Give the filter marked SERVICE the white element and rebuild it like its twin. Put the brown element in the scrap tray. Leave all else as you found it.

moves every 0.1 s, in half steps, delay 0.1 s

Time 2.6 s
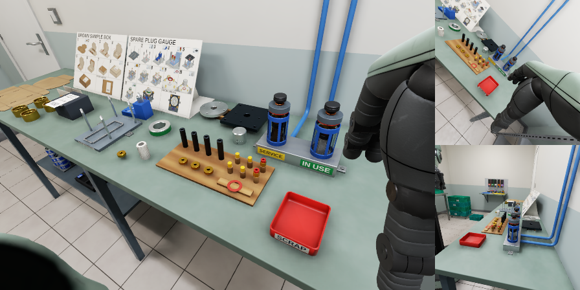C537 R530541283500600500530500595115t519487648i527625649m505626650r484626645e453530255

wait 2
Ri501500500m501500500r500488501
Ri502500500m502500500r500451492
Ri503500500m502500500r502429465
Rm502500500r503439437
Rr503470444
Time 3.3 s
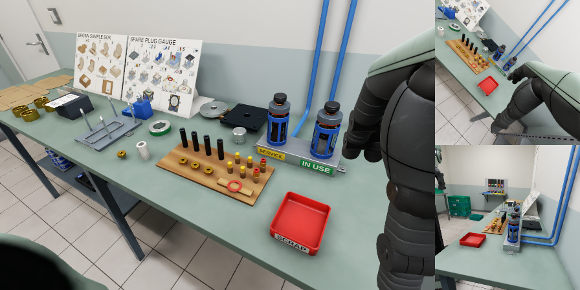C537 R530541283500600500530500595115t519487648i530625649m507626650r484564626e453530255

Rr501494468
hold
hold
B503500498
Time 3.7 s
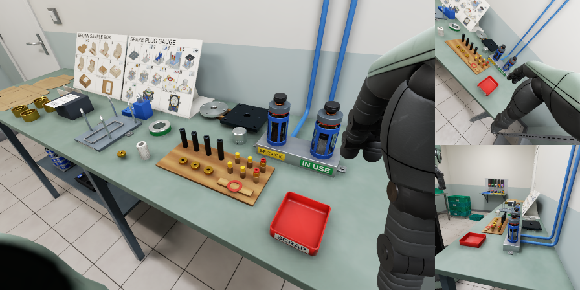C537 R530541283500600500530500595115t519487647i530625649m508626650r486548580e453530255

B512500494
B525500488
B537499482
B545499477
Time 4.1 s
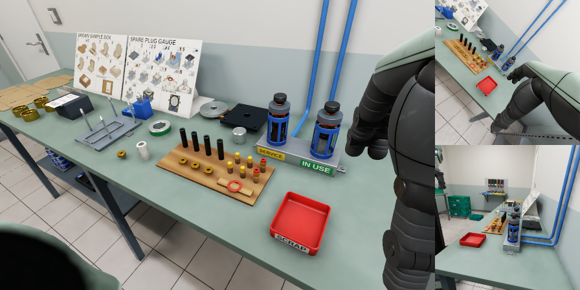C537 R534541286500600500533500594115t519487647i530625649m508626650r486548580e456530261

B551499476
R501500497 B555499474
B555499473
B552499474
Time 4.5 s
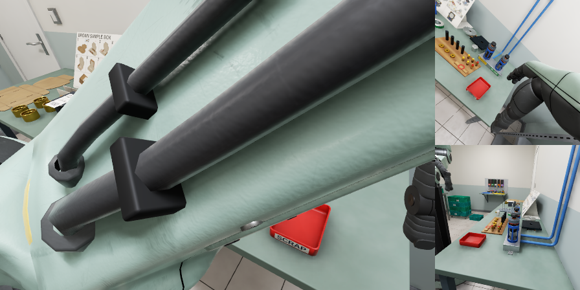C537 R545541294500600500540500592115t519487647i530625649m508626650r486548580e466530275

B546499477
B539499481
R497498499 B529499486
B516500492
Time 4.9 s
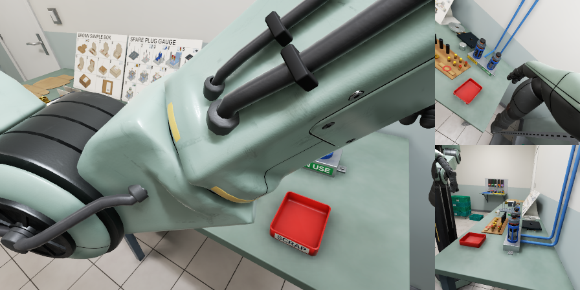C537 R554542299500600500545500589115t519487647i530625649m508626650r486548580e473530285

R497498497
hold
hold
hold
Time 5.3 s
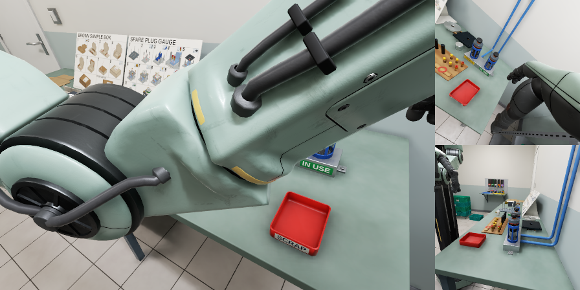C537 R554541299500600500546500589115t519487647i530625649m508626650r486548580e474530285

hold
hold
hold
hold
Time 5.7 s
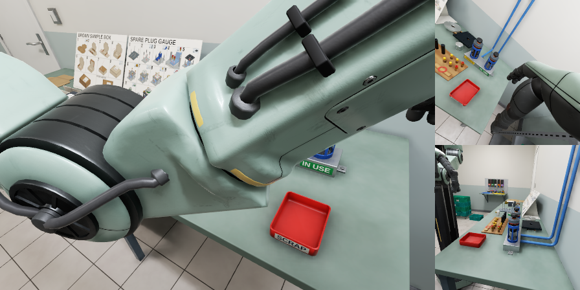C537 R555542300500600500546500589115t519487647i530625649m508626650r486548580e474530286

R497500512500502500500t500503501i500495501m500497500
R496504530500504500500t500506501i500491501m500494500
R491506556500508500500t500509501i500489500m500491500
R485508576500512500500t500510501i500489500m500490500
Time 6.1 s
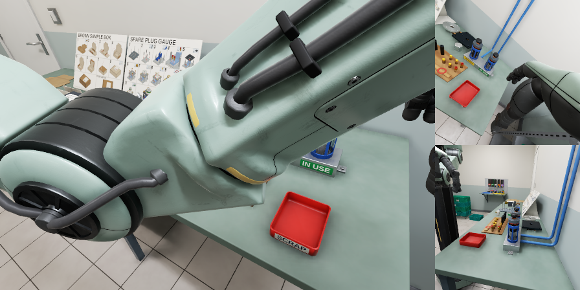C537 R554542306500600500549500587106t520493649i530616650m508620650r486548580e473533289

R483510592500516500500t500510500i500490500m500489500
R480512600500518500500t500511500i500490500m500489500
R481512604500516500500t500510500i500489500m500489500
R481512604500516500500t500510500i501489500m500489500
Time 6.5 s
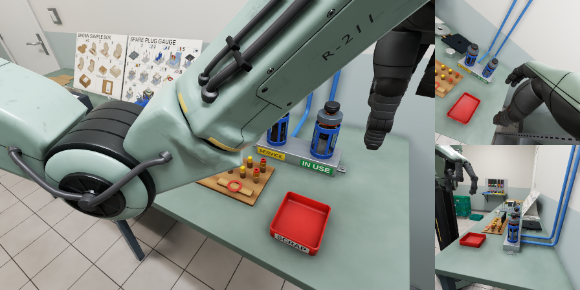C537 R550544324500600500559500581083t520504649i530604650m508608650r486548580e468541302

R481512604500516500500t500510500i501489500m500489500
R481512602500516500500t500510500i500489500m500489500
R481510602500518500500t500509500i500495500m500489500
R481510604500518500500t500509500i500496500m500495500
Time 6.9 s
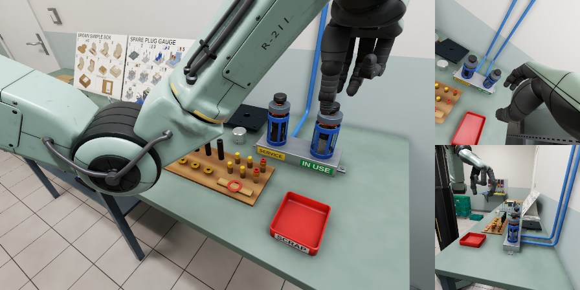C537 R545547350500600500570500571055t520517649i531590650m508593650r486548580e464547316

R481510604502516499500t500502500m500496500
R481512602502516499500t500503500
R481512602500516500500t500502499i500498499m500497499r500500499
R481512604500516500500t501512498i499494499m500494499r500500497
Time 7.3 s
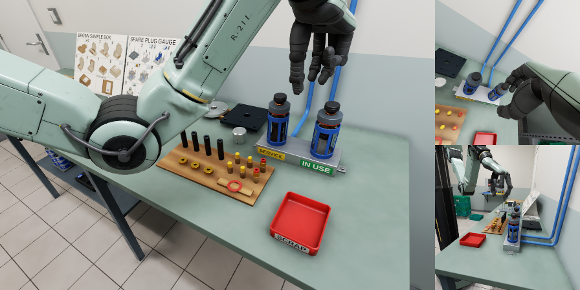C537 R541549370500600500578500563048t520521649i531589650m508589650r486548580e459549329

R482516601499518498500t500501500i499500500m501500500r501500500
R482522595499518498500i500502501m500502501r500500501
R486532569502512499500
R492538543t500498500
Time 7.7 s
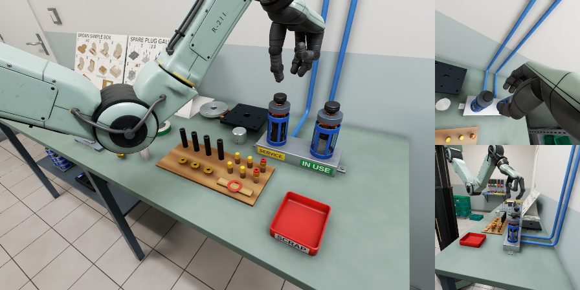C537 R537554391500600500585500553044t520524649i530588650m508588650r487548580e453549340

R496532517
R498520505500500500500
R500508500
hold
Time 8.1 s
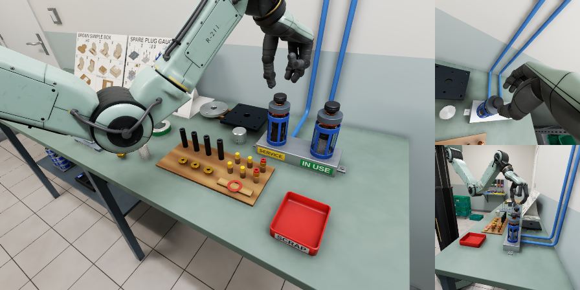C537 R536560395500600500586500551046t520524649i531588650m508589650r486548580e451551341

hold
hold
hold
R498514496
R498528494
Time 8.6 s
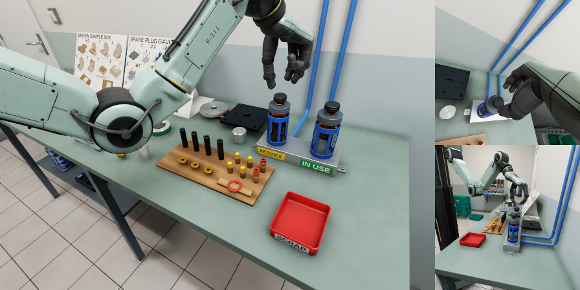C537 R536562394500600500586500552046t520524649i531588650m508589650r486548580e451552341

R498540494
R498546496t500502500i500497500m500498500
R499538498t500505500i500494500m500494500
R500524500t500509500i500494500m500491500
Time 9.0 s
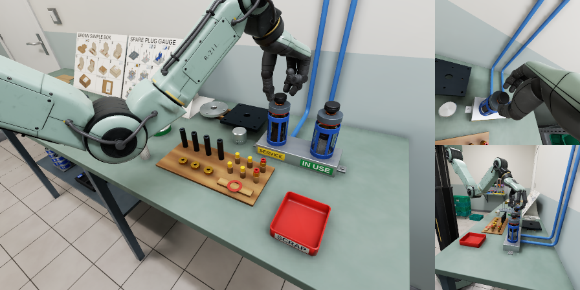C537 R536570394499600500586501552042t520525649i531586650m508587650r486548580e447556338

R501510502t500504500i500494500m500494500
Rt500504500i500495500m500494500
Rt500499500i500498500m500499500
Rt500504499i500497499m500497499r500500499
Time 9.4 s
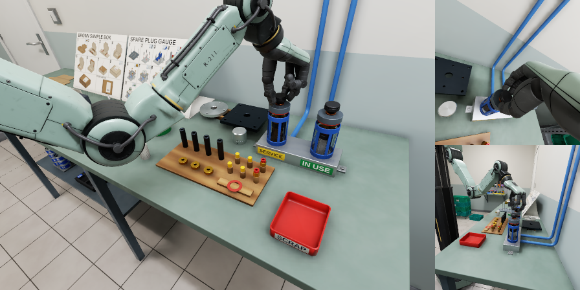C537 R536571394500600500586500552029t520531648i531579650m508579650r486548579e447556338

Rt500509498i499496498m500496498r500500496
Rt501514497i499493498m500493498
Rm500494498r500500496
R500498500500486500500t502518495i499491498m500492497r500500497
R500498500500468500500t502519495i499491498m500492497r500500497
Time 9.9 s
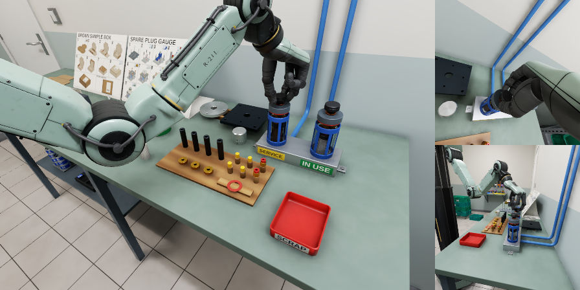C537 R536571394500600500583500555026t520533648i531578650m508577649r486549575e447556338

R500498500500444500500r500501497
R500498500502426499500t500517496r500501497
R500498500502420499500t500516496r500501497
R500498500501418502500t500513497i499493498m500494498r500501497
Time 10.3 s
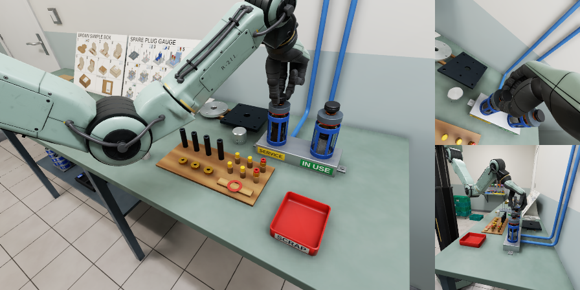C537 R536571394501600500546500589025t520533648i531578650m508577649r486550571e455551334

R500498500501422502500t500510498i499495499m500495499r500501497
R500498500501428502500t500508498i499496499m500496499
R500498500500436500500t499507498m500497499r500501498
R500500500500444500500t499505499i500497499m500498499r500501499
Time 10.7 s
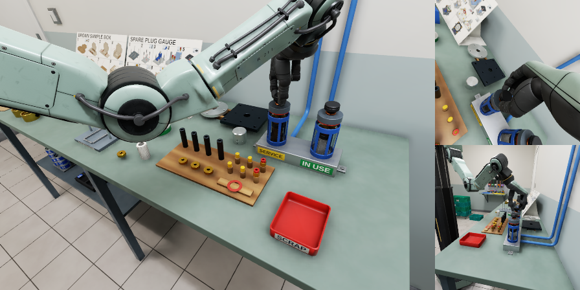C537 R536571394500600500488500599027t520532648i531578650m508577650r486551568e466537335

R500500500500452500500t499505499r500501500
R500500500500456500500t499507499m500497499r500500501
R500500500500458500500t500504499i499498499m500498499
R500500500500464500500t501500500i499500500m500499500r500500499
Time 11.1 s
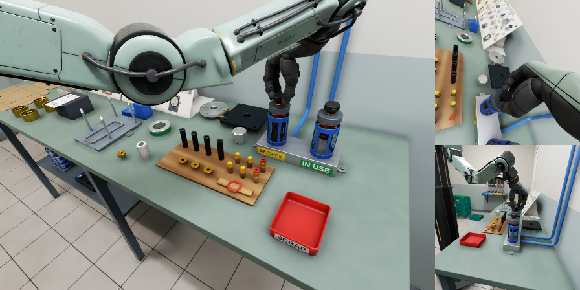C537 R536571394500600500459500591027t520532648i531578650m508578650r486551568e473522338

R500498500500474500500t500499500m500501500r500500499
R500498500500498500500i500501500
R500500500500520500500t499499500m500502500
R499500498500534500500t499499500i500501500
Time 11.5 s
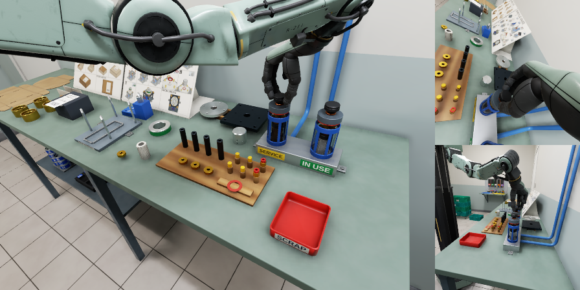C537 R536571394500600500456500590030t520530649i531580650m508579650r486551567e474520338

R499500498500542500500t500495500i500505500m500504500
R498500501500546500500t500496500
R498500501500546500500t500498500i500503500m500503500r500500501
R500500500500546500500i500501500m500503500r500498506
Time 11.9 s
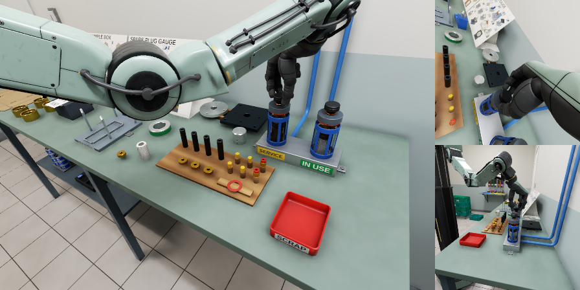C537 R536571394500600500492500600038t520527649i531584650m508583650r486551568e467535335

R500502500500556500500r500497508
R500502500500568500500i500501500r500497508
R498500501500574500500r500499506
R498500501500576500500r500500504
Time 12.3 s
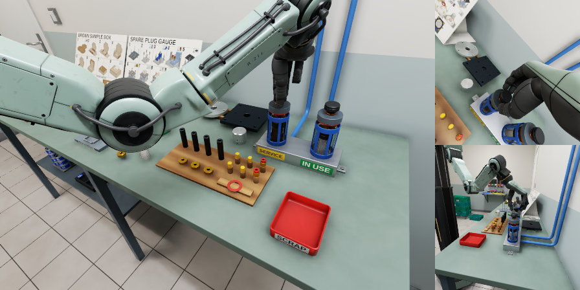C537 R536571394499600500536500593039t520527649i531585650m508585650r486548577e457548334

R498500501499578498500
R500500500499580498500r500500502
R500500500500580500500
R501502502498580501500
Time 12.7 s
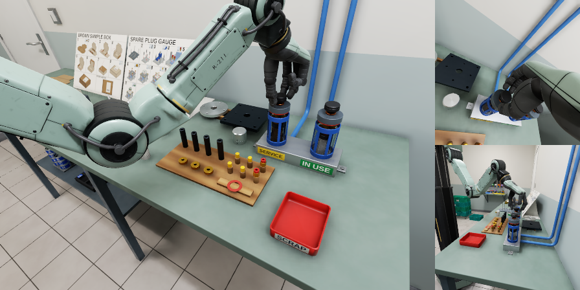C537 R536571394499600501587500550039t520527649i531585650m508585650r486548580e448556337

R501502502497580499500
R498500501497580499500
R498500501497580499500
R501500502498582501500
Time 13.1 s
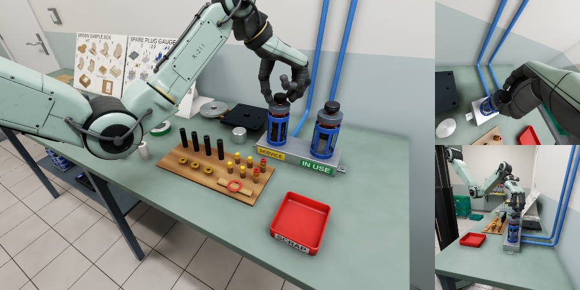C537 R536571394500600501600500499039t520527649i531585650m508585650r486548580e444555346

R501502502498584501500
R500500500496582502500
R498500501496576502500
R499498503498572501500
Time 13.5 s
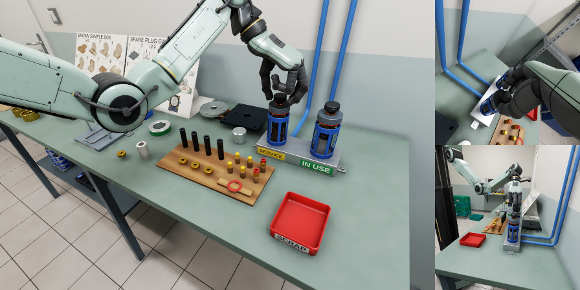C537 R536571394500600501581500441039t520527649i531585650m508585650r486548580e447545356

R500500500498566501500t499502500i500498500m500497500
R500498500498552501500t499505500i500495500m500495500
R500498500498530501500m500495500
R500498500500500500500t500504500i500495500m500496500
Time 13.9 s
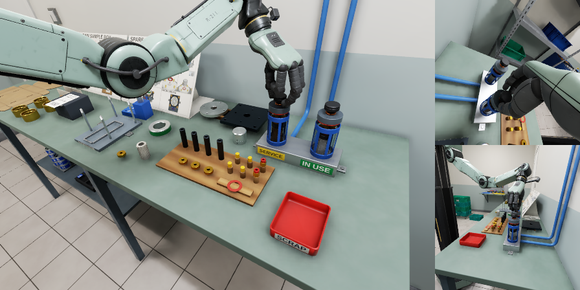C537 R536571394500600500553500415032t519530649i531581650m508581650r486548580e452533363

R500500500500470500500i500499500m500499500
R499500498500448500500t501510498i500497499m500497498r500501497
R499500498500436500500t502518495i499494498m500493497r500500496
R499500498500432500500t502521493i499492497m500491496
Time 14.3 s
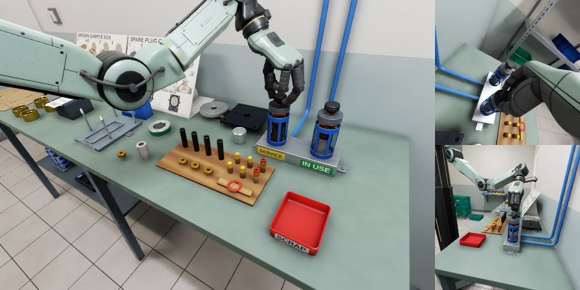C537 R536571394500600500578500438026t520533648i531579649m508579649r486549578e448544357

R499500498500426500500t501519494r500500497
R501498497500418500500t500520494i499490498m500490497r500500497
R501498497500416500500r500500497
R502498499502418499500r500501497
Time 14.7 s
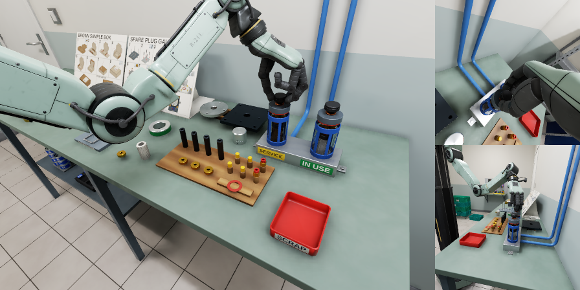C537 R536571394500600499600500500025t521534648i531578649m508578649r486548573e444554347

R502498499503418501500t499519495i499491498r500501497
R502498499501418502500t499518495i499493498m499492497r500501497
R502500499501420502500t499515496i499494498m500493498r500501497
R502500499503420501500t498512497i499496499m500495499r500501497
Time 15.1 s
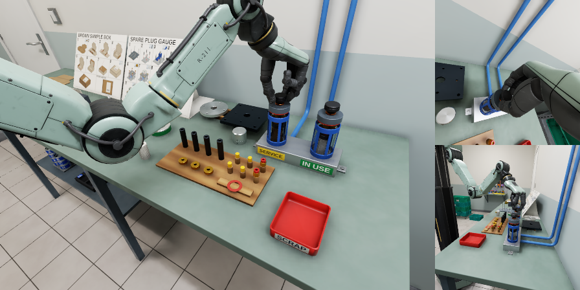C537 R536571394500600499586501551025t521533648i531578649m508578649r486550570e447556339

R502500499503418501500t498511498
R502500499503418501500t498510497i499497499r500501498
R502500499501420502500t498509498m500496498r500501499
R502500499501422502500t498508498i499498499m500497499
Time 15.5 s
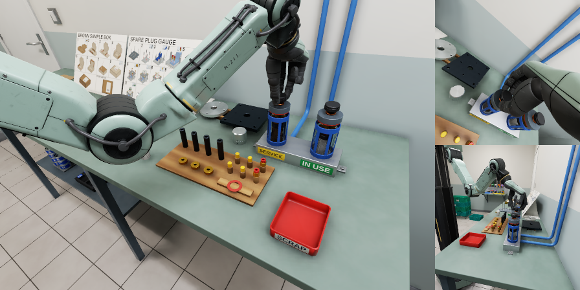C537 R536571394501600499541500591026t520533648i531578649m508578650r486551567e456550334

R502500499501424502500
R502500499501430502500t499513497i499495499m500495498
R502500499501442502500t499516496i499493499m500493498
R503500501501450502500
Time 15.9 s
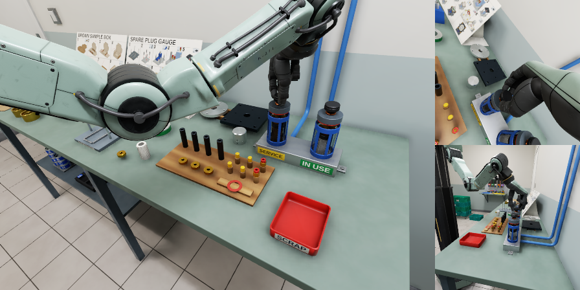C537 R536571394500600500486500599026t520533648i530578650m508578649r486551567e466537335

R503500501501454502500t499516496m500492498
R503500501501454502500t499513497i500494499m500494498
R501500502500458500500t499506499i500497499m500497499
R501500502500464500500t500499500i499500500m500500499
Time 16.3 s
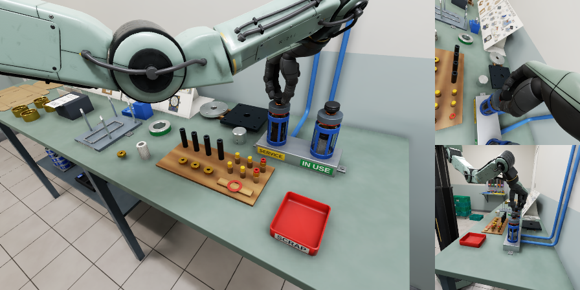C537 R536571394500600500458500591026t520533649i531578650m508578650r486551567e473522338

R501500502498478501500i499501500m500501500
R500500500498504501500t499499500m500501500
R500500500500524500500i500501500m500501500
R500500500500536500500t499499500i500502500m500502500
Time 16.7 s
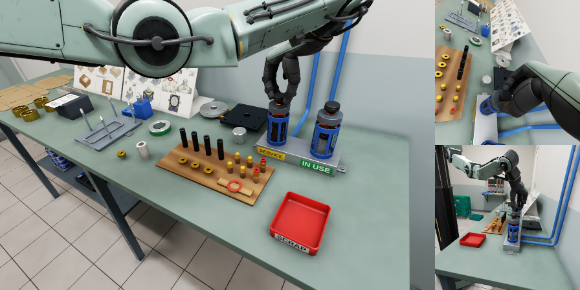C537 R536571394500600500458500591030t520531649i530580650m508580650r486551567e474521338

R498498501500542500500t500496500i500505500m500504500
R497500499500546500500m500504500
R497500499500546500500i500503500r500500501
R500500500500548500500t500499500m500502500r500498506
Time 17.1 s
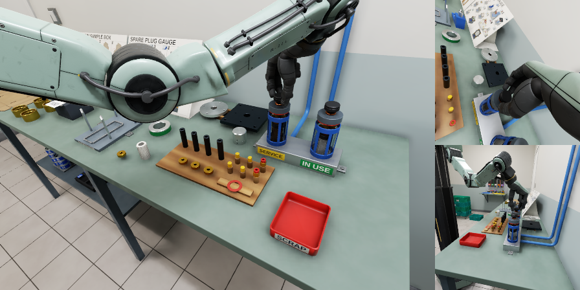C537 R536571394500600500490500599038t520527649i530585650m508584649r486551567e467536335

R501500502500560500500r500499506
R500502500500570500500r500499506
R498502501500574500500r500499506
R498500501500578500500r500499506
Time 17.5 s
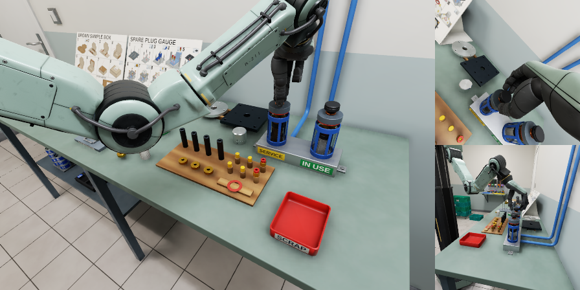C537 R536571394500600500540500592038t520527649i530585650m508585650r486550575e457549334

R498500501500580500500r500499504
R500500500499580498500
R500500500499580498500r500500501
R498500501498580501500r500500501
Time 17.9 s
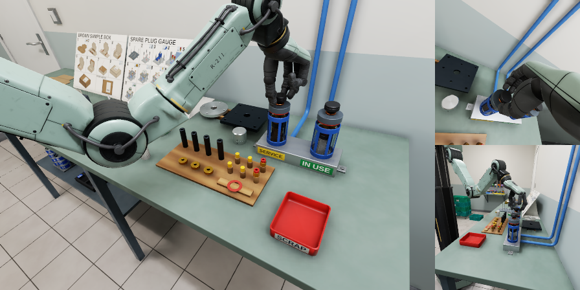C537 R536571394500600501585500552038t520527649i530585650m508585650r486549579e447556338

R499502503498580501500
R501502502497580499500
R501502502497580499500
R501500502498582501500
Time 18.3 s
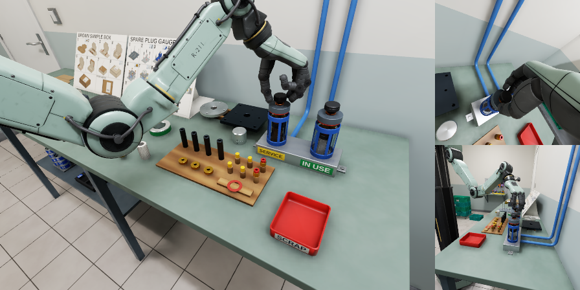C537 R536571394500600502599500486039t520527649i530585650m508585650r486549580e444555346

R500500500496582502500
R500500500496580502500
R499500503498576501500
R499498503498572501500
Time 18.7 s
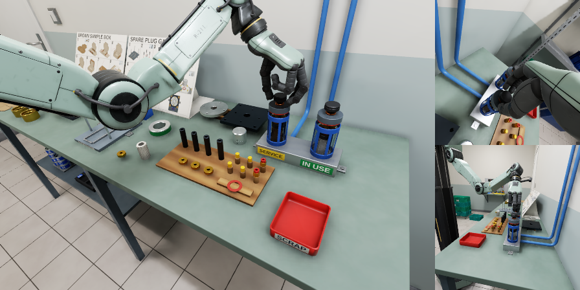C537 R536571394500600501574500433039t520527649i530585650m508585650r486549580e447544357

R500498500496562502500t499504500i500496500m500497500
R500498500498548501500t499505500i500495500m500496500
R500500500500530500500t500505500i500495500m500496500
R500500500500512500500t500501500i500499500m499500500
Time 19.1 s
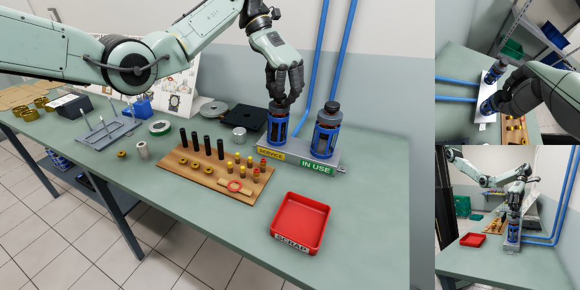C537 R536571394500600500550500413031t519531649i530580650m508581650r486549580e453532363

Rt501506498i500498499m500499499r500500499
Rt501514496i500495498m500496498r500500496
Rt502521494i499491497m500491497
R499498498500492500500t501513497i499495499m500496499r500500496
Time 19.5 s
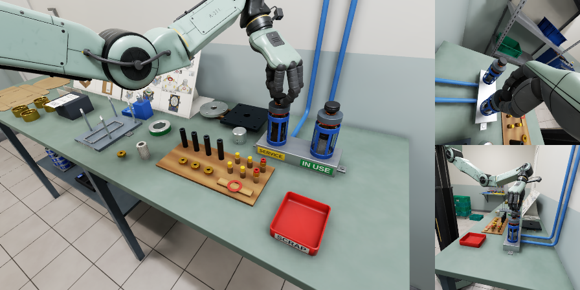C537 R536571394500600500550500414026t519534648i531578649m508579648r486549576e453531363

R499496498500476500500t501514497i499494499m500495499r500500497
R499496498500460500500t501515497r500500497
R499496498500444500500t501516496i499492498m500494498r500501497
R499496498500434500500t501515496r500501497
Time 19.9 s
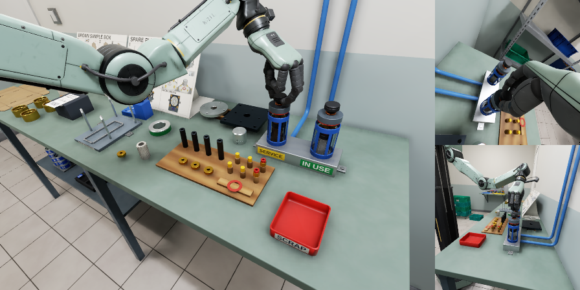C537 R536571394500600500572500431026t520534648i531579650m508579649r486549573e449541359

R499498498500430500500r500501497
R499498498500424500500
R501496497502418499500t500514496i499493498r500501497
R501498497502416499500
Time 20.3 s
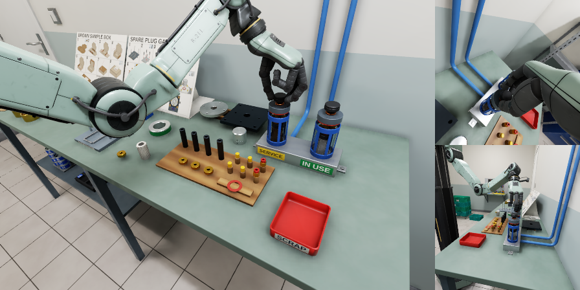C537 R536571394500600499598500481026t520534648i530579649m508579649r486550570e444553349

R501498497502418499500
R502498499503420501500m499495499r500501499
R502498499501420502500
R500498500500418500500
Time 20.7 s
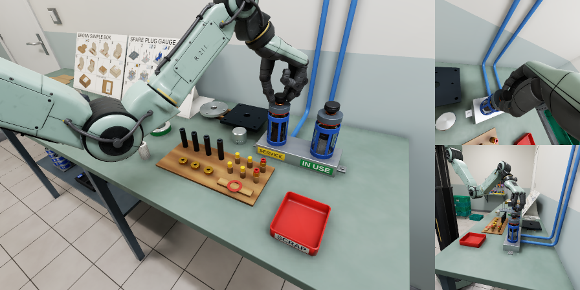C537 R536571394500600499588501548026t520534648i530578649m508579649r486552568e446556340

R502498499503418501500
R502498499503420501500
R502498499503418501500
R502498499503420501500
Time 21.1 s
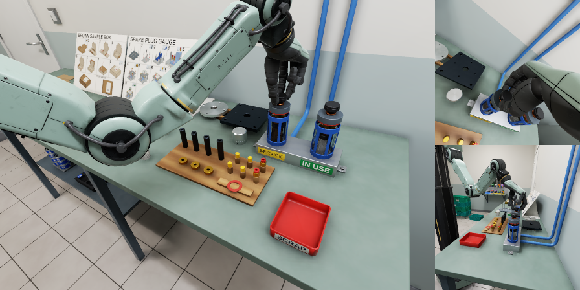C537 R536571394501600499544500590026t520534648i530578649m507579649r486552568e454552335

R501498502501422502500
R501498502501422502500t499513496
R501498502501432502500
R501498502501446502500
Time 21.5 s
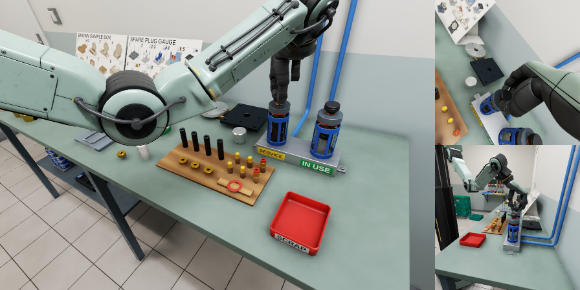C537 R536571394501600500492500600026t520533648i530578649m507578649r486552568e465539335

R501496502501452502500
R501498502501452502500
R501498502501454502500t499510498i500496499m500497499
R501496502500460500500t500503500i500499500m500499500
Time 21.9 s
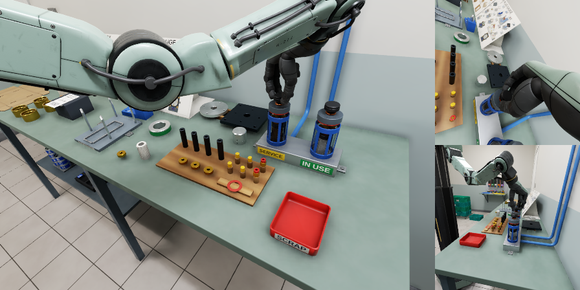C537 R536571394500600500459500591026t520533648i531578649m507579649r486552568e473524337

R499498503500468500500t500499500i500501500m500501500
R499498503500490500500
R499498503498516501500t499499500i500501500m500501500
R498500501498532501500m500502500
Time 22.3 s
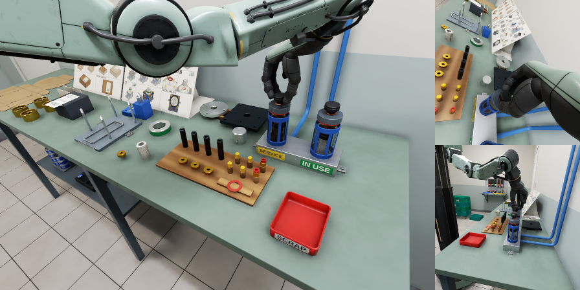C537 R536570394500600500455500589029t520531648i531580649m507579649r486552568e474520338

R498498501500540500500t500497500i500504500m500504500
R497500499502544499500
R497500499500546500500t500497499i500502500
R500500500501548502500t500499500i500501500m500501500r500499503
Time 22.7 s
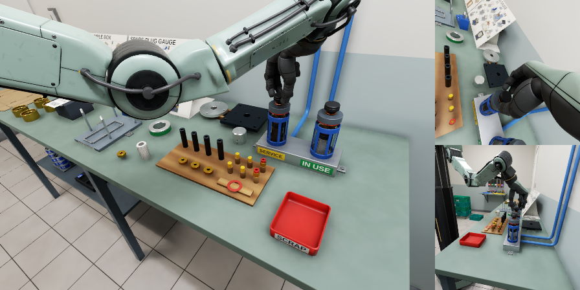C537 R536570394500600500491500600036t520528648i531583649m508583649r486552568e467535335

R500502500500556500500i500501500m500501500r500499506
R500502500500568500500i500502500m500502500r500499506
R498500501500576500500r500499507
R498500501500578500500r500499506
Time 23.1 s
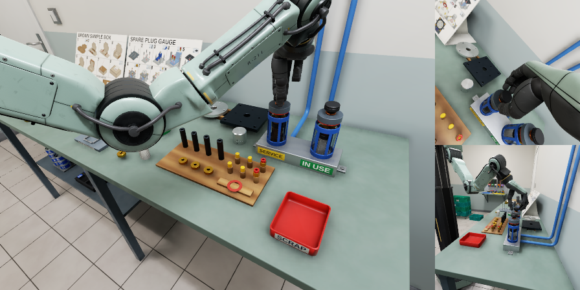C537 R536570394500600500542500591038t520528649i531585650m508585649r486550576e457548334

R498500501499580498500t499499500r500498505
R501500502499580498500
R501500502498580501500
R500502500498580501500
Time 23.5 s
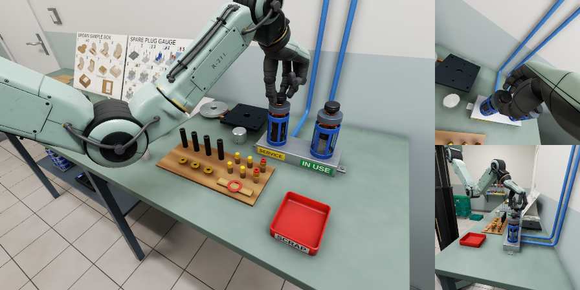C537 R536570394499600501587500550039t519527648i531585650m508585649r486548579e448556338

R500502500497580499500
R500502500497580499500
R501500502497580499500
R501500502498582501500
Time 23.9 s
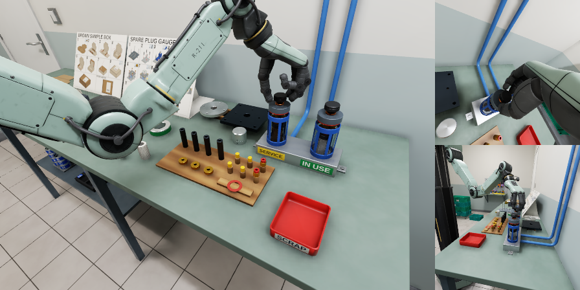C537 R536570394500600501600500491039t519527648i531585650m508585649r486548579e444555346

R499500503498582501500
R500500500496580502500
R500500500496576502500
R499500503498572501500
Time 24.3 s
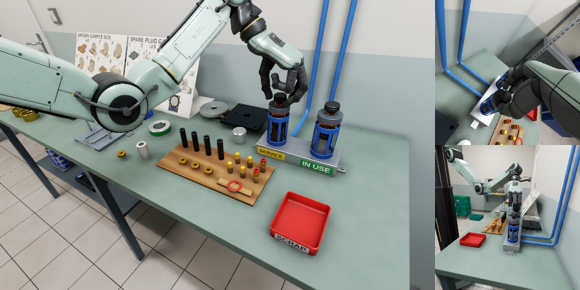C537 R536570394500600501581500442039t519527648i531585650m508585649r486548579e447545356

R498500501498566501500t500502500i500499500m501499500
R500498500498552501500t500505500i500496500m501496500
R500498500498532501500
R500498500500500500500t500504500i500496500m500496500
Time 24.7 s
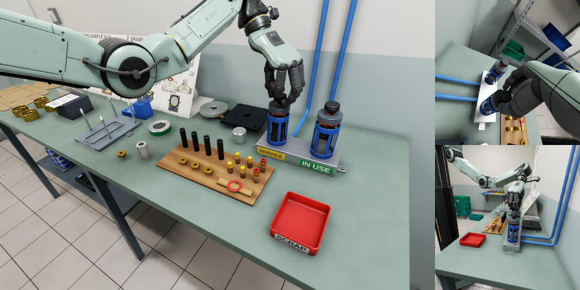C537 R536570394500600500553500415032t519531649i531581650m508582649r486548579e452533363

R500498500500470500500t500499500i500501500m500501500
R499500498500448500500t501503499i499500500m499500500r500500499
R499500498500436500500t501509498i499498499m500497499r500500497
R499500498500432500500t501516496i499493498m500493498r500500496
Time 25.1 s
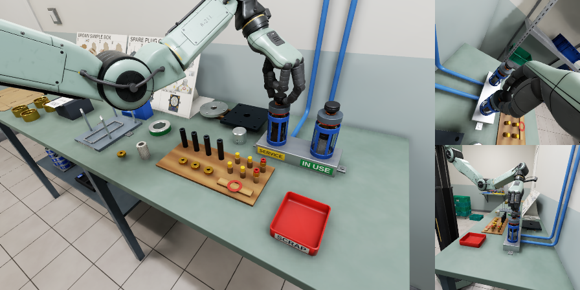C537 R536570394500600500578500438030t520532648i530581649m508581649r486548578e448544357

R500500500500426500500i500494499
R502500499500420500500t500512497r500500497
R501500497502418499500r500500497
R502500499502418499500r500500497
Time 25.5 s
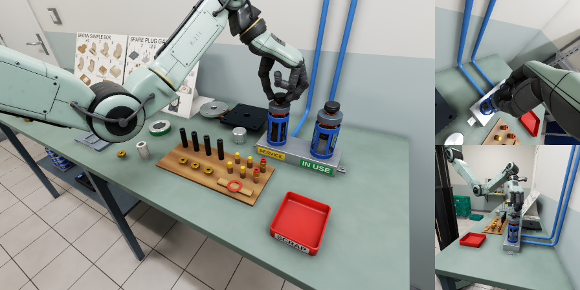C537 R535570394500600500600500492026t521534648i531580649m508580649r486548574e444554347

R502500499502418499500t500513497i499494499m499494499r500501497
R502500499501418502500r500501497
R502500499501420502500
R503500501503420501500m500495498r500501497
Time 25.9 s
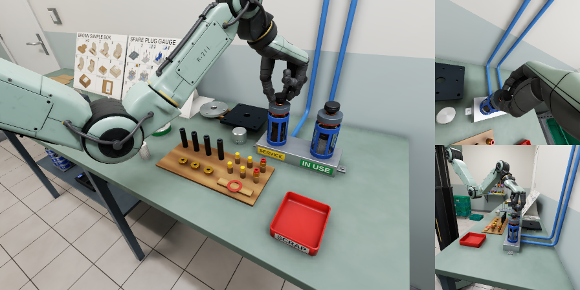C537 R535570394500600499586501551026t521534648i530579650m507579649r486549570e447556339

R503500501503418501500
R503500501503418501500
R501502502503420501500r500502499
R501500502501422502500
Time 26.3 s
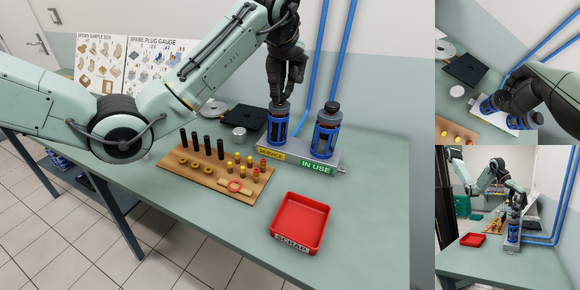C537 R536570394501600500535500594026t521534648i530579650m507579649r486551568e456550334

R501500502501422502500
R501500502501428502500
R501500502501442502500
R499500503501452502500
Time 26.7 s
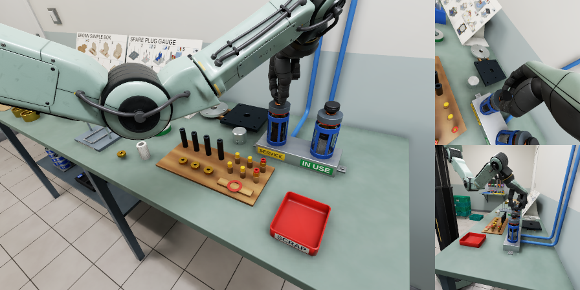C537 R536570394501600500486500599026t521534648i530579650m507579649r486552568e466537335

R499500503501454502500
R501502502501454502500t500512497i499496499m500496499
R499500503501458502500t500505499i500498500m500498500
R499500503500464500500t500499500i500501500m500501500
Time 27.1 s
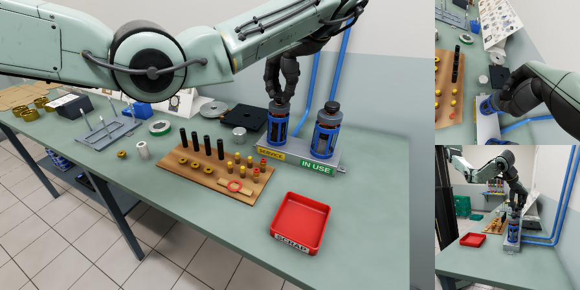C537 R536570394500600500458500591026t521533648i530579650m507579649r486552568e474522338

hold
R499500503498508501500t499499500m500501500
R498500501498528501500i500501500m500501500
R498500501500540500500t499499500i500503500m500503500
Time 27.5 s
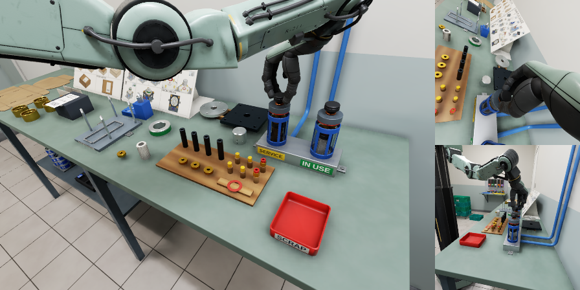C537 R536570394500600499462501593030t520531649i530580650m507580649r486552568e473522338

R498500501500546500500t500498500i500504500m500503500
R497500499501546502500t501497500i500503500
R500500500502546499500i500501500
R500502500500554500500t500499500m500501500r500499502
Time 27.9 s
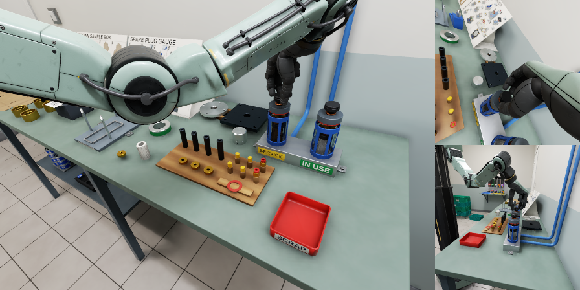C537 R536570394500600500498500600036t521528649i530584650m507583649r486552568e466537335

R500500500500566500500i500501500m500502500r500498506
R498500501500574500500r500499506
R498500501500576500500t499499500m501501501r500499507
R500500500499578498500r500499506
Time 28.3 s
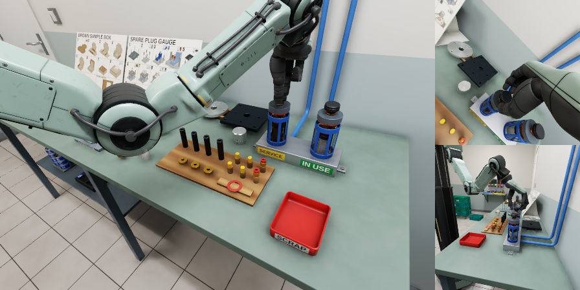C537 R536570394499600500551500586038t520528649i530585650m508585650r486550575e456550334

R500500500499580498500r500498505
R500502500500580500500r500499503
R498500501498580501500
R499500503497580499500m500501500
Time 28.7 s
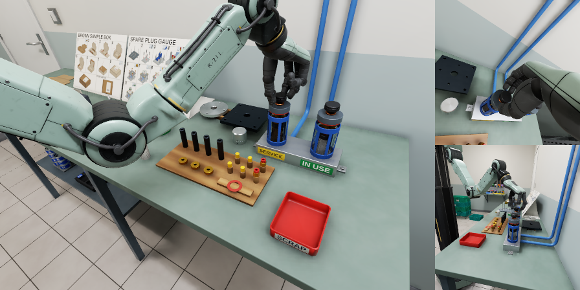C537 R536570394500600501591500541038t520527649i530585650m508585650r486549579e447556339

R501500502497582499500
R500502500498580501500
R500502500498580501500
R501500502498582501500
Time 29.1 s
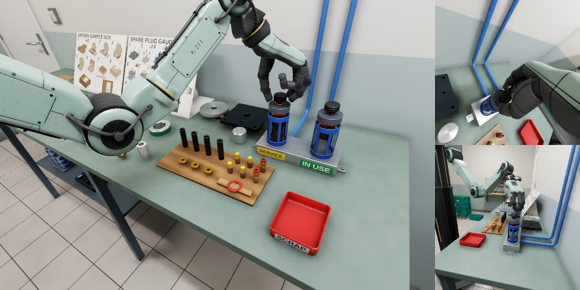C537 R536570394500600502599500488039t520527649i530585650m508586650r486549579e444554347

R499500503496582502500
R499500503496578500500
R500500500496574500500
R500498500498570501500t500501500m500498500
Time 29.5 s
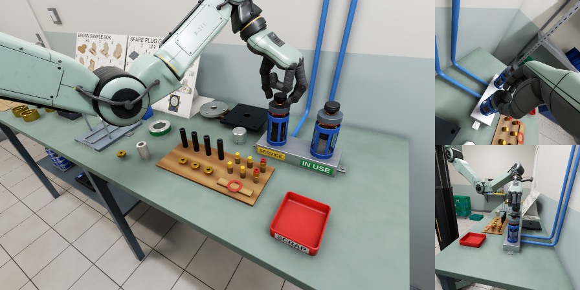C537 R536570394501600500571500429039t520527649i530585650m508586650r486549579e448543358

R500498500498556501500t500505500i500496500m500495500
R500498500498540501500m500494500
R498500501501522502500t500504500i500496500m500495500
R498500501501508502500t500501500i500501500m500499500
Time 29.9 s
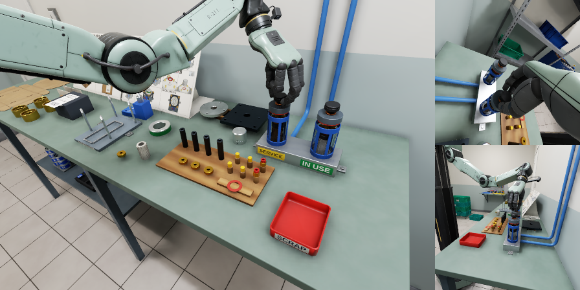C537 R536570394500600500550500414030t520531649i530581650m508580650r486549579e453532363

R500500500500502500500t500504499i500499500m500498499r500500499
Rt501509498i500497499m499496498r500500496
Rt500505499i500498500m500498499
R500498500500498500500t500506499i500498500m500497499r500500496
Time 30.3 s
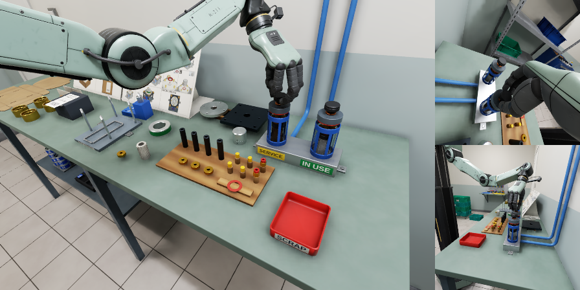C537 R536570394500600500550500413028t520533648i531580650m508580650r486549576e453531363

R501498497500486500500t500507499i500497500m500496499r500500497
R501498497500470500500t501508498m500495498r500500497
R499498498500452500500t501509498i499497499r500501497
R500500500500436500500m500496499r500501497
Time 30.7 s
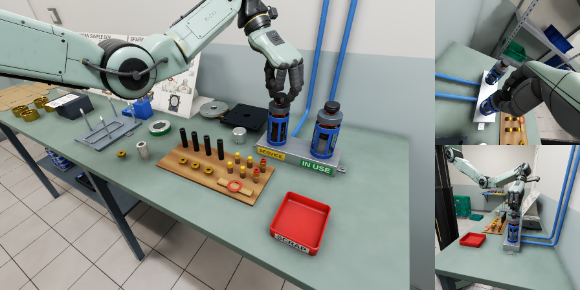C537 R536570394500600500567500426027t520533648i531579650m508579649r486549572e450539360

R500498500500430500500t500511498i499496499m500495499r500501497
R502498499500426500500t500513497i500495499m500494498r500501497
R502500499502420499500r500501497
R500500500502418499500r500501498
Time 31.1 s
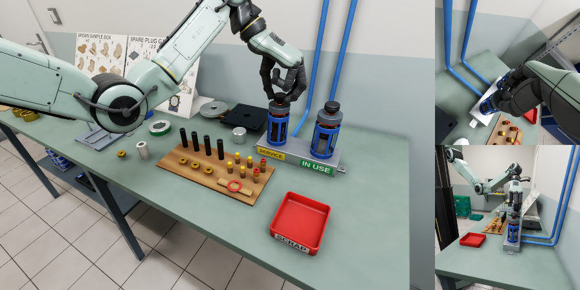C537 R536570394500600500596500474026t520533649i531579650m508578649r486550569e445551351

R500498500500418500500t499511497i499497499m500495498r500501499
R502500499500420500500t499510497
R500500500503420501500m500496498
R500498500503420501500
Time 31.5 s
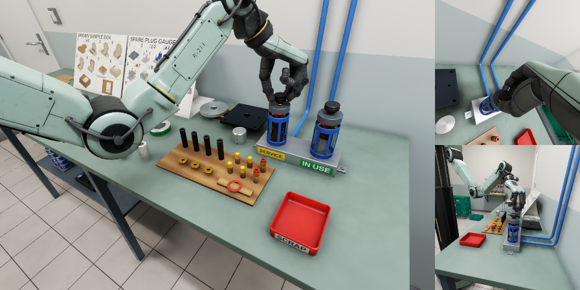C537 R536570394500600499591500541026t520533648i530579649m508579649r486551568e445556341

R502500499503420501500t500513497i500495499m500494498
R500500500501418502500
R501498502501420502500t500514497i500494499
R501500502501420502500m499493498
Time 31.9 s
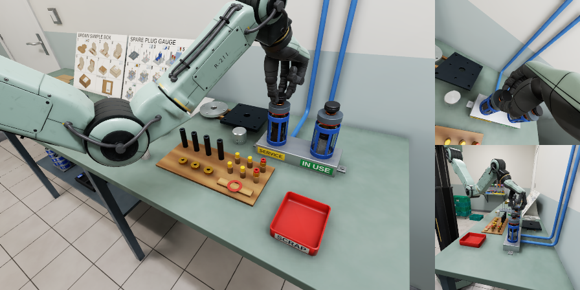C537 R536570394501600499551500586026t520533648i531578650m508578649r486551568e453553335

R500500500501420502500
R500500500501422502500t500513497i499496499
R501500502501428502500t499510498i499497499m500495499
R501500502501440502500t499509498m500496499
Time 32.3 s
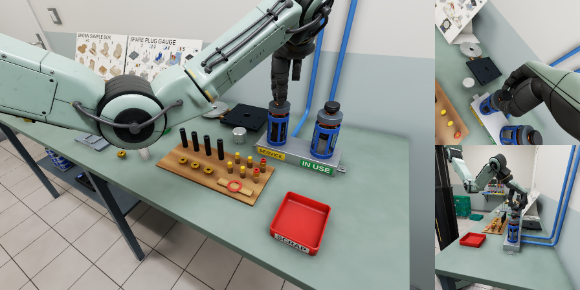C537 R536570394501600500497500600026t520533649i531579650m508578650r486551568e464541334

R498500501501448502500t499508498i500498499m500497499
R498500501499452503500t498507498m500498499
R501500502499454503500
R501500502500458500500t499503500i500499500m500499500
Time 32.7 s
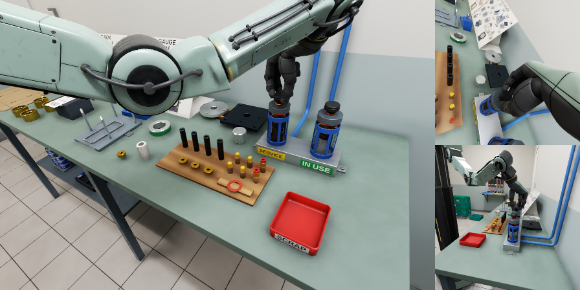C537 R536570394500600500462500592027t520533648i531579649m508578649r486551568e472526337

R498498501500464500500t500500501i499500500
R498498501498478501500t500499500m500501500
R498500501498504501500i500501500
R500500500500524500500t500499499m500501500
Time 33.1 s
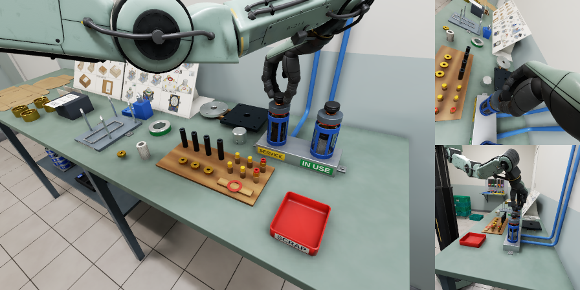C537 R536570394500600500453500588030t520531649i530579649m508579650r486551568e475518339

R500500500500538500500t500499500i500502500m500502500
R498500501500544500500t500496500i500505500m500504500
R497502499500546500500i500504500m500504500
R500500500500546500500i500502500m500504500r500499502
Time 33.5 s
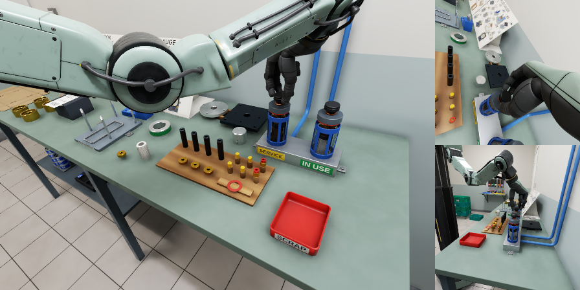C537 R536570394500600500486500599037t520527649i531584650m508583650r486551568e468533336

R500500500500550500500i500501500r500498506
R498500501500562500500r500499506
R497502499500574500500r500499507
R498500501500578500500r500499506
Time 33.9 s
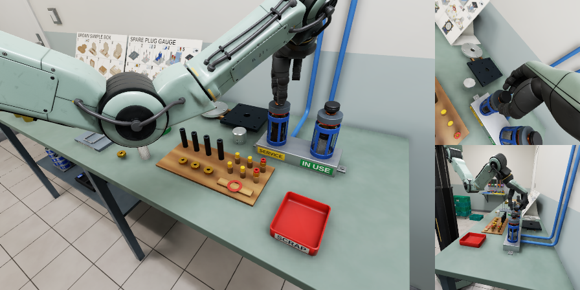C537 R536570394500600500536500593039t520527649i531585650m508585650r486549575e459547334

R500500500500578500500r500499505
R500500500499580498500t499500500
R500502500499580498500
R499500503498580501500r500500501
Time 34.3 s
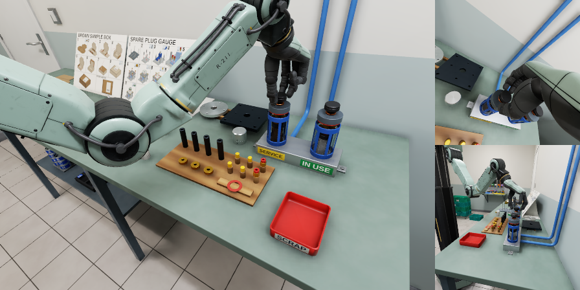C537 R536570394500600501578499562039t519527649i531585650m508585650r486549579e449556337

R499500503498580501500
R501500502497580499500
R500502500497580499500
R500502500498580501500
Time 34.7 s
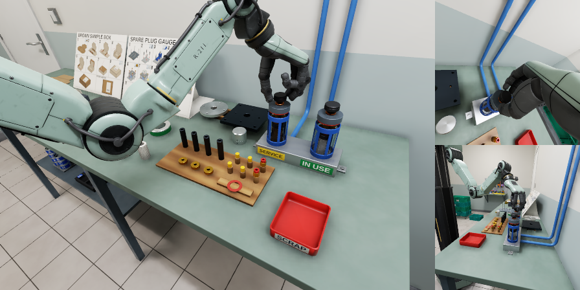C537 R536570394500600501600500506039t519527649i531585650m508585650r486549580e444556345

R501500502498582501500
R499500503496582502500
R499500503496578502500
R501500502497574499500
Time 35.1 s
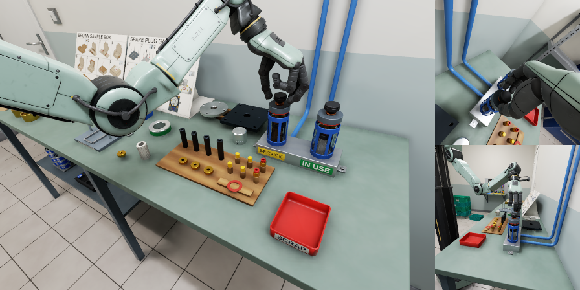C537 R536570394500600501581500442039t519527649i531585650m508585650r486549580e446547355

R500498500498570501500t500501500i500501500
R499498498498560501500t500505500i500497500m500496500
R500498500498546501500i500496500m500495500
R498500501498516501500t500505500
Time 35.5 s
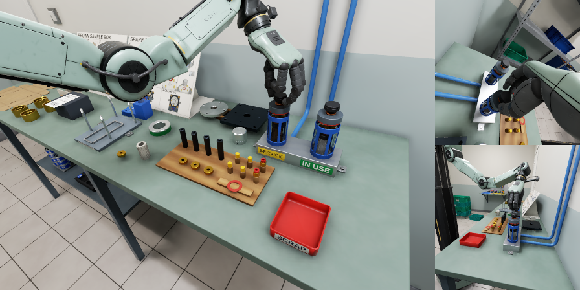C537 R536570394500600500552500415032t519530649i531582650m508581650r486549580e452533363

R498498501500482500500t501500500i500496500m500497500
R500498500500456500500t500502499i500501500m500500499
R499500498500440500500t501507499i500499500m500498499r500500498
R499500498500432500500t501513497i499496499m500495498r500500496
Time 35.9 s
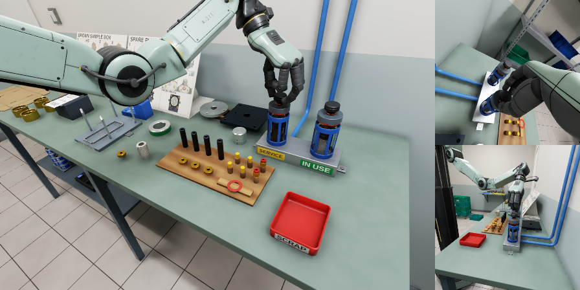C537 R536570394500600500579500438028t520533648i531581650m508580649r486549579e448542359

R499500498500426500500t501514497i499495499
R502500499500420500500t500514496i499494498m500493498r500500496
R502500499500418500500i500494499r500500497
R502500499502418499500r500500497
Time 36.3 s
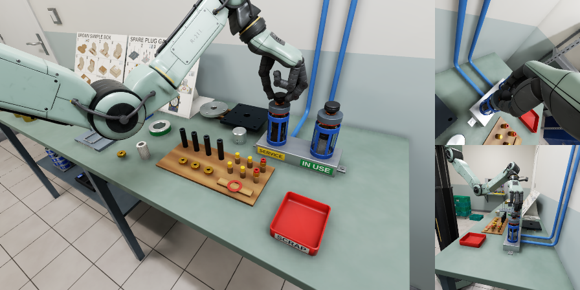C537 R535570394500600499599500486026t521534648i530580649m508579649r486549574e444553349

R502500499503420501500r500501497
R502500499503420501500r500501497
R503500501503418501500
R503500501503418501500t499514497r500501497
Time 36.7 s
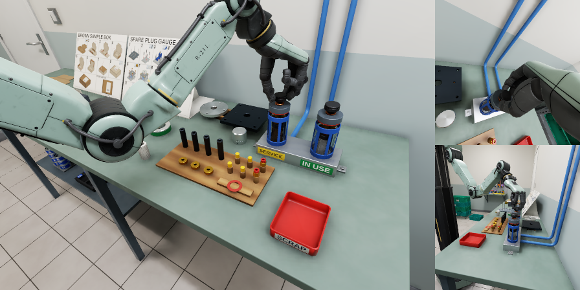C537 R536570394500600499585500552026t521534648i531579650m508578649r486550571e446556339

R501500502501420502500
R501500502501420502500
R501502502503420501500r500501498
R500502500503420501500
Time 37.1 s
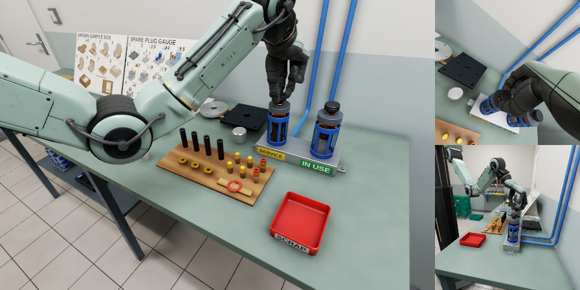C537 R536570394501600499547500588026t520533649i531579650m508578649r486551568e455551334

R501500502501422502500t500512497i499497499m500495499r500501499
R501502502501426502500
R501502502501436502500t500511497m500496499
R499500503501448502500
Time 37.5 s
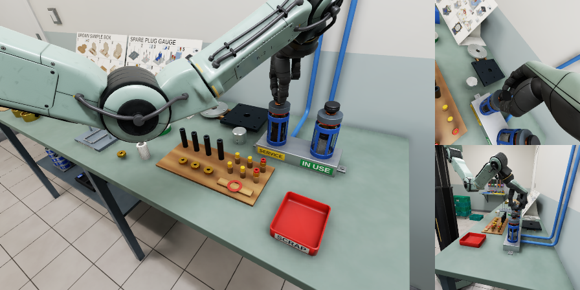C537 R536570394500600500493500600026t520533648i530579649m508578649r486552567e466537335

R499500503501454502500
R501502502500454500500t500514496i500496499m500495498
R499502503500456500500t500508498i500498499m500497499
R499500503500462500500t499500500i500499500m500499500
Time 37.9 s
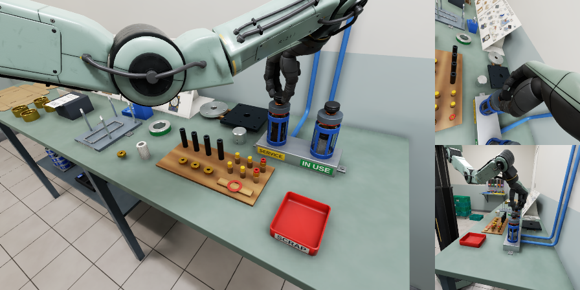C537 R536570394500600500460500592026t520533648i531579649m508578649r486552567e473523338

R499500503498474501500t500499500i500501500m500501500
R498500501498498501500t500499500
R498500501500522500500i500502500m500502500
R500500500500536500500t500499500m500502500
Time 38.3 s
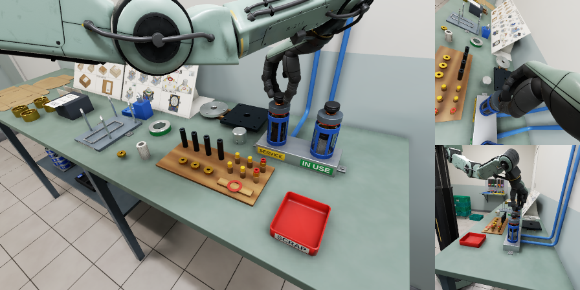C537 R536570394500600500457500590030t520531649i531580649m508579649r486552567e474520338

R500500500500542500500t500497500i500504500m500504500
R497500499500546500500t500497500i500502500
R497500499500548500500
R500500500500550500500i500501500m500502500r500498505
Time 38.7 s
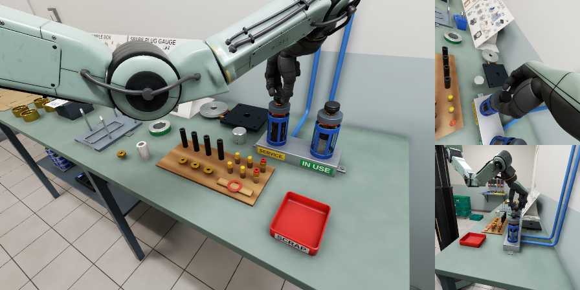C537 R536570394500600500494500600036t520528649i531583649m508583649r486552567e467536335

R500502500500560500500r500499506
R500502500499570498500r500499506
R498500501499576498500i500501500r500499507
R498500501500580500500t499500500
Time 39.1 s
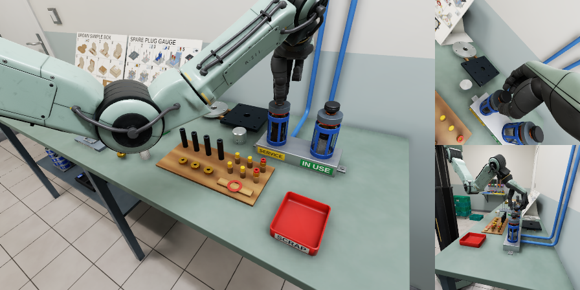C537 R536570394500600500546500589038t520527649i531584649m508584649r486549576e457549334

R500500500500580500500r500499505
R500500500499580498500
R501500502499580498500
R501500502498580501500
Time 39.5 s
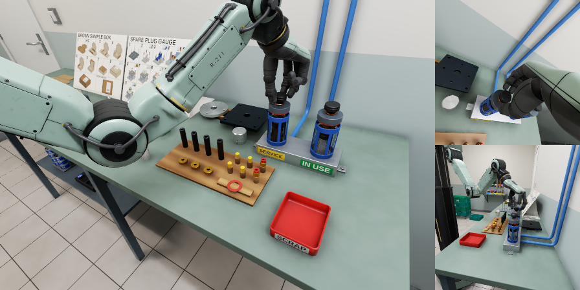C537 R536570394500600501589500546038t519527649i531585649m508584649r486549579e447556338

R501500502498580501500
R500502500497580499500
R498502501497580499500
R499500503497582499500
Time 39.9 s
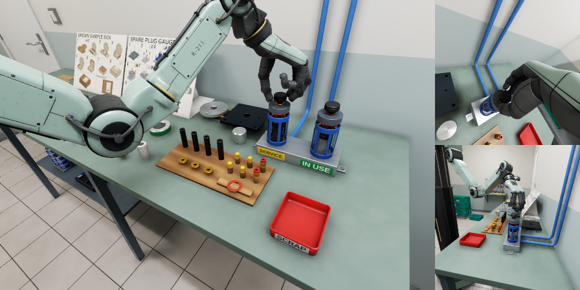C537 R536570394500600501600500494038t519527649i531585649m508584649r486549579e444555346

R501498502496584502500
R501500502496580502500
R501500502498574501500
R498500501498570501500
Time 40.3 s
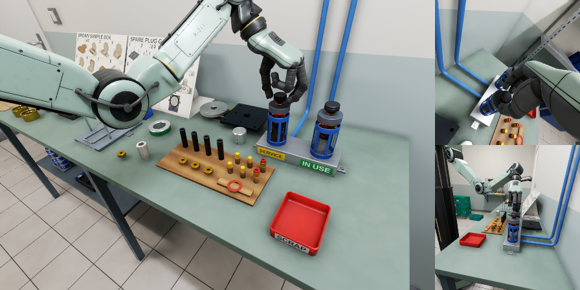C537 R536570394500600501575500433038t519527649i531585649m508584649r486549579e447544357

R499498498498562501500t500503500i500498500m500498500
R500498500498550501500t500505500i500497500m500496500
R500498500498532501500i500497500
Rt500504500i500497500m501496500
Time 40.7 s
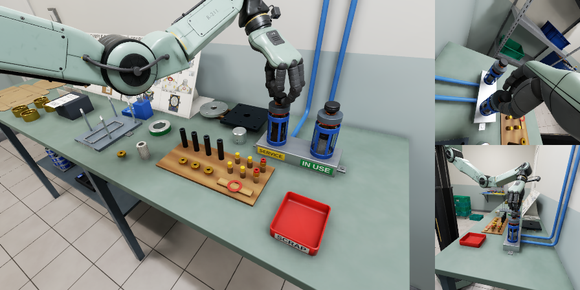C537 R536570394500600500550500413031t519531649i531582649m508581649r486549579e453532363

Rt500499500i500497501
Rt501502499i500501500m500501500
R500500500t501507498i500499499m500499499r500500498
R500500500500492500500t501509498r500500496
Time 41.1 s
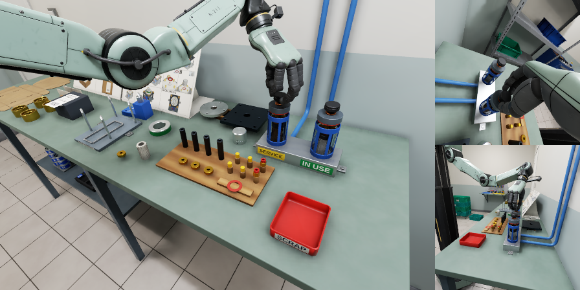C537 R536570394500600500551500414029t519532648i531581649m508580649r486549578e453531363

R500500500500478500500t501509498i500498499m500497499
R499498498500460500500t501510498i499497500m500497499r500500497
R501498497500444500500t500510498m500496499r500500497
R501498497502434499500t500511498i499496500r500500497
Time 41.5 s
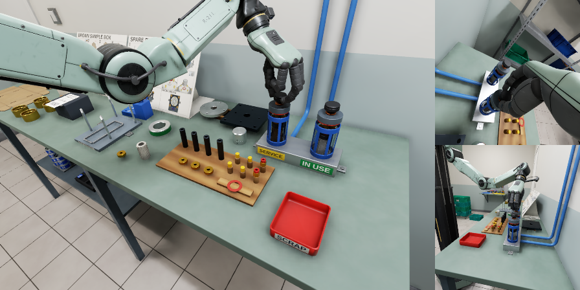C537 R536570394500600500576500436027t520534648i530580649m508579649r486549574e449541359

R501500497502430499500t500512497i500496499m500495499r500501497
R502500499500424500500t500514497i500494499m500494499r500501497
R502500499500418500500r500501497
R502500499500416500500r500501497
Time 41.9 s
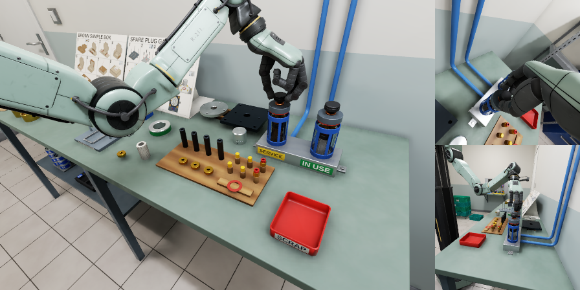C537 R536570394500600499599500489026t520534648i531579650m508579649r486550570e444552349

R502500499502416499500r500501497
R502500499503416501500
R500500500503418501500t499512497i499496499r500501498
R500502500503418501500t499511497m500495498
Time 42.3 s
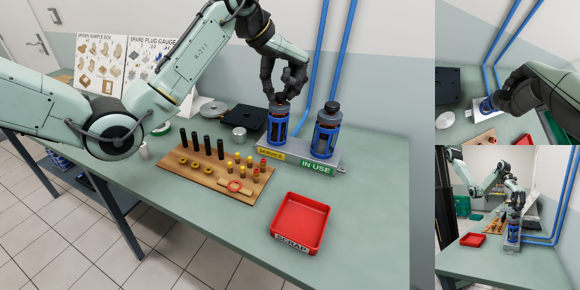C537 R536570394500600499591500542026t520534648i531579650m508579650r486551568e446556340

R501500502501418502500t499509498i499497499m500496498
R501500502501418502500
R501500502503420501500t499510497
R500500500503420501500t500513497i500496499m500495499
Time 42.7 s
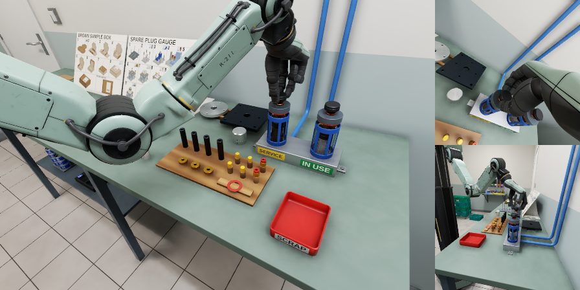C537 R536570394500600499542500591027t519533648i530579649m508579649r486552567e455551335

R500500500501422502500t500514496i500495499m500494498
R501500502501424502500
R501500502503434501500t500515497i499494499m499493498
R499500503503446501500t500515496i499495499
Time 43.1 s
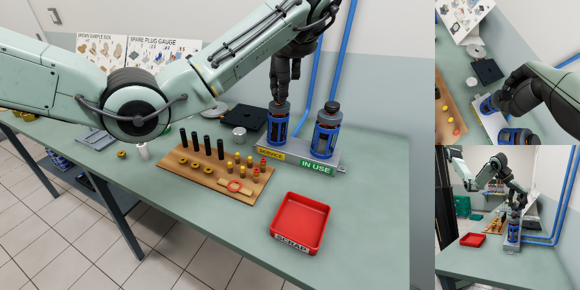C537 R536570394500600500495500600026t519534648i531579649m508579649r486552567e465538335

R499500503500452500500
R501502502500454500500t500513497i499496499m500495499
R499500503500456500500t500508498i500498499m500497499
R499500503500460500500t500501500i500499500m500499500
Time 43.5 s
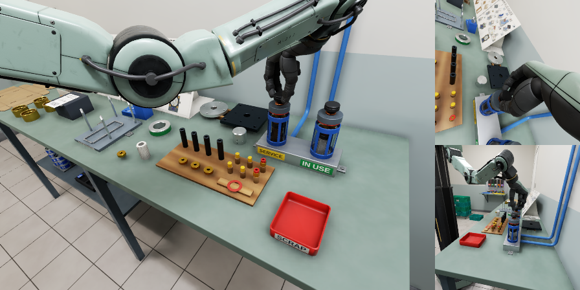C537 R536570394500600501461499592026t519533649i531579650m507579650r486552567e473523337

R499500503498472501500t500499500i500501500m500500499
R499500503497498499500m500501500
R498502501499520498500t499500500i500501500m500502500
R500502500500536500500t499500500i500502500
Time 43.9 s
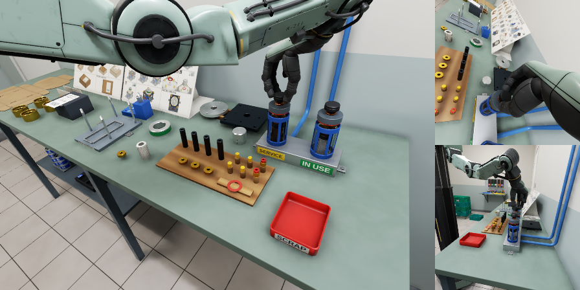C537 R536570394500600500456500590030t519531649i531580650m507580649r486552567e474521338

R500500500500546500500t500497500i500504500m500504500
R498500501500548500500t501496499i500504500m500504500r500498505
R497500499500548500500t501496499i500503500r500497508
R499500498500552500500t500498500i500502500m501502500r500497508
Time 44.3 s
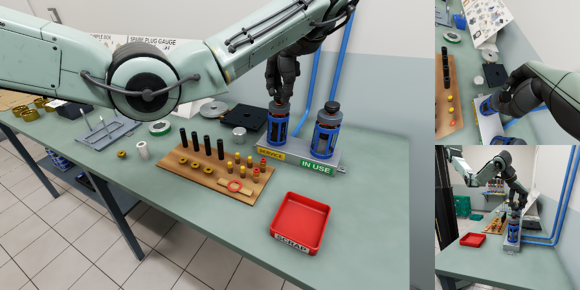C537 R536570394500600500495500600038t520527648i531584650m507584650r486549573e467536335

R500502500500562500500r500499507
R500502500500572500500r500500505
R498500501500576500500t500501500
R498500501499578498500r500500502
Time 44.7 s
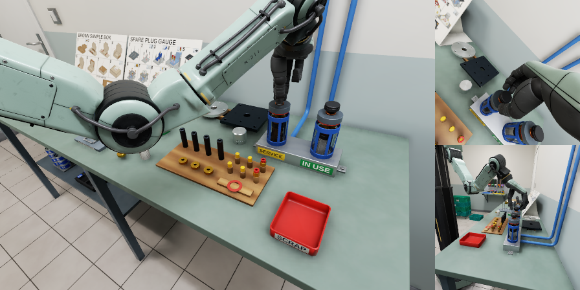C537 R536570394499600500541500591039t519526649i531585650m508585650r486549579e457549334

R500500500499580498500
R500500500499580498500
R501500502499580498500
R501500502498580501500
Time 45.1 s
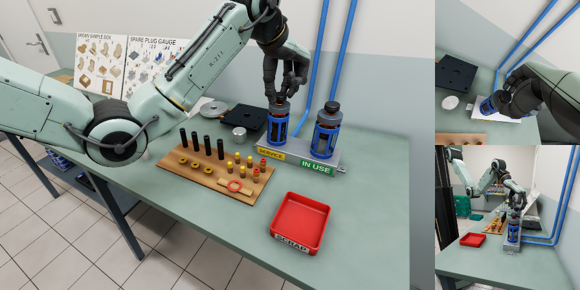C537 R536570394500600501590500544039t519527649i531585650m508585650r486548580e447556338

R498500501498582501500
R498500501497582499500
R501500502497582499500
R501500502498584501500
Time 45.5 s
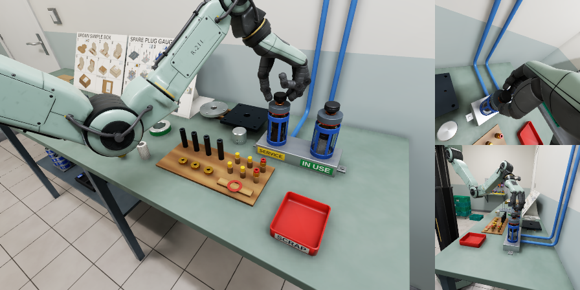C537 R536570394500600501599500483039t519527649i531585650m508585650r486548580e444554347

R501502502498584501500
R501500502496578502500
R500498500496574502500
R498498501498570501500
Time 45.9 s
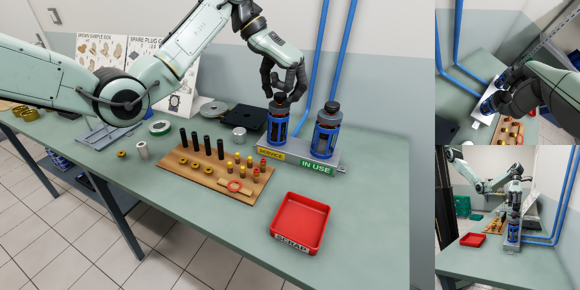C537 R536570394500600501577501436039t519527649i531585650m508585650r486548580e448543358

R498498501498560501500t500504500i500497500m500496500
R500498500498546501500t500505500i500496500
R500500500498516501500i500496500m500496500
R499500498500484500500t500504500i500496500m500497500
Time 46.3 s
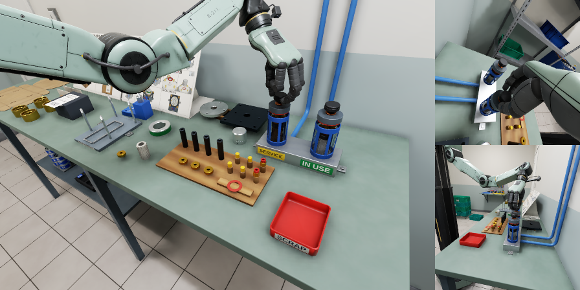C537 R536570394500600500553500415031t520531649i531581650m508581649r486548580e453532363

R499498498500456500500t500503499i499500500m500499500
R499500498500438500500t500508498i500498499m500497499r500500497
R499500498500432500500t501513497i499496499m499495498r500500496
R499500498500426500500t500513497i500495499
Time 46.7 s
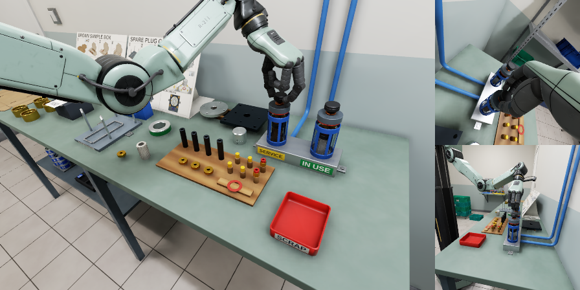C537 R536570394500600500586500449027t521534648i530580649m508579649r486548576e447545356

R502500499500420500500t500513497i499494499m500493498r500500497
R501500497502418499500i499493499r500500497
R501500497502416499500r500500497
R502500499502416499500t499513497r500501497
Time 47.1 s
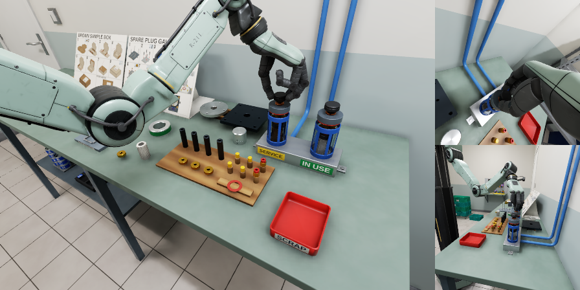C537 R536570394500600499600500502026t521534648i530579650m508579649r486548573e444555346

R500500500501418502500r500501497
R500500500501418502500
R502500499503418501500t499512497i500495498r500501497
R502500499503418501500t499511497m500495498r500501497
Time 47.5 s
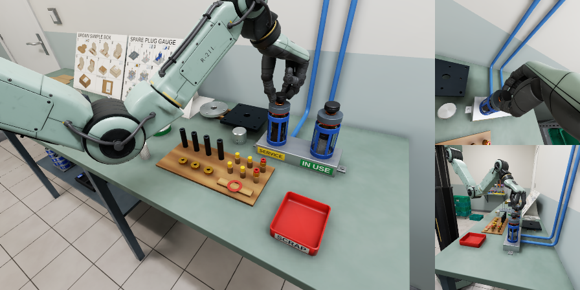C537 R536570394500600499575500566026t520534648i531579649m508579649r486550569e448555338

R500500500503420501500t499510498i500496499
R500500500503420501500t500512497m500494498r500502498
R501500502501420502500t500513497i499495499
R501500502501422502500
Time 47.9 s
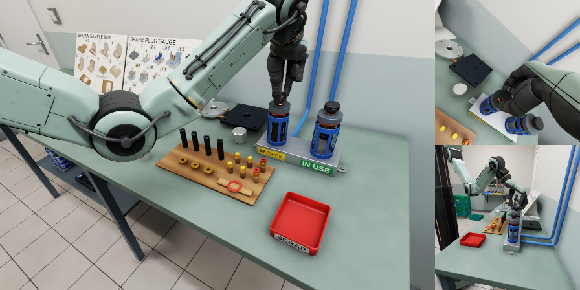C537 R536570394501600499531500595026t520533648i531579650m508579649r486552567e458547334

R501500502501426502500
R500500500501438502500
R500500500501448502500
R501500502500452500500t500512497i499496499m500495498
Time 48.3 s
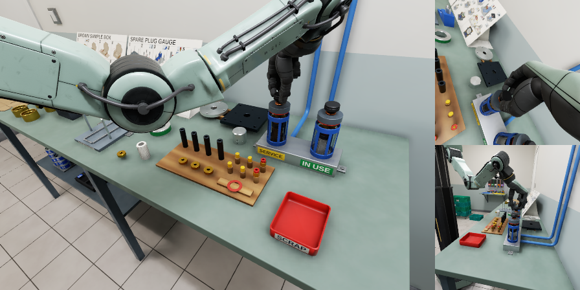C537 R536570394500600500483500599026t520533648i531578649m508579649r486552567e468533335

R499500503500454500500t500511497
R499500503500458500500t500505499i500498500m500498500
R501500502500462500500t500501500i501500500m500500501
Rt500499500i500501500m500501500
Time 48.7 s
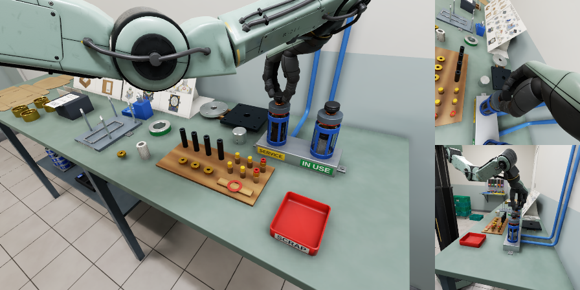C537 R536569394500600500450500587028t521532649i531579650m508579650r486552567e475517339

R498500501500506500500
R498502501500526500500t499500500i499501500m500502500
R500502500500538500500t499499500i500502500m500502500
R500500500500546500500t500497500i500504500m500504500
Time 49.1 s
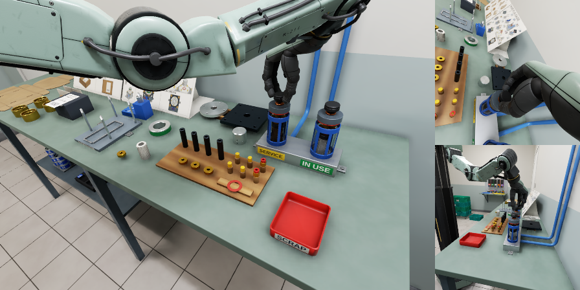C537 R536570394500600500466500594031t520530649i530580650m508581650r486552567e472526337

R497500499500548500500t500496500
R497500499500546500500t500498500
R500500500500554500500t500499500i500501500m500502500r500498505
R500500500500566500500i500501500r500498506
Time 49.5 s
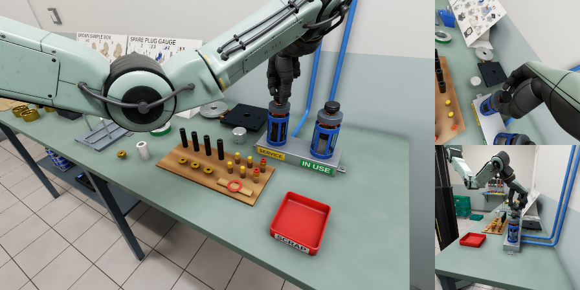C537 R536569394500600500503500600037t520527649i531584650m508584649r486552568e464540334

R498502501500574500500r500499506
R498500501500578500500i500501500r500499507
R500500500499580498500r500499506
R500500500499580498500r500498505
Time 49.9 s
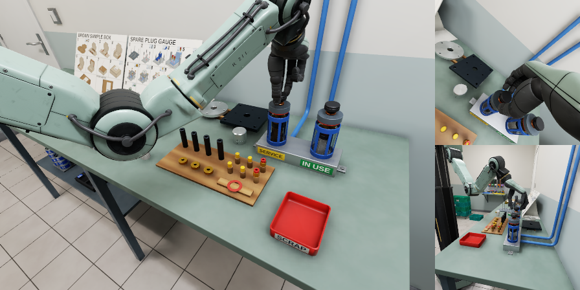C537 R536569394500600500558500581038t520527649i531585650m508585649r486549577e453552335

R500500500499580498500r500499503
R501500502500580500500
R499500503498580501500
R498502501497582499500
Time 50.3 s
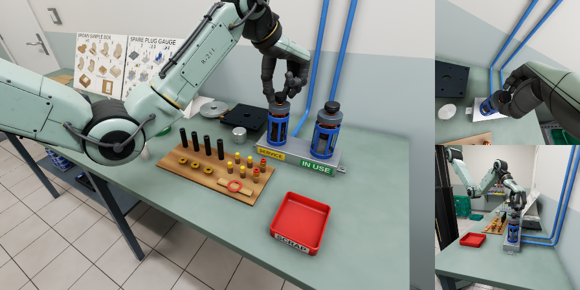C537 R536569394500600501594500533039t520527649i531585650m508585649r486548580e446556341

R500502500497584499500
R501502502498584501500
R501500502496582502500
R501500502496580502500
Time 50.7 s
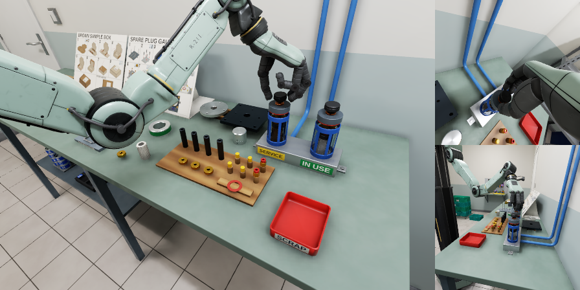C537 R536570394500600501593500463039t520527649i531585650m508585649r486548580e445551351

R501498502498576501500
R498500501498572501500
R498500501498568501500t500502500i500499500m500499500
R500498500498556501500t500506500i500496500m500496500
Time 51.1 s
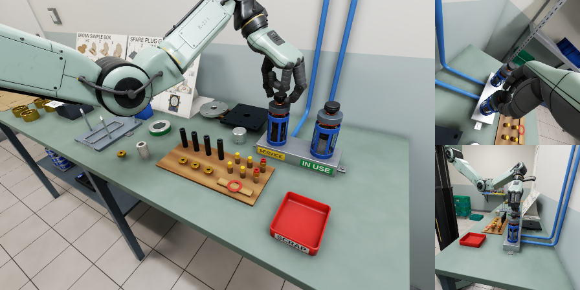C537 R536570394500600501566500425038t520527649i531585650m508585649r486548580e450539360

R500498500498540501500
R500500500498522501500i500496500m500496500
Rt500501499i500501500m500501500
Rt501506499i500499500m500499500r500500498
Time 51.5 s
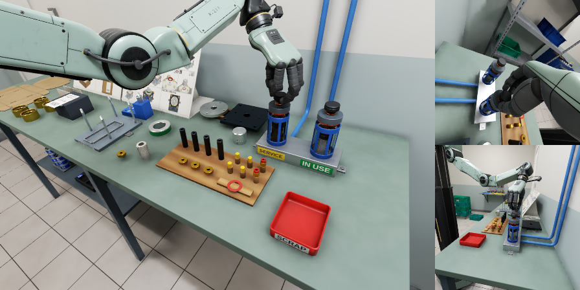C537 R536570394500600500550500413031t519531649i531581650m508581650r486548580e453531364

Rt501512497i499497499m500497499r500500496
Rt502515497i499494499m499494498
R500498500500498500500t501514496r500500496
R501498497500484500500t502514496i500493498m500494498r500500497
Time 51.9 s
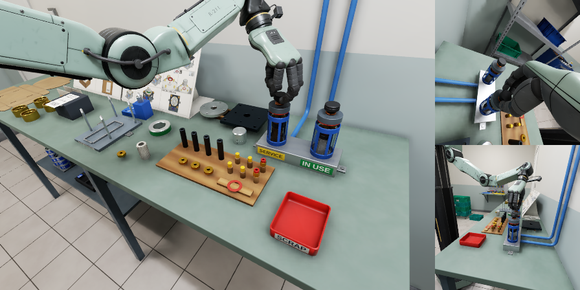C537 R536570394500600500552500414027t519534648i530580650m508580649r487548575e453531364

R501498497500468500500r500500497
R501498497502450499500t501514497r500501497
R501498497502436499500i499494499r500501497
R501498497500430500500r500501497
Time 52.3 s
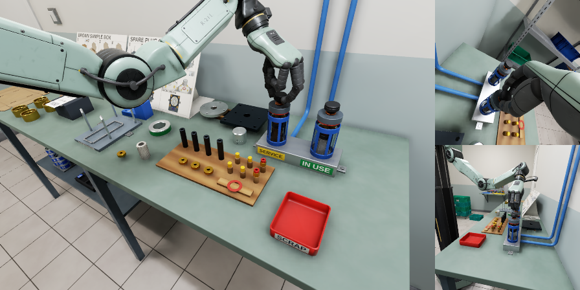C537 R535570394500600500581500442026t520534648i531580649m508579649r486549571e448543358

R502498499500424500500
R502498499500420500500r500501497
R502498499502416499500
R502500499502416499500t500513497i499495499m500496499r500501498
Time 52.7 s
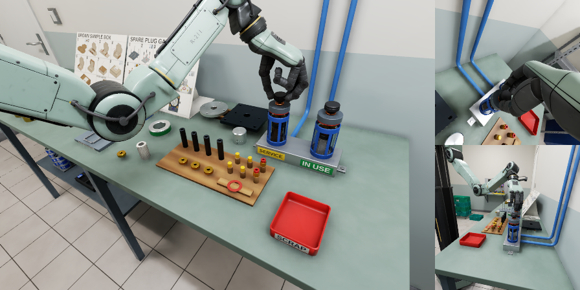C537 R535570394500600500600500490026t520534649i531579650m508579649r486550568e444553348

R502500499502416499500t500512497m500497499r500501499
R503500501502416499500t500511497
R501500502502416499500i499496499
R501500502503418501500t500511497
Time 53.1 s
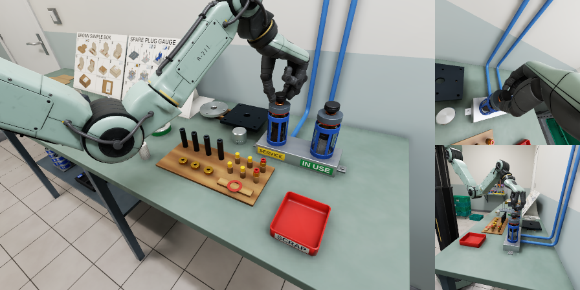C537 R536570394501600499586500551026t520534649i530580650m508579649r486551567e447556339

R501500502501418502500
R501500502501418502500t500513497i500495499m500496499
R501500502503420501500t501514496i500494498
R501500502503422501500t501515496i499493498m500494498
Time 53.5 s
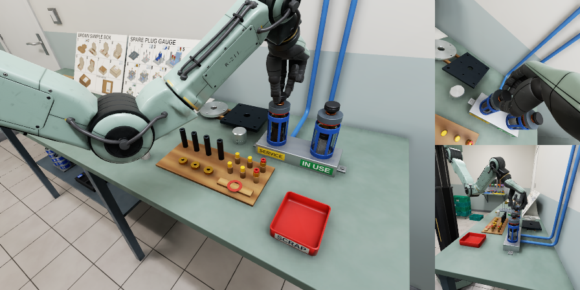C537 R536570394501600499541500591026t519534648i531579650m508579649r486551567e456549334

R499500503501422502500
R499498503501430502500
R499498503501442502500
R499498503500450500500
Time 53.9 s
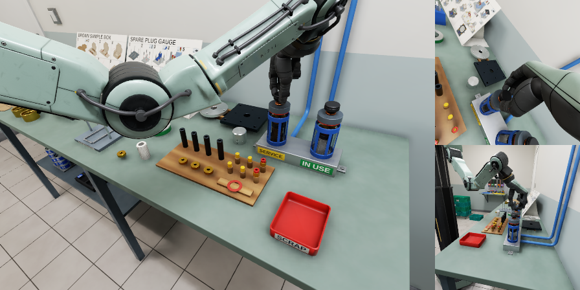C537 R536570394500600500485500599026t519534648i530579649m508579649r486551567e467536335

R499500503500452500500
R499500503500454500500t500513497i500495499m500496499
R497498503500458500500t500505499i500498500m500499500
R496498502500464500500t500499500i500501500m500501500
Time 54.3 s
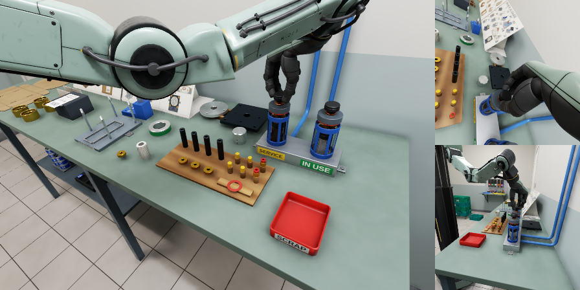C537 R536569394500600500453500588027t519533649i531579650m508579649r486551567e474520338

R496500502500488500500
R498500501500516500500i500501500m500501500
R498500501500532500500t500500499i500502500m500501500
R500500500500542500500t501499500i500503500m500503500
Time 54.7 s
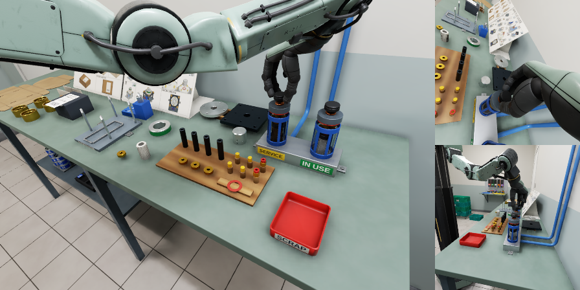C537 R536569394500600500461500592030t519531649i531581649m508580649r486551567e473524337

R500500500500546500500t501497500i500503500m500503500
R498500501500548500500i500501500m500503500
R498500501500550500500t500499500
R499502498498558501500t500499500i500501500r500498504
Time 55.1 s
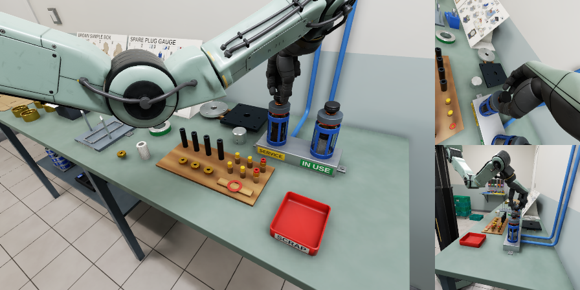C537 R536569394500600500502500600036t520528649i531583649m508583649r486551567e465538335

R500502500500570500500m500501500r500497507
R500500500500576500500i500502500r500497508
R498500501500578500500t500499500m500501500r500499507
R498500501499580498500r500500505
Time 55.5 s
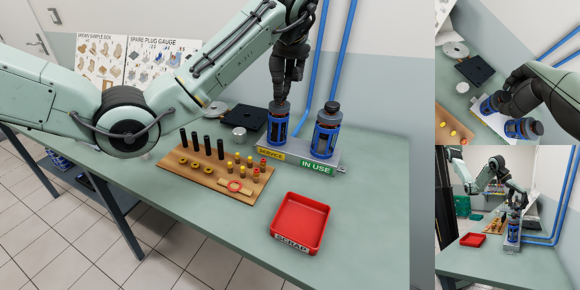C537 R536569394499600501550500586037t520528649i531585649m508584649r487548576e455551334

R498500501497580499500r500500504
R501500502498580501500r500500502
R501502502500580500500
R500500500497580499500
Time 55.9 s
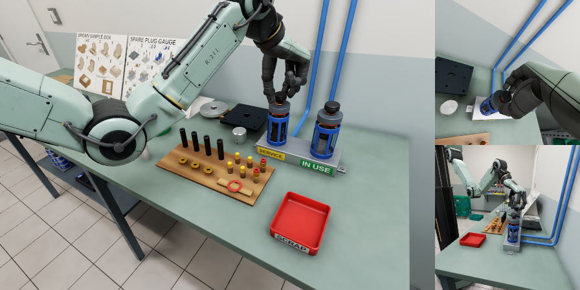C537 R536569394499600501591500542038t520527649i531585649m508585649r486548579e446556339

R500500500497582499500
R501500502497584499500
R501502502498584501500
R501500502498582501500
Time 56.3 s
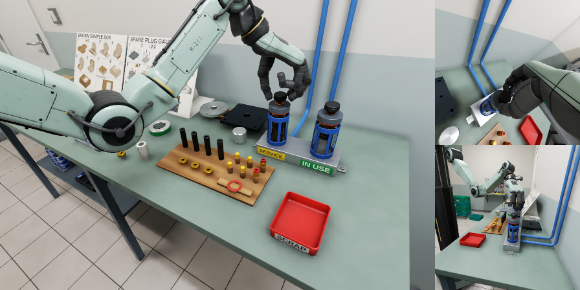C537 R536570394500600502596500472038t520527649i531585649m508585649r486548579e444553349

R500500500496580502500
R498500501496576502500
R499500503498572501500
R500498500498562501500t500503500i500498500m500498500
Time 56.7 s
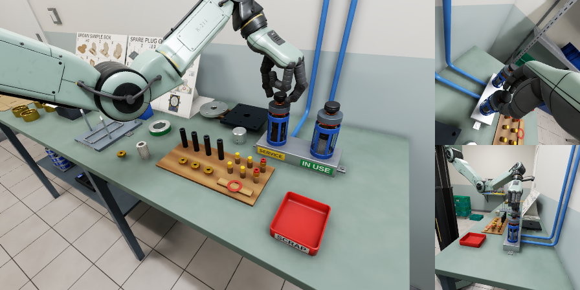C537 R536570394500600501566500425038t520527649i531585649m508585649r486548579e449541359

R500498500498550501500t500505500i500497500m500496500
R500500500498526501500i500497500
R498498501498494501500t500504500i500497500m500496500
R498498501500464500500t500499500i500497501m500497501
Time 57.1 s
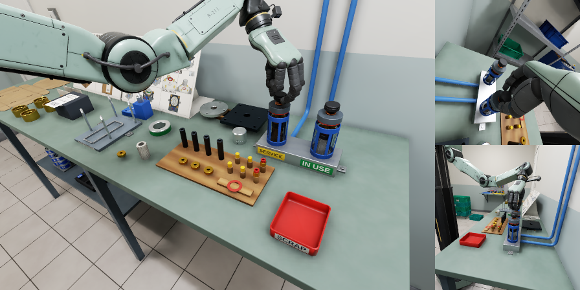C537 R536569394500600500556500417031t520531649i531582649m508581649r486548579e452534363

R499500498500442500500t500502499i500501500m500501500
R499500498500430500500t500507498i500499499m500499499r500501498
R500500500500424500500t501513497i499496498m500496498r500500496
R502500499500420500500t501514497i499495499m500495498
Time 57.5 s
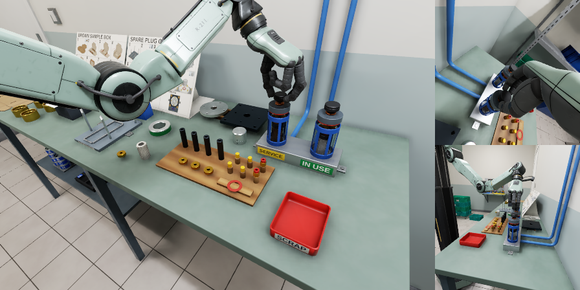C537 R535569394500600500589500454027t520534648i531581649m508580649r486549577e446547355

R501500497502418499500i499495499m500494498r500500497
R501500497503418501500r500500497
R502500499501416502500t500512497i500495499m500494498r500500497
R502500499502422499500r500501497
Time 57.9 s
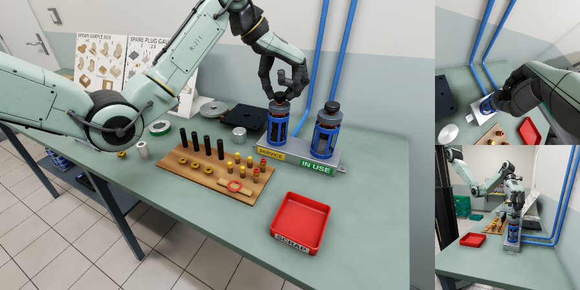C537 R535569394500600499598500522026t521534648i531580649m508580649r487548573e445555344

R502500499502440499500t499512497r500501497
R502500499503458501500
R503494501503478501500r500501497
R501490502
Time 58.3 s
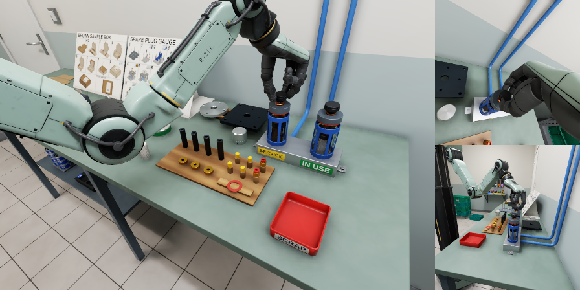C537 R536568394500600500588500547026t520534648i531579649m508580649r486550570e447556339

hold
Rr500501498
Rt500508498i499498500m500496499
Rr500501499
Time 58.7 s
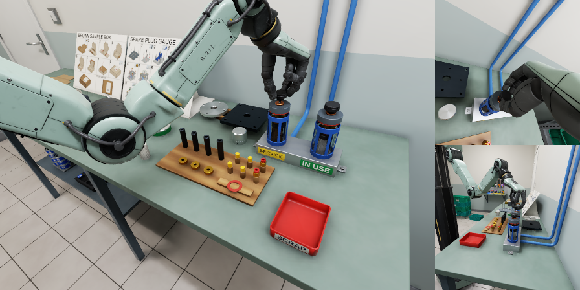C537 R536568394500600500588500547027t520534648i531580650m508580649r486551567e447556339

hold
hold
R502490499
R501478497
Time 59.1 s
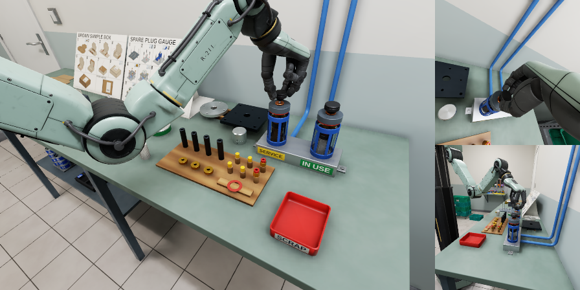C537 R536567394500600500588500547027t520534648i530580650m508580649r486551567e447555339

R501464493t500509498i500496499
R503460486498502501500t500508498i500497499
R504480468498508501500
R507508451500512500500
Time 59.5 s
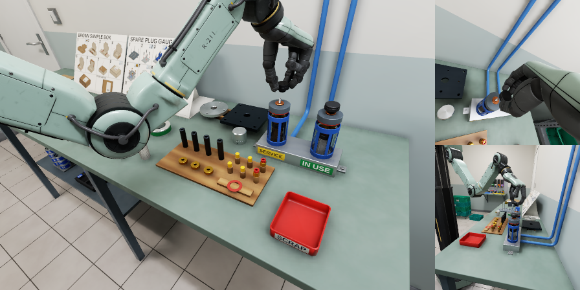C537 R536561390500600500590500544027t520534648i531580649m508580649r486551567e450553339

R509536435500516500500t500509498
R511554424500518500500t500508498
R511564419500520500500
R512568421500520500500
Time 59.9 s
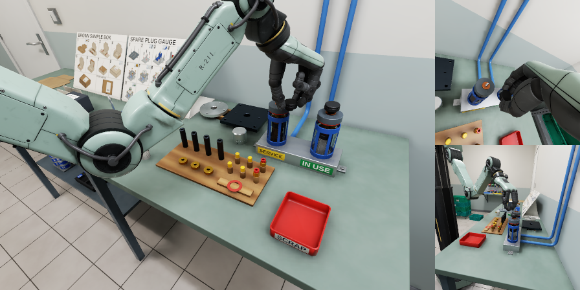C537 R539573372500600500595500530027t520534648i531580649m508580649r486551567e445560331

R509578431500520500500t500509498
R507586440500520500500t500508498
R506594452498512501500t500509498i499496499m499495498
R507596465497506499500
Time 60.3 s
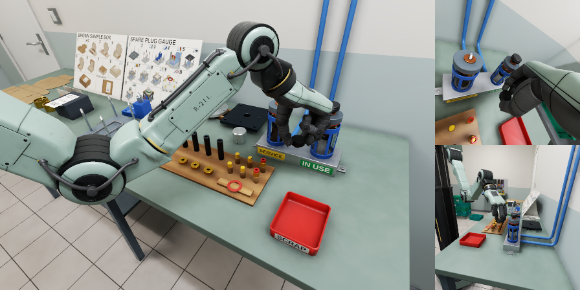C537 R541590361499600500598500520027t520534648i531580649m508580649r486551567e438567324

R503596477499502498500t501510498m500494498
R501590487t501512497i499495499
R499568494m500494498
R499546498t500513497i500494499m500493498
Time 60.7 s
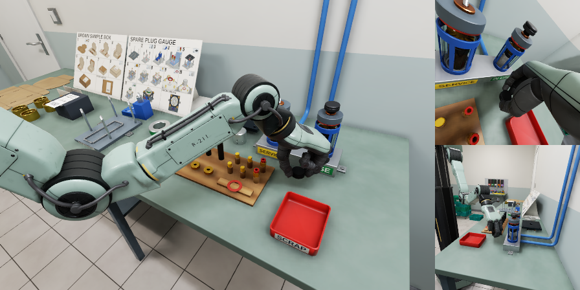C537 R542610357500600500598500519026t520535648i530580649m508580649r486551567e433571320

R500526500
R500516500t500508498i500496499m500495499
R500508500
hold
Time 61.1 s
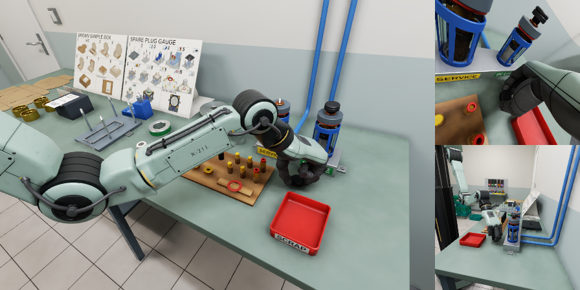C537 R542613357500600500598500519026t520534648i531579649m508580649r486551567e432571320

Rt500510497m500494498
Rt501512497i499495499
Rt500510498i499496499m500495498
Rt500503500i500499500m500498500
Rt500499500i500501500m500501500
hold
Rt500499500i500501500m500501500
Rt500499500i500501500m500501500
Rt500497500i500503500m500503500
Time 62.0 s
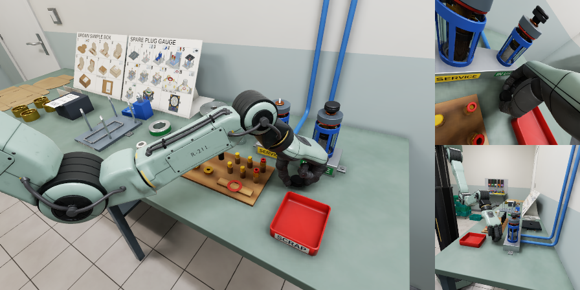C537 R542613357500600500598500519030t520532648i531581650m508581650r486551567e432571320

Rt500492500i500507500m500508500r500499503
Ri500507500m500507500r500497507
Rr500497509
Rr500498508
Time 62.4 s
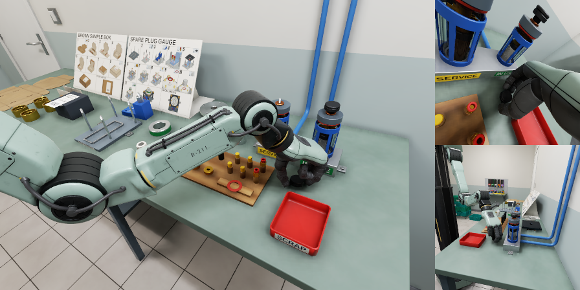C537 R542613357500600500598500519044t520525648i531588650m508589650r486549574e432571320

Rr500500505
Rr500500503
hold
Rr500500501
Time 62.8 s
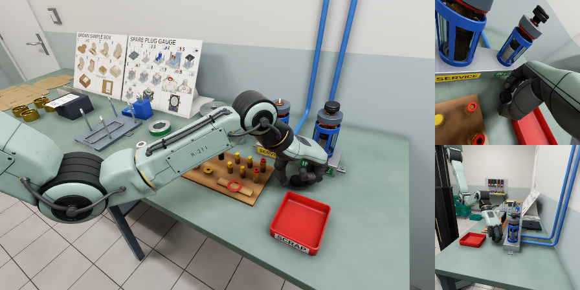C537 R542613357500600500598500519045t520524648i531588650m508589650r486548579e432571320

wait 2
R500488500
R500472500
R500448500
R499428503
R499410507
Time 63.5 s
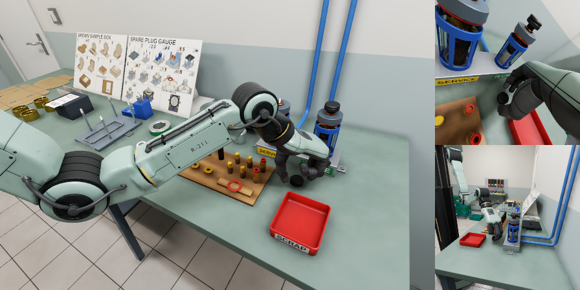C537 R542605357500600500598499519045t520524648i531589650m508589650r486548579e434570321

R498400510
R498400516
R498400525t500497500i500502500m500502500
R495404539499490503500t500494500i500506500m500506500
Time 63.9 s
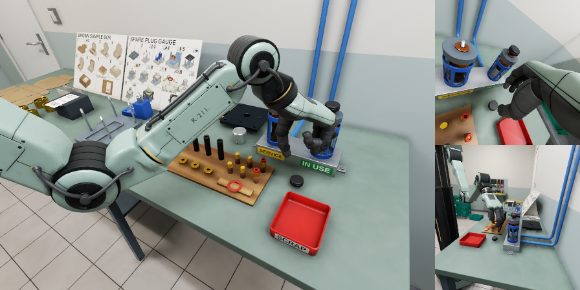C537 R541581361501600500598499519046t520524648i531589650m508589650r486548579e441565325

R492412551499482503500t500491500i500509500m500509500
R490426567500476500500t500489500i500511500m500511500
R489442581500474500500
R488458588501474502500
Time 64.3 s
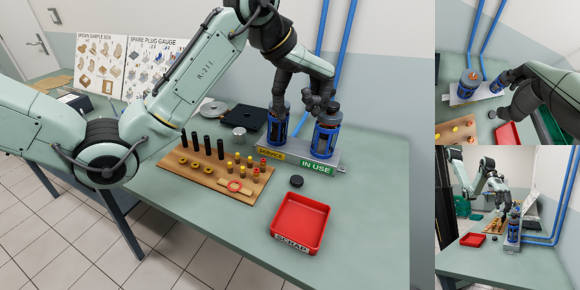C537 R539566372501600500595500532066t519514648i531599650m508599650r486548579e448558332

R487470591501474502500
R487488577500478500500
R490508559502482499500
R495538535502490499500
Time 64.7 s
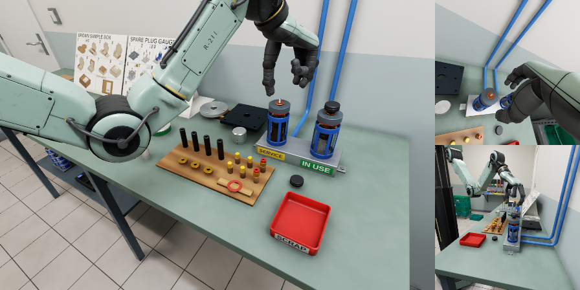C537 R536561392500600500587500550072t519511648i531601650m508602650r486548579e450553339

R498558516
R498560505
R498550501t500504500i500497500m500498500
R500534500t500507500i500494500m500495500
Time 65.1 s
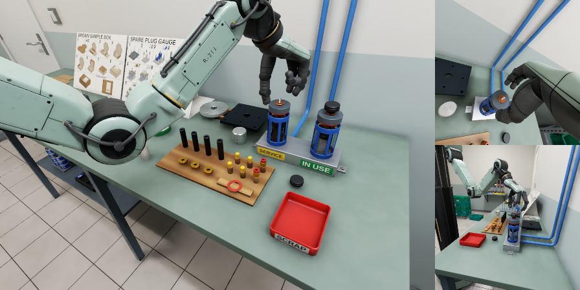C537 R536573394500600500586500551071t519511648i531601650m508602650r486548579e446557338

R499522498i500491500m500492500
R501510497t500505500i500495500m500494500
Rt500504500i500495500m500495500
R500500500i500496500m500495500
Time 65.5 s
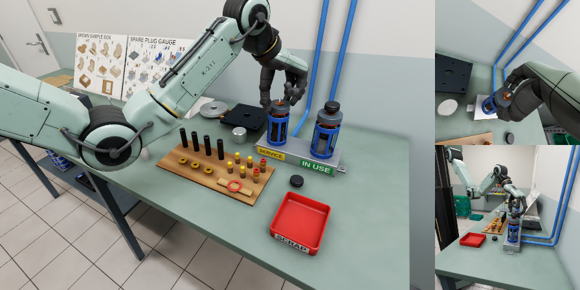C537 R536576394500600500586500551056t520518648i531593650m508594650r486548579e445558337

Rt500503500
Rt500501500i499500500m500499500
Rt500506500i499498500m500499500r500500498
Rt501511499i499496500m500497499r500500496
R500492500t501512499i500495500m500496499
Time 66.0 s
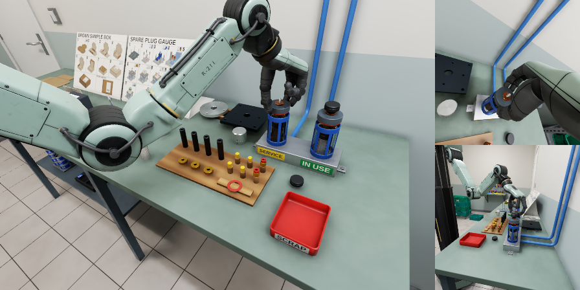C537 R536576394500600500586500551052t519520649i530592650m508592650r486548578e445558337

R500480500t501513498i500492499m500493498r500500496
R500460500r500500497
R499446498m500492499r500500497
R501442493r500501497
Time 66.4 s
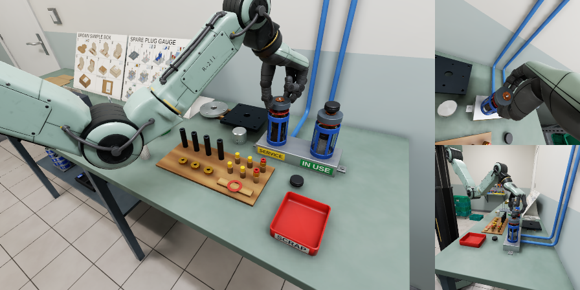C537 R536570394500600500586500551051t520521649i531591650m508591649r486548574e447556339

R504454483500502500500r500501497
R507480466500506500500
R509508446501510502500m499494498r500501497
R513526425501514502500t500512498i499494499
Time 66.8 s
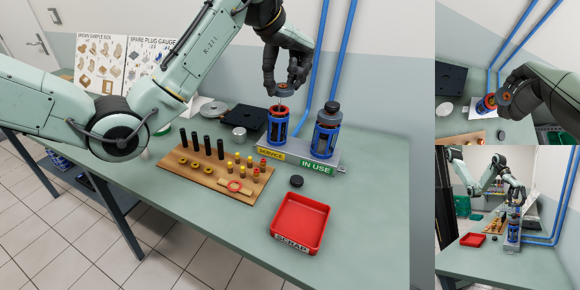C537 R537564388500600500588500548051t520521649i531590650m508591650r486549570e449555336

R517532412500516500500t500511498r500501498
R520536409500516500500t500511499m500495499r500502499
R524536409500516500500t501513498
R531538410498518501500i499493499m500494498r500501499
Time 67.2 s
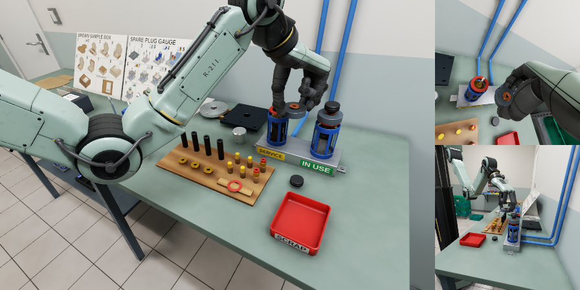C537 R542572367500600501593500536051t519520649i531590650m508591650r486552568e447561327

R541538417498518501500
R555538431499516498500i499494499
R569538447499514498500
R567546465499512498500
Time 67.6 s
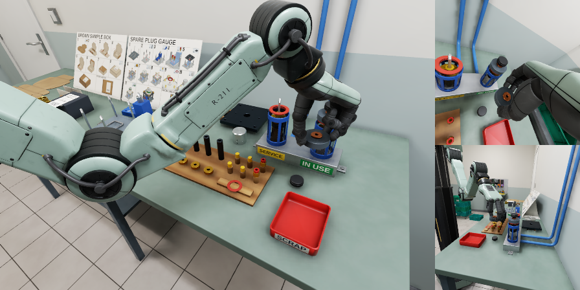C537 R552580353500600501597500526051t519521648i531590650m508590649r486552567e450559321

R561558480499512498500
R544578490
R530588494499504498500
R516592497
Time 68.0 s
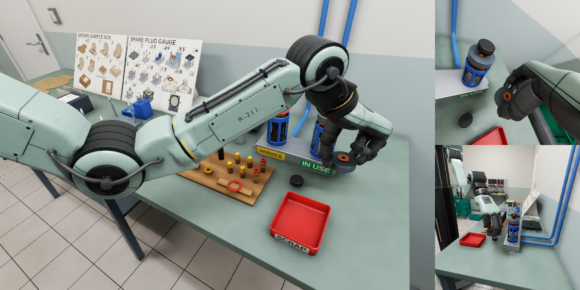C537 R564597348499600500598501519051t520521648i530590650m508590649r486552567e454556319

R509584501
R501564502
R499540503
R499524503
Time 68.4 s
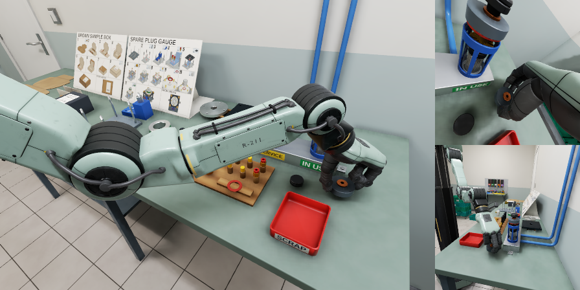C537 R566611348499600500598501518051t520521648i530590650m508590649r486552567e453557319

R498514501
R498506501
hold
hold
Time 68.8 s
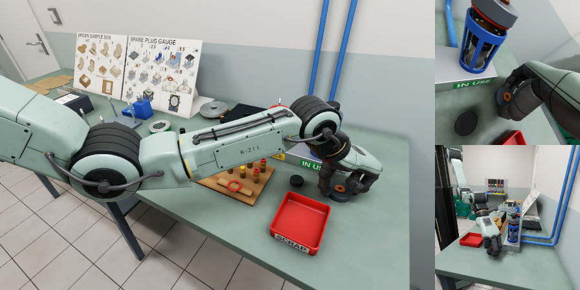C537 R566613348500600500598500518051t519521648i530590650m508590649r486552567e453558319

hold
R500500500t500510499i500495500m500496500
Rt500503500i500498500m500498500
Rt500499500i500501500m500501500
hold
Rt500499500i500501500
Ri500501500m500501500
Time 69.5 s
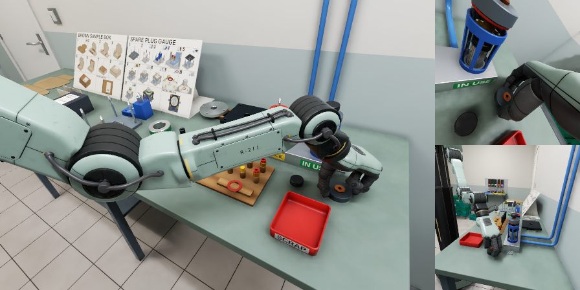C537 R566614348500600500598500518055t519518649i531592650m508592650r486552567e453558319

Rt500497500i500503500m500503500
Rt500494500i500507500m500508500r500499504
Rt500492500i500509500m500509500r500499506
Rt500494500r500499506
Rr500499507
Rr500499506
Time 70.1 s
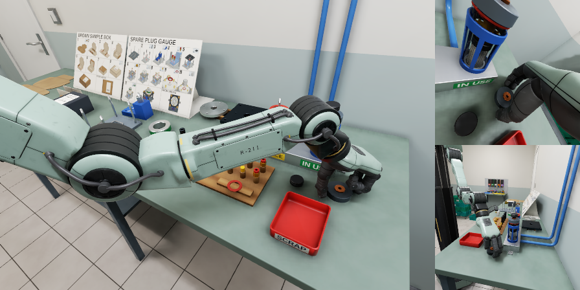C537 R566614348500600500598500518071t519511649i531601650m508601650r486550573e453558319

Rr500498505
Rr500499503
hold
hold
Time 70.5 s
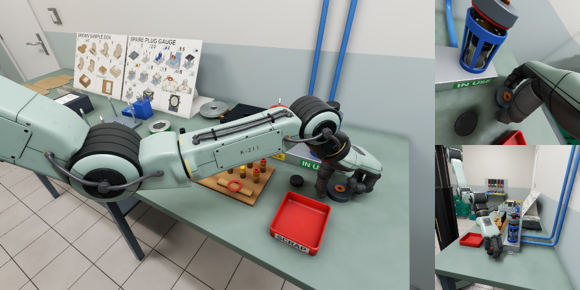C537 R566614348500600500598500518072t519510649i531602650m508602650r487549579e453558319

R500488500
R500472500
R501446502
R499422503
R497406503
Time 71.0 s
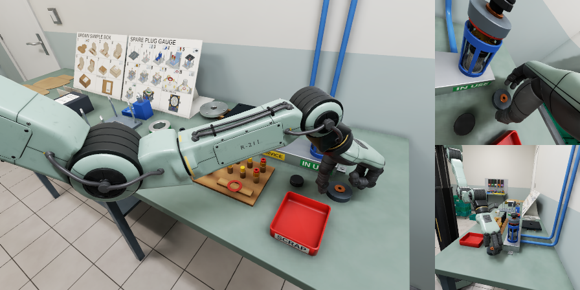C537 R566605348500600500598500518072t519510649i531602650m508602650r487549579e453557319

R494398507
R493396514
R489398520t500499500i500502500m500502500
R485402526501496502500t500498500
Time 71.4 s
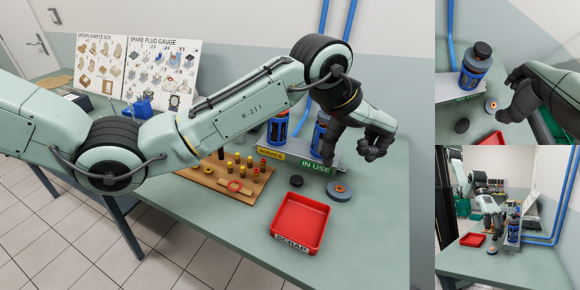C537 R564580351501600500598499518073t519510649i531602650m508602650r487549579e456554322

R479412533501490502500
R474426541498478501500
R470442548498468501500
R468458553501464502500
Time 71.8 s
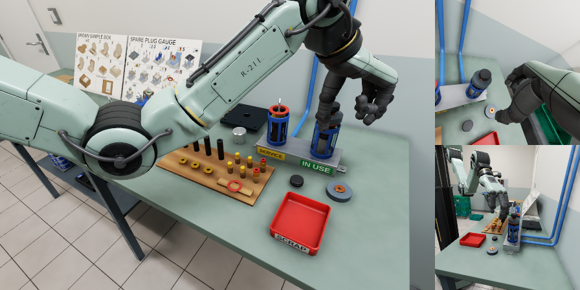C537 R559565358501600500595499530076t519509649i531603650m508603650r487549579e459550325

R464472559501464502500
R460486565501464502500
R457496568501464502500
R455502572501464502500
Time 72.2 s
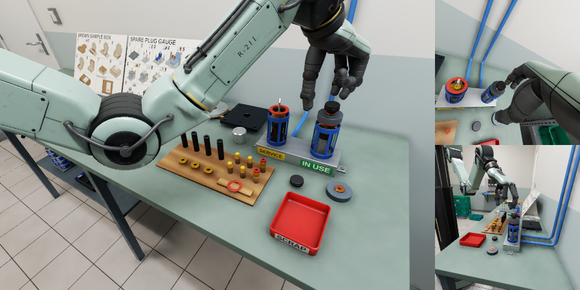C537 R551560371500600500584500555076t519509649i531603650m508603650r487549579e459549329

R454506574500464500500
R454506574502466499500
R456508571503466501500
R465518556501472502500
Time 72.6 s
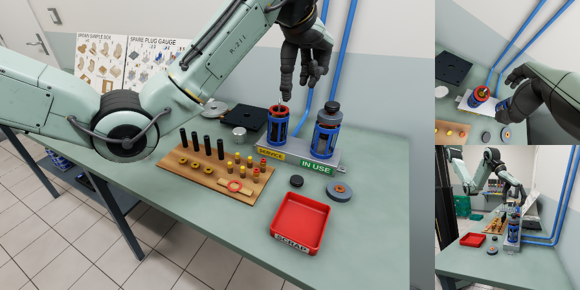C537 R541561387501600500566500575076t519509649i531603650m508603650r487549579e456549334

R475532539501480502500
R487552521
R496568506
R498576501500500500500
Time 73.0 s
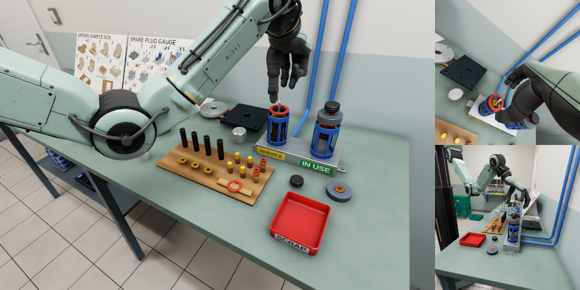C537 R536570394500600500556500583076t519509649i531603650m508603650r487549579e453553335

R499576498
R500564500
R500552500t500502500i500498500m500498500
R500534500t500506500i500495500m500495500
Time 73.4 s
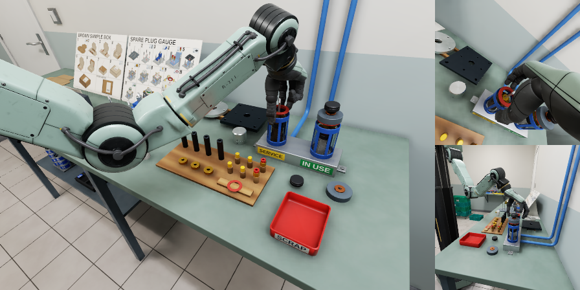C537 R536585394499600500556501583076t519509649i531603650m508603650r487549579e449557333

R499522498t500509500i500491500m500492500
R500510500t500511500i500489500m500490500
Rt501500500i500499500m500498500
Rt500504500i500499500m500498500r500500499
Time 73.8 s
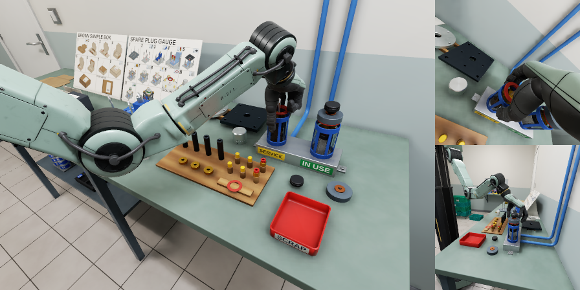C537 R536589394500600500556500583057t519518649i531593650m508594650r487549579e448558333

Rt500499500i500498500m500499500r500499500
Rt500504500i500495500m500495500
Rt500504500i500495500r500500501
Rt500505500m500496500
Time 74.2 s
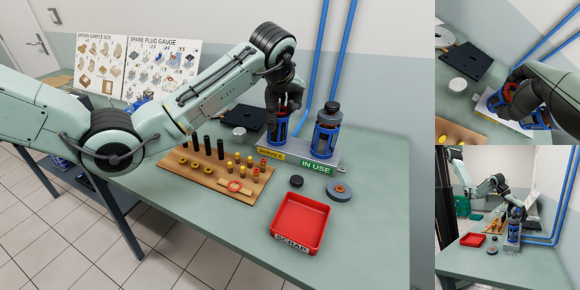C537 R536589394500600500556500583052t520520649i531591650m508591650r487548580e448558333

Rt500501500i500499500m501500500
Rt500506499i500497499m500497499r500500498
Rt501512498i499494499m500495499r500500496
Rt501515498i499493499m500493498
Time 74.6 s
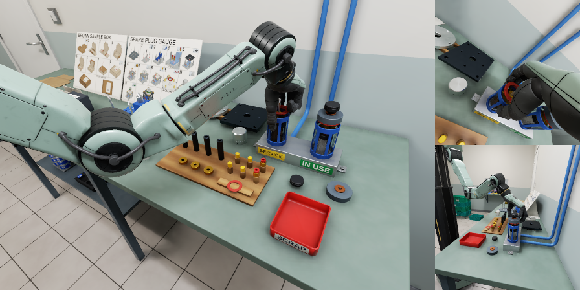C537 R536589394500600500556500583048t520522648i531589650m508590650r487548577e448558333

Rt501513498r500500496
Rt501514498i500492499m500491498r500500497
Rr500500497
R500492500r500501497
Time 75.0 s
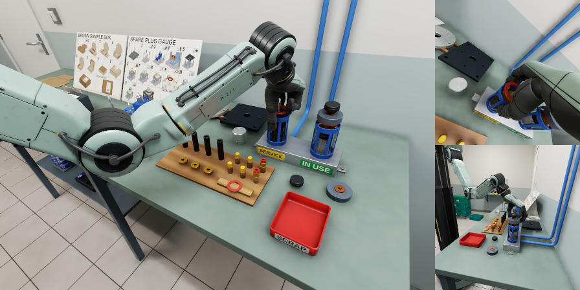C537 R536589394500600500556500583047t520523648i531589650m509590649r487548574e448558333

R499480498
R500460500r500501497
R500442500
R498430501r500501497
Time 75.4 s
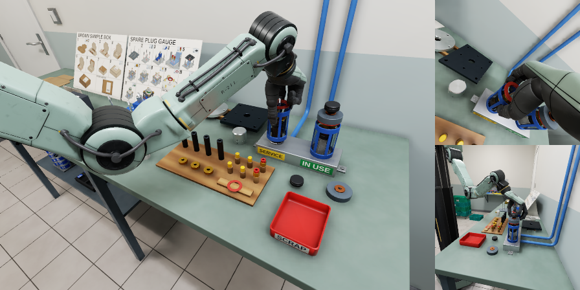C537 R536582394500600500556500583047t520523648i531589650m509590650r487550570e450556334

R498426501
R500424500
R500426500m499492498r500501498
R500426500
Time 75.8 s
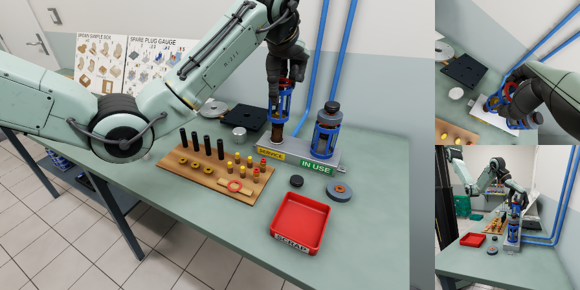C537 R536565394500600500556500583047t520523648i531589650m508590650r486551568e455551336

R500426500
R498430501
R493440505
R480468513
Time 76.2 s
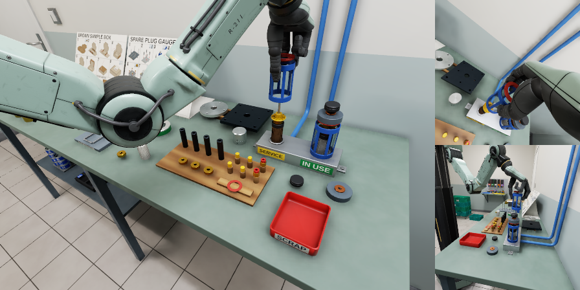C537 R535551395500600500556500583047t520523648i531589650m508590650r486551567e459544338

R466498523
R450526535
R436542543
R426550547
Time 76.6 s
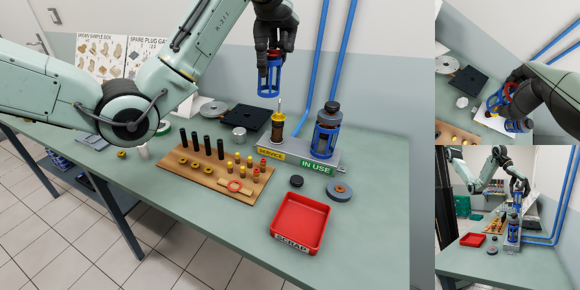C537 R523556403500600500556500583047t520523648i531589650m508590650r486551567e452550341

R424552550
R424552550
R424552550
R426558547
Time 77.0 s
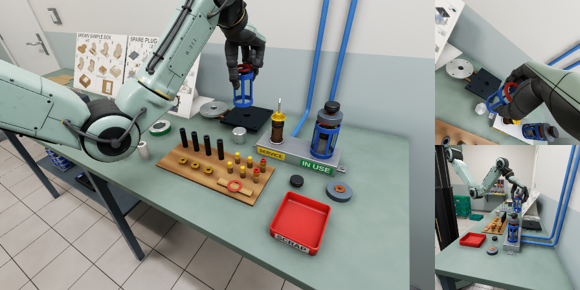C537 R508566412500600500556500583047t520523648i531589650m508590650r486551567e439560344

R430564545
R440572539
R451582532
R466588521
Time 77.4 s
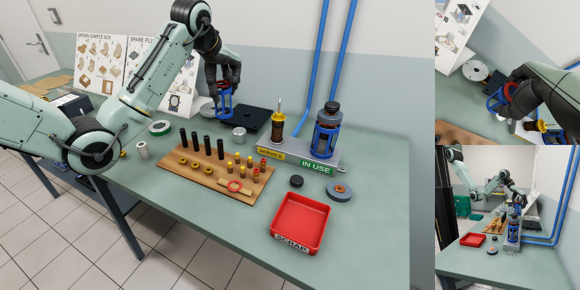C537 R495582421500600500557500583047t520523648i531589650m508590650r486551567e427567343

R480584513
R490566507
R496544502
R500526500
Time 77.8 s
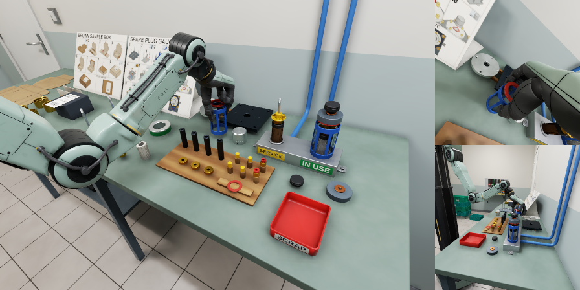C537 R492598423500600500556501583047t520523648i531589650m508590650r486551567e421571339

R499516498
hold
R500502500
hold
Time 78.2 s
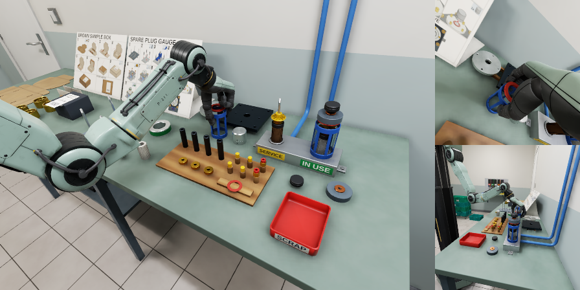C537 R492599423500600500556500583048t520522648i531589650m508590649r486551567e421572339

hold
Rt501512498i499494499m500494498
Rt500504500i500498500m500498500
Rt500499500i500501500m500501500
hold
Ri500501500m500501500
Rt500499500i500501500m500501500
Rt500498500i500503500m500503500
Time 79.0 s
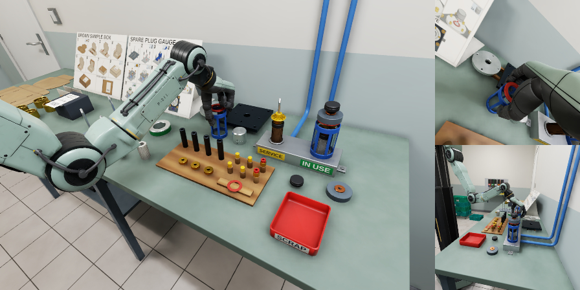C537 R492599423500600500556500583051t520520649i531590650m508591650r486551567e421572339

Rt500494500i500507500m500506500r500499503
Rt500491500i500510500m500509500r500497507
Rt500490500i500511500m500510500r500498509
Rr500498508
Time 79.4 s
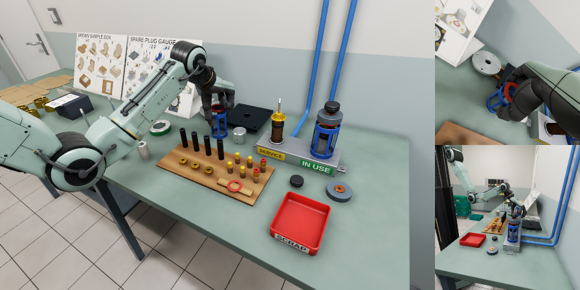C537 R492600423500600500556500583069t519512649i531600650m508600650r487549573e421572339

Rr500500506
Rm500501500
hold
Rr500500501
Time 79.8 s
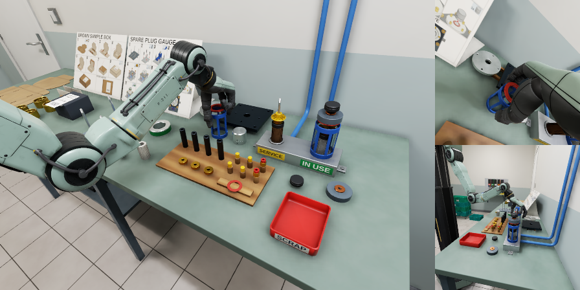C537 R492599423500600500556500583076t519508649i531604650m508604650r487548579e421572339

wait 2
R500486500
R500468500
R500440500
R502420499t500502500i500498500m500498500
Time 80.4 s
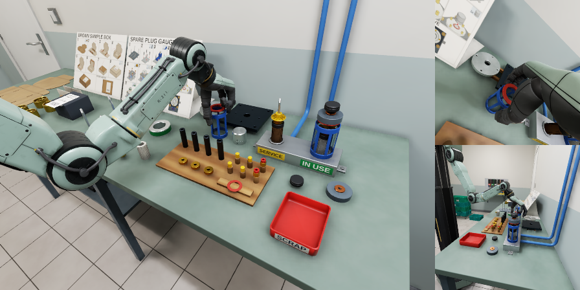C537 R492593422500600500556500583076t519508649i531604650m508604650r487548580e422570340

R512410493500502500500t500506500i500494500m500495500
R527416482500506500500t500509500i500491500m500491500
R552436465500514500500t500511500i500490500m500490500
R574454449500522500500t500511500i500489500m500489500
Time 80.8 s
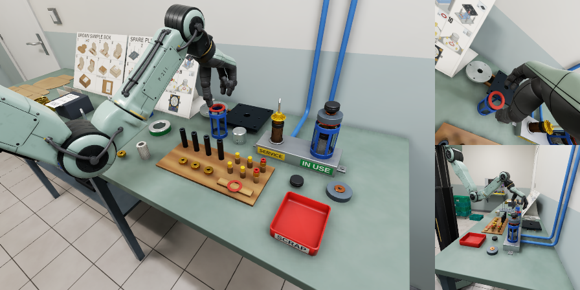C537 R496576420500600500559499581063t519515649i531597650m508597650r487548580e430565344

R586466441498526501500t500510500i500489500m500489500
R588470441500526500500t500509500i500489500m500489500
R588468441500526500500t500509500i500495500m500495500
R586470441500526500500t500503500i500495500m500495500
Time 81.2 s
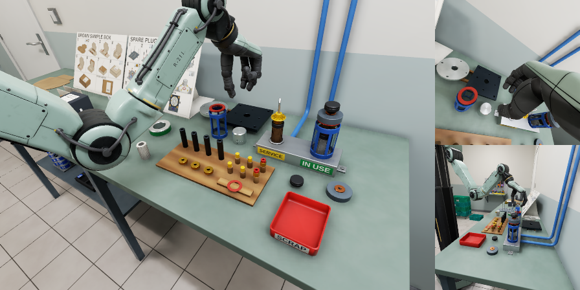C537 R517568406500600500575500566036t520528649i531583650m508583650r487548580e440560342

R583472445499524498500t500503500m500497500
R574476449499522498500t500500499i500499500m500499500
R555494461499516498500t500505499i499498499m500498499r500500499
R535518476499510498500t500502500i500499500m500499500r500500501
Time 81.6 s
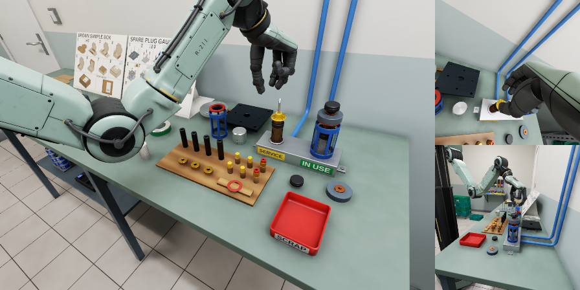C537 R533564395500600500585500553031t520531648i531580650m508581650r487548579e448555340

R516546491t500501500r500500499
R504568498t500504500i500497500m500497500r500500498
R498570501t500500501i499500500m501500500r500500501
R498558501t500501500i500499500m500499500r500500501
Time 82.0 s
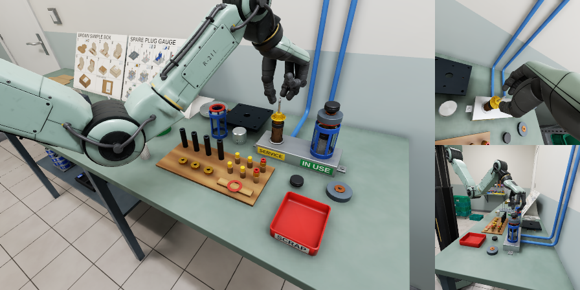C537 R535576394500600500586500552025t520534648i531578650m508578650r487548578e445558337

R500540500t500504499i500497499m500497499r500500499
R499526498t500503500i500497500m500497500r500500501
R500512500t500505500i500495500m500494500r500500501
Rt500507501i500496501m500496501r500500501
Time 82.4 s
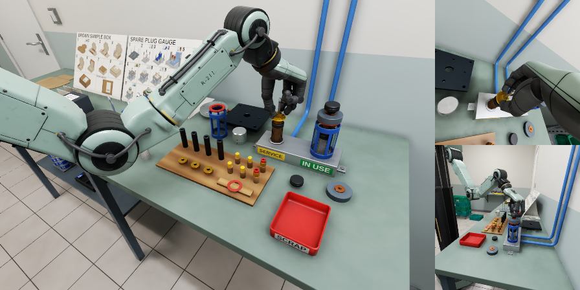C537 R536582394500600500586500552020t520537648i531576649m508576649r487548579e443560336

Rt500503500i500496500m500496500
Rt500504500i500495500m500495500
Rt500501499i500499499m500499499
Rt500505498i500498499m500498499r500500498
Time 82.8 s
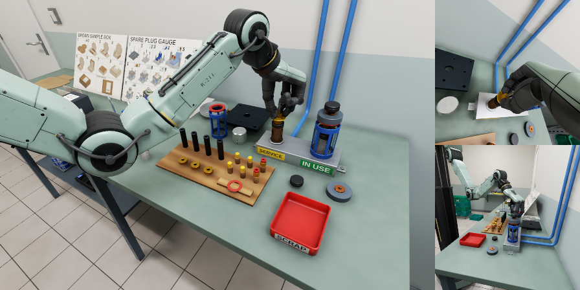C537 R536583394500600500586500552011t520540649i531571650m508571650r487548580e443560336

R500498500t501509497i499498499m500498498r500500496
R500490500t501509497i499497499m500497498
R500478500r500500496
R500458500i500496499r500500497
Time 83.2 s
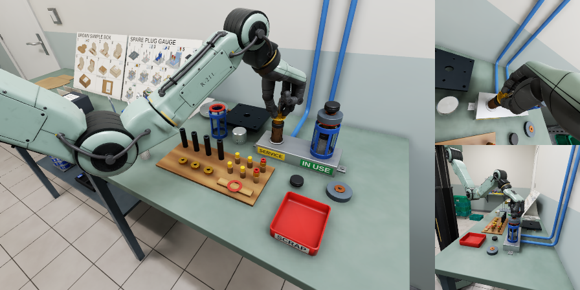C537 R535581394500600500586500552009t520542648i530571649m508571649r487548576e443560336

R500442500t500507498r500500497
R500432500m499497499r500501497
R499430498i499497499r500501497
R502444490
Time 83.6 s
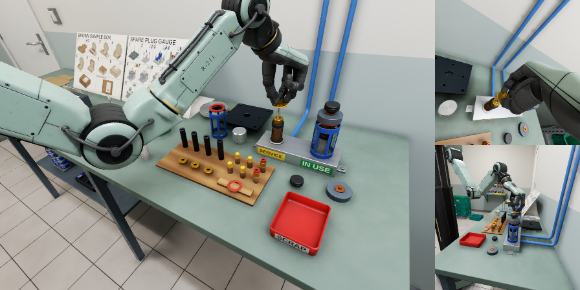C537 R535567394501600500586499552009t519543648i531571649m508571649r487549572e448555339

R506468478r500501497
R511498459
R515526439
R519542422i499496499r500501498
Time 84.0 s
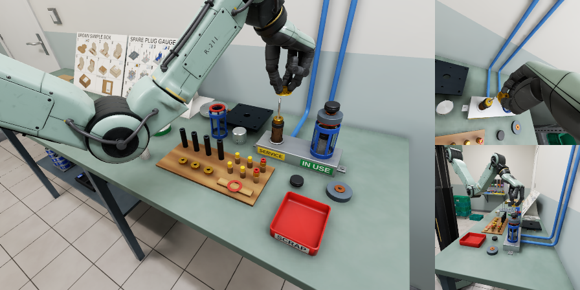C537 R538565385500600500586500552009t519543648i531571650m508571649r487550569e449556335

R519548413
R520552411
R522552410
R525550411
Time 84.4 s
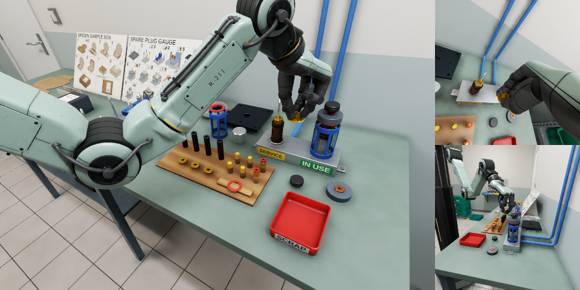C537 R543576366500600500586500552009t519543648i530571650m508571649r486551567e447561324

R528552414
R534552416500502500500
R539552418
R548552425
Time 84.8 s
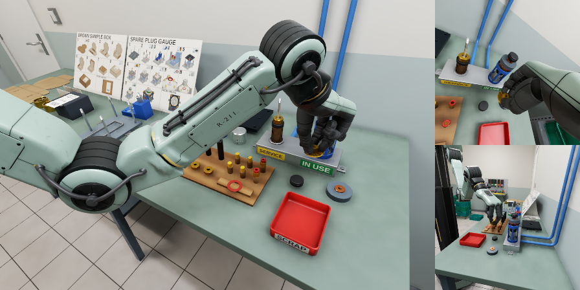C537 R550588347500600500586500551009t519543648i530571650m508571649r486551567e448562314

R559550434
R567544447
R570540459
R561544470
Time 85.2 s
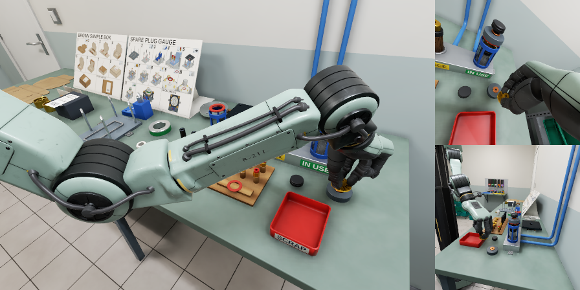C537 R563597336499600500586500551009t519543648i530571650m508571649r486551567e457555309

R549554477499500498500
R535554485
R517544495
R506532499
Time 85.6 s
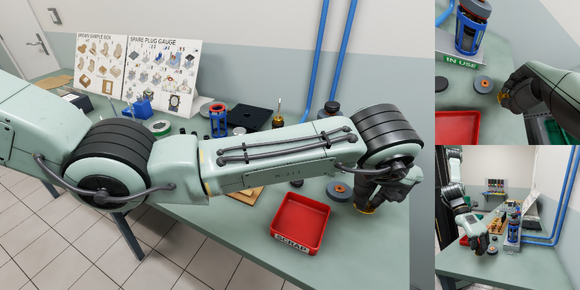C537 R572608331499600500586501551009t519543648i530571650m508571649r486551567e463548308

R501522502
R499512503
hold
R501500502
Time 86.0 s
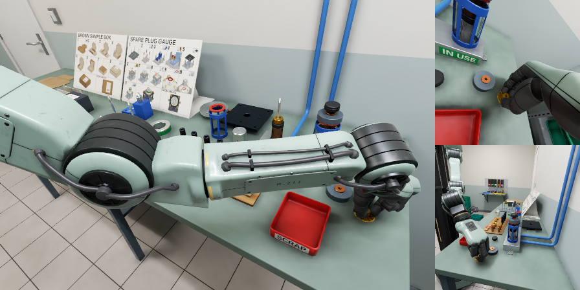C537 R572613331500600500586500551009t519543648i530571650m508571649r486551567e463548308

hold
hold
hold
Rt501505499m500498500
Rt500502500i500498500m500499500
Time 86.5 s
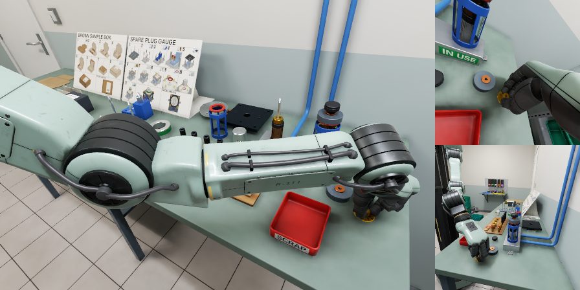C537 R573613331500600500586500551009t519543648i530571650m508571649r486551567e463548308

Rt500499500i500501500m500501500
hold
Ri500501500
Rt500499500i500501500m500501500
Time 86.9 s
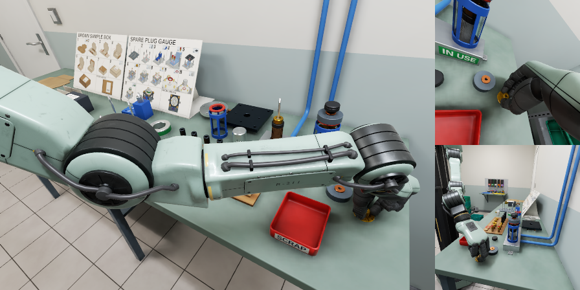C537 R573613331500600500586500551012t519541648i530572650m508572649r486551567e463548308

Rt500497500i500503500m500503500
Rt500493500i500508500m500507500r500499503
Ri500507500r500499506
Rt500495501i500504500m500504501r500499506
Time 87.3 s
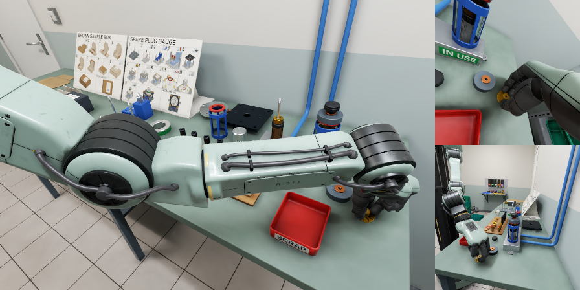C537 R573613331500600500586500551025t519535648i531579650m508578649r487550571e463548308

Rr500499507
Rm501501501r500499506
Rt501499500r500499505
Rr500499503
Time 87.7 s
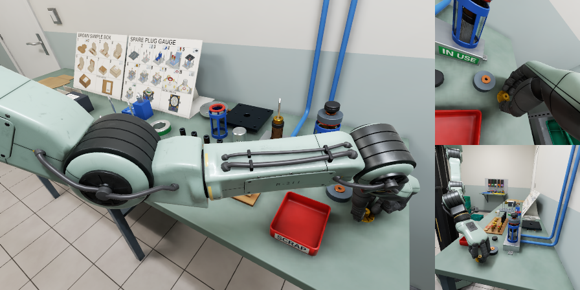C537 R573613331500600500586500551027t519533649i531579650m508579650r487549579e463548308

hold
R500498500r500500501
R500488500
R498474501t500499500i500502500m500502500
R493452505t500495500i500505500m500505500
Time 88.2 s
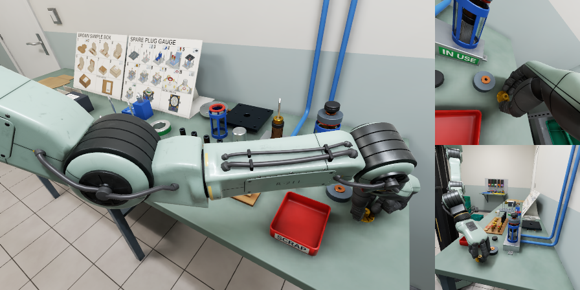C537 R573610331500600500586500551028t520532649i531580650m509580650r487549580e463548308

R488434512
R471432528
R452440546
R442446558
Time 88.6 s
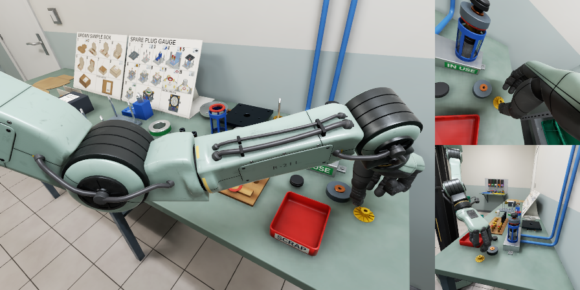C537 R568598336501600500586499551037t519528649i531584650m509584650r487549580e458554310

R435450562
R433454566
R433456566
R433454568
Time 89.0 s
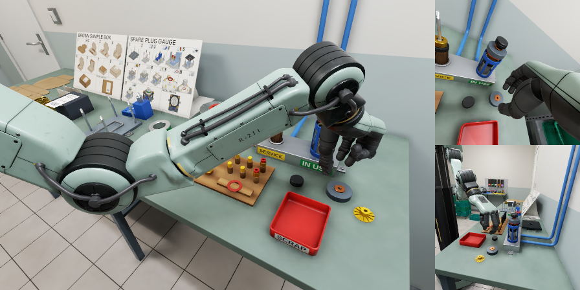C537 R552585351501600500586499551037t519528649i531584650m509584650r487549580e449561316

R437452572
R444452576
R449454579
R459454583
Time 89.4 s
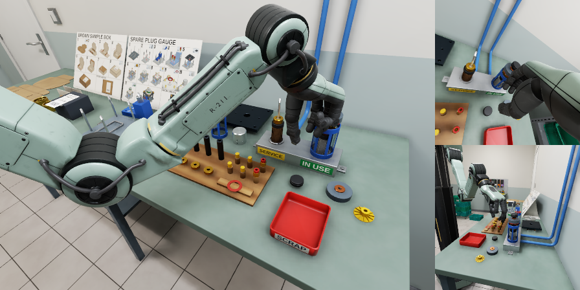C537 R539575366501600500586499551037t519528649i531584650m509584650r487549580e445563324

R471452589
R487454591
R498462588
R506474574
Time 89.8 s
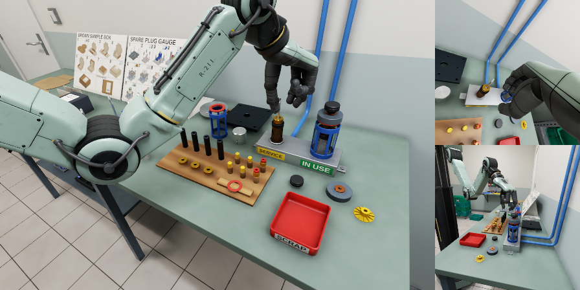C537 R535566383500600500586500551037t519528649i531584650m509584650r487549580e448557335

R504490555
R503520532
R501548513
R499568503
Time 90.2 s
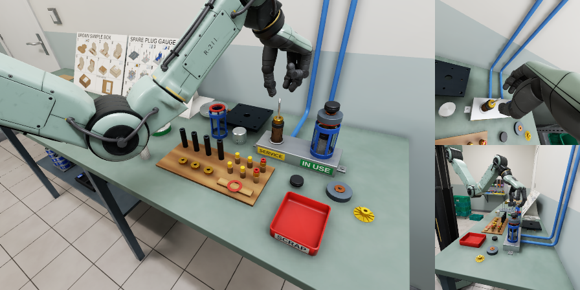C537 R536567394500600500586500551037t519528649i531584650m509584650r487549580e448556339

R500574500
R499568498
R499554498t500502500i500499500m500498500
R500538500t500505500i500496500m500495500
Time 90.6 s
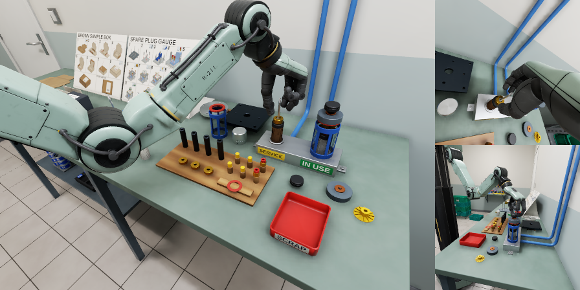C537 R536582394500600500586500551037t519528649i531584650m509584650r487549580e443560336

R500524500t500505500i500492500m500495500
R500514500t500504500i500495500m500494500
Rt500504500i500495500m500494500
Ri500496500
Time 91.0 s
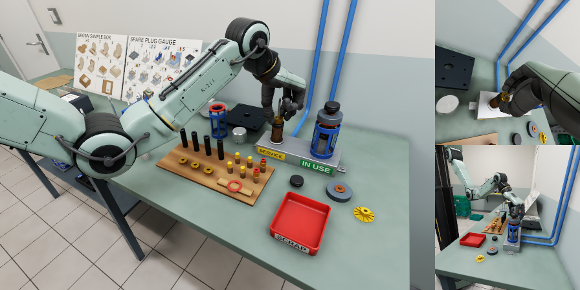C537 R536587394500600500586500551025t520533649i531578650m509577650r487549580e442561336

Rt500504500
Rt500501499i500500499m500499499
Rt500506498i500498499m499497498r500500498
Rt501511497i499496498m499494497r500500496
R500498500500488500500t501517495i499493498m499492497
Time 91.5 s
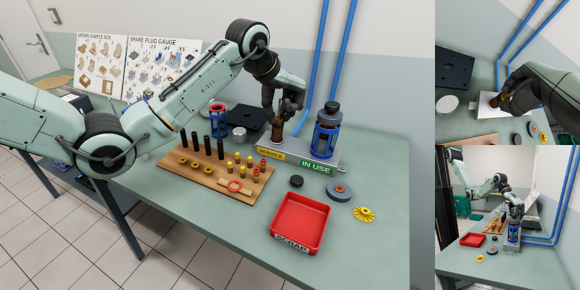C537 R536587394500600500586500551020t520535648i531575649m508574649r487549578e442561336

R500498500500470500500t502520494i499491497m500491496r500500496
R500498500500452500500t501520494m500490497r500500497
R500498500500436500500i499491498r500500497
R500498500500428500500r500501497
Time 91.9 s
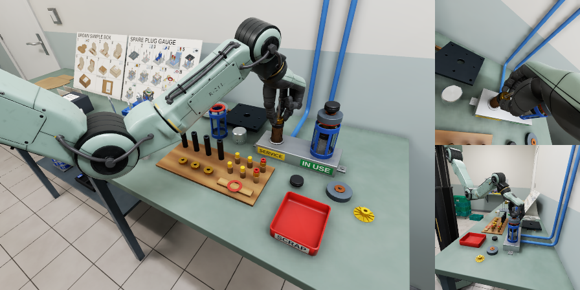C537 R536587394500600499558500581017t520537648i531574649m508573650r487549573e447559333

R500498500501424502500t501520494m499490496r500501497
R500498500501424502500t500518494i498492497m499491496r500501497
R500498500501428502500t500515496i498494498m500493497r500501497
R500498500501440502500t500513496i499495498m500494497r500501497
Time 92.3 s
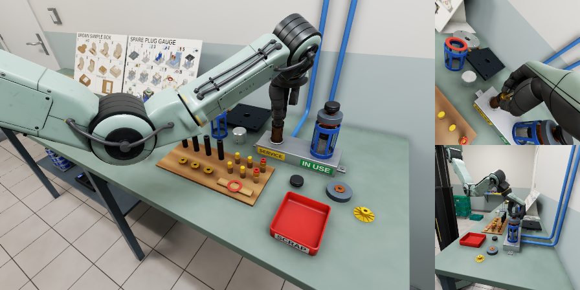C537 R536587394500600500507500600018t520537648i530574649m508573649r487550569e459547333

R500498500500448500500r500501498
R500498500500452500500t499512497i499495499m500494498r500501499
R500500500500454500500t499511497i499496499m500495498
R500498500500460500500t500504499i500498499m500498499
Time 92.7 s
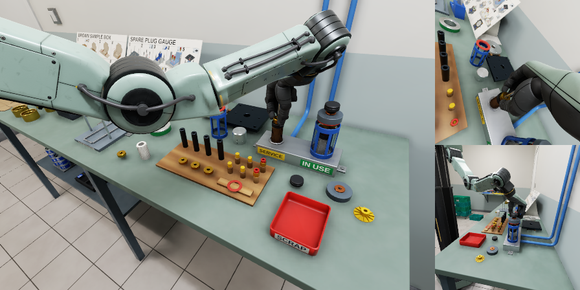C537 R536587394500600500475500597018t520536648i530574649m508574649r487551568e468533335

R501498502500466500500t501500500i500500499m500500499r500499500
R500500500500486500500t500499500i500501500m500501500
R500498500500512500500
R498500501500530500500t499499499i500501500m500501500
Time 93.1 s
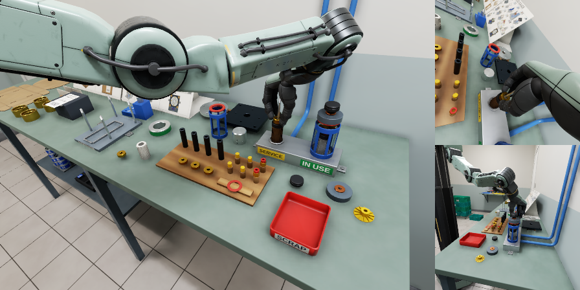C537 R536587394500600500468500595022t521534648i531576649m508575649r487550568e471527337

R498500501500540500500t500498500i500503500m500503500
R499500498500546500500t500497500
R499502498500548500500t500498500
R498502501500548500500t500499500i500502500m500503500r500499505
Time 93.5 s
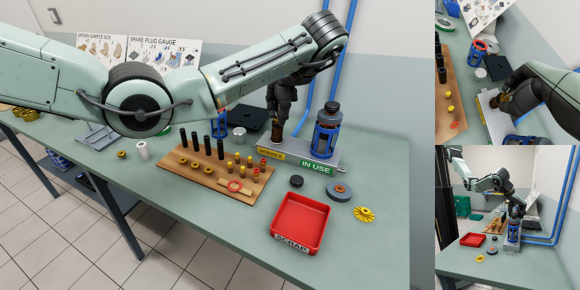C537 R536587394500600500498500600027t520532648i531578649m508578649r487550568e462543333

R498500501500554500500t499500500r500499506
R498500501500566500500r500498508
R498502501499572498500i500501500m500501500r500499507
R500500500499574498500
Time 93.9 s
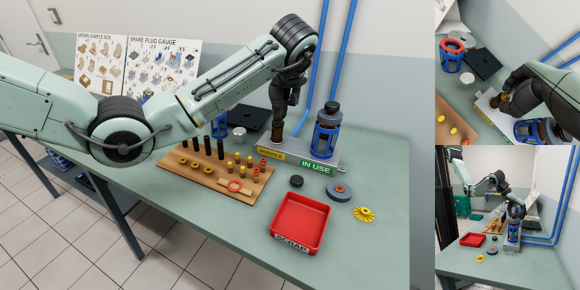C537 R536587394500600500550500587029t520531648i531580649m508580649r487548577e451555332

R500500500500572500500r500500503
R500500500500572500500r500500502
R501502502497572499500
R501500502497572499500
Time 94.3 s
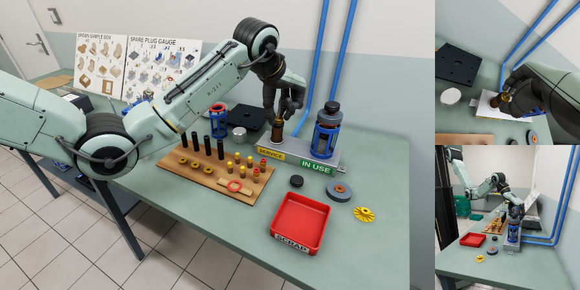C537 R536587394500600501585500553030t519531648i531580649m508580649r487548579e442561335

R498500501500572500500
R498500501500572500500
R500502500497574499500
R501500502496574500500
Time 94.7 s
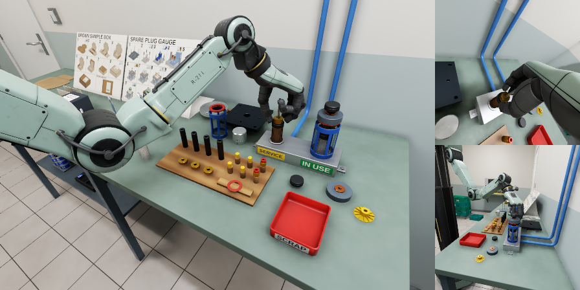C537 R536587394500600501600500501030t519531648i531580649m508580649r487548580e439560342

R501500502496576502500
R501500502498576501500
R501500502498574501500
R500500500498566501500
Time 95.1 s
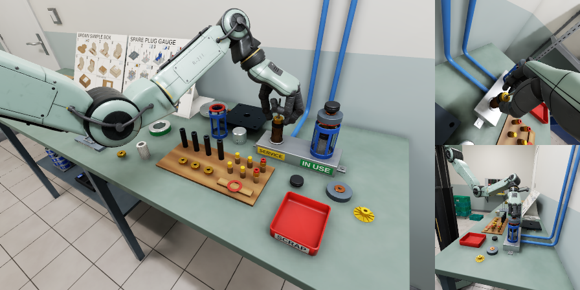C537 R536587394500600501584500446030t519531648i531580649m508580649r487548580e443551353

R500498500498558501500
R498500501498554501500
R499498503498552501500t500501500m500499500
R500500500499546503500t500504500i500497500m500496500
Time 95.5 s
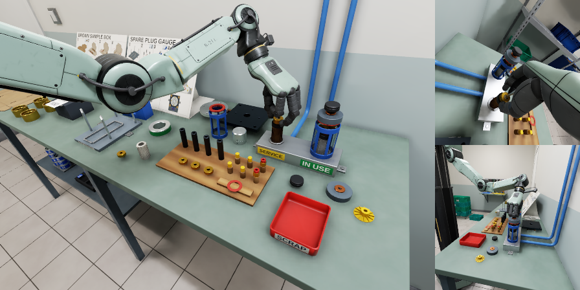C537 R536587394501600500554500416029t519532648i531580649m508580649r487548580e450537361

R500498500501532502500
R499498498500502500500m500496500
R499498498500474500500t500503500i500497500
R499500498500456500500t500505499i500499500r500500499
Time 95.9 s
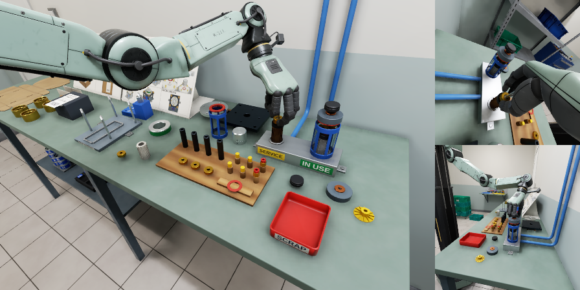C537 R536587394500600500554500416022t520535648i531576649m508576650r487548580e451535362

R500500500500448500500t501513497i499495499m500495498r500500497
R499500498500446500500t502521493i499492497m500491496r500500496
R499500498500444500500
R501500497500436500500t501520493i499491497m500490496r500500496
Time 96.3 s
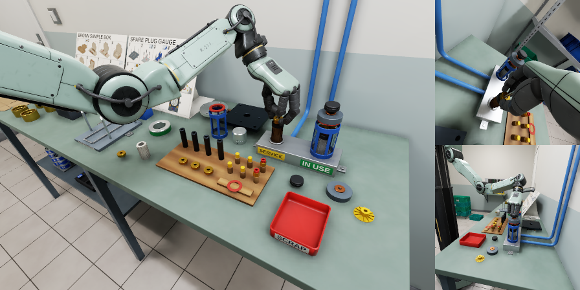C537 R535587394499600500584500446017t521538648i531575649m508575649r487548576e444549355

R501498497502428499500t500519494
R502498499502424499500r500500497
R502500499502422499500i498492498r500501497
R502500499502424499500
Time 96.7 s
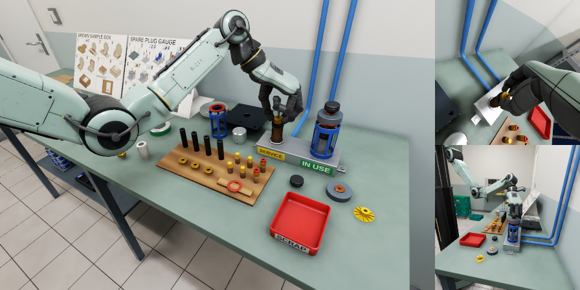C537 R536587394500600500600500493017t521538648i531574649m508574649r487548572e440559344

R502500499502426499500t500520494r500501497
R502500499502426499500
R502500499502426499500r500501497
R502500499501426502500
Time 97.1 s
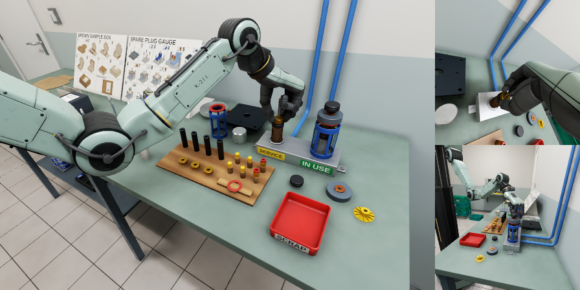C537 R535587394500600499585500553017t521538648i530575649m508574649r487550569e441561336

R503500501501428502500
R503500501503428501500t499519494r500502499
R501500502503426501500
R501500502501426502500
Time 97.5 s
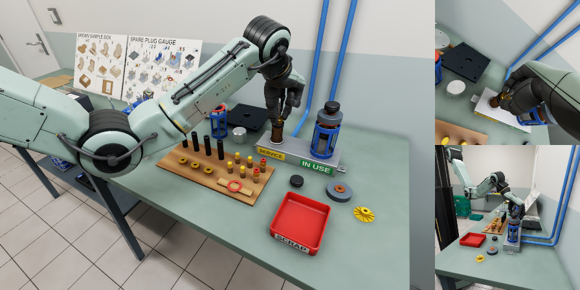C537 R536587394501600499544500590017t520538648i530574649m508574649r487552567e450556333

R501500502501426502500
R501500502503432501500
R501500502503442501500
R501500502501450502500
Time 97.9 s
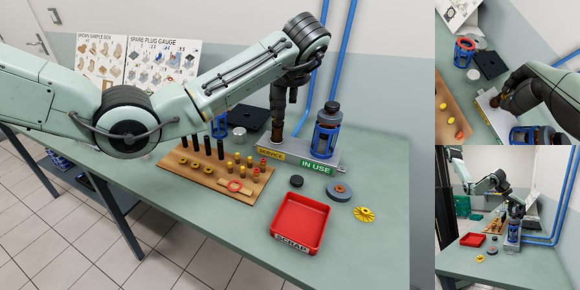C537 R536587394501600500497500600017t520538648i530574649m508574649r487552567e461545333

R501500502499452503500
R501500502498454501500t499515496i499495499m500493498
R501500502500458500500t500506498i500498499m500497499
R499500503501464502500t500499500i500500499m500501500
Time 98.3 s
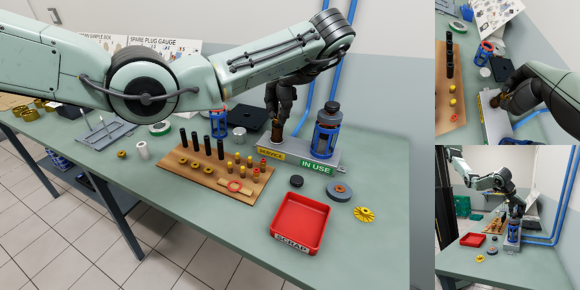C537 R536587394501600500468500595018t520537648i530575649m508574649r487552567e470530336

R499500503501484502500i500501500
R499500503500512500500m500501500
R500500500500530500500t499500500i500501501m500501500
R497500499500540500500t499499500i500503500m500503500
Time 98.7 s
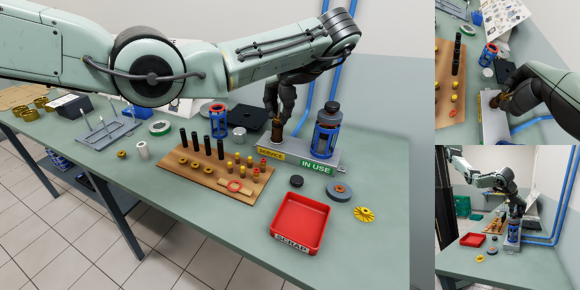C537 R536586394500600500474500597022t520535649i531576649m508576649r487552567e469531336

R498500501500546500500t500498500
R498500501500548500500i500502500
R500500500500548500500i500499500
R500502500500556500500i500499500m500501500r500499502
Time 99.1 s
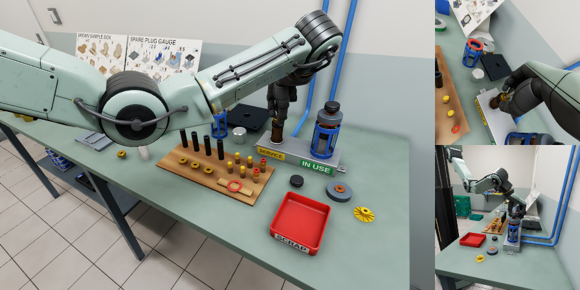C537 R536587394500600500511500599026t520533649i530578649m508578649r487552567e460545333

R498502501500568500500t500499500i500501500m500502500r500498506
R498500501500572500500
R500498500499572498500r500499506
R500500500499572498500i500501500r500499506
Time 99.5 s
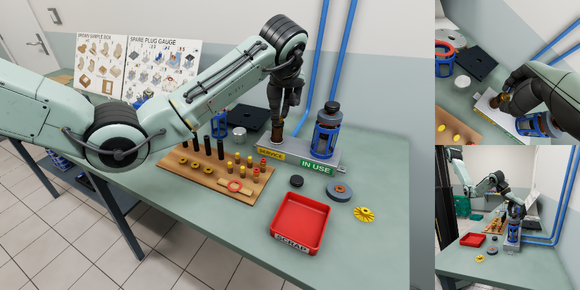C537 R536586394500600500556500583028t520532648i531579649m508580649r487550573e449557333

R500502500500572500500r500499506
R500500500500572500500r500499504
R501500502497572499500r500499502
R499502503497572499500
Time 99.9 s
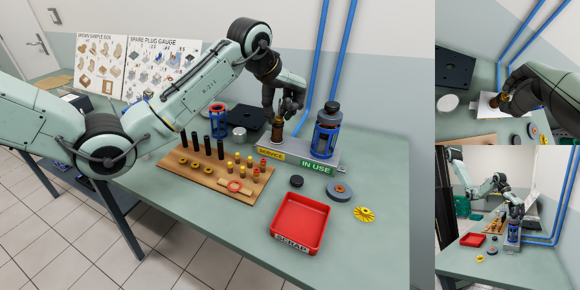C537 R536587394500600501594500535029t520532648i531580649m508580649r487548579e441561337

R498500501497574499500
R500500500498574501500
R501500502498574501500
R500502500498576501500
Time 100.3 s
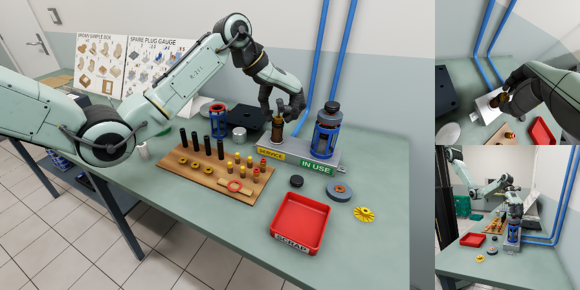C537 R536587394500600501598500480029t520532648i531580649m508580649r487548579e440559345

R500500500498578501500
R501498502496574502500
R501498502496566502500
R498500501498558501500
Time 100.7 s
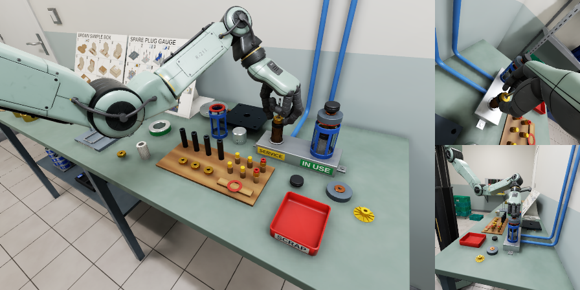C537 R536587394500600501577500437029t520532648i531580649m508580649r487548579e445548355

R498500501498556501500
R500498500498552501500t500502500m500499500
R500498500500544500500t500504500i500497500m500496500
R500500500500536500500t500504500
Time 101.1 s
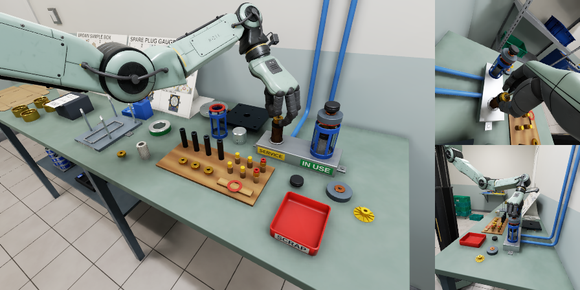C537 R536587394500600500544500410025t520534649i531579649m508578649r487548579e452533362

R500498500500520500500t500504500m500496500
Rt500499500i500500501m500501501
R499500498t500506499i500499500m500499500r500500499
Rt501515496i499495499m500495498r500500497
R500500500500496500500t502522493i499491497m499491496r500500496
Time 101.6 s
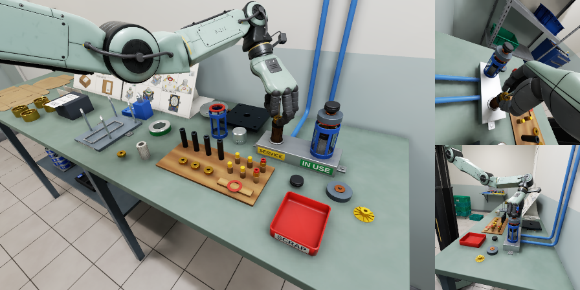C537 R536587394500600500539500408021t520536649i530576650m508576649r487548578e454529364

R502500499500484500500t501518494i499494498m500493497
R501498497500468500500t501517495i499493498m500492497r500500497
R501498497500456500500t501516496m500493498r500500497
R501498497500448500500t501515496r500500497
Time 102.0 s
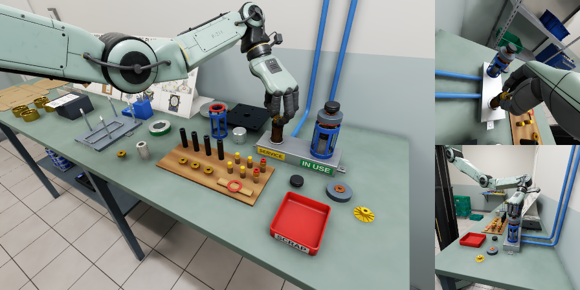C537 R536587394500600500558500418018t520538648i530575649m508575649r487548574e450538360

R501498497500444500500i499494499r500501497
R501498497500442500500m500494498r500501497
R501500497499434498500t500515496r500501497
R501500497499426498500t500514496i500495498m500495498r500501497
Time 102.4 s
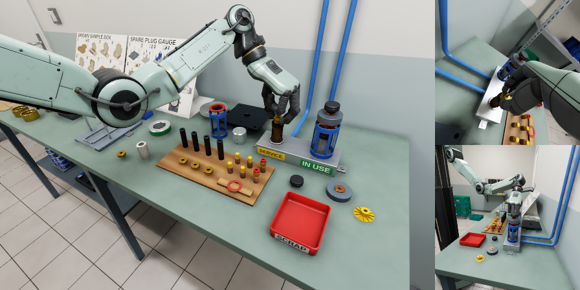C537 R536587394499600500584500446018t520537648i530575650m508575649r487549571e443552352

R501500497502422499500t500512496i500496498m500496498
R502500499502422499500t499511497i500497499r500501498
R502500499502424499500t499512496i499496499r500502499
R502500499500424500500t500514496m500495498
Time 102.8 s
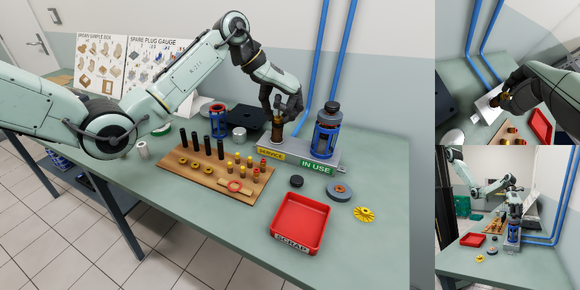C537 R536587394500600500600500507019t520537648i531575649m508575649r487551568e440560342

R502500499500426500500i499495499
R502500499502426499500
R502500499503426501500
R502500499503426501500
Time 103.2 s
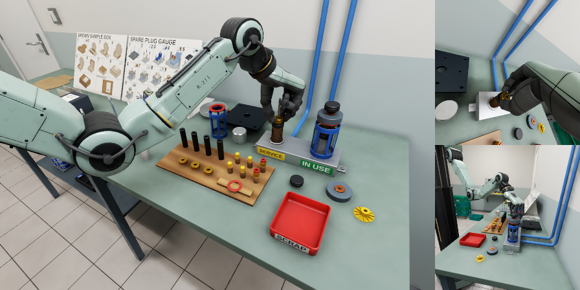C537 R536587394500600499581501559018t520537648i531575650m508575649r487552568e443561335

R503500501502426499500
R501500502502426499500
R501500502501426502500
R501500502501424502500
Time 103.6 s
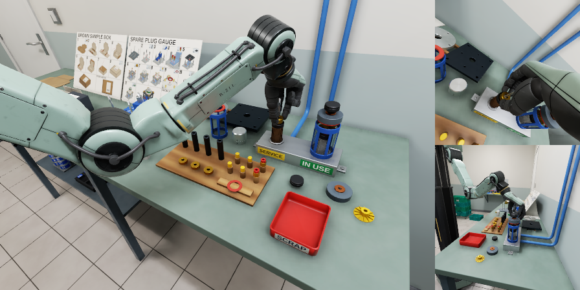C537 R536587394500600500544500590018t520537648i531575649m508575649r487552568e453554332

R501500502503430501500
R501500502503442501500
R499500503500450500500
R499500503500452500500
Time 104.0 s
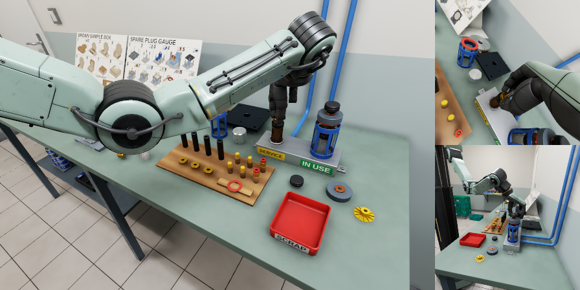C537 R536587394500600500497500600018t520537648i531575650m508575649r487552568e463541334

R501500502500454500500t500511497i499496499m500496499
R499500503500458500500t500504499i500499500m500498500
R499500503500464500500t500499500i500501500m500501500
R499500503500484500500
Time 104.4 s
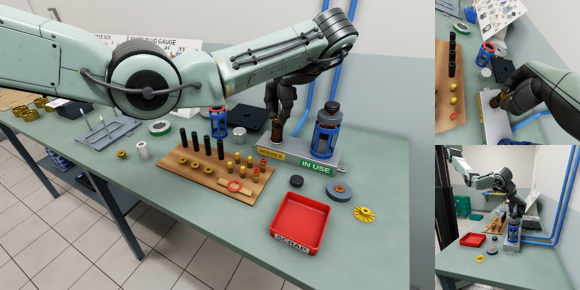C537 R536586394500600500465500594019t520536648i531575650m508575649r487552568e472526337

R499500503500512500500i500501500
R500500500500530500500t499500500i500501500m500501500
R500500500500540500500t500499500i500503500m500503500
R498500501500546500500t500498500
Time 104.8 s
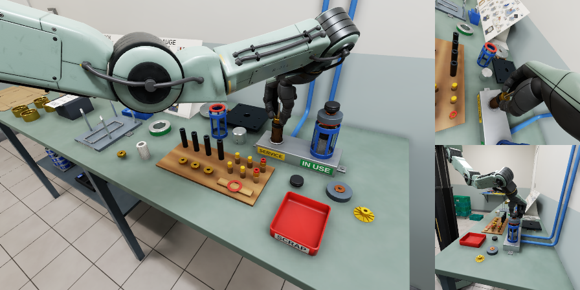C537 R536586394500600500475500597023t520534649i531577650m508576649r487552568e467535335

R498500501500548500500
R498500501500548500500
R500500500500554500500i500501500m500501500r500499503
R500500500500566500500t500499500r500497507
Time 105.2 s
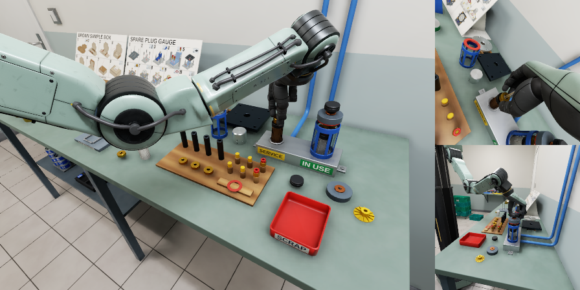C537 R536586394500600500512500599027t520533649i531579650m508579649r487552568e458548333

R500500500500574500500i500501500m500502501r500497508
R498500501499574498500i500501500r500498508
R498500501499572498500
R500502500499572498500r500500503
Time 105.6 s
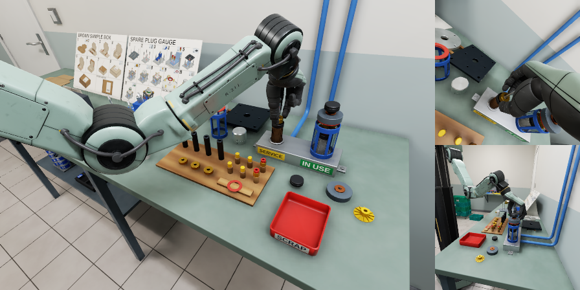C537 R536586394500600500562500579029t520532649i531580650m508580650r487548577e446559333

R500502500500572500500r500500502
R500500500498572501500
R500500500497572499500
R501500502497572499500
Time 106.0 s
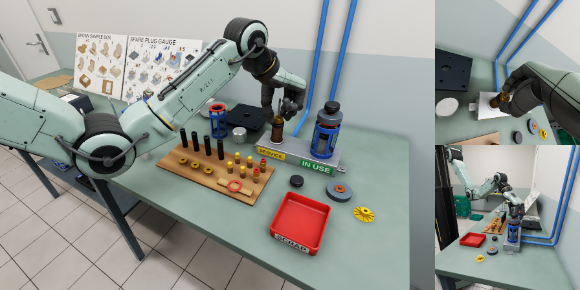C537 R536586394500600501594500535029t520532649i531580650m508581650r487548579e440561338

R499500503498574501500
R501500502498574501500
R500502500497576499500
R500500500498576501500
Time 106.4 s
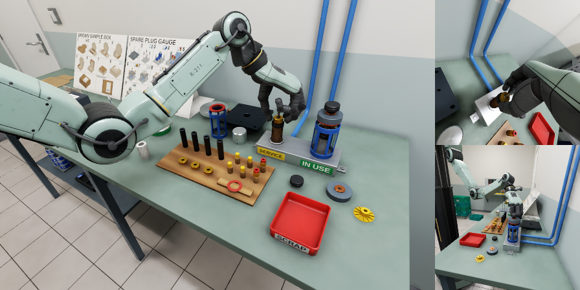C537 R536586394500600501598500479029t520532649i531580650m508581650r487548580e441557347

R500498500498574501500
R500498500496566502500
R498500501496558502500
R500500500498556501500
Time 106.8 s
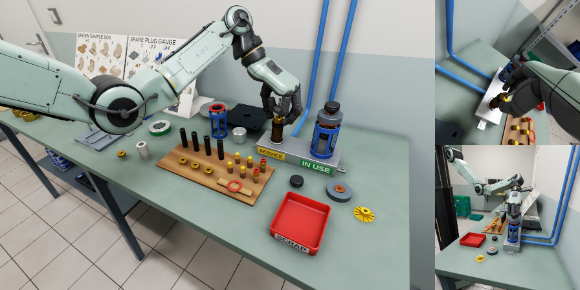C537 R536586394500600500570500429029t520532649i531580650m508581650r487548580e447545357

R501500502500552500500t500502500i500499500m500498500
R501498502500546500500t500505500i500496500m500495500
R498498501499532503500m500495500
R500498500501502502500t500504500i500496500
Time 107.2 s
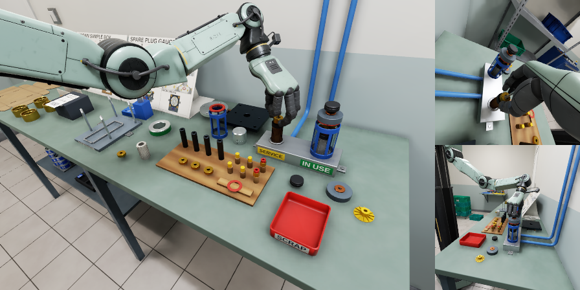C537 R536587394500600500543500409023t520535649i531577650m508577650r487548580e454530364

R499498498500474500500t500502499i500501500m500500499
R499500498500456500500t501507498i500499499m500497498r500500498
R499500498500448500500t501513496i499496498m500495497r500500496
R499500498500446500500t501513496m500494498
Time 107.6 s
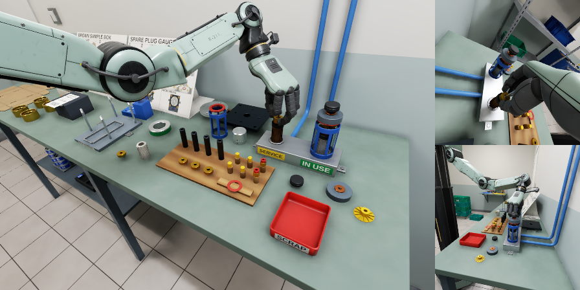C537 R536586394500600500566500425020t521537648i531576649m508575649r487548578e448542359

R501500497500444500500t499513496i499495499r500500496
R501498497500434500500r500500497
R501498497502426499500r500500497
R501500497502424499500r500501497
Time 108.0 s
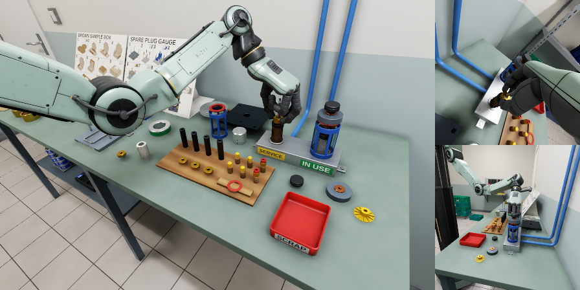C537 R536586394499600500594500465019t521537648i530575649m508575649r487549573e442555349

R501500497502424499500r500501497
R502500499502424499500
R502500499502424499500r500501497
R502500499502426499500
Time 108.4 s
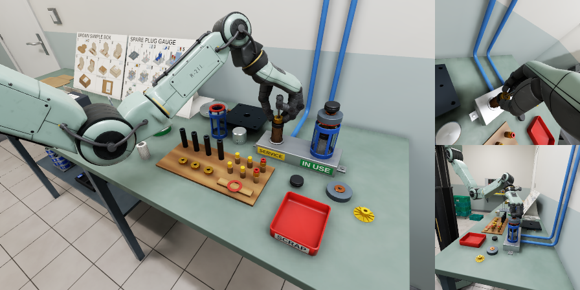C537 R536586394500600500598500522018t521537648i530575649m508575649r487550570e440561340

R502500499500428500500
R502500499501428502500r500501498
R503500501503428501500
R503500501503426501500
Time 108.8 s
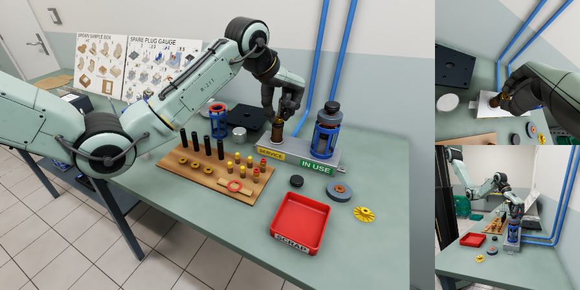C537 R536586394500600499577500564018t521537648i530575649m508575649r487551568e445560334

R503500501501426502500
R503500501501426502500
R501500502501426502500
R501500502501432502500t498512497r500501500
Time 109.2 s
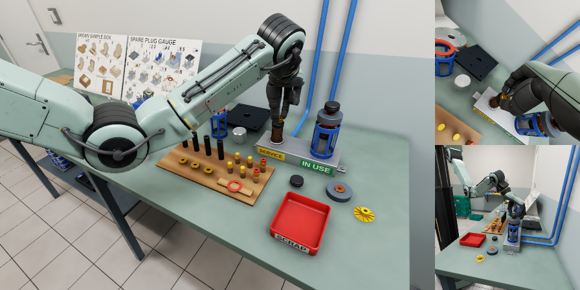C537 R536586394501600499531500595018t521537648i530575649m508575649r487551567e456551333

R501500502502442504500
R501500502501450502500
R501500502501452502500
R501500502501452502500t498510497i500497499m500496499
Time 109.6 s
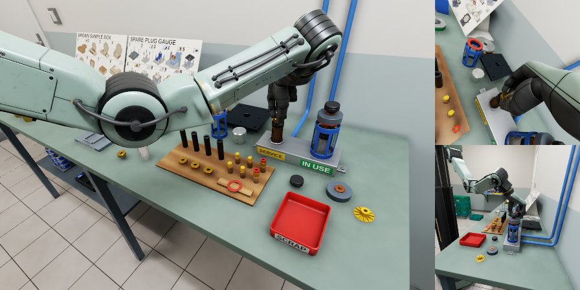C537 R536586394500600500484500599018t520537648i530575649m508575649r487552567e466538334

R501500502501458502500t499504499i500499500m500498500
R501500502500466500500t500499500i500501500m500501500
R499500503500484500500
R499500503498510501500t500499500i500501500m500501500
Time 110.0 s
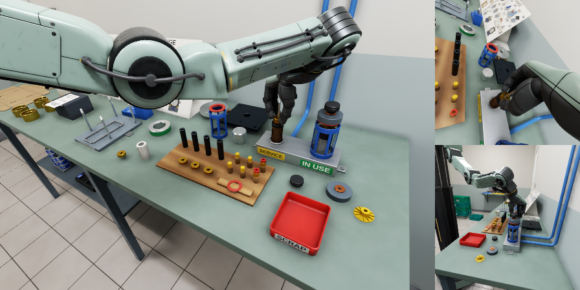C537 R536586394500600500461500592021t521535648i530576649m508576649r487552567e472525337

R498500501498530501500i500501500m500501500
R498500501500540500500t500499500i500502500m500502500
R498500501503546501500t500499500m500502500
R498500501503548501500i500501500
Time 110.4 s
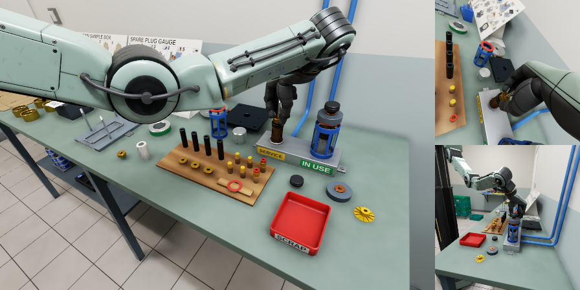C537 R536586394500600500488500599025t521534648i530578649m508577649r487552567e465539334

R497500499500548500500
R500500500498554501500i500499500
R500500500500566500500t500499500i500501500m500502500r500498503
R498500501499572498500t499499500r500497507
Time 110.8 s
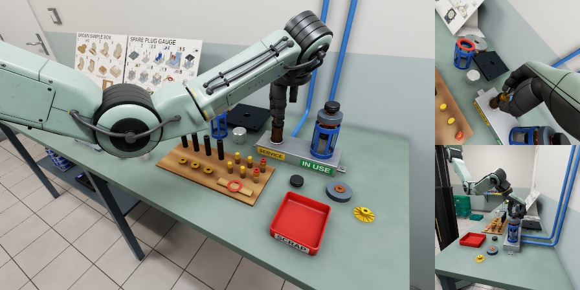C537 R536586394499600500531500595025t521533648i530578649m508578649r487552568e455552332

R498500501499572498500t499499500r500497507
R500500500500572500500t499499500i500502500r500499507
R500502500500574500500i500501501m500501501r500499506
R501502502497572499500i500501501
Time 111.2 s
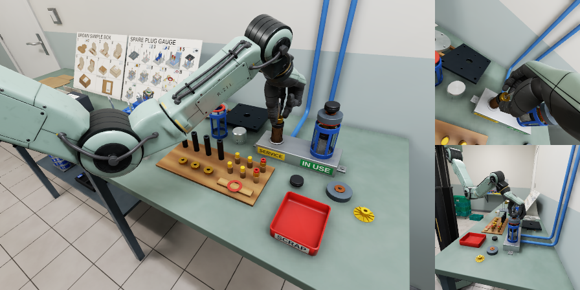C537 R536586394500600501572500570028t520533648i531580649m508580649r487549576e444560334

R501500502497572499500r500500503
R498500501498572501500t500499500
R498502501498572501500
R500502500497574499500
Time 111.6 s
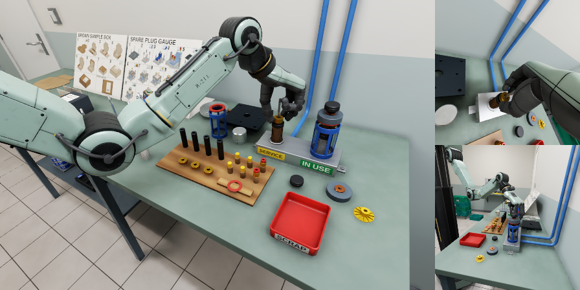C537 R536586394499600501599500515030t520532648i531580650m508581650r487549580e440561340

R500500500497574499500
R501500502498576501500
R501500502498578501500
R501500502498576501500
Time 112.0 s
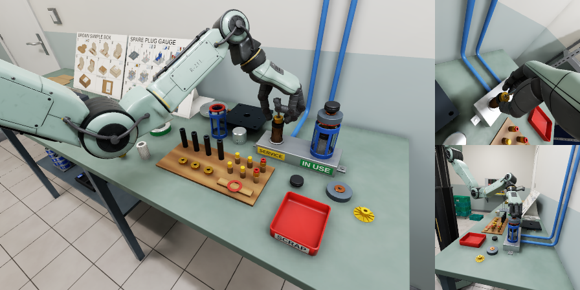C537 R536586394500600501591500458030t520531648i531580650m508581650r487549580e442554350

R500500500496566502500
R500498500496558502500
R500498500498554501500
R498500501500552500500t500501501i500497500m500497500
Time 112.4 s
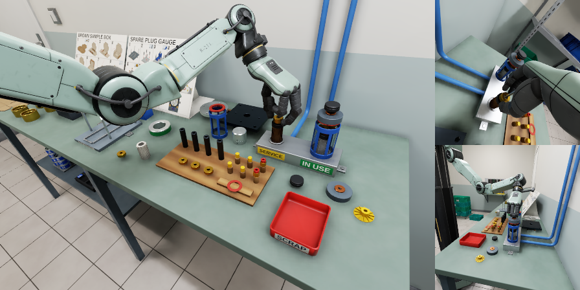C537 R536586394500600500562500422030t520531648i531580650m508581650r487549580e449541359

R498500501500546500500t500504501i500495500m500494500
R500498500498536501500t500505500i500495500
R500498500501520502500t500503499i500498499m500499499
Rt500507498i500496499m500497499r500500499
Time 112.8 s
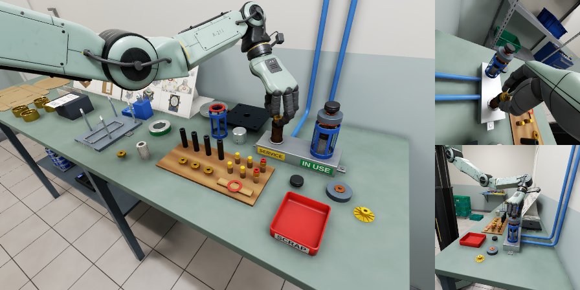C537 R536586394500600500539500408022t520535649i531576650m508576650r487549580e454528364

R499500498500500500500t500503500i500499500m500499500r500499500
Rt500505499i500498500m500497500
R500498500500496500500t501511497i499496498m500496498r500500497
R500500500500482500500t501515496i499493498m500494497
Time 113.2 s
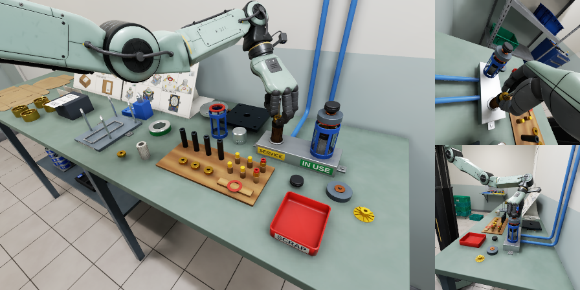C537 R536586394500600500540500408020t520536649i531575650m508575650r487548579e454529364

R500500500500468500500t501511497i499495499m500495498r500500496
R500498500500456500500t500508498i499496499m500497499r500500497
R499498498500448500500t500509498r500500497
R499498498500446500500r500500497
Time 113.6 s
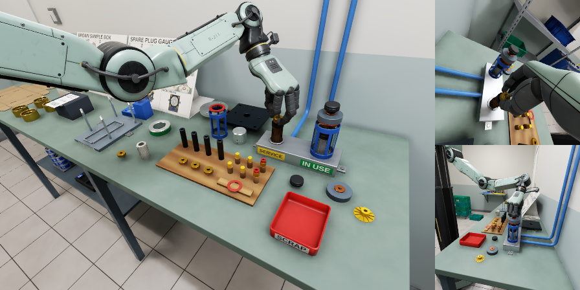C537 R536586394500600500562500422019t520536649i530575650m508575650r487548575e448542358

R500498500500444500500m500496498r500501497
R499498498500436500500t500510497r500501497
R499498498502426499500
R502498499502424499500r500501497
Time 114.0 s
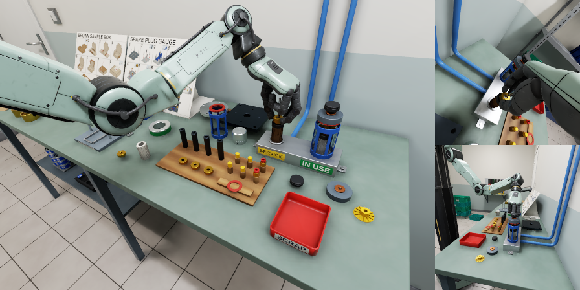C537 R536586394499600500594500465019t520536648i530575650m508574649r487549571e442555349

R502498499502424499500t500511497i500495499m499495498
R500498500502424499500t500513496i499493498m499494498r500501498
R500500500502426499500t500514496r500502499
R502498499500428500500t500514496m500493498
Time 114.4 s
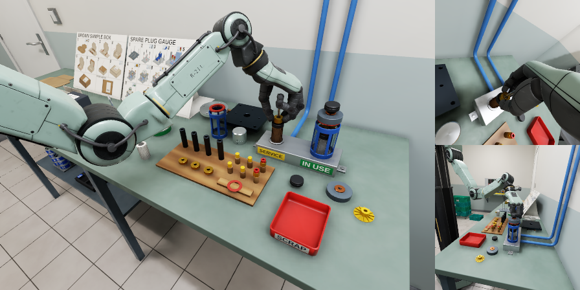C537 R536586394500600500598500522018t520537648i530574650m507574649r487551568e440561340

R500498500501428502500m500494498
R500500500503428501500
R500500500503428501500
R500500500501428502500t500513497r500500499
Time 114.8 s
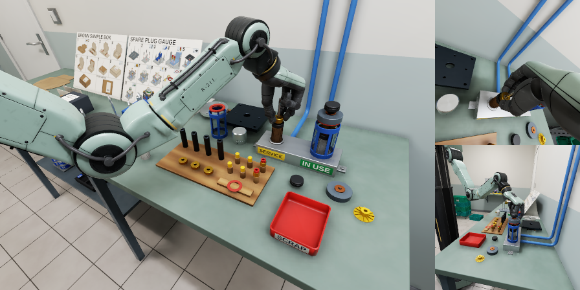C537 R536586394501600500572500569018t520537648i530574650m508574650r487552568e445560334

R500500500501426502500
R500500500501424502500t499512497i500494499m500495498
R500500500501426502500t499511497i500495499
R500500500501432502500t499509497i500496499m500496498
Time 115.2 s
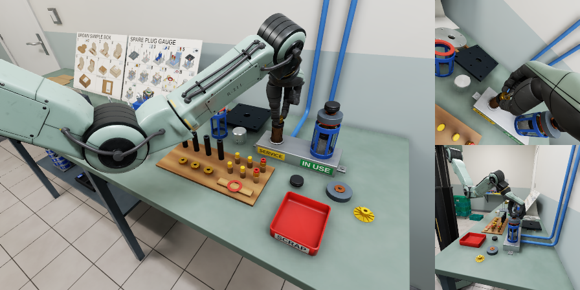C537 R536586394501600500530500595018t520537649i531574650m508574650r487552567e456551332

R500500500501442502500t499507498i499498499m500497499
R500500500501450502500t499505499m501498499r500500501
R501500502500454500500t499507498r500499502
R501500502500454500500t500507498m500497499r500499501
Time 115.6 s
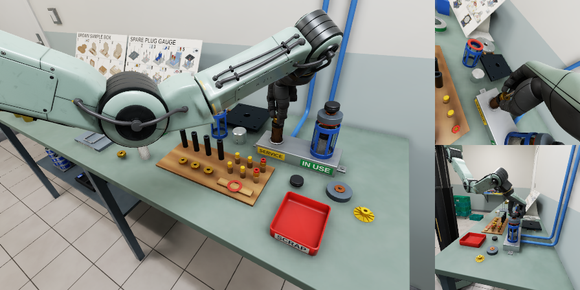C537 R536586394500600500484500599019t519536649i531574650m508574649r487552568e466538334

R500500500500458500500t500503500i500499500m499499500r500500499
R500500500500466500500t501500500i500501500m499500500
R498498501498486501500t500499500m500501500
R498498501498514501500i500501500
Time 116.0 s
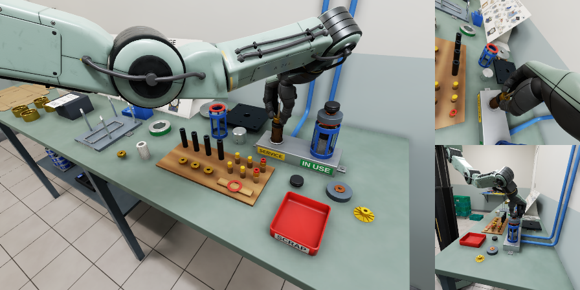C537 R536586394500600500461500592021t520535649i531575650m507574650r487552567e472525337

R500500500500532500500t499499500i500501500m500502500
R499500498500542500500t500498500i500503500m500503500
R498500501500546500500t500497500i500503500m500503500
R498500501500546500500t500498500i500503500m500504500r500499502
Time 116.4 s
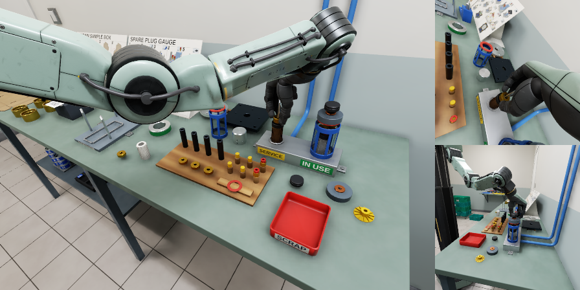C537 R536586394500600500485500599025t519533649i531577650m508577650r487552567e465539334

R500500500500548500500i500502500r500498506
R500500500499556498500i500502500r500497509
R498500501499566498500r500497508
R498500501500572500500m501501500r500499506
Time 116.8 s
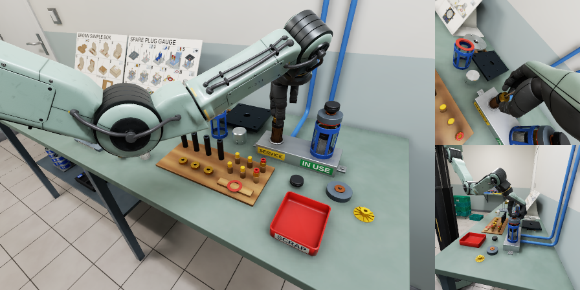C537 R536586394500600500525500597030t519531649i531580650m508580650r487549574e454552333

R500500500500574500500r500500504
R500502500499572498500
R500502500499572498500
R501500502500572500500r500500501
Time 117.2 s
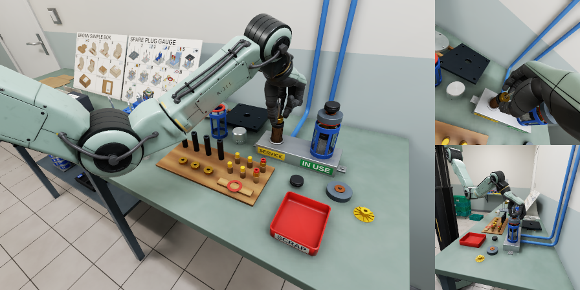C537 R536586394500600500573500569030t519531649i531581650m508581650r487548579e444560334

R499500503500572500500
R498502501497572499500
R500500500497574499500
R501500502498574501500
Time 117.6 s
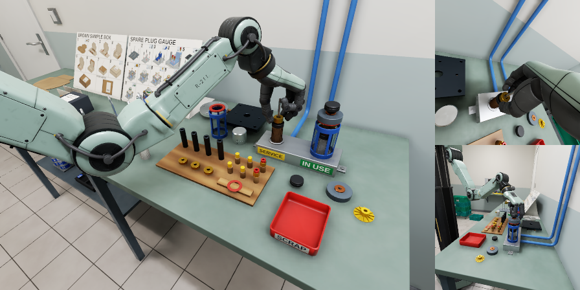C537 R536586394500600501598500520030t519531649i531581650m509581650r487548580e440561340

R501500502498574501500
R500500500496576502500
R500500500496576502500
R501500502498574501500
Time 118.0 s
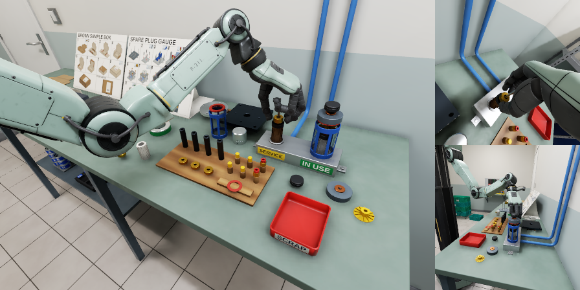C537 R536586394500600501593501464030t519531649i531581650m509581650r487548580e442553350

R498500501498566501500
R498500501498558501500
R500500500498554501500
R501498502498552501500t500503500i500498500m500498500
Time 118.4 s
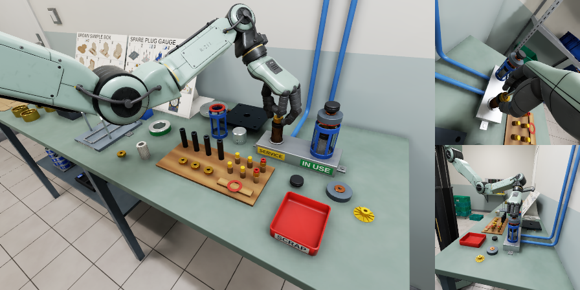C537 R536586394500600501565500424030t519531649i531581650m509581650r487548580e449541359

R500498500498544501500t500505500i500496500m500495500
R500498500500528500500t500505500i500496500
R500498500500500500500t500501500i500499500m500499500
R499498498500472500500t501504499m500500499r500500499
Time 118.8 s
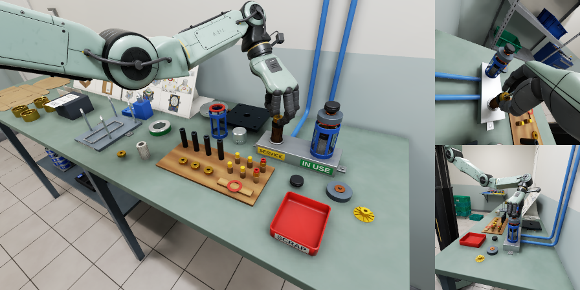C537 R536586394500600500543500410023t519535649i531577650m508577650r487548580e453531363

R499500498500454500500t501509497i499497499m499498498r500500497
R499500498500448500500t501515496i499494498m499495498r500500496
R499500498500446500500
R501500497500442500500m500495499r500500496
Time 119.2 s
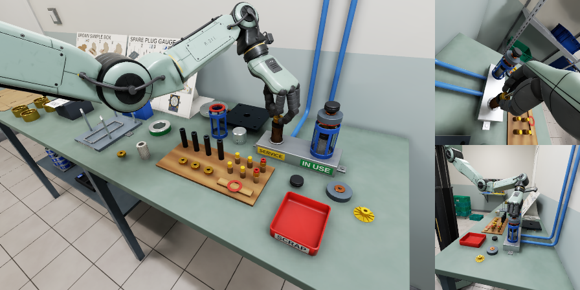C537 R536586394500600500574500433019t521538648i530575649m508576648r487548576e446546357

R500498496500434500500i500495499m500495499
R501500497500426500500t500513496r500500497
R501500497500424500500t499513496r500501497
R501500497502424499500i499496499r500501497
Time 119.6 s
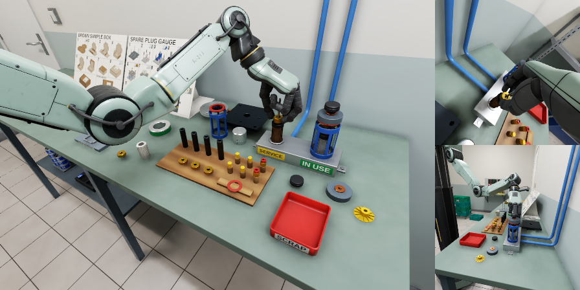C537 R535586394500600499598500480018t521538648i531575649m508575649r487548572e441557347

R503500497502424499500
R503500497502424499500m500495498r500501497
R504500498503426501500
R504500498503428501500
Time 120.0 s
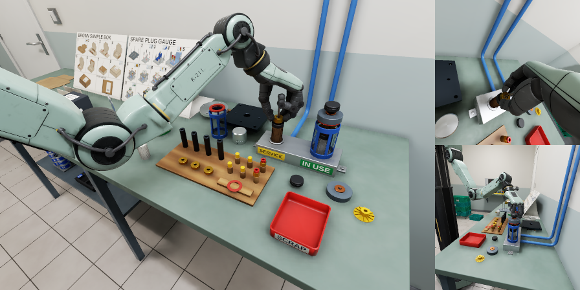C537 R535586394500600499596500530018t521538648i530575649m508575649r487550569e441561338

R502500499502428499500r500502499
R502500499500426500500
R503500501501426502500
R503500501501426502500
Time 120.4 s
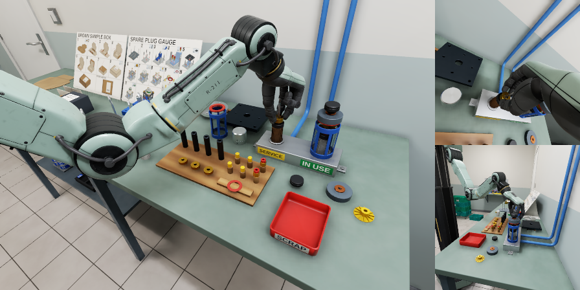C537 R535586394501600499566500575018t521538648i530575649m508575649r487552568e448558333

R503500501503426501500
R503500501503426501500
R503500501501432502500
R503500501501442502500
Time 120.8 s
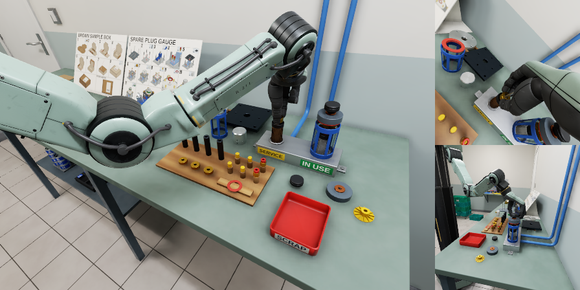C537 R536586394501600500517500599018t521538648i530575649m508575649r487552568e459547333

R501500502501450502500
R501500502501452502500
R502500504500454500500t499510497i500497499m500496499
R502500504500458500500t500503500i500499500m500499500
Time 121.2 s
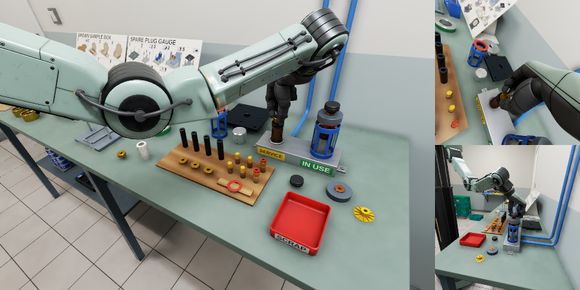C537 R536586393500600500479500598018t521538648i530575649m508575649r487552568e468534335

R501500502500466500500t500499500i500501500m500501500
R499500503501488502500
R499500503499516503500i500501500m500501500
R500500500500534500500t499500500i500501500m500502500
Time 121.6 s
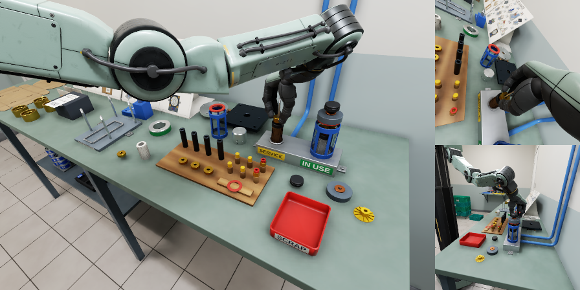C537 R536586394500600500464500593022t522535649i531576649m508576649r487552568e471528337

R498500501500542500500t499499500i500503500
R498500501500546500500
R498500501500548500500t500499499i500501500m500501500
R498500501500550500500
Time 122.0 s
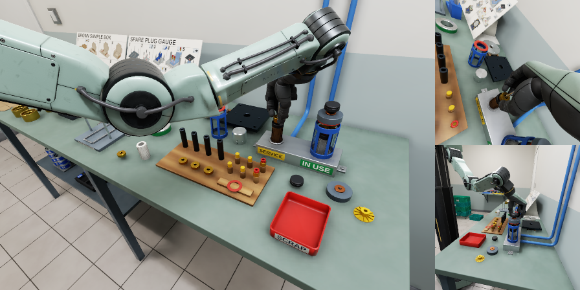C537 R536586394500600500495500600025t521534649i531579649m508578649r487552568e462543333

R500500500500558500500
R500500500499568498500
R498500501499572498500i500501500m500501500r500498504
R498500501500574500500t499499501m500502501r500497507
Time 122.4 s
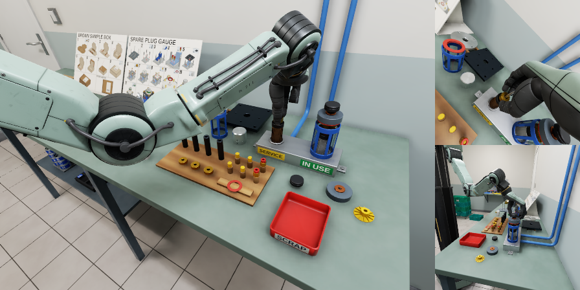C537 R536586394500600500547500588025t521534648i531578649m508578649r487551568e451555333

R501502502500574500500t499498501i500502501r500497508
R500502500499572498500r500499507
R500500500499572498500r500500505
R500500500498572501500r500500503
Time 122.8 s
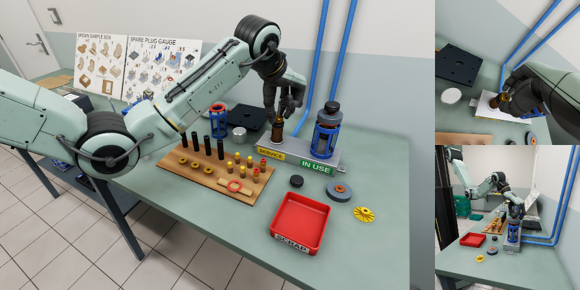C537 R536586394500600501587500550029t520532649i531580650m508580650r487549578e442561336

R501500502498572501500r500500502
R501500502497572499500
R501502502497572499500
R498502501498574501500
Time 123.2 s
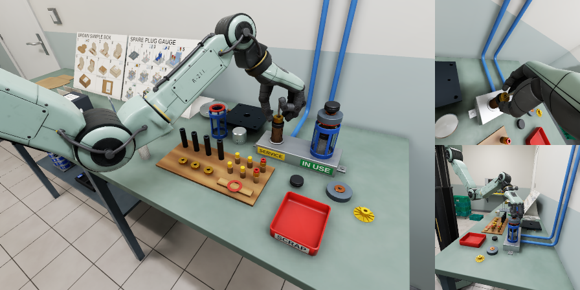C537 R536586394500600501600500504029t520532649i531580650m508580650r487549580e440559343

R498500501498576501500
R500500500496578502500
R501500502496574502500
R501498502498564501500
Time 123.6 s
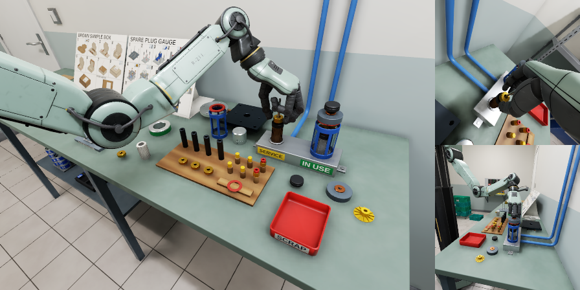C537 R536586394500600501586500448029t520532649i531580650m508580650r487549580e444550354

R500498500498556501500
R500500500498554501500
R500500500498550501500t499503500i500496500m500497500
R500498500500542500500t499505500i500495500m500495500
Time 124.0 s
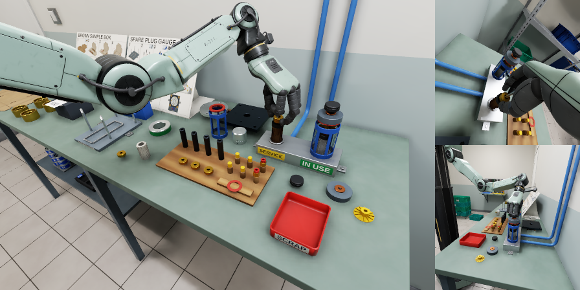C537 R536586394500600500552500415028t520532649i531580650m508580650r487549580e451535362

R498498501500530500500
R500498500500516500500i500498499m500499499
R499498498t501506498i500497499m500499499r500500498
Rt502510497i499495498m500497498r500500496
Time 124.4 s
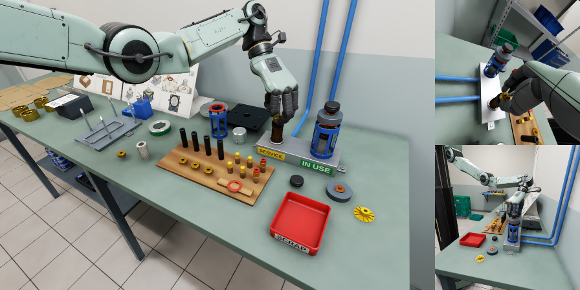C537 R536586394501600500539500408022t519535649i531575650m508576649r487549580e454528364

Ri499496499
R500500500501492502500t501511497i499495499m500496499r500500496
R500498500501478502500t501512497i499494499r500500497
R502498499500464500500r500500497
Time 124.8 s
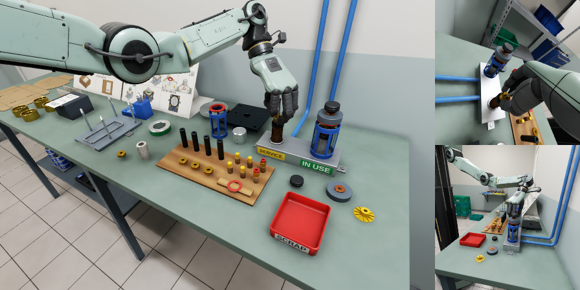C537 R536586394500600500543500410019t519537648i530575650m508575649r487549575e453532363

R500498500499452498500t501512497i499493498m500496499r500501497
R499498498499448498500t501514497r500501497
R499498498500446500500t501515496i499493498m500495498r500501497
R500500500500442500500t501514496r500501497
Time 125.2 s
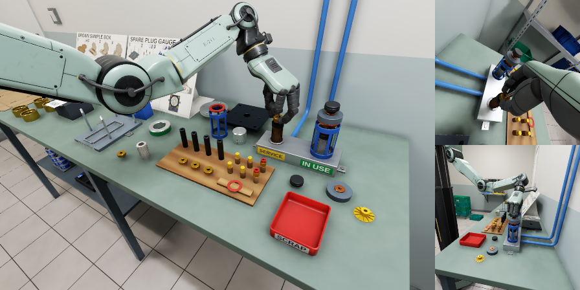C537 R536586394500600500576500435018t519537649i531574650m508574649r487550571e446547356

R500500500502432499500t501512497i499494499m500497499r500501497
R501500497502426499500t501510497i499495498
R502500499500424500500t501509497m500498499r500501499
R502500499500424500500t500507498i500496498
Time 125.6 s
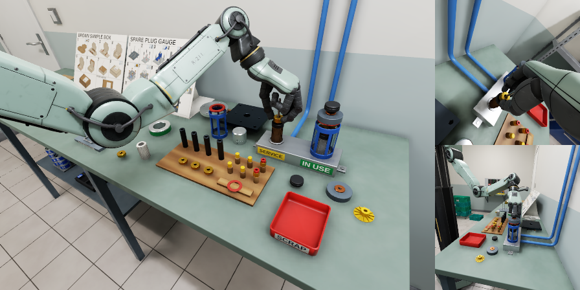C537 R536586394500600499599500483019t520536648i530574650m508574649r487551568e440558346

R500500500501426502500t500508498
R500500500501426502500t500513497i499494499m500496499
R500500500503426501500t500514496i499493498
R500500500503428501500t500515496
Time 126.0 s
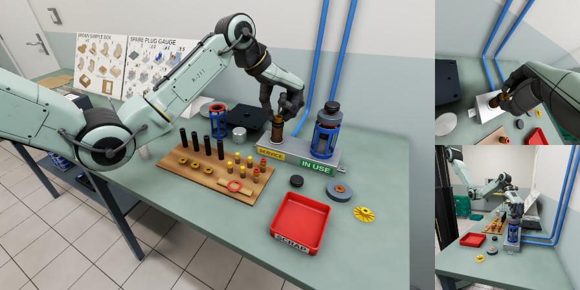C537 R536586394500600499592500539018t519537648i531574650m508574649r487551568e441561337

R500500500501428502500t500514496i499492498m500495498
R501500502501428502500t501513497
R501500502501428502500i499493498
R500500500501426502500t501512497i499494498m500496499
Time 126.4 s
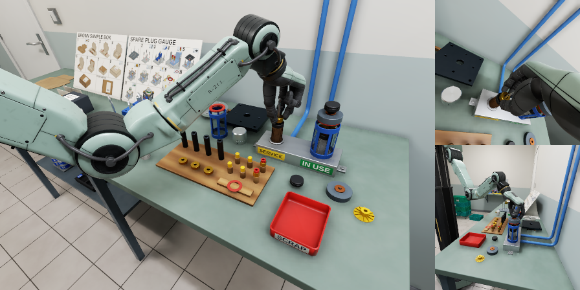C537 R536586394501600499564500577018t519536648i531574650m508574649r487551568e448558333

R500500500502426504500t501510498i499495499m500497499
R500500500502426504500t500508498i499496499m500498499
R500500500501434502500t500507498i499497499
R500500500500446500500t500505499m500499500
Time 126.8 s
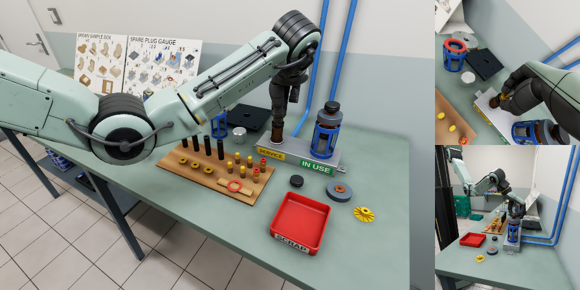C537 R536586394500600500508500600019t519536649i531574650m508574649r487551568e460546333

R498500501500452500500t500504499i499498499m500499500r500499502
R498500501500454500500t500507498i499496499
R500500500501456502500t500505499i500497500r500500501
R501500502501460502500t500501500i500499500m500499500r500501499
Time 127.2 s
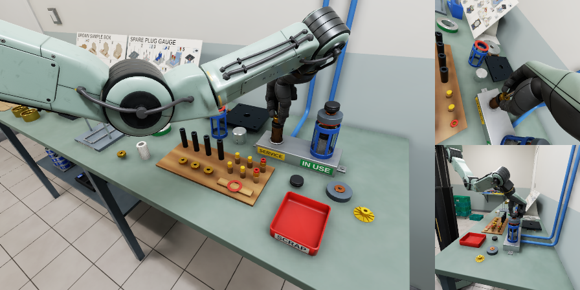C537 R536586394500600500477500597019t519536649i530574650m508574649r487551569e469532336

R500500500500470500500t500499500i500501500m500501500
R498500501499496498500
R498500501498520501500t500499500i500501500m500502500r500500499
R497500499500536500500t500499500i500501500m500502500
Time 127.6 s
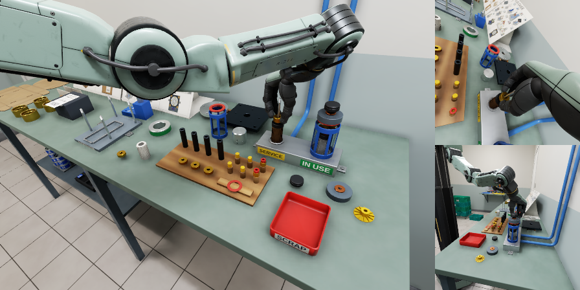C537 R536586394500600500467500595023t519534649i531575650m508575649r487552568e470529336

R499500498500546500500t500497500i500504500m500504500
R499502498500548500500t500496500
R501500502500548500500t500498500i500504500r500498504
R499500503500552500500m500502500r500499506
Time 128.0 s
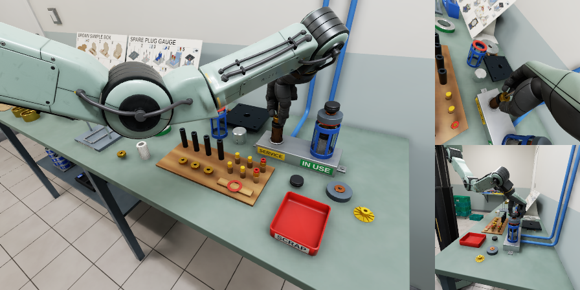C537 R536586394500600500502500600030t519530649i531579650m508579649r487551568e462544333

R498500501500562500500t501501500r500499507
R498500501500572500500r500499507
R500500500499574498500r500499506
R500500500499574498500r500499504
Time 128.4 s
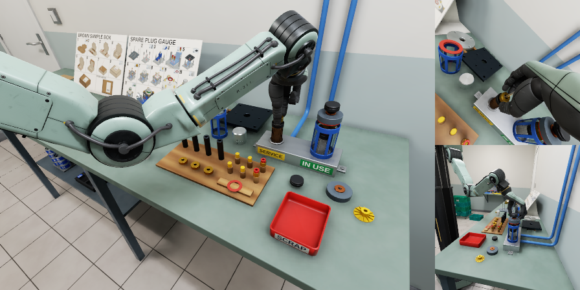C537 R536586394499600500551500586030t519531649i531581650m508581649r487549577e450556333

R500500500499574498500
R500500500499574498500
R500502500500572500500r500500501
R498502501498572501500
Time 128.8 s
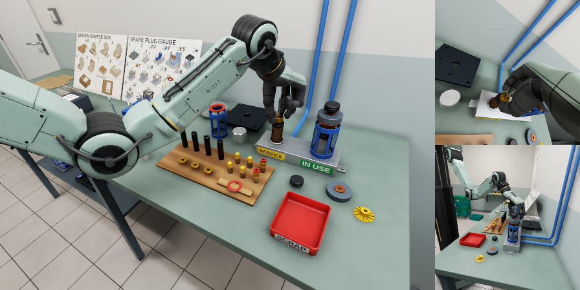C537 R536585394500600501586500551030t519531649i531581650m508581649r487549579e442561336

R498500501497574499500
R501500502497574499500
R501500502498574501500
R501500502498576501500
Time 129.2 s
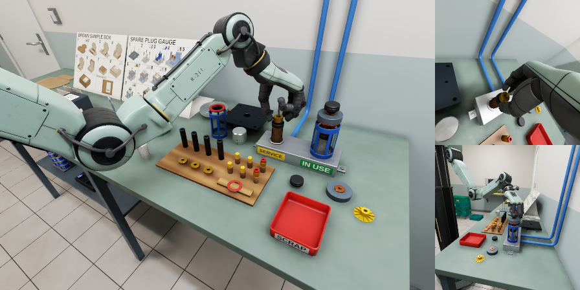C537 R536586394500600501600500491030t519531649i531581650m508581649r487549580e440559344

R501500502498576501500
R500500500496576502500
R500500500496570502500
R498498501498560501500
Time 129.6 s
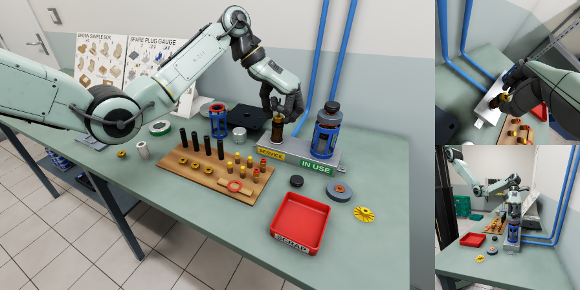C537 R536586394500600501579500439030t519531649i531581650m508581649r487549580e445548355

R498500501498554501500
R500500500498554501500t500502500i500499500
R501498502500548500500t500505500i500495500m500497501
R500498500500538500500t500506500m500496501
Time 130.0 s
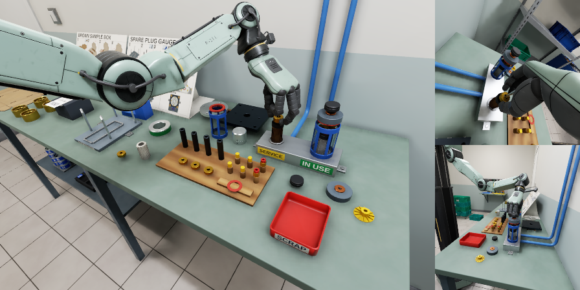C537 R536586394500600500552500415029t520532649i531580650m508581649r487549580e452534362

R500498500500512500500i500496500m500496500
R500498500500482500500t500502499i500499499m500500499
R499500498501460502500t501506498i500498499m500499499r500500498
R499500498500450500500t501512496i499496498m500497498r500500496
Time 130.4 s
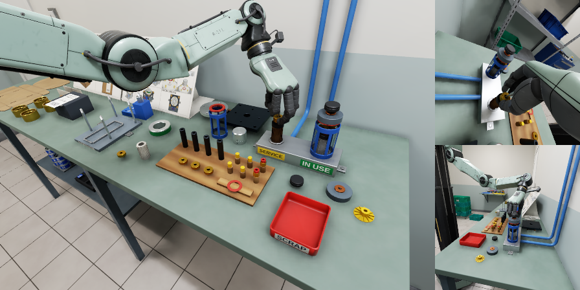C537 R536586394500600500556500417021t520536649i531576649m508577649r487549580e450537361

R499500498500446500500t501514496i499494499m500495498
R499498498500444500500r500500496
R501498497500438500500i499494499m500495499r500500497
R501500497499428498500t500513496r500500497
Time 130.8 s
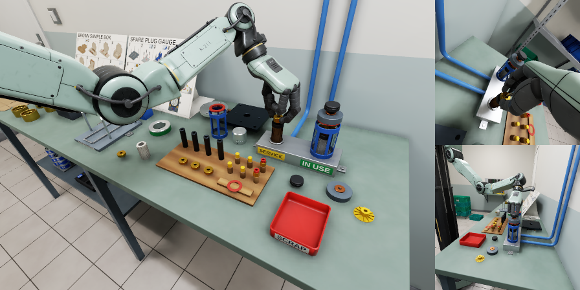C537 R536586394499600500585500448019t521538648i531575650m508576649r487549574e444550353

R500500496500422500500t500514496i499494498r500500497
R501498497502424499500r500501497
R501500497502426499500m500495498r500501497
R501500497502424499500
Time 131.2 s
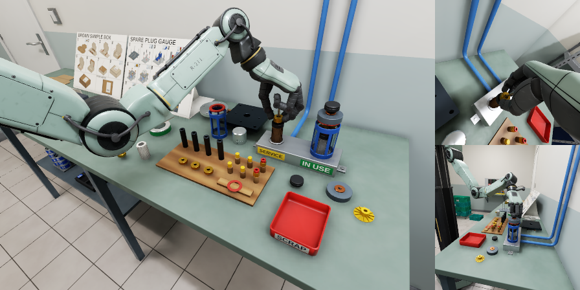C537 R535586394500600500600500503018t521538648i530574649m508576649r487550571e440560343

R501500497500424500500r500501497
R502500499500426500500
R504500498503428501500
R504500498503426501500t499514496r499501499
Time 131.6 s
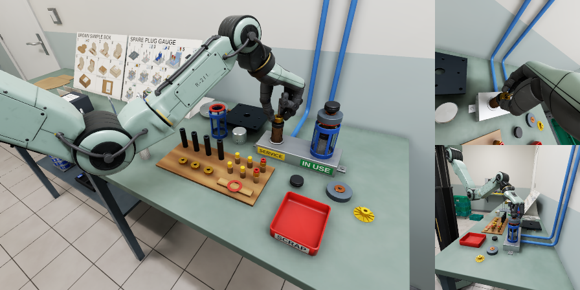C537 R535586394500600499583500555018t521538648i530574649m508575649r487551568e443561336

R502500499503426501500
R502500499501424502500
R503500501501424502500
R503500501503424501500
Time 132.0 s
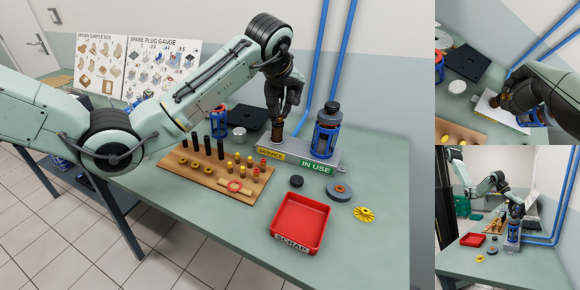C537 R535586394500600499547501589018t520538648i530574649m508576649r486551567e452554333

R503500501503428501500
R503500501501440502500
R503500501501448502500
R501500502500450500500
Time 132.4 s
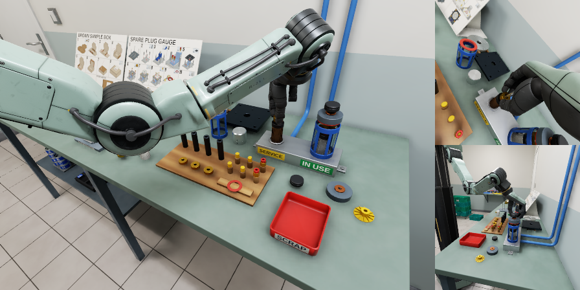C537 R536586394500600500494500600018t520537648i530574649m508575649r486551567e463542334

R502500504500452500500t500512497i499495499m500496499
R502500504501458502500t500505499i500498500m500498500
R501500502501462502500t499500500i500501500m500501500
R501500502500482500500t499500500
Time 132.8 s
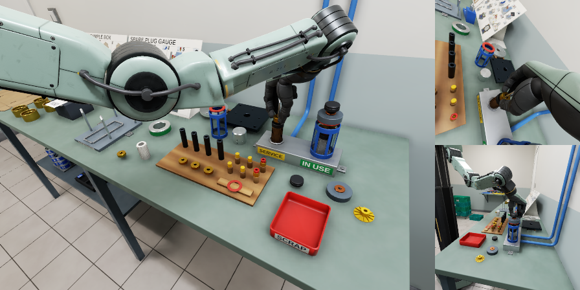C537 R536585394500600500466500594019t521537648i531574650m508576649r486551567e472526337

R501500502500512500500t499499500m500501500
R499500503500532500500i500501500m500501500
R498500501500542500500t500499499i500502500m500503500
R498500501500546500500t500498499i500503500m500502500
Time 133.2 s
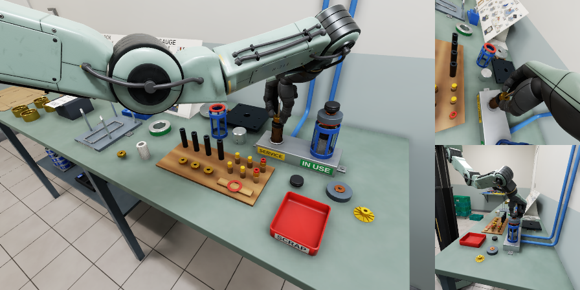C537 R536585394500600500480500598023t520534649i531576650m508577649r486551567e467536335

R498500501500548500500i500502500
R498500501500550500500
R500500500500558500500m500501500r500499502
R500500500500568500500i500501500r500498506
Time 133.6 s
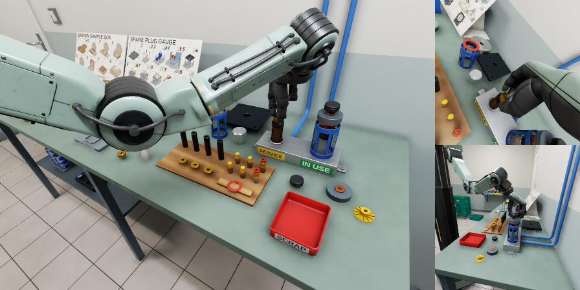C537 R536585394500600500520500598027t520533648i531578650m508579649r486551568e457549333

R498500501500572500500t500499501m500502501r501497508
R498500501500574500500i500502501r501498508
R500500500499574498500r501499506
R500502500499574498500i500501500r500500504
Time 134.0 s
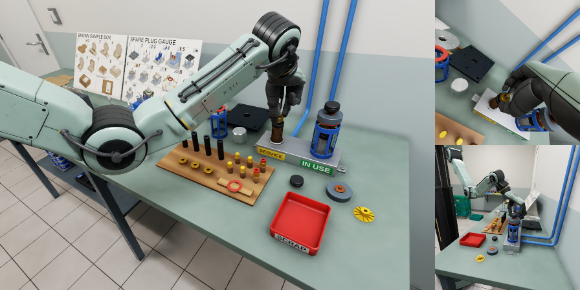C537 R536585394500600501569500572030t520532649i531580650m508580650r487548577e446559334

R500502500500574500500
R501500502498572501500
R501500502497572499500r500500501
R499500503497574499500
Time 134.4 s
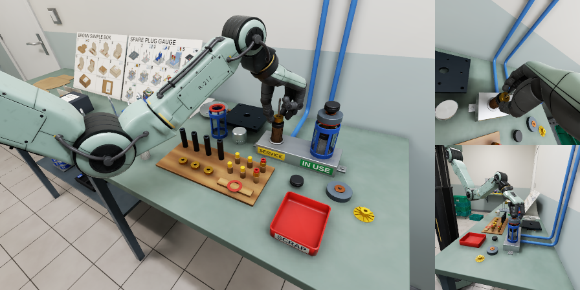C537 R536585394500600501597500524030t520532649i531580650m508581650r487548579e440561339

R498502501498574501500
R500500500498574501500
R501500502498576501500
R501500502496576502500
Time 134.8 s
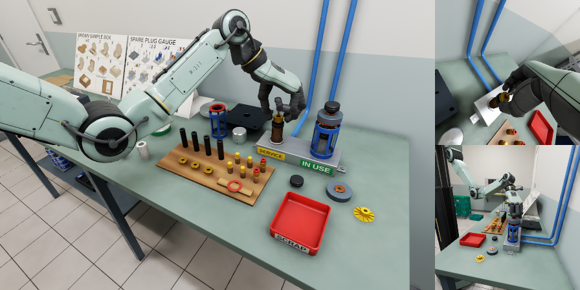C537 R536585394500600502595500468030t520532649i531580650m508581650r487548580e441556348

R500500500496572502500
R498500501498564501500
R500500500498558501500
R500498500498554501500
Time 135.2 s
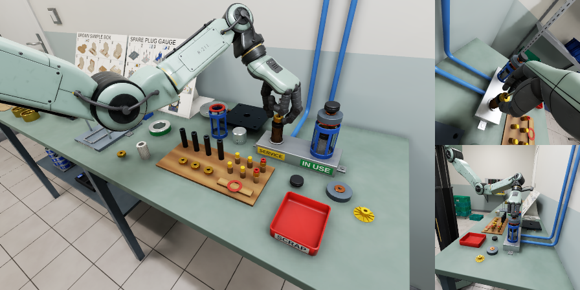C537 R536586394501600501571500430030t520532649i531580650m508581650r487548580e447543358

R500498500498550501500t500503500i500497500m500496500
R500500500500542500500t500505500i500496500m500495500
R500498500500530500500t500505500i500496500m500495500
R500498500501516502500t500502499i500499500m500499499
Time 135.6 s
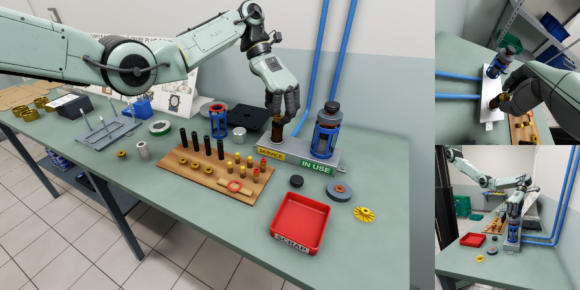C537 R536586394501600500543500410024t520534649i531578650m508577650r487548580e454530364

Rt500506498i500499499m500498498r500500498
R499500498t501510497i499497499m500497498r500500496
Rt500506499i500499500m500498500
Rt500507499i500499500m500498500r500500496
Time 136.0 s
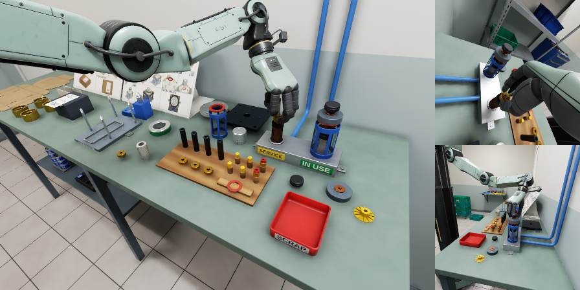C537 R536586394500600500539500408020t520536648i530576649m508575649r487548577e454528364

R500500500500492500500t501508498i500498499m500497499r500500497
R502500499500478500500t501509498r500500497
R501498497500464500500t501510497i499497499m500496498r500501497
R499498498500452500500t500511496i499496499r500501497
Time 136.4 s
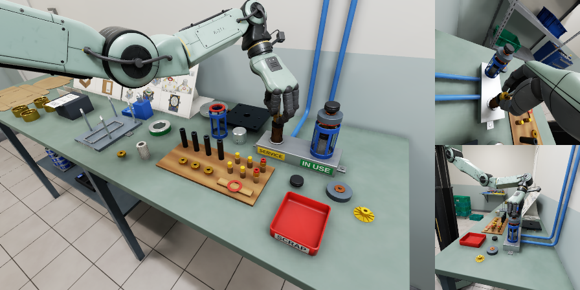C537 R536585394500600500553500415019t520537648i531576649m508575649r487549573e451536362

R501498497499446498500t500513496m500496498r500501497
R501498497499446498500i499494499m500494499r500501497
R502498499500442500500r500501497
R502498499500432500500r500501498
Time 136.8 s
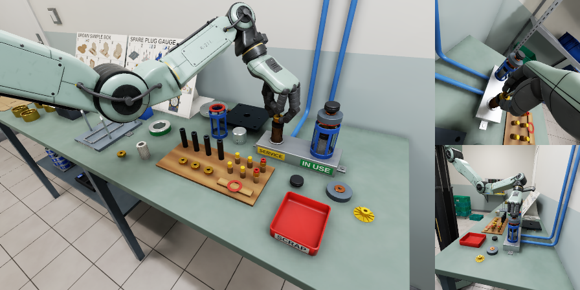C537 R536585394500600499583500444019t521537648i530575649m508574649r487550569e444549354

R502500499502424499500t499514497m500495498r500502498
R502500499502424499500
R500500500502424499500
R500500500502424499500
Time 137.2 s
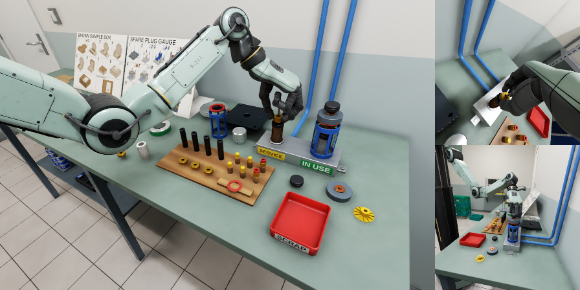C537 R536585394500600499600500490018t520537649i530575649m508574649r487552567e440559344

R502500499503426501500t499512497i500496499m500496498
R502500499501428502500t499510497i500497499
R502500499500428500500t499509497
R501500502503426501500m500496498
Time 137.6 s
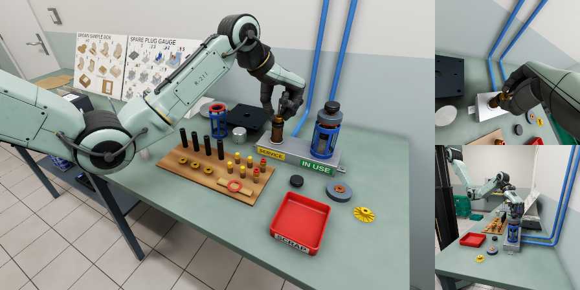C537 R536585394501600499586500551019t520537648i531575649m508574649r487552567e442561336

R501500502503426501500t499510497
R501500502503424501500t500513496i499496499m499495498
R501500502501424502500
R501500502501426502500t500514496i499495499m500494498
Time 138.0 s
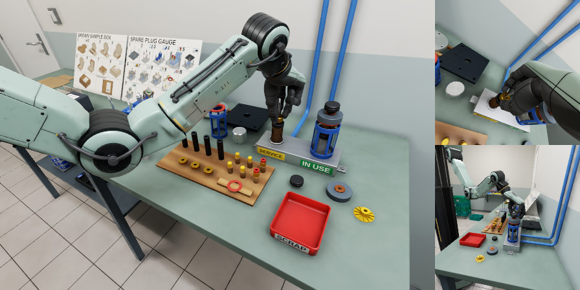C537 R536585394501600500551500586019t520537648i530575649m508574649r487552567e451555333

R501500502501426502500
R501500502501436502500
R501500502501446502500
R499500503501450502500
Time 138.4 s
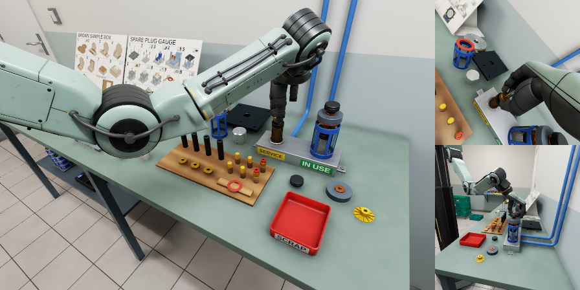C537 R536585394501600500498500600018t520537648i530575650m508574649r487552567e462543333

R499500503499452503500
R499500503499456503500t500508498i500497499m500497499
R499500503500462500500t500501500i500499500m500499500
R498500501500474500500t500499500i500501500m500501500
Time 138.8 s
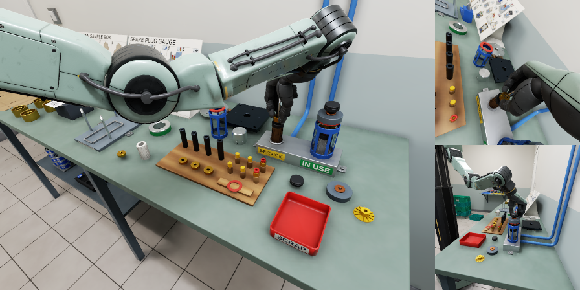C537 R536585394500600500468500595019t520537648i531575649m508574649r487552567e471528337

R498500501500500500500
R498500501500524500500t500500499i500502500m500502500
R497500499500538500500t500500499i500502500m500502500
R497500499500546500500t500498500i500503500m500503500
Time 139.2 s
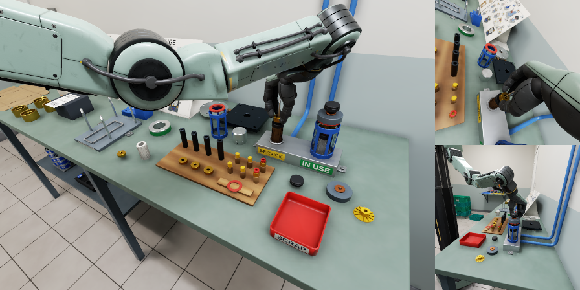C537 R536585394500600500472500596023t520534648i531576650m508576649r487552567e468534335

R500500500500548500500t500498500
R501500502500548500500m500502500r500499501
R500500500500554500500i500501500m500502500r500498506
R498500501500564500500i500501500r500496508
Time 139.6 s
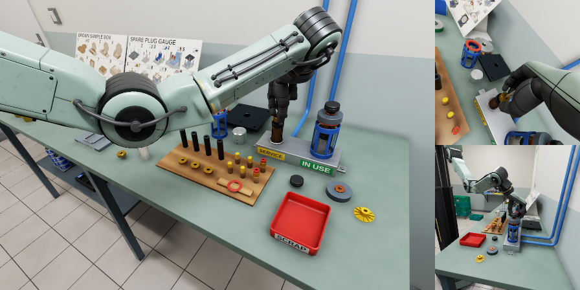C537 R536585394500600500515500599027t520532648i531579650m508579649r487551569e458548333

R498500501500572500500i500501500m500502500r500497508
R498500501500574500500t500499501m500501501r500499506
R500500500499574498500r500500505
R500500500499574498500i500501500
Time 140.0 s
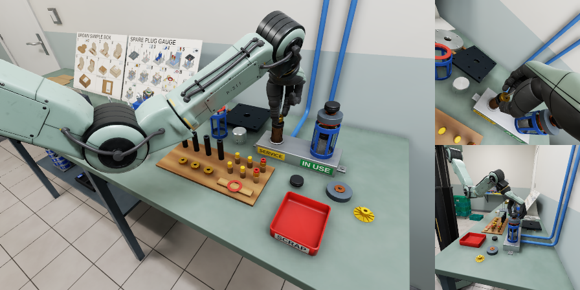C537 R536585394500600500565500576030t519531649i531580650m508581650r487548578e447558333

R501502502500574500500
R500502500498576501500
R500500500497576499500
R499500503497574499500
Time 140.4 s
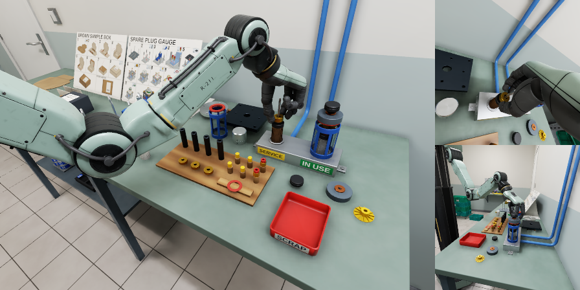C537 R536585394500600501594500535030t519531649i531581650m508581650r487548579e441561338

R501500502498574501500
R500500500498574501500
R500502500498576501500
R500502500496576502500
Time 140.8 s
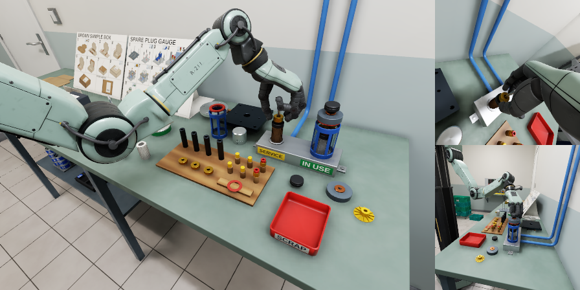C537 R536585394500600502596500472030t519531649i531581650m508581650r487548579e441556347

R501500502496574502500
R499498503498568501500
R498498501498560501500
R500500500498556501500
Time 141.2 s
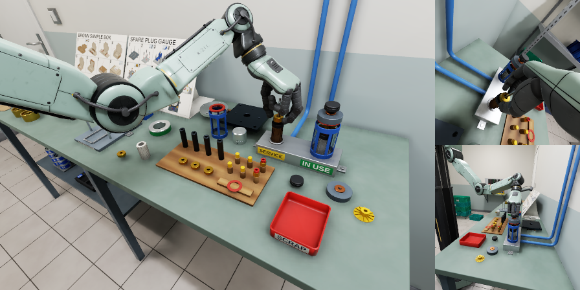C537 R536585394500600501573501432030t519531649i531581650m508581650r487548579e447544357

R500500500498552501500t500504500i500499501m500497500
R500498500498544501500t500506500i500496501m500494500
R500498500500530500500i500495500
R500498500500500500500t500502499i500498499m500499499
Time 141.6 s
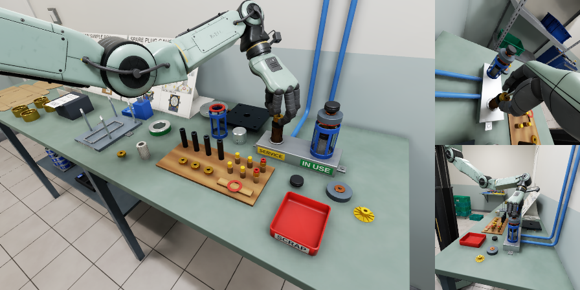C537 R536585394500600500543500409023t519535649i531578650m508576650r487548579e453530364

R499498498500472500500t500502499i500499499m500499499
R499500498500456500500
R499500498500450500500t501507499i500497500m500496500r500500499
R499500498500448500500t501513497i499494499m500494498r500500497
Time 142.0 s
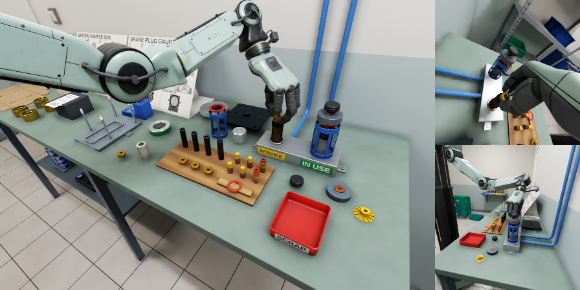C537 R536585394500600500563500422022t520535649i531577650m508576649r487548579e448542359

R500500500500442500500t501517495i499493498m500493497r500500496
R500500500500430500500
R502500499500424500500t500514496r500500497
R502500499502422499500t500515496m499493498r500500497
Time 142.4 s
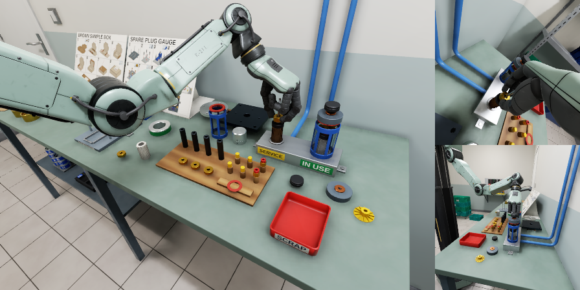C537 R536585394500600499594500467018t520537648i531575649m508574649r487548575e442555349

R500500500502422499500r500500497
R502500499500424500500r500501497
R502500499501426502500r500501497
R500500500503432501500t500513496r500501497
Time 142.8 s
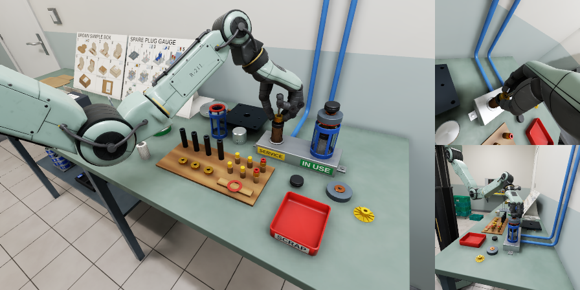C537 R536585394500600499598500517018t520537648i531575649m508574650r487549572e440561340

R500500500503446501500t500512497i499495499m500494498r500501497
R500498500503464501500t500511497
R500492500500482500500r500501498
R500490500500496500500t500510498i500496499m500495498r500502499
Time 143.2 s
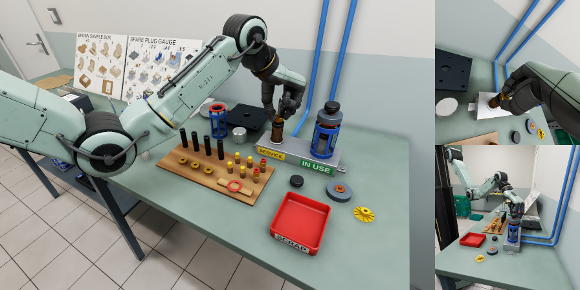C537 R536584394500600500586500552018t520537648i530575650m508574650r487550568e443561336

Rt499506498i500497499m500497498
Rt499505499i500498500m500497499r500501500
Rt499504499m500498499r500499501
Rt500506499m500497499r500499502
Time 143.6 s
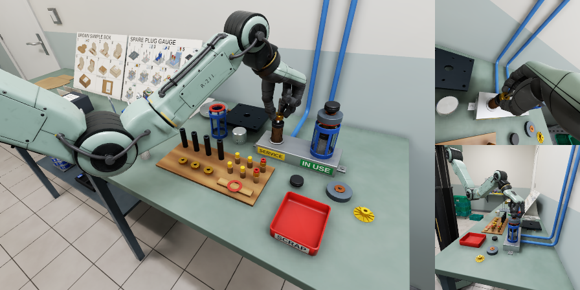C537 R536584394500600500586500551019t519537649i531576650m508575650r487552568e443560336

hold
Rt500505499
R500496500t500504499i500499499m500498499r500499502
R500488500r500499502
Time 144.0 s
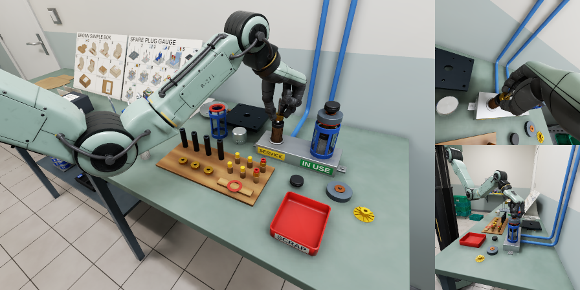C537 R536583394500600500586500551020t519536649i531576650m508575650r487551570e443560336

R500474500t500503499r500499503
R500454500t500504499m500497499
R500438500t501506499i499497500m500496499
R500430500t501510498i499496499m500494498r500501498
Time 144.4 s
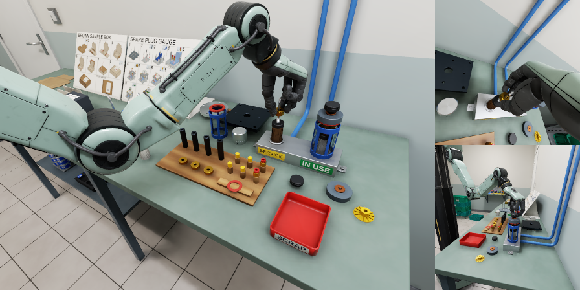C537 R536574394500600500586500551020t519536649i531576650m508575650r487550573e445558338

R496434502t501513496i499494498m500493497r500501497
R490444507t501511497i499495499m500494498
R476466515t500508498i499497499m500496498r500501497
R455492526
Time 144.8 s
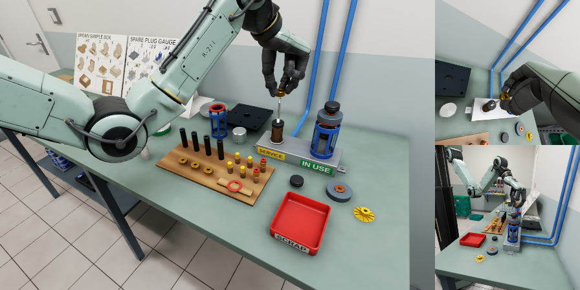C537 R533563395500600500586500551019t519537649i531575650m508575650r487551569e448554340

R434514535t500506498
R422524542i500497499
R415528545t500509498i500496499
R411528547t501512497i500495499m500494498
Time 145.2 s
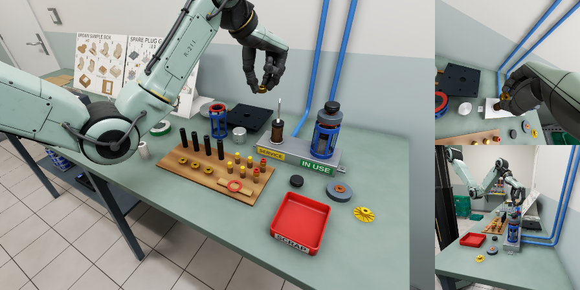C537 R517567404501600500586499551019t519537648i531575649m508575649r487551568e437561343

R411528547t501515496i499494498m500493497
R411528547
R413528546t501513497
R414528548m500493498
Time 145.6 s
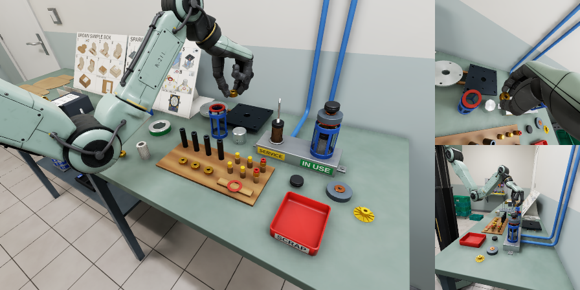C537 R497573414501600500586499551018t519537648i531575649m508574649r487551568e425567345

R414530548
R415536545t501512497i499495499m500494498
R419544544t500510497i499496499m500495498r500500499
R425554539t500507498i499497500m500496499
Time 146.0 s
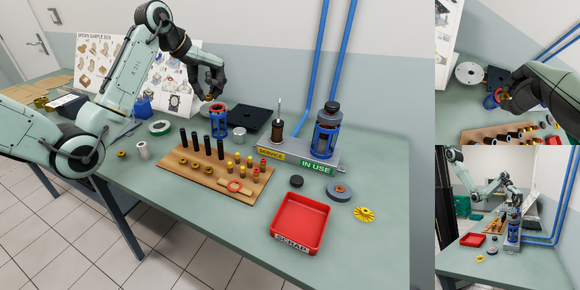C537 R479582424501600500586500551018t519537649i531575650m508574650r487551568e414571345

R434566535t500505499i500498500m500497499
R446580527t500504499r500500501
R461588521t500503499i500499499m500497499r500499503
R473588514m500498499r500499504
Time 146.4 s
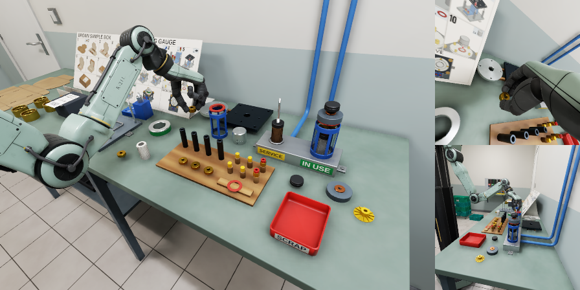C537 R466598430500600499586500551020t519536649i531575650m508575650r487551568e405575341

R485578506t500503499r500499504
R494558502t500505499m500497499r500499503
R498536501t500509498i499496499m500495498
R500522500t501513497i499494499m499493498r500500499
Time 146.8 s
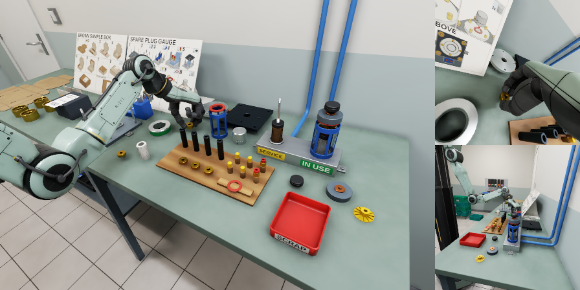C537 R464612431500600500586500551020t519536649i531576649m508575650r487550572e402577338

R500514500t501511497i499495499m499494497r500501497
Rt501509498i499496499m500495498
Rt500508498i499497499m500496498r500501497
Rt500507499m500497499
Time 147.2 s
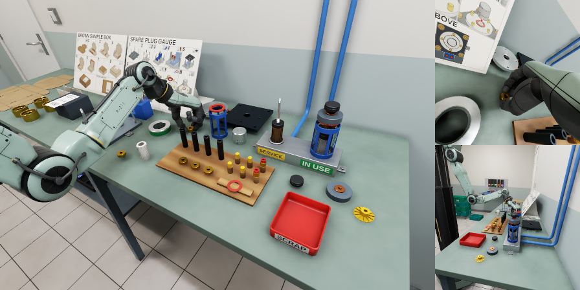C537 R464613431500600500586500551019t520537649i530575650m508574649r487551570e402577337

Rt500506499
Rt500504499i500498500m500498499
Rt500501500i500499500m500499500r500500501
Rt500500499i500501500m500501500
Rt500499500
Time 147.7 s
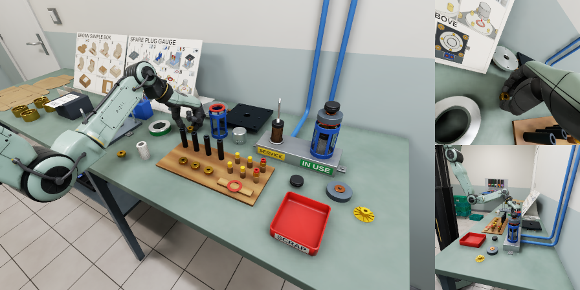C537 R464613431500600500586500551020t519536649i531576650m508575650r487551569e402577337

Ri500501500m500501500
Rt500499500i500501500m500501500
Rt500496500i500505500m500505500
Rt500492500i500508500m500509500r500498504
Rt500493500r500498507
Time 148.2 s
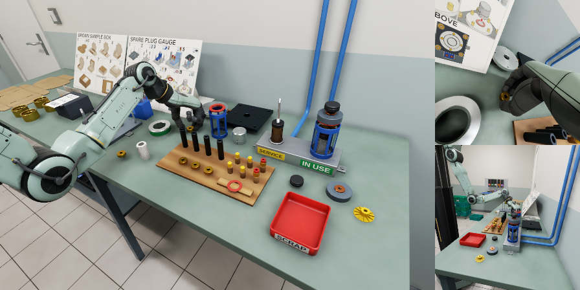C537 R464614431500600500586500551030t519531649i530581650m508580650r487551570e402577337

Rr500498508
Rr500499506
hold
Rr500500502
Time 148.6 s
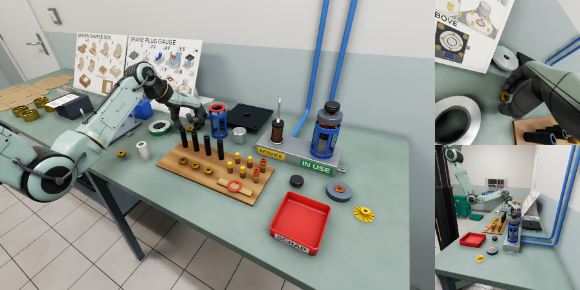C537 R464614431500600500586500551038t519527649i530585650m508585650r487548579e402577337

hold
hold
R500486500
R502470499
R504442498
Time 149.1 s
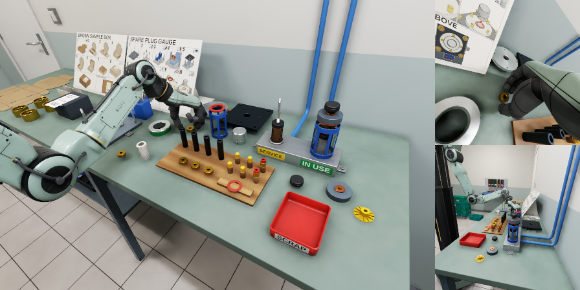C537 R464610431500600500586500551039t519527649i530585650m508585650r487549579e403577338

R507418495
R519404489
R532402484t500499500i500502500m500502500
R550408474t500496500i500505500m500505500
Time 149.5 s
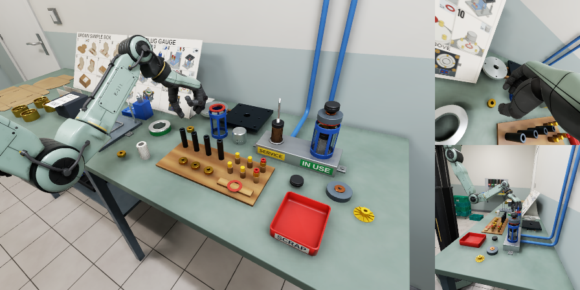C537 R468591429500600500586499551039t519527649i530585650m508585650r487549579e407574343

R566420465
R578436458
R585450455
R591464452
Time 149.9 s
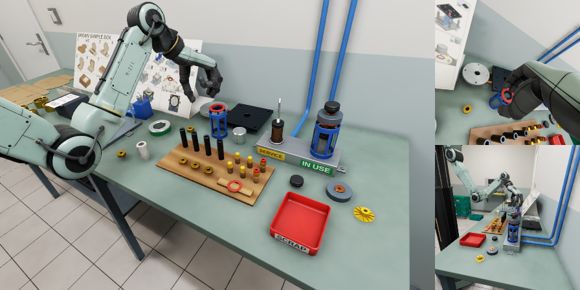C537 R487575419500600500586500551047t519523649i531590650m508590650r487549579e418570346

R592470450
R593472449
R593474449
R593474449
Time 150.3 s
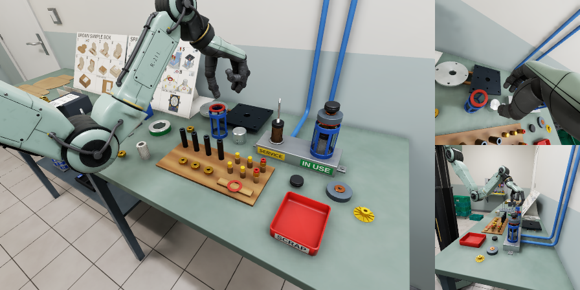C537 R505570409500600500586500551047t519523649i531590650m508590650r487549579e431564344

R594474451
R594472451
R590474451
R578482458
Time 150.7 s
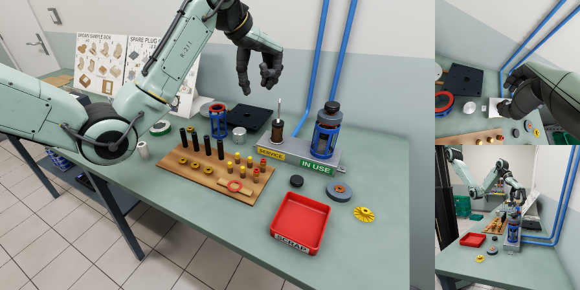C537 R528564398499600500586501551047t519523649i531590650m508590650r487549579e444557342

R562494467
R537520480
R516548491
R503570497
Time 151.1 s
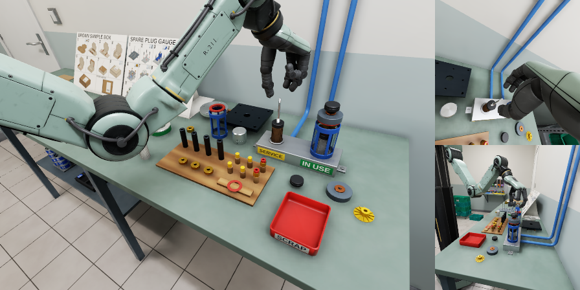C537 R536568394500600500586500551047t519523649i531590650m508590650r487549579e448555339

R498578501
R498580501
R500580500
R500570500
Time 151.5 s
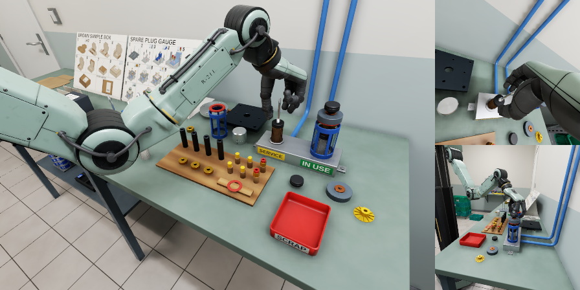C537 R536588394500600500586500551047t519523649i531590650m508590650r487549579e442561336

R497558499t501503500i500499500m500498500
R497540499t501507500i500495500m500495500
R500524500t501510500i500492500m500491500
R500512500t500505500i500489500m500490500
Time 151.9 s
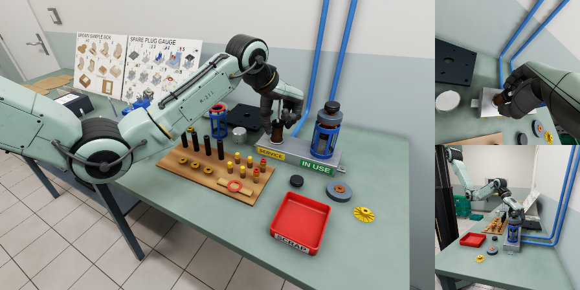C537 R536596394500600500586500551034t520531649i531584650m508583650r487549579e440563335

Rt500504500i500495500m500495500
Rt500503500i500495500m500496500
Rt500503499i500500499m500499499
Rt500507498i500497499m500497499r500500498
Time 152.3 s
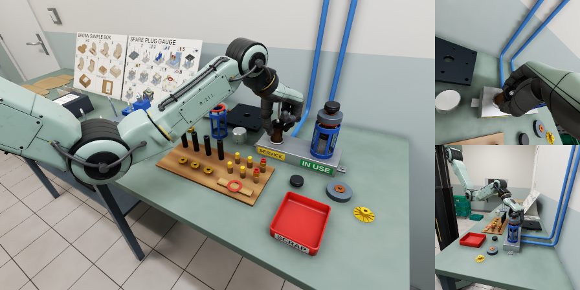C537 R536596394500600500586500551027t520533649i531579650m508579650r487549579e440563334

Rt500510497i499496499m500496498r500500496
R500498500
R500490500t500508498r500500496
R500476500i500495499m500495499r500500497
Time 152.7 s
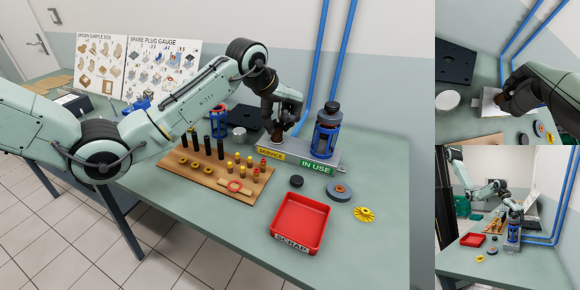C537 R536594394500600500586500551025t520535648i530579650m508579649r487549575e440563335

R500456500r500500497
R500440500r500501497
R500430500
R500426500r500501497
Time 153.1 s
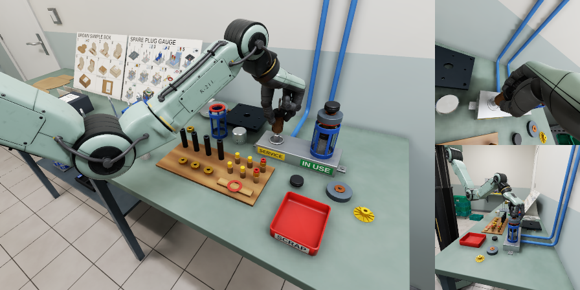C537 R536583394501600500586499551025t520535648i531578650m508578650r487549571e443561336

R500426500
R500424500r500501497
R500426500
R500426500
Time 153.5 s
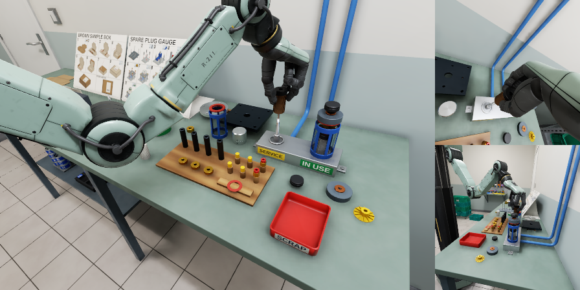C537 R536565394500600500586500551025t520535648i531578650m508578650r487551568e448555339

R500434496t501508499r500501499
R500446489
R500474470
R500504450
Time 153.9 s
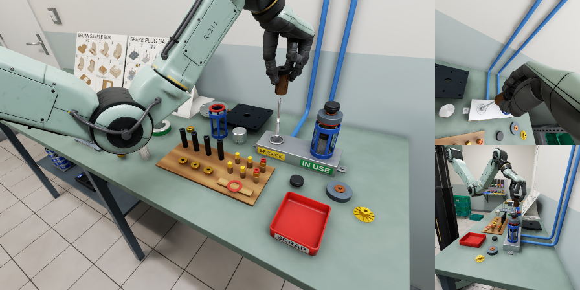C537 R536556390501600500586500551025t520534649i531578650m508578650r487551567e452551339

R500526428
R499538411
R499544402
R499546402
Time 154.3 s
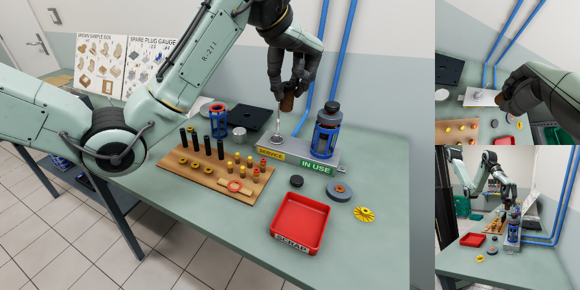C537 R536563372500600500586500551025t520534649i531578650m508578650r487551567e449559328

R500544404
R500544404
R499544402
R499544402
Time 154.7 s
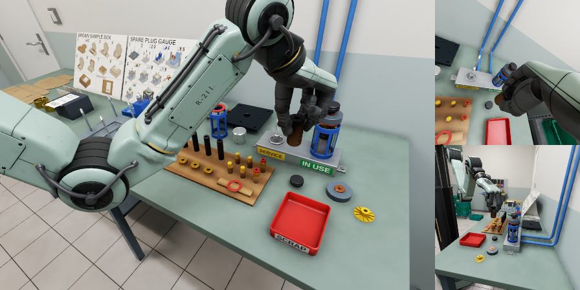C537 R536574348500600500586500551025t520534649i531578650m508578650r487551567e444565317

R500544404
R500548409
R498558425
R499562446
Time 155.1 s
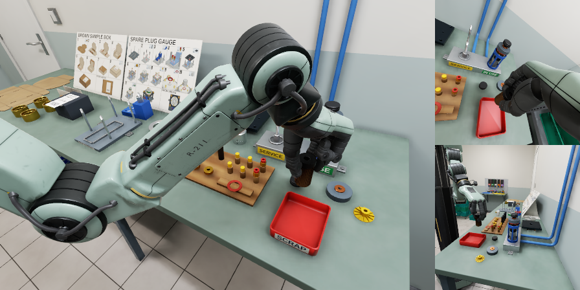C537 R536584331500600500586500551025t520534649i531578650m508578650r487551567e438569307

R499552472
R499536492
R500516500
hold
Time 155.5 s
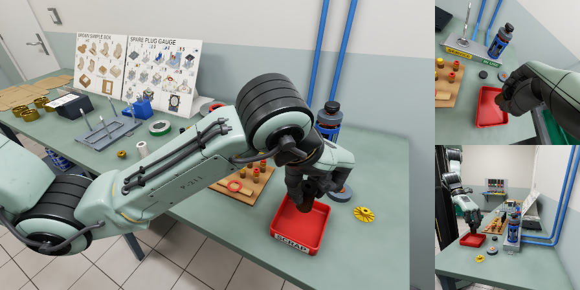C537 R536592328500600500586500551025t520534649i531578650m508578650r487551567e435571306

R500500500
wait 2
R498508501
R497520499
R497538499
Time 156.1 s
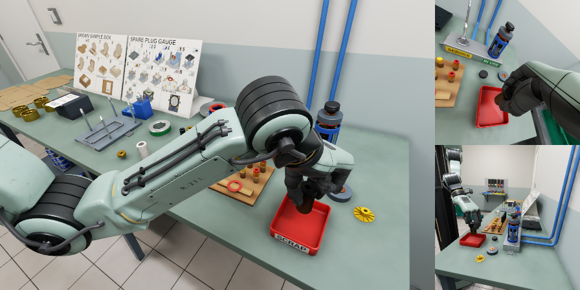C537 R536595328500600500586500551025t520534649i531578650m508578650r487551567e434572306

R498548501
R498542501
R500528500
R500518500
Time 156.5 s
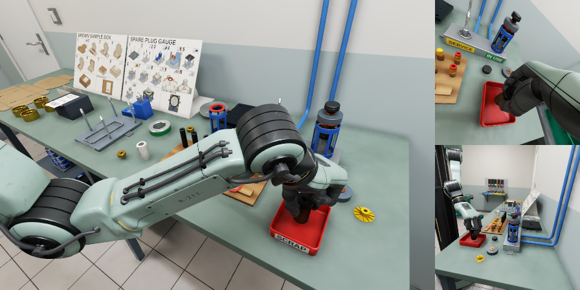C537 R536603328500600500586500551025t520534649i531578650m508578650r487551567e431573306

R500514500
hold
hold
hold
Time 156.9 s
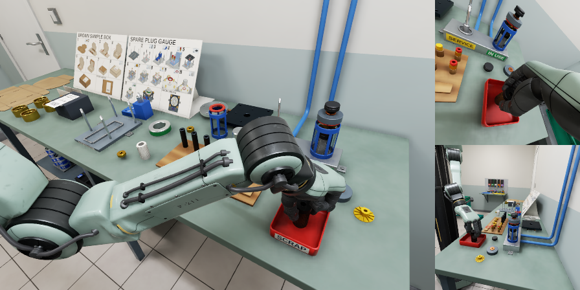C537 R536605328500600500586500551025t520534649i531578650m508578650r487551567e430574306

Rt500506498i499497499m500497499
Rt500502500i500499500m500499500
Rt500499500i500501500m500501500
hold
Rt500499500i500501500m500501500
Ri500501500m500501500
Rt500497500i500503500m500503500
Rt500493500i500507500m500507500r500499503
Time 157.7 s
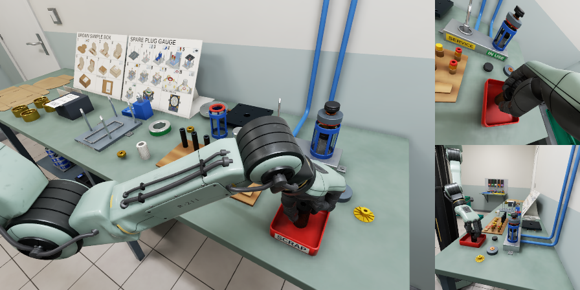C537 R536605328500600500586500551029t520532649i531581650m508580650r487551567e430574306

Rt500491500i500510500m500509500r500499506
Ri500507500r500499506
Rm500504500r500499507
Rr500499506
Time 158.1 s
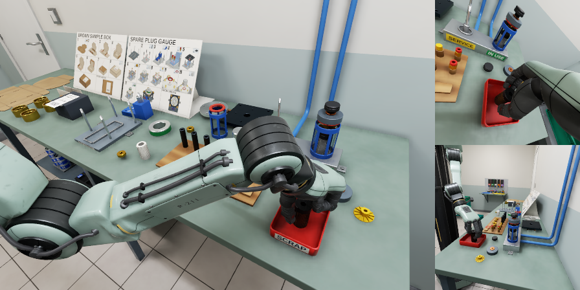C537 R536605328500600500586500551047t520523649i531589650m508589650r487550575e430574306

Rr500498505
Rr500499503
hold
Rr500500501
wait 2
R500488500
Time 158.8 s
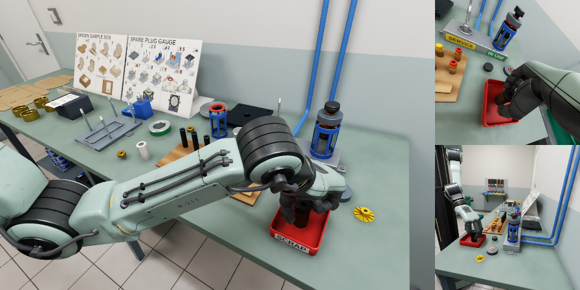C537 R536605328500600500586500551047t520523649i531590650m508590650r487548580e430574306

R498472501
R498448501
R496434502t500501500
R483444512501498502500i500499500m500499500
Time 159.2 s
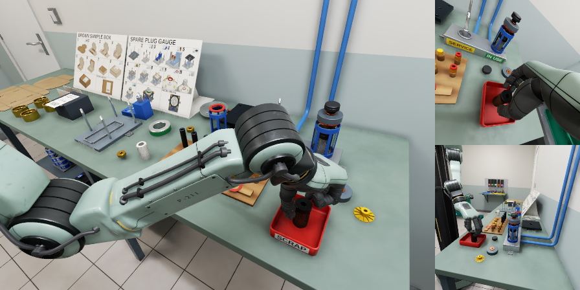C537 R536595328501600500586500551047t520523649i531590650m508590650r487548580e433572306

R466464523501496502500
R444482537500496500500
R424494552500494500500
R414500559501492502500
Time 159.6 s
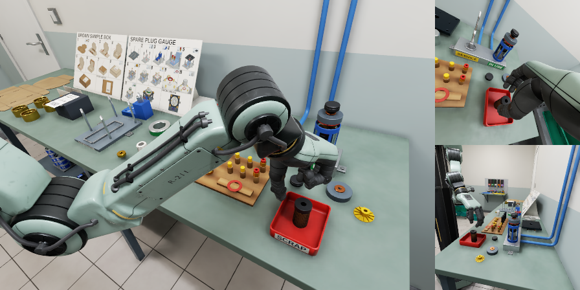C537 R524590335501600500584499554046t520524649i531589650m508589650r487548580e426576308

R412500559501492502500
R410500560501492502500
R411500562501492502500
R411500562501492502500
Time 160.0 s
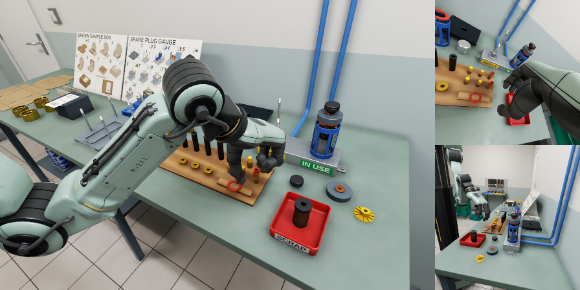C537 R505590348501600500581499559046t520524649i531589650m508589650r487548580e413580311

R410500560501492502500
R410500560501494502500
R412500559501494502500
R411500562501492502500
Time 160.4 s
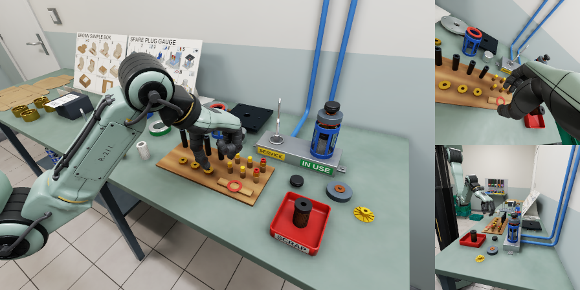C537 R485589361501600500578500562046t520524649i531589650m508589650r487548580e400583311

R413500561501492502500
R412500559501492502500
R412500559501492502500
R410500560501492502500
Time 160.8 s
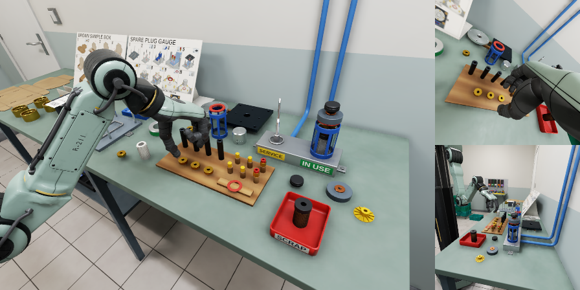C537 R465589374500600500574500567046t520524649i531589650m508589650r487548580e391584309

R412500559501492502500
R412500559500492500500
R413498561500492500500
R414500559501492502500
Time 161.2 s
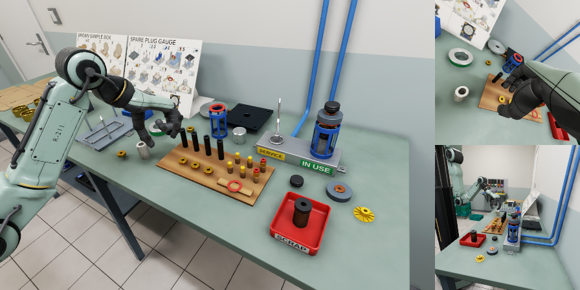C537 R448589386501600499571500570046t520524649i531589650m508589650r487548580e387584307

R418502557502494504500
R435510545501494502500
R454518530
R476520515
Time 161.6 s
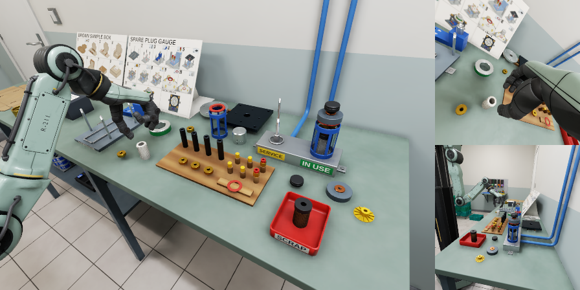C537 R431591396501600499568500574046t520524649i531589650m508589650r487548580e387584307

R492518506
R500512500
hold
hold
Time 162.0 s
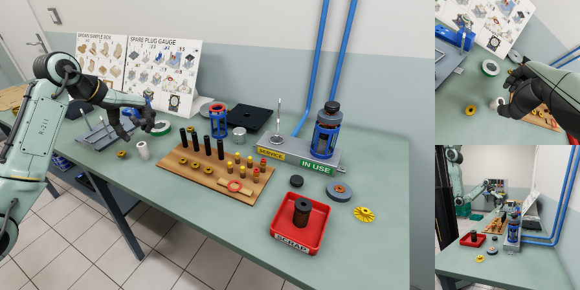C537 R429594398500600500568500574046t520524649i531589650m508589650r487548580e386584306

hold
hold
R501506497
R502516495
R503532492
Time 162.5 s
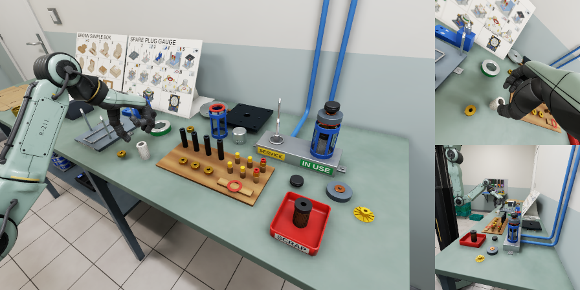C537 R430595397500600500567500574046t520524649i531589650m508589650r487548580e385584304

R503544492
R500540496
R500532500t500502500i500499500m500498500
R500522500t500505500i500495500m500495500
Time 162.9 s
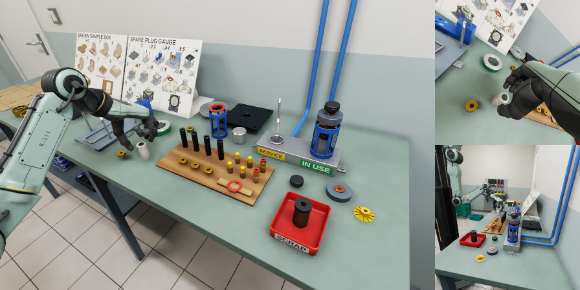C537 R430603396500600499568500574046t520524649i531589650m508589650r487548580e383584300

R500516500t500509500i500492500m500491500
Rt499505500i500490500m500495500
Rt499504500i500495500m500495500
Rt500504500i500496500m500496500
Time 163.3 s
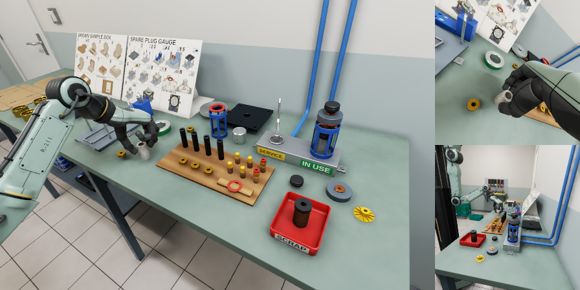C537 R430606396500600500567500574030t520531649i531580650m508581650r487548580e383584299

Rt500503499i499500499m500498499
Rt500501500i500499500m500499500
Rt500503499i500499500m500498499
R500498500t500507499i500496500m500496499r500500498
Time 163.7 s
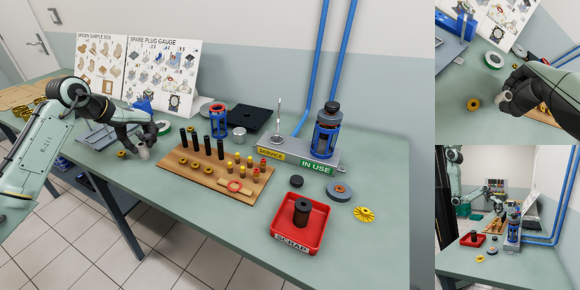C537 R430606396500600500567500574027t519532649i531578650m508579650r487548580e383584298

R500490500t501511497i499495499m500494498r500500496
R502478499t501510498
R511456500t501510498i499495499r500500496
R523438499r500500497
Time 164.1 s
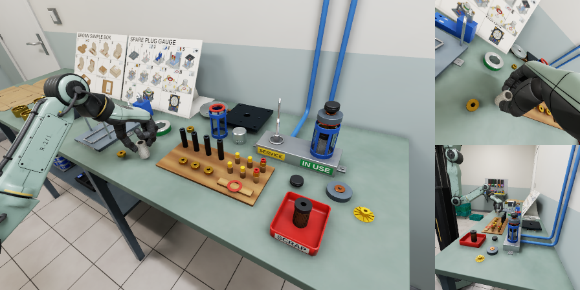C537 R430602396500600500567500574024t520534648i531577650m508578650r487548576e384584301

R550438500r500500497
R575446498r500501497
R592454497
R599458497500500500500r500501497
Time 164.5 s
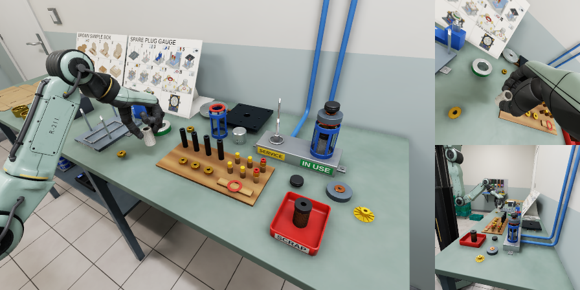C537 R443589396500600500567500574024t520534649i531577650m508578650r487549572e391584314

R601460496
R601460496t500509498r500501497
R599460497
R599460497
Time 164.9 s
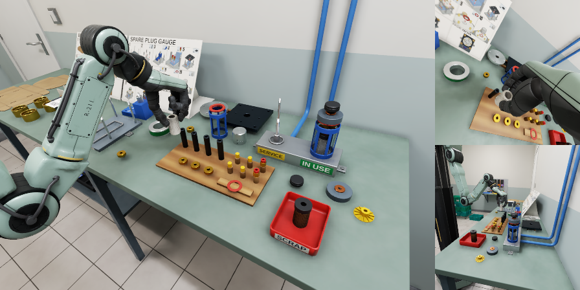C537 R468580395499600500567500574024t519534649i531577650m508578650r487550569e406580325

R599462497r500502499
R601460496
R599460497
R599460497
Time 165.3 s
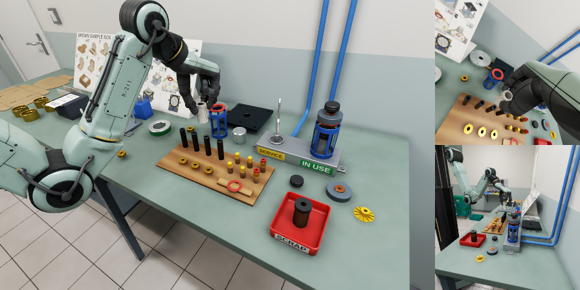C537 R490571395499600500567501574024t519534649i531577650m508578650r487552568e423573332

R599460497
R599460497
R599460497
R599460497
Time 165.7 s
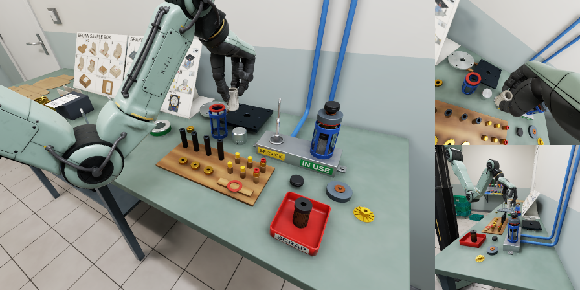C537 R509563394499600500567501574024t519534649i531577650m508578650r487552568e440562337

R596462496
R592464497
R575476498
R554492499
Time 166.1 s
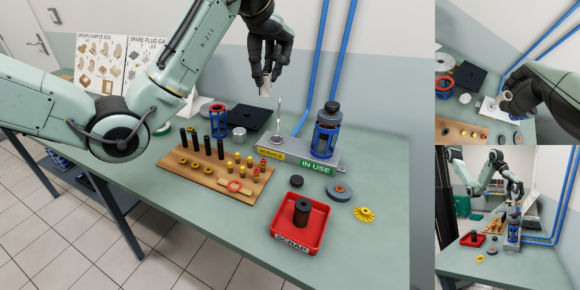C537 R530555394499600500567501574024t519534649i531577650m508578650r487552568e454550338

R529508501
R511516500
R501514502
R498506501
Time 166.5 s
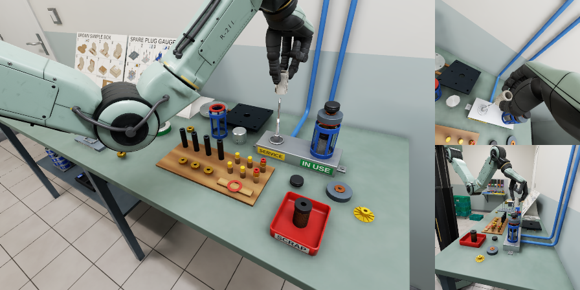C537 R536557394500600500567500574024t519534649i531577650m508578650r487552568e455549338

hold
hold
R500506500
R501514502
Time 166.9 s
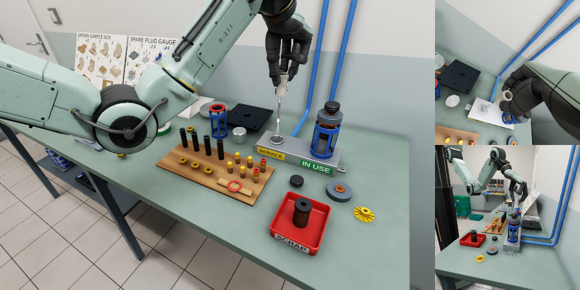C537 R536558394500600500567500574024t519534649i531577650m508578650r487552568e455549338

R500520500
R500522500
R500526500
R498534501
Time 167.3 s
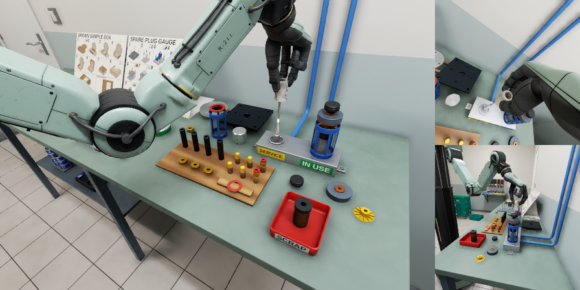C537 R536563394500600500567500574024t519534649i531577650m508578650r487552568e453551337

R498550501
R500562500
R500566500
R500566500
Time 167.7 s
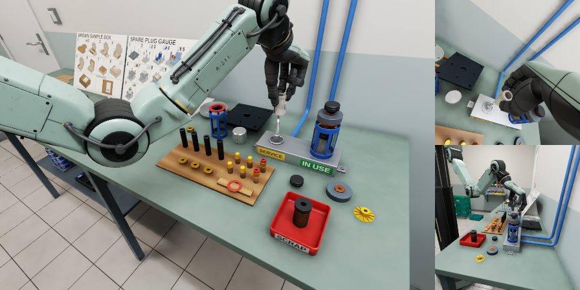C537 R536577394500600500567500574024t519534649i531577650m508578650r487552568e449556335

R500564500
R499562498
R499548498
R500536500
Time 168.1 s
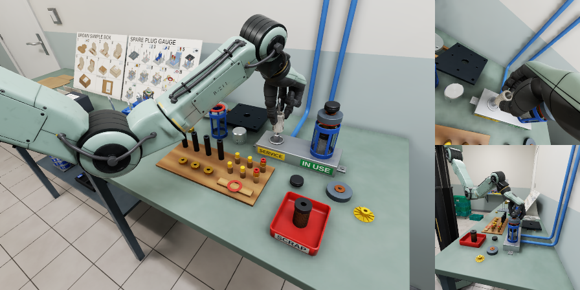C537 R536588394500600500567500574024t519534649i531577650m508578650r487552568e446559333

R500528500
R498526501
R500522500
R500520500
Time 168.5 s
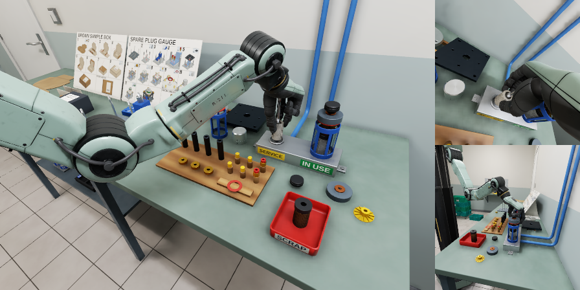C537 R536595394500600500567500574024t519534649i531577650m508578650r487552568e444561333

R500512500
hold
hold
Rt500504499i500498499m500498499
Rt500499500i500499500m500499500
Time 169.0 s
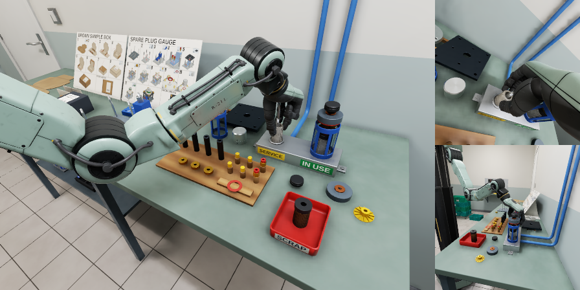C537 R536596394500600500567500574025t519534649i531577650m508578650r487552568e444561332

Ri500501500m500501500
hold
Rt500499500i500502500m500502500
Ri500502500
Rt500495500i500506500m500505500r500500501
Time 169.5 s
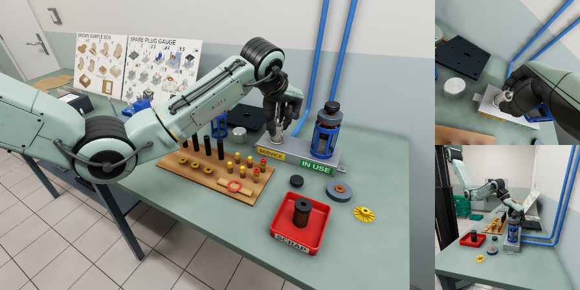C537 R536596394500600500567500574029t519531649i531579650m508580650r487552568e444561332

Rt500492500i500509500m500508500r500498505
Ri500508500m500508500r500499506
Rr500499506
Rr500499506
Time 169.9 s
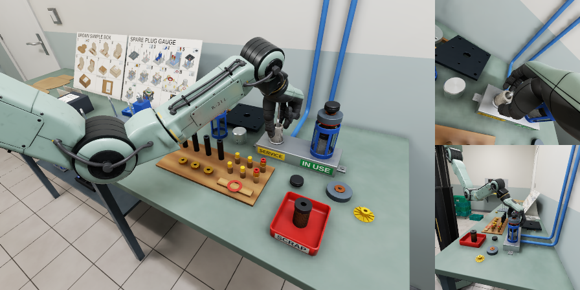C537 R536596394500600500567500574045t519524649i531588650m508588650r487551573e444561332

Rr500498505
Rr500498504
Rr500499503
hold
hold
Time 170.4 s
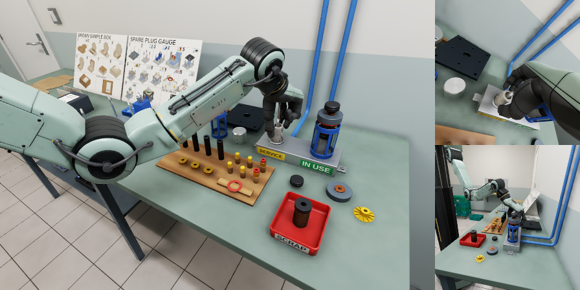C537 R536596394500600500567500574046t519524649i531588650m508589650r487549580e444561332

R500488500
R500470500
R500444500
R499422498
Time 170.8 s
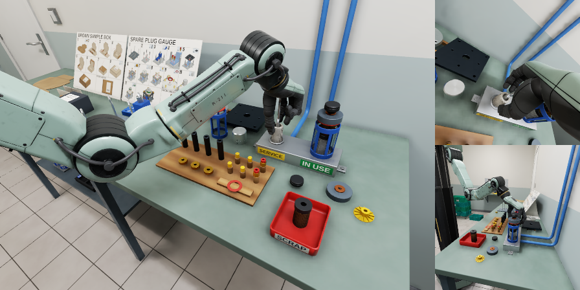C537 R536589394500600500567500574046t519524649i531588650m508589650r487549580e445560333

R500402500
R500398500
R501410497
R500430489
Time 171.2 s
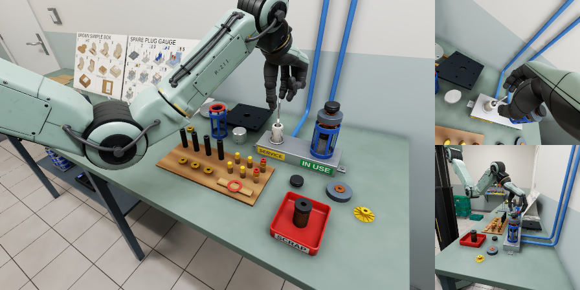C537 R536569394501600500567499574046t519524649i531588650m508589650r487549580e451554336

R500462470501502502500
R499492448500506500500
R498514425500510500500
R499526407498512501500
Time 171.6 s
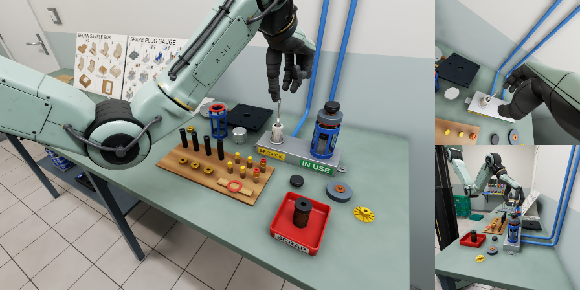C537 R536566380501600500571499570046t519524649i531588650m508589650r487549580e451556331

R499530400499514503500
R500530398501514502500
R499530396500512500500
R500530398498512501500
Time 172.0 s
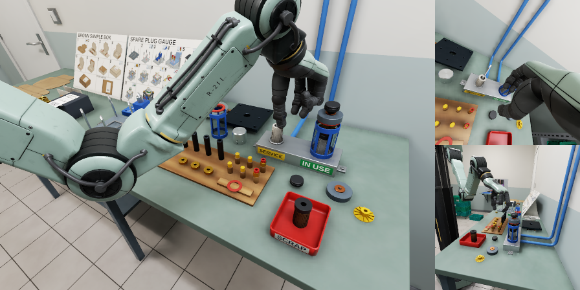C537 R536572357500600501578499562046t519524649i531588650m508589650r487549580e446563320

R500530398498514501500
R498530399498514501500
R497534401498514501500
R499538411500512500500
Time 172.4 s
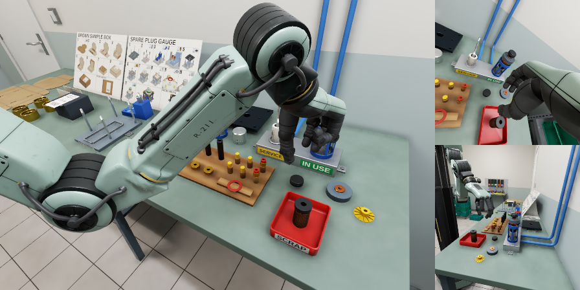C537 R536578338500600500584500555046t519524649i531588650m508589650r487549580e441568310

R500546435500508500500
R499552461498504501500
R500540485
R500526496
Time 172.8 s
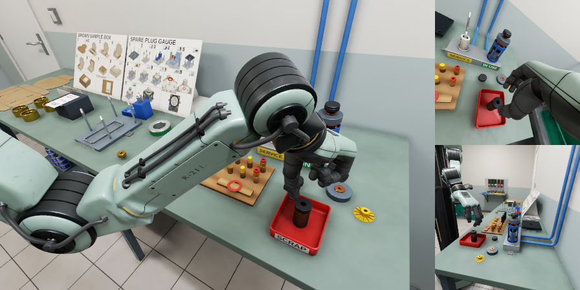C537 R536589328500600500586500552046t519524649i531588650m508589650r487549580e436571306

R500510500
R500502500
hold
hold
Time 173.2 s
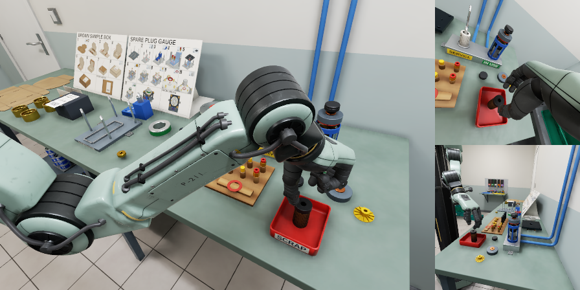C537 R536590328500600500586500552046t519524649i531588650m508589650r487549580e436571306

hold
R500512500
R500526500
R498538501
R498542501t500502500i500498500m500498500
R498534501t500505500i500494500m500495500
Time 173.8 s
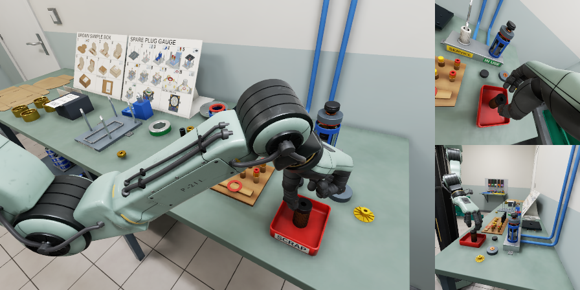C537 R536597328500600500586500552045t519524649i531588650m508589650r487549580e433572306

R500522500m500492500
R500510500t500505500i500494500m500495500
Rt500504500i500495500m500495500
Rt500504500i500496500m500496500
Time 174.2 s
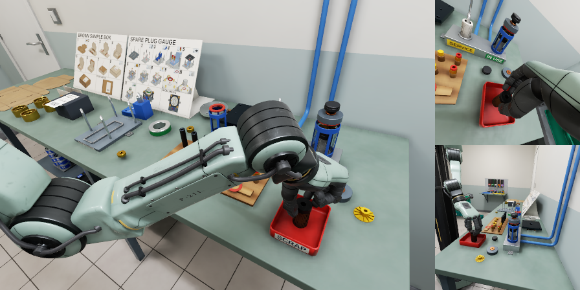C537 R536600328500600500586500552034t519529649i531582650m508582650r487549580e432573306

Rt500501500i500499500m500499500
Rt501504499i500498499m500499499r500500499
Rt501508498i499496499m500497499r500500496
R500498500t501510498i499495499m500496499
R500490500t500507498i499496499r500500496
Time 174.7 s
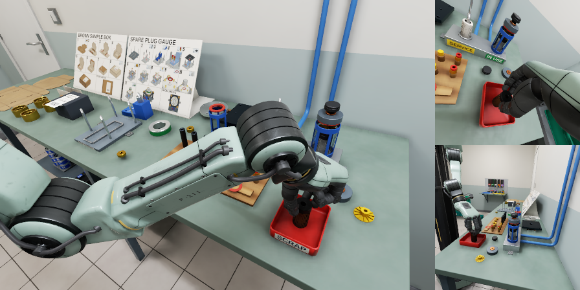C537 R536600328500600500586500552028t520532648i531579650m508580650r487549577e432573306

R500478500t500506499r500500497
R501460506r500500497
R501444517r500500497
R501440543r500501497
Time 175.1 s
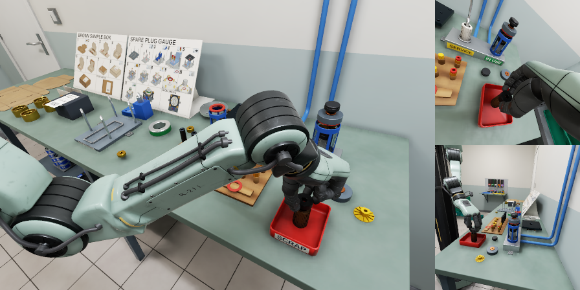C537 R536594329500600500586500552028t519532648i531579650m508579650r487549574e435571307

R501444567
R499452585500500500500r500501497
R500460591t501508498i500496499r500501497
R501462593t501509498m500496498
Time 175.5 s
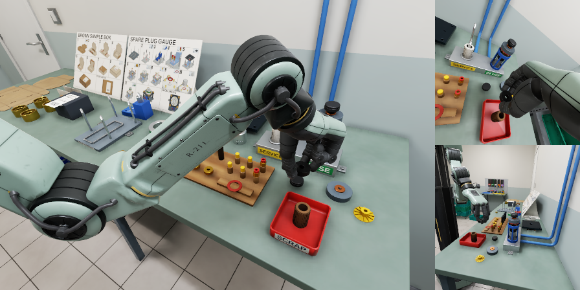C537 R536582344500600500586500551028t519532648i531578650m508579650r487550570e440568314

R502462595i500495499r500501498
R502462595t501509498i499495499r499501499
R499462594
R499462594
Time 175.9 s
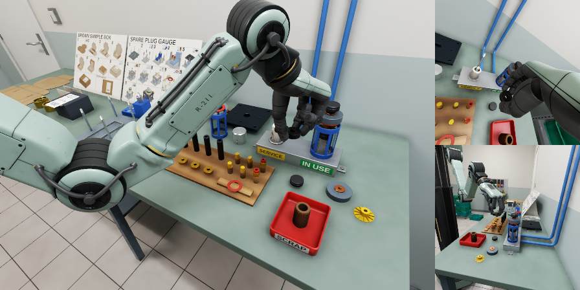C537 R536574365500600500586500551027t519532648i531578650m508579649r486551568e444563325

R501462593
R501462589
R501466584
R501482567
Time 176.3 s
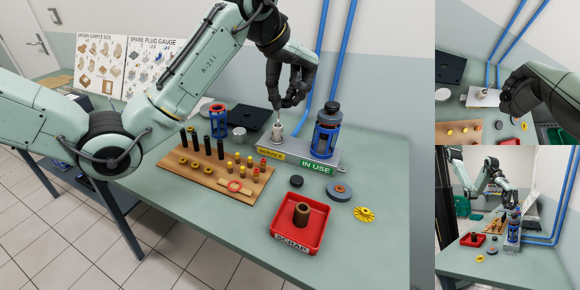C537 R536565387500600500586500551028t519532648i531578650m508579649r486551568e449556336

R499496548
R500508526
R499516509
hold
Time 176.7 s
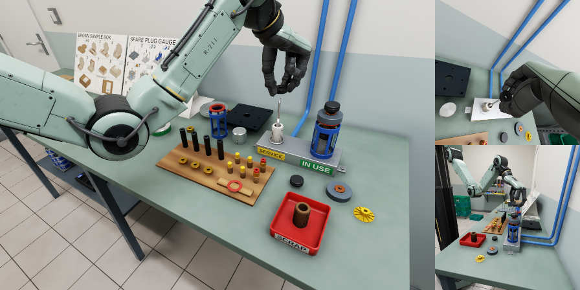C537 R536566394500600500586500551028t519532648i531578650m508579649r486551568e448554339

hold
R500500500
hold
hold
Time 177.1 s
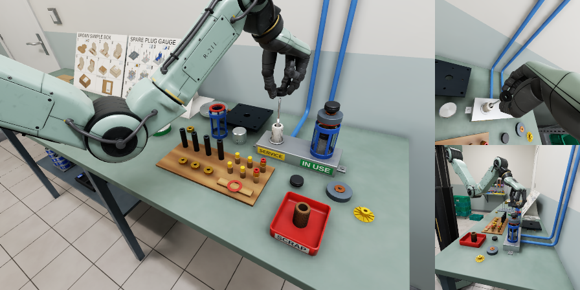C537 R536567394500600500586500551028t519532648i531578650m508579649r486551568e448555339

R499506498
R499512498
R498516501
R498518501
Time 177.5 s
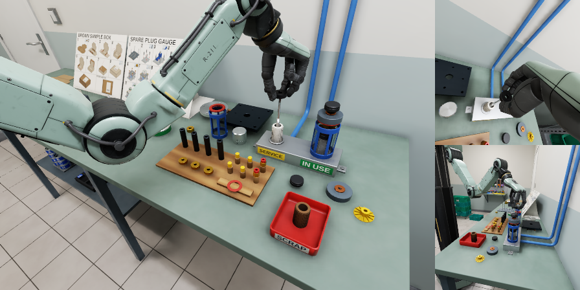C537 R535570394500600500586500551028t519532648i531578650m508579649r486551568e447556339

R500522500
R500526500
R500540500
R500552500
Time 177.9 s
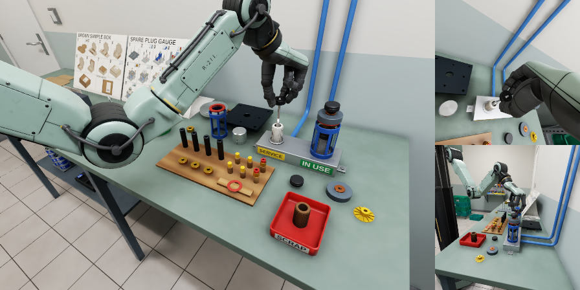C537 R535577394500600500586500551028t519532648i531578650m508579649r486551568e445558338

R500560500
R499558498
R499548498
R500534500
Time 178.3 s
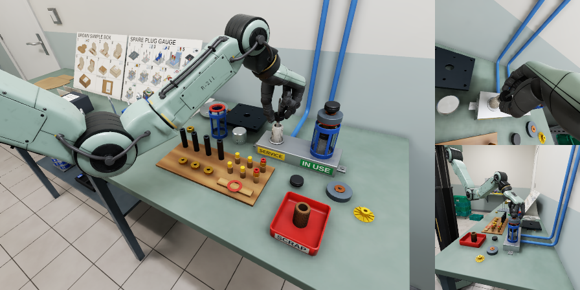C537 R536588394500600500586500551027t519532648i531578650m508579649r486551568e442561336

R498524501
R498514501
hold
R500502500
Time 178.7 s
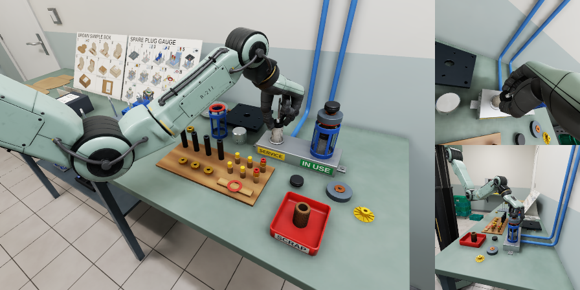C537 R536591394500600500586500551027t519532648i531578650m508579649r486551568e441562335

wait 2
Rt501505499i500497499m500497499
Rt500502500i500499500m500499500
Rt500499500i500501500m500501500
hold
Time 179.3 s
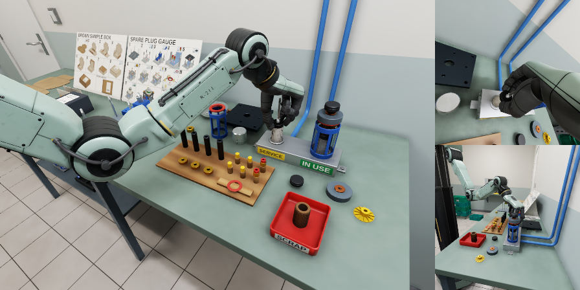C537 R536591394500600500586500551029t519531649i531579650m508580649r486551568e441562335

Rt500499500i500501500m500501500
Ri500501500m500501500
Rt500497500i500503500m500503500
Rt500493500i500508500m500507500r500499503
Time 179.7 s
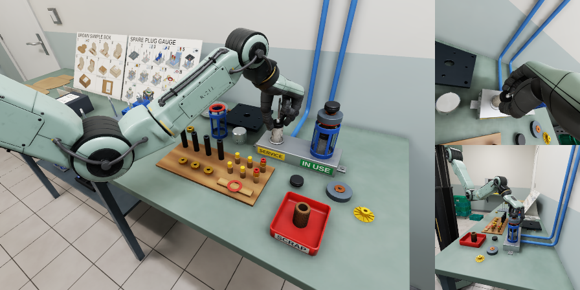C537 R536591394500600500586500551032t519530648i531581650m508582649r486551568e441562335

Rr501498507
Ri500506500m500505500r501497508
Rr501498508
hold
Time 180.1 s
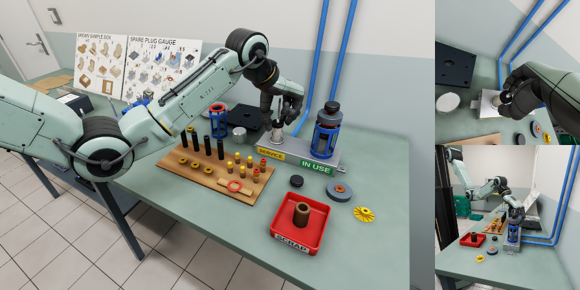C537 R536591394500600500586500551045t519524648i531588650m508588649r487549575e441562335

Rr500500503
Rr500500502
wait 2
R498488501
R498472501
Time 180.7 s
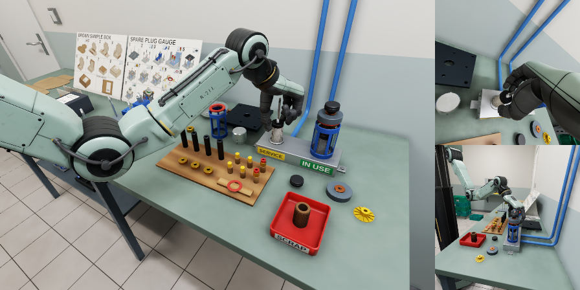C537 R535591394500600500586500551046t519523648i531589650m508589649r487548580e441562335

R500446500
R500426500
R502410499
R500408500t501502500i500498500m500499500
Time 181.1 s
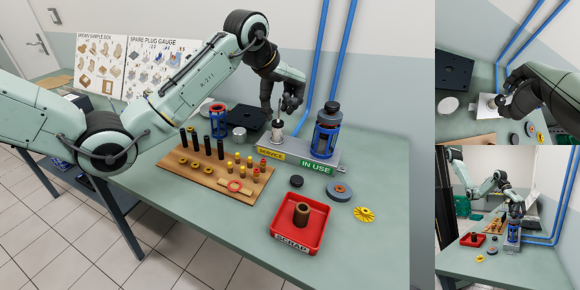C537 R535578394500600500586500551046t519523648i531589650m508589649r487548580e445558337

R493424505t501500500i500499500
R482448510t501504500i499498500r500500499
R465480519t500501500i500499500r500501500
R447504529t500499500
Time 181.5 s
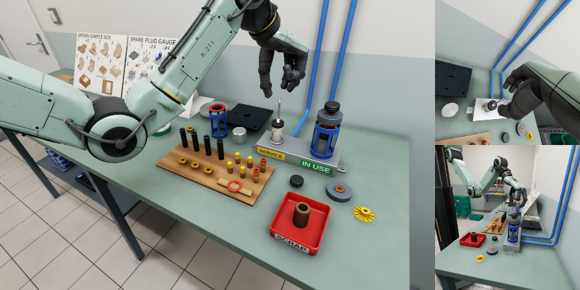C537 R531564396500600500586500551043t520526649i531587650m508588649r487548579e447555341

R428518540t500503500i500498500m500498500
R415524545t500501500m500499500
R412528549t500501500i500499500m500501500r500499500
R412528549t500504500i500497500m500498500r500500499
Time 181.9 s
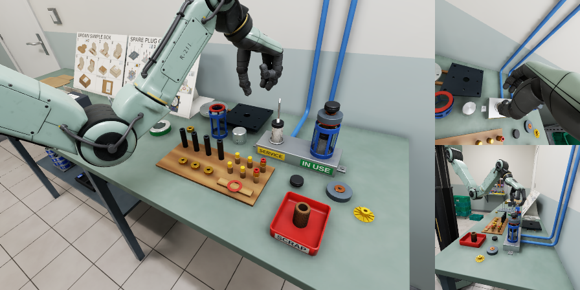C537 R514569405500600500586500551041t520526649i531585650m508587649r487549580e435562343

R413528546t500501500i500499500m500499500r500499500
R413528546t500501500m500499500
R411528547i500501500m500499500r500500501
R412528549
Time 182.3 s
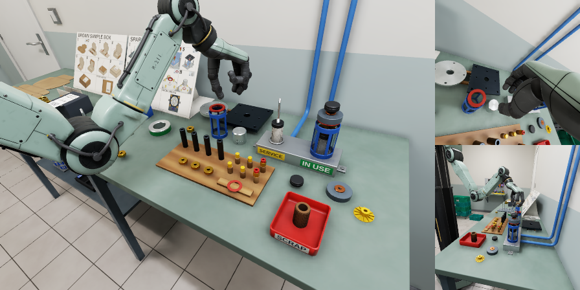C537 R494575415500600500586500551038t520528649i531584650m508586649r487548580e423568345

R414526548
R413530546
R417540544
R424552541
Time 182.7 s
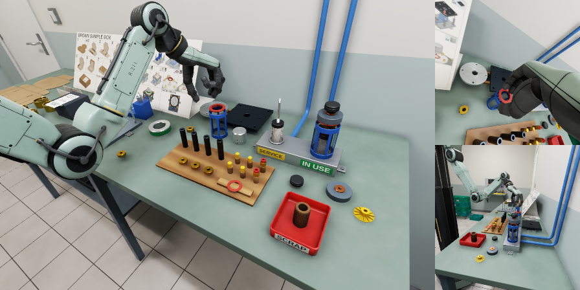C537 R478581424500600500586500551038t520528649i531585650m508585649r487548580e412572346

R438568533
R454580524
R473576514
R488562507
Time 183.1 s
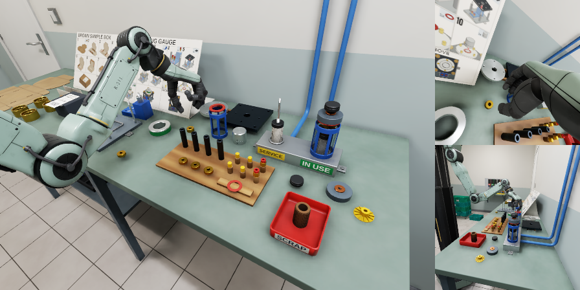C537 R465598431500600500586500551038t520528649i531585650m508585649r487548580e405575342

R494542502
R498524501
hold
R502500499
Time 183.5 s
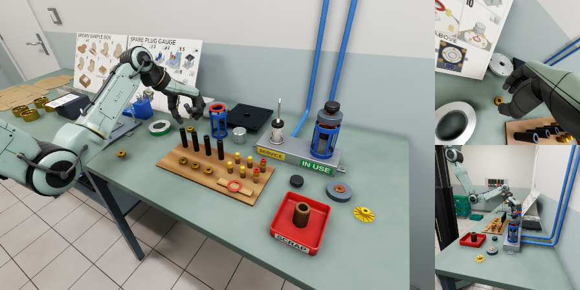C537 R464604431500600500586500551038t520528649i531585650m508585649r487548580e403576340

hold
hold
R500500500
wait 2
R500512500
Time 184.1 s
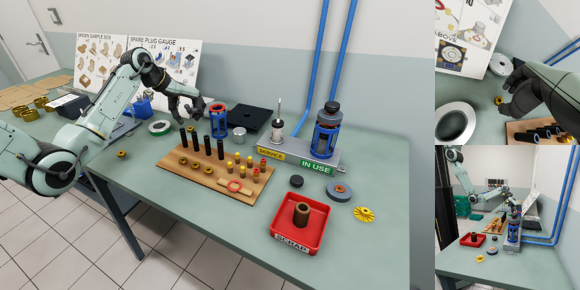C537 R464604431500600500586500551038t520528649i531585650m508585649r487548580e403576340

R499524498
R499534498
R500538500t500501500i500498500m500499500
R500532500t500505500i500495500m500496500
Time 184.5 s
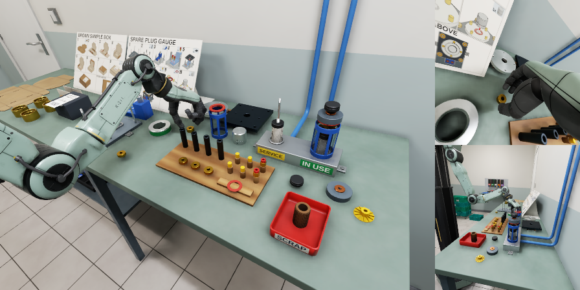C537 R464612431500600500586500551037t520528649i531584650m508584649r487548580e403577338

R500522500t500508500i500491500m500492500
R500510500t500506500i500495500m500491500
Rt500504500i500495500m500496500
Rt500504500i500497500m500496500
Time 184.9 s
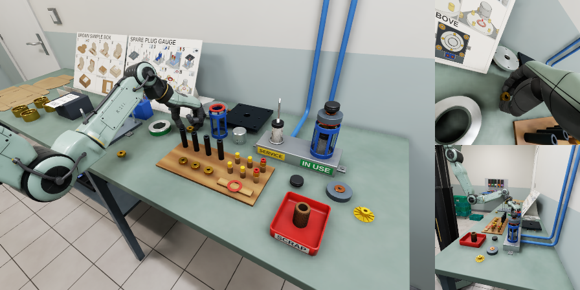C537 R464614431500600500586500551023t520534649i531577650m508576650r487548580e402577337

Rm500501500
Rt500503499m500498499r500500499
Rt500506498i499497499m500497499r500500496
R500498500t500509497i499496498m499494498
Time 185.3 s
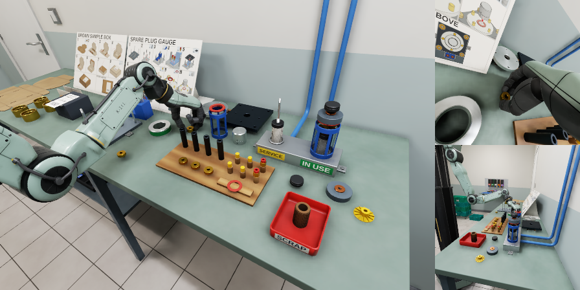C537 R464614431500600500586500551021t520536648i531575650m508576649r487549579e402577337

R500490500r500500496
R500478500t501510497i499495498m500494498r500500497
R502454499t501510498r500500497
R506432498i499494499r500500497
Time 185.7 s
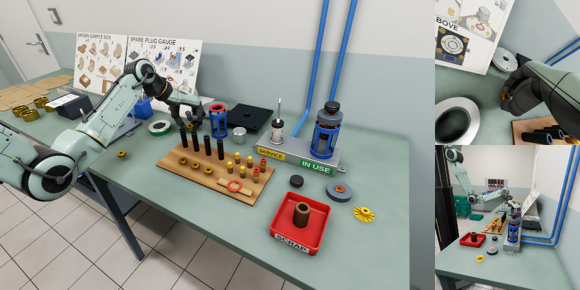C537 R464609431500600500586500551019t520537648i530575649m508575649r487549574e403577338

R515416494t501511497m500494498r500500497
R527408486r500501497
R541410478r500501497
R555418472r500501497
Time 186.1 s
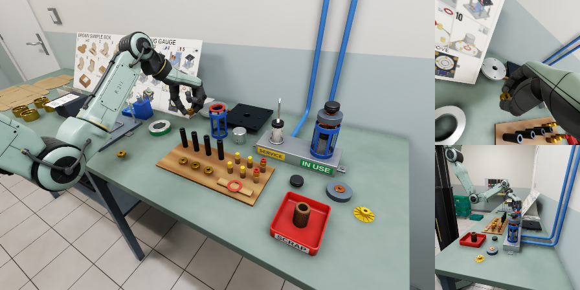C537 R471587427500600500586500551019t520537648i530574650m508575649r487550570e408574343

R567432465
R574446460r499501498
R581456456
R587464454
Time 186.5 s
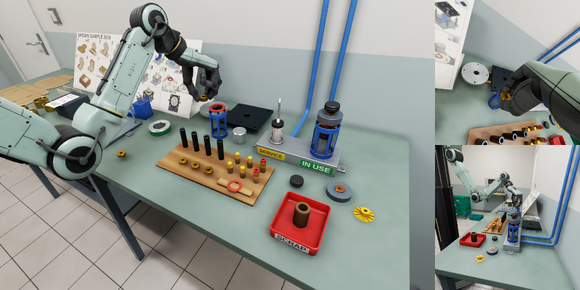C537 R486577420500600500586500552019t520537648i530574650m508575649r486550568e419570346

R586470452
R586472452
R589472453
R587472454
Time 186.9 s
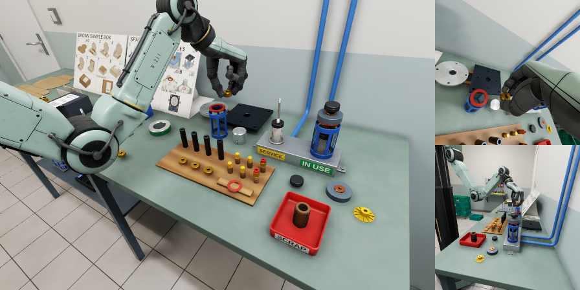C537 R508570408500600500586500552019t520537648i530574650m508575649r486551568e431565344

R587472454
R586472452
R584472453
R580474457
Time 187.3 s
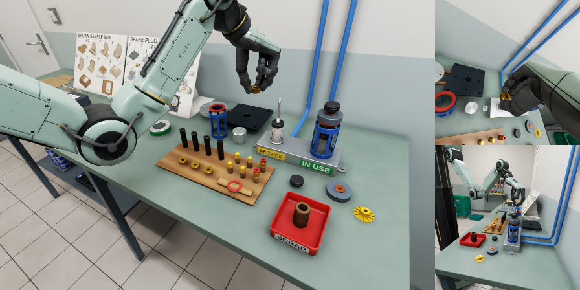C537 R525565400499600500586501552019t520537648i530574650m508575649r486551568e443558342

R564486466
R544500477
R522512486499502498500
R507516495
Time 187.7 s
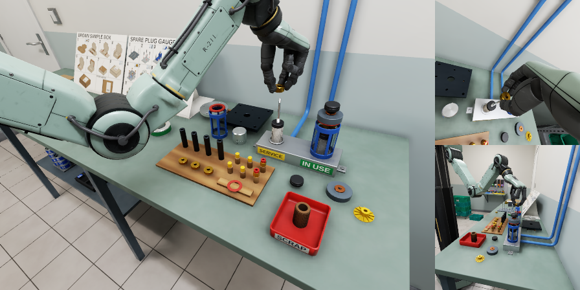C537 R536564394500600500586500551019t520537648i530574650m508575649r486551568e449554340

R500510500
hold
R500500500
hold
hold
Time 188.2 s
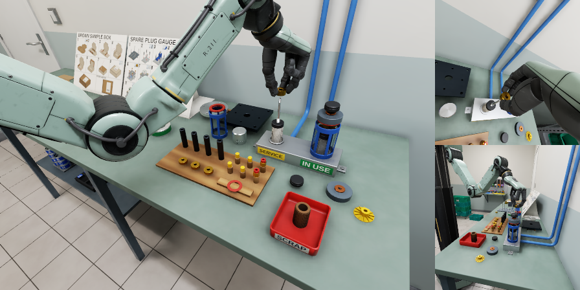C537 R536565394500600500586500551019t520537648i530574650m508575649r486551568e449554340

R498506501
R498514501
R500518500
R500518500
R499524498
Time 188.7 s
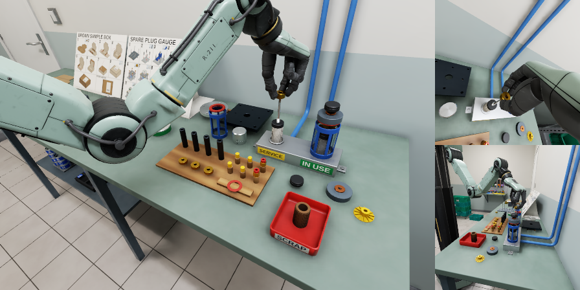C537 R536569394500600500586500551019t520537648i530574650m508575649r486551568e447556339

R500532500
R500546500
R500556500
R499552498
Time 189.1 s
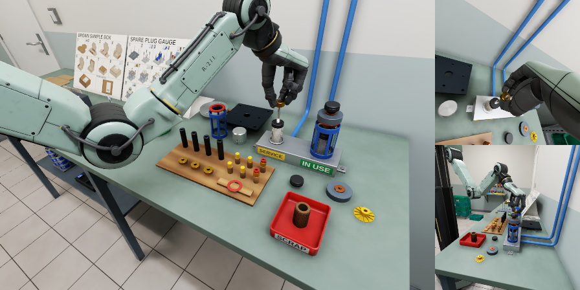C537 R536579394500600500586500551019t520537648i530574650m508575649r486551568e444559337

R497540499
R498526501t500510497r500501500
R500516500
R500508500
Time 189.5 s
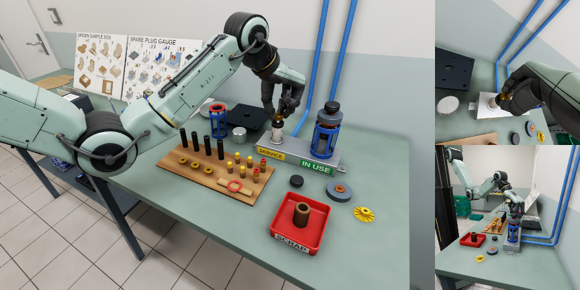C537 R535585394500600500586500551019t520537648i530574650m508575649r486551568e442561336

hold
hold
R500500500500514500500t501513497i500494498m499493497
R500502500500532500500
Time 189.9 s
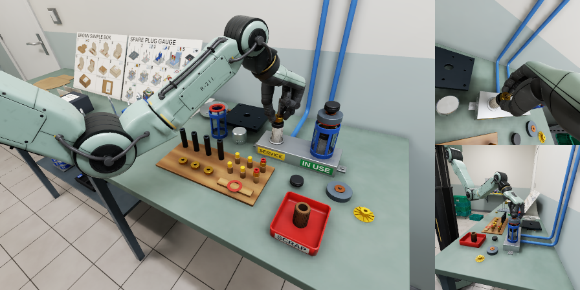C537 R536586394500600500588500547019t519536648i531574650m508575649r486551568e442561336

R500502500500552500500
R500500500500568500500
R500500500500574500500
R500502500500576500500
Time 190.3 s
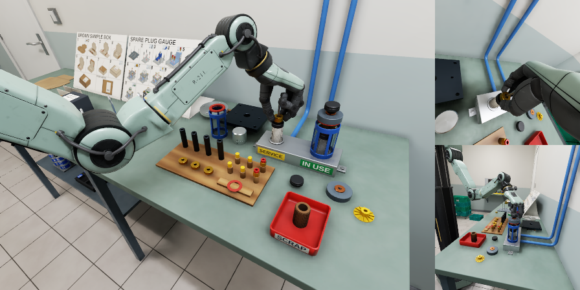C537 R536586394500600501600500502018t519537648i531574650m508574649r486551568e440560342

R500500500498578501500
R500500500498580501500
R500500500497576499500
R500500500497570499500
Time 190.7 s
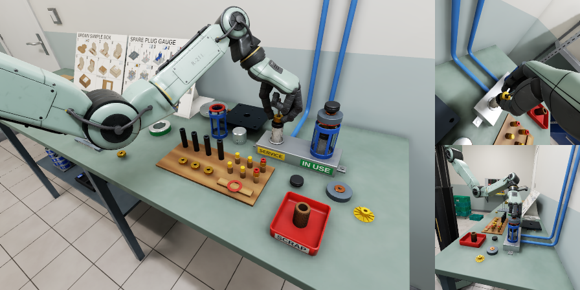C537 R536586394500600500584500446018t519537648i532574650m508574649r486551568e444551353

R500500500500566500500t502510497i498495498m500494498
R500500500500556500500t501504499i499498499m500498499
R500502500500542500500t500499500i500501500m500501500
R500500500500512500500
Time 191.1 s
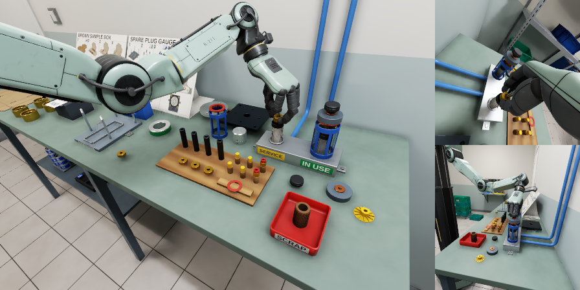C537 R536586394501600500557500418019t520536648i531574649m508575649r486551568e450537361

R499500498501480502500m500501500
R499500498500456500500t500499500i500501500m500501500
R500500500500444500500t500498500i500503500m500503500
R500500500500438500500t500497500i500504500m500503500
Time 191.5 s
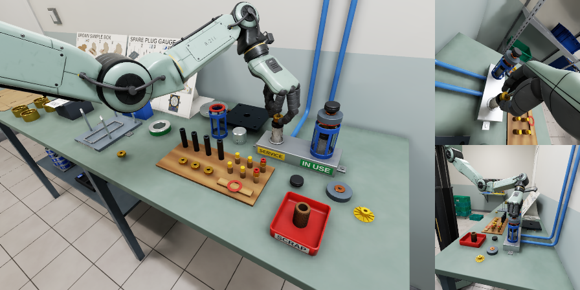C537 R536586394500600500575500434023t519534648i532576650m508577649r486551568e446546356

R500500500500434500500
R500500500500428500500i500503500m500502500r500498505
R500500500502426499500r500499506
R499500498502426499500i499501500m500502501r500499506
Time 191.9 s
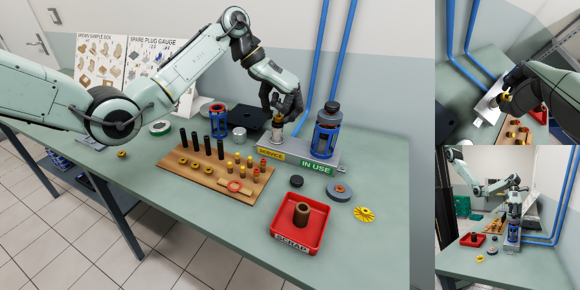C537 R536586394500600499597500475028t519532648i532580650m508579649r486550570e440557346

R499500498502426499500r501499506
R500500500502426499500r501499506
R500500500501426502500r500499505
R500500500501426502500
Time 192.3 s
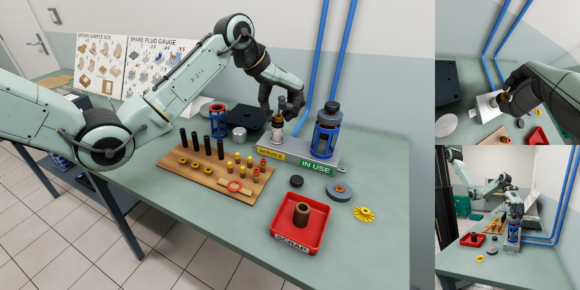C537 R535586394500600499595500531030t519532648i531581650m508581650r487549578e441561338

R502500499503426501500
R502500499503426501500
R500500500501426502500
R501500502501426502500
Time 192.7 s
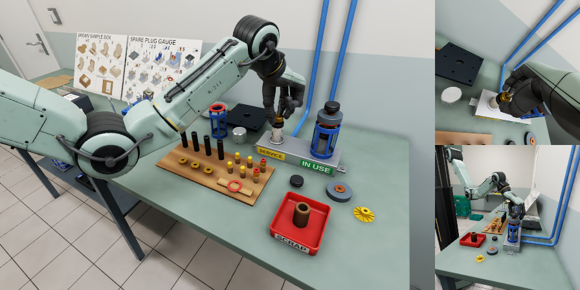C537 R536586394501600499558500581030t519532648i531581650m508581650r486549580e448558333

R500500500501426502500
R500498500501424502500
R500498500502432504500
R500498500502446504500
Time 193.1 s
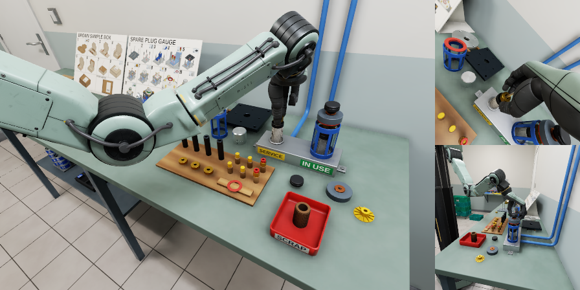C537 R536586394501600500513500599030t519532648i531581650m508581650r486549580e460546333

R500498500501454502500
R500498500500454500500
R500500500500456500500t500502500i500499500m500497500
R500500500500460500500t500504500i500496500m500495500
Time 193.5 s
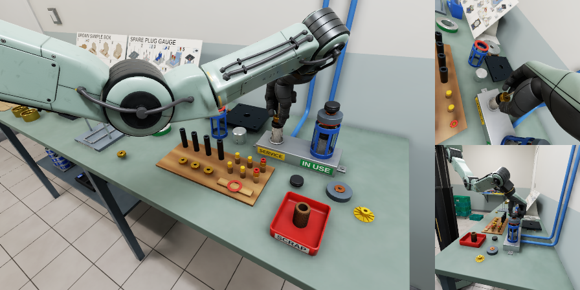C537 R536586394500600500476500597030t519532648i531581650m508581650r486549580e469533336

R500498500500470500500t500504500
R500498500500496500500t500504500i500496500m500497500
R498500501500522500500t500501500i500501500m500499500
R497502499498538501500t500506499i500499500m500498499r500500498
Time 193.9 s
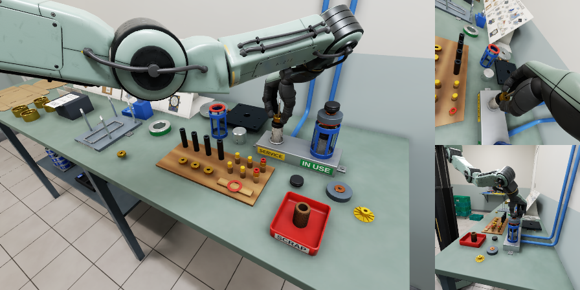C537 R536586394500600500468500595022t519535649i531576650m508576650r486549580e470530336

R498500501500544500500t501512497i499497499m500495498r500500496
R498500501500548500500t502514496i499495498m500494497
R498500501500548500500t502515496i499494499m500493498r500500497
R499500503500554500500r500500497
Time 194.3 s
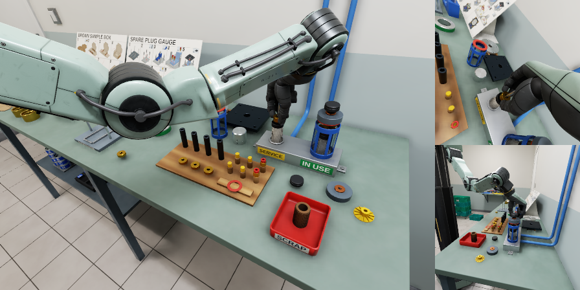C537 R536586394500600500498500600019t518537648i530576649m508574649r486549576e461544333

R497498503500566500500i500494499r500500497
R497500503502574499500r500501497
R499500503502576499500t503513496r500501497
R499500503500576500500t503512497i499497499m500495498r500501497
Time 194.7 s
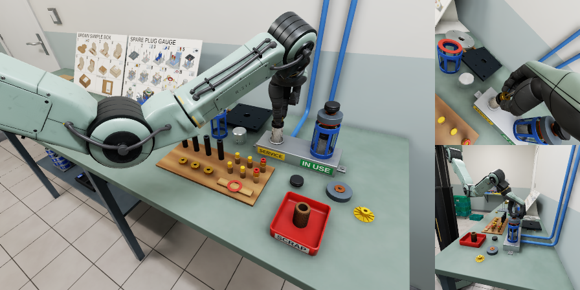C537 R536586394500600501552500585018t518537648i531574649m508574650r486550572e450556332

R499500503497576499500t503511497r500501497
R499498503497574499500t503510497r500501497
R499498503499574498500
R499500503499574498500t502512497i499495499r500501498
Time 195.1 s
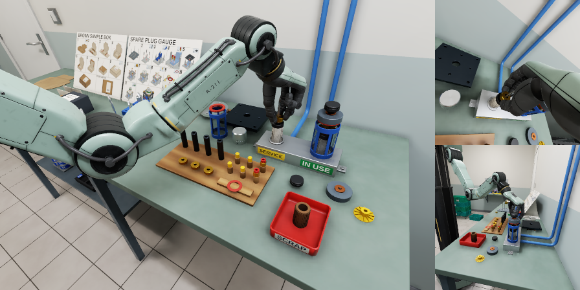C537 R536586394499600500587500550019t519537648i530575650m508574650r486551569e442561336

R499498503499574498500t502514497m500494498
R499498503498574501500t502514496i499494498
R501498502498576501500
R501500502497576499500t502511497i499495498m500495498
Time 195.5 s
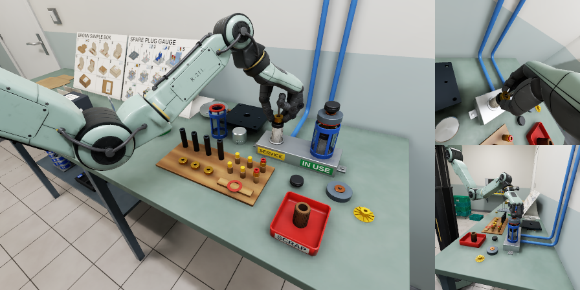C537 R536586394499600501599501489018t519537648i530575649m508574650r486552567e440559345

R501498502497576499500t502510498i500496499
R501498502498574501500t502511497
R501498502498570501500t502512497i499495499m499494498
R501498502497566499500m499495498
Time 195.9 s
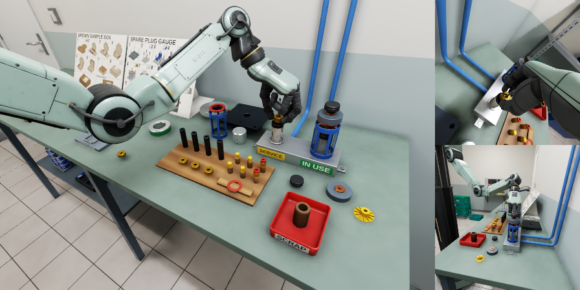C537 R535586394500600501582501443019t519537648i531575650m508574650r486552567e445548355

R501498502500558500500t501506499i499498499m500497499
R500498500500546500500t500499500i501500500m501500500
Ri501500500m501501500
R500500500498490501500i500501500
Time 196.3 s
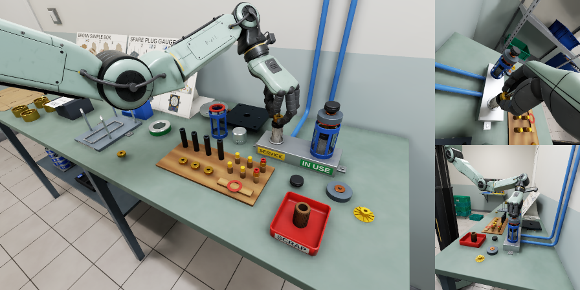C537 R536586394501600500555500416021t519535649i531576650m508575650r486552567e450537361

R500500500500464500500t501500500i500502500m500501500
R500498500500448500500t500499500m500501500
R500500500500440500500t500496500i500504500m500504500
R500500500500436500500i500502500
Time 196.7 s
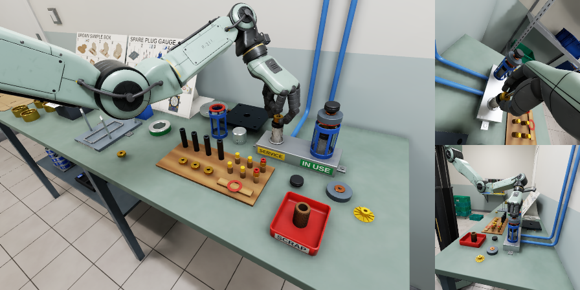C537 R536586394500600500580500441025t519534649i531578650m509577650r486552567e445549355

R499502498500430500500t500498500
R499500498500426500500m500502500r500498505
R500500500500426500500i500501500r500499506
R500500500502426499500r500500508
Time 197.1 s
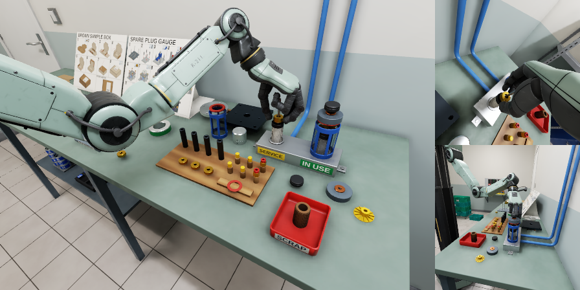C537 R536586394500600499600500491029t519532649i531580650m509580650r486550571e440558345

R500502500503426501500r500499507
R499502498501426502500
R501500497501426502500r500498504
R502500499503426501500
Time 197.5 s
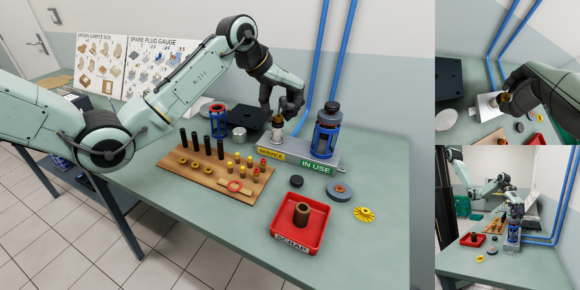C537 R536586394500600499589500546030t519532649i531580650m509581650r486549578e442561337

R500500500503426501500
R500502500501426502500
R502500499501426502500
R500500500501426502500
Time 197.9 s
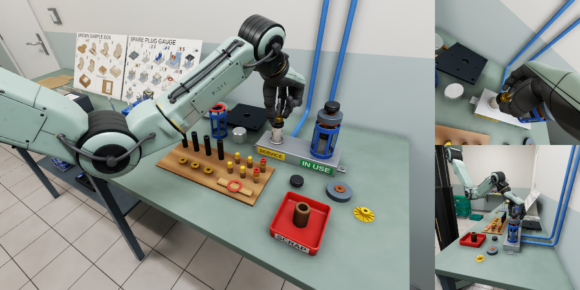C537 R536586394501600499550500586030t519532649i531580650m509581650r486548579e450556333

R500500500501424502500
R500500500501430502500
R499498498502442504500
R499498498501452502500
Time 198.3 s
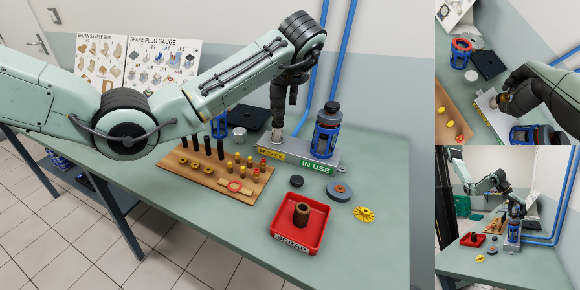C537 R536586394500600500501500600030t519532649i531580650m509581650r486548579e461544333

R500498500501456502500
R500500500498456501500t500501500m500499500
R500500500500460500500t500505500i500496500m500495500
R500500500500464500500
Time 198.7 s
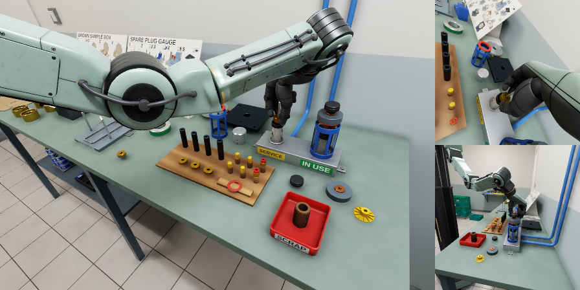C537 R536586394500600500468500595028t519533649i531580650m509579650r486548579e470530336

R498498501500476500500t500505500i500496500m500496500
R498496501500490500500t500502499i499501500m500500499
Rt501507498i499499500m499498499r500500498
Rt501512497i499496499m499496498r500500496
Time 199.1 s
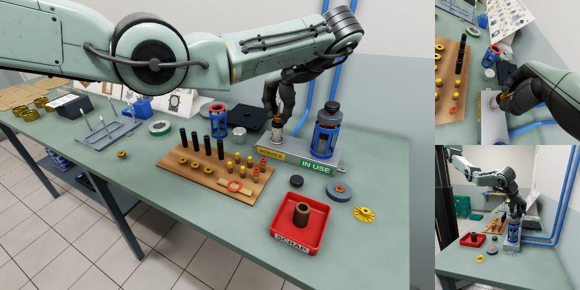C537 R536586394500600500458500591023t519535649i530577650m508576649r486548579e473523338

Rt502515496i499494498m499494498
R499500503500508500500t502515496i500494498m500494498r500500496
R499500503500522500500m500493498r500500497
R499500503500534500500m500494498r500501497
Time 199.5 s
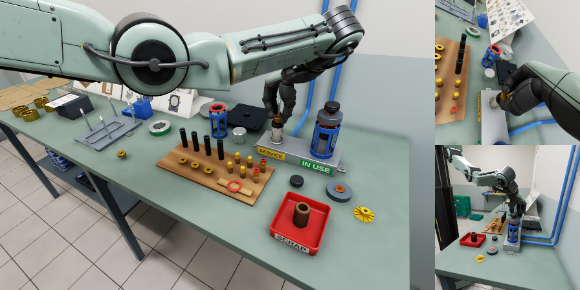C537 R536586394500600500462500593019t519537648i531575649m508575649r486548575e471528337

R499500503500544500500r500501497
R498500501500548500500r500501497
R496500502500548500500r500501497
R497500503500552500500
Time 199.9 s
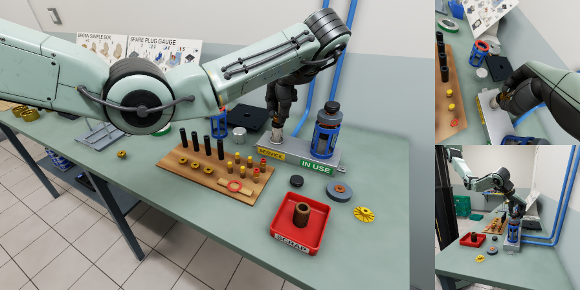C537 R536586394500600500498500600018t519537648i531575649m508574649r486550570e462543334

R499500503500564500500r500501498
R499500503500572500500
R497500503502576499500r500501498
R499500503501576497500
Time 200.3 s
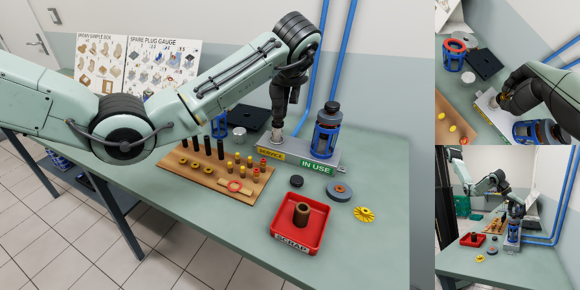C537 R536586394499600500541501591018t519537648i531575649m508574649r486551568e451555332

R499500503499576498500
R499500503500576500500
R499500503500576500500
R499498503499576498500
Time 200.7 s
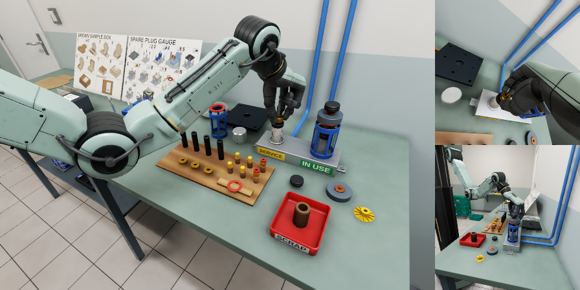C537 R536586394499600500583500555018t519537648i531575649m508574649r486551567e442561336

R499498503499576498500
R501498502499574498500
R501498502499574498500
R501498502499576498500
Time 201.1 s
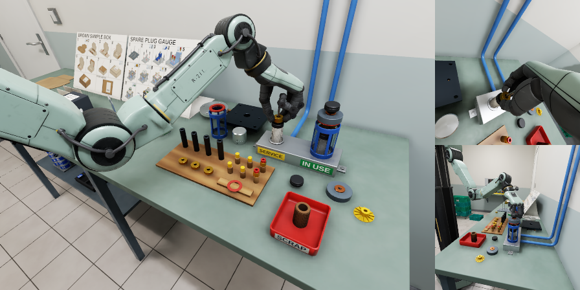C537 R536586394500600500600500502018t519537648i531575649m508574649r486551567e440559344

R501498502500578500500
R500498500498576501500
R500498500497572499500
R500498500499568498500
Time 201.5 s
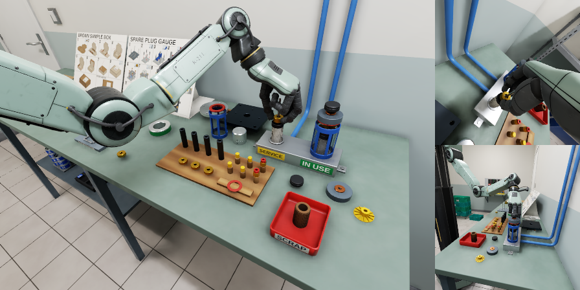C537 R536586394500600500582500443018t519537648i531575649m508574649r486551567e444550354

R500498500500562500500t502510497i499496499m500496498
R500498500498552501500t500503500i500499500m500499500
R500498500498534501500t500499500i500501500m500501500
R500498500500502500500
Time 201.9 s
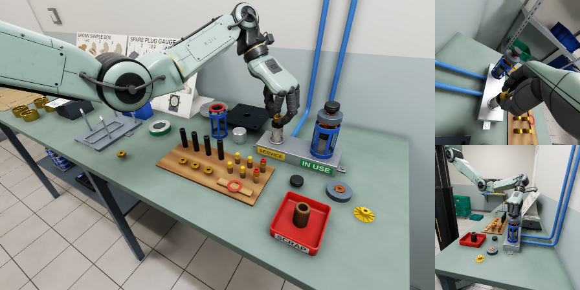C537 R536586394500600500556500417019t519537648i531575649m508575649r486551567e450537361

R499500498500474500500t501499500i500501500m500501500
R499500498500452500500i500501500m500501500
R500500500500442500500t500498500i500503500m500503500
R500500500500438500500t500498500
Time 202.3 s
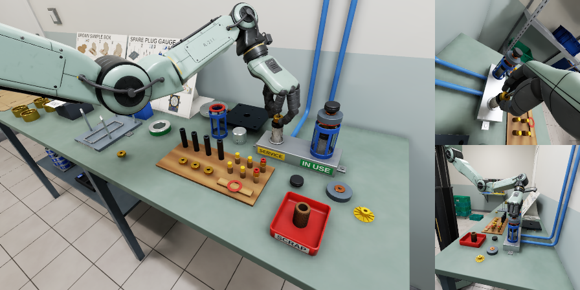C537 R536586394500600500574500432023t520535649i531577649m508577649r486551567e445547356

R500500500500432500500i500501500
R499502498502426499500t500498500i500501500m500502500r500498505
R499500498502424499500r500499506
R500500500502426499500r500500508
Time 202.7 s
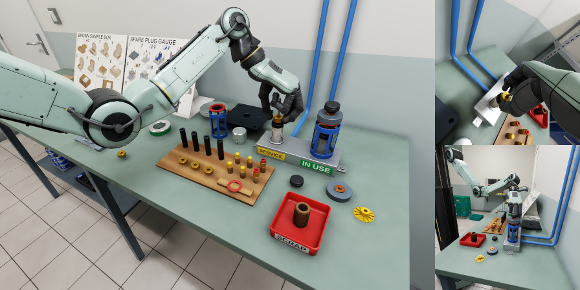C537 R535586394500600500598500479027t519533649i531579649m508579649r486550570e440558346

R500500500500426500500i500501500r500499507
R502502499501426502500r500499506
R502500499503426501500r500498504
R499500498503426501500
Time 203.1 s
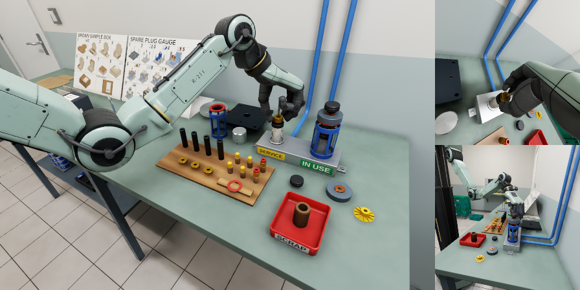C537 R536586394500600499594500535029t519532649i531580649m508580649r486549578e441561337

R499500498503426501500
R502500499503428501500
R500502500501428502500
R501500502501426502500
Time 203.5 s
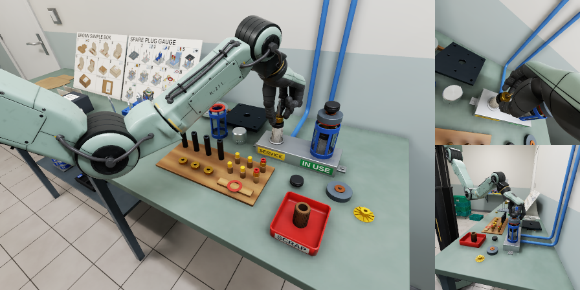C537 R536586394501600500561500579029t519532649i531580649m508580649r486548580e448557333

R501500502501424502500
R500498500501426502500
R499498498501436502500
R499498498501448502500
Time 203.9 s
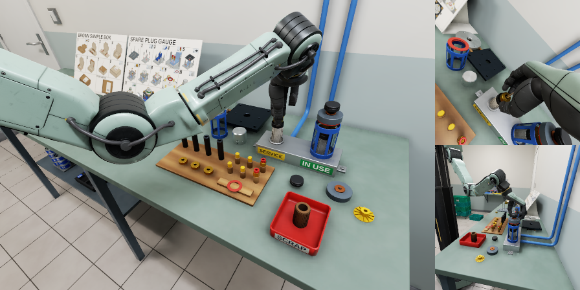C537 R536586394501600500505500600029t519532649i531580649m508580649r486548580e460546333

R500498500501454502500
R500498500501456502500
R500500500499458503500t500503500i499499500m500498500
R500500500498464501500t500505500i499497500m500496500
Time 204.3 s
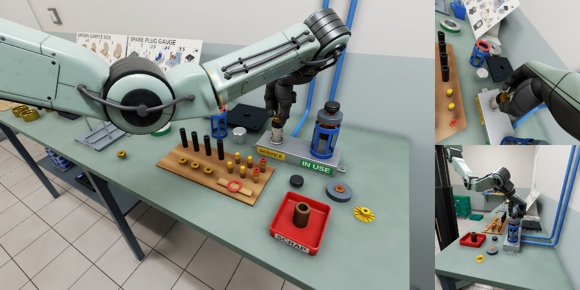C537 R536586394500600500471500596028t519532649i531580649m508580649r486548580e469531336

R501498502500476500500
R500500500500500500500t500499500i500497501m500497501
R498500501500524500500i500497501
R498500501500538500500t500503499i500501500m501500500
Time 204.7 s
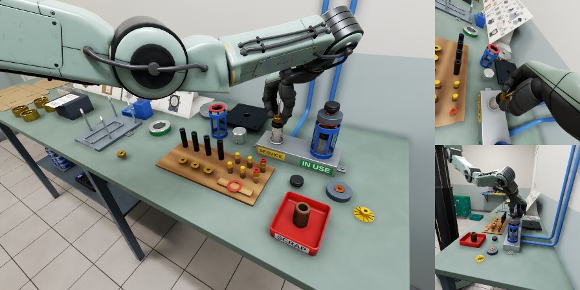C537 R536586394500600500466500594023t520534649i530577650m508576650r486548580e470530336

R498500501500546500500t501510498i500499499m500497498r500501498
R500500500500548500500t501516496i500496498m500495497r500500496
R498500501500546500500t502517496i499494499m499494498
R497500503500554500500i499495499m500494498r500500496
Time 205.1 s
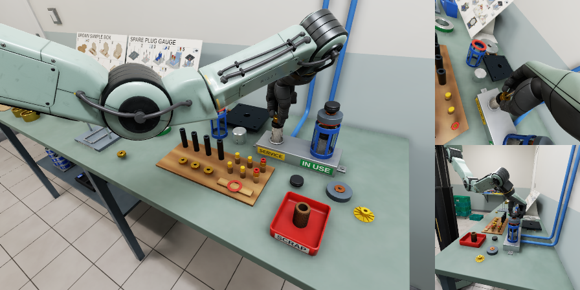C537 R536586394499600500503500600019t519537648i531576649m508575649r486548576e461544333

R497500503499566498500r500500497
R497500503499574498500r500500497
R499500503500576500500r500501497
R499500503500576500500r500501497
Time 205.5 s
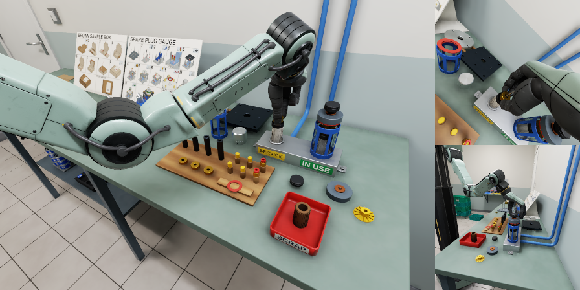C537 R536586394499600500548500588018t519537648i530575649m508575649r486548573e449557333

R499500503499574498500
R500500504499574498500r500501497
R500500504499574498500
R499500503499574498500
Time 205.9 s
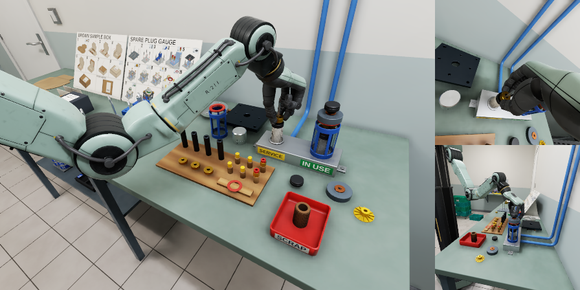C537 R536586394499600501587500549018t519537648i530575649m508575649r486550570e441561337

R501500502497574499500r500502498
R502500504498574501500
R501500502498576501500
R501500502497576499500
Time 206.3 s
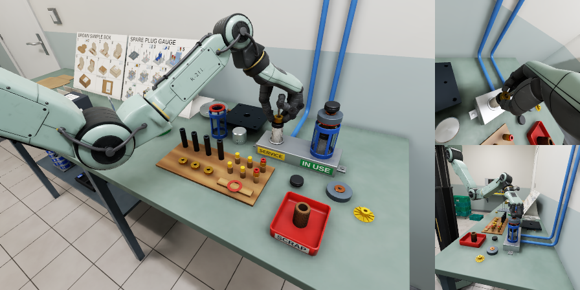C537 R535586394500600501599501487018t519538648i530576650m508575649r486552567e440559345

R501500502497576499500
R501498502498572501500
R503498501498568501500
R503498501498566501500t502513496
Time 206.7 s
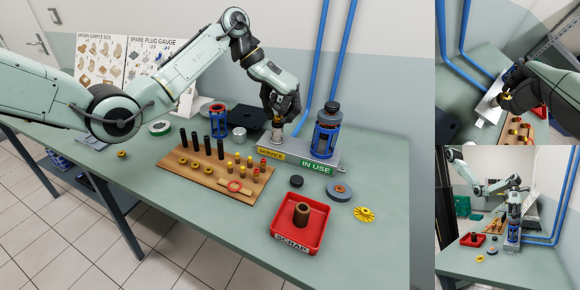C537 R535586394500600501578500438018t519538648i530576650m508575649r486552567e445548355

R502500499498558501500t501506498i500498499m500497499
R502500499498546501500t501500500i500501500m500501500
R500498500498520501500t501500500
R500498500498488501500t501500500m500501500
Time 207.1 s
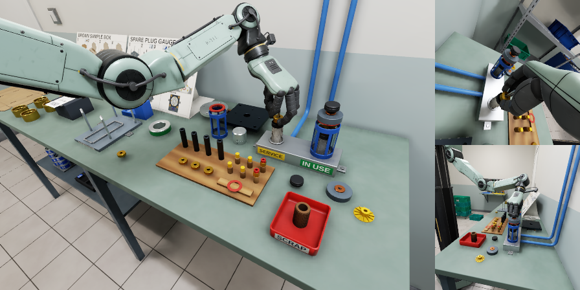C537 R536586394500600500554500416021t519536648i531576649m508576649r486552567e450537361

R499500498500462500500i500501500m500501500
R499500498500446500500t500499500i500502500m500502500
R499500498500438500500t499497500i500504500m500504500
R500500500500436500500i500502500m500503500
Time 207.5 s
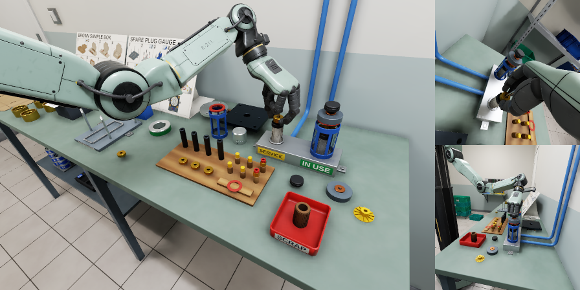C537 R536586394500600500577500437024t520535649i530578650m508577649r486552567e444549354

R500502500500430500500
R500500500500426500500t500499500r500498505
R499500498502424499500r500499506
R499500498503424501500i500501500m500501500r500499506
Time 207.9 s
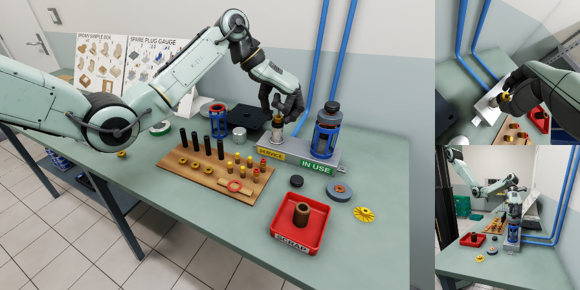C537 R536586394500600500600500493028t519532649i530580650m508580649r486550571e440559344

R500502500501426502500r500499506
R503500501500428500500r500499506
R500502500503428501500r500498505
R500500500503426501500
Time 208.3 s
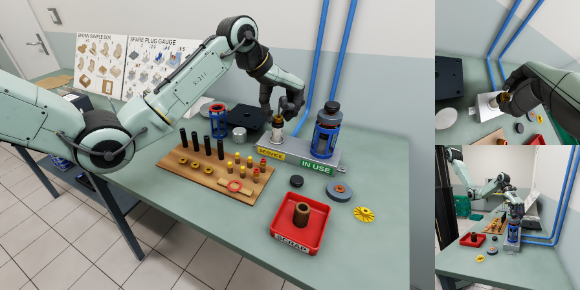C537 R536586394500600499591500541029t519532649i530581650m508581650r486549577e442561336

R500500500501426502500
R502500499501426502500r500500501
R502500499501426502500
R500500500501426502500
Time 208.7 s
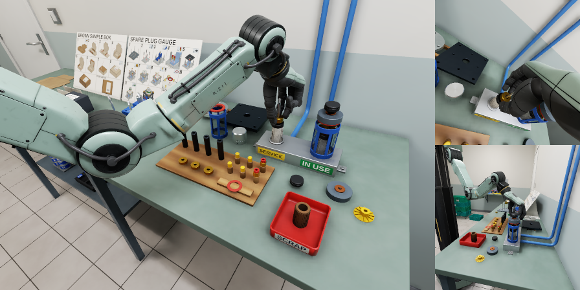C537 R536586394501600499549500587029t519532649i530581650m508581650r486548580e450556333

R500500500502424504500
R499500498502430504500
R499498498501442502500
R498498501501452502500
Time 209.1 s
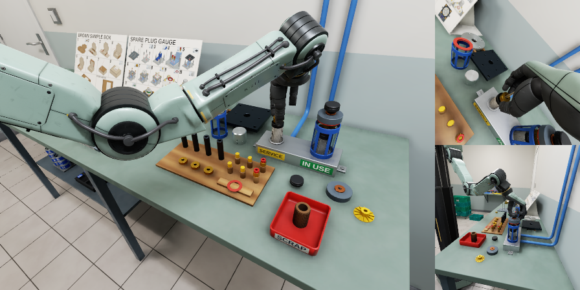C537 R536586394500600500505500600029t519532649i530581650m508581650r486549580e461544333

R498498501501456502500
R500500500500456500500t501501500m500499500
R500500500500460500500t501505500i500497500m500496500
R500500500498466501500
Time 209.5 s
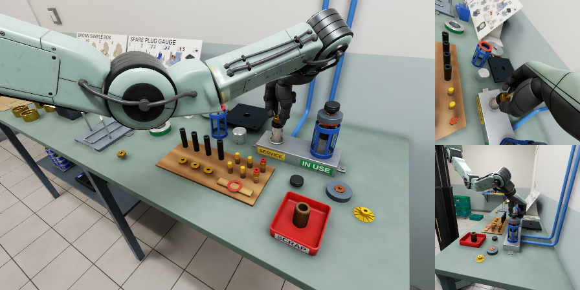C537 R536586394500600500471500596029t519533649i530581650m508580650r486549580e470530336

R500498500498478501500t500501500i500496500m500496500
R498498501500490500500t500498500i500496500m500497500
Rt500504499i500501500m500499500r500500499
Rt500510498i500499500m500498499r500500497
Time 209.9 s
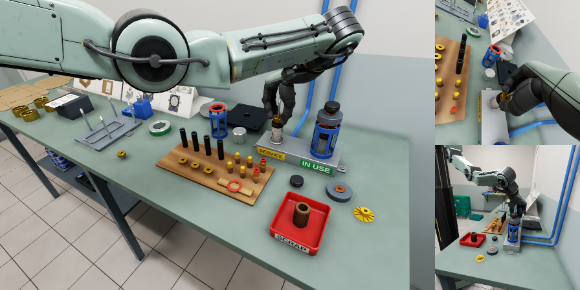C537 R536586394500600500457500590023t520534649i530576650m508576650r486549580e473522338

R500500500500502500500t501516496i499497499m500496498r500500496
R501500502500512500500t501515496i499495499m500495498
R499500503500524500500t501515496i499495499m499493498r500500497
R499498503500534500500r500500497
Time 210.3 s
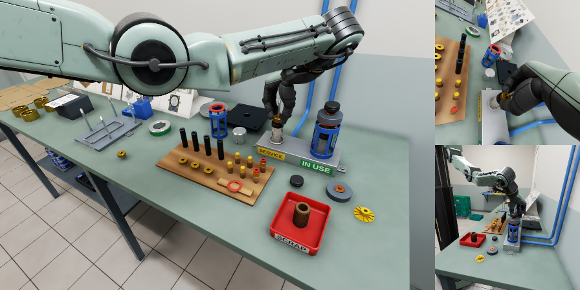C537 R536587394500600500466500594019t520537648i530575649m508575649r486549576e471528337

R499500503500542500500r500500497
R499500503500548500500r500501497
R499498503502548499500r500501497
R499500503502550499500
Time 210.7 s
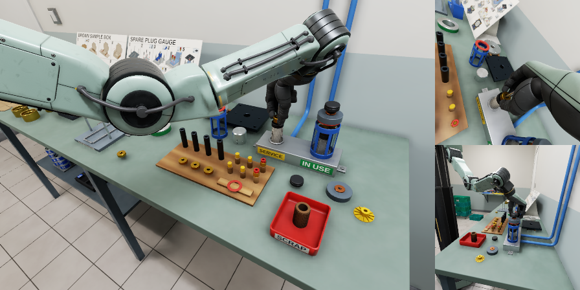C537 R536586394500600500498500600019t520537648i530575650m508575649r486549572e462543333

R499500503500562500500r500501497
R501500502500574500500
R501500502499576498500
R501500502499576498500t501513497m500495498r500501498
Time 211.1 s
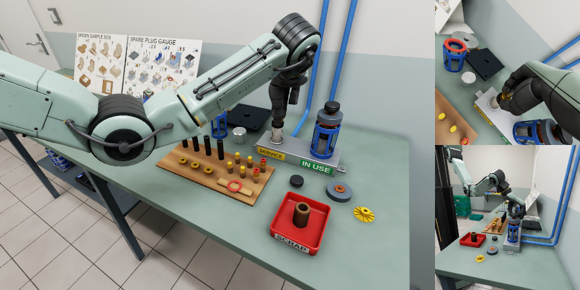C537 R536587394500600500547500588019t520537648i530575650m508575650r486550569e451556332

R501500502500576500500
R501498502500576500500i500497499r500501499
R501500502499574498500t500512497
R500500500499574498500t500509497i500498499m500496498
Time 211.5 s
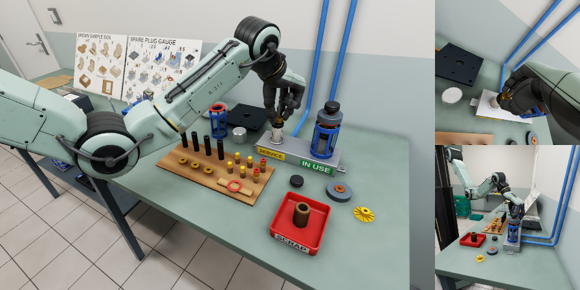C537 R536587394499600500587500549019t520537649i530575649m508575650r486551567e442561336

R500498500499576498500i500499499
R500498500499576498500t500508497
R502498499499576498500t500511497i499496499m500494498
R502498499497576499500t501513497i499495499m500493498
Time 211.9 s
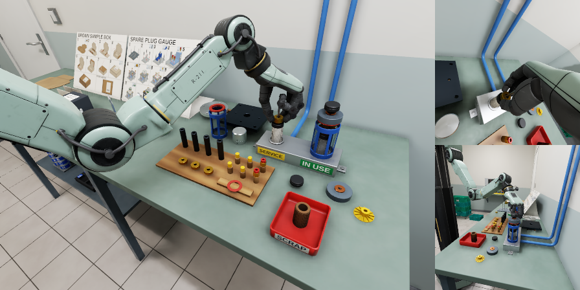C537 R535587394500600501600500502019t519537648i531576649m508576649r486552567e439559343

R500498500498576501500t501514497
R500498500498574501500t501514496
R502498499497570499500i499495498m500493497
R502498499499566498500
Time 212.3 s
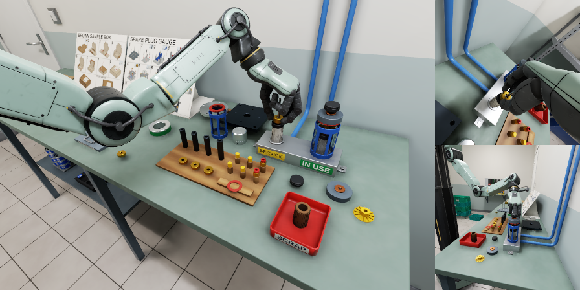C537 R536587394500600500582500442019t519538648i530575649m508575650r486552567e444549354

R499498498500562500500t500509498i500497499m500495498
R499498498500552500500t500503499i500499500m500499499
R499498498500534500500t499500500i500501500m500501500
R499498498500502500500t500499500
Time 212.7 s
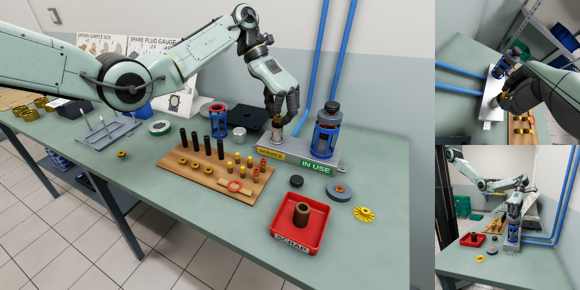C537 R536587394501600500556500417020t519536649i531575649m508576649r486552567e450537361

R500498500500474500500i500502500m500501500
R500500500500452500500m500502500
R500500500500440500500t500498499i500504500m500504500
R499500498500438500500t500497499i500502500
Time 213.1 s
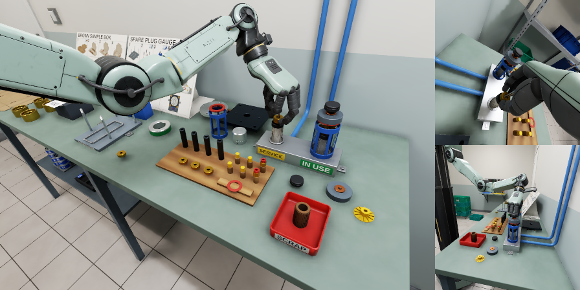C537 R536586394500600500574500432023t519535649i531577649m508577649r486552567e445548355

R499500498500432500500
R500502500500426500500t500498500r500499503
R500502500500426500500t500499501i500500501r500498507
R500500500502426499500i500501501r501497508
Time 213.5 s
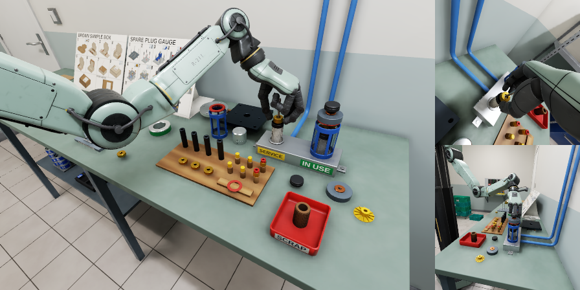C537 R536587394500600499598500479029t519532648i531579649m508580649r486551569e440558346

R500500500503426501500r500498508
R500500500503426501500r500499505
R500500500503426501500r500500504
R500500500503426501500
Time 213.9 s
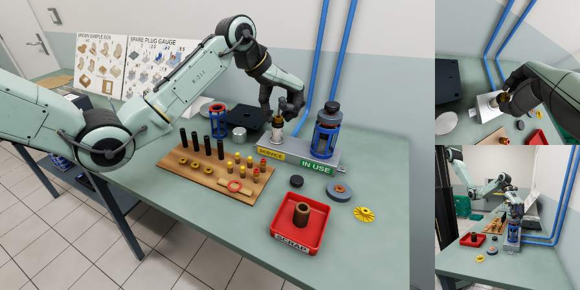C537 R536586394500600499594500534029t519532649i531580650m508580649r486548578e441561337

R500500500503426501500
R502500499501426502500
R502500499501426502500
R500498500503426501500
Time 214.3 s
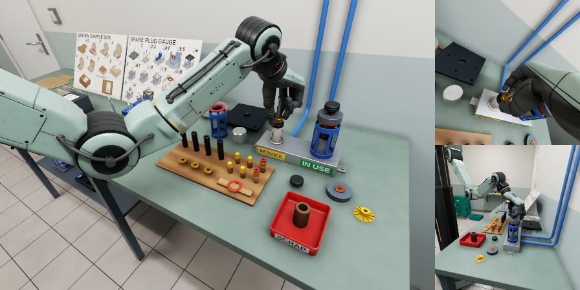C537 R536586394500600499561500579029t519532649i531580650m508580649r487548580e449557333

R500500500503424501500
R500500500501426502500
R500498500501438502500
R500498500501448502500
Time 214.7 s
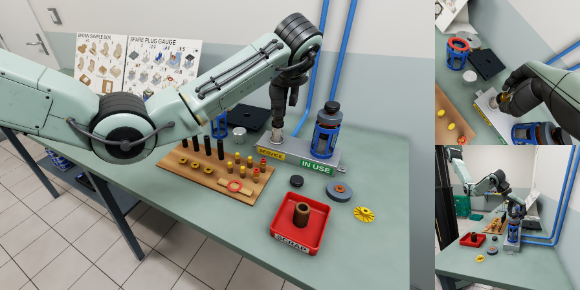C537 R536587394501600500505500600029t519532649i531580650m508580649r487548580e460546333

R498498501501454502500
R498498501500456500500
R500500500500458500500t500504500i500496500m500498500
R500500500498464501500t500506500i500495500m500496500
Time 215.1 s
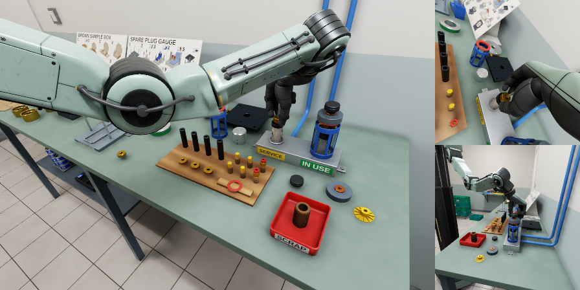C537 R536587394500600500475500597029t519532649i531580650m508580649r487548580e469532336

R500498500498474501500
R500498500500498500500t500501499i500499499m500501500
R501500502500522500500t500505498i500498499m500500499r500500499
R498502501500536500500t501511497i499496499m500497499r500500496
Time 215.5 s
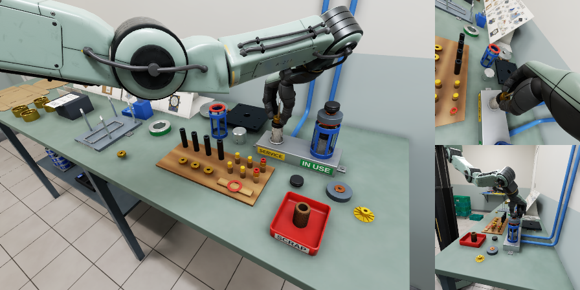C537 R536587394500600500468500595023t519535648i531576649m508578649r487548580e470529336

R498500501500544500500t502515496i499494498m500494498
R498500501500546500500r500500496
R499498503502548499500t503514496i499493498m500495498r500500497
R499498503502554499500r500500497
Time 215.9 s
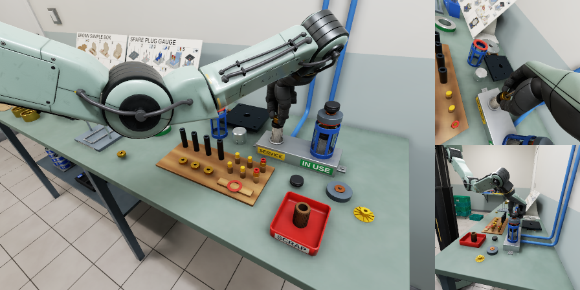C537 R536587394500600500497500600019t518537648i530575649m508576649r487549575e461544333

R499498503500564500500m499496499r500500497
R499498503500572500500r500501497
R499498503499576498500
R499498503499576498500r500501497
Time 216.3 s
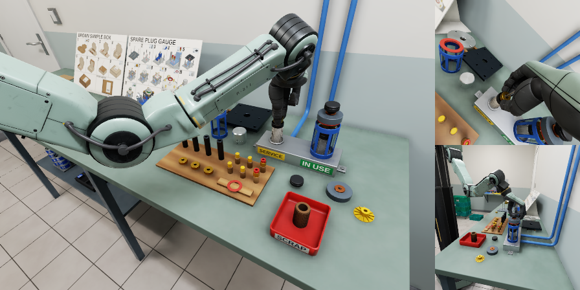C537 R536587394500600500551500586018t519537648i531575649m508575649r487549571e450556332

R499498503500574500500
R499498503500574500500
R501498502499574498500r500501498
R501498502499576498500
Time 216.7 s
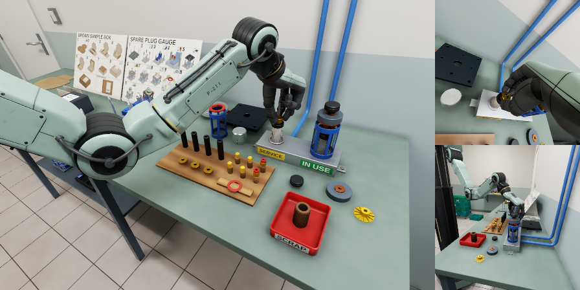C537 R536587394499600501589500546018t518537648i531575649m507575649r487550569e441561336

R501498502497576499500
R501498502497574499500
R501498502497574499500
R501498502497576499500
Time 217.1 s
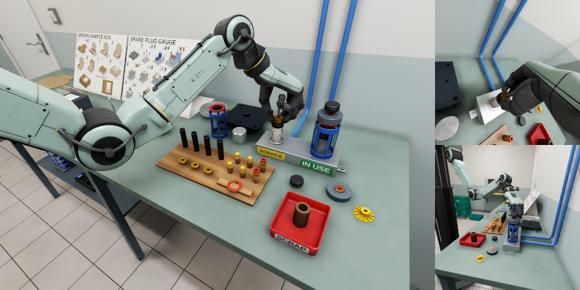C537 R535587394500600501600500491018t518538648i531575650m507575649r487551567e440559344

R500498500498578501500
R500498500498574501500
R502498499497570499500
R500498500497566499500
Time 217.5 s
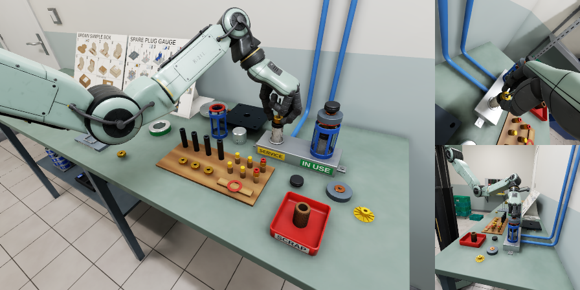C537 R536587394500600500579500439018t519537648i531575650m507575649r487551567e444549355

R500498500500558500500t502507498i499496499m500498499r500501500
R502498499501548502500t500501500i500499500m500499500r500501500
Rt500499500i500501500m500501500r500499500
R500498500500492500500r500499500
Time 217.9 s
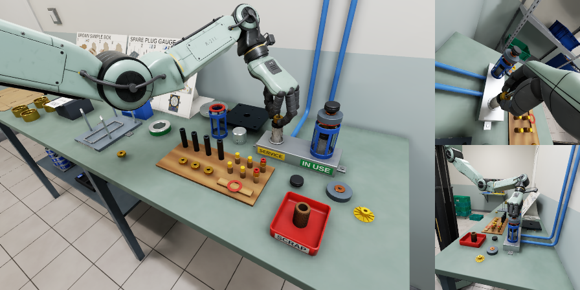C537 R536587394500600500555500416020t518536648i531575650m507575649r487552567e451537361

R497500499500466500500t501500500i500502500m500502500
R497500499500450500500t501500500m500502500
R500500500500440500500t500498500i500503500m500503500
R500500500500436500500i500502500m500501500
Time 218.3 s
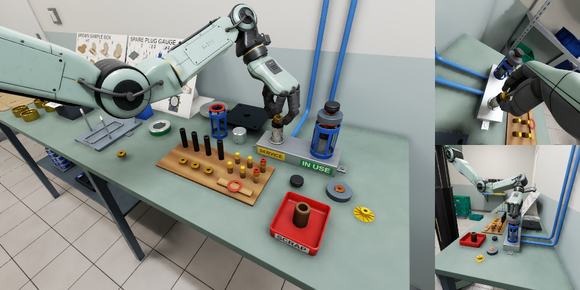C537 R536587394500600500576500435023t519535648i531577650m507577649r487550567e445548355

R499500498500430500500
R499500498500426500500t500499500i500501500m500501500r500499505
R500500500502426499500t501499500i500501500r500498507
R502500499502426499500m501502501r500498509
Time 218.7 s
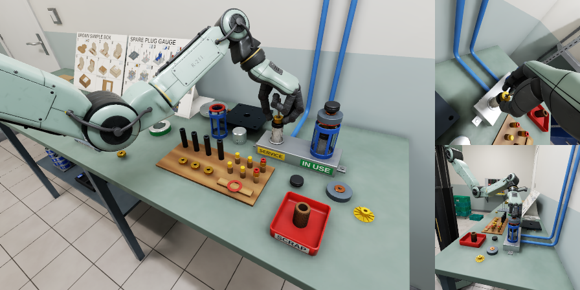C537 R535587394500600500599500490027t519533648i531580650m507579649r487549572e440558345

R502500499502426499500t501499500i500501500r500499507
R500500500502426499500t500499500r500500505
R500502500501426502500
R500502500501426502500
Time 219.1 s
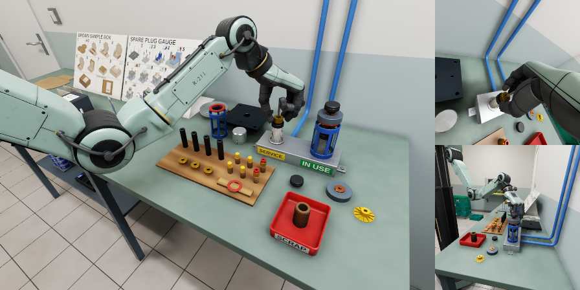C537 R536587394500600499589500545029t519532648i531581650m508580650r487548579e441561337

R502500499503426501500r500500501
R501500497503426501500
R500500500501426502500
R500500500501426502500
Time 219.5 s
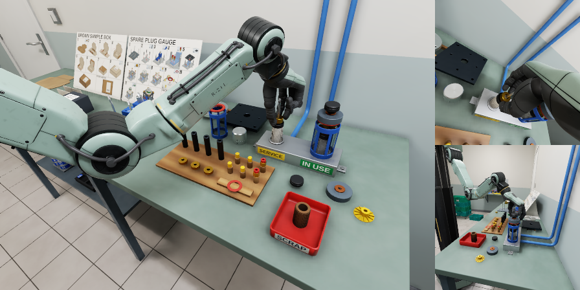C537 R536587394501600500558500582029t519532648i531581650m508580650r487548580e449557333

R500500500501424502500
R500498500501428502500
R500498500501440502500
R500498500501452502500
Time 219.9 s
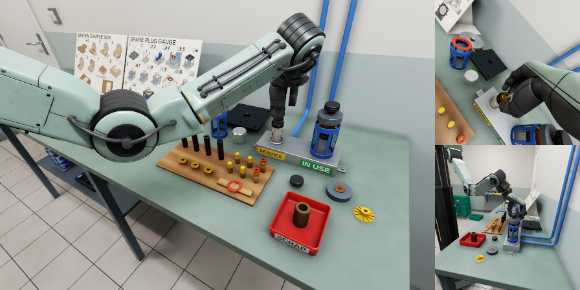C537 R536587394501600500502500600029t519532648i531581650m508580650r487548580e461545333

R500498500501456502500
R500498500499456503500m500499500
R500500500498460501500t500503500i500496500m500496500
R500500500500466500500t500504500i500495500m500495500
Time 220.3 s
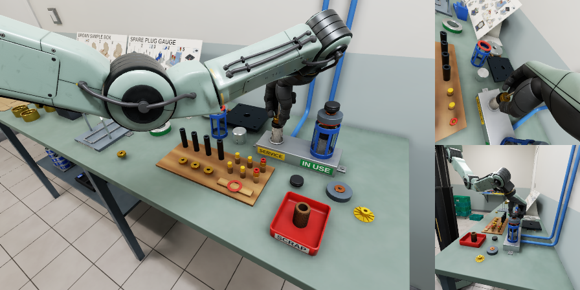C537 R536587394500600500472500596029t519532648i531581650m508580650r487548580e470530336

R498500501500474500500
Rt500499500i499500500m500499500
R500498500t500504499i499499499m500499499r500500499
R500500500500500500500t501510498i499497499m499496498r500500496
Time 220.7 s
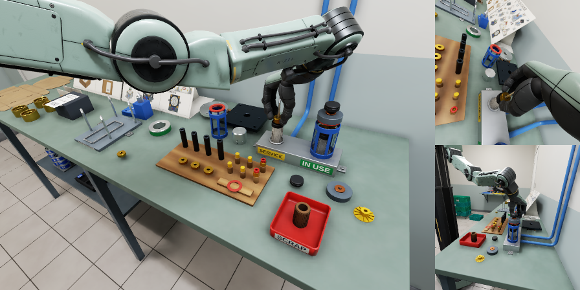C537 R536587394500600500458500591023t520534648i530577650m508576650r487548580e473522338

Rt501515496i500494498m499494497
Rr500500496
R499500503500506500500t501513496i500494499m500494498r500500497
R499500503500518500500r500500497
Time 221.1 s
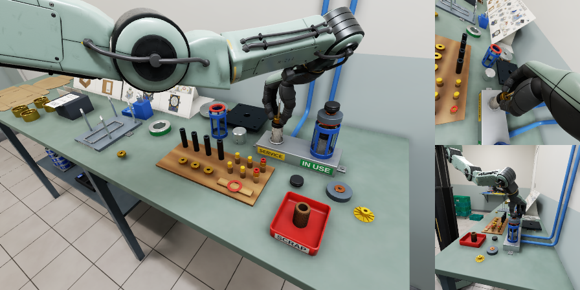C537 R536587394500600500459500591019t520537648i531574649m508574649r487548575e473523338

R499498503500530500500i499495499r500500497
R498500501500540500500r500501497
R498500501500546500500t501514497r500501497
R498498501500548500500
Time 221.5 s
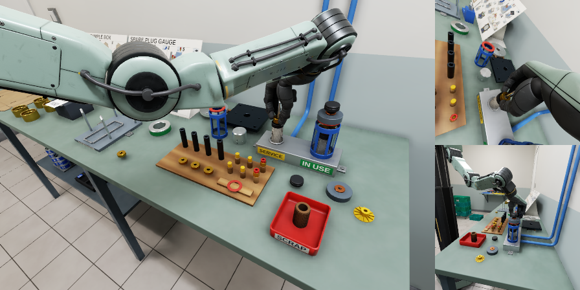C537 R536587394500600500487500599018t520536648i531573649m508574649r487549571e465539334

R498500501500546500500r500501497
R499500503499556498500
R499500503499568498500
R498500501500574500500t502513496r500502499
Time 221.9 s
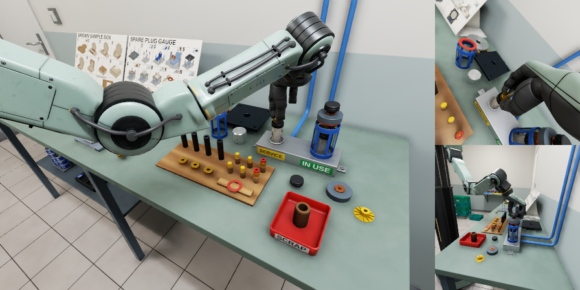C537 R536587394500600500523500597018t519536648i531573649m508574649r487550568e455552333

R500500500500576500500
R500500500499574498500
R500500500499574498500
R500500500499574498500
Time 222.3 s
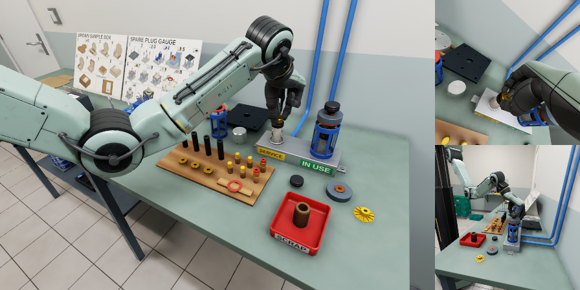C537 R536587394499600500571500570018t519537648i531574649m508574649r487552567e444560334

R501500502499574498500
R501500502497574499500
R500498500498574501500
R500498500498574501500
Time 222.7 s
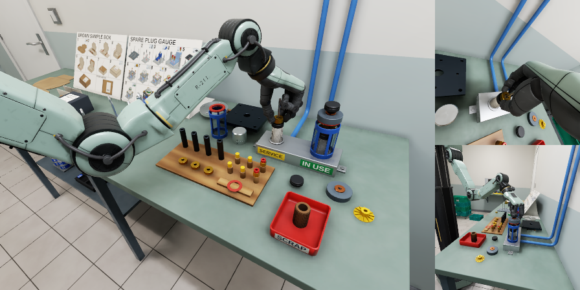C537 R536587394500600501599500515018t519537648i531574649m508575649r487552567e440561340

R500500500497576499500
R500498500497576499500
R500498500498576501500
R500498500498572501500
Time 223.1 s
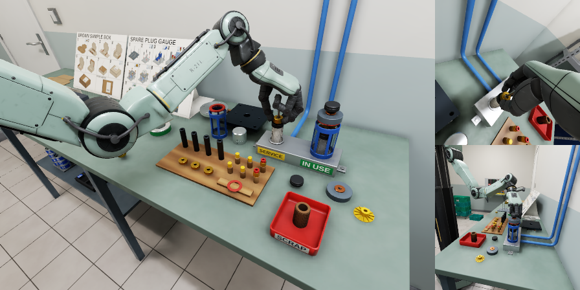C537 R536587394500600501594500465018t520537648i531574649m508575649r487552567e442554350

R500498500498568501500
R500498500498564501500t502511497m500495498
R499498498498556501500t501505499i499498499m500498499
R499498498500544500500t499500500i500501500m500501500
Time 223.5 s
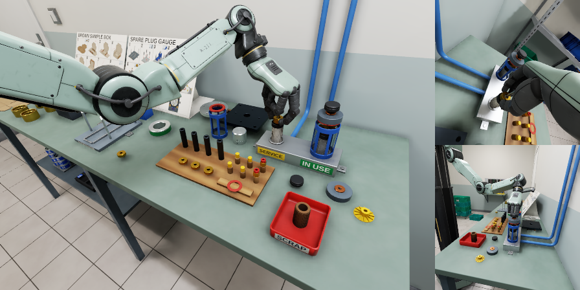C537 R536587394500600500565500424018t520537648i531574649m508575649r487552567e449540360

R500498500500516500500t500499500
R499498498500484500500i500501500m500501500
R497500499500460500500t500499500i500501500m500501500
R498500501500444500500t500499500i500502500m500502500
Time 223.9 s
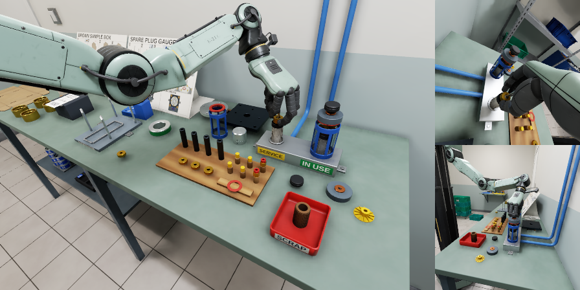C537 R536587394500600500566500425022t520534648i531576649m508576649r487552567e448543358

R500500500500438500500t500498500i500503500m500503500
R499500498500434500500m500502500
R499500498500430500500t500499500m500502500r500499502
R500502500500426500500t500499500i500501500r500497507
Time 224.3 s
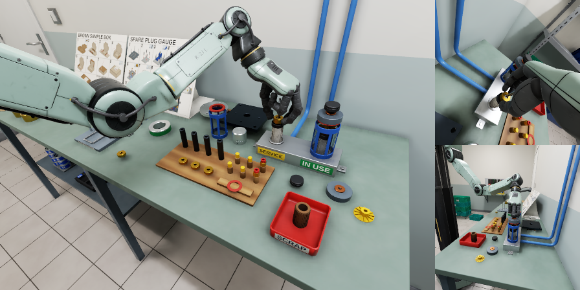C537 R536587394500600500591500460027t520533648i531579649m508579649r487552568e441555349

R500500500500424500500i500501500m500502500r500497508
R501500497502426499500r500498508
R500500500503426501500i500501500r500499506
R500500500503426501500
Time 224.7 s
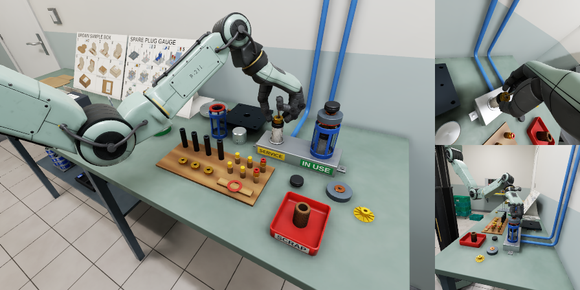C537 R536587394500600499597500523029t520532648i531580649m508581649r487548577e440561340

R500502500501426502500
R500502500501426502500
R502500499503426501500
R502500499503428501500
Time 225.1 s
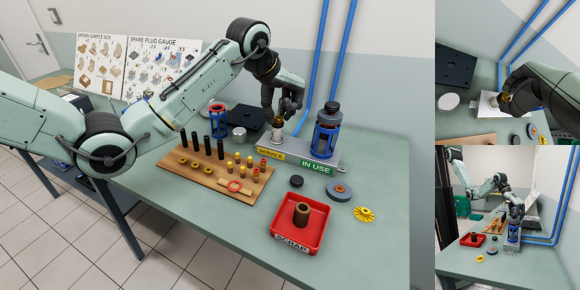C537 R536587394500600499570500571029t520532648i531580649m508581649r487548579e445560334

R500498500501428502500
R500500500501424502500
R500500500501424502500
R500500500501432502500
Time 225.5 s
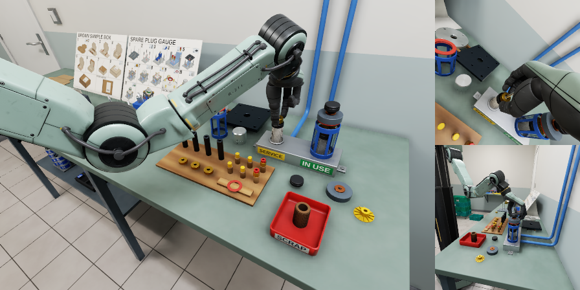C537 R536587394501600500528500596029t520532648i531580649m508581649r487548579e456550333

R500498500501444502500
R499498498501450502500
R500500500501452502500
R500500500500456500500t500502500i500499500m500498500
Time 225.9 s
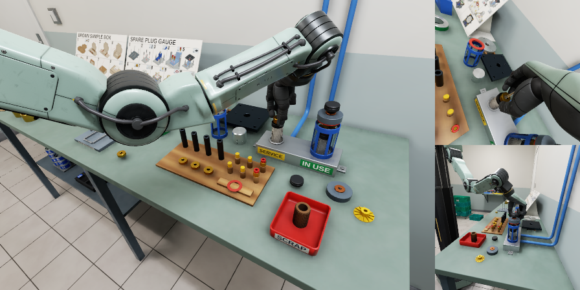C537 R536587394500600500485500599029t520532648i531580649m508581649r487548579e466536335

R500498500500462500500t500504500i500497500m500496500
R500498500498470501500
R500498500498492501500t500499500i500497500m500496500
R498500501500518500500t500501500i500501500m500501500
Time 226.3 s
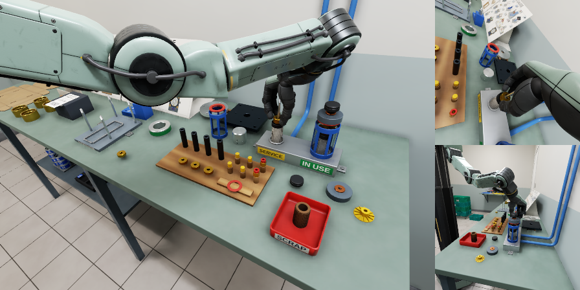C537 R536587394500600500462500592024t520534649i531577649m508577649r487548579e472525337

R498502501500534500500t500506499i500499500m500499500r500500499
R498500501500542500500t501512497i499496499m500496498r500500497
R500500500500548500500t501516496i499494499m500493498r500500496
R498500501502548499500i499495499m500495498
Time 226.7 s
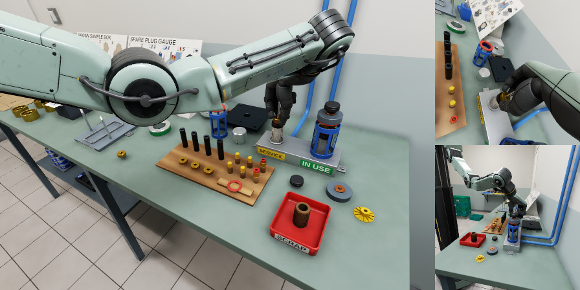C537 R536587394500600500486500599020t519536648i530576649m508575649r487548577e464540334

R497498503502550499500m500495498r500500497
R497500503500562500500i499495498m500494498r500500497
R499500503500572500500r500500497
R499498503500576500500t503514496r500501497
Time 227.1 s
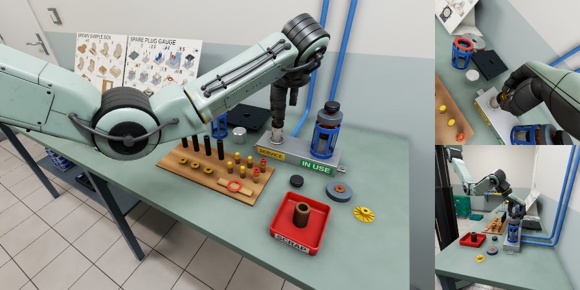C537 R536587394500600500536500593019t518537648i530575649m508575649r487548573e453553332

R499498503499576498500r500501497
R499498503499576498500
R499498503499574498500i500495499r500501497
R499498503500574500500
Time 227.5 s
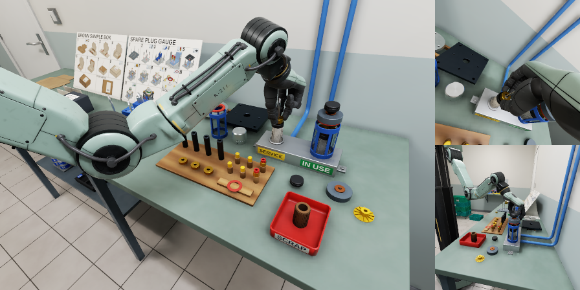C537 R536587394500600500580500560019t519537648i530575649m508575649r487549570e443561335

R501498502500574500500
R501498502497574499500m499494498r500502499
R499498503497576499500
R501498502497576499500
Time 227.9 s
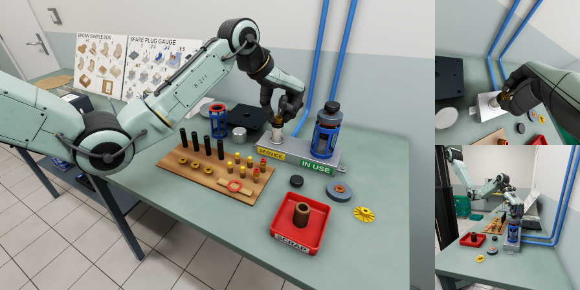C537 R535587394499600501599500515019t519537648i531575649m508575649r487551568e439561341

R501498502497576499500
R501498502499576498500
R501498502500574500500
R500498500498570501500
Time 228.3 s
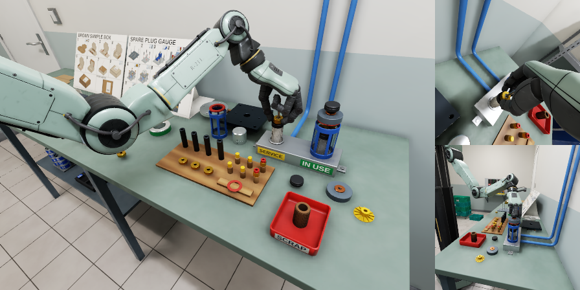C537 R535587394500600501591500459018t519538648i531575649m508575649r487552568e442553351

R502498499498568501500
R502498499498562501500t501509498i499496499m500496499
R500498500498550501500t500502500i500499500m500499500
R500498500498532501500t500499500i500501500m500501500
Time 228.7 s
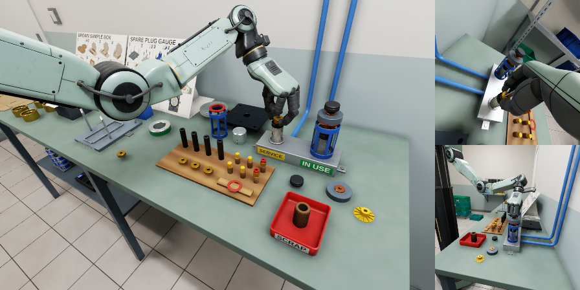C537 R536587394500600500558500419019t519537648i531575649m508575649r487552568e449539360

R500498500500500500500i500501500
R499498498500470500500i500502500m500501500
R499500498500450500500t500500499m500501500
R500500500500440500500t500498500i500503500m500503500
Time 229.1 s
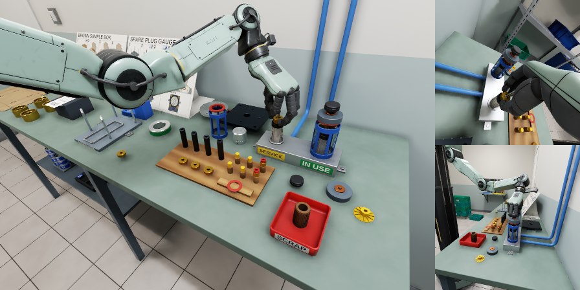C537 R536587394500600500570500429023t520535648i531577649m508576649r487552568e447544357

R499500498500436500500i500501500
R499500498500432500500
R500502500500428500500i500501500m500501500r500498505
R500500500502426499500t500498500m500501500r500497508
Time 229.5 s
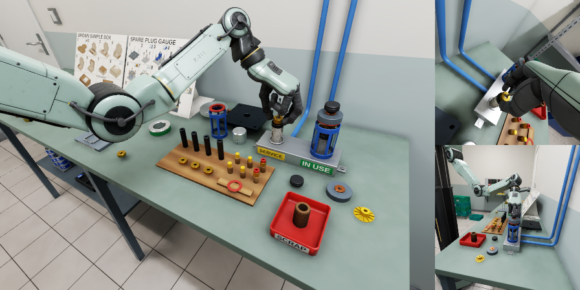C537 R536587394500600500594500466026t519534648i531578649m508579649r487552568e441556348

R499500498502426499500i500502500m500501500r500497508
R500500500500426500500m500501500r500499506
R500500500500426500500r500500504
R500502500503426501500r500500503
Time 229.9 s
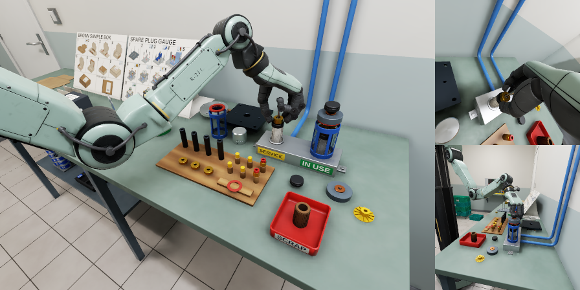C537 R536587394500600499598500522029t519532648i531580649m508580649r487549577e440561339

R502502499503426501500
R502500499501426502500r500500501
R500500500501426502500
R500500500501426502500
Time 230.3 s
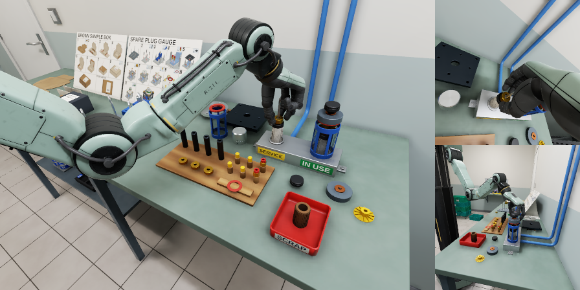C537 R536587394501600499570500571029t519532648i531580649m508580649r487549579e446559333

R500498500501426502500
R500500500502426504500
R502500499502426504500
R500498500501436502500
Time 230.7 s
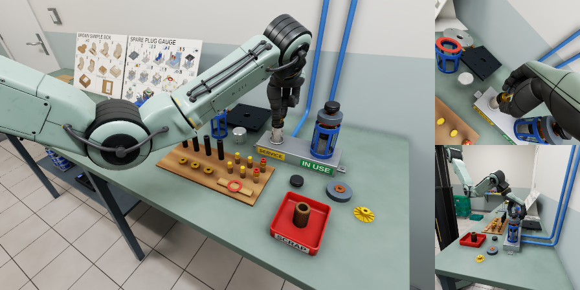C537 R536587394501600500521500598029t519532648i531580649m508580649r487549579e458548333

R500498500501448502500
R498500501501454502500
R500498500500454500500i500501500
R500500500500458500500t500503500i500497500m500497500
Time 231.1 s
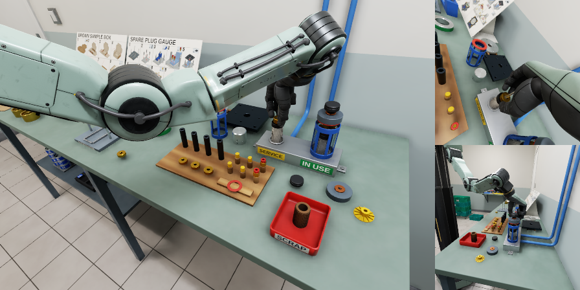C537 R536587394500600500481500598029t519532648i531580649m508580649r487549579e467535335

R500498500500464500500t500504500m500496500
R500498500500474500500
Rt500498500i500496500m500497500
Rt500502500i499500500m501500500
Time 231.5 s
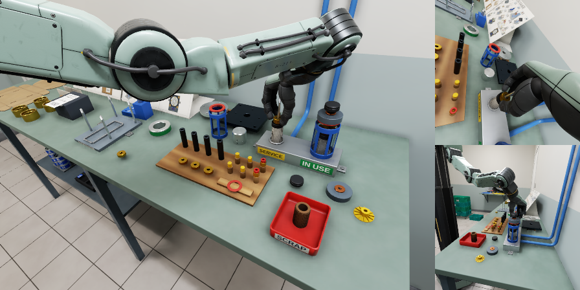C537 R536587394500600500458500591024t520534648i531578649m508577649r487549579e473523338

R498500501498500501500t501508498i499498499m500498499r500500497
Rt501515497i499496499m500495498r500500496
Rt501515496i499495499
R498500501500506500500t502519494i499493498m500492497r500500497
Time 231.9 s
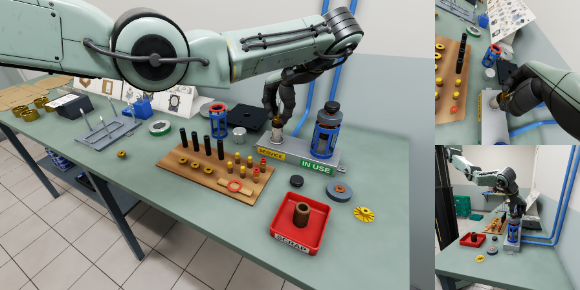C537 R536587394500600500458500591019t520536648i530575649m508575649r487549576e473522338

R499500503500518500500t502520494i499492498r500500497
R499500503500530500500t502521494i499491498m499491497r500500497
R498500501502540499500r500501497
R498500501502546499500r500501497
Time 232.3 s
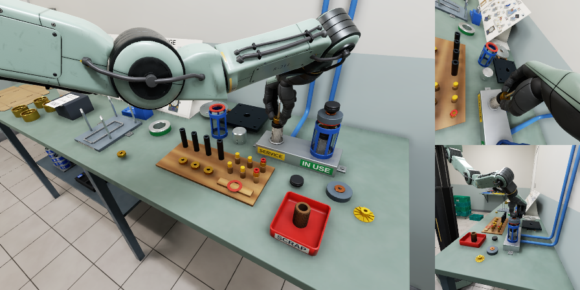C537 R536587394500600500473500596018t519537648i530574649m508574649r487549573e468535335

R497500503500548500500t502520494i499492497m500492497r500501497
R497500503500548500500t502516495i499493498m500494498r500501497
R499500503500556500500t502514496i499495498m500495498
R499500503500568500500t502513496m500496498r500501498
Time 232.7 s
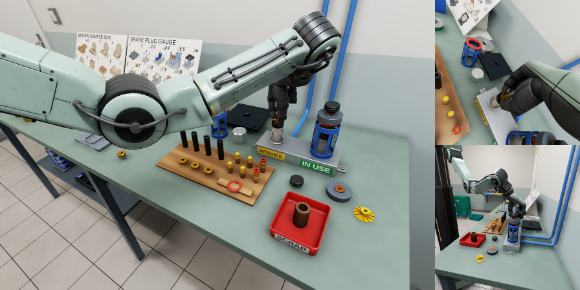C537 R536587394500600500509500600018t519537648i531574649m507574649r487550569e458548333

R499500503500576500500t502512497i499496499r499501499
R499500503500576500500
R499500503499576498500t503516495i499494498m500494498
R499500503499576498500
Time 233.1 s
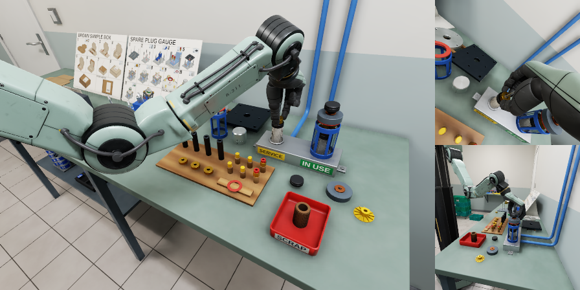C537 R536587394499600500566501575018t519537648i530574649m507574649r486551568e447559333

R499500503499576498500t503517495i499493498m500493498
R499500503499574498500t503518495i499492498m500492498
R499500503499574498500t503519494i499491497m500491497
R501500502499576498500i499491498m500492497
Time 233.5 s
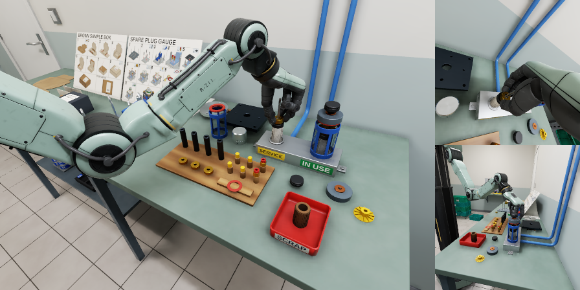C537 R536587394500600500596500529018t519537648i531574649m508574649r486551568e440561338

R501500502499576498500t502516495i499492498m500493497
R501500502500576500500t502515496i498494498m500494498
R501500502500576500500t502513496m500495498
R500500500498578501500t502511497i499495498m500496498
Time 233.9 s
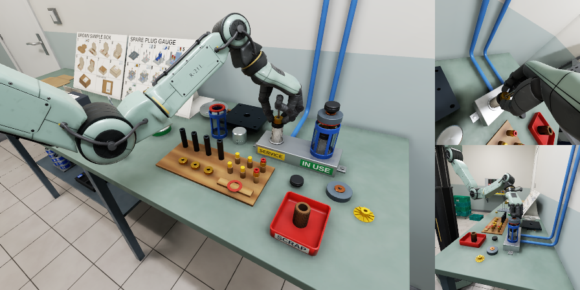C537 R536587394500600501596500472018t519537648i530574649m508574649r486551568e441557347

R500500500497574499500i499495499
R500500500497568499500t502514496i499494498m500495498
R500498500500566500500m500494498
R500500500500558500500t501506499i500497499m500497499
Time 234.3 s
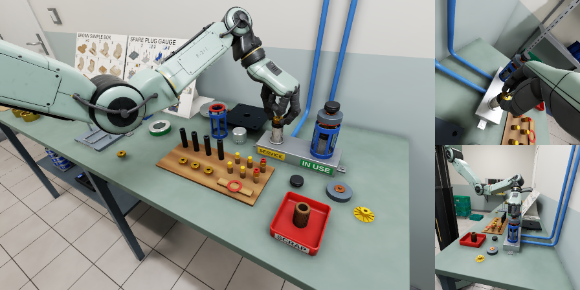C537 R536587394500600501569500427018t519537648i530575649m508574649r486551568e447544358

R500500500498544501500t500499500i501500500m499500500
R500500500498514501500i500501500m500501500
R500500500500484500500t500499500m500501500
R499500498500460500500i499501500m500501500
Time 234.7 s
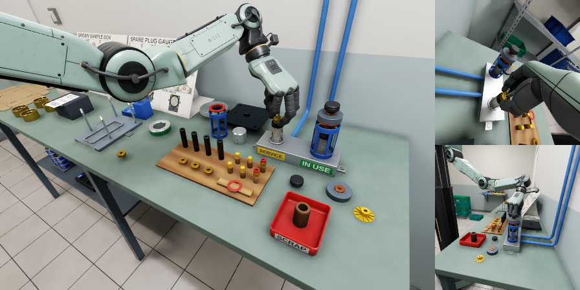C537 R536587394500600500559500419021t519535648i531576649m508575649r486551568e449539360

R499498498500444500500t500498500i500502500m500502500
R500500500500438500500t500497500i500503500m500503500
R500500500500434500500i500503500
R500500500500430500500m500502500r500499503
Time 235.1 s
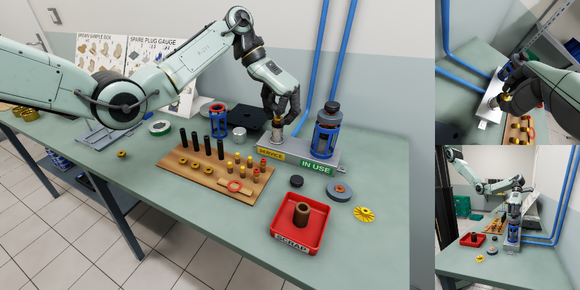C537 R536587394500600499589500454027t519532649i531579649m508578649r486551568e443552352

R499500498502426499500m500502500r501498507
R499500498502424499500r501497508
R499500498500426500500i500501500m501501500r501498508
R500500500501428502500
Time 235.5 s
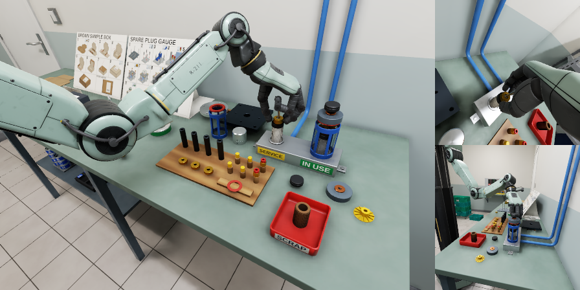C537 R536587394500600499600500502029t519532648i530580649m508580649r487549575e439560342

R501502502503426501500r500500503
R502502499503426501500r500500502
R501500497503426501500
R502498499503426501500
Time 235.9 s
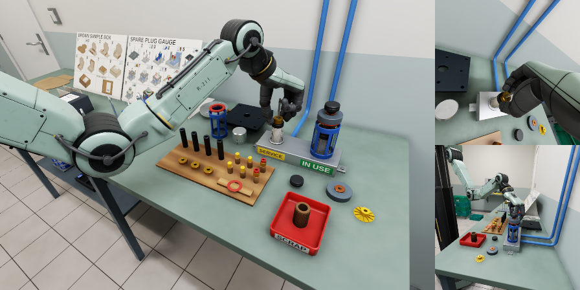C537 R536587394500600499584500555029t519532648i531580649m508580649r487548579e443561335

R500500500501426502500
R500500500501426502500
R500500500501426502500
R500500500501424502500
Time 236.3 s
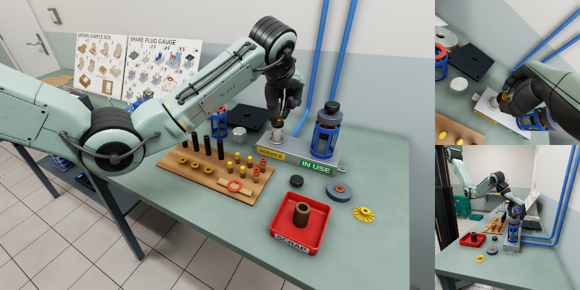C537 R536587394501600499535500594029t519532648i531580649m509580649r487548580e453554332

R500498500501432502500
R500498500502444504500
R500498500501450502500
R500500500500454500500
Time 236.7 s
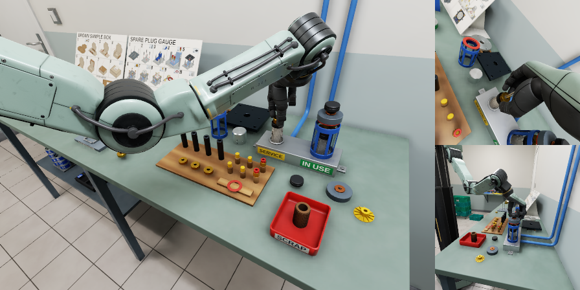C537 R536587394500600500494500600029t519532648i531581649m509580649r487548580e464540334

R500500500498456501500t501502500i500499500m500498500
R500498500499460503500t501505500i500497500m500496500
R500498500501470502500
R500498500500494500500t500501500i500497500m500497500
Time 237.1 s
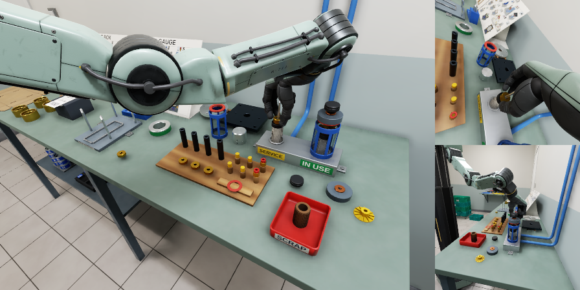C537 R536587394499600500461500592024t520534649i531578649m508577649r487548580e472524337

R498500501499518498500i500500501m500501501
R498502501500534500500t500506499i500499500m500499500r500500499
R498500501500542500500t501515496i499495499m499495498r500500497
R498500501500546500500t502523493i499491497m499490496r500500496
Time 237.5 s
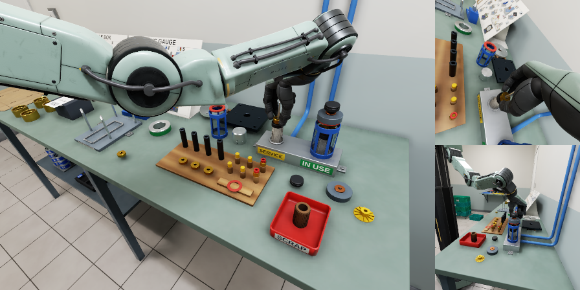C537 R536587394500600500478500597023t519535649i530577650m508576650r487548579e466537335

R496500502500548500500
R497498503500552500500t503522493i499491497m500491496r500500496
R497498503500562500500
R497498503502572499500m500491497r500500497
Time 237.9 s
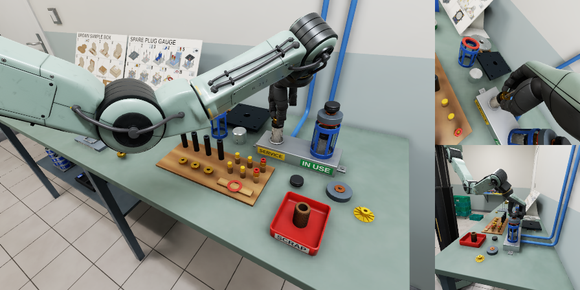C537 R536587394499600500523501597018t518538648i530575649m508574649r487548574e456550332

R499498503501574497500i499492498r500501497
R499498503499574498500r500501497
R499498503500574500500t504520494r500501497
R500498504500574500500t504519495i499493498m499492497r500501497
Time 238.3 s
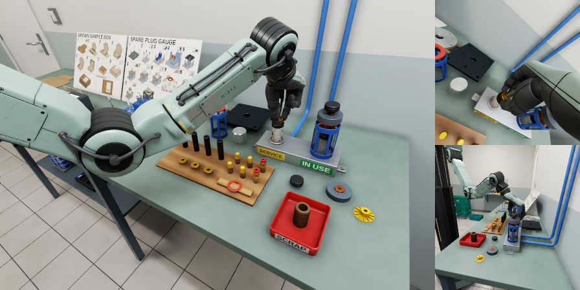C537 R536587394500600500571500570018t518538648i531575649m508574649r487549570e445560333

R499498503499576498500t504517495i499494498
R499498503499576498500t503516495i499495498m499494497r499501498
R500498504497574499500t503513496i499496498m500495498r499502499
R502498504497574499500t503511497i499496499
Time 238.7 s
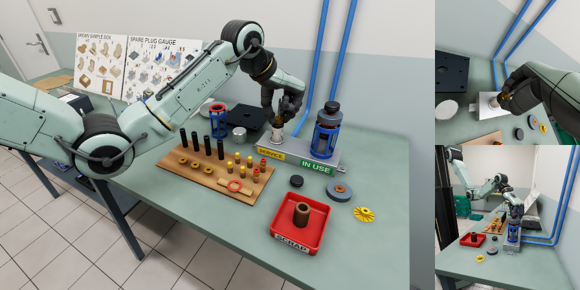C537 R535587394500600501598500522018t518538648i531575649m508575649r486551568e440561339

R501498502500576500500t504513497i499495499m500494498
R501498502500576500500t505518495i499493498m500492497
R501500502497578499500t506518495m500491497
R501498502497576499500t506516495
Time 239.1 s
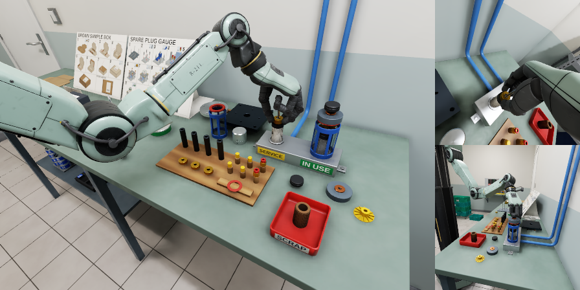C537 R535587394500600501596501473017t516538648i531575649m508575649r486552568e441556349

R503498501498572501500t508514496
R503498501498566501500t509513497i498495499m499493498
R501498502498562501500t507508499i499497500m500497499
R503498503498552501500t502502500i500499500m500501500
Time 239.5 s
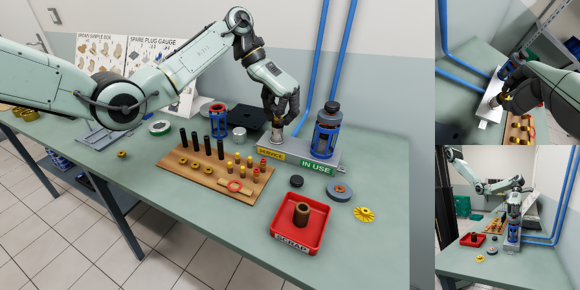C537 R535587394500600501570500428016t514538648i531575649m508573649r486552568e447543358

R503500503500534500500t501500500i500500499m500502500
R503500501500502500500t500500499m500502500
R500498500498472501500i500501500
R500498500498450501500t500500499i500502500m500502500
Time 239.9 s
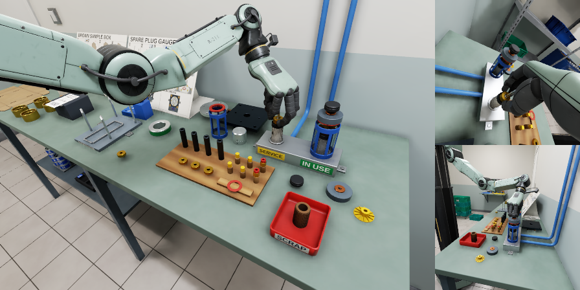C537 R536587394500600500562500422021t514536648i531576649m508575649r486552568e448541359

R500500500500440500500t500497500i500504500m500504500
R500500500502438499500m500504500
R499500498500434500500i500501500
R499502498500426500500t503498500r500498505
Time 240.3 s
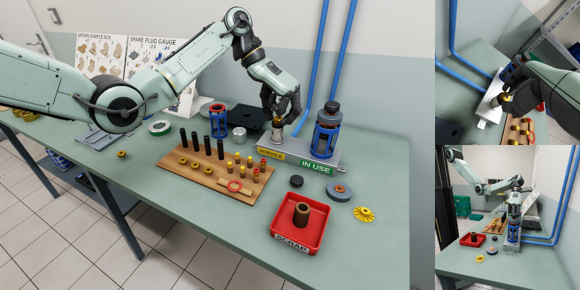C537 R536587394500600500588500453027t514534648i531580649m508579649r486552568e442554351

R500502500500424500500t504498501i500500501r501497508
R500500500502426499500t504499501i500501501r501497508
R500500500502426499500t503499501r500499506
R499502498501426502500m500501500r500500504
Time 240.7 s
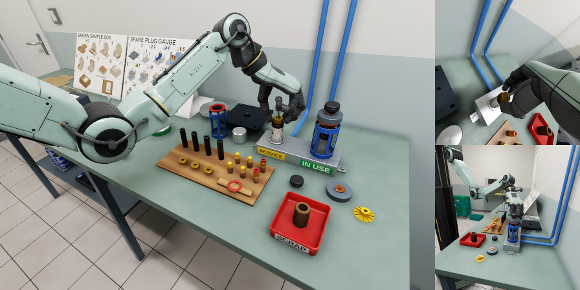C537 R536587394501600499599499516029t518532649i531580650m508580649r487548576e439561341

R501500497501426502500r500500503
R502500499503428501500r500500502
R500500500503428501500
R500500500501426502500
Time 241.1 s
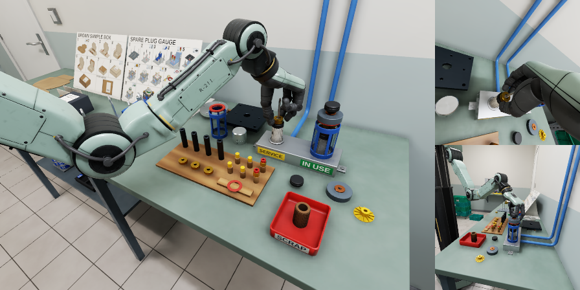C537 R536587394501600500580500560030t519531649i531580650m508581649r487548579e444560334

R500500500501426502500
R500500500501426502500
R500502500501424502500
R502500499502426504500
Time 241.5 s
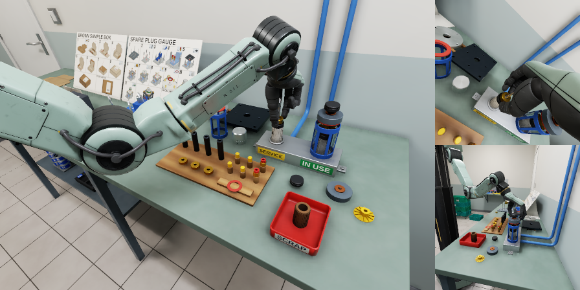C537 R536587394501600499535500594030t519531649i531580650m508581649r486549579e454552332

R500498500502436504500
R500498500501448502500
R498500501498452501500
R498500501498454501500t501502500i500499500
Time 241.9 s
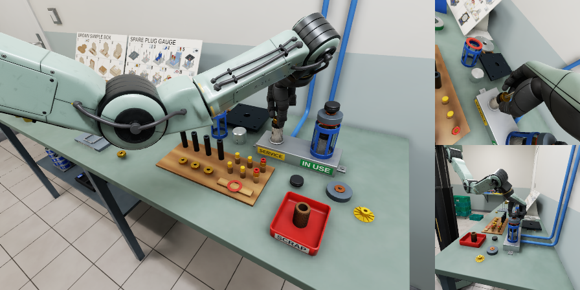C537 R536587394500600500490500599030t519531649i531580650m508581649r486549579e465539335

R500498500501458502500t501505500i500496500m500497501
R500498500501464502500t500506500i500495500m500496501
R500498500500474500500t500501500m500496500
Rt500503499i499500500m500500499
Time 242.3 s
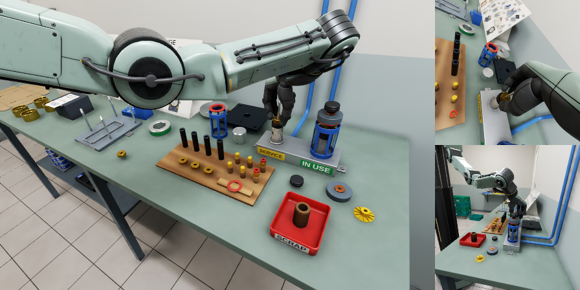C537 R536587394500600500461500592024t520534649i531576650m508578650r486549579e473523338

Rt500509497i499498499m500498498r500500498
R498500501500500500500t501517495i499494498m500495498r500500496
Rt502523493i499491497m500491497
Rr500500496
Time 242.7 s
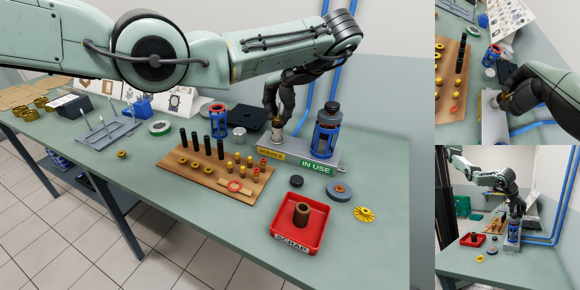C537 R536587394500600500458500591019t520537648i531574649m508575648r486549576e473522338

R499498503500506500500t502522493i498491497m499493497r500500497
R499500503500518500500m499493497r500500497
R499500503500530500500r500501497
R499498503500540500500i499491497r500501497
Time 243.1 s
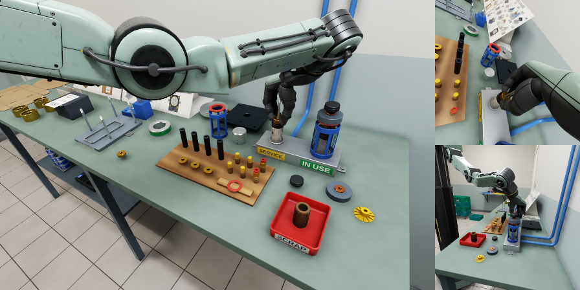C537 R536587394500600500469500595018t518538648i530574649m507574648r486549572e470530336

R499498503500546500500
R499498503500548500500t506521493r500501497
R500498504500550500500
R502498504499560498500t509521493m500492497r500501498
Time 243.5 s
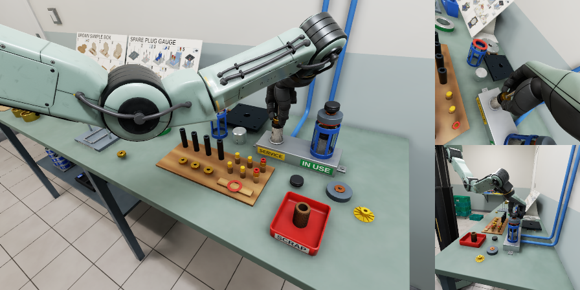C537 R535587394499600500499500600017t515538648i531573649m507575648r486550569e461545333

R502498504501570497500
R502498504501576497500
R499498503500578500500t510521494r500501499
R499498503500578500500
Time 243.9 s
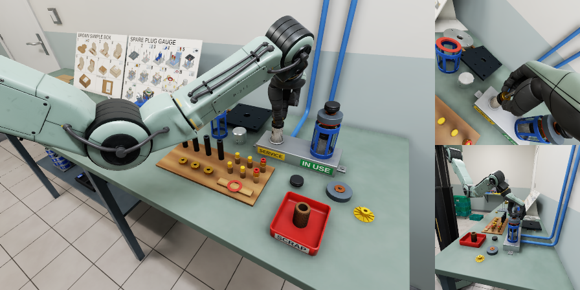C537 R536588394500600500548500588016t513539647i531573649m508575648r486551568e449557333

R499498503501572497500t514520494
R497498503501558497500t515518495m500494498
R498498505499540498500t516516496i497492498m500496499
R500498504499522498500t513515496
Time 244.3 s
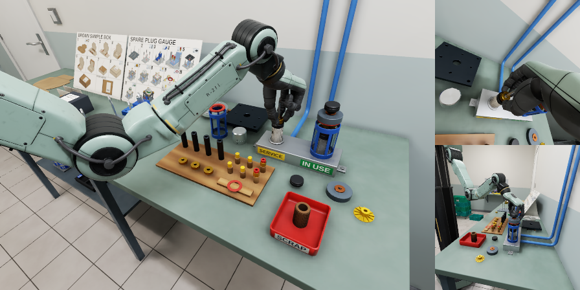C537 R536587394500600500584500554017t515539648i531574649m508574648r486552567e442561335

Ri498493498
Rt510514496m500497499
Rt507514496
R500500500500500500500
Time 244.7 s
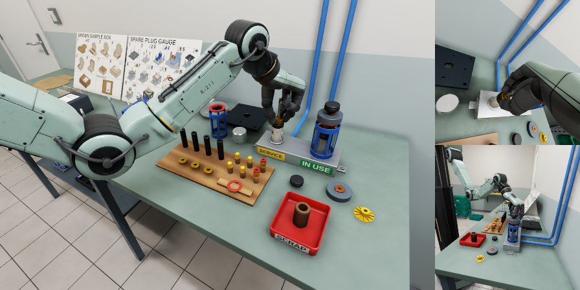C537 R536587394500600500586500552018t521537648i531575649m508574649r486552567e442561335

Rt506514496
Rt505513496
hold
R500500500500500500500
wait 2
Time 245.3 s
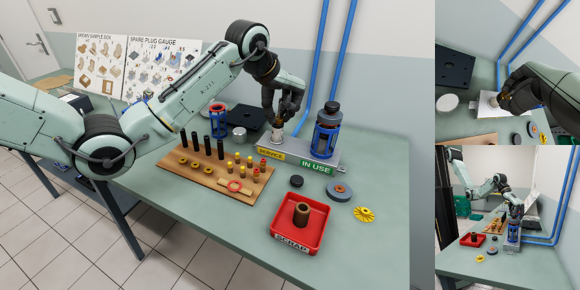C537 R536587394500600500585500552020t521536649i531576650m508575649r486552567e442561335

hold
Rt503511497i498494498m500497499
Rt501505499i499497499m500499499
Rt500499500i501500500m500501500
Ri500501500
Ri500501500m500501500
Rt501499500m500501500
Rt501498500i500502500m500503500
Rt500493500i500507500m500507501r500499502
Rt499493500i500508500m500508501r500499506
Ri500506500r500499507
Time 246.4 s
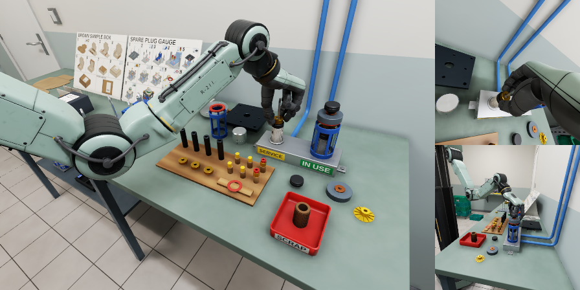C537 R536587394500600500585500552030t521532649i531581650m508580649r486551568e442561335

Rt499497500i500502500r500499506
Rt499499500r500499506
Rr500498505
hold
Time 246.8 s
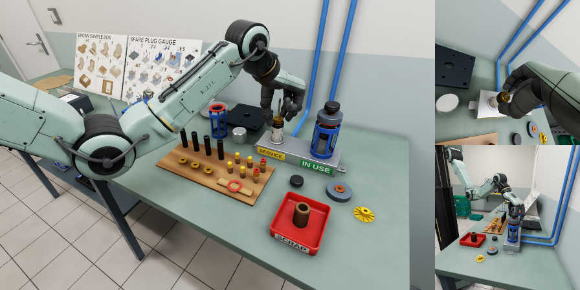C537 R536587394500600500585500552038t520528649i531585650m508585650r487549577e442561335

Rr500499502
hold
hold
R499488503
R499470503500502500500
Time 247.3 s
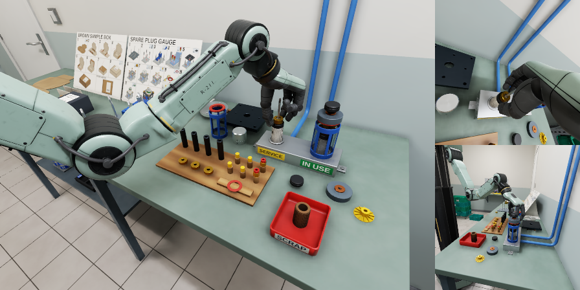C537 R536587394500600500585500552038t520527649i531585650m508585650r487548579e442561336

R501446502
R500426500
R500416500
R499420498t499501500i500499500m500499500
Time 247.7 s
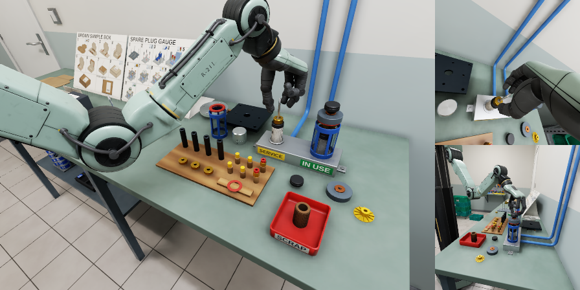C537 R536572394501600500586499551038t520527649i531585650m508585650r487548579e446557338

R500444485t499505500i500496500m500495500
R499472468
R496500445501500502500t500501500i500499500m501500500
R494522426t501505499i499498500m500498499r500500499
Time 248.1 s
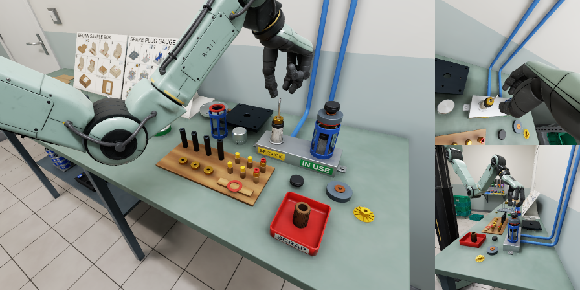C537 R535565385500600500586500551031t519531649i531582650m508581650r487548579e448556336

R504534413t501500500i500499500m500499500r500500501
R513538409t501504500m500498500r500501500
R529542411t501511498i500495499m500495499r500501497
R543544418t500499500i500499500m500500501r500501500
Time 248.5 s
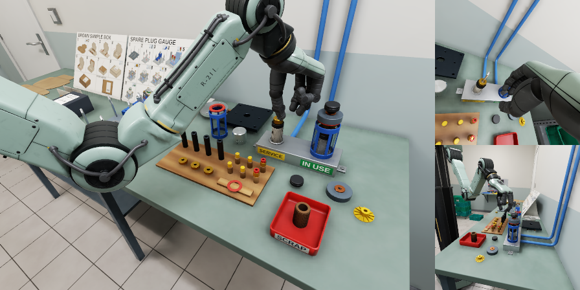C537 R540574366500600500586500551020t520539648i531578649m508578649r487549578e446562325

R554542423m500501501r500499501
R560540426r500499502
R563540429m500501500
R565542433
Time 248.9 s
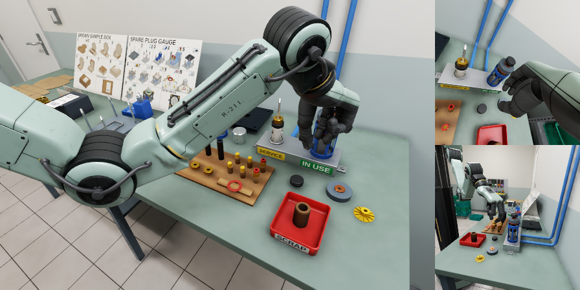C537 R553583350499600500586501552028t520532648i531579650m508580650r487548580e451559317

R567540434
R568542436
R567544439
R561548444
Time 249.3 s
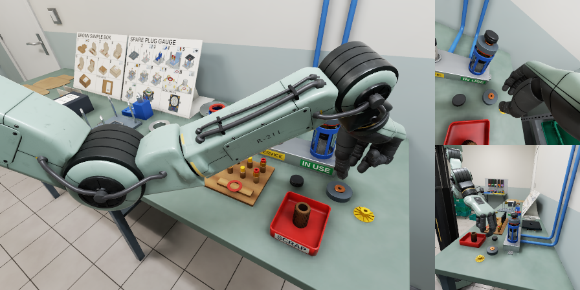C537 R567592337499600500586501552028t520532648i531579650m508580650r487548580e460552311

R542552460
R524552479
R510540493
R503524501
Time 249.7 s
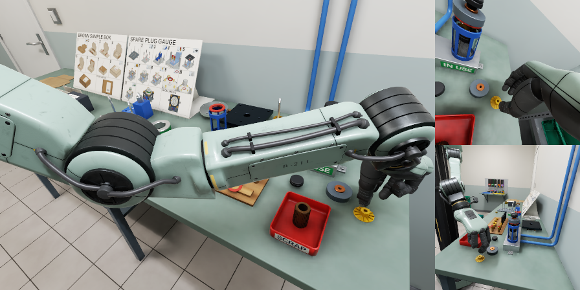C537 R573603331499600500586500551028t520532648i531579650m508580650r487548580e464547308

hold
R498502501
hold
hold
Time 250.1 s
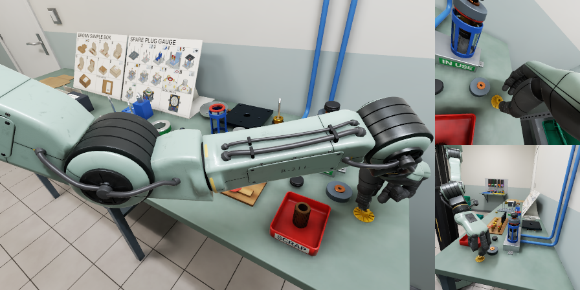C537 R573604331500600500586500551028t520532648i531579650m508580650r487548580e464548308

hold
R500510500
R498524501
R498534501
R498538501t500501500i500499500m500498500
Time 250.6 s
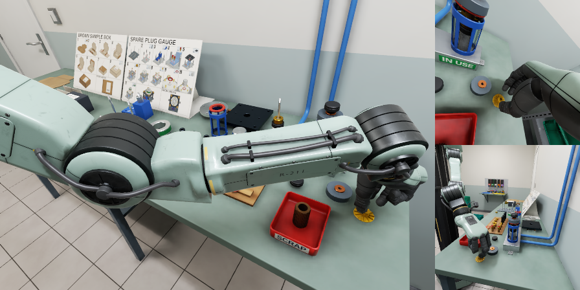C537 R573609331500600500586500551028t520532648i531579650m508580650r487548580e464548308

R498528501t500504500i500496500m500494500
R498518501t500508500i500492500m500491500
R500510500t500510500i500491500m500495499
Rt500503500i500496500m500494499
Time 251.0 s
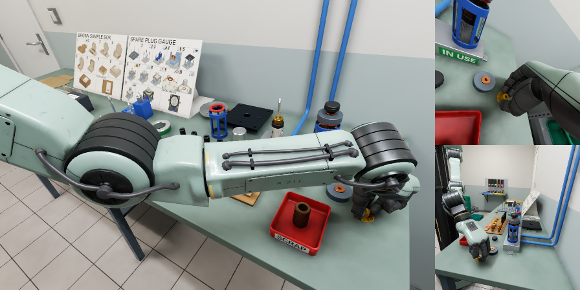C537 R573613332500600500586500551012t520540648i531571650m508572650r487548580e464547308

Rt500503500i500496500m500497500
Rt500500499i500499500m500499500
Rt500505498i499498499m500500499r500500498
Rt500506498i499498499m500499499r500500496
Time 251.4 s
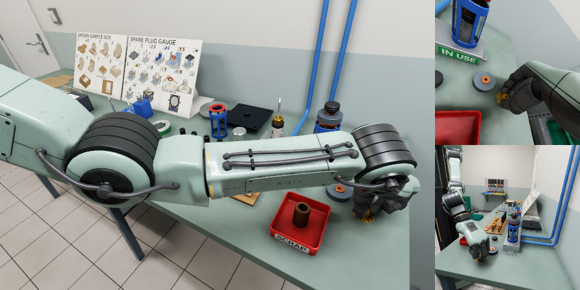C537 R573613332500600500586500551011t520541648i531570650m508571649r487548579e464547308

R498498501t500506499m500498499
R498490501i500497499r500500496
R498478501m500497499r500500497
R493454503r500500497
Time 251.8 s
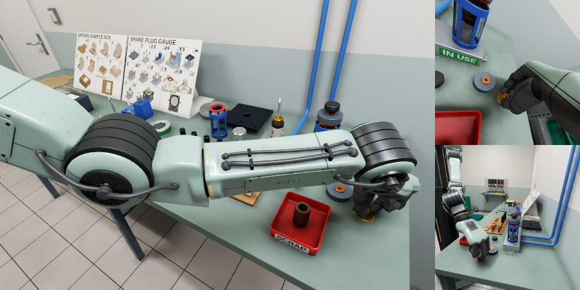C537 R573611332500600500586500551010t520541648i531570649m508571649r487548574e463548308

R483438507r500501497
R466440517
R447452525t501507498i499496499m500497499r500501497
R438456533t501508498m500496499r500501497
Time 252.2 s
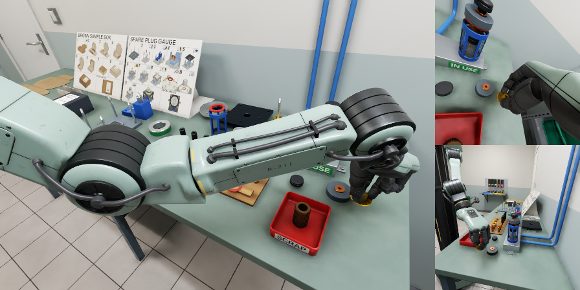C537 R564597336501600500586499551009t520542648i531570649m508571649r487549571e457555309

R432454544r500501497
R431452558t501508498i499496499m499495498r500501498
R438450568t501508498i499495499r500502498
R449448579
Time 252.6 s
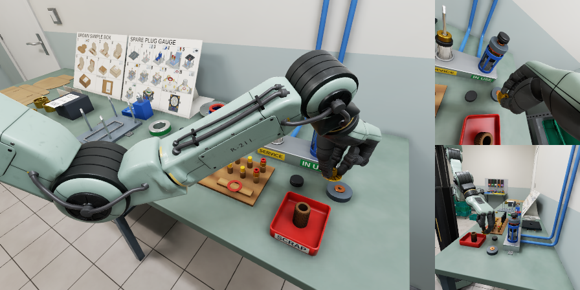C537 R551588346501600500586499551009t520542648i531570650m508570649r486551568e448562314

R458448585
R466448588
R472448588
R475448589
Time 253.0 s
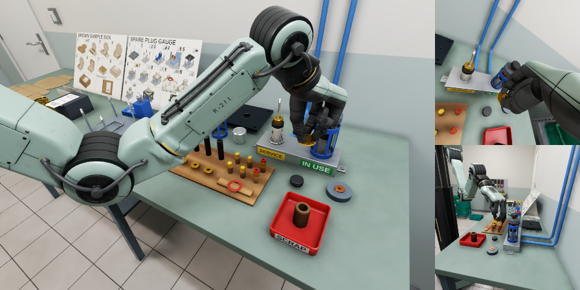C537 R543577365500600500586500551009t520542648i531569650m508570649r486552567e447561323

R476448591
R478448590
R481450587
R481460578
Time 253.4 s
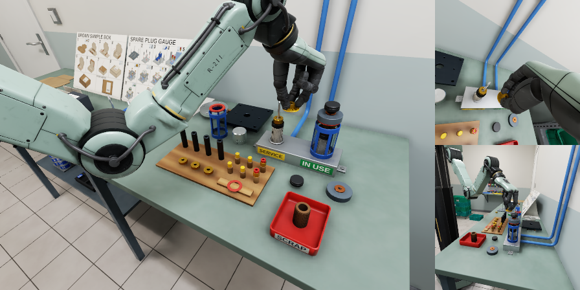C537 R537564387500600500586500551009t520542648i531569650m508570649r486552567e450556334

R485476561
R491494539t500505499i499497499m500498500
R495510519
R499514507m500498499r500500501
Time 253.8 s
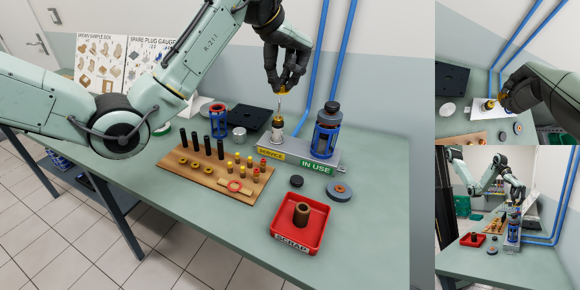C537 R535563394500600500586500551009t520541648i530569650m508570650r486552567e449554340

Ri500497499
hold
hold
R499508498
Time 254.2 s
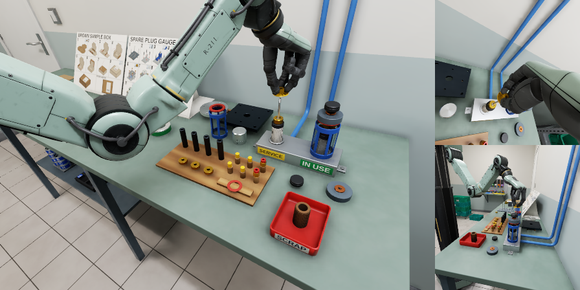C537 R536564394500600500586500551009t519541649i531569650m508570649r486552568e449554340

R499514498
R499516498
R500516500
R500522500
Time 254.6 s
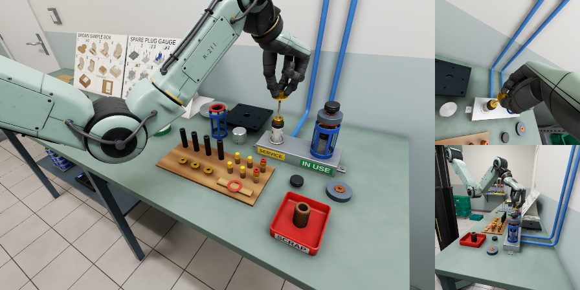C537 R535568394500600500586500551009t519541649i531569650m508570649r486552568e448555339

R498528501
R500540500
R500552500
R500548500
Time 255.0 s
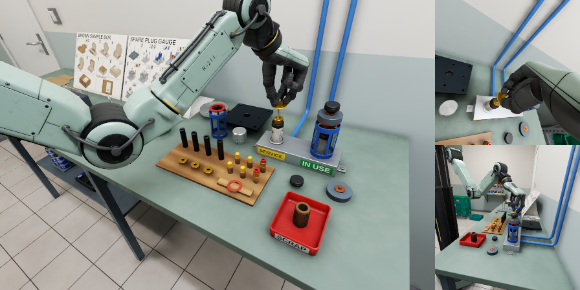C537 R535578394500600500586500551009t519541649i531569650m508570649r486552568e445558337

R500536500
R497524499
R497516499
R500506500
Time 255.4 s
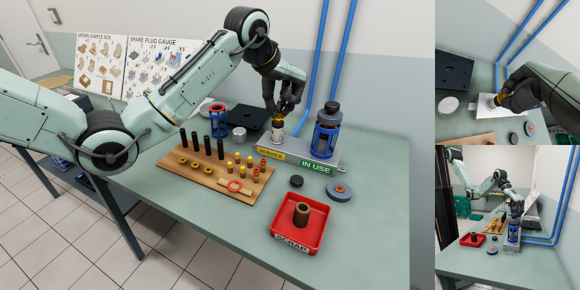C537 R535583394500600500586500551009t519541649i531569650m508570649r486552568e443560336

R500502500
hold
hold
Rt501504498i499498499m500498499
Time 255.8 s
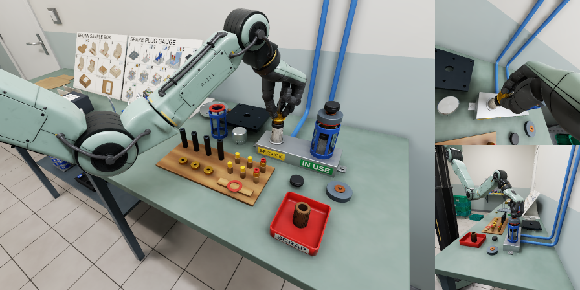C537 R535583394500600500586500551009t519541649i531569650m508570649r486552568e443560336

Rt500501500i500499500m500499500
Rt500499500i500501500m500501500
hold
Rt500499500i500501500m500501500
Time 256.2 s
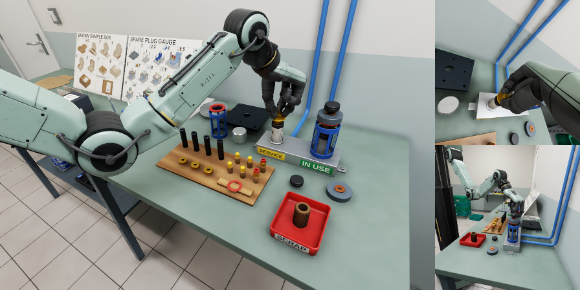C537 R535583394500600500586500551011t519540649i531570650m508571650r486552568e443560336

Rt500499500i500501500m500501500
Rt500497500i500503500m500504500
Rt500494500i500508500m500508500r500498503
Rt500494500i500508500r500499506
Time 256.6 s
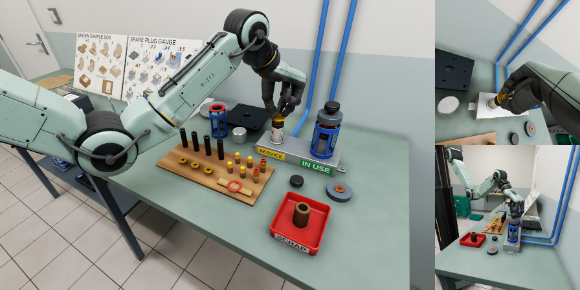C537 R535583394500600500586500551018t519537649i531574650m508575650r486552569e443560336

Rr500499506
Rr500499507
Rr500498505
Rr500498505
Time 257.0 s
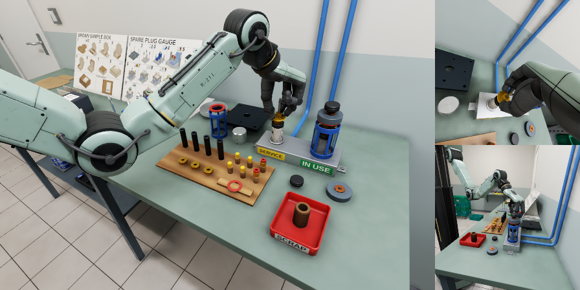C537 R535583394500600500586500551027t519533649i531579650m508579650r487549577e443560336

hold
hold
R500488500
R500472500
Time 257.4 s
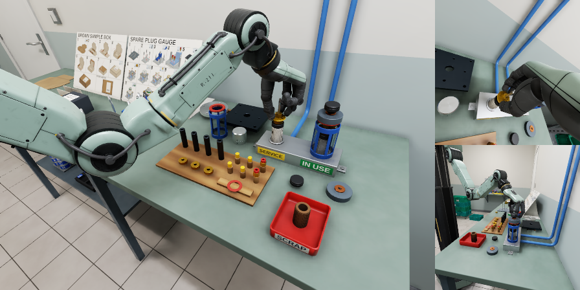C537 R535581394500600500586500551027t519533649i531579650m508579650r487548580e443560336

R500448500
R500430500
R497426503
R492436506t500498500i500502500m501502500
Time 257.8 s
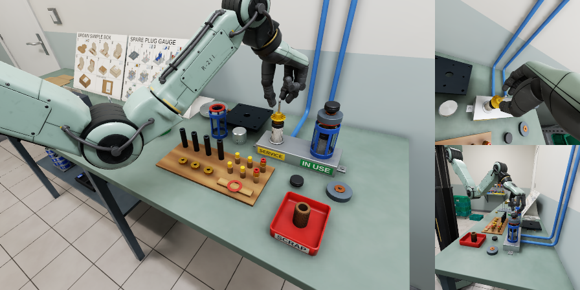C537 R535567394500600500586500551027t519533649i531579650m508580650r487548580e447556339

R475462517500494500500t500495500i500505500m501505500
R458486529500486500500t500491500i500508500m500508500
R437506542498480501500t500489500i500510500m500510500
R424514552500478500500t500489500i500511500m500511500
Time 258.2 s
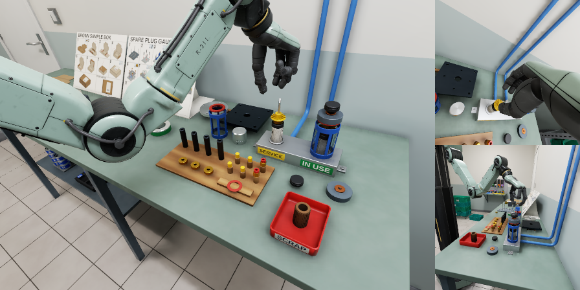C537 R524564401501600500580500561046t519523649i531589650m508589650r487548580e445557341

R419518554500478500500t501489500i500511500m500511500
R417518555501476502500t501489500i500511500m500511500
R418518557501476502500t500490500i500509500m500509500
R418520557501476502500m500506500
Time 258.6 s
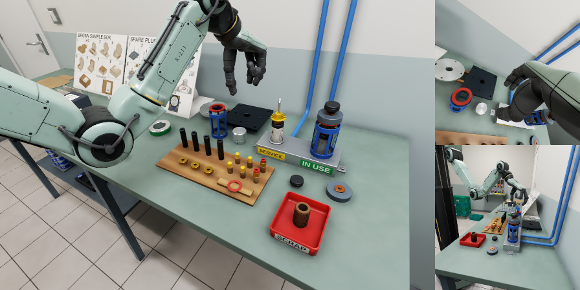C537 R508568412501600500569499572070t520512649i531601650m508601650r487548580e436562344

R423524553500476500500
R430530545498476501500t500499500
R451538532501484502500
R473546518501494502500
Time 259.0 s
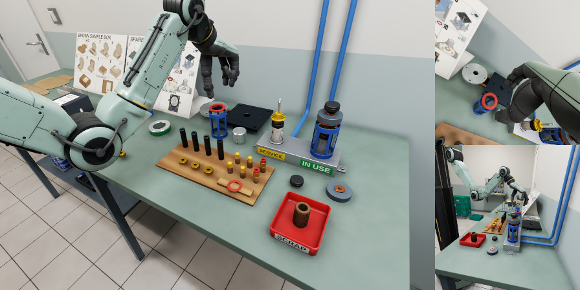C537 R493575421501600500557500582075t519509649i531603650m508603650r487548580e428566345

R490538507
R497522503
R500510500
R500502500
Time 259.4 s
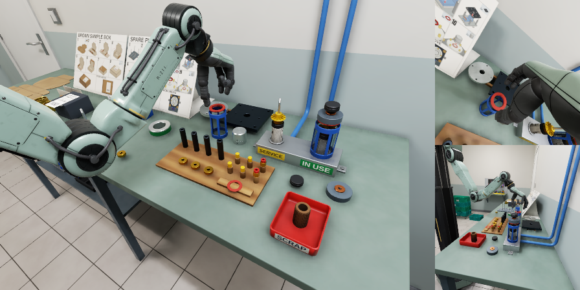C537 R492580422500600500556500583075t519509649i531603650m508603650r487548580e426567344

hold
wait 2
R500512500
R500528500
R500550500
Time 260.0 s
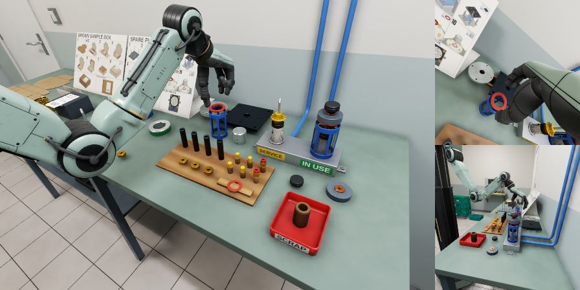C537 R492582422500600500556500583075t519509649i531603650m508603650r487548580e425568343

R500566500
R499566498
R499554498t500502500i500499500m500498500
R498536501t500506500i500495500m500495500
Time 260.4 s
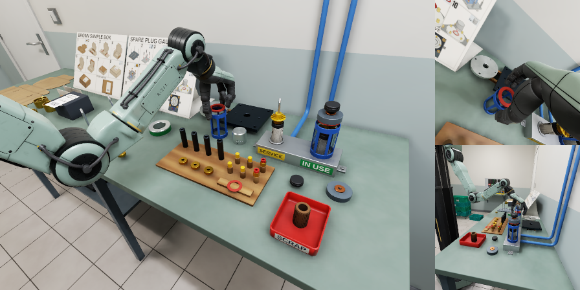C537 R492595422500600500556501583075t519509649i531603650m508603650r487548580e421571339

R498522501t500509500i500492500m500491500
R500510500t500511500i500489500m500490500
Rt501500500i500499500m500498500
Rt500504500i499498500m500498500r500500499
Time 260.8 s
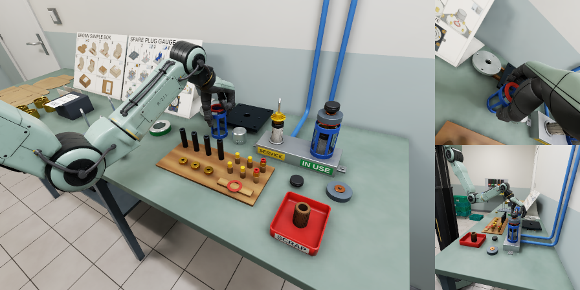C537 R492600423500600500557500583056t519518649i531594650m508594650r487548580e421572339

Rt500499500i500498500m500499500r500500501
Rt500504500i500495500m500495500r500500501
Rt500504500i500495500m500495500r500500501
Rt500505500
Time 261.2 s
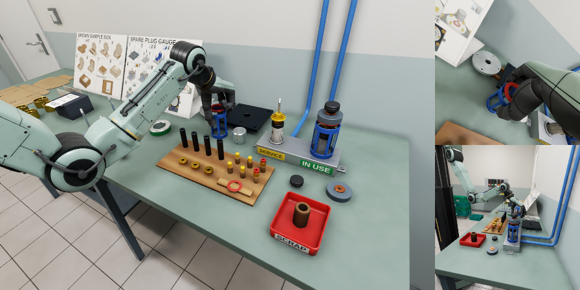C537 R492599422500600500557500583051t520520649i531590650m508591650r487548580e421572339

Rt500502500m500499500r500500499
Rt500507499i500496499m500497499r500500497
Rt501513498i499493499m500494498r500500496
Rt501515498m500493498
Rt501515498i499491499m500491498r500500496
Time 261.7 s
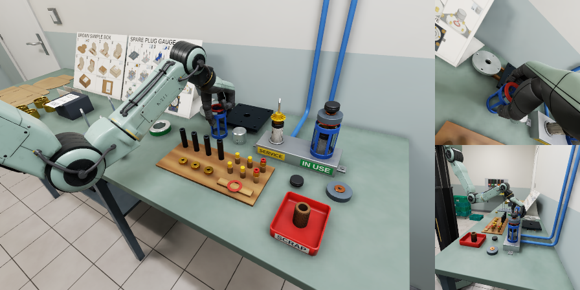C537 R492600422500600500557500582048t520522649i530589650m508590650r487548576e420572339

hold
R500498500r500500497
R500490500t501513498i500493499r500501497
R500476500t500511498i500494499m499494499r500501497
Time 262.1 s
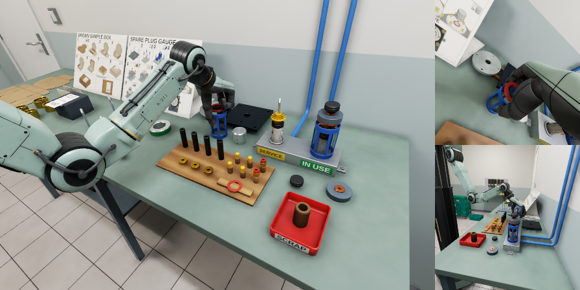C537 R492598422500600500557500583047t520522649i531588650m509590650r487549572e421572339

R504450498t500509499i500496499m499495499r500501497
R508426494t500508499r500501497
R520410487t501507499i500497499m500496499r500501497
R534404477i500496499m500495499r500501498
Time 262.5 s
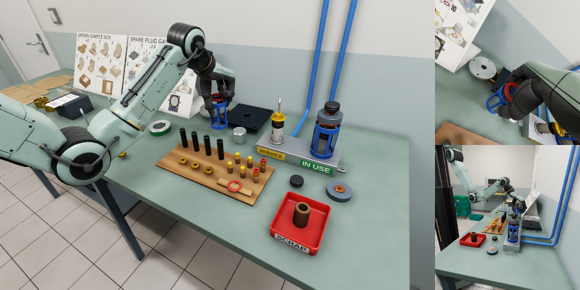C537 R494584421500600500557500583048t519522649i531588650m508590650r486550569e425568342

R551408467t501510499m500494499r500502499
R563420460t501513498i499494499m499493498
R572432454t501515498i499493499m499492498
R576440450
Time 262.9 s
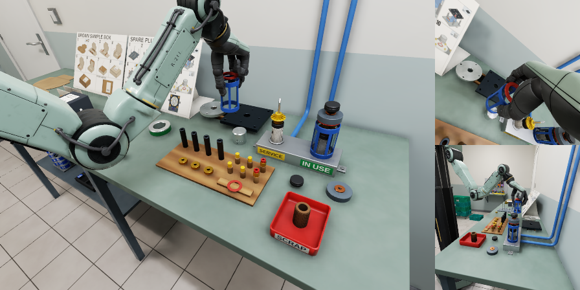C537 R509565411500600500556500583047t520522649i530588650m508589650r486552568e438560344

R579444446t501514498r500500499
R579444446t501513498m500493498
R578444449t500512498i500494499
R575448451t500511498
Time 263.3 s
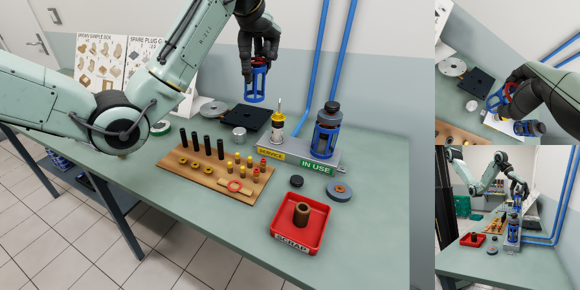C537 R525555402500600500556500583047t520522649i530588650m508590650r486552567e452550341

R563462458
R548478469m500494498
R527498482t501512498
R512512493t501513498m500493498
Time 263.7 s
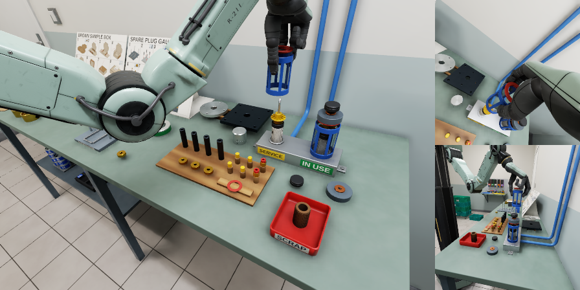C537 R536550394500600500556500583048t519522648i531588650m508590650r487552567e460543338

R502512499t501514498i499493499m500492498
hold
hold
R501506502
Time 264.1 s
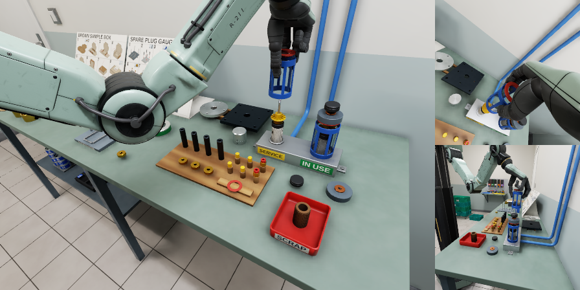C537 R536551394500600500556500583047t519522648i530588650m509590650r487552567e459544338

R502514504
R501518502
R500518500
R499524498t501513498i500495499m499493498
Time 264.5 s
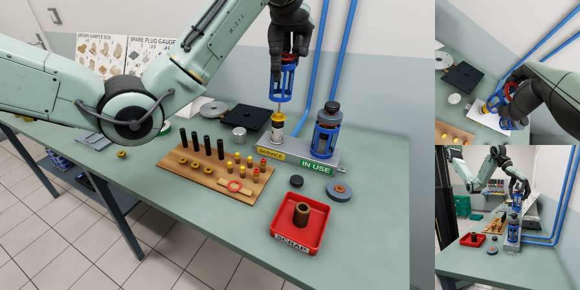C537 R536556395500600500556500583047t519522648i530588650m509590650r487552567e458546337

R500532500
R500548500t501512498
R498560501t501513498i500494499
R498564501t501514498i500493499m500492498
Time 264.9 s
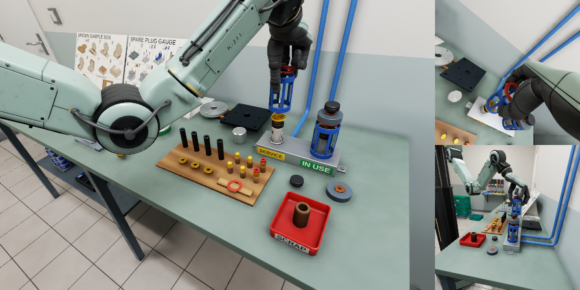C537 R536567395500600500557500583047t519522648i531588650m508590650r487552567e455550336

R498564501
R500564500i499493499
R499564498i499494499
R500556500
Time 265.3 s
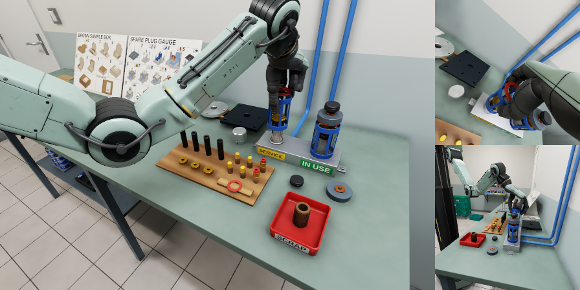C537 R536581395500600500556500583047t519522648i531588650m508590650r487552567e451555334

R498548501t501512498
R500532500i500495499m499493498
R499522498
R499514498
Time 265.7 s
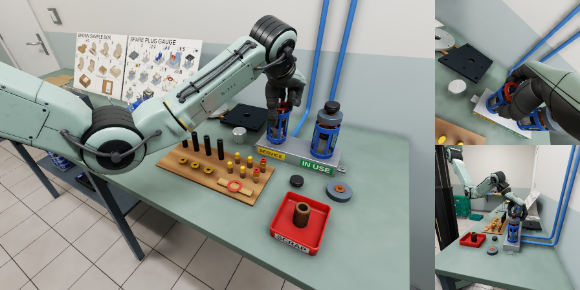C537 R536588395500600500556500583047t519522648i531587650m508589650r487552567e449557333

R498512501
R500508500
R500502500
hold
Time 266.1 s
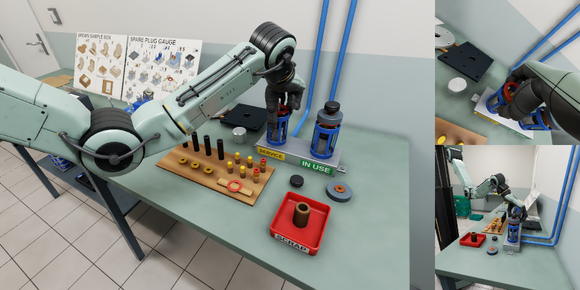C537 R536589394500600500556500583047t519522648i531587650m507589649r487552567e448557333

hold
Rt501506500i500497500m500496500
Rt500501500i500500501m500499500
Rt500499500i500501500m500501500
hold
Rt500499500i500501500m500501500
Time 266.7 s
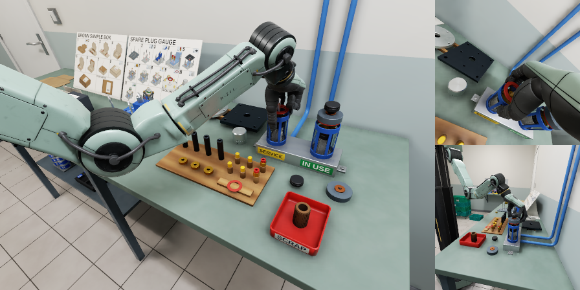C537 R536590394500600500557500583050t519520648i531588650m507590650r487552567e448558333

Ri500502500m500502500
Rt500496500i500506500m500505500r500500501
Rt500491500i500510500m500508500r500498505
Rt500489500i500512500m500511500r500498506
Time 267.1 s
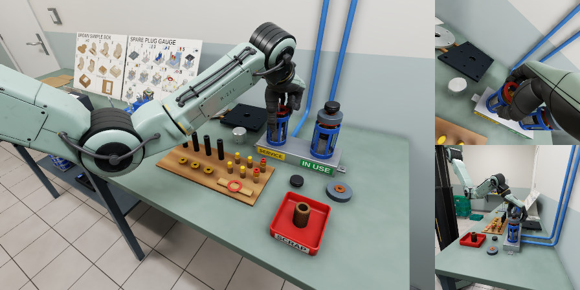C537 R536590395500600500556500583059t519516648i531594650m507595650r487551568e448557333

Ri500510500m501509500r500499506
Rr500499507
Rt500499500r500499506
Rr500498505
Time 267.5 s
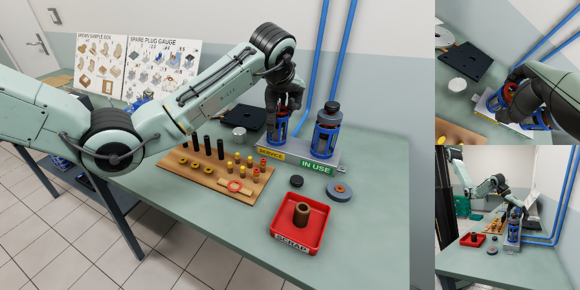C537 R536590395500600500556500583076t519508649i531604650m508604650r487549577e448557333

hold
hold
hold
R500488500
R500472500
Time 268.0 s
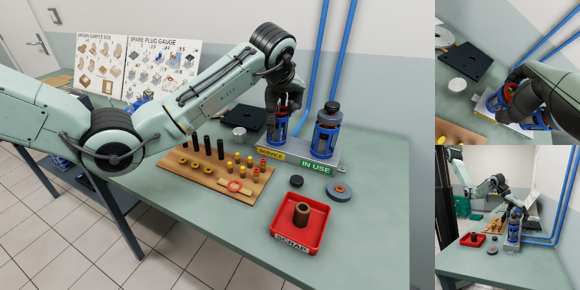C537 R536589395500600500556500583076t519508649i531604650m508604650r487548580e448557333

R500446500
R498426501
R498412501
R501408497t500502500i499498500m500498500
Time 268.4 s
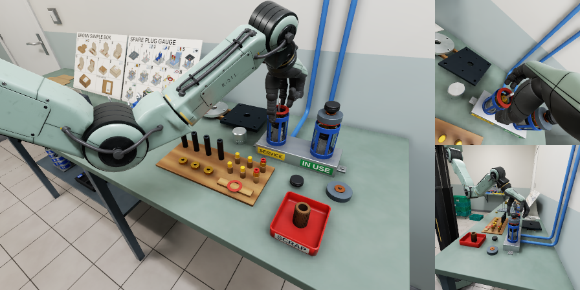C537 R536574395500600500557500582076t519508649i531604650m508604650r487548580e452553335

R510424487500506500500t501504500
R519446472501514502500t501509500i499496500m500496500r500501498
R530466452501522502500t500502500i500499500m500499500r500501500
R540480435500530500500t500498500
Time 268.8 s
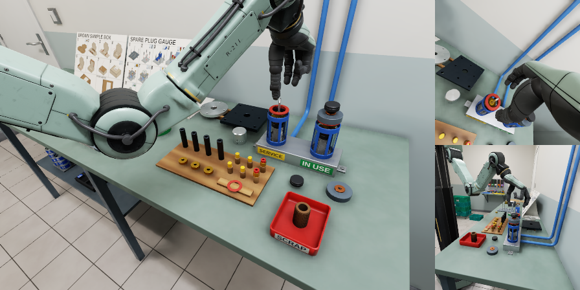C537 R539561390500600501562500578068t520514649i530601650m508601650r487549579e457549334

R543486427500534500500r500500501
R545484426498536501500
R543486427498536501500
R542490430499534498500
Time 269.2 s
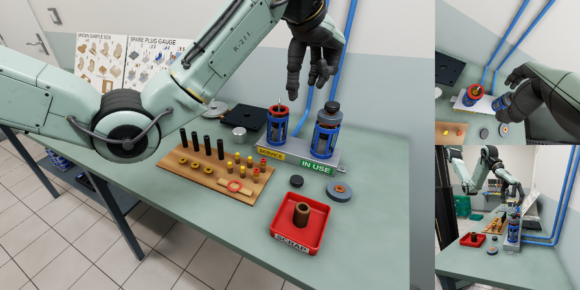C537 R550557373499600500582500557071t519511649i530601650m508601650r487549579e460548329

R541500433499534498500
R537510439500534500500
R533526445498536501500
R530542452497534499500
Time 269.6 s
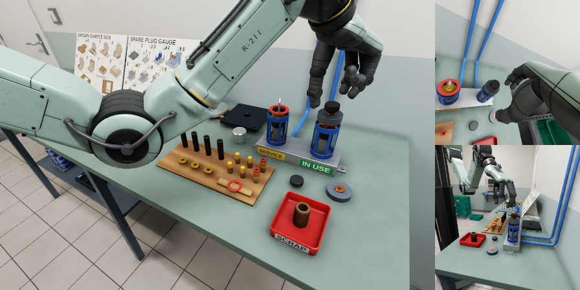C537 R558560359499600501595501533071t519511649i530601650m508601650r487549579e461547325

R526558459499526498500
R521572463499518498500
R517588469
R514598477
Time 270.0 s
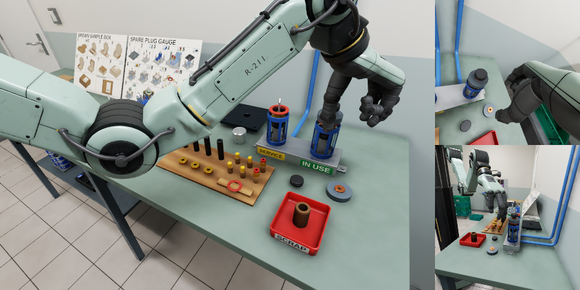C537 R564575351500600500598500519072t519511649i530601650m508601650r487549579e458552322

R509602485499500498500
R505600491
R502586495
R501568497
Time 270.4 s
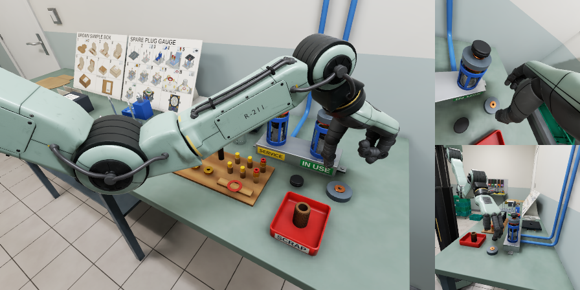C537 R565594348500600500598500518072t519511649i530601650m508601650r487549579e454556320

R500542500
R498524501
hold
hold
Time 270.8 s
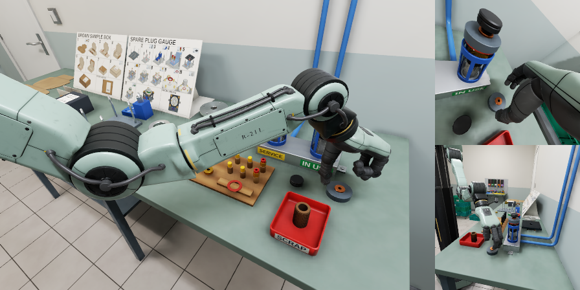C537 R565603348500600500598500519072t519511649i530601650m508601650r487549579e453557319

hold
hold
R500500500
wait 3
R500512500
R498528501
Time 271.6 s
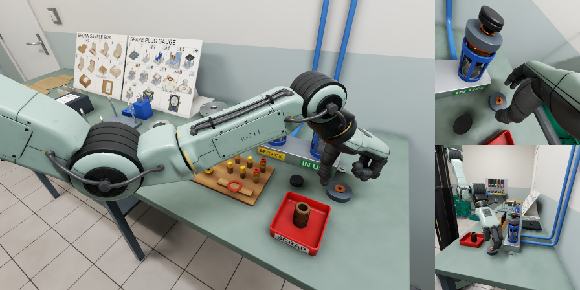C537 R566603348500600500598500519072t519511649i530601650m508601650r487549579e453557319

R498542501
R498546501t500503500i500498500m500498500
R500536500t500506500i500495500m500495500
R500522500t500509500i500491500m500492500
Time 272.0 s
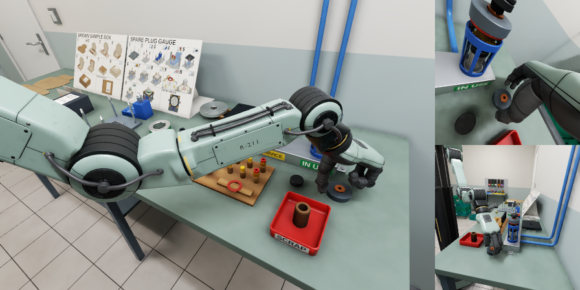C537 R565612348500600500598500519067t520513649i530599650m508600650r487549579e452558319

R500508500t500505500i500495500m500495500
Rt500504500i500495500m500495500
R500500500t500503500i500496500m500496500
Rt500503500m500496500
Rt500501500i500499500m500499500
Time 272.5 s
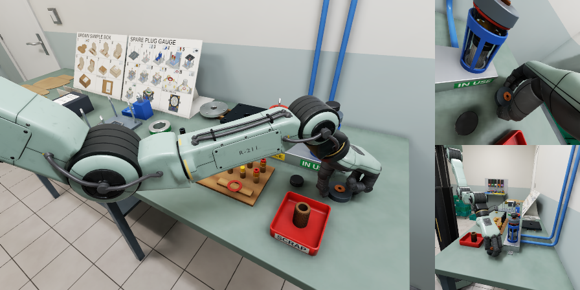C537 R565614348500600500598500519054t520519649i531591650m508592650r487549579e452558319

Rt500505499i500498499m500498499r500500499
R498498501t501510499i500496499m500496499r500500496
R498490501t501512499i500495500m500495499
R500478500t501513499i499493500m500493499r500500496
R500456500r500500497
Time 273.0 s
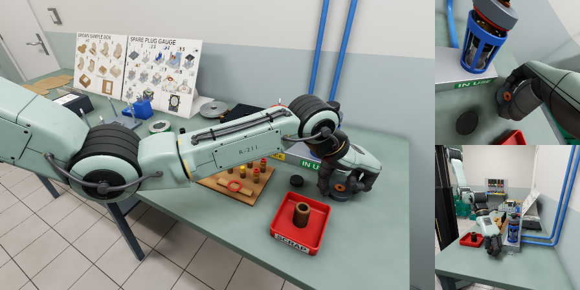C537 R565611348500600500598500519051t520521649i531591650m508591650r487549575e452558319

R496434502i499492498m500492498r500500497
R486416504i500493499m500493499r500501497
R473410507t500510499i500495499m500495499r500501497
R454416513t500509499r500501497
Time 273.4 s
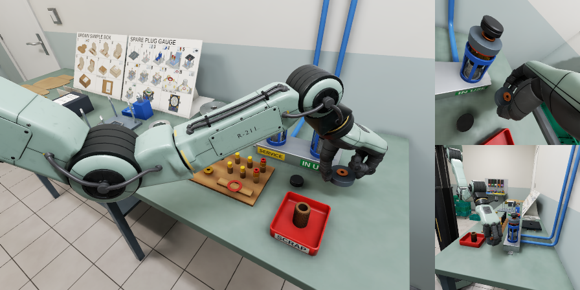C537 R562595349501600500598499519051t520520649i531590650m508591650r487550572e451559320

R437428520t500508499i499496500r500501497
R430440534t500507499m500496499r500501497
R432446549i499497500
R442448564t500507499m500497499r500501500
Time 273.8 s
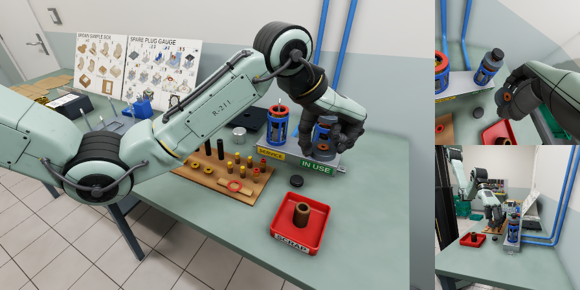C537 R548581356501600500598499519051t519520649i531590650m508591650r487551568e445563323

R456448575t500506499r500500501
R467448581r500500502
R475448585t501508499
R481446587t501511499i500495499m500495499r499500500
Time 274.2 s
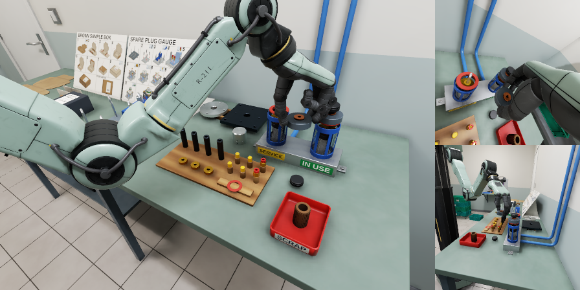C537 R540568375501600500598499518052t519520649i530590650m508591650r487551570e446560332

R483448583t501513499i500494499m500494499r500500499
R486458578r500501498
R486470569t501511499i499495499
R489496550t501509499i499496499m499495499
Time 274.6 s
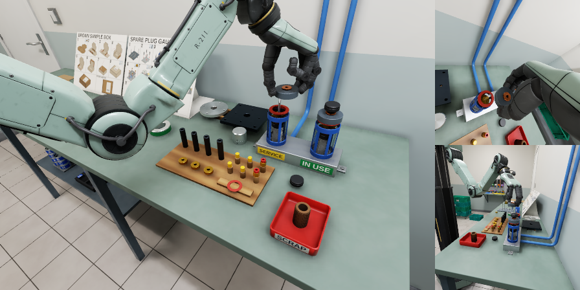C537 R537560390500600500598500519051t520520649i531590650m509591650r486552568e448553343

R494518531t501507499i499497499m499496499
R497526514t500505499i500497500m500497499r500499501
R500520504t500506499r500499502
R500510500t500510499i500495500m500496499
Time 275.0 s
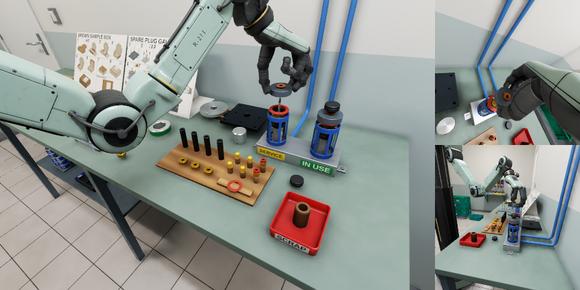C537 R536565394500600500598500519052t520520649i531590650m508591650r486551569e446554344

Rt500513498i499494499m500494499r499500500
Rr500500499
Rt501511499m500495499r500501498
R500500500t501509499i500496499
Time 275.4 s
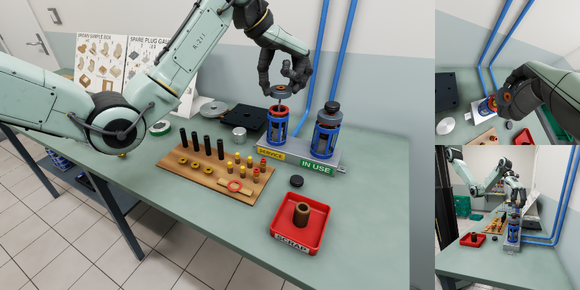C537 R536565394500600500598500519051t520520649i531590650m508591650r486552568e446554344

R500506500t501508499m500496499
R500512500t500507499
R500516500t500508499
R500516500t500510499i499495500m500495499
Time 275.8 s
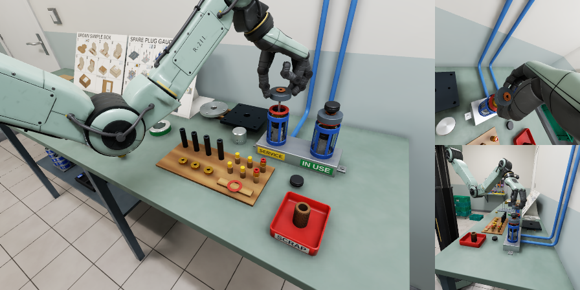C537 R536568394500600500598500519051t520520649i531590650m508591650r486552568e445555344

R500518500t501512499m500494499
R500522500i499494499
R498526501t501511499m500495499
R498528501t500508499i499496499m500496499
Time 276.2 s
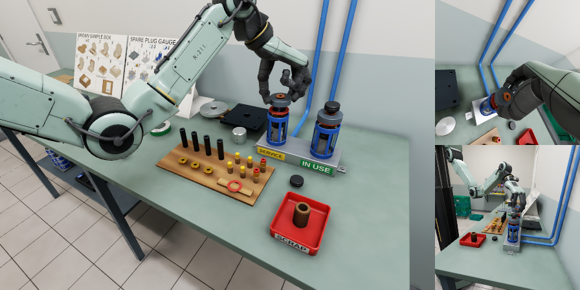C537 R536573394500600500598500519051t520520649i531590650m508591650r486552568e444557343

R500522500t500506499i499497500m500497499
R500514500r500499501
R500506500i500497500r500499502
Rt500509499i500496499m500496499
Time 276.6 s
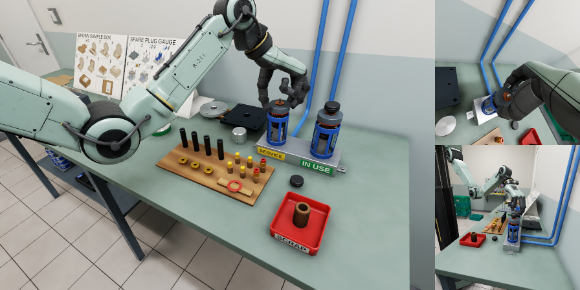C537 R536576394500600500598500519051t520520649i531590650m508591650r486551569e443558342

Rt501511499i500495499m500495499r500500501
Rt501512499r500500499
Rt500509499i499496500m500496499
Rt500503500i500499500m500499500r500500499
R500502500t500499500i500501500m500501500r500500501
Rt500499500
Rt500499500i500501500m500501500
Rt500499500i500501500m500501500
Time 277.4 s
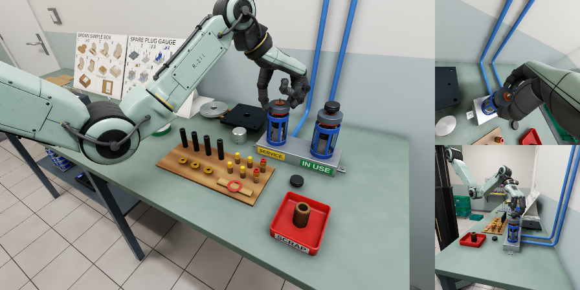C537 R536576394500600500598500519054t520519649i531591650m508592650r486551569e442558342

Rt500497500i500503500m500503500
Rt500493500i500507500m500507500r500499503
Rt500492500i500509500m500509500r500498506
Rt500495500r500498507
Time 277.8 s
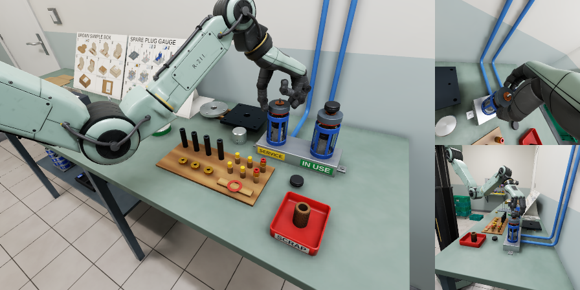C537 R536577394500600500598500519069t519512649i531599650m508600650r486549574e442558342

Rr500499506
Rr500499504
Rr500500503
hold
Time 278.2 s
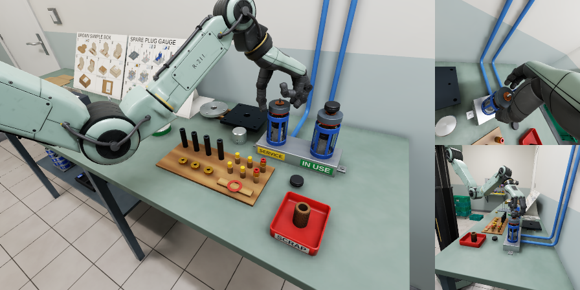C537 R536577394500600500598500519072t519511649i531601650m508602650r486549579e442558342

hold
R500488500
R500474500
R500454500
R498440496t500501500i500498500m500498500
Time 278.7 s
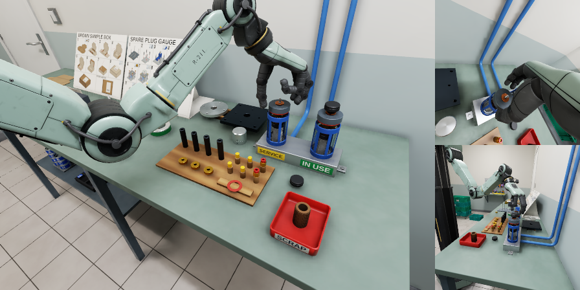C537 R536571394500600500598500519072t519511649i531601650m508602650r486549580e444556343

R502446484t500505500i500495500m500495500
R506464467t500508500i500491500m500491500
R510484441t500511500i500490500m500489500
R514500420t500501500i500499500m500499500
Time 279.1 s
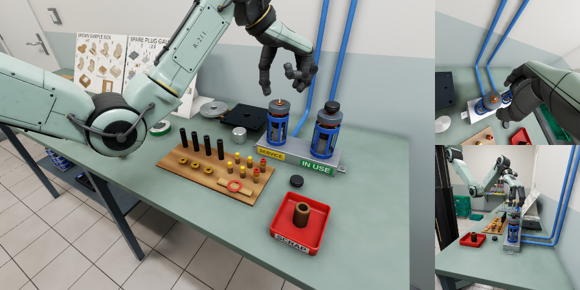C537 R537563387501600500598499519056t520518649i531593650m508594650r486549580e447555341

R514510407t500506499i499497499m500497499r500500498
R514518405t500499500i500497500m500498500r501500500
R512542416t500504500m500495500r500500501
R511564430t500501500i500500501m500499500r500500501
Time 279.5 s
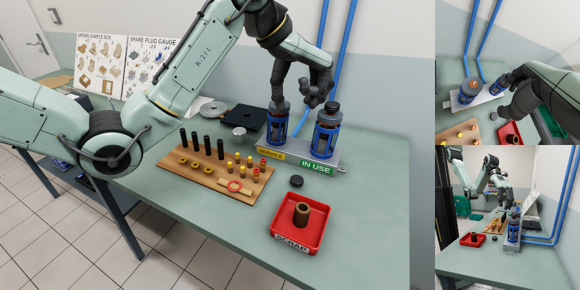C537 R541570365500600500598500519049t520521649i531589650m508589650r487549580e446560330

R508580449t500508499i500498499m500497499r500500499
R506590463t500502500i500499500m500499500r500499500
R503596477t500503500i500497500m500498500
R501594487t500498500i500500501m500500501r500500501
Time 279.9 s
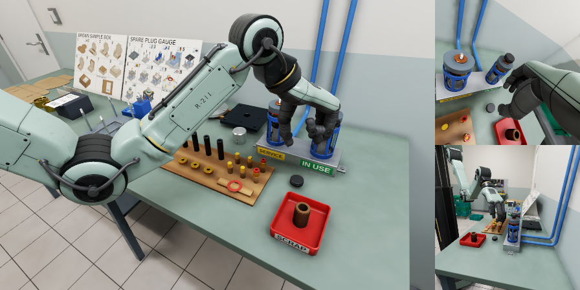C537 R542589358500600500598500519044t520525648i531588650m508588650r487548580e440567323

R499580494t500499500
R498562496i500501500m500501500
R499540498
R500522500
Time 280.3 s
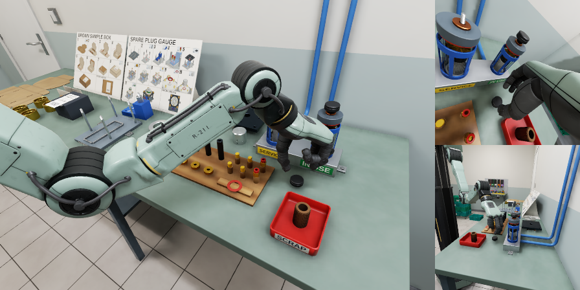C537 R542601357500600500598500519045t519524648i531588650m508589650r487548580e435570321

R500508500
hold
hold
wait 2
R500514500
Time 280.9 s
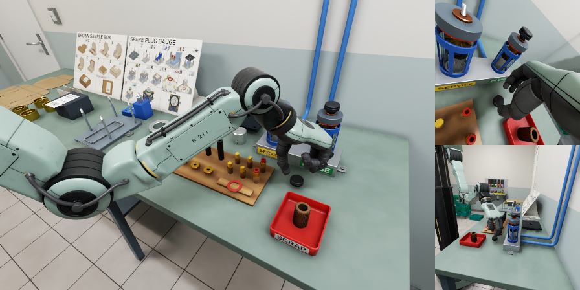C537 R542602357500600500598500519046t519524648i531588650m508589650r487548580e435570321

R500528500
R497538499
R497542499t500501500i500497500m500498500
R500536500t500505500i500494500m500495500
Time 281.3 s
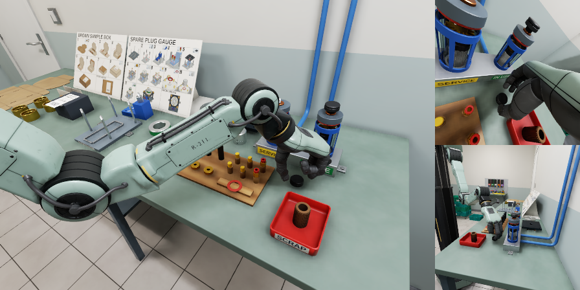C537 R542611357500600500598500519044t519524648i531587650m508588650r487548580e433571320

R500522500t500508500m500492500
R500510500t500509500i500494500m500495500
Rt500503500i500494500m500495500
Rt500503500m500496500
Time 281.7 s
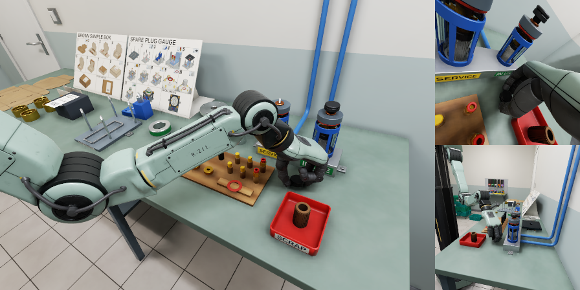C537 R542613357500600500598500519030t520532648i531581650m508582650r487548580e433571320

Rt500501500i500498500m500499500
Rt501506499i500499499m500499499r500500497
Rt501509498i499497499m500498499r500500496
Rm500497499
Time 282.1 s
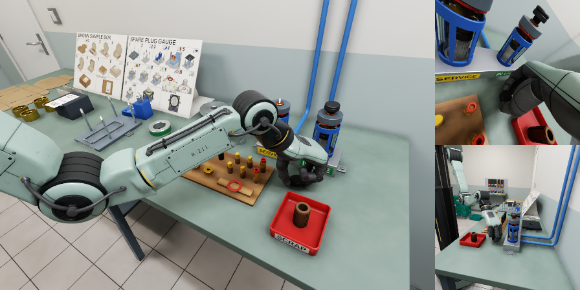C537 R542613357500600500598500519028t520533648i531579650m508580650r487549578e433571320

R500490500t500509498i499494499m500495499r500500496
R500478500
R501458502m500495498r500500497
R500438504t501509498r500501497
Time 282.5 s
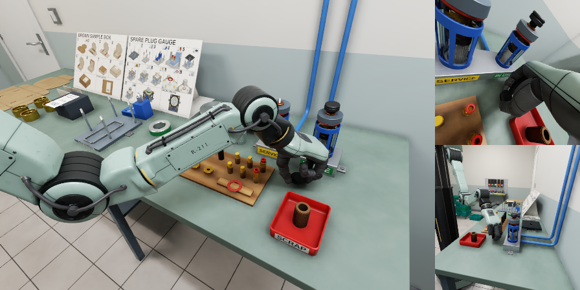C537 R542608357500600500598500519026t519534648i531579650m508580650r487549574e433571320

R498418512t501510497i499494498m500495498r500501497
R497408519t501511497r500501497
R495406528t501512497m499494498r500501497
R493408540r500501497
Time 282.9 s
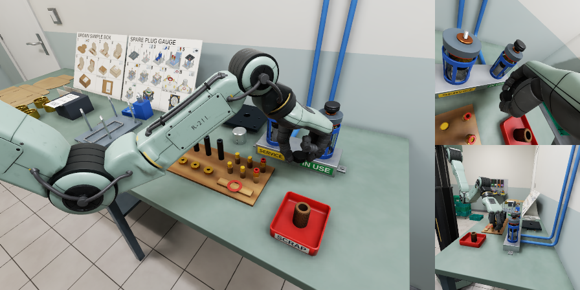C537 R541589361501600500598499519026t519534648i531578650m508579649r487550570e438567324

R491418554r500501498
R489424566r500501499
R488434575
R489442581
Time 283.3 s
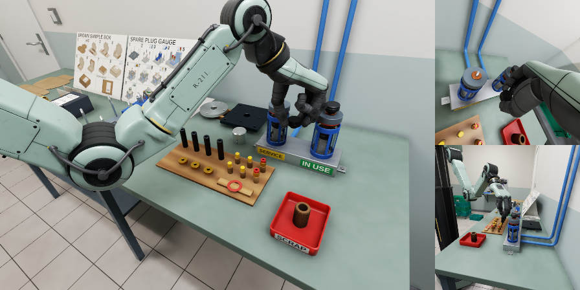C537 R538571377501600500598499519026t519534648i530578650m508579649r487551568e444561333

R487448582
R488454575
R491470560
R493488544
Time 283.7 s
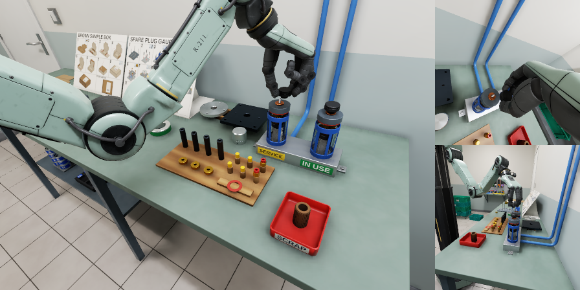C537 R536563391500600500598500519026t519534648i530578650m508579649r487551568e447554343

R495504524
R499514507
R498512501
hold
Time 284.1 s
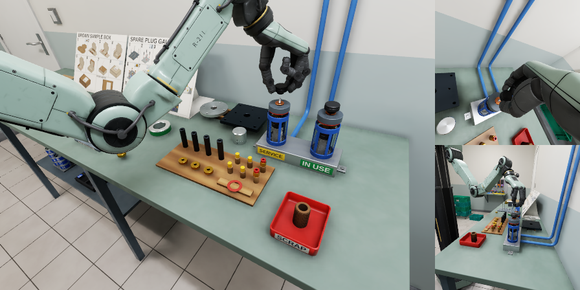C537 R535565394500600500598500519026t519534648i530578650m508579649r487551568e446554344

R500500500
hold
R500500500
R500506500
R498514501
R498518501
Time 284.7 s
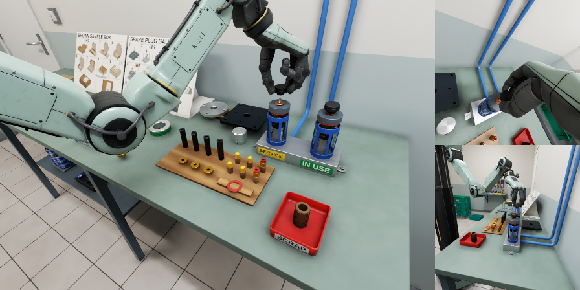C537 R535566394500600500598500519026t519534648i530578650m508579649r487551568e445555344

R500518500
R500516500
R500514500
hold
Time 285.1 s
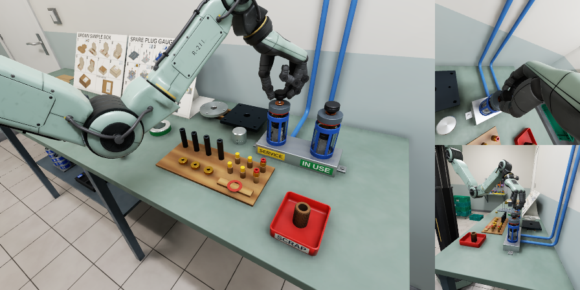C537 R535570394500600500598500519026t519534648i530579650m507579649r487551568e444556343

hold
hold
R498500501
hold
R496500502
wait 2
R498500501500516500500t500512497i499493498
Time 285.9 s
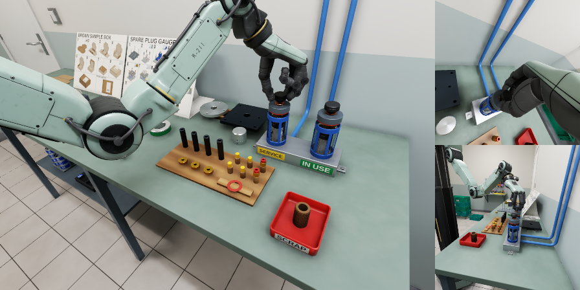C537 R535570394500600500598500519026t519534648i530579650m507579649r487551568e444556343

R501500502500534500500t500513497i499492498
R501500502500556500500m500493498
R500500500500574500500t502514497
R500500500500582500500
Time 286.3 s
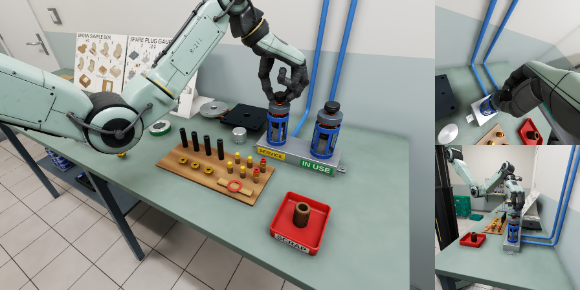C537 R536570394500600501598500480026t518534648i531578650m508579649r487551568e444553349

R498500501498582501500
R498500501498578501500t503512497
R500500500498574501500t502510498i499494499m500495499
R497500499498564501500t501504499i500497499m500497499
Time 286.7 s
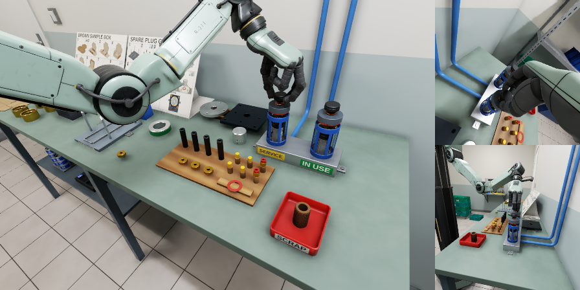C537 R536570394500600501575500434025t519534648i531578650m508579649r487551568e449540360

R497500499498548501500t499500500i500500499m500501500
R500500500500516500500t499500500i500501500
R497500499500482500500t499499500m500501500
R497498499500456500500i500501500m500501500
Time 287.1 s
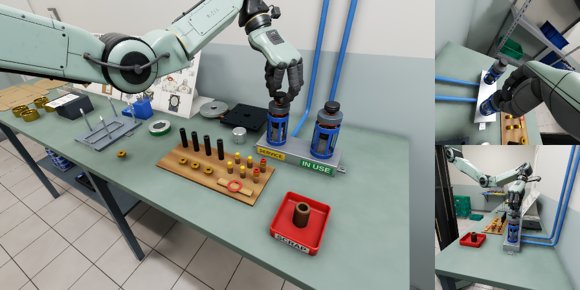C537 R536570394500600500556500417028t518533648i531580650m508581650r487551568e451536362

R500500500500438500500t500498500i500501500m500502500
R500500500500430500500t500496500i499504500m500504500
R500500500500426500500i499504500
R499500498500422500500t500497500i500503500m500502500r500499501
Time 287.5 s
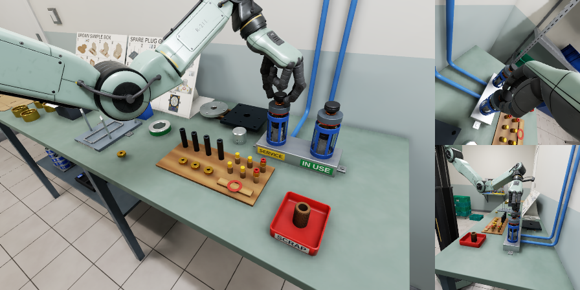C537 R535570394500600500591500459036t518529648i530584650m508584650r487551568e445549354

R501500497502418499500t501498500r500498506
R500500500503418501500
R500500500501418502500r500499507
R502500499500418500500t501499500r500499506
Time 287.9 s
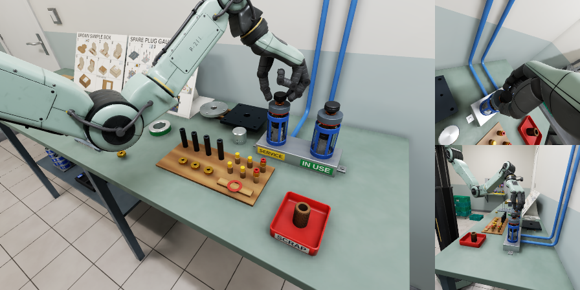C537 R535570394500600499598500520038t519528648i531585650m508585650r487549574e444556343

R502500499502418499500r500499505
R499500498503418501500
R500500500503418503500r500500502
R502500499501418502500
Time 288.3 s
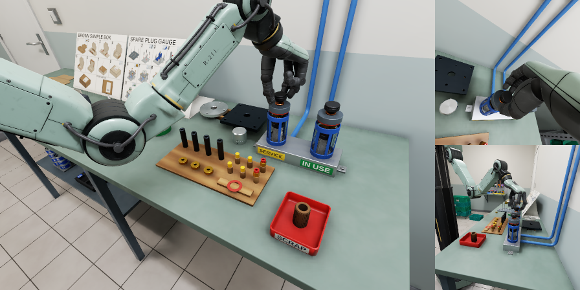C537 R535570394501600499568500574039t519527648i531585650m508585650r487548579e450554336

R502500499501418502500
R500500500502420504500
R502498499501422502500
R502498499501430502500
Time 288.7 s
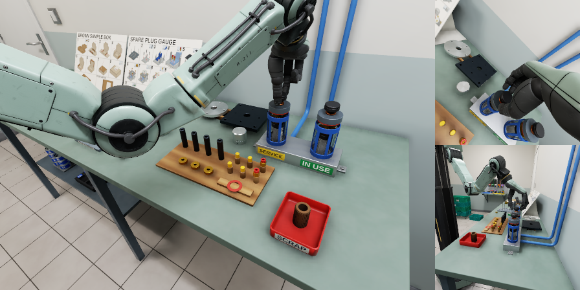C537 R535570394501600499513500599039t519527648i531585650m508585650r487548580e461543334

R500498500501442502500
R498500501501450502500
R500500500501452502500
R500498500500452500500t500502500i500498500m501498500
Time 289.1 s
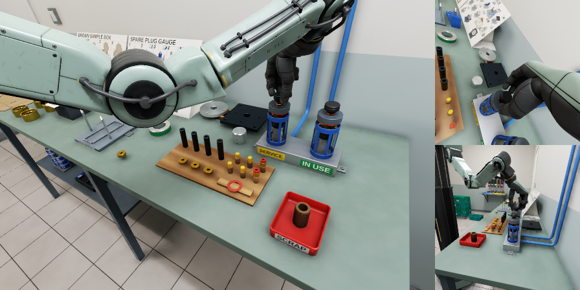C537 R535570394500600500477500597039t519527648i531585650m508585650r487548580e470529336

R500498500500458500500t500504500i500495500m501495500
R500498500500468500500t500504500i500495500
R500498500500496500500t500500501i500496500m500496500
R498500501500522500500t500503499i500500499m500500499r500500499
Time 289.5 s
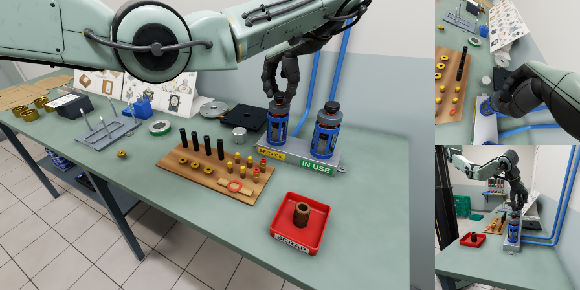C537 R536570394500600500453500588032t520529649i531580650m509580650r487548580e475518339

R497502499500538500500t501509498i499498499m499498499r500500497
R498500501500546500500t501514496i499496498m499496498r500500496
R498500501500550500500t501513497i499495499
R496500502500550500500t502514497i500495499m500495498r500500497
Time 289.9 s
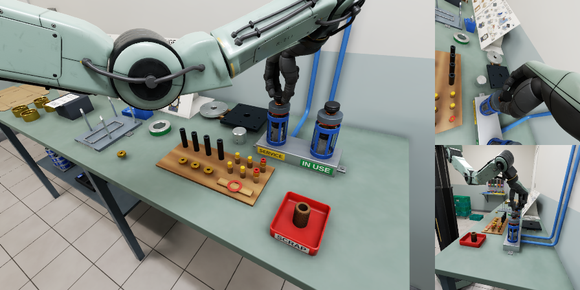C537 R536570394500600500479500598027t519532648i530578649m508579649r487548576e468534335

R497498503500554500500m500495499r500500497
R499498503500566500500i500495499r500500497
R499498503500574500500i499495499r500501497
R497500503499578498500r500501497
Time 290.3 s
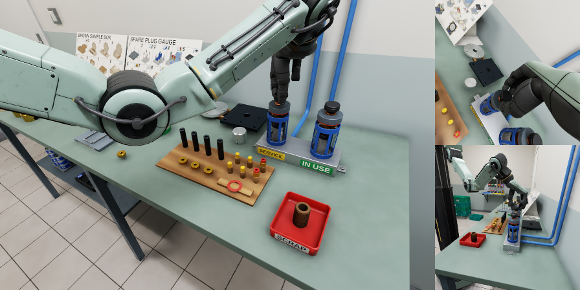C537 R536570394499600500531500595026t518533648i531578649m508578649r487549573e458547334

R497500503499582498500t503513497r500501497
R497498503500584500500
R499500503500584500500r500501497
R499500503497584499500
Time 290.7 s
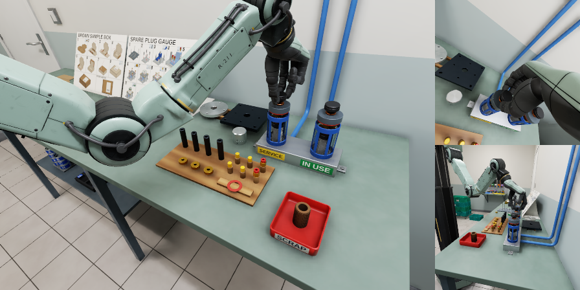C537 R536570394499600501581500559026t518533648i530578649m508578649r487550569e448556337

R499498503497582499500
R499500503497582499500m500494498r500502499
R499498503497584499500
R499498503497584499500
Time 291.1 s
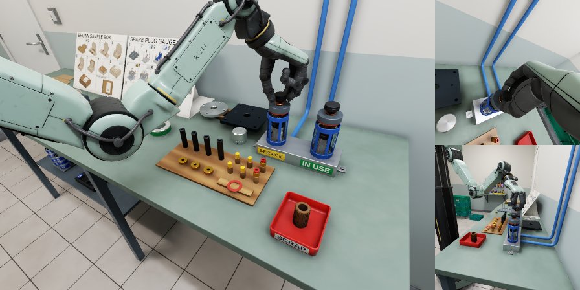C537 R536570394500600501600500500026t519533648i530578649m508579649r487552567e444555346

R499498503497582499500
R498498501498582501500
R498498501498578501500
R499498503497574499500
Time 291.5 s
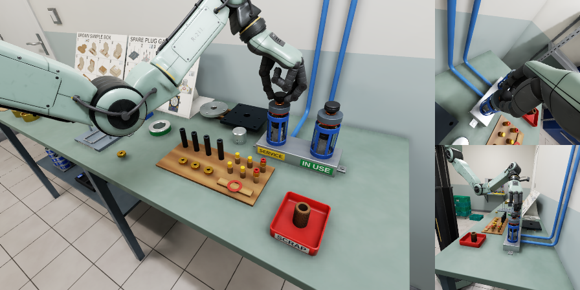C537 R536570394500600501582501443026t519534648i530579649m508579649r487552567e447545356

R498498501497568499500t501507498i499496499m500496498
R498498501500554500500t500501500i500499500m500499500
R498498501501530502500t500499500i500501500m500501500
R498498501498496501500
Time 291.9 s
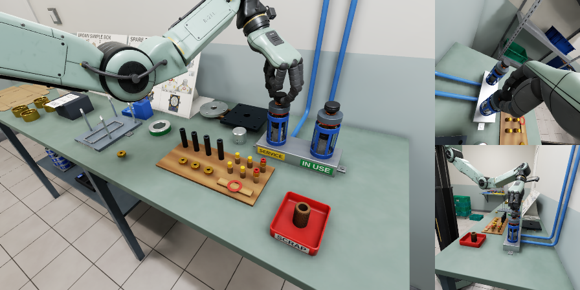C537 R536570394500600500554500416028t519533648i531580650m508580650r487552567e452534363

R498500501498466501500t500499500i500501500m500501500
R498500501500446500500t500499500i500501500
R500500500500434500500t500497500i500503500m500503500
R500500500500428500500t500497500m500503500
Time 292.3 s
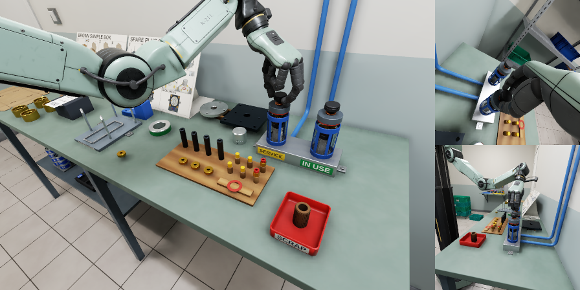C537 R535570394500600500577500436031t519532648i531582650m508581650r487552567e447544357

R500500500502422499500
R499500498502418499500m500502500r500499502
R499500498500418500500t500499500r500498505
R501500497500418500500t500498500i500501500r500497508
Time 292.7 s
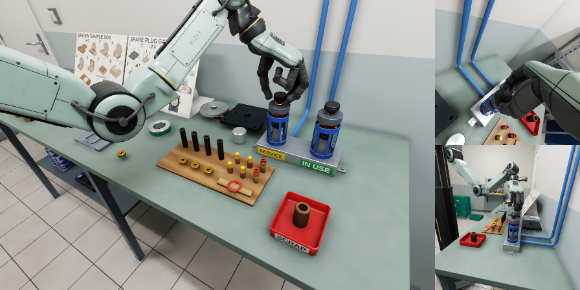C537 R535570394500600500600500490036t519529648i531584650m508584650r487552568e444555347

R501502497501418502500r500497508
R502502499503418501500r500499506
R502500499503418501500r500500504
R499500498501418502500r500500503
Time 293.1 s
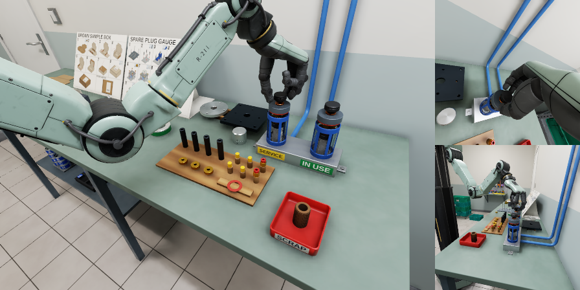C537 R535570394501600499586500551038t519527648i531585650m508585650r487549577e447556338

R499500498501418502500
R502500499501418502500
R502500499502420504500
R502500499502422504500
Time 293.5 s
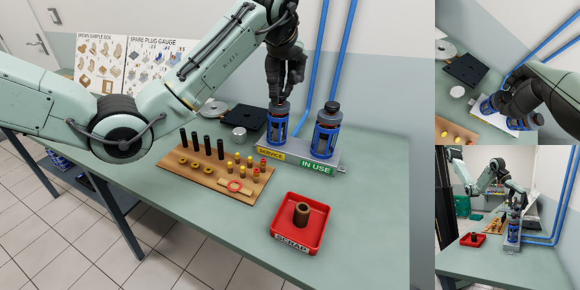C537 R535570394501600499533500594038t519527648i531585650m508585650r487548579e457548334

R500500500501426502500
R500498500501436502500
R499498498501446502500
R499500498501452502500
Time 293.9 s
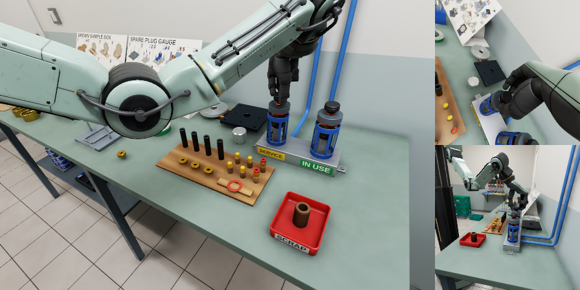C537 R536570394500600500489500599038t519527648i531585650m508585650r487548579e467534335

R500500500500452500500
R500498500500456500500t501503500i500497500m500496500
R500498500500462500500i500496500
R498498501500474500500t500504500i500496500m500495500
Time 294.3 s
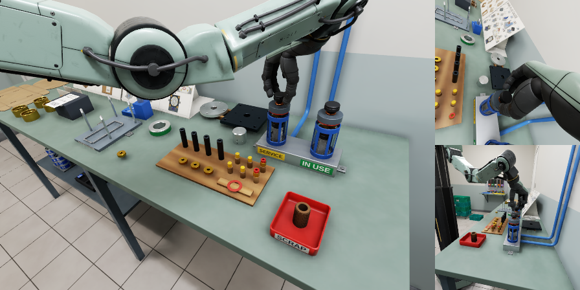C537 R536570394500600500453500588034t520529648i531582650m508582650r487548579e475519339

Ri500496500m500497500
Rt500501500i500501500m500499500
Rt501506499i500499499m500498499r500500497
Rt501512498i499497499m500496498r500500496
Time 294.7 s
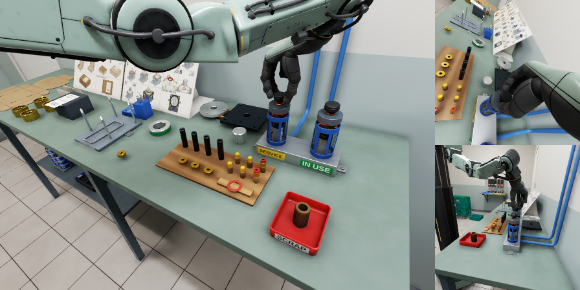C537 R535570394500600500449500586031t519530648i531581649m508579649r487548579e476515339

Rt501514497i499495499m500495498
R501500502500504500500t501514497i499494499m500495498r500500497
R499500503500516500500t501514497m500494498r500500497
R499500503500530500500i500495499r500500497
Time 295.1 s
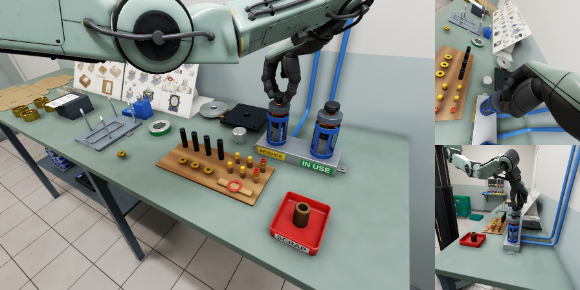C537 R536570394500600500453500588026t520532648i530577649m508578649r487548574e475519339

R499500503500540500500r500501497
R499500503500546500500r500501497
R498500501500550500500r500501497
R498500501500550500500
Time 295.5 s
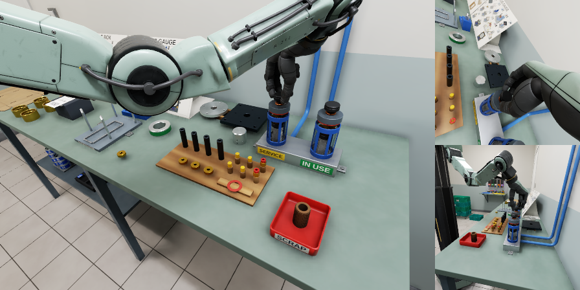C537 R536570394500600500489500599026t519532648i531577649m508578649r487550570e468534335

R499500503500558500500r500501497
R499500503500568500500
R498500501502576499500
R499500503499580498500r500501499
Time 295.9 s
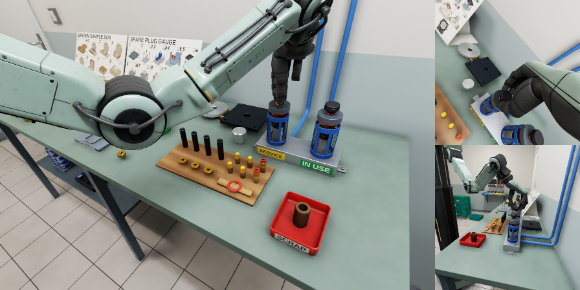C537 R536570394499600500533500594026t519532648i531577649m508578649r487550568e458548334

R499500503499582498500
R498500501500582500500
R498500501500584500500
R498500501499584498500
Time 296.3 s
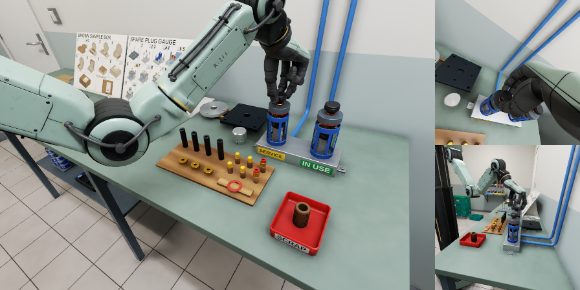C537 R536570394499600501586500551026t519533648i531577649m508579649r487551567e448556338

R498500501499584498500
R498500501497584499500t503513497m499493498
R498500501497584499500
R498500501498582501500
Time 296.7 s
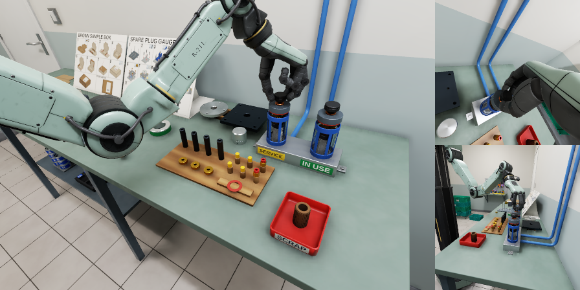C537 R536570394500600501600500498026t519533648i531578649m508579649r487551567e444555346

R498498501498584501500
R498500501497582499500
R498500501497578499500
R498498501498574501500
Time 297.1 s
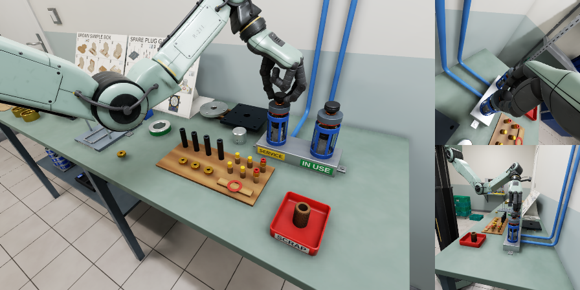C537 R536570394500600501581500442026t520534648i531578649m507579649r487551567e447545357

R498498501498566501500t501506498i499496499m500496499
R498500501498550501500t500501500i500499500m500499500
R498500501500526500500t500499500i500501500m500501500
R498498501500494500500
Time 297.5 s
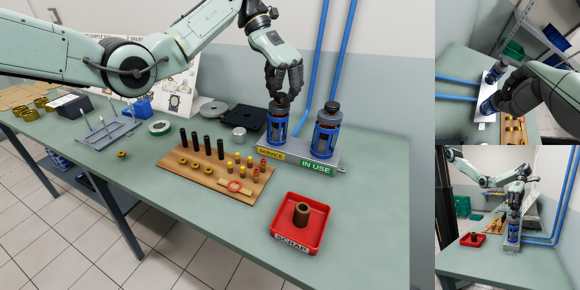C537 R536570394500600500555500416028t520532648i531579650m508580650r487551567e452534363

R497500499500466500500t500499500i500501500m500501500
R497500499500444500500i500501500
R500500500500432500500t500496500i500503500m500504500
R500500500500426500500i500503500
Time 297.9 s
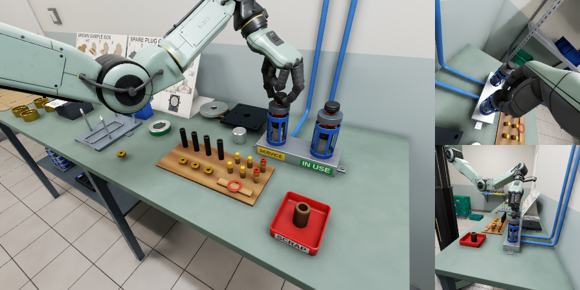C537 R535570394500600500582500442031t520531648i531582650m508582650r487551567e447545357

R500500500500422500500
R499500498500420500500t500498500r500498505
R499500498500418500500r500497507
R501500497503418501500i500501500r500498509
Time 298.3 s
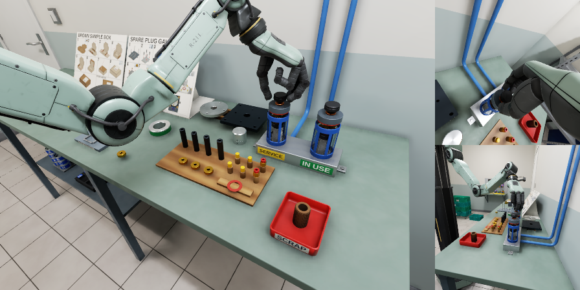C537 R535570394500600499600500500037t520528648i531584650m508584650r487549571e444555347

R502502499503418501500m501501500r500499507
R502500499503418501500r500500505
R499500498501418502500r500500503
R501500497501418502500
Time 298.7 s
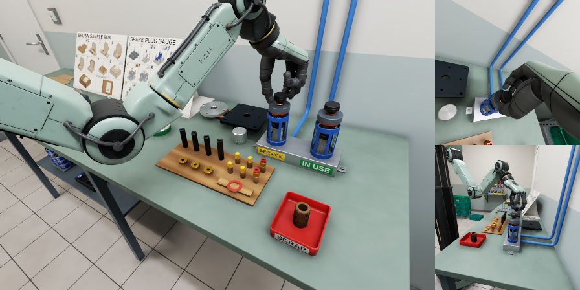C537 R535570394500600499581500559038t520527648i531585650m508585650r487548579e448556338

R502500499503418501500r500500501
R502500499503418501500
R502500499501420502500
R500500500501422502500
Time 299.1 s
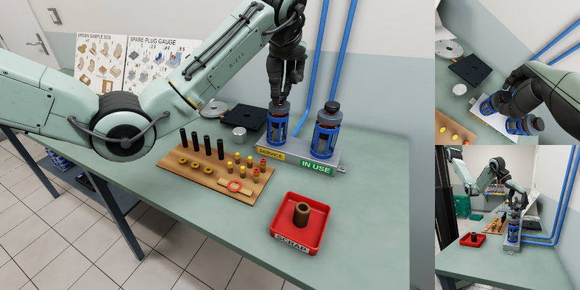C537 R536570394501600500532500595039t520527648i531585650m509585650r487548579e458548334

R500500500501428502500
R499500498501438502500
R499498498501448502500
R500498500499452503500
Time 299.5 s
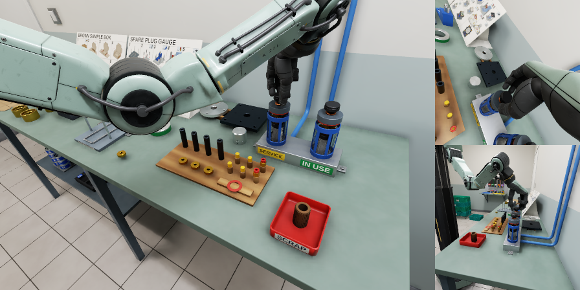C537 R535570394500600500479500598039t520527648i531585650m509585650r487548579e467535335

R500498500498452501500m500499500
R500500500500456500500t500504500i499496500m500496500
R500500500500464500500m500495500
R500498500500486500500t500504500i500496500m500495500
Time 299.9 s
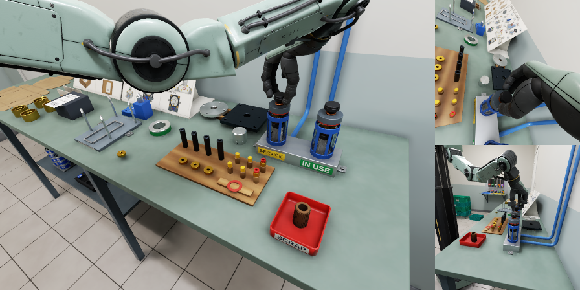C537 R536570394500600500452500587033t520529649i530582650m508581650r487548579e475518339

R498498501500514500500t499500500i500501500m499500500
R498500501500536500500t500505499i500499500m500499499r500500499
R498500501500546500500t501511498i499496499m500497499r500500496
R498500501500548500500t501514497i499494499m500495498
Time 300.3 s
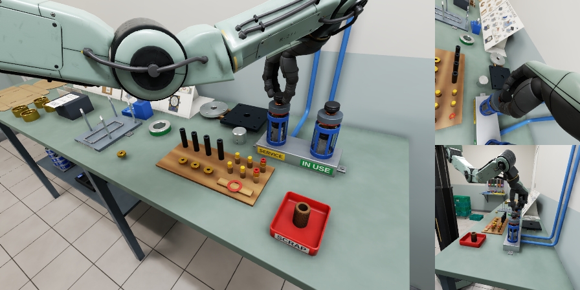C537 R536570394500600500477500597028t518532648i530579649m508579649r487548577e470529336

R498500501500548500500t502513497r500500496
R497500503500552500500t502514497i500495499m500494499r500500497
R497500503500564500500i500494499r500500497
R497500503500574500500r500500497
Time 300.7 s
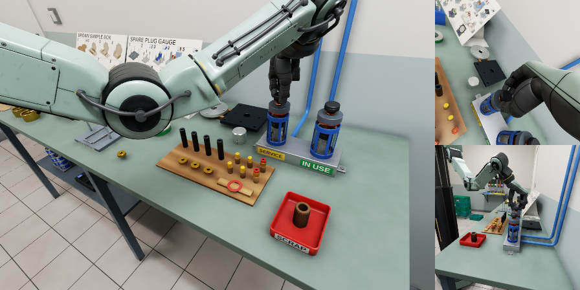C537 R536570394499600500520500598026t518533648i531578649m508578649r487549573e462543334

R497500503500578500500t503514497r500501497
R499500503499580498500i499496499m499495498r500501497
R499500503499582498500t504512497i499497499r500501497
R499500503499584498500t503510498m499496498r500501497
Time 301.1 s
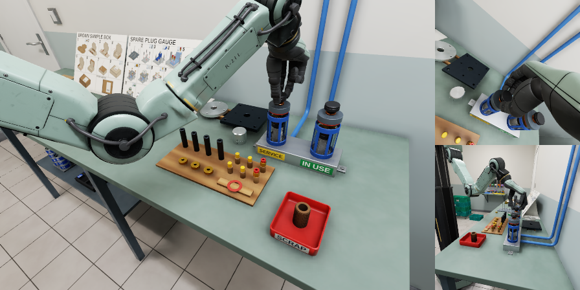C537 R536570394500600501573500568026t518533648i530578650m508578649r487550569e451554336

R499500503499584498500t503509498i500497499
R499500503498582501500t503510498i500496499r500502499
R499500503498582501500t503513497i499495499m500494498
R499500503497584499500
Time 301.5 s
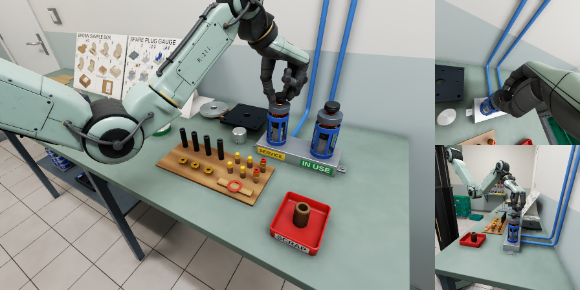C537 R536570394499600501598501521026t518533648i531578650m508579649r487551568e445556343

R499498503497584499500t503514496i499493498m500493498
R499500503497584499500t503514497
R499500503497582499500
R499498503498578501500
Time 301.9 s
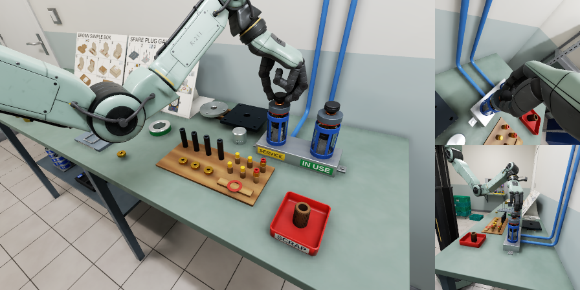C537 R536570394500600501588500453025t519534648i531579650m508579649r487552568e445549353

R498498501498576501500
R498498501498572501500t501509498i499494499m500494499
R498498501498556501500t500503499i500498499m500498499
R498500501498538501500t499500500i500501500m500501500
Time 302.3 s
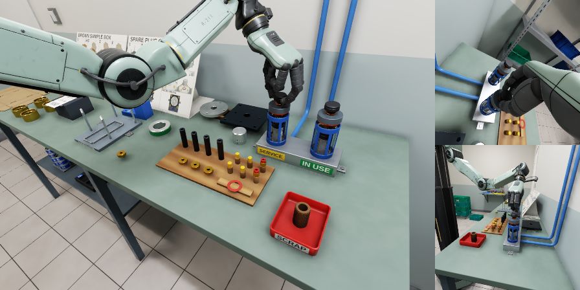C537 R536570394500600500557500418027t519533648i531579650m508579650r487552568e451536362

R498500501498506501500t500499500
R498498501500476500500i500501500m500501500
R500500500500450500500t500499500i500501500m500501500
R500500500500434500500t500497500i500502500m500503500
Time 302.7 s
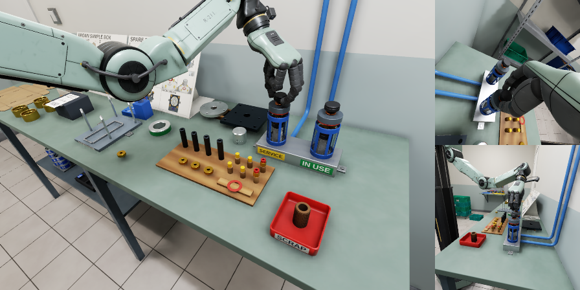C537 R535570394500600500574500433030t519532649i531581650m508581650r487552568e449540360

R499500498500428500500t500496500i500504500m500504500
R500500500500424500500i500503500
R500500500500420500500t500497500i500501500r500499503
R499500498502420499500r500498507
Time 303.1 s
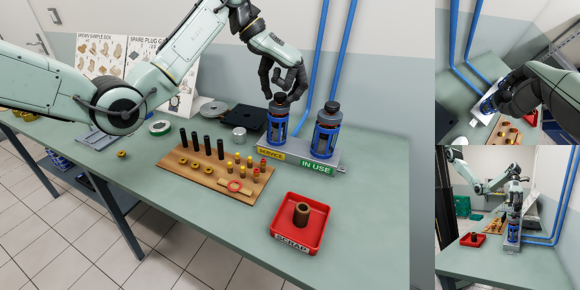C537 R535570395500600499599500486037t519528649i531584650m508585650r487551569e444552350

R501500497502418499500i499500500r500497508
R502500499503418501500i500501500r500498507
R502500499501418502500r500499505
R500500500501418502500
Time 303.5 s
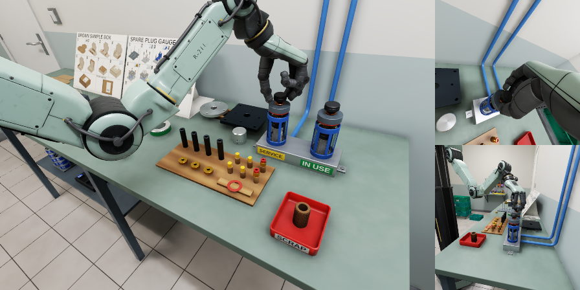C537 R535570394500600499588500547038t519528649i531585650m508585650r487548578e446556340

R500500500503418501500r500500502
R502500499503418501500
R502500499503418501500
R502500499501420502500
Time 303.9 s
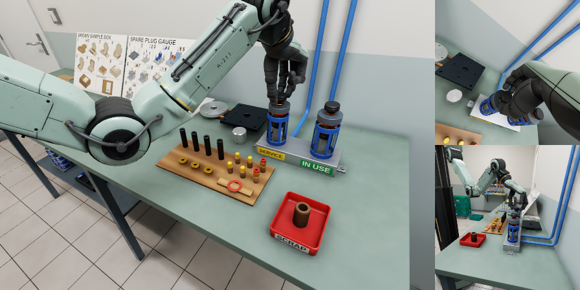C537 R535570394501600500545500589038t519528649i531585650m508585650r487548579e454552335

R500500500501422502500
R500500500502424504500
R499500498501432502500
R501498497501444502500
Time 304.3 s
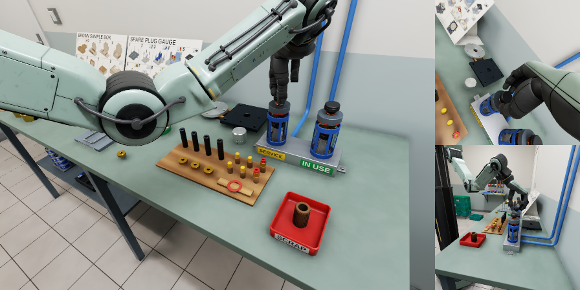C537 R535570394501600500497500600038t519528649i531585650m508585650r487548579e465539335

R500498500501450502500
R500498500500452500500
R500500500498456501500t501503500i500497500m500497500
R500498500500460500500t501505500i500496500m500495500
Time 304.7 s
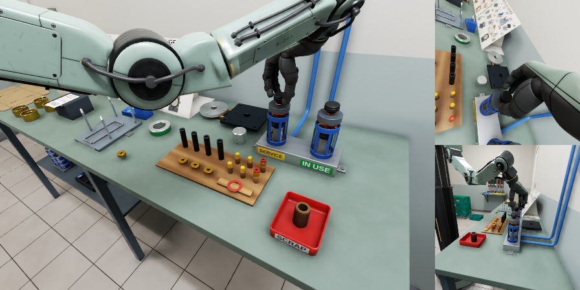C537 R536571394500600500461500592038t519528649i531585650m508585650r487548579e473524338

R498498501500470500500i500496500
R498498501500484500500t500499500i500499500m500499500
Rt500503500
Rt500509498i499498499m500498499r500500497
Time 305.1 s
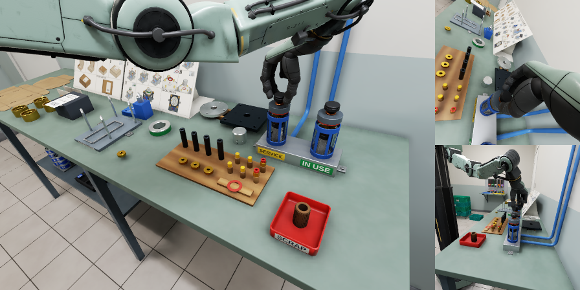C537 R535570394500600500448500586033t520530649i531582650m508581650r487548579e476515339

Rt501515497i499495499m500495498r500500496
Rt501515496i499494499m500495498
R499500503500502500500t501515496i500494499m500495498r500500497
R497498503500512500500m500494499r500500497
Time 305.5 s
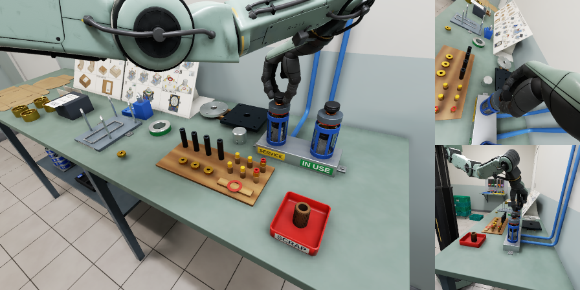C537 R536570394500600500450500586026t520533648i530578649m508579649r487549575e476515339

R497498503500526500500r500500497
R499500503500538500500r500501497
R499500503500546500500r500501497
R497498503500550500500r500501497
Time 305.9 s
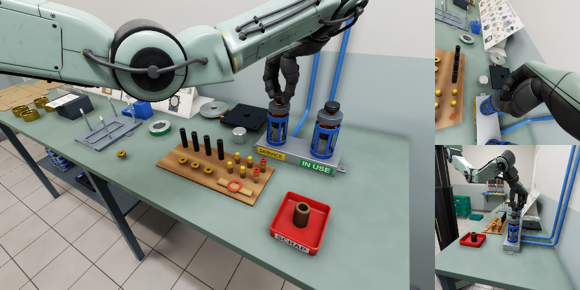C537 R536570394500600500472500596026t520533648i531577649m508578649r487549571e470529336

R497498503500550500500
R497500503500554500500r500501497
R499500503500566500500
R499498503500574500500
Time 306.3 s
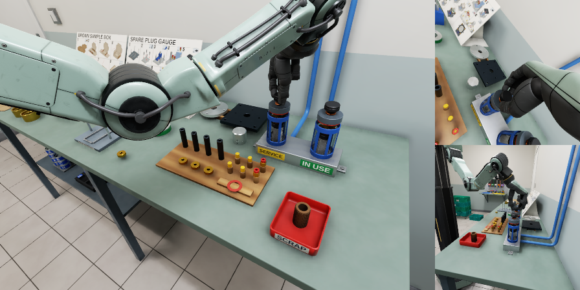C537 R536570394500600500515500599026t520533648i531577649m508578649r487550568e462543334

R497498503500578500500m500495498r500501499
R499500503499582498500
R499498503499584498500
R498498501499584498500
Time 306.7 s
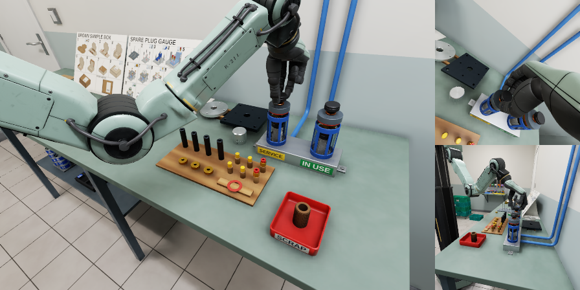C537 R536570394500600500574500568026t519533648i531577649m508579649r487551567e451554336

R499498503499584498500
R499498503500584500500
R498498501500584500500t503514497i499496499
R498498501497584499500
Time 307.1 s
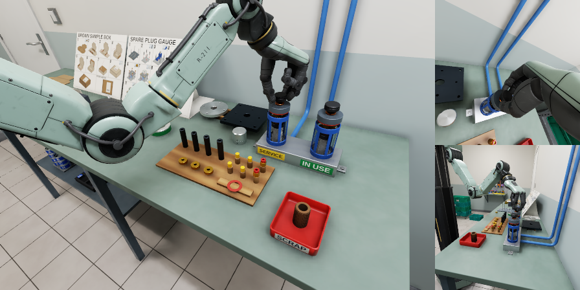C537 R536571394499600501599501512026t519534648i531578649m508579649r487551567e444556343

R498498501497584499500
R498498501499584498500
R498498501499584498500
R500498500498580501500
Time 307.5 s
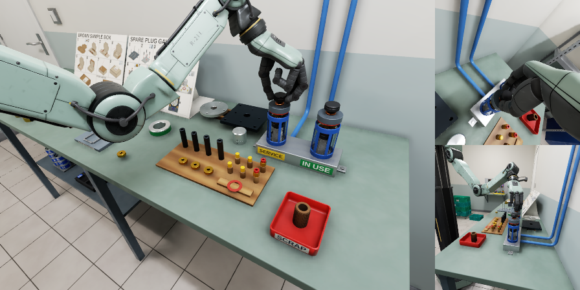C537 R536571394500600501591500458026t520534648i531579649m508579649r487551567e445549353

R500498500498576501500
R498498501500570500500t501509498i499496499m500495498
R498498501500556500500t500503500i500499500m500499500
R498498501498536501500t500499500i500501500m500501500
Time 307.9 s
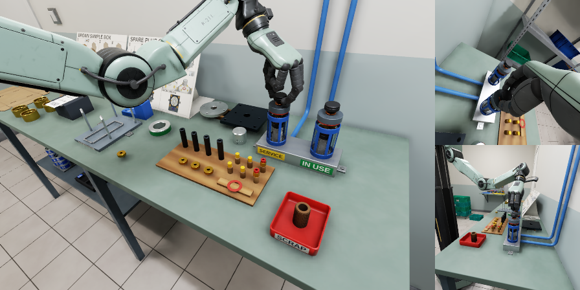C537 R536570394500600500556500417027t520533649i531579650m508580649r487551567e451536362

R498498501500502500500
R497500499500472500500t500499500i500501500m500501500
R499500498500448500500t500499500i500501500
R500500500500434500500t500497500i500503500m500503500
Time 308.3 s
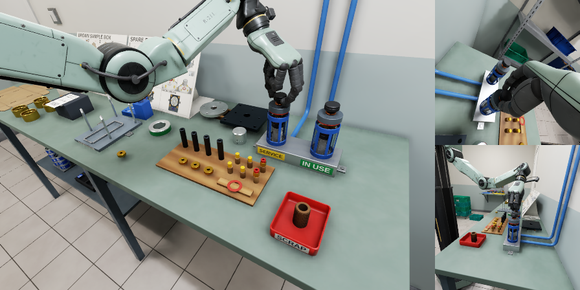C537 R535570394500600500575500434030t520532649i531582650m508582650r487551567e449540360

R500500500500428500500t500497500i500503500m500504500
R500500500500424500500i500502500
R499500498502420499500t500498500m500501500r500499504
R499500498502418499500t499498500r500498506
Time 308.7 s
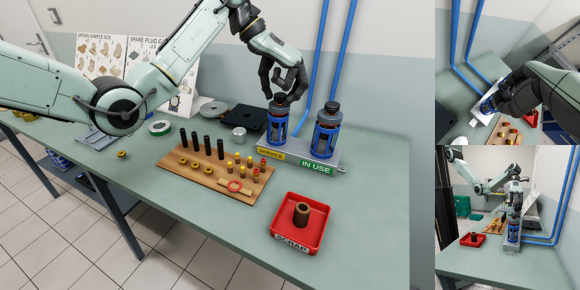C537 R535570394500600500599500487036t520529649i531584650m508585650r487551569e444552350

R501500497500418500500i500501500r500499508
R502500499501418502500r500499507
R500500500503418501500t500499500r500499506
R500500500503418501500t500499500r500499504
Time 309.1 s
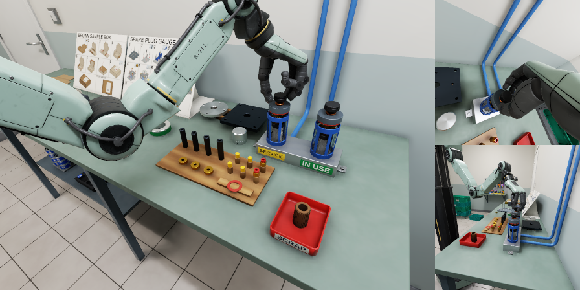C537 R535570394500600499591500541038t520528649i531585650m508585650r487549577e446556340

R502500499503418501500
R502500499503418501500r500500501
R502500499501418502500
R500500500501420502500
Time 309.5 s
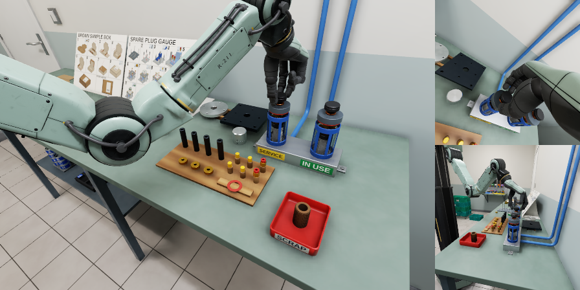C537 R535570394501600499550500587038t520527649i531585650m508585650r487549579e454552335

R500500500501422502500
R499500498501424502500
R499498498502434504500
R500498500501446502500
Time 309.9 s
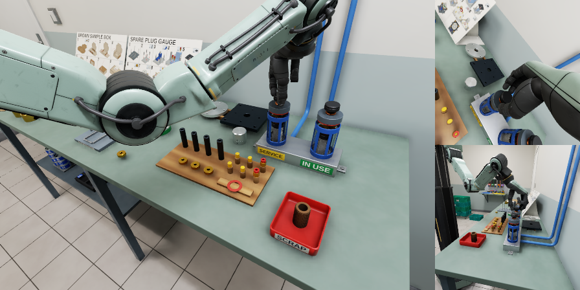C537 R535570394500600500491500600038t520527649i531585650m508585650r487549579e465539335

R500500500501450502500
R500500500500452500500
R500498500500456500500t500503500i500497500m500497500
R500498500500460500500t500505500i500496500m500496500
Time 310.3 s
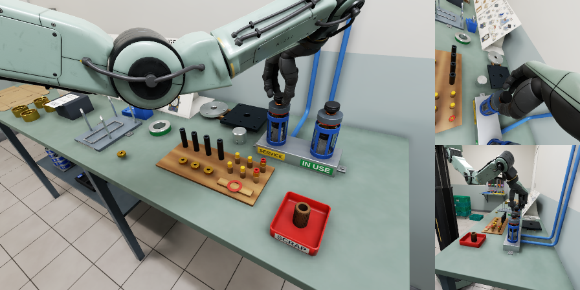C537 R536571394500600500461500592038t520528649i531585650m508584650r487549579e473524338

Ri500496500m500496500
R500498500500506500500t499500500i500499500m500499500
R498500501500530500500t500504499i500499500
R498500501500542500500t500509498i499497499m500497499r500500497
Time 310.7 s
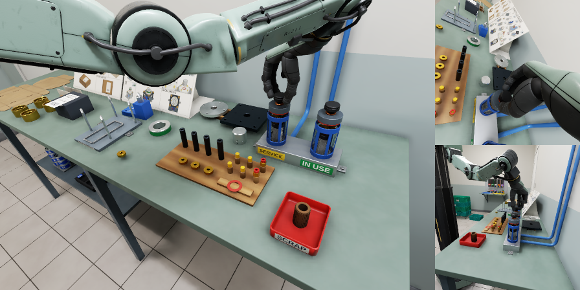C537 R536570394500600500465500594032t519530648i531581650m508581650r487549579e473524337

R498500501500548500500t501515497i499494499m499494498r500500496
R498500501500548500500t502514497i499495499
R497500503500550500500t503514497i500495499m500495499r500500497
R497500503500560500500t503514497i500494499m500494499r500500497
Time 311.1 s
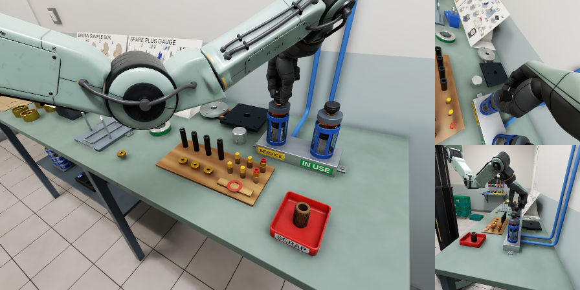C537 R536570394500600500497500600026t518533648i530578649m508578649r487549575e465539335

R497500503500570500500r500500497
R497500503500576500500i499495499r500501497
R497500503500580500500m500495498r500501497
R497500503500584500500t503513497i499496499m500496498r500501497
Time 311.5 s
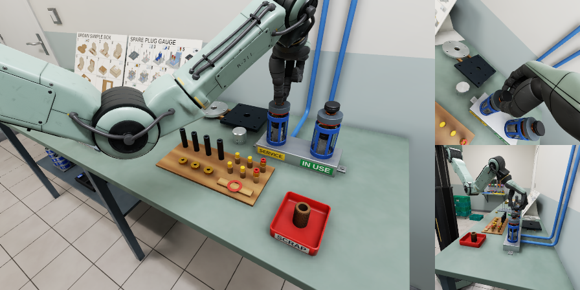C537 R536570394499600501557500582026t518533648i530578649m508578649r487550571e454551334

R497500503499584498500t503510498i499497499m500497499r500501497
R497500503497582499500
R499500503498582501500r500501498
R499500503498584501500t503510498m500495499r499501499
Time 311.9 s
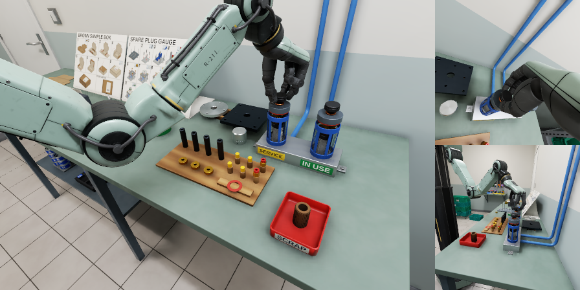C537 R536570394499600501592500540026t518533648i530579650m508579649r487551568e446556340

R499500503497584499500t503511497i500495499m500495498
R499500503497584499500
R499500503497584499500
R499500503497582499500t502512497m500494498
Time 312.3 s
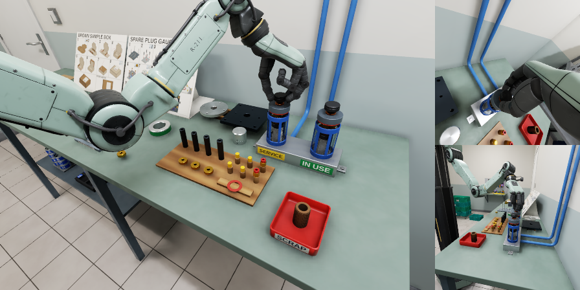C537 R536571394500600501598500478026t519534648i531579650m508579649r486551568e444553349

R499498503497580499500t502513497i499494498
R499498503498576501500
R499500503498574501500t502512497
R498498501498562501500t501505499i500497500m500497499
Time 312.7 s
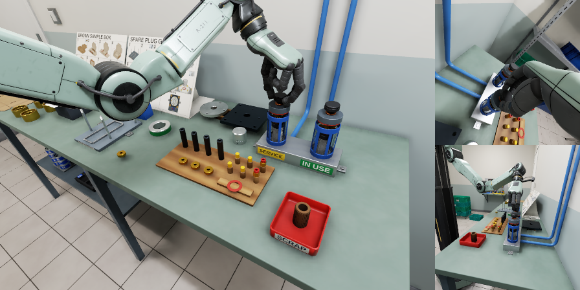C537 R536571394500600500565500424026t519534648i531579649m508579649r486551568e449540359

R498498501498546501500t500499500i500500501m499500500
R498500501500518500500i500501500m500501500
R500500500500484500500t500499500
R500500500500456500500t500499500i500501500m500501500
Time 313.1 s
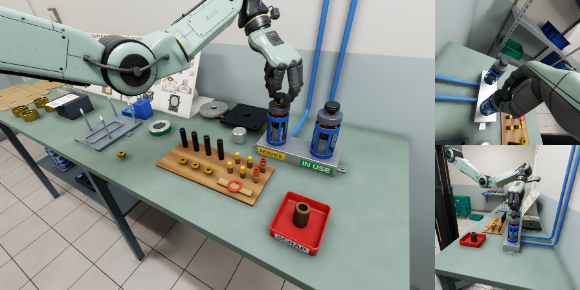C537 R536571394500600500563500422029t519532648i531581650m508580649r486551568e451536362

R500498500500438500500t500498500i500502500m500502500
R498500501500430500500t500496500i500504500m500504500
R500500500500426500500i500503500m500504500
R499500498500422500500t500498500m500502500
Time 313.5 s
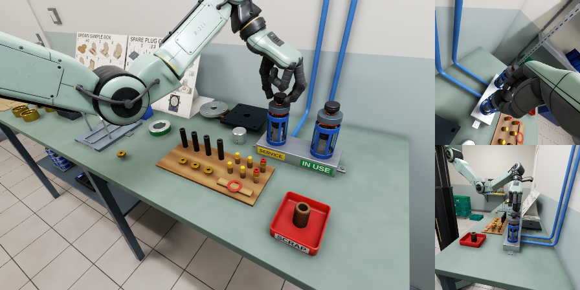C537 R535570395500600500591500459036t519529648i531584650m508584649r486551568e445549354

R501500497500418500500t500499500r500499502
R499500498502418499500r500499506
R500500500503418501500t501499500r501497508
R502502499501420502500i500501500r501498508
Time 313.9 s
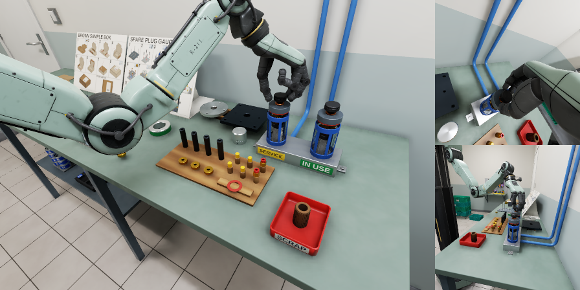C537 R535570394500600499596500528037t519528648i531584650m508585650r486549574e444556343

R502500499500420500500r501499506
R500502500503420501500r500500504
R500500500503420501500
R501500497501418502500
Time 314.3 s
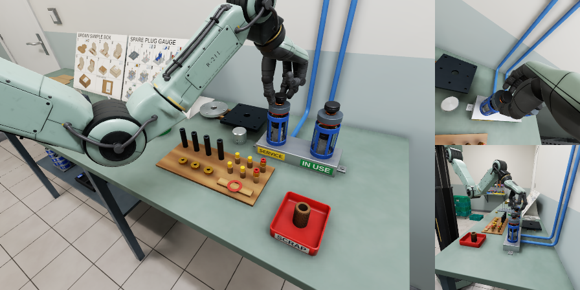C537 R535571394501600499569500573038t519528648i531585650m508585650r487549579e450555336

R502500499501418502500
R502500499502422504500
R502500499502424504500
R500498500501428502500
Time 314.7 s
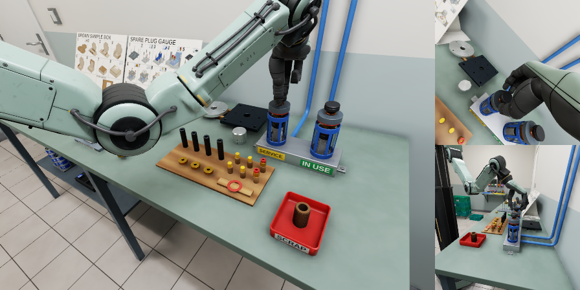C537 R536571394500600500508500600038t519528648i531585650m508585650r487549579e461544334

R499498498501440502500
R499498498501448502500
R500500500500452500500
R500500500500454500500t500501500i500498500m500499500
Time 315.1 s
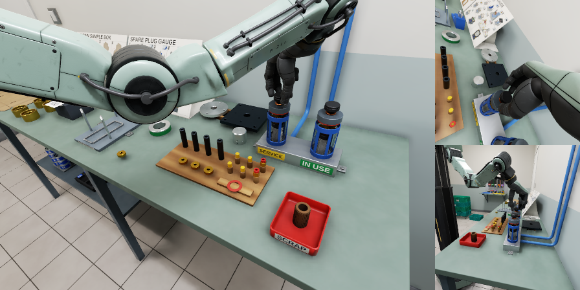C537 R536571394500600500473500596038t519528648i531585650m508585650r487549579e470530336

R498500501500458500500t500504500i500495500m500496500
R498498501500464500500m500496500
R500498500500478500500i500495500m500496500
Rt500501500i499500500m500501500
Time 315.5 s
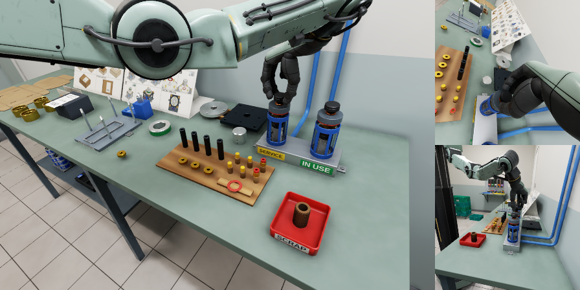C537 R536571394500600500449500586032t520530648i531580650m508581649r487549579e476515339

Rt500505499i499498499m500499499r500500498
Rt501511498i499496499m500497499r500500496
Rt501514497i499494498m500495498
Ri500496499r500500496
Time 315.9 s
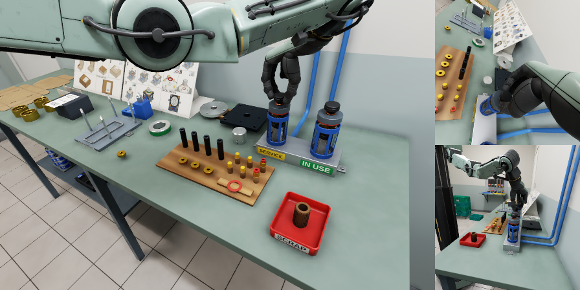C537 R536571394500600500449500586027t520532648i530578649m508579648r487549576e476515339

R499498503500506500500t501514497i500494499m500495499r500500497
R497498503500520500500r500500497
R497500503500534500500r500501497
R499500503500544500500r500501497
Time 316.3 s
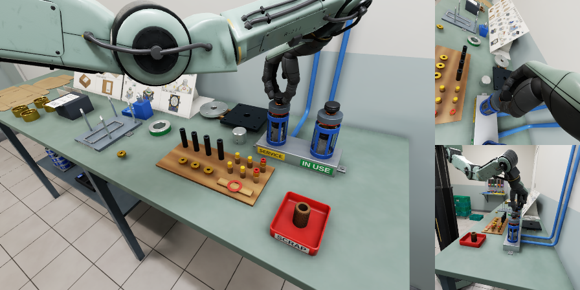C537 R536571394500600500465500594026t520532648i531577649m508578649r487549572e473524338

R496500502500548500500r500501497
R496500502500550500500r500501497
R499500503500552500500t502513497
R499500503500560500500t502512497i499496499r500501498
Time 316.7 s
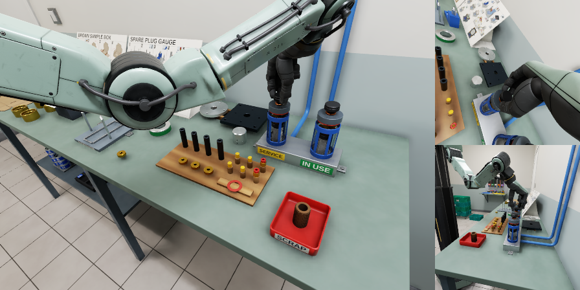C537 R536571394500600500497500600026t519532648i531577649m508578649r487550569e465539335

R497500503500570500500m500496499r500501499
R497500503500578500500t502511498m500497499
R498500501500582500500
R498500501500582500500t503512498
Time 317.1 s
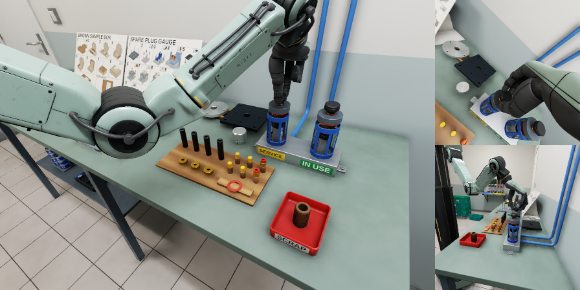C537 R536571394499600500551500586026t519532648i531577650m508579649r487551568e454551335

R499500503499582498500t503511498
R499500503499582498500t503510498i499496499
R498500501499582498500t503507498i499497499m500497499
R498500501499582498500i499498499
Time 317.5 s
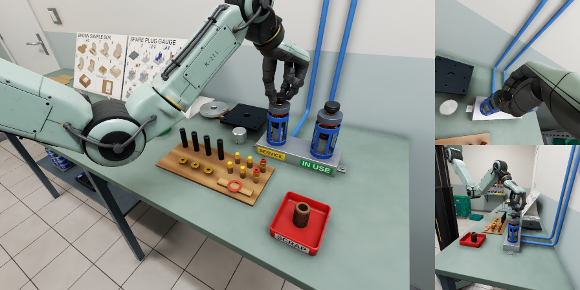C537 R536571394500600500591500541027t519533649i530578650m508579649r487551568e446556340

R498500501500584500500t503506498m500498499
R498500501498584501500t503509498i500495499m499496499
R499498503497584499500t502513497i499493498m499494498
R499498503497584499500i499492498
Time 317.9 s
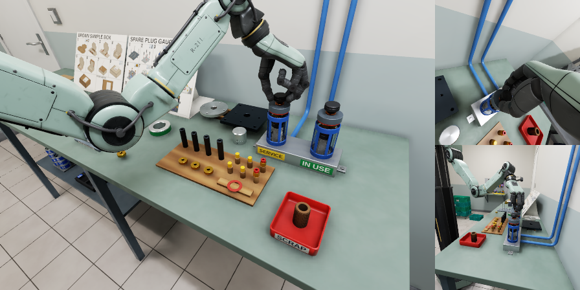C537 R536571394500600501598501480026t521533648i531578650m508579649r487551568e444553349

R498498501499582498500t502513497i499492498m500493498
R498498501499578498500
R498498501498574501500m500494498
R498498501498562501500t501506499i499496499m500497499
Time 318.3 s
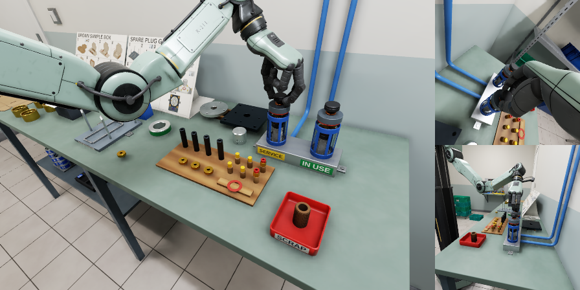C537 R536571394500600500566500425026t521533648i531578650m508579649r487551568e449541359

R498498501500548500500t499500500i499500500m499500500
R498498501500522500500t499499500i500501500m500501500
R498498501500488500500m500501500
R497498499500460500500t500499500i500501500m500501500
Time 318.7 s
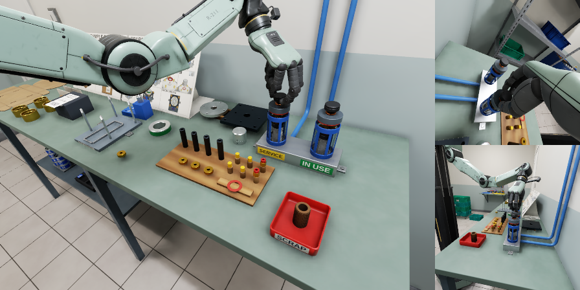C537 R535571394500600500562500422029t520532648i531581650m508581649r487551568e451535362

R499500498500440500500t500498500i500501500m500501500
R500500500500430500500t500497500i500503500m500503500
R500500500500426500500
R500500500500422500500
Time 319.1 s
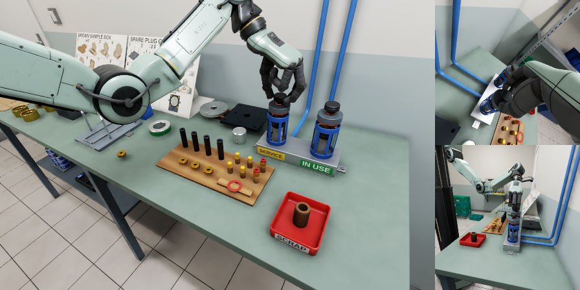C537 R535570394500600500593500464035t520529648i531583650m507583649r487551568e445548354

R499502498502418499500t500499500r500499504
R499500498502418499500t500498500i500501500m500501500r500499506
R501500497500418500500r500499506
R502500499501418502500i500501500m501501500r500499507
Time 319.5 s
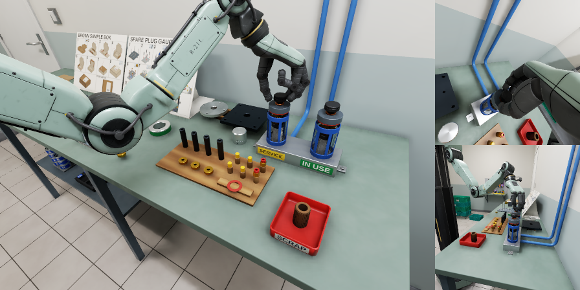C537 R535570394500600499598500519037t520528648i531584650m507584649r487550573e444556343

R500502500503420501500r500499506
R500502500503422501500r500499505
R502500499501422502500
R502498499501420502500
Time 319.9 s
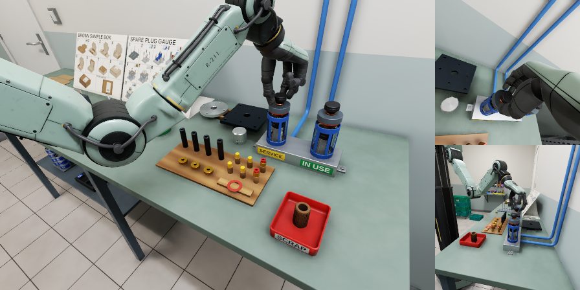C537 R535571394501600499570500571038t520527648i531585650m508585649r487549579e450555336

R502500499503420501500
R501502497502422504500
R499500498501424502500
R500498500501428502500
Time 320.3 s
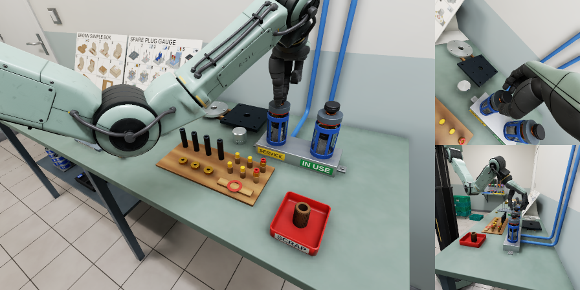C537 R535571394501600500511500599038t520527648i531585650m508585649r487549579e460545334

R500500500501438502500
R500498500501448502500
R499500498501452502500
R500498500500454500500i500499500
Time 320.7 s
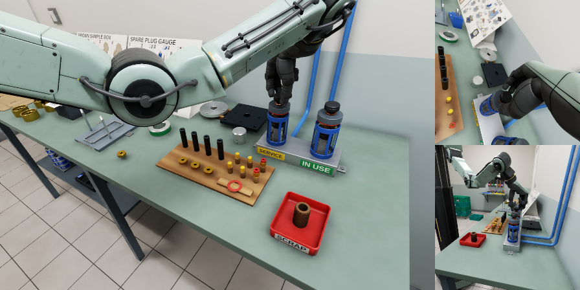C537 R536571394500600500475500597038t520527648i531585650m508585649r487549579e469531336

R500498500500458500500t500503500i500496500m500496500
R500498500498462501500t500504500i500495500
R500500500498484501500i500495500m500496500
R498500501500512500500t499499500i500499500m500501500
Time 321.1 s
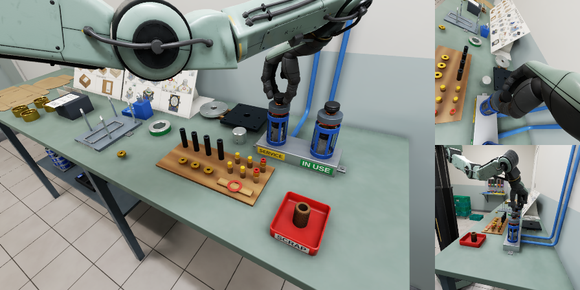C537 R536571394500600500454500589031t520530649i531580650m508581649r487549579e475517339

R498502501500532500500t500504499i499499499m500499499r500500499
R498500501500544500500t501510498i499497499m499497499r500500496
R498500501500548500500t501515497i499494498m499494498
R498500501500548500500r500500496
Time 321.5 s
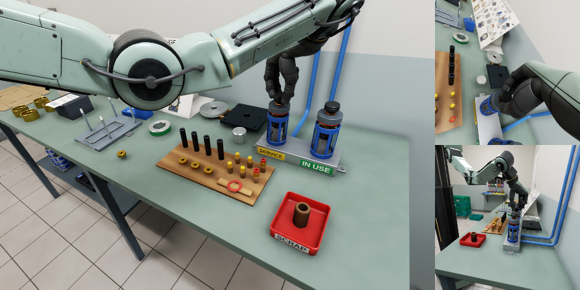C537 R536571394500600500484500599027t518532648i530578649m508578648r487549576e469532336

R496500502500550500500t502514497i500494499m500495499r500500497
R497498503500560500500r500500497
R499498503499570498500t503513497m500495499r500501497
R499500503499576498500t504514497i499494499r500501497
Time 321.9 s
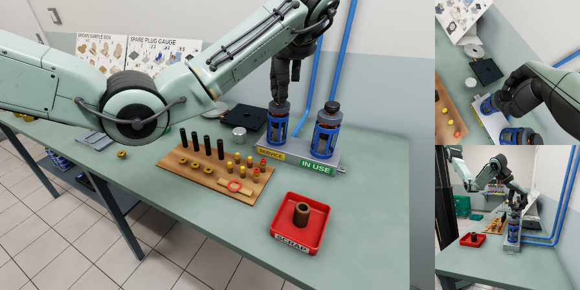C537 R536571394500600500524500597026t518532648i531577649m508578649r487549573e460546334

R498500501500580500500r500501497
R498500501500580500500
R499500503499580498500m500494498r500501497
R497500503499580498500t503512497m500495498
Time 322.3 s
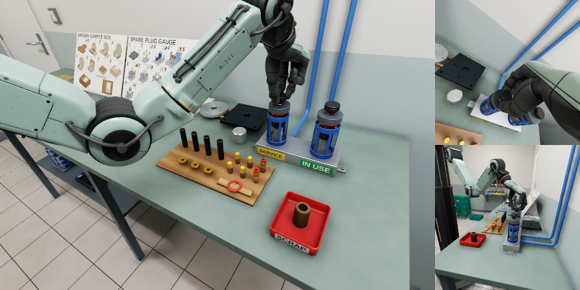C537 R536571394500600501580500561026t518533648i531577650m508578649r487551569e449555336

R497500503499582498500t503510498i499495499m500496499r500501498
R499500503498582501500
R499500503498582501500t503509498
R499500503497582499500t503508499m500496499
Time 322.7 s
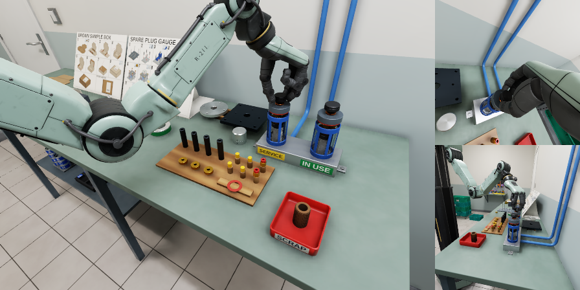C537 R536571394500600501600500503026t519533648i531578650m508579649r487551567e444556344

R499500503497584499500t503507499i499496499
R499500503498584501500m500497499
R498500501498580501500t503506499i499497499
R498500501498576501500t502504499m500498499
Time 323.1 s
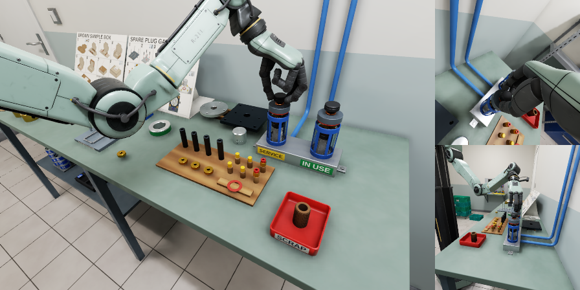C537 R536571394500600501584501445027t520533649i530579650m508579649r487551567e446548354

R499500503496574502500t501503499i500497499r500500501
R499498503496564502500t501502500i500498500m500499500
R498500501498548501500t500501500i500500501m500500501r500500499
R498500501500520500500t500499500i500501500m500501500r500500499
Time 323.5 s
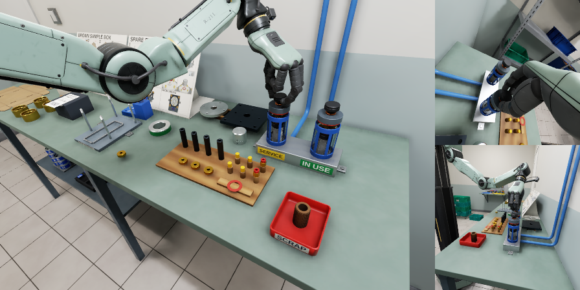C537 R536571394500600500554500416028t519532649i531579651m508580650r487551568e452534362

R498498501500488500500
R498500501500458500500t500499500i500501499m500501499
R498500501500440500500t500498500i499501500m500501500
R498500501500430500500t500495500i499505500m500505500r500499502
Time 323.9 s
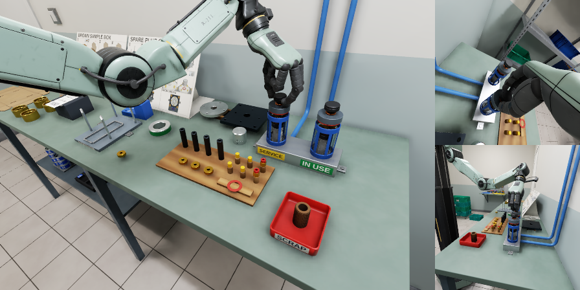C537 R535571394500600500579500439032t519530649i530582650m508582649r487551567e448542358

R500500500500426500500t500496500i500505500m500506500r500498506
R499500498500422500500m500505500r500498509
R501500497500418500500i501501500m500501500r500498508
R502500499502418499500r500499506
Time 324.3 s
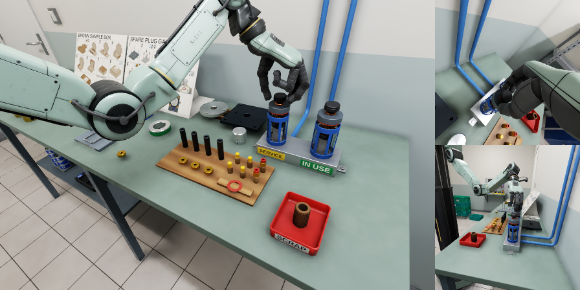C537 R535571394500600499599500487040t519527649i531586650m508587649r487549575e444553348

R500500500502418499500m500498500r500500504
R499502498500418500500
R501500497501420502500
R502500499503420501500
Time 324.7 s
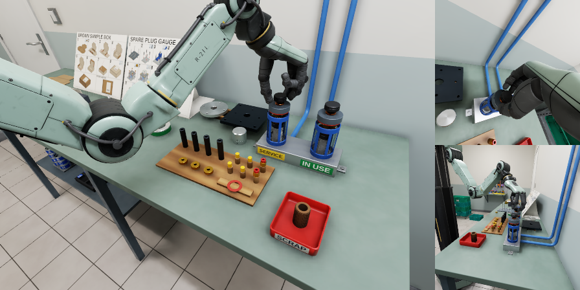C537 R535570394500600499584500554039t519527649i531586650m508585649r487549579e446556339

R502500499503420501500
R501502497501422502500
R502500499501422502500
R500500500501422502500
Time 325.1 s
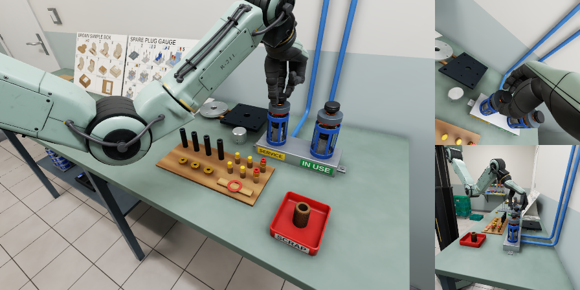C537 R535571394501600500539500592039t519527649i531586650m508585649r487549579e455551335

R500500500502424504500
R500500500502426504500
R501498497501438502500
R499498498500448500500
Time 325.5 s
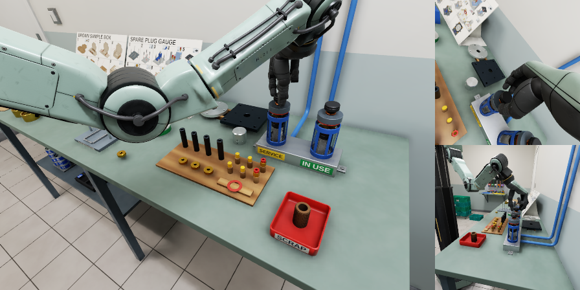C537 R536571394500600500489500599039t519527649i531586650m508585649r487549579e465538335

R498500501498452501500
R500500500498454501500i500498500
R500498500501458502500t500504500i500495500m500497500
R500498500501462502500t500505500i500494500m500496500
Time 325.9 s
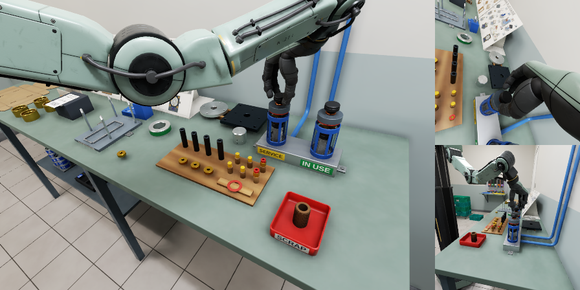C537 R536571394500600500459500591037t519527649i531584650m508584649r487549579e473523338

R500498500500474500500i500495500m500496500
R498498501t500500499i500499500m500499501
R498500501500498500500t500504499i499498499m500500499
Rt501509498i499496499m500498499r500500497
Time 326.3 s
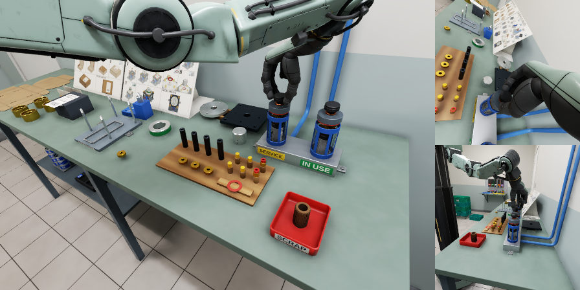C537 R535571394500600500449500586032t519529648i531579650m508581650r487549579e476515339

Rt501515497i499493498m500495498r500500496
Rt501515497
R499500503500510500500t502519495i499492498m500494498r500500497
R499500503499524498500t502520495m500494498r500500497
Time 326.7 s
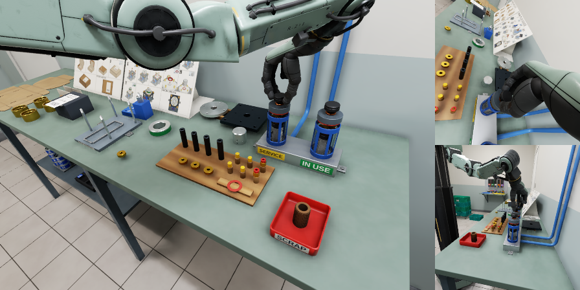C537 R536571394500600500453500588026t520533648i531577649m508578648r487549575e475517339

R497500503499536498500t502522494i499489497m500492498r500500497
R497500503500544500500r500501497
R497500503501548502500r500501497
R499500503500548500500t503520495i498492498m499494498r500501497
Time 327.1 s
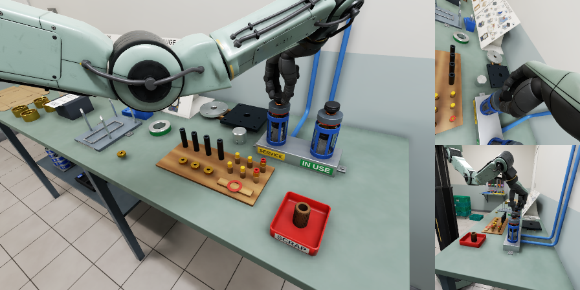C537 R536571394500600500484500599025t518533648i531576649m508578649r487550571e469533336

R499500503500550500500t503517496i498493498m499495498r500501497
R499500503500562500500t503514497i499495499m500496499r500501497
R499500503500572500500t503511498i499496499m500498499
R499500503502578499500t503509498i499497499m500499499r500501499
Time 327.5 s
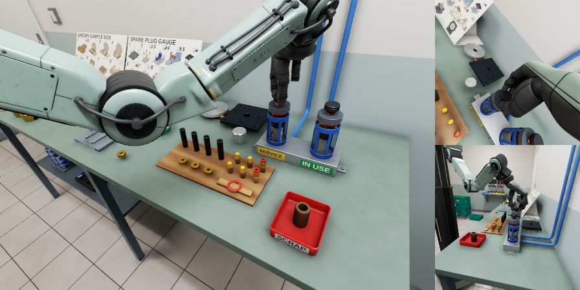C537 R536571394499600500531500595026t519532649i531577650m508578649r487551568e460546334

R498500501500580500500t503507499m500499500
R498500501499580498500m500499500
R499500503499580498500t502509498i499495499m500497499
R499500503499580498500t502512498i499494499m500496499
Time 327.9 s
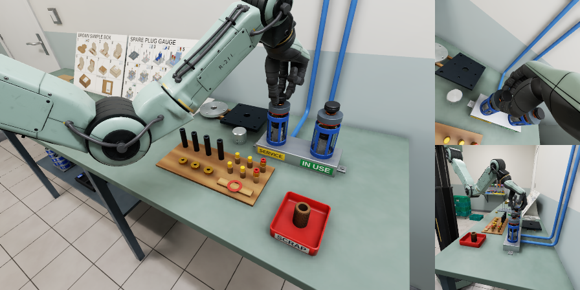C537 R536571394500600500575500567027t519532649i530577650m508579649r487551568e449555337

R498500501499582498500t503511498
R498500501500582500500i499493498
R498500501500584500500t503508498i500495499m500497499
R498500501497584499500t502505499i500496499m500498499
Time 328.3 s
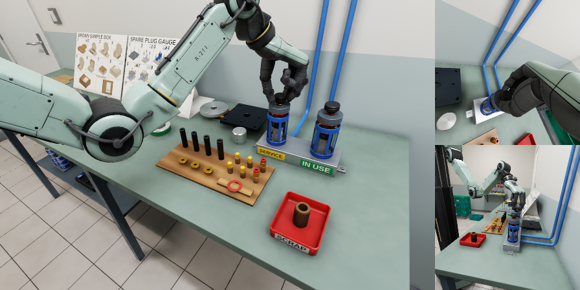C537 R536571394499600501600501503026t519533649i531578650m508579649r487551568e444556344

R498500501497584499500t502504499i500497499r500500501
R498500501497584499500t502503499m500499500r500499503
R498500501497582499500r500499504
R498500501499578498500t502505499i499494499m500497499r500499503
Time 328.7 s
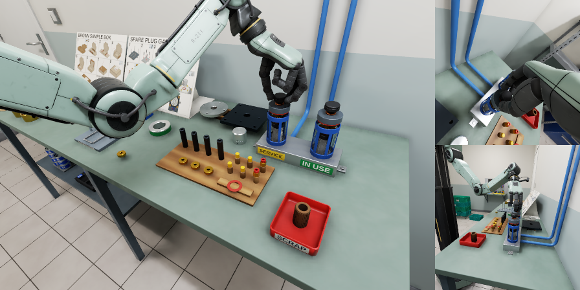C537 R536571394500600500587500451027t520533648i531578650m508580650r487551570e446547355

R498498501500574500500t502509498i498493498m500495498r500500501
R497498499498564501500t501504499i499497499m500498499r500500499
R498500501498548501500t500499500i500501500m500501500
R498498501500520500500t499499500
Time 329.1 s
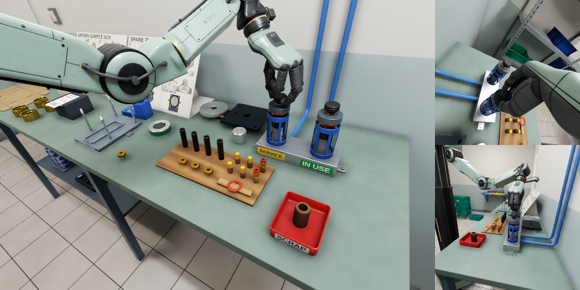C537 R536571394500600500556500417027t520533648i531579650m508580649r487550571e452534362

R497498499500488500500t499498500i500501500m500501500
R497500499500460500500i500501500m500501500
R499500498500442500500t500498500i500501500m500502500
R500500500500432500500t500496500i500504500m500505500
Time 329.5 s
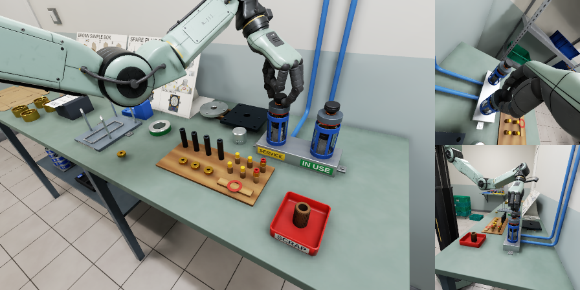C537 R535571394500600500579500439032t520531648i531581650m508582649r487550570e448542358

R500500500500426500500t500497500m500503500
R499500498502420499500r500500501
R499500498502418499500t500499500r500499505
R499500498502418499500r500499506
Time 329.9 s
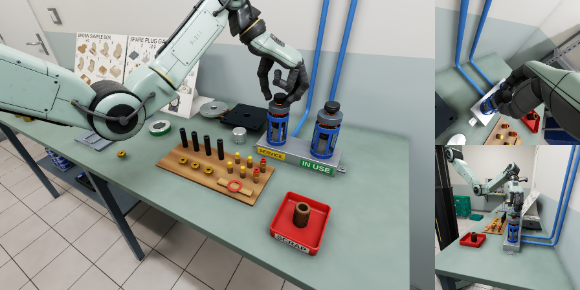C537 R535571394500600500599500487038t520528648i531585650m508585649r487550572e444554348

R502500499500418500500r500499506
R502500499500418500500r500499505
R502500499503420501500i499501500
R501502497503422501500
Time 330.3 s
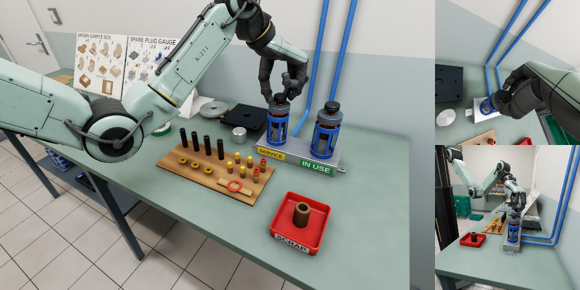C537 R535571394501600499584500554038t520528648i531585650m508585649r487548579e446557339

R502500499503422501500
R500500500501420502500
R500500500501420502500
R502500499502422504500
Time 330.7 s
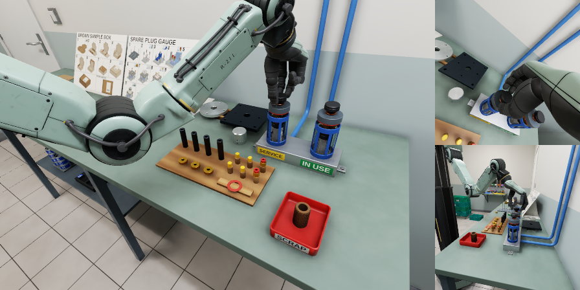C537 R535571394501600499539500592038t520528648i530586650m508585649r487548579e455551335

R502500499502424504500
R499498498501428502500
R499498498501438502500
R500498500501448502500
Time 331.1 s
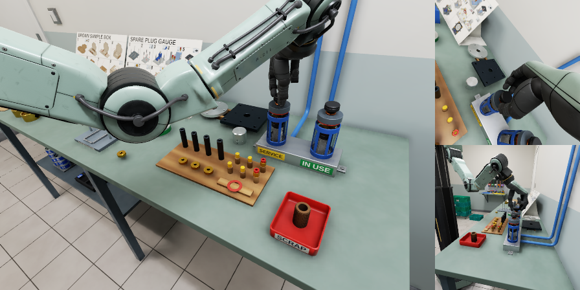C537 R536571394500600500493500600038t520528648i530586650m508585649r487548579e465538335

R500500500500452500500
R500500500500454500500i500498499
R500498500500456500500t500503500i500495499m500497500
R500498500500462500500t500504500i500495500m500496500
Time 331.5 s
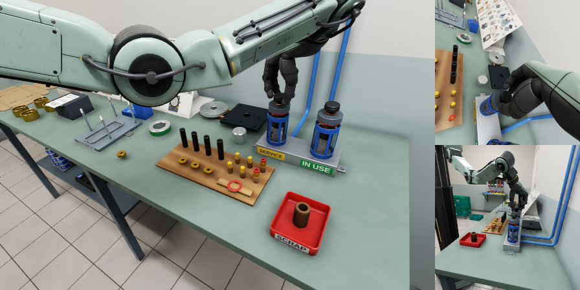C537 R536571394500600500456500590035t520529648i530582649m508584649r487548579e473523338

R498498501500484500500m500496500
R498498501500512500500t500499500i500500501m500499500
R500500500500534500500t500506499i500499499m500499499r500500499
R500500500500544500500t501514497i499495498m500495498r500500497
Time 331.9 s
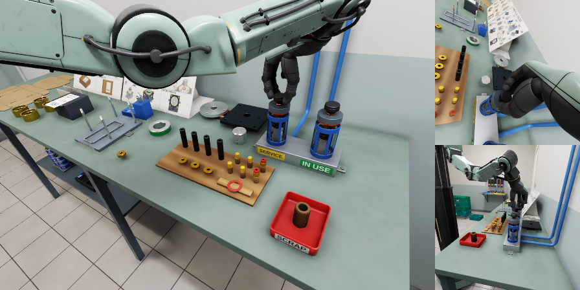C537 R536571394500600500463500593032t520529648i530581650m508581649r487548579e472525337

R498500501500546500500t502522494i499491497m500491497r500500496
R496500502500548500500
R497500503500550500500t503521494i499491498m500493498r500500497
R497500503500560500500m500492498r500500497
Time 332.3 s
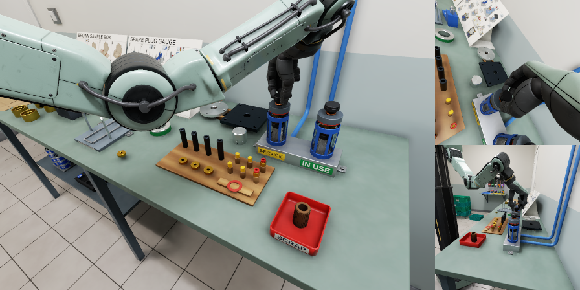C537 R536571394500600500498500600025t518533648i530578649m508578648r487548575e465539334

R497500503500572500500r500500497
R497500503500576500500r500501497
R497500503500578500500r500501497
R497500503500580500500
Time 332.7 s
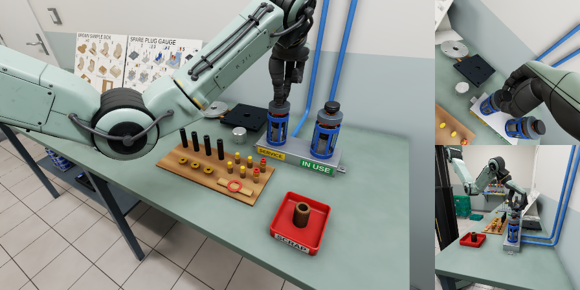C537 R536571394499600501558500581025t517533648i530578649m508578649r487549571e454552334

R497500503499580498500t506520495r500501497
R499500503497580499500
R499500503498580501500
R499500503498582501500r500502499
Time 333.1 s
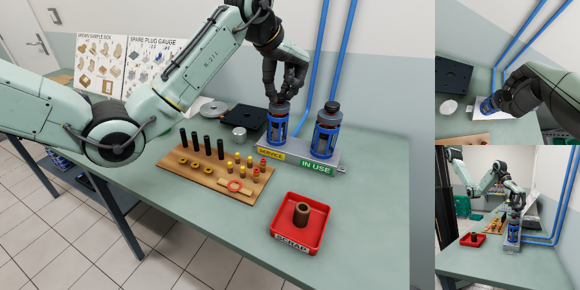C537 R536571394499600501594500534025t517534648i530578649m508578649r487550568e446557339

R499500503497582499500t506518495i499492498
R499500503497584499500t506516496i499493498m499493497
R499500503497584499500t506515496
R499500503497584499500t506514496i499494498
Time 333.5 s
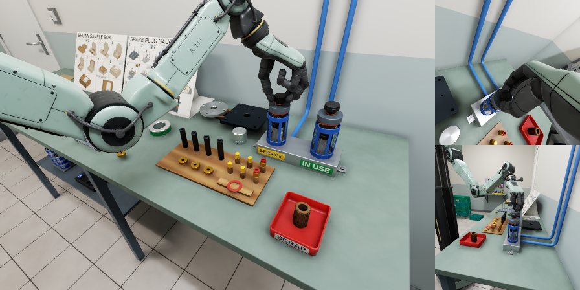C537 R536571394500600501596500473025t517534648i531578649m507579649r487552568e444553349

R498500501498582501500m500493498
R498500501498578501500t506516496i499493498m500492497
R497500499498574501500t506517496i498492498m500491497
R500498500498564501500t504508498i499496499m500495498
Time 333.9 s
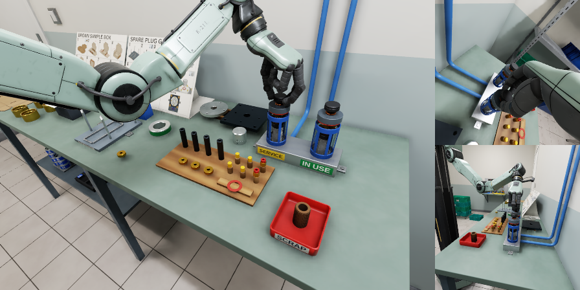C537 R535571394500600501566501425025t516535647i531579649m508579649r487552568e449541359

R500498500498550501500t501499500i499500500m499500500
R499498498498520501500m500501500
R497498499498488501500t501499500i500501500m500501500
R497498499500460500500t501499500m500501500
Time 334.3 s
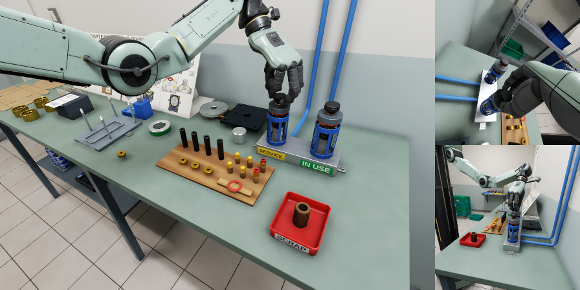C537 R536571394500600500558500419029t517533648i531580649m507581649r487552568e451535362

R498500501500440500500t501499500i500501500m500502500
R500500500500430500500t500497500i500502500m500503500
R500500500500426500500i500503500
R499500498500422500500t500498500m500501500
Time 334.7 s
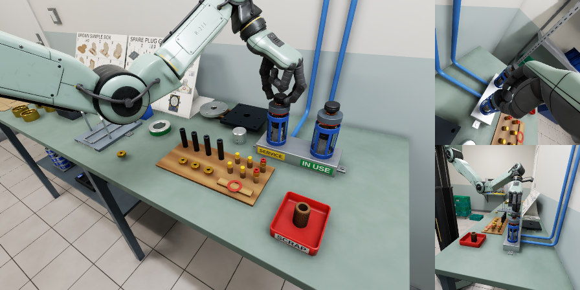C537 R535571394500600500590500457033t517530648i531583650m507584649r487552568e445549354

R499500498502418499500t501498500m500501500r500498505
R500500500502418499500t502498501r500497508
R502500499502418499500i499501500m501501500r500497508
R502502499501418502500t501498501r500499506
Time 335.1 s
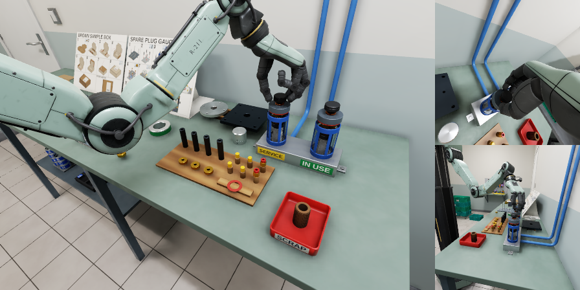C537 R535571394500600499598500518037t519528648i531584650m508584649r487549575e444556343

R501500497501420502500r500499504
R499500498503420501500r500500503
R500500500503420501500
R502500499503422501500r500500501
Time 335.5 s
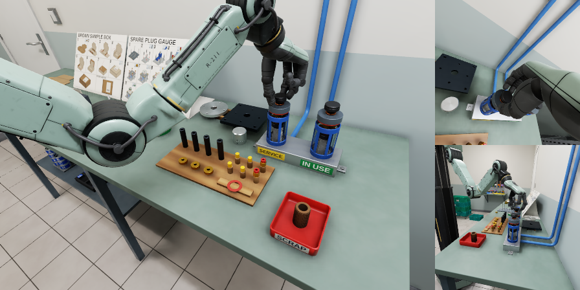C537 R535571394501600499570500572039t519527649i530585650m508585649r487549579e450555336

R502500499501422502500
R502500499501422502500
R500500500501422502500
R500500500501426502500
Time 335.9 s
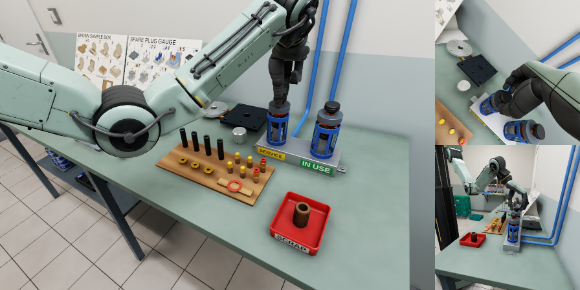C537 R535571394501600500510500599039t519527649i530585650m508585649r487548579e460545334

R499498498501438502500
R499498498501450502500
R500500500501454502500
R500498500500452500500t500501500
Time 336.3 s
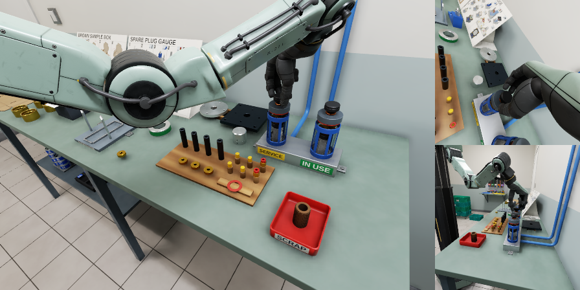C537 R535571394500600500471500596039t519527649i530585650m508585649r487548579e469531336

R500498500498456501500t500505500i500497501m500497501
R501498502498462501500t500506500i500496501m500496501
R498498501500474500500i500496500m500495500
Rt500502499i500499499m500499499
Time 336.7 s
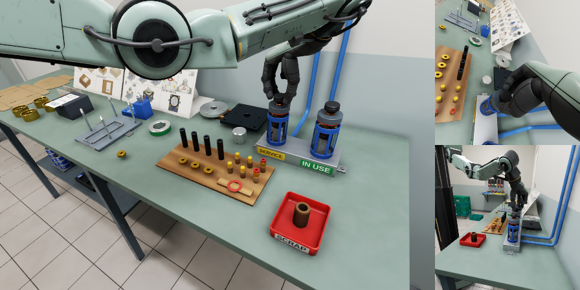C537 R535571394500600500449500586031t519530649i530581650m508581650r487548579e475516339

Rt501510497i500496498m500497498r500500498
Rt502518495i499493498m499494497r500500496
Rt502523494i499491498m499492497
Rr500500496
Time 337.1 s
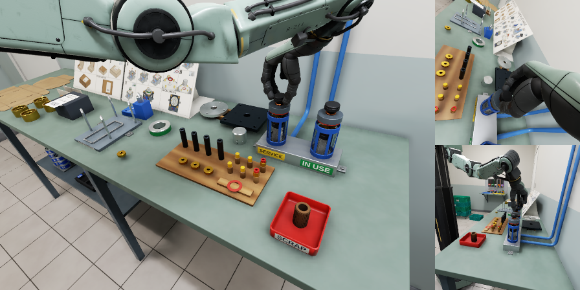C537 R536571394500600500449500586026t520533648i530578649m508578648r487548576e476515339

R499498503500510500500t502521494i499492498m500492498r500500497
R500500504500524500500t502521494r500500497
R498500505500536500500r500501497
R497498503500544500500r500501497
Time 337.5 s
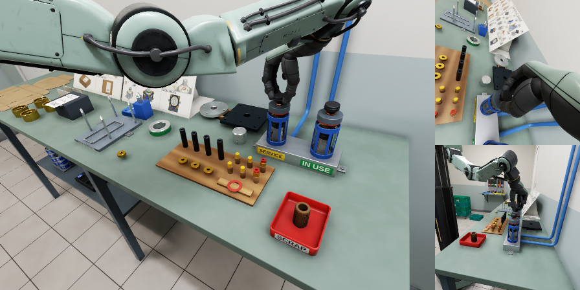C537 R536571394500600500466500594025t516533648i531577649m508579649r487549572e472525337

R500498504500548500500
R500500504502552499500t507519495i499495499m500492497r500501497
R500500504502560499500t509517496i499496499m500493497
R500498504500568500500t510515497i499496499m500495498
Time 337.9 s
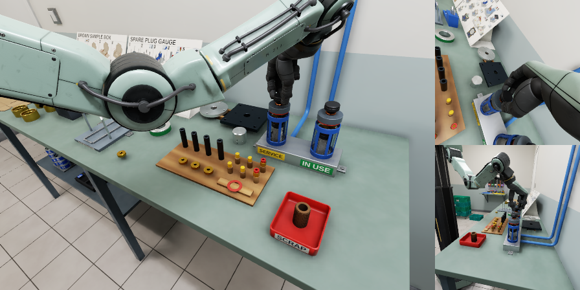C537 R536571394500600500506500600025t514534648i531577649m508578649r487550569e464540334

R497498503500576500500t511513497i499497499r499502499
R494498502500580500500t511511498m499498499
R493498503500582500500t512510498r500501499
R495498504499584498500
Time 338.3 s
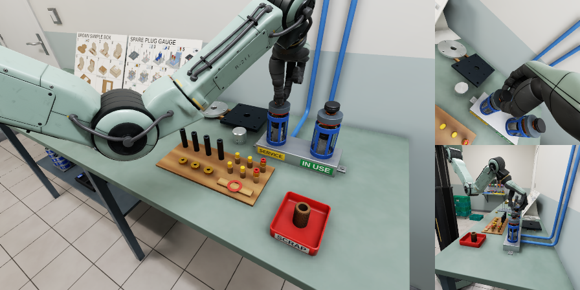C537 R535571394499600500555500584026t519533648i531578649m508579649r486552568e453552335

R499498503499576498500t506515496i498494498m500493498
R503498501499558498500t502519495i498493498m500490497
R504498498499536498500t500516496i499495499
R503498497499516498500t499514497i500497500
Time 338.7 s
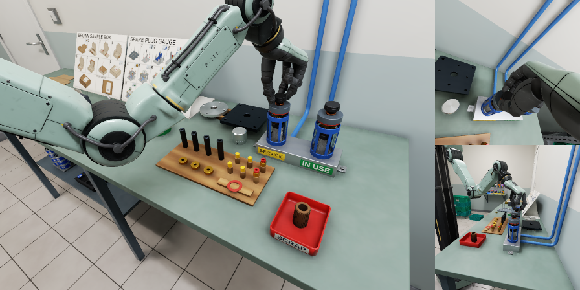C537 R535571395500600500585500552023t522535648i530575648m508581649r487552567e447556338

Rt500516495i500497499m499489496
hold
Rt500514496i499498499m500492497
R502500499500500500500t500512497i499499500m500493498
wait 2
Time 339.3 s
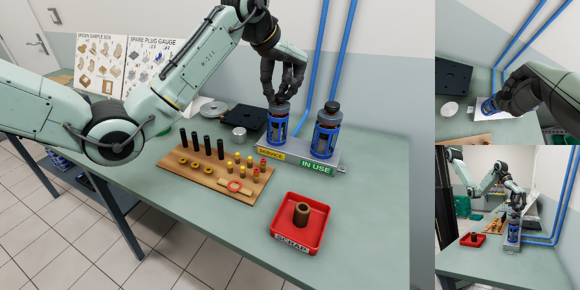C537 R535571395500600500585500552024t522535648i530575649m508581649r487552567e446557339

hold
Rt500508498m500494498
Rt500502500i500499500m500499500
R501500497t500499500i500501500m500501500
hold
Ri500502500m500501500
Rt500499500m500501500
R500500500t500497500i500504500m500504500
Rt499491500i500510500m500507500r500498504
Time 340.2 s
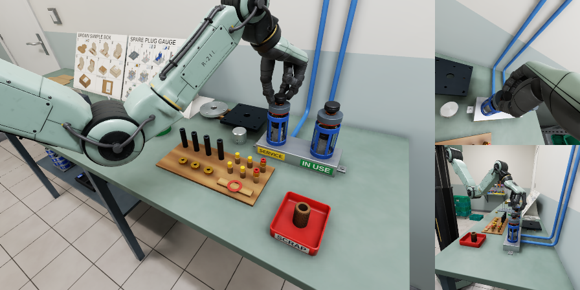C537 R535571395500600500586500552030t522532649i530578649m508583650r487552567e446557339

Ri500511501r500499506
Rt498494500m500503500r500499508
Rt499498500r500499507
Rr500499506
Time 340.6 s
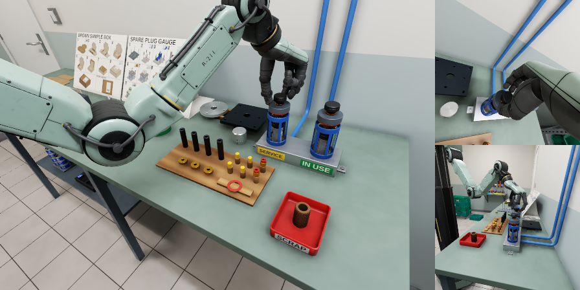C537 R535571395500600500586500552046t520524649i530589650m508589650r487550576e447556339

Ri501500500r500499504
R501500497r500499502
Rr500499501
hold
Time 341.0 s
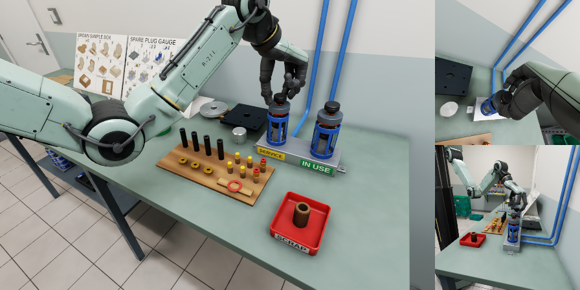C537 R535571395500600500586500552046t520524649i531589650m508589650r487548580e447556339

hold
R499490498
R501476497500502500500
R503454497
R498438496
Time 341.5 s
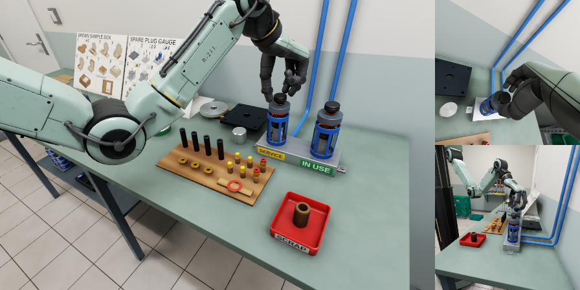C537 R535566394500600500586500551046t520524649i531589650m508589650r487548580e448555339

R483430490
R466436482
R448454470
R431474460
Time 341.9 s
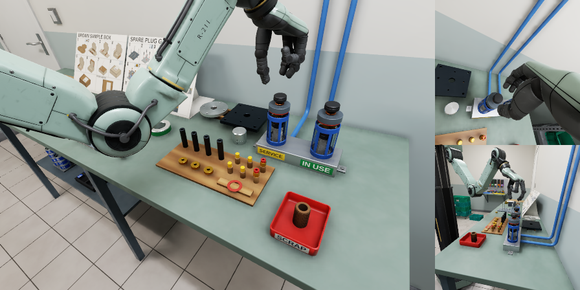C537 R527552389501600501586499551046t520524649i531589650m508589650r487548580e449554340

R430490458
R437498464
R455502476
R474502485
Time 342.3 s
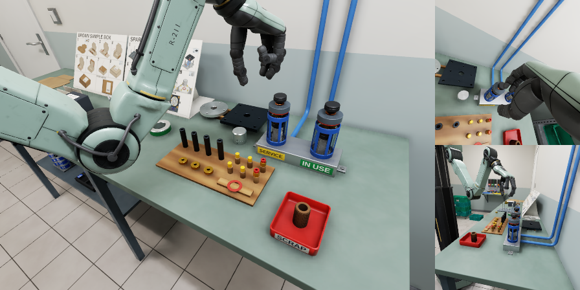C537 R515551382501600501586499551046t520524649i531589650m508589650r487548580e443560336

R488502492
hold
hold
hold
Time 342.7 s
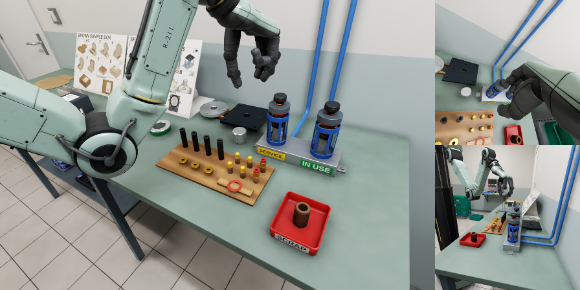C537 R514551381500600500586500551046t520524649i531589650m508589650r487548580e443561336

hold
hold
hold
hold
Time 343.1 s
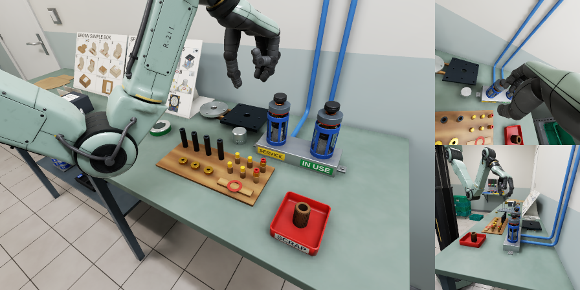C537 R514551381500600500586500551046t520524649i531589650m508589650r487548580e443561336

hold
hold
hold
hold
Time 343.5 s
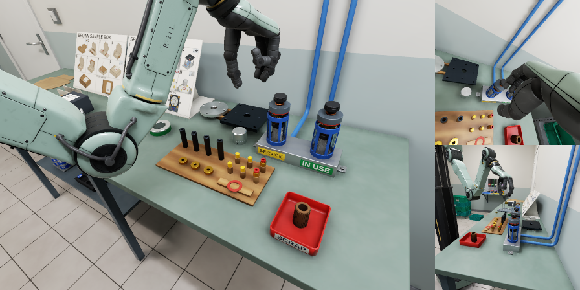C537 R514551381500600500586500551046t520524649i531589650m508589650r487548580e443561336

done
